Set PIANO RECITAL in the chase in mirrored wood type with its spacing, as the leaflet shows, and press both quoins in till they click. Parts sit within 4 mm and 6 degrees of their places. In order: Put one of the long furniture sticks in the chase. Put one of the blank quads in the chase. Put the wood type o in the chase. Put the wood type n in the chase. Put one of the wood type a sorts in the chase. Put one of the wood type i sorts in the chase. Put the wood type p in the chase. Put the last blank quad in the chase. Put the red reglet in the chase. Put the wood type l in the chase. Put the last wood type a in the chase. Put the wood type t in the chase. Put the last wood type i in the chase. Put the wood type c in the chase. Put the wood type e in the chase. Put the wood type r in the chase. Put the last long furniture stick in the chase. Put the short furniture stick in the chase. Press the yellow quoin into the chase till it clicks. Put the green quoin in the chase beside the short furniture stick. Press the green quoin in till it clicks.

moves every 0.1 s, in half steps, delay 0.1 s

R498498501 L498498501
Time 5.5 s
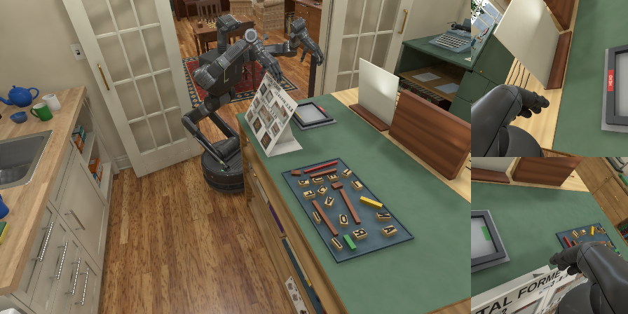C537 R536647601500600500577500436096t515488623i521606624m504606625r487607622l472604602e451640604 L603660676500600500423500563096t515512623i521394624m504394625r487393622l472396602e584662751

R497492503 L498492501
R497478503e501484504 L497478503e494492492
R495460505499500498500e497468510 L495460505499500498500e489480489
R495444505e496454513 L495446505e483468487
R495438505e498446514 L495438505e481458484
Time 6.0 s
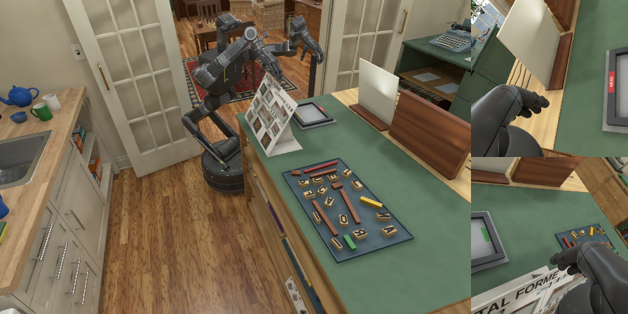C537 R536643602500600500577500436096t515488623i521606624m504606625r487607622l472604602e451637605 L603656676500600500423500563096t515512623i521394624m504394625r487393622l472396602e584660750

R497436503e502442517 L498436501e481450484
R500452500e499450512 L500452500e484458491
R500456500e499452512 L500458500e485460494
R502456501e499452510 L500456500e487458496
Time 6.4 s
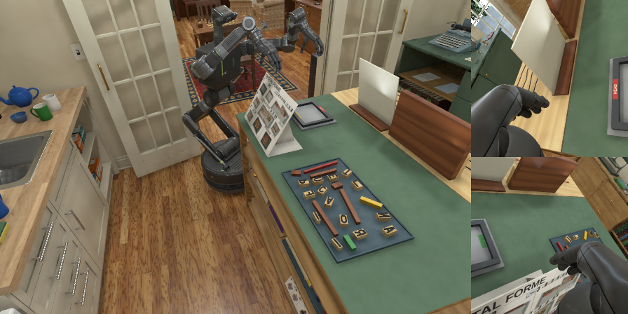C537 R535632602501600500577499436096t515488623i521606624m504606625r487607622l472604602e451627608 L603645676501600500423501563096t515512623i521394624m504394625r487393622l472396602e580651748

R499454502e499452510 L499452502e487456494
R498456501e499454510 L499454502e487460494
R498456499e499454510 L499456502e488462492
R500460500e500458508 L500460500e490464493
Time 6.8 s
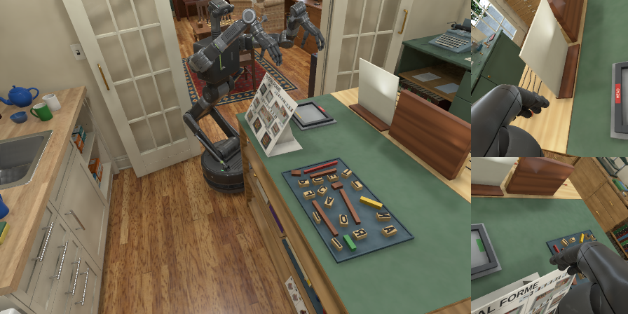C537 R535624602501600500577499436096t515488623i521606624m504606625r487607622l472604602e450618610 L603637676501600500423501563096t515512623i521394624m504394625r487393622l472396602e578643747

R500462500500500500500e502460507 L498462499e490466493
R499462502e500458506 L500462500e490466493
R499464502e500460506 L499464502499500502500e488468492
R500474500e499466502 L499474502e490478491
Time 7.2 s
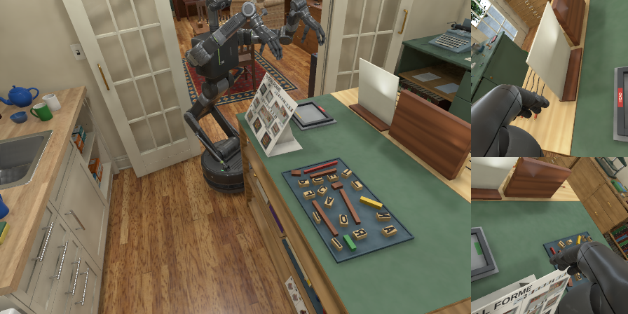C537 R536617602500600500577500436096t515488623i521606624m504606625r487607622l472604602e450610611 L603630676501600500423501563096t515512623i521394624m504394625r487393622l472396602e576637746

R500488500500500500500e500482500 Le493492490
L500498500
hold
R499494502500500500500
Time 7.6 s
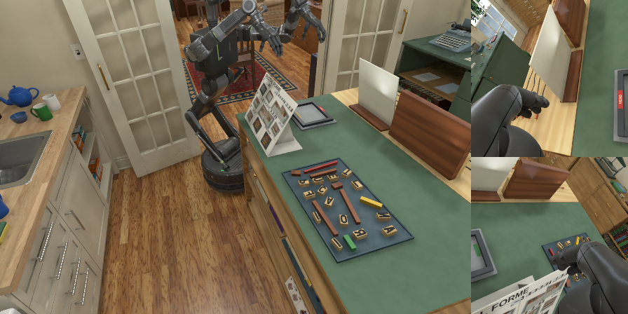C537 R536614601500600500577500436096t515488623i521606624m504606625r487607622l472604602e449605611 L603627676500600500423500563096t515512623i521394624m504394625r487393622l472396602e574634745

hold
hold
B500497497
B500491489
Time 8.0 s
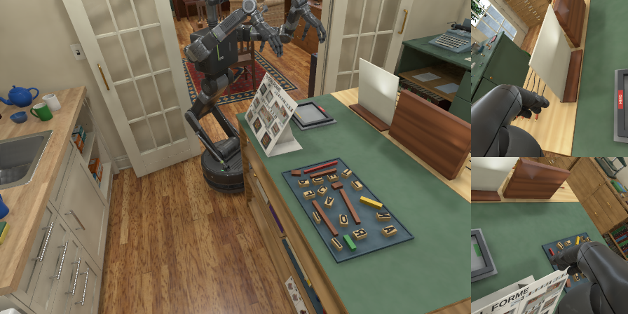C537 R536614601500600500577500436096t515488623i521606624m504606625r487607622l472604602e449605612 L603627675500600500423500563096t515512623i521394624m504394625r487393622l472396602e574635745

B499481478
L491496493502500499500 B498471467
B497462457
B497454447
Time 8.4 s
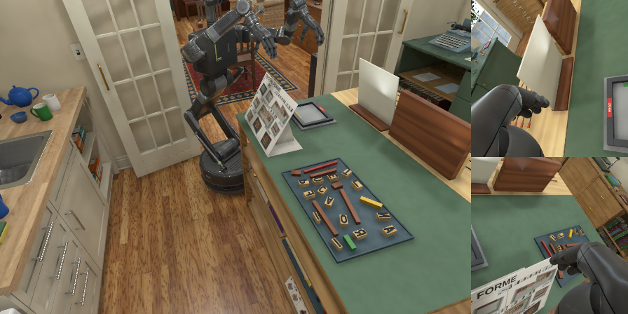C537 R525613593499600500574500432096t515488623i521606624m504606625r487607622l472604602e438605607 L597627663499600499426500568096t515512623i521394624m504394625r487393622l472396602e570634733

R492498500 B496447440
B495442435
B494439430
B493436426
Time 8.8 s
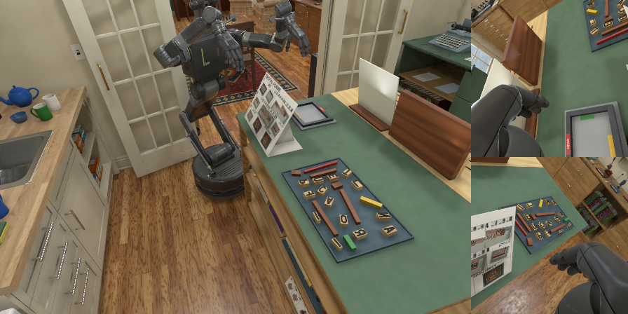C537 R485614568500600500561500421096t515488623i521606624m504606625r487607622l472604602e402605597 L567627625500600500439500579096t515512623i521394624m504394625r487393622l472396602e554634700

B493436426
B494436427
B495439430
B495443435
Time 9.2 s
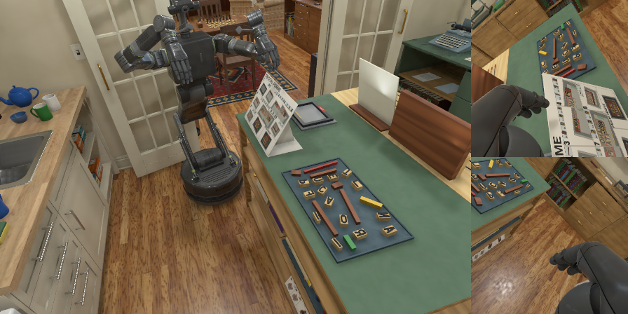C537 R429614548500600500543500410096t515488623i521606624m504606625r487607622l472604602e355605594 L522627587500600500457500590096t515512623i521394624m504394625r487393622l472396602e525634662

B495448440
B496456449
B498463457
B499472468
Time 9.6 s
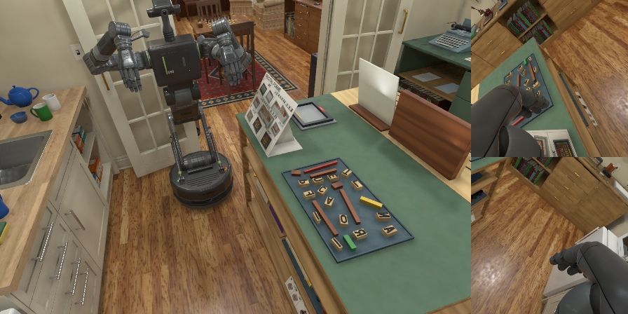C537 R382614540500600500527500404096t515488623i521606624m504606625r487607622l472604602e317605599 L479627562501600500473500596096t515512623i521394624m504394625r487393622l472396602e496634636

B499481479
B499491490
hold
hold
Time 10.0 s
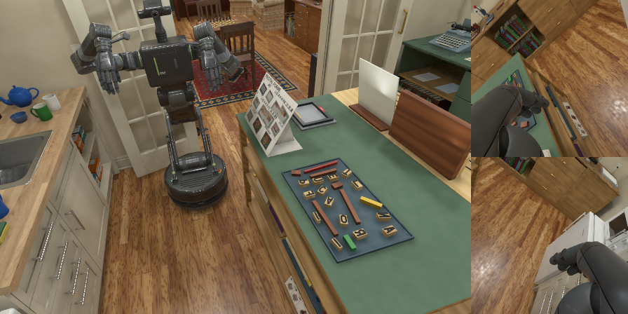C537 R363614540500600500520500402096t515488623i521606624m504606625r487607622l472604602e303605603 L462627555501600500480500598096t515512623i521394624m504394625r487393622l472396602e484634627

hold
hold
hold
hold
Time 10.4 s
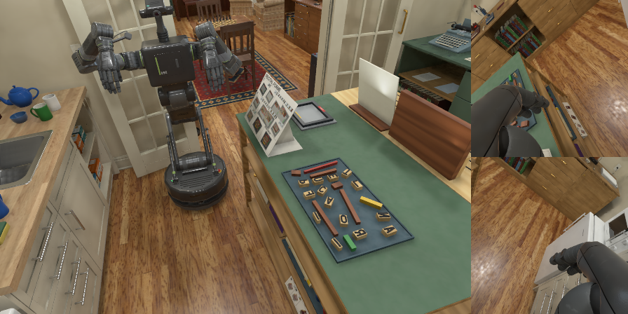C537 R365614540500600500520500402096t515488623i521606624m504606625r487607622l472604602e303605603 L464627555500600500480500598096t515512623i521394624m504394625r487393622l472396602e484634627

hold
hold
hold
B502500500
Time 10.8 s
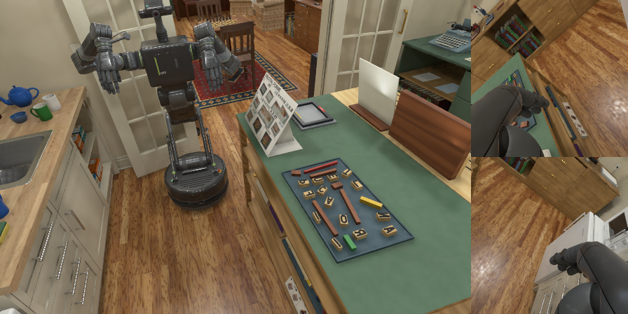C537 R364614540500600500520500402096t515488623i521606624m504606625r487607622l472604602e303605603 L463627555500600500480500598096t515512623i521394624m504394625r487393622l472396602e484634627

B505501500
B509501500
B514502500
B518502500
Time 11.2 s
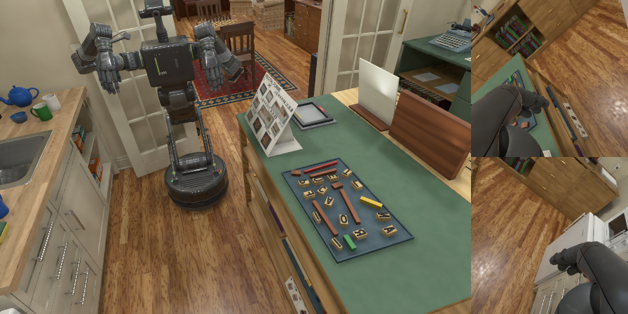C537 R364613539500600500520500402096t515488623i521606624m504606625r487607622l472604602e304605601 L463627554500600500480500598096t515512623i521394624m504394625r487393622l472396602e484634626

B523503499
B526503499
B531504500
B534504500
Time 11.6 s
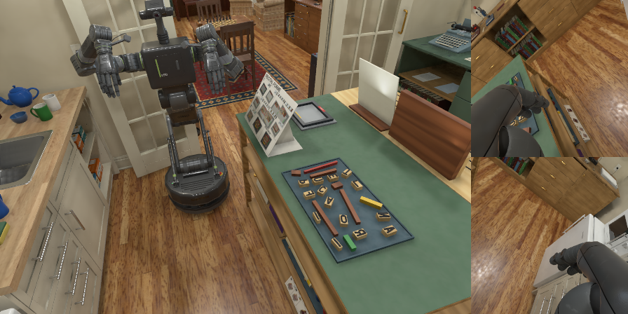C537 R367614530500600500520500402096t515488623i521606624m504606625r487607622l472604602e307605592 L466627545500600500480500598096t515512623i521394624m504394625r487393622l472396602e487634617

B538505500
B542505499
B545506500
B548506500
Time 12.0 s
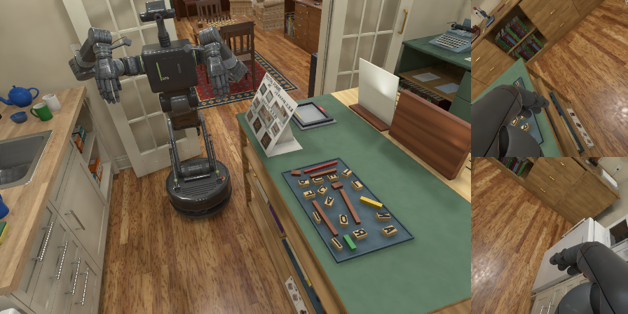C537 R372614515500600500520500402096t515488623i521606624m504606625r487607622l472604602e311605578 L471627530500600500480500598096t515512623i521394624m504394625r487393622l472396602e492634602

B550507500
B554507499
B557507499
B558507499
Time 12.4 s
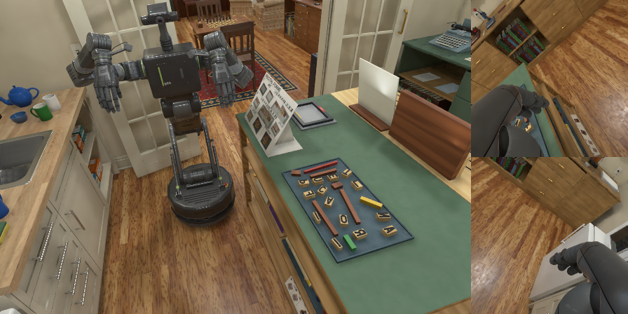C537 R379613495500600500520500402096t515488623i521606624m504606625r487607622l472604602e318605558 L478627510500600500480500598096t515512623i521394624m504394625r487393622l472396602e499634582

B560508499
B562508499
B563508500
B565508500
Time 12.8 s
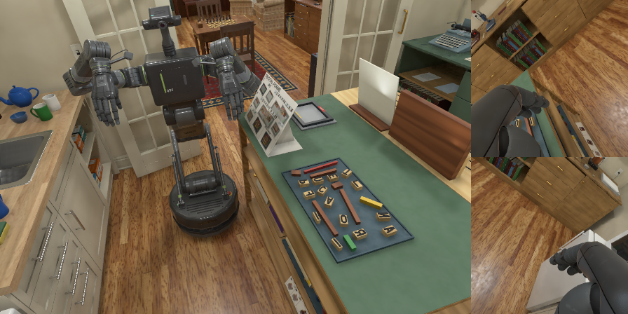C537 R386614471500600500519500402096t515488623i521606624m504606625r487607622l472604602e326605535 L485627486500600500480500598096t515512623i521394624m504394625r487393622l472396602e507634558

B564508499
B565508499
B565508499
B566508500
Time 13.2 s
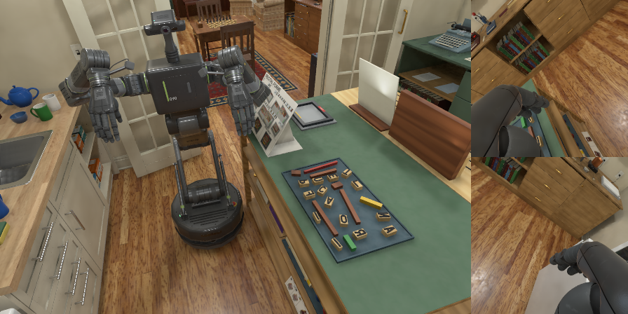C537 R395614446500600500519500402096t515488623i521606624m504606625r487607622l472604602e334605509 L494627460500600500481500598096t515512623i521394624m504394625r487393622l472396602e515634532

B566508500
B564508499
B564508499
B562508499
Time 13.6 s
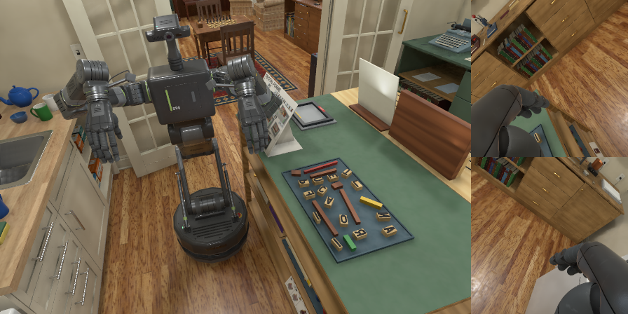C537 R403614420500600500519500402096t515488623i521606624m504606625r487607622l472604602e343605483 L502627434500600500481500598096t515512623i521394624m504394625r487393622l472396602e524634506

B561508500
B559508499
B557507500
B554507499
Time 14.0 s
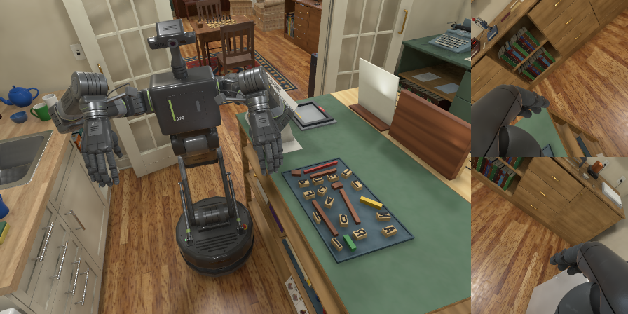C537 R411614395500600500519500402096t515488623i521606624m504606625r487607622l472604602e351605459 L510627409500600500481500598096t515512623i521394624m504394625r487393622l472396602e532634481

B552507500
B549506499
B547506500
B543505499
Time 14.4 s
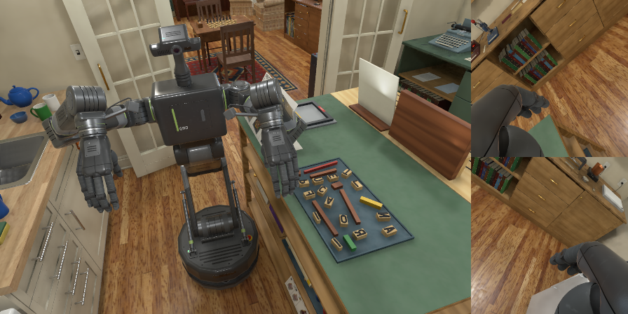C537 R418614374500600500519500402096t515488623i521606624m504606625r487607622l472604602e357605438 L517627388500600500481500598096t515512623i521394624m504394625r487393622l472396602e539634461

B539505500
R499498504 B536504500
B532504500
B528504499
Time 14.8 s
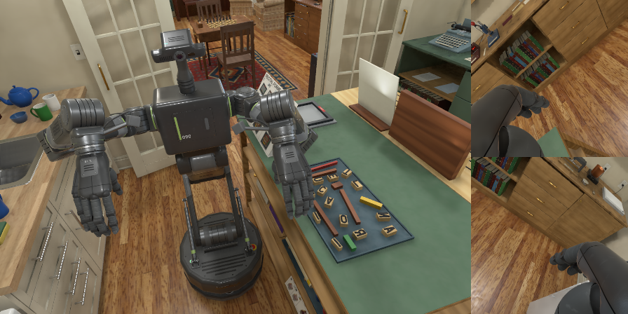C537 R423614358500600500519500402096t515488623i521606624m504606625r487607622l472604602e362605422 L522627372500600500481500598096t515512623i521394624m504394625r487393622l472396602e544634444

B523503499
B520503500
B516502500
B512502500
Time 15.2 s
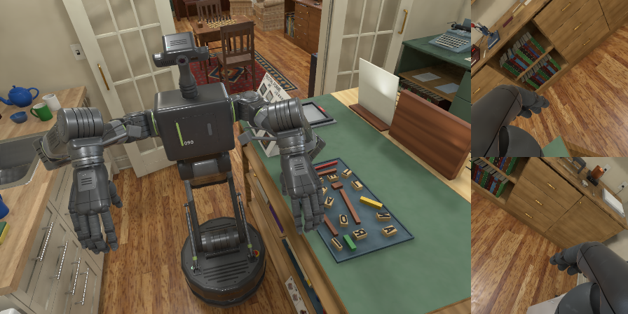C537 R426614348500600500519500402096t515488623i521606624m504606625r487607622l472604602e365605412 L525627362500600500481500598096t515512623i521394624m504394625r487393622l472396602e547634434

B507501500
hold
hold
hold
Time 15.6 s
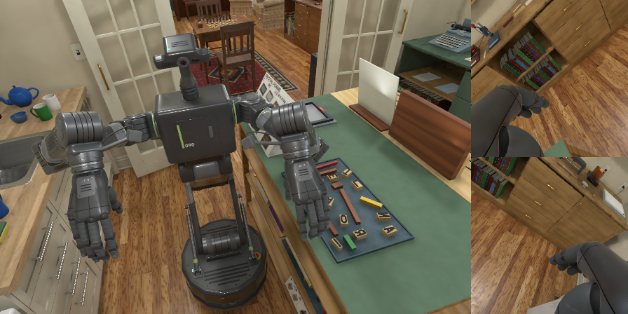C537 R427614345500600500519500402096t515488623i521606624m504606625r487607622l472604602e367605409 L526627359500600500481500598096t515512623i521394624m504394625r487393622l472396602e548634431

hold
hold
hold
Lm500502500
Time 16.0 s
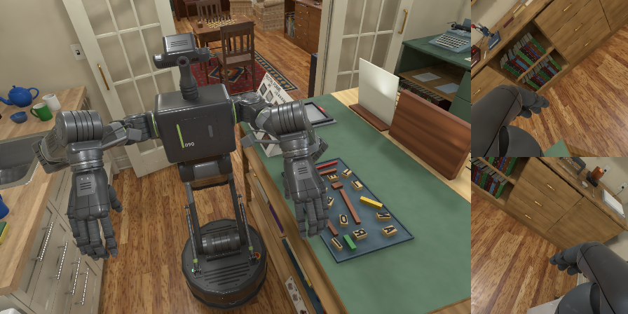C537 R427614345500600500519500402096t515488623i521606624m504606625r487607622l472604602e367605409 L526627359500600500481500598096t515512623i521394624m504394625r487393622l472396602e548634431

R499496504 Li498500500m500519499r500511501l500502501
Li496500500m500544485r500542494l502524507
Li495500500m502554462r502563467l506554496
Lm502539457r503549448l507560467
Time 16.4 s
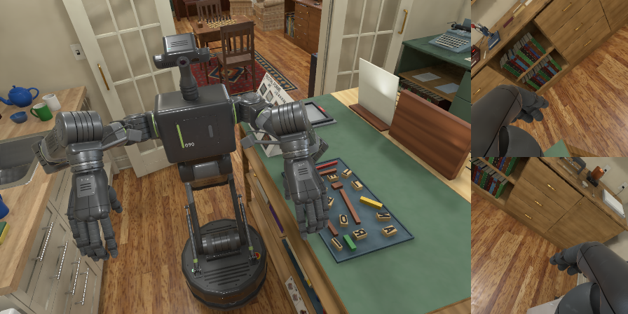C537 R427614345500600500519500402096t515488623i521606624m504606625r487607622l472604602e367605409 L526627359500600500481500598091t515512623i519395624m504418622r487412622l472404606e548634431

Li498500500m502516471l505536455
Ll501509467
Lm500501494r500500496l500499486
Lm500500495r500500498l500499496
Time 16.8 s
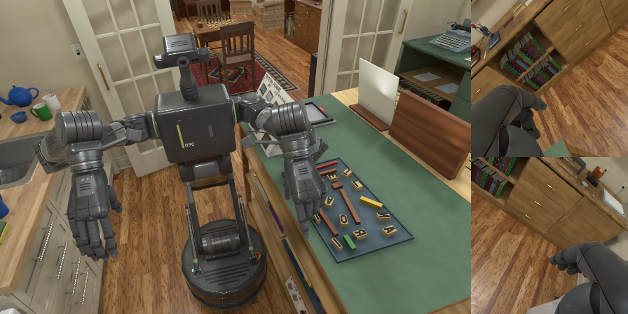C537 R427614345500600500519500402096t515488623i521606624m504606625r487607622l472604602e367605409 L526627359500600500481500598071t515512623i515395624m506457579r490461571l479462565e548634431

Lr500499496l500499497e507492504
Le521480514
Le530470521
Le531464523
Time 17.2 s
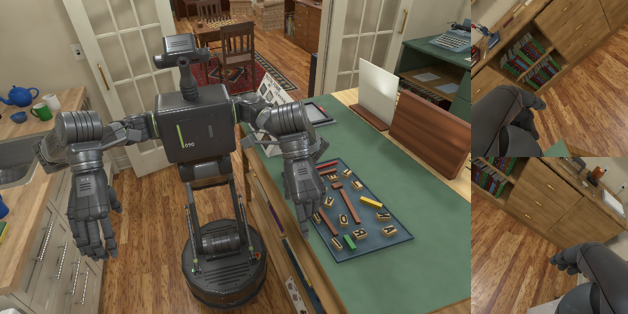C537 R427614345500600500519500402096t515488623i521606624m504606625r487607622l472604602e367605409 L526627359500600500481500598072t515512623i515394624m506457574r490460567l478461560e550633432

Le530460525
Le527460524
hold
hold
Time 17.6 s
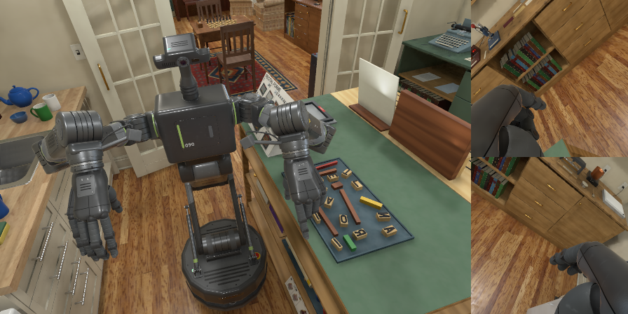C537 R427614345500600500519500402096t515488623i521606624m504606625r487607622l472604602e367605409 L526627359501600500481500598072t515512623i515394624m506457574r490460566l478461560e555625436

hold
L512510516499492502500t500498500i500501500e519508516
L526524532498484506500t500493502i500507502
L544540552498476508500t500488501i500512501
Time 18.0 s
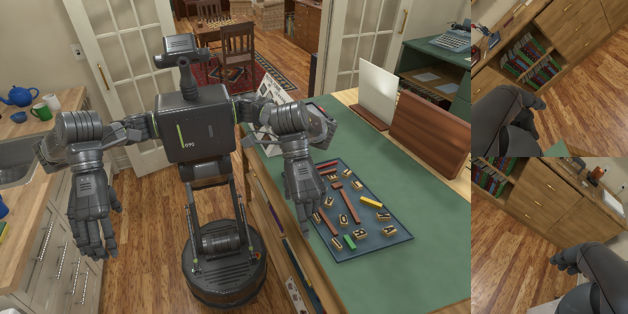C537 R427614345500600500519500402096t515488623i521606624m504606625r487607622l472604602e367605409 L527627359500600500480500598071t515512623i515395624m506457574r490460566l478461560e557624438

L553548564497470510500t500485501i500515501
L561556573497466512500i500512500
L563562578495462511500t500490500i500512500
L567564581495462511500t500489500i500512500
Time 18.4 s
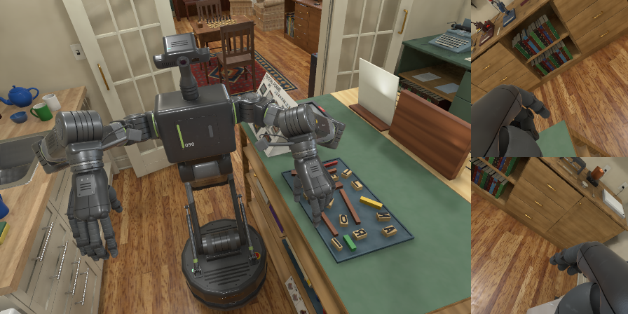C537 R427614345500600500519500402096t515488623i521606624m504606625r487607622l472604602e367605409 L536636370494600497462500593047t515496625i515412625m506457574r490460566l478461560e568632447

L565564580495460511500t500489500i500506500
L565564578494462513500t500492500i500505500
L565564580493460510500t500499499i500505499r500500499
L565564580491462510500t501488498i502518497m500500498r500500497l501500498e541512615
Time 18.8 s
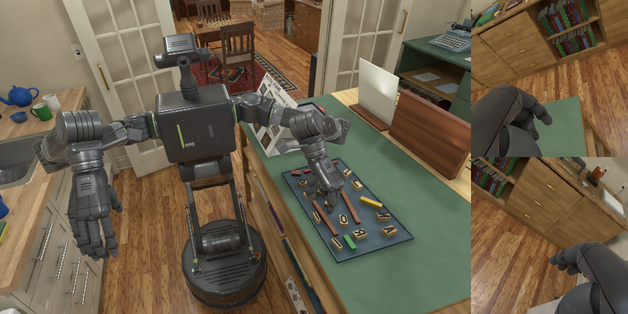C537 R427613345500600500519500402096t515488623i521606624m504606625r487607622l472604602e367605409 L548649384488599491440500580029t515484625i515422626m506457574r490460566l478461560e579641465

L563562580492462508500t500499500i500501500m500500501r499500500l501500500e536500624
L563564580492462508500t500491499i500506499m500500499r500500499l500500499
L562564582492460508500t499504500i498492501m500500501r500500501l500500501
L562566582490460507500i499494501
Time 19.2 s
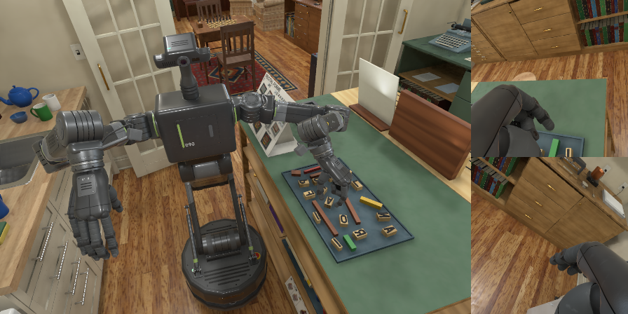C537 R427613345500600500519500402096t515488623i521606624m504606625r487607622l472604602e367605409 L561661399486597481422500562019t516478624i516431625m506457574r490460565l479461559e586642488

L560564581490460507500
L560564581488460505500
L560564581488460505500t500501501
L560564581489462503500
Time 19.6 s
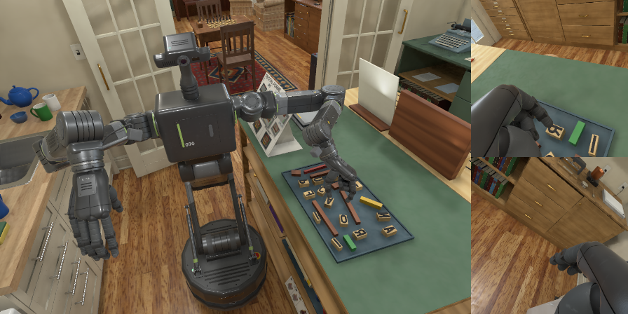C537 R427614345500600500519500402096t515488623i521606624m504606625r487607622l472604602e367605409 L573674414487595471408500539025t515481624i515425626m506457574r490460566l479461560e587633511

L561562579489462503500e480446565
L561564579487460503500
L559564579487460501500
L552560573489464501500
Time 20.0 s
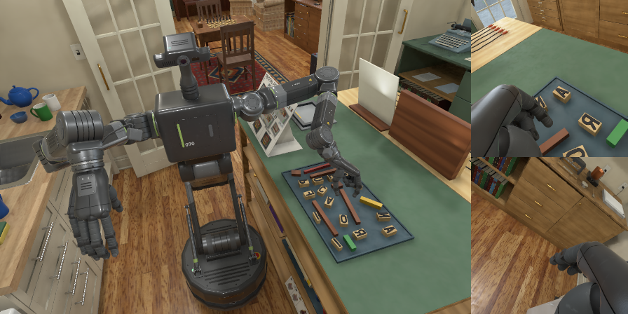C537 R427613346500600500519500402096t515488623i521606624m504606625r487607622l472604602e367605409 L586687428494592460401500515026t515482625i515425626m506457574r490460566l479461560e584622524

L545556562490470499500
L532546542492478500500
L519540528496486499500
L509522513498492499500
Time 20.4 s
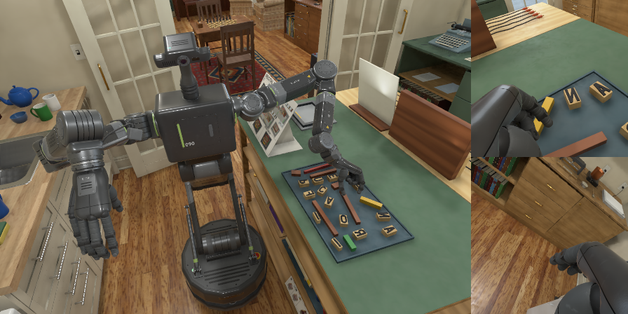C537 R427613346500600500519500402096t515488623i521606624m504606625r487607622l472604602e367605409 L596698440502589454400500494026t515482625i515425626m506457574r490460566l479461560e582618528

hold
hold
hold
hold
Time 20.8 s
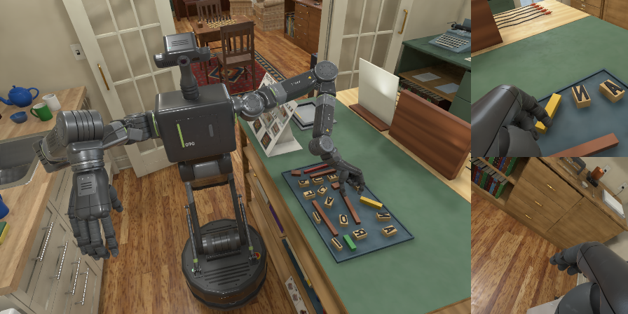C537 R427613346500600500519500402096t515488623i521606624m504606625r487607622l472604602e367605409 L597701441504588453400500491026t515482625i515425626m506457574r490460566l479461560e582619528

hold
L496496499
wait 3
L497506497t500496500i500503500
L495516495500502500500t500494500i500505500
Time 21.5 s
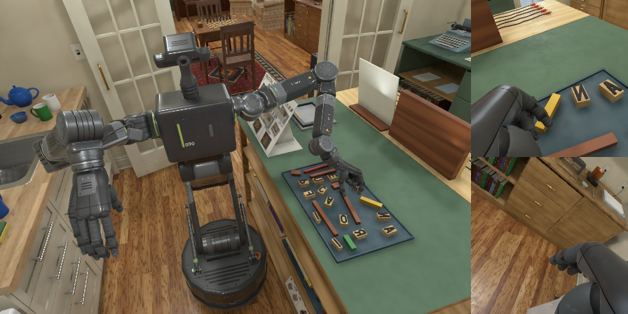C537 R427613346500600500519500402096t515488623i521606624m504606625r487607622l472604602e367605409 L597701441504588453400500491026t515482625i515425626m506457574r490460566l479461560e582619527

L494526492t500494500i500506500
L494532492500502500500t500497499i500503499
L494544492501502498500t501492498i501508498m500500499r500500499l500500499
L495552495t500498500i500502500m500499500r500499500l501500500
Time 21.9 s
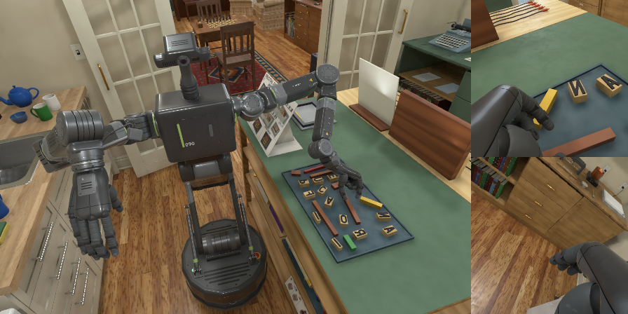C537 R427613346500600500519500402096t515488623i521606624m504606625r487607622l472604602e367605409 L596705440503588453400500492017t515476624i515430625m506457574r490460566l479461560e583621525

L495544495500502500500t500495499i500506499m500500499r500500499l500500499
L499528498t499500501i499500501m500500501r500500501l500500501
L498510499t500498501i500502501
L498502501t500498501i500502501
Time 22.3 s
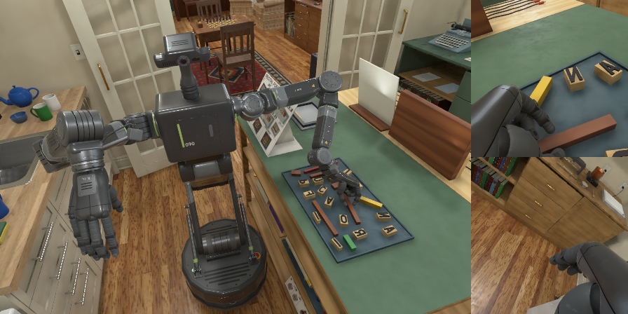C537 R427613346500600500519500402096t515488623i521606624m504606625r487607622l472604602e367605409 L596714439503588453400500493010t515471624i515435625m506457573r490460565l479461559e585626521

Lt500495500i500505500
Lt500495500i500506500
Lt500495500i500506500
Lt500498499i500503499
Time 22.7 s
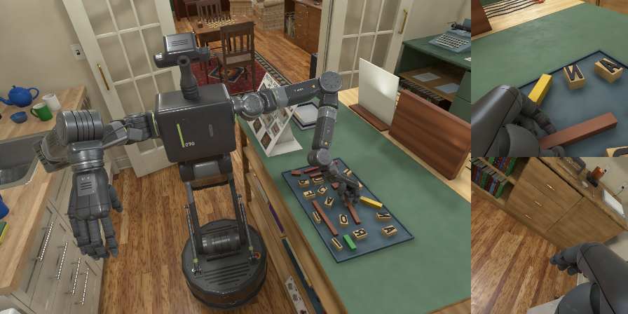C537 R427613346500600500519500402096t515488623i521606624m504606625r487607622l472604602e367605409 L596715439503588453400500493005t515467625i515438626m506457574r490460566l478461560e585626521

Lt501491497i502509497m500500498r500500498l500500498
L498486499t502484494i503515494m500500497r500500497l501500497
L498462501t502482494i503516494m500500497r500500497
L502434509502500499500i502517494m500500497r500500497l501499497
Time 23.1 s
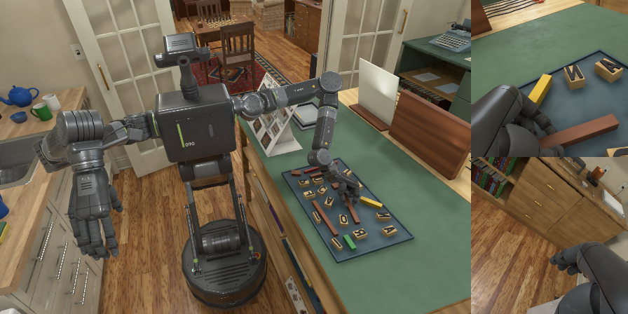C537 R427613346500600500519500402096t515488623i521606624m504606625r487607622l472604602e367605409 L596714439503588453400500493003t515466624i516440626m506457573r490460564l479461558e585626521

L509412521506498500500m500500497r500500497
L522412541510496501500m500500497r500500497l500500498
L536424566516492502500m500500497r500500497l500500498
L546448588522490504500
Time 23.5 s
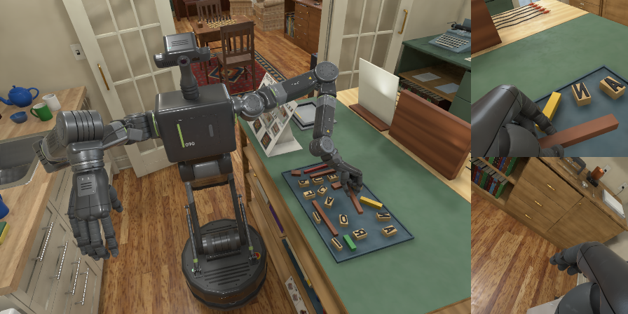C537 R427613346500600500519500402096t515488623i521606624m504606625r487607622l472604602e367605409 L598700443504590456400500492003t515466624i516441626m506456569r490460561l479460555e582617528

L553472600526490503500m500500497r500499497l500499498
L557488603528490504500
L558496605528488504500m500500497l500499498
L558496605528488506500r499499499
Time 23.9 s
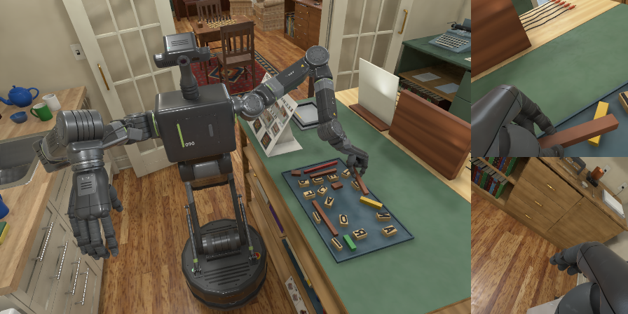C537 R427613346500600500519500402096t515488623i521606624m504606625r487607622l472604602e367605409 L608694461504596471401500486003t515466624i516441626m506456566r490459558l478459553e574605537

L558496605528488506500
L555496600526488505500m500499499r500499499
L551494593524490504500
L541496576520492503500
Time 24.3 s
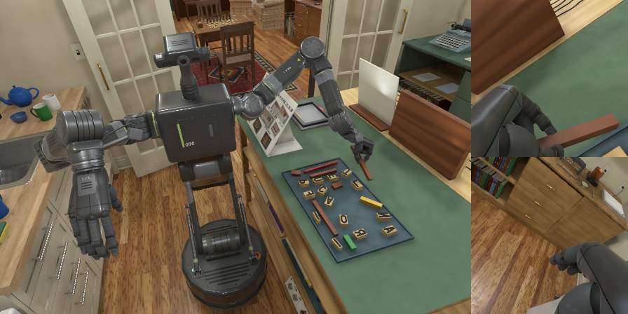C537 R427613346500600500519500402096t515488623i521606624m504606625r487607622l472604602e367605409 L619694482502599488403500478003t515466624i516441626m506456564r490458556l478458551e569597538

L531496559516494502500r500499499
L519498536512496503500
L509496519e499502502
L501496504502498501500
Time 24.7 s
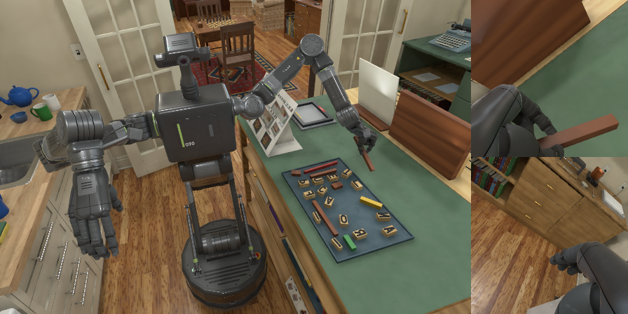C537 R427613346500600500519500402096t515488623i521606624m504606625r487607622l472604602e367605409 L626694494500600499404500474003t515466624i516441626m507455563r490458556l478458551e568594537

hold
L498498499
hold
B496500500
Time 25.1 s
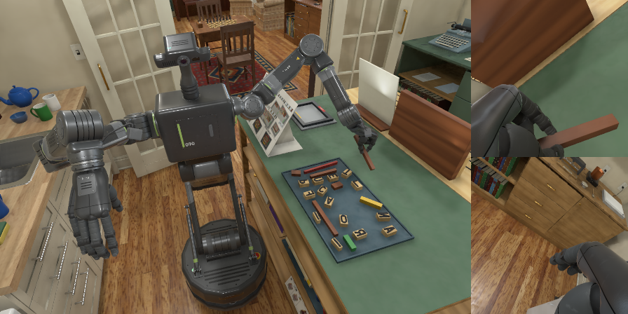C537 R427613346500600500519500402096t515488623i521606624m504606625r487607622l472604602e367605409 L627694495500600500404500473003t515466624i516441626m507455563r490457556l478458551e568594538

B490499500
B482498500
B474497500
B466497499
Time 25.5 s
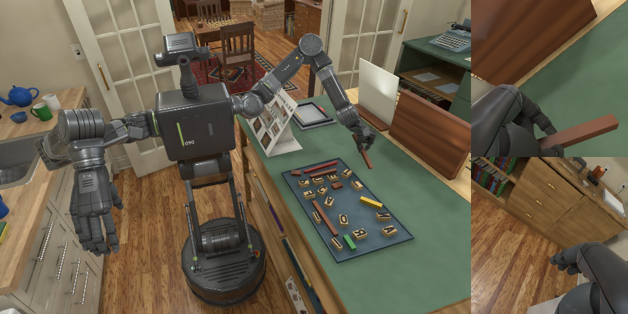C537 R426614350500600500519500402096t515488623i521606624m504606625r487607622l472604602e366605412 L626694499500600501404500473003t515466624i516441626m507455563r490457556l478458551e567594541

B460497499
B454496500
B448495500
B444495499
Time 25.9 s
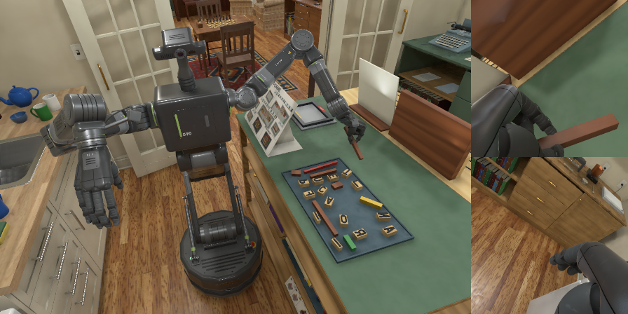C537 R421613367500600500518500402096t515488623i521606624m504606625r487607622l472604602e361605428 L621694516500600500404500473003t515466624i516441626m507455563r490457556l478458551e563594557

B441495499
B437494500
B435494500
B433494499
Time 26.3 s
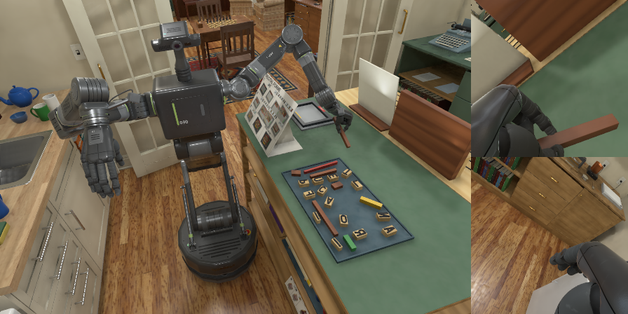C537 R414614391500600500518500402096t515488623i521606624m504606625r487607622l472604602e354605452 L614694540500600500404500473003t515466624i516441626m507455563r490457556l478458551e556594580

B434494499
B434494499
B435494499
B437495499
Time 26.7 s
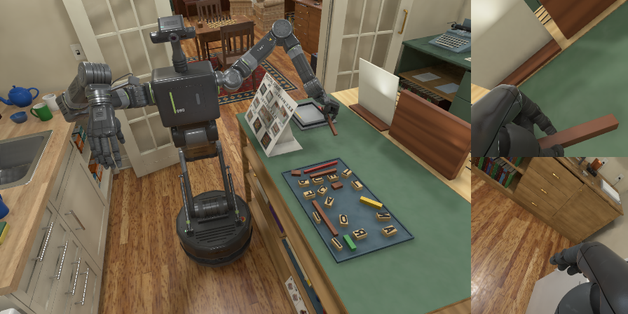C537 R406613419500600500518500402096t515488623i521606624m504606625r487607622l472604602e347605479 L606694567500600500404500473003t515466624i516441626m507455563r490457556l478458551e549594607

B442495500
B445495500
B450495499
B455496499
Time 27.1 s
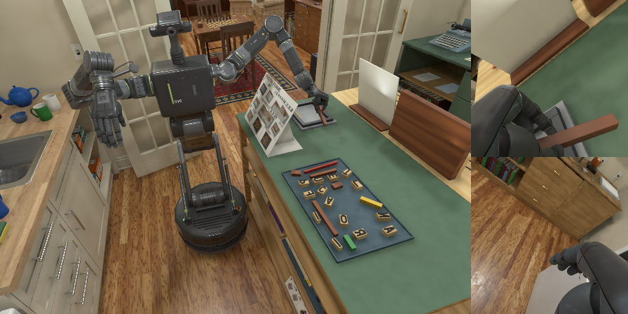C537 R399613442500600500518500402096t515488623i521606624m504606625r487607622l472604602e340605503 L600694590500600500404500473003t515466624i516441626m507455563r490457556l478458551e542594630

B462497500
B469497500
B476498500
B484498500
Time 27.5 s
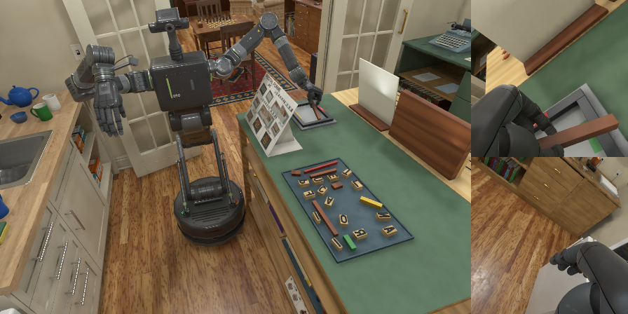C537 R395613457500600500518500402096t515488623i521606624m504606625r487607622l472604602e336605519 L596694604500600500404500474003t515466624i516441626m507455563r490457556l478458551e538594646

B492499500
hold
hold
hold
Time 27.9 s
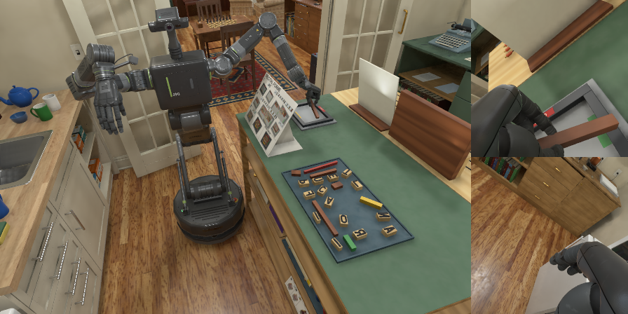C537 R394613459500600500518500402096t515488623i521606624m504606625r487607622l472604602e334605523 L595694607500600500404500474003t515466624i516441626m507455563r490457556l478458551e537595650

hold
hold
hold
hold
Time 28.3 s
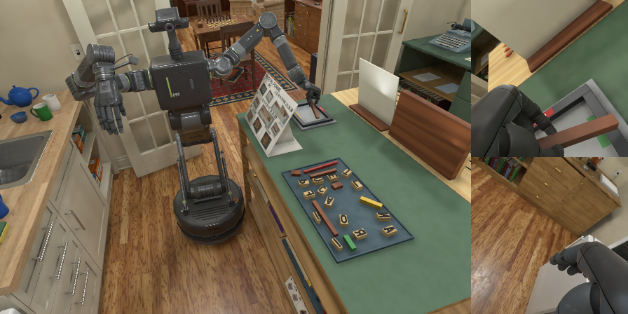C537 R394613460500600500518500402096t515488623i521606624m504606625r487607622l472604602e334605523 L595694607500600500404500474003t515466624i516441626m507455563r490457556l478458551e537594650

hold
L500498500
L503500513492500498500
L505504526485500496500
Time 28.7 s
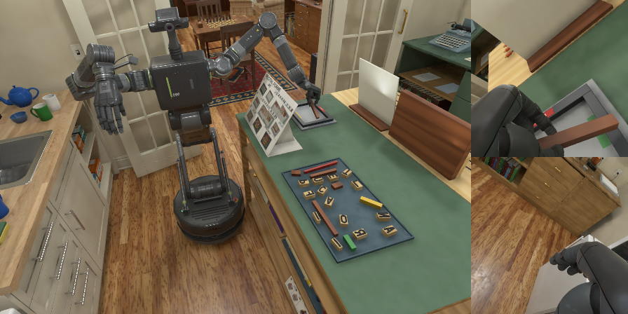C537 R394613459500600500518500402096t515488623i521606624m504606625r487607622l472604602e334605523 L595694607500600500404500474003t515466624i516441626m507455563r490457556l478458551e536594650

L510508544473500493500
L514512556468502489500
L517514567462502487500
L516518569460502489500
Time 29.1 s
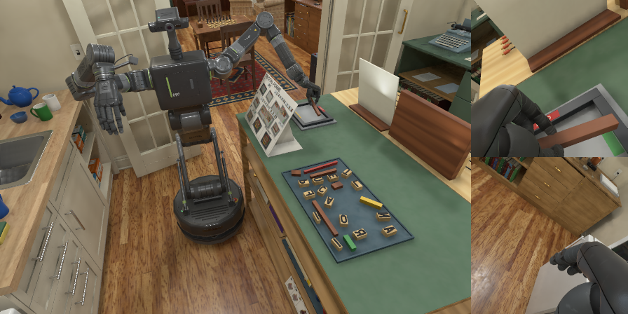C537 R394613459500600500518500402096t515488623i521606624m504606625r487607622l472604602e334605523 L598696615505598483403500474003t515466624i516441626m507455563r490457556l478458551e532595658

L515524566460500489500
L511528557465500490500
L508536540475500493500
L506536524485500496500
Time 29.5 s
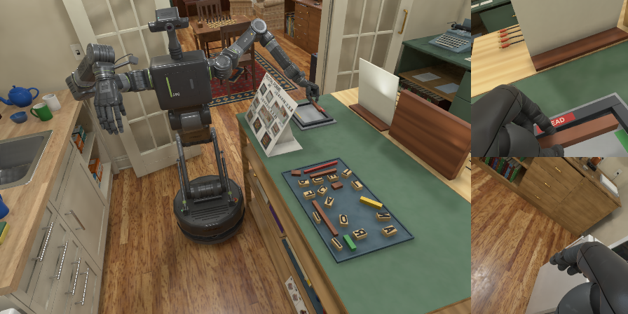C537 R394613460500600500518500402096t515488623i521606624m504606625r487607622l472604602e334605523 L601701626511590459403500475003t515466624i516441626m507455563r490457556l478458551e523606674

L502526507
hold
hold
hold
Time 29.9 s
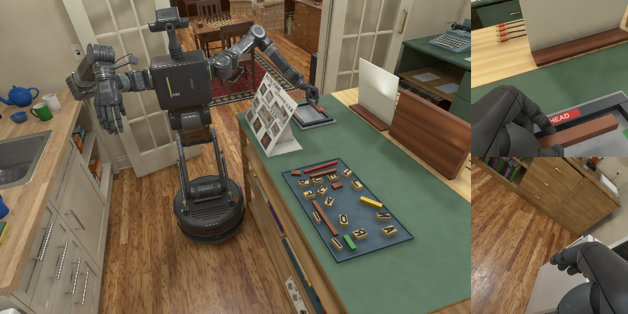C537 R394613460500600500518500402096t515488623i521606624m504606625r487607622l472604602e334605523 L602706628512588454403500475003t515466624i516441626m507455563r490457556l478458551e521615679

L498496499
L502508494
L506526487500498500500
L507538481
L504536487
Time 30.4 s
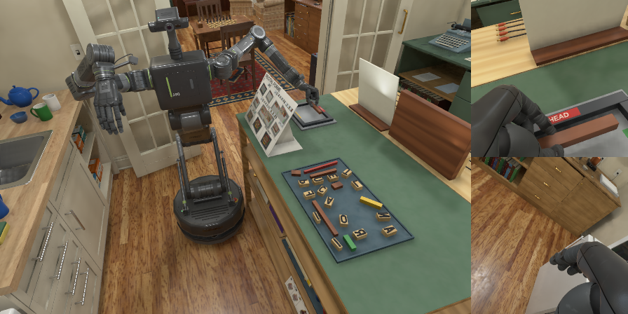C537 R394613460500600500518500402096t515488623i521606624m504606625r487607622l472604602e334605523 L602708627512588454403500474003t515466624i516441626m507455563r490457556l478458551e522617679

L499524498
L496512507
L495502509t501491497i502509497
Lt499500500i500500501
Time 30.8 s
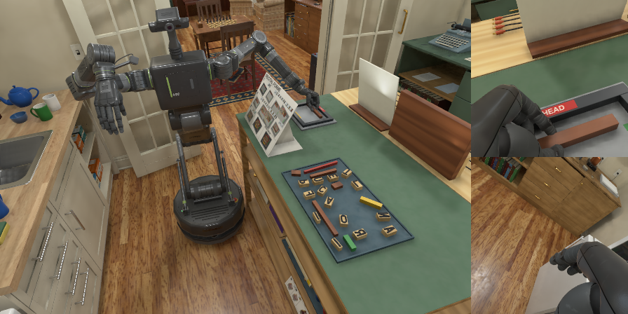C537 R394613460500600500518500402096t515488623i521606624m504606625r487607622l472604602e334605523 L603713626512588454403500474003t515466624i516441626m507455563r490457556l478458551e523624679

L498500501t500501500i500499500
Lt500501500i499499500
Lt500502500i499498499
Lt500502500
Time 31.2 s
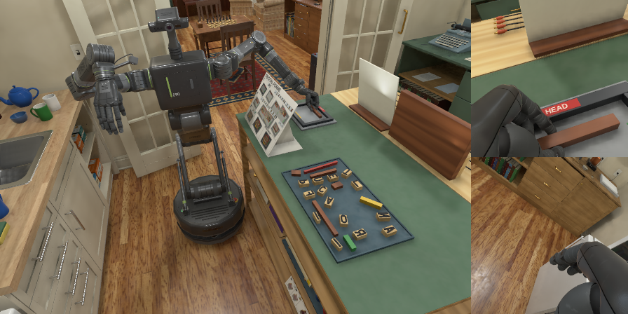C537 R394613460500600500518500402096t515488623i521606624m504606625r487607622l472604602e334605523 L602714628512588454403500474006t515468624i515439626m507455563r490457556l478458551e523624679

Lt500505500i500495500m500502503r500500503l500501501
Lt500504500i500496500m500503505r500501503l501502505
Lt500502500m500501507r500502507l500501504
Lr500500504l500501502
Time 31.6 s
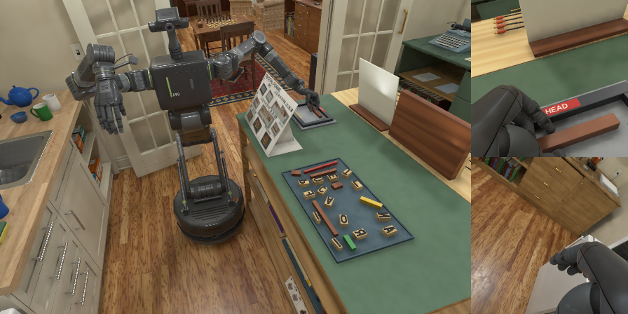C537 R394613460500600500518500402096t515488623i521606624m504606625r487607622l472604602e334605523 L602714628512588454403500474012t515472625i515434626m507457566r490458558l478460553e523624680

L499496498502500492500r500501503l500500502
L497494495505502481500m500500502r500500502
L493494494508502471500m500500502
L491494495509504467500m500500502r500500502l500500502e448582531
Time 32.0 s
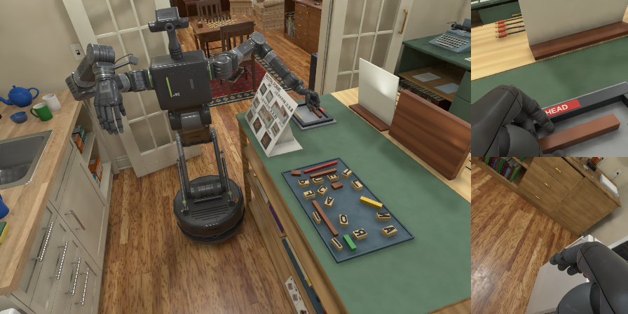C537 R394613460500600500518500402096t515488623i521606624m504606625r487607622l472604602e334605523 L603713627516588456404505474012t515473624i515434626m507457571r490459563l478460557e520628682

L492494498510502465500m500500502r500500502e450580523
L493494496510502465500m500499502e463562515
Re500502500 L495494495510500465500r500501501l501500501e478540506
Re500500500 L497496497509500467500e492522500
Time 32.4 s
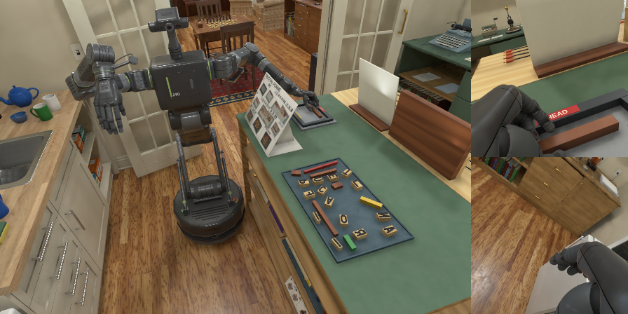C537 R394613460500600500518500402096t515488623i521606624m504606625r487607622l472604602e334605523 L602712627535585460407528477013t515473625i515433626m507457573r490459565l478460558e511642687

L505496497507500473500e505506497
Re500500500 L518496501504500485500e517500492
L529496506e522496489
L533496507e519496491
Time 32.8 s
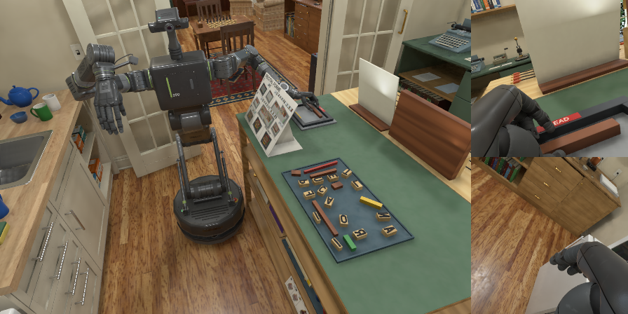C537 R394613460500600500518500402096t515488623i521606624m504606625r487607622l472604602e334606523 L604712628549579464413544478013t515473625i515433626m507456574r490460566l479460559e511645686

L526498505e510502494
Le507500496
L499496498
L489498495
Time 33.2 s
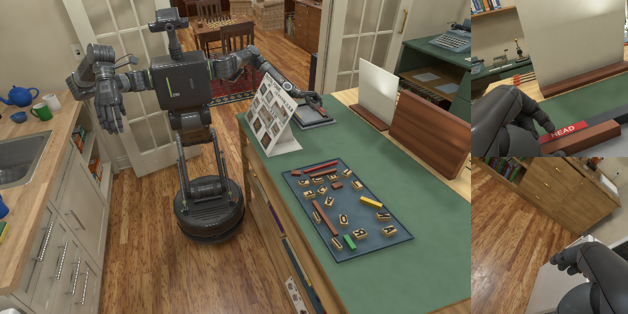C537 R394613460500600500518500402096t515488623i521606624m504606625r487607622l472604602e334605523 L609711629549579464413544479014t515474625i515433626m507456574r490460566l479460559e514644685

L487498496
L488498497
L495498496
hold
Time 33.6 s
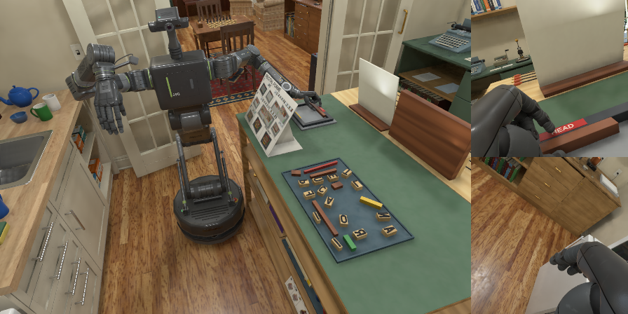C537 R394613460500600500518500402096t515488623i521606624m504606625r487607622l472604602e334605523 L607712629550579464413545478013t515473625i515433626m507456574r490460566l479460559e513644685

hold
hold
hold
L499498496
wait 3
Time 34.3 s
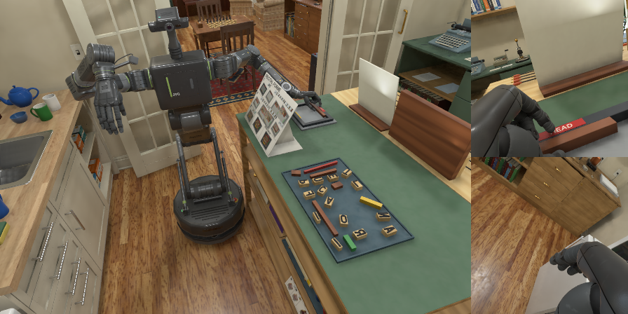C537 R394613460500600500518500402096t515488623i521606624m504606625r487607622l472604602e334605523 L607712628550579464413545478013t515473624i515433626m507456574r490460566l479460559e513644685

L499476498
L501452496
L507424490501504502500e513426499
L515410477503510505500e524404490
L533404457508522508500e543384471
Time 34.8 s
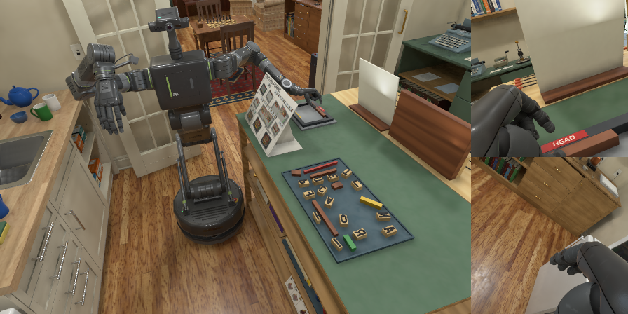C537 R394613460500600500518500402096t515488623i521606624m504606625r487607622l472604602e334605523 L608705628549580464413544479013t515473625i515433626m507456574r490460566l479460559e514638686

L551406435511532513500
L563420414514540516500
L563434399517542519500
L552454394520540516500
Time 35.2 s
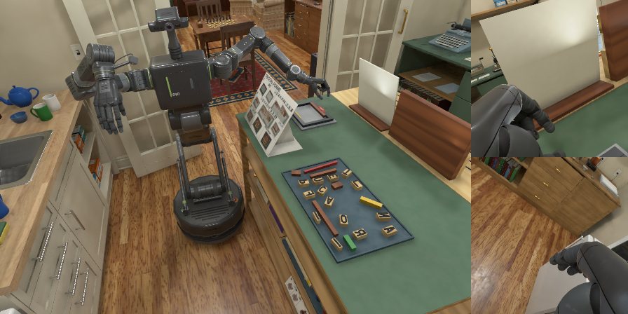C537 R394613460500600500518500402096t515488623i521606624m504606625r487607622l472604602e334605523 L616688617535585462407538499013t515473625i515433626m507456574r490460566l479460559e524615677

L540466395521536514500
L528478398522532512500
L518486399520526512500
L509496399520524510500
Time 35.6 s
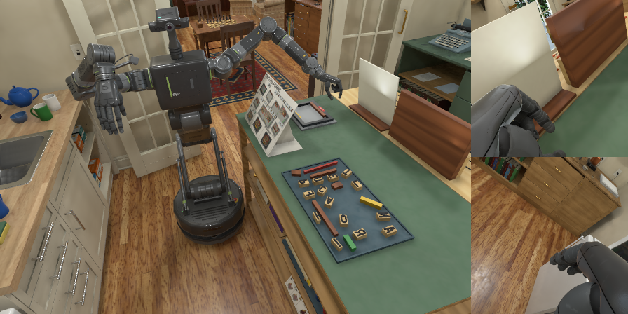C537 R394613459500600500518500402096t515488623i521606624m504606625r487607622l472604602e334605523 L623681597517593467407526526013t515473625i515433626m507456574r490460566l479460559e538600654

L499506398521522508500
L492516396523520506500
L484522392523516506500
L477530390523514506500
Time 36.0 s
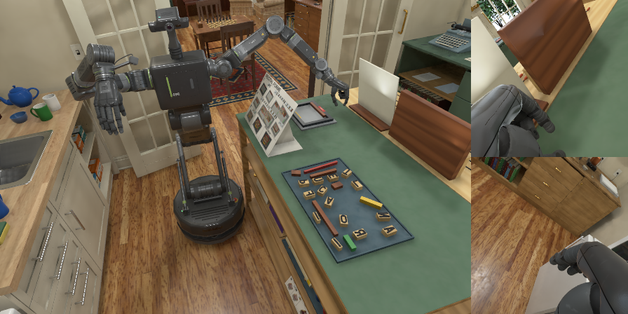C537 R394613459500600500518500402096t515488623i521606624m504606625r487607622l472604602e334605523 L624683578507598479411515543013t515473625i515433626m507456574r490460566l479460559e544594630

L468538390521512506500
L464542399519510505500
L466538414516508502500
L472530436512504501500
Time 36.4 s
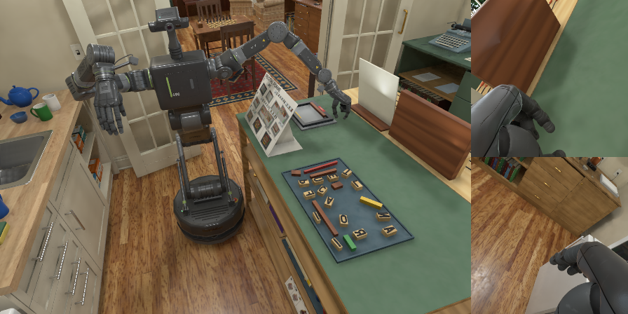C537 R394613459500600500518500402096t515488623i521606624m504606625r487607622l472604602e334605523 L618690558501600493414505551013t515473625i515433626m507456574r490460566l479460559e545593604

L480522453510504501500
L489510474
hold
hold
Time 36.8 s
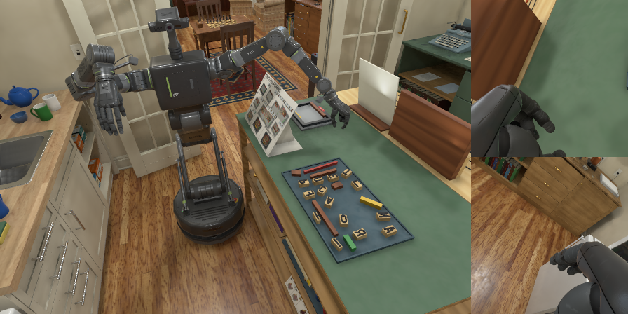C537 R394614459500600500518500402096t515488623i521606624m504606625r487607622l472604602e334605523 L614695548500600501416500554013t515473625i515433626m507456574r490460566l479460559e543596590

hold
hold
hold
L496496505
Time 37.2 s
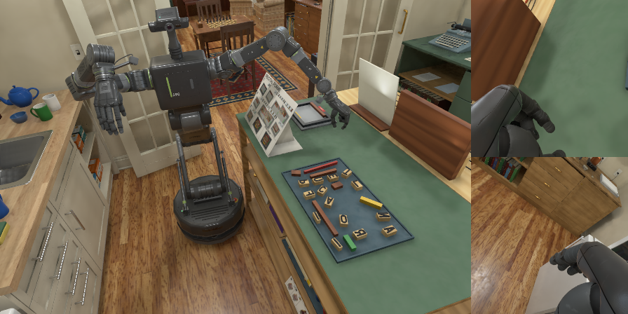C537 R394613459500600500518500402096t515488623i521606624m504606625r487607622l472604602e334605523 L614695548500600500416500554013t515473625i515433626m507456574r490460566l479460559e543596590

hold
hold
L497496503
hold
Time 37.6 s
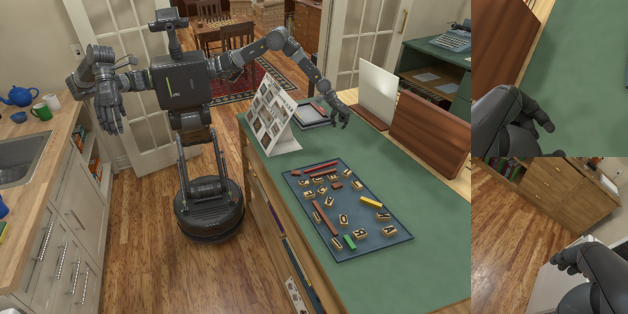C537 R394613459500600500518500402096t515488623i521606624m504606625r487607622l472604602e334605523 L614695548500600500416500554013t515473625i515433626m507456574r490460566l479460559e543595590

hold
B502500500
B509501500
B522502500
B535504501
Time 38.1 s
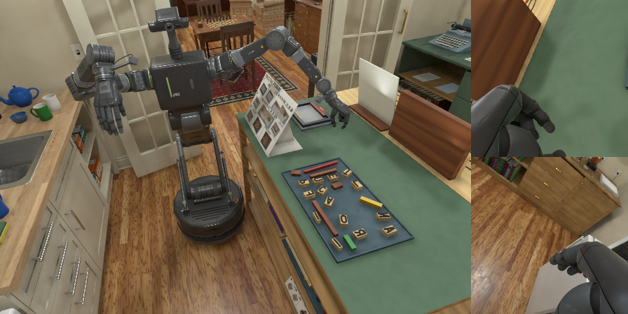C537 R394613459500600500518500402096t515488623i521606624m504606625r487607622l472604602e334605522 L614695548500600500416500554013t515473625i515433626m507456574r490460566l479460559e543595589

B546505501
B553505501
B555505500
B551505501
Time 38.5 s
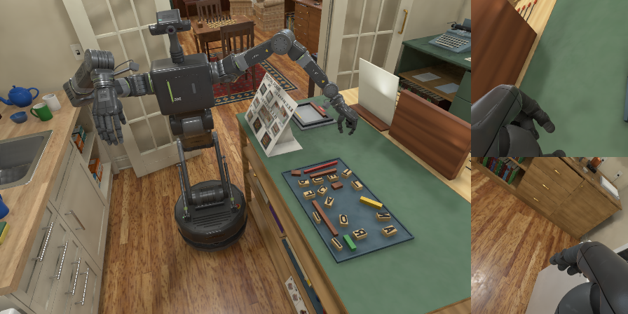C537 R400614441500600500518500402096t515488623i521606624m504606625r487607622l472604602e340605505 L620695531500600500416500554013t515473625i515433626m507456574r490460566l479460559e548596572

B544504501
B533503501
B520502500
hold
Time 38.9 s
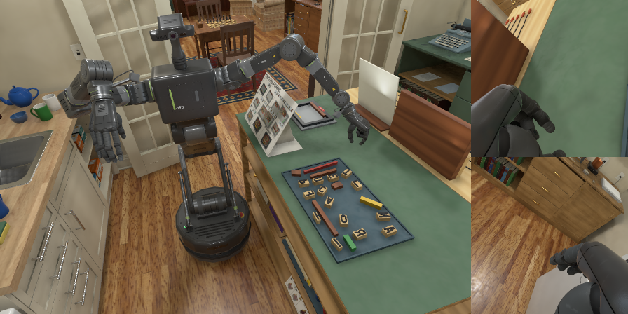C537 R405614422500600500518500402096t515488623i521606624m504606625r487607622l472604602e344605487 L625695513500600501416500554013t515473625i515433626m507456574r490460566l479460559e553595556

hold
hold
hold
L500500494
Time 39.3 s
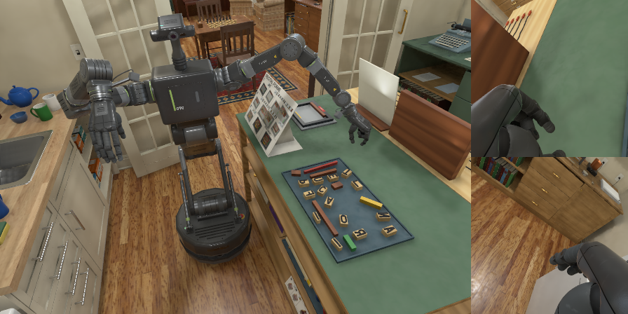C537 R405613422500600500518500402096t515488623i521606624m504606625r487607622l472604602e345605485 L625695512500600500416500554013t515473625i515433626m507456574r490460566l479460559e554595554

hold
hold
hold
hold
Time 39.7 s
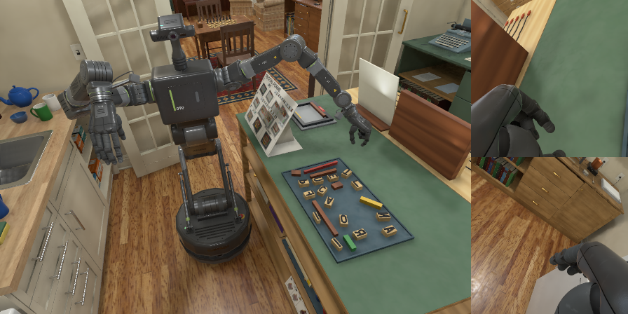C537 R405614421500600500518500402096t515488623i521606624m504606625r487607622l472604602e345605485 L625695511500600501416500554013t515473625i515433626m507456574r490460566l479460559e554595553

hold
hold
L486498484500506500500t500501500i500499500
L474500466500514500500t500504500i500497500
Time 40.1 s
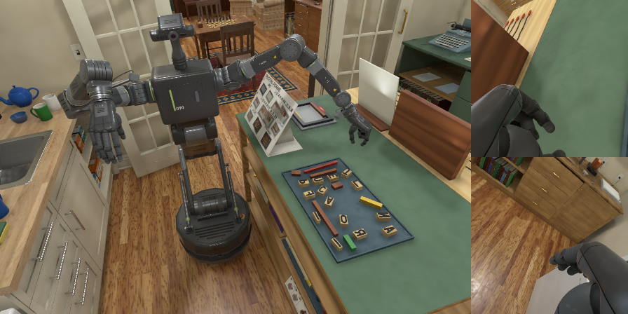C537 R405613421500600500518500402096t515488623i521606624m504606625r487607622l472604602e345605485 L625695512500600500416500554013t515473625i515433626m507456574r490460566l479460559e554595553

L459500447500524500500
L450502434500530500500t500502500
L440502423500534500500
L434504415500536500500
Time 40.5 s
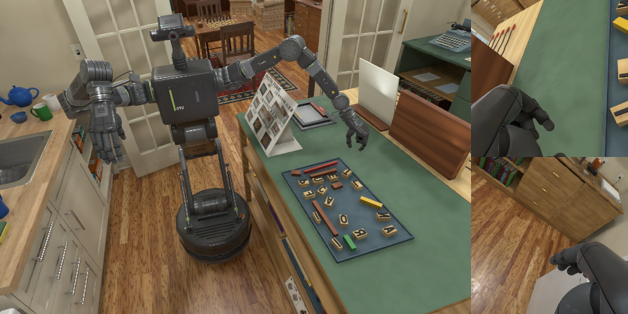C537 R405614421500600500518500402096t515488623i521606624m504606625r487607622l472604602e345605485 L619696503500600501423500564018t515476625i515431626m507456574r490460566l479460559e553595552

L431506410498538499500
L432506408498538501500
L433506411499538502500
L435504413500538500500
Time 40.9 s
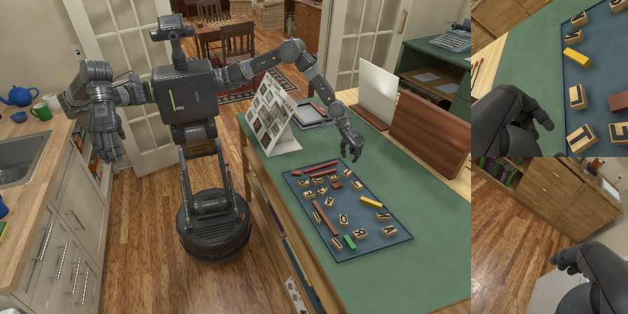C537 R405614421500600500518500402096t515488623i521606624m504606625r487607622l472604602e345605485 L607697486500600500441500581018t515476625i515431626m507456574r490460566l479460559e553597548

L439506421498534499500
L448508432498528499500
L461514452498520501500
L475518470499514502500
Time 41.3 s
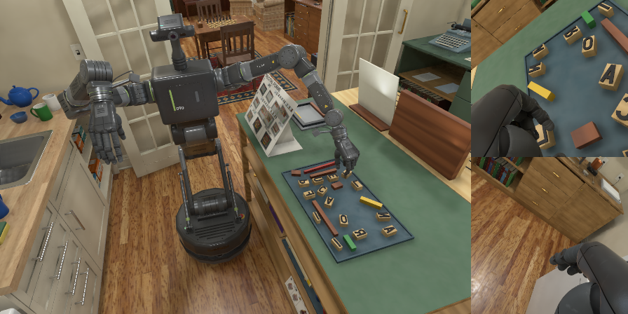C537 R405614421500600500518500402096t515488623i521606624m504606625r487607622l472604602e345605485 L595699470500600501461500592018t515476625i515431626m507456574r490460566l479460559e552601542

L487514488
L495504496
L498498501498500499500
L498496501
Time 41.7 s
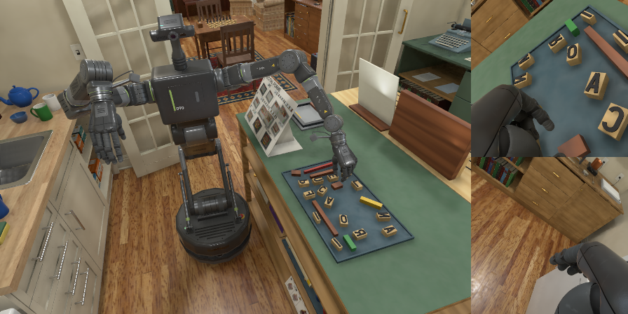C537 R405613421500600500518500402096t515488623i521606624m504606625r487607622l472604602e345605485 L592702466500600501467499594018t515476625i515431626m507456574r490460566l479460559e552605540

hold
L498506501
L497526503
L496544505
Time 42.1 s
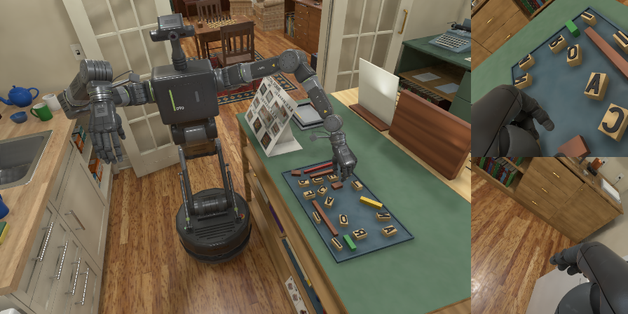C537 R405613421500600500518500402096t515488623i521606624m504606625r487607622l472604602e345605485 L592702466500600500467500594018t515476625i515431626m507456574r490460566l479460559e553605540

L498552506
L499544504t500494500i500505500
L499530504
L496514501t500494500i500506500
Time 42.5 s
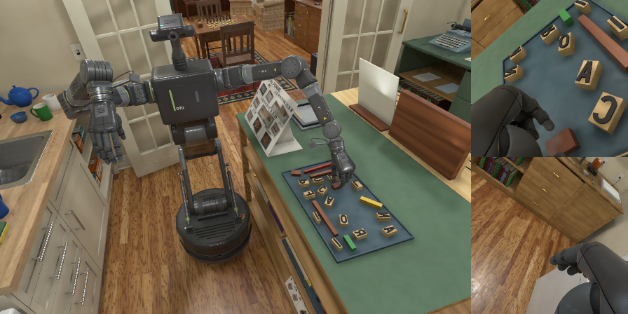C537 R405614421500600500518500402096t515488623i521606624m504606625r487607622l472604602e345605485 L592712467500600500467500594016t515475625i515432626m507456574r490460566l479460559e555612539

Lt500499500i500502500
L498500499t501493498i501508498m500500499r500500499
L499500496t502486496i502514496m500500497r500500497l500500497
L502502494t501493498i501507498m500500499r500500499l500500499
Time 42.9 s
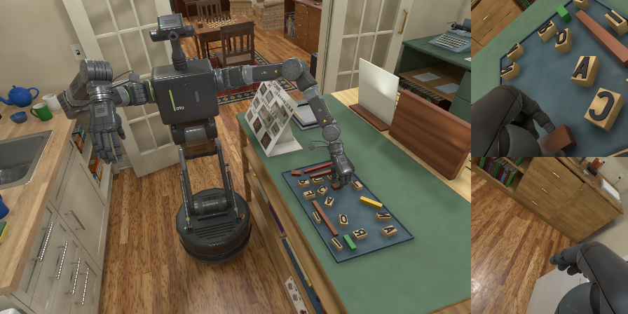C537 R405613421500600500518500402096t515488623i521606624m504606625r487607622l472604602e345605485 L592714467500600500467500594012t515472625i515435626m507456574r490460566l479460559e555614539

L500504494t500501500i500499500m500500501r500500501l500500501
L501506498t500502501i500497501
Lt500502500i500497500
Lt500502500i500497500
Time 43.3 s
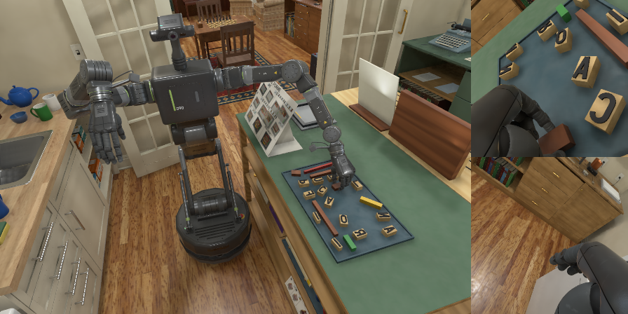C537 R405614421500600500518500402096t515488623i521606624m504606625r487607622l472604602e345605485 L592715466500600500467500594014t515474625i515434626m507456574r490460565l479460559e555615538

Lt500503500i500496500
Lt500493500i500506500
Li500506500
Lt500493499i500507499
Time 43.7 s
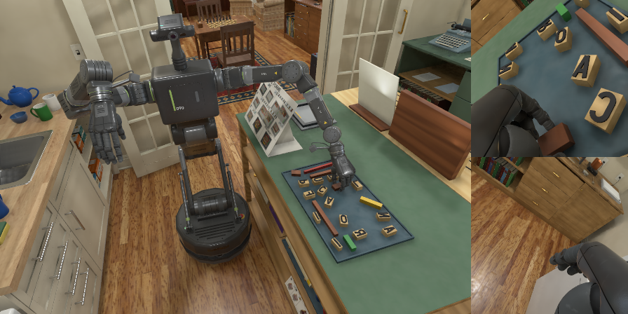C537 R405613421500600500518500402096t515488623i521606624m504606625r487607622l472604602e345605485 L593715466500600500467500594015t515474625i516432626m507456574r490460566l479460559e555616538

Lt500494498i500507498
Lt501488496i501513496m499500498r500499498l500500499
Lt502482494i503518494m500500497r500500497l500500497
Lt502481494i503519494m500500497
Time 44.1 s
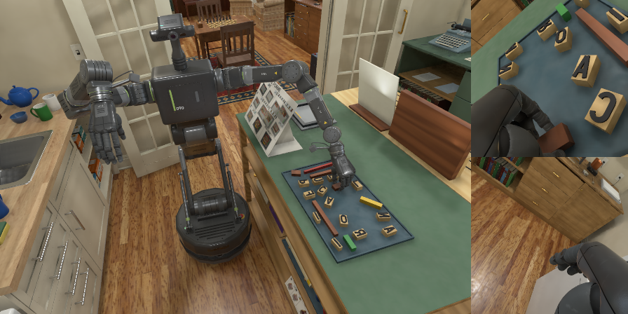C537 R405613421500600500518500402096t515488623i521606624m504606625r487607622l472604602e345605485 L593715466500600500467500594011t515472625i515435626m507456573r490460565l479460559e555616538

Lm500500497r500500497l501499498
Lm500500497r500500497l501499498
Lm500500497l501499498
Lm500500497r500500497l500500498
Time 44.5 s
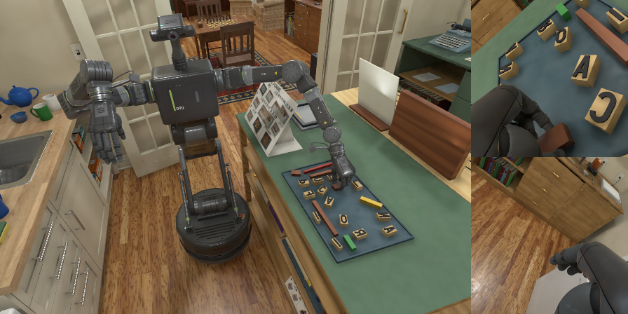C537 R405613421500600500518500402096t515488623i521606624m504606625r487607622l472604602e345605485 L593715466500600500467500594010t515471624i515436626m507456569r491460561l479460556e555615538

L498492501
L497474503m500500497r499499497l500500498
L498450508
L505430528m500500497l500499498
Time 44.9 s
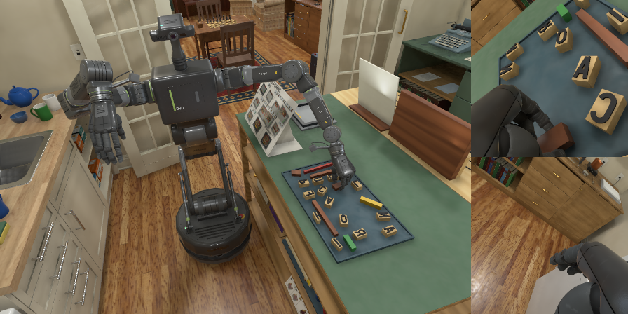C537 R405614421500600500518500402096t515488623i521606624m504606625r487607622l472604602e345605485 L593714466500600500467500594010t515471624i515436626m507456566r490460558l479459553e555614538

L511426557
L520444591m500499498r500498499l500499499
L527466611
L530486625e527486611
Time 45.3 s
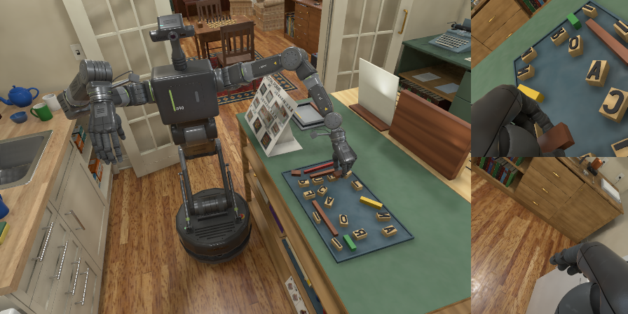C537 R405614421500600500518500402096t515488623i521606624m504606625r487607622l472604602e345605485 L595702474500600499467501594010t515471624i515436626m507455563r490459556l478458551e555603547

L528494624500502500500
L525498625
L523498625
L521498626
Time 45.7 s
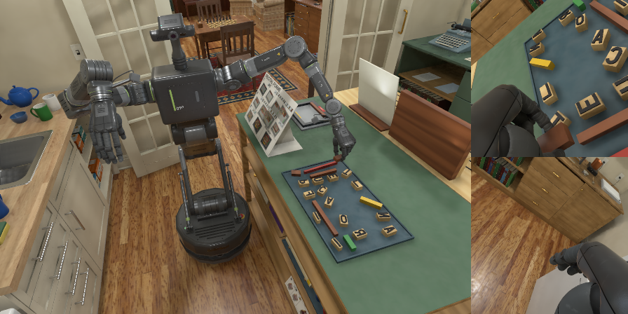C537 R406613421500600500518500402096t515488623i521606624m504606625r487607622l472604602e345605485 L601700498500600499467501594011t515471624i515436626m507455562r490458556l478458551e560602569

L519498626502502501500
L519498628
L517500627
L514500628
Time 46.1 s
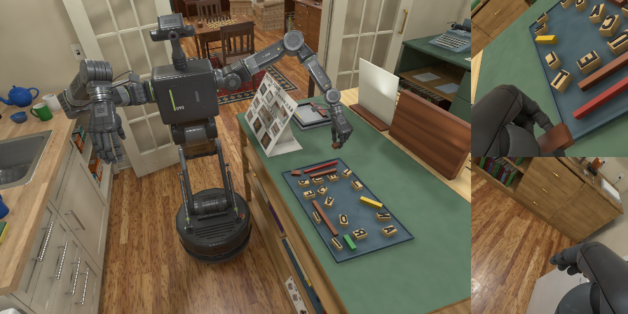C537 R405613421500600500518500402096t515488623i521606624m504606625r487607622l472604602e345605485 L605700521500600499468501595011t515471624i515436626m507455562r490458556l478458551e560602588

L510498629502502501500
L506498628
L505496626
L502498627502502499500
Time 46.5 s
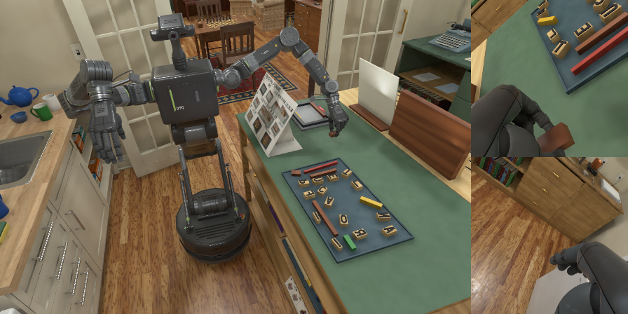C537 R405613421500600500518500402096t515488623i521606624m504606625r487607622l472604602e345605485 L608700545500600499469501595011t515471624i515436626m507455562r490458556l478458551e556601603

L500498627
L498498628500502500500e471508560
L494498625500502500500e470510556
L490498626502504501500t500482495e469510552
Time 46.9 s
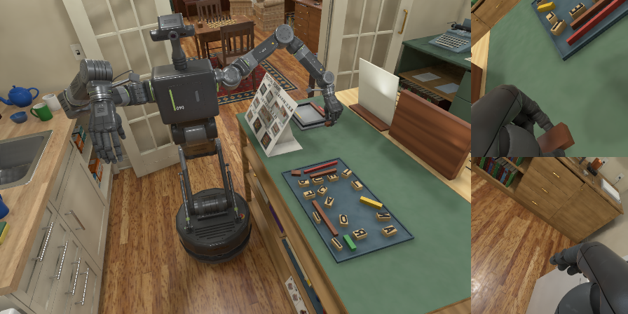C537 R405613422500600500518500402096t515488623i521606624m504606625r487607622l472604602e345605485 L608701569501600499470501595011t515471624i515436626m507455562r490458556l478458551e550601615

L486498625502504501500
L484496624
L481498621500502500500
L478498623
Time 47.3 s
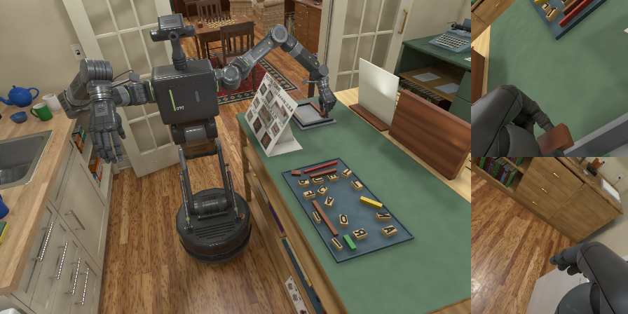C537 R405613422500600500518500402096t515488623i521606624m504606625r487607622l472604602e345605485 L607701593500600499472501596011t513471624i515436626m507455562r490458556l478458551e544603625

L474498624502504501500
L472498623502504501500t503482495
L471500621502504501500
L471504610
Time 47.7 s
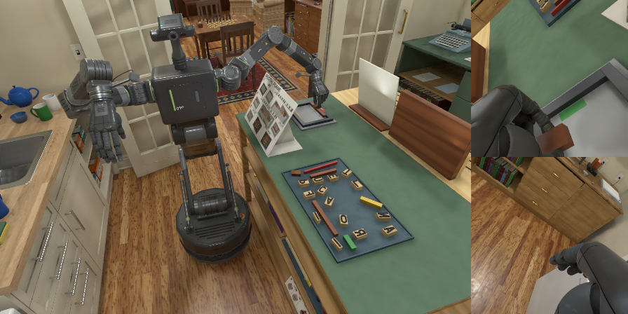C537 R405613422500600500518500402096t515488623i521606624m504606625r487607622l472604602e345605485 L603701617501600500474501596011t513471624i515436626m507455562r490458556l478458551e539606632

L473512596502502501500
L482522566500502500500
L487528538
L494520513
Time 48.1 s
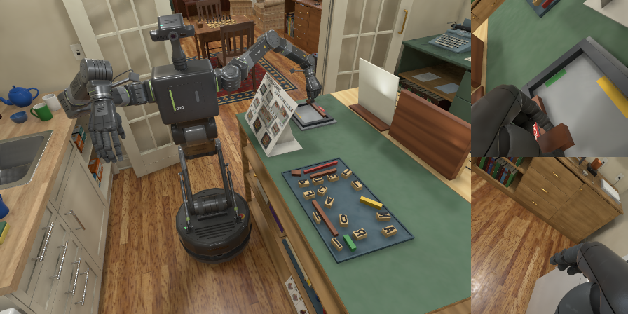C537 R405613422500600500518500402096t515488623i521606624m504606625r487607622l472604602e345605485 L598703636501600499475501597011t514471625i515436626m507455562r490458556l478458551e536613638

L497508503
hold
L499498498502500501500
hold
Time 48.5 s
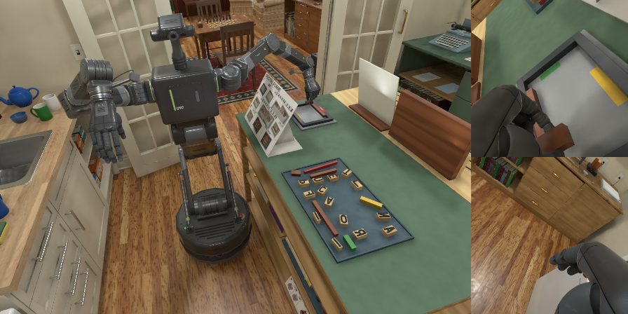C537 R405613422500600500518500402096t515488623i521606624m504606625r487607622l472604602e345605485 L598706638501600499475501597011t514471625i515436626m507455562r490458556l478458551e536616638

L497508497502498501500
L494524498500494500500
L495536496500492500500
L497532497
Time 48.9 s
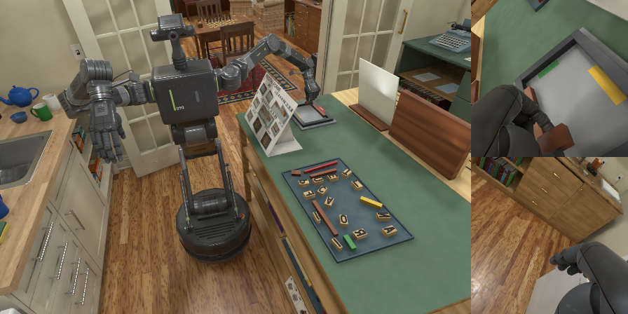C537 R405613422500600500518500402096t515488623i521606624m504606625r487607622l472604602e345605485 L597708638500600500474500597011t514471625i515436626m507455562r490458556l478458551e536617638

L501522498
L504512499
L504504499t501491498i501509498
Lt500499500i500499500
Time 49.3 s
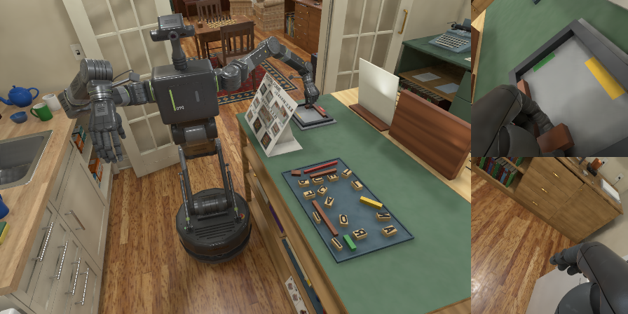C537 R405613422500600500518500402096t515488623i521606624m504606625r487607622l472604602e345605485 L597714638500600500472500596011t514471625i515436626m507455562r490458556l478458551e537621639

Lt500501500
Lt500501500i500498500
Lt500502500i500498500
Lt500503500i500497500
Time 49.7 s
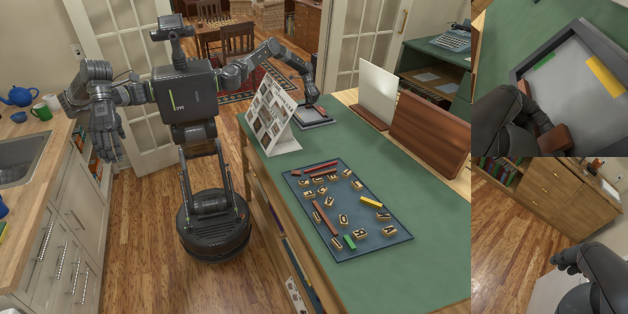C537 R405613422500600500518500402096t515488623i521606624m504606625r487607622l472604602e345605485 L598714639500600500472500596013t514473625i515434626m507455562r490458556l478458551e537622639

Lt500506500i500494500m500501504r500500503l501502502
Li499494500m500502507r500501504l500501503
Lt501505500i500494500m500501508r500503504l500502505
Li500496500m499500506r500501505l500501504
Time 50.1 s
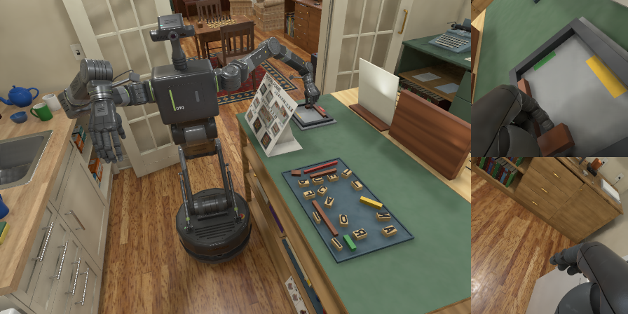C537 R405613422500600500518500402096t515488623i521606624m504606625r487607622l472604602e345605485 L598714639500600500472500596018t514476625i515430625m507457568r490458559l478459554e537622639

L497496497506502502500i500497500m499500505r500501504
L495492495517504505500t501503500m500500502r500500504l500500502
L494488490527506507500t501502500i499500500m500500502r500500503l501501503
L494486490533506509500t500496500i500503500
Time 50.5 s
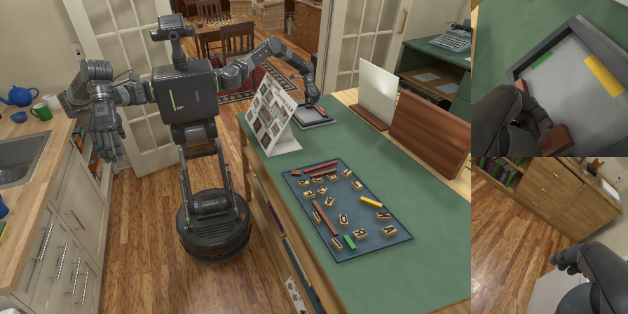C537 R405613422500600500518500402096t515488623i521606624m504606625r487607622l472604602e345605485 L598713638498600507473493596021t515478624i515427625m506457573r490460565l478460558e538619637

L496486491533504509500t500489498i501510498m500500499r500500499l501500499
L498490493531502509500t501483497i502515497m500500497r500500497l501500497
L497494503525500507500t500503501i500499501m500500501r500500501l500500501
L493496517t499509502r500500502l500500502
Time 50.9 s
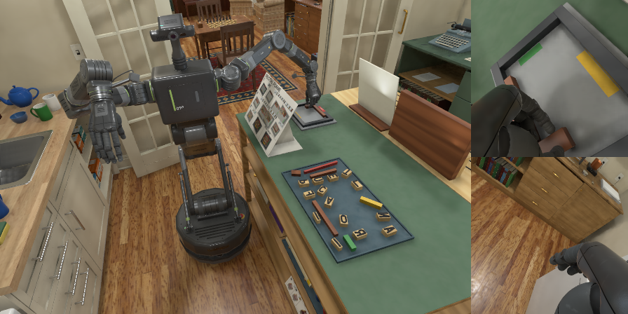C537 R405613422500600500518500402096t515488623i521606624m504606625r487607622l472604602e345605485 L597712638493596527477472593004t516466622i516438623m506457572r490460564l479461557e543609630

L492496529
L493496533
L495496526
hold
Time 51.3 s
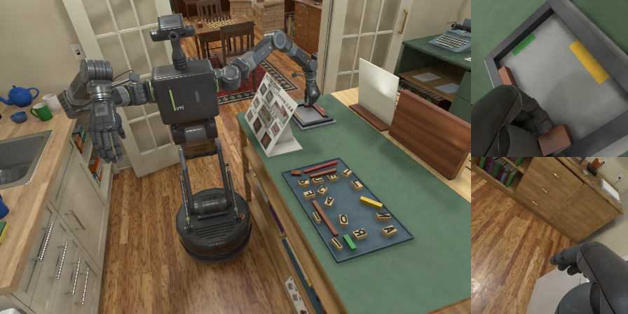C537 R405613422500600500518500402096t515488623i521606624m504606625r487607622l472604602e345605485 L596712644492595530477469592018t515477625i515430626m506457574r490460566l479461559e543609629

L501498498
L501498488i500502499
L502498486
hold
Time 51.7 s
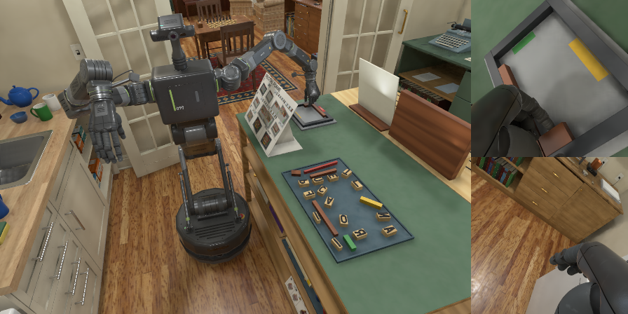C537 R405613422500600500518500402096t515488623i521606624m504606625r487607622l472604602e345605485 L596712643492595531477468592019t515477625i515430625m506457574r490460566l479461559e543610629

hold
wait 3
L500496494
hold
hold
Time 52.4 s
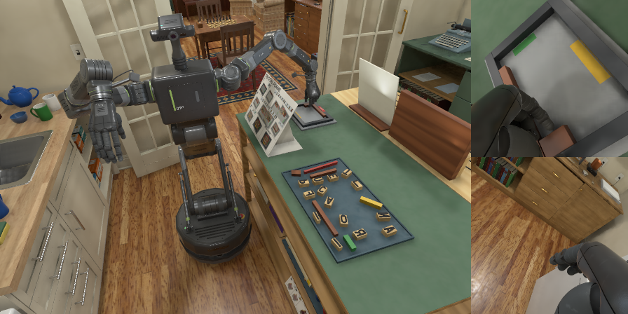C537 R405613422500600500518500402096t515488623i521606624m504606625r487607622l472604602e345605485 L596711643492595531477468592019t515477625i515430625m506457574r490460566l479461559e544609628

hold
L499478496e493488504
L499456496
L499434498
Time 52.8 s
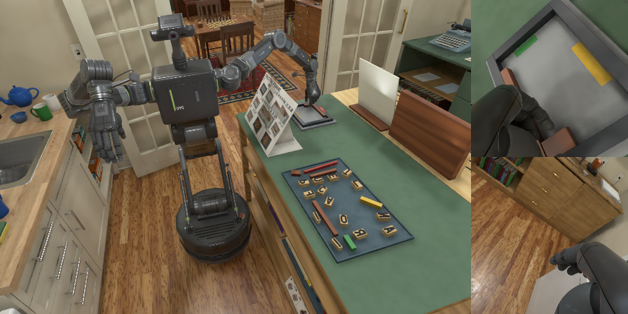C537 R405613422500600500518500402096t515488623i521606624m504606625r487607622l472604602e345605485 L597709642492595531477468592019t515477625i515430625m506457574r490460566l479461559e543608628

L499432498
L499450498
L499476496
hold
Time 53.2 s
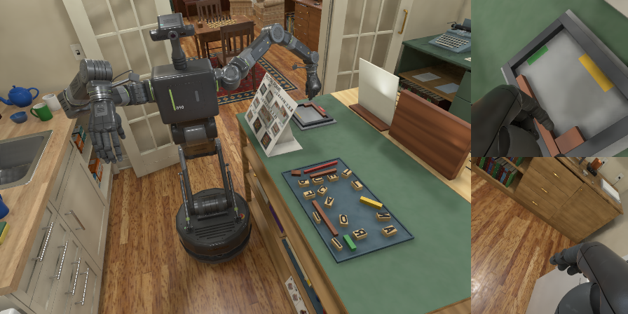C537 R405613422500600500518500402096t515488623i521606624m504606625r487607622l472604602e345605485 L597699642492595531477468592019t515477625i515430625m506457574r490460566l479461559e541601628

hold
hold
B503500500
B512501500
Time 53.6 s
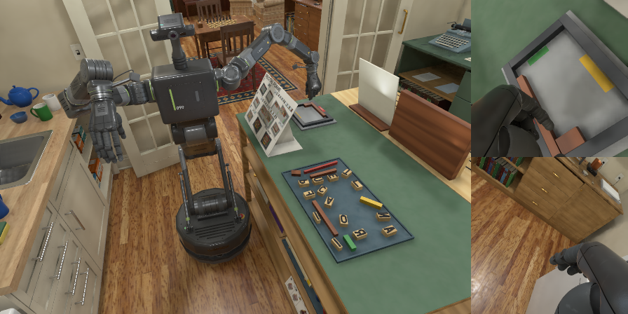C537 R405613422500600500518500402096t515488623i521606624m504606625r487607622l472604602e345605485 L597699642492595530477469592019t515477625i515430625m506457574r490460566l479461560e541601627

B525502500
B538503500
B549503500
B558504499
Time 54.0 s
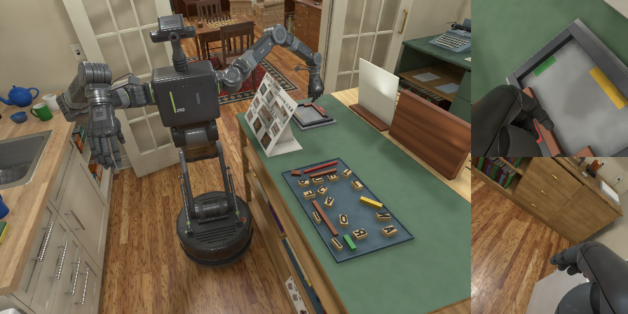C537 R408613411500600499518499402096t515488623i521606624m504606625r487607622l472604602e348605476 L600699631492595530477469592019t515477625i515430625m506457574r490460566l479461559e543600618

B563505499
B566505500
B565504500
L498498501 B560504500
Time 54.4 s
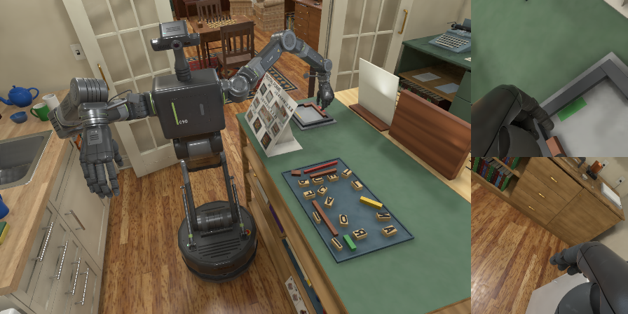C537 R415613385500600500518500402096t515488623i521606624m504606625r487607622l472604602e354605451 L606699605492595531477468592019t515477625i515430625m506457574r490460566l479461559e550601594

B553504499
B544503500
B532502500
B519502500
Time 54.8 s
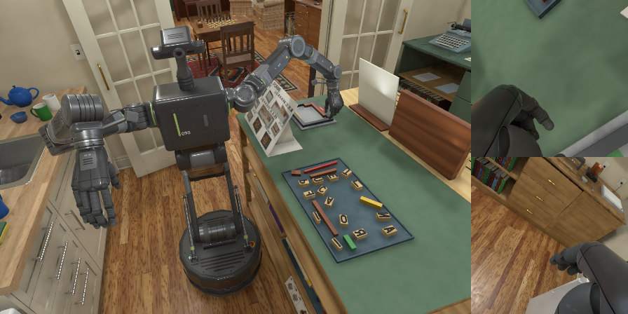C537 R420614363500600500518500402096t515488623i521606624m504606625r487607622l472604602e359605430 L612699584492595531477468592019t515477625i515430625m506457574r490460566l479461560e555601572

hold
hold
hold
hold
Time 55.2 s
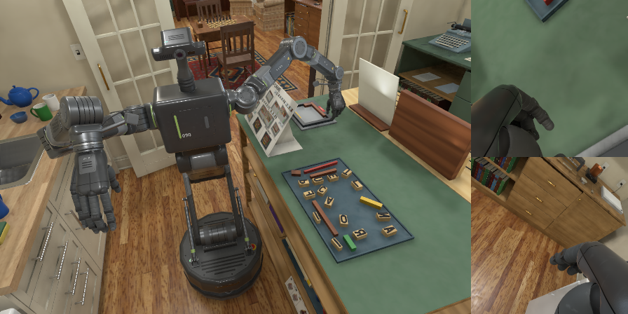C537 R421613362500600500518500402096t515488623i521606624m504606625r487607622l472604602e360605425 L613699582492595531477468592019t515477625i515430625m506457574r490460566l479461560e556601567

hold
hold
hold
hold
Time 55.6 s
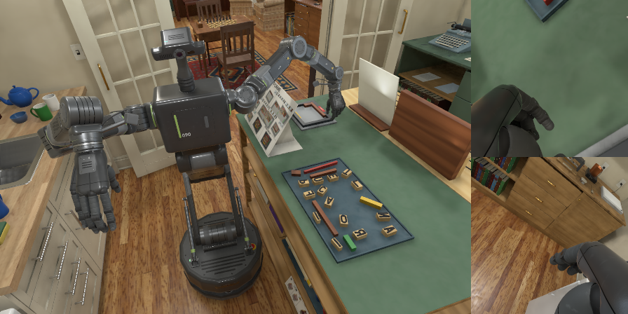C537 R421613361500600500518500402096t515488623i521606624m504606625r487607622l472604602e361605425 L613699581492595531477468592019t515477625i515430625m506457574r490460566l479461559e556601567

hold
L494496476498496499500t500503499i499497500
R499502496 L491496450498490499500
L486496417496484499500i500497500
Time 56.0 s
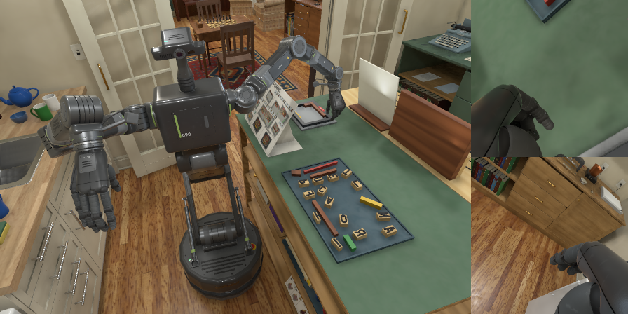C537 R421613362500600500518500402096t515488623i521606624m504606625r487607622l472604602e361605425 L612699579492595530476469592021t515478624i515428625m506457574r490460566l479461559e556600567

L483496398494480498500
L481496383495476496500
L478496376493474496500
L477496373493474496500
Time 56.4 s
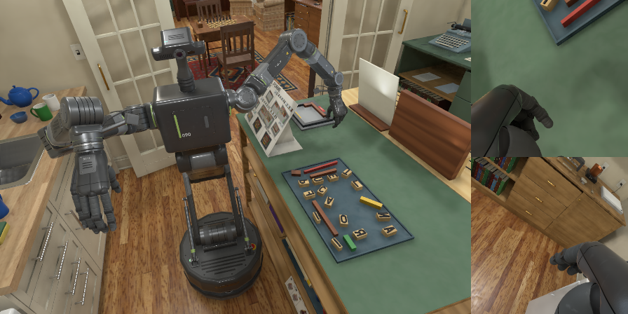C537 R421614362500600500518500402096t515488623i521606624m504606625r487607622l472604602e361605425 L609699560489596526463472589023t514480624i515426625m506457574r490460566l479461559e555592562

L478496371493474496500
L480498372493474496500
L478498371493474496500
L479498374493474496500
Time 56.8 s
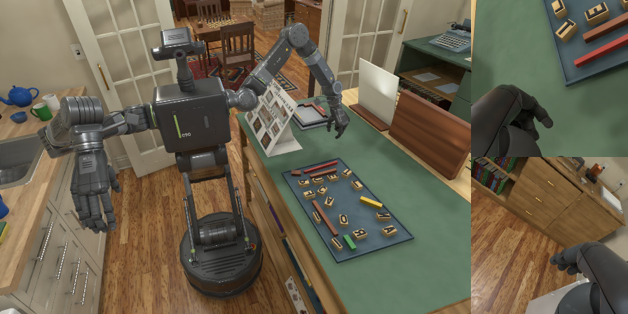C537 R421613362500600500518500402096t515488623i521606624m504606625r487607622l472604602e361605425 L605699536488597520448477582023t514480624i515426625m506457574r490460566l479461560e555585555

L477496373493474496500
L477498375493476496500
L477498375495476495500
L477498373495474495500
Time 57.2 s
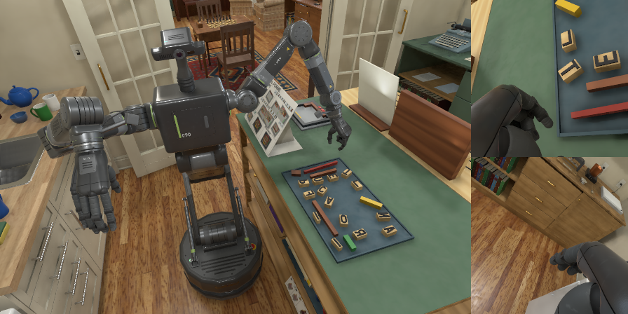C537 R421614362500600500518500402096t515488623i521606624m504606625r487607622l472604602e361605425 L600699512487598513434482573023t514480624i515426625m506457574r490460566l479461560e557581547

L479496374495474495500
L479496374493474494500e525502432
L477498373494474492500
L475498373494474492500
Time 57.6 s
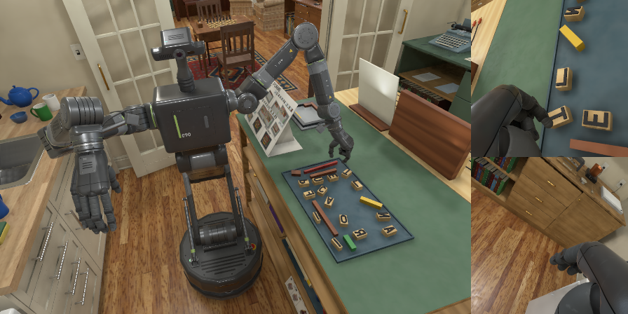C537 R421614361500600500518500402096t515488623i521606624m504606625r487607622l472604602e361605425 L597699488489599509422486561023t514480624i515426625m506457574r490460566l479461559e561580534

L477498373496474493500
L477496373495476495500e520518412
R496498501 L477496373496476493500e517522409
L476496371496474493500e514526406
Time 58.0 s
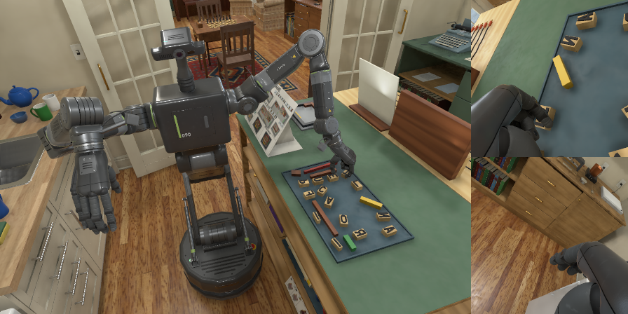C537 R421614361500600500518500402096t515488623i521606624m504606625r487607622l472604602e361605425 L592699464492600505412491547023t514480624i515426625m506457574r490460566l479461560e565583518

L475496373496474493500e506528402
L475496373496474493500
L477496375496476493500e500538404
L475500381496478493500e503550416
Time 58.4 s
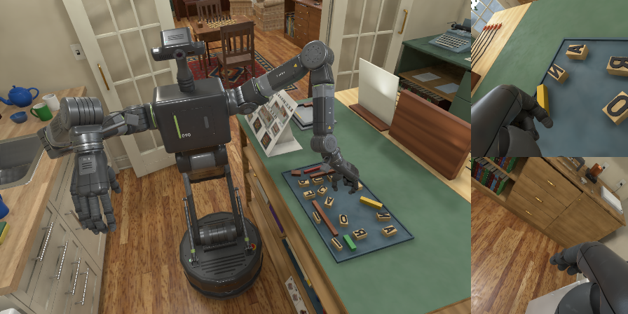C537 R421614361500600500518500402096t515488623i521606624m504606625r487607622l472604602e361605425 L588699440496600502405496531023t514480624i515426625m506457574r490460566l479461559e566587499

L479502397497480495500e500550425
L484510423497484495500e500546442
L487512449497490497500e502540461
L492510477e505528481
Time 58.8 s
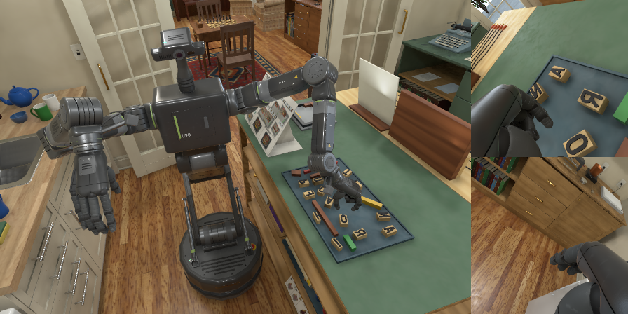C537 R421614361500600500518500402096t515488623i521606624m504606625r487607622l472604602e361605425 L585701421500600501402500519023t515480624i515426625m506457574r490460566l479461559e566596484

L498502493498498499500
hold
L499498502
hold
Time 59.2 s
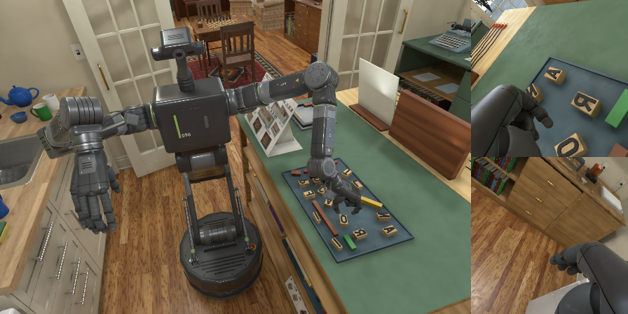C537 R421614361500600500518500402096t515488623i521606624m504606625r487607622l472604602e361605425 L584702419500600500402500517023t515480624i515426625m506457574r490460566l479461560e567600481

hold
hold
L497498503
hold
hold
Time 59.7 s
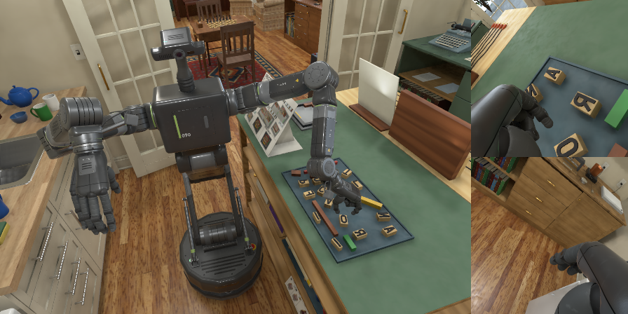C537 R421614361500600500518500402096t515488623i521606624m504606625r487607622l472604602e361605425 L584702419500600500402500517023t515480624i515426625m506457574r490460566l479461559e567600481

hold
L499518504
L500540506
L500558508
L499556504t501498500i500502500
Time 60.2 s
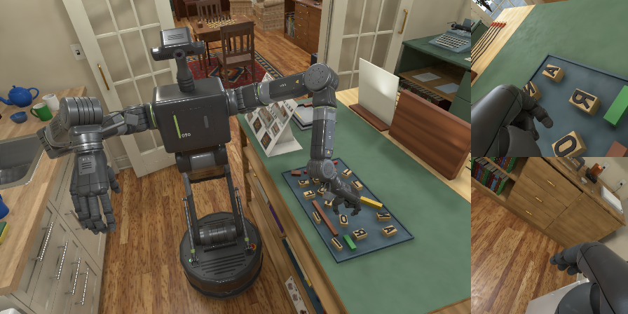C537 R421614361500600500518500402096t515488623i521606624m504606625r487607622l472604602e361605425 L584705420500600500402500517023t515480624i515426625m506457574r490460566l479461560e567602480

L499544504t501496500i500504500
L498526501
L498510501t500497500i500504500
Lt500497500i500504500
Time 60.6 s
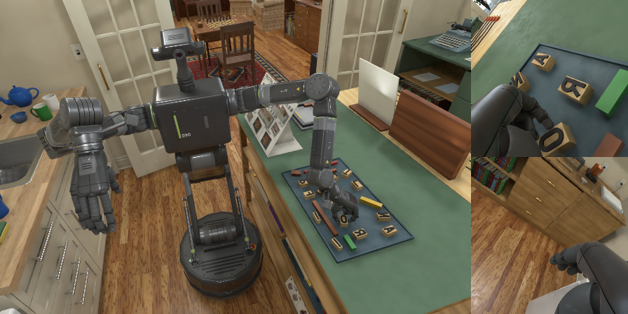C537 R421614361500600500518500402096t515488623i521606624m504606625r487607622l472604602e361605425 L585715420500600500402500517019t515477624i515429625m506457574r490460566l479461560e567607476

Li500504500
Lt500498500i500504500
Lt500497500i500504500
Li500504500
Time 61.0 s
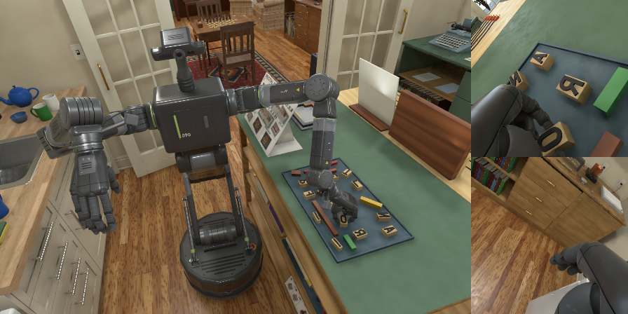C537 R421614361500600500518500402096t515488623i521606624m504606625r487607622l472604602e361605425 L584715420500600500402500517013t515474624i516434625m506457574r490460566l479461559e567607476

Lt500501501i500501500
L499486504t500495499i501507498m500500499r500500499l500500499
L499466504t501487497i502513496m500500497r500500497l500500497
L501442513500496500500t501483495i502515495l501500497
L505426533500488500500m500500497r500500497
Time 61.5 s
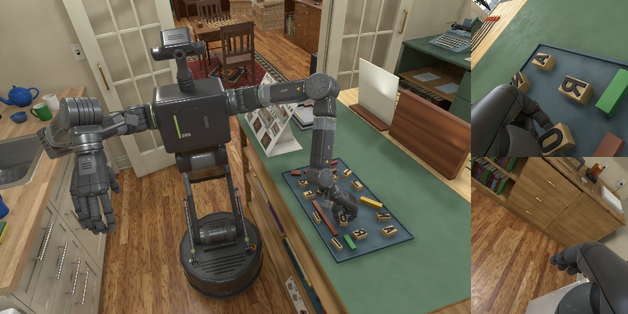C537 R421614361500600500518500402096t515488623i521606624m504606625r487607622l472604602e361605425 L585713421500600500402500517012t515473624i516437625m506457573r490460565l479461558e567606477

L513432564500474500500t501483495i502516495m500500497r500500497l501499498e510458561
L522452600500458500500m500500497r500500497l500500498
L528476624502448501500m500500497r500500497l500500498
L531490633502444501500m500500497r500500497l500500498
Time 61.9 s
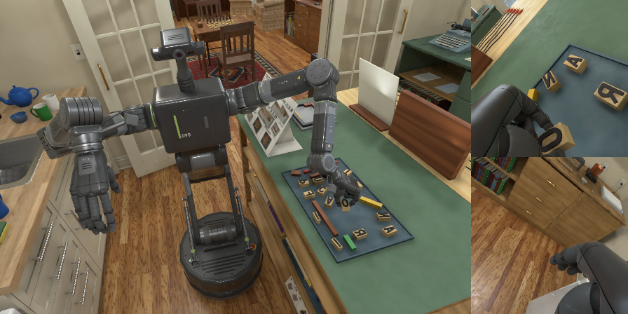C537 R421614361500600500518500402096t515488623i521606624m504606625r487607622l472604602e361605425 L587701431500600499400500502010t515472624i516437625m506457569r490460561l479460555e570599489

L532496638502442501500e522502585
L532498640501442498500t502484496m500500497r500499498l500499498e514500583
L530498639501444498500e505490578
L525498640502446501500e497484572
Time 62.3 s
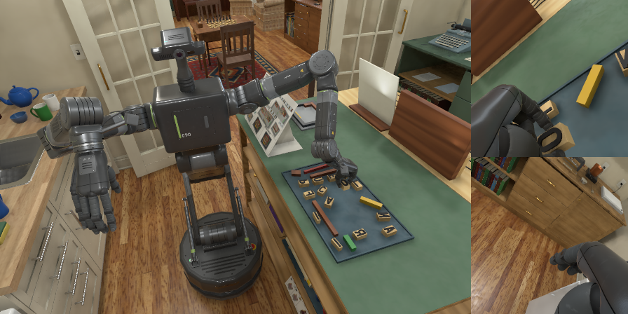C537 R421614361500600500518500402096t515488623i521606624m504606625r487607622l472604602e361605425 L594700456500600500406500466011t515472624i515437625m506457566r491460558l479460553e574599506

L525496640502446501500t502484495m500499498r499499499l500499499e489472561
L523498641502446499500e484468551
L523498641502448499500e478460542
L521498641502450499500m500499500r500499499e476462535
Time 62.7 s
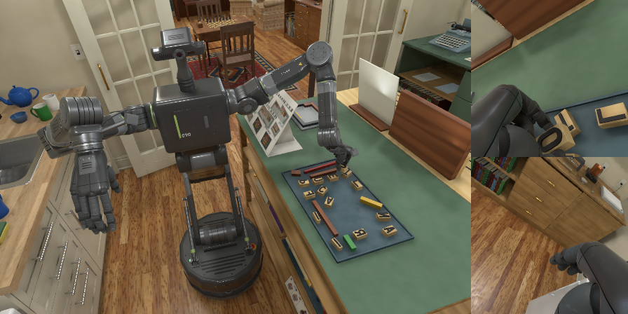C537 R421613361500600500518500402096t515488623i521606624m504606625r487607622l472604602e361605425 L599700482500600499423499436011t515472624i515436625m507456563r490459557l478459551e573594518

L521494641502452499500e474462532
L517496642500454500500e475468530
L513496639500458500500
L509496639502460501500
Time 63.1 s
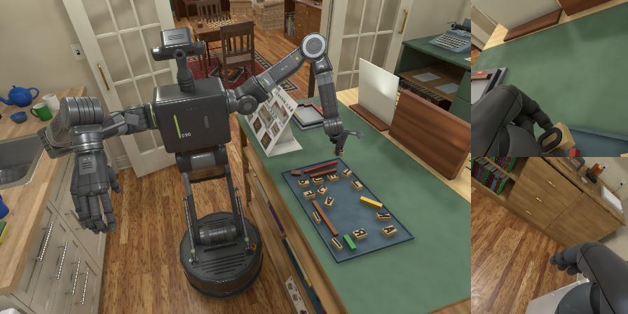C537 R421614361500600500518500402096t515488623i521606624m504606625r487607622l472604602e361605425 L603700508500600500447500415011t515472624i515436625m507455563r490458556l478459551e568587525

L509496639502460499500
L507496639502462499500
L505496638502464501500
L501496639500466500500
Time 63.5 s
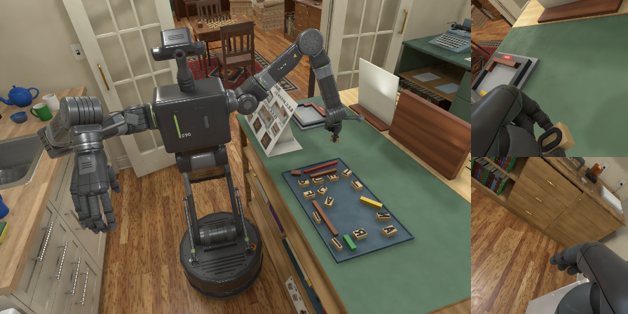C537 R421613362500600500518500402096t515488623i521606624m504606625r487607622l472604602e361605425 L606700535500600500470500404011t515472624i515436625m507455563r490458556l478459551e565584531

L499496639500468500500
L496496640502470499500
L495496638502472501500
L491498639502474501500
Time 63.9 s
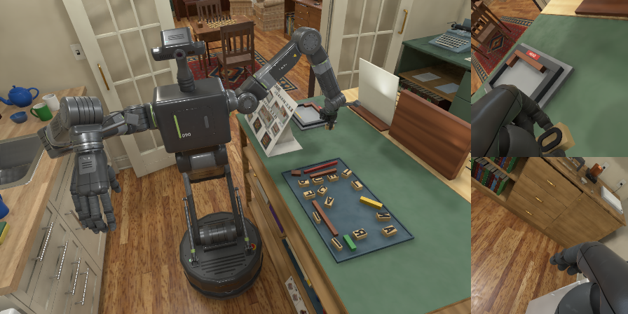C537 R421613362500600500518500402096t515488623i521606624m504606625r487607622l472604602e361605425 L606700561500600499491499400011t515472624i515436625m507455563r490458556l478459551e564584537

L488496640500476500500
L486496639501478498500
L484496639502480499500
L481496636502482501500
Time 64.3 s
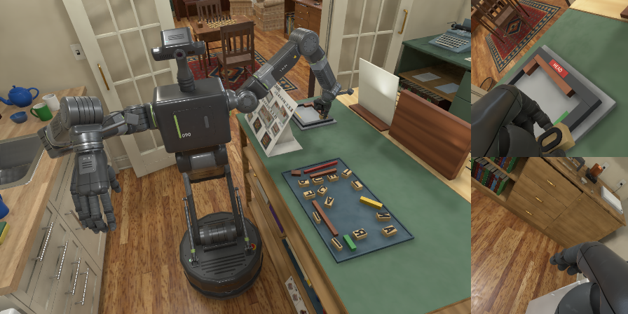C537 R421613362500600500518500402096t515488623i521606624m504606625r487607622l472604602e361605425 L605700588500600499508499400011t515472624i515436625m507455563r490458556l478459551e563588546

L480496633502484501500
L478496631502486501500
L479502621502488499500
L481508607502490499500
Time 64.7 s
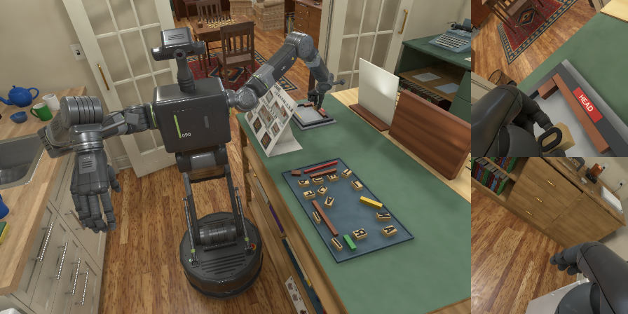C537 R421613362500600500518500402096t515488623i521606624m504606625r487607622l472604602e361605425 L602700614500600499519499402011t515472624i515436625m507455563r490458556l478459551e560595559

L486516579502492501500e481550555
L492524550e483548547
L496522524e487536532
L498514508
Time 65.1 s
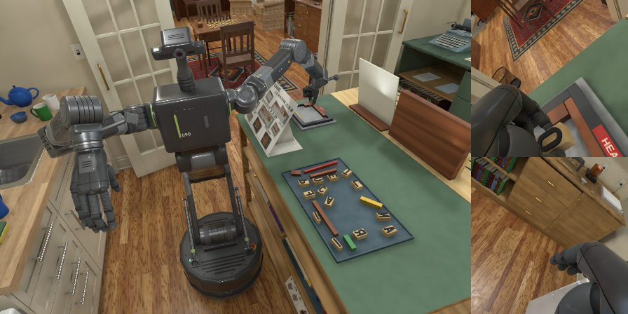C537 R421613362500600500518500402096t515488623i521606624m504606625r487607622l472604602e361605425 L599704631499600499524500403011t515472624i515436625m507455563r490458556l478459551e556605570

hold
L499496498501498498500
hold
L499500498
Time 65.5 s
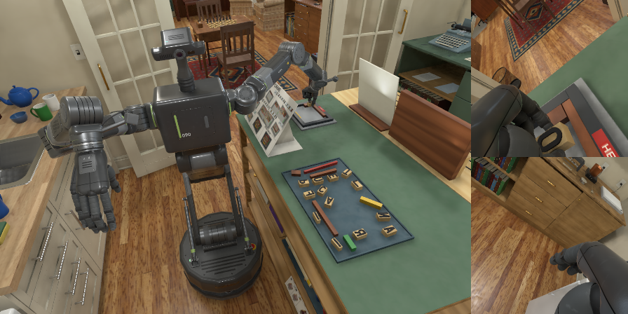C537 R421613362500600500518500402096t515488623i521606624m504606625r487607622l472604602e361605425 L599706632499600500524500403011t515472624i515436625m507455563r490458556l478459551e556607571

L499516496
L498532493e501528513
L498536493500498500500e495532517
L499528498e490530520
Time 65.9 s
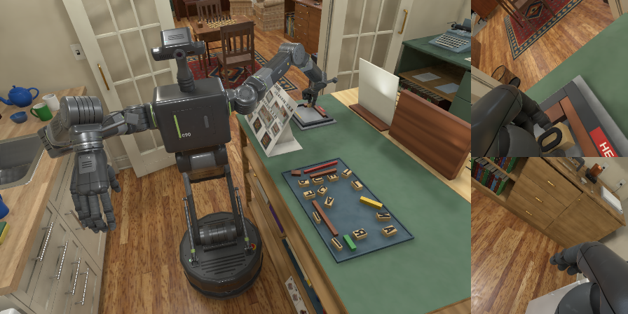C537 R421613362500600500518500402096t515488623i521606624m504606625r487607622l472604602e361605425 L599709632500600500525500403011t515472624i515436625m507455563r490458556l478459551e556609572

L502516499e491524516
L504508499t501488497i502512497r500499500e492518512
Lt500496499i500504499
Lt500501500i500499500r500501500
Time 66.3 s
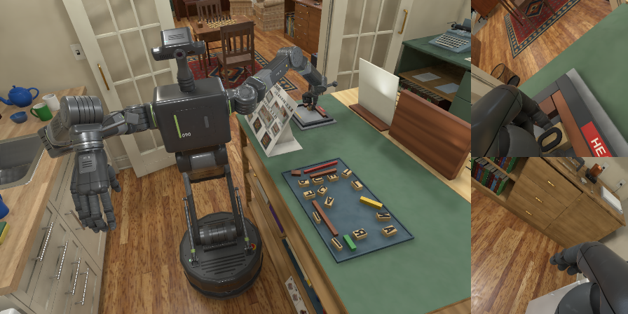C537 R421613362500600500518500402096t515488623i521606624m504606625r487607622l472604602e361605425 L600714632500600500526500403011t515472624i515436625m507455563r490458556l478459551e554614575

Lt501501500r500501500
Lt500502500i500499500
Lt500502500i500498500
Lt500503500i500497500
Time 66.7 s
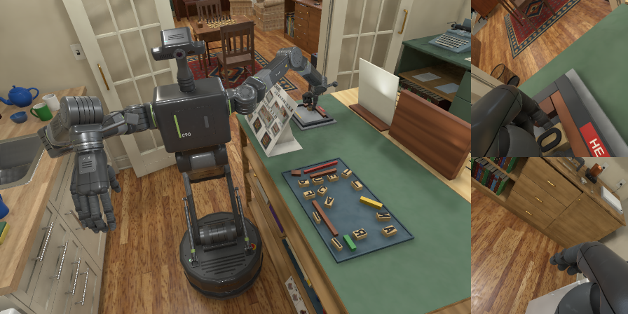C537 R421613362500600500518500402096t515488623i521606624m504606625r487607622l472604602e361605425 L600714632500600500526500403015t515474624i515434626m507455563r490458556l478459551e554614576

Li500497500m500500501r500500501l500500501
L499496498t500501500m500501505r500500503l500500503
Li500499500m500500506r500501503l500501503
L499496498504500501500i500499500m500500506r500501507l501502505
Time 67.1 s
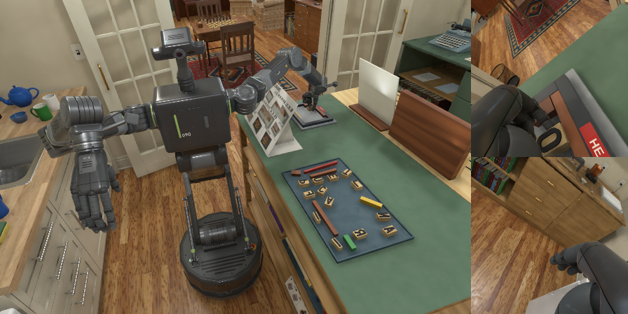C537 R421613362500600500518500402096t515488623i521606624m504606625r487607622l472604602e361605425 L600714632500600500526500403018t515476624i515431626m507456566r490458558l478459553e554614576

L495492495515502504500e509496490
L494486490529502508500l500500503e517494482
L495482488539502511500m500500502r500500502l500500502e523498477
L499482487543500510500l500500502e524510480
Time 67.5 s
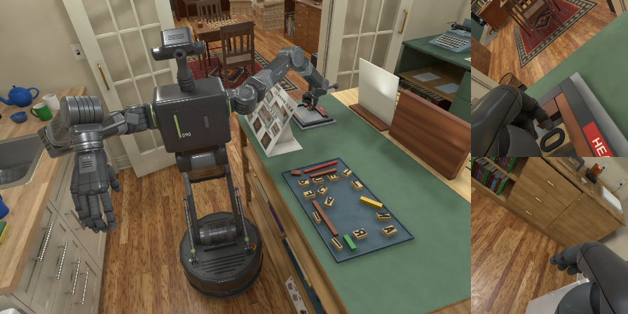C537 R421613362500600500518500402096t515488623i521606624m504606625r487607622l472604602e361605425 L599712632497599511525512404019t515476624i515430626m507455571r490459565l478460558e556613574

L500486492543500510500m500500502e521522485
L499490496539500509500r500500501e517530492
L495494509525500507500m500500501e500530508
L492496521512500503500m500501501e485526523
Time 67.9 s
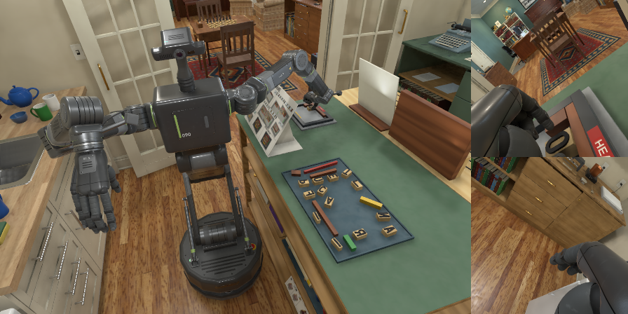C537 R421613362500600500518500402096t515488623i521606624m504606625r487607622l472604602e361605425 L599710632491592537523538410019t515476624i515430626m507456573r490460566l478461559e560616571

L491496531e477522529
L494496529m500501501e481516522
L495496519e488510513
L499498504e496508505
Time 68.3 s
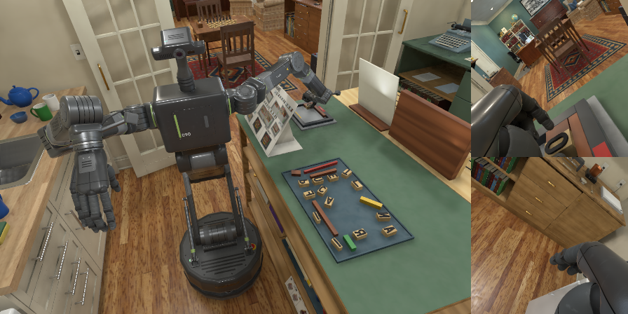C537 R420613362500600500518500402096t515488623i521606624m504606625r487607622l472604602e361605425 L598710638490591539523540411019t515477624i515430626m507457574r490459566l478461559e556620575

L500496492e497504503
L502498486e497504503
L501498488e497502503
Le499504502
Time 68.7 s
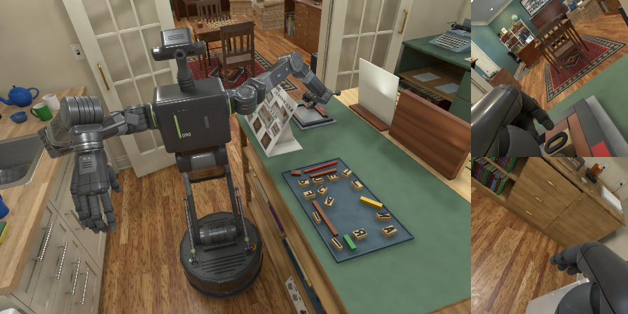C537 R421613362500600500518500402096t515488623i521606624m504606625r487607622l472604602e361605425 L598710637490591539523541411019t515477624i515430626m507457574r490459566l478461559e556621576

hold
hold
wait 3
L499496496
L500496494
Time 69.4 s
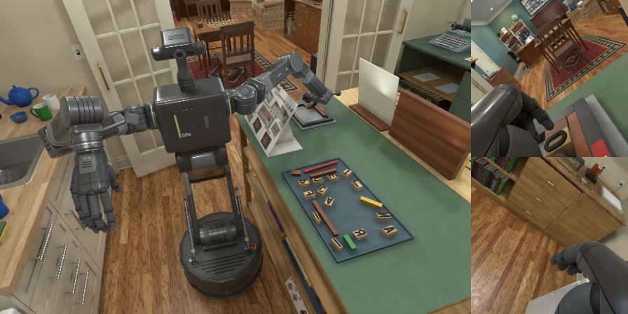C537 R421613362500600500518500402096t515488623i521606624m504606625r487607622l472604602e361605425 L599710636490591539523541411018t515477624i515430626m507457574r490459566l478461559e555621576

hold
hold
hold
L499478498
L499458498
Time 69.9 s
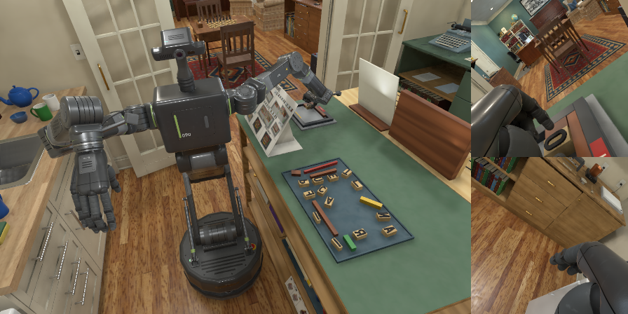C537 R421613362500600500518500402096t515488623i521606624m504606625r487607622l472604602e361605425 L599710636490591539523541411018t515477624i515430626m507457574r490459566l478461559e556621576

L498438499
L499436498
L498454499
L499478498
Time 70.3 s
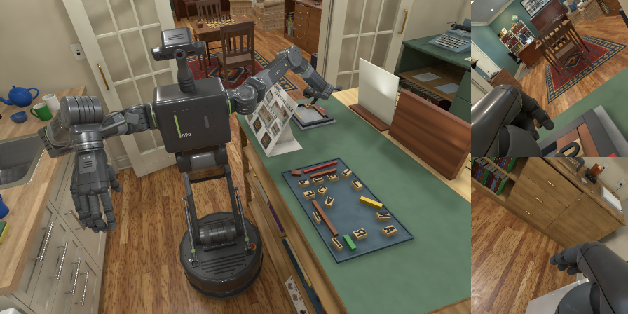C537 R421613362500600500518500402096t515488623i521606624m504606625r487607622l472604602e361605425 L599701636490591539523541411018t515477624i515430626m507457574r490459566l478461559e554614576

hold
hold
hold
B504500500
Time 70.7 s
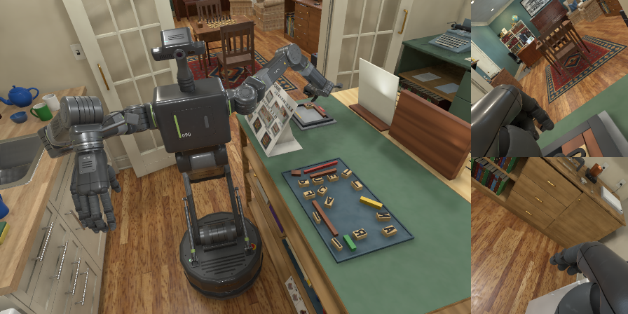C537 R421613362500600500518500402096t515488623i521606624m504606625r487607622l472604602e361605425 L599699636490591539522540411018t515477624i515430626m507457574r490459566l478461559e553612576

B515501499
B530503499
B544504498
B554505498
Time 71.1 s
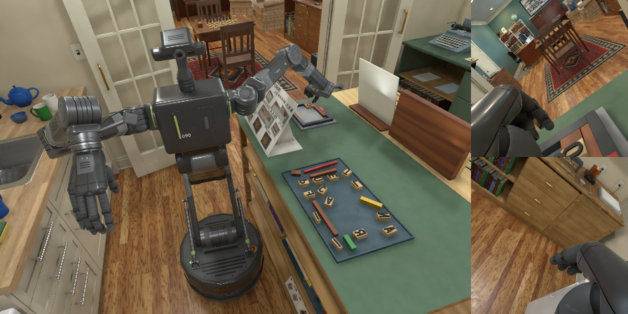C537 R421612358500600499518499402096t515488623i521606624m504606625r487607622l472604602e363605419 L600699631490592539523540411018t515477624i515430626m507457574r490459566l478461559e555612570

B559505498
B557505498
B550504498
B538503499
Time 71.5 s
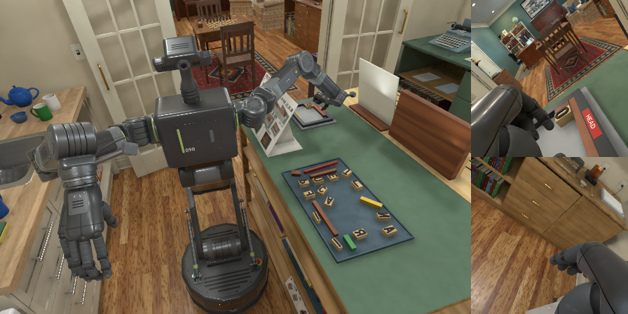C537 R428614332500600500517500401096t515488623i521606624m504606625r487607622l472604602e368605397 L608698605490591540522541411018t515477624i515430626m507457574r490459566l478461559e561612547

B523502500
hold
hold
hold
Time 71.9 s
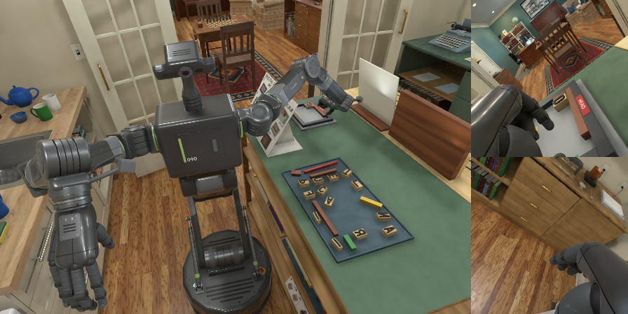C537 R430614322500600500517500401096t515488623i521606624m504606625r487607622l472604602e370605387 L611698594490591540522541411018t515477624i515430626m507457574r490459566l478461559e564612536

hold
hold
hold
hold
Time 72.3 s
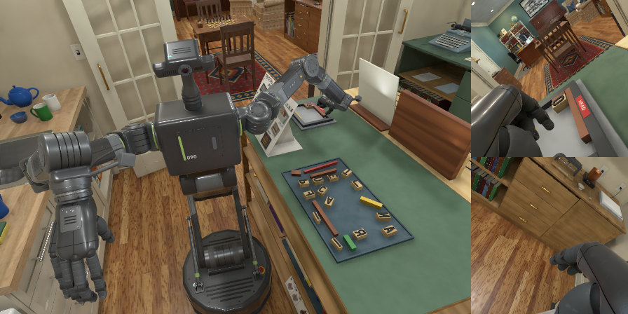C537 R429613324500600500517500401096t515488623i521606624m504606625r487607622l472604602e370605387 L610699596490591539522540411018t515477624i515430626m507457574r490459566l478461559e564612537

hold
hold
R498500499 L503496480498504499500t500503501i500497500
L512496456498508499500
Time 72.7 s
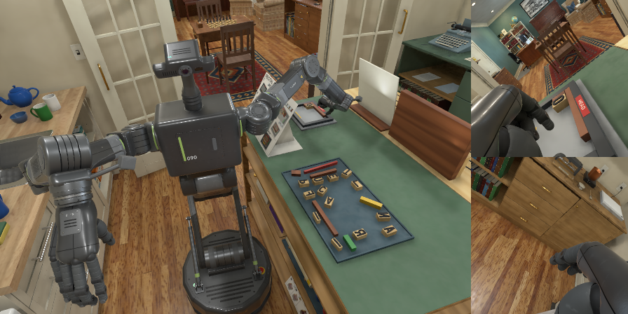C537 R430613324500600500517500401096t515488623i521606624m504606625r487607622l472604602e370605387 L611699596490591539522541411018t515477624i515430626m507457574r490459566l478461559e564612536

L522496427496514499500t500502500
R498502493 L528496412494518498500
L533496395492522498500
L536498384492526500500
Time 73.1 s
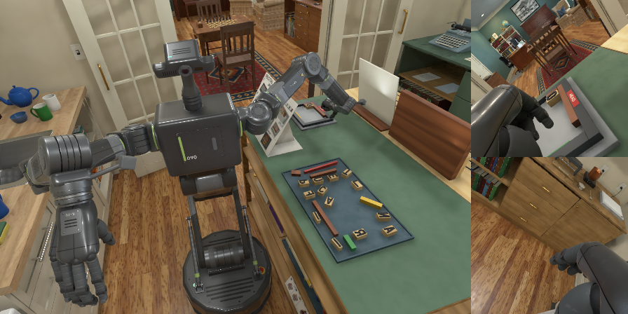C537 R430614323500600500517500401096t515488623i521606624m504606625r487607622l472604602e371605387 L614699585494592538515538409022t515479624i515427626m507457574r490459566l478461559e565608534

L537498373490530499500
L536498369490534499500
L532496370489540501500
L528498369489544501500e503486488
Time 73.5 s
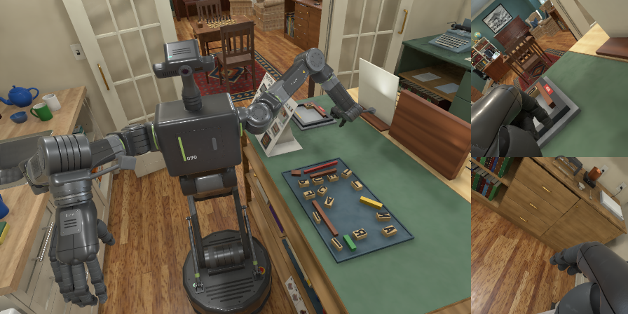C537 R430614323500600500517500401096t515488623i521606624m504606625r487607622l472604602e370605387 L622698562501595533497533406023t515479624i515427626m507457574r490459566l478461559e567604530

L524498368489550501500e500488494
L522498369491554502500e502494494
L520498369491560504500
L515498371491562504500
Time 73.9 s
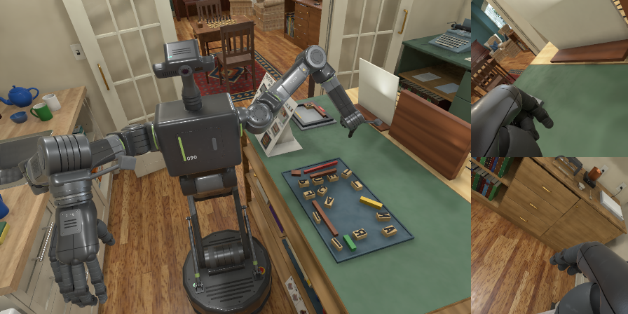C537 R430613323500600500517500401096t515488623i521606624m504606625r487607622l472604602e370605387 L627699537509596525467527409023t515479624i515427626m507457574r490459566l478461559e568601528

L511496377493564504500
L508496382493564504500
L506498388494566507500
L505498393494566507500
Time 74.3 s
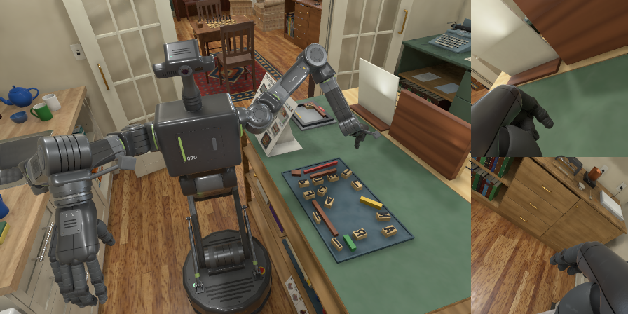C537 R430614323500600500517500401096t515488623i521606624m504606625r487607622l472604602e370605387 L630698512514598515432521430023t515479624i515427626m507457574r490459566l478461559e568599526

L503498401496564505500
L500498404496564505500
L498498404496564505500
L498498404496566505500
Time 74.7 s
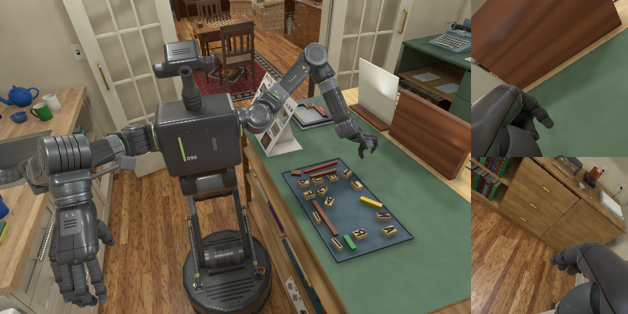C537 R430614323500600500517500401096t515488623i521606624m504606625r487607622l472604602e370605387 L630699493515599507408516464023t515479624i515427626m507457574r490459566l478461559e568599525

L497498408498564506500
L496496410498566506500
L495496413500566506500
L494496415500566506500
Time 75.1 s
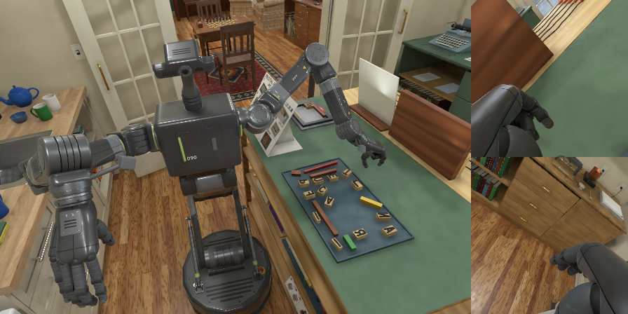C537 R430614323500600500517500401096t515488623i521606624m504606625r487607622l472604602e370605387 L630699475512599500401512505023t515479624i515427626m507457574r490459566l478461559e569598524

L492498417500564506500
L491498419501564504500
L490498423501564504500
L490498425501564502500
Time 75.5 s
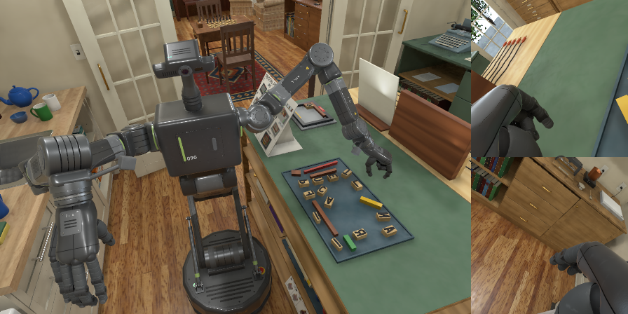C537 R430614323500600500517500401096t515488623i521606624m504606625r487607622l472604602e370605387 L628699459507600497412508546023t515479624i515427626m507457574r490459566l478461559e573597518

L490496425501564502500
L488496424503566503500
L487496426503564503500
L486498423503566503500
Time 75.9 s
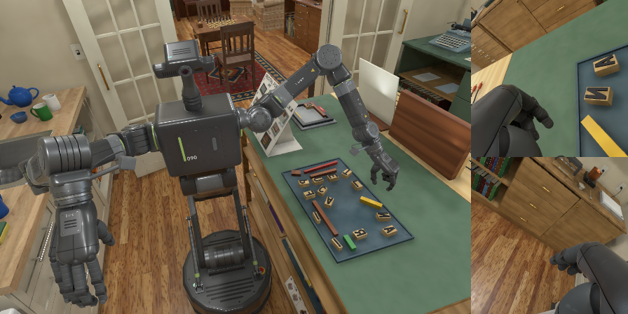C537 R430614323500600500517500401096t515488623i521606624m504606625r487607622l472604602e370605387 L626699445504600496439505579023t515479624i515427626m507457574r490459566l478461559e577594507

L488498424503564503500
L489498428503562503500
L488500439504554501500
L490502447502544501500
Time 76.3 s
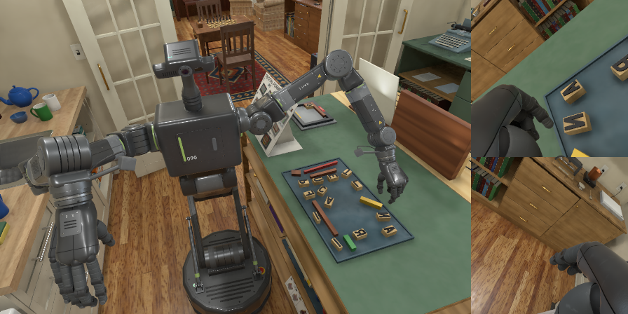C537 R430614323500600500517500401096t515488623i521606624m504606625r487607622l472604602e370605387 L624699430500600499477501597023t515479624i515427626m507457574r490459566l478461559e582595492

L492508460502532501500
L495514474500522500500
L497512489
hold
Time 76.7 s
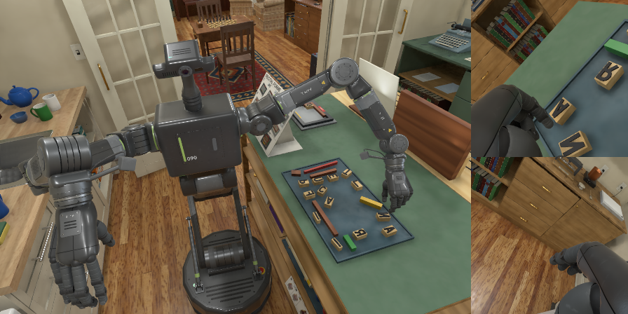C537 R430614323500600500517500401096t515488623i521606624m504606625r487607622l472604602e370605387 L622701422500600501501499600023t515479624i515427626m507457574r490459566l478461559e585599485

hold
L498496501500500500500
hold
L498498499
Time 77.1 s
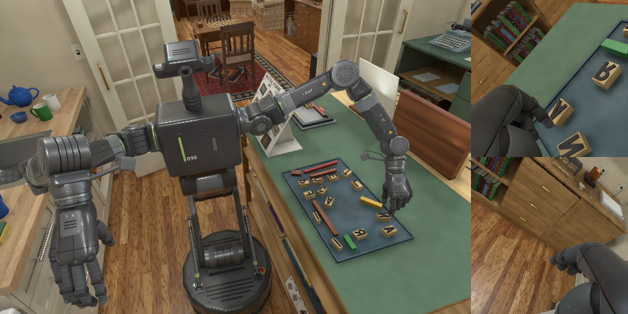C537 R430614323500600500517500401096t515488623i521606624m504606625r487607622l472604602e370605387 L622702422500600500503500600023t515479624i515427626m507457574r490459566l478461559e586600485

hold
L498510501
L496530501
L495550503
L495558503
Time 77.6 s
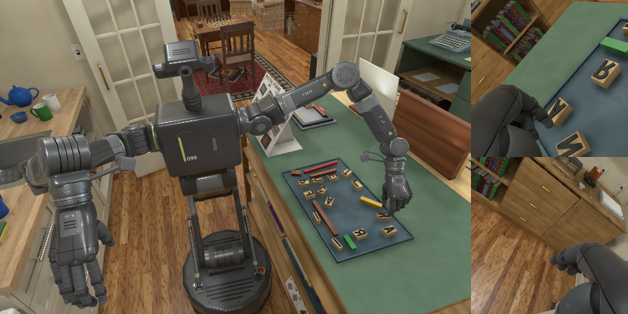C537 R430614323500600500517500401096t515488623i521606624m504606625r487607622l472604602e370605387 L622704422500600500503500600023t515479624i515427626m507457574r490459566l478461559e587602485

L498552501t501495500i500506500
L498536499
L498518499t500495500i500506500
Lt500496500i500506500
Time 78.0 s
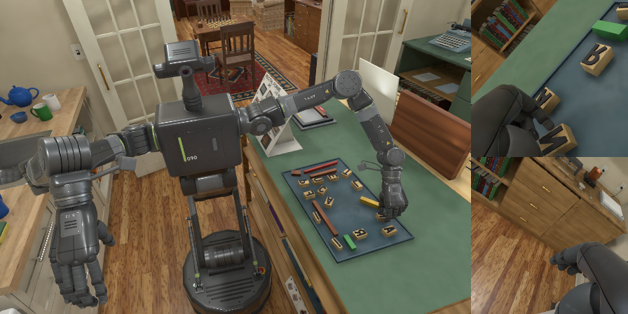C537 R430614323500600500517500401096t515488623i521606624m504606625r487607622l472604602e370605387 L622714422500600500503500600017t515476624i515431626m507457574r490459566l478461559e589610485

Lt500496500i500506500
Lt500496500i500502500
L498498501t500495499i501507498r500500499
Lt501488497i502513496m500500497r500500497l501500498
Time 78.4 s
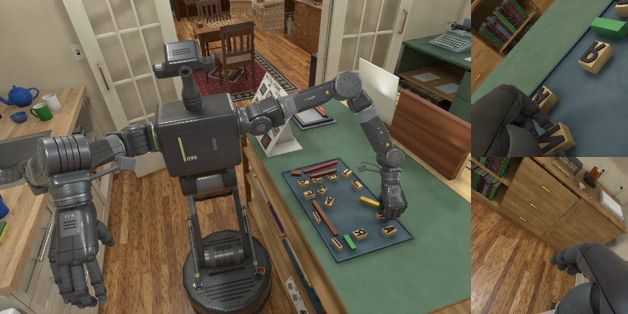C537 R430614323500600500517500401096t515488623i521606624m504606625r487607622l472604602e370605387 L622715422500600500503500600012t515473625i515435626m507457574r490459566l478461559e590611485

Lt502483495i503518494
Lt501483495m500500497r500500497l501500497
Lt501482495i502518494m500500497r500500497
Lt501483495m500500497r500500497l500500498
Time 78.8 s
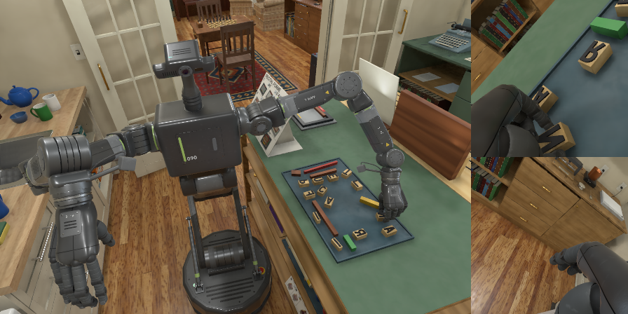C537 R430614323500600500517500401096t515488623i521606624m504606625r487607622l472604602e370605387 L622715422500600500503500600010t515472624i516436626m507457571r490460563l479461557e590611485

L497498503m500500497r500500497l500500498
hold
Li503518494m500500497r500499497l500499498
hold
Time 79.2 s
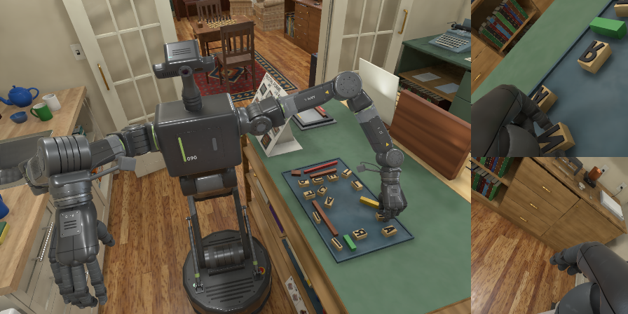C537 R430614323500600500517500401096t515488623i521606624m504606625r487607622l472604602e370605387 L622715422500600500503500600010t515472624i515436625m507457567r490460559l479460554e589611485

Lm500500497r499499498l500499498
L498494501
L498482501
L498466501m500499499r500499499l500499499
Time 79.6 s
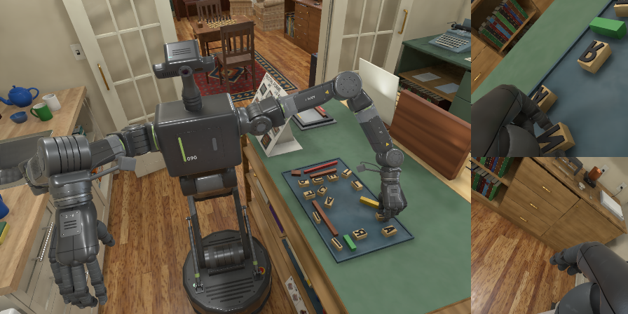C537 R430614323500600500517500401096t515488623i521606624m504606625r487607622l472604602e370605387 L622715422500600500503500600010t515472624i515436625m507457564r490459557l478459552e589611485

L498446501
L496434501
L498430501e482454505
L498438501
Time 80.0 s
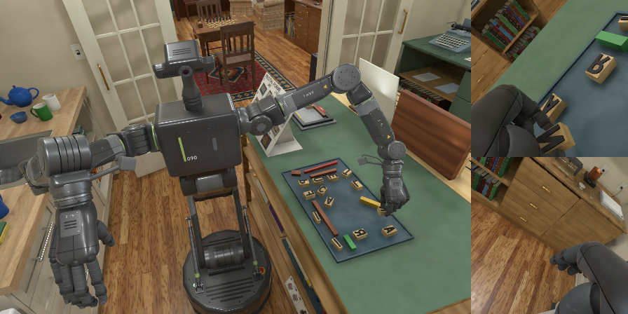C537 R430614323500600500517500401096t515488623i521606624m504606625r487607622l472604602e370605387 L622705422500600500503500600011t515472624i515436625m507456563r490458556l478458551e587604486

L499458502
hold
L498496499
hold
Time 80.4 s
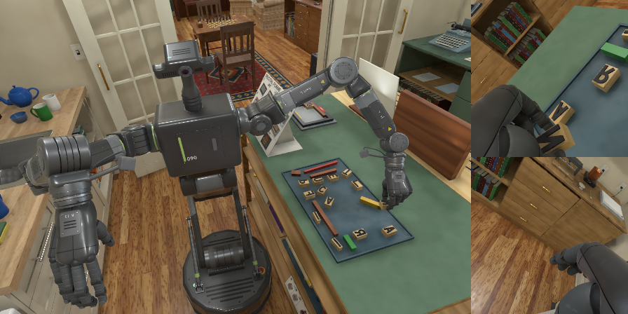C537 R430614323500600500517500401096t515488623i521606624m504606625r487607622l472604602e370605387 L622699423500600500503500600011t515472624i515436625m507456563r490458556l478458551e585598486

hold
B497500500
B489499500
B477498501
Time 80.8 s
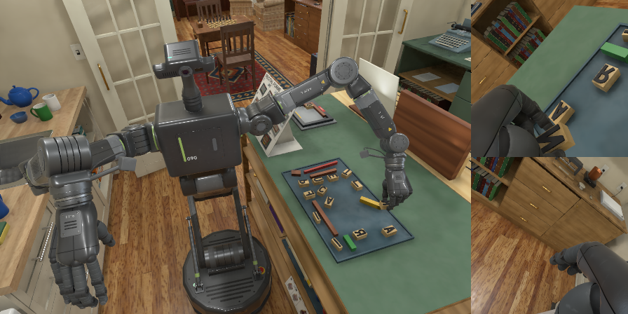C537 R430614323500600500517500401096t515488623i521606624m504606625r487607622l472604602e370605388 L622699423500600500503500600011t515472624i515436625m507456563r490458556l478458551e585598487

B465497502
B455496503
B447495503
B441494503
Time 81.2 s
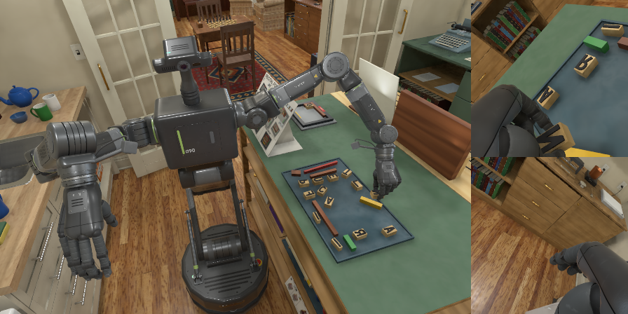C537 R427613339500600500518500402096t515488623i521606624m504606625r487607622l472604602e367605400 L618699439500600500502500600011t515472624i515436625m507456563r490458556l478458551e581598500

B439494502
B439494502
B441494503
B446495503
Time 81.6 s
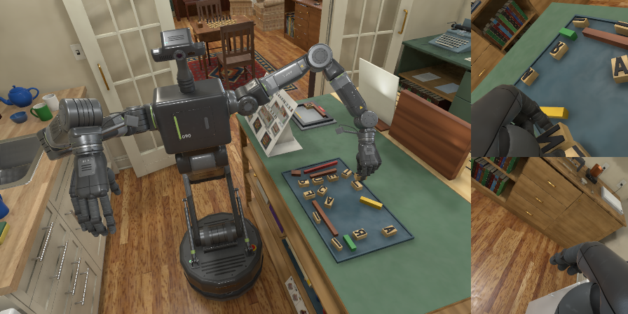C537 R420614363500600500518500402096t515488623i521606624m504606625r487607622l472604602e361605423 L611699465500600500502500600011t515472624i515436625m507456563r490458556l478458551e574598525

B453496502
B464497502
B475497502
B487499501
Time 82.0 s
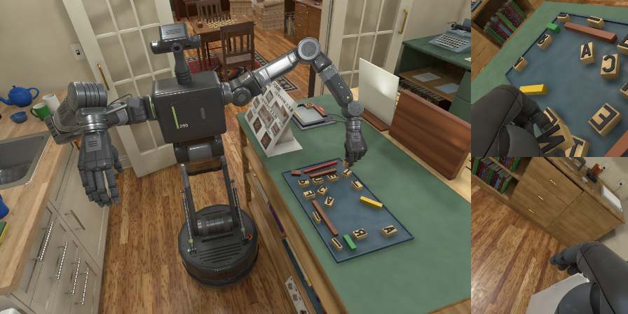C537 R416613381500600499519499402096t515488623i521606624m504606625r487607622l472604602e356605442 L606698484500600500501500600011t515472624i515436625m507456563r490458556l478458551e569599545

hold
hold
hold
hold
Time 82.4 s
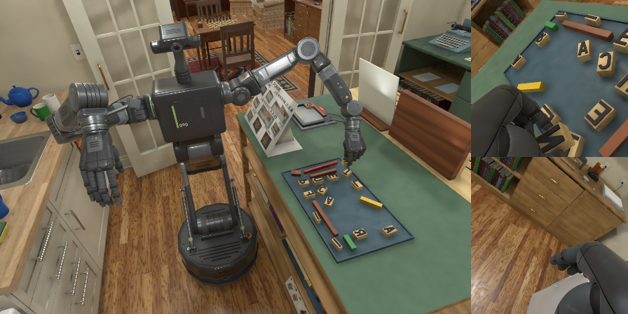C537 R417614381500600500519500402096t515488623i521606624m504606625r487607622l472604602e356606445 L606699485500600500501500600011t515472624i515436625m507456563r490458556l478458551e568599548

hold
hold
hold
hold
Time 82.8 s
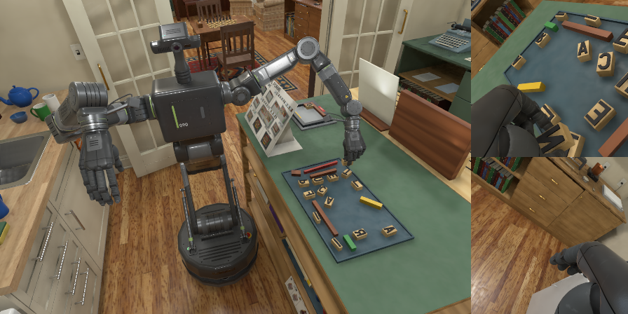C537 R416614382500600500519500402096t515488623i521606624m504606625r487607622l472604602e356605445 L606699485500600500501500600011t515472624i515436625m507456563r490458556l478458551e568598548

L506498516500490500500
L517498536500480500500
L527496559500466500500
L535496574500458500500
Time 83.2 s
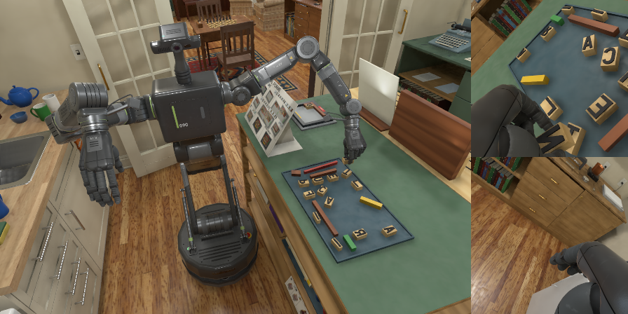C537 R416614381500600500519500402096t515488623i521606624m504606625r487607622l472604602e356605445 L608699489500600500493500600011t515472624i515436625m507456563r490458556l478458551e567598550

L543498591501448498500
L548498603501442498500
L551498610500436500500
L549498609500436500500
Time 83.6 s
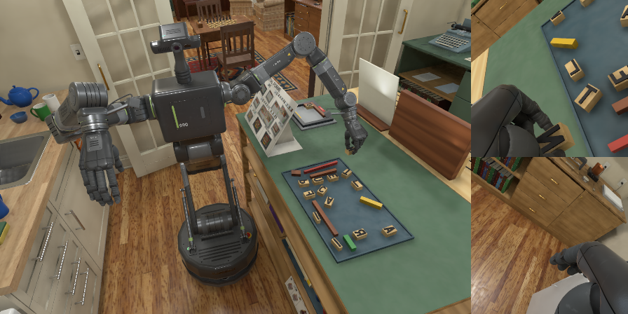C537 R416614382500600500519500402096t515488623i521606624m504606625r487607622l472604602e356605445 L617699506500600500459500591011t515472624i515436625m507456563r490458556l478458551e565595557

L545500608500436500500
L541498607502434499500
L535498605502434499500
L530498602502434501500
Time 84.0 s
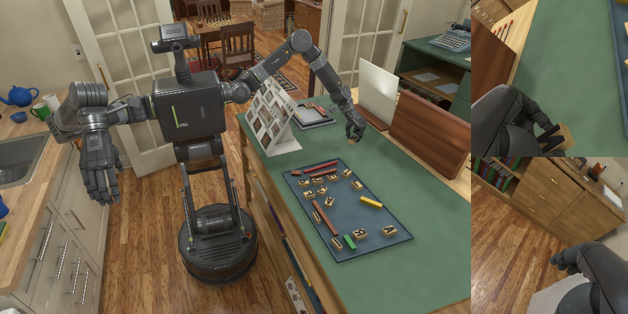C537 R416614382500600500519500402096t515488623i521606624m504606625r487607622l472604602e356605445 L626699527500600500425500566011t515472624i515436625m507456563r490458556l478458551e562594564

L524498600500436500500
L520498599501436498500
L514498597501436498500
L509498596502434501500
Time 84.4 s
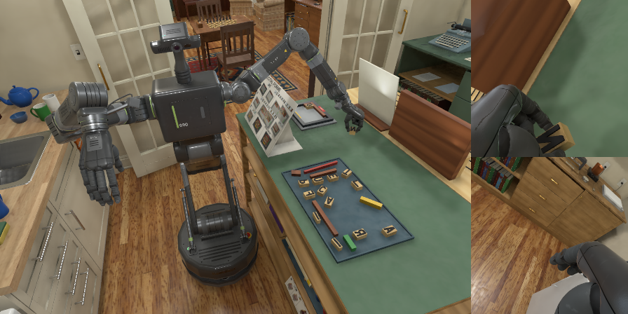C537 R416614382500600500519500402096t515488623i521606624m504606625r487607622l472604602e356605445 L631699546500600499404500529011t515472624i515436625m507456563r490458556l478458551e559593568

L502498596502434501500
L499498593502436501500
L493498592501436498500
L490498589501436498500e509492467
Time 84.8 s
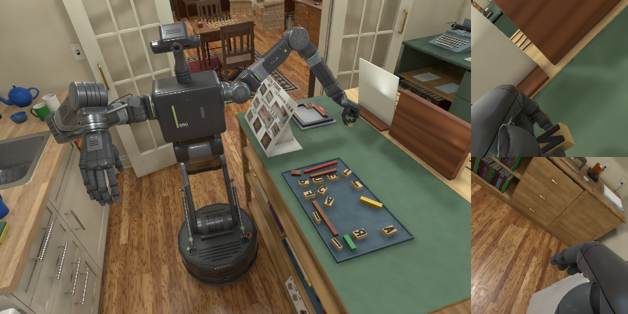C537 R416614382500600500519500402096t515488623i521606624m504606625r487607622l472604602e356605445 L632700564500600499401500486011t515472624i515436625m507456563r490458556l478458551e558591567

L482498586502434501500e515492454
L478498585502436501500e520496441
L473498584502436501500e517502453
L467498582502436501500
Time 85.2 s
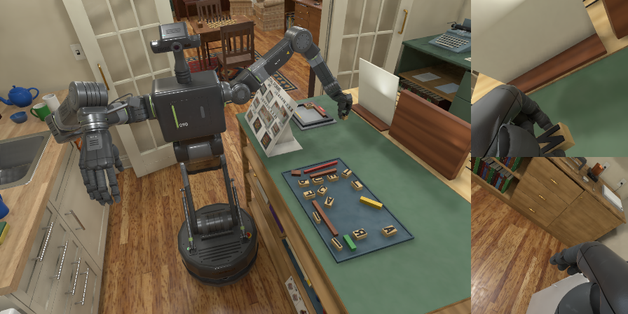C537 R416614382500600500519500402096t515488623i521606624m504606625r487607622l472604602e356605445 L629700581500600500416500446011t515472624i515436625m507456563r490458556l478458551e560590561

L461498581500434500500
L457498581500434500500
L451500580500436500500
L445498578500436500500
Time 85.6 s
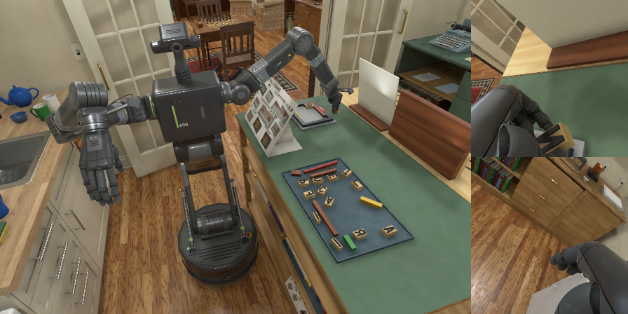C537 R416614382500600500519500402096t515488623i521606624m504606625r487607622l472604602e356605445 L623700597501600500446500416011t515472624i515436625m507456563r490458556l478458551e562591559

L442498573500436500500
L438498572502434501500
L435498569501436502500
L436500565499440502500
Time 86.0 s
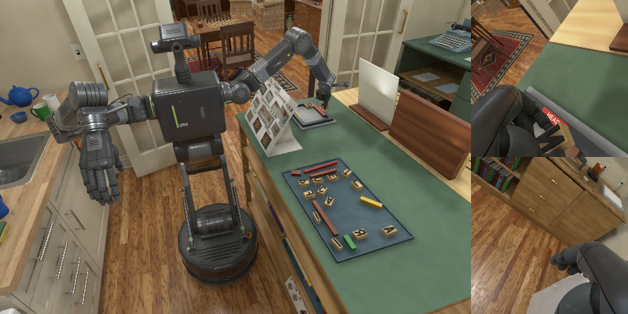C537 R416614382500600500519500402096t515488623i521606624m504606625r487607622l472604602e356605445 L612700612501600500485500401011t515472624i515436625m507456563r490458556l478458551e561592564

L442504561500446500500
L453512551500454500500
L466522534502468501500
L481528517502482501500
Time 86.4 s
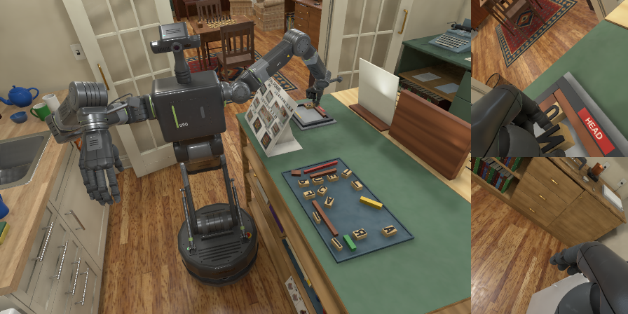C537 R416613382500600500519500402096t515488623i521606624m504606625r487607622l472604602e356605445 L602702623501600499520499402011t515472624i515436625m507456563r490458556l478458551e560595569

L492520506502492501500
L498508501
L498498499
hold
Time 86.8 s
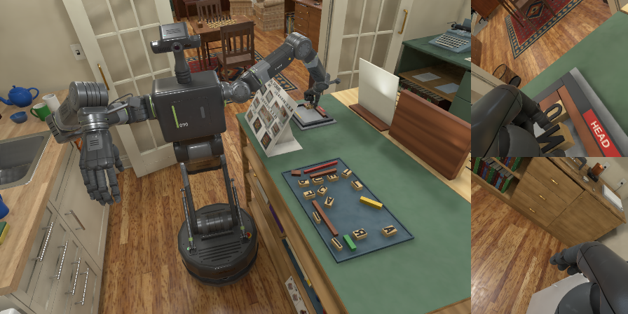C537 R416614382500600500519500402096t515488623i521606624m504606625r487607622l472604602e356605445 L600706625500600500525500403011t515472624i515436625m507456563r490458556l478458551e562599570

hold
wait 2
L499496496
hold
hold
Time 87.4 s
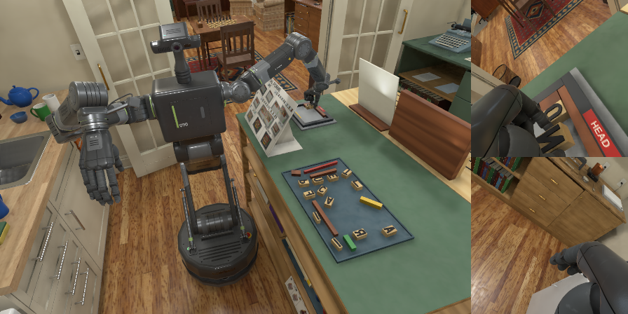C537 R416614382500600500519500402096t515488623i521606624m504606625r487607622l472604602e356605445 L600706625500600500525500403011t515472624i515436625m507456563r490458556l478458551e562599569

hold
L501518498
L501536498500502500500
L501542498
L500530500
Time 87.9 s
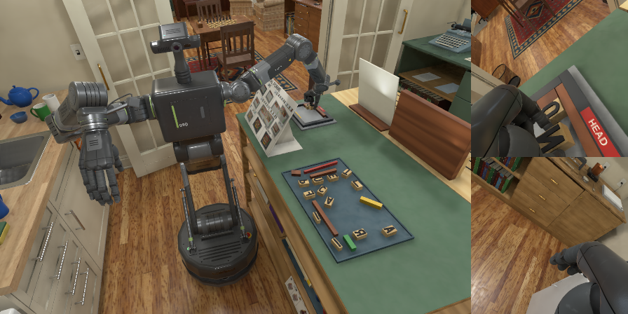C537 R416614382500600500519500402096t515488623i521606624m504606625r487607622l472604602e356605445 L601709625500600500525500403011t515472624i515436625m507456563r490458556l478458551e563602569

L502516499
L504506499t501486496i502513496
L502500499t500495499i500505499
Lt500501500i500499500
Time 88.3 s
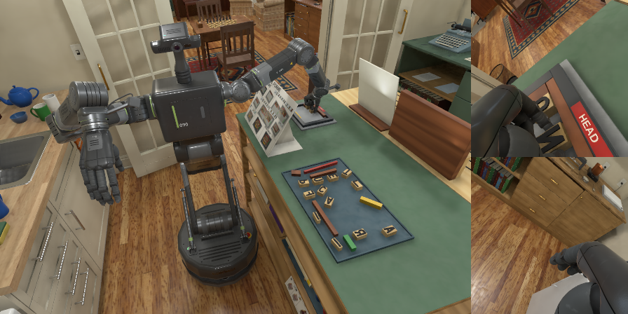C537 R416613382500600500519500402096t515488623i521606624m504606625r487607622l472604602e356605445 L601714625500600500524500403011t515472624i515436625m507456563r490458556l478458551e565606569

Lt500501500i500499500
Lt500502500i500499500
Lt500502500i500498500
Lt500504500i500495500m500500502r500501501l500501501
Lt500503500m500501505r500501504l500500503
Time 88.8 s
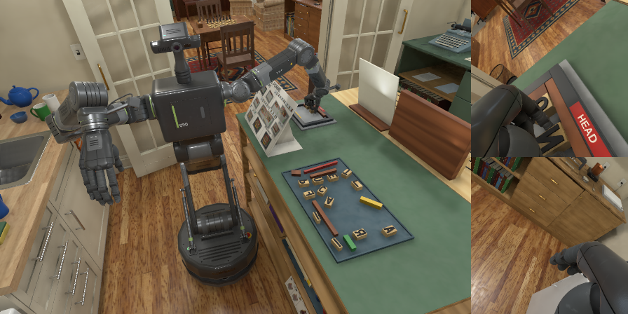C537 R416614382500600500519500402096t515488623i521606624m504606625r487607622l472604602e356605445 L601714625500600500524500403016t515475624i515433626m507456563r490458556l478458551e565606569

Li500498500m499500506l501502505
Lm499500506r500501507l500501503
L499496498502500501500m500500505r500501505l501502503
L497490495515500504500m500501504r500500504l501501503
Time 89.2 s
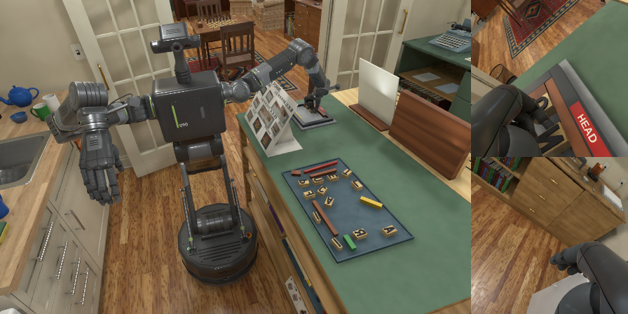C537 R416614382500600500519500402096t515488623i521606624m504606625r487607622l472604602e356605445 L601714625500600500524500403019t515477624i515429626m506456570r490460563l478460556e565606569

L496486491529500508500m500500502r500500502
L495484488539500511500m500500502l500500502
L495486488541498509500t500499500
L498488491543498510500
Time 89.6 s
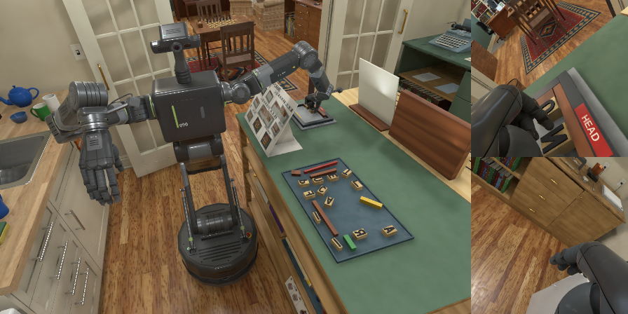C537 R416614382500600500519500402096t515488623i521606624m504606625r487607622l472604602e356605445 L601712624495598518524519405019t515477624i515429626m506457574r490460566l479461559e568608562

L499490496539500509500
L495494511527500507500
L491496526
L490498535
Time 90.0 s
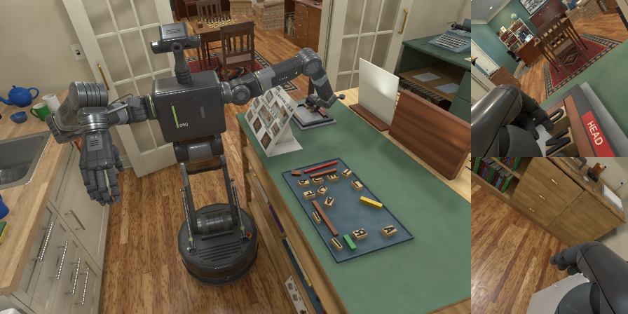C537 R416614382500600500519500402096t515488623i521606624m504606625r487607622l472604602e356605445 L600710626490591540523541412018t515476624i515430626m507457574r490460566l479461559e572613556

L493498533
L497496520
hold
L500496494
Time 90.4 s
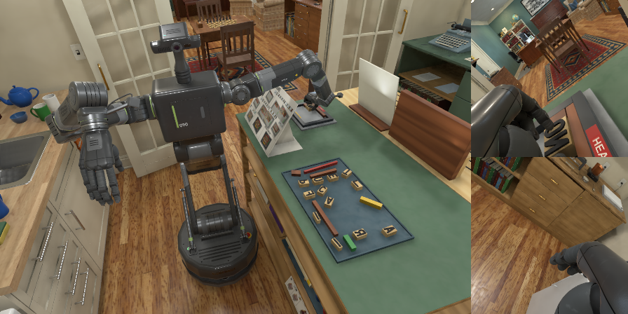C537 R416614382500600500519500402096t515488623i521606624m504606625r487607622l472604602e356605445 L599710631490591540523541412019t515477624i515430626m507457574r490460566l479461559e572616557

L502496486
hold
hold
L499498498
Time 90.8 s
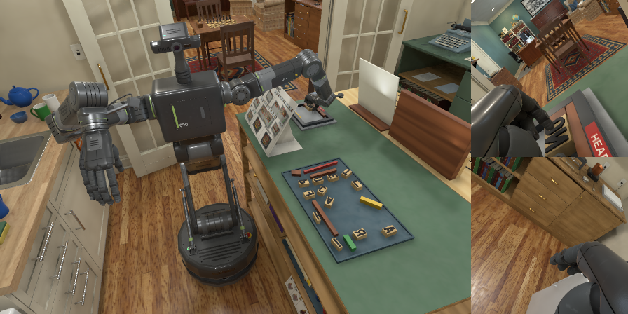C537 R416614382500600500519500402096t515488623i521606624m504606625r487607622l472604602e356605445 L600710630490591540523541412018t515477624i515430626m507457574r490460566l479461559e572615557

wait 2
L499476496t500503500i500497500
L499454489
L502438463498504499500
L502444432494508498500
L510460397492514498500
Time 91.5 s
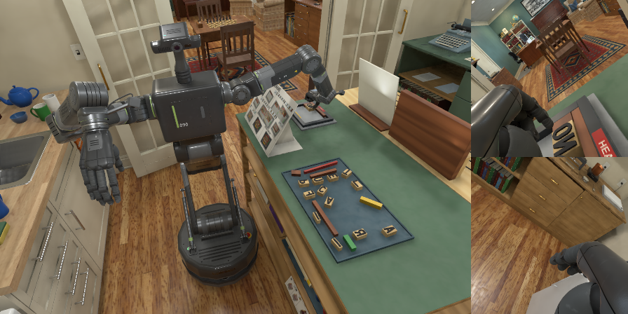C537 R416613382500600500519500402096t515488623i521606624m504606625r487607622l472604602e356605445 L600704627490591539522541411023t515479625i515427626m507457574r490460566l479461559e570609556

L514478375492518498500
R499500498 L515492363492520500500
L512496360490522499500
L509498361490524499500
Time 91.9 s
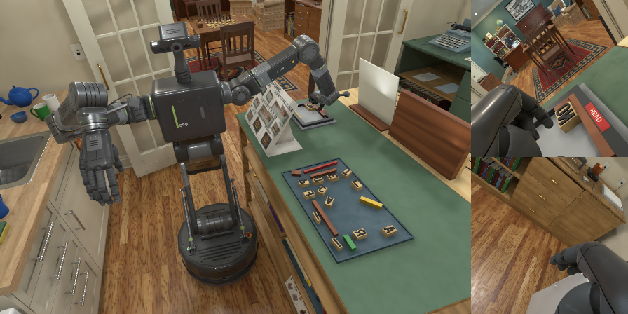C537 R416614382500600500519500402096t515488623i521606624m504606625r487607622l472604602e356605445 L603699605495593536513536408023t515480625i515427626m507457574r490460566l479461559e567597553

L505498362490526499500
L502498359490530499500
L500498359490534499500
L495498360489538501500
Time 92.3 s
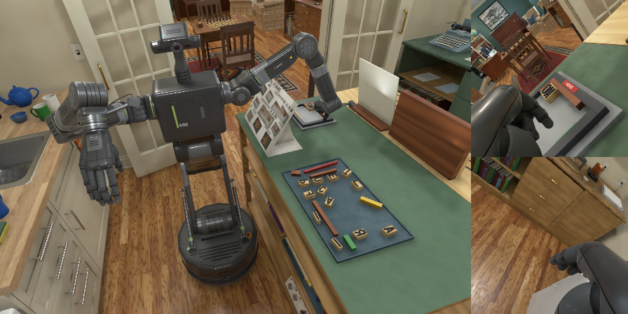C537 R416614382500600500519500402096t515488623i521606624m504606625r487607622l472604602e356605445 L604699579501595530496530405023t515480625i515427626m507457574r490460566l479461559e565593549

L492498363489542503500
L489498362489544503500
L486498363491546504500
L482498362491550504500
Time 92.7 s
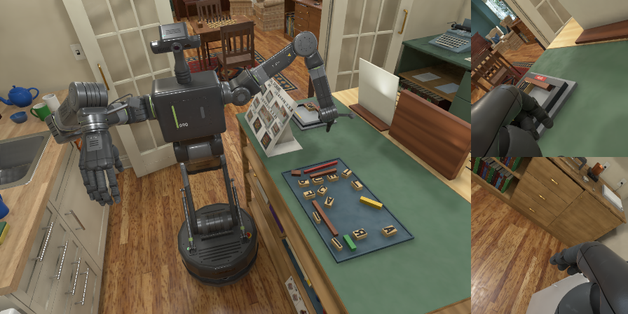C537 R416614382500600500519500402096t515488623i521606624m504606625r487607622l472604602e356605445 L603699552507597523471524407023t515480625i515427626m507457574r490460566l479461559e564591547

L480498362491554504500
L476500363491556504500
L476500363492558506500
L473498364492560506500
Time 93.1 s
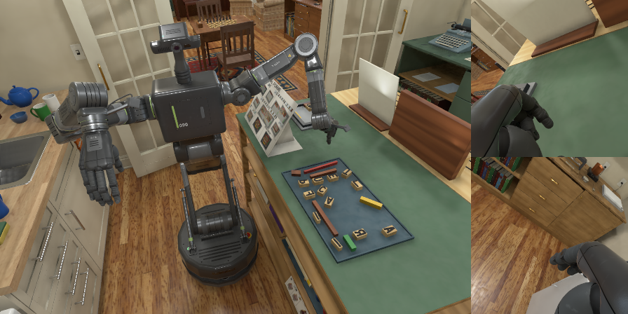C537 R416614382500600500519500402096t515488623i521606624m504606625r487607622l472604602e356605445 L600699525511598515441518422023t515480625i515427626m507457574r490460566l479461559e566594544

L472498363494564507500
L467498366494566507500e513526475
L466498368493566509500e512526472
L466498370495566509500e509520467
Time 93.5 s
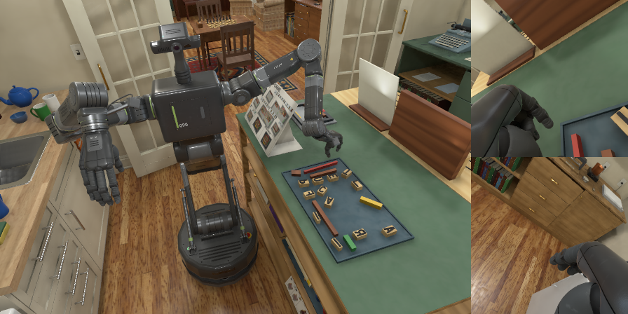C537 R416614382500600500519500402096t515488623i521606624m504606625r487607622l472604602e356605445 L595699499511599507414513451023t515480625i515427626m507457574r490460566l479461559e569600540

L464498374496566507500e508518465
L463500378498568508500e502510457
L461498379498570508500e496500453
L462498382500568508500e493496450
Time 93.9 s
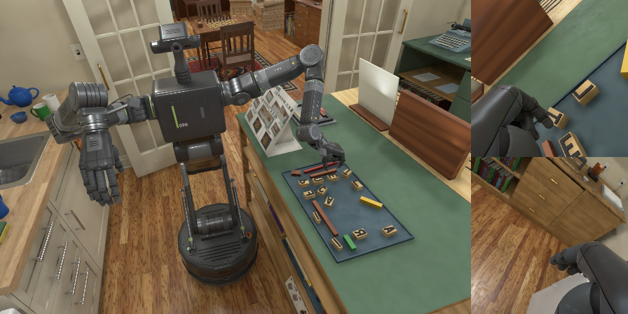C537 R416614382500600500519500402096t515488623i521606624m504606625r487607622l472604602e356605445 L588699475507600501401507492023t515480625i515427626m507457574r490460566l479461559e571604533

L465496387500566508500e491492450
L468500400500558506500e491494452
L472502413498550506500e490496454
L480510438499536504500
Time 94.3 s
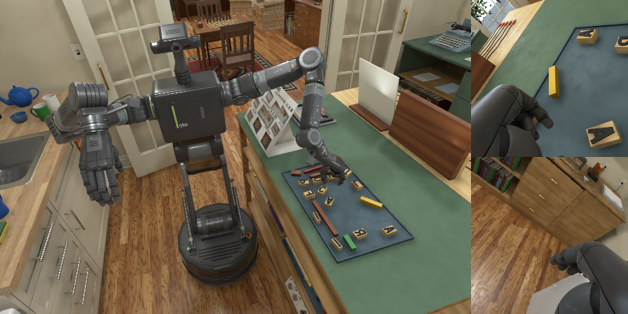C537 R416614381500600500519500402096t515488623i521606624m504606625r487607622l472604602e356605445 L581699453502600500406502534023t515480625i515427626m507457574r490460566l479461559e569602523

L487514459499526502500
L493514481
hold
hold
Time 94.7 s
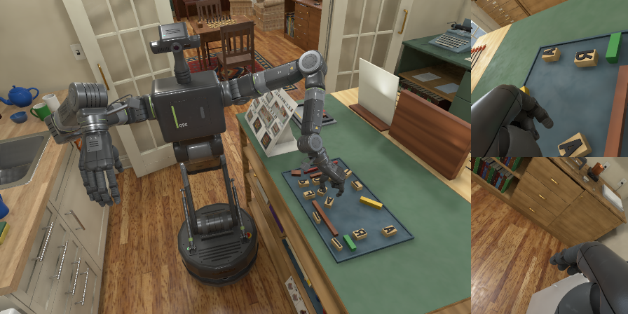C537 R416614381500600500519500402096t515488623i521606624m504606625r487607622l472604602e356605445 L578702443501600500414500551023t515480625i515427626m507457574r490460566l479461559e567603516

hold
hold
hold
L497498503
hold
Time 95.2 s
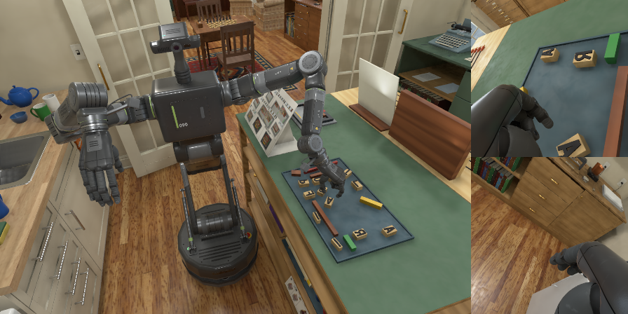C537 R416614382500600500519500402096t515488623i521606624m504606625r487607622l472604602e356605445 L578702443500600500414500551023t515480625i515427626m507457574r490460566l479461559e568603516

L496496505
L499496504
hold
hold
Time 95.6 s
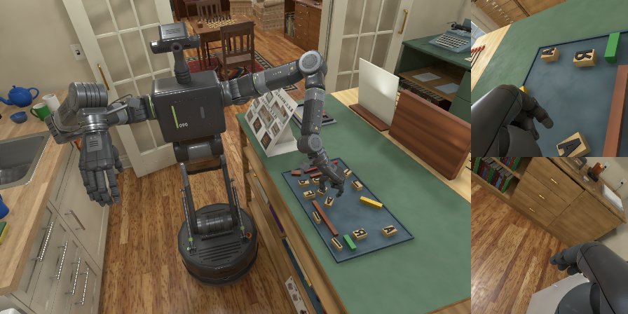C537 R416614382500600500519500402096t515488623i521606624m504606625r487607622l472604602e356605445 L578702444500600500414500551023t515480625i515427626m507457574r490460566l479461559e568603517

L498520501
L498540501500502500500
L498556501
L498554499t500496500i500505500
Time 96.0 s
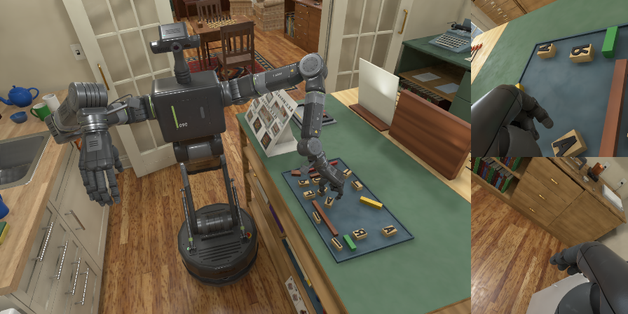C537 R416614382500600500519500402096t515488623i521606624m504606625r487607622l472604602e356605445 L578707444500600500414500552023t515480625i515427626m507457574r490460566l479461559e568605515

L498544501t500494500i500507500
L498528501t500494500i500507500
L498510501t500495500i500507500
Lt500495500i500507500
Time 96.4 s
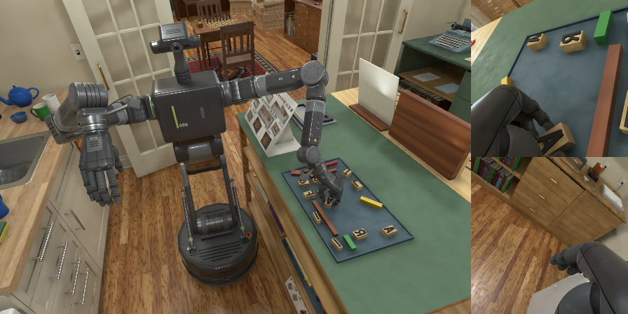C537 R416614381500600500519500402096t515488623i521606624m504606625r487607622l472604602e356605445 L578715444500600500414500552014t515474625i515434626m507457574r490460566l479461559e568610511

Lt500499500i500504499
Lt501493498i501509497m500500499r500500499l500500499
Lt501486496i502514495m500500497r500500497l501500497
Lt502481494i503517494
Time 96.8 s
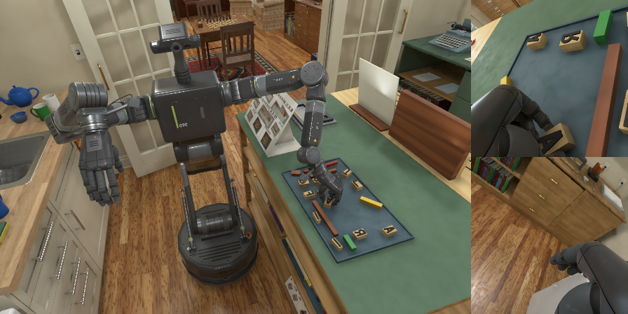C537 R416614382500600500519500402096t515488623i521606624m504606625r487607622l472604602e356605445 L577715444500600500414500552012t515473625i515437626m507457574r490460565l478461559e568610511

Lm500500497r500500497l501499497
L498486501t502481494i503517494m500500497r500500497
L499464502t502482495m500500497r500500497l500500498
L501440511500494500500m500500497r500500497l500500498
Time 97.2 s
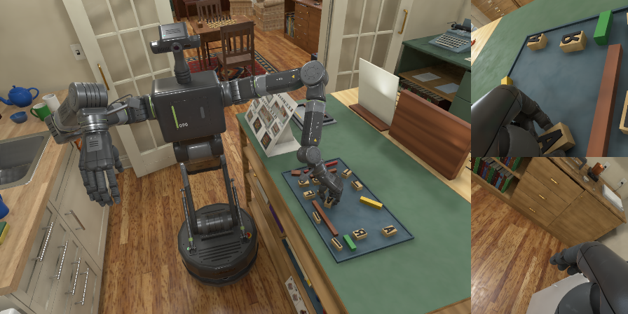C537 R416614381500600500519500402096t515488623i521606624m504606625r487607622l472604602e356605445 L578714444500600500414500552010t515472624i515437625m507456570r490460561l479460555e568610511

L502422530500482500500e500460546
L503430555500466500500m500500497r500499497l500499498e500464552
L507452581500450500500
L510480598502438501500m500500497l500499498
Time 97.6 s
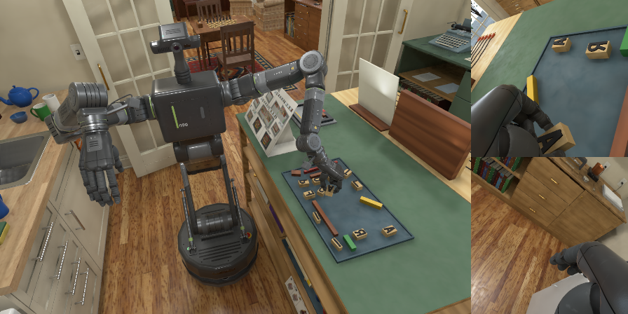C537 R416614382500600500519500402096t515488623i521606624m504606625r487607622l472604602e356605445 L579701450500600499408501539011t515472624i516437625m507456566r490459558l479460553e569604519

L512494607502432501500m500500497r499499499l500499499
L514498608502432501500e509508548
L513498610502432501500m500499499r500499499e507508550
L514498614502430499500e506506554
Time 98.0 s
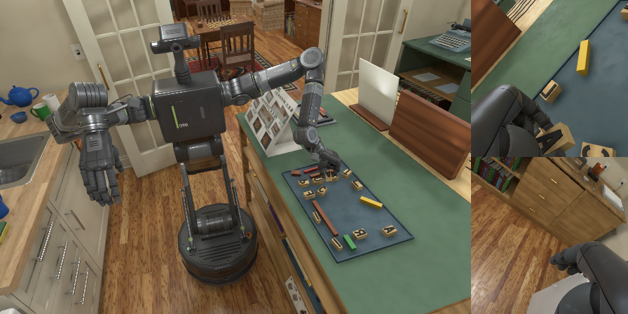C537 R416614382500600500519500402096t515488623i521606624m504606625r487607622l472604602e356605445 L581700469500600500400500497011t515472624i516437625m507456563r490458557l478459551e571605530

L512500620502430499500e502502552
L513498624502430499500r500499499e496488553
L514498628500430500500e485468546
L515498633500430500500e478452542
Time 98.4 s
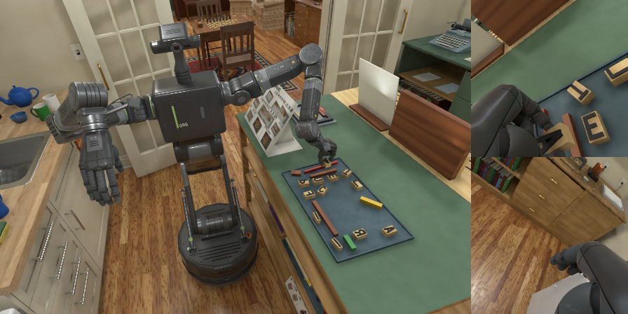C537 R416614382500600500519500402096t515488623i521606624m504606625r487607622l472604602e356605445 L584700491500600500411500454011t515472624i516437625m507455563r490458556l478459551e571605540

L516496637502432499500e471444536
L517496642502434499500e470446533
L519496642502436501500e469450531
L518496644502438501500
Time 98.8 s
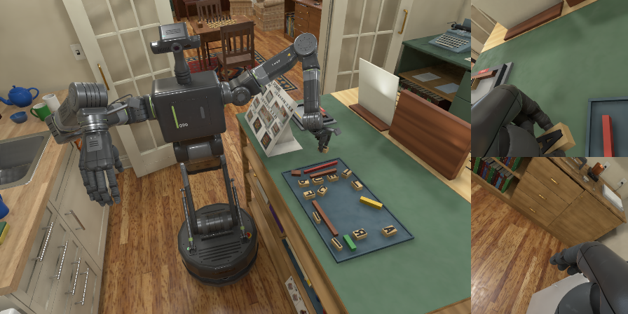C537 R416614382500600500519500402096t515488623i521606624m504606625r487607622l472604602e356606445 L588700517500600499438499421011t515472624i516437625m507455563r490457556l478459551e566595548

L516496644502442501500
L517496642502448499500
L517496642502452499500
L517496642502456501500
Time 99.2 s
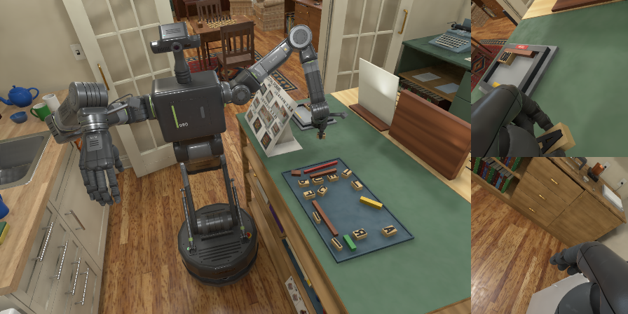C537 R416614382500600500519500402096t515488623i521606624m504606625r487607622l472604602e356605445 L592700544500600500471500404011t515472624i516437625m507455563r490457556l478459551e561587554

L517496640500458500500
L517496640500462500500
L515496639502466499500
L516496637502472499500
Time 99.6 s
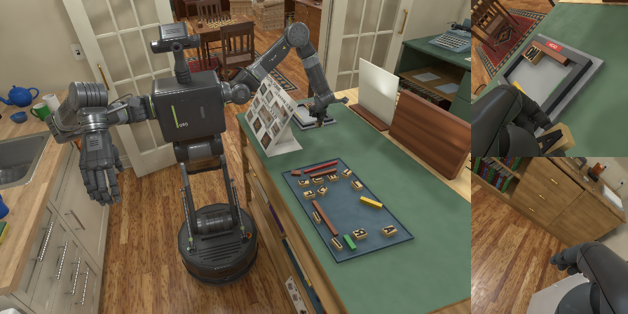C537 R416614382500600500519500402096t515488623i521606624m504606625r487607622l472604602e356605445 L596700571500600499498499400011t515472624i516437625m507455563r490457556l478459551e557585559

L516496637502474501500
L516498637500476500500
L514498635500480500500
L515502627502484499500
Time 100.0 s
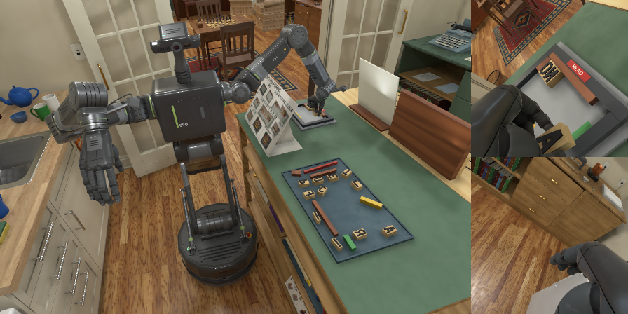C537 R416614382500600500519500402096t515488623i521606624m504606625r487607622l472604602e356605445 L599700597499600499515499401011t515472624i516437625m507455563r490457556l478459551e557588566

L513506610502486499500
L509516579502488499500
L506524552
L501526525
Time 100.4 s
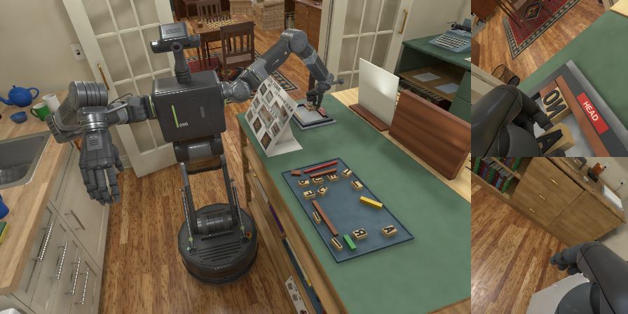C537 R416613382500600500519500402096t515488623i521606624m504606625r487607622l472604602e356605445 L602703617500600499524499403011t515472624i516437625m507455563r490457556l478459551e558595573

hold
hold
L499496498
hold
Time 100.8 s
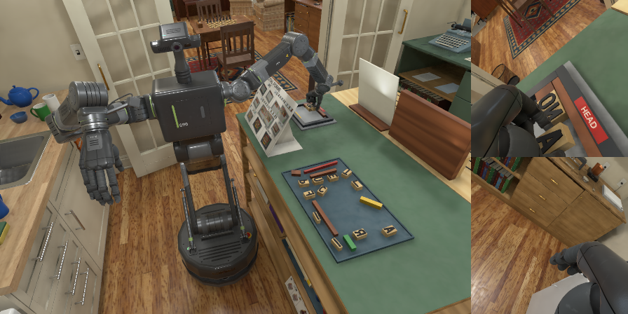C537 R416613382500600500519500402096t515488623i521606624m504606625r487607622l472604602e355605445 L602706619500600500524500403011t515472624i516437625m507455563r490457556l478459551e559598574

L499500498500498500500
L499516498
L498534499500496500500
L496538499
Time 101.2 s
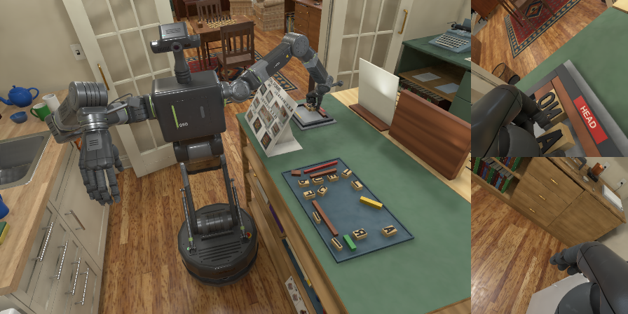C537 R416613382500600500519500402096t515488623i521606624m504606625r487607622l472604602e355605445 L602708619500600500525500403011t515472624i516437625m507455563r490457556l478459551e560599574

L499530498
L502516499
L504508499t502486496i502513496
Lt501495499i501504499
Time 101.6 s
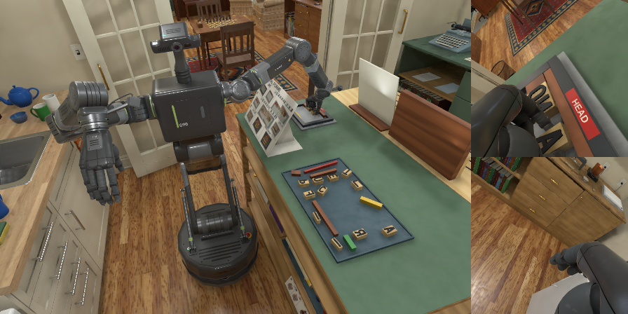C537 R416613382500600500519500402096t515488623i521606624m504606625r487607622l472604602e356605445 L603714619500600500526500403011t515472624i516437625m507455563r490457556l478459551e563604573

Lt500501500i500499500
Lt500501500i500499500
Lt500502500i500499500
Lt500502500i500498500
Lt500504500i500495500m500500502r500501501l500501501
Lt500503500m500501506r500503503l500501504
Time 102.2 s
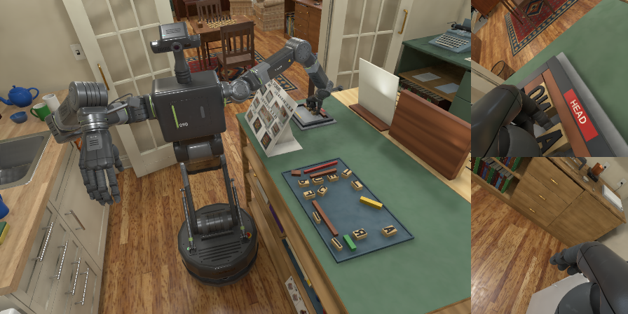C537 R416613382500600500519500402096t515488623i521606624m504606625r487607622l472604602e355605445 L603714619500600500526500403015t515475624i516434626m507455563r490457556l478459551e563605573

Lt500501500m500502507r500502506l500501503
Li499498500m499501507r500501504l501501506
L499496498504500501500m499500505r500500503
L497492495515502504500m500500502r500499504l501501504
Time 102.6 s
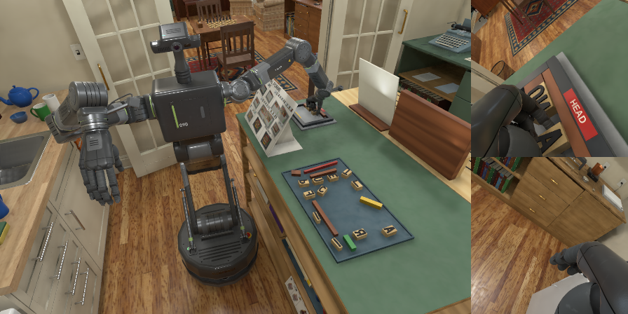C537 R416614382500600500519500402096t515488623i521606624m504606625r487607622l472604602e355605445 L603714619500600500526500403018t515477624i516431626m507457571r490460561l478460556e563605573

L496486491529502508500i499498500m500499502
L497484489539502511500r500500502l500500501
L497484487542502512500i500500499r500500502
L499488489542500512500i500501500
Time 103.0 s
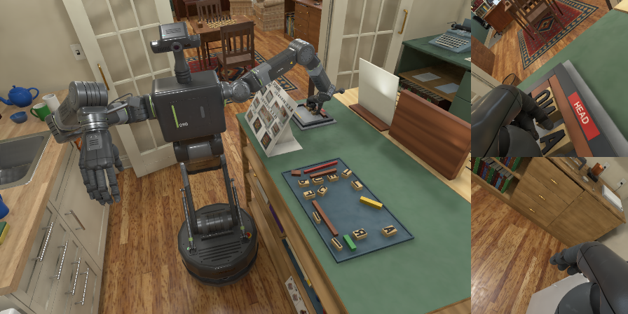C537 R416613382500600500519500402096t515488623i521606624m504606625r487607622l472604602e355605445 L603712619496599515525516404020t515477624i515429626m506457574r490459565l479461559e566606567

L497492495539500511500
L495496511525500507500i500501500
L491496526
L492496535
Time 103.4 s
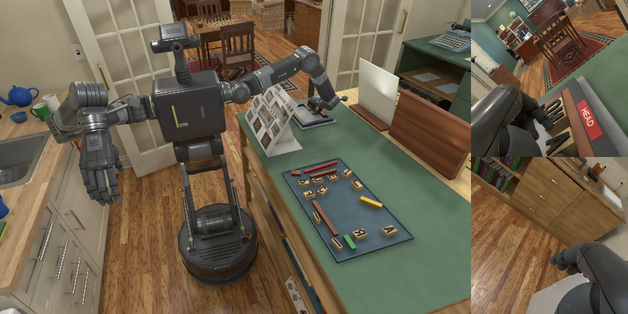C537 R416614382500600500519500402096t515488623i521606624m504606625r487607622l472604602e355605445 L602711619490592538522540411020t515477624i515429625m506456574r490459566l479461560e570612560

L493496533
L497498520
hold
L500496492
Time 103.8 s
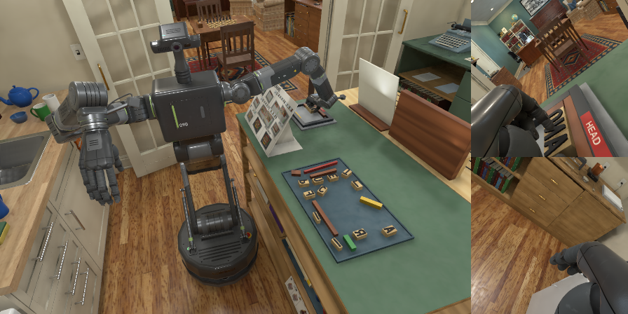C537 R416613382500600500519500402096t515488623i521606624m504606625r487607622l472604602e355605445 L601710625489591539522540411020t515478624i515430625m506456574r490459566l479461560e571613561

L502496486
hold
L500498494
hold
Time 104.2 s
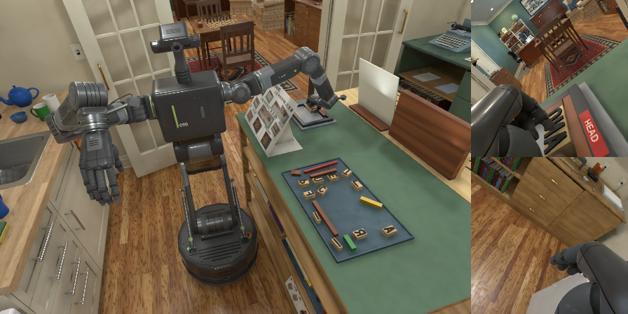C537 R416614382500600500519500402096t515488623i521606624m504606625r487607622l472604602e355605445 L602710624490591539522540411019t515477624i515430625m506456574r490459566l479461560e571613560

hold
hold
hold
L499498496
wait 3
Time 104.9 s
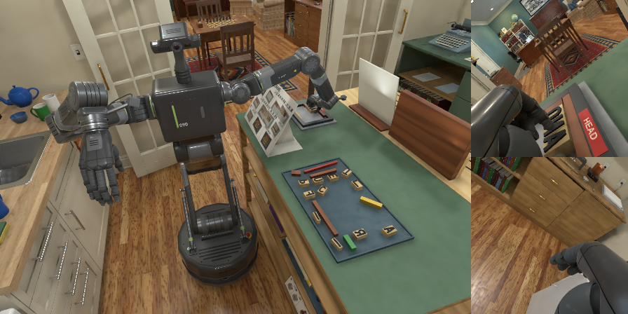C537 R416614382500600500519500402096t515488623i521606624m504606625r487607622l472604602e355605445 L602710623490591539522540411019t515477624i515430625m506456574r490459566l479461560e571613560

L497478497
L497458497e486466513
L499440498
L499438498
L498454499
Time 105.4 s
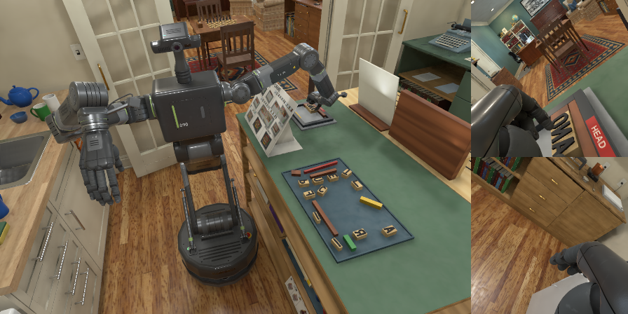C537 R416614382500600500519500402096t515488623i521606624m504606625r487607622l472604602e355605445 L602704623490591539522540411019t515477624i515430625m506456574r490459566l479461560e568608562

hold
hold
hold
hold
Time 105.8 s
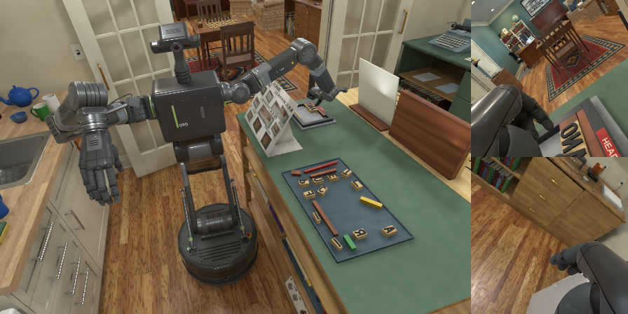C537 R416614382500600500519500402096t515488623i521606624m504606625r487607622l472604602e356605445 L602699623490591539522540411019t515477624i515430625m506456574r490459566l479461560e567604563

B503500500
B511501500
B524503500
B537504499
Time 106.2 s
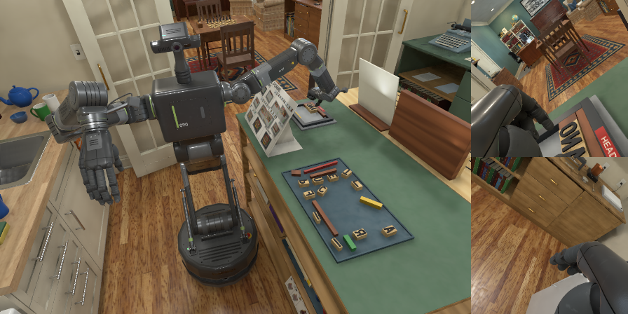C537 R416613382500600499519499402096t515488623i521606624m504606625r487607622l472604602e356605443 L602699622490592539522540411019t515477624i515430625m506456574r490459566l479461560e567604561

B548505499
B556505499
B561506499
B564506499
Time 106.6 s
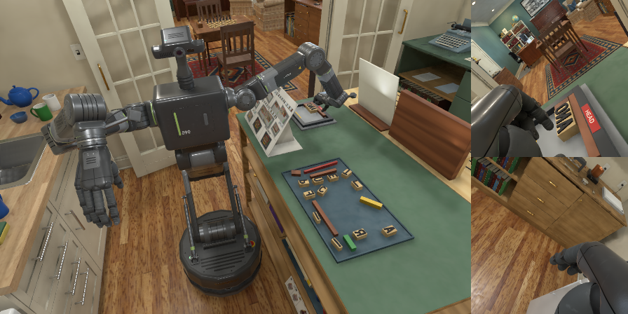C537 R422614362500600500519500402096t515488623i521606624m504606625r487607622l472604602e362606425 L608699603490591539522541411019t515477624i515430625m506456574r490459566l479461560e573604543

B563506499
B560506499
B554506499
B546505500
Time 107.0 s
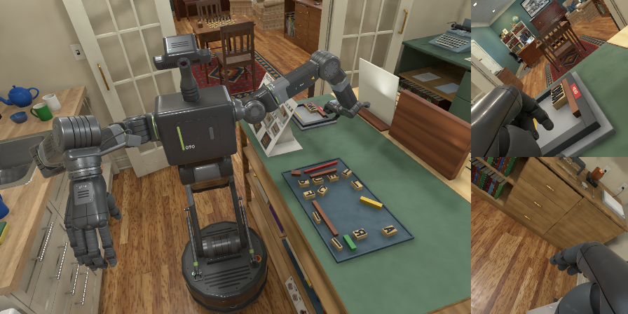C537 R429614337500600500518500402096t515488623i521606624m504606625r487607622l472604602e368605401 L615699578490591539522541411019t515477624i515430625m506456574r490459566l479461560e580604518

B535503500
B522502500
B509501500
hold
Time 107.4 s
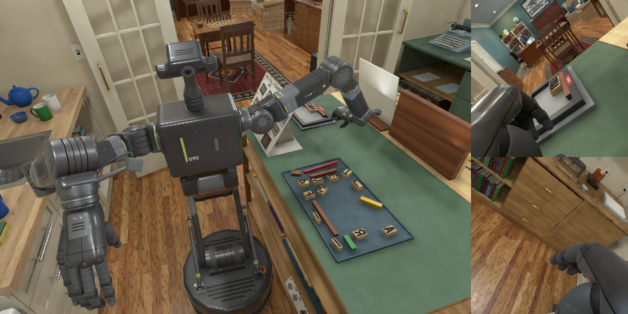C537 R433614321500600500518500402096t515488623i521606624m504606625r487607622l472604602e372605386 L620699562490591540522541411019t515477624i515430625m506456574r490459566l479461560e585604503

hold
hold
hold
hold
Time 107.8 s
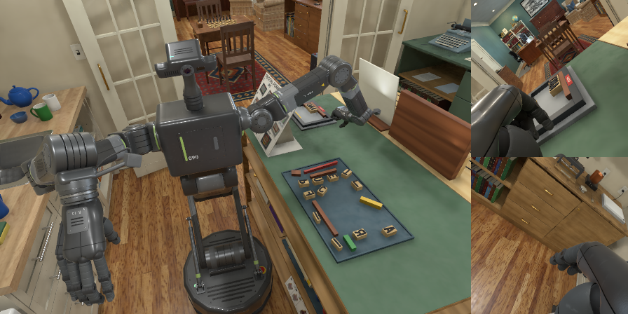C537 R433613324500600500518499402096t515488623i521606624m504606625r487607622l472604602e373605386 L620699563490592539522540411019t515477624i515430625m506456574r490459566l479461560e585604503

hold
hold
hold
L497490481498506499500t500497500i500502500
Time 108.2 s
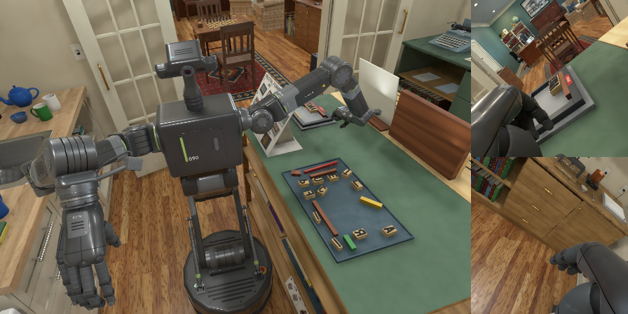C537 R433614322500600500518500402096t515488623i521606624m504606625r487607622l472604602e373605386 L620699562490591539522541411019t515477624i515430625m506456574r490459566l479461560e585604502

L496482455496512499500t500495500i500504500
L496474426494518498500t500495500i500504500
L495470407494522498500t500496500i500505500
L493466392492528498500i500503499
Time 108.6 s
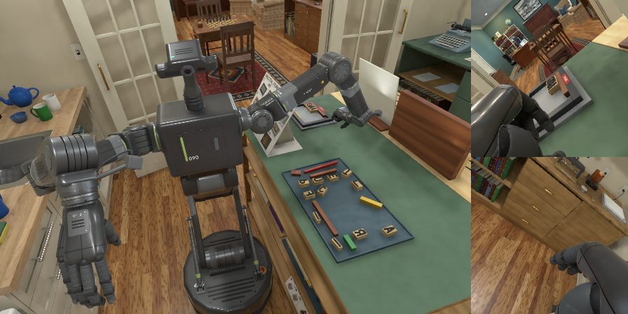C537 R433613323500600500518500402096t515488623i521606624m504606625r487607622l472604602e373605386 L620697556493592538516539409014t515473624i515433625m506456574r490459566l479461560e583598502

L492466386492530500500t501492498i501508498m500500498r500500498l500500498
L491468383490530499500t500498500i500502500m500500501r500501500l501500500
L489470381489530501500t501494498i501506499m500500499r500500499l500500499
L485472382489530501500t499503501i499497501m500500501r500500501l500500501
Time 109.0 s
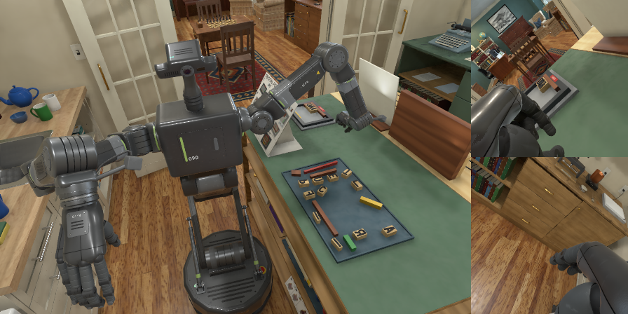C537 R433614323500600500518500402096t515488623i521606624m504606625r487607622l472604602e373605386 L619691535500594534499534406005t516467624i516439624m506456573r490460565l479461559e577588499

L481476381491530502500
L479480382491530502500
L477484381491530502500
L475486381491530502500t500501500
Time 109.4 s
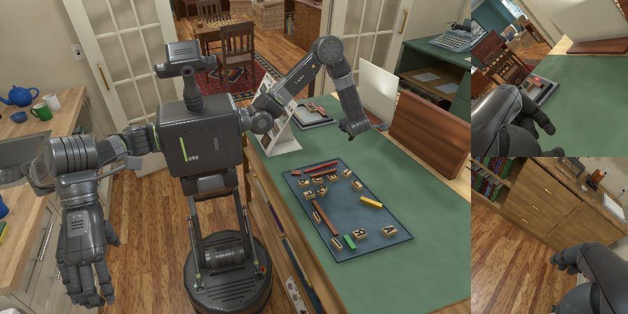C537 R433614323500600500518500402096t515488623i521606624m504606625r487607622l472604602e373605386 L616687512505596528480528406008t515470624i515437625m506456574r491460566l479461560e573581497

L472490382491528502500
L470494384491528504500
L466496385491528504500
L464500384491528504500
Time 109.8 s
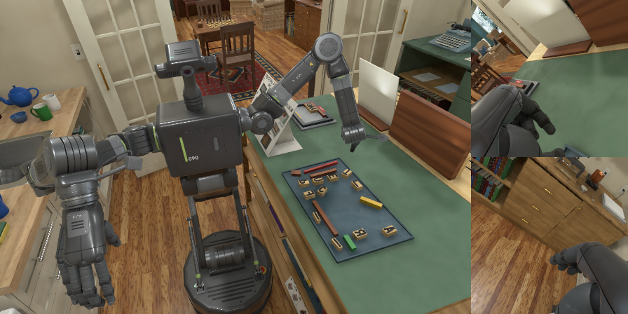C537 R433614323500600500518500402096t515488623i521606624m504606625r487607622l472604602e373605386 L611685489509597521462523410009t515470624i515436625m506456574r491460566l479461560e573580494

L462502384493528504500
L461504385493528504500
L459506385493528504500
L458510389492526506500
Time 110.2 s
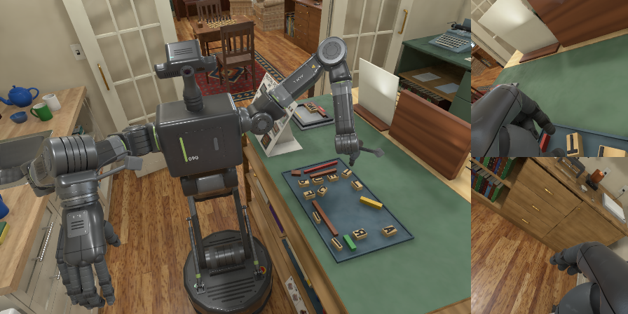C537 R433614322500600500518500402096t515488623i521606624m504606625r487607622l472604602e373605386 L604685467509598515445518418009t515470624i515436625m506456574r491460566l479461560e577585490

L454512388492526506500
L454514388492526506500
L452516389493526504500
L451518391495526505500e521544423
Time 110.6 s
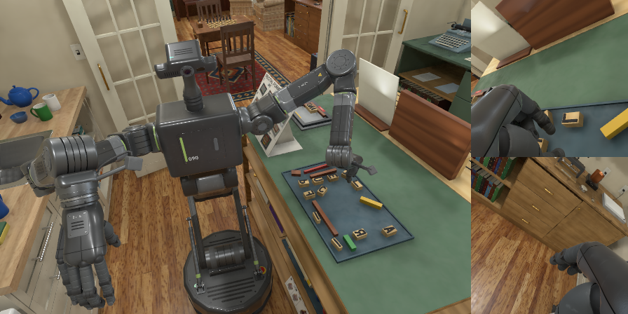C537 R433614322500600500518500402096t515488623i521606624m504606625r487607622l472604602e373605386 L595688445508599509431512428009t515470624i515436625m506456574r491460566l479461560e584595482

L451518393495526505500e503520405
L449520392494526507500e486500392
L447522392494524507500
L445524393494524507500
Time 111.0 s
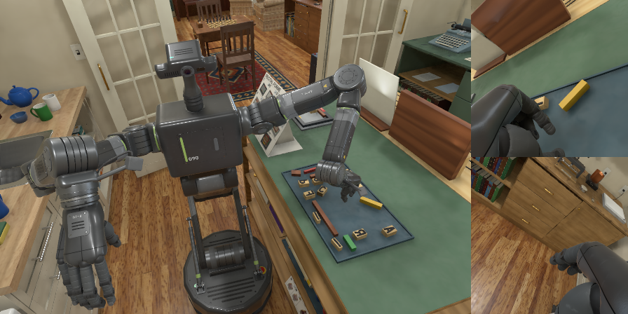C537 R433614322500600500518500402096t515488623i521606624m504606625r487607622l472604602e373605386 L586692425506600505420508440009t515470624i515436625m506456574r491460566l479461560e586600465

L446526394494524507500
L450526403494522507500
L457524415496520507500
L467524439496516505500
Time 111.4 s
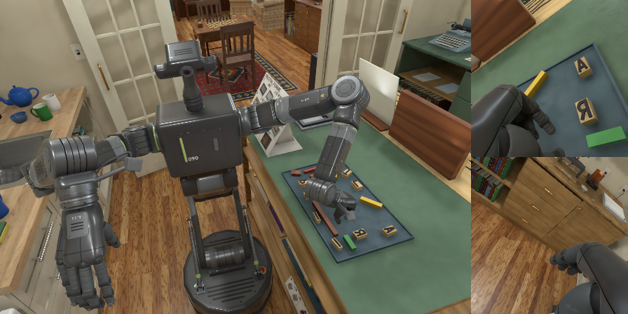C537 R433614322500600500518500402096t515488623i521606624m504606625r487607622l472604602e373605386 L576697405503600502412503453009t515470624i515436625m506456574r491460566l479461560e579600445

L478524461497510503500
L488516482
L496506493498502501500
hold
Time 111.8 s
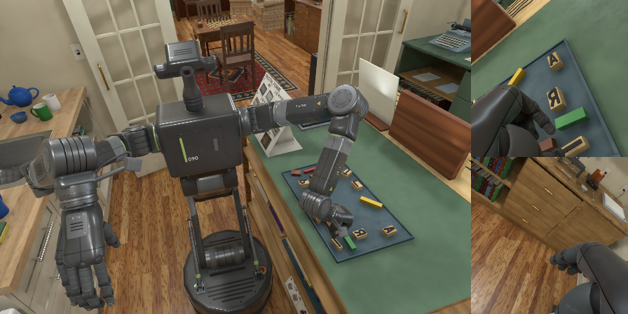C537 R433614322500600500518500402096t515488623i521606624m504606625r487607622l472604602e373605386 L571701396500600501409501459009t515470624i515436625m506456574r491460566l479461560e575602436

L499498502
hold
L499510502
L499530502
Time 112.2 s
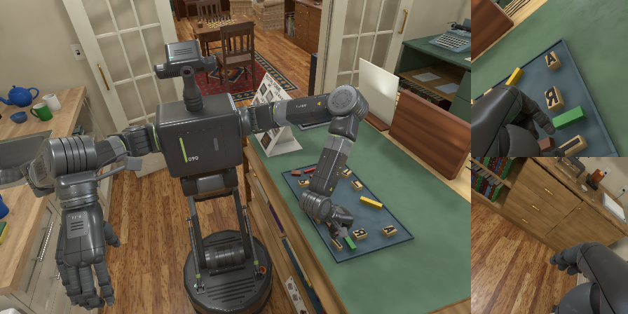C537 R433614322500600500518500402096t515488623i521606624m504606625r487607622l472604602e373605386 L571702395500600500408500460009t515470624i515436625m506456574r491460566l479461560e575602436

L499548502
L499558504
L501550502t500495500i500504500
L499536504
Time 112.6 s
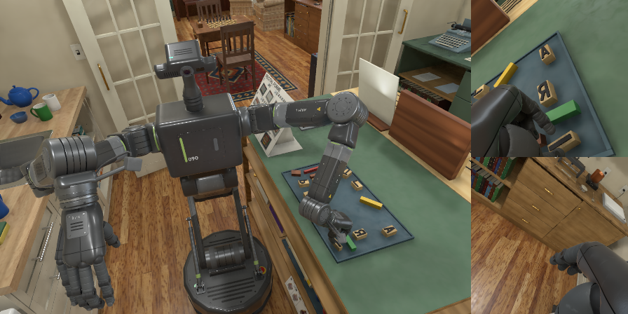C537 R433614322500600500518500402096t515488623i521606624m504606625r487607622l472604602e373605386 L571710395500600500408500460009t515470624i515436625m506456574r491460566l479461560e575606432

L499518502t500495500i500504500
Lt500495500i500505500
L499500502t501496499i501504499
Lt501490496i502510496m500500497r500500498l500500498
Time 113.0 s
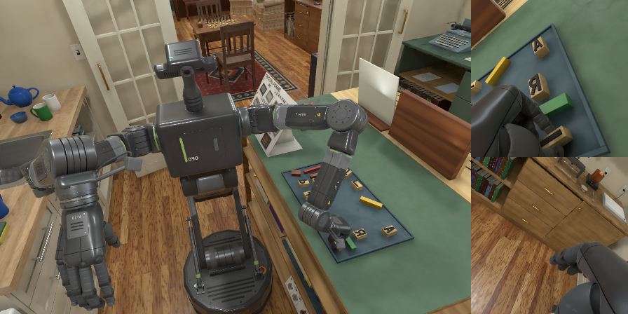C537 R433614322500600500518500402096t515488623i521606624m504606625r487607622l472604602e373605386 L571715395500600500408500460003t515466625i515440626m506456574r491460566l479461560e574609430

Lt502484494i503516494r500500497l501500497
Lt502484494m500500497
Lt501484494i502516494m500500497r500500497l501499497
Lm500500497r499500497
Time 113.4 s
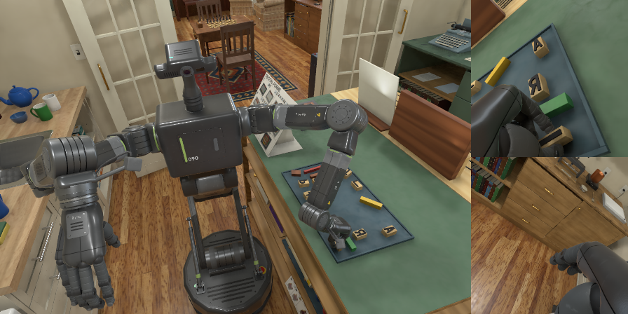C537 R433614322500600500518500402096t515488623i521606624m504606625r487607622l472604602e373605386 L571715395500600500408500460001t515465624i516441625m506456571r491460563l479461557e574609430

Lt502484495m500500497l500500498
L499498504m500500497r500500497l500500498
hold
Lm500500497r500499497l500499498
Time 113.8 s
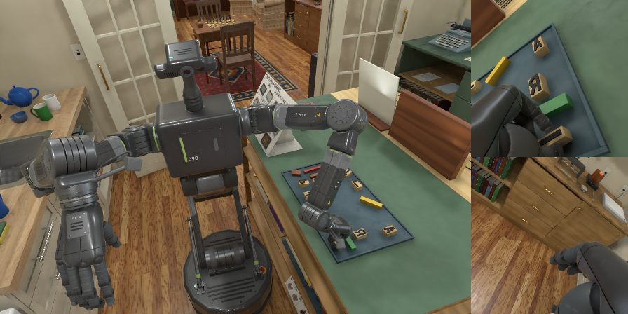C537 R433614322500600500518500402096t515488623i521606624m504606625r487607622l472604602e373605386 L571715396500600500408500460001t515465624i516441625m507456567r490460560l479460554e574609430

hold
Lm500500497l500499498
Lm500499498r500499499
L499496502
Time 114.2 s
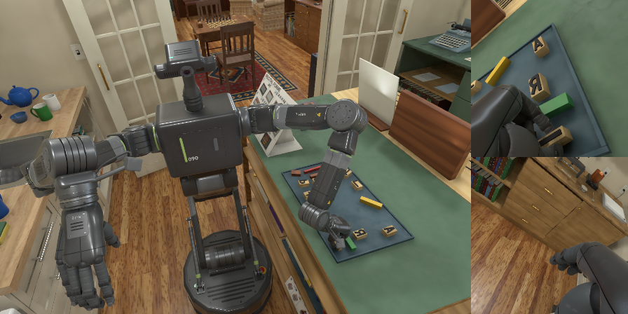C537 R433614322500600500518500402096t515488623i521606624m504606625r487607622l472604602e373605386 L571715396500600500408500460001t515465624i516441625m507456564r490459557l478459552e574609430

L499482504
L499466504r499499499
L499448504
L499438502
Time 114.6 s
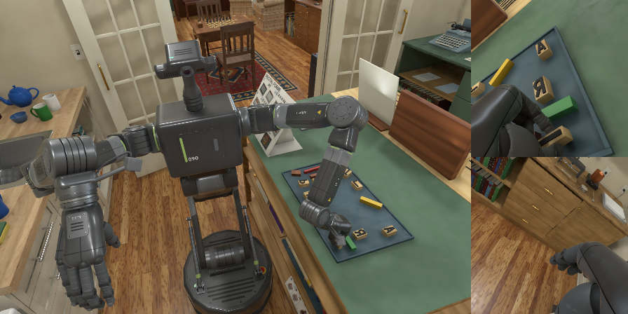C537 R433614322500600500518500402096t515488623i521606624m504606625r487607622l472604602e373605386 L571711396500600500408500460002t515465624i516441625m507455563r490458556l478459551e575607432

L499434502
L498438501
L498460501
L498480501
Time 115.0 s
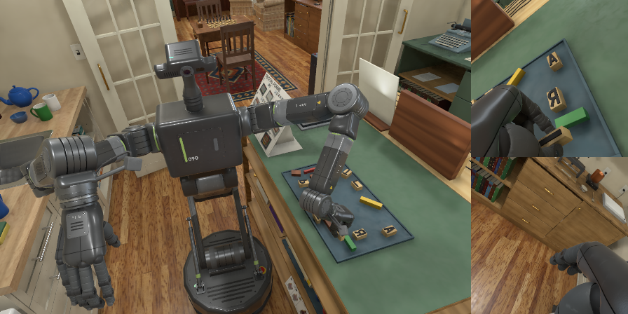C537 R433614322500600500518500402096t515488623i521606624m504606625r487607622l472604602e373605386 L571700396500600500408500460002t515465624i516441625m507455563r490458556l478459551e576601437

hold
L500498500
hold
B497500500
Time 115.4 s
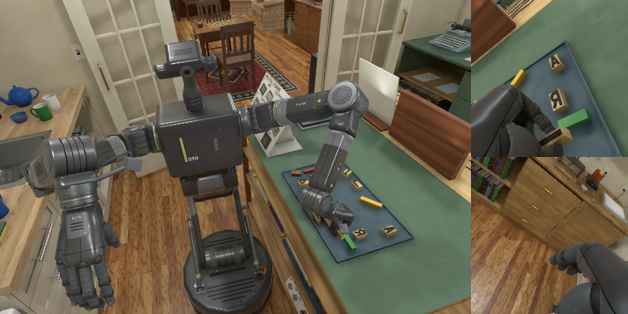C537 R433614322500600500518500402096t515488623i521606624m504606625r487607622l472604602e373605386 L571699396500600500408500460002t515465624i516441625m507455563r490458556l478459551e576600438

B488499500
B475498499
B462497499
B451496499
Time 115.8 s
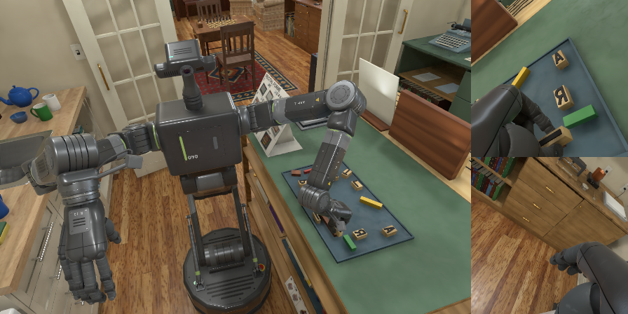C537 R432615327500600501518501402096t515488623i521606624m504606625r487607622l472604602e371605390 L570699401500600500408500460002t515465624i516441625m507455563r490458556l478459551e574600443

B443495499
B438494498
B436494498
B436494498
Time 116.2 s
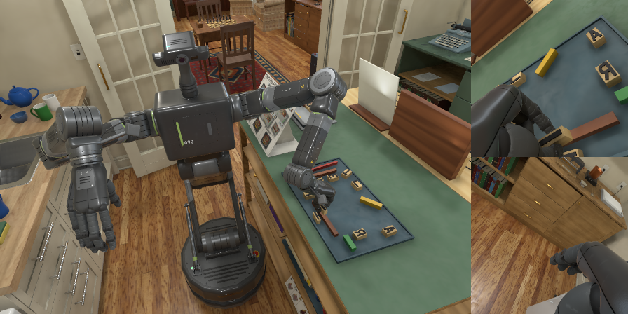C537 R424613353500600500518500402096t515488623i521606624m504606625r487607622l472604602e365605413 L563699426500600500408500460002t515465624i516441625m507455563r490458556l478459551e568600464

B441495499
B448496499
B458497499
B469497499
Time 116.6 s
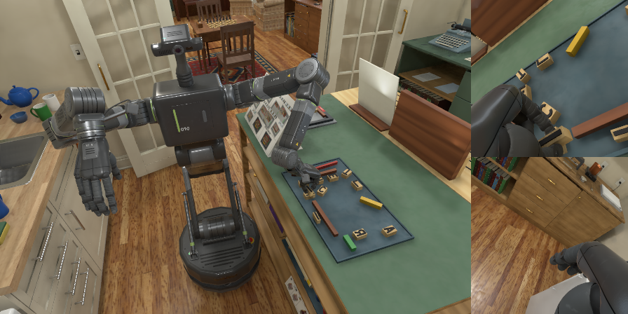C537 R417613376500600500518500402096t515488623i521606624m504606625r487607622l472604602e358605437 L556698448500600500408500461002t515465624i516441625m507455563r490458556l478459551e561600487

B482498500
hold
hold
hold
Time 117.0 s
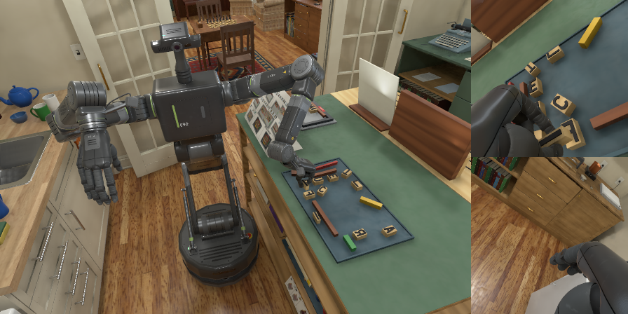C537 R415613382500600500517500402096t515488623i521606624m504606625r487607622l472604602e356605445 L554699454500600500408500461002t515465624i516441625m507455563r490458556l478459551e559600496

hold
hold
hold
hold
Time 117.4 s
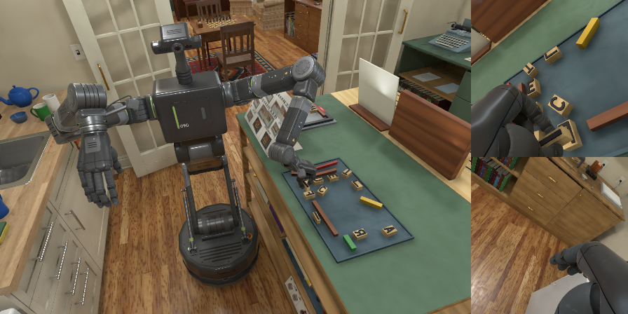C537 R415614381500600500517500402096t515488623i521606624m504606625r487607622l472604602e356605445 L554699454500600500408500461002t515465624i516441625m507455563r490458556l478459551e559600496

hold
hold
hold
hold
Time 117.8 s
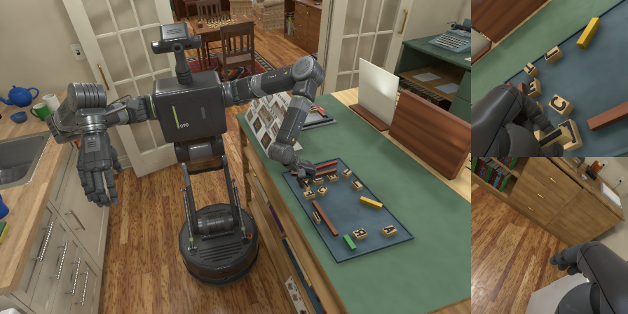C537 R415614381500600500517500402096t515488623i521606624m504606625r487607622l472604602e356605445 L554699453500600500408500461002t515465624i516441625m507455563r490458556l478459551e559600495

L508498523500496500500
L521498545500490500500
L536498572500484500500
L546498588500480500500t504484494
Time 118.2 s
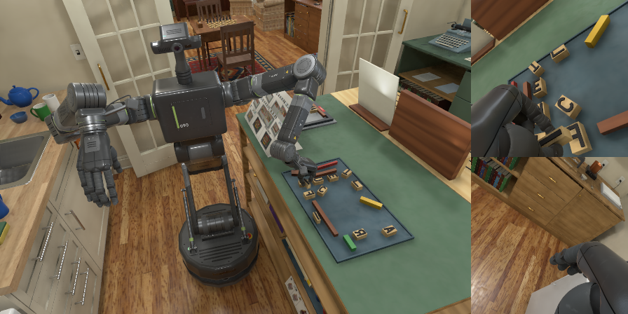C537 R415614381500600500517500402096t515488623i521606624m504606625r487607622l472604602e356605445 L557699458500600500410500457002t515465624i516441625m507455563r490458556l478459551e561600498

L552498604500476500500
R499498502 L555498609500474500500
L554498613501474498500
L554498613501474498500t501485495
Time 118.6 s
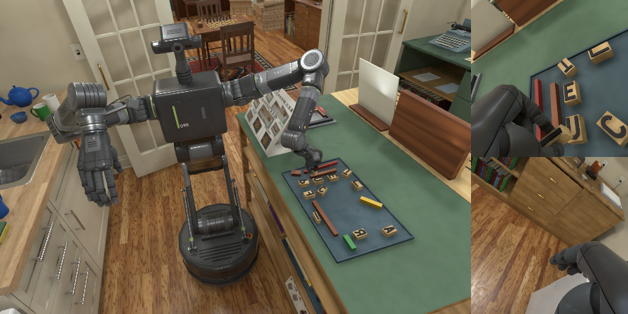C537 R415614381500600500518500402096t515488623i521606624m504606625r487607622l472604602e356605445 L567699477499600499417499444002t516464624i516441625m507455563r490458556l478459551e569602517

L548500611501474498500e514516614
L545500606502474501500e492472583
L545498608502474499500e473436553
L548494613502472499500e465426544
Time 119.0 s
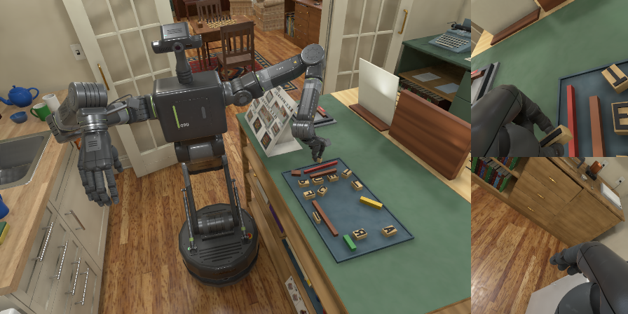C537 R416614381500600500518500402096t515488623i521606624m504606625r487607622l472604602e356605445 L577700498499600499428499431002t516465624i516441625m507455563r490458556l478459551e573605538

L545494616501472498500e462432539
L546496619501470498500
L543498620502470499500
L540498619502470499500
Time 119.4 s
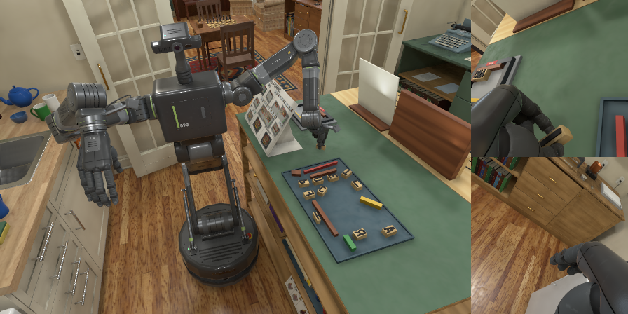C537 R415614381500600500517500402096t515488623i521606624m504606625r487607622l472604602e356605445 L586699519500600499442499419002t516465624i516441625m507455563r490458556l478459551e566591546

L535496620502470501500
L533496619500470500500
L531496619500470500500
L529498620501468498500
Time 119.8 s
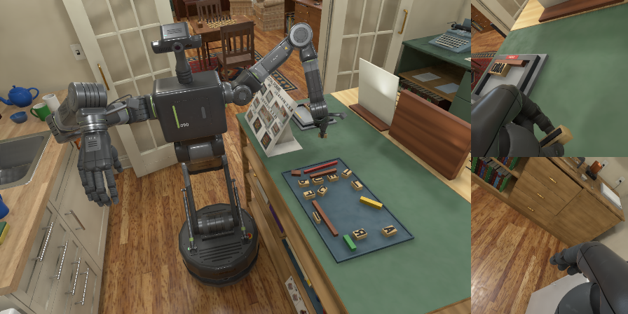C537 R416614381500600500518500402096t515488623i521606624m504606625r487607622l472604602e356605445 L594700542500600499459499409002t516465624i516441625m507455563r490458556l478459551e561585552

L526496622502468499500
L523498620502468499500e493498510
L521496620502468501500e497500510
L518496623500468500500
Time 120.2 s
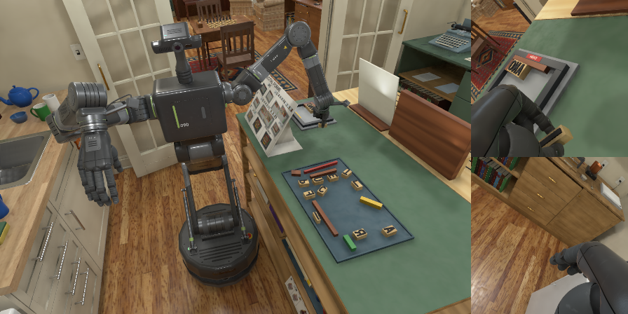C537 R416614381500600500517500402096t515488623i521606624m504606625r487607622l472604602e356605445 L599700565500600500479500402002t516465624i516441625m507455563r490458556l478459551e558583556

L514496622500468500500t500484495
L509500623502466499500
L506500622502466499500
L504500621502466501500
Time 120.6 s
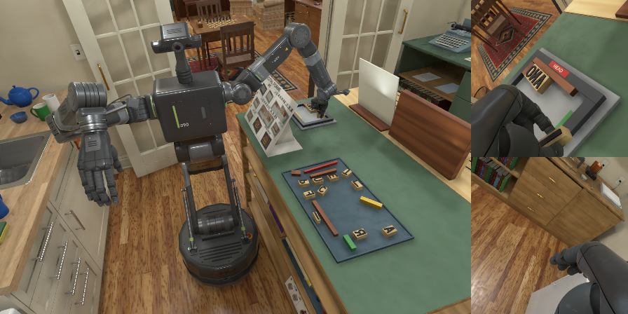C537 R415614381500600500517500402096t515488623i521606624m504606625r487607622l472604602e356605445 L602700589500600500501500400002t515465624i516441625m507455563r490458556l478459551e558585560

L502504613500468500500
L501510602500472500500
L500520575502480499500
L500526546502488499500
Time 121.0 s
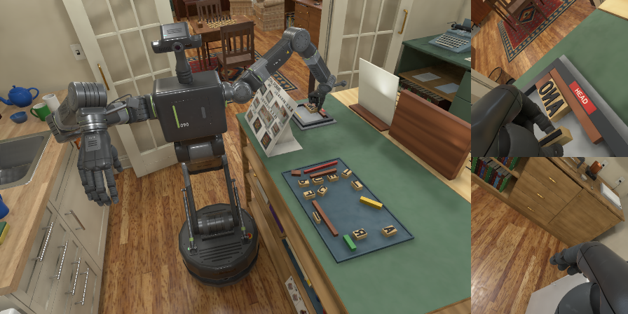C537 R415614382500600500517500402096t515488623i521606624m504606625r487607622l472604602e356605445 L603702610500600499521499402002t515465624i516441625m507455563r490458556l478459551e560592568

L499522518502494501500
hold
hold
hold
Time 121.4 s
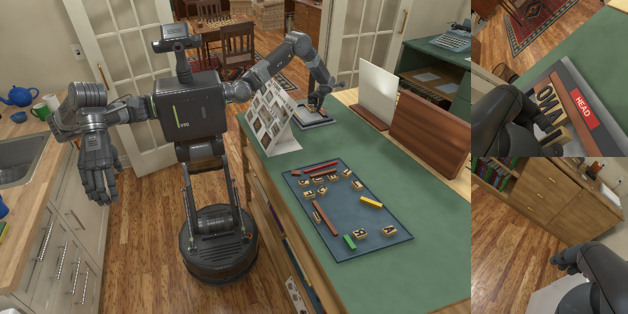C537 R416614382500600500517500402096t515488623i521606624m504606625r487607622l472604602e356605445 L603706614500600500525500403002t515465624i516441625m507455563r490458556l478459551e562597570

hold
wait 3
L499498496
hold
hold
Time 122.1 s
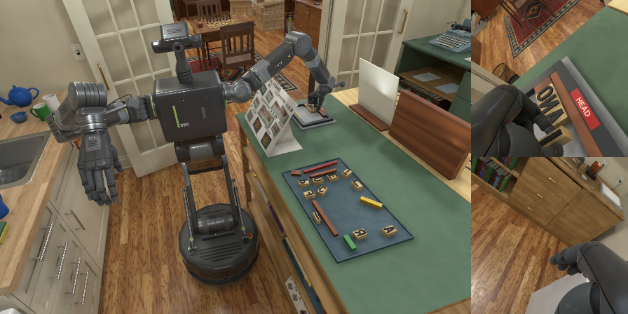C537 R415614382500600500517500402096t515488623i521606624m504606625r487607622l472604602e356605445 L603706614500600500524500403002t515465624i516441625m507455563r490458556l478459551e562597570

hold
L500514494
L500532492500498500500
L500538492
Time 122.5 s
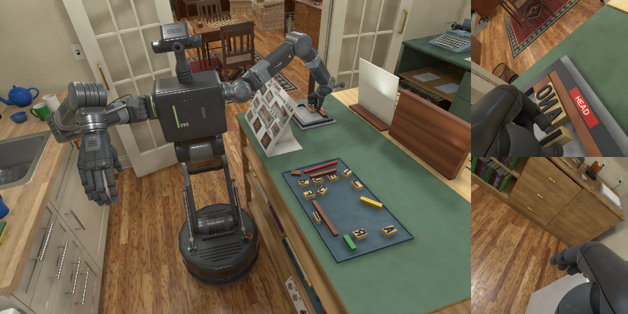C537 R415614382500600500517500402096t515488623i521606624m504606625r487607622l472604602e356605445 L603707613500600500525500403002t515465624i516441625m507455563r490458556l478459551e562598570

L502530494
L503516497
L504508499t501488496i502512496
Lt501496499i501504499
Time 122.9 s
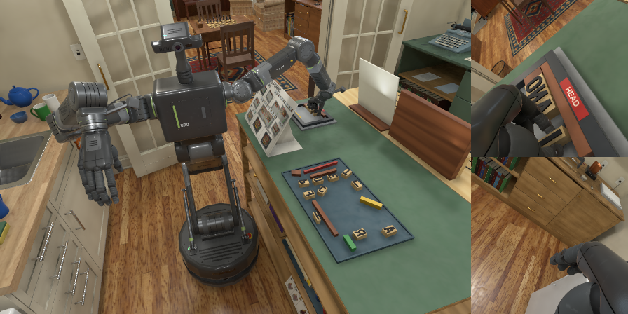C537 R416614382500600500517500402096t515488623i521606624m504606625r487607622l472604602e356605445 L604713613500600500525500403002t515465624i516441625m507455563r490458556l478459551e565603569

Lt500501500i500499500
Lt500501500i500499500
Lt500502500i500499500
Lt500502500i499498500
Lt500505500i499495500m500500502r500501501l500501501
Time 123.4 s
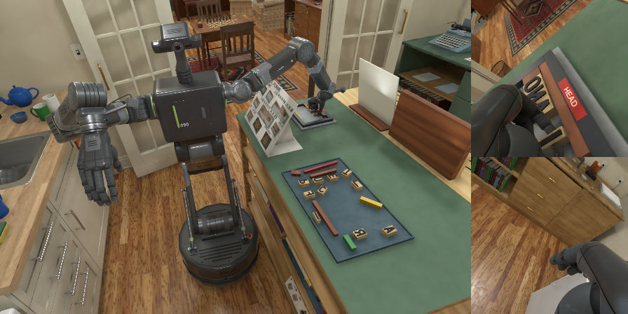C537 R415614382500600500517500402096t515488623i521606624m504606625r487607622l472604602e356605445 L604713613500600500525500403005t515467625i516439626m507455563r490458556l478459551e565604569

Li499496500m500499504r501503503l501502503
Li500498500m500500505r500501506l501502505
Lm500502507r500501505
L499496498502500499500
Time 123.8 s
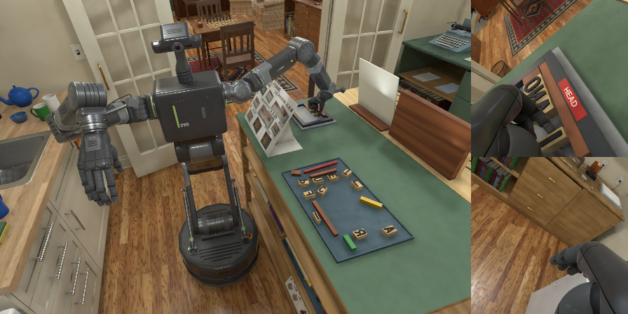C537 R415614382500600500517500402096t515488623i521606624m504606625r487607622l472604602e356605445 L604713613500600500525500403012t515471625i515434626m507455567r490460560l479461554e565604569

L497494495516502502500m500501504r500500502l500500502
L494494492531502509500r500500502
L493494488540502511500m499500502r500500502l500500502
L495494488542500512500t501501500i500499500r500500502
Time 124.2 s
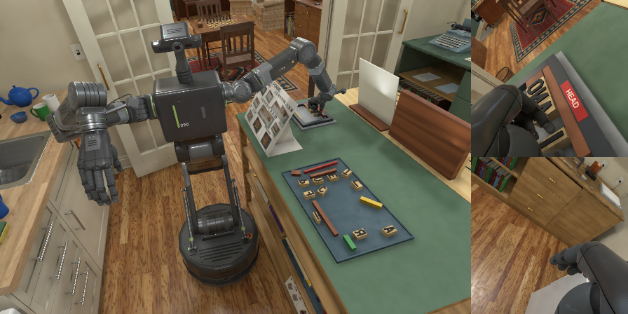C537 R415613382500600500517500402096t515488623i521606624m504606625r487607622l472604602e356605445 L604713613498600509524509403011t515472625i515435626m507457573r490460563l478461557e567604565

L499492489541500509500r500500502l500500502
L500492492541500509500t500502500i500498500
L499494496542500512500t500502500
L498494499540500511500
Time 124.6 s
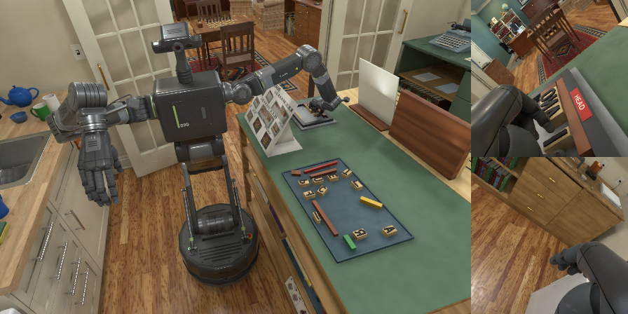C537 R416614381500600500517500402096t515488623i521606624m504606625r487607622l472604602e356605445 L604711612491593535523536410013t515473625i515433626m506457574r490460566l478461559e572611557

L496496507527500507500t500502500i500498500
L493496517
L491496526
L490496530
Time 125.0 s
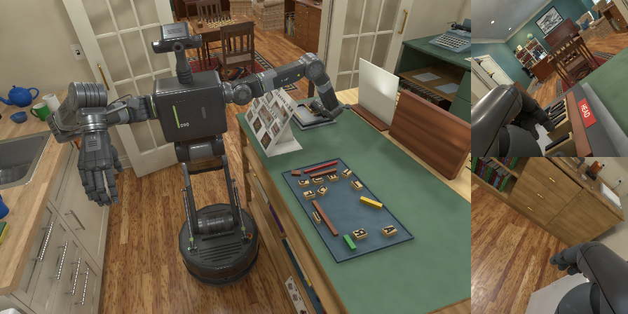C537 R416614381500600500517500402096t515488623i521606624m504606625r487607622l472604602e356605445 L603711614487584552520554418016t515475625i516432626m506457574r490460566l478461560e574618554

L493496531
L497496526
L500496516
hold
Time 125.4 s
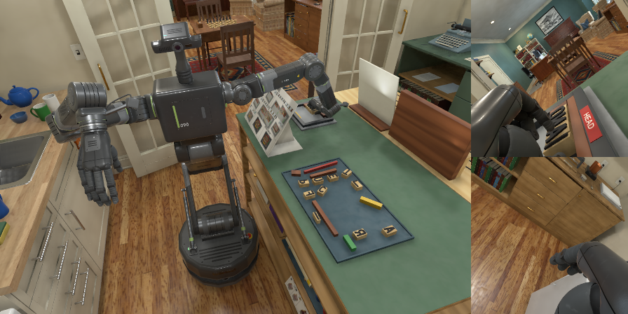C537 R415614381500600500517500402096t515488623i521606624m504606625r487607622l472604602e356605445 L602710620487584552520554418017t515476625i516431626m506457574r490460566l478461560e574618554

L500498494
L499498487
L499498487
hold
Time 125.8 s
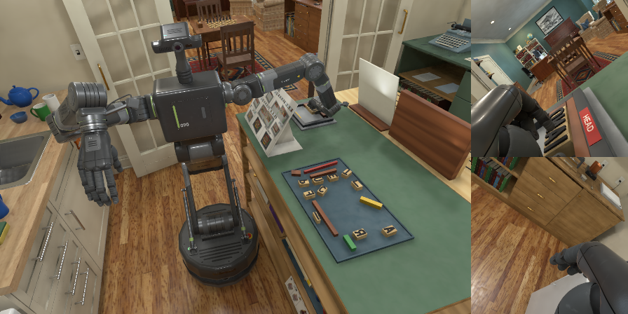C537 R415614381500600500517500402096t515488623i521606624m504606625r487607622l472604602e356605445 L602710620487584552520554418017t515476625i516431626m506457574r490460566l478461560e574618554

hold
hold
L499476498t500501500i499498500
L500452492498502499500t500504500i499496500
L507430475496506499500
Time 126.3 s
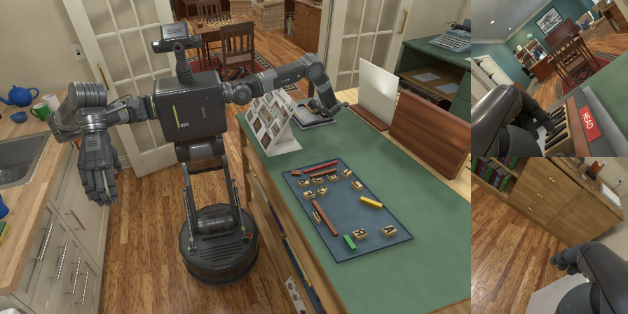C537 R416614381500600500517500402096t515488623i521606624m504606625r487607622l472604602e356605445 L602710619487584552520554418017t515476625i515431626m506457574r490460566l478461560e574618554

L515426452494512500500e474424511
L530428423489518501500
L538436401486524504500
L539446382484532506500
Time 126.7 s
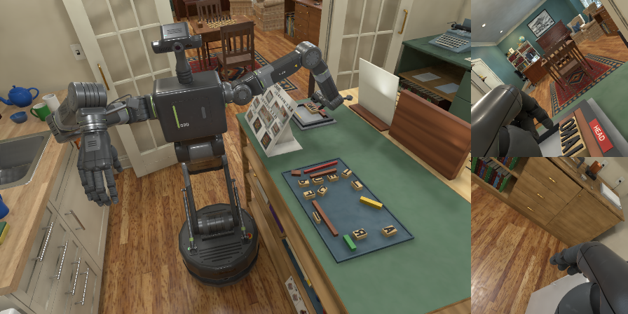C537 R415614381500600500517500402096t515488623i521606624m504606625r487607622l472604602e356605445 L605697611490586549514550415023t515480625i515427626m506457574r490460566l478461560e570604556

L533456374484540506500
L521464371484548506500
L511468370483554508500
L499476375485558510500
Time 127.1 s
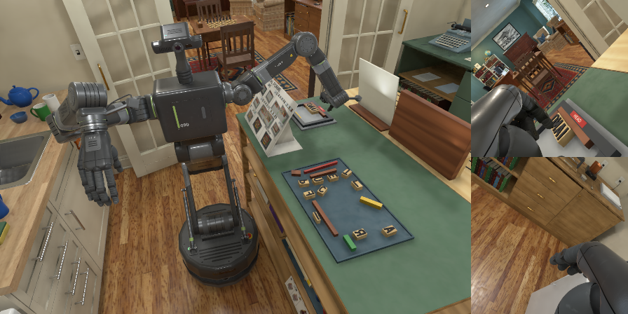C537 R416614381500600500517500402096t515488623i521606624m504606625r487607622l472604602e356605445 L612688588498591542491541409023t515480625i515427626m506457574r490460566l478461560e564592556

L489482381487560511500
L481488389489562509500
L476492394491564510500
L472496401493562510500
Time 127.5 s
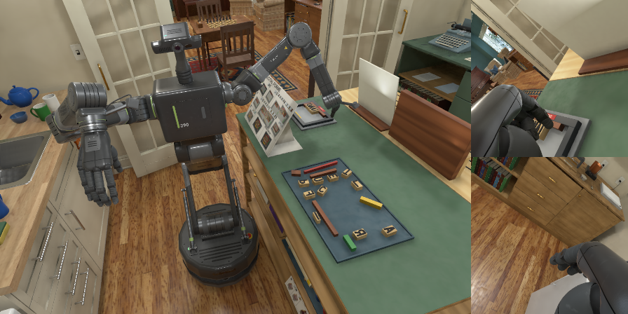C537 R415614381500600500517500402096t515488623i521606624m504606625r487607622l472604602e356605445 L611685564506594533453532418023t515480625i515427626m506457574r490460566l478461560e559584555

L469500404495562511500
L464502405495564511500
L459502408497564512500
L456504411499564512500
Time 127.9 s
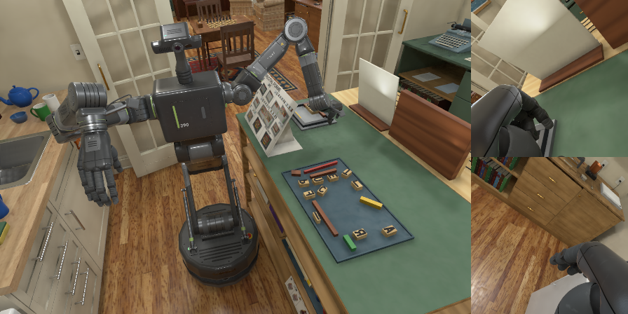C537 R415614381500600500517500402096t515488623i521606624m504606625r487607622l472604602e356605445 L606685546512596526422525443023t515480625i515427626m506457574r490460566l478461560e556580555

L456506413499564510500
L455508415500564508500
L453508416500566508500
L452510418502566509500
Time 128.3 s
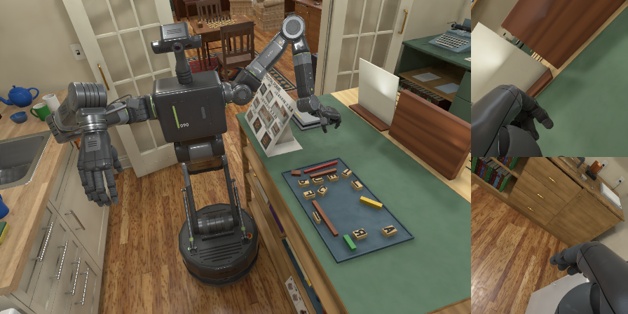C537 R415614381500600500517500402096t515488623i521606624m504606625r487607622l472604602e356605445 L598686529515597520404519481023t515480625i515427626m506457574r490460566l478461560e554579556

L450510420504566509500
L447512421504564507500e508506494
L445514422504566507500e511508491
L444516424505566505500e513512489
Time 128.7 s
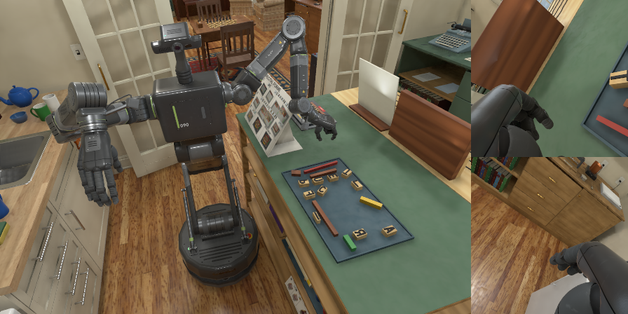C537 R415614381500600500517500402096t515488623i521606624m504606625r487607622l472604602e356605445 L589688513517597516404513523023t515480625i515427626m506457574r490460566l478461560e555580556

L442516424505566505500
L441516428505566505500
L441516428505566504500
L441518428505566504500
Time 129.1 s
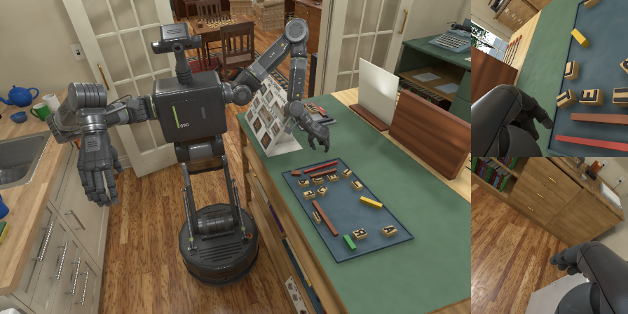C537 R415614381500600500517500402096t515488623i521606624m504606625r487607622l472604602e356605445 L578692499520597511422508562023t515480625i515427626m506457574r490460566l478461560e558582553

L441518428508566502500e523522469
L443516428508566502500e520518464
L445516431506562500500e521520462
L449516438504556499500e520522464
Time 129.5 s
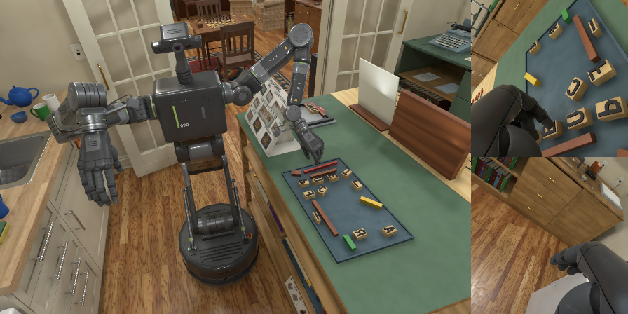C537 R415614381500600500517500402096t515488623i521606624m504606625r487607622l472604602e356605445 L567696485522597507456503590023t515480625i515427626m506457574r490460566l478461560e562586548

L456516448504548499500
L469520462502536501500
L480522476502524501500
L489516489
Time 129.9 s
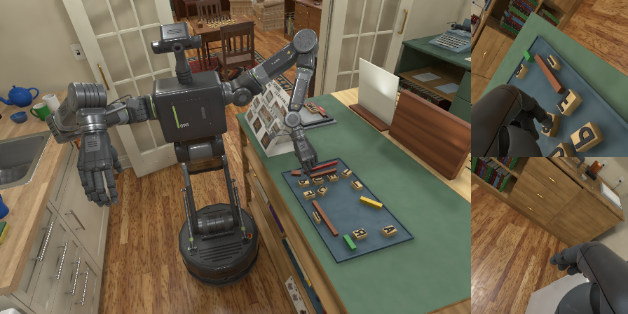C537 R415614381500600500517500402096t515488623i521606624m504606625r487607622l472604602e356605445 L559699474525597503488500599023t515480625i515427626m506457574r490460566l478461560e566590541

L495506496
hold
hold
hold
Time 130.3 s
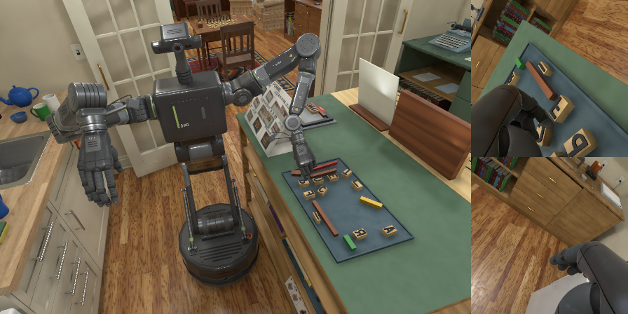C537 R416614381500600500517500402096t515488623i521606624m504606625r487607622l472604602e356605445 L558702473524597502492500600023t515480625i515427626m506457574r490460566l478461560e568593540

hold
hold
L499498502
hold
hold
L498498501
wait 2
L498518501
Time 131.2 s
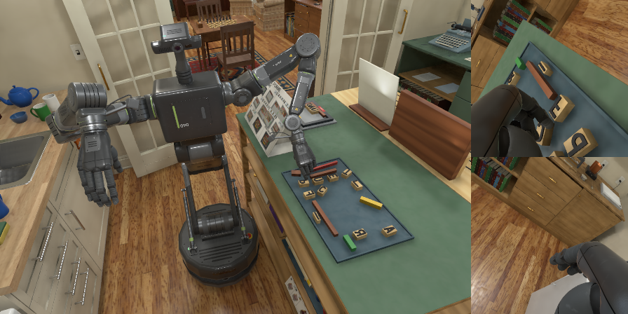C537 R415614381500600500517500402096t515488623i521606624m504606625r487607622l472604602e356605445 L558702473524597502492500600023t515480625i515427626m506457574r490460566l478461560e568593540

L499540502500498500500
L499558502
L499558502t500495500i500504500
L498544501t500493500i500506500
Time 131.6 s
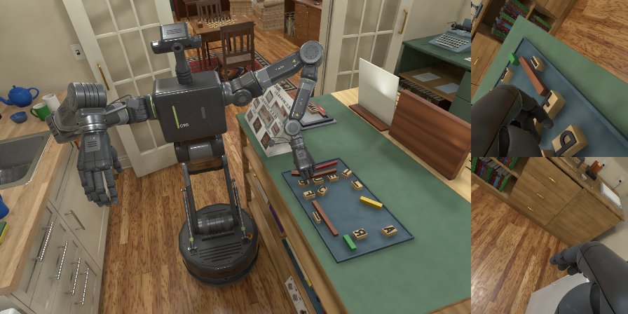C537 R415614381500600500517500402096t515488623i521606624m504606625r487607622l472604602e356605445 L558709473524597502491500600023t515480625i515427626m506457574r490460566l478461560e571601540

L498526501i500507500
L498510501t500494500i500507500
Lt500495500i500507500
Lt500499499i500504499
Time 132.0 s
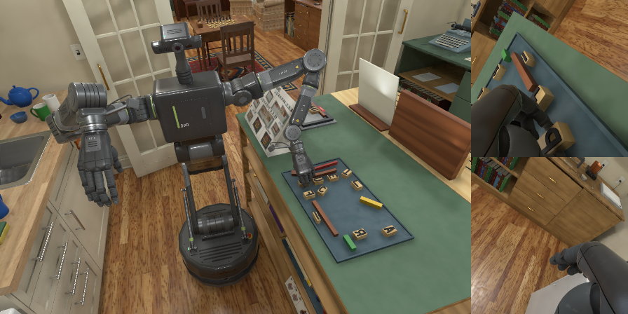C537 R416614381500600500517500402096t515488623i521606624m504606625r487607622l472604602e356605445 L558715473524597502491500600012t515473625i515434626m506457574r490460566l478461560e574609541

Lt501493498i501509497m500500499r500500499l501500499
L498500499t502486496i503515495m500500497r500500497l501500497
Lt502481494i503517494
Lm500500497r500500497l501500497
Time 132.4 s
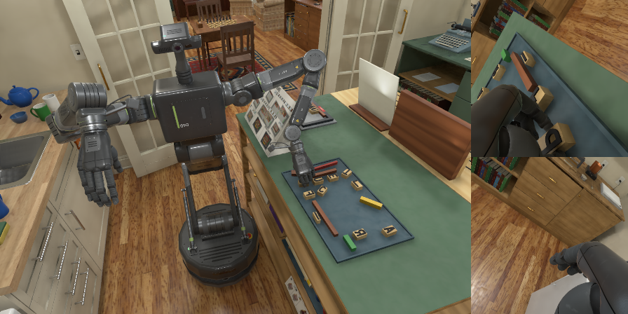C537 R415614381500600500517500402096t515488623i521606624m504606625r487607622l472604602e356605445 L558715473524597502491500600011t515473624i516437625m506457572r490460564l479461558e574610541

L499486502m500500497r500500497
L499466502m500500497r500500497l501499498e486456492
L504442507500494500500t502483495m500500497r500500497l500500498e474426497
L510424515500484500500e460406501
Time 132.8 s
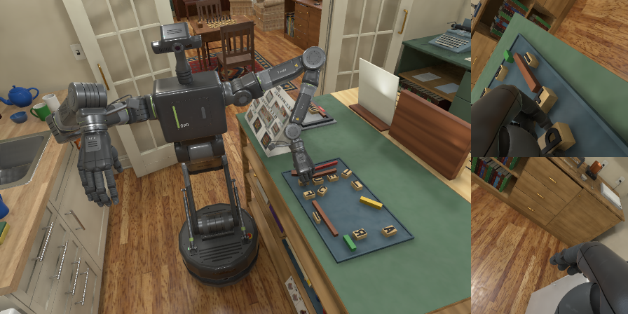C537 R416614381500600500517500402096t515488623i521606624m504606625r487607622l472604602e356605445 L558711473524597502491500600010t515472624i516436625m506457568r490460561l479460555e573607540

L525430530500470500500m500500497r500499497l500500498e459414513
L539452546500454500500e466438519
L550478560500442500500t502482495m500500497l500499498e478466521
L557492566500436500500e487482517
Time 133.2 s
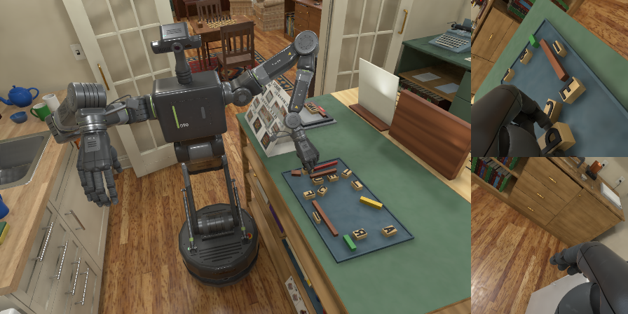C537 R415614381500600500517500402096t515488623i521606624m504606625r487607622l472604602e356605445 L563700480523597507469500595010t515472624i516436625m506456565r490459558l479460552e567592542

L558496566501434498500m500499498r500499499l500499499e490486512
L558498566502434499500e493488509
L557498566502434499500e492490506
L557496566500436500500m500499500r499499499l500499499e491488504
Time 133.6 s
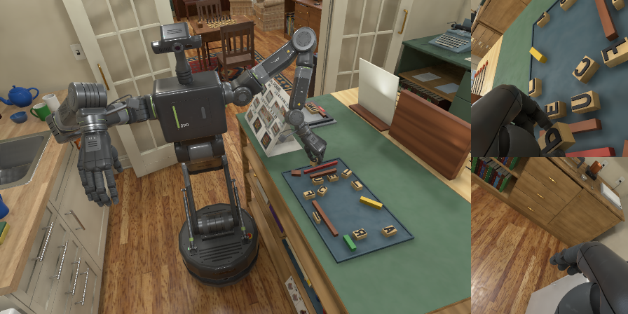C537 R416614381500600500518500402096t515488623i521606624m504606625r487607622l472604602e356605445 L574700493517597516432500574011t515472624i516436625m506456563r490459557l478459551e564589546

L558498568500436500500
L558498568500434500500
L555498569502434499500
L553498571502434499500
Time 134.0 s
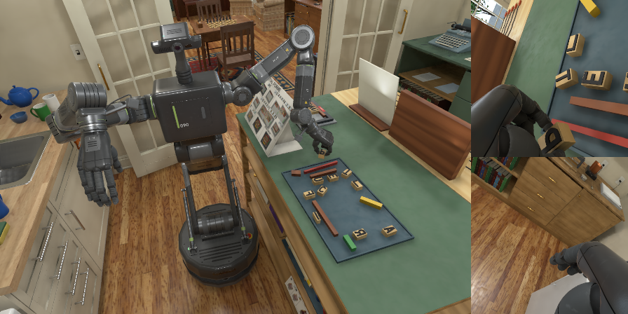C537 R415614381500600500517500402096t515488623i521606624m504606625r487607622l472604602e356605445 L585700505509597522408500539011t515472624i516436625m506455563r490458556l478458551e563587547

L552496573502436499500
L550496574500436500500e495494495
L549496576500436500500
L547498577500436500500
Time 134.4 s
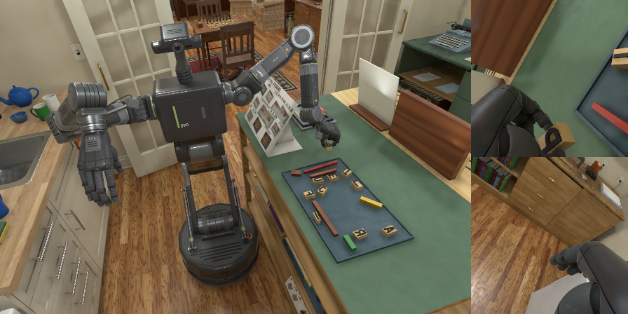C537 R416614381500600500517500402096t515488623i521606624m504606625r487607622l472604602e356605445 L596700519499597524400500497011t515472624i516436625m506455563r490458556l478458551e562586547

L546498579502436501500
L544498581502436499500
L541498584502434499500
L539498585500434500500
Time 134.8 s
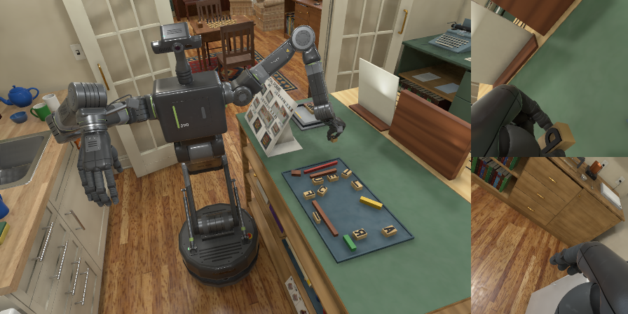C537 R416614381500600500517500402096t515488623i521606624m504606625r487607622l472604602e356605445 L604700535489597522410500456011t515472624i516436625m506455563r490458556l478458551e562586547

L536496589500436500500
L533496592500436500500
L529496597502436499500
L524496600502436499500
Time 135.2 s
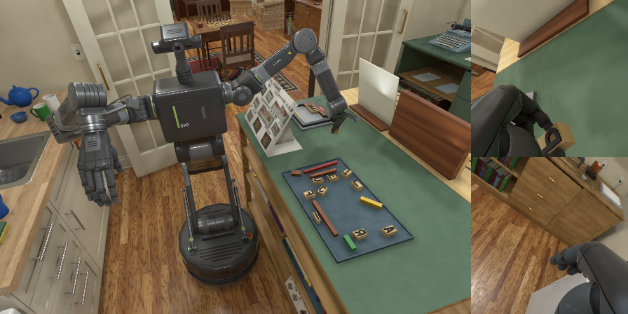C537 R415614381500600500517500402096t515488623i521606624m504606625r487607622l472604602e356605445 L611700551481597514437499422011t515472624i516436625m506455563r490458556l478458551e564589549

L518498607500434500500
L513498611500436500500
L502496621500436500500
L489496628502438501500
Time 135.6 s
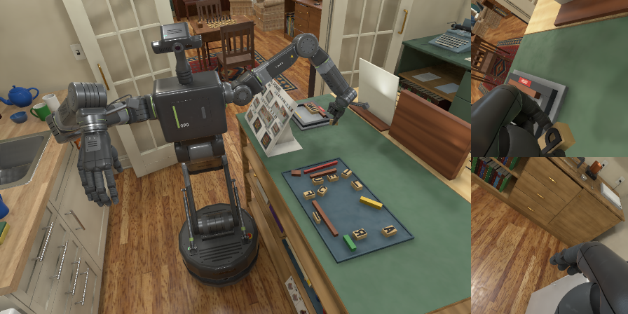C537 R416614381500600500517500402096t515488623i521606624m504606625r487607622l472604602e356605445 L615700571476597505475499403011t515472624i516436625m506455563r490458556l478458551e566594554

L474496630502444501500
L463498627502452499500
L456502614501462498500
L459508596500470500500
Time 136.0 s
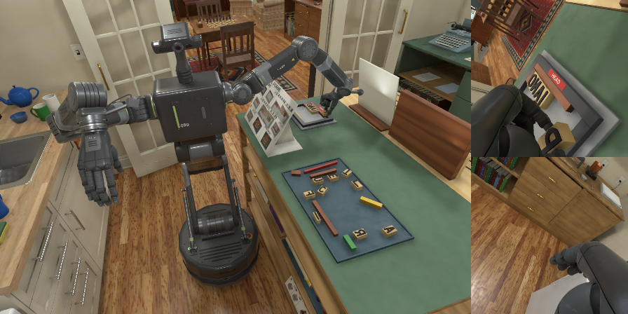C537 R416614381500600500517500402096t515488623i521606624m504606625r487607622l472604602e356605445 L610701596476597497511499401011t515472624i516436625m506455563r490458556l478458551e567599559

L468516572502478501500
L479526544502486501500
L488524522
L494514507
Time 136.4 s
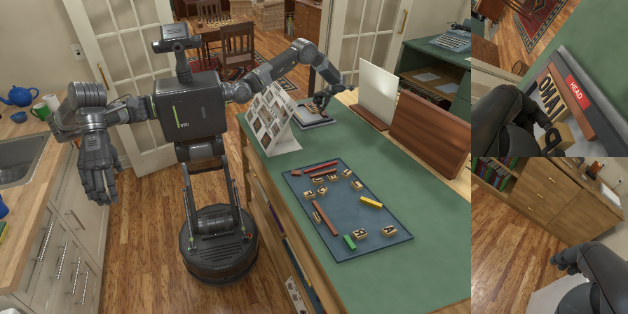C537 R415614382500600500517500402096t515488623i521606624m504606625r487607622l472604602e356605445 L605705608476597493524499403011t515472624i516436625m506455563r490458556l478458551e567604564

hold
hold
hold
L499496498
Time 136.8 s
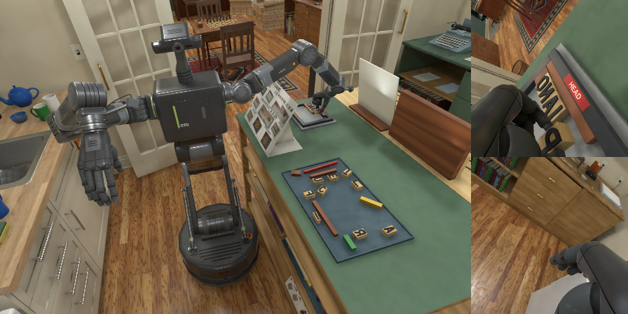C537 R415614382500600500517500402096t515488623i521606624m504606625r487607622l472604602e356605445 L605706609476597494524500403011t515472624i516436625m506455563r490458556l478458551e568605564

hold
L499496496
hold
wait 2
L496516499
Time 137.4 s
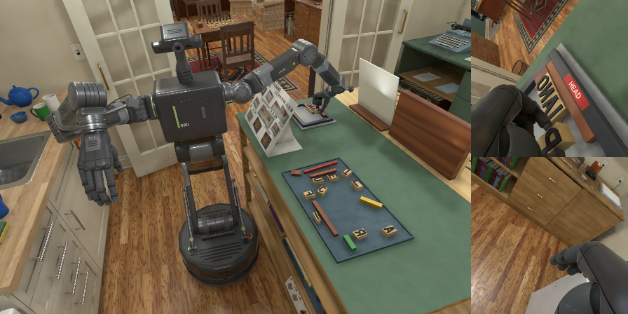C537 R415614382500600500517500402096t515488623i521606624m504606625r487607622l472604602e356605445 L605706609476597494524500403011t515472624i516436625m506455563r490458556l478458551e568605564

L496534499
L496540499
L498528499
L502516499
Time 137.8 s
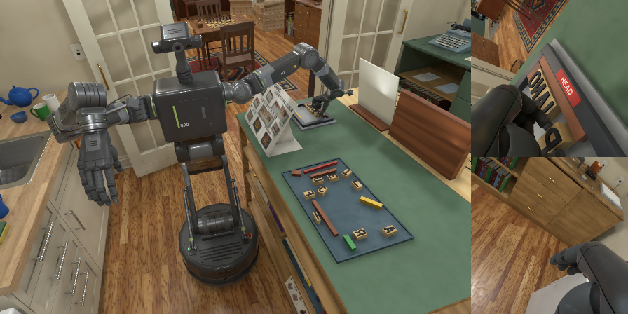C537 R416614382500600500517500402096t515488623i521606624m504606625r487607622l472604602e356605445 L605712609476597494524500403011t515472624i516436625m506455563r490458556l478458551e569609563

L504508499t502487496i502513496r500499500
Lt501495499i501504499
Lt500501500i500499500r500501500
Lt500501500i500499500r500501500
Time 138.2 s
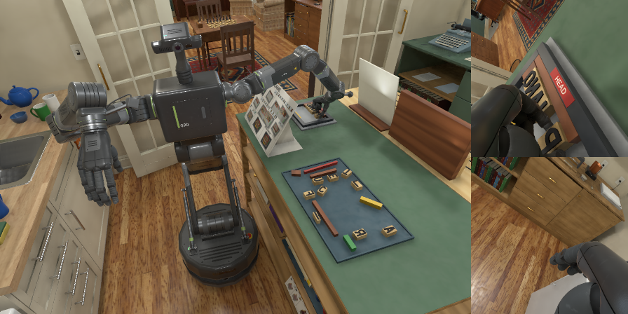C537 R415614381500600500517500402096t515488623i521606624m504606625r487607622l472604602e356605445 L605714609476597494524500403013t515473624i516435626m506455563r490458556l478458550e570612563

Lt500502500i500499500
Lt500502500i500498500
Lt500504500i500496500
Lt500503500m500500501r500500501l500500501
Lt500501500m500501505r500501502l501503503
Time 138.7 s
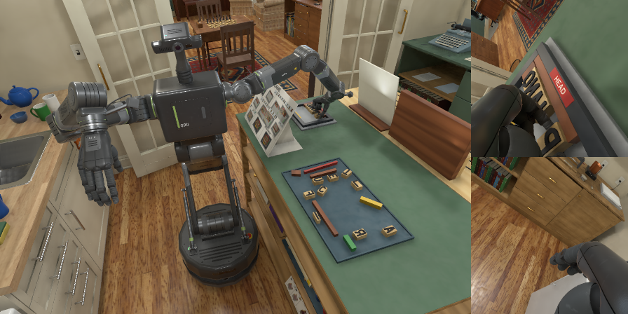C537 R415614382500600500517500402096t515488623i521606624m504606625r487607622l472604602e356605445 L605714609476597494524500403018t515476624i516431626m506455563r490458556l478458550e570612563

Lm500502507r500501506l500501504
L499496498502500501500m500502508l501502504
L499492496515500504500m500500502l501500505
L498486491529500506500m500500502r500500502
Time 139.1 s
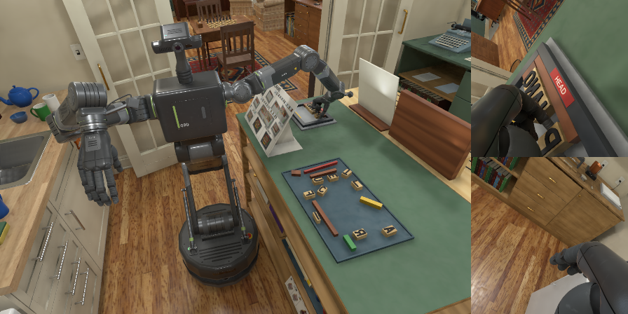C537 R415614382500600500517500402096t515488623i521606624m504606625r487607622l472604602e356605445 L605714609476597495524501403018t515477624i516430626m506457571r490459562l478461555e570612563

L497484487539500509500m500500502r500500502l500500503
L497484487543500510500i499500500m500500502r500500502
L498488491542498512500m500500502r500500502
L499490498539498511500m500499502r500500502
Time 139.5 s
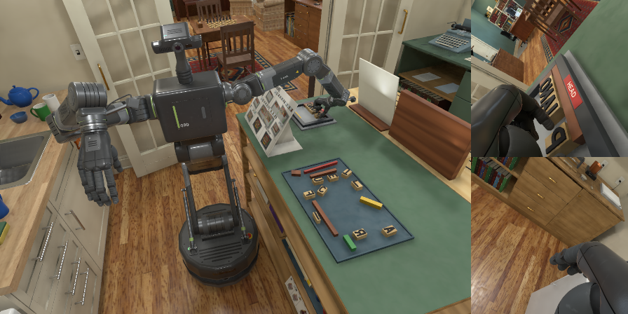C537 R415614381500600500517500402096t515488623i521606624m504606625r487607622l472604602e356605445 L605711608471594519523526406018t515477624i515430626m506457572r490459564l478461559e573614557

L495494511525500507500
L491496526
L490498535504500501500
L493498533
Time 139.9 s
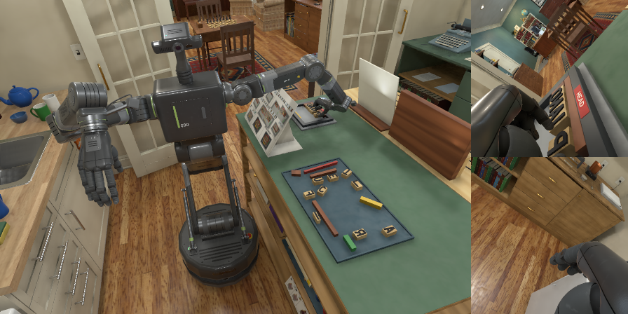C537 R416614381500600500518500402096t515488623i521606624m504606625r487607622l472604602e356605445 L604710611467589532522540411019t515477624i515430626m506456574r490459566l478461559e575620555

L496498522
L498496508
L500496494
L502496486
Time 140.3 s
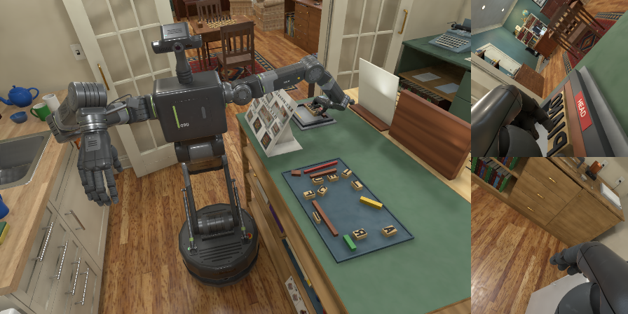C537 R415614382500600500517500402096t515488623i521606624m504606625r487607622l472604602e356605445 L604710615466588532522541412019t515477624i515430626m506456574r490459566l478461559e575621555

L501496488
L500498492
hold
hold
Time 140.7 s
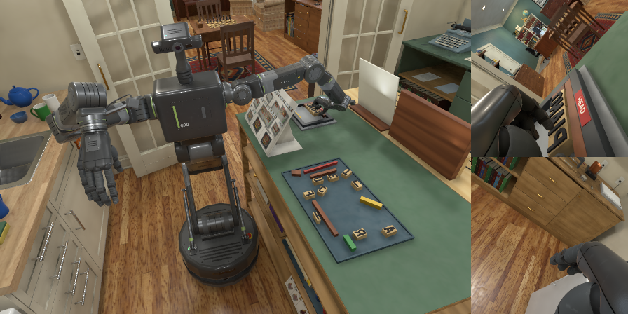C537 R415614381500600500517500402096t515488623i521606624m504606625r487607622l472604602e356605445 L604710613466588532522541412019t515477624i515430626m506456574r490459566l478461559e575621555

hold
L497478497t500505500i500495500
L496456493500502500500t500507500i500493500
L496434478498510499500
L493428457494520500500
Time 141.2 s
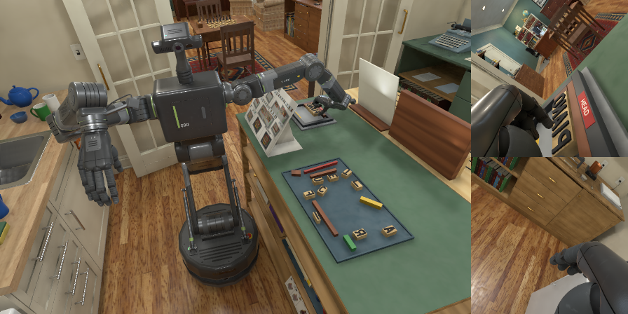C537 R416614381500600500517500402096t515488623i521606624m504606625r487607622l472604602e356605445 L604707613467588533522541412025t515481624i515425626m506456574r490459566l478461559e574617555

L491430427491534504500t500502500
L489436404490546506500
L486446386488554507500
L483454381488556507500
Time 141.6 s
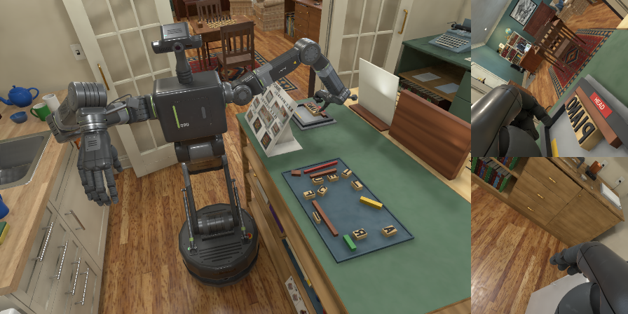C537 R415614382500600500517500402096t515488623i521606624m504606625r487607622l472604602e356605445 L603694601472590534503537407030t515484624i515423626m506456574r490459566l478461559e568599555

L477464380489556509500
L472470378489558511500
L464476376490558512500
L458482374490558512500
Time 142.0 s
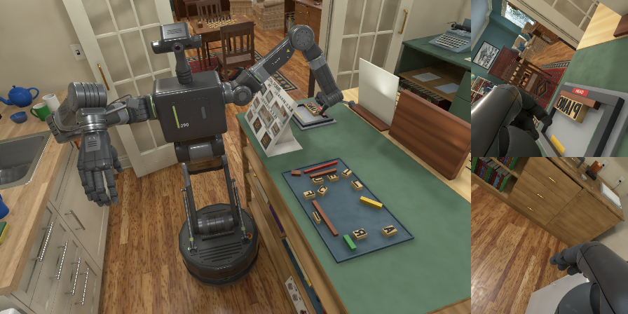C537 R415614381500600500517500402096t515488623i521606624m504606625r487607622l472604602e356605445 L600687579480591537466529410030t515484624i515423626m506456574r490459566l478461559e560584551

L454490375492556512500
L449494376494554515500
L445500377496554515500
L442506380496554513500
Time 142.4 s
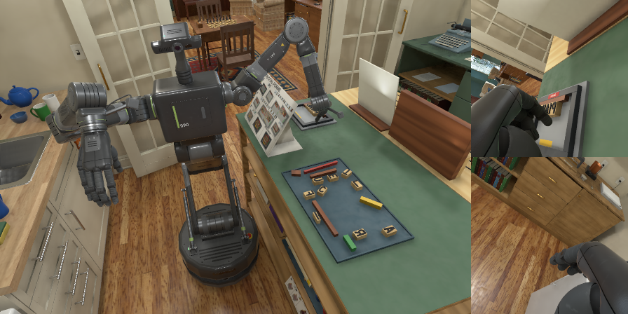C537 R415614381500600500517500402096t515488623i521606624m504606625r487607622l472604602e356605445 L592685555487591539434521428030t515484624i515423626m506456574r490459566l478461559e555578548

L438512381496552513500
L435516384498550514500
L432520386501548513500
L430526387501548513500
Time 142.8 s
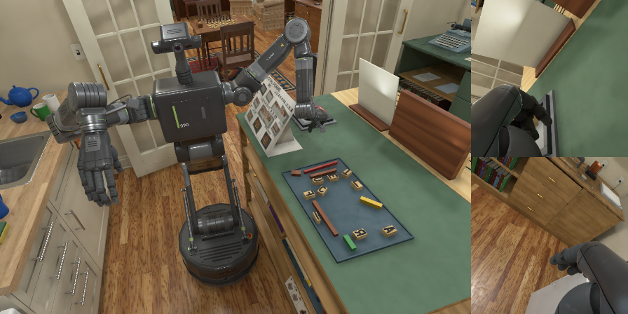C537 R415614381500600500517500402096t515488623i521606624m504606625r487607622l472604602e356605445 L580686533493591541411514456030t515484624i515423626m506456574r490459566l478461559e558580544

L429530389503546513500e546562440
L429532391503544511500e545566427
L429532395503542511500e531564409
L430532402504540509500e514550396
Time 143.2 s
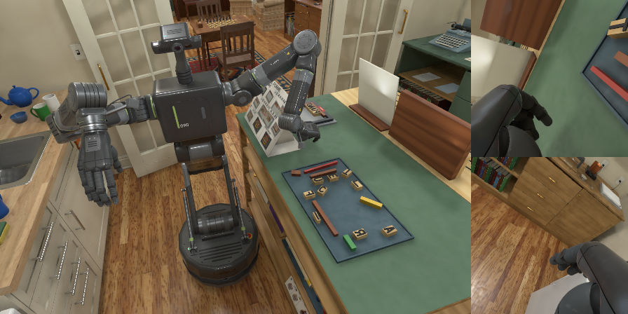C537 R415614381500600500517500402096t515488623i521606624m504606625r487607622l472604602e356605445 L567692511500590545401507486030t515484624i515423626m506456574r490459566l478461559e566591532

L439532414504534509500e496534395
L445532429502528509500e482522402
L460532449500520506500e484516425
L473530470501512504500
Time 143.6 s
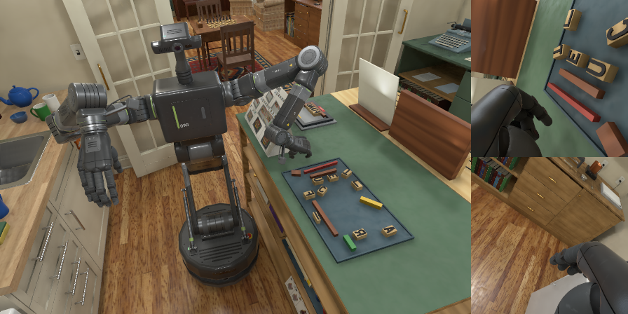C537 R415614381500600500517500402096t515488623i521606624m504606625r487607622l472604602e356605445 L556698495506588546401502510030t515484624i515423626m506456574r490459566l478461559e566598512

L489520487499506502500
L497508497499502502500
hold
hold
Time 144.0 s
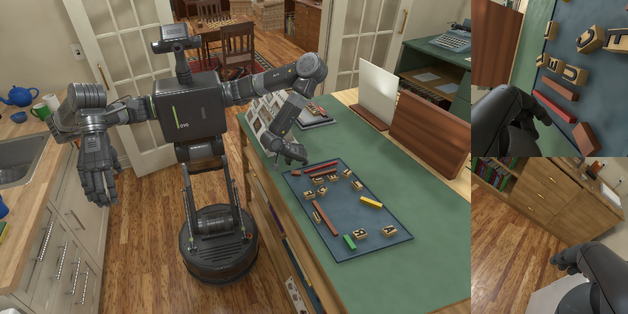C537 R415614381500600500517500402096t515488623i521606624m504606625r487607622l472604602e356605445 L552702490508588546401500516030t515484624i515423626m506456574r490459566l478461559e564600505

hold
hold
hold
L501498504
hold
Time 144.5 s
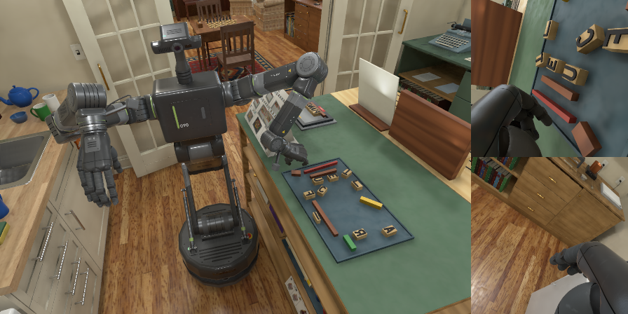C537 R415614381500600500517500402096t515488623i521606624m504606625r487607622l472604602e356605445 L552702490507588546401500516030t515484624i515423626m506456574r490459566l478461559e564600505

hold
hold
L498518501
L498538501
L499554502
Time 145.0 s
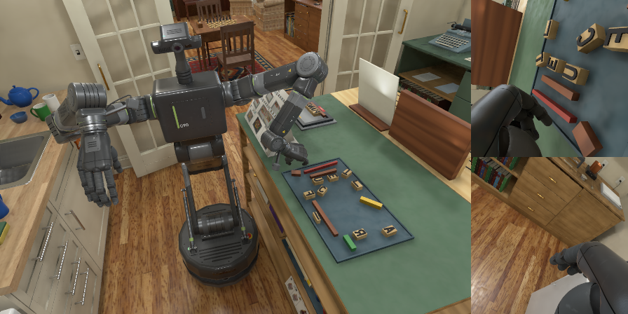C537 R415614381500600500517500402096t515488623i521606624m504606625r487607622l472604602e356605445 L553703491507588546401500516030t515484624i515423626m506456574r490459566l478461559e564601505

L500552500t500497500i500504500
L498540499t500495500i500506500
L498526501t500495500i500506500
Lt500496500i500506500
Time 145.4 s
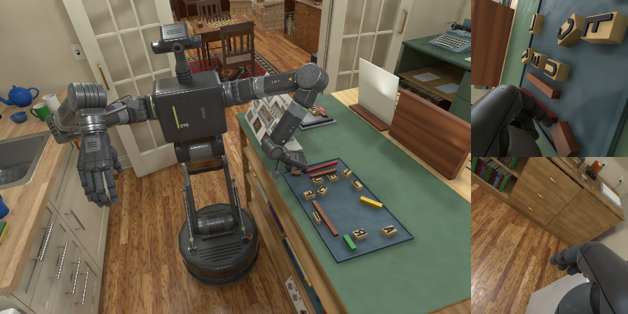C537 R415614381500600500517500402096t515488623i521606624m504606625r487607622l472604602e356605445 L553713491507588547401500516026t515482624i515426626m506456574r490459566l478461559e564607498

Li501505499
L495500503t501491498i501512497m500500498r500500498l501500499
L491500502i501511498l500500498
L491504502t500497500i500503500m500500499r500500499l500500499
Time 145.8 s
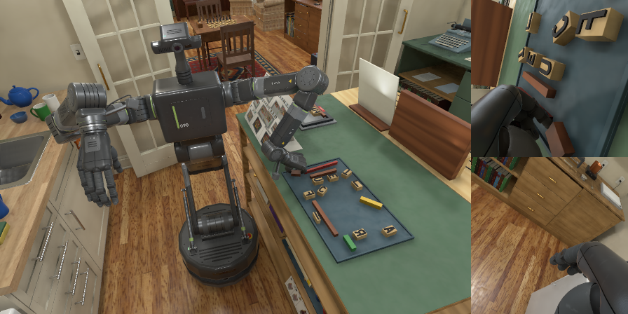C537 R415614381500600500517500402096t515488623i521606624m504606625r487607622l472604602e356605445 L552714491507588546401500516024t514481624i515428625m506456574r490459565l479461559e564609497

L493506502t500501501i500498501m500500502r500500501l500500501
Lt500502500i500498500m500500502r500500502
L498502501t500502500i500497500m500500501
Lt500503500i500497500
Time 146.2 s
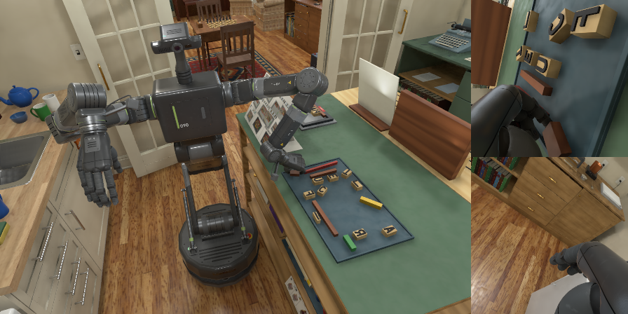C537 R415614381500600500517500402096t515488623i521606624m504606625r487607622l472604602e356605445 L551715491507588547401500516026t514482625i515426626m506456574r490460565l478461559e563610496

Lt501494500i500507500
hold
Li501508499
Li502508498
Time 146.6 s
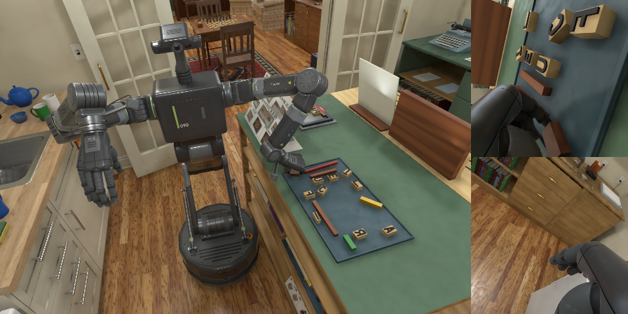C537 R415614381500600500517500402096t515488623i521606624m504606625r487607622l472604602e356605445 L551715491507588546401500516024t514481625i514427626m506456574r490460566l478461559e563610495

Lt501489498i502514497m500500497r500500498l501500498
Lt502482496i503519495r500500497
Lt502481496i503519495m500500497r500500497l501500497
Li503520495m500500497r500500497
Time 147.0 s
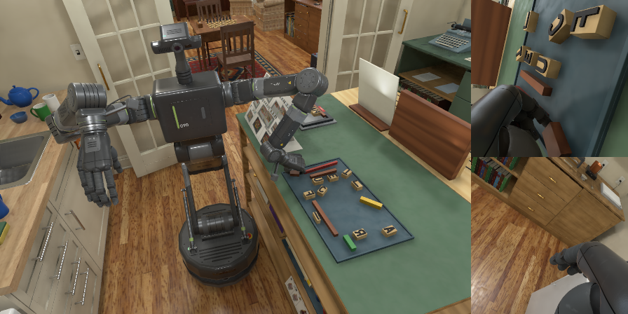C537 R415614381500600500517500402096t515488623i521606624m504606625r487607622l472604602e356605445 L551715491507588546401500516023t515481625i515429626m506456572r490460564l479461558e563610495

L499500502m500500497r500500497l501500498
Li502520495m500500497r500500497l500500498
hold
L499496502m500500497r500499497l500499498
L499482502
L499466502t501484497i502517496m500500497r500499498l500499498
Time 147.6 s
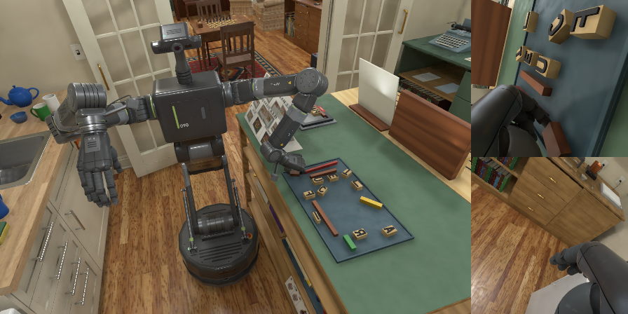C537 R415614381500600500517500402096t515488623i521606624m504606625r487607622l472604602e356605445 L551715491507588546401500516023t515480625i515429626m507456567r490460559l479461554e563610496

L499446502t501490498i502512498m500500497r500499498
L499436504t500491498i501510498m500499498l500499499
L499432504r499499499
L499438502t500489498
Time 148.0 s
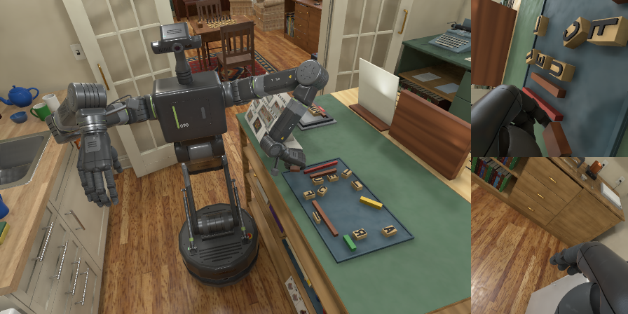C537 R415614381500600500517500402096t515488623i521606624m504606625r487607622l472604602e356605445 L552707491507588546401500516024t515481624i515429626m507456563r490458557l478459552e564604501

L498458501t501490498
Lt501490499r500499500
hold
Lm500500501
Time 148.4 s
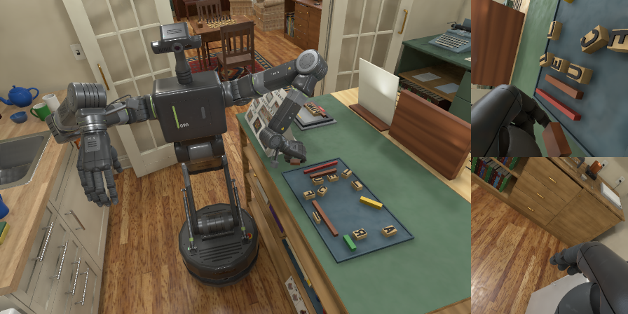C537 R415614381500600500517500402096t515488623i521606624m504606625r487607622l472604602e356605445 L551699491507588546401500516024t515482624i514429626m507455563r490458556l478459551e564598507

hold
Le489490489
L499498502e475472478
Le460458466
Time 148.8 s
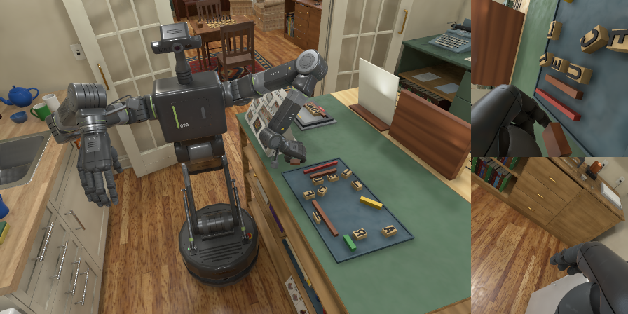C537 R415614381500600500517500402096t515488623i521606624m504606625r487607622l472604602e356605445 L551699491507588546401500516024t515482625i514429626m507455564r490457557l478459551e564598506

Le452454462
Le449456461
hold
Le479486486
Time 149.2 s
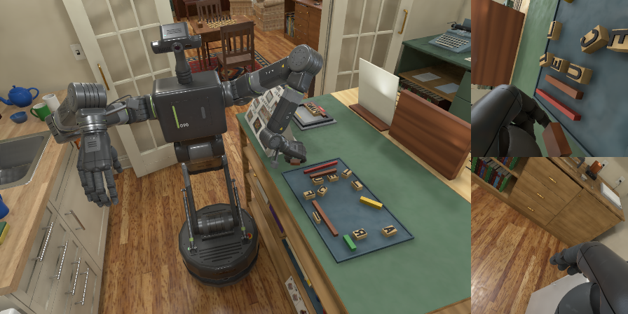C537 R415614381500600500517500402096t515488623i521606624m504606625r487607622l472604602e356605445 L551699491507588546401500516024t515482625i514429626m507455564r490457557l478459551e555590499

hold
hold
Lt500489498i502509498
hold
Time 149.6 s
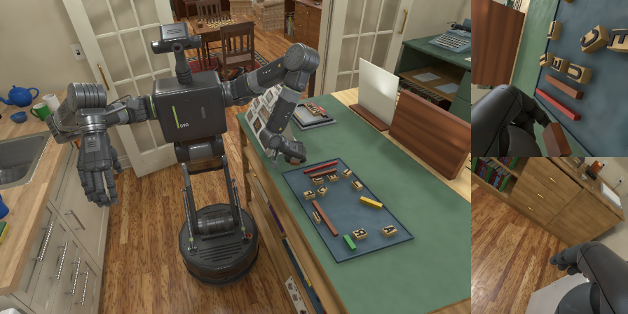C537 R415614381500600500517500402096t515488623i521606624m504606625r487607622l472604602e356605445 L551699491507588546401500516024t515482625i514429626m507455564r490457557l478459551e553588498

L503498505
L517498519500498500500e526510532
L537496539500494500500e551520570
L558498562500492500500e571530611
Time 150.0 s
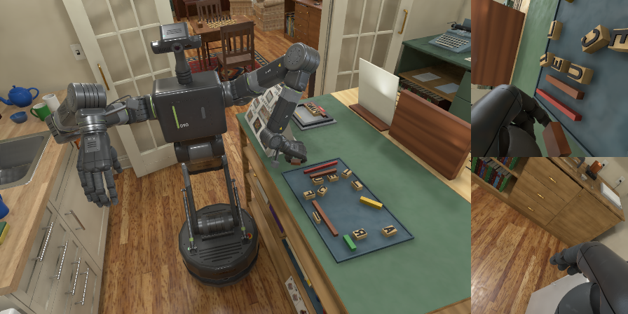C537 R415614381500600500517500402096t515488623i521606624m504606625r487607622l472604602e356605445 L553699492507588546401500516024t514481624i515429626m507455564r490457557l478459551e554588499

L572498576499490498500e558520620
L580500585501490498500t500489498i501512498e532500610
L585500590501488498500t501487498i502514497m500500499e505476593
L586498592501488498500t501485497i502516496r500500499e488464573
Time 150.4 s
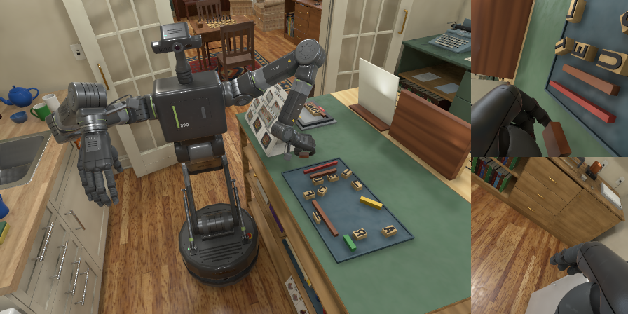C537 R416614381500600500518500402096t515488623i521606624m504606625r487607622l472604602e356605445 L565699505504588547400500509024t514481624i515429626m507455564r490457557l478459551e565592521

L586496594501488498500t501483497i502517496e480460557
L585496596501488498500t501481496i502518495e478462544
L583496598501488498500t502481496i503519495e480470534
L582496602501486498500e484476529
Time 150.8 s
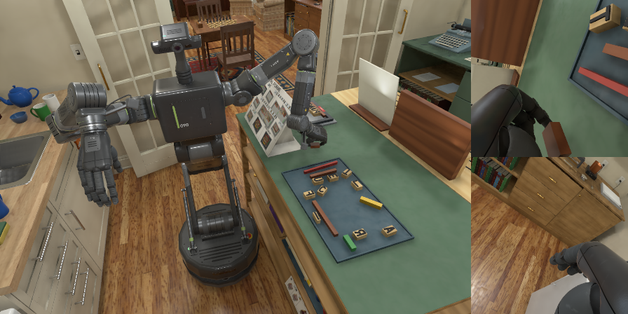C537 R415614381500600500517500402096t515488623i521606624m504606625r487607622l472604602e356605445 L581700522500588547400499502024t514481624i515429625m507455563r490457556l478459551e563585533

L577496602501488498500i502519495e489484526
L572496607501488498500e492490523
L565496609501488498500
L560496612501488498500
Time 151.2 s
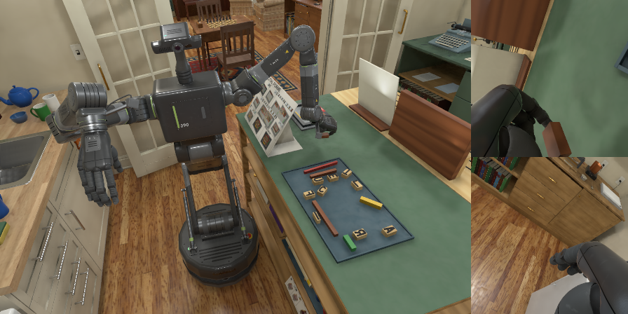C537 R416614381500600500517500402096t515488623i521606624m504606625r487607622l472604602e356605445 L597700541497588547400500493023t514481624i515429625m507455563r490457556l478459551e560582538

L551498614501488498500
L543498620501488498500
L532498623500488500500
L516498623500490500500
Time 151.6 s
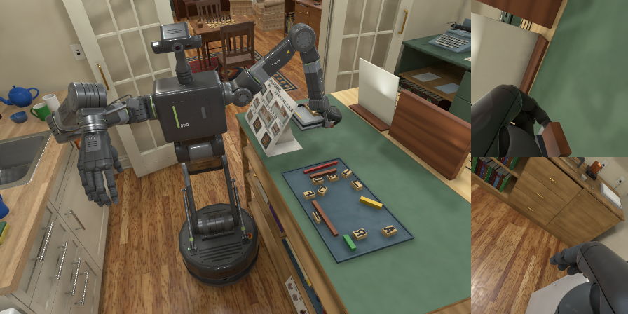C537 R416614381500600500517500402096t515488623i521606624m504606625r487607622l472604602e356605445 L608700563493588546401500485023t514481624i514430625m507455563r490457556l478459551e561583543

L501498623501490498500
L481500621501492498500
L467500618501492498500e490508559
L456506606
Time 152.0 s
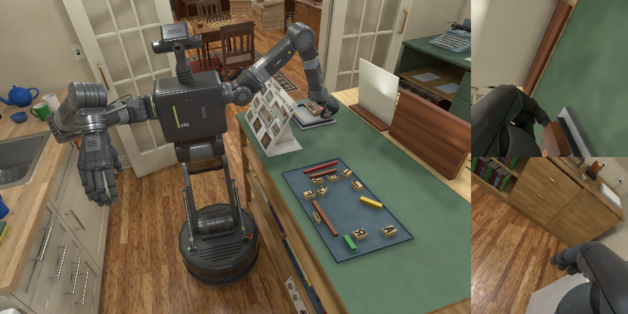C537 R415614381500600500517500402096t515488623i521606624m504606625r487607622l472604602e356605445 L609700586490589545402500479023t514481624i514430625m507455563r490457556l478459551e560585552

L456512590502496501500
L467524559
L481530532t502484497i503516497l500499499
L491522510t501489498i502511498
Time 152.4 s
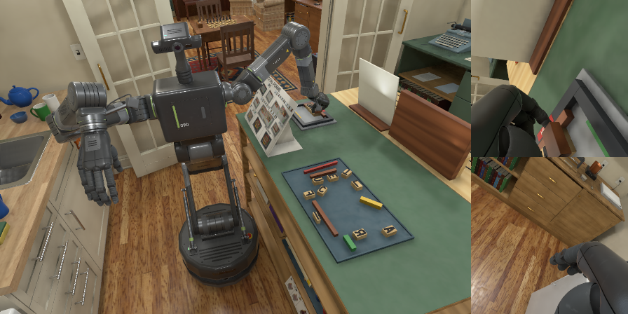C537 R415613382500600500517500402096t515488623i521606624m504606625r487607622l472604602e356605445 L602703604489588545403500476023t514481624i514430625m507455563r490457556l478459551e558587564

L498508501501498498500t501490498i501509498
Ll500500501
Lr500500501
Lm500500501
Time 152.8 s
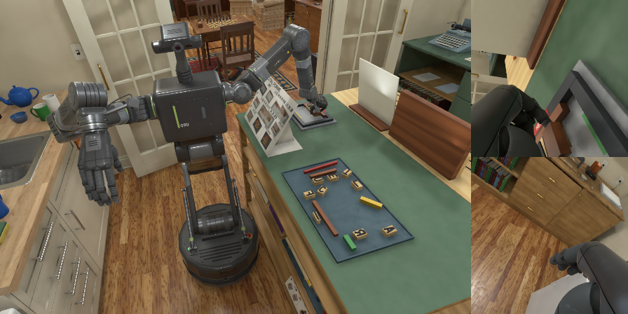C537 R416614382500600500517500402096t515488623i521606624m504606625r487607622l472604602e356605445 L601706606489588545403500475024t515481624i515429626m507455563r490457556l478458551e559590566

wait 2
L499496498
hold
L497496497
hold
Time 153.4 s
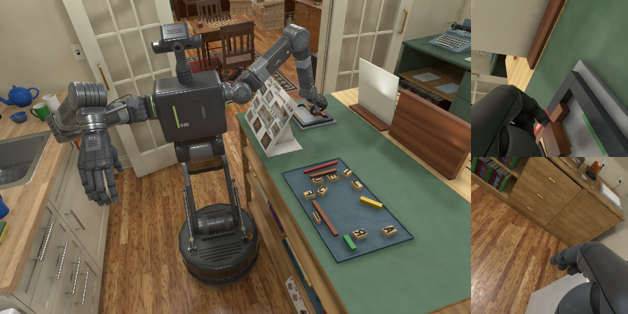C537 R415614382500600500517500402096t515488623i521606624m504606625r487607622l472604602e356605445 L601706606489588545403501475024t515481624i515429626m507455564r490457557l478458551e559590566

hold
L501500498
L502518499
L504538499499502502500
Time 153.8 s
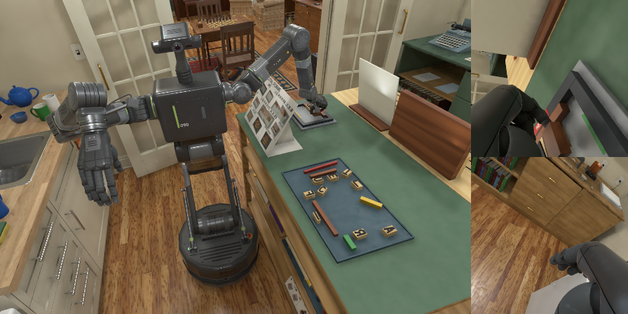C537 R415614382500600500517500402096t515488623i521606624m504606625r487607622l472604602e356605445 L601706606489588545403501475024t515481624i515429626m507455564r490457557l478458551e559590566

L504542499
L502532501
L496516505
L493506509t500493499i501508499
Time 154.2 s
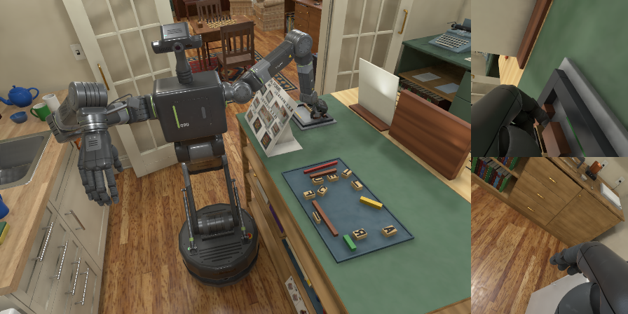C537 R416613382500600500517500402096t515488623i521606624m504606625r487607622l472604602e356605445 L602714606488589545403499476024t515481624i515429626m507455564r490457557l478458551e562596567

L494500507t500497500i500502500
Lt500501500i500499500
Lt500501500i500499500
Lt500501500i500498500
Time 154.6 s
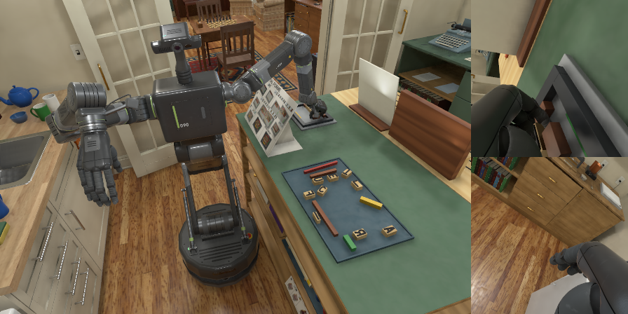C537 R415614381500600500517500402096t515488623i521606624m504606625r487607622l472604602e356605445 L601714607489589545403500476026t514483624i514428626m507455564r490457557l478458551e562597568

Lt500502500i500497500
L498500501t500503500i500495500
Li500494500
Lt501502500
Li500493501
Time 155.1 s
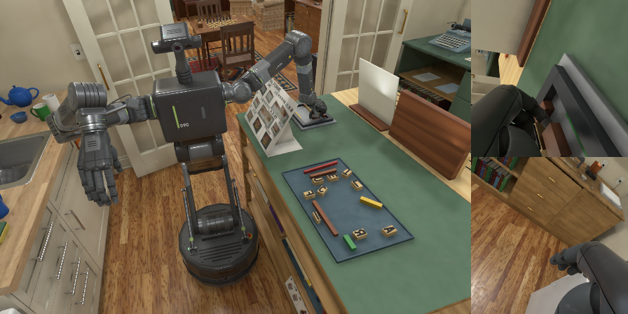C537 R415614381500600500517500402096t515488623i521606624m504606625r487607622l472604602e356605445 L601714607489589545403500476029t514485624i515427625m507455564r490457557l478458551e562597569

L500500500501500498500
L499496498503498490500i499493501
L497492495505498483500i499493500
L496488493506498479500
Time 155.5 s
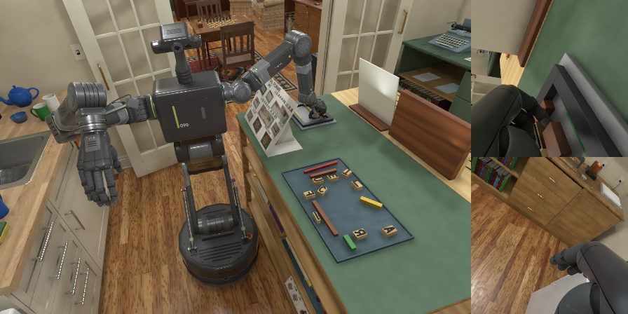C537 R415614381500600500517500402096t515488623i521606624m504606625r487607622l472604602e356605445 L601714607491588546403502476032t515486624i515424626m507455564r490457557l478458551e562597569

L496488493506500477500t501499500
L497488497507500475500t500499500
L499490498506500477500t500498500i500499500e504516507
L510494501504500485500t500498500i501502500m500501505r500500503l501502503
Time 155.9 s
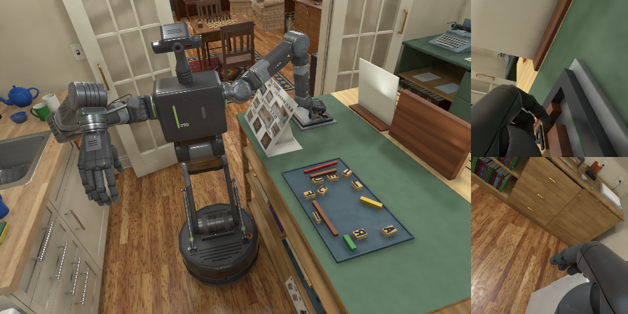C537 R416613382500600500517500402096t515488623i521606624m504606625r487607622l472604602e356605445 L601712607503587549405517476034t515486624i514420625m507455564r490457557l478458551e560598573

L520496503i501503500l500501503
L526496509m500501505r500500503l500500503
L523496508m500500503l500500502
L513498506m500500502r500500502
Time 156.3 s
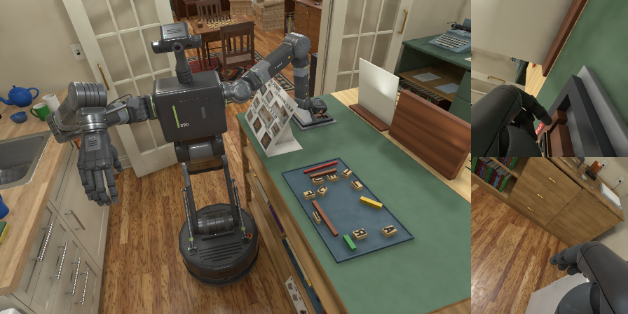C537 R415614382500600500517500402096t515488623i521606624m504606625r487607622l472604602e356605445 L605712608509586551406524476030t515484624i515422625m507456569r490457560l478459554e561600573

L504498501501500498500
L492498498m500500501r500501501l501500501
L487496496t500498500r500501501
L487496494t500498500l500501501
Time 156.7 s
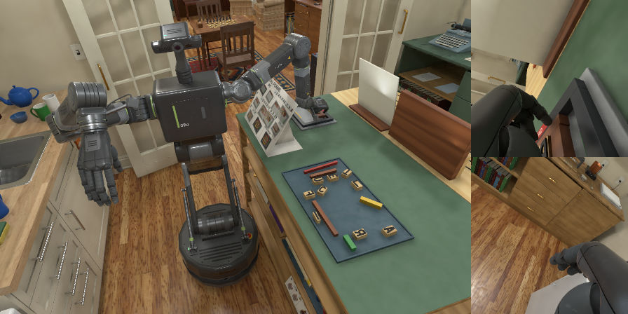C537 R415614382500600500517500402096t515488623i521606624m504606625r487607622l472604602e356605445 L606712608510586551406525476031t515485624i515422625m506456571r490458562l478459556e562600573

Lt500499500m500500501r500500502l500501501
L497498497m500500502r500500502l500500501
Lm500500502l500500502
Lr500501501
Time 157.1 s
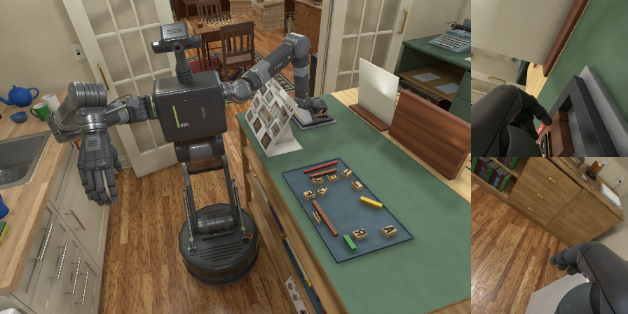C537 R415614382500600500517500402096t515488623i521606624m504606625r487607622l472604602e356605445 L605712608510586551406525476029t515484624i515422625m506456573r490458564l478460558e561600573

L499486498t500495500i500506500m500500501r500501502l501501502
L499464496t500489500i500511500
L495442482498494499500t500499500i500502500
L491432458494484500500t500493499i501507499m500500499r500500499l500500499
L488440424489470501500t500498500i500505500m500500501r500501500l500500499
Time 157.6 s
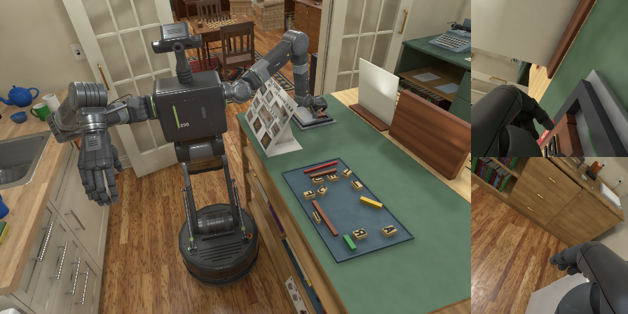C537 R416613382500600500517500402096t515488623i521606624m504606625r487607622l472604602e356605445 L605707607509586550406525475019t515477624i515430626m507457574r490459566l479461560e559595573

L484462394485458500500t500497500m500500501l501500500
L480482372483448502500t500497500r500500501l500500501
L476494363482444499500t500496499i500505499m500500499r500499500l500499500
L474498362480444499500t501489498i502511497m500500497r500500498l500500498
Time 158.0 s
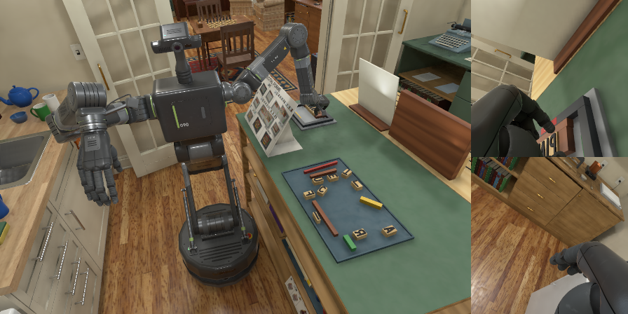C537 R415614381500600500517500402096t515488623i521606624m504606625r487607622l472604602e356605445 L601699589498590544415522451014t515474624i515434626m507457574r490460566l479461560e557586566

L473498366481444495500t500501500i500501500m499500500r499500500l501500500
L473498366481442493500t500498500i500502500m499500500r500500499l500501500
L473498366482442491500t499504501i498494501m500500502r500500501l500500501
L472498363482442491500i499496501
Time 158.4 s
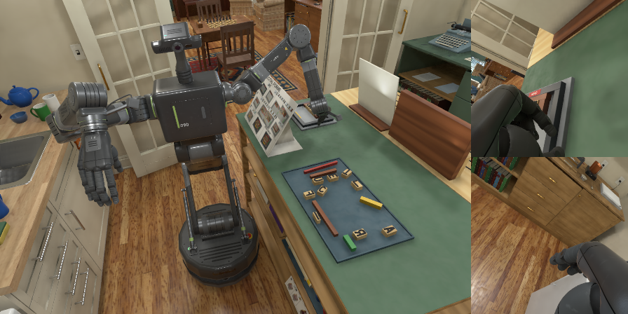C537 R416614381500600500517500402096t515488623i521606624m504606625r487607622l472604602e356605445 L596698563487595529440516422007t515470623i516439625m506457573r490460565l479461559e561590562

L472498363484442489500
L472498363485442487500i500498500
L471500365488442484500
L477498390491452487500
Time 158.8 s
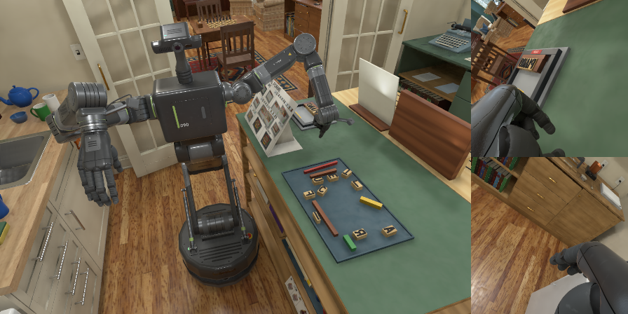C537 R415614381500600500517500402096t515488623i521606624m504606625r487607622l472604602e356605445 L590698537486598513474509404010t515471624i515435625m506457575r490460566l479461559e568601559

L483498433494470492500
L492498469497484495500
L496498484497492497500
L496498486499494498500
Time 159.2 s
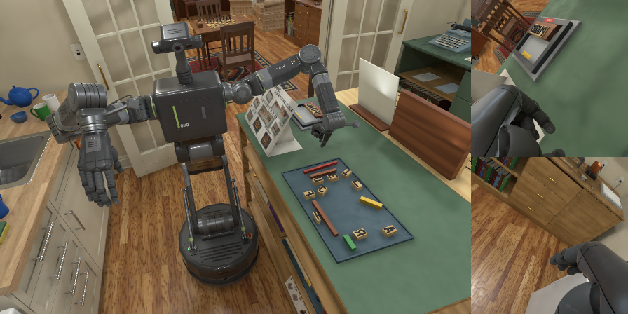C537 R416614381500600500518500402096t515488623i521606624m504606625r487607622l472604602e356605445 L587698521490599506497506400011t515471624i515435625m506457575r490460566l479461559e572611555

L496498486499494498500
L496500486499494498500
L498498493499490498500e499488487
L499494498499490498500e493450465
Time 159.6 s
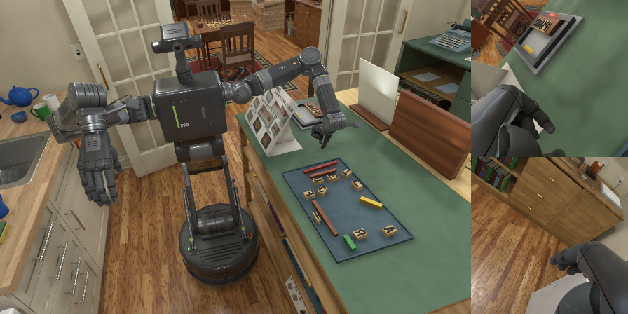C537 R415614381500600500517500402096t515488623i521606624m504606625r487607622l472604602e356605445 L587699518491600505502505400011t515471624i515435625m506457575r490460566l479461559e573613554

L498492491499492498500e485420434
L494496478499496498500e484424415
L491502473499496498500e489454428
L492500477499496498500e495480457
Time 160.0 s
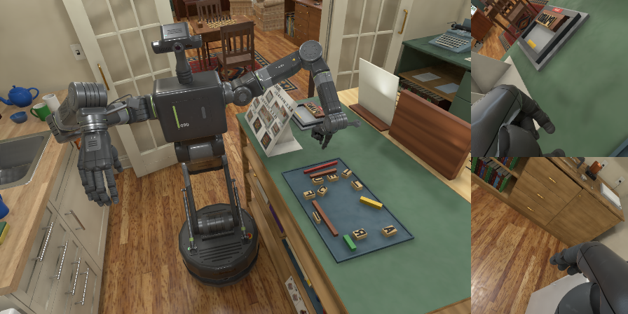C537 R415614381500600500517500402096t515488623i521606624m504606625r487607622l472604602e356605445 L586698516493600503507504400011t515471624i515435625m506457575r490460566l479461559e571601544

L494498484498494499500e498492477
L495498488498494499500e496490476
L495498488499494498500e492484469
L496496486499494498500e489480464
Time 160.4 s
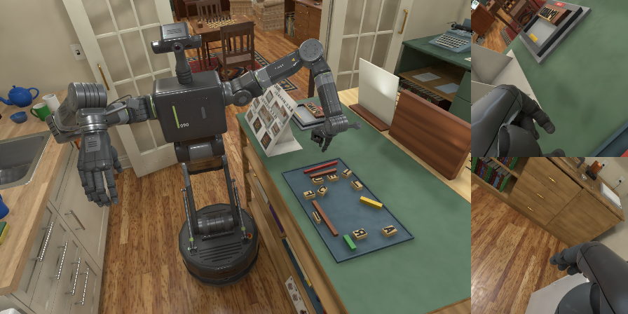C537 R416614381500600500517500402096t515488623i521606624m504606625r487607622l472604602e356605445 L585699512493600503510503401011t515471624i515435625m506457575r490460566l479461559e570598537

L493496473499488496500e483472441
L487498449498476493500e467462393
L482506431498470491500e457466370
L483516435496474491500e464486384
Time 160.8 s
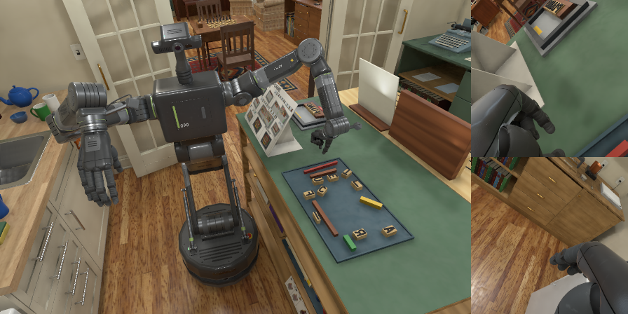C537 R415614381500600500517500402096t515488623i521606624m504606625r487607622l472604602e356605445 L584699507496600502519502402011t515471624i515435625m506457575r490460566l479461559e567593525

L488520459497484495500e479502428
L496512484
L499502498498498499500
hold
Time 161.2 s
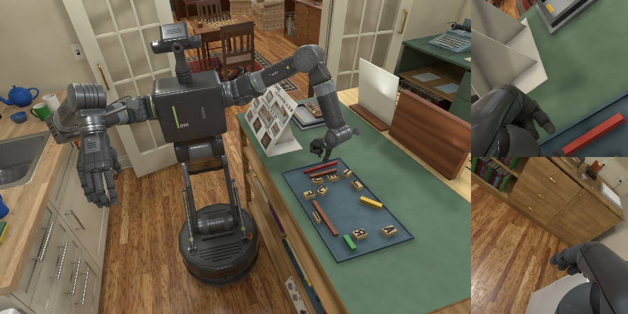C537 R415614381500600500517500402096t515488623i521606624m504606625r487607622l472604602e356605445 L582702498500600500531500405011t515471624i515435625m506457575r490460566l479461559e561592509

hold
hold
hold
L497498503
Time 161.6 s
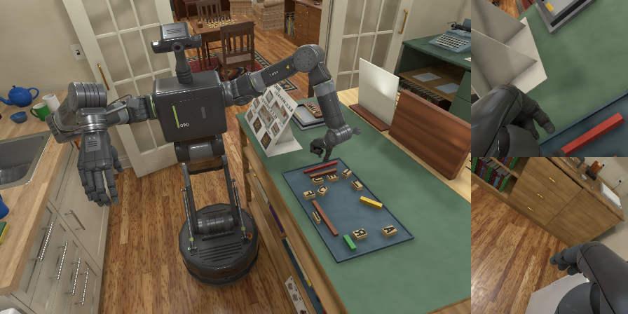C537 R416614381500600500517500402096t515488623i521606624m504606625r487607622l472604602e356605445 L582702498500600500531500405011t515471624i515435625m506457575r490460566l479461559e561592509

L496496505
hold
hold
hold
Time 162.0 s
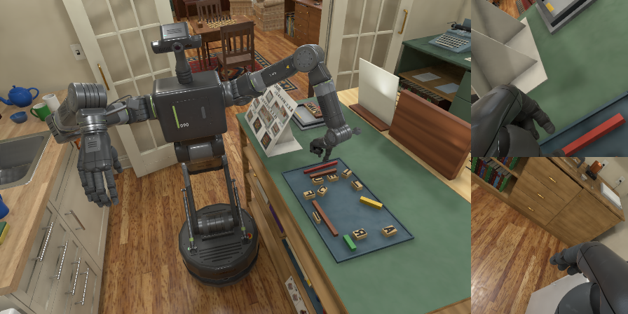C537 R416614381500600500517500402096t515488623i521606624m504606625r487607622l472604602e356605445 L582702498500600500531500405011t515471624i515435625m506457575r490460566l479461559e561591509

L498520501
L498542501e508532477
L498558501e510542470
L498556501t500498500i500502500e508540471
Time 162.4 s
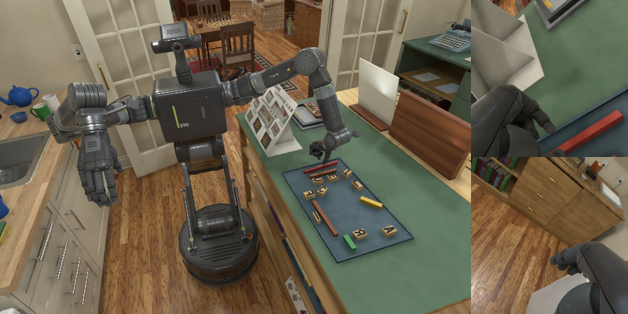C537 R415614381500600500517500402096t515488623i521606624m504606625r487607622l472604602e356605445 L582707498500600500531500405011t515471624i515435625m506457575r490460566l479461559e562594507

L498544499t500496500i500504500
L498528501
L499510502t500496500i500504500
Lt500497500i500504500
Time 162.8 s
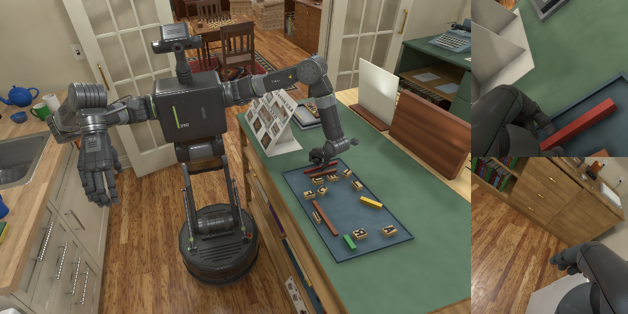C537 R416614381500600500518500402096t515488623i521606624m504606625r487607622l472604602e356605445 L582715498500600500531500405005t515468624i515438625m506457575r490460566l479461559e563600503

Lt500497500i500504500
L498498501t500497500i501504500
Lt500497500i501505500
Lt500498499i500503499
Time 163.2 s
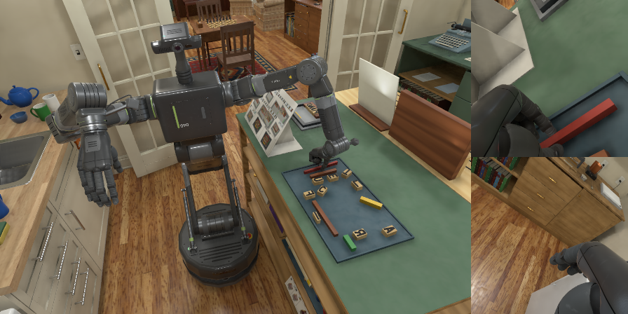C537 R415614381500600500517500402096t515488623i521606624m504606625r487607622l472604602e356605445 L582715498500600500531500405001t515465624i516442626m506457575r490460566l479461559e564601503

Lt501492497i501509496m500500498r500500498l500500499
L498486501t501485495i502514494m500500497r500500497l501500497
L499462502t502484494i503515494m500500497r500500497
L505436512500496500500m500500497r500500497l501499497
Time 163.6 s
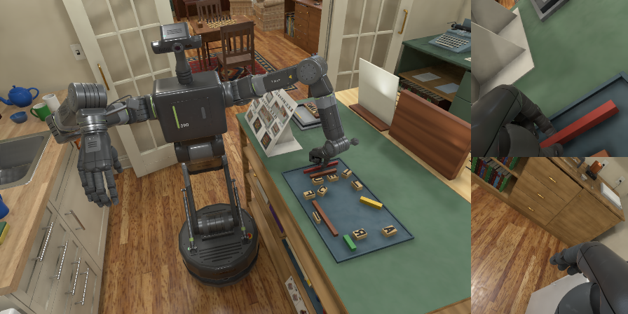C537 R416614381500600500517500402096t515488623i521606624m504606625r487607622l472604602e356605445 L582714498500600500531500405000t515464624i516444625m506456572r490460564l479461557e564601503

L515418529500492500500m500500497r500500497
L529420554500486500500t502485495m500500497r500500497l500500498e491450554
L546432575500480500500m500500497r500500497l500500498
L555448592502474501500
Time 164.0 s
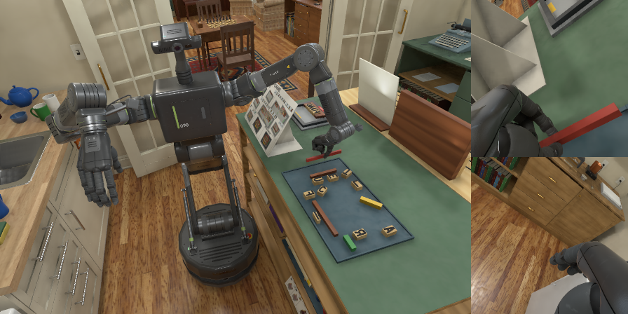C537 R415614381500600500517500402096t515488623i521606624m504606625r487607622l472604602e356605445 L586700504500600500537500407000t515463623i517444625m506456569r490460560l479460555e562591511

L561460600502472501500m500500497r500499497l500499498
L562466604502470501500
L560470606500470500500m500500497l500499498
L554472606501470498500r500499499
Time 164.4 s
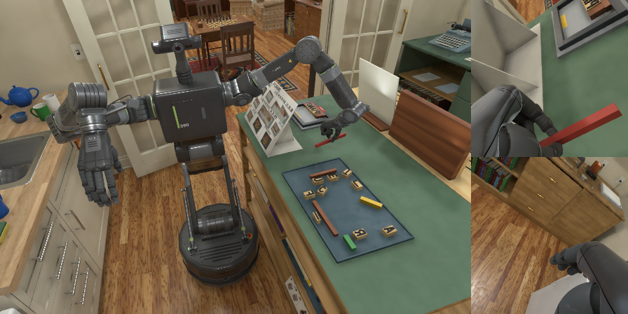C537 R416614381500600500518500402096t515488623i521606624m504606625r487607622l472604602e356605445 L598693523499600500554500416000t515463624i517444625m506456565r490459557l478459552e564589524

L551472610501468498500e513512543
L546474610502466499500t503485495m500499499r499498499
L541478613502464499500
L534482615500464500500
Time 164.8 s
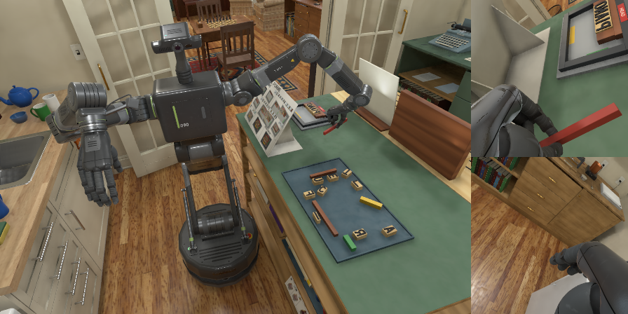C537 R415614381500600500517500402096t515488623i521606624m504606625r487607622l472604602e356605445 L608688544500600500571500429000t515463624i517444625m507456563r490458556l478459551e566591533

L529484620500462500500e514536568
L518488621501460498500e514542583
L508496621502458499500e508546585
L495502621502458499500e505546578
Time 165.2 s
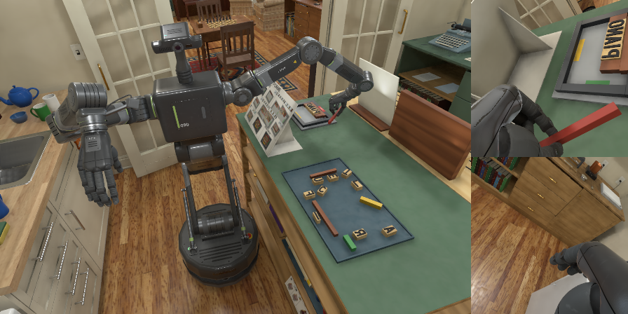C537 R416614381500600500518500402096t515488623i521606624m504606625r487607622l472604602e356605445 L614686566500600499586500450000t515463624i517444625m507455563r490457556l478459551e569597546

L486506617502458501500e500548575
L475510613500458500500e493544577
L464516608500458500500e487544577
L452520607502458499500e477536583
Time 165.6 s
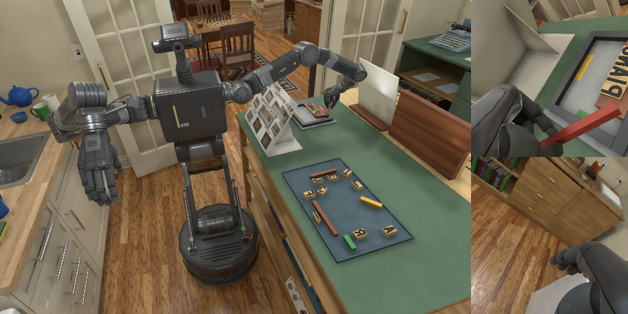C537 R415614381500600500517500402096t515488623i521606624m504606625r487607622l472604602e356605445 L612688588500600499597500475000t515463624i517444625m507455563r490457556l478459551e569605561

L441526602502458501500e467536588
L432530595502458501500e455534593
L425536591502460501500e448538598
L424540581502464501500e444540590
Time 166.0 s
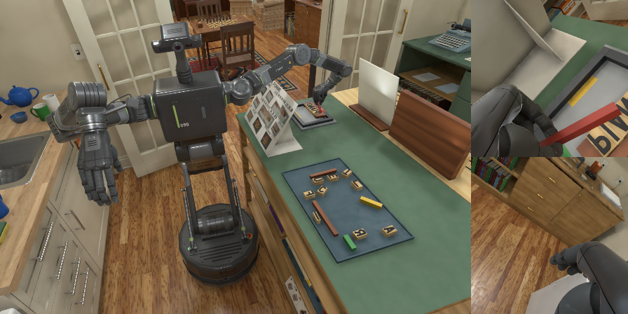C537 R415613382500600500517500402096t515488623i521606624m504606625r487607622l472604602e356605445 L601693608500600500600500503000t515463624i517444625m507455563r490457556l478459551e564612578

L431544570500468500500e448544575
L447544550500474500500e460546555
L467542530500484500500e473548538
L482532514502492501500t504485495l500499500e488538522
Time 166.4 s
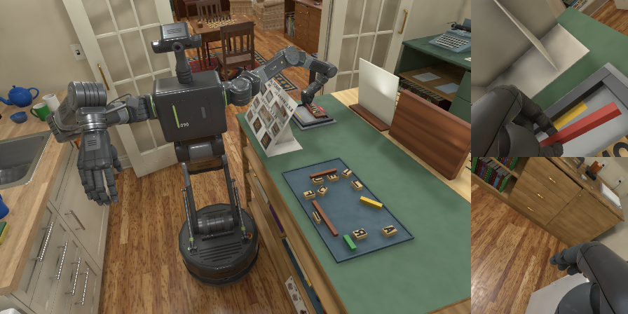C537 R415613382500600500517500402096t515488623i521606624m504606625r487607622l472604602e356605445 L589702621500600499597500523000t515463624i517444625m507455563r490457556l478459551e554620593

Le493522510
hold
L499496498
hold
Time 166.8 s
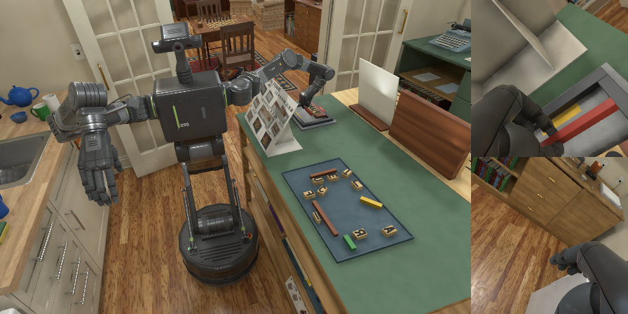C537 R416614382500600500517500402096t515488623i521606624m504606625r487607622l472604602e356605445 L588706622500600500597500525000t517463624i517444625m507455563r490457556l478458551e552625596

L499500498
L499516498
L497532495
L497536495
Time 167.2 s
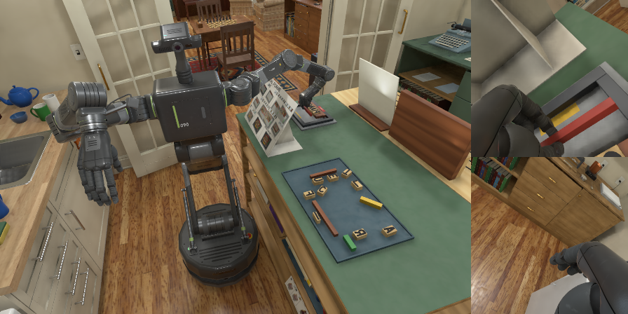C537 R415614382500600500517500402096t515488623i521606624m504606625r487607622l472604602e356605445 L588708622500600500597500525000t517463624i517444625m507455563r490457556l478458551e552625596

L497528497
L497514503
L496506507t502489496i501511496
L496500507t501496499i500504499
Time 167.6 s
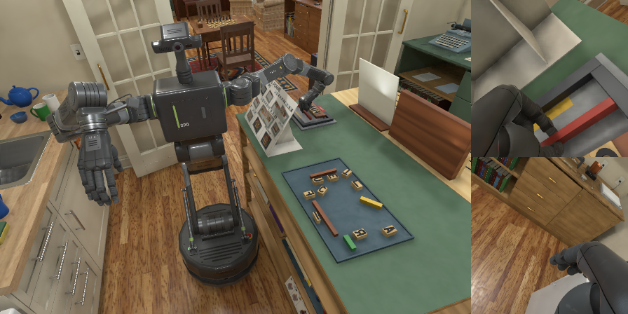C537 R415613382500600500517500402096t515488623i521606624m504606625r487607622l472604602e356605445 L588713622500600500597500525000t516463624i517444625m507455563r490457556l478458551e552630596

L496498505500498500500t500501500i500499500
Lt501501500
Lt501502500i500499500
Lt501502500i500498500
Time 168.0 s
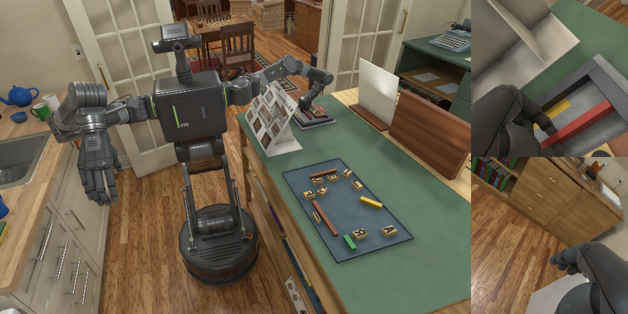C537 R415613382500600500517500402096t515488623i521606624m504606625r487607622l472604602e356605445 L588713623500600500597500525002t516465624i517442625m507455563r490457556l478458551e552632596

Lt501503500i500497500
Lt500502500i500497500m500500502r500501501l500501501
Lt499502500i499497500m500501505r500501502l501502504
Lm500501504r500502506l500501503
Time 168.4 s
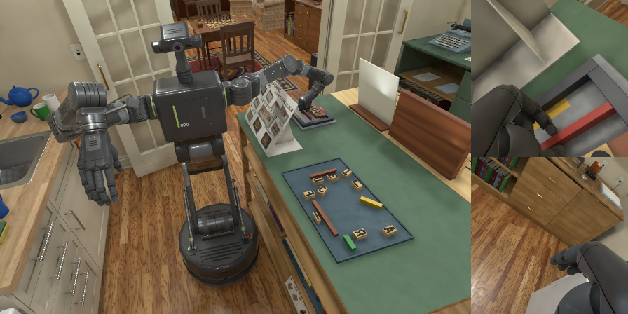C537 R415614382500600500517500402096t515488623i521606624m504606625r487607622l472604602e356605445 L588713623500600500597500525006t517468624i517439625m507455564r490458557l478458552e552632596

L499498498501502496500t499501500i499499500m500502505r500501504l501502505
L497496497504502485500t499501500m500502504l500500503e491446504
L492494498509500469500m500501504r500500502l500500503e482404505
L486490498511500461500l500500502e472386503
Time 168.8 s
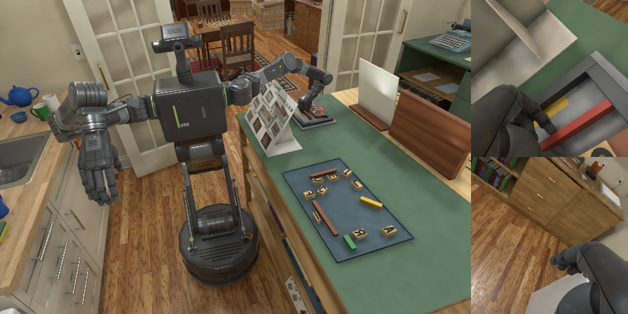C537 R416613382500600500517500402096t515488623i521606624m504606625r487607622l472604602e356605445 L588714623506600501597494524007t516469624i516437625m507458571r490459561l478460557e552629596

L487490496512500458500t499502500i499498500m500499502r500500502e464396502
L491490495512500458500r500500502l501500501e464414502
L495492496510500457500t500503500i500497500m500499502r500500502l501500501e462428502
L499490498510500457500t500503500i500497500r500500502e460438501
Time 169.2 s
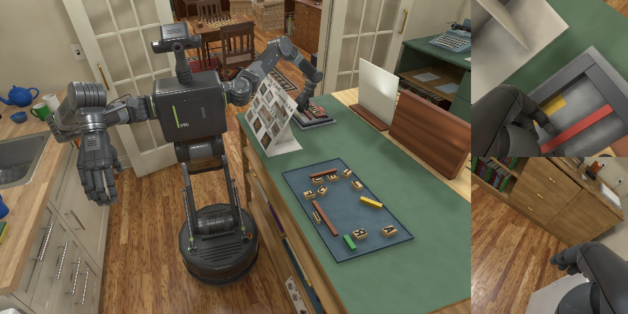C537 R415613382500600500517500402096t515488623i521606624m504606625r487607622l472604602e356605445 L587712624532594509591467523010t515471624i515435625m507457573r490459564l478460559e546609597

L501490498509500461500e463452504
L510490501507500473500t500504500i500496500l500501500
L520492503
L529496506
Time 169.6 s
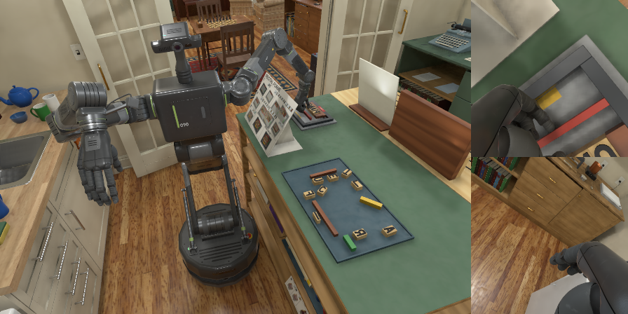C537 R415613382500600500517500402096t515488623i521606624m504606625r487607622l472604602e356605445 L589711624552584514582446521016t515475624i515431625m507457574r490459566l478461559e540599597

L534498505
L532498505
L528496506
L516496502
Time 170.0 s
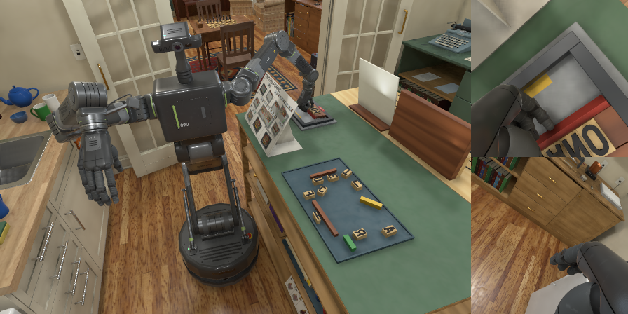C537 R416614382500600500517500402096t515488623i521606624m504606625r487607622l472604602e356605445 L595711625552584513582446521018t515476624i515430625m507457574r490459566l478461559e542602597

L504498499i499501500
L492498498
L487498496
Li500502499
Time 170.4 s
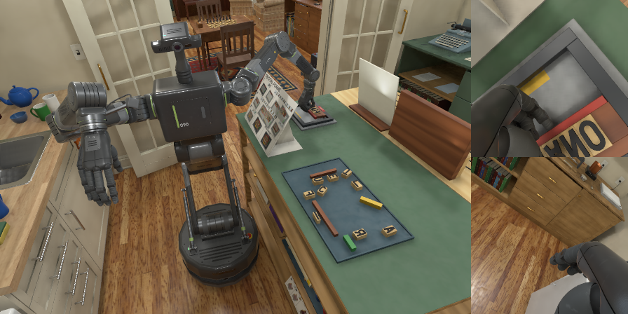C537 R415614382500600500517500402096t515488623i521606624m504606625r487607622l472604602e356605445 L596711626552584513582446521018t515477624i515429626m507457574r490459566l478461559e543603597

hold
hold
Li500499500
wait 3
L497498495
hold
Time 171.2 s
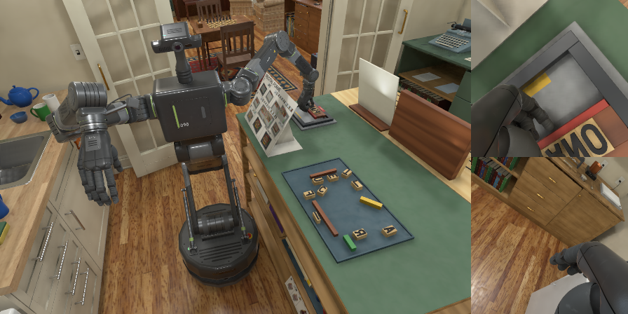C537 R415614382500600500517500402096t515488623i521606624m504606625r487607622l472604602e356605445 L595711625552584513582446521018t515477624i515430625m507457574r490459566l478461559e542602597

hold
hold
L499476496t500501500i500499500
L498454491500504500500
L499436473499516502500
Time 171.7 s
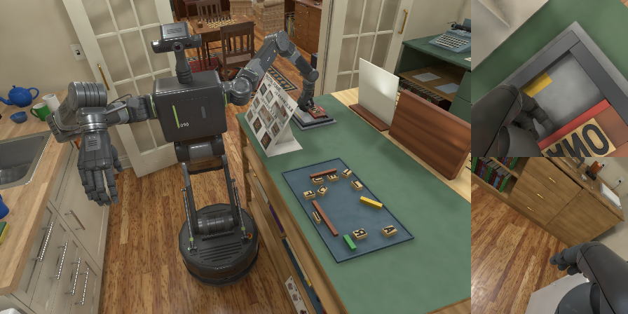C537 R415614382500600500517500402096t515488623i521606624m504606625r487607622l472604602e356605445 L595710625552584513582446521018t515477624i515430625m507457574r490459566l478461559e542602596

L504436449498530506500
L510456420500546508500
L513476400499556510500
L514492390501562513500
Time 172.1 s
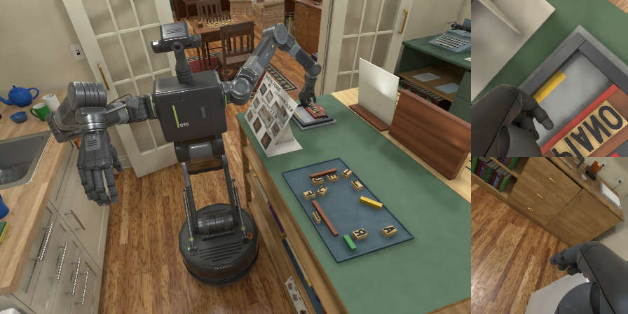C537 R415613382500600500517500402096t515488623i521606624m504606625r487607622l472604602e356605445 L595699617551586504585449506020t515477624i515429625m507457574r490459566l478461559e540593592

L516496388501564513500
L517498386503566511500
L515498386504566509500
L516496384506566510500
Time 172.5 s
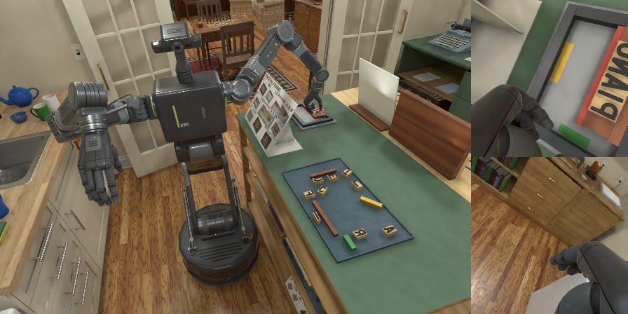C537 R416614382500600500517500402096t515488623i521606624m504606625r487607622l472604602e356605445 L598699595542590485584456470020t515477624i515429625m507457574r490459566l478461559e546589585

L515496386506564510500
L516496384507564510500
L516498384508566508500
L518498383509566507500
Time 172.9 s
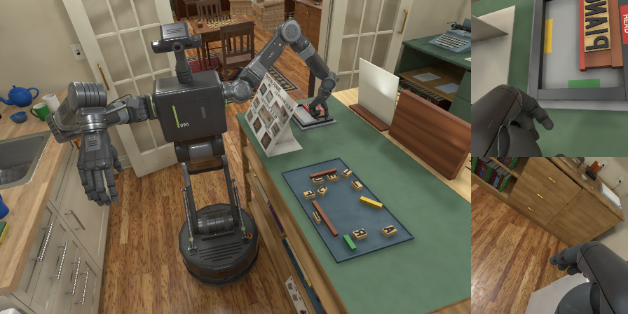C537 R415614382500600500517500402096t515488623i521606624m504606625r487607622l472604602e356605445 L600699573527593474566463435020t515478624i515429625m507457574r490459566l478461559e552587575

L516498382509564507500
L516496382511564505500
L516496384512564503500
L516498382510566501500
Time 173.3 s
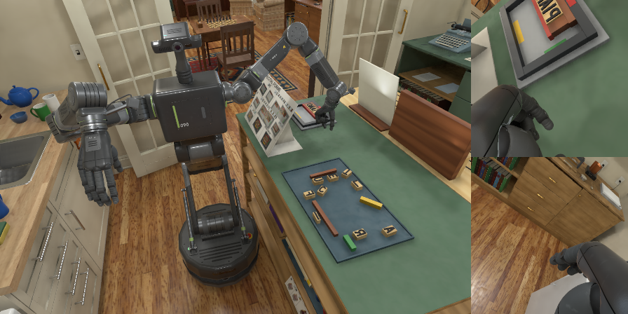C537 R415614381500600500517500402096t515488623i521606624m504606625r487607622l472604602e356605445 L603699551510596472534470411020t515478624i515429625m507457574r490459566l478461559e559588564

L514498381510566501500
L514498381511564499500
L514498381511564499500
L514498381511564497500
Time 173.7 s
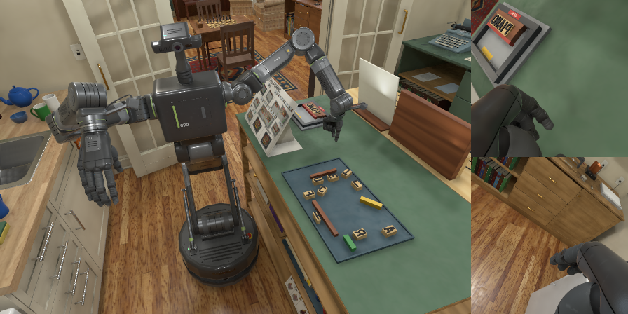C537 R415614381500600500517500402096t515488623i521606624m504606625r487607622l472604602e356605445 L605699528498598478493478403020t515478624i515429625m507457574r490459566l478461559e565592555

L512498381511566497500
L512498381510566494500
L512498383508564494500
L512498383507564491500
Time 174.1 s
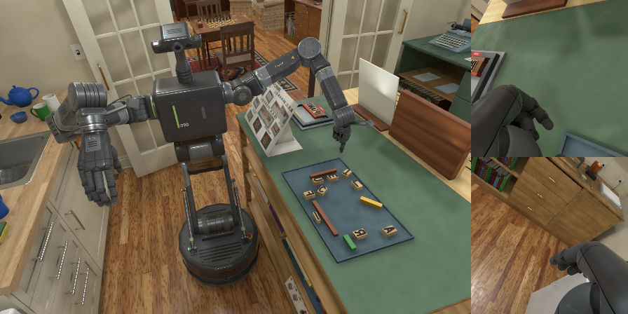C537 R416614381500600500517500402096t515488623i521606624m504606625r487607622l472604602e356605445 L608699506492599488452486413020t515478624i515429625m507457574r490459566l478461559e571602548

L509498386507562491500
L508498396507558491500
L508496403505554491500e509530453
L509498409503550490500
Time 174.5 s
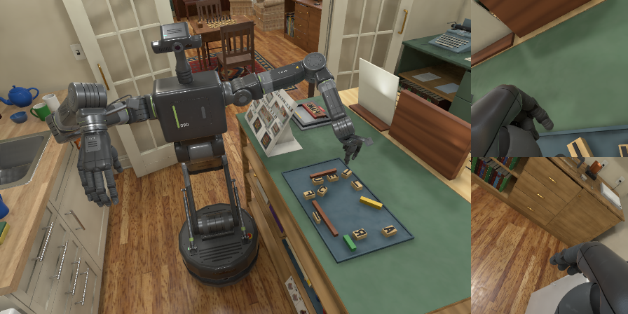C537 R416614381500600500517500402096t515488623i521606624m504606625r487607622l472604602e356605445 L610699485494600496421493439020t515478624i515429625m507457574r490459566l478461559e576616541

L506498410503548490500
L502504424502542492500
L501512444499532496500
L500516469499518498500
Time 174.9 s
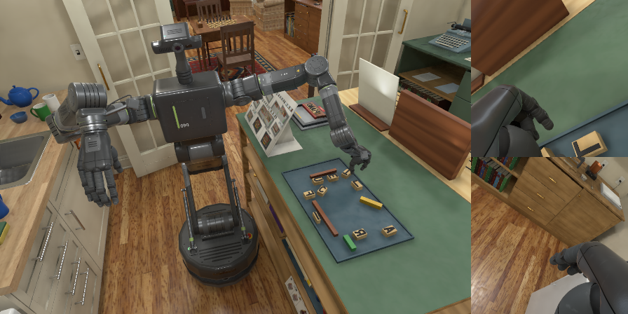C537 R415614381500600500517500402096t515488623i521606624m504606625r487607622l472604602e356605445 L612699469499600501406499466020t515478624i515429625m507457574r490459566l478461559e575613529

L499510487
hold
hold
hold
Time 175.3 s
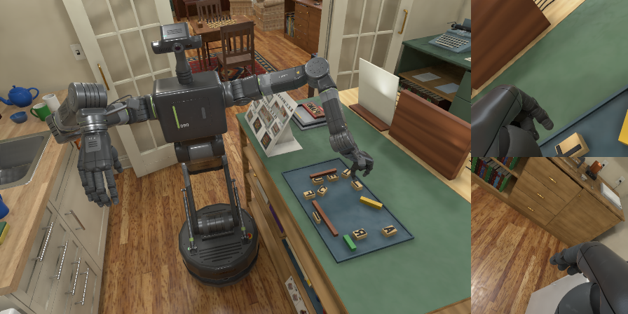C537 R416614381500600500518500402096t515488623i521606624m504606625r487607622l472604602e356605445 L612702465500600501404500474020t515478624i515429625m507457574r490459566l478461559e574613525

hold
hold
L498496506
hold
hold
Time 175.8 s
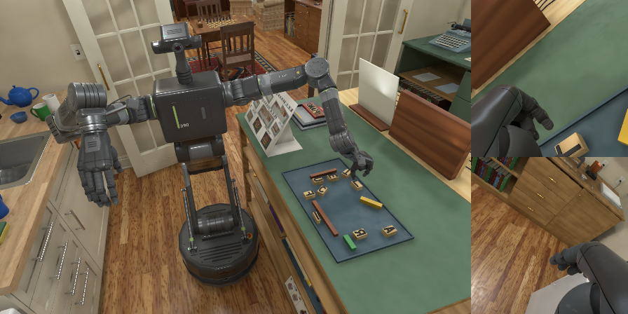C537 R415614381500600500517500402096t515488623i521606624m504606625r487607622l472604602e356605445 L612702465500600500404500474020t515478624i515429625m507457574r490459566l478461559e575613525

hold
hold
L496518501
L496540501500498500500
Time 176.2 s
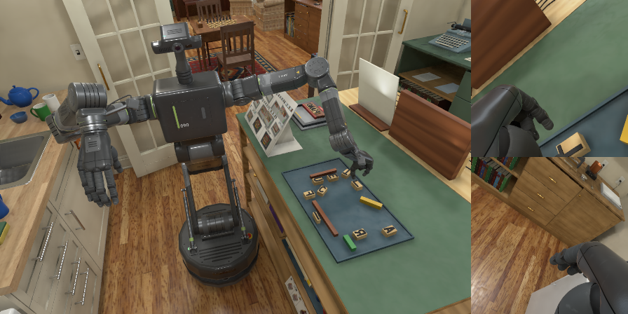C537 R416614381500600500517500402096t515488623i521606624m504606625r487607622l472604602e356605445 L612702465500600500404500473020t515478624i515429625m507457574r490459566l478461559e575613526

L498558501500496500500
L498556501t500498500i500501500
L498542501498498499500t500495500i500503500
L498526501
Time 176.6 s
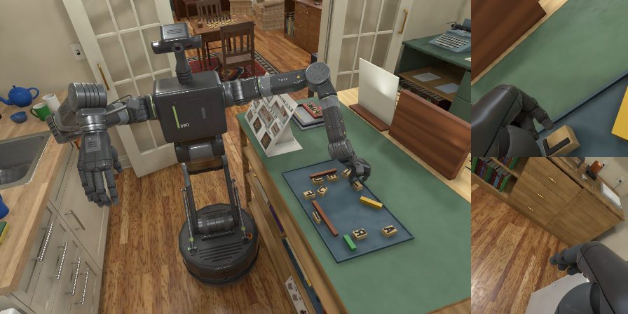C537 R416614381500600500517500402096t515488623i521606624m504606625r487607622l472604602e356605445 L612712465500600501404500472018t515476624i515430625m507457574r490459566l478461559e574616520

L498510501t500496500i500503500
Lt500497500i500503500
Lt500497500i500503500
Lt500501500i500499500
Lt501495499i501505499m500500499
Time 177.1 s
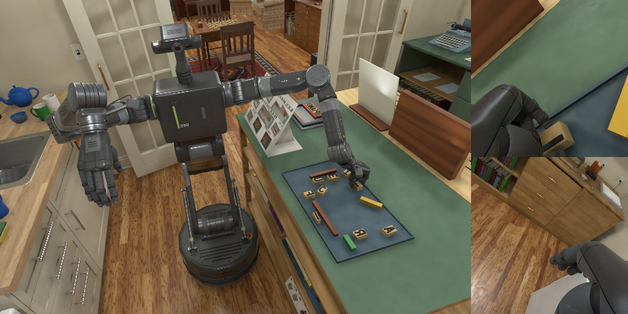C537 R415614381500600500517500402096t515488623i521606624m504606625r487607622l472604602e356605445 L612715465500600500404500471012t515472624i515433625m507457574r490459566l478461559e574617518

Lt501488497i502511497m500500497r500500497l501499498
Lt501484495i502516496l501499497
L498488501m500500497r500500497
L498474501t502485496m500500497r500500497l501500498
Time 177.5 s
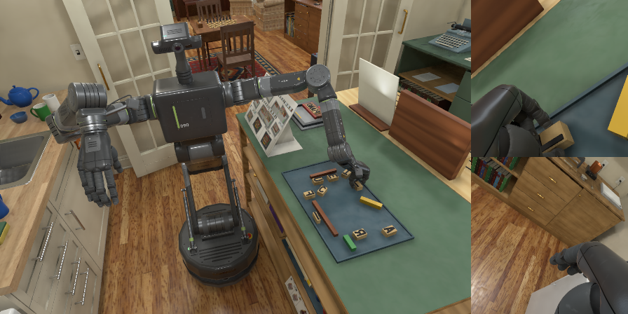C537 R416614381500600500517500402096t515488623i521606624m504606625r487607622l472604602e356605445 L612715465500600500404500471009t515470624i516434625m507457571r490459563l479460557e574617518

L498454501m500500497l501500498
L499440502i502515495m500500497r500500497l500500498
L499432502m500500497l500500498
L497434503t501485495m500500497r500499497l500500498
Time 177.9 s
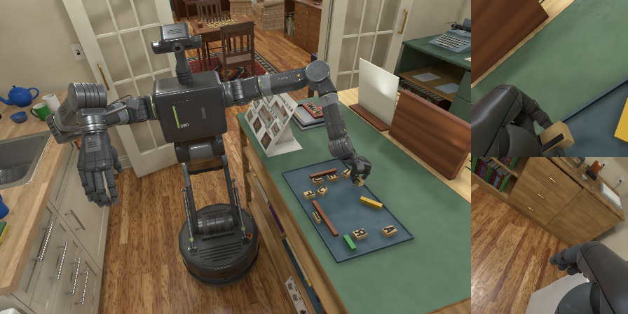C537 R416614381500600500517500402096t515488623i521606624m504606625r487607622l472604602e356605445 L612707465500600500404500471009t515470624i515434625m507457567r490459560l479460554e575615522

L498448501
L498470501m500499498r500499498l500499498
hold
hold
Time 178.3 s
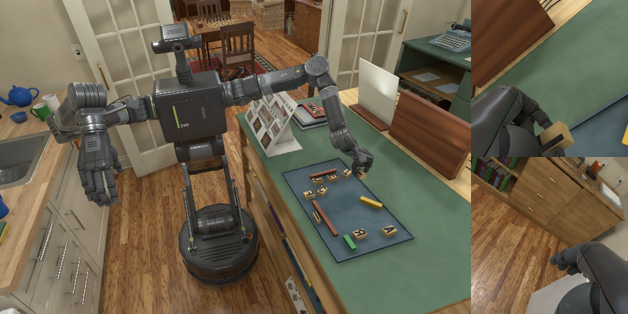C537 R415614381500600500517500402096t515488623i521606624m504606625r487607622l472604602e356605445 L612699465500600500404500471010t515470624i515434625m507456564r490458557l478460552e575613527

Lm500499498r500499499l500499499
hold
Le494480486
Le487464473
Le481454464
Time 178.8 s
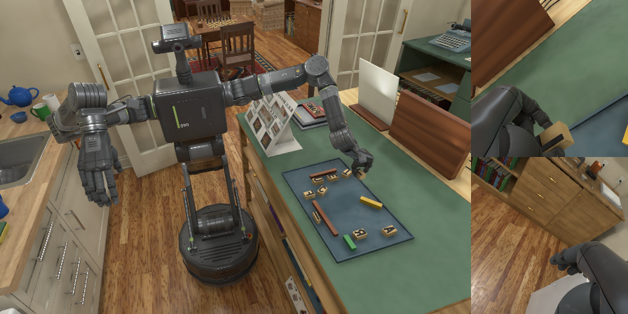C537 R416614381500600500518500402096t515488623i521606624m504606625r487607622l472604602e356605445 L612699465500600500404500472010t515470624i515434625m507455562r490458556l478458551e574612526

Le478454461
hold
Le490482483
hold
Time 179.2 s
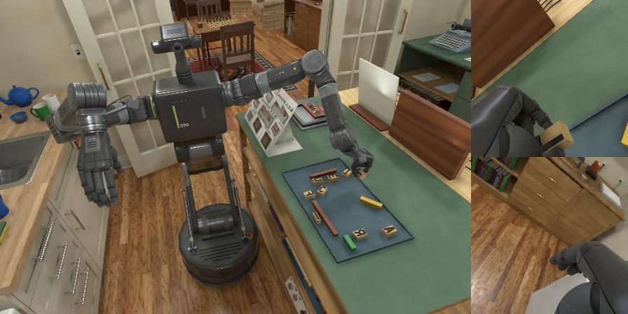C537 R415614381500600500517500402096t515488623i521606624m504606625r487607622l472604602e356605445 L612699465500600500404500472010t515470624i515434625m507455562r490458556l478458551e571604520

hold
hold
hold
L494496523500494500500
L490496551500488500500
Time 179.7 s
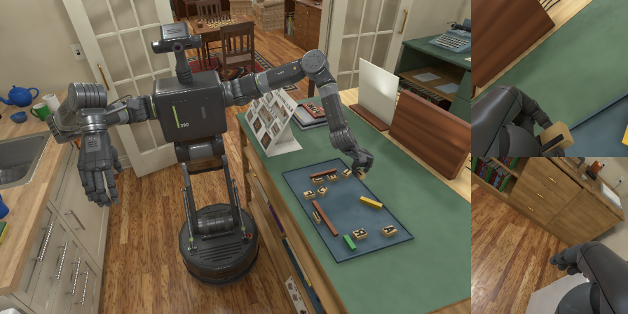C537 R416614381500600500517500402096t515488623i521606624m504606625r487607622l472604602e356605445 L612699465500600500404500471010t515470624i515434625m507455562r490458556l478458551e570603519

L484498581500480500500
L480498600500474500500e501484563
L479498614500470500500e494474560
L476496622500468500500e486464556
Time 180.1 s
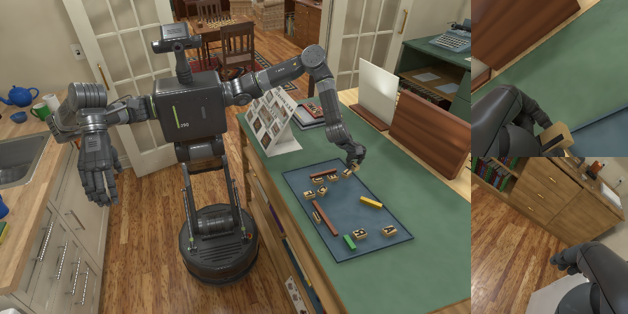C537 R416614381500600500517500402096t515488623i521606624m504606625r487607622l472604602e356605445 L610699480500600499409499459010t515470624i515434625m507455562r490458556l478458551e571601528

L476496624502468501500e480458550
L477496627502468501500e476454541
L477498627502468499500e474454534
L477496627502466499500e473456530
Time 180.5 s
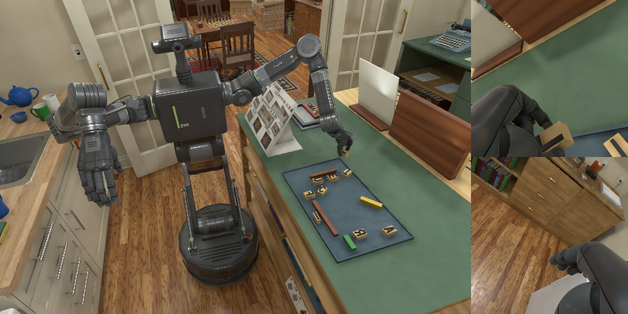C537 R415614381500600500517500402096t515488623i521606624m504606625r487607622l472604602e356605445 L606699504500600499419499441010t515470624i515434625m507455562r490458556l478458551e568594538

L475498626502466501500e472460527
L477496627502466501500
L478498625500468500500
L478496625500468500500
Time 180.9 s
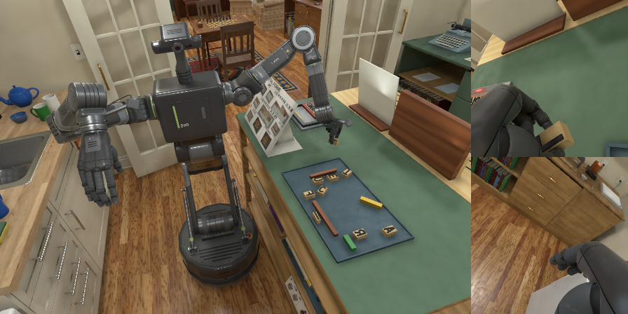C537 R415614381500600500517500402096t515488623i521606624m504606625r487607622l472604602e356605445 L602699528500600500434500425010t515470624i515434625m507455562r490458556l478458551e563586544

L476498624500468500500
L476498622502468501500
L476498624502468501500
L476498624502468501500
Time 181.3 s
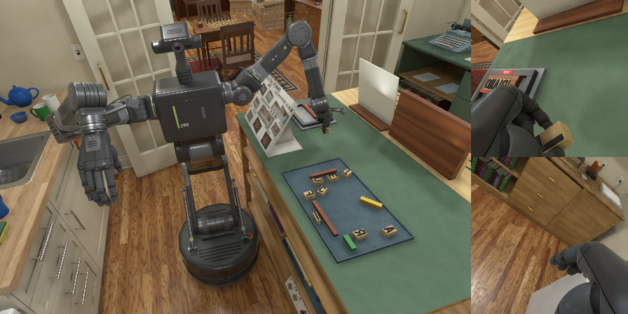C537 R415614381500600500517500402096t515488623i521606624m504606625r487607622l472604602e356605445 L598699551500600499451499413010t515470624i515434625m507455562r490458556l478458551e558581550

L476496624502468501500
L476496622502468501500
L478496625502468501500
L478498625501468498500
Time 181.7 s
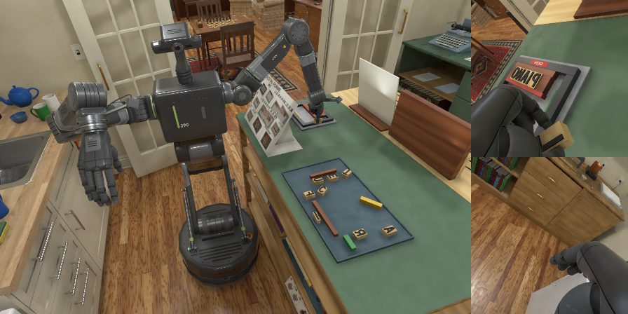C537 R416614381500600500517500402096t515488623i521606624m504606625r487607622l472604602e356605445 L594699575500600500471500404010t515470624i515434625m507455562r490458556l478458551e556580554

L476498622501468498500
L476498622502466501500
L476496622502466501500
L476498624502468501500
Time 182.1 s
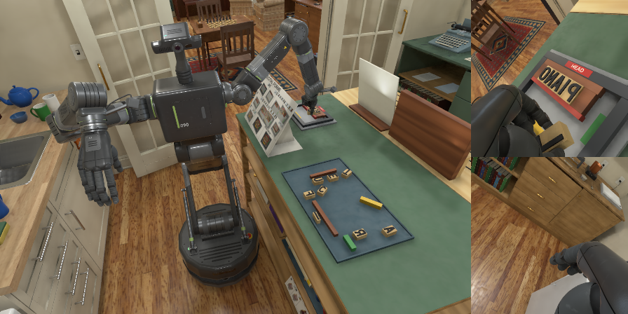C537 R415614381500600500517500402096t515488623i521606624m504606625r487607622l472604602e356605445 L590699599500600500492500400010t515470624i515434625m507455562r490458556l478458551e555581559

L476498622502468501500
L477498620502468501500
L480504611500470500500
L481512598500474500500
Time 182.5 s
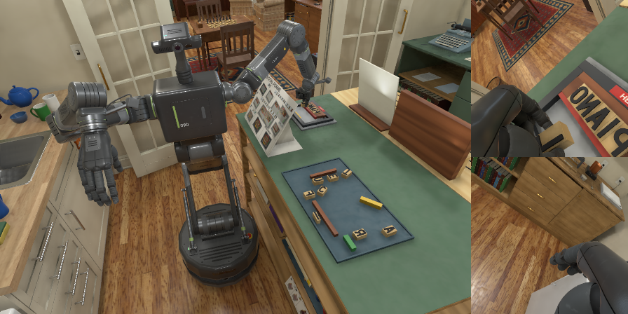C537 R415614382500600500517500402096t515488623i521606624m504606625r487607622l472604602e356605445 L587700623500600500514500401010t515470624i515435625m507455562r490458556l478458551e554586570

L487522569502482501500
L491526539502490501500
L496520513502496499500
hold
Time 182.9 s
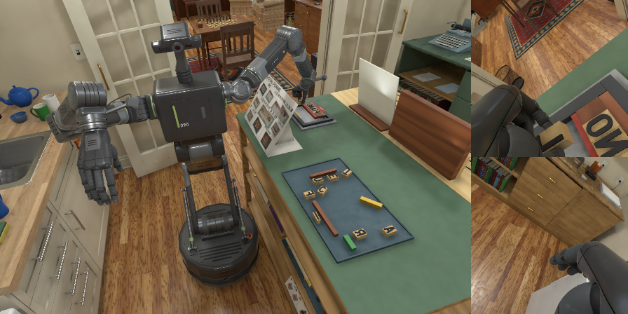C537 R415613382500600500517500402096t515488623i521606624m504606625r487607622l472604602e356605445 L585705635500600499524499403010t515470624i515435625m507455562r490458556l478458551e554593579

hold
hold
hold
hold
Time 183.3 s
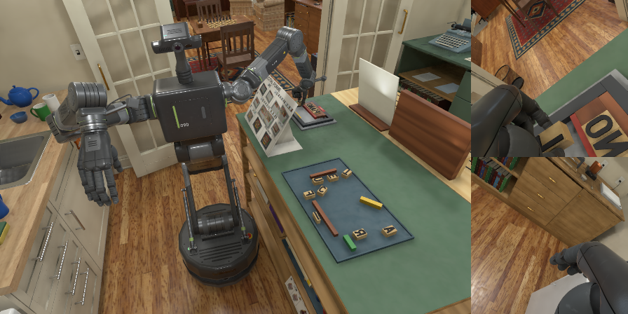C537 R415614382500600500517500402096t515488623i521606624m504606625r487607622l472604602e356605445 L585705635500600500524500403010t515470624i515435625m507455562r490458556l478458551e554594579

hold
L499498496
hold
hold
hold
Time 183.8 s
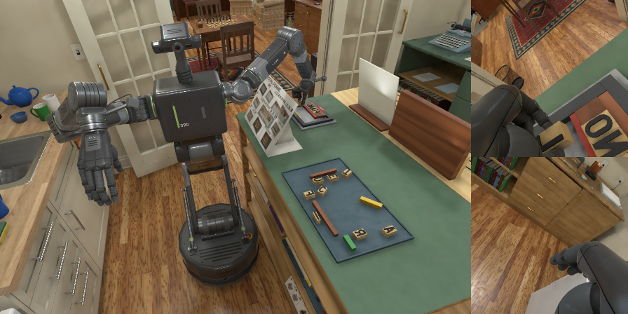C537 R415613382500600500517500402096t515488623i521606624m504606625r487607622l472604602e356605445 L585705635500600500524500403010t515470624i515435625m507455562r490458556l478458551e555594579

L499514496
L502532492499502502500
L502538492
L504530495500502500500
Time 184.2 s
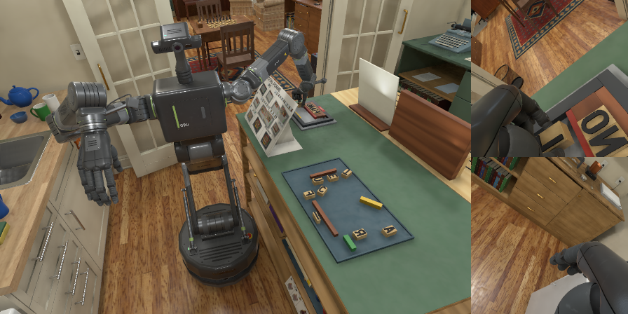C537 R415614382500600500517500402096t515488623i521606624m504606625r487607622l472604602e356605445 L585709635500600500524500403010t515470624i515435625m507455562r490458556l478458551e556597579

L502516499
L504508499t500489497i502512497
Lt500496499i501504499
Lt500501500i500499500
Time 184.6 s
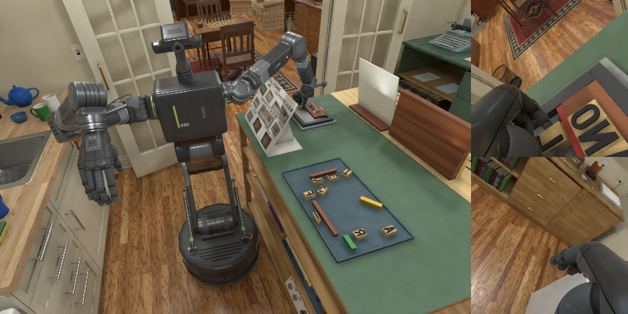C537 R415613382500600500517500402096t515488623i521606624m504606625r487607622l472604602e356605445 L586713635500600500523500403011t514470624i515434625m507455562r490458556l478458551e558600579

Lt501501500i500499500
Lt501501500i500498500
Lt501502500i500498500
Lt500502500
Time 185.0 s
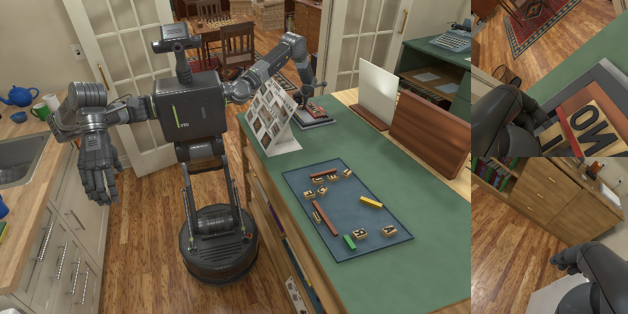C537 R416613382500600500517500402096t515488623i521606624m504606625r487607622l472604602e356605445 L586713635500600500523500403014t515472624i515432625m507455562r490458556l478458551e558601579

Lt500503500m500501502r500501501l500501501
L499496498504500501500t500503500m500501506r500503503
L497490495515498504500r500501506l501502505
L494486490529498508500i500499500m499500506r500501505l501501504
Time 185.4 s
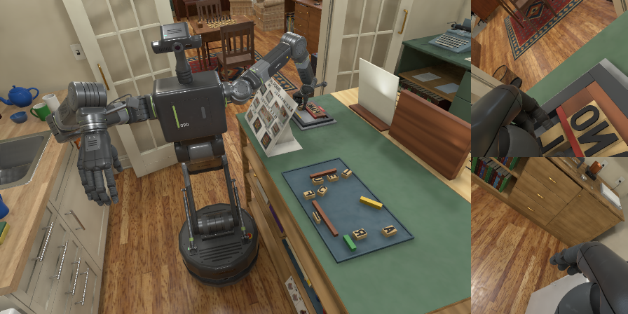C537 R415613382500600500517500402096t515488623i521606624m504606625r487607622l472604602e356605445 L586713635499600501523501403017t515476624i515431625m507456566r490460558l478459552e558601578

L493484488539498509500m499500506
L495484488543498510500r500500502l500500502
L498488491543500510500m500500503r500500502e535536448
L499492498539500511500r500500502l500500502e527538464
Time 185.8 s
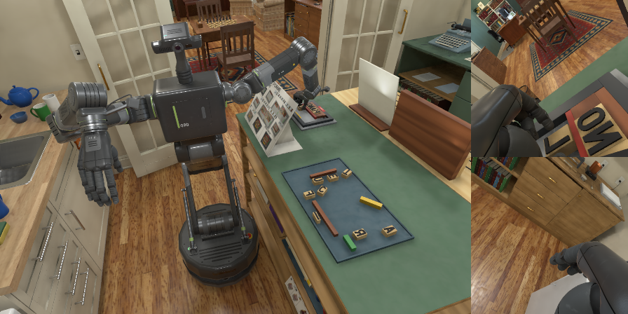C537 R416614381500600500517500402096t515488623i521606624m504606625r487607622l472604602e356605445 L585710634493596526524527407018t515476624i515429625m506456573r490460563l478461556e567604565

L495494509525500507500m500500501r500500502
L492496523r500500502l500500502
L492496529
L494498528
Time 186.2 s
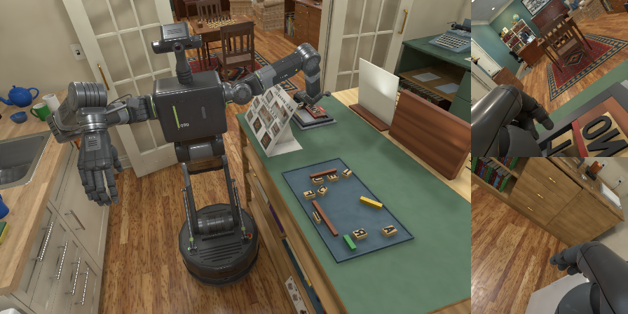C537 R415613382500600500517500402096t515488623i521606624m504606625r487607622l472604602e356605445 L584709637490591540523541412018t515476624i515429625m506456574r490460566l478461559e571610560

L497496518l501500501e506514493
L498498506
L502496492
L502496484
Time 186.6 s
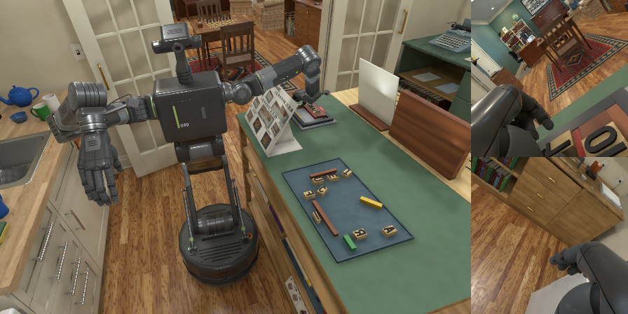C537 R415614382500600500517500402096t515488623i521606624m504606625r487607622l472604602e356606445 L584709640490591539522541411019t515477624i515429625m506456574r490460566l479461560e572612559

L502496486
hold
hold
hold
L499478498
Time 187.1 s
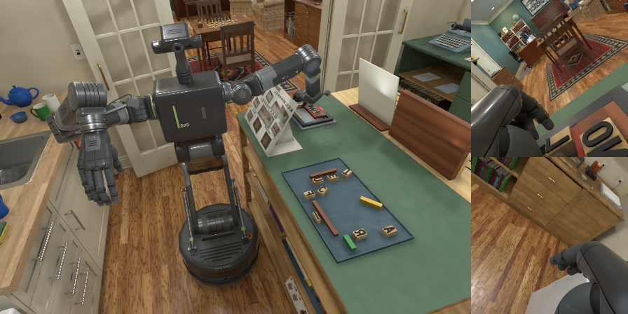C537 R415614382500600500517500402096t515488623i521606624m504606625r487607622l472604602e356605445 L584709639490591539522541412019t515476624i515429625m506456574r490460566l479461560e571611559

L499458498
L496440499
L497442497
L499458498
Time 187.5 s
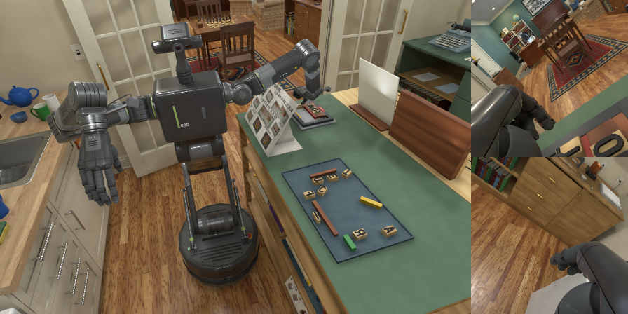C537 R415614382500600500517500402096t515488623i521606624m504606625r487607622l472604602e356605445 L584702639490591540523541412019t515476624i515429625m506456574r490460566l479461560e570606559

hold
hold
hold
hold
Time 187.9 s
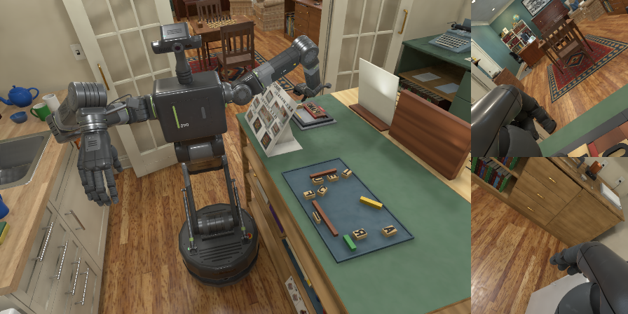C537 R415614382500600500517500402096t515488623i521606624m504606625r487607622l472604602e356605445 L585699638490591539522541411019t515476624i515429625m506456574r490460566l479461560e568602560

B502500500
B507501500
B516501500
B525502500
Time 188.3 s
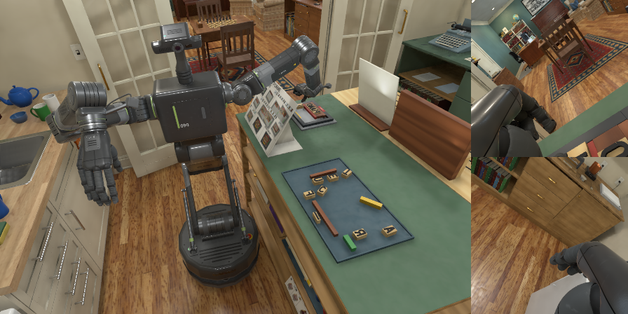C537 R416613381500600499517499402096t515488623i521606624m504606625r487607622l472604602e356605444 L585699637490591539523540411019t515476624i515429625m506456574r490460566l479461560e568602558

B534502500
B541503499
B549504499
B555505500
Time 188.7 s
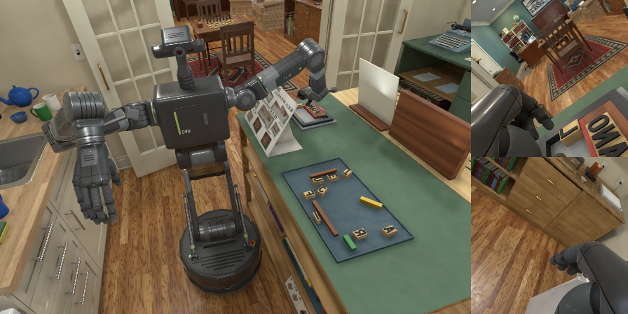C537 R419614365500600500517500402096t515488623i521606624m504606625r487607622l472604602e360606431 L589698622490591539522541411019t515476624i515429625m506456574r490460566l479461560e571601546

B560505500
B564505500
B568505499
B570505499
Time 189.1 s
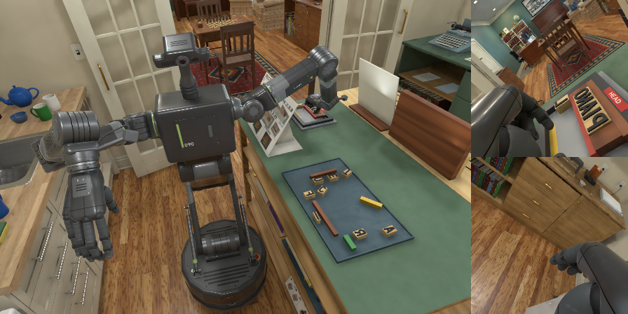C537 R426613341500600500517500402096t515488623i521606624m504606625r487607622l472604602e366606408 L595699598490591539522541411019t515476624i515429625m506456574r490460566l479461560e578601522

L497496497 B572505499
B572505500
B571505500
B569506500
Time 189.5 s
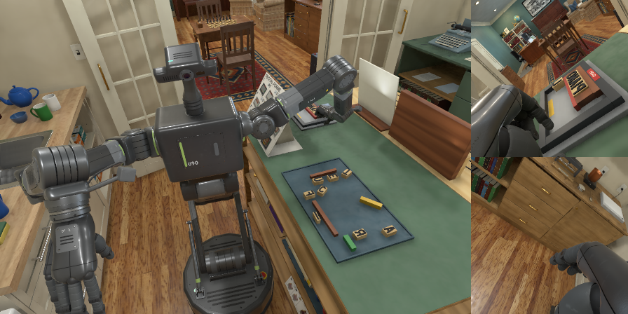C537 R433614312500600500517500401096t515488623i521606624m504606625r487607622l472604602e373606380 L603698568490591540522541411019t515476624i515429625m506456574r490460566l479461560e585601493

B565505499
B562505499
B557504500
B549504500
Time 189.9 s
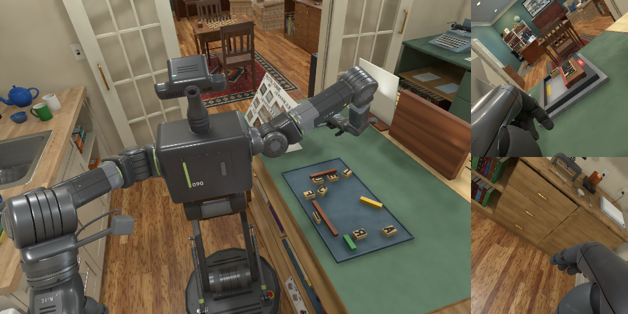C537 R439614286500600500517500401096t515488623i521606624m504606625r487607622l472604602e379605353 L610698542490591540522541411019t515476624i515429625m506456574r490460566l479461560e592602466

B543503500
B536503499
B528502500
B519502500
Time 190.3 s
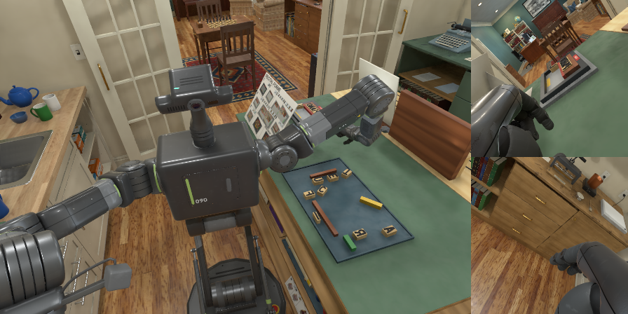C537 R443614269500600500517500401096t515488623i521606624m504606625r487607622l472604602e384605335 L614698525490591540522541411019t515476624i515429625m506456574r490460566l479461560e596601448

B510501500
hold
hold
hold
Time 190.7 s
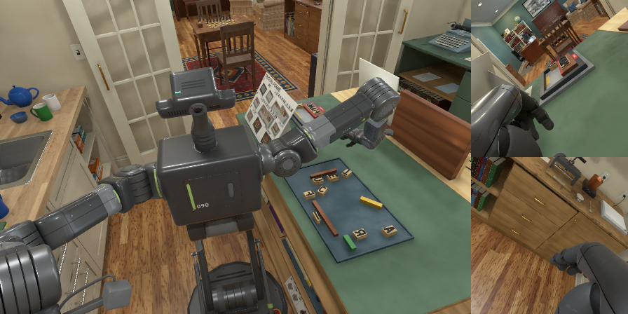C537 R445614265500600500517500401096t515488623i521606624m504606625r487607622l472604602e385605330 L615698521490591540522541411019t515476624i515429625m506456574r490460566l479461560e598602443

hold
hold
hold
hold
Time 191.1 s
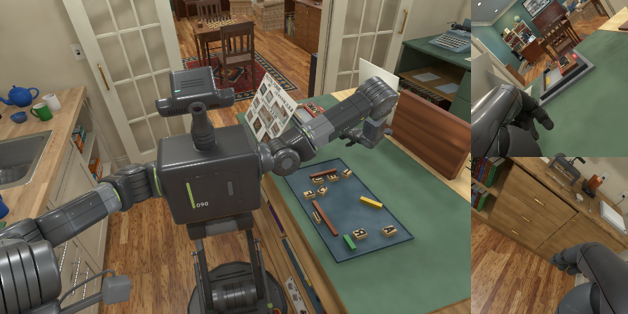C537 R444614266500600500517500401096t515488623i521606624m504606625r487607622l472604602e385605330 L615699522490591540522541411019t515476624i515429625m506456574r490460566l479461560e598601443

hold
hold
L500496477498500499500t500503500i500497500
L503496453496498501500
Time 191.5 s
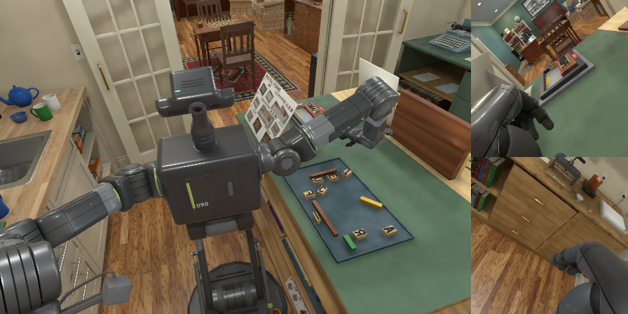C537 R444614266500600500517500401096t515488623i521606624m504606625r487607622l472604602e385605330 L615699522490591539522541411019t515477624i515429625m506456574r490460566l479461560e598601443

L504496426491496502500
L504498410489496503500
L504498395489496503500
L504498387487496503500
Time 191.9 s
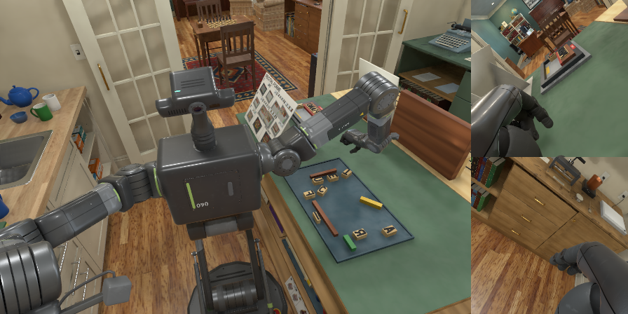C537 R444614266500600500517500401096t515488623i521606624m504606625r487607622l472604602e385605330 L616698508488593534523536410023t515479624i515426625m506456574r490460566l479461560e596597442

L506498381487494503500
L508496382484494504500
L507498384486496504500
L507498384484496504500
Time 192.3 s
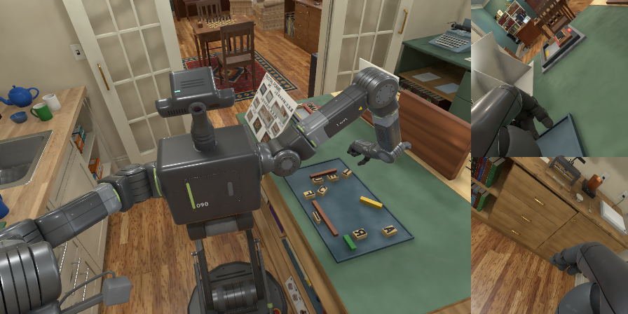C537 R444614266500600500517500401096t515488623i521606624m504606625r487607622l472604602e385605330 L617698485485595526526529408023t515479624i515426625m506456574r490460566l479461560e594592440

L505498385485496502500e497496503
L505498383485496502500e498500506
L505498383487496503500
L505500383484496504500
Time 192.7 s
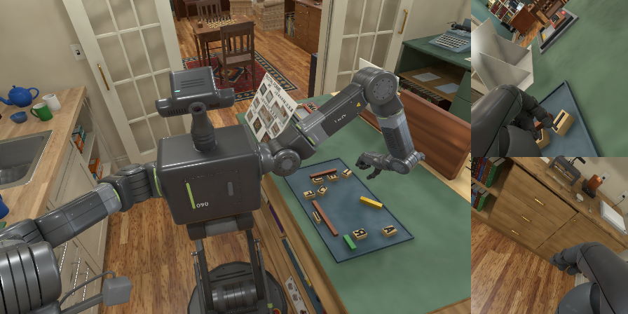C537 R444614266500600500517500401096t515488623i521606624m504606625r487607622l472604602e385605330 L618698463483597517527521406023t515479624i515426625m506456574r490460566l479461560e593590440

L507498384484496504500
L505498383484496504500
L505500383487496503500
L505500383485496502500
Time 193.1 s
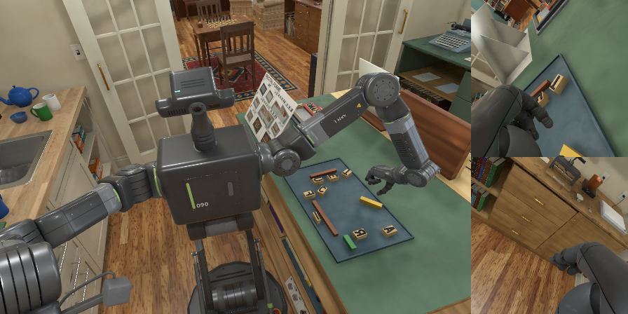C537 R444614266500600500517500401096t515488623i521606624m504606625r487607622l472604602e385605330 L619698440480598507529513405023t515479624i515426625m506456574r490460566l479461560e595593439

L505500385485496502500
L504498387485498502500
L504500395487498503500
L504504410489498503500
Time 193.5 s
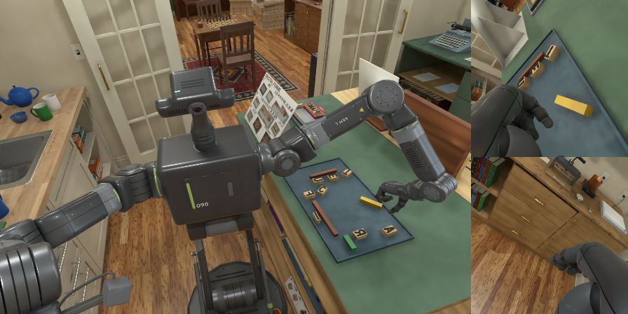C537 R444614266500600500517500401096t515488623i521606624m504606625r487607622l472604602e385605330 L620699418478598498531505405023t515479624i515426625m506456574r490460566l479461560e598599437

L504512433491498502500
L502516455494498500500
L500512479
L498504493498500499500
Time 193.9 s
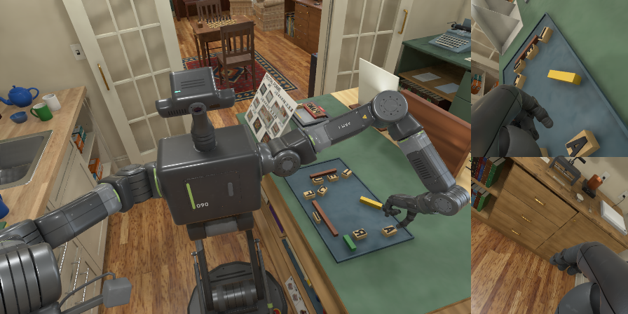C537 R445614265500600500517500401096t515488623i521606624m504606625r487607622l472604602e385605330 L621701406477597493532501405023t515479624i515426625m506456574r490460566l479461560e602607434

hold
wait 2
L498498499
L498498501
hold
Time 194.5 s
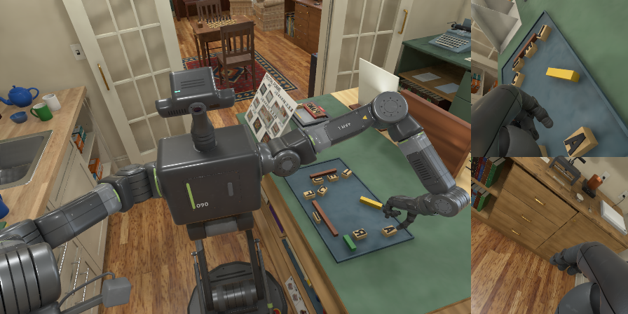C537 R444614265500600500517500401096t515488623i521606624m504606625r487607622l472604602e385605330 L621702406477597492532500405023t515479624i515426625m506456574r490460566l479461560e602608434

hold
hold
L500520500
L500542500
L500558500
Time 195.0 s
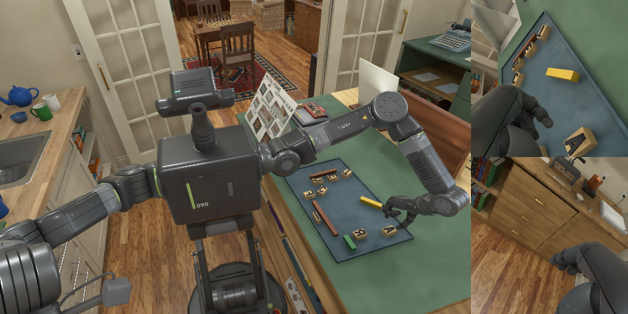C537 R444614266500600500517500401096t515488623i521606624m504606625r487607622l472604602e385605330 L621702406477597492532500405023t515479624i515426625m506456574r490460566l479461560e603608434

L500558500t500497500i500502500
L499544502500502500500t500495500i500504500
L498528499
L498510499t500496500i500504500
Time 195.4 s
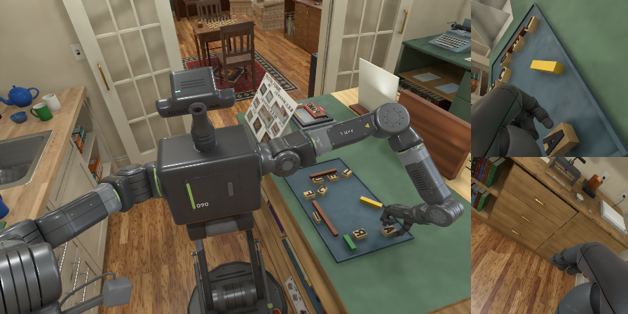C537 R445614265500600500517500401096t515488623i521606624m504606625r487607622l472604602e385605330 L621713406477597493532500405020t515477624i515428625m506456574r490460566l479461560e605617433

Lt500497500i500504500
L498498501t500497500i500504500
Lt500497500i500504500
Lt500497500i500504500
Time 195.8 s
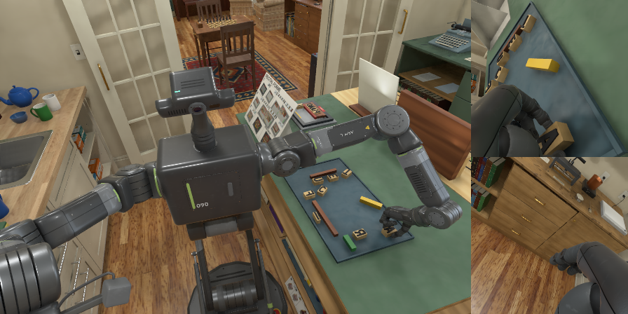C537 R444614265500600500517500401096t515488623i521606624m504606625r487607622l472604602e385605330 L621715406477597493531500405013t515473624i516433625m506456574r490460566l479461560e605618432

Lt500498500i500502500
Lt501492498i501508498m500500498r500500498l500500498
L498490499t502485496i502514496m500500497r500500497
L498474499t501484495i502516495m500500497l500500497
L500456500t501483495i502517495m500500497r500500497
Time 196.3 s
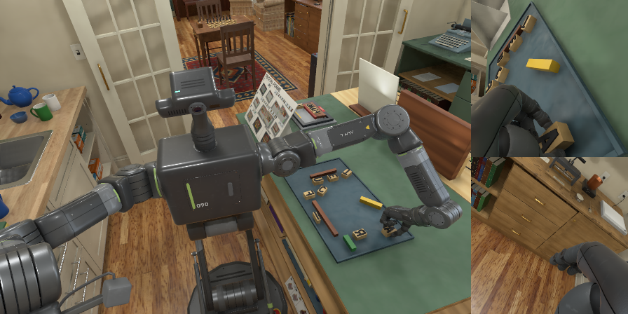C537 R444614265500600500517500401096t515488623i521606624m504606625r487607622l472604602e385605330 L621714406477597493531500405010t515471624i516435625m506456572r490460564l479461558e605618432

L499440502m500500497r500500497l501499498
L498434501m500500497r500500497l501499498
L498432501m500500497r500500497l500499498
L498448499
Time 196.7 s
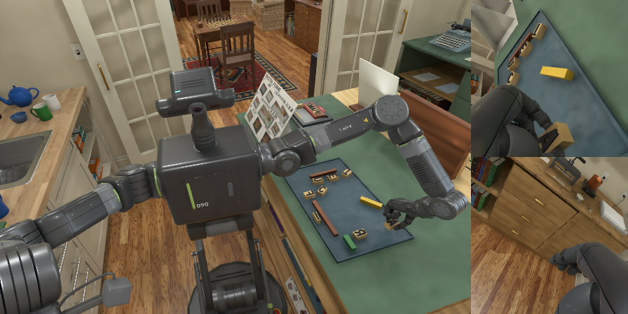C537 R444614265500600500517500401096t515488623i521606624m504606625r487607622l472604602e385605330 L621704406477597493531500405010t515471624i516435625m506456568r491460560l479460555e603610434

L498470499m500500497r500499497l500500498
hold
Lm500500497r499499498l500499498
hold
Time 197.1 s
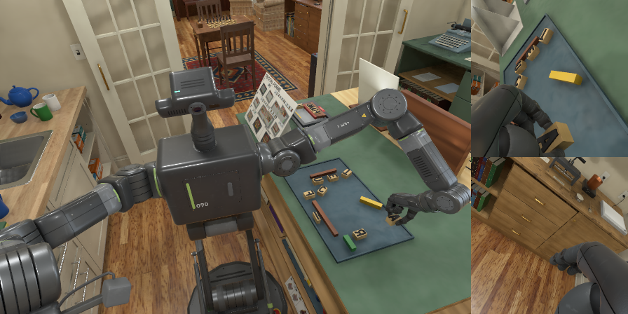C537 R444614265500600500517500401096t515488623i521606624m504606625r487607622l472604602e385605330 L621699406477597493531500405010t515471624i515435625m506456564r491459557l479459553e602606434

hold
Lm500499499r500498499l500500499 B496500500
B489499500
B481498500
B473498501
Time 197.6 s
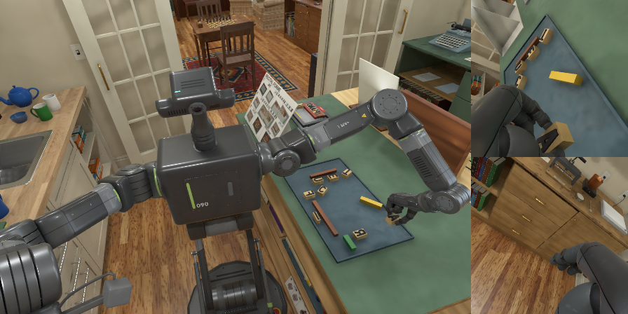C537 R444614266500600500517500401096t515488623i521606624m504606625r487607622l472604602e385605332 L621699407477597493531501405010t515471624i515435625m506455562r490458556l478458551e601606436

B465497501
B457496501
B451496500
B446496501
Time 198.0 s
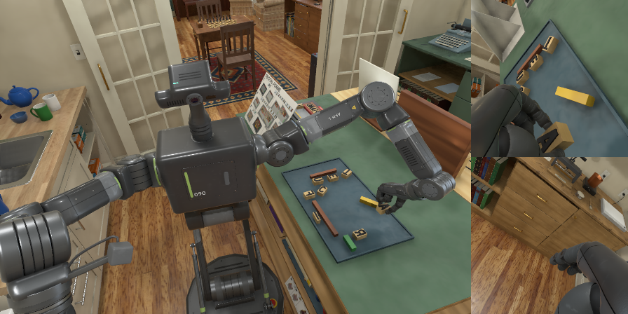C537 R441614280500600500517500401096t515488623i521606624m504606625r487607622l472604602e381605345 L617699421477597493531500405011t515471624i515435625m506455562r490457556l478458551e598606450

B442495501
B437494501
B435495501
B433495501
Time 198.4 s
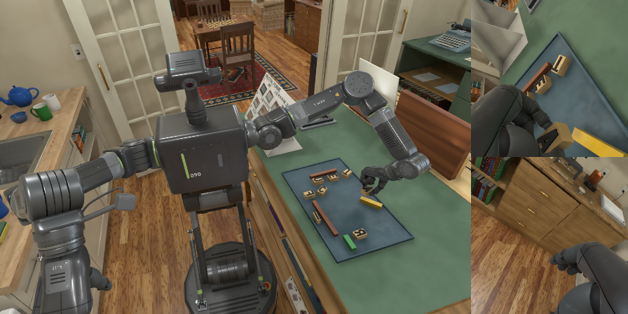C537 R435614303500600500517500402096t515488623i521606624m504606625r487607622l472604602e375605368 L611699444477597493532500405011t515471624i515435625m506455562r490457556l478458551e592606473

B431494501
B431494501
B433494501
B435495501
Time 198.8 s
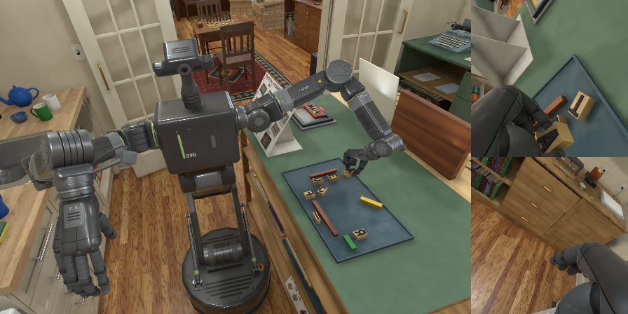C537 R428614331500600500518500402096t515488623i521606624m504606625r487607622l472604602e368605395 L604699473477597492532500405011t515471624i515435625m506455562r490457556l478458551e584606501

B437495501
B441495501
B447495501
B452496501
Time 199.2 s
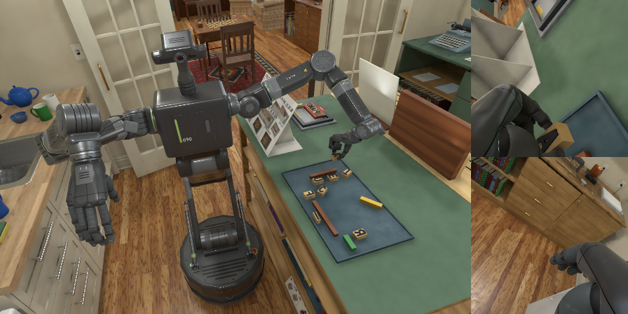C537 R422613357500600500518500402096t515488623i521606624m504606625r487607622l472604602e362605420 L597699499477597492532500405011t515471624i515435625m506455562r490457556l478458551e577606527

B458497501
B465497500
B473497500
B481498500
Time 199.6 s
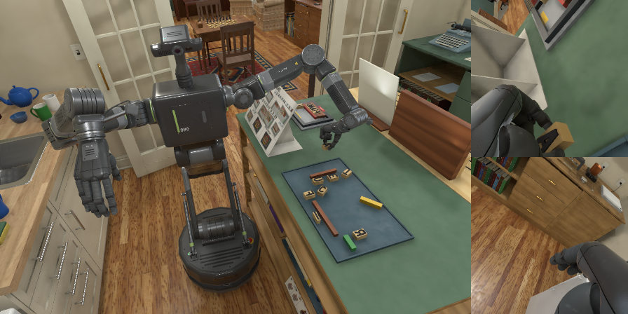C537 R417613374500600500518500402096t515488623i521606624m504606625r487607622l472604602e357605437 L592699517477597492532500405011t515471624i515435625m506455562r490457556l478458551e573606544

B489499501
hold
hold
hold
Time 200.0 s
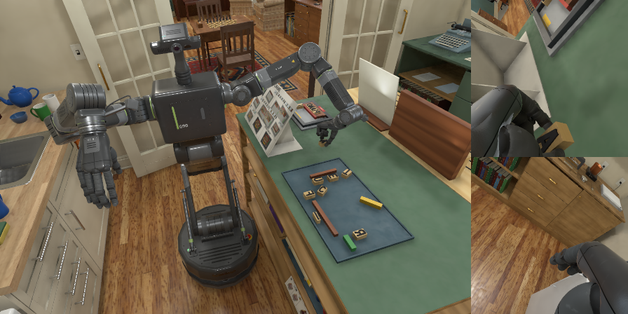C537 R416613379500600500518500402096t515488623i521606624m504606625r487607622l472604602e356606442 L590699522477597492532500405011t515471624i515435625m506455562r490457556l478458551e571606550

hold
hold
hold
hold
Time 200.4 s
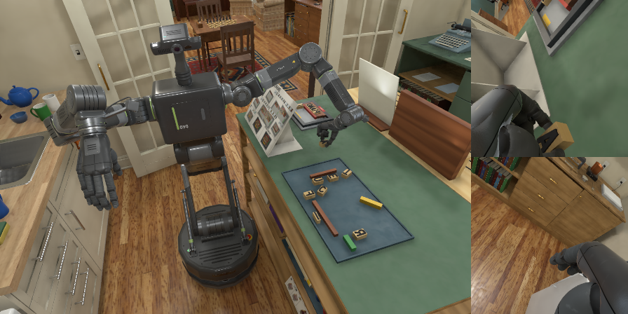C537 R416614378500600500518500402096t515488623i521606624m504606625r487607622l472604602e356605442 L591699521477597492532500405011t515471624i515435625m506455562r490457556l478458551e571606550

hold
hold
L496498522
L495498546
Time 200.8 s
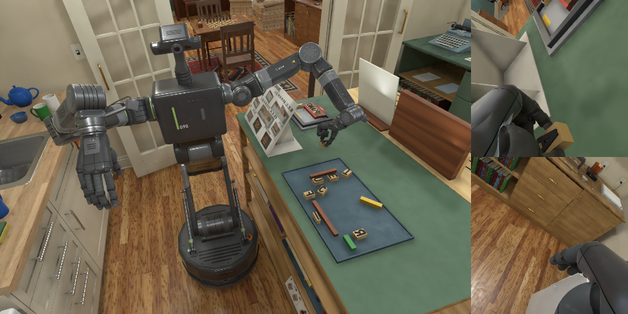C537 R416614379500600500518500402096t515488623i521606624m504606625r487607622l472604602e356605442 L591699521477597492532500405011t515471624i515435625m506455562r490457556l478458551e571606550

L494498575500502500500
L493498593
L490498609
L490498618500502500500
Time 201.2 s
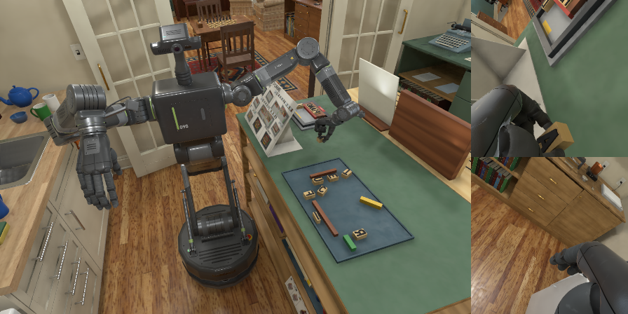C537 R416614379500600500518500402096t515488623i521606624m504606625r487607622l472604602e356605442 L590699534477597492532500405011t515471624i515435625m506455562r490457556l478458551e568600553

L491498622
L491498622500504500500
L492498620
L492498618
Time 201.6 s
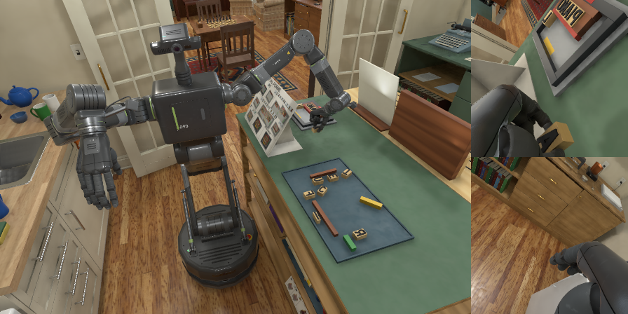C537 R416614379500600500518500402096t515488623i521606624m504606625r487607622l472604602e356605442 L589699556477597492530499405010t515471624i515435625m506455562r490457556l478458551e562592558

L492498618502502499500
L492498620502504499500
L492498620
L492498620
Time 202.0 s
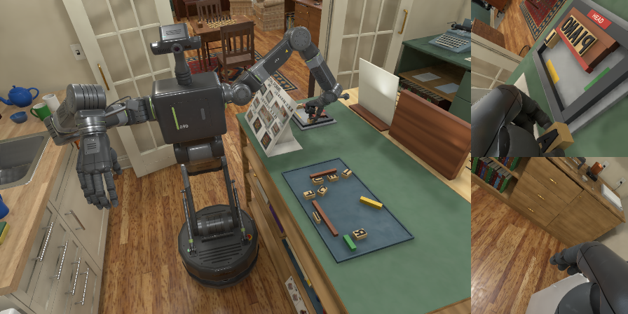C537 R416614379500600500518500402096t515488623i521606624m504606625r487607622l472604602e356605442 L588700579477597493529500404010t515471624i515435625m506455562r490457556l478458551e559590562

L492498620500502500500e487510538
L490498620e487514540
L490498618502504501500e489520540
L491500616502504499500
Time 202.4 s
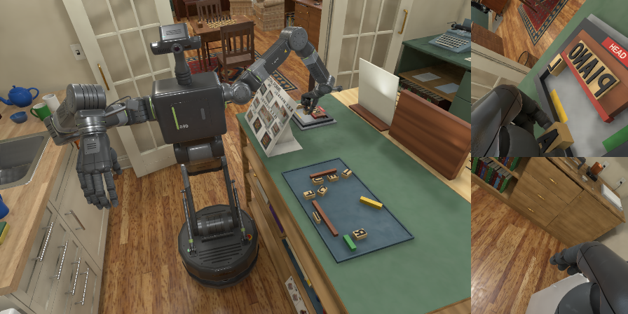C537 R416614379500600500518500402096t515488623i521606624m504606625r487607622l472604602e356605442 L587700602476597492527499404010t515471624i515435625m506455562r490457556l478458551e556591569

L493506606
L493512593
L496522561
L498528537502502501500
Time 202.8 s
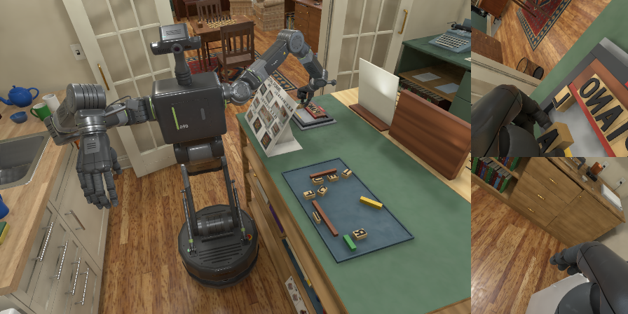C537 R416613379500600500518500402096t515488623i521606624m504606625r487607622l472604602e356606442 L586702623477597493526499403010t515471624i515435625m506455562r490457556l478458551e555597577

L499522512
hold
L499498498
hold
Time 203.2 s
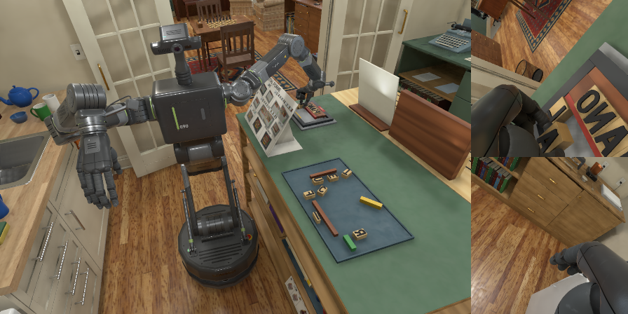C537 R416613379500600500518500402096t515488623i521606624m504606625r487607622l472604602e356606442 L585706629476597494525500403010t515471624i515435625m506455562r490457556l478458551e556601579

hold
L504514495
L511532491501498498500
L511538491
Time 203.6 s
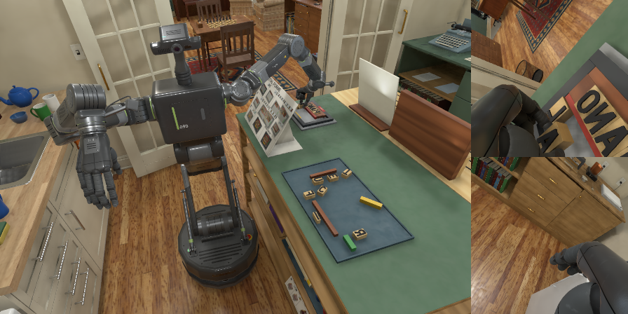C537 R416614379500600500518500402096t515488623i521606624m504606625r487607622l472604602e356606442 L586706629476597494525500403010t515471624i515435625m506455562r490457556l478458551e556602579

L505528495
L502516499
L504506501t502488497i502513496
Lt501496499i501504499
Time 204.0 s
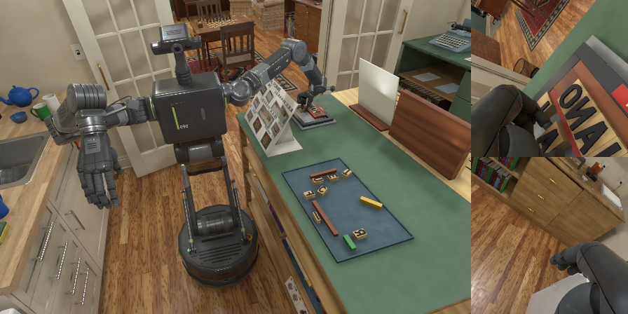C537 R416613379500600500518500402096t515488623i521606624m504606625r487607622l472604602e356606442 L587713628477597494526500403010t515471624i515435625m506455562r490457556l478458551e559607579

L501498498t500501500i500499500
L501498498t500501500i500499500
Lt500501500i500498500
Lt500502500i500498500
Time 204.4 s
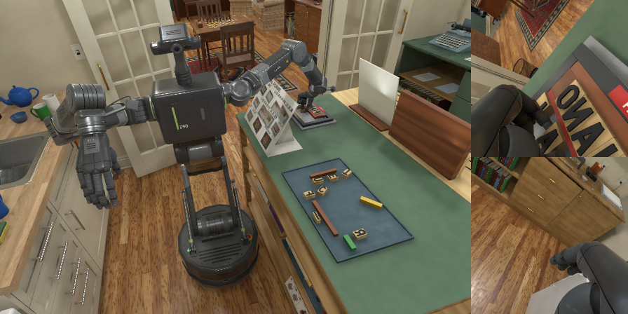C537 R416614379500600500518500402096t515488623i521606624m504606625r487607622l472604602e356606442 L588714628477597494526500403013t514472624i515433626m506455562r490457556l478458551e559608579

Lt500503500i500497500
Lm500500501r500500501l500500501
Lt501502500m500501505r500500503l500501504
Lm500502507r500501503l500501503
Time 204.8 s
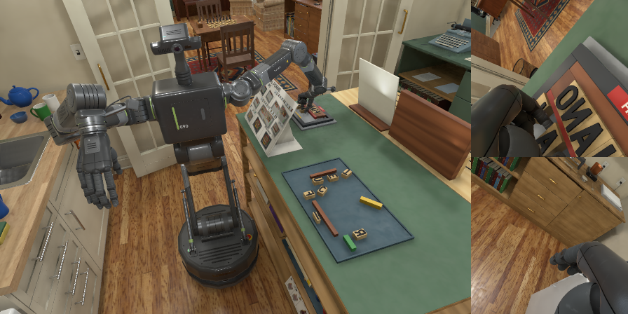C537 R416613379500600500518500402096t515488623i521606624m504606625r487607622l472604602e356606442 L588714628477597494526500403017t514475624i515430626m506455562r490457556l478458551e559608579

L499496498504500501500m500502508r500502506l501502505
L495490495515502504500t500501500m500500506r500501504l500500503
L494486490529502508500r500500504l500500503
L496484486539502511500r500500502
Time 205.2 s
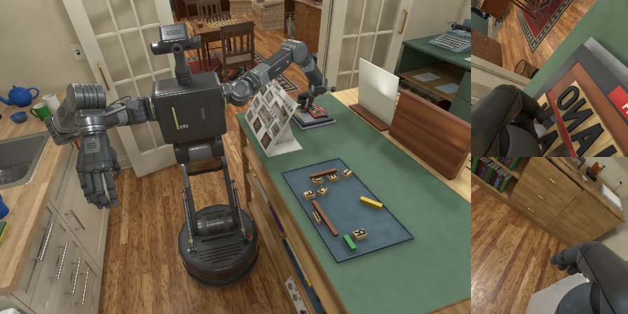C537 R416613379500600500518500402096t515488623i521606624m504606625r487607622l472604602e356606442 L588713628476597497525503403018t515476624i516430626m506457572r490459562l478460557e560608577

L497484489542500512500m500500502r500500502
L498488491542500512500r500500502l501500501
L497490497539500511500
L495494511525500507500r500501501
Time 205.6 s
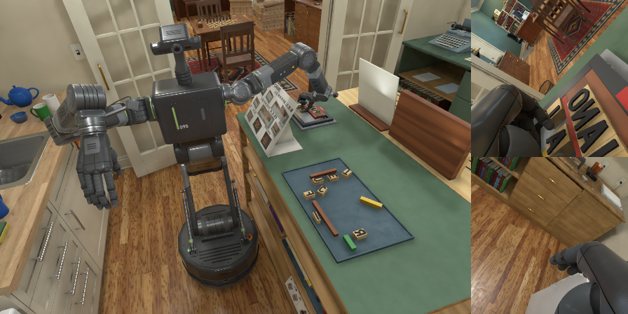C537 R416614379500600500518500402096t515488623i521606624m504606625r487607622l472604602e356606442 L587710627469593522524530408018t515477624i516430626m506457574r490459565l478460558e568611566

L491496526r500501501l500501501
L490496535
L493498531
L497496520
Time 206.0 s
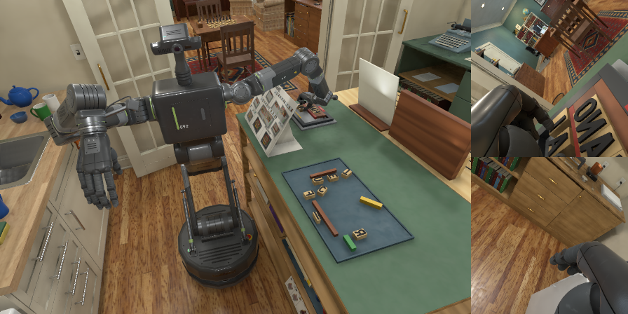C537 R416614379500600500518500402096t515488623i521606624m504606625r487607622l472604602e356606442 L586710632467589532523541412019t515477624i516430626m506457574r490460566l478461559e570615562

L500498506
L500496492
L502496486
L501496488
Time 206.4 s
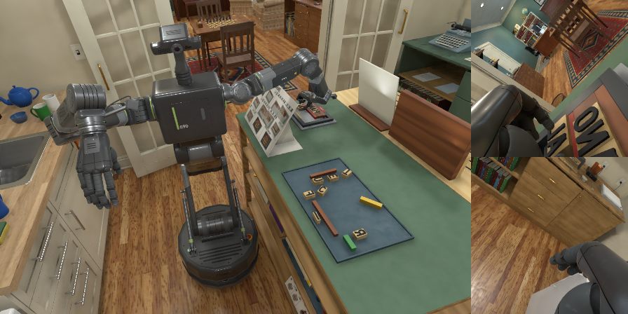C537 R416614379500600500518500402096t515488623i521606624m504606625r487607622l472604602e356606442 L586710634467589532523540411019t515477624i516430626m506457574r490460566l478461560e570616563

hold
hold
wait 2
L497498495
hold
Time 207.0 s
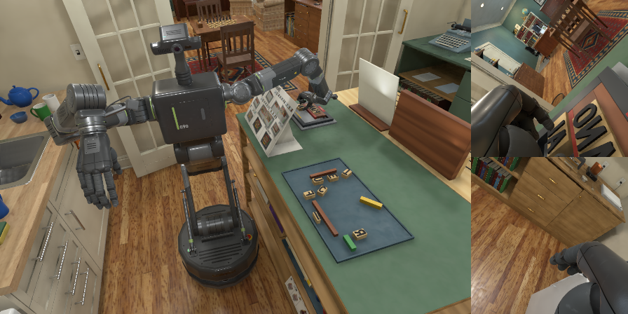C537 R416614379500600500518500402096t515488623i521606624m504606625r487607622l472604602e356606442 L587710633467589532523540411019t515477624i516430626m506457574r490460566l478461560e570616562

L497496495
hold
hold
hold
L499476498t500503500i499497500
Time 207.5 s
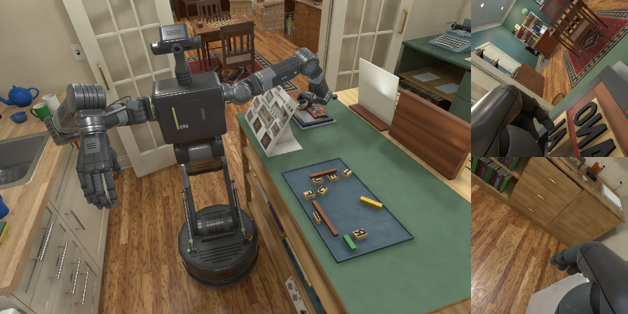C537 R416614379500600500518500402096t515488623i521606624m504606625r487607622l472604602e356606442 L586710632467589532523540411019t515477624i516430626m506457574r490460566l478461560e570615562

L502456492500504500500
L517442478498514499500
L535446456496526499500
L559460429494542498500
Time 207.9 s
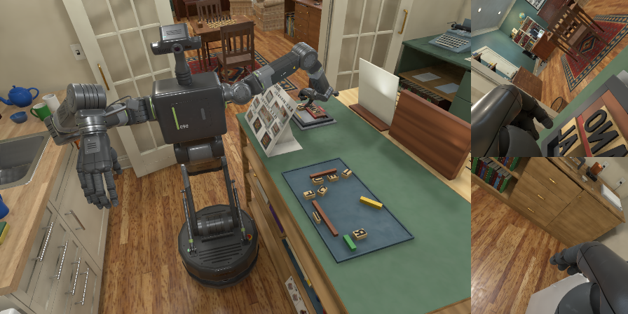C537 R416613379500600500518500402096t515488623i521606624m504606625r487607622l472604602e356606442 L588703630469589533518540410023t515480624i515427626m506457574r490460566l478461560e568609563

L574478413492552500500
L584492401490560499500
L584496399489562501500e491472489
L576496397489564501500e491476493
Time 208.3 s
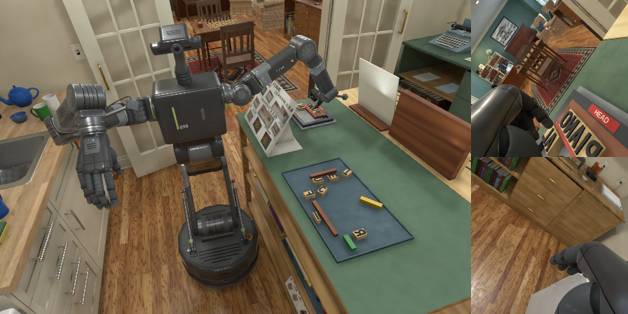C537 R416614379500600500518500402096t515488623i521606624m504606625r487607622l472604602e356606442 L603699614481591537486535407023t515480624i515427626m506457574r490460566l478461560e565599560

L568496396491564502500
L560498394491564504500
L555498391491562504500
L548498387492564506500
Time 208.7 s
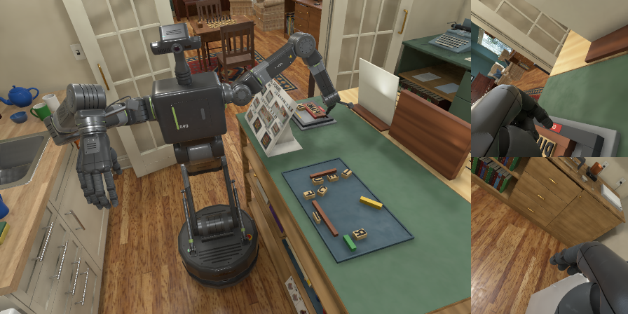C537 R416614379500600500518500402096t515488623i521606624m504606625r487607622l472604602e356605442 L617699594494593537448529419023t515480624i515427626m506457574r490460566l478461560e564595558

L538498386492562506500
L530498384492564506500
L524498382492564506500
L515498380493564509500
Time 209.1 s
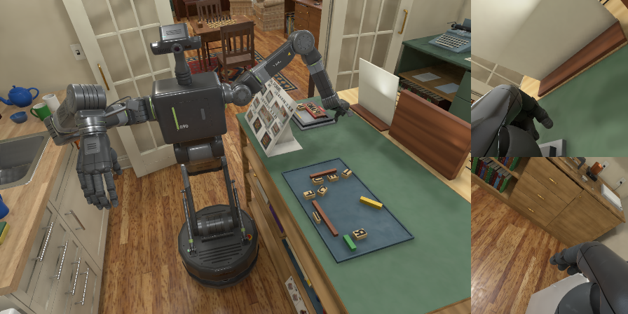C537 R416614379500600500518500402096t515488623i521606624m504606625r487607622l472604602e356605442 L624699572505594533419523446023t515480624i515427626m506457574r490460566l478461560e562592558

L509498378495564509500
L502496374497564510500
L494498372497564510500
L486498372497562510500
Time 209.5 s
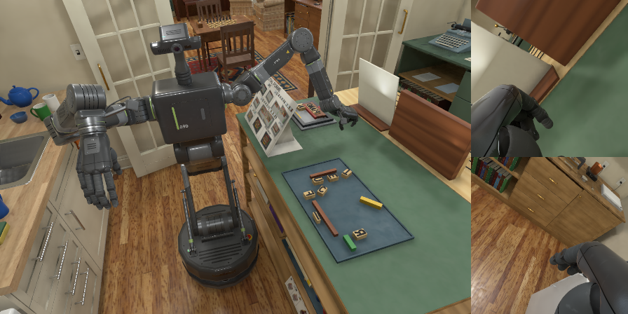C537 R416614379500600500518500402096t515488623i521606624m504606625r487607622l472604602e356605442 L626699548511596527403516484023t515480624i515427626m506457574r490460566l478461560e562591558

L480498372500562508500
L471498372500560508500
L465498372502558509500
L459498372502558509500e509502475
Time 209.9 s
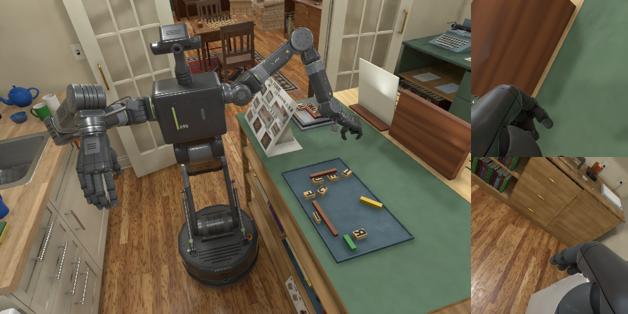C537 R416614379500600500518500402096t515488623i521606624m504606625r487607622l472604602e356605442 L622699523515596522403510524023t515480624i515427626m506457574r490460566l478461560e562591557

L456498376502556509500
L453498379502554507500
L452498383502550507500
L456500396503546505500
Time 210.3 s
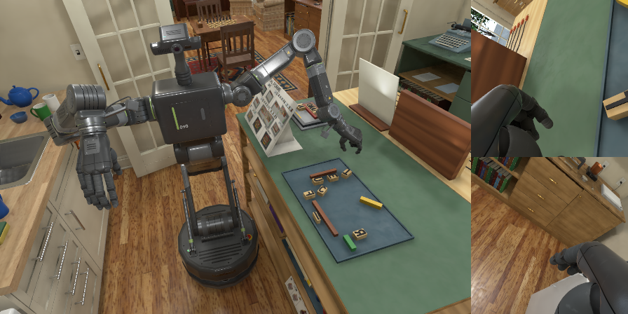C537 R416614379500600500518500402096t515488623i521606624m504606625r487607622l472604602e356605442 L614699500518597518418504557023t515480624i515427626m506457574r490460566l478461560e564592552

L463504415503538505500
L473510439503528505500
L483514458501518502500
L491512481
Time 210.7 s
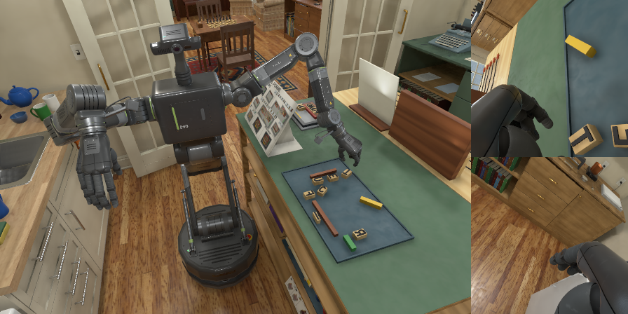C537 R416614379500600500518500402096t515488623i521606624m504606625r487607622l472604602e356605442 L607700484518597516434500575023t515480624i515427626m506457574r490460566l478461560e566594545

hold
hold
hold
hold
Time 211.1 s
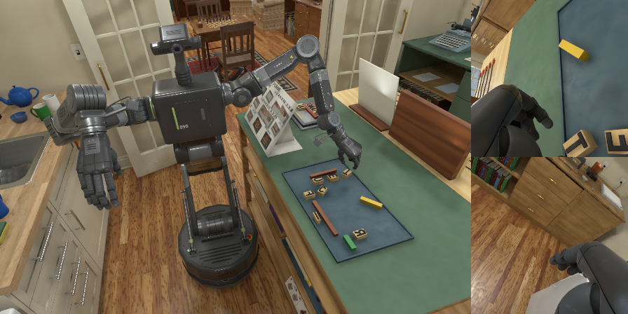C537 R416614379500600500518500402096t515488623i521606624m504606625r487607622l472604602e356605442 L607702483519597516435500576023t515480624i515427626m506457574r490460566l478461560e568596545

L498498499
L498502499
L498518499
L498540501
L497554503500502500500
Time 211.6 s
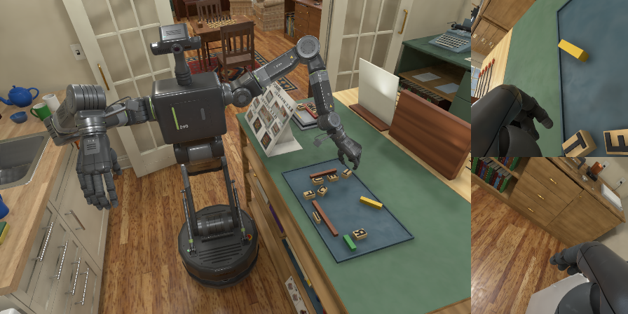C537 R416614379500600500518500402096t515488623i521606624m504606625r487607622l472604602e356605442 L607703483519597516435500576023t515480624i515427626m506457574r490460566l478461560e568597545

L499556504t500497500i500504500
L499542504t500495500i500506500
L498528501t500495500i500506500
L498510501t500496500i500506500
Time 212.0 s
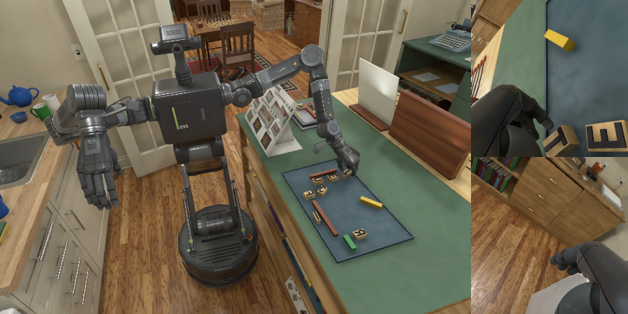C537 R416614379500600500518500402096t515488623i521606624m504606625r487607622l472604602e356605442 L607713483518597516436500577019t515477624i515430626m506457574r490460566l478461560e572607546

Lt500496500i500506500
Lt500496500i501507500
L498498499t500499500i500503499
Lt500493498i501509497m500500499r500500499l501500499
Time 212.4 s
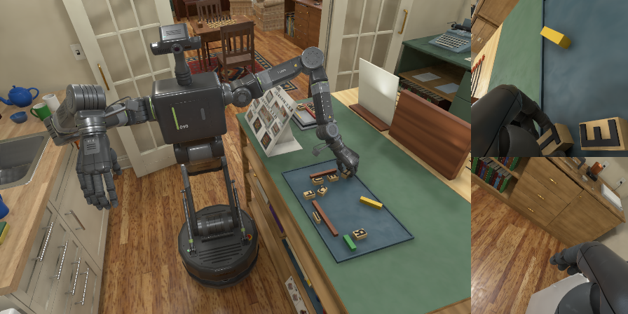C537 R416614379500600500518500402096t515488623i521606624m504606625r487607622l472604602e356605442 L607715483519597516436500577013t515474625i515435626m506457574r490460566l478461560e573609546

Lt501486496i502514495m500500497r500500497l501500497
Lt502482495i503517495
Li503516495m500500497r500500497l501500497
Li503517494m500500497r500500497
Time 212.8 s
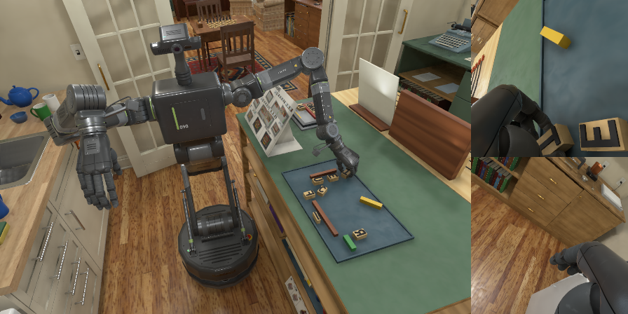C537 R416614379500600500518500402096t515488623i521606624m504606625r487607622l472604602e356605442 L607715483519597516436500577011t515473624i515437625m507457572r490460564l479461557e573609546

L498496501m500500497r500500497l500500498
Lt502482495m500500497r500500497l500500498
hold
Lm500500497r500499497l500499498
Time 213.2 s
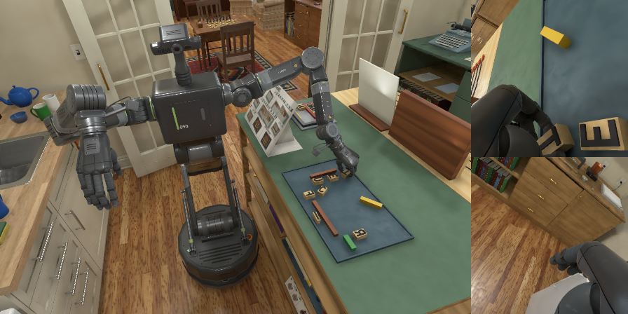C537 R416614379500600500518500402096t515488623i521606624m504606625r487607622l472604602e356605442 L607715483519597516436500577011t515473624i516438625m507456568r490460560l479461554e573609546

hold
Lm500500497l500499498
L498486501r499499499e496484493
L499464502
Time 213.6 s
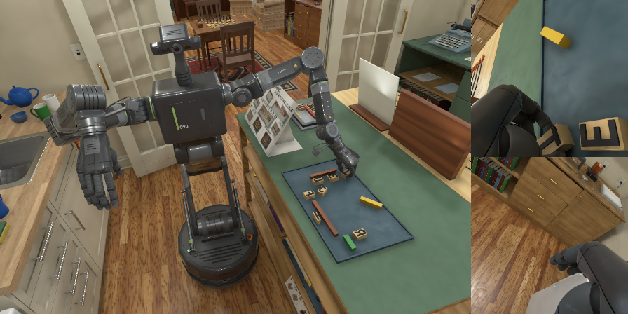C537 R416614379500600500518500402096t515488623i521606624m504606625r487607622l472604602e356605442 L607715483519597516436500577011t515473624i516438625m507456565r491459557l479460552e573609546

L501442511500494500500i502516495m500499499r500499499l500499499
L502426530500486500500
L506432560500470500500
L514452593500452500500t503483495m500499499r499499499
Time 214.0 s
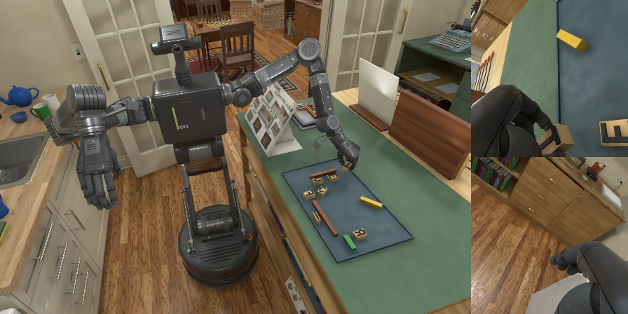C537 R416614378500600500518500402096t515488623i521606624m504606625r487607622l472604602e356606442 L607704487518597516431500573011t515473624i515437626m507456563r490458556l478459551e569599546

L517476617500438500500
L519490628500434500500e478470519
L516496629502434501500
L514498628502432501500
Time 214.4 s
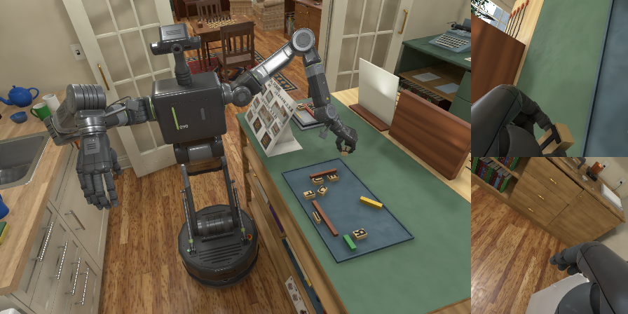C537 R416614379500600500518500402096t515488623i521606624m504606625r487607622l472604602e356605442 L611700508510597521409500541012t516472624i515437626m507455563r490458556l478459551e563590550

L509498625502434501500
L505498624502434501500
L501496625502434501500
L496498626502432501500
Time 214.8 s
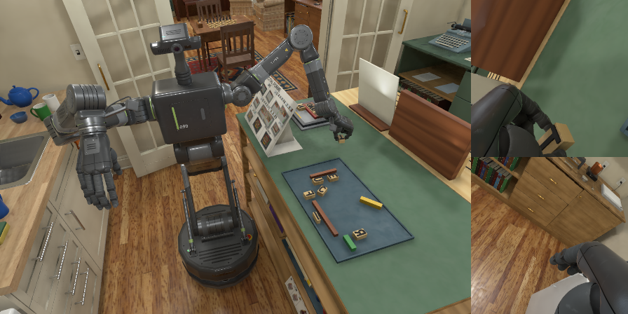C537 R416614379500600500518500402096t515488623i521606624m504606625r487607622l472604602e356605442 L613700532499597524400500499012t516472624i515437626m507455562r490458556l478459551e561587553

L491498622500432500500t500483495i503517494r500499500e494492498
L490498620501434498500e497494497
L485496620502432499500
L479496619502432501500
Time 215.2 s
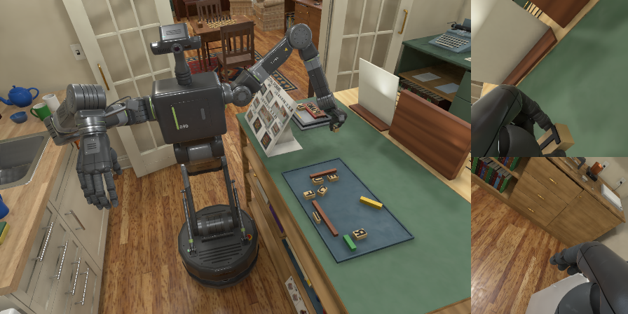C537 R416614379500600500518500402096t515488623i521606624m504606625r487607622l472604602e356605442 L611700556490597521410500456012t516472624i516437626m507455562r490457556l478459551e559585553

L476496616502434501500
L472498617500434500500
L466498615502434501500
L462498614502434501500
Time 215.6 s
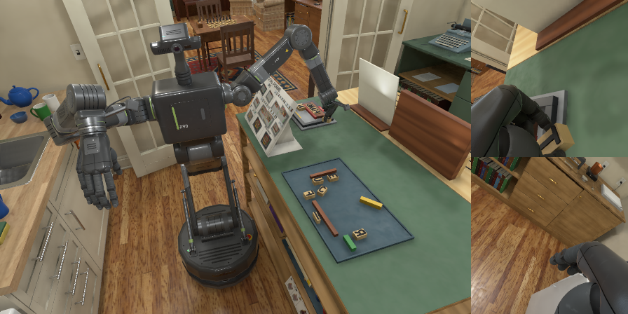C537 R416614379500600500518500402096t515488623i521606624m504606625r487607622l472604602e356605442 L607700578481597514438500422012t515472624i516437626m507455562r490457556l478459551e559586555

L458496613502432501500
L454496612500432500500
L451496611500434500500
L450498606500436500500
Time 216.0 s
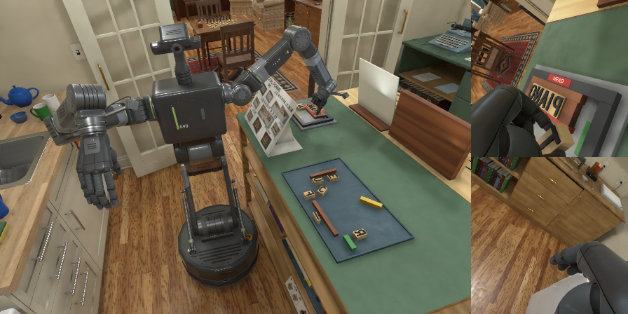C537 R416614379500600500518500402096t515488623i521606624m504606625r487607622l472604602e356605442 L599700599477597505478500402011t515472624i516437626m507455562r490457556l478459551e559589561

L450502598502440501500
L456506585502448501500
L465516565502460501500
L477526539500474500500
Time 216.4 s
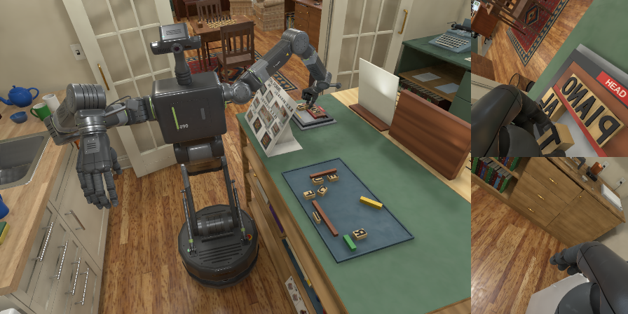C537 R416613379500600500518500402096t515488623i521606624m504606625r487607622l472604602e356605442 L590701618476597496516500401011t515472624i516437626m507455562r490457556l478459551e559594569

L486526519
L495514505502496501500
hold
hold
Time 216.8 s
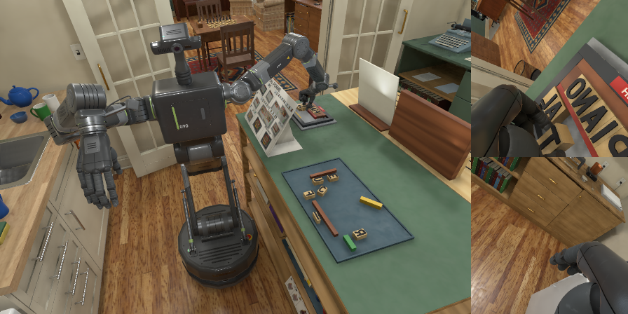C537 R416613379500600500518500402096t515488623i521606624m504606625r487607622l472604602e356605442 L588706622477597494524500403011t515472624i516437626m507455562r490457556l478459551e560600572

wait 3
L499498498
L499498496
hold
hold
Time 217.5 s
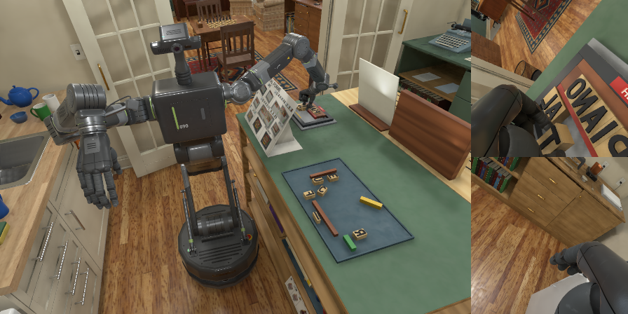C537 R416613379500600500518500402096t515488623i521606624m504606625r487607622l472604602e356605442 L588706622477597494524500403011t515472624i516437626m507455562r490457556l478459551e560600572

Lt502483495
hold
L498500499
L498516499
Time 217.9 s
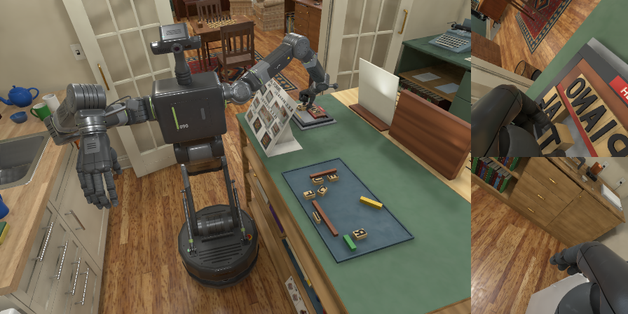C537 R416613379500600500518500402096t515488623i521606624m504606625r487607622l472604602e356605442 L589706621477597494524500403012t516472624i516437626m507455562r490457556l478459551e560600572

L498532501500498500500
L498538499
L500528500
L504516499
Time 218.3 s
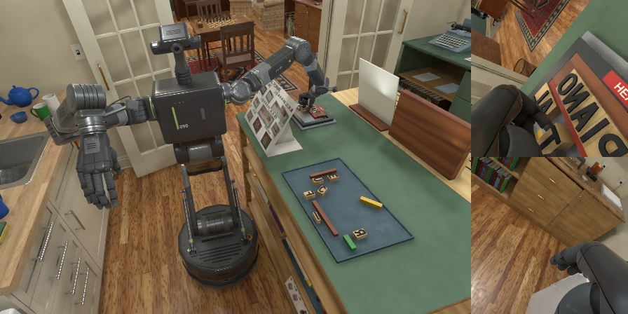C537 R416613379500600500518500402096t515488623i521606624m504606625r487607622l472604602e356605442 L588712622476597494525500403012t516472624i516437626m507455562r490457556l478459551e562604572

L504508499t502487497i502513496
Lt500496499i500504499
L500498500t500501500i500499500
Lt500501500i500499500
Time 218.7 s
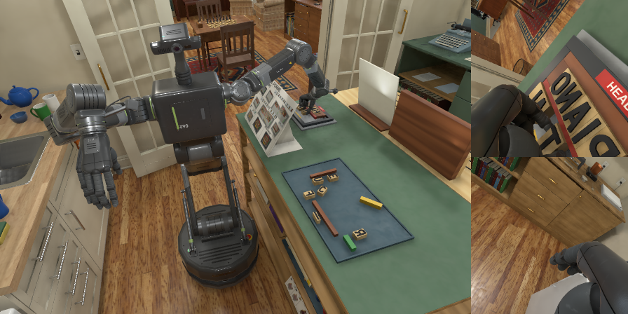C537 R416614379500600500518500402096t515488623i521606624m504606625r487607622l472604602e356605442 L589714622477597494525500403013t516473624i515436626m507455562r490457556l478459551e563607572

Lt500501500i500498500
Lt500502500i500498500
L499496498t500504500i500494500m500501502r500501501l500501501
Li500495500m500501505r500500503
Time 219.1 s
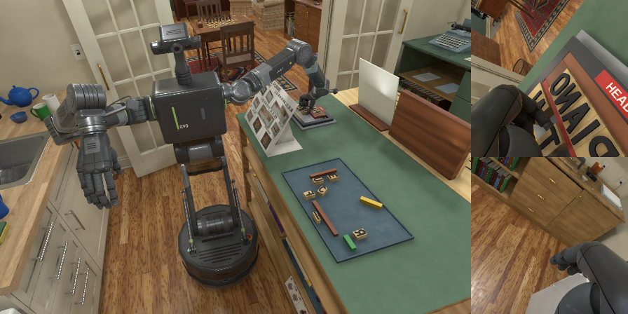C537 R416613379500600500518500402096t515488623i521606624m504606625r487607622l472604602e356605442 L589714622477597494525500403016t515476624i515434626m507455563r490457556l478459551e563607572

L499496498t500501500m500501506r500501504l500501504
Lt500499500m500500506r500503505
L499496498502500501500m499500506r500502506l501501506
L498490493513500504500m499500505r500501505
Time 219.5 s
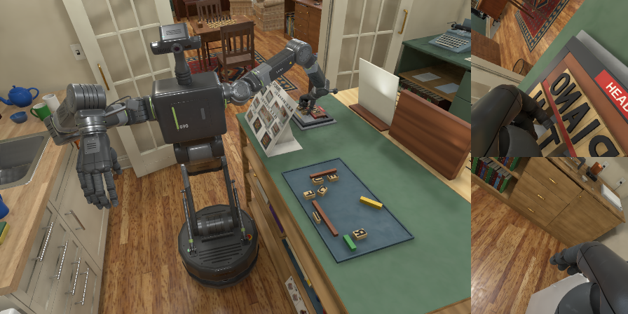C537 R416614379500600500518500402096t515488623i521606624m504606625r487607622l472604602e356605442 L589714622477597494525500403019t515477624i516430626m507456570r490460561l478460555e563607572

L495486488529500508500i499499499m500500502l501501504
L496484486539500511500i499500499m500500501r500500502
L496484486542500512500i500501500m500500501
L499488489543502510500
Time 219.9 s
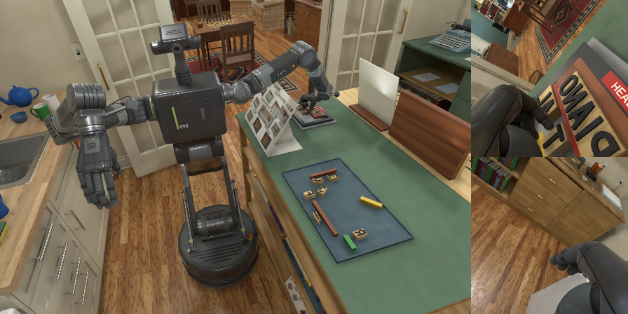C537 R416614379500600500518500402096t515488623i521606624m504606625r487607622l472604602e356605442 L589712621472595512524519405019t516477624i515429625m506456573r490460566l479461559e567608565

L497492495539502509500
L495496511525500507500
L493496527
L492496535
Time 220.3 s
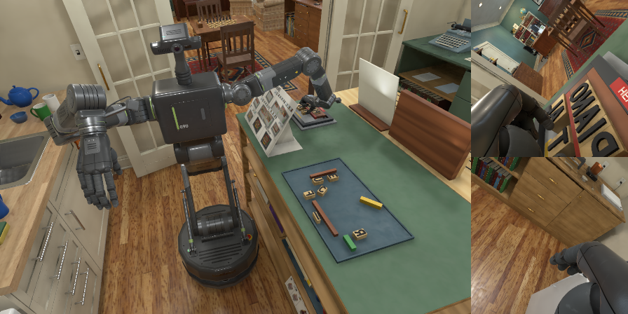C537 R416614379500600500518500402096t515488623i521606624m504606625r487607622l472604602e356605442 L588710623467589532522540411019t515477624i515430626m506456574r490460566l479461560e571613558

L493496533500500500500
L496496522
hold
L500498492
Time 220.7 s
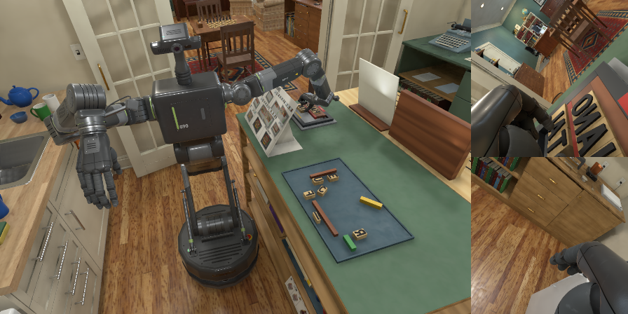C537 R416613379500600500518500402096t515488623i521606624m504606625r487607622l472604602e356605442 L587710628467589532522540411019t515477624i515430626m506456574r490460566l479461560e572615558

L502498484
hold
L500496494
hold
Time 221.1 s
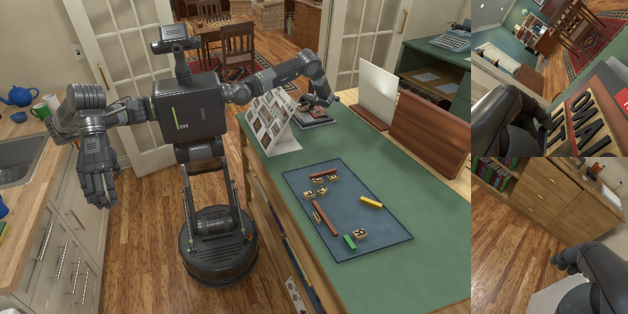C537 R416614379500600500518500402096t515488623i521606624m504606625r487607622l472604602e356605442 L588710626467589532522540411019t515477624i515430626m506456574r490460566l479461560e572615558

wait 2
L499476498t500505500i500494500
L502454492500504500500t500511500i500489500
L507434473499514498500
L515432446497528497500
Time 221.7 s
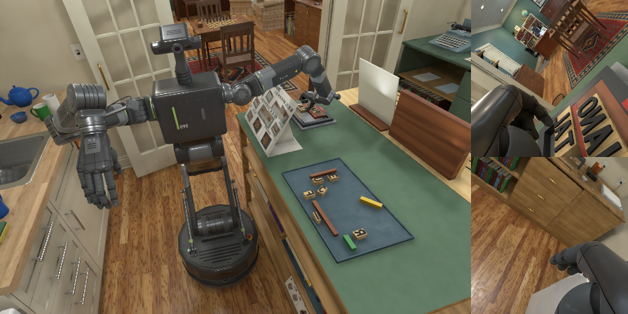C537 R416614379500600500518500402096t515488623i521606624m504606625r487607622l472604602e356605442 L589705626467589533521540411030t515484624i515422626m506456574r490460566l479461560e571611558

L526438414495544496500e464406488
L536450392493556496500e464414482
L540462378491564495500
L538466378491566495500
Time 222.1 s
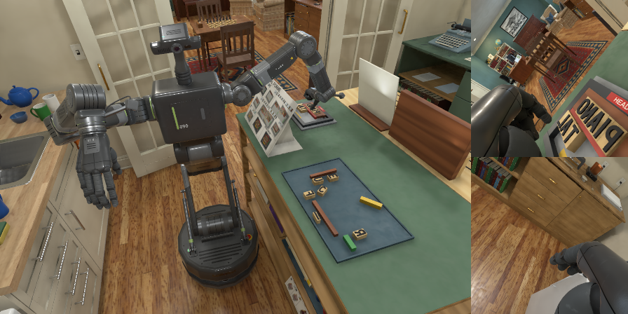C537 R416614379500600500518500402096t515488623i521606624m504606625r487607622l472604602e356605442 L594694609480591537494537407035t515488624i515419625m506456574r490460566l479461560e564594556

L534470377490566497500
L530472376490566499500
L525474372490566499500
L519478372489566501500
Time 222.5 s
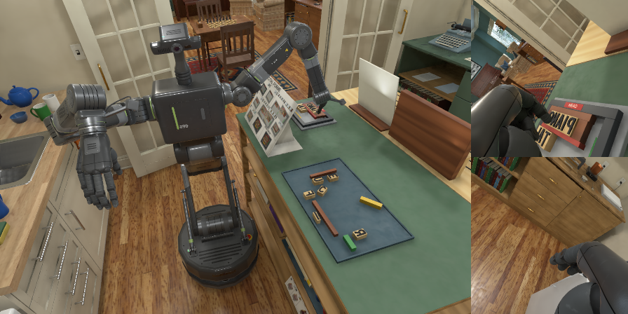C537 R416614379500600500518500402096t515488623i521606624m504606625r487607622l472604602e356605442 L602689586498593537455532416035t515488624i515419625m506456574r490460566l479461560e558583551

L513480371489566501500
L507484371489566503500
L501486368489566503500
L498488366491566504500
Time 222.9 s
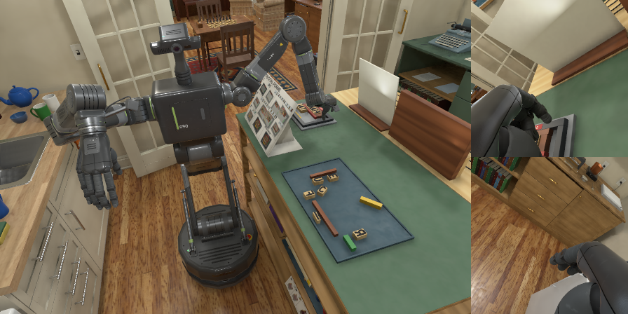C537 R416614379500600500518500402096t515488623i521606624m504606625r487607622l472604602e356605442 L604686561511595529423526441035t515488624i515419625m506456574r490460566l479461560e552576550

L492492365490566506500
L488494364490566506500
L481498366492564506500e498502506
L477500367494564507500e504506499
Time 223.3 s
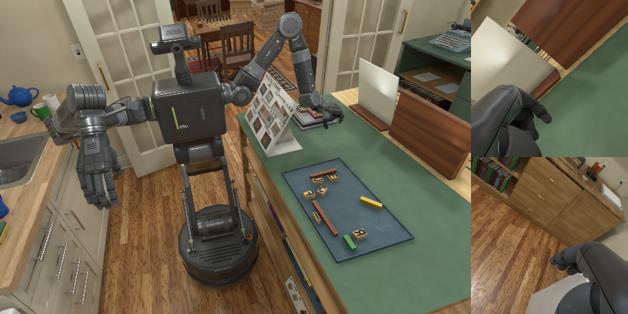C537 R416614379500600500518500402096t515488623i521606624m504606625r487607622l472604602e356605442 L603684535517597517405521478035t515488624i515419625m506456574r490460566l479461560e550574552

L472504368493562509500e512510495
L470506367493560509500e516514494
L466508368495560509500e522518487
L462510369497560510500e526522480
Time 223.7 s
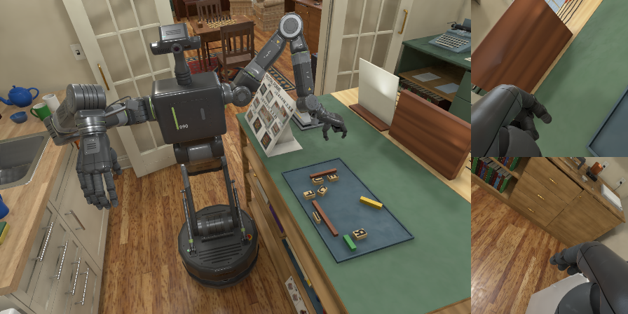C537 R416614379500600500518500402096t515488623i521606624m504606625r487607622l472604602e356605442 L598686509517598507403516517035t515488624i515419625m506456574r490460566l479461560e551575551

L457510370497556510500e530524475
L455514371498554508500e532528467
L451516370498554508500e533532457
L450516374500554508500e532530451
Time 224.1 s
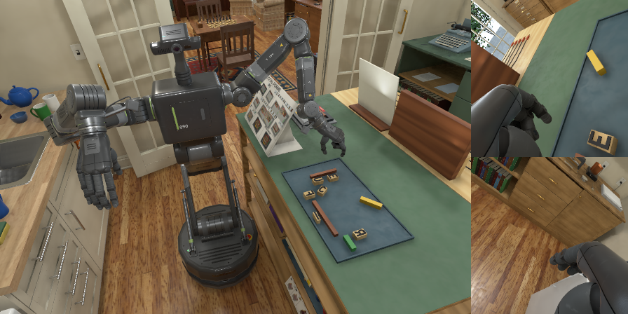C537 R416614379500600500518500402096t515488623i521606624m504606625r487607622l472604602e356605442 L589688484513599500415511552035t515488624i515419625m506456574r490460566l479461560e556579545

L447518375500552508500e529530442
L444520374500552508500e526530430
L441522376502550509500
L441520378502550509500
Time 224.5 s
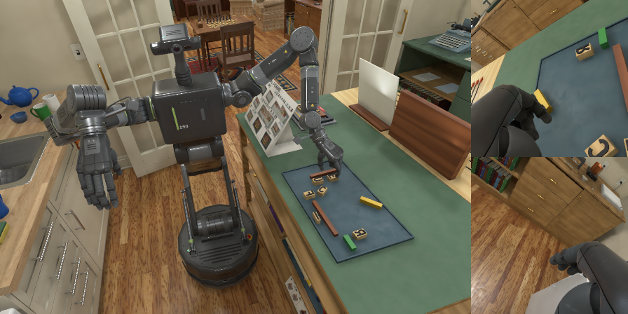C537 R416614379500600500518500402096t515488623i521606624m504606625r487607622l472604602e356606442 L578692460507600498438506578035t515488624i515419625m506456574r490460566l479461560e561585533

L442520380502548507500
L443520384502546507500
L448520394503540505500
L456518411501534504500
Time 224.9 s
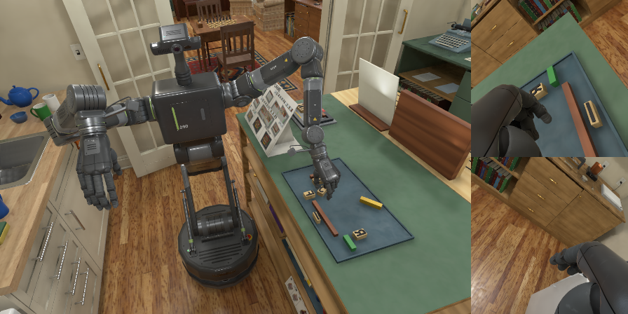C537 R416614378500600500518500402096t515488623i521606624m504606625r487607622l472604602e356605442 L567696437502600500465501594035t515488624i515419625m506456574r490460566l479461560e561588514

L468518437499526504500
L478518459499516504500
L491514481499508502500
hold
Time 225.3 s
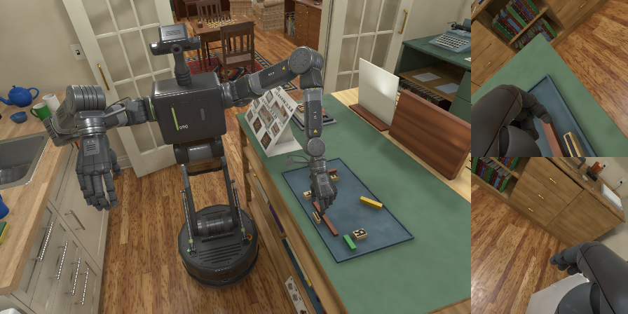C537 R416614378500600500518500402096t515488623i521606624m504606625r487607622l472604602e356605442 L560700426500600500480500598035t515488624i515419625m506456574r490460566l479461560e557592500

hold
hold
hold
hold
hold
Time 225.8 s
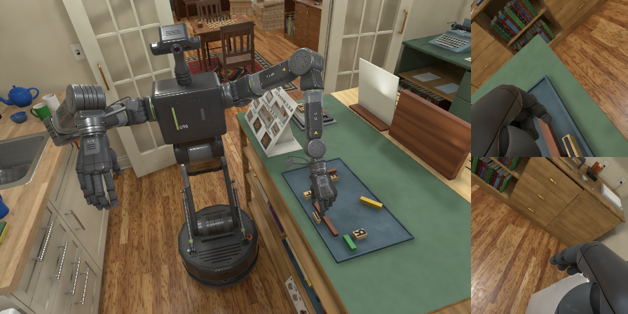C537 R416614378500600500518500402096t515488623i521606624m504606625r487607622l472604602e356605442 L561701425500600500481500598035t515488624i515419625m506456574r490460566l479461560e557593499

L501496504
hold
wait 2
L499520502
L501540502
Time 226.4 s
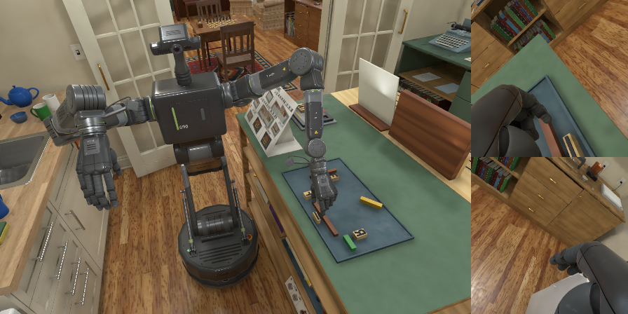C537 R416614378500600500518500402096t515488623i521606624m504606625r487607622l472604602e356605442 L561701426500600500481500598035t515488624i515419625m506456574r490460566l479461560e558593500

L503558505
L501556502t500495500i500503500e528558497
L501546504t500493500i500505500e519546497
L499528502
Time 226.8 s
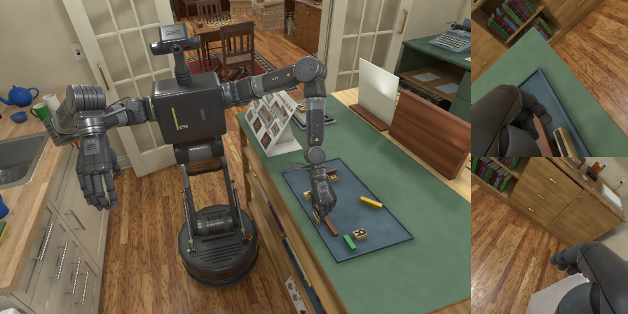C537 R416614378500600500518500402096t515488623i521606624m504606625r487607622l472604602e356605442 L561710426500600500481499598034t515487624i515419626m506456574r490460566l479461560e562602499

Lt500496500i500505500
L498500501t500496500i500505500
Li500505500
L497498503t500499500i500503500
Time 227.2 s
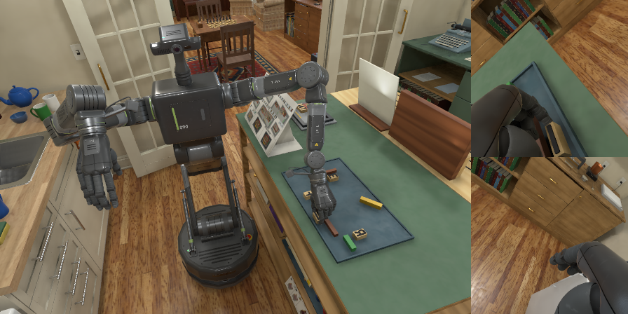C537 R416614378500600500518500402096t515488623i521606624m504606625r487607622l472604602e356605442 L562714426500600500481500598025t515481624i515425626m506456574r490460566l479461560e564605499

Lt500492498i500509498m500500498r500500498l500499498
Lt501485497i502515497m500500497r500500497l501500497
Lt501483496i502516496m500500497r500500497l501500497
L499486502t501482496i502517496m500500497r500500497l501500497
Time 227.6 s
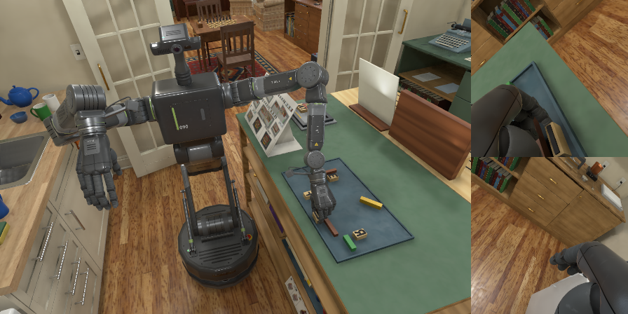C537 R416614378500600500518500402096t515488623i521606624m504606625r487607622l472604602e356605442 L561714426500600500481500598023t515479624i516427625m506456572r490460564l479461557e564605499

L499464502m500500497r500500497
L505438512500494500500m500500497r500500497l500500498
L513422528500482500500m500500497r500500497l500500498
L526430557500466500500
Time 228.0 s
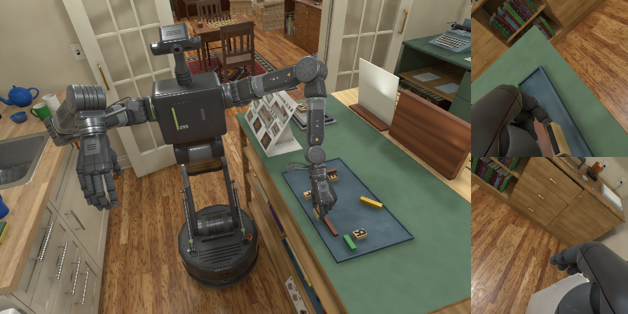C537 R416614378500600500518500402096t515488623i521606624m504606625r487607622l472604602e356605442 L562707427500600500479500598022t515479624i516428625m506456568r490460560l479461554e562600500

L541454584500450500500m500500497r500499497l500499498
L550480605500438500500e514478577
L556494613502432501500m500500497e516490575
L556498613502430499500m500499498r500499499l500499499e514494570
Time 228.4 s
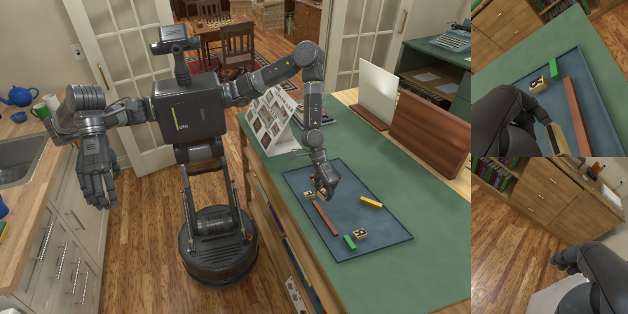C537 R416614379500600500518500402096t515488623i521606624m504606625r487607622l472604602e356605442 L570699443499600499448501585022t515479624i515428625m506456565r490459557l479460552e562591513

L556500613502432499500e511496565
L554498613501432498500e503492557
L551498614500432500500r500499499l500499499e499488549
L549498613502430501500e493486540
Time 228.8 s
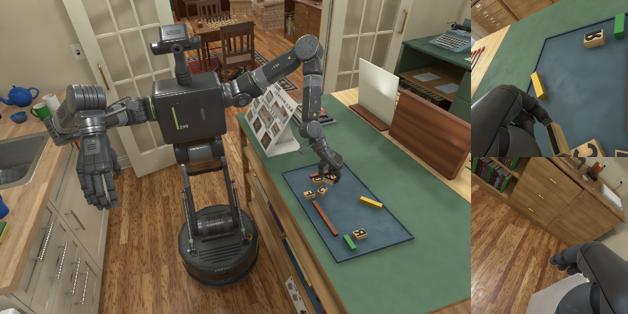C537 R416614378500600500518500402096t515488623i521606624m504606625r487607622l472604602e356605442 L581699463500600499416500555023t515479624i515428625m506455563r490459557l478459551e565590526

L546498610502430501500e491486531
L544498610502430499500e490486522
L538498608502432499500e491484518
L535498607502432499500e492486514
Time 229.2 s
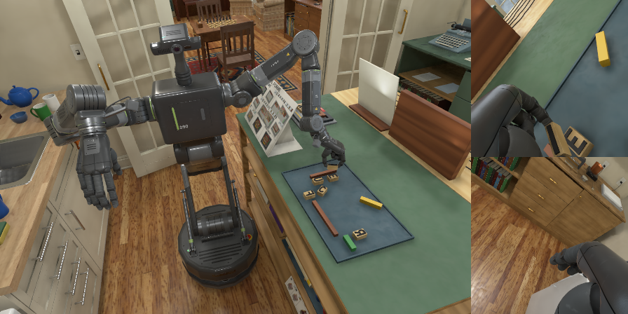C537 R416614379500600500518500402096t515488623i521606624m504606625r487607622l472604602e356606442 L590699484499600499401500513023t515479624i515428625m506455563r490458556l478458550e564588533

L531498604502432499500e491486510
L529498604502430499500
L525496603500432500500
L524496602500432500500
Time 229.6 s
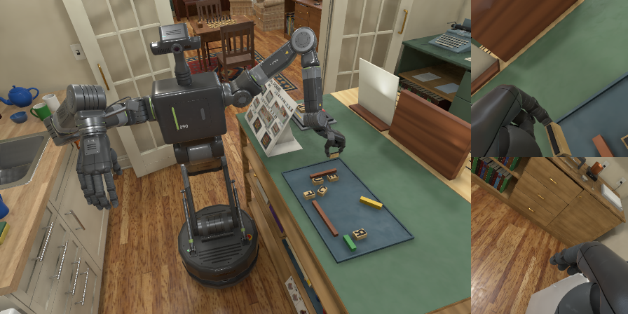C537 R416614379500600500518500402096t515488623i521606624m504606625r487607622l472604602e356605442 L596700504500600499405500468023t515479624i515428625m506455563r490458556l478458550e562585536

L522496601500432500500
L520498601502432501500e496496505
L518496600502430499500
L514496597502432499500
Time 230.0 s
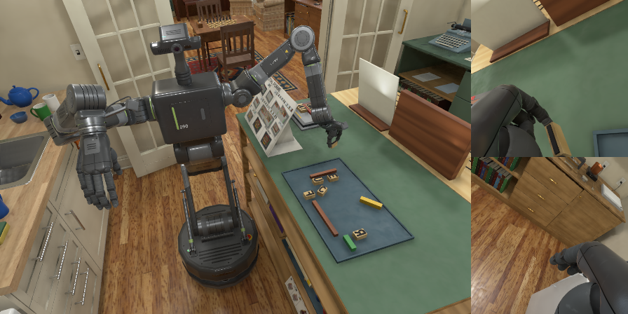C537 R416614379500600500518500402096t515488623i521606624m504606625r487607622l472604602e356605442 L601699523500600499428499431023t515479624i515428625m506455563r490458556l478458550e561584540

L509498596502432501500
L504498597500432500500
L500498596500432500500
L499496593502432501500
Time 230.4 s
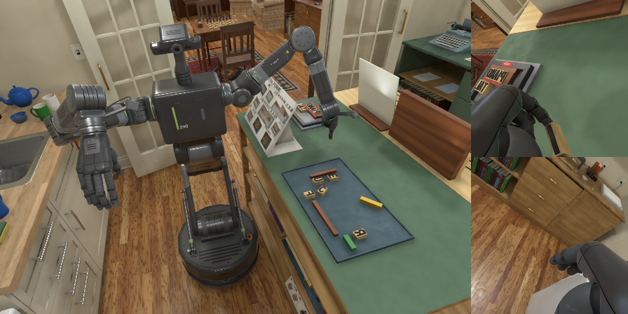C537 R416614379500600500518500402096t515488623i521606624m504606625r487607622l472604602e356605442 L603699541500600499466499406023t515479624i515428625m506455563r490458556l478458550e561585542

L495496592502432501500
L493498592500432500500
L491498591500434500500
L492498589500434500500
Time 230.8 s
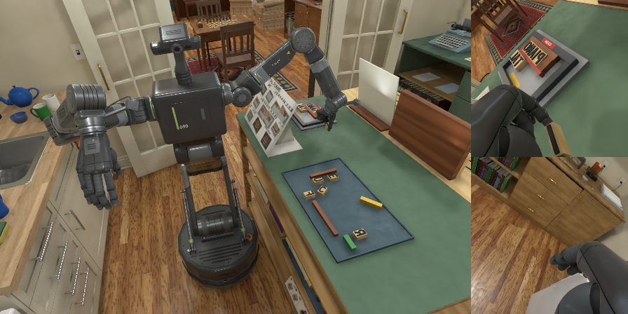C537 R416614379500600500518500402096t515488623i521606624m504606625r487607622l472604602e356605442 L603699559501600499510499401023t515479624i515428625m506455563r490458556l478458550e562587547

L490496589502432501500
L484498587502432501500
L480498588500432500500
L476498587500434500500
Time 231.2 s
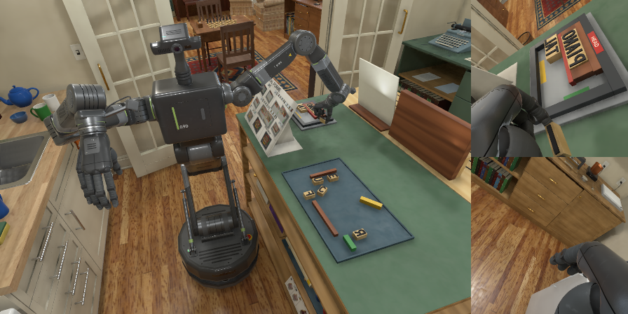C537 R416614379500600500518500402096t515488623i521606624m504606625r487607622l472604602e356605442 L601699576500600500552500415023t515479624i515428625m506455563r490458556l478458550e563591553

L474496586500432500500
L471496583500432500500
L467498580500434500500t503483496r499499500
L465498582500434500500e495536555
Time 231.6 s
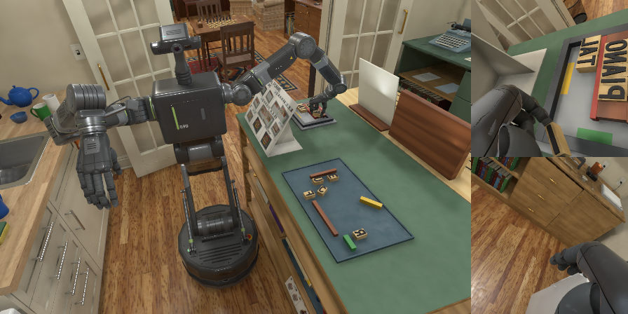C537 R416614379500600500518500402096t515488623i521606624m504606625r487607622l472604602e356605442 L596699592501600500584499446023t515479624i515428625m506455563r490458556l478458550e564596559

L463496581502434501500e483540576
L464496579500434500500e472544592
L464498579500434500500e463550596
L465502573500438500500t500483496e460556593
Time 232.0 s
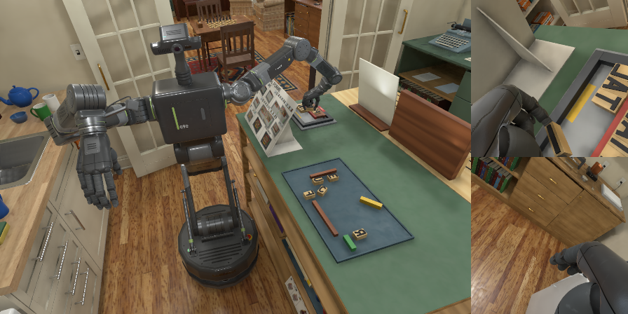C537 R416614379500600500518500402096t515488623i521606624m504606625r487607622l472604602e356606442 L590699608501600500599499487023t517479624i515428625m506455563r490457556l478458550e561603572

L467508566502446501500e458560584
L474516549502458501500e465558565
L484528529500472500500e475558547
L490528512500486500500e488546530
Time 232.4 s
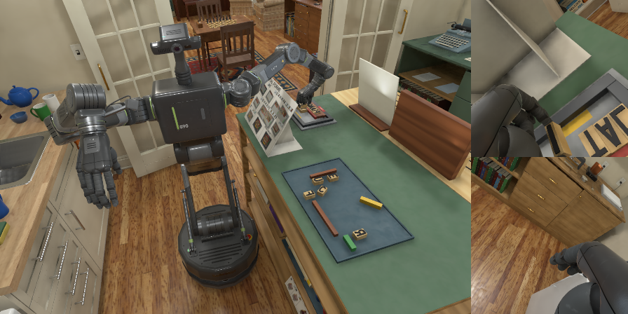C537 R416613379500600500518500402096t515488623i521606624m504606625r487607622l472604602e356606442 L585702620500600500598500520023t516479624i515428625m506455563r490457556l478458550e554613588

hold
L498502499
hold
hold
hold
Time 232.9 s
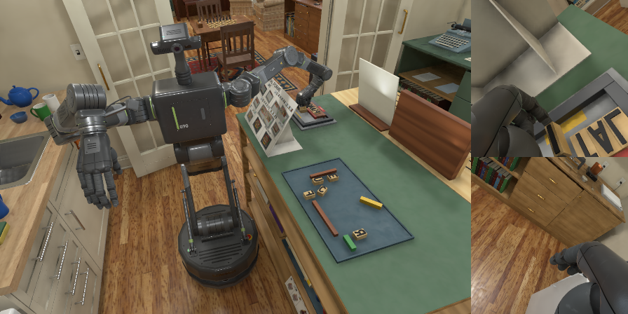C537 R416614379500600500518500402096t515488623i521606624m504606625r487607622l472604602e356605442 L584705621500600500597500524023t516479624i515428625m506455563r490457556l478458550e552619592

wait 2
L497496495
hold
L497496495500498500500
hold
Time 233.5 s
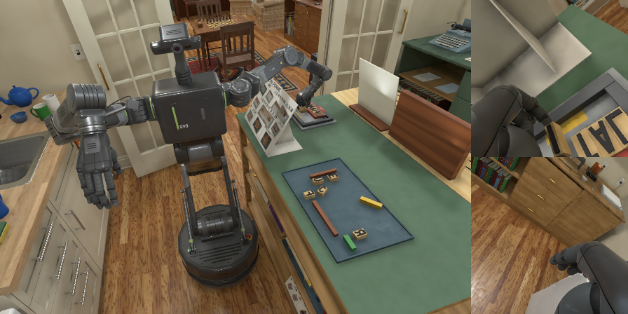C537 R416614379500600500518500402096t515488623i521606624m504606625r487607622l472604602e356605442 L584705621500600500597500524023t516479624i515428625m506455563r490457556l478458550e552618592

hold
L499518498
L499534496e497538512
L499540496e494544515
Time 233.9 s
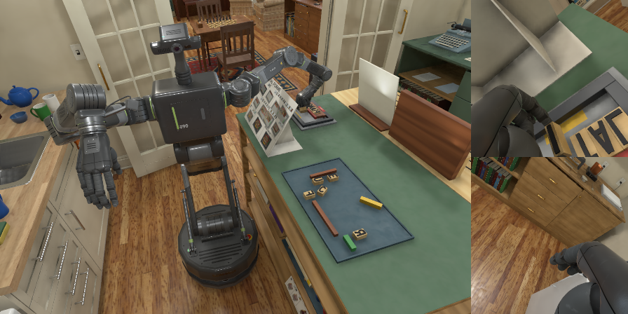C537 R416614379500600500518500402096t515488623i521606624m504606625r487607622l472604602e356605442 L584707621500600500597500525023t516479624i515428625m506455563r490457556l478458550e552619592

L499530498e490536514
L497516503e493524509
L495508505t500487498i501513498e494516507
L495500505t500496499i500504499e496510505
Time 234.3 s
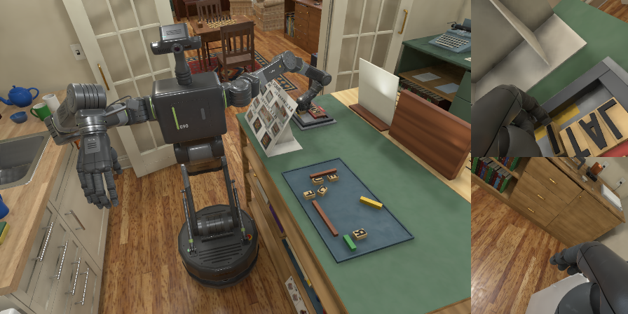C537 R416614379500600500518500402096t515488623i521606624m504606625r487607622l472604602e356606442 L584713621500600500597500525023t516479624i515428625m506455563r490457556l478458550e551626594

Lt500501500i500499500
Lt501501500i501499500
Lt501501500i501498500
Lt500502500i500498500
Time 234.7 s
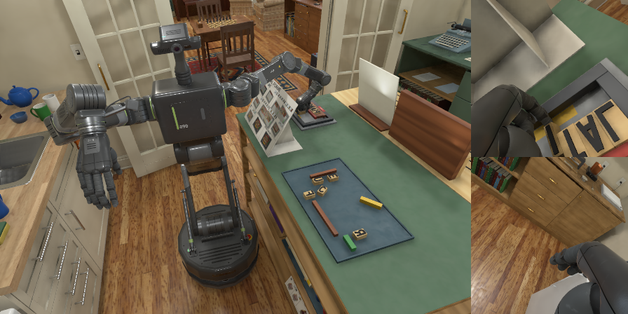C537 R416614379500600500518500402096t515488623i521606624m504606625r487607622l472604602e356606442 L584713621500600500597500525026t516481624i515426625m506455563r490457556l478458550e550627595

Lt500502500i500498500
Lm500500501
L499496498501500498500
L497494497504500487500e494460500
L493490496507500475500e483424502
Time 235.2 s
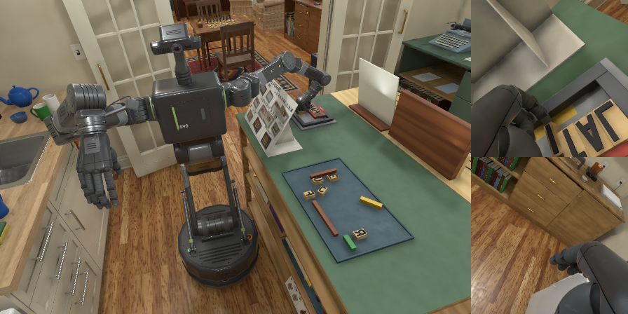C537 R416614379500600500518500402096t515488623i521606624m504606625r487607622l472604602e356606442 L584713621501600500597499525028t516483624i516424625m506455564r490457556l478458550e550627595

L489488495510500465500i500499500e475402499
L489486495510500463500e469410500
L493488496510500463500e467424499
L497490497507500467500i499496500e468442502
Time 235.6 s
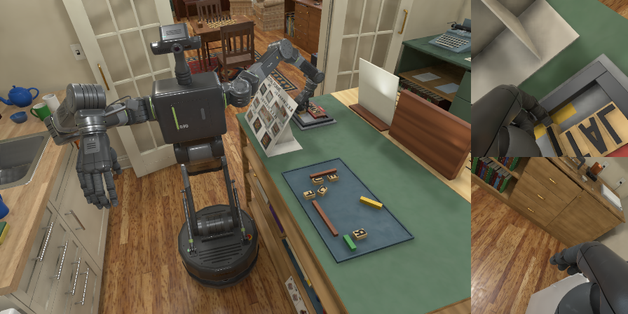C537 R416614379500600500518500402096t515488623i521606624m504606625r487607622l472604602e356606442 L584711621522597506594477524028t516483624i516426625m506455564r490457556l478458550e546611595

L506492500504500476500
L516496502i499496500
L524498504i500498500
L523498506i500501500m500501501r500501501l500501501
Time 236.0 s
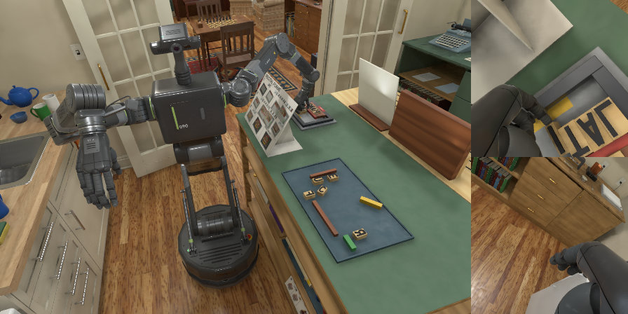C537 R416614379500600500518500402096t515488623i521606624m504606625r487607622l472604602e356605442 L586710622535593509590464523030t516483624i515421625m506455564r490457556l478458550e542604595

L513496504m500501503r500502503l500501503
L502496501m500501504r500501504l501501503
L490496497m500500504r500501504l500500503
L485496496m500500503r500500502l500500502
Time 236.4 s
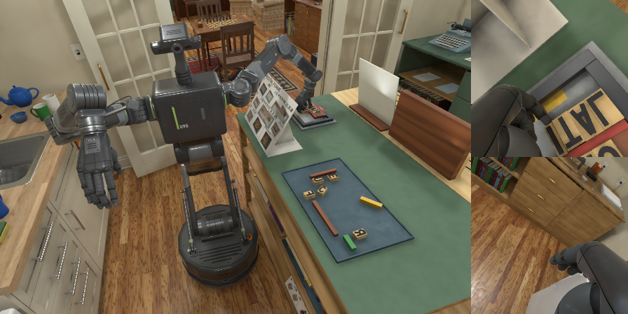C537 R416613379500600500518500402096t515488623i521606624m504606625r487607622l472604602e356605442 L588710623535593508591464523029t516483624i515422625m506456567r490459560l478459553e544606595

Lm500500503r500500502l501501502
Lm500500503r500501503l501502503
Lm500500503
Lt499501500m500500503r500500502l501501502
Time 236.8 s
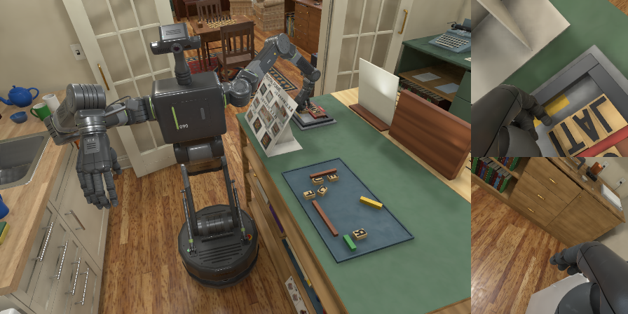C537 R416614379500600500518500402096t515488623i521606624m504606625r487607622l472604602e356605442 L587710623535593509590464523029t516483624i515423625m506456571r490460563l478461557e543605595

Lr500500502l500500502
L497486497t499500500i500501500r500500502l500500502
L497466497t500495500i500505500r500500501
L499442487500510500500t500498500i500502500r500500501
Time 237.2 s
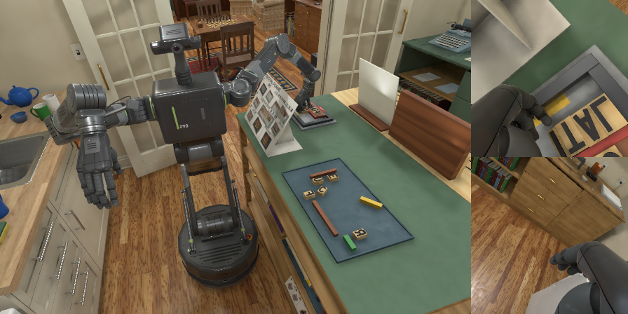C537 R416613379500600500518500402096t515488623i521606624m504606625r487607622l472604602e356605442 L587709622535593508591464523029t515483624i515423625m506456574r490460566l478461559e543605595

L504428472499524502500t500497500i500503500
L510432449499540504500t501491499i501509499m500500498r500500498l501499498
L515448431499554504500t500499500i500501500m500500501r501500500l501500500
L518464420500562506500m500500501r500500501
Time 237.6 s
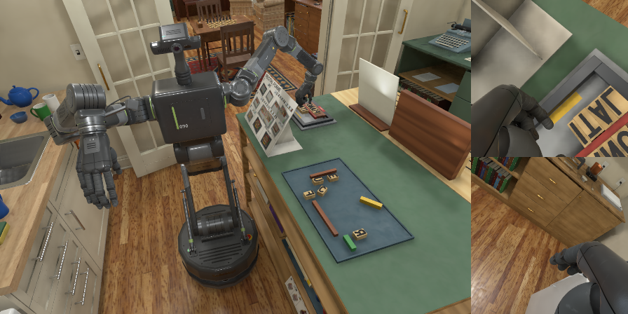C537 R416613379500600500518500402096t515488623i521606624m504606625r487607622l472604602e356605442 L588697616534594502594465507018t515476624i515430625m506456573r490460565l479461558e541596592

L519470418500566506500r500500501l500500501
L519472416502568507500
L517472416501568504500
L515474415503568505500
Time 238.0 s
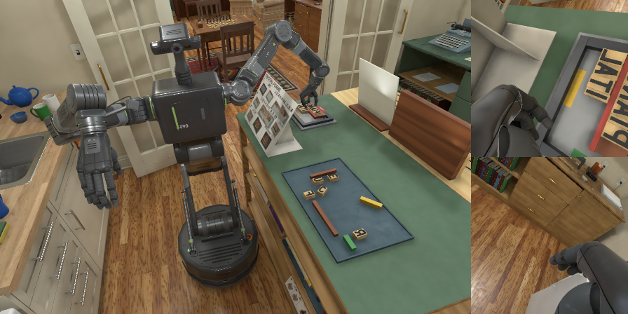C537 R416614379500600500518500402096t515488623i521606624m504606625r487607622l472604602e356605442 L591692601528595489589470466023t515480624i515427625m506456574r490460566l479461559e542588585

L515476415503566505500
L514478413503566505500
L512482412503566505500
L511482410505568504500
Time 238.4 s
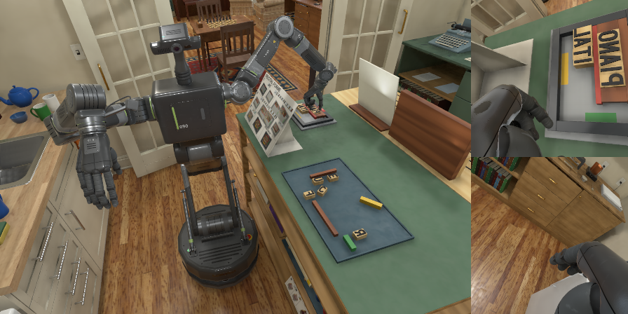C537 R416614379500600500518500402096t515488623i521606624m504606625r487607622l472604602e356605442 L594688584518596480567473431023t515480624i515427625m506456574r490460566l479461559e544583578

L508484411506566502500
L507486408506568502500
L503488407506568502500
L503490407506566502500
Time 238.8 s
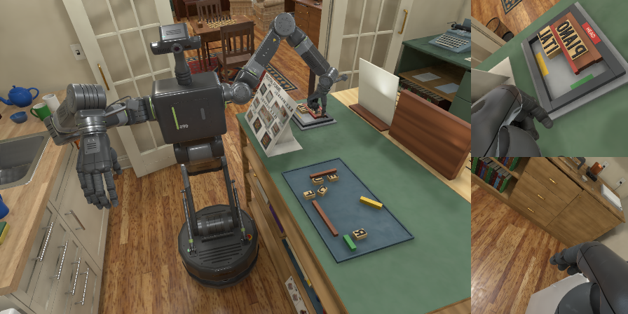C537 R416614379500600500518500402096t515488623i521606624m504606625r487607622l472604602e356605442 L595686567507597478530477407023t515480624i515427625m506456574r490460566l479461559e545579571

L501492407504566501500
L499494406504566499500
L495496405504568499500
L493496405505568497500
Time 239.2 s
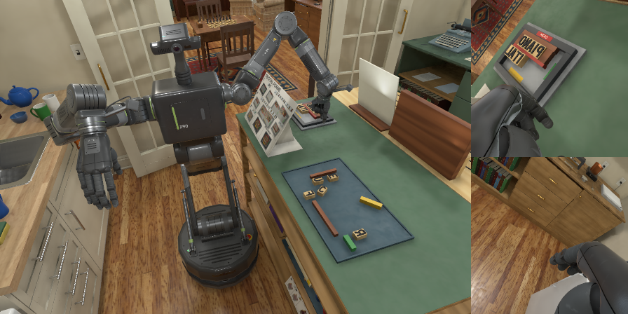C537 R416614379500600500518500402096t515488623i521606624m504606625r487607622l472604602e356605442 L595685550497598481488481403023t515480624i515427625m506456574r490460566l479461559e546577565

L493498405505566497500
L489500404505566497500e517506478
L487504403505566497500
L486506403503568497500
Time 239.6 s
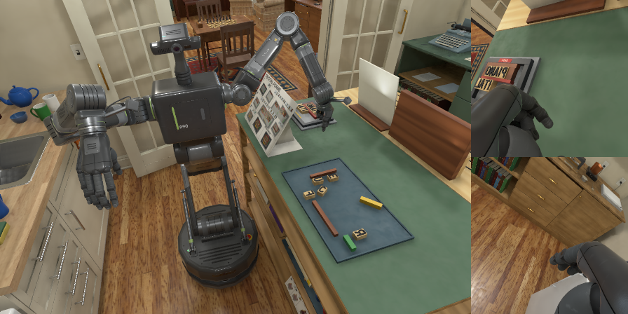C537 R416614379500600500518500402096t515488623i521606624m504606625r487607622l472604602e356605442 L593685532491599487447485417023t515480624i515427625m506456574r490460566l479461559e549576559

L486506403504568495500
L482508402504568495500
L479510403504566495500
L477512402502566494500
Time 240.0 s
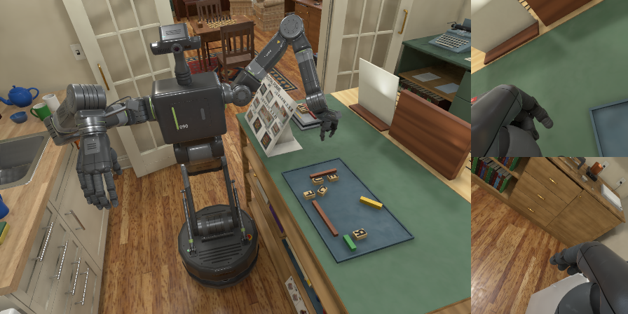C537 R416614379500600500518500402096t515488623i521606624m504606625r487607622l472604602e356605442 L590687514490599495415489448023t515480624i515427625m506456574r490460566l479461559e553579555

L475514402500566494500
L474516399500568494500
L472518399500568494500
L470520400500566494500e535540470
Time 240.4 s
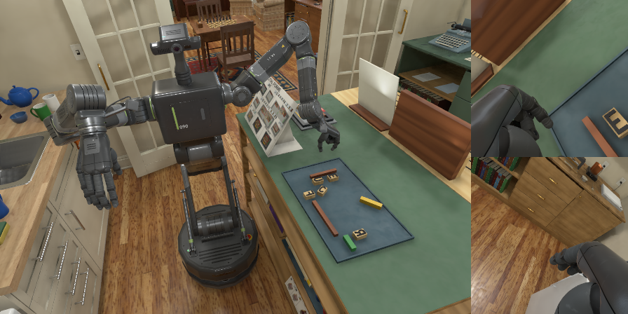C537 R416614379500600500518500402096t515488623i521606624m504606625r487607622l472604602e356605442 L586690495493600500401493489023t515480624i515427625m506456574r490460566l479461559e559584549

L468522400497566495500e534544468
L467522402497566495500e533548470
L467522404497566495500e532552474
L469522410495560495500e530552475
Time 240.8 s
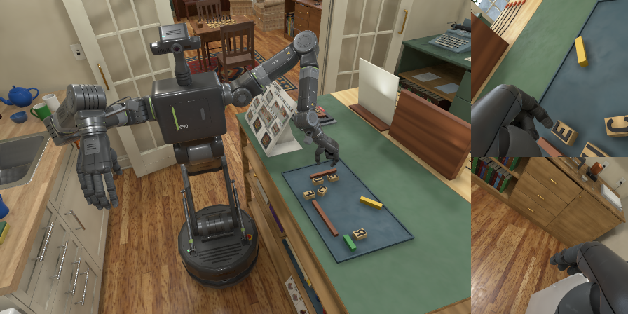C537 R416614379500600500518500402096t515488623i521606624m504606625r487607622l472604602e356605442 L580694476497600502405496532023t515480624i515427625m506456574r490460566l479461559e566592543

L472522420495554495500
L480522438497542497500
L485526456499530498500
L490522476498518499500
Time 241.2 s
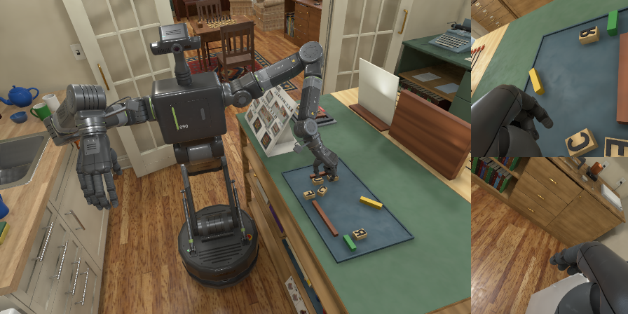C537 R416614378500600500518500402096t515488623i521606624m504606625r487607622l472604602e356605442 L575699462500600501421499561023t515480624i515427625m506456574r490460566l479461559e571602538

L494512490
hold
hold
hold
hold
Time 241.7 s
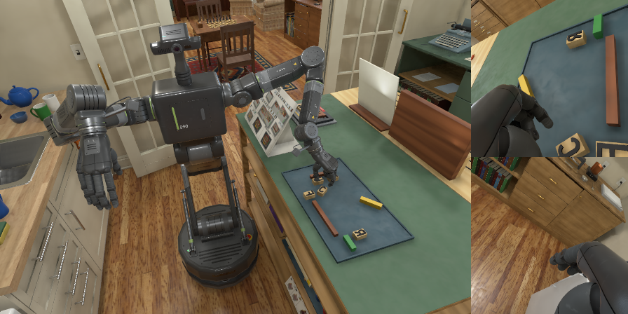C537 R416614379500600500518500402096t515488623i521606624m504606625r487607622l472604602e356605442 L574702460500600500425500566023t515480624i515427625m506456574r490460566l479461559e573607538

hold
L497498503
hold
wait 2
L498518501
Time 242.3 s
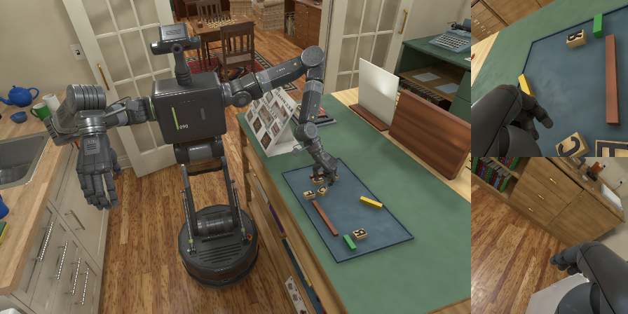C537 R416614379500600500518500402096t515488623i521606624m504606625r487607622l472604602e356605442 L574702460500600500424500565023t515480624i515427625m506456574r490460566l479461559e573606538

L498540501
L498558501
L499558502t500497500i500502500e515570504
L499544502t500495500i500504500
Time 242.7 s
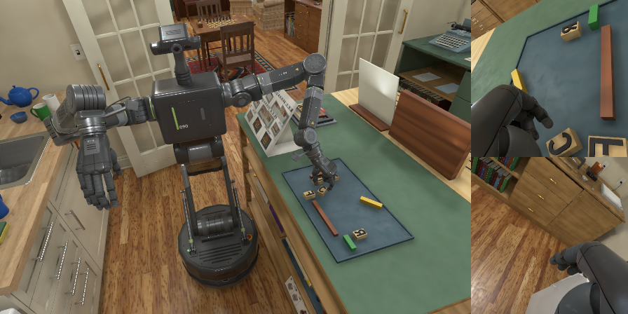C537 R416614379500600500518500402096t515488623i521606624m504606625r487607622l472604602e356605442 L574710460500600500424500566023t515480624i515427625m506456574r490460566l479461559e575614538

L499526502t500495500i500504500
L498510499t500496500i500504500
Lt500496500i500504500
L498498501i500504500
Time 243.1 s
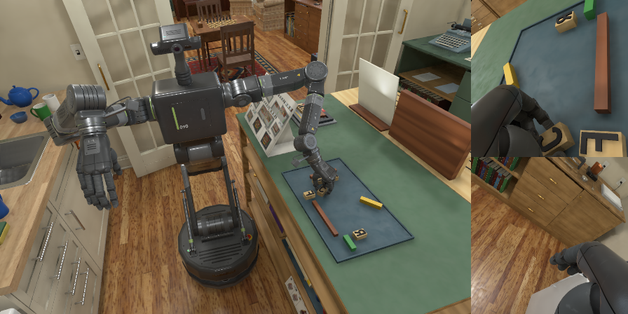C537 R416614379500600500518500402096t515488623i521606624m504606625r487607622l472604602e356605442 L575715460500600500424500565015t515474624i515431625m506456574r490460566l479461559e576622539

Lt500497500i500504500
Lt500499500i499500500
Lt500495499i500506499m500500499r500500499
Lt501488497i502512497m500500497r500500497l500500498
L498486501t501484495i503517495l501500497
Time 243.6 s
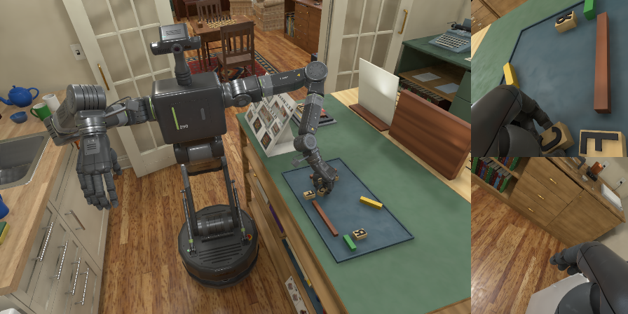C537 R416614379500600500518500402096t515488623i521606624m504606625r487607622l472604602e356605442 L574715460500600500424500565012t515472624i515433626m506456574r490460566l479461559e576623539

L498468501m500500497r500500497
L500444506500496500500t501483495i502517494m500500497r500500497l501499497
L505426520500486500500m500500497r500500497
L513428541500470500500i502517495m500500497r500500497l500500498
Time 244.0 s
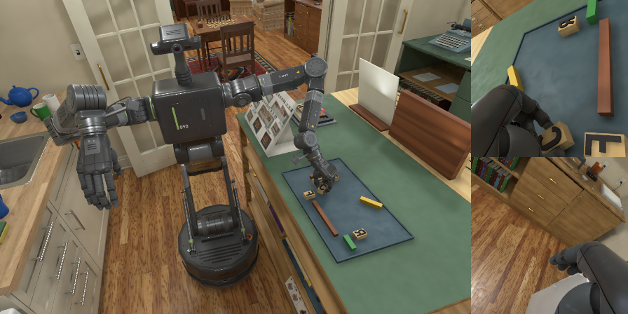C537 R416614379500600500518500402096t515488623i521606624m504606625r487607622l472604602e356605442 L574710460500600500424500565010t515470624i516435625m506456570r490460562l479461556e575616538

L519450566500454500500m500500497r500500497l500500498e475426516
L525476582500442500500e479450515
L527490589500438500500m500500497r500499498l500499498
L529498589502436501500
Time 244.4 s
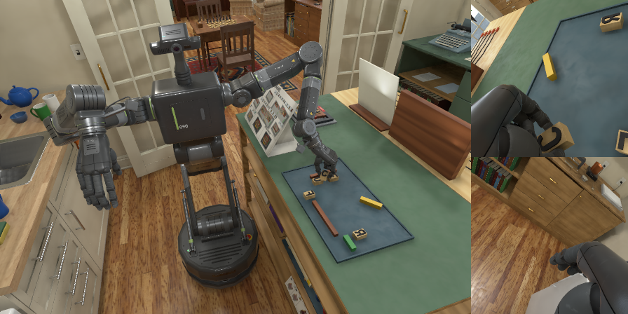C537 R416614379500600500518500402096t515488623i521606624m504606625r487607622l472604602e356605442 L578700471500600499410500543010t515471624i515435625m507456566r490460559l479460553e571602541

L529498589502434501500
L527498589502436499500m500499498r499499499l500499499
L526498592502436499500e487476509
L525498596502436501500e485474508
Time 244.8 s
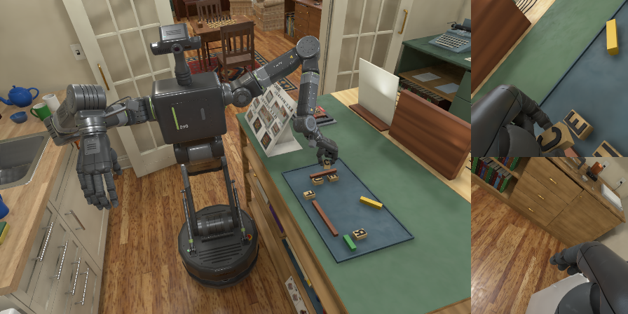C537 R416614379500600500518500402096t515488623i521606624m504606625r487607622l472604602e356605442 L584700487500600499400500502010t515471624i515435625m507456563r490459557l479459552e568597545

L525498598500434500500r500499499e485474510
L524498600500434500500
L523498604502436499500
L522496606502436501500
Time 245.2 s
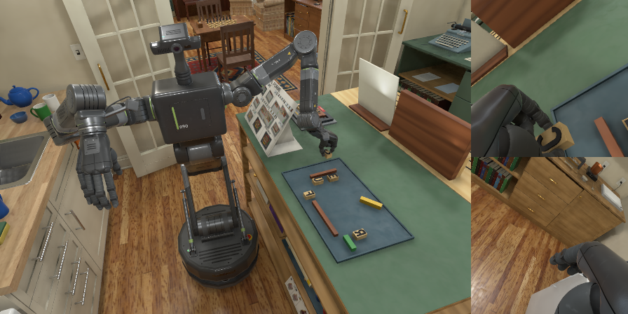C537 R416614379500600500518500402096t515488623i521606624m504606625r487607622l472604602e356605442 L589700506500600499408499460010t515471624i515435625m507455562r490458556l478458551e565592547

L519498611502436501500
L518498615500436500500
L514498620502436501500
L513496626502436501500
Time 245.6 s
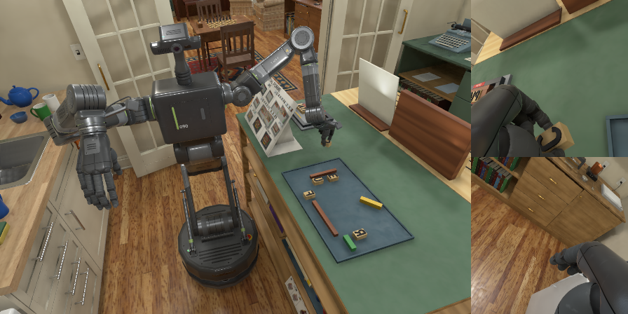C537 R416614379500600500518500402096t515488623i521606624m504606625r487607622l472604602e356605442 L594700527500600499433499426010t515471624i515435625m507455562r490458556l478458551e562588551

L510496629502438501500
L505496630501442498500
L502498634501444498500
L498496634502448501500
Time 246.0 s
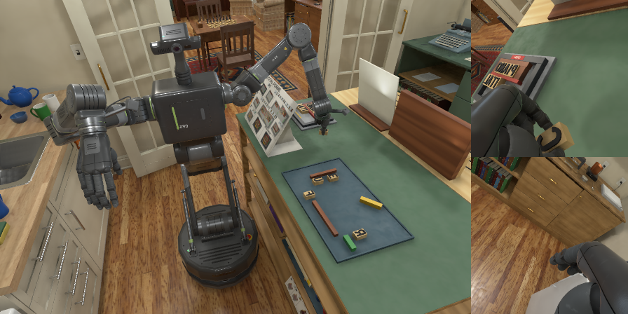C537 R416614379500600500518500402096t515488623i521606624m504606625r487607622l472604602e356605442 L597700551500600499468499405010t515471624i515435625m507455562r490458556l478458551e559585555

L492498633502454501500
L488496634502458501500
L484496631500464500500
L481496630500468500500
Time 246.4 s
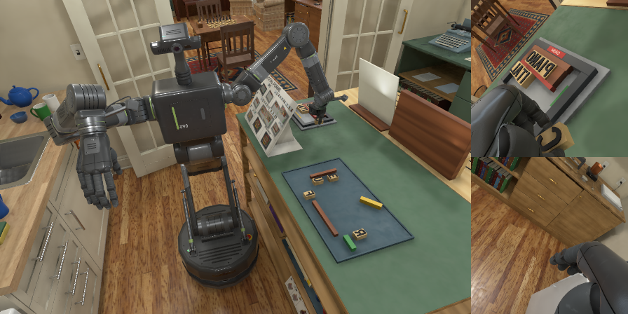C537 R416614379500600500518500402096t515488623i521606624m504606625r487607622l472604602e356605442 L596701576500600500499500400010t515471624i515435625m507455562r490458556l478458551e557585560

L475498626502474501500
L474504615502478501500
L477508599502482501500
L482518572500486500500
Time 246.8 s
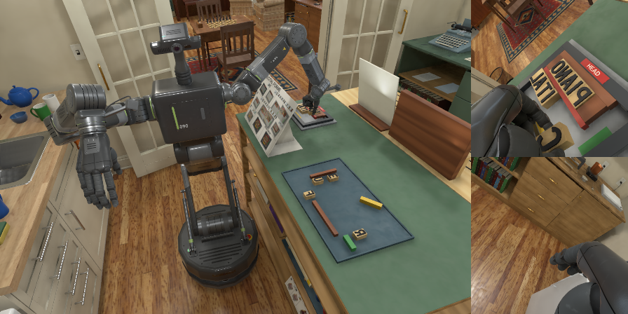C537 R416614379500600500518500402096t515488623i521606624m504606625r487607622l472604602e356605442 L592701601500600499518500402010t515471624i515435625m507455562r490458556l478458551e555587566

L489524547
L494524521502496499500
hold
L498502499
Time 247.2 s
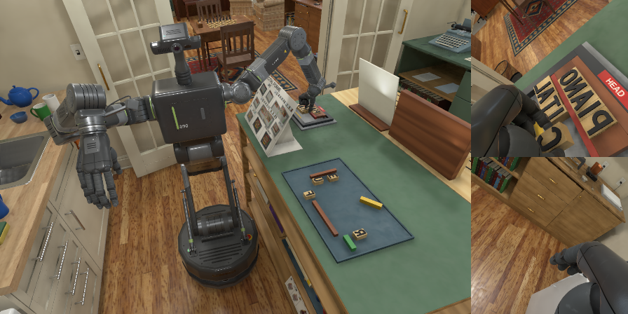C537 R416613379500600500518500402096t515488623i521606624m504606625r487607622l472604602e356605442 L590705612500600499524499403010t515471624i515435625m507455562r490458556l478458551e556591570

hold
hold
hold
hold
L499496496
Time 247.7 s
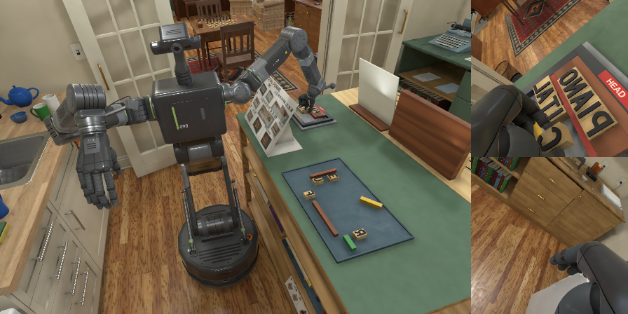C537 R416614379500600500518500402096t515488623i521606624m504606625r487607622l472604602e356605442 L590706612500600500524500403010t515471624i515435625m507455562r490458556l478458551e557592570

hold
L499496496
hold
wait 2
L501516498
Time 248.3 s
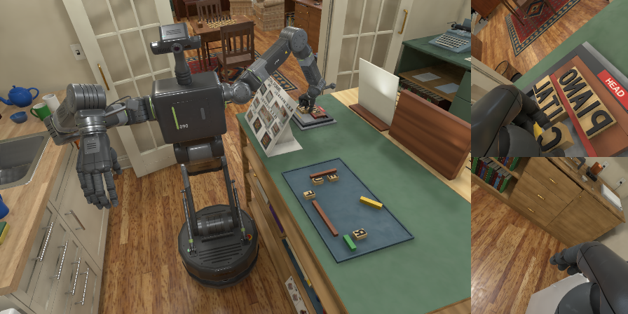C537 R416614379500600500518500402096t515488623i521606624m504606625r487607622l472604602e356605442 L590706612500600500524500403010t515471624i515435625m507455562r490458556l478458551e557592570

L501534496500498500500
L501540496
L501528498
L502516501
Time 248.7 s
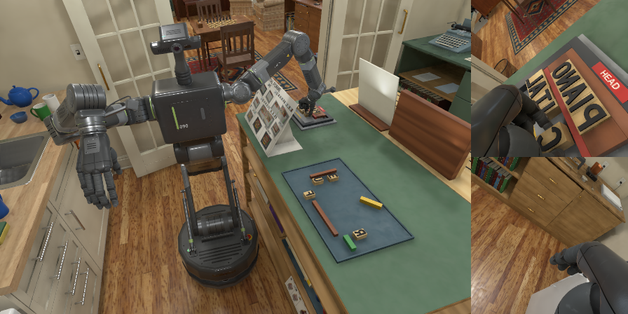C537 R416614379500600500518500402096t515488623i521606624m504606625r487607622l472604602e356605442 L591712612500600500525500403010t515471624i515435625m507455562r490458556l478458551e560596569

L504508499t501488497i502513496r500499500
Lt501496499i501504499r500499500
Lt500501500i500499500r500501500
Lt500501500i500499500r500501500
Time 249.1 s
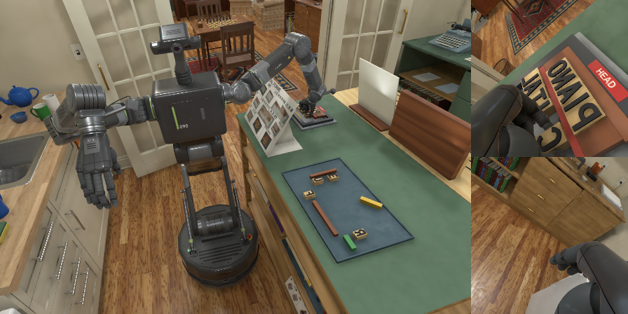C537 R416614379500600500518500402096t515488623i521606624m504606625r487607622l472604602e356605442 L592714612500600500525500403012t515471624i515434625m507455562r490457556l478458551e561598569

Lt500502500i500498500
Lt500502500i500498500
Lt500503500i500497500
Lm500501503r500501502l500501501
Lt500502500m500501507r500503503l500501504
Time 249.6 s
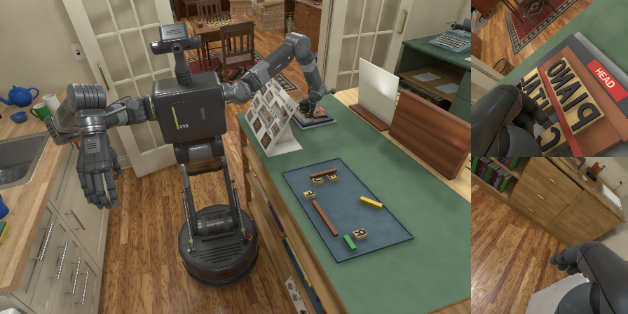C537 R416614379500600500518500402096t515488623i521606624m504606625r487607622l472604602e356605442 L592714612500600500525500403016t515474624i515431626m507455562r490458556l478458551e561599569

Lm500502507r500501506l500501503
L499496498502500501500m500500506r500500504l501501505
L497490495515500504500m500500505r500500503l500500503
L494486490529500508500m500499503r500500502l500500503e523510463
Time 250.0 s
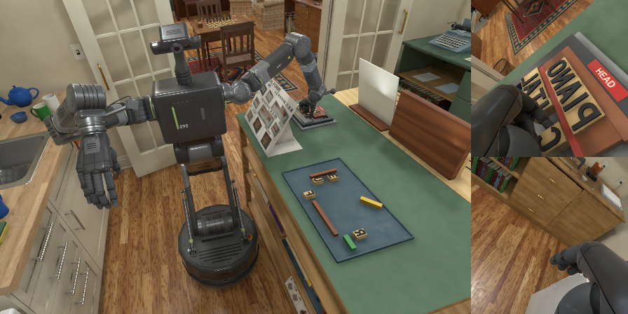C537 R416614379500600500518500402096t515488623i521606624m504606625r487607622l472604602e356605442 L592714612500600500525500403018t515476624i515430626m507457570r490460562l478460555e561598569

L495484488539500511500m500500502r500500502
L495484488540500511500r500500502
L496486491542500512500r500500502l501500501
L497490495539502511500
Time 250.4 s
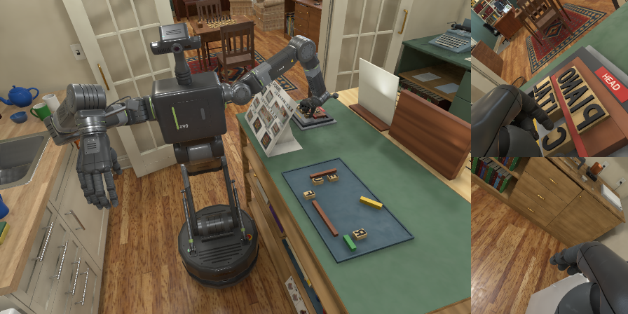C537 R416614379500600500518500402096t515488623i521606624m504606625r487607622l472604602e356605442 L591711611494597522524522406018t515476624i515430626m507457573r490460564l478460558e566601561

L495496511528500506500l500501501
L493498527l500501501
L492498537
L493496533
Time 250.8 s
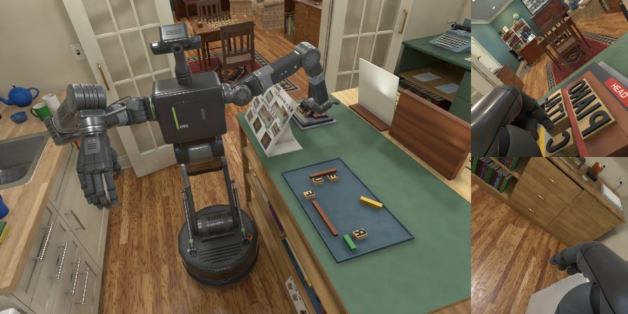C537 R416614379500600500518500402096t515488623i521606624m504606625r487607622l472604602e356605442 L590710613490591540523541412018t514476624i515430626m507457573r490460566l478461559e570607557

L497496520
hold
L502498492
L502498486
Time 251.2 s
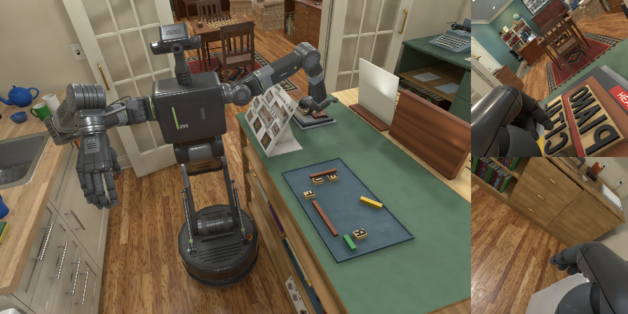C537 R416614379500600500518500402096t515488623i521606624m504606625r487607622l472604602e356605442 L589710618490591539523541412018t514476624i515430626m507457573r490460566l479461560e570607557

hold
L500496494
hold
hold
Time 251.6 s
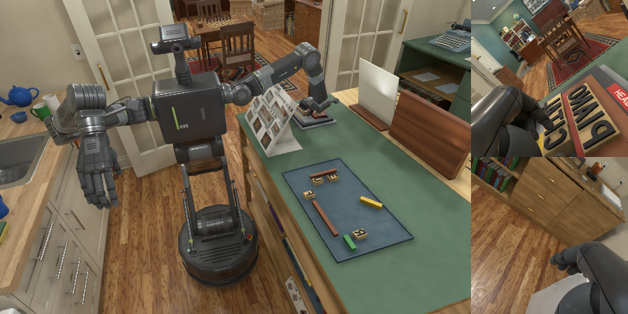C537 R416614379500600500518500402096t515488623i521606624m504606625r487607622l472604602e356605442 L590710616490591540523541412018t514476624i515430626m507457573r490460566l479461560e570607557

hold
L499478498t500506500i500495500
L498458491t500511500i500489500
L499436475498502499500
L497430449494504500500
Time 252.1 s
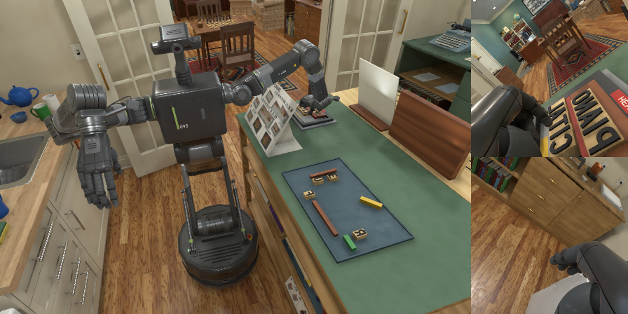C537 R416614379500600500518500402096t515488623i521606624m504606625r487607622l472604602e356605442 L590706615490591540523541412030t514484624i515422626m507457574r490460566l479461560e568604557

L498432418491508502500
L500442394489510503500
L501452378488514505500e468448497
L502458374488516505500
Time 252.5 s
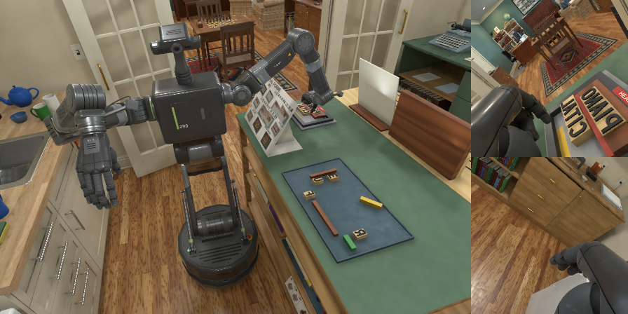C537 R416614379500600500518500402096t515488623i521606624m504606625r487607622l472604602e356605442 L590694600491593535518536408034t514487624i515419626m507457574r490460566l479461560e562591556

L500464371488518505500
L501468369488522507500
L499474369488526507500
L500480367488530507500
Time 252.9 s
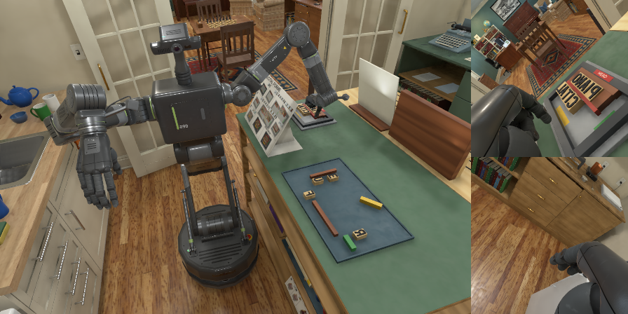C537 R416614379500600500518500402096t515488623i521606624m504606625r487607622l472604602e356605442 L590687575492595529504529404035t514487624i515419626m507457574r490460566l479461560e557583555

L500486365488534507500
L502492366487536509500
L500498365489542509500
L500502365489546509500
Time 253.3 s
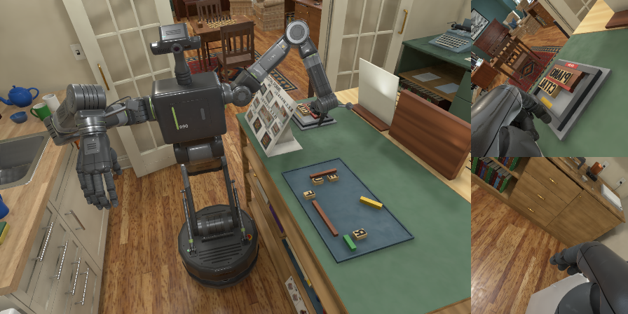C537 R416614379500600500518500402096t515488623i521606624m504606625r487607622l472604602e356605442 L590685550493597523481522404035t514487624i515419626m507457574r490460566l479461560e557583552

L500506367491550510500
L500512367490552512500
L500518367492554512500
L500522367492558512500
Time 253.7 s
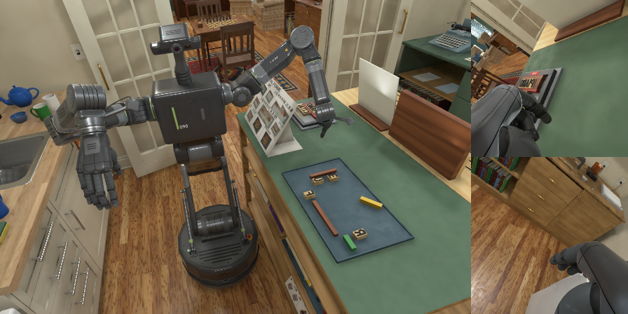C537 R416614379500600500518500402096t515488623i521606624m504606625r487607622l472604602e356605442 L590687524493598521450514415035t514487624i515419626m507457574r490460566l479461560e563588547

L500526371494562513500
L501530378495562511500
L499532384497562512500
L499534390497560510500
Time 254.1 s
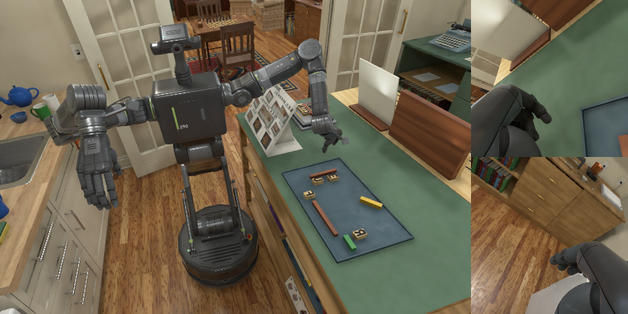C537 R416614379500600500518500402096t515488623i521606624m504606625r487607622l472604602e356605442 L591692500493597521420507441035t514487624i515419626m507457574r490460566l479461560e570600540

L500530404497554510500e515540454
L500530419498546508500
L500526442498534506500
L499526460499522504500
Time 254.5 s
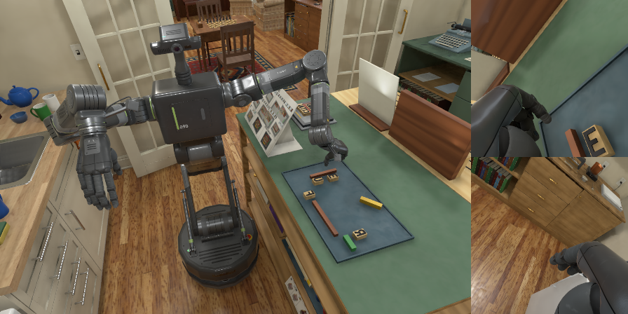C537 R416614378500600500518500402096t515488623i521606624m504606625r487607622l472604602e356605442 L591698482494597523404501471035t514487624i515419626m507457574r490460566l479461560e573608532

L499516481499512502500
hold
hold
L498498501
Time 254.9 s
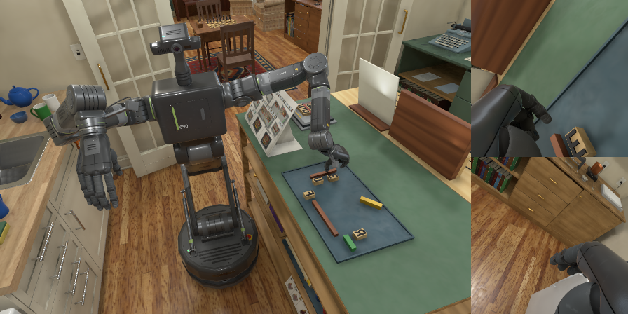C537 R416614378500600500518500402096t515488623i521606624m504606625r487607622l472604602e356605442 L591701478494597524402500478035t514487624i515419626m507457574r490460566l479461560e573609527

hold
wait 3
L497496503
L496496505
L496496505
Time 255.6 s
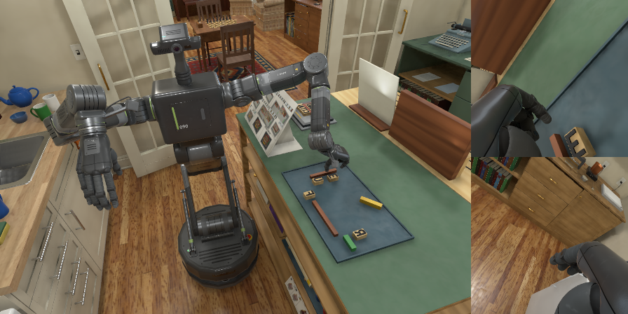C537 R416614378500600500518500402096t515488623i521606624m504606625r487607622l472604602e356605442 L591701478494597524402500478035t514487624i515419626m507457574r490460566l479461560e573609527

hold
hold
L498518501
L498540501
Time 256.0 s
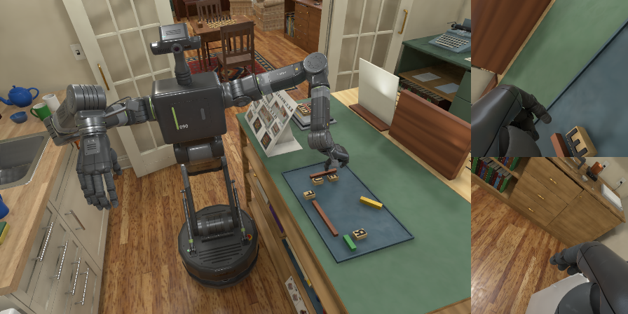C537 R416614378500600500518500402096t515488623i521606624m504606625r487607622l472604602e356605442 L591701479494597524402500478035t514487624i515419626m507457574r490460566l479461560e573609527

L498558501
L498556499t500497500i500503500
L498544501t500494500i500505500
L498526501i500505500
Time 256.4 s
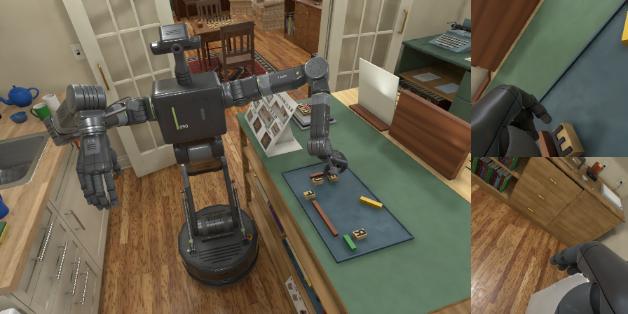C537 R416614378500600500518500402096t515488623i521606624m504606625r487607622l472604602e356605442 L591710479494597524402500478034t514487624i515419626m507457574r490460566l479461560e574613522

L498512501t500496500i500505500
Lt500497500i500506500
Lt500497500i500506500
Lt501500500i500502500
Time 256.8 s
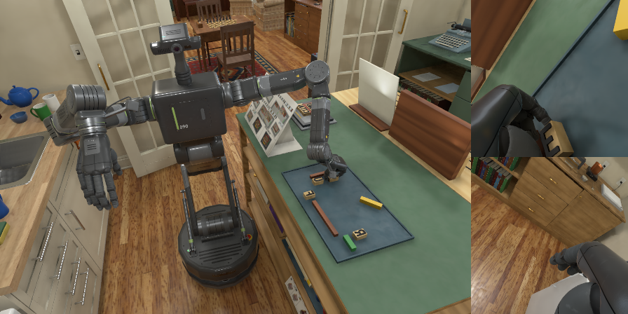C537 R416614378500600500518500402096t515488623i521606624m504606625r487607622l472604602e356605442 L591715479494597524402500478025t515481624i515426626m507457574r490460566l479461560e574614520

Lt501493499i501507498l500500499
Lt501486498i502513497m500500497r500500497l501500497
Lt501482496i502516496
L498484501m500500497r500500497l501499497
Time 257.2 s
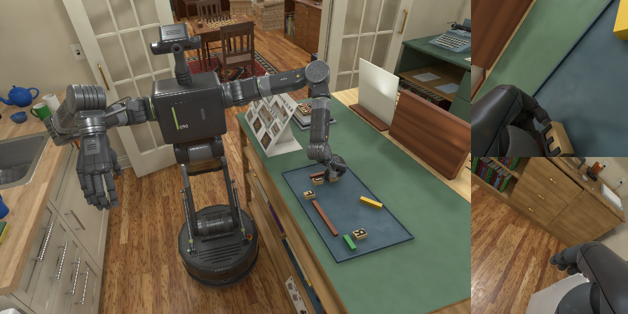C537 R416614378500600500518500402096t515488623i521606624m504606625r487607622l472604602e356605442 L591714479494597524402500478023t515481624i515428625m507457573r490460565l479461558e574614520

L497464503t501482496i502517496m500500497r500500497l501500497
L499440512500494500500m500500497r500500497l500500498
L499422527500482500500m500500497r500500497l500500498
L499428549500466500500
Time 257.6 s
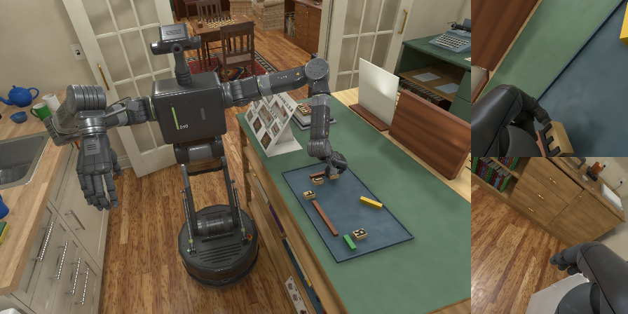C537 R416614378500600500518500402096t515488623i521606624m504606625r487607622l472604602e356605442 L591709479494597523403500477022t515480624i515428625m507457568r490460561l479461555e574613524

L496452574500450500500m500500497r500499498l500499498e502502567
L495480592500438500500e499500558
L495492600502434501500e493486548
L497496601502432501500m500499498r499499498l500499499e487468538
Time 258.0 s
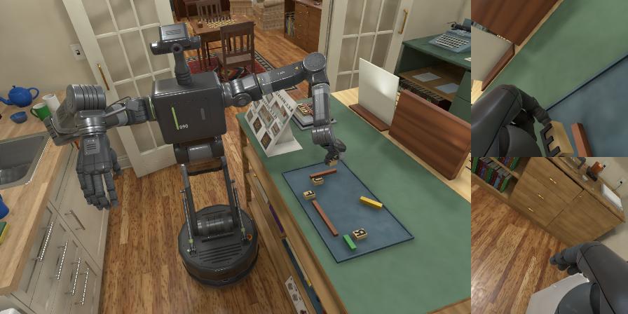C537 R416614379500600500518500402096t515488623i521606624m504606625r487607622l472604602e356605442 L590700491488597520413499450022t515480624i516428625m507457565r491460558l479460553e574612537

L497496601502432499500e484456529
L496496603502430499500
L496496603502430499500m500499499r500498499l500499499
L496496603502430501500
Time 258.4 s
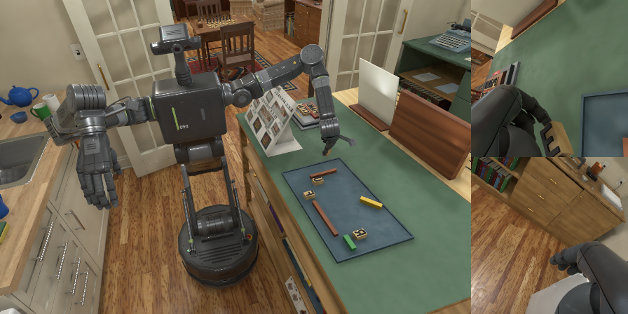C537 R416614379500600500518500402096t515488623i521606624m504606625r487607622l472604602e356605442 L590700509480597513442499418023t515480624i516428625m507456563r490459556l478459552e572605543

L497498601500432500500
L497498599500434500500
L497496601500432500500
L495496600502432501500
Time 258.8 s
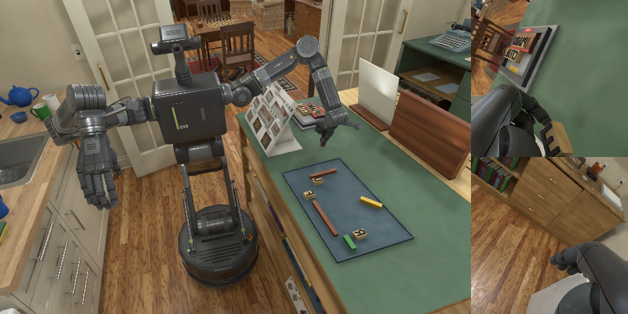C537 R416614379500600500518500402096t515488623i521606624m504606625r487607622l472604602e356605442 L590700528476597503484499401023t515480624i516428625m507455562r490457556l478458551e568597549

L493496600502434501500
L494496598502434501500
L494496598500434500500
L494498598500434500500
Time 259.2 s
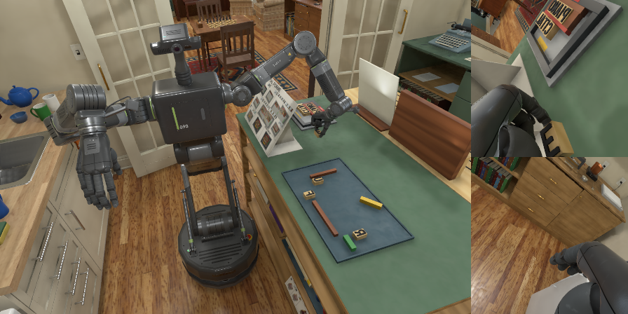C537 R416614379500600500518500402096t515488623i521606624m504606625r487607622l472604602e356606442 L589700547477597493528500404023t515480624i516428625m507455562r490457556l478458551e564593554

L494498598500434500500
L493496600502432501500
L491496599502432501500
L492498597500434500500
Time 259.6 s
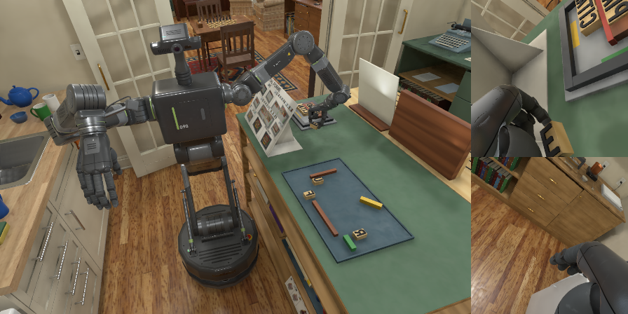C537 R416614379500600500518500402096t515488623i521606624m504606625r487607622l472604602e356606442 L588700565482597483567499426023t515480624i516428625m507455562r490457556l478458551e562594560

L492498595500434500500e490532559
L492496597500434500500e479540581
L490496595502434501500e469550595
L490498597502434501500e461556595
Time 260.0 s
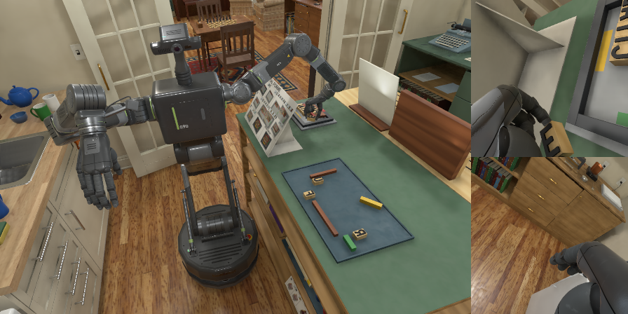C537 R416614379500600500518500402096t515488623i521606624m504606625r487607622l472604602e356605442 L588699584491597477592500462023t515480624i516428625m507455562r490457556l478458551e560599570

L491498593502434501500e455566595
L491502585500440500500t503483496e455570587
L492508575500446500500e457574573
L493518556500460500500e469572554
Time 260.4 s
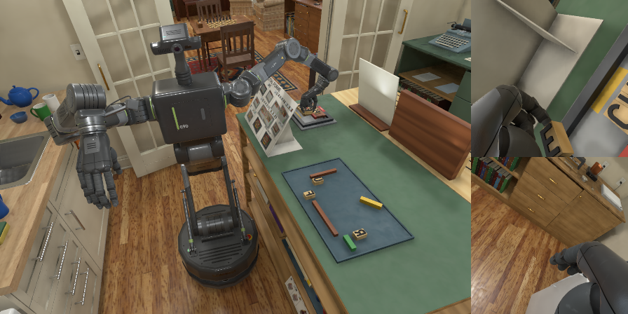C537 R416613379500600500518500402096t515488623i521606624m504606625r487607622l472604602e356606442 L587699602501597476600500504023t515480624i516428625m507455562r490457556l478458551e553610588

L497528534502474501500e478564533
L498528516502486501500e487546517
hold
hold
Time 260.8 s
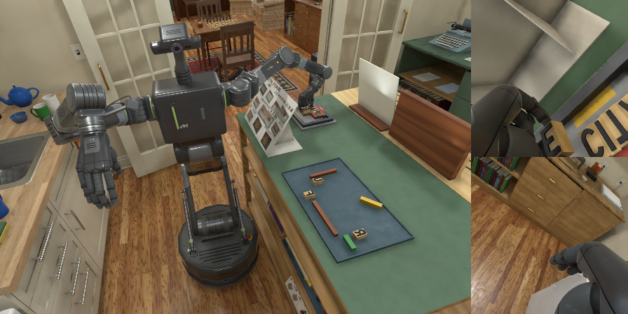C537 R416613379500600500518500402096t515488623i521606624m504606625r487607622l472604602e356605442 L587704610505597476597500524023t516480624i515428625m507455562r490457556l478458551e548622596

Lt500483496
L499496498501500498500
hold
hold
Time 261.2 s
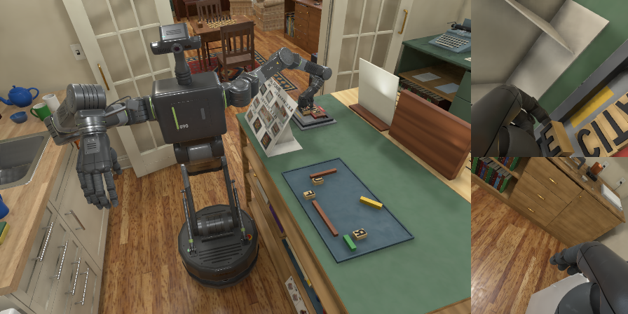C537 R416614379500600500518500402096t515488623i521606624m504606625r487607622l472604602e356606442 L587705610506597477597500525023t516480624i515428625m507455562r490457556l478458551e548623596

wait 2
L499498496
hold
L497498495
hold
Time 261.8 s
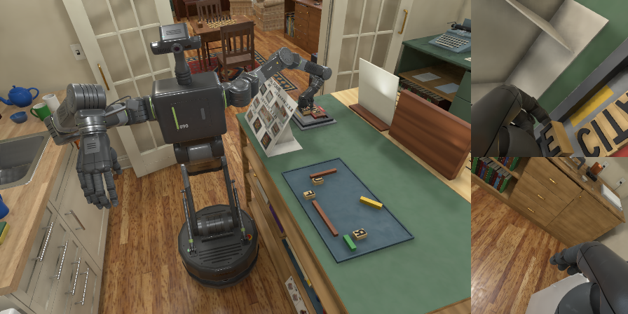C537 R416613379500600500518500402096t515488623i521606624m504606625r487607622l472604602e356605442 L587705610506597477597500525023t515480624i516428625m507455562r490457556l478458551e548623596

hold
L499496498
L499500498
L499514498
L498532499500498500500
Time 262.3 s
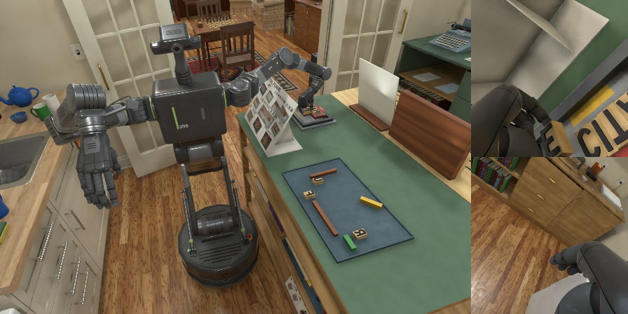C537 R416614379500600500518500402096t515488623i521606624m504606625r487607622l472604602e356605442 L587706610506597477597500525023t515480624i516428625m507455562r490457556l478458551e548623596

L498536499e501540504
L498530499e498540508
L498516501
L496508505t501487498i501513498
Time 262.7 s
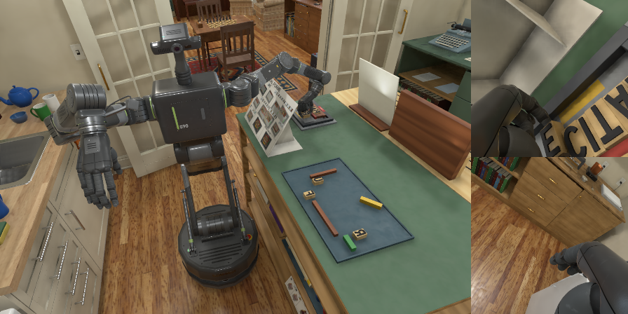C537 R416613379500600500518500402096t515488623i521606624m504606625r487607622l472604602e356605442 L587712610506597476597500526023t515480624i516428625m507455562r490457556l478458551e548629597

L496500505t500496499i500504499
Lt500501500i500499500
Lt500501500
Lt501502500i501499500
Lt501502500i501498500
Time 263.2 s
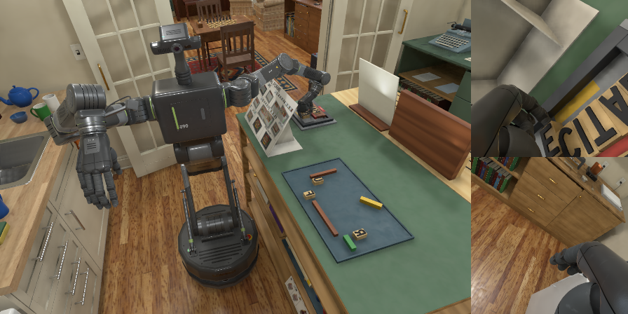C537 R416614379500600500518500402096t515488623i521606624m504606625r487607622l472604602e356605442 L587713611506597476597500526026t515482624i515426625m507455562r490457556l478458551e547631597

Li500498500
Lt500501500m500501502r500501501l500501501
Lm500501506r500501502l500500503
L495494495503500488500i500499500m500502507r500502506l500501504
L493490494506502479500m500501507r500501504l501502506
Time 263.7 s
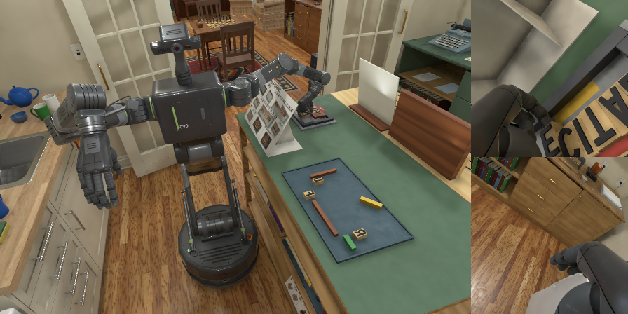C537 R416614379500600500518500402096t515488623i521606624m504606625r487607622l472604602e356605442 L587713611507597477597500526028t515483624i515424625m507456567r490458558l478458553e547631597

L491484493508502471500m500500505l501503504
L493484494509502469500i500498500r500500502l501501503
L495486495509500467500i499497500e451440520
L499488496507500469500r500500502e462446510
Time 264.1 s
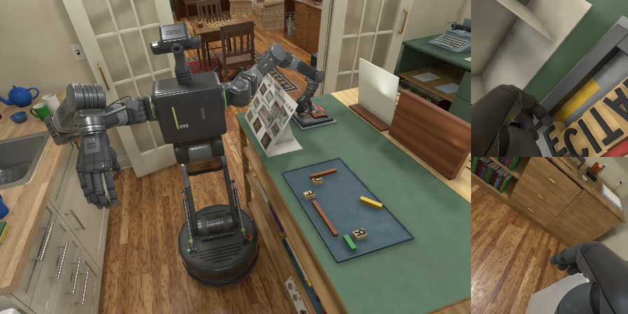C537 R416613379500600500518500402096t515488623i521606624m504606625r487607622l472604602e356605442 L586711611524595481595480524028t515483624i516424625m507457573r490459562l479461558e539620602

L509492498504500478500r500500502e487468501
L518494501r500500502e503496497
L524496504i500501500
L521498508r500500501
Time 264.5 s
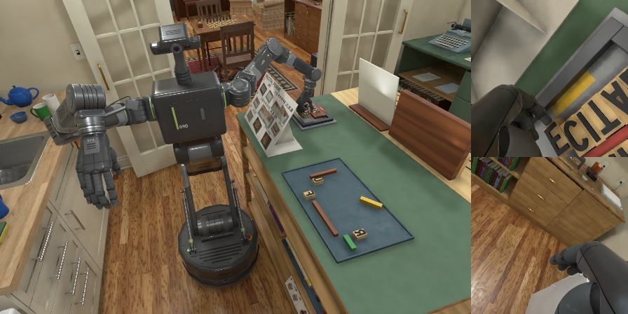C537 R416614379500600500518500402096t515488623i521606624m504606625r487607622l472604602e356605442 L589710611536592484592468523029t515483624i515422625m507457573r490459564l479460559e535613603

L513498506
L502498501
L490496497
L485496496
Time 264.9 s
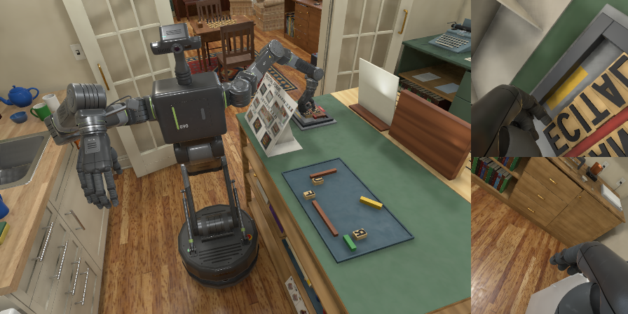C537 R416613379500600500518500402096t515488623i521606624m504606625r487607622l472604602e356605442 L591710612536592483592469523029t515483624i515422625m507457573r490459565l479460559e537616603

Lm500500501l500500501
Lr500500501
L499498498
hold
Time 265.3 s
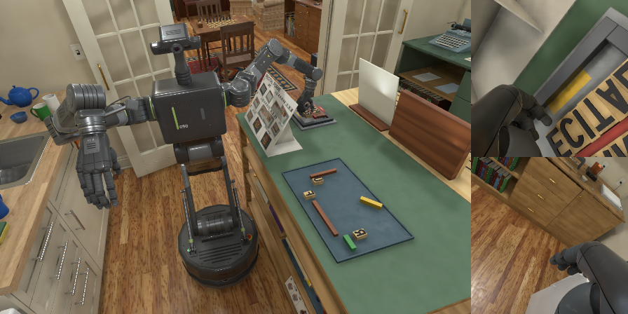C537 R416614379500600500518500402096t515488623i521606624m504606625r487607622l472604602e356606442 L589710612536592484592468523029t515483624i515423625m507457574r490459566l479460559e536614603

hold
L497478497
L497460497
L496442499
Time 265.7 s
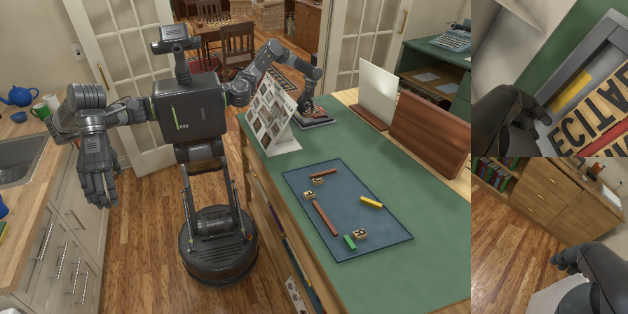C537 R416613379500600500518500402096t515488623i521606624m504606625r487607622l472604602e356606442 L589708612536592484592468523029t515483624i515423625m507457574r490459566l479460559e535614603

L496440499
L499456498
hold
hold
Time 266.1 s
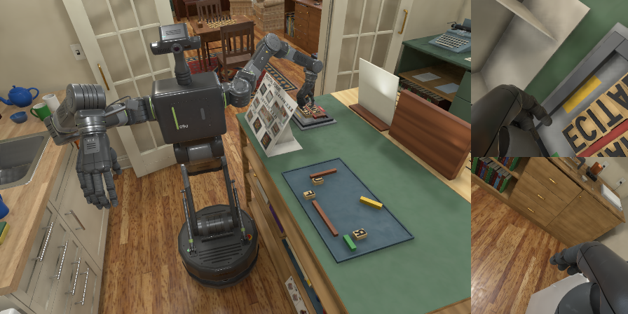C537 R416614379500600500518500402096t515488623i521606624m504606625r487607622l472604602e356606442 L589699612536592484592468523029t515483624i515423625m507457574r490459566l479460559e533608602

hold
hold
B503500500
B512501500
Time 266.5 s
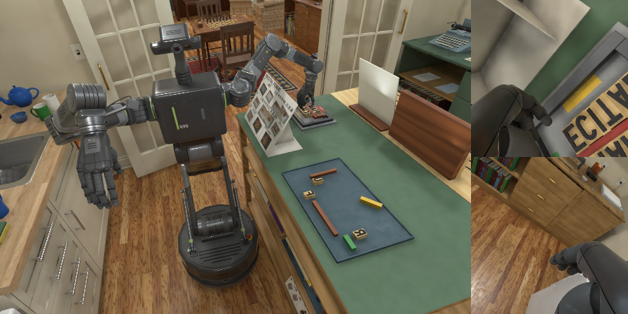C537 R416613379500600500518500402096t515488623i521606624m504606625r487607622l472604602e356606442 L589699612536592484592469523029t515483624i515423625m507457574r490459566l479460559e533608602

B526502500
B540504499
B551505499
B559505499
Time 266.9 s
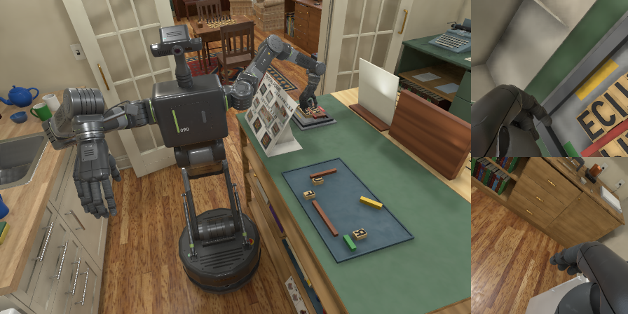C537 R419613368500600499518499402096t515488623i521606624m504606625r487607622l472604602e359606433 L592699601536592483592469523029t515483624i515423625m507457574r490459566l479460559e536607593

B564505500
B566506499
B563506499
B557505499
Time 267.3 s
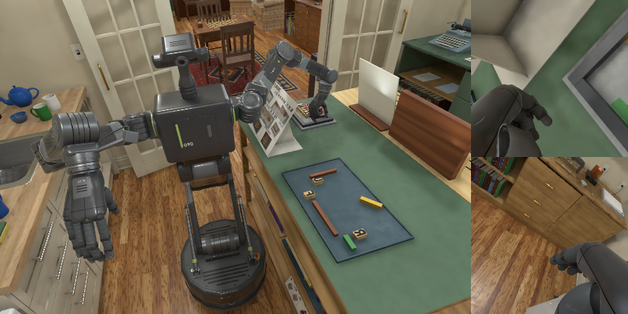C537 R426614342500600500518500402096t515488623i521606624m504606625r487607622l472604602e366606408 L600699574536592484592468523029t515483624i515423625m507457574r490459566l479460559e543607568

B548504500
B537503500
B524502500
B511501500
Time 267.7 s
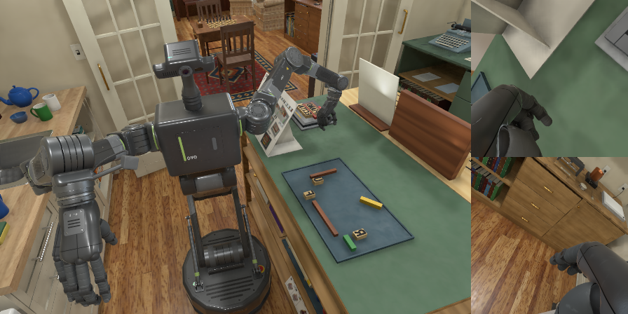C537 R431614323500600500518500402096t515488623i521606624m504606625r487607622l472604602e371605389 L605699555535592484592469523029t515483624i515423625m507457574r490459566l479460559e548608548

L496498507
hold
hold
hold
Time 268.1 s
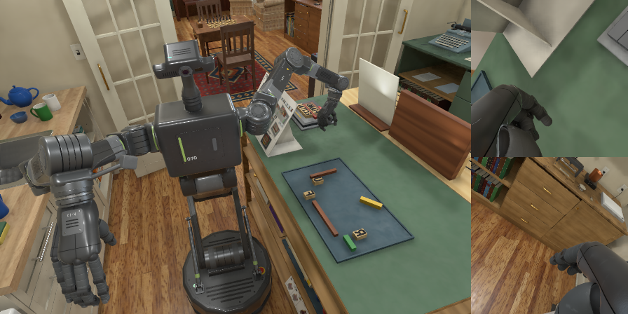C537 R431613323500600500518500402096t515488623i521606624m504606625r487607622l472604602e371605386 L605699556536592483592469523029t515483624i515423625m507457574r490459566l479460559e549608545

hold
hold
hold
hold
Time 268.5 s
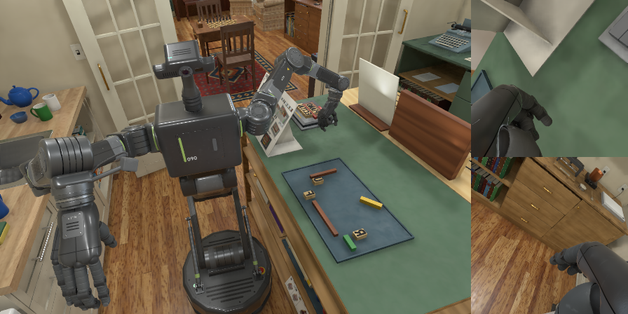C537 R431614322500600500518500402096t515488623i521606624m504606625r487607622l472604602e372606386 L605699555536592484592469523029t515483624i515423625m507457574r490459566l479460559e549607545

R498500499 L499498496500510500500t499502500i500498500
L501496488500522500500
L505496481500534500500t500502500
L506496479501544502500
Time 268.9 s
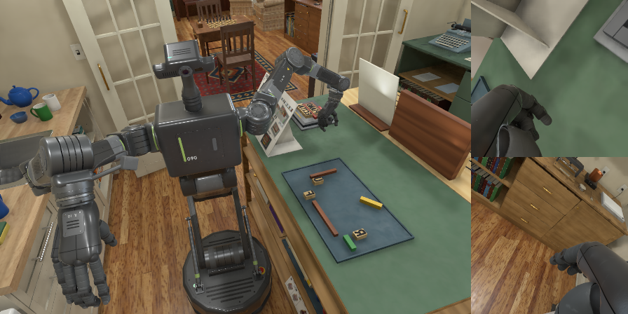C537 R431614323500600500518500402096t515488623i521606624m504606625r487607622l472604602e371606386 L606699554534592480594469515031t515485624i515421625m507457574r490459566l479460559e550607545

L507498475501554502500
L509498474501562502500
L510496472499564502500
L510496470499566502500
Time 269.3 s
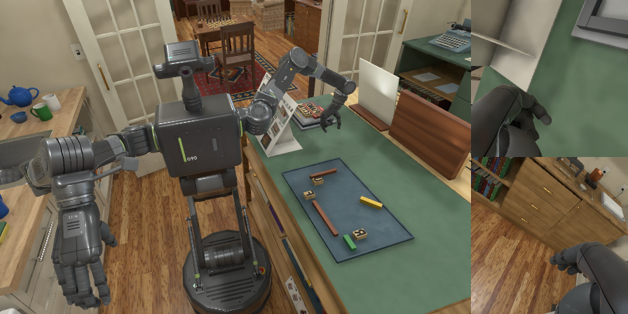C537 R431614323500600500518500402096t515488623i521606624m504606625r487607622l472604602e372606386 L607699549524592470593470481032t515485624i515421625m507457574r490459566l479460559e553607543

L509496469501566502500
L511498468502566501500
L511498468502566501500
L511498468502566501500
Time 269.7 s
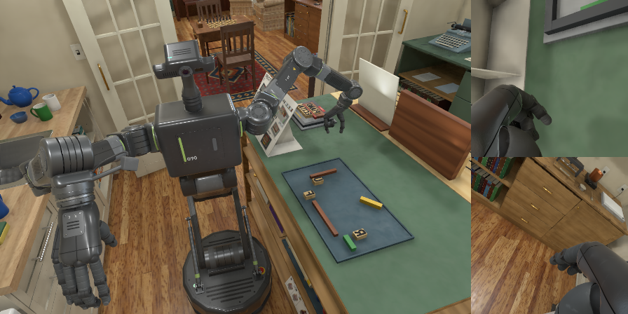C537 R431614323500600500518500402096t515488623i521606624m504606625r487607622l472604602e371606386 L608699543508593463577471443032t515485624i515421625m507457574r490459566l479460559e557605539

L511496468502566501500
L510496465502566501500
L510496465502566501500
L510498465504564501500
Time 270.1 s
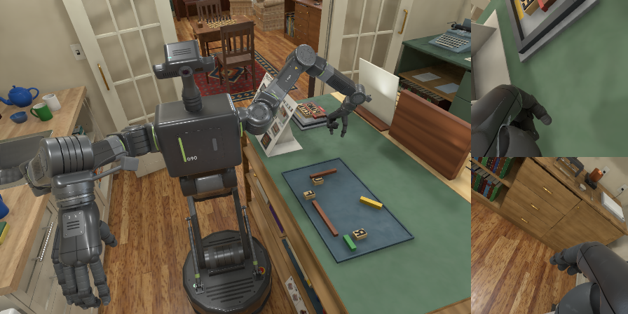C537 R431614323500600500518500402096t515488623i521606624m504606625r487607622l472604602e371606386 L610699537491593465545472415032t515485624i515421625m507457574r490459566l479460559e559603536

L510498465504564501500
L510498465502566501500
L510498463502566501500
L510496463502566499500
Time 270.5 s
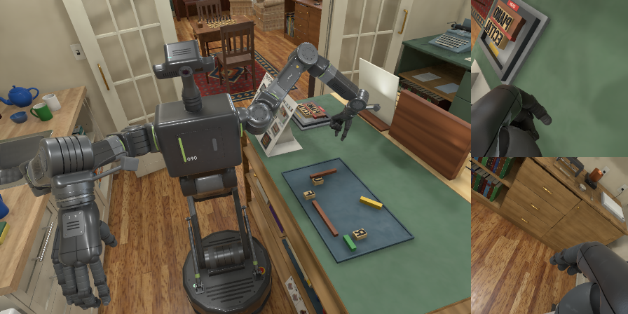C537 R431614323500600500518500402096t515488623i521606624m504606625r487607622l472604602e371606386 L611699532477593473506474404032t515485624i515421625m507457574r490459566l479460559e561600534

L508496463502566499500
L506496462502566499500e494492500
L506498462502566499500
L507498460501566498500
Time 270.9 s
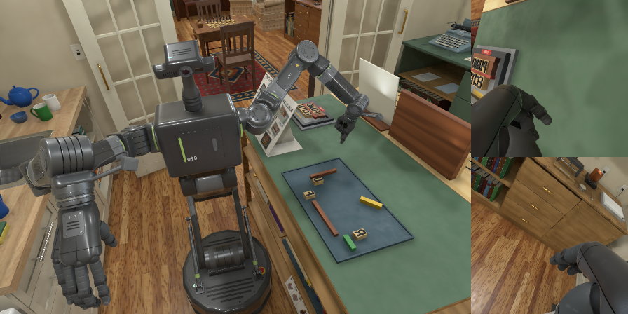C537 R431614323500600500518500402096t515488623i521606624m504606625r487607622l472604602e371606386 L613699525468594487464476410032t515485624i515421625m507457574r490459566l479460559e561598532

L505498460501566498500
L503496459502564499500
L500496456502564499500
L500498454501564498500
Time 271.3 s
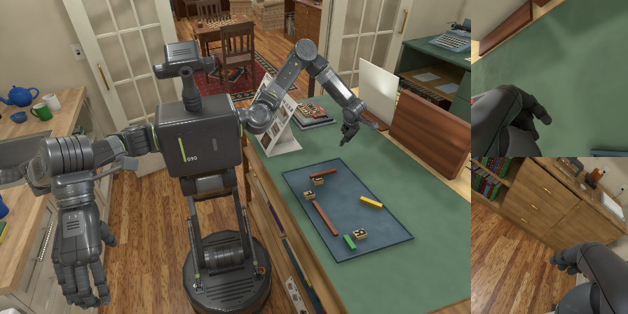C537 R431614323500600500518500402096t515488623i521606624m504606625r487607622l472604602e371606386 L614699519467594503429477433032t515485624i515421625m507457574r490459566l479460559e560596532

L499498452501566498500
L499498452501566496500
L497498451501566496500e490498507
L497498451501566496500e489500509
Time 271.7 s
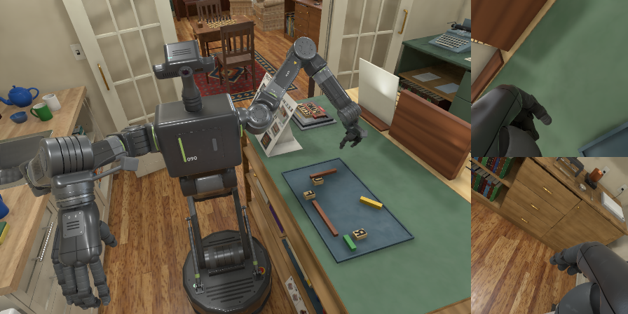C537 R431614323500600500518500402096t515488623i521606624m504606625r487607622l472604602e371606386 L614699511472595517407478469032t515485624i515421625m507457574r490459566l479460559e559595532

L497498451499566498500e489500509
L495498451499566498500
L494498453499566498500
L494498453499564496500
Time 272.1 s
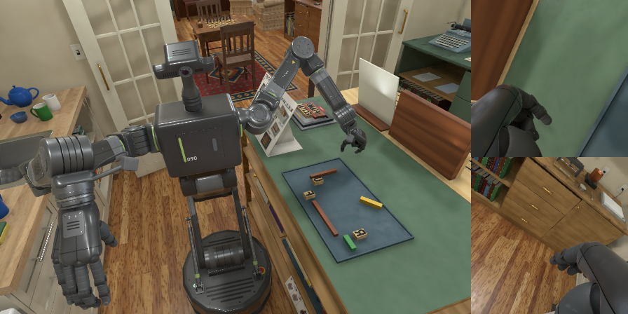C537 R431614323500600500518500402096t515488623i521606624m504606625r487607622l472604602e371606386 L614699502484595527403480512032t515485624i515421625m507457574r490459566l479460559e557595533

L496496453499566498500
R497500497 L496496453499566498500
L496496453499566498500
L494498453499564498500
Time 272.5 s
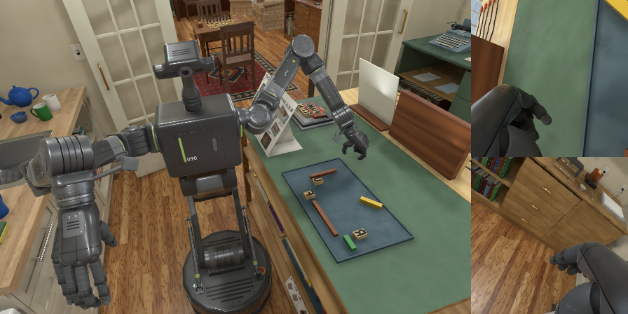C537 R431614323500600500518500402096t515488623i521606624m504606625r487607622l472604602e371606386 L614699494498595530417482552032t515485624i515421625m507457574r490459566l479460559e557592532

L493498452497566497500
L494498448497566497500
L492498446497566497500
L491498442496566499500
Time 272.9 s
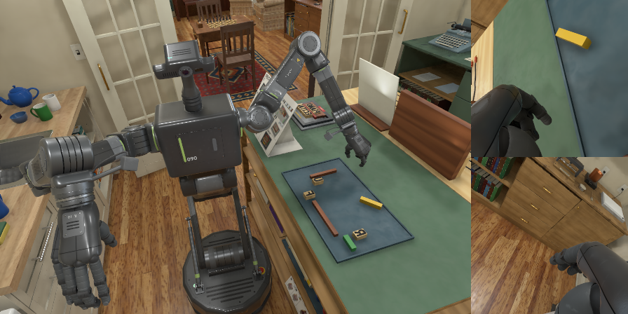C537 R431614323500600500518500402096t515488623i521606624m504606625r487607622l472604602e371606386 L614699484513596527446484583032t515485624i515421625m507457574r490459566l479460559e560587524

L488498439496566499500
L487498436496564501500
L483498433496566501500
L485498434496566501500
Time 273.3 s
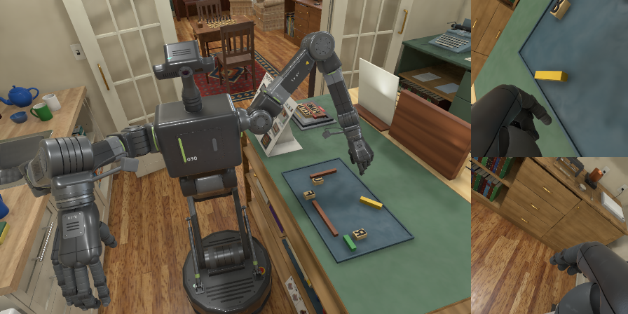C537 R431614322500600500518500402096t515488623i521606624m504606625r487607622l472604602e371606386 L612699472522596517486486598032t515485624i515421625m507457574r490459566l479460559e567581506

L484498431496566501500
L486498430494566500500
L485498425494566500500
L483498420495566503500
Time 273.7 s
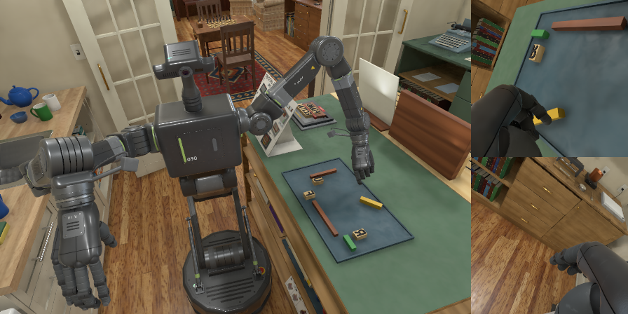C537 R431614322500600500518500402096t515488623i521606624m504606625r487607622l472604602e371606386 L610699459527596503529489595032t515485624i515421625m507457574r490459566l479460559e572581495

L479498411495564503500
L475498402495564505500
L469498388495564505500
L465498380495560505500
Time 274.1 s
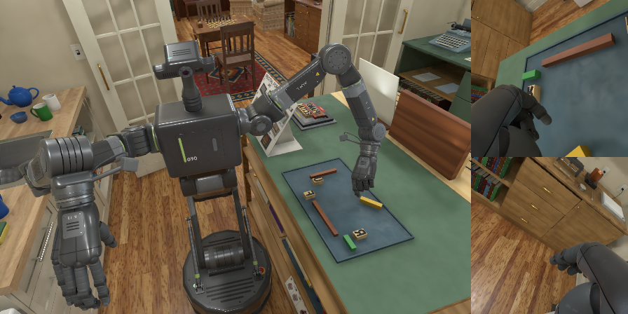C537 R431614322500600500518500402096t515488623i521606624m504606625r487607622l472604602e371606386 L606699441523597489567493574032t515485624i515421625m507457574r490459566l479460559e577585486

L462498375495554505500e523532425
L461496377496550507500
L464498390496542505500
L469500408496534505500
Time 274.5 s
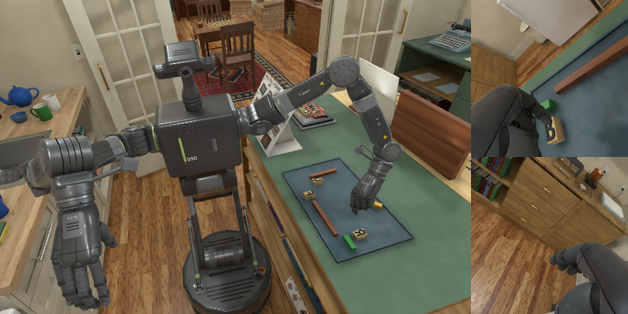C537 R431614322500600500518500402096t515488623i521606624m504606625r487607622l472604602e371605386 L598699417513597481589497546032t515485624i515421625m507457574r490459566l479460559e581591471

L480500445497520503500
hold
hold
L498496501498500499500
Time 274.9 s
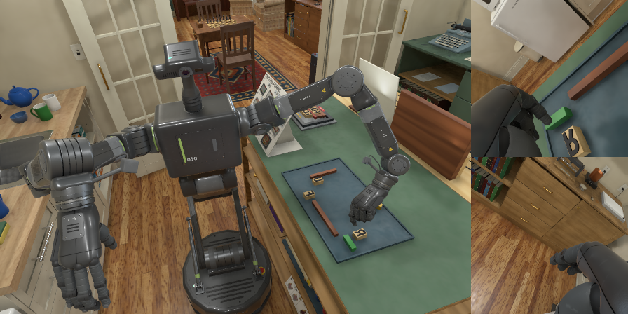C537 R431614322500600500518500402096t515488623i521606624m504606625r487607622l472604602e371606386 L595700408509597478594499535032t515485624i515421625m507457574r490459566l479460559e582595463

L498496501
hold
L498498499
L495504488500504500500
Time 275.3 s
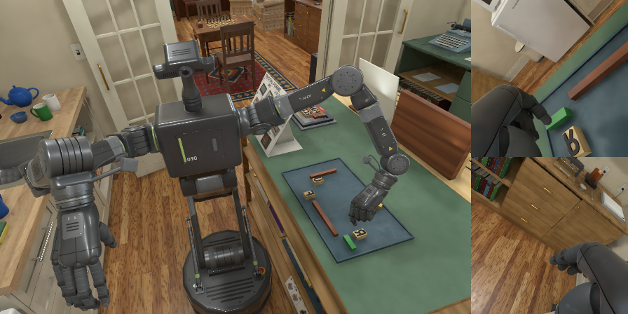C537 R431614322500600500518500402096t515488623i521606624m504606625r487607622l472604602e371606386 L595699408509597478594499535032t515485624i515421625m507457574r490459566l479460559e582595464

L491510479499508502500
L493508481
L496502493500504500500
hold
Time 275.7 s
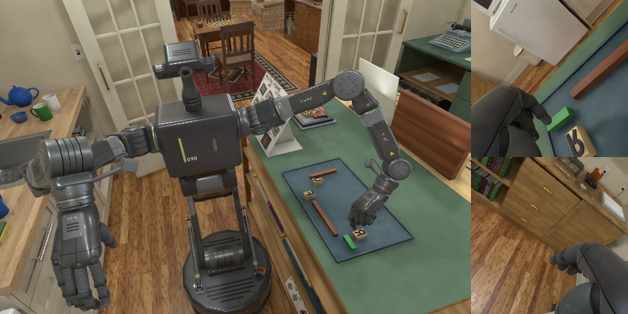C537 R431614322500600500518500402096t515488623i521606624m504606625r487607622l472604602e371606386 L594701404507597478595500531032t515485624i515421625m507457574r490459566l479460559e583598461

hold
hold
hold
hold
L497498503
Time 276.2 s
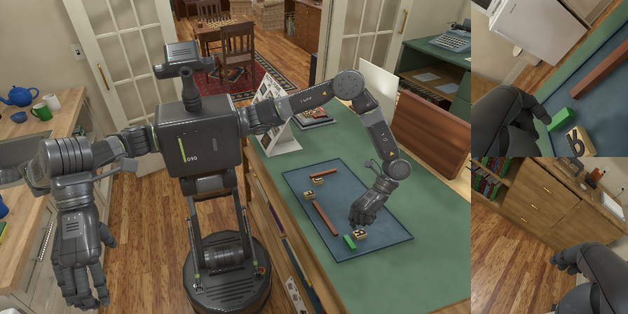C537 R431614322500600500518500402096t515488623i521606624m504606625r487607622l472604602e371606386 L594701404507597478595500531032t515485624i515421625m507457574r490459566l479460559e583598461

hold
hold
hold
L498518501
L498542501498500499500
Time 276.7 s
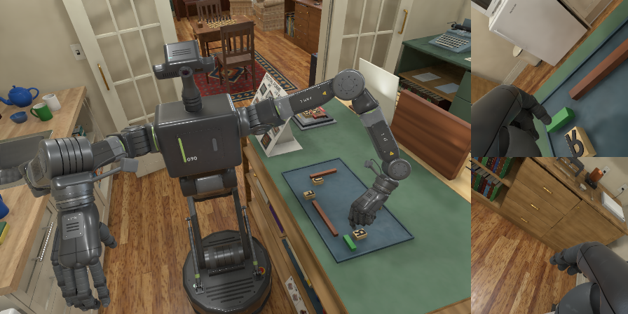C537 R431614322500600500518500402096t515488623i521606624m504606625r487607622l472604602e371606386 L594701405507597478595500531032t515485624i515421625m507457574r490459566l479460559e583598461

L499558502
L500556500t500497500i500503500
L498542501t500495500i500505500
L498526501t500495500i500505500
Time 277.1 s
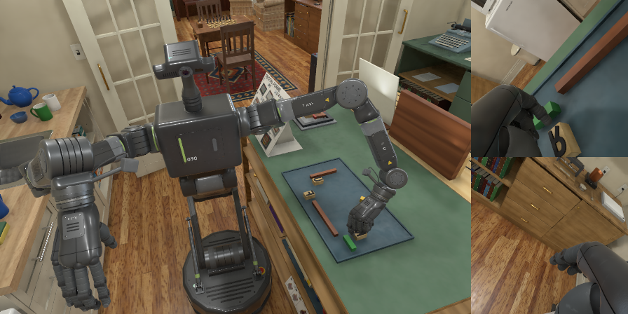C537 R431614322500600500518500402096t515488623i521606624m504606625r487607622l472604602e371606386 L594712405507597477595500531030t515484624i515423625m507457574r490459566l479460559e586605460

L498510501t500496500i500505500
Lt500496500i500505500
Lt500499500i501503500
Lt500492499i501508498m500500499r500500498l500500499
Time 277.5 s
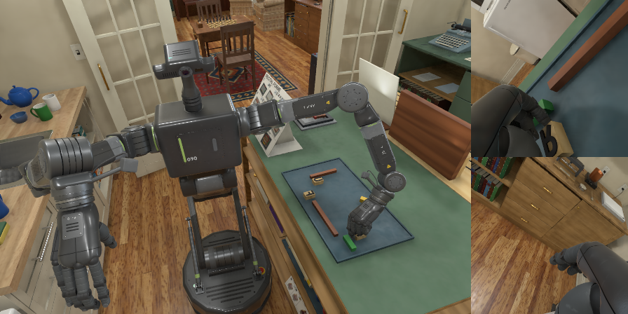C537 R431614322500600500518500402096t515488623i521606624m504606625r487607622l472604602e371606386 L594715405508597477595500531024t515481624i515427626m507457574r490459566l479460559e587608460

Lt501486498i502514497m500500497r500500497l500500497
Lt502483496i502516496l501500497
Lt502482496i502517496m500500497r500500497
L498488501m500500497r500500497l501499498
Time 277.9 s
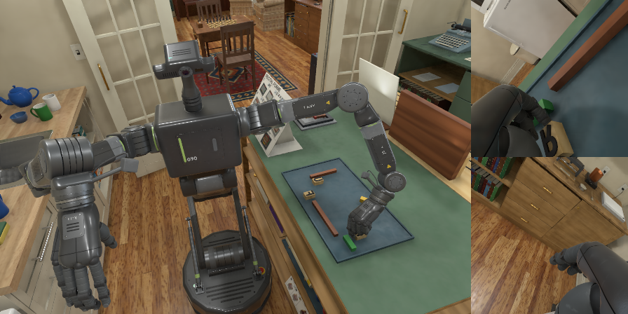C537 R431614322500600500518500402096t515488623i521606624m504606625r487607622l472604602e371606386 L594715405508597477595500531022t515479624i515428625m507457571r490459563l479460557e587608460

L498474501m500500497l500500498
L498456501m500500497r500500497l500500498e489468501
L498444501e484458504
L498436501m500500497r500499497l500499498e482454505
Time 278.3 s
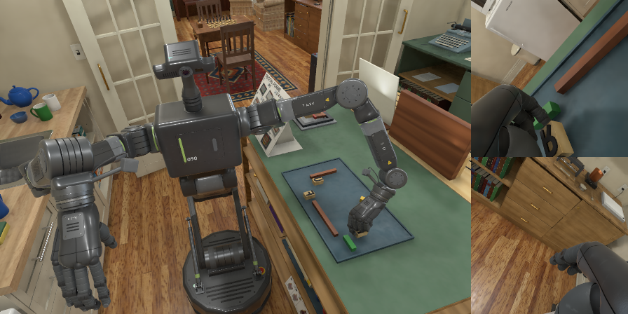C537 R431614322500600500518500402096t515488623i521606624m504606625r487607622l472604602e371606386 L594710405508597477595500531022t515479624i515428625m507456567r490460560l479460554e586605460

L498436501
L499450504
L499472504m500499498r499499498l500499498
hold
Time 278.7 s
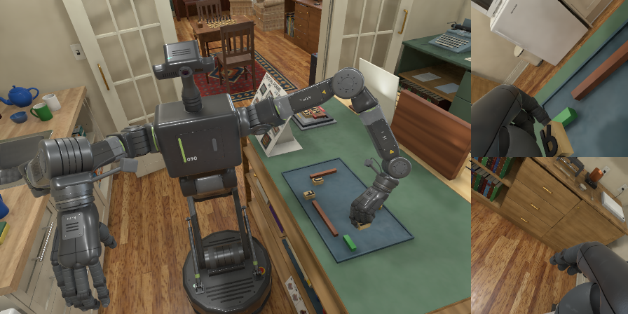C537 R431614322500600500518500402096t515488623i521606624m504606625r487607622l472604602e371606386 L594699405508597477595500531022t515479624i515428625m507456565r490459557l479459552e583597462

hold
hold
hold
B494500500
B482499500
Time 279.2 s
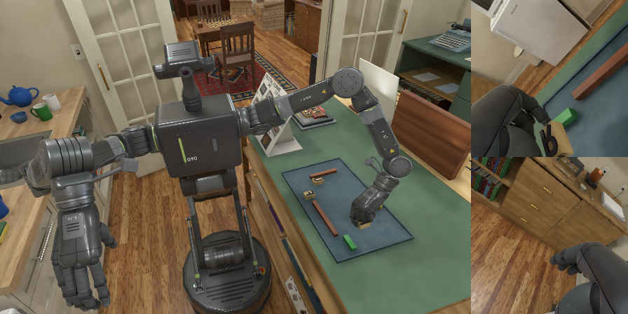C537 R431614322500600500518500402096t515488623i521606624m504606625r487607622l472604602e371606386 L594699405508597477595500531023t515479624i515428625m507455563r490458556l478458551e582596462

B469497500
L495492511 B458496500
B448496500
B441496500
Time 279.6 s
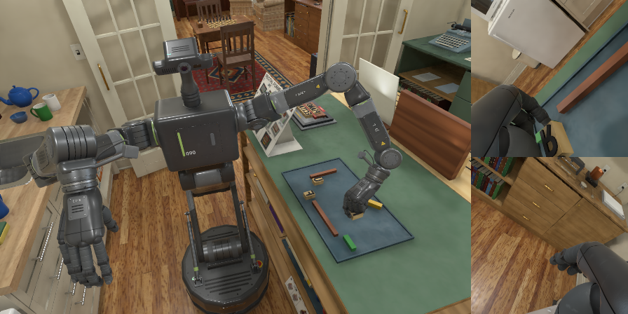C537 R428614335500600500518500402096t515488623i521606624m504606625r487607622l472604602e368605397 L591699418508597477595500531023t515479624i515428625m507455563r490458556l478458551e579596473

B437495500
R501500498 B437495500
B439495501
B443496501
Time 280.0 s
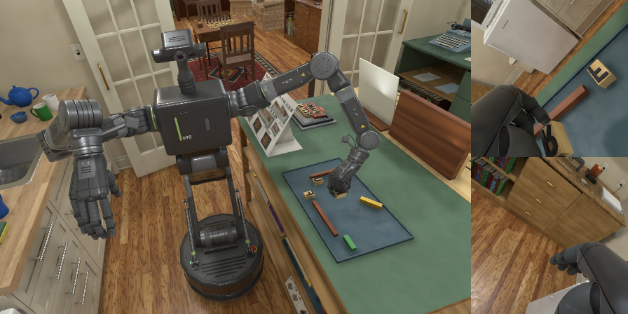C537 R421614361500600500518500402096t515488623i521606624m504606625r487607622l472604602e362605421 L584699443508597477595500531023t515479624i515428625m507455563r490458556l478458551e573596497

B451496500
B459497500
B471498500
B484499500
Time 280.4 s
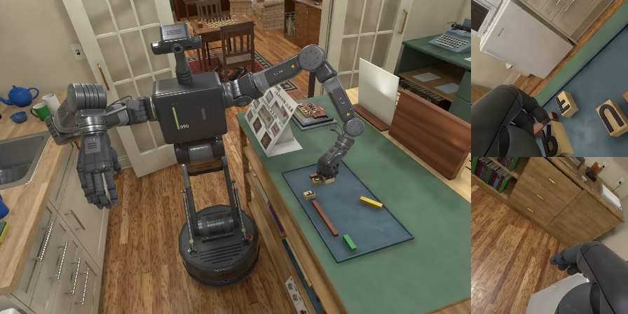C537 R416613380500600499518499402096t515488623i521606624m504606625r487607622l472604602e357606441 L579698463508597476595500531023t515479624i515428625m507455563r490458556l478458551e568596518

hold
hold
hold
hold
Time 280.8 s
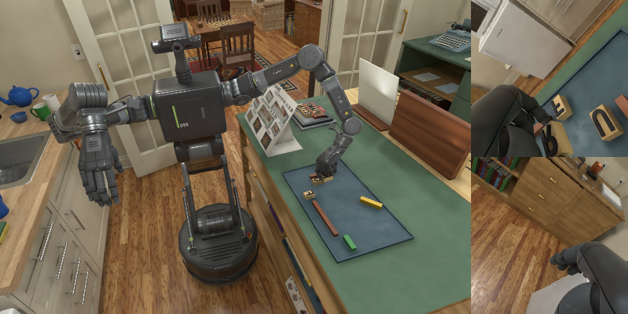C537 R416614381500600500518500402096t515488623i521606624m504606625r487607622l472604602e356606445 L579699464508597477595500531023t515479624i515428625m507455563r490458556l478458551e567596521

hold
hold
hold
hold
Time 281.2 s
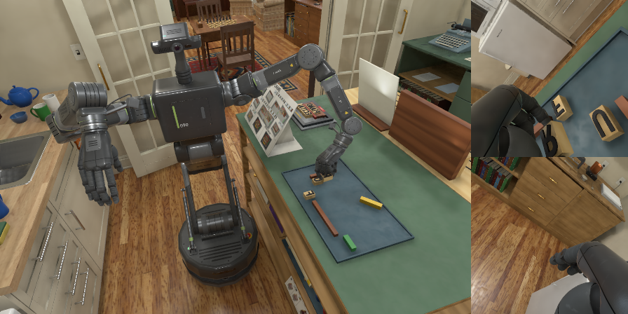C537 R415614382500600500518500402096t515488623i521606624m504606625r487607622l472604602e356605445 L578699465508597477595500531023t515479624i515428625m507455563r490458556l478458551e567596522

hold
hold
hold
L499494510500490500500
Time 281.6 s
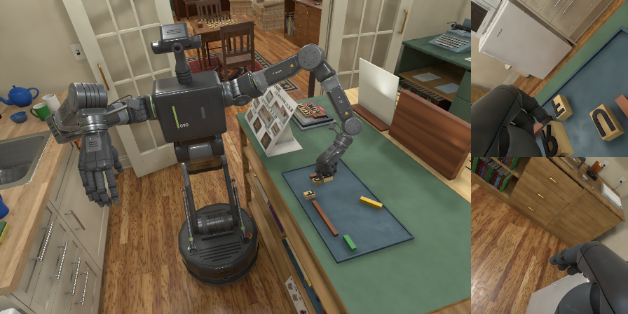C537 R416614381500600500518500402096t515488623i521606624m504606625r487607622l472604602e356606445 L578699464508597477595500531023t515479624i515428625m507455563r490458556l478458551e567596522

L503492519500478500500
L505488533500464500500
L510486540500456500500
L511482549500446500500
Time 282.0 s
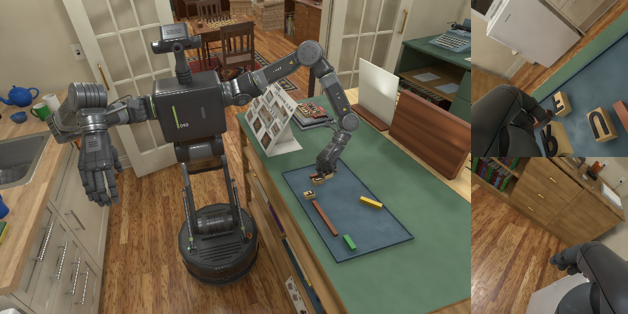C537 R416614381500600500518500402096t515488623i521606624m504606625r487607622l472604602e356606445 L580698468511597478589500546023t515479624i515428625m507455563r490458556l478458551e566594526

L512482553500438500500
L514480556500434500500
L516480556501434498500
L516480556501432498500
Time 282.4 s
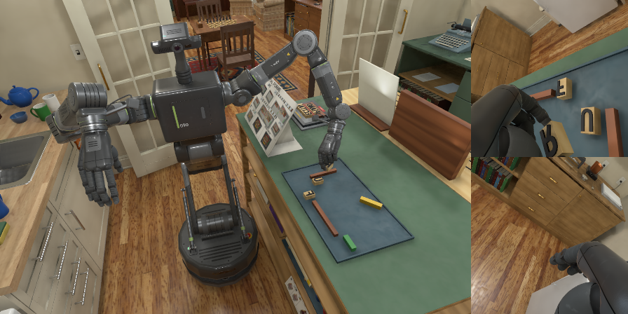C537 R416614382500600500518500402096t515488623i521606624m504606625r487607622l472604602e356606445 L583695478518597484564500577023t515479624i515428625m507455563r490458556l478458551e563587538

L516482556500432500500
L516482556500434500500
L516482556500434500500
L516480554501434498500
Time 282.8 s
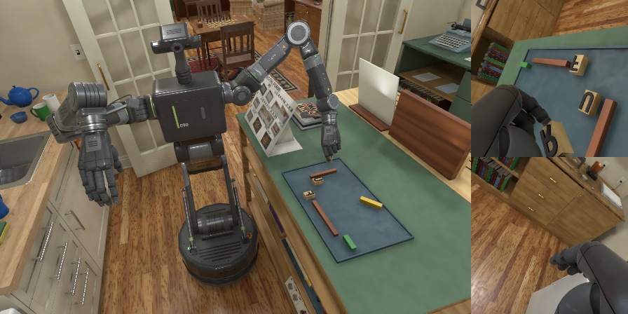C537 R416614382500600500518500402096t515488623i521606624m504606625r487607622l472604602e356606445 L587692489523597494525500597023t515479624i515428625m507455563r490458556l478458551e558583551

L514482554500432500500
L514484554500432500500
L512486553502434501500
L512486553502434499500
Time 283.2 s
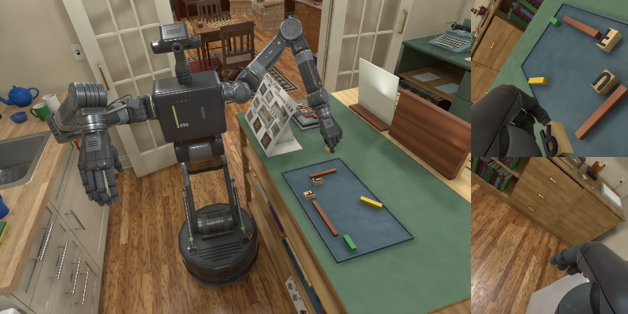C537 R416614382500600500518500402096t515488623i521606624m504606625r487607622l472604602e356606445 L590689500524597504480501598023t515479624i515428625m507455563r490458556l478458551e554585569

L513488551502434499500
L511488551501432498500
L511490551500432500500
L511490551500432500500
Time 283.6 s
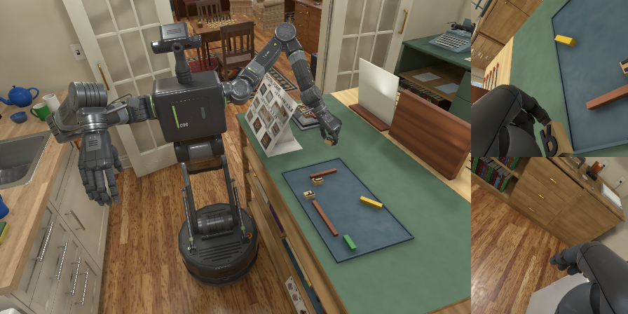C537 R416614382500600500518500402096t515488623i521606624m504606625r487607622l472604602e356606445 L592687511519597514440500580023t515479624i515428625m507455563r490458556l478458551e550593583

L511492551502432501500
L511492551502432499500
L508492552502432499500
L509492550502434499500
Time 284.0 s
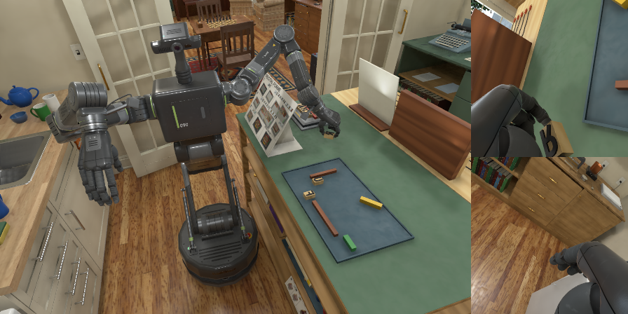C537 R416614382500600500518500402096t515488623i521606624m504606625r487607622l472604602e356605445 L595686521511597521411500546023t515479624i515428625m507455563r490458556l478458551e549596587

L510492553502434501500
L510494553500434500500
L508494552500432500500
L506494552502432501500
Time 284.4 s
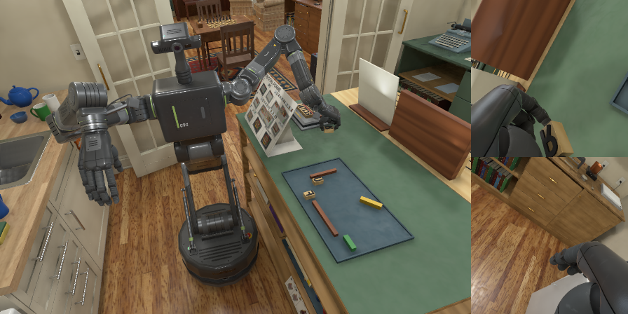C537 R416614382500600500518500402096t515488623i521606624m504606625r487607622l472604602e356606445 L596685531501597523400500504023t515479624i515428625m507455563r490458556l478458551e550596586

L506496552502432501500e513510491
L505498551502434501500
L505500551500434500500
L502500552500434500500
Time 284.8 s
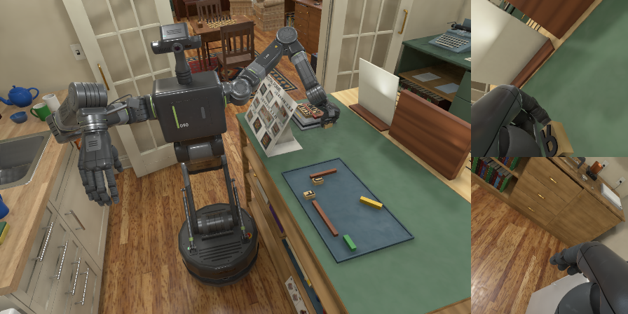C537 R416614382500600500518500402096t515488623i521606624m504606625r487607622l472604602e356606445 L597685541490597522408500460023t515479624i515428625m507455563r490458556l478458551e552598584

L500502552502432501500
L498502551502432501500
L498502551502434501500
L498504553500432500500
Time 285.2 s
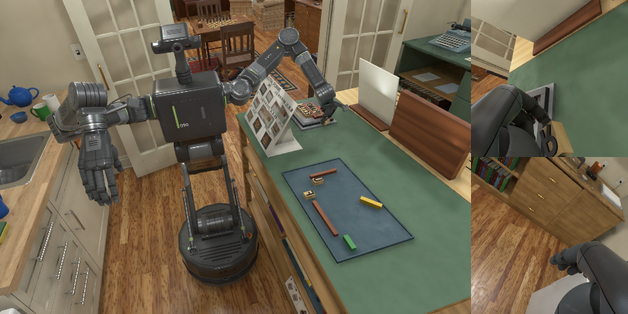C537 R416614382500600500518500402096t515488623i521606624m504606625r487607622l472604602e356606445 L598686551482597515434500425023t515479624i515428625m507455563r490458556l478458551e554599583

L498504553500432500500e505512504
L498504553500432500500e505514504
L498502553502434501500e503510505
L496504553502434501500e503510503
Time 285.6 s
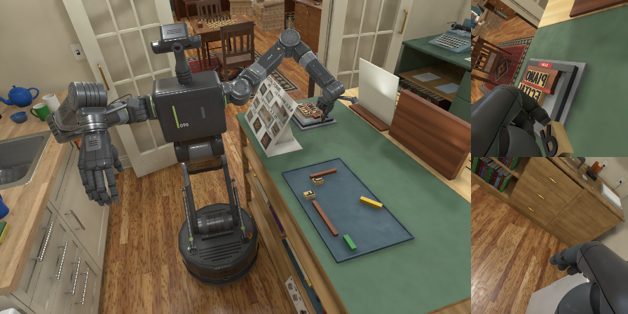C537 R416614382500600500518500402096t515488623i521606624m504606625r487607622l472604602e356606445 L597687561477597506474499404023t515479624i515428625m507455563r490458556l478458551e554601583

L494504550502434501500e503512505
L492506550500434500500
L492506552500434500500
L490508551500432500500
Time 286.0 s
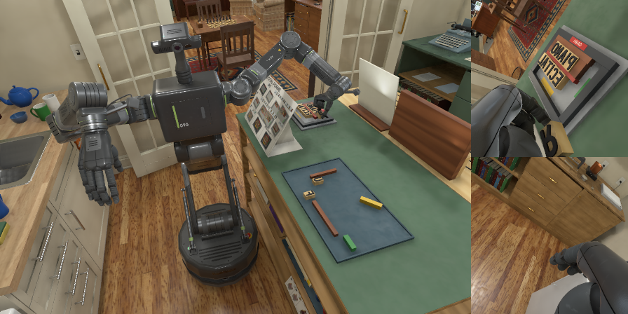C537 R416614382500600500518500402096t515488623i521606624m504606625r487607622l472604602e356606445 L597688571476597496517500401023t515479624i515428625m507455563r490458556l478458551e555603584

L488510551500432500500
L486512550502432501500
L486512550502434501500
L485514548500434500500e498508506
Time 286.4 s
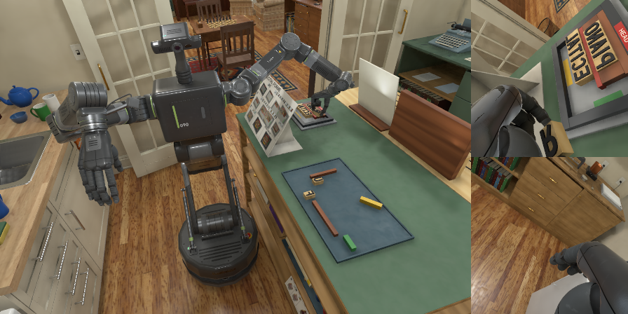C537 R416614382500600500518500402096t515488623i521606624m504606625r487607622l472604602e356606445 L595691580480597486558500419023t515479624i515428625m507455563r490458556l478458551e554605586

L483514547500434500500e498508508
L483514547500432500500
L483514547500434500500
L483514547500432500500
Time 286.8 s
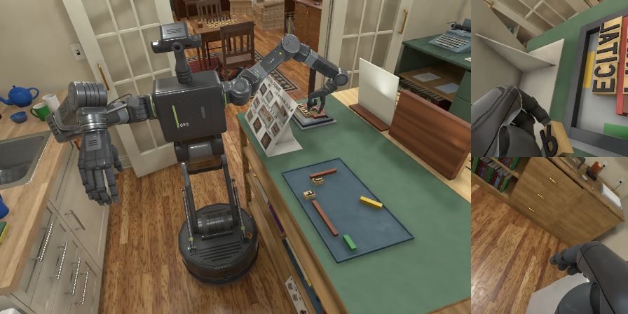C537 R416614382500600500518500402096t515488623i521606624m504606625r487607622l472604602e356605445 L592694589488597478588500452023t515479624i515428625m507455563r490458556l478458551e554607588

L483514547500434500500
L483512545500434500500
L484514543502436499500
L483518539502442501500
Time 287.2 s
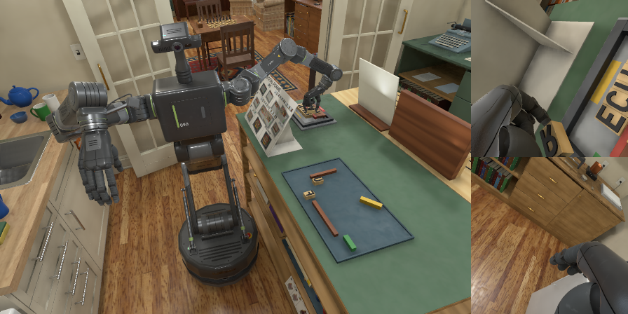C537 R416614382500600500518500402096t515488623i521606624m504606625r487607622l472604602e356605445 L590697598498597475600500494023t515479624i515428625m507455563r490458556l478458551e551612593

L485522533500452500500
L490530520500468500500
L495534511501480498500
L497526503
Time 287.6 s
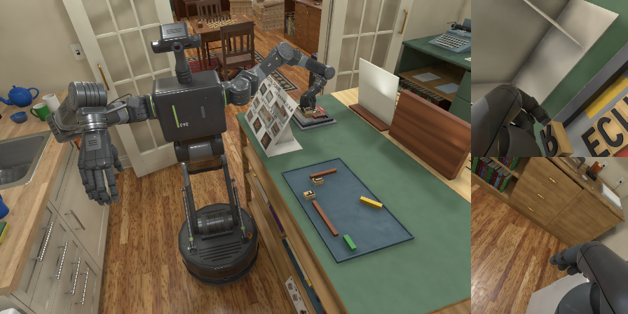C537 R415614382500600500518500402096t515488623i521606624m504606625r487607622l472604602e356605445 L588703604505597476597500522023t515479624i515428625m507455563r490458556l478458551e548618598

hold
hold
hold
hold
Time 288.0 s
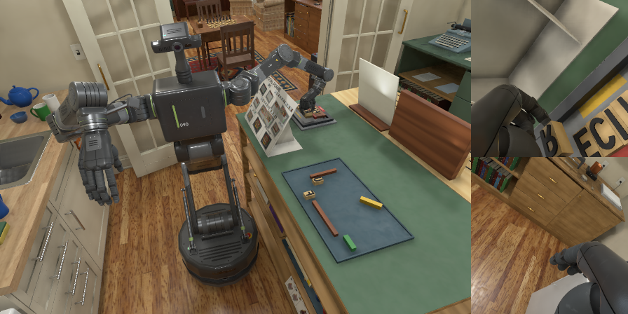C537 R416614382500600500518500402096t515488623i521606624m504606625r487607622l472604602e356605445 L588705605506597476597500525023t515479624i515428625m507455563r490458556l478458551e548620599

hold
hold
L499496496
hold
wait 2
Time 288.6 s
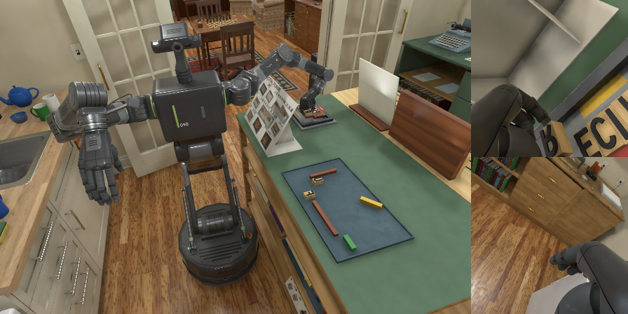C537 R416614382500600500518500402096t515488623i521606624m504606625r487607622l472604602e356605445 L588705605506597476597500525023t515479624i515428625m507455563r490458556l478458551e548620599

L499516496
L500532494
L500538494
L499530498
L498518501
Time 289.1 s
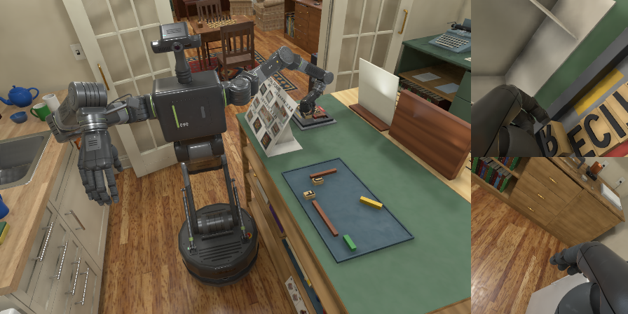C537 R415614382500600500518500402096t515488623i521606624m504606625r487607622l472604602e356605445 L588710604506597476597500525023t515479624i515428625m507455563r490458556l478458551e549623599

L496508505t501487498i501512498r500499500
L496500505t500495499i500504499
Lt500501500i500499500r500501500
Lt500501500r500501500
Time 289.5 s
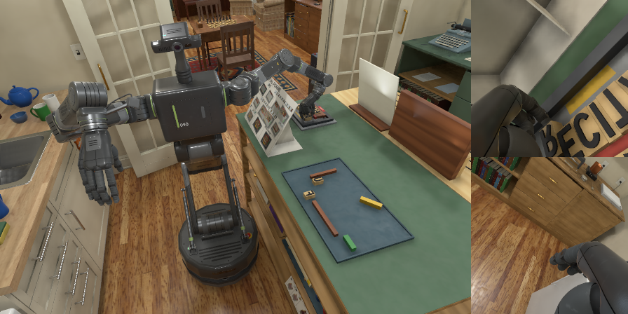C537 R416614382500600500518500402096t515488623i521606624m504606625r487607622l472604602e356605445 L588713605506597476597500525023t515480624i515427625m507455563r490457556l478458551e549626599

Lt501502500i501499500
Lt500502500i500498500
Lt500502500i500498500
Lm500500501r500500501l500500501
Li500499500m500501505r500501502l500501504
L495494495503500490500m500500506r500501505l500501503
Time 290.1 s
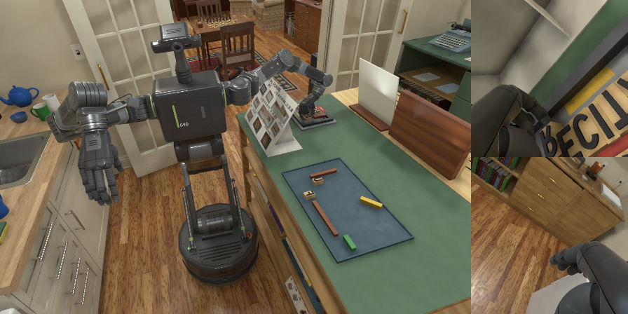C537 R415614382500600500518500402096t515488623i521606624m504606625r487607622l472604602e356605445 L588713605506597476597500525028t515483624i515424625m507455563r490459556l478458551e549626599

L494488492506500479500m500500506l501502505e471448515
L494484492509500469500i500499500m500500505e462430516
L494484492509500467500r500500502e461432512
L495486495509500469500r500500502l500500502e459442512
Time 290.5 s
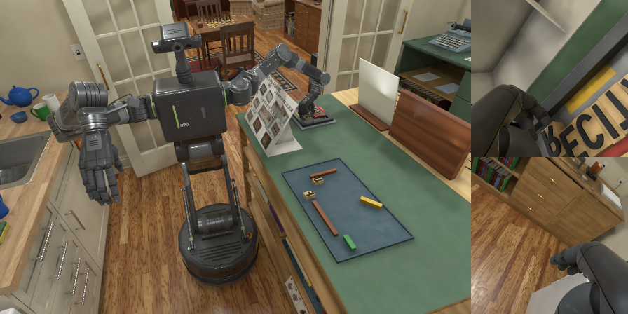C537 R416614382500600500518500402096t515488623i521606624m504606625r487607622l472604602e356606445 L588712605517596479596488524028t515483624i515424625m507456571r490460561l478461556e544618601

L499490498508500471500r500500502e464454511
L508492500505500481500m499500501r500500502
L518496503r500500502l501500501
L523498506m500500501r500500502
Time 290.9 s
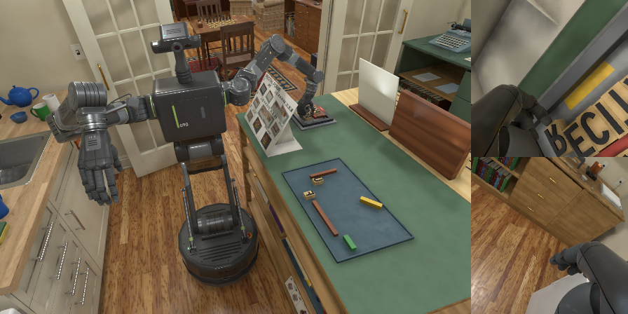C537 R415614382500600500518500402096t515488623i521606624m504606625r487607622l472604602e356605445 L589710605534593484592470523029t515483624i515423625m506456573r490460564l478461558e538609603

L521498508
L511496505
L502496501
L493496496
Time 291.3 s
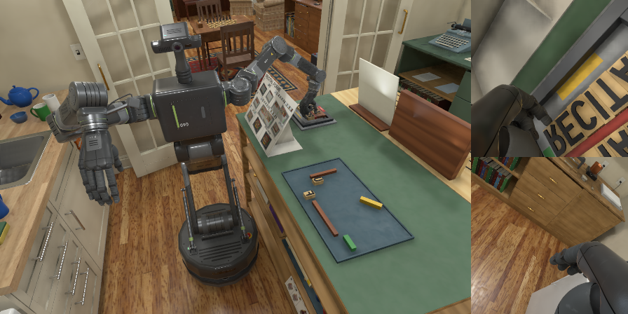C537 R416614382500600500518500402096t515488623i521606624m504606625r487607622l472604602e356605445 L593710606535592484592469523029t515483624i515422625m506456574r490460565l479461559e540611602

L487496494
L487498496
L492498498
Lm500500501
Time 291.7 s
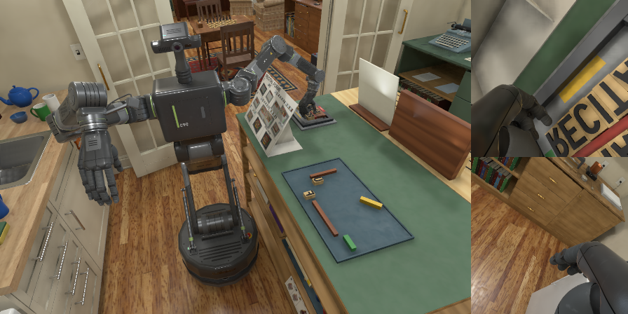C537 R415614382500600500518500402096t515488623i521606624m504606625r487607622l472604602e356605445 L591710606535592484592469523029t515483624i515423625m506456574r490460565l479461559e539610602

hold
hold
L499476496t500495500i500505500r500500501
L498454493500502500500
L501432475501514502500i500505500
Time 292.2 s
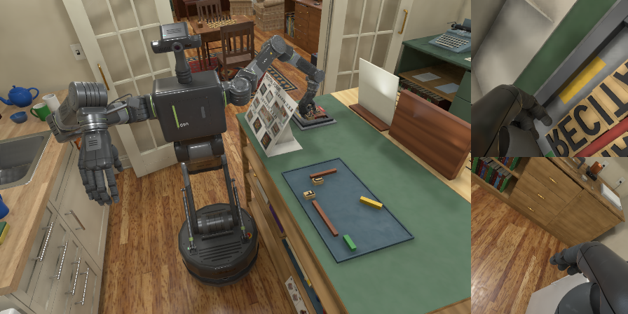C537 R416614382500600500518500402096t515488623i521606624m504606625r487607622l472604602e356605445 L591709606535592484592469523027t515482624i515424625m506456574r490460566l479461559e539610602

L503430451501528502500t500496500i500504500
L509438422503546505500i500504500
L514452406505556505500t500499500i500501500
L515462394504562507500t500496499i500505499m500500499r500500499
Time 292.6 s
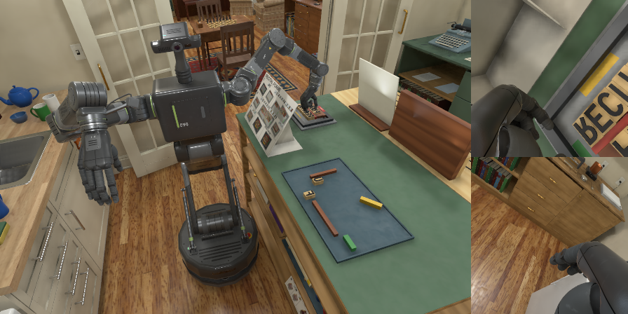C537 R415614382500600500518500402096t515488623i521606624m504606625r487607622l472604602e356605445 L592697598531593480595470508019t515477624i515430625m506456574r490460566l479461559e539600598

L513466392505564505500t500499500i500501500m499500500r500500499
L512470391505564505500t500497500i500504500
L508472390507564504500t500491498i501509498m500500497r500500498l500500498
L504474389507564504500t500499500i500501500m501500500r500500501l500500501
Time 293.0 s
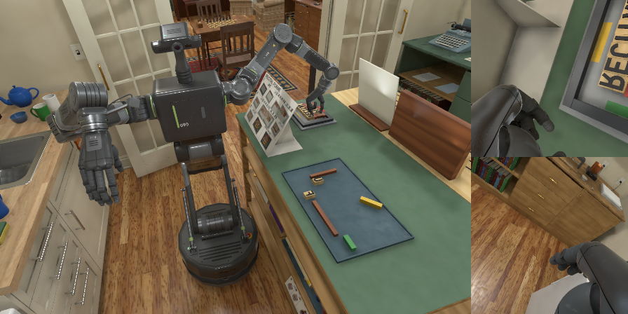C537 R416614382500600500518500402096t515488623i521606624m504606625r487607622l472604602e356605445 L594691578517595473591475467015t515475624i515432625m506456574r490460565l479461559e546594589

L502476387508564502500t499503501i499496501m500500501r500500501l500500501
L499480384508564502500e533498455
L497484385508564500500
L493488384508564500500t500501500
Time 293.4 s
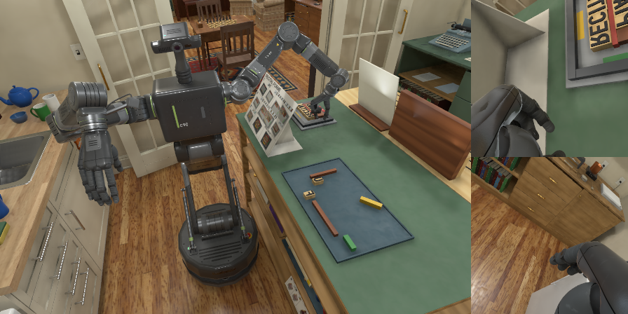C537 R415614382500600500518500402096t515488623i521606624m504606625r487607622l472604602e356605445 L594687557503597474570479431015t515474624i515432626m506456574r490460566l479461559e552591579

L489490381506564500500
L486492380507564498500
L483496381507564498500
L479500380507564496500
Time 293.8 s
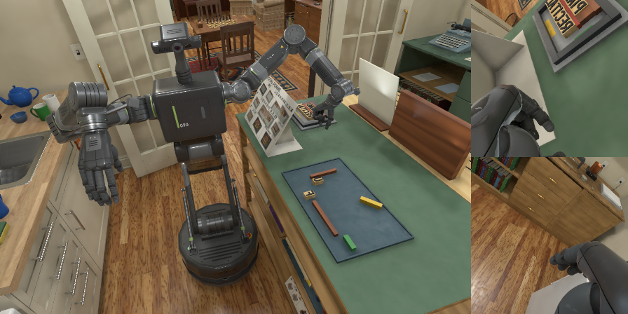C537 R416614382500600500518500402096t515488623i521606624m504606625r487607622l472604602e356606445 L592685535494598480535483408016t515475624i515432626m506456574r490460566l479461559e559593570

L476502377505564495500e550556446
L472506376505564495500
L471508380504562495500e548578439
L474508406504550495500e535560441
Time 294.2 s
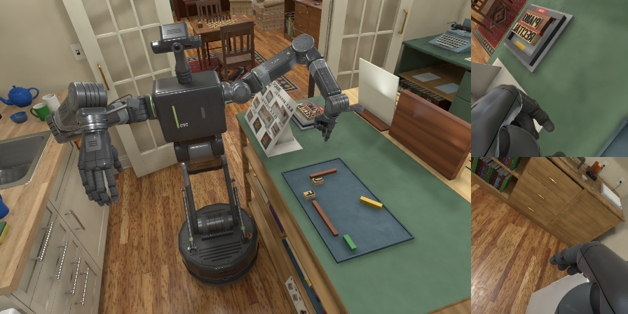C537 R416614382500600500518500402096t515488623i521606624m504606625r487607622l472604602e356605445 L587685512489599489493488401016t515475624i515432626m506456574r490460566l479461559e568603559

L480506430501536496500e523548454
L483504448501528496500
L482504453501526496500
L484504454501526496500e516568471
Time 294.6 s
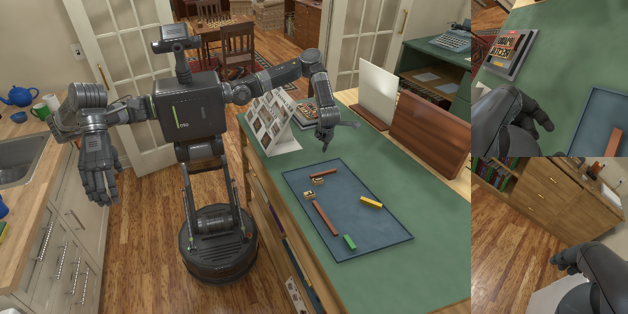C537 R416614381500600500518500402096t515488623i521606624m504606625r487607622l472604602e356606445 L583687497489599494466491407016t515475624i515432626m506456574r490460566l479461559e574614549

L485504456501522498500e510538470
L487506459501522498500e502484457
L483504456499522498500e494444446
L481504455499522496500e488430439
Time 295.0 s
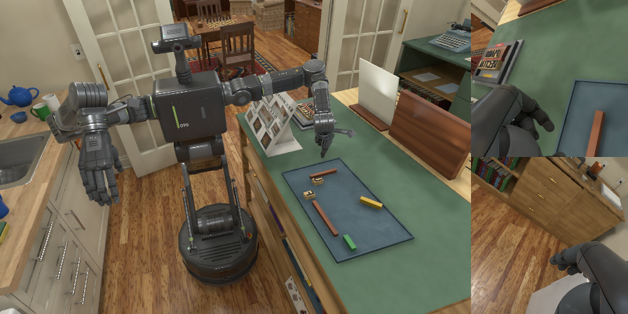C537 R416614382500600500518500402096t515488623i521606624m504606625r487607622l472604602e356605445 L581689489490599497451492413016t515475624i515432626m506456574r490460566l479461559e576621543

L481504455499522498500
L483506458501522498500
L476510437501534496500
L464518407500548494500
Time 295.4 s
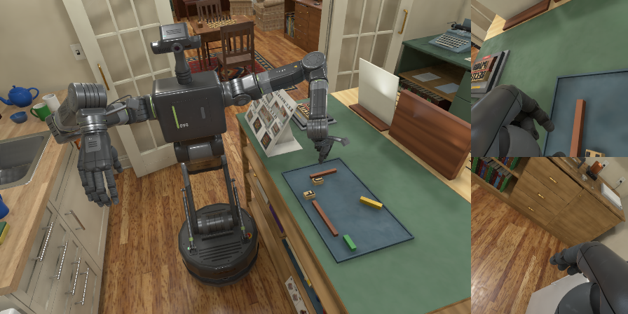C537 R415614381500600500518500402096t515488623i521606624m504606625r487607622l472604602e356606445 L578690480492600498439494421016t515475624i515432626m506456574r490460566l479461559e574610532

L452524383498560493500
L447528375498564493500
L451526387498558493500
L458526403498550493500
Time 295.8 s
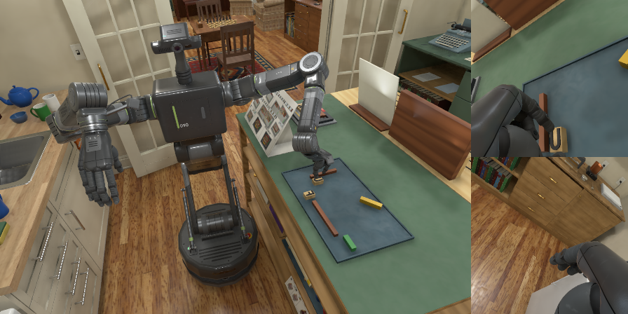C537 R416614381500600500518500402096t515488623i521606624m504606625r487607622l472604602e356606445 L570695461496600501415497447016t515475624i515432626m506456574r490460566l479461559e567603510

L469526431497536495500
L481528455497526497500
L491520479
L496508493498506499500
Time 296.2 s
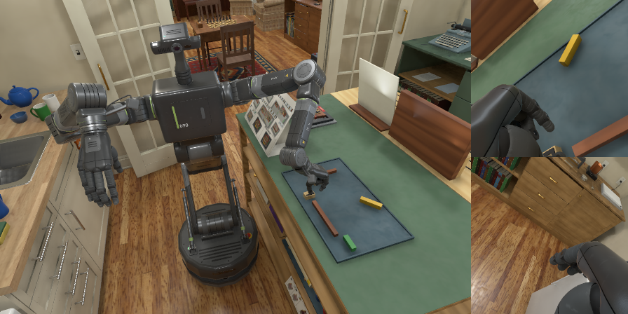C537 R415614381500600500518500402096t515488623i521606624m504606625r487607622l472604602e356606445 L564701446500600501404500471016t515475624i515432626m506456574r490460566l479461559e560604496

hold
L499498502
hold
hold
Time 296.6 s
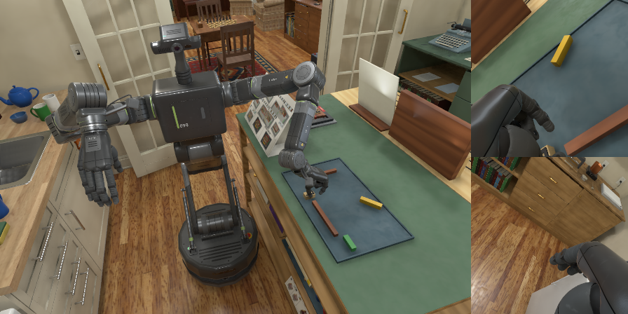C537 R415614381500600500518500402096t515488623i521606624m504606625r487607622l472604602e356605445 L563702444500600500403500474016t515475624i515432626m506456574r490460566l479461559e560605495

hold
L501498504
hold
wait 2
L499518504
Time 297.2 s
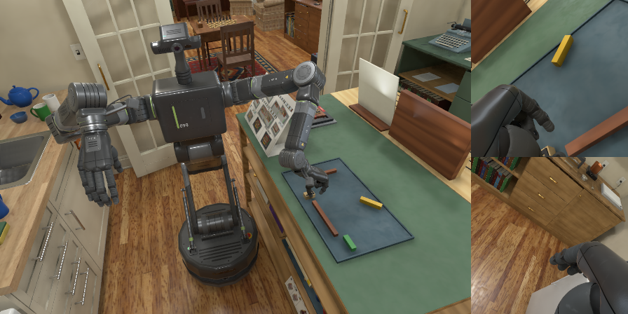C537 R415614381500600500518500402096t515488623i521606624m504606625r487607622l472604602e356606445 L564702445500600500403500474016t515475624i515432626m506456574r490460566l479461559e560605496

L499540504
L499558504
L498556501t500497500i500504500
L498544501t500495500i500506500
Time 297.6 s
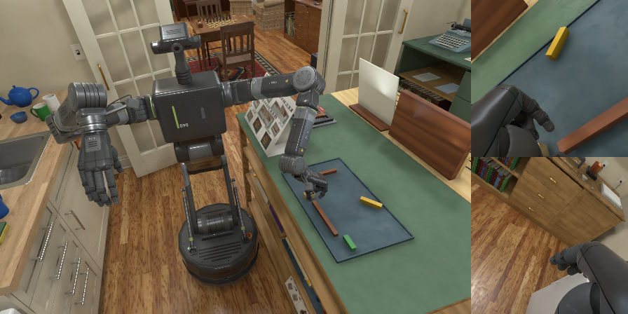C537 R415614381500600500518500402096t515488623i521606624m504606625r487607622l472604602e356606445 L564710445500600500404500474016t515475624i515432626m506456574r490460566l479461559e560608493

L498526501t500495500i500506500
L499510502t500495500i500506500
Lt500496500i501506500
Lt500496500i501507500
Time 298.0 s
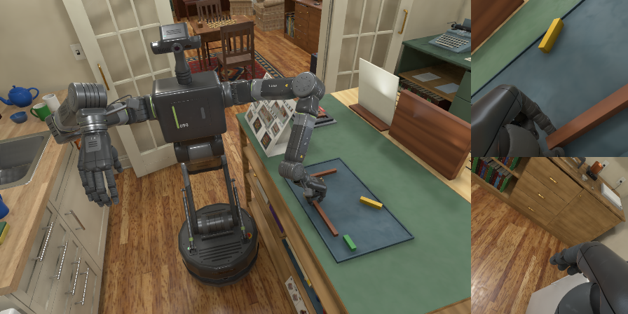C537 R415614381500600500518500402096t515488623i521606624m504606625r487607622l472604602e356606445 L564715445500600500404500474006t515469624i515439626m506456574r490460566l479461559e559612490

L498500501i501505498
Lt501491497i502510496m500500498r500500498l500500499
Lt502484495i503516494m500500497r500500497l500500497
Lt502482494i503517494m500500497r500500497l501500497
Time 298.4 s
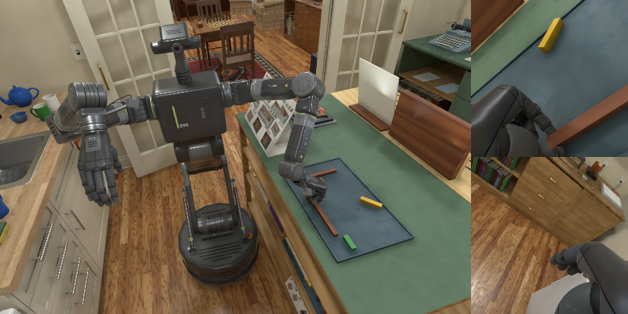C537 R415614381500600500518500402096t515488623i521606624m504606625r487607622l472604602e356606445 L564715445500600500404500474004t515468625i516441626m506456573r490460565l479461559e559612490

L499486502i503518494m500500497r500500497
L501462502m500500497r500500497l501499498
L507434512500498500500m500500497r500500497l500500498
L511410526500494500500
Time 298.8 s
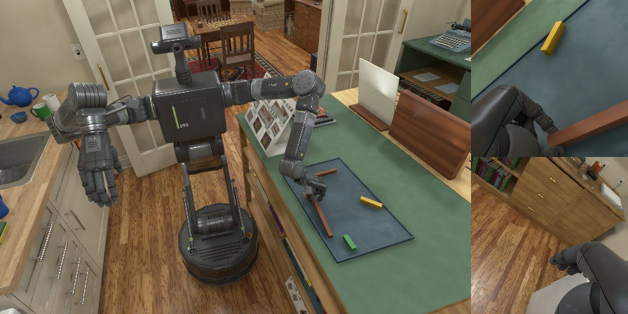C537 R416614381500600500518500402096t515488623i521606624m504606625r487607622l472604602e356606445 L564711445500600500403500474003t514467624i518442626m506456569r490460561l479460555e559610491

L523410552500488500500t503483494i500517493m500500497r500499497l500500498
L536426579500480500500
L548454603500474500500t505483494m500500497r500499498l500499498
L551478614500472500500
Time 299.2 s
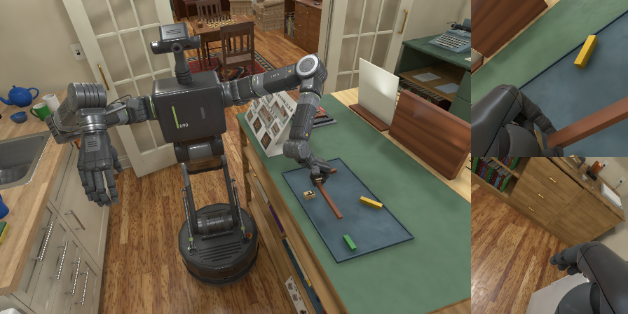C537 R415614382500600500518500402096t515488623i521606624m504606625r487607622l472604602e356605445 L569696456500600500406500465003t514467624i516442626m506456566r490459558l479460553e564603505

L554492619501472498500m500499498r499499498l500499498e543534622
L554498619501472498500
L551498614502472499500e525544619
L548498605502474501500t501483494m500500499r500498499l500499500e506512597
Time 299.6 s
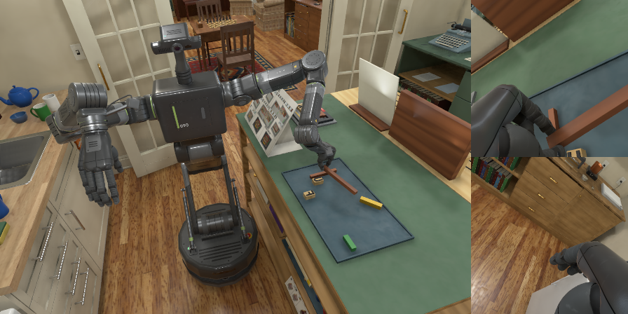C537 R416614381500600500518500402096t515488623i521606624m504606625r487607622l472604602e356606445 L580695478500600499414499449004t516467624i516442626m506455564r490458556l478459551e573608529

L546498602502476499500e490472574
L547498607501476498500e478450564
L551496616501472498500
L554496619501470498500
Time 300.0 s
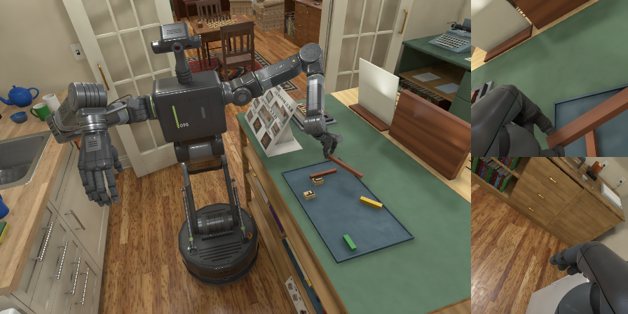C537 R415614382500600500518500402096t515488623i521606624m504606625r487607622l472604602e356605445 L589695497499600499423499436004t516467624i516442626m506455563r490457556l478458551e572606545

L556496619502470499500
L556496619502472499500
L553496616500472500500
L553496616501472498500
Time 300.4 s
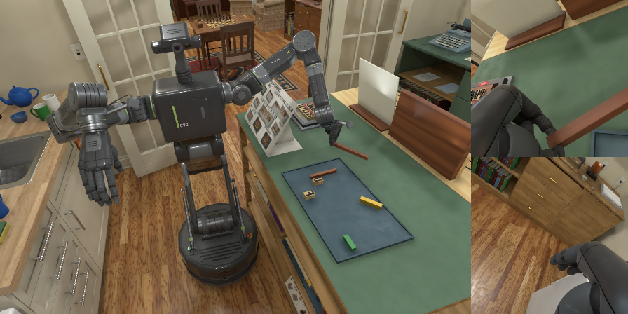C537 R416614382500600500518500402096t515488623i521606624m504606625r487607622l472604602e356605445 L600695519499600500437499422004t516467624i516442626m506455563r490457556l478458551e566595553

L551496616501472498500
L549496607502474499500
L542496595502478501500
L534496574502482501500
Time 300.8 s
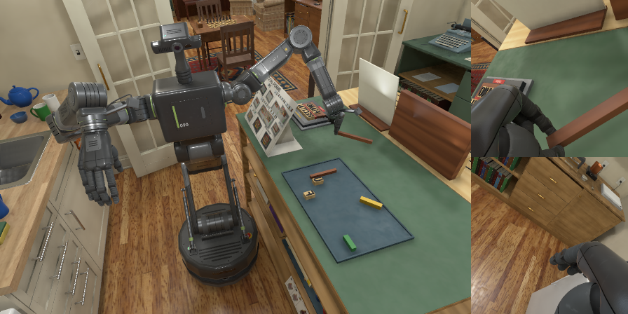C537 R416614382500600500518500402096t515488623i521606624m504606625r487607622l472604602e356606445 L610695541500600500452499412004t516467624i516442626m506455563r490457556l478458551e562590558

L524496554501486498500
L513496528
L503496511
hold
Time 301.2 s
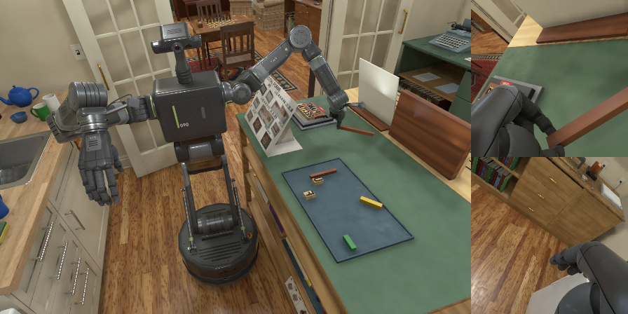C537 R416614382500600500518500402096t515488623i521606624m504606625r487607622l472604602e356606445 L615695550500600500459500409004t516467624i516442626m506455563r490457556l478458551e561590560

hold
hold
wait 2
L497498497
hold
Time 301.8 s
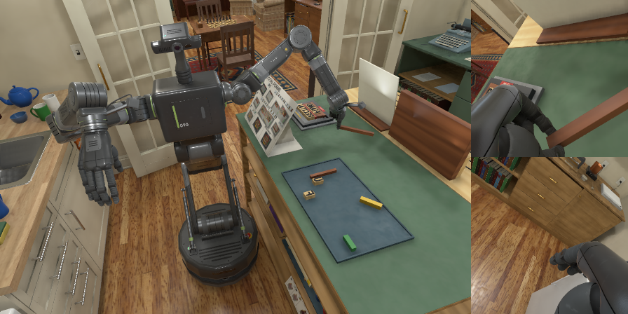C537 R416614382500600500518500402096t515488623i521606624m504606625r487607622l472604602e356606445 L615695550500600500459500409004t516467624i516442626m506455563r490457556l478458551e561590560

L497498497
hold
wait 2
L499496502500508500500
L498494506500516500500
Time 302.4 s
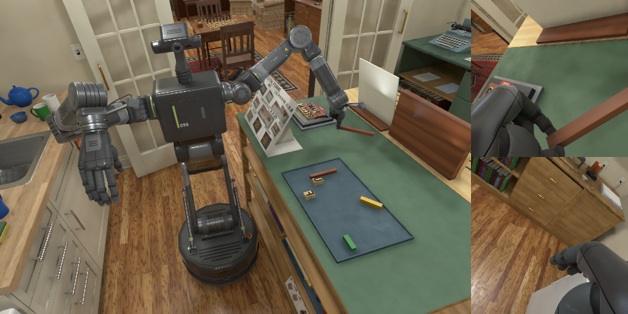C537 R416614382500600500518500402096t515488623i521606624m504606625r487607622l472604602e356606445 L615695550500600500459500409004t516467624i516442626m506455563r490457556l478458551e561590560

L499492510500528500500
L499490512500534500500
L501488513500540500500
L503486513500542500500
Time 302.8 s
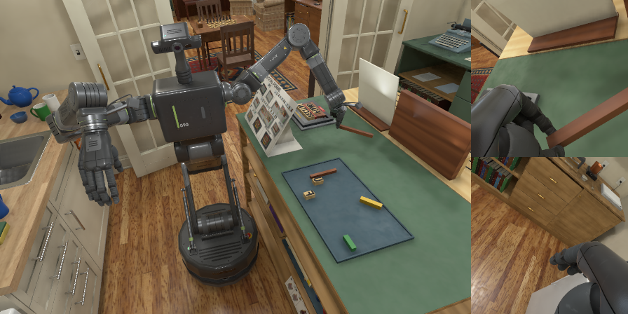C537 R416614382500600500518500402096t515488623i521606624m504606625r487607622l472604602e356606445 L615695551500600500445500416004t516467624i516442626m506455563r490457556l478458551e559587561

L503486513498544499500
L502486515498544499500
L500488515501544498500
L500486515501544498500
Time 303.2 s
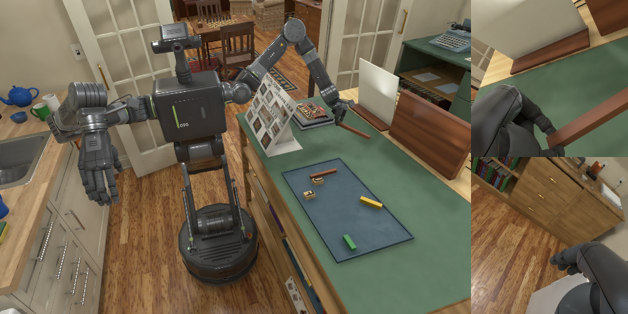C537 R416614382500600500518500402096t515488623i521606624m504606625r487607622l472604602e356606445 L616693554500600500424499435004t516467624i516442626m506455563r490457556l478458551e554583565

L501488513500544500500
L503486513500544500500
L501488513500544500500
L501486513498544499500
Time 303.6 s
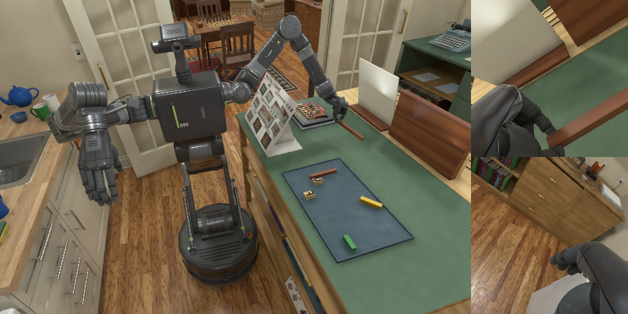C537 R416614382500600500518500402096t515488623i521606624m504606625r487607622l472604602e356606445 L616691557500600500408500460004t516467624i516442626m506455563r490457556l478458551e550581569

L500488515498544499500
L502486515501544498500t500483494
L503488513501544498500
L503486513500544500500
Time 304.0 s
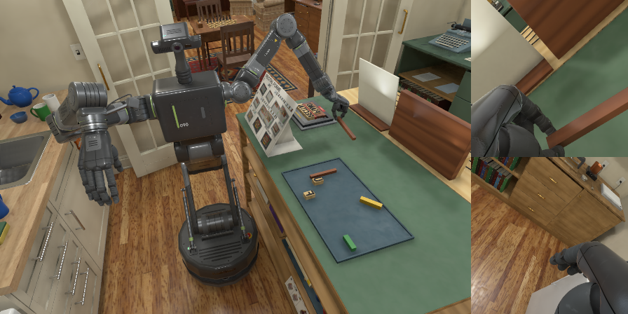C537 R416614382500600500518500402096t515488623i521606624m504606625r487607622l472604602e356606445 L617689559500600500401500488004t515467624i516442626m506455563r490457556l478458551e546580574

L501488513500544500500
L501486513500544500500
L501488513498542499500
L500488515500542500500
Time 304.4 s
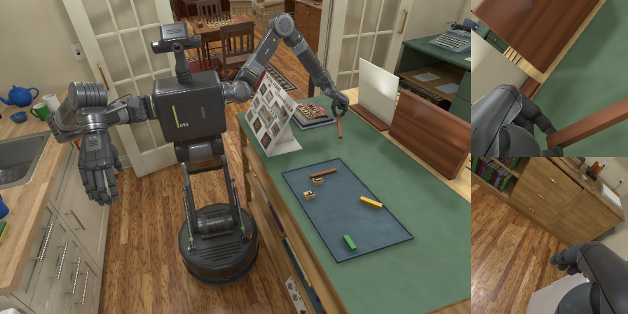C537 R416614382500600500518500402096t515488623i521606624m504606625r487607622l472604602e356606445 L617687562500600500402500517004t514467624i516442626m506455563r490457556l478458551e544580577

L500490515500544500500t503483494
L498490514500544500500
L498490514500544500500
L496490513500544500500
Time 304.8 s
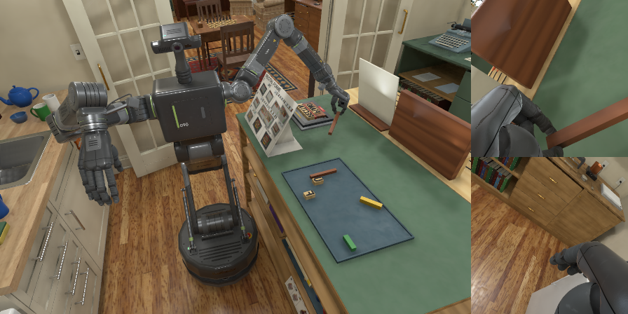C537 R416614382500600500518500402096t515488623i521606624m504606625r487607622l472604602e356606445 L618685565500600500410500544004t514467624i516442626m506455563r490457556l478458551e544581579

L496490513500544500500
L496492513500544500500
L496492513500544500500
L494492515500544500500e510528517
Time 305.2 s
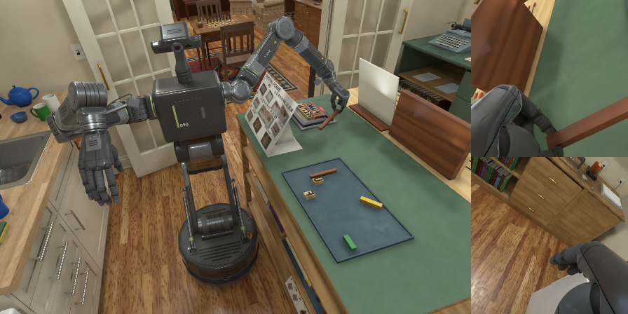C537 R416614382500600500518500402096t515488623i521606624m504606625r487607622l472604602e356606445 L617684568500600500427500568004t514467624i516442626m506455563r490457556l478458551e545584581

L494494513500542500500e510528517
L494494515500544500500
L494492515500544500500
L494492515500544500500t504483495
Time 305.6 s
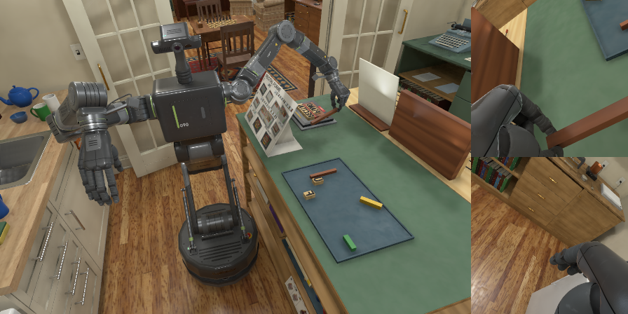C537 R415614382500600500518500402096t515488623i521606624m504606625r487607622l472604602e356605445 L617683571500600500449500586004t514467624i516442626m506455563r490457556l478458551e546589584

L494494513499544502500
L494494515499544502500
L492494514500544500500
L492494514500544500500
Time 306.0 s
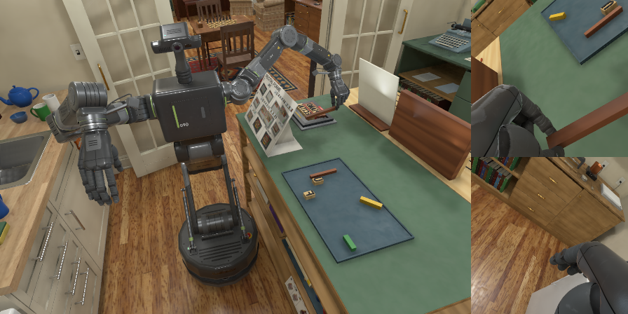C537 R415614382500600500518500402096t515488623i521606624m504606625r487607622l472604602e356606445 L616683574500600500477500597004t515468624i516442626m506455563r490457556l478458551e550595585

L490496514500544500500
L487498515500544500500
L487498517500544500500
L485500517500544500500
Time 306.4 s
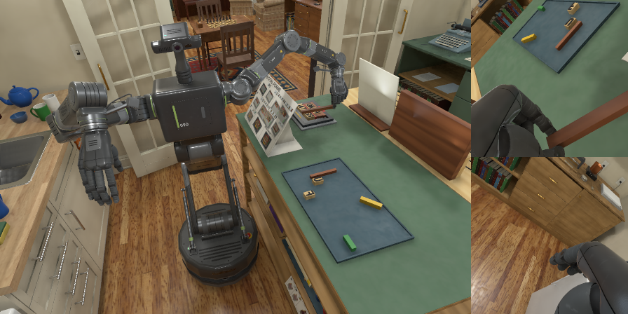C537 R416614382500600500518500402096t515488623i521606624m504606625r487607622l472604602e356606445 L614682578500600499505501600004t515468624i516442626m506455563r490457556l478458551e553600585

L485500517502544501500
L483502516502544501500
L481502517502544501500
L479504517500544500500
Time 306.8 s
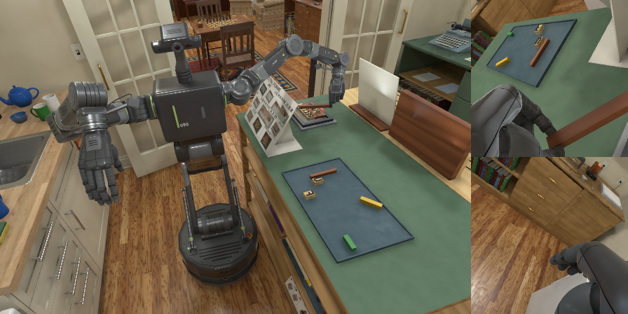C537 R416614382500600500518500402096t515488623i521606624m504606625r487607622l472604602e356606445 L612683582500600500534500594004t516468624i516442626m506455563r490457556l478458551e557605584

L476504518500544500500
L474506520500544500500
L472510519502542501500
L469512521502542501500
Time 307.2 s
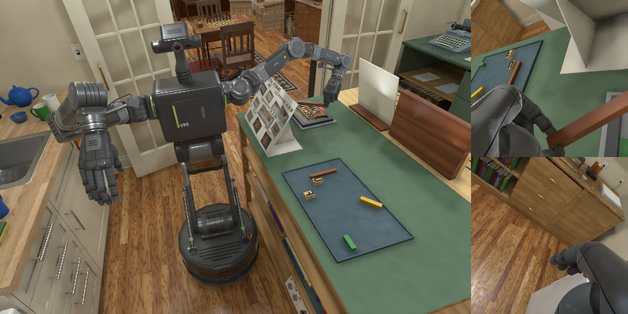C537 R416614382500600500518500402096t515488623i521606624m504606625r487607622l472604602e356606445 L608684585500600499560500580004t516468624i516442626m506455563r490457556l478458551e558608583

L463516523501544502500
L456520525499544502500
L446526529500544500500
L438534530500544500500
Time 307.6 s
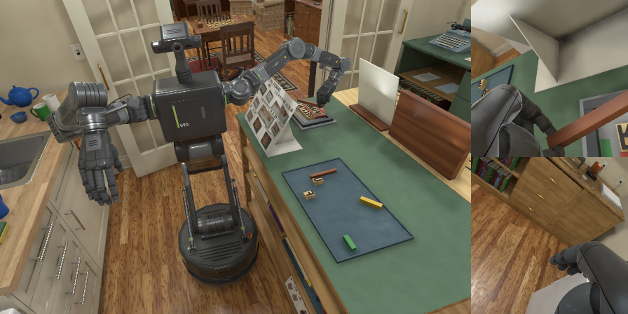C537 R416614382500600500518500402096t515488623i521606624m504606625r487607622l472604602e356606445 L601688590500600500580501560004t516468624i516442626m506455563r490457556l478458551e558607583

L431544531500542500500
L434550527500536500500
L453552518500524500500
L473544509502514501500
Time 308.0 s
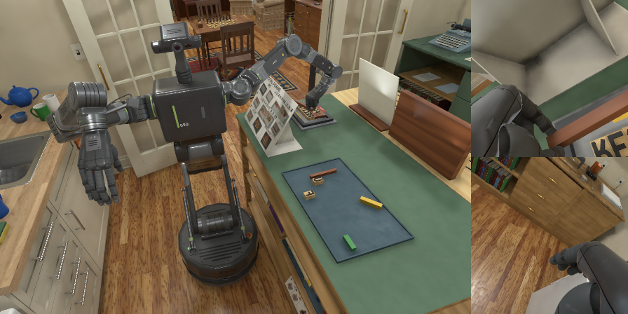C537 R415614382500600500518500402096t515488623i521606624m504606625r487607622l472604602e356606445 L589696597500600499593500536004t516468624i516442626m506455563r490457556l478458551e555604586

L489528501t502482494
L494510498
hold
hold
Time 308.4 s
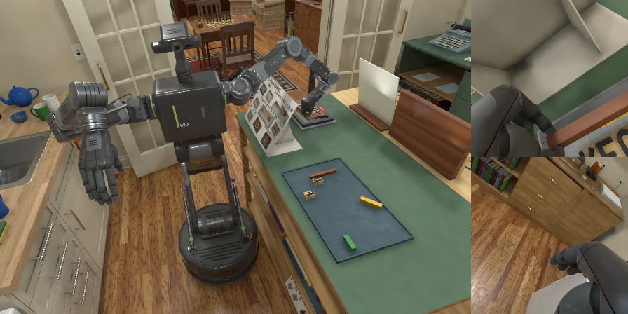C537 R416614382500600500518500402096t515488623i521606624m504606625r487607622l472604602e356606445 L586703598500600500595501530004t515468624i516442626m506455563r490457556l478458551e555606586

hold
hold
hold
hold
L501496498
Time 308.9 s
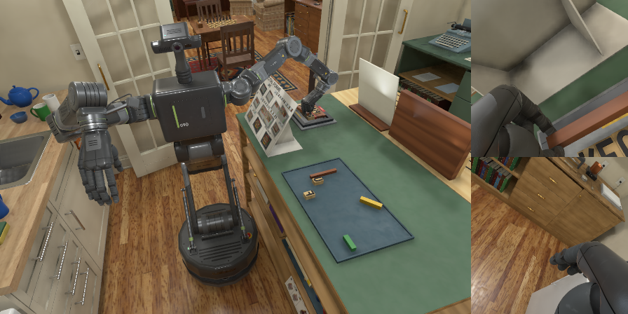C537 R416614382500600500518500402096t515488623i521606624m504606625r487607622l472604602e356606445 L586702598500600500595501530004t515468624i516442626m506455563r490457556l478458551e555606586

hold
hold
hold
L497516497
L497536495
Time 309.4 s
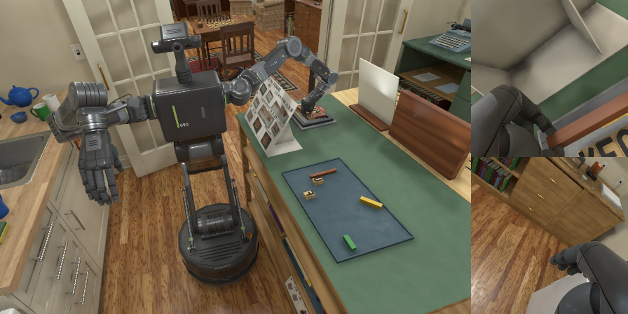C537 R416614382500600500518500402096t515488623i521606624m504606625r487607622l472604602e356606445 L586702598500600500595501530004t515468624i516442626m506455563r490457556l478458551e555606586

L497548495
L499544496
L499532498
L499522498
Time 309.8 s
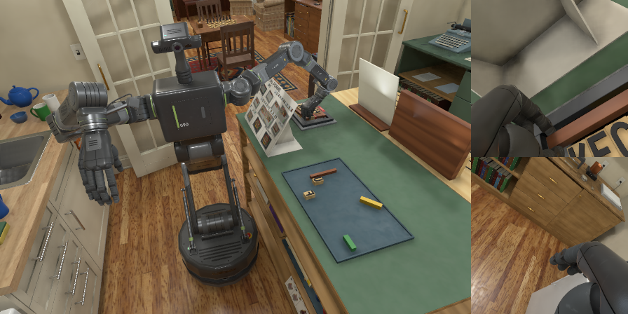C537 R416614382500600500518500402096t515488623i521606624m504606625r487607622l472604602e356606445 L586711598499600500595501530004t515468624i516442626m506455563r490457556l478458551e557611586

L500512500501508498500
L502506501501518498500
L502502499500526500500
L502498499500528500500t501486496i502513495
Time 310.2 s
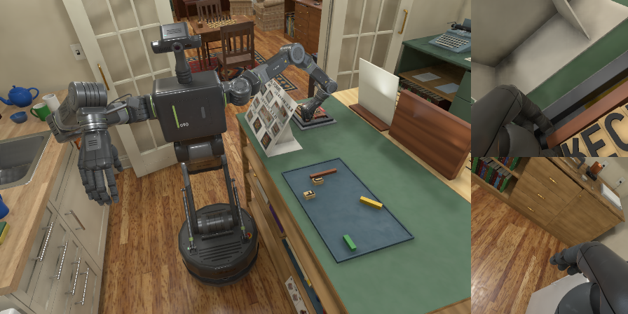C537 R415614382500600500518500402096t515488623i521606624m504606625r487607622l472604602e356606445 L586714598500600500597500524004t516467624i516442626m506455563r490457556l478458551e559614585

L501498498500520500500t500496499i501505499
Lt500501500i500500499
Lt499502500i500499500
Lt499502500i500498500
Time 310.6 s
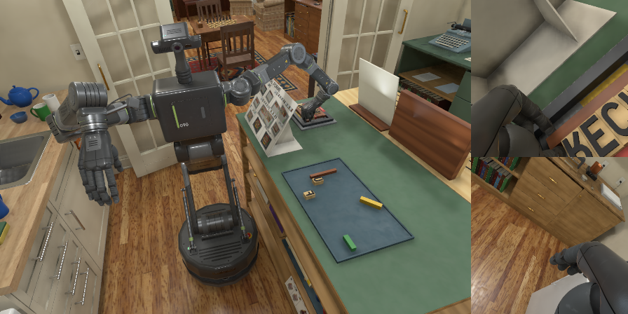C537 R416614382500600500518500402096t515488623i521606624m504606625r487607622l472604602e356606445 L587714598500600499599500513006t516469625i516441626m506455563r490457556l478458551e559613584

L498498499t499502500i500498500
Lt499504500i499493500m500500502r500501501l500501501
Li499493500m500500504r500501502l500500503
Lt499504500i499493500m500501504r500502506l500501504
Lt500501500m500503505r500501504l501502506
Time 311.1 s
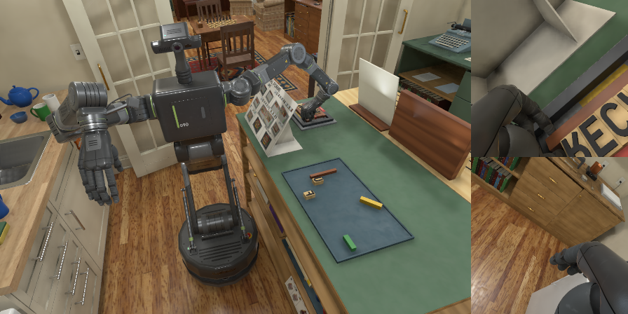C537 R416614382500600500518500402096t515488623i521606624m504606625r487607622l472604602e356606445 L587714598500600499599500513011t515473625i516438625m506455565r490458557l478459552e559613584

L497496497m500502505r500501506
L497488495500494500500i499493501m500500503r500501505l500500502
L497478495500486500500t500496499i500498500m500499504l501500502
L500472492500480500500t500491498i500504499m500499502r500500501l501500500
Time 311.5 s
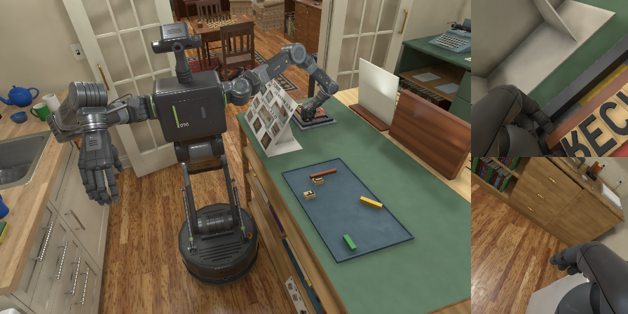C537 R416614382500600500518500402096t515488623i521606624m504606625r487607622l472604602e356606445 L587714598500600499599500514012t515474625i515436625m506458571r490459564l478460558e559613584

L505472489502482501500t501487497i502511497m500499498r500500497l501500498e492494508
L519484484500488500500t501485496i502515496m500500497e502506499
L528494483t500506502i499495502m500500503r500500502l500501502e513518491
L525510486m500500502r500500502e516524488
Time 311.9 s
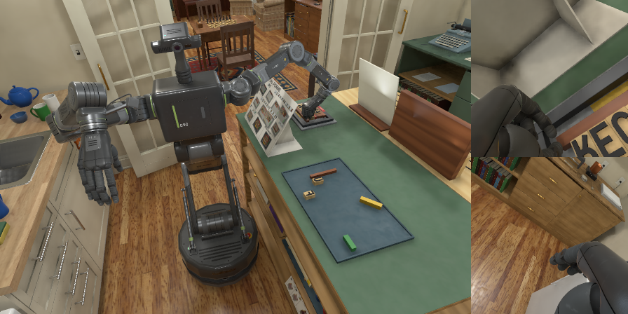C537 R415614382500600500518500402096t515488623i521606624m504606625r487607622l472604602e356606445 L588709597500600500597500524000t516461622i517445622m506457570r490460563l479460557e558612585

L512516493m500500502r500500502l500500502
L500514508m500500501r500500501
L493506519
L492502523
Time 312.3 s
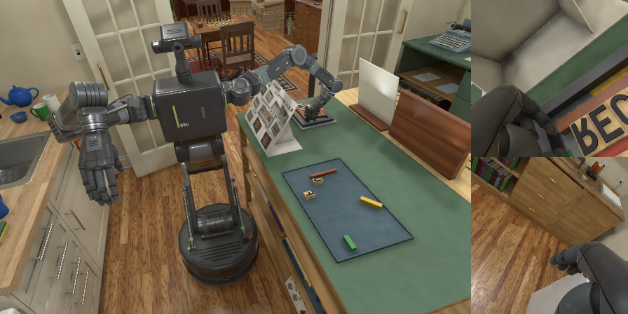C537 R416614382500600500518500402096t515488623i521606624m504606625r487607622l472604602e356606445 L592712595499600499597501525010t515471625i515436626m506457573r490460566l479461559e561616583

L494500521
L498498514
L499496502
L501492488
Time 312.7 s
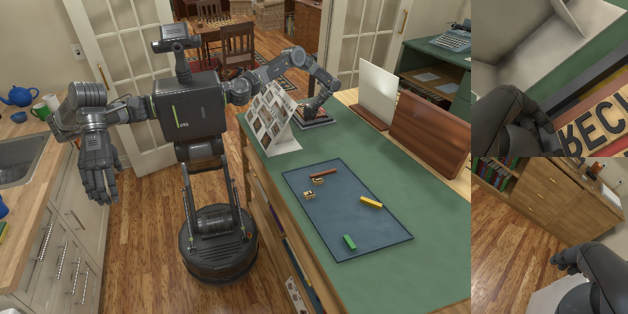C537 R415614382500600500518500402096t515488623i521606624m504606625r487607622l472604602e356606445 L591713600500600499597501525011t515472625i515435626m506457574r490460566l479461559e560617585

L500488479
L499488481
hold
hold
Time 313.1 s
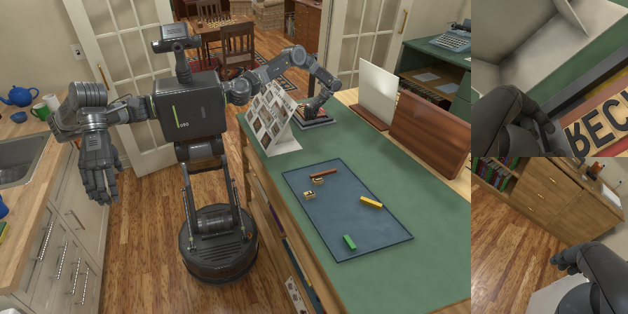C537 R416614382500600500518500402096t515488623i521606624m504606625r487607622l472604602e356606445 L591711597500600500597501525011t515472625i515435626m506457574r490460566l479461559e560615584

hold
L499478496t500501500i500498500
L498456491500498500500t500502500
L497438472498488499500i500498500
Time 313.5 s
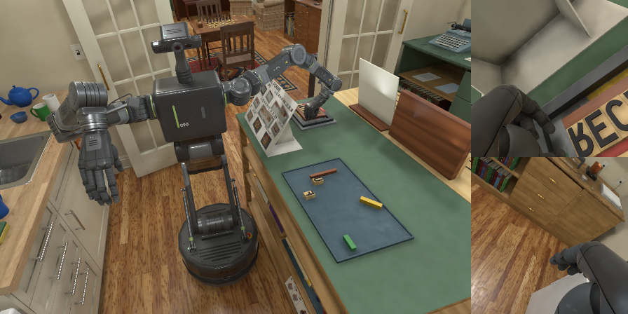C537 R416614382500600500518500402096t515488623i521606624m504606625r487607622l472604602e356606445 L591709597500600499597501525011t515472625i515434626m506457574r490460566l479461559e560614584

L498438446496476499500
L502454411494462498500
L504474387495452496500
L507490371493446496500
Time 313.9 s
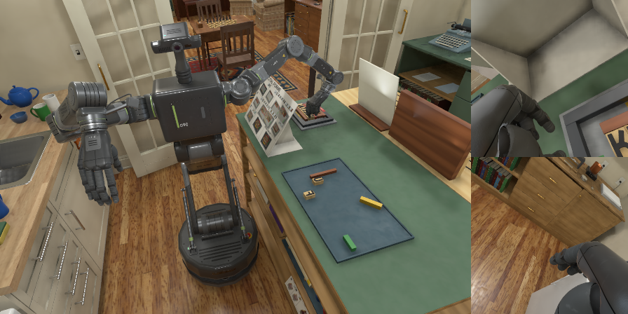C537 R415614382500600500518500402096t515488623i521606624m504606625r487607622l472604602e356606445 L592699585501600497591500542013t515473625i515433626m506457574r490460566l479461559e557606584

L506496365493442496500e484478504
L507498363491440493500
L504498364491440493500
L504496364494442492500
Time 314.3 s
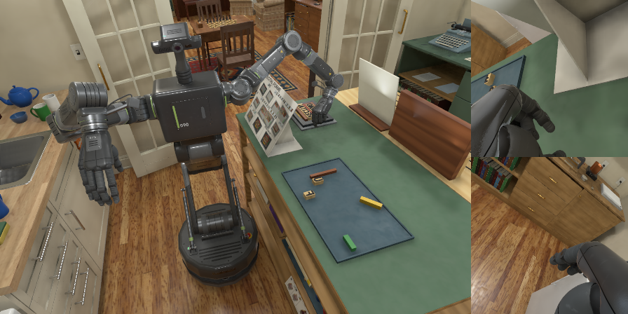C537 R416614382500600500518500402096t515488623i521606624m504606625r487607622l472604602e356606445 L593699560506600494570500572014t515473625i515433626m506457574r490460566l479461559e554601584

L505498362494442492500
L507498363494440490500
L507498363494440490500
L505498362496440491500
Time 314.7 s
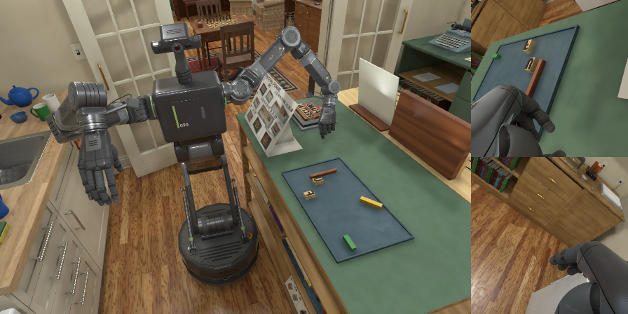C537 R415614382500600500518500402096t515488623i521606624m504606625r487607622l472604602e356606445 L594699535513599495538500593014t515473625i515433626m506457574r490460566l479461559e553596582

L505498362499442489500
L506498365499444489500
L507498369499444489500
L505502385498450491500
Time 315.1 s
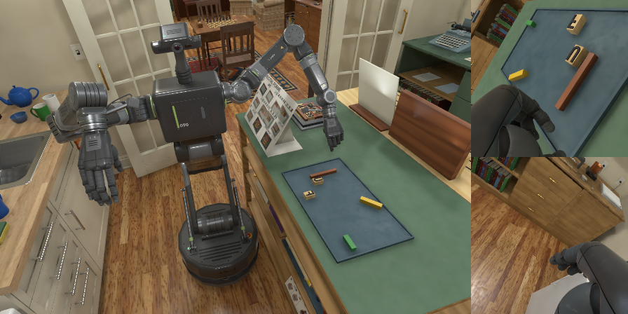C537 R415614382500600500518500402096t515488623i521606624m504606625r487607622l472604602e356606445 L596699509519598500501500600014t515473625i515433626m506457574r490460566l479461559e556593574

L504506404500458492500
L501514430500470494500
L500518456501482496500
L500514479499490498500
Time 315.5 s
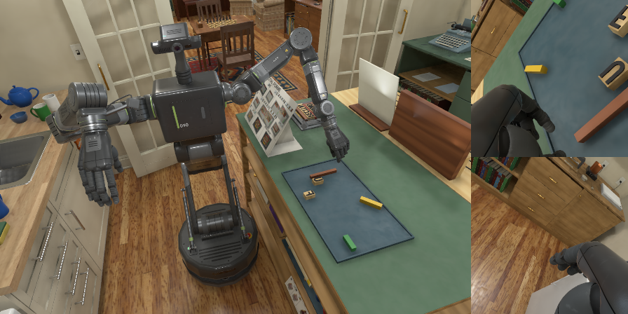C537 R416614381500600500518500402096t515488623i521606624m504606625r487607622l472604602e356606445 L596701493522597506476500597014t515473625i515433626m506457574r490460566l479461559e562593561

L500504492
hold
hold
hold
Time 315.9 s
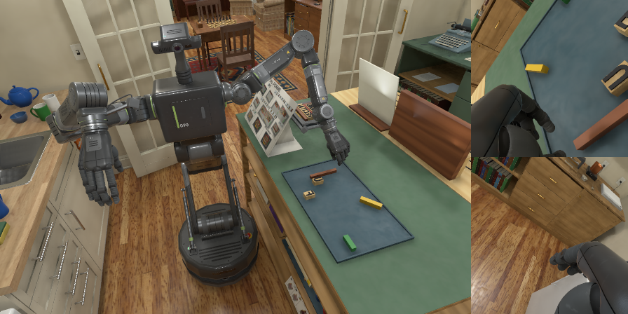C537 R416614382500600500518500402096t515488623i521606624m504606625r487607622l472604602e356606445 L597702491523597506473500596014t515473625i515433626m506457574r490460566l479461559e564595560

hold
hold
L499498502
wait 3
L496520499
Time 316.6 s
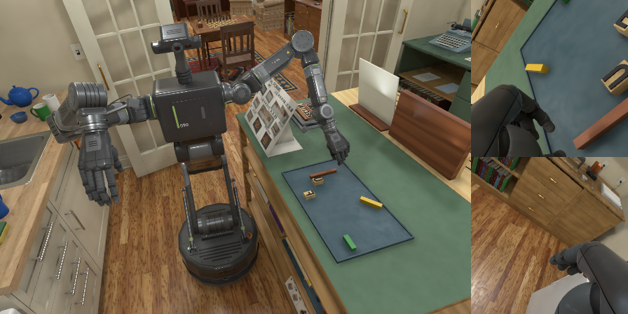C537 R416614382500600500518500402096t515488623i521606624m504606625r487607622l472604602e356606445 L597702491523597506473500596014t515473625i515433626m506457574r490460566l479461559e564596560

L496542499
L496558499
L498556499t500496500i500504500
L498544499t500494500i500506500
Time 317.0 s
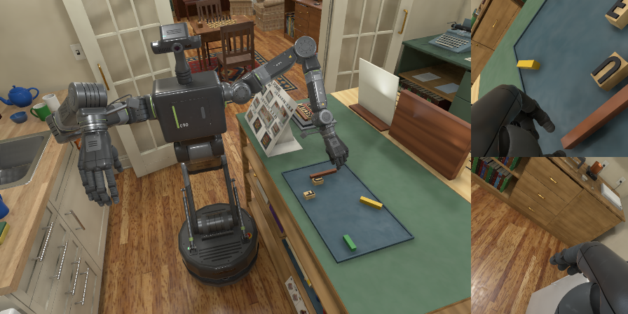C537 R416614382500600500518500402096t515488623i521606624m504606625r487607622l472604602e356606445 L596710491523597506473500596013t515473625i515433626m506457574r490460566l479461559e567602561

L496528499t500494500i500506500
L496512499t500494500i501506500
Lt500495500i501506500
Lt500494500i501507500
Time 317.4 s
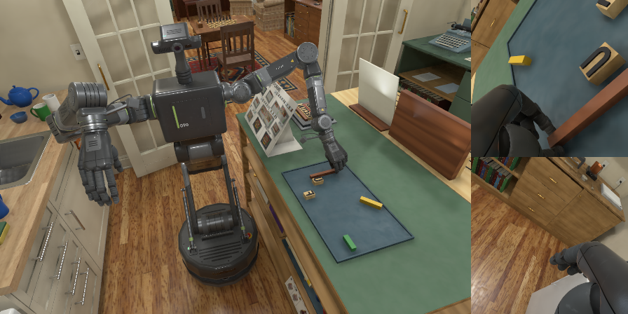C537 R415614382500600500518500402096t515488623i521606624m504606625r487607622l472604602e356606445 L596715491523597506473500596004t515467625i516440626m506457574r490460566l479461559e570608561

Lt500495498i501506498
L498502501502502501500t501488496i502512495m500500498r500500498l500500498
Lt502482493i503518492m500500497r500500497
Lm500500497r500500497l501500497
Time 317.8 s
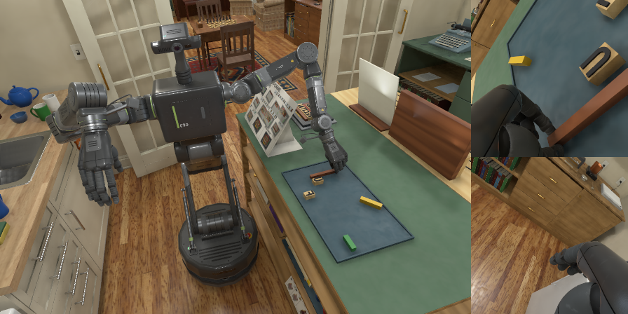C537 R416614382500600500518500402096t515488623i521606624m504606625r487607622l472604602e356606445 L596715491523597506474500596001t515465625i516441626m506457573r490460565l478461558e570609561

Lt501482494i503519493m500500497r500500497
L499488502m500500497r500500497l501499498
L499464502t502483494m500500497r500500497l500500498
L503436505500496500500t502485495i503516494m500500497r500500497l500500498
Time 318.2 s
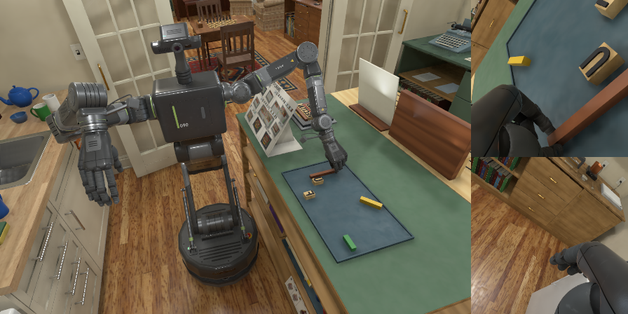C537 R416614382500600500518500402096t515488623i521606624m504606625r487607622l472604602e356606445 L596714491523597506474500597001t515465625i516442626m507456569r490460561l479460555e569608561

L506412514500488500500t501490497i502511496m500500497l500500498e464414494
L516414531500478500500t501492498i502509497m500500497r500499498l500499498e459414499
L526434549500468500500m500500497l500499498e462432504
L533464559500462500500m500499498
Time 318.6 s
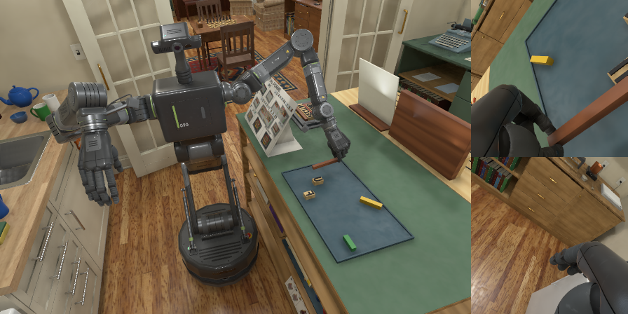C537 R415614382500600500518500402096t515488623i521606624m504606625r487607622l472604602e356605445 L599700495522597509465500594002t515466625i516441626m507456565r490459558l479460553e564594561

L539484563500458500500t501491497r499499499l500499499
L540494565500456500500
L538498565500456500500
L534496563500458500500
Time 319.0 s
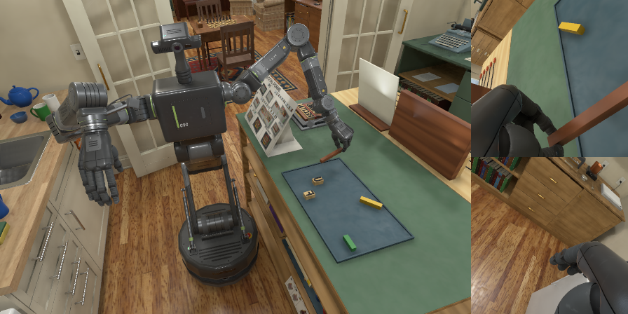C537 R416614382500600500518500402096t515488623i521606624m504606625r487607622l472604602e356605445 L606697507519597514441500580002t515466625i516441626m507455564r490458557l478458551e560589563

L532496563501458498500
L528498562502456499500
L527498561502456501500
L525498561502456501500
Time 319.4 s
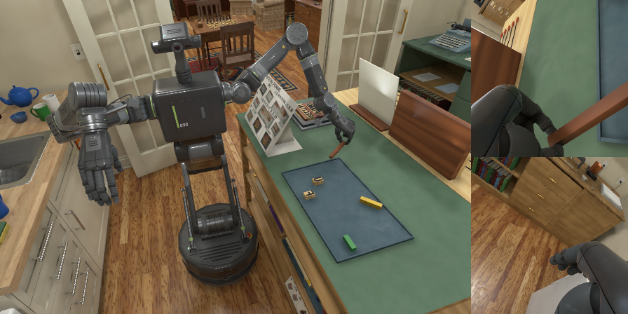C537 R415614382500600500518500402096t515488623i521606624m504606625r487607622l472604602e356605445 L612697519515597519420500561002t515466624i516441626m507455564r490458557l478458551e558588565

L523496558500458500500
L519498557501458498500
L517498559501458498500e499492487
L513498558500456500500e500492484
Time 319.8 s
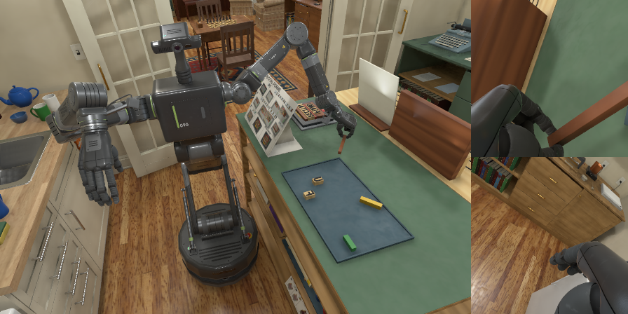C537 R416614382500600500518500402096t515488623i521606624m504606625r487607622l472604602e356605445 L617697531509597522407500536002t515466624i516441626m507455564r490458557l478458551e558587564

L511496557502456501500t502491497r500499499
L508496554502458501500
L506498554502458501500
L502498552500458500500
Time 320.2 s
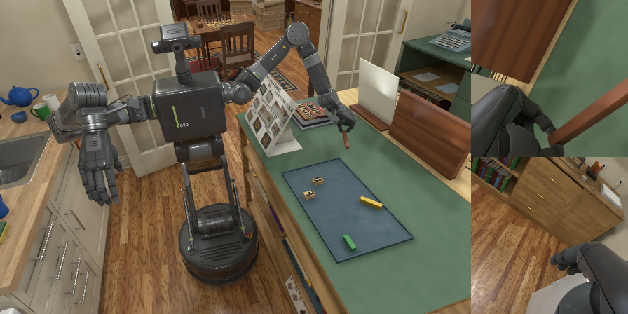C537 R416614382500600500518500402096t515488623i521606624m504606625r487607622l472604602e356606445 L619697542502597524400500508002t515466624i516441626m507455564r490458556l478458551e558586561

L498498553500456500500
L496496553501458498500
L494496552502458499500
L490498549500458500500
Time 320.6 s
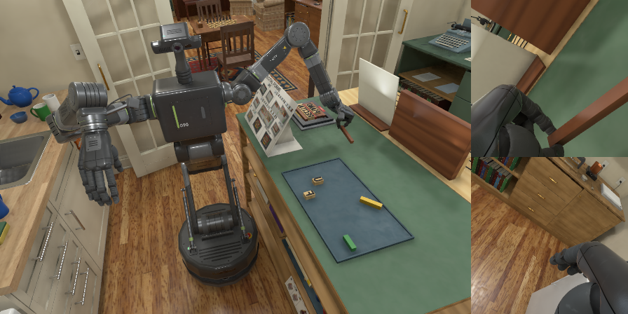C537 R416614382500600500518500402096t515488623i521606624m504606625r487607622l472604602e356606445 L619697552495597523402500480002t515466624i516441626m507455564r490458556l478458551e558585559

L489498549500456500500
L486498550500456500500
L482498549502456501500
L478498548500458500500
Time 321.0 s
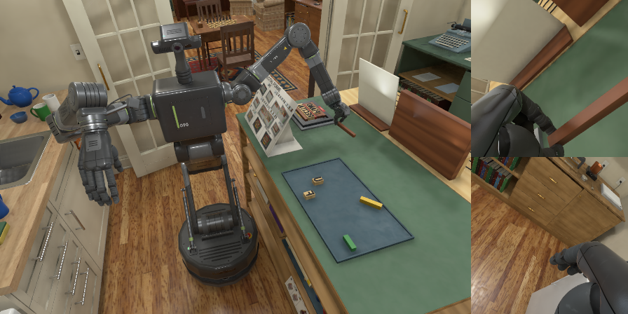C537 R416614382500600500518500402096t515488623i521606624m504606625r487607622l472604602e356606445 L617697561489597521412500453002t516466624i516441626m507455564r490458556l478458551e558585558

L476496547500458500500
L475496545500458500500
L471496544502456501500
L467498543502458501500
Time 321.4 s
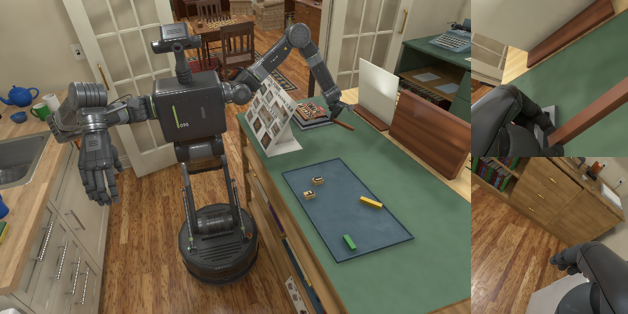C537 R416614382500600500518500402096t515488623i521606624m504606625r487607622l472604602e356606445 L613697570483597517428500430002t516466624i516441626m507455564r490458556l478458551e558586559

L465498542500458500500
L463498544500458500500
L459496543500456500500
L455496542500456500500
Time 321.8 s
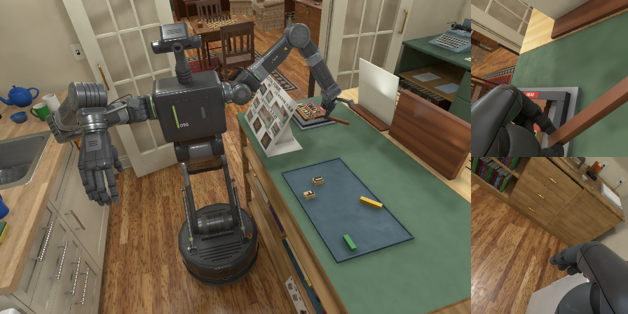C537 R416614382500600500518500402096t515488623i521606624m504606625r487607622l472604602e356606445 L606697579479597512451500413002t516466624i516441626m507455564r490458556l478458551e558586560

L453496541500456500500
L452498539500458500500
L450496538501458502500
L446496539501458502500t502491498
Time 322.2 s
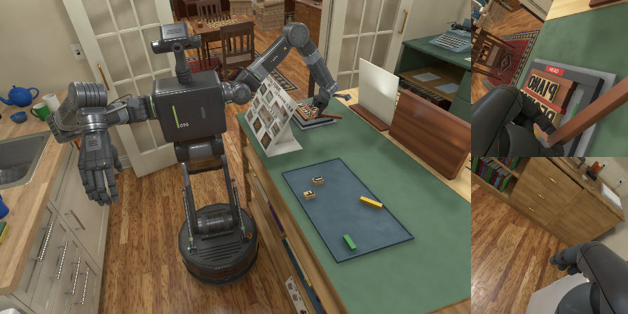C537 R416614382500600500518500402096t515488623i521606624m504606625r487607622l472604602e356606445 L597697586477597505477500403002t516466624i516441626m507455564r490458556l478458551e557585562

L446498539500456500500
L449502536500458500500
L454506533500462500500
L461516527500470500500
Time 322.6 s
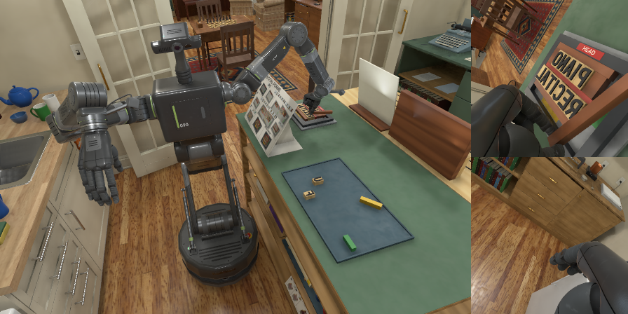C537 R415614382500600500518500402096t515488623i521606624m504606625r487607622l472604602e356606445 L588697593476597499505500400002t516466625i516441626m507455564r490458556l478458551e556585565

L472528517500480500500
L483526508500490500500
L493514502502496501500
hold
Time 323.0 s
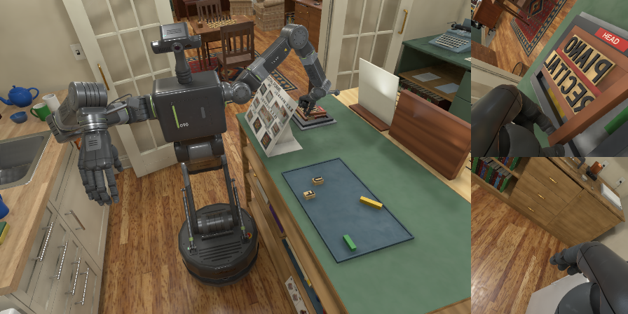C537 R416614382500600500518500402096t515488623i521606624m504606625r487607622l472604602e356606445 L583702597476597495517500402002t516466625i516441626m507455564r490458556l478458551e557588566

hold
L499496498500500500500
L498500499
L498518499500502500500
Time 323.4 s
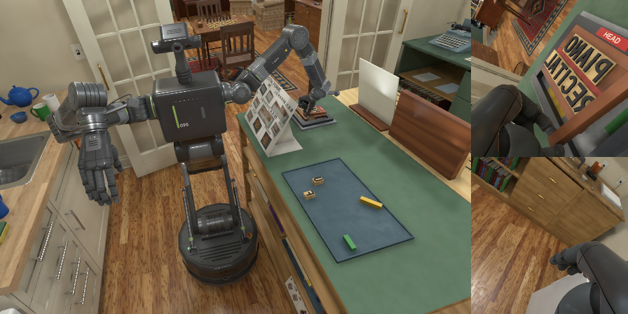C537 R415614382500600500518500402096t515488623i521606624m504606625r487607622l472604602e356606445 L583702597476597496518500402002t516466625i516441626m507455564r490458556l478458551e558589566

L498536499500504500500
L498546499
L499542498
L497532497
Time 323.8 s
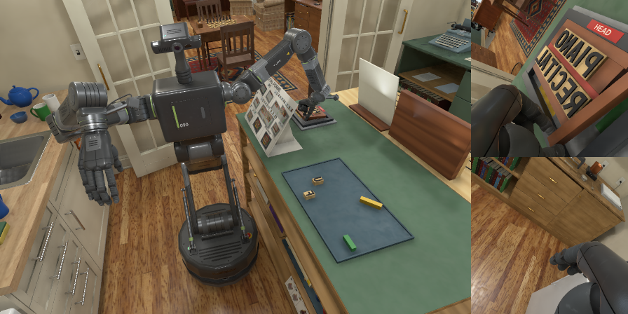C537 R416614382500600500518500402096t515488623i521606624m504606625r487607622l472604602e356606445 L583709597476597496516500401002t516466625i516441626m507455564r490458556l478458551e561593566

L496524499
L497514503500490500500
L496506505500478500500
L499500504501470498500
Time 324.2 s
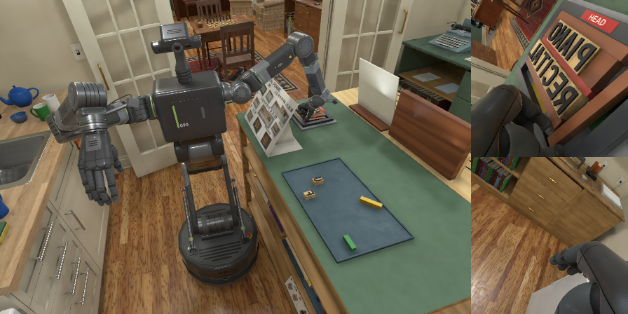C537 R415614382500600500518500402096t515488623i521606624m504606625r487607622l472604602e356606445 L583714597476597495520500402003t516466625i516442626m507455564r490458556l478458551e563597565

L497502503500470500500t501492498i500507498
L498502501500478500500t501497499i500502499
Lt501500500i500499500
Lt501501500i500498500
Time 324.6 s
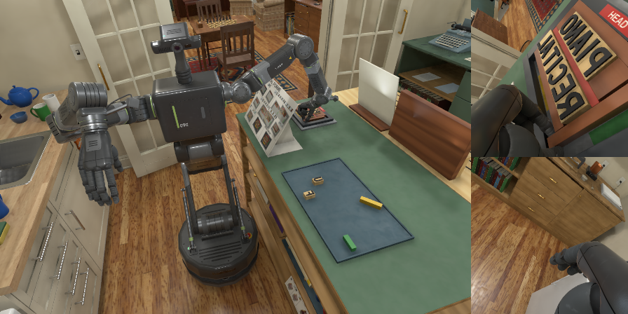C537 R416614382500600500518500402096t515488623i521606624m504606625r487607622l472604602e356606445 L583714598477597491536500407004t514467625i516442625m507455564r490458556l478458551e564599567

Lt502501500i500497500
Lt502502500i500496500
Lt502504500i500494501
L499500498t502505500i499494501
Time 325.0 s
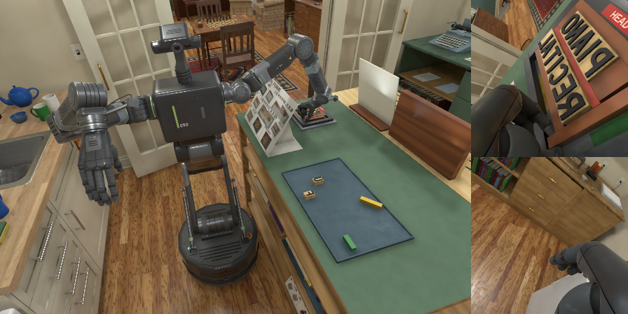C537 R416614382500600500518500402096t515488623i521606624m504606625r487607622l472604602e356606445 L583714598477597491536500407006t514468625i517440625m507455564r490458556l478458551e564599567

Lt502505500i499494501
Lt502505500i499493501
L497498497
L497490495500506500500t502505501
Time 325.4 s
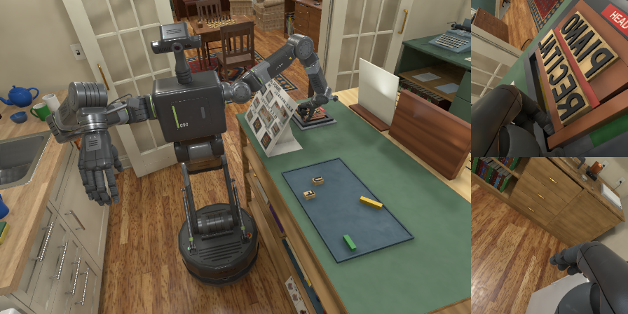C537 R416614382500600500518500402096t515488623i521606624m504606625r487607622l472604602e356606445 L583714598477597491536500407009t516470624i516437625m507455564r490458556l478458551e564599567

L500480494500512500500t500502501i499497501m499501511r500502510l501503508
L500472494500518500500t499497500i500505499m500501510r500502509
L498472493498518499500t499491498i501512497m500500505r500501504l500501504
L496480491485514502500t499499500i500502500m500500502r500500502l500500502
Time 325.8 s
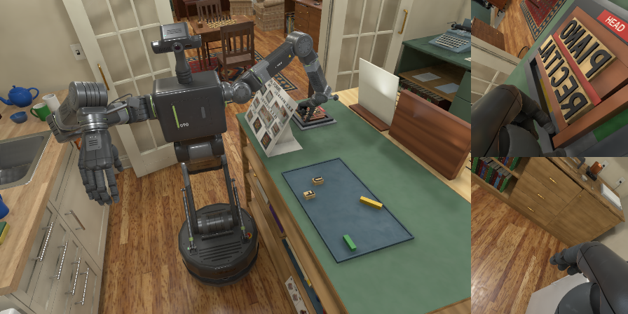C537 R416614382500600500518500402096t515488623i521606624m504606625r487607622l472604602e356606445 L583711598477597493528500404009t516470624i516437625m506457573r490460565l479461558e562596566

L496488486470508504500i499497501
L494494484461504506500
L495496482462502504500
L496502486474500503500
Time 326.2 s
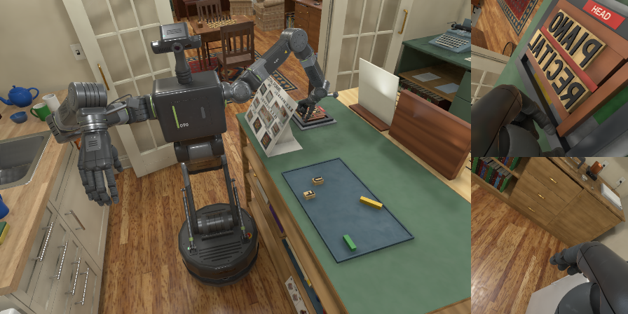C537 R415614382500600500518500402096t515488623i521606624m504606625r487607622l472604602e356606445 L582709594473593476523483404008t515470624i515437626m506457574r490460566l479461560e558593572

L498506493
L502504499
L507504496
L513504499i500498500
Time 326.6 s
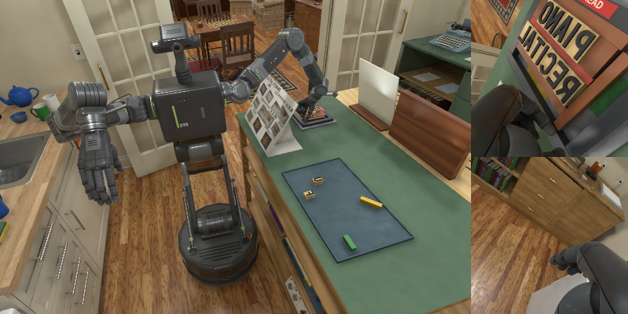C537 R415614382500600500518500402096t515488623i521606624m504606625r487607622l472604602e356606445 L582709593472591469524475406008t515470624i515438625m506457574r490460566l479461560e556594577

L516502502i500497500
L515500504
L515500504
hold
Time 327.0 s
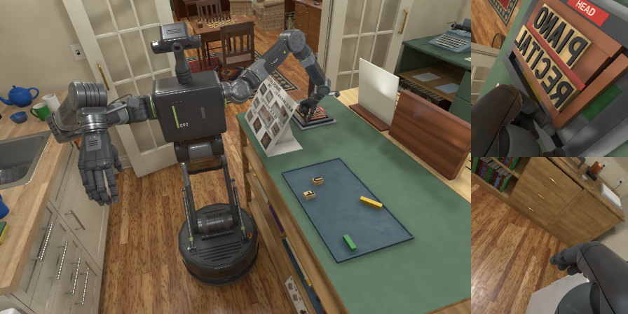C537 R415614382500600500518500402096t515488623i521606624m504606625r487607622l472604602e356606445 L585710594472591469524475406008t515470624i515438625m506457574r490460566l479461560e557596577

L506498502i500496501
L498494499
L494490498i499495501
L492490498i499496501
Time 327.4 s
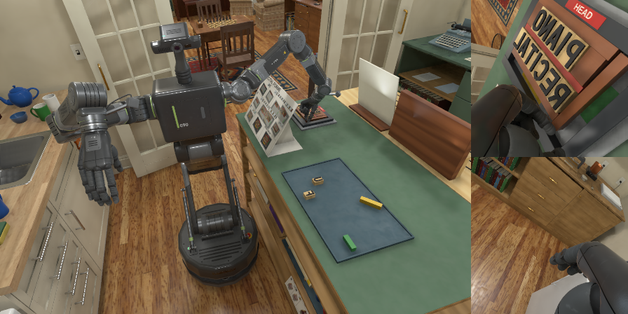C537 R416614382500600500518500402096t515488623i521606624m504606625r487607622l472604602e356606445 L586709594472591469524475406009t515470624i515436625m506457574r490460566l479461560e557597577

Li499500500
Li500502500
hold
hold
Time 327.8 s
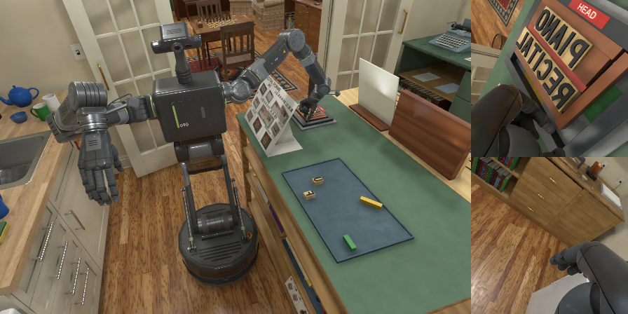C537 R415614382500600500518500402096t515488623i521606624m504606625r487607622l472604602e356606445 L585709594473591469524475406009t515470624i515435626m506457574r490460566l479461560e556595577

Li500501500
L499496498t500503500i500498500
L499478498t500508500i500492500
L500458492500504500500t500513500i500487500
L505448468502514501500t500516500i500484500
L511452437502528499500t500517500i500483500
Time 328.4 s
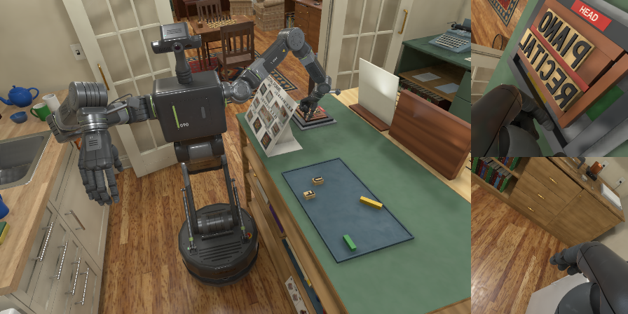C537 R416614382500600500518500402096t515488623i521606624m504606625r487607622l472604602e356606445 L585706594472591469523475406021t515478624i515428626m506457574r490460566l479461560e555593577

L520468400504542499500t500518500i500483500
L527482379505552497500t500518500i500483500
L529494367507558498500
L529498365505558497500e524502453
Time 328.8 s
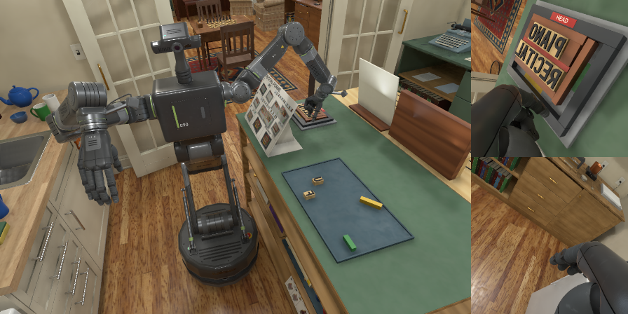C537 R415614382500600500518500402096t515488623i521606624m504606625r487607622l472604602e356606445 L588699578467592479500478402056t515501625i515404626m506457574r490460566l479461560e555587569

L528498362505560497500e526510457
L527498364504560495500
L525498366504560495500
L525498364502560494500
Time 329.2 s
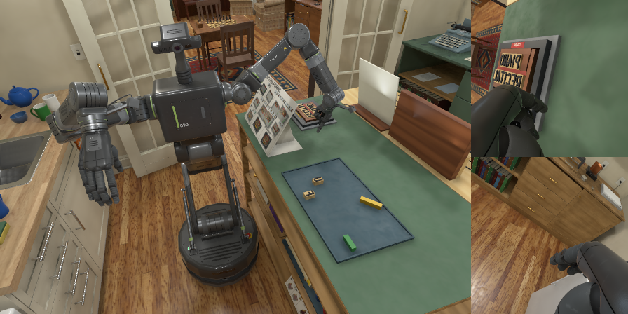C537 R416614382500600500518500402096t515488623i521606624m504606625r487607622l472604602e356605445 L594699553464593497462482409064t515507625i515400625m506457574r490460566l479461560e560588560

L527498366502558494500
L525498364502560494500
L525498366502560494500
L524498368500560492500
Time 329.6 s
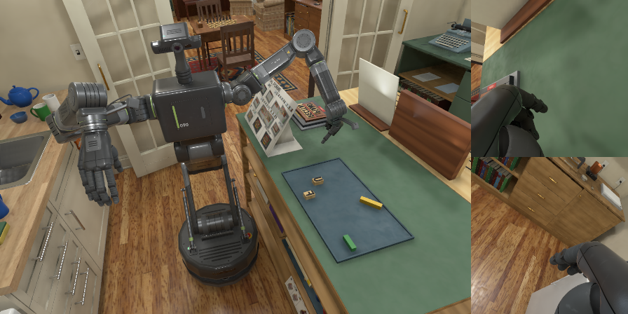C537 R416614382500600500518500402096t515488623i521606624m504606625r487607622l472604602e356606445 L599699528469594513429486431064t515507625i515400625m506457574r490460566l479461560e566594553

L524498368500560492500
L522498369498558493500e530566467
L521498373498558493500e528570468
L522498377498556493500e524570467
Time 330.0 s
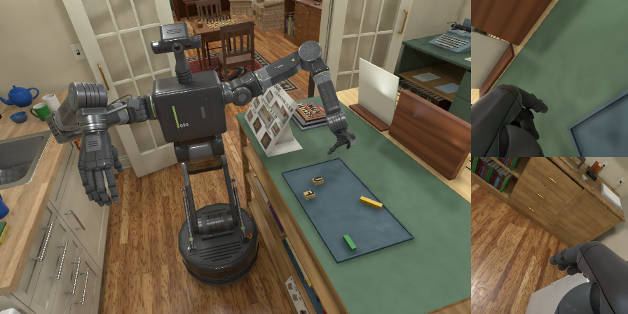C537 R416614382500600500518500402096t515488623i521606624m504606625r487607622l472604602e356606445 L604699503480595523407489464064t515507625i515400625m506457574r490460566l479461560e572606546

L521498386498554493500e518560464
L522498390497552495500e508524448
L521498387495552495500e498488427
L519498381495556495500
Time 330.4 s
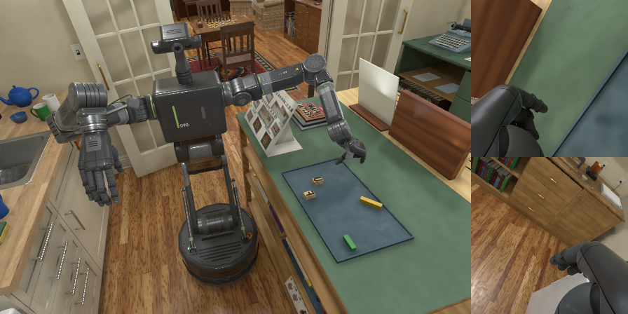C537 R416614382500600500518500402096t515488623i521606624m504606625r487607622l472604602e356606445 L609699481492596528400493498064t515507625i515400625m506457574r490460566l479461560e575616538

L519498372493560494500
L521496373493560494500
L520498383493556494500
L518498399493548496500
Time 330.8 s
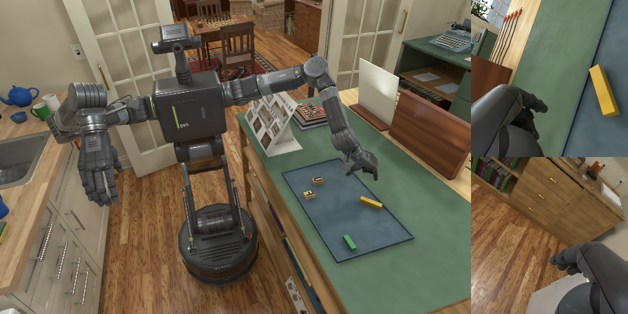C537 R415614381500600500518500402096t515488623i521606624m504606625r487607622l472604602e356606445 L613699458506596526406496535064t515507625i515400625m506457574r490460566l479461560e573612522

L514502421495540496500
L510506443494528498500
L505510466496518499500
hold
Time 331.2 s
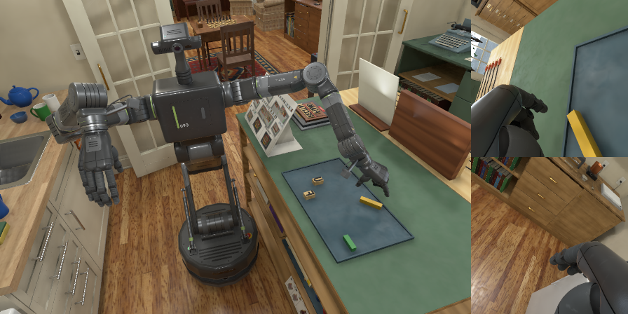C537 R416614381500600500518500402096t515488623i521606624m504606625r487607622l472604602e356606445 L617700441514597521419499558064t515507625i515400625m506457574r490460566l479461560e571613512

hold
L498496501
hold
hold
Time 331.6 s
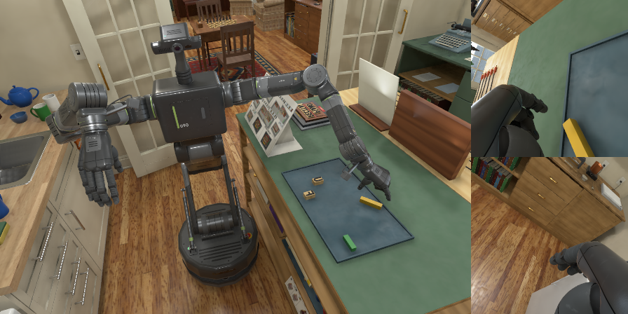C537 R416614382500600500518500402096t515488623i521606624m504606625r487607622l472604602e356606445 L617701439515597519421500561064t515507625i515400625m506457574r490460566l479461560e570614511

hold
hold
L497496503
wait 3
L498518501
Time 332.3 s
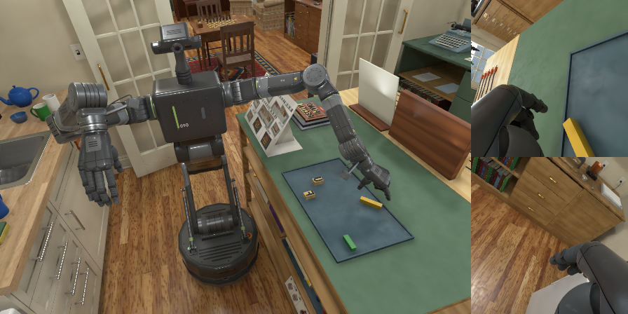C537 R416614381500600500518500402096t515488623i521606624m504606625r487607622l472604602e356606445 L617701439515597519421500561064t515507625i515400625m506457574r490460566l479461560e570614511

L498540501
L495558503
L498556501t500498500i500503500
L498542501t500496500i500505500
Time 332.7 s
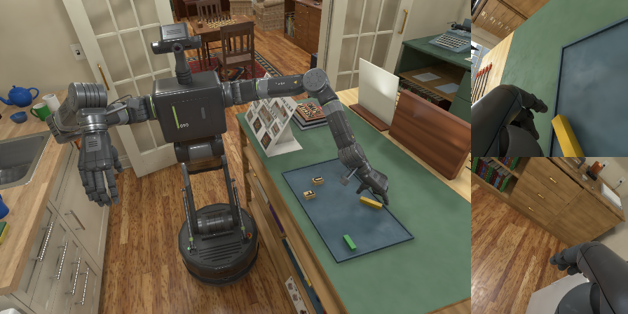C537 R416614381500600500518500402096t515488623i521606624m504606625r487607622l472604602e356606445 L617709440514597519421500561063t515507625i515400625m506457574r490460566l479461560e570617508

L498526501i500504500
L498510501t500497500i500504500
Lt500496500i500504500
Li500504500
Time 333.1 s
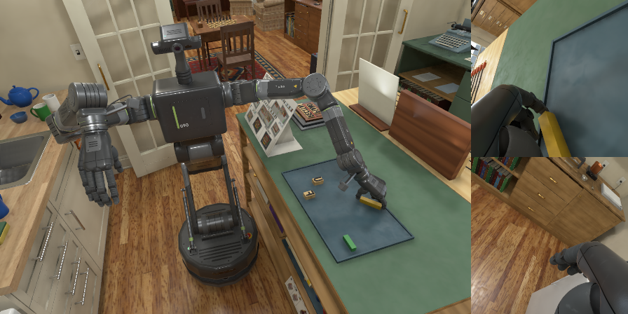C537 R416614381500600500518500402096t515488623i521606624m504606625r487607622l472604602e356606445 L617714439514597519421500561055t515502625i515406626m506457574r490460566l479461560e570620506

Lt500499500i500504500
Lt500496501i500505501
Lt500488501i500511501m500500497r500500497l501499498
Lt501481501i501517501
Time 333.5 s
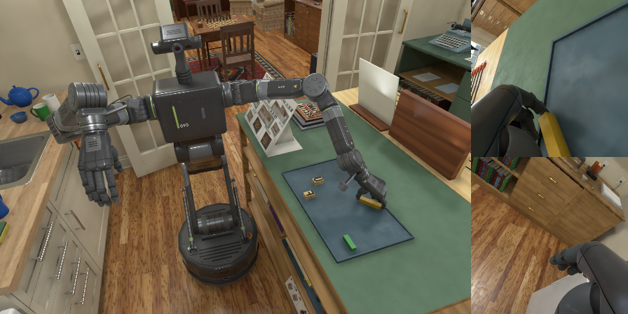C537 R416614381500600500518500402096t515488623i521606624m504606625r487607622l472604602e356606445 L617714439515597519421500561053t515501625i515409626m506457574r490460566l479461559e570620506

L497486503i501516500m500500497r500500497l501500497
L497464503i501517500m500500497r500500497l500500497
L497440510500496500500t500483501m500500497
L494418521500492500500t500483500i501516500m500500497r500500497l500500498
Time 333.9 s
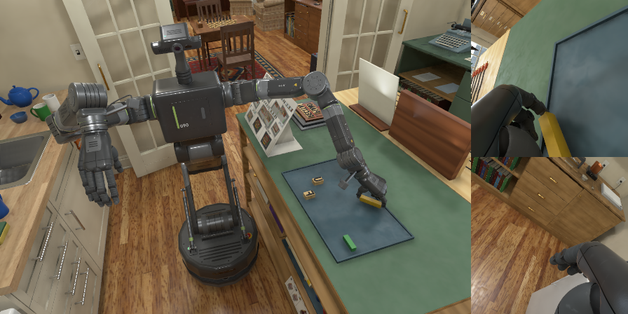C537 R416614381500600500518500402096t515488623i521606624m504606625r487607622l472604602e356606445 L617711440515597519421500561051t516499625i515410626m506457569r490460561l479461556e570619507

L487416548502480499500m500500497r500499497l500499498e507456556
L478430585505468497500e509458573
L472456615505456497500m500500497r500499498l500499498
L470480629506448500500
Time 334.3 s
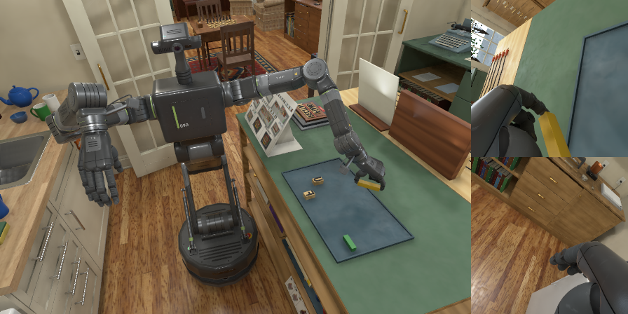C537 R416614381500600500518500402096t515488623i521606624m504606625r487607622l472604602e356605445 L614697451513597522413500549051t515499625i516410626m506457566r490459558l478459553e572611517

L470494637506444500500
L470498637509444498500m500499498r500499498l500499499
L468500637509446498500e505516580
L466498636508446500500e494488565
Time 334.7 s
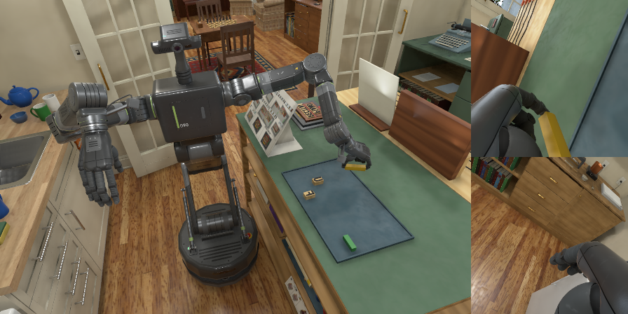C537 R416614382500600500518500402096t515488623i521606624m504606625r487607622l472604602e356606445 L609696476504596528401500516051t515499625i516410626m506456563r490458557l478459552e575613535

L466498638508444500500e484452543
L470496639508444500500
L471496641510444501500
L471496641508444502500
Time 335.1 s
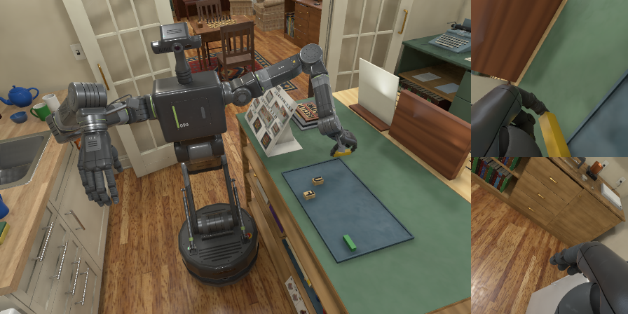C537 R415614382500600500518500402096t515488623i521606624m504606625r487607622l472604602e356606445 L603696501494595531402500481052t515499625i516410626m506456563r490458556l478458551e572606545

L471496641508444502500
L472496639507444504500
L472496639507444504500
L469496641507444504500
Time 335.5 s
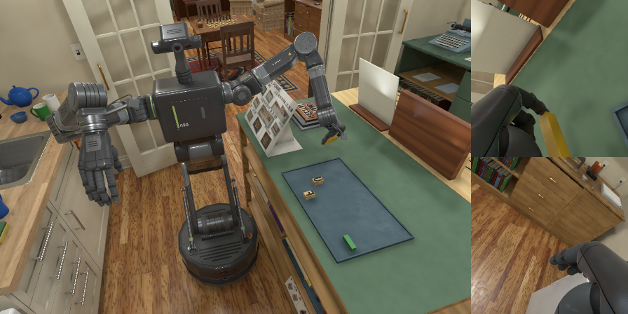C537 R416614382500600500518500402096t515488623i521606624m504606625r487607622l472604602e356606445 L598696527480593530415499448052t515499625i516410626m506456563r490458556l478458551e567596551

L470496639505446504500
L469496641505446504500
L472496639505446504500
L472496639505444505500
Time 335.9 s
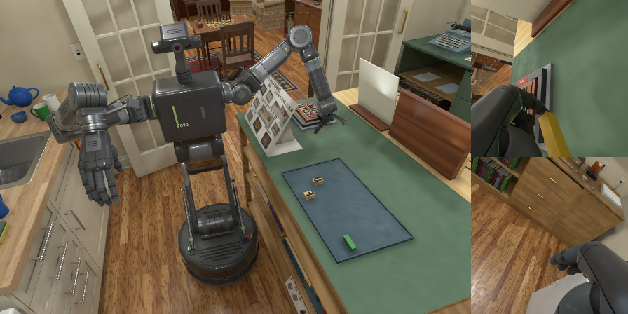C537 R416614382500600500518500402096t515488623i521606624m504606625r487607622l472604602e356606445 L592696553468592524438499421052t515499625i516410626m506456563r490458556l478458551e561588557

L470496637505446505500
L470496639505446505500
L470496639503446505500
L468498638503448505500
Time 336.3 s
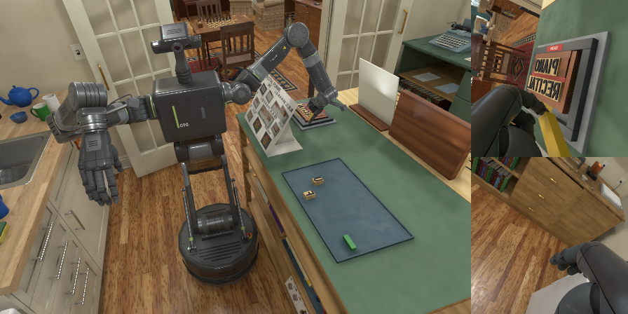C537 R416614382500600500518500402096t515488623i521606624m504606625r487607622l472604602e356606445 L586696580458590512471500404052t515499625i516410626m506456563r490458556l478458551e558586562

L468498637502448507500
L468498637502448507500
L472502625501452504500
L471506610501458504500
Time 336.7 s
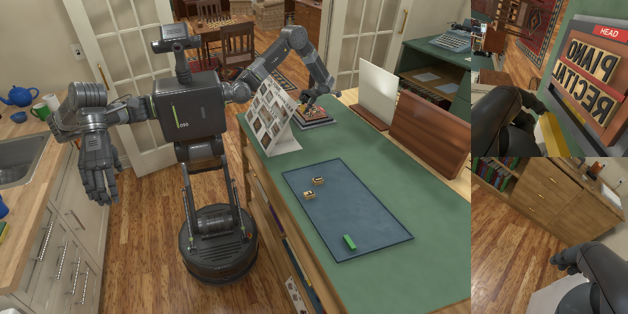C537 R416614382500600500518500402096t515488623i521606624m504606625r487607622l472604602e356606445 L581696605453588497505499400052t515499625i516410626m506456563r490458556l478458551e557590569

L478516581501468502500
L486526550501480502500
L494526523
L498514508502498501500
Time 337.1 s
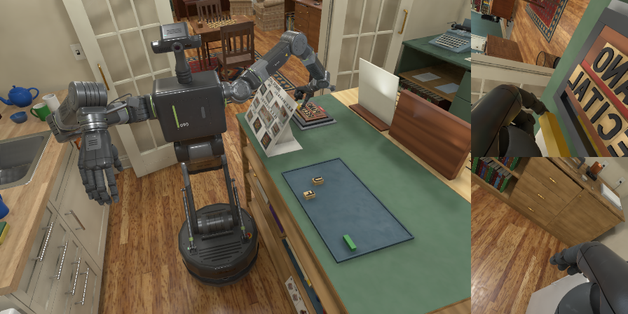C537 R415614382500600500518500402096t515488623i521606624m504606625r487607622l472604602e356606445 L577700620452587487524499403052t515499625i516410626m506456563r490458556l478458551e558598576

hold
hold
hold
hold
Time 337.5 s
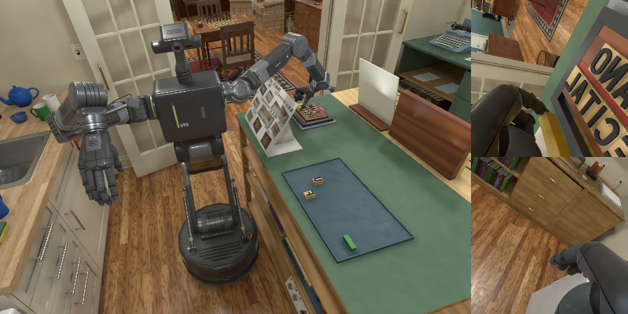C537 R415614382500600500518500402096t515488623i521606624m504606625r487607622l472604602e356606445 L577702620452587488525500403052t515499625i516410626m506456563r490458556l478458551e559600576

hold
L499496496t502483501i500516500m500499500r499499500
L498496493
hold
hold
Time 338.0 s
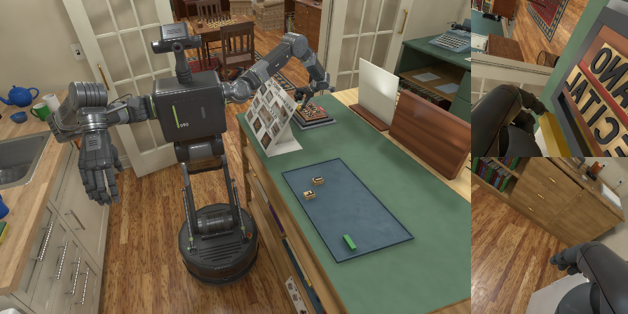C537 R416614382500600500518500402096t515488623i521606624m504606625r487607622l472604602e356606445 L577702620452587488525500403052t516499625i515410626m506455563r490457556l478458551e559600576

hold
L499518498500502500500t499483500
L498536499
L499540498500502500500
L501528498
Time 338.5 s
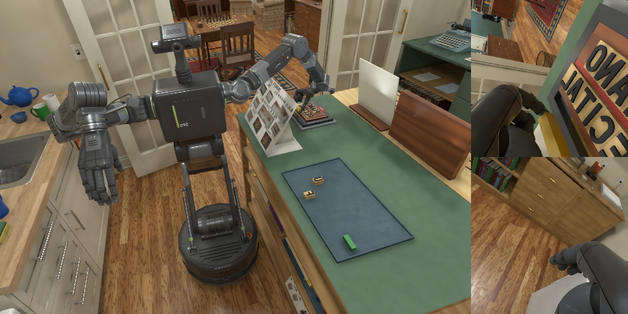C537 R415614382500600500518500402096t515488623i521606624m504606625r487607622l472604602e356606445 L577705620452587488524500403052t516499625i515410626m506455563r489457556l478458551e560602576

L501514498
L501506498
L504500499
L506498500501502496500
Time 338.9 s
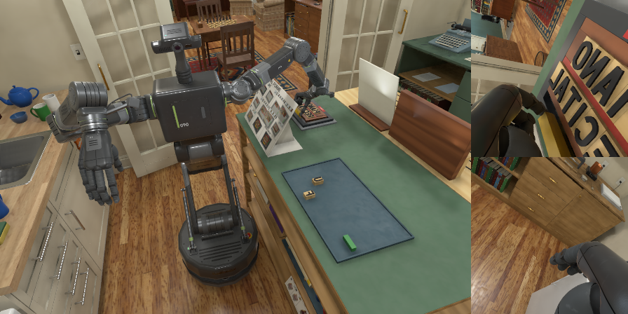C537 R416614382500600500518500402096t515488623i521606624m504606625r487607622l472604602e356606445 L577709620452587488524500403052t515499625i515410626m506455563r489457556l478458551e562605576

L502496501504502485500
L494496498508500471500
L487498496510500463500
L487502494508500463500
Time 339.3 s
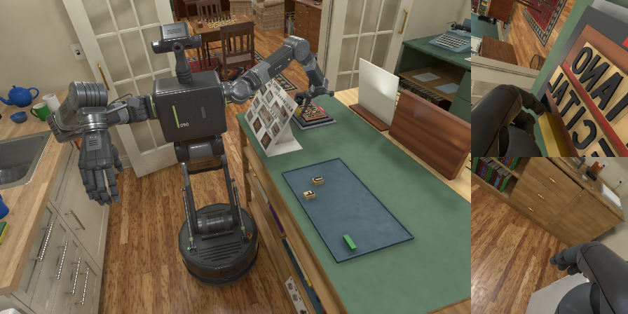C537 R416614382500600500518500402096t515488623i521606624m504606625r487607622l472604602e356606445 L578710621460591491523500403052t515499625i515410626m506455563r489457556l478458551e561603576

L489508495505500474500
L495512495
L497518495
L499516498
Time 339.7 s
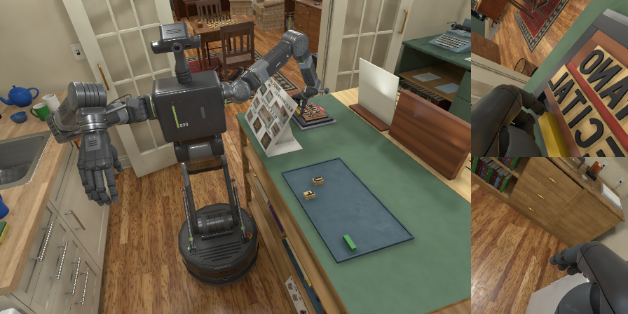C537 R415614382500600500518500402096t515488623i521606624m504606625r487607622l472604602e356606445 L577711620477597494523500403052t515499625i515410626m506455563r489457556l478458551e560598574

L496512499
L497510497
hold
hold
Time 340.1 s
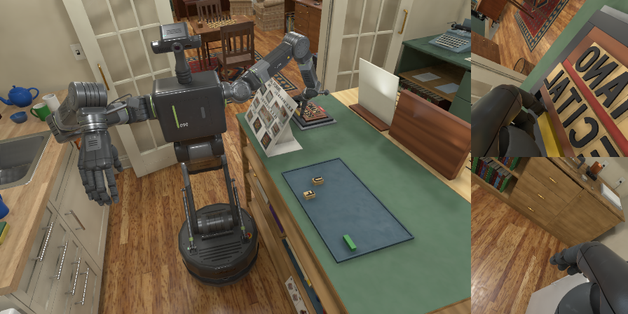C537 R415614382500600500518500402096t515488623i521606624m504606625r487607622l472604602e356606445 L577714620477597494523500403052t515499625i514410626m506455563r489457556l478458551e561600573

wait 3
L497502497t500487501i502513500
L499498498500500500500t500489501i502510501
L499494498t500491501i502508501
L499492498t500492501i501507501
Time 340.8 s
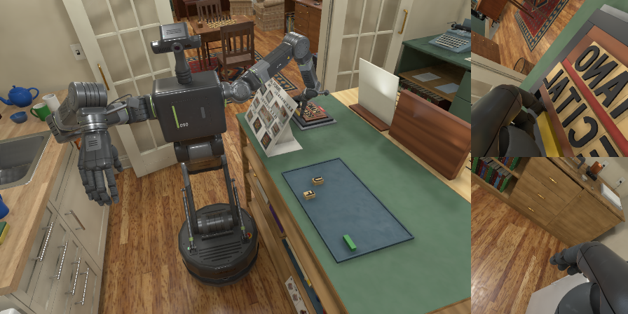C537 R416614382500600500518500402096t515488623i521606624m504606625r487607622l472604602e356606445 L577714620477597494523500403053t515499625i515409626m506455563r489457556l478458551e561600573

L498492499t500494501i501507501
Li500506500
Lt499495500m500501501
Li500505500m500501502r500500501
Ll501501501
Lt500497500i500502500m500499500
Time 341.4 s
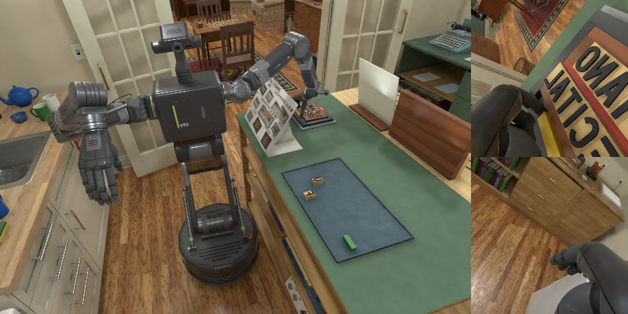C537 R416614382500600500518500402096t515488623i521606624m504606625r487607622l472604602e356606445 L577713620477597494523500403053t515500625i515409626m506456564r490457557l478459552e560599573

L499498498t500500501i500499500m500499499r500500499l500499500
Lt500501500l500499499
Lt500501500i500498500
Lt500502500i500498500
Lt500503500i500497500
Li500495500m500501503r500501502l500501502
L499494498m500501505r500501504
L499474498m500500506l501502505
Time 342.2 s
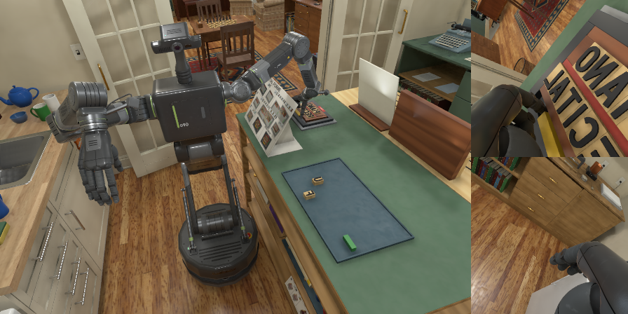C537 R416614382500600500518500402096t515488623i521606624m504606625r487607622l472604602e356606445 L577713620477597494523500403061t515505625i515402625m506455565r490458557l478459552e561599573

L498448499i500499500m500500506r500501506l500501504
L498424499t500501500m500501505l500500503e462446508
L496420499m500501504r500501505l500500502
L499442498r500500502l501500502
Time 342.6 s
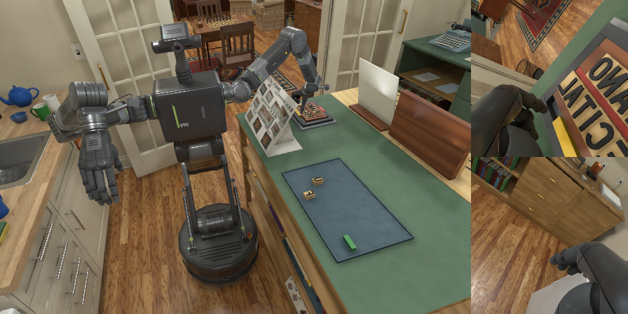C537 R416614382500600500518500402096t515488623i521606624m504606625r487607622l472604602e356606445 L577704620477597495523500403062t515506625i515401625m506456573r490460564l478460557e557593574

Lr500500501
Lr500500501
Ll500501501
L499498498
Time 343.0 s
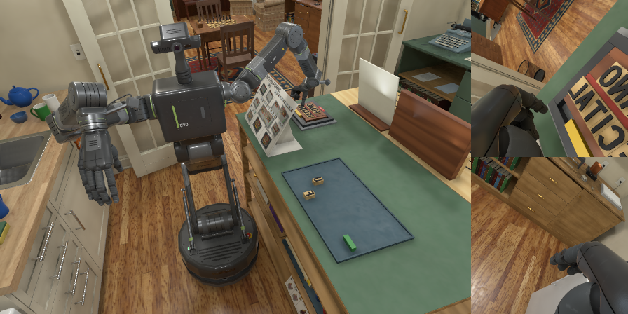C537 R416614382500600500518500402096t515488623i521606624m504606625r487607622l472604602e356606445 L577699620477597494523500403062t515506625i515401625m506457574r490460566l478460559e553588574

B504500500
B514501500
Ll501500500 B529503501
B543505501
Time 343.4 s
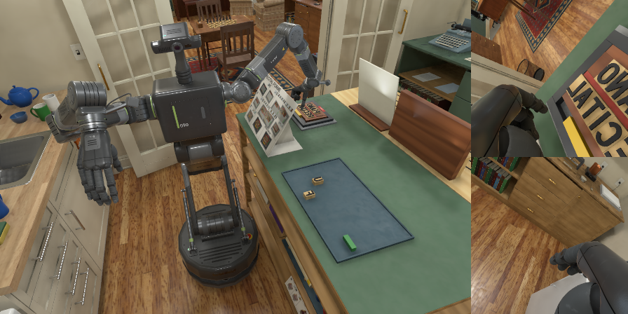C537 R416613380500600499518499402096t515488623i521606624m504606625r487607622l472604602e356606443 L577699618477597494523499403062t515506625i515401625m506457574r490460566l478461559e554588572

B553505501
B557505501
B557505502
B551505502
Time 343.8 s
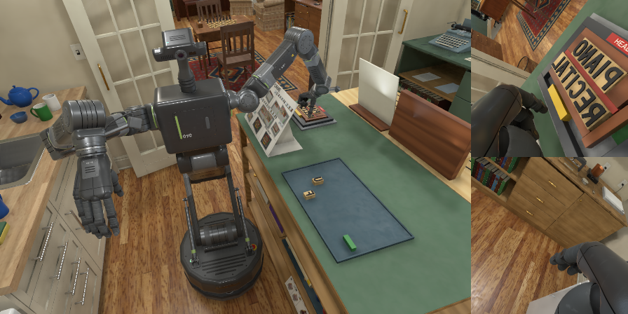C537 R424615356500600500518500402096t515488623i521606624m504606625r487607622l472604602e363606423 L584699595476597495523500403062t515506625i515401625m506457574r490460566l479461559e559588553

B540504501
B526503500
hold
hold
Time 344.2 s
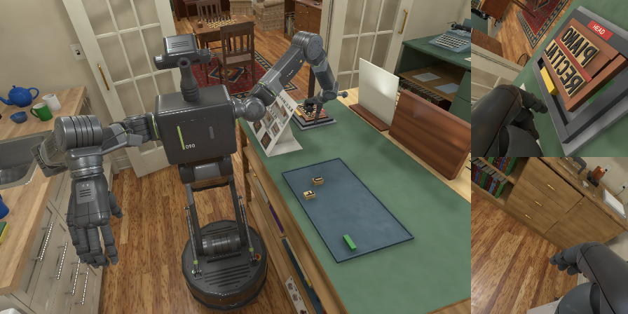C537 R428614341500600500519500402096t515488623i521606624m504606625r487607622l472604602e367605406 L588699581476597495524501403062t515506625i515401625m506457574r490460566l479461559e564588537

hold
hold
hold
hold
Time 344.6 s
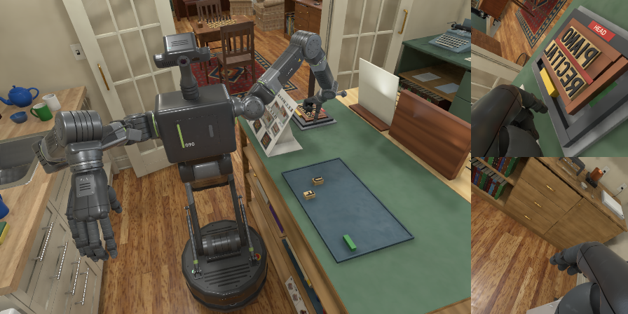C537 R427613344500600499519499402096t515488623i521606624m504606625r487607622l472604602e367605406 L587699584477597494524500403062t515506625i515401625m506457574r490460566l479461559e564588536

hold
hold
hold
R498500499 L498498479501510498500t500498500i500503500
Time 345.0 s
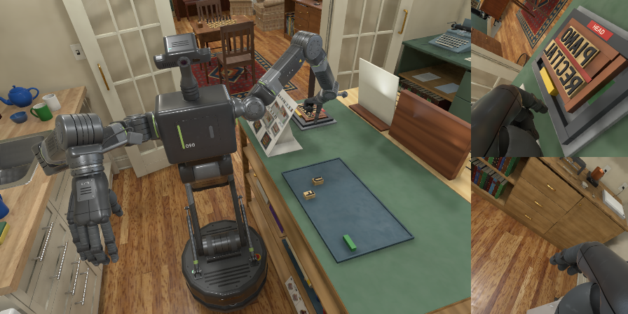C537 R428614343500600500519500402096t515488623i521606624m504606625r487607622l472604602e368606406 L588699582476597494524500403062t515506625i515401625m506457574r490460566l479461559e564588536

L497496451501522498500t500492500i500509500
L498496418501536498500t500489500i500511500
R498502493 L497496399501544496500t500490500i500510500
L496496381501554496500t500497500i500504500e502462424
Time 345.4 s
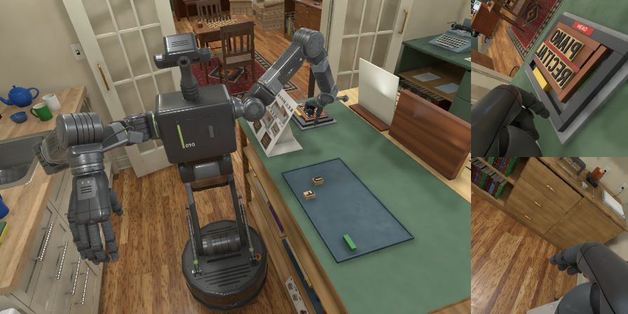C537 R428614343500600500519500402096t515488623i521606624m504606625r487607622l472604602e368606406 L588699573477597498508500400048t515496625i515411626m506457574r490460566l479461559e564585531

L493498367499562496500t500497500i500502500e499462421
L493498359497566495500i500501500e494466432
L493498359497566495500e491474452
L494498357497568495500i500503500r500500499e490482475
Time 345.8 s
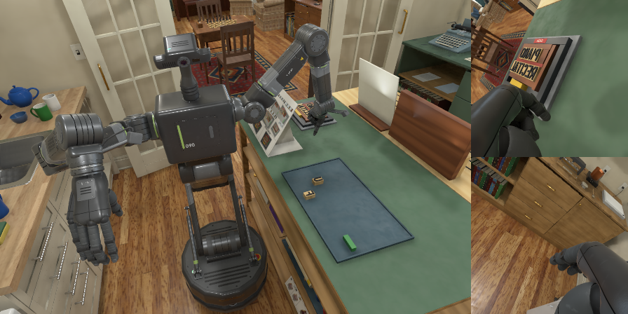C537 R428614343500600500519500402096t515488623i521606624m504606625r487607622l472604602e368606406 L587699548481598507468500405042t515493625i515415626m506457574r490460566l479461559e564578517

L495498360495568495500t501493500i501509500m500500498r500500498l500500499
L495498360495568495500t500502500i500499500m500500501r500500499l500500501e498500508
L495498360495568496500t500501500i500497500m500500501r500500501l500500501e505514526
L495500360495568496500r500500501e515530542
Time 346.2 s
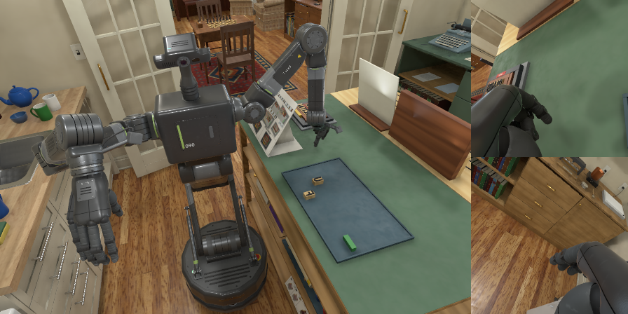C537 R428614343500600500519500402096t515488623i521606624m504606625r487607622l472604602e368606406 L586699522488599512430500429039t515491625i515418626m506457574r490460565l479461559e563575513

L495498360495568496500e526538534
L495500362495566496500
L495498362494566498500
L495500362494566498500
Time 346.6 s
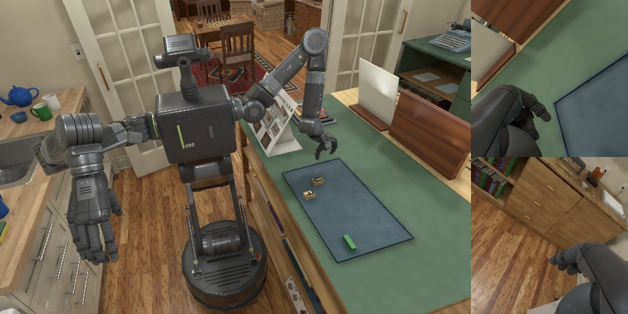C537 R428614343500600500519500402096t515488623i521606624m504606625r487607622l472604602e368605406 L585699495496599513406501466041t515492625i515416626m506457574r490460566l479461560e567582518

L497498362494568500500
L495500360494568500500e533538478
L496498364494568500500e530536475
L494500364494568500500e530540475
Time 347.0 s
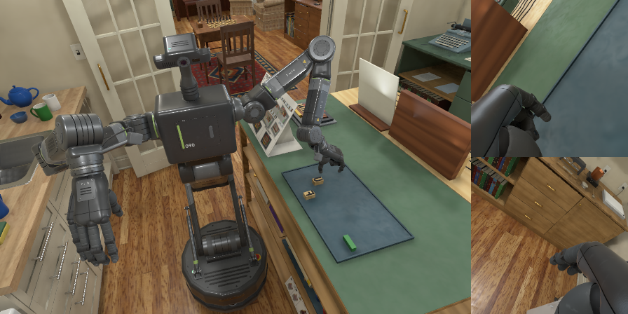C537 R428614343500600500519500402096t515488623i521606624m504606625r487607622l472604602e368606406 L584699469501599510400500510041t515492625i515416626m506457574r490460566l479461560e574589514

L497500362493568502500e527542476
L497500362493568502500e527546476
L497498362493568502500e526546474
L497498362495568503500e526550468
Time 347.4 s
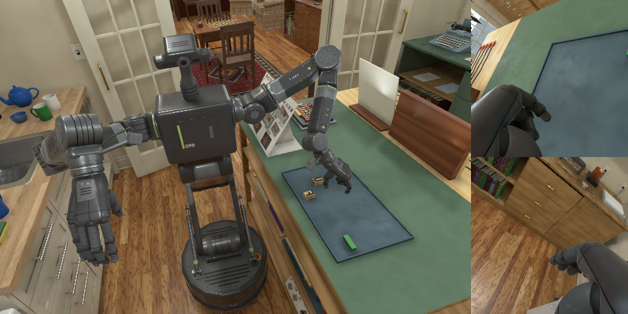C537 R428614343500600500519500402096t515488623i521606624m504606625r487607622l472604602e368606406 L583699442503600506414500552041t515492625i515416626m506457574r490460566l479461560e579597509

L499500363495568505500e523550461
L499500363496568505500e519538447
L499500369496566505500e505510422
L500500382496558505500e489482404
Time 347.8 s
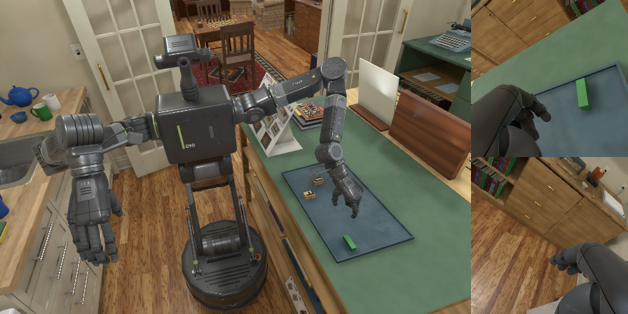C537 R428614343500600500519500402096t515488623i521606624m504606625r487607622l472604602e368606406 L583699416502600503445499583041t515492625i515416626m506456575r490460566l479461560e583605501

L499500400495550505500e476466398
L496504424495536503500e477474413
L497510449496524501500e481486434
L501510475498512501500e490498462
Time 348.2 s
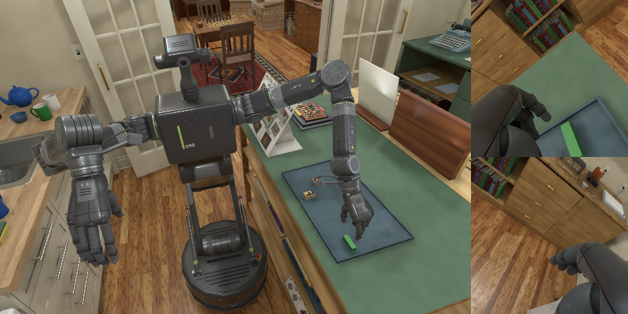C537 R428614342500600500519500402096t515488623i521606624m504606625r487607622l472604602e368606406 L582700398501600501472499596041t515492625i515416626m506456575r490460566l479461560e580600482

Le497502487
hold
hold
hold
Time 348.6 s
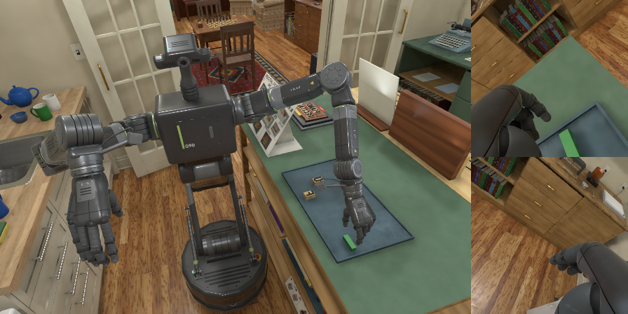C537 R428614343500600500519500402096t515488623i521606624m504606625r487607622l472604602e367605406 L582701396500600500476500597041t515492625i515416626m506456575r490460566l479461560e578600478

hold
hold
hold
L497496503
hold
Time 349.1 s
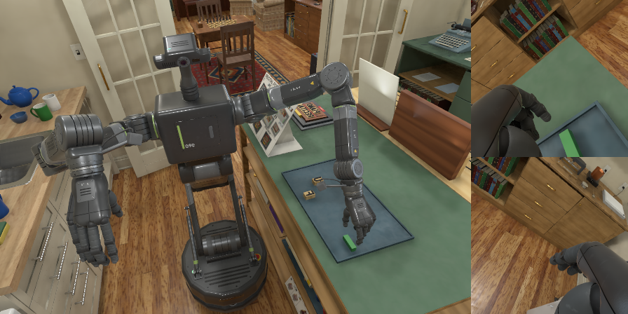C537 R428614342500600500519500402096t515488623i521606624m504606625r487607622l472604602e368605406 L582701396500600500476500597041t515492625i515416626m506456575r490460566l479461560e578600478

hold
L499498502
hold
L499510502
L499530502500502500500
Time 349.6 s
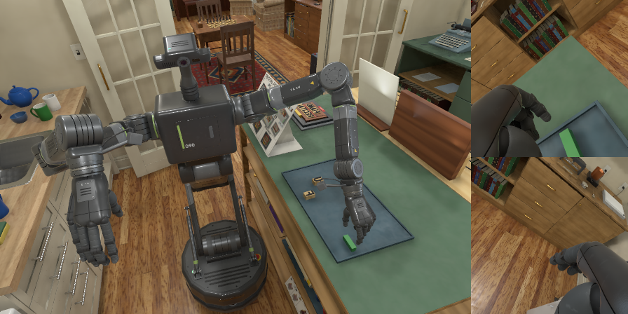C537 R428614343500600500519500402096t515488623i521606624m504606625r487607622l472604602e368605406 L582701396500600500475500597041t515492625i515416626m506456575r490460566l479461560e579600478

L499550502
L501558502
L501552502t500497500i500504500
L501536502
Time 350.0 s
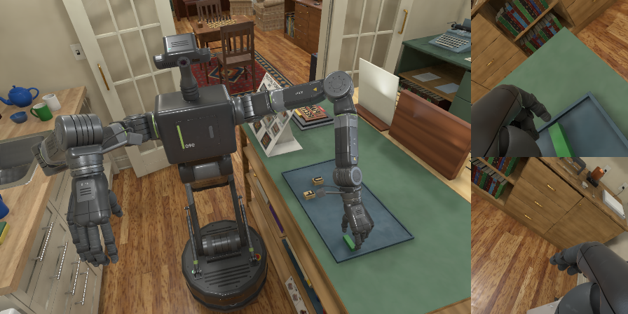C537 R428614342500600500519500402096t515488623i521606624m504606625r487607622l472604602e368605406 L583711396500600500476499597040t515492625i515416626m506456575r490460566l479461560e581608477

L499518502t500496500i500504500
Li500505500
Lt500497500i500500499
Lt500498500i500503500
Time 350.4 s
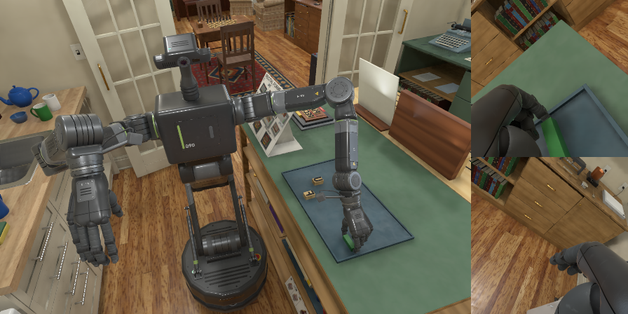C537 R428614343500600500519500402096t515488623i521606624m504606625r487607622l472604602e367605406 L583715396500600500476500597035t515489625i515420626m506456575r490460566l479461560e583613478

Lt501491499i501510499m500500497r500500498l500500498
Lt501485498i501517498r500500497l501500497
Lt501484498i501517498m500500497r500500497
L498494501t501482497i502519497m500500497r500500497l501499497
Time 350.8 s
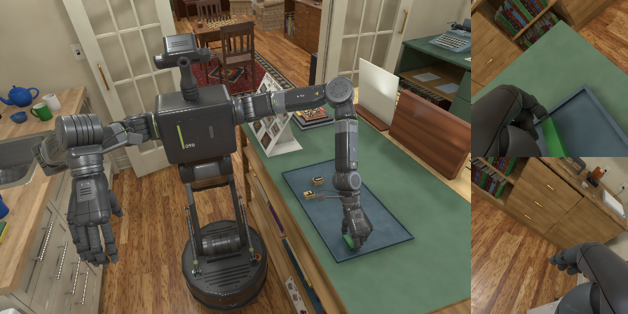C537 R428614343500600500519500402096t515488623i521606624m504606625r487607622l472604602e368605406 L583715396500600500476500597033t515487625i515422625m506456572r490460564l479461558e583614478

L498482501m500500497r500500497
L498466501m500500497r500500497l500500498
L498448501m500500497r500500497l500500498
L497438503
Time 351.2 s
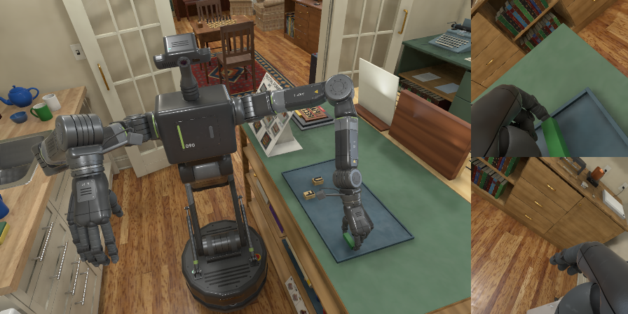C537 R428614343500600500519500402096t515488623i521606624m504606625r487607622l472604602e368605406 L583711396500600500476500597033t515487624i516422626m506456568r490460560l479460555e583611478

L498434501m500500497r500499497l500499498
L498440501
L498460501m500500497l500499498
L498480501
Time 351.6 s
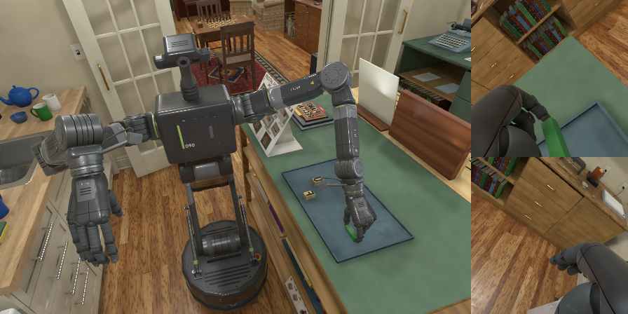C537 R428614343500600500519500402096t515488623i521606624m504606625r487607622l472604602e367605406 L583700396500600500476500597033t515487624i516422626m506456565r490459557l478459552e579600478

Lt501482498m500499498r500499499l500499499
L499498502
hold
Lr499498499
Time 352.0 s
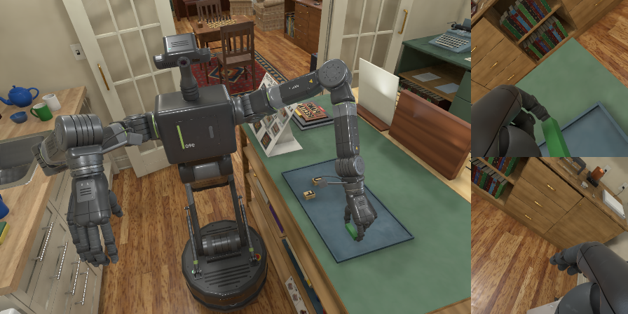C537 R428614342500600500519500402096t515488623i521606624m504606625r487607622l472604602e368605406 L583699396500600500476500597034t515487624i516422626m506455562r490458556l478458551e577597478

hold
B494500500
B485499500
B473498499
B462497499
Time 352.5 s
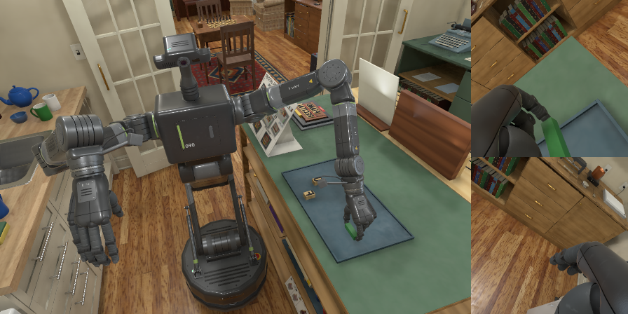C537 R428615344500600501519501402096t515488623i521606624m504606625r487607622l472604602e367605409 L583700398500600501476499597034t515487624i516422626m506455562r490457556l478458551e577597480

B452496499
B444495499
B438495498
B435495498
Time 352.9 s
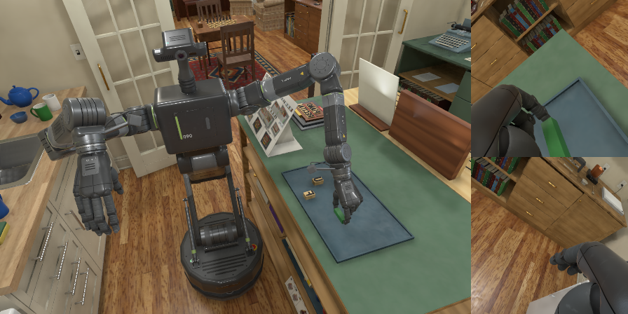C537 R422614363500600500518500402096t515488623i521606624m504606625r487607622l472604602e361605427 L577699417500600500477500597034t515487624i516422626m506455562r490457556l478458551e572597499

B434495498
B434495498
B436495498
B440495499
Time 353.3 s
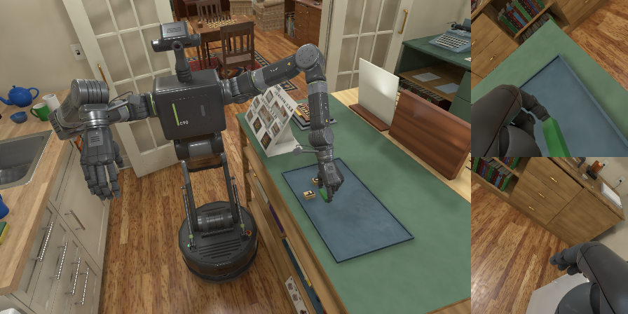C537 R414614390500600500518500402096t515488623i521606624m504606625r487607622l472604602e354605454 L569699442500600500477500597034t515487624i516422626m506455562r490457556l478458551e564597523

B447495499
B455496499
B463497499
B474498499
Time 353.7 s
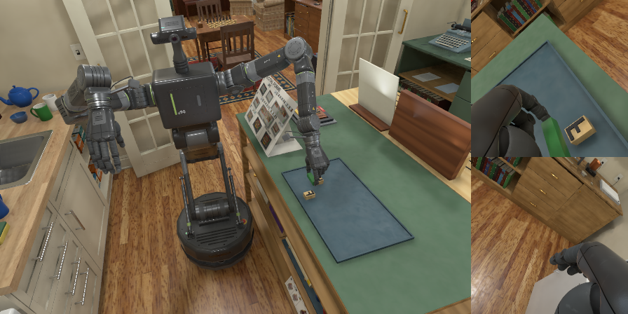C537 R407614413500600500517500402096t515488623i521606624m504606625r487607622l472604602e348606476 L563698464500600500478500597034t515487624i516422626m506455562r490457556l478458551e558597545

B487499500
hold
hold
hold
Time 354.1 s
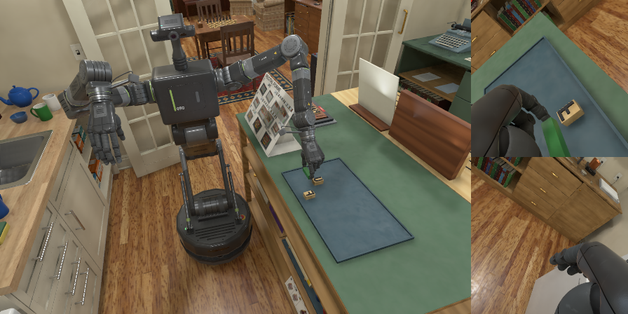C537 R405614420500600500517500401096t515488623i521606624m504606625r487607622l472604602e346606483 L561699471500600500478500597034t515487624i516422626m506455562r490457556l478458551e556597551

hold
hold
hold
hold
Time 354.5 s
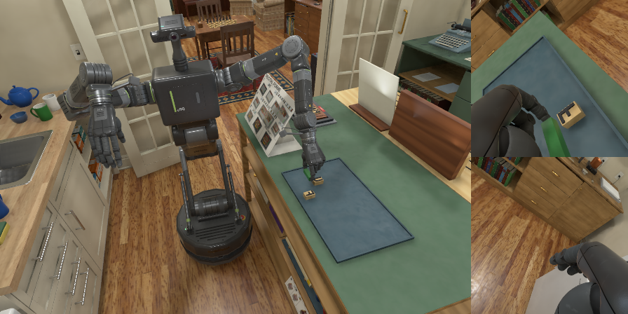C537 R406614418500600500517500401096t515488623i521606624m504606625r487607622l472604602e346605483 L561699470500600500478500597034t515487624i516422626m506455562r490457556l478458551e557597552

hold
hold
hold
hold
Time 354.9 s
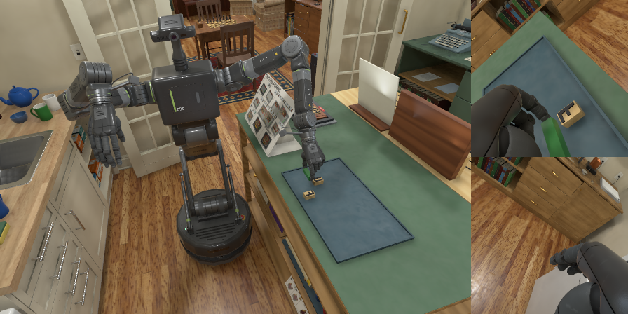C537 R406614418500600500517500401096t515488623i521606624m504606625r487607622l472604602e346605483 L561699470500600500478500597034t515487624i516422626m506455562r490457556l478458551e556597551

L505482512500498500500
L516468523500494500500
L537462546499486502500
L554468569499480504500
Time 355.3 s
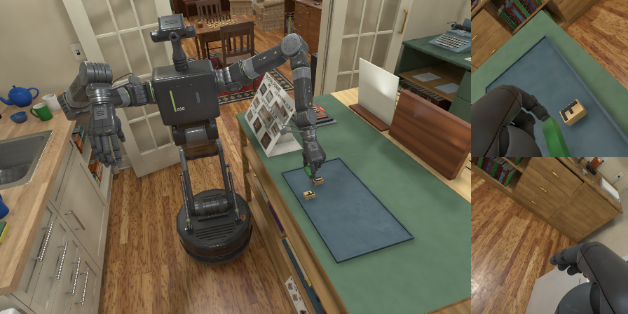C537 R406614419500600500517500401096t515488623i521606624m504606625r487607622l472604602e346605483 L563697472500600500476500597034t515487624i516422626m506455562r490457556l478458551e555594552

L569472588499476504500e498472568
L577470596497474503500e509492596
L578472601499472504500e513506610
L574474599499472504500
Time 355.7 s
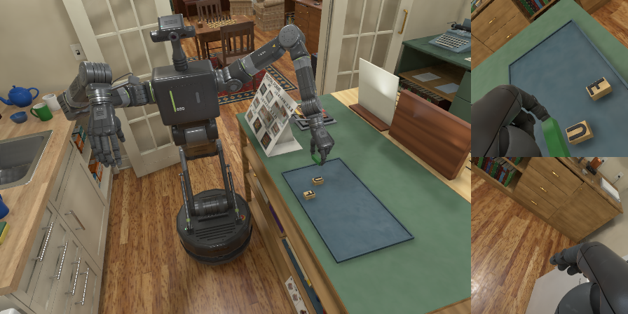C537 R405614418500600500517500402096t515488623i521606624m504606625r487607622l472604602e346605483 L575691486497600498462501593034t515487624i516422626m506455562r490457556l478458551e555589565

L572476599499472504500
L572476601499470504500
L569476604499468504500
L566476606499468504500
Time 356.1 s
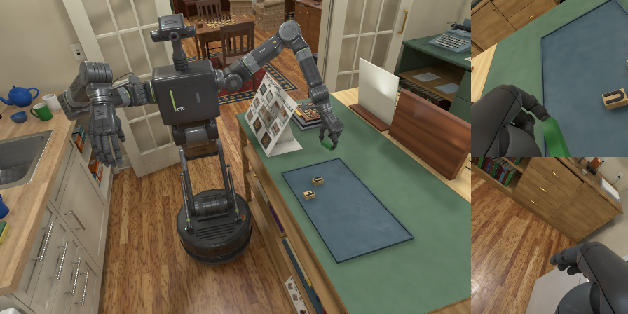C537 R406614419500600500517500402096t515488623i521606624m504606625r487607622l472604602e346606483 L590687505495600496445500584034t515487624i516422626m506455562r490457556l478458551e556591585

L565480611497466503500
L560482612497464503500
L555486615497462503500
L551488616497462503500
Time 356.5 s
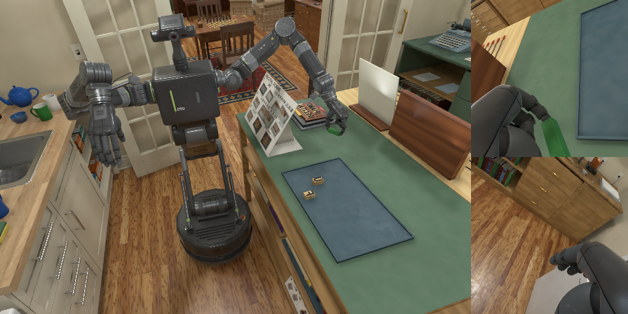C537 R406614419500600500517500402096t515488623i521606624m504606625r487607622l472604602e346606483 L602683525493599492428500570034t515487624i516422626m506455562r490457556l478458551e552591599

L542494618495460505500
L535496620495458505500e469484535
L525502619495456503500e469476521
L515506616496456501500e472472511
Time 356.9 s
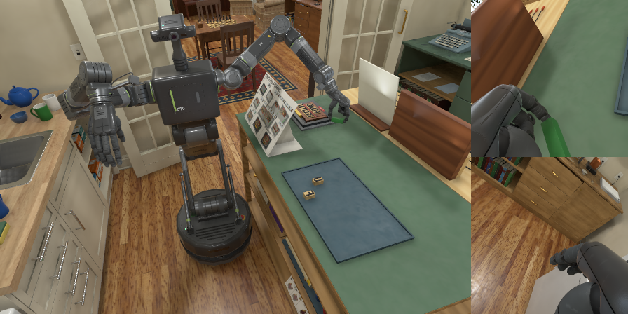C537 R406614419500600500517500402096t515488623i521606624m504606625r487607622l472604602e346606483 L611682547493599487413500549034t515487624i516422626m506455562r490457556l478458551e546589608

L502512611493458502500e476472504
L493516608493458502500e479470492
L483522605494456500500e485470479
L472528602496456501500e492472471
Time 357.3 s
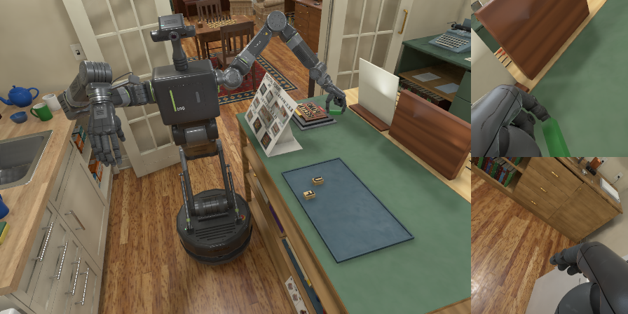C537 R405614419500600500517500402096t515488623i521606624m504606625r487607622l472604602e346605483 L614684569496598481403500522034t515487624i516422626m506455562r490457556l478458551e541584610

L463532598494458500500e501478465
L455538593494458500500e510488463
L454544585494460500500e517500469
L457546573496466499500e522514479
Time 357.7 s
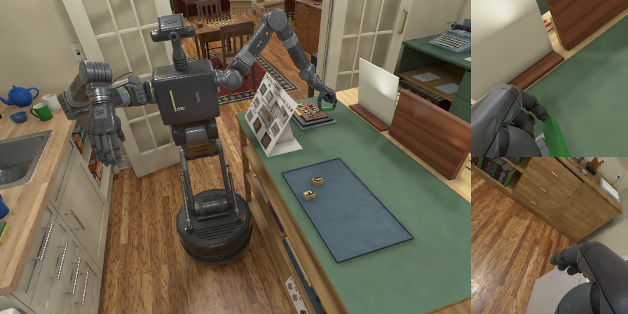C537 R405614419500600500517500401096t515488623i521606624m504606625r487607622l472604602e346605483 L608691588502597476400500494034t515487624i516422626m506455562r490457556l478458551e541580604

L469548552498476499500
L481544532498486499500t502482498
L491528510500494500500
hold
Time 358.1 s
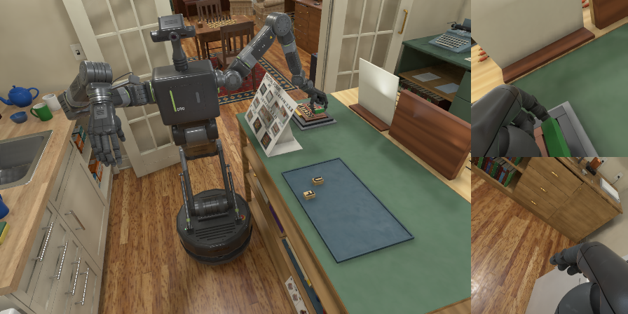C537 R406614419500600500517500401096t515488623i521606624m504606625r487607622l472604602e346606483 L602700599506596474403500476034t515487624i516422626m506455562r490457556l478458551e545583602

hold
hold
hold
hold
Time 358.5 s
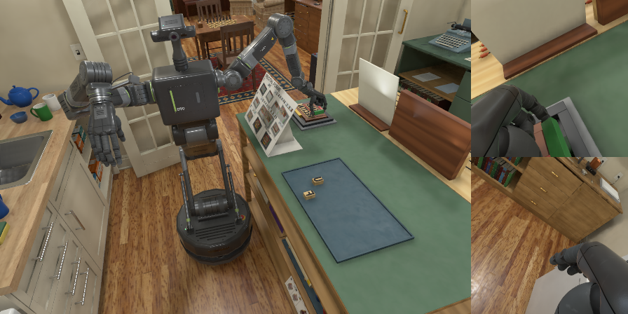C537 R405614419500600500517500401096t515488623i521606624m504606625r487607622l472604602e346606483 L602702599507596474403500476034t516487624i516422626m506455562r490457556l478458551e546584601

hold
hold
L499498496
hold
hold
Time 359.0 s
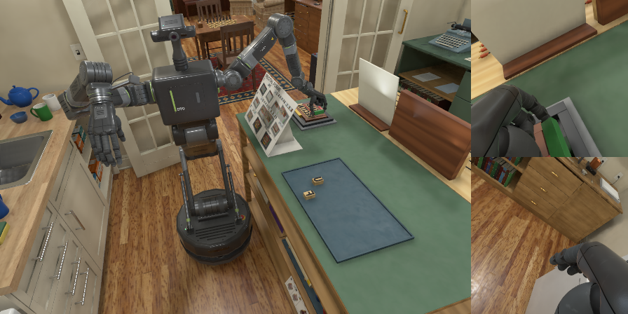C537 R406614419500600500517500401096t515488623i521606624m504606625r487607622l472604602e346606483 L602702599507596474403500476034t516487624i516422626m506455562r490457556l478458551e546584601

hold
L497510495500502500500
L495522488500504500500
L495530488
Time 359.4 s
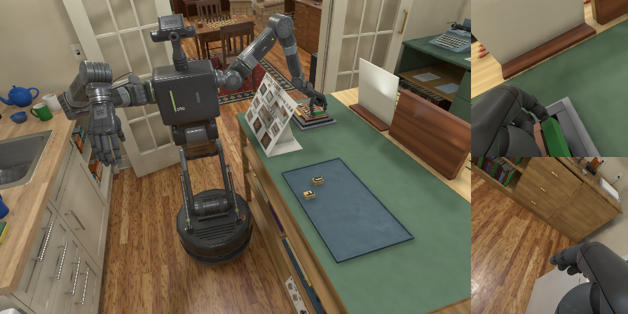C537 R405614419500600500517500401096t515488623i521606624m504606625r487607622l472604602e346606483 L602703598506596474403500476034t516487624i516422626m506455562r490457556l478458551e547585601

L497524495
L498514499
L498504501
L496500505
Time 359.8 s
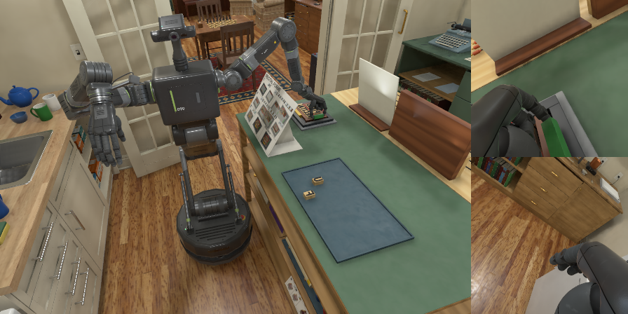C537 R406614419500600500517500402096t515488623i521606624m504606625r487607622l472604602e346606483 L602707597506596474403500477034t516487624i516422626m506455562r490457556l478458551e550589600

L495498509502500501500
L497498503515500504500
L502498494529500506500
L502502486539500509500
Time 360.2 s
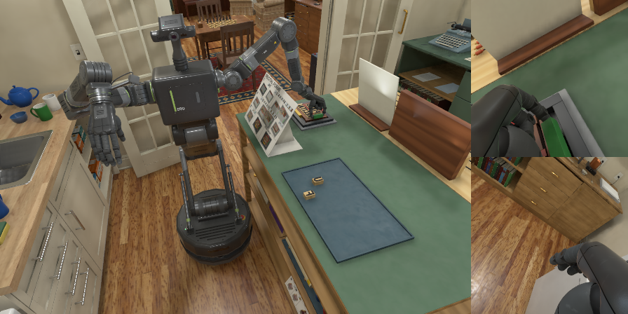C537 R405614419500600500517500401096t515488623i521606624m504606625r487607622l472604602e346606483 L601707599505598479403500477034t516487624i516422626m506455562r490457556l478458551e551589598

L500506484537500508500e528506375
L499512489525500507500e522514406
L497516495e518522449
L498518499e514522479
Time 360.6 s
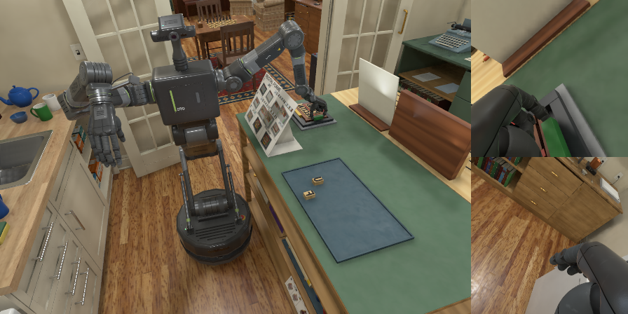C537 R406614418500600500517500401096t515488623i521606624m504606625r487607622l472604602e346605483 L601709597500600500403500477034t516487624i516422626m506455562r490457556l478458551e555589577

L498518499e511520489
L498516499e510518488
L499510498e507514490
Le507512490
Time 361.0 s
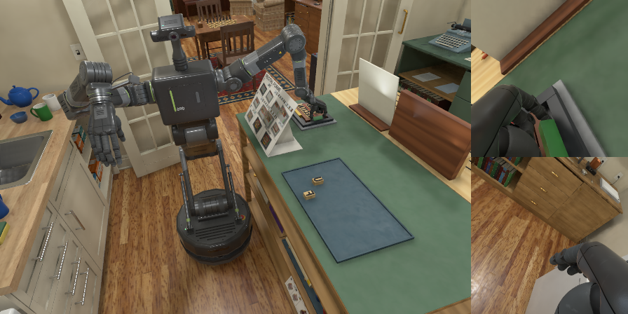C537 R405614419500600500517500401096t515488623i521606624m504606625r487607622l472604602e346606483 L601712598500600500403500477034t516488625i515422625m506455562r490457556l478458551e557593573

L499508498
hold
hold
hold
L499502498t501483498i502516497e501504490
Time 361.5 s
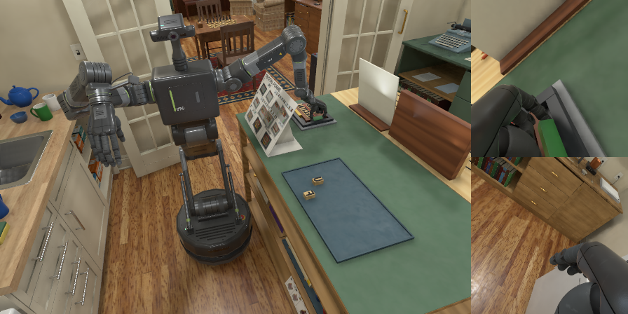C537 R405614419500600500517500402096t515488623i521606624m504606625r487607622l472604602e346605483 L601712598500600500403500477034t515487625i515422625m506455562r490457556l478458551e558593572

L498496499500500500500t500486499i501513498e500502485
L498494499t501489499i501511499e498498483
L498492499t500490499i500510499e499498489
L498492499t500491499i500509499e499498489
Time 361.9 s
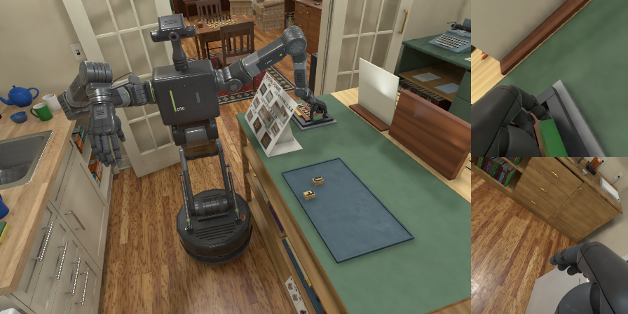C537 R406614419500600500517500401096t515488623i521606624m504606625r487607622l472604602e346606483 L601712598500600500403500477034t515488625i515422625m506455562r490457556l478458551e558594570

Lt500492499i501509499m500500501e499498496
Li501508499r500500501
Ll501501501
Lt500493500i501507499m500500501r500501501
Lm500500502r500501501
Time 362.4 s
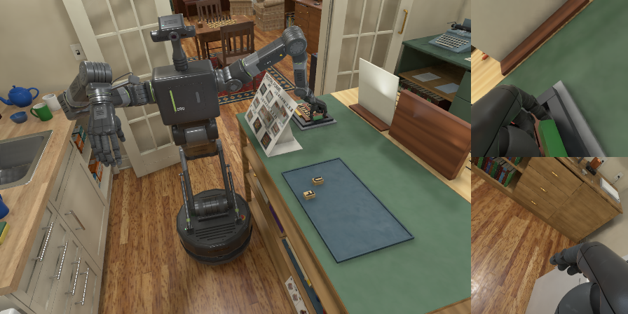C537 R405614419500600500517500401096t515488623i521606624m504606625r487607622l472604602e346605483 L601711598500600500403500477035t515488624i515422625m506455563r490457557l478459552e558593568

Ll500500501
Lr500500501
L498496501i500506500
hold
hold
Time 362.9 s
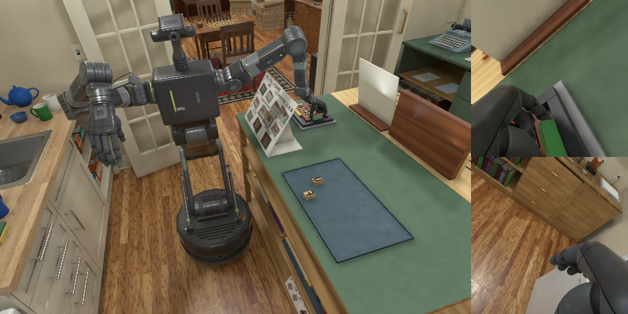C537 R406614419500600500517500401096t515488623i521606624m504606625r487607622l472604602e346606483 L601711598500600500403500477035t515489625i515422625m506455565r490458558l478459553e558593569

hold
L498502499t500491499i501509499m500501501r500500501l501500501
L498506501m500500501
L498506501t500497500i500503500r500500499l500500499
Lt500501500i500499500m500499499r500500499l500500499
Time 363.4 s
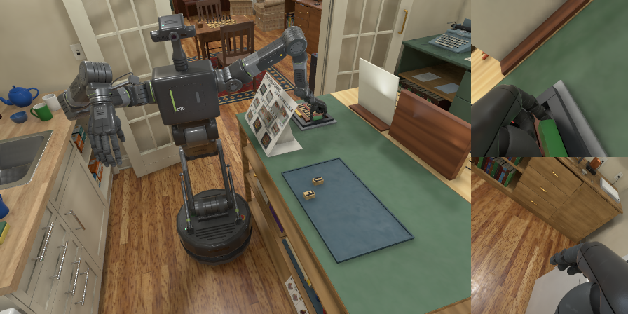C537 R405614419500600500517500401096t515488623i521606624m504606625r487607622l472604602e346606483 L601712598500600500403500477034t515488624i515422626m506456566r490458559l479459553e558594569

Lt500502500i500498500m500500499
Lt500502500i500498500
Lt500503500i500498500
Lt500505500i500493500m500500501r500500501l500500501
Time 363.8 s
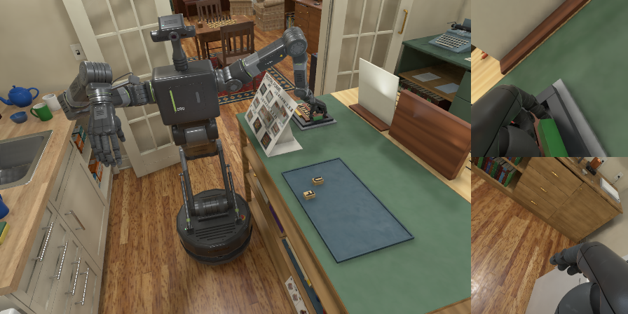C537 R406614419500600500517500401096t515488623i521606624m504606625r487607622l472604602e346606483 L601712598500600500403500477038t515490624i515419626m506455565r490458558l478459552e558594569

Lt500503500i500494500m500501505r500501504
Lt500501500m500501507r500501505l501503503
Lr500500504l501502504
Lm500500504r500500502
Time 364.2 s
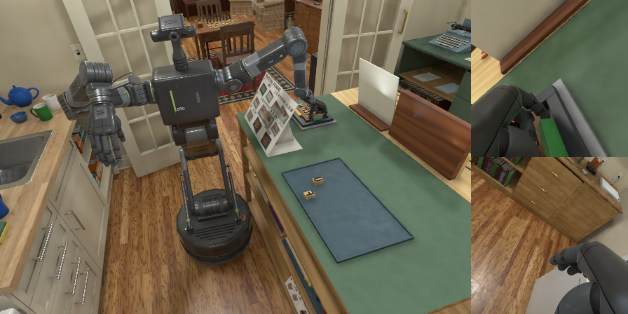C537 R406614419500600500517500402096t515488623i521606624m504606625r487607622l472604602e346606483 L601712598500600500403500477044t515494624i515413626m506457570r490459561l478460554e558594569

L498496499r500500502
L498494499t500498500i500502500m500500502r500501503l500500503
Lt500496500i500504500
Lt500496500
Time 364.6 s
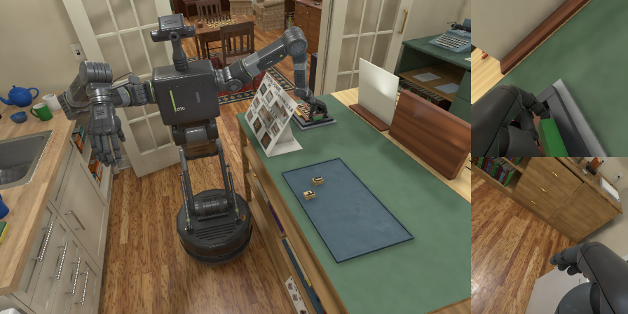C537 R406614419500600500517500401096t515488623i521606624m504606625r487607622l472604602e346606483 L601712598500600500403500477043t515493624i515413626m506457574r490459565l479461558e558594569

Lt500496500i500504500
Lt500496500i500504500
Li500504500
Lt500501500i500505500
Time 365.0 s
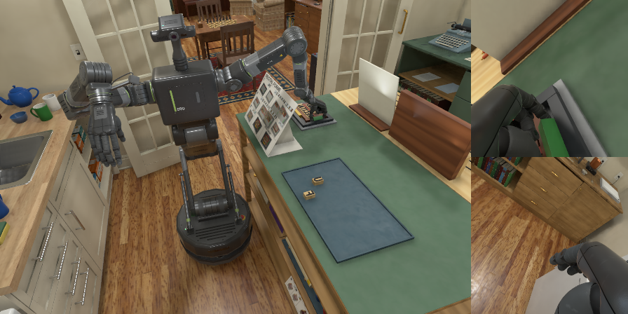C537 R405614419500600500517500401096t515488623i521606624m504606625r487607622l472604602e346606483 L601712598500600500403500477036t515488624i515419626m506457574r490460566l478461560e558594569

Lt500497500
Lt500489499i501510499m500500497r500500497l501499498
Lt501482498i502515498
L498496499t501482498m500500497r500500497l501500497
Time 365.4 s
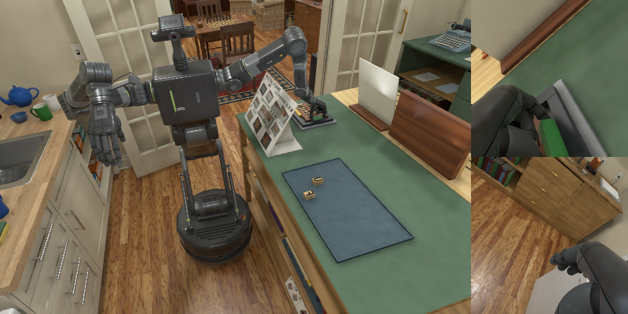C537 R406614419500600500517500401096t515488623i521606624m504606625r487607622l472604602e346606483 L601712598500600500403500477034t515488624i515421626m506456573r490460565l479461558e558594569

L498492499t502480497i502518497m500500497r500500497l500500498
L498488499t501481497m500500497r500500497l500500498
L498486499m500500497r500500497l500500498
L498488499m500500497r500500497l501499498
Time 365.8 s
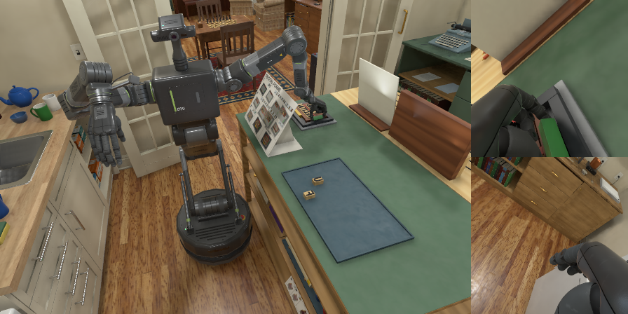C537 R406614419500600500517500401096t515488623i521606624m504606625r487607622l472604602e346606483 L601711598500600500403500477033t515486624i515421626m506456569r490460561l479460556e558593569

L500498500
L500508500m500500497r500499497l500499498
L498514499
L498516499
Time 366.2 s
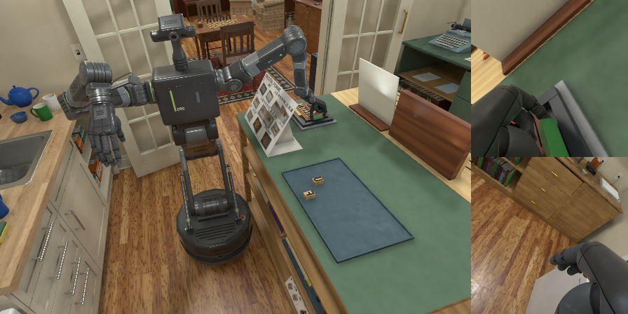C537 R405614419500600500517500401096t515488623i521606624m504606625r487607622l472604602e346606483 L601711598500600500403500477033t515486624i515421626m506456565r490459558l479459553e558593569

L498512499m500499498r500499499l500499498
L498510499
L498510499
Lt502481498r499499499
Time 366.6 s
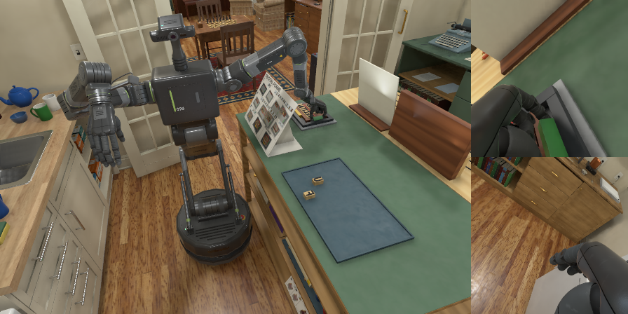C537 R405614419500600500517500401096t515488623i521606624m504606625r487607622l472604602e346605483 L601713598501600500403501477033t515487624i515422625m506455563r490458556l478458551e559595569

L498510501
hold
hold
hold
L498502499t501483498i501516498r500499500
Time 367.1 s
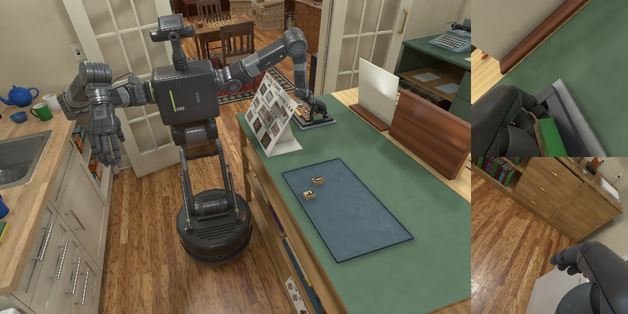C537 R405614419500600500517500401096t515488623i521606624m504606625r487607622l472604602e346605483 L602713598501600500403501477034t515487624i515422625m506455563r490458556l478458551e559595569

L498498501500500500500t501486498i501513498
L498494501t501488499i501511499
L498492501t501489499i501510499
Lt501490499i501509499
Lt500491499i500508499
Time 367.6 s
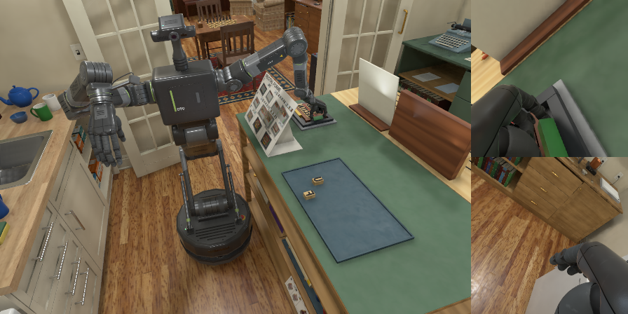C537 R406614419500600500517500401096t515488623i521606624m504606625r487607622l472604602e346605483 L602712598501600500403501477034t516487624i515421626m506455563r490457556l478458551e558595569

Ll500500501
L498496499t500492499i501508499m500500501r500500501
Li501507499l501501501
L498500499t501483498i502516498m500500503r500501502l501501502
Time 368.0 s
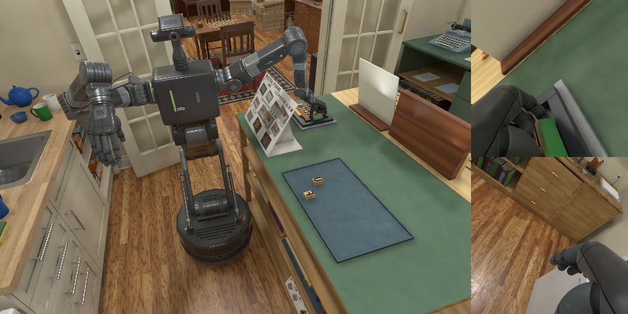C537 R405614419500600500517500401096t515488623i521606624m504606625r487607622l472604602e346605483 L601712598501600500403501477034t515488624i515421625m506455563r490457557l478458551e558594569

L498504501t501470494i503528493
L498506501t501485498i502514498m500500501l500500501
Lt500501500i500499500m500500498r500499499l500499499
Lt500502500i500498500
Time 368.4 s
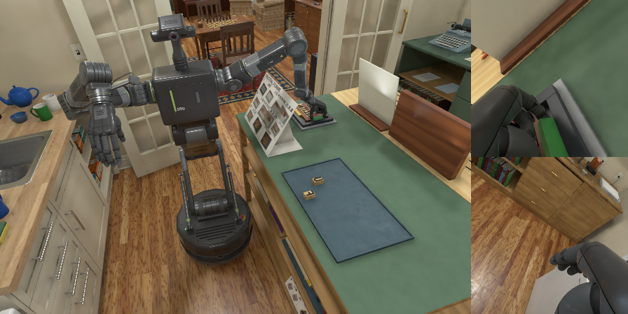C537 R405614419500600500517500401096t515488623i521606624m504606625r487607622l472604602e346606483 L601713598501600500403501477034t515487624i515421625m506455566r490458558l478459553e559595569

Lt500502500i500498500
Lt500502500i500498500
Lt500503500i500497500
Lt500506500i500495500m500501504r500500502l500502502
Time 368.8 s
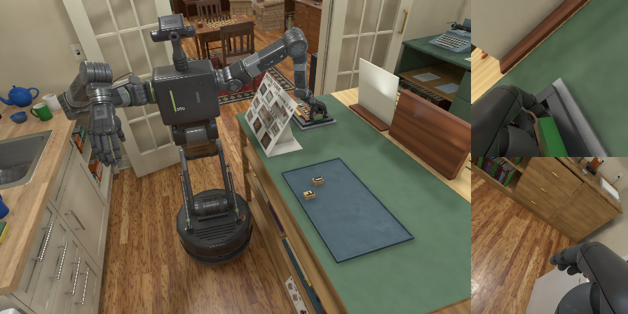C537 R406614419500600500517500401096t515488623i521606624m504606625r487607622l472604602e346606483 L601713598501600500403501477038t516490624i515418625m506455564r490457557l478458552e559595569

Lt499506500m500501507r500503504l500501503
Lt499504500m500501507r500503504l501502505
Lt499501500i500499500m500500506r500500502
L498496499r500500502l501501504
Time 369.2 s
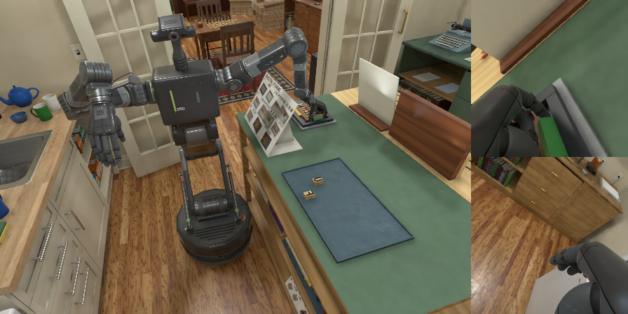C537 R406614419500600500517500402096t515488623i521606624m504606625r487607622l472604602e346606483 L601713598501600500403501477045t516495624i515414625m506457571r490460561l479460556e559595569

L498490499t499499500r500500502l500500502
L498488499t499495500i500505500m500500501r500501504l500500502
hold
Lt500495500i500505500
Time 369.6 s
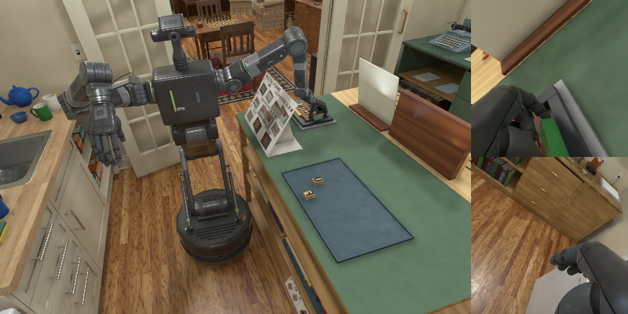C537 R406614419500600500517500401096t515488623i521606624m504606625r487607622l472604602e346606483 L601712598501600500403501477041t515493624i515416625m506457574r490460565l479461559e558594569

Lt500496500i500505500
Lt500496500i500505500
Lt500496500i500501500
Lt500488499i501512499m500500499r500500499l500500499
Lt501474496i503526495m500500497r500500497l501500497
Lt503463491i505537489
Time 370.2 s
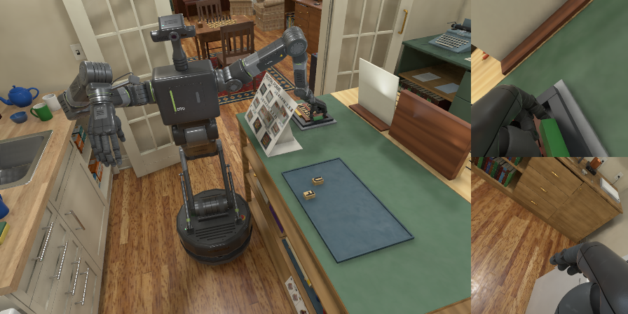C537 R406614419500600500517500401096t515488623i521606624m504606625r487607622l472604602e346606483 L601712598501600500403501477034t515488624i515421625m506457574r490460566l479461559e558594569

Lm500500497r500500497l501499497
L498496499t503461489i504537487m500500497r500500497
L498492499m500500497r500500497l500500498
L498488499m500500497r500500497l500500498
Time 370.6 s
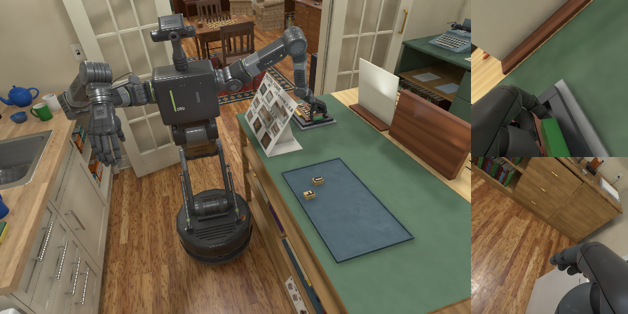C537 R405614419500600500517500401096t515488623i521606624m504606625r487607622l472604602e346606483 L601712599501600500403501477032t516487624i516423625m506457570r490460562l479460556e558594569

L498484499
L498490499m500500497r500499497l500499498
L498500499
L498512499m500500497l500499498
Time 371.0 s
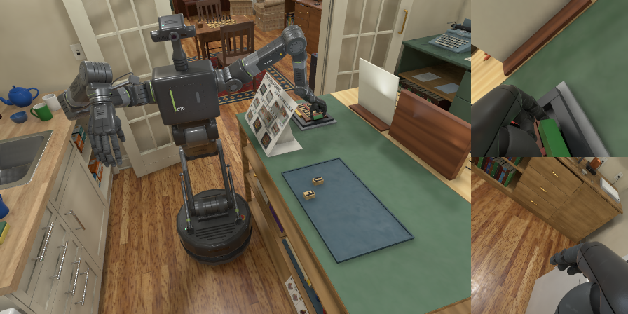C537 R406614419500600500517500402096t515488623i521606624m504606625r487607622l472604602e346605483 L601710598501600500403501477032t516487624i513423625m506457566r490460559l479460553e557593569

L500516500m500499498r499499499
L498514499
L498512501
L496514501t502461489i506537488m500499499r500498499l500499499
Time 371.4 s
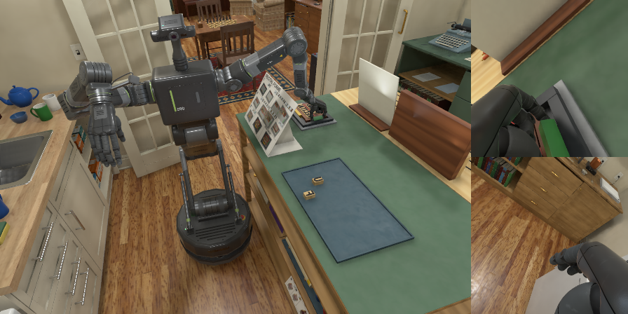C537 R405614419500600500517500401096t515488623i521606624m504606625r487607622l472604602e346605483 L602712598501600500403501478033t515487624i514423625m506456563r490459557l478459551e558595569

L496516501
hold
hold
hold
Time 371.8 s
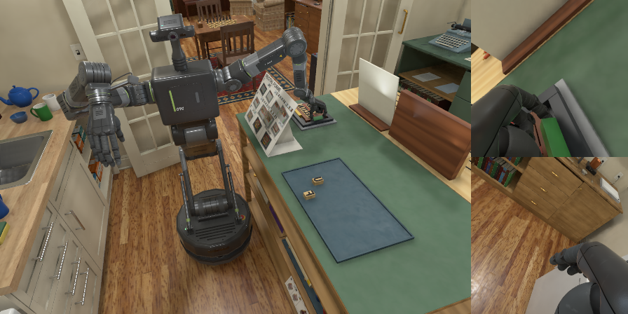C537 R405614419500600500517500402096t515488623i521606624m504606625r487607622l472604602e346605483 L601712599501600500403501477033t517487624i518423625m506455562r490457556l478458551e559595569

hold
L497506497t501467492i501532490
L497500497t500476496i500523495
L499500498t500492499i500508499
L497500497t500501500i501500500
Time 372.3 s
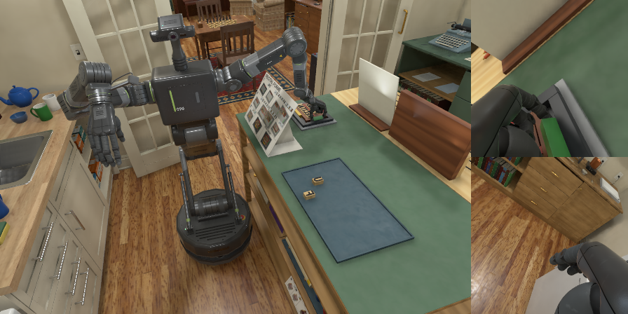C537 R405614419500600500517500401096t515488623i521606624m504606625r487607622l472604602e346606483 L601712599501600500403501477033t516487624i517422625m506455562r490457556l478458551e558595569

Li502499500
Lt501501500i502499500
Lt501502500i501499500
Lt501506499i500495500m500501502r500501501l500501501
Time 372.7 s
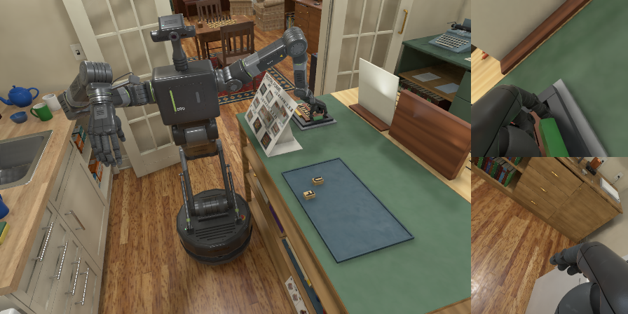C537 R406614419500600500517500401096t515488623i521606624m504606625r487607622l472604602e346605483 L601712598501600500403501477037t516489624i519420626m506455562r490457556l478458551e558595569

Lt499508500i498489500m500501506r500501502l501503503
Lt498505500i497491500r500502506l501502506
Lt498501501i497496500m500500506r500501504l500501504
L500496500498500499500t499499500i498502500m500500506l500500502
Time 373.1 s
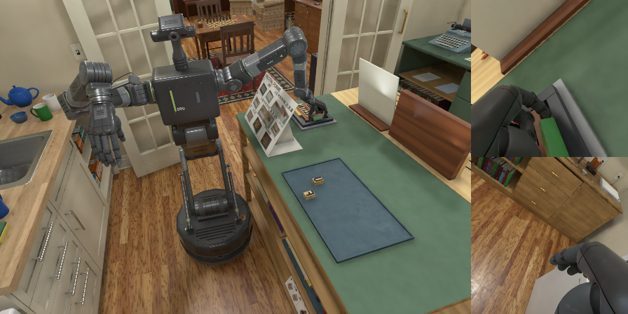C537 R405614419500600500517500401096t515488623i521606624m504606625r487607622l472604602e346605483 L601712598501600500403501477048t516496624i517410626m506456567r490459559l478460554e558595569

L499494504488500497500r500502503l500500502
L498492506477498494500t500499500m500500503
L495492509467498491500r500501503
L495492509461498491500l501500502
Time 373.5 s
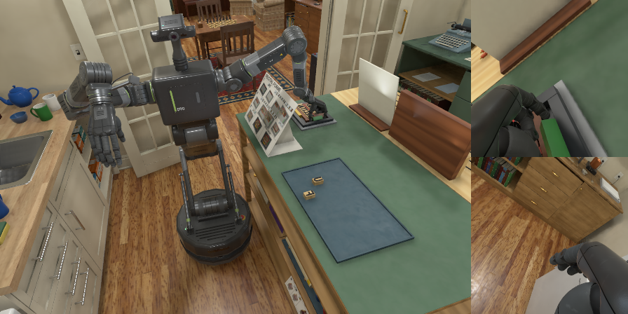C537 R406614419500600500517500401096t515488623i521606624m504606625r487607622l472604602e346606483 L601712598502600493403501477046t515495624i515412626m506456573r490461563l478460557e558594573

L493496510459500491500
L493498509459500491500r500499501
L496498507460498489500r500499501
L496500505461498491500
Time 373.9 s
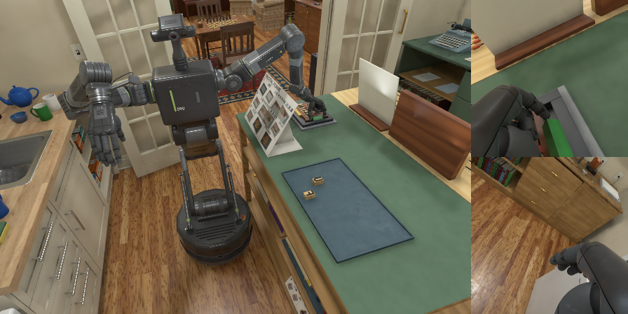C537 R405614419500600500517500402096t515488623i521606624m504606625r487607622l472604602e346606483 L601711599508594468403500476046t515495624i515412626m506456574r490460565l479460559e558596586

L495500503475498493500
Ll500501500
L498496499
L498496499500500500500
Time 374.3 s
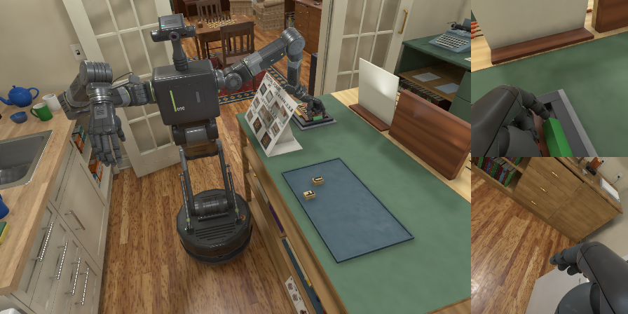C537 R406614419500600500517500402096t515488623i521606624m504606625r487607622l472604602e346606483 L601711600512587452403500475046t515495624i515412626m506456574r490460566l479461559e559601591

hold
hold
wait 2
Lt500498500i500502500
Lt500495500i500504500
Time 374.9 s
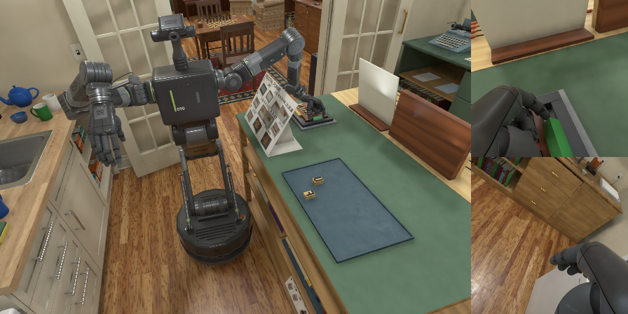C537 R406614419500600500517500401096t515488623i521606624m504606625r487607622l472604602e346606483 L601711600512587452403500475046t515495624i515412626m506456574r490460566l479461559e559601591

hold
Lt500496500i500504500
Lt500496500i500504500
Lt500496500i500504500
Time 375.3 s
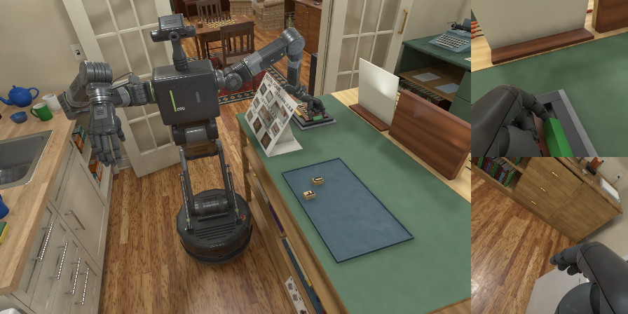C537 R405614419500600500517500401096t515488623i521606624m504606625r487607622l472604602e346606483 L601711600512587452403500475038t515490624i515417626m506456574r490460566l479461559e559601591

Li500504500
Lt500501500i500501500
Lt500491499i501510499m500500499r500500499l500500499
Lt501480497i502519497m500500497r500500497l501500498
L499496498t502473495i503525495l501499497
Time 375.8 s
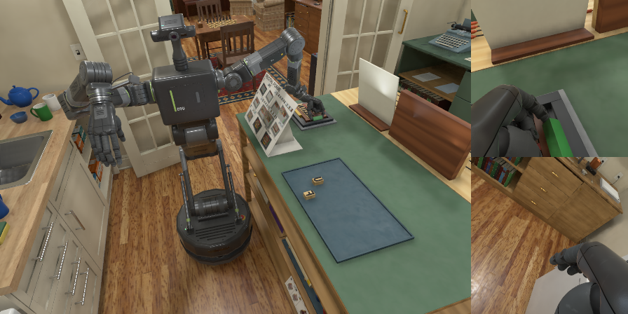C537 R406614419500600500517500401096t515488623i521606624m504606625r487607622l472604602e346606483 L601711600512587452403500475034t515487624i515421625m506456573r490460565l478461559e559601591

L499492498m500500497r500500497
L499488498t502473495i503527494m500500497r500500497l501500498
L499488498508500502500i502527494m500500497r500500497l500500498
L499490496517502505500m500500497r500500497l500500498
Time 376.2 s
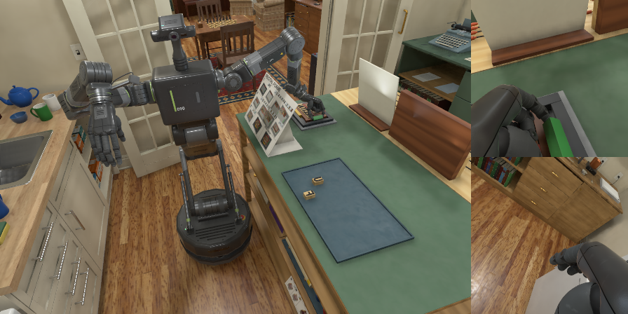C537 R406614419500600500517500401096t515488623i521606624m504606625r487607622l472604602e346606483 L601710600512587452403500475032t515486624i516421626m506456569r490460561l479461555e559600591

L502492494523502506500
L502492492525500507500m500500497r500499497l500499498
L500494492525500507500
L500494492525500507500m500500497l500499498
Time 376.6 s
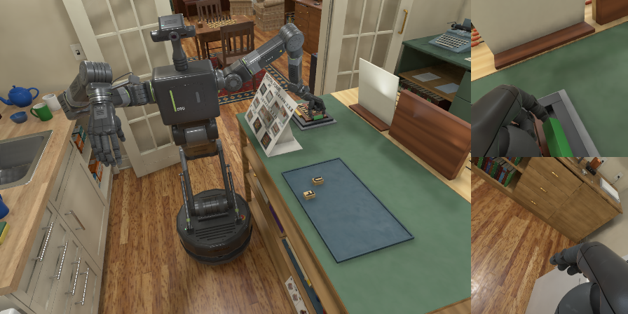C537 R405614419500600500517500401096t515488623i521606624m504606625r487607622l472604602e346606483 L601709599509593465403500475032t515486624i515421625m506456566r490459558l479460553e558595588

L500496494523500506500m500499498r499499499
L502494494526500505500
L500496492531500507500
L501498490535500508500m500500499r500498499l500499499
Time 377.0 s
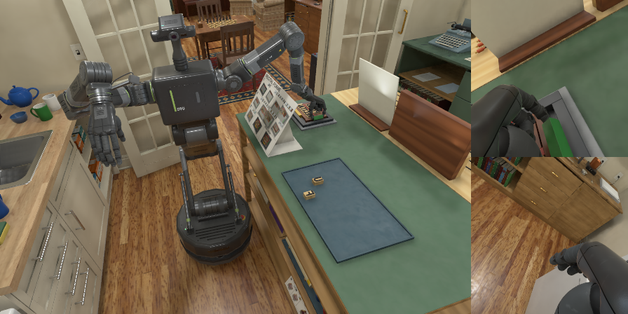C537 R406614419500600500517500401096t515488623i521606624m504606625r487607622l472604602e346606483 L601709599505598481403500475033t515486624i515421625m506455563r490459557l478459552e557592582

L498500491525500507500
L499498496
hold
hold
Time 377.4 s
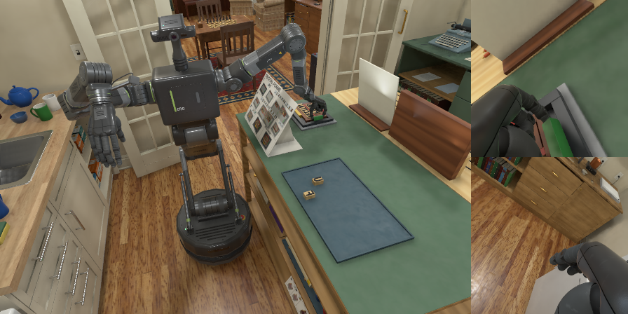C537 R406614418500600500517500401096t515488623i521606624m504606625r487607622l472604602e346606483 L601709598501600495403500475033t515486624i515421625m506455562r490457556l478458551e557591572

hold
L497498503
L495498505
L495498505504500501500
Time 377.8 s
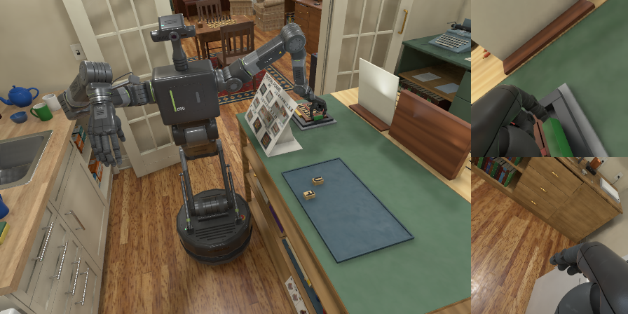C537 R406614419500600500517500401096t515488623i521606624m504606625r487607622l472604602e346606483 L601709599501600495403500475033t515486624i515421625m506455562r490457556l478458551e557591572

L497498503508500502500
L501498498517500505500e503510445
L502498492527500507500
L502502486535500508500e498536379
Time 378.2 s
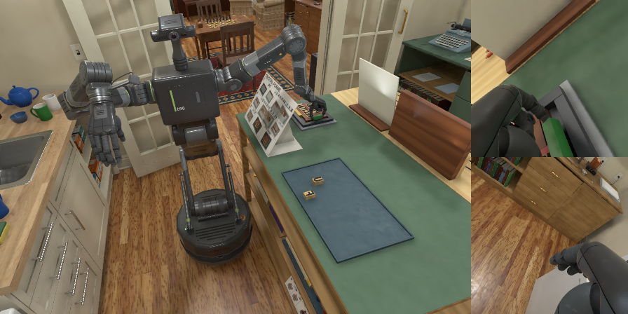C537 R405614419500600500517500401096t515488623i521606624m504606625r487607622l472604602e346605483 L601709599499600502403500475033t515486624i515421625m506455562r490457556l478458551e557592568

L500506485535500508500e494546380
L499512489523500506500e497546412
L499510496e501530459
L498506499
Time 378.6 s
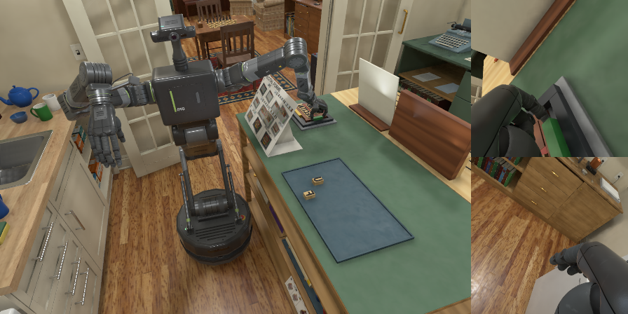C537 R406614418500600500517500401096t515488623i521606624m504606625r487607622l472604602e346606483 L601711598495598521403500475033t515486624i515421625m506455562r490457556l478458551e556599548

hold
hold
L498498499
hold
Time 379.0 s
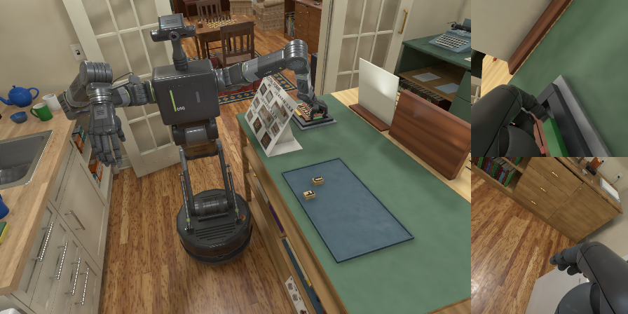C537 R406614419500600500517500401096t515488623i521606624m504606625r487607622l472604602e346605483 L601712598495598520403500475033t515486624i515421625m506455562r490457556l478458551e556601546

L498500499
L498506499
L498510499
L498512499
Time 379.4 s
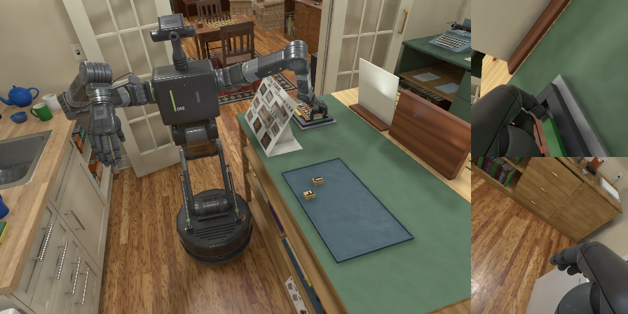C537 R405614419500600500517500401096t515488623i521606624m504606625r487607622l472604602e346605483 L601713598495598521403500475033t515486624i515421625m506455562r490457556l478458551e557602546

L498512499
hold
L498512501
hold
hold
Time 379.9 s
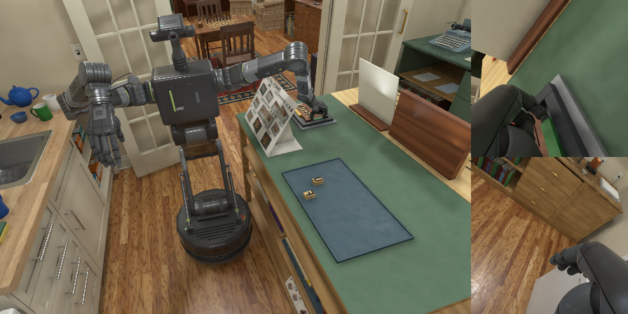C537 R405614419500600500517500401096t515488623i521606624m504606625r487607622l472604602e346605483 L601713598495598521403500475033t514486624i514421625m506455562r490457556l478458551e557603546

hold
L498504501500500500500t504479496i503521496
L498498501t503483498i502517498
L498494501t503486498i502515498
L498492499t502488499i501513499
Lt501490499i501511499
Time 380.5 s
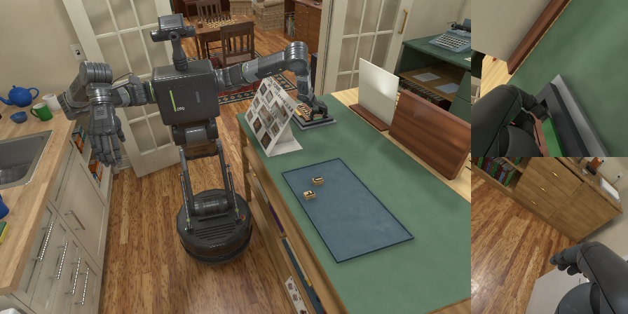C537 R406614419500600500517500401096t515488623i521606624m504606625r487607622l472604602e346605483 L601713598495598521403500475033t515486624i515421625m506455562r490457556l478458551e557603546

Lt501491499i501510499
Lt501491499i501509499
Lt501492499i501508499m500500501l500500501
L498494499r500500501
Lt500496500i500504500
L498498501t499500500i500501500m500500499r500500499l500500499
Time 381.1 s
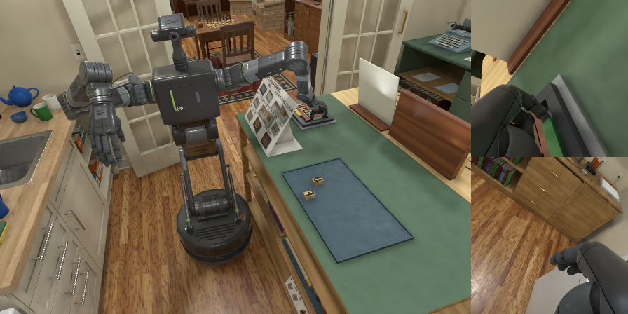C537 R406614419500600500517500402096t515488623i521606624m504606625r487607622l472604602e346605483 L601713598495598521403500475034t515487624i515420626m506455563r490457557l478458551e557602545

Lt500501500i500499500r500500499
Lt500501500i500499500
Lt500502500i500498500
Lt500503500i500497500
Lt500506500i500494500m500501504r500500503l500500501
Li500496500m500502507r500501504l501502505
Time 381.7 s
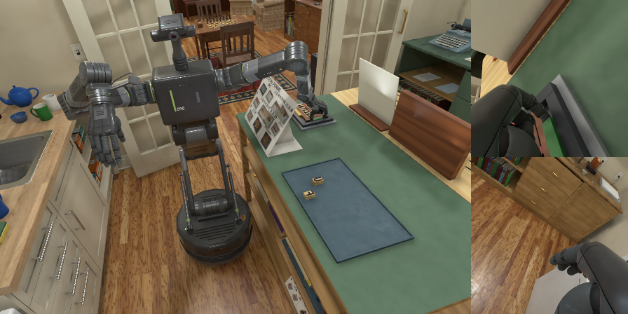C537 R405614419500600500517500401096t515488623i521606624m504606625r487607622l472604602e346605483 L601713598495598521403500475039t515490624i515417626m506455562r490457556l477458550e557603546

Lt500503500m500502508r500502507l501502504
L498486499m500500506r500501504l501502505
L498464501m500499505r500500503l500500503
L497434503t500499500r500500502l500500503e473446499
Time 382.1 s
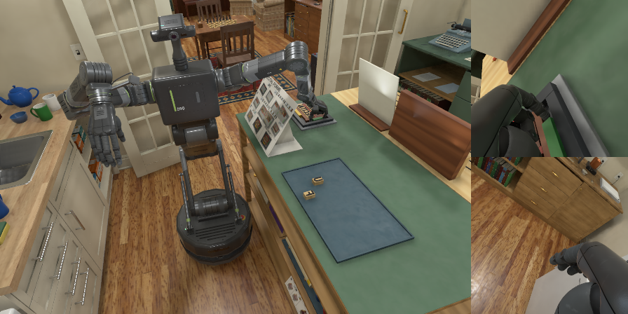C537 R406614419500600500517500401096t515488623i521606624m504606625r487607622l472604602e346605483 L601712598495598521403500475044t515494624i515413626m506457571r490459562l478460555e557602546

L494410507r500500502e463428506
L487396517498500499500l501500502e454416516
L476390533496500499500r500501501e449404542
L460408555494500498500r500501501
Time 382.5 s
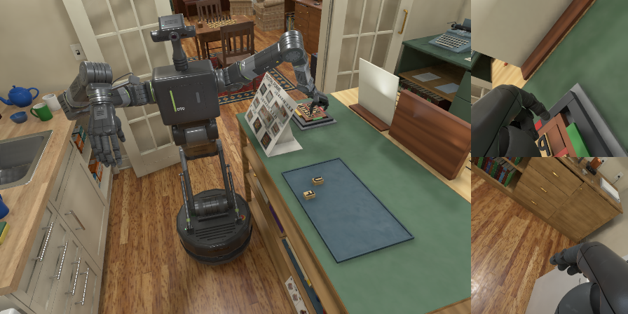C537 R406614419500600500517500401096t515488623i521606624m504606625r487607622l472604602e346606483 L601698599496598520403501476044t515494624i515413626m506456574r490459564l478460558e550590547

L445434578490500497500r500501501
L436466590490500499500l500501500
L437486591490500499500
L446496576492500500500
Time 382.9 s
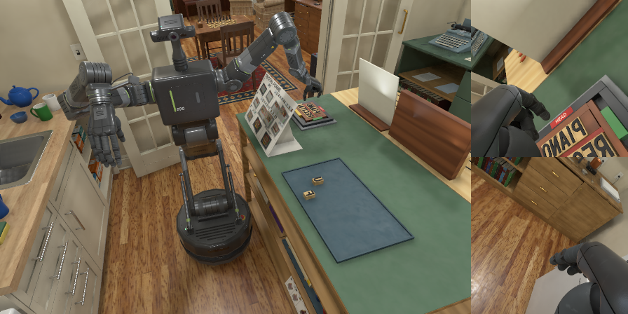C537 R405614419500600500517500402096t515488623i521606624m504606625r487607622l472604602e346605483 L592684612497599515403501475044t515494624i515413626m506456574r490460566l479461559e544576561

L457498559494500498500
L471498536496500499500
L485496517
hold
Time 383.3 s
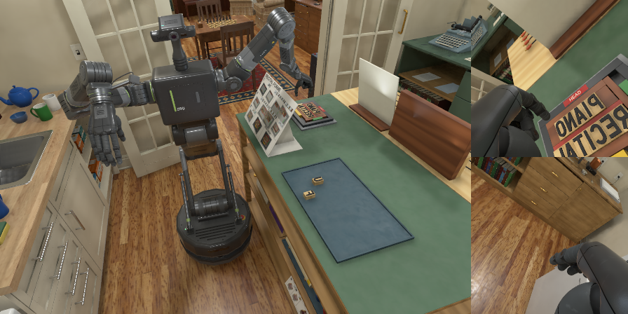C537 R406614419500600500517500402096t515488623i521606624m504606625r487607622l472604602e346606483 L584684624497599510403500476044t515494624i515413626m506456574r490460566l479461559e544575572

hold
hold
hold
hold
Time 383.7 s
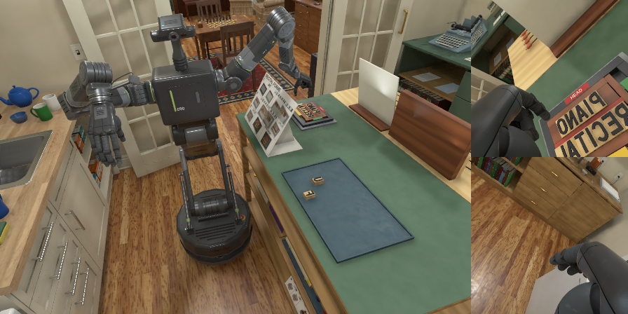C537 R406614419500600500517500401096t515488623i521606624m504606625r487607622l472604602e346606483 L583684624497599510403500476044t515494624i515413626m506456574r490460566l479461559e544575572

hold
hold
hold
hold
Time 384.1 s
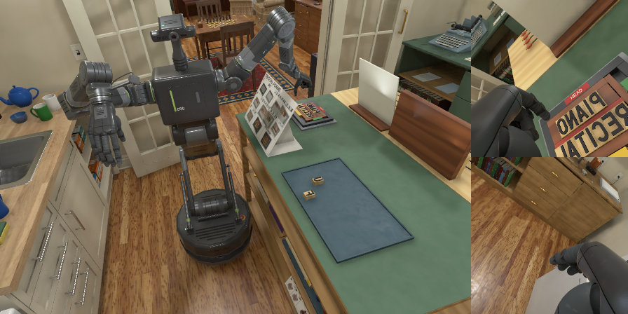C537 R406614419500600500517500401096t515488623i521606624m504606625r487607622l472604602e346605483 L583684625497599510403500476044t515494624i515413626m506456574r490460566l479461559e544575572

hold
hold
hold
hold
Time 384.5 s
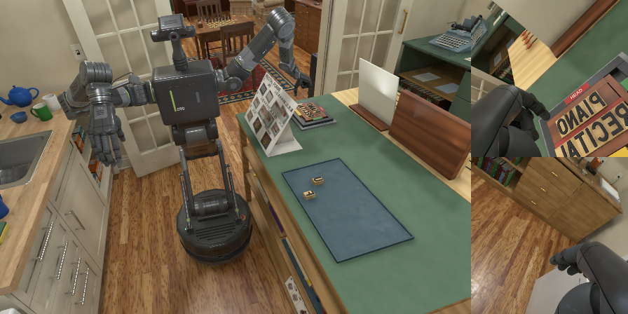C537 R406614419500600500517500401096t515488623i521606624m504606625r487607622l472604602e346606483 L583684624497599510403500476044t515494624i515413626m506456574r490460566l479461559e544575572

done
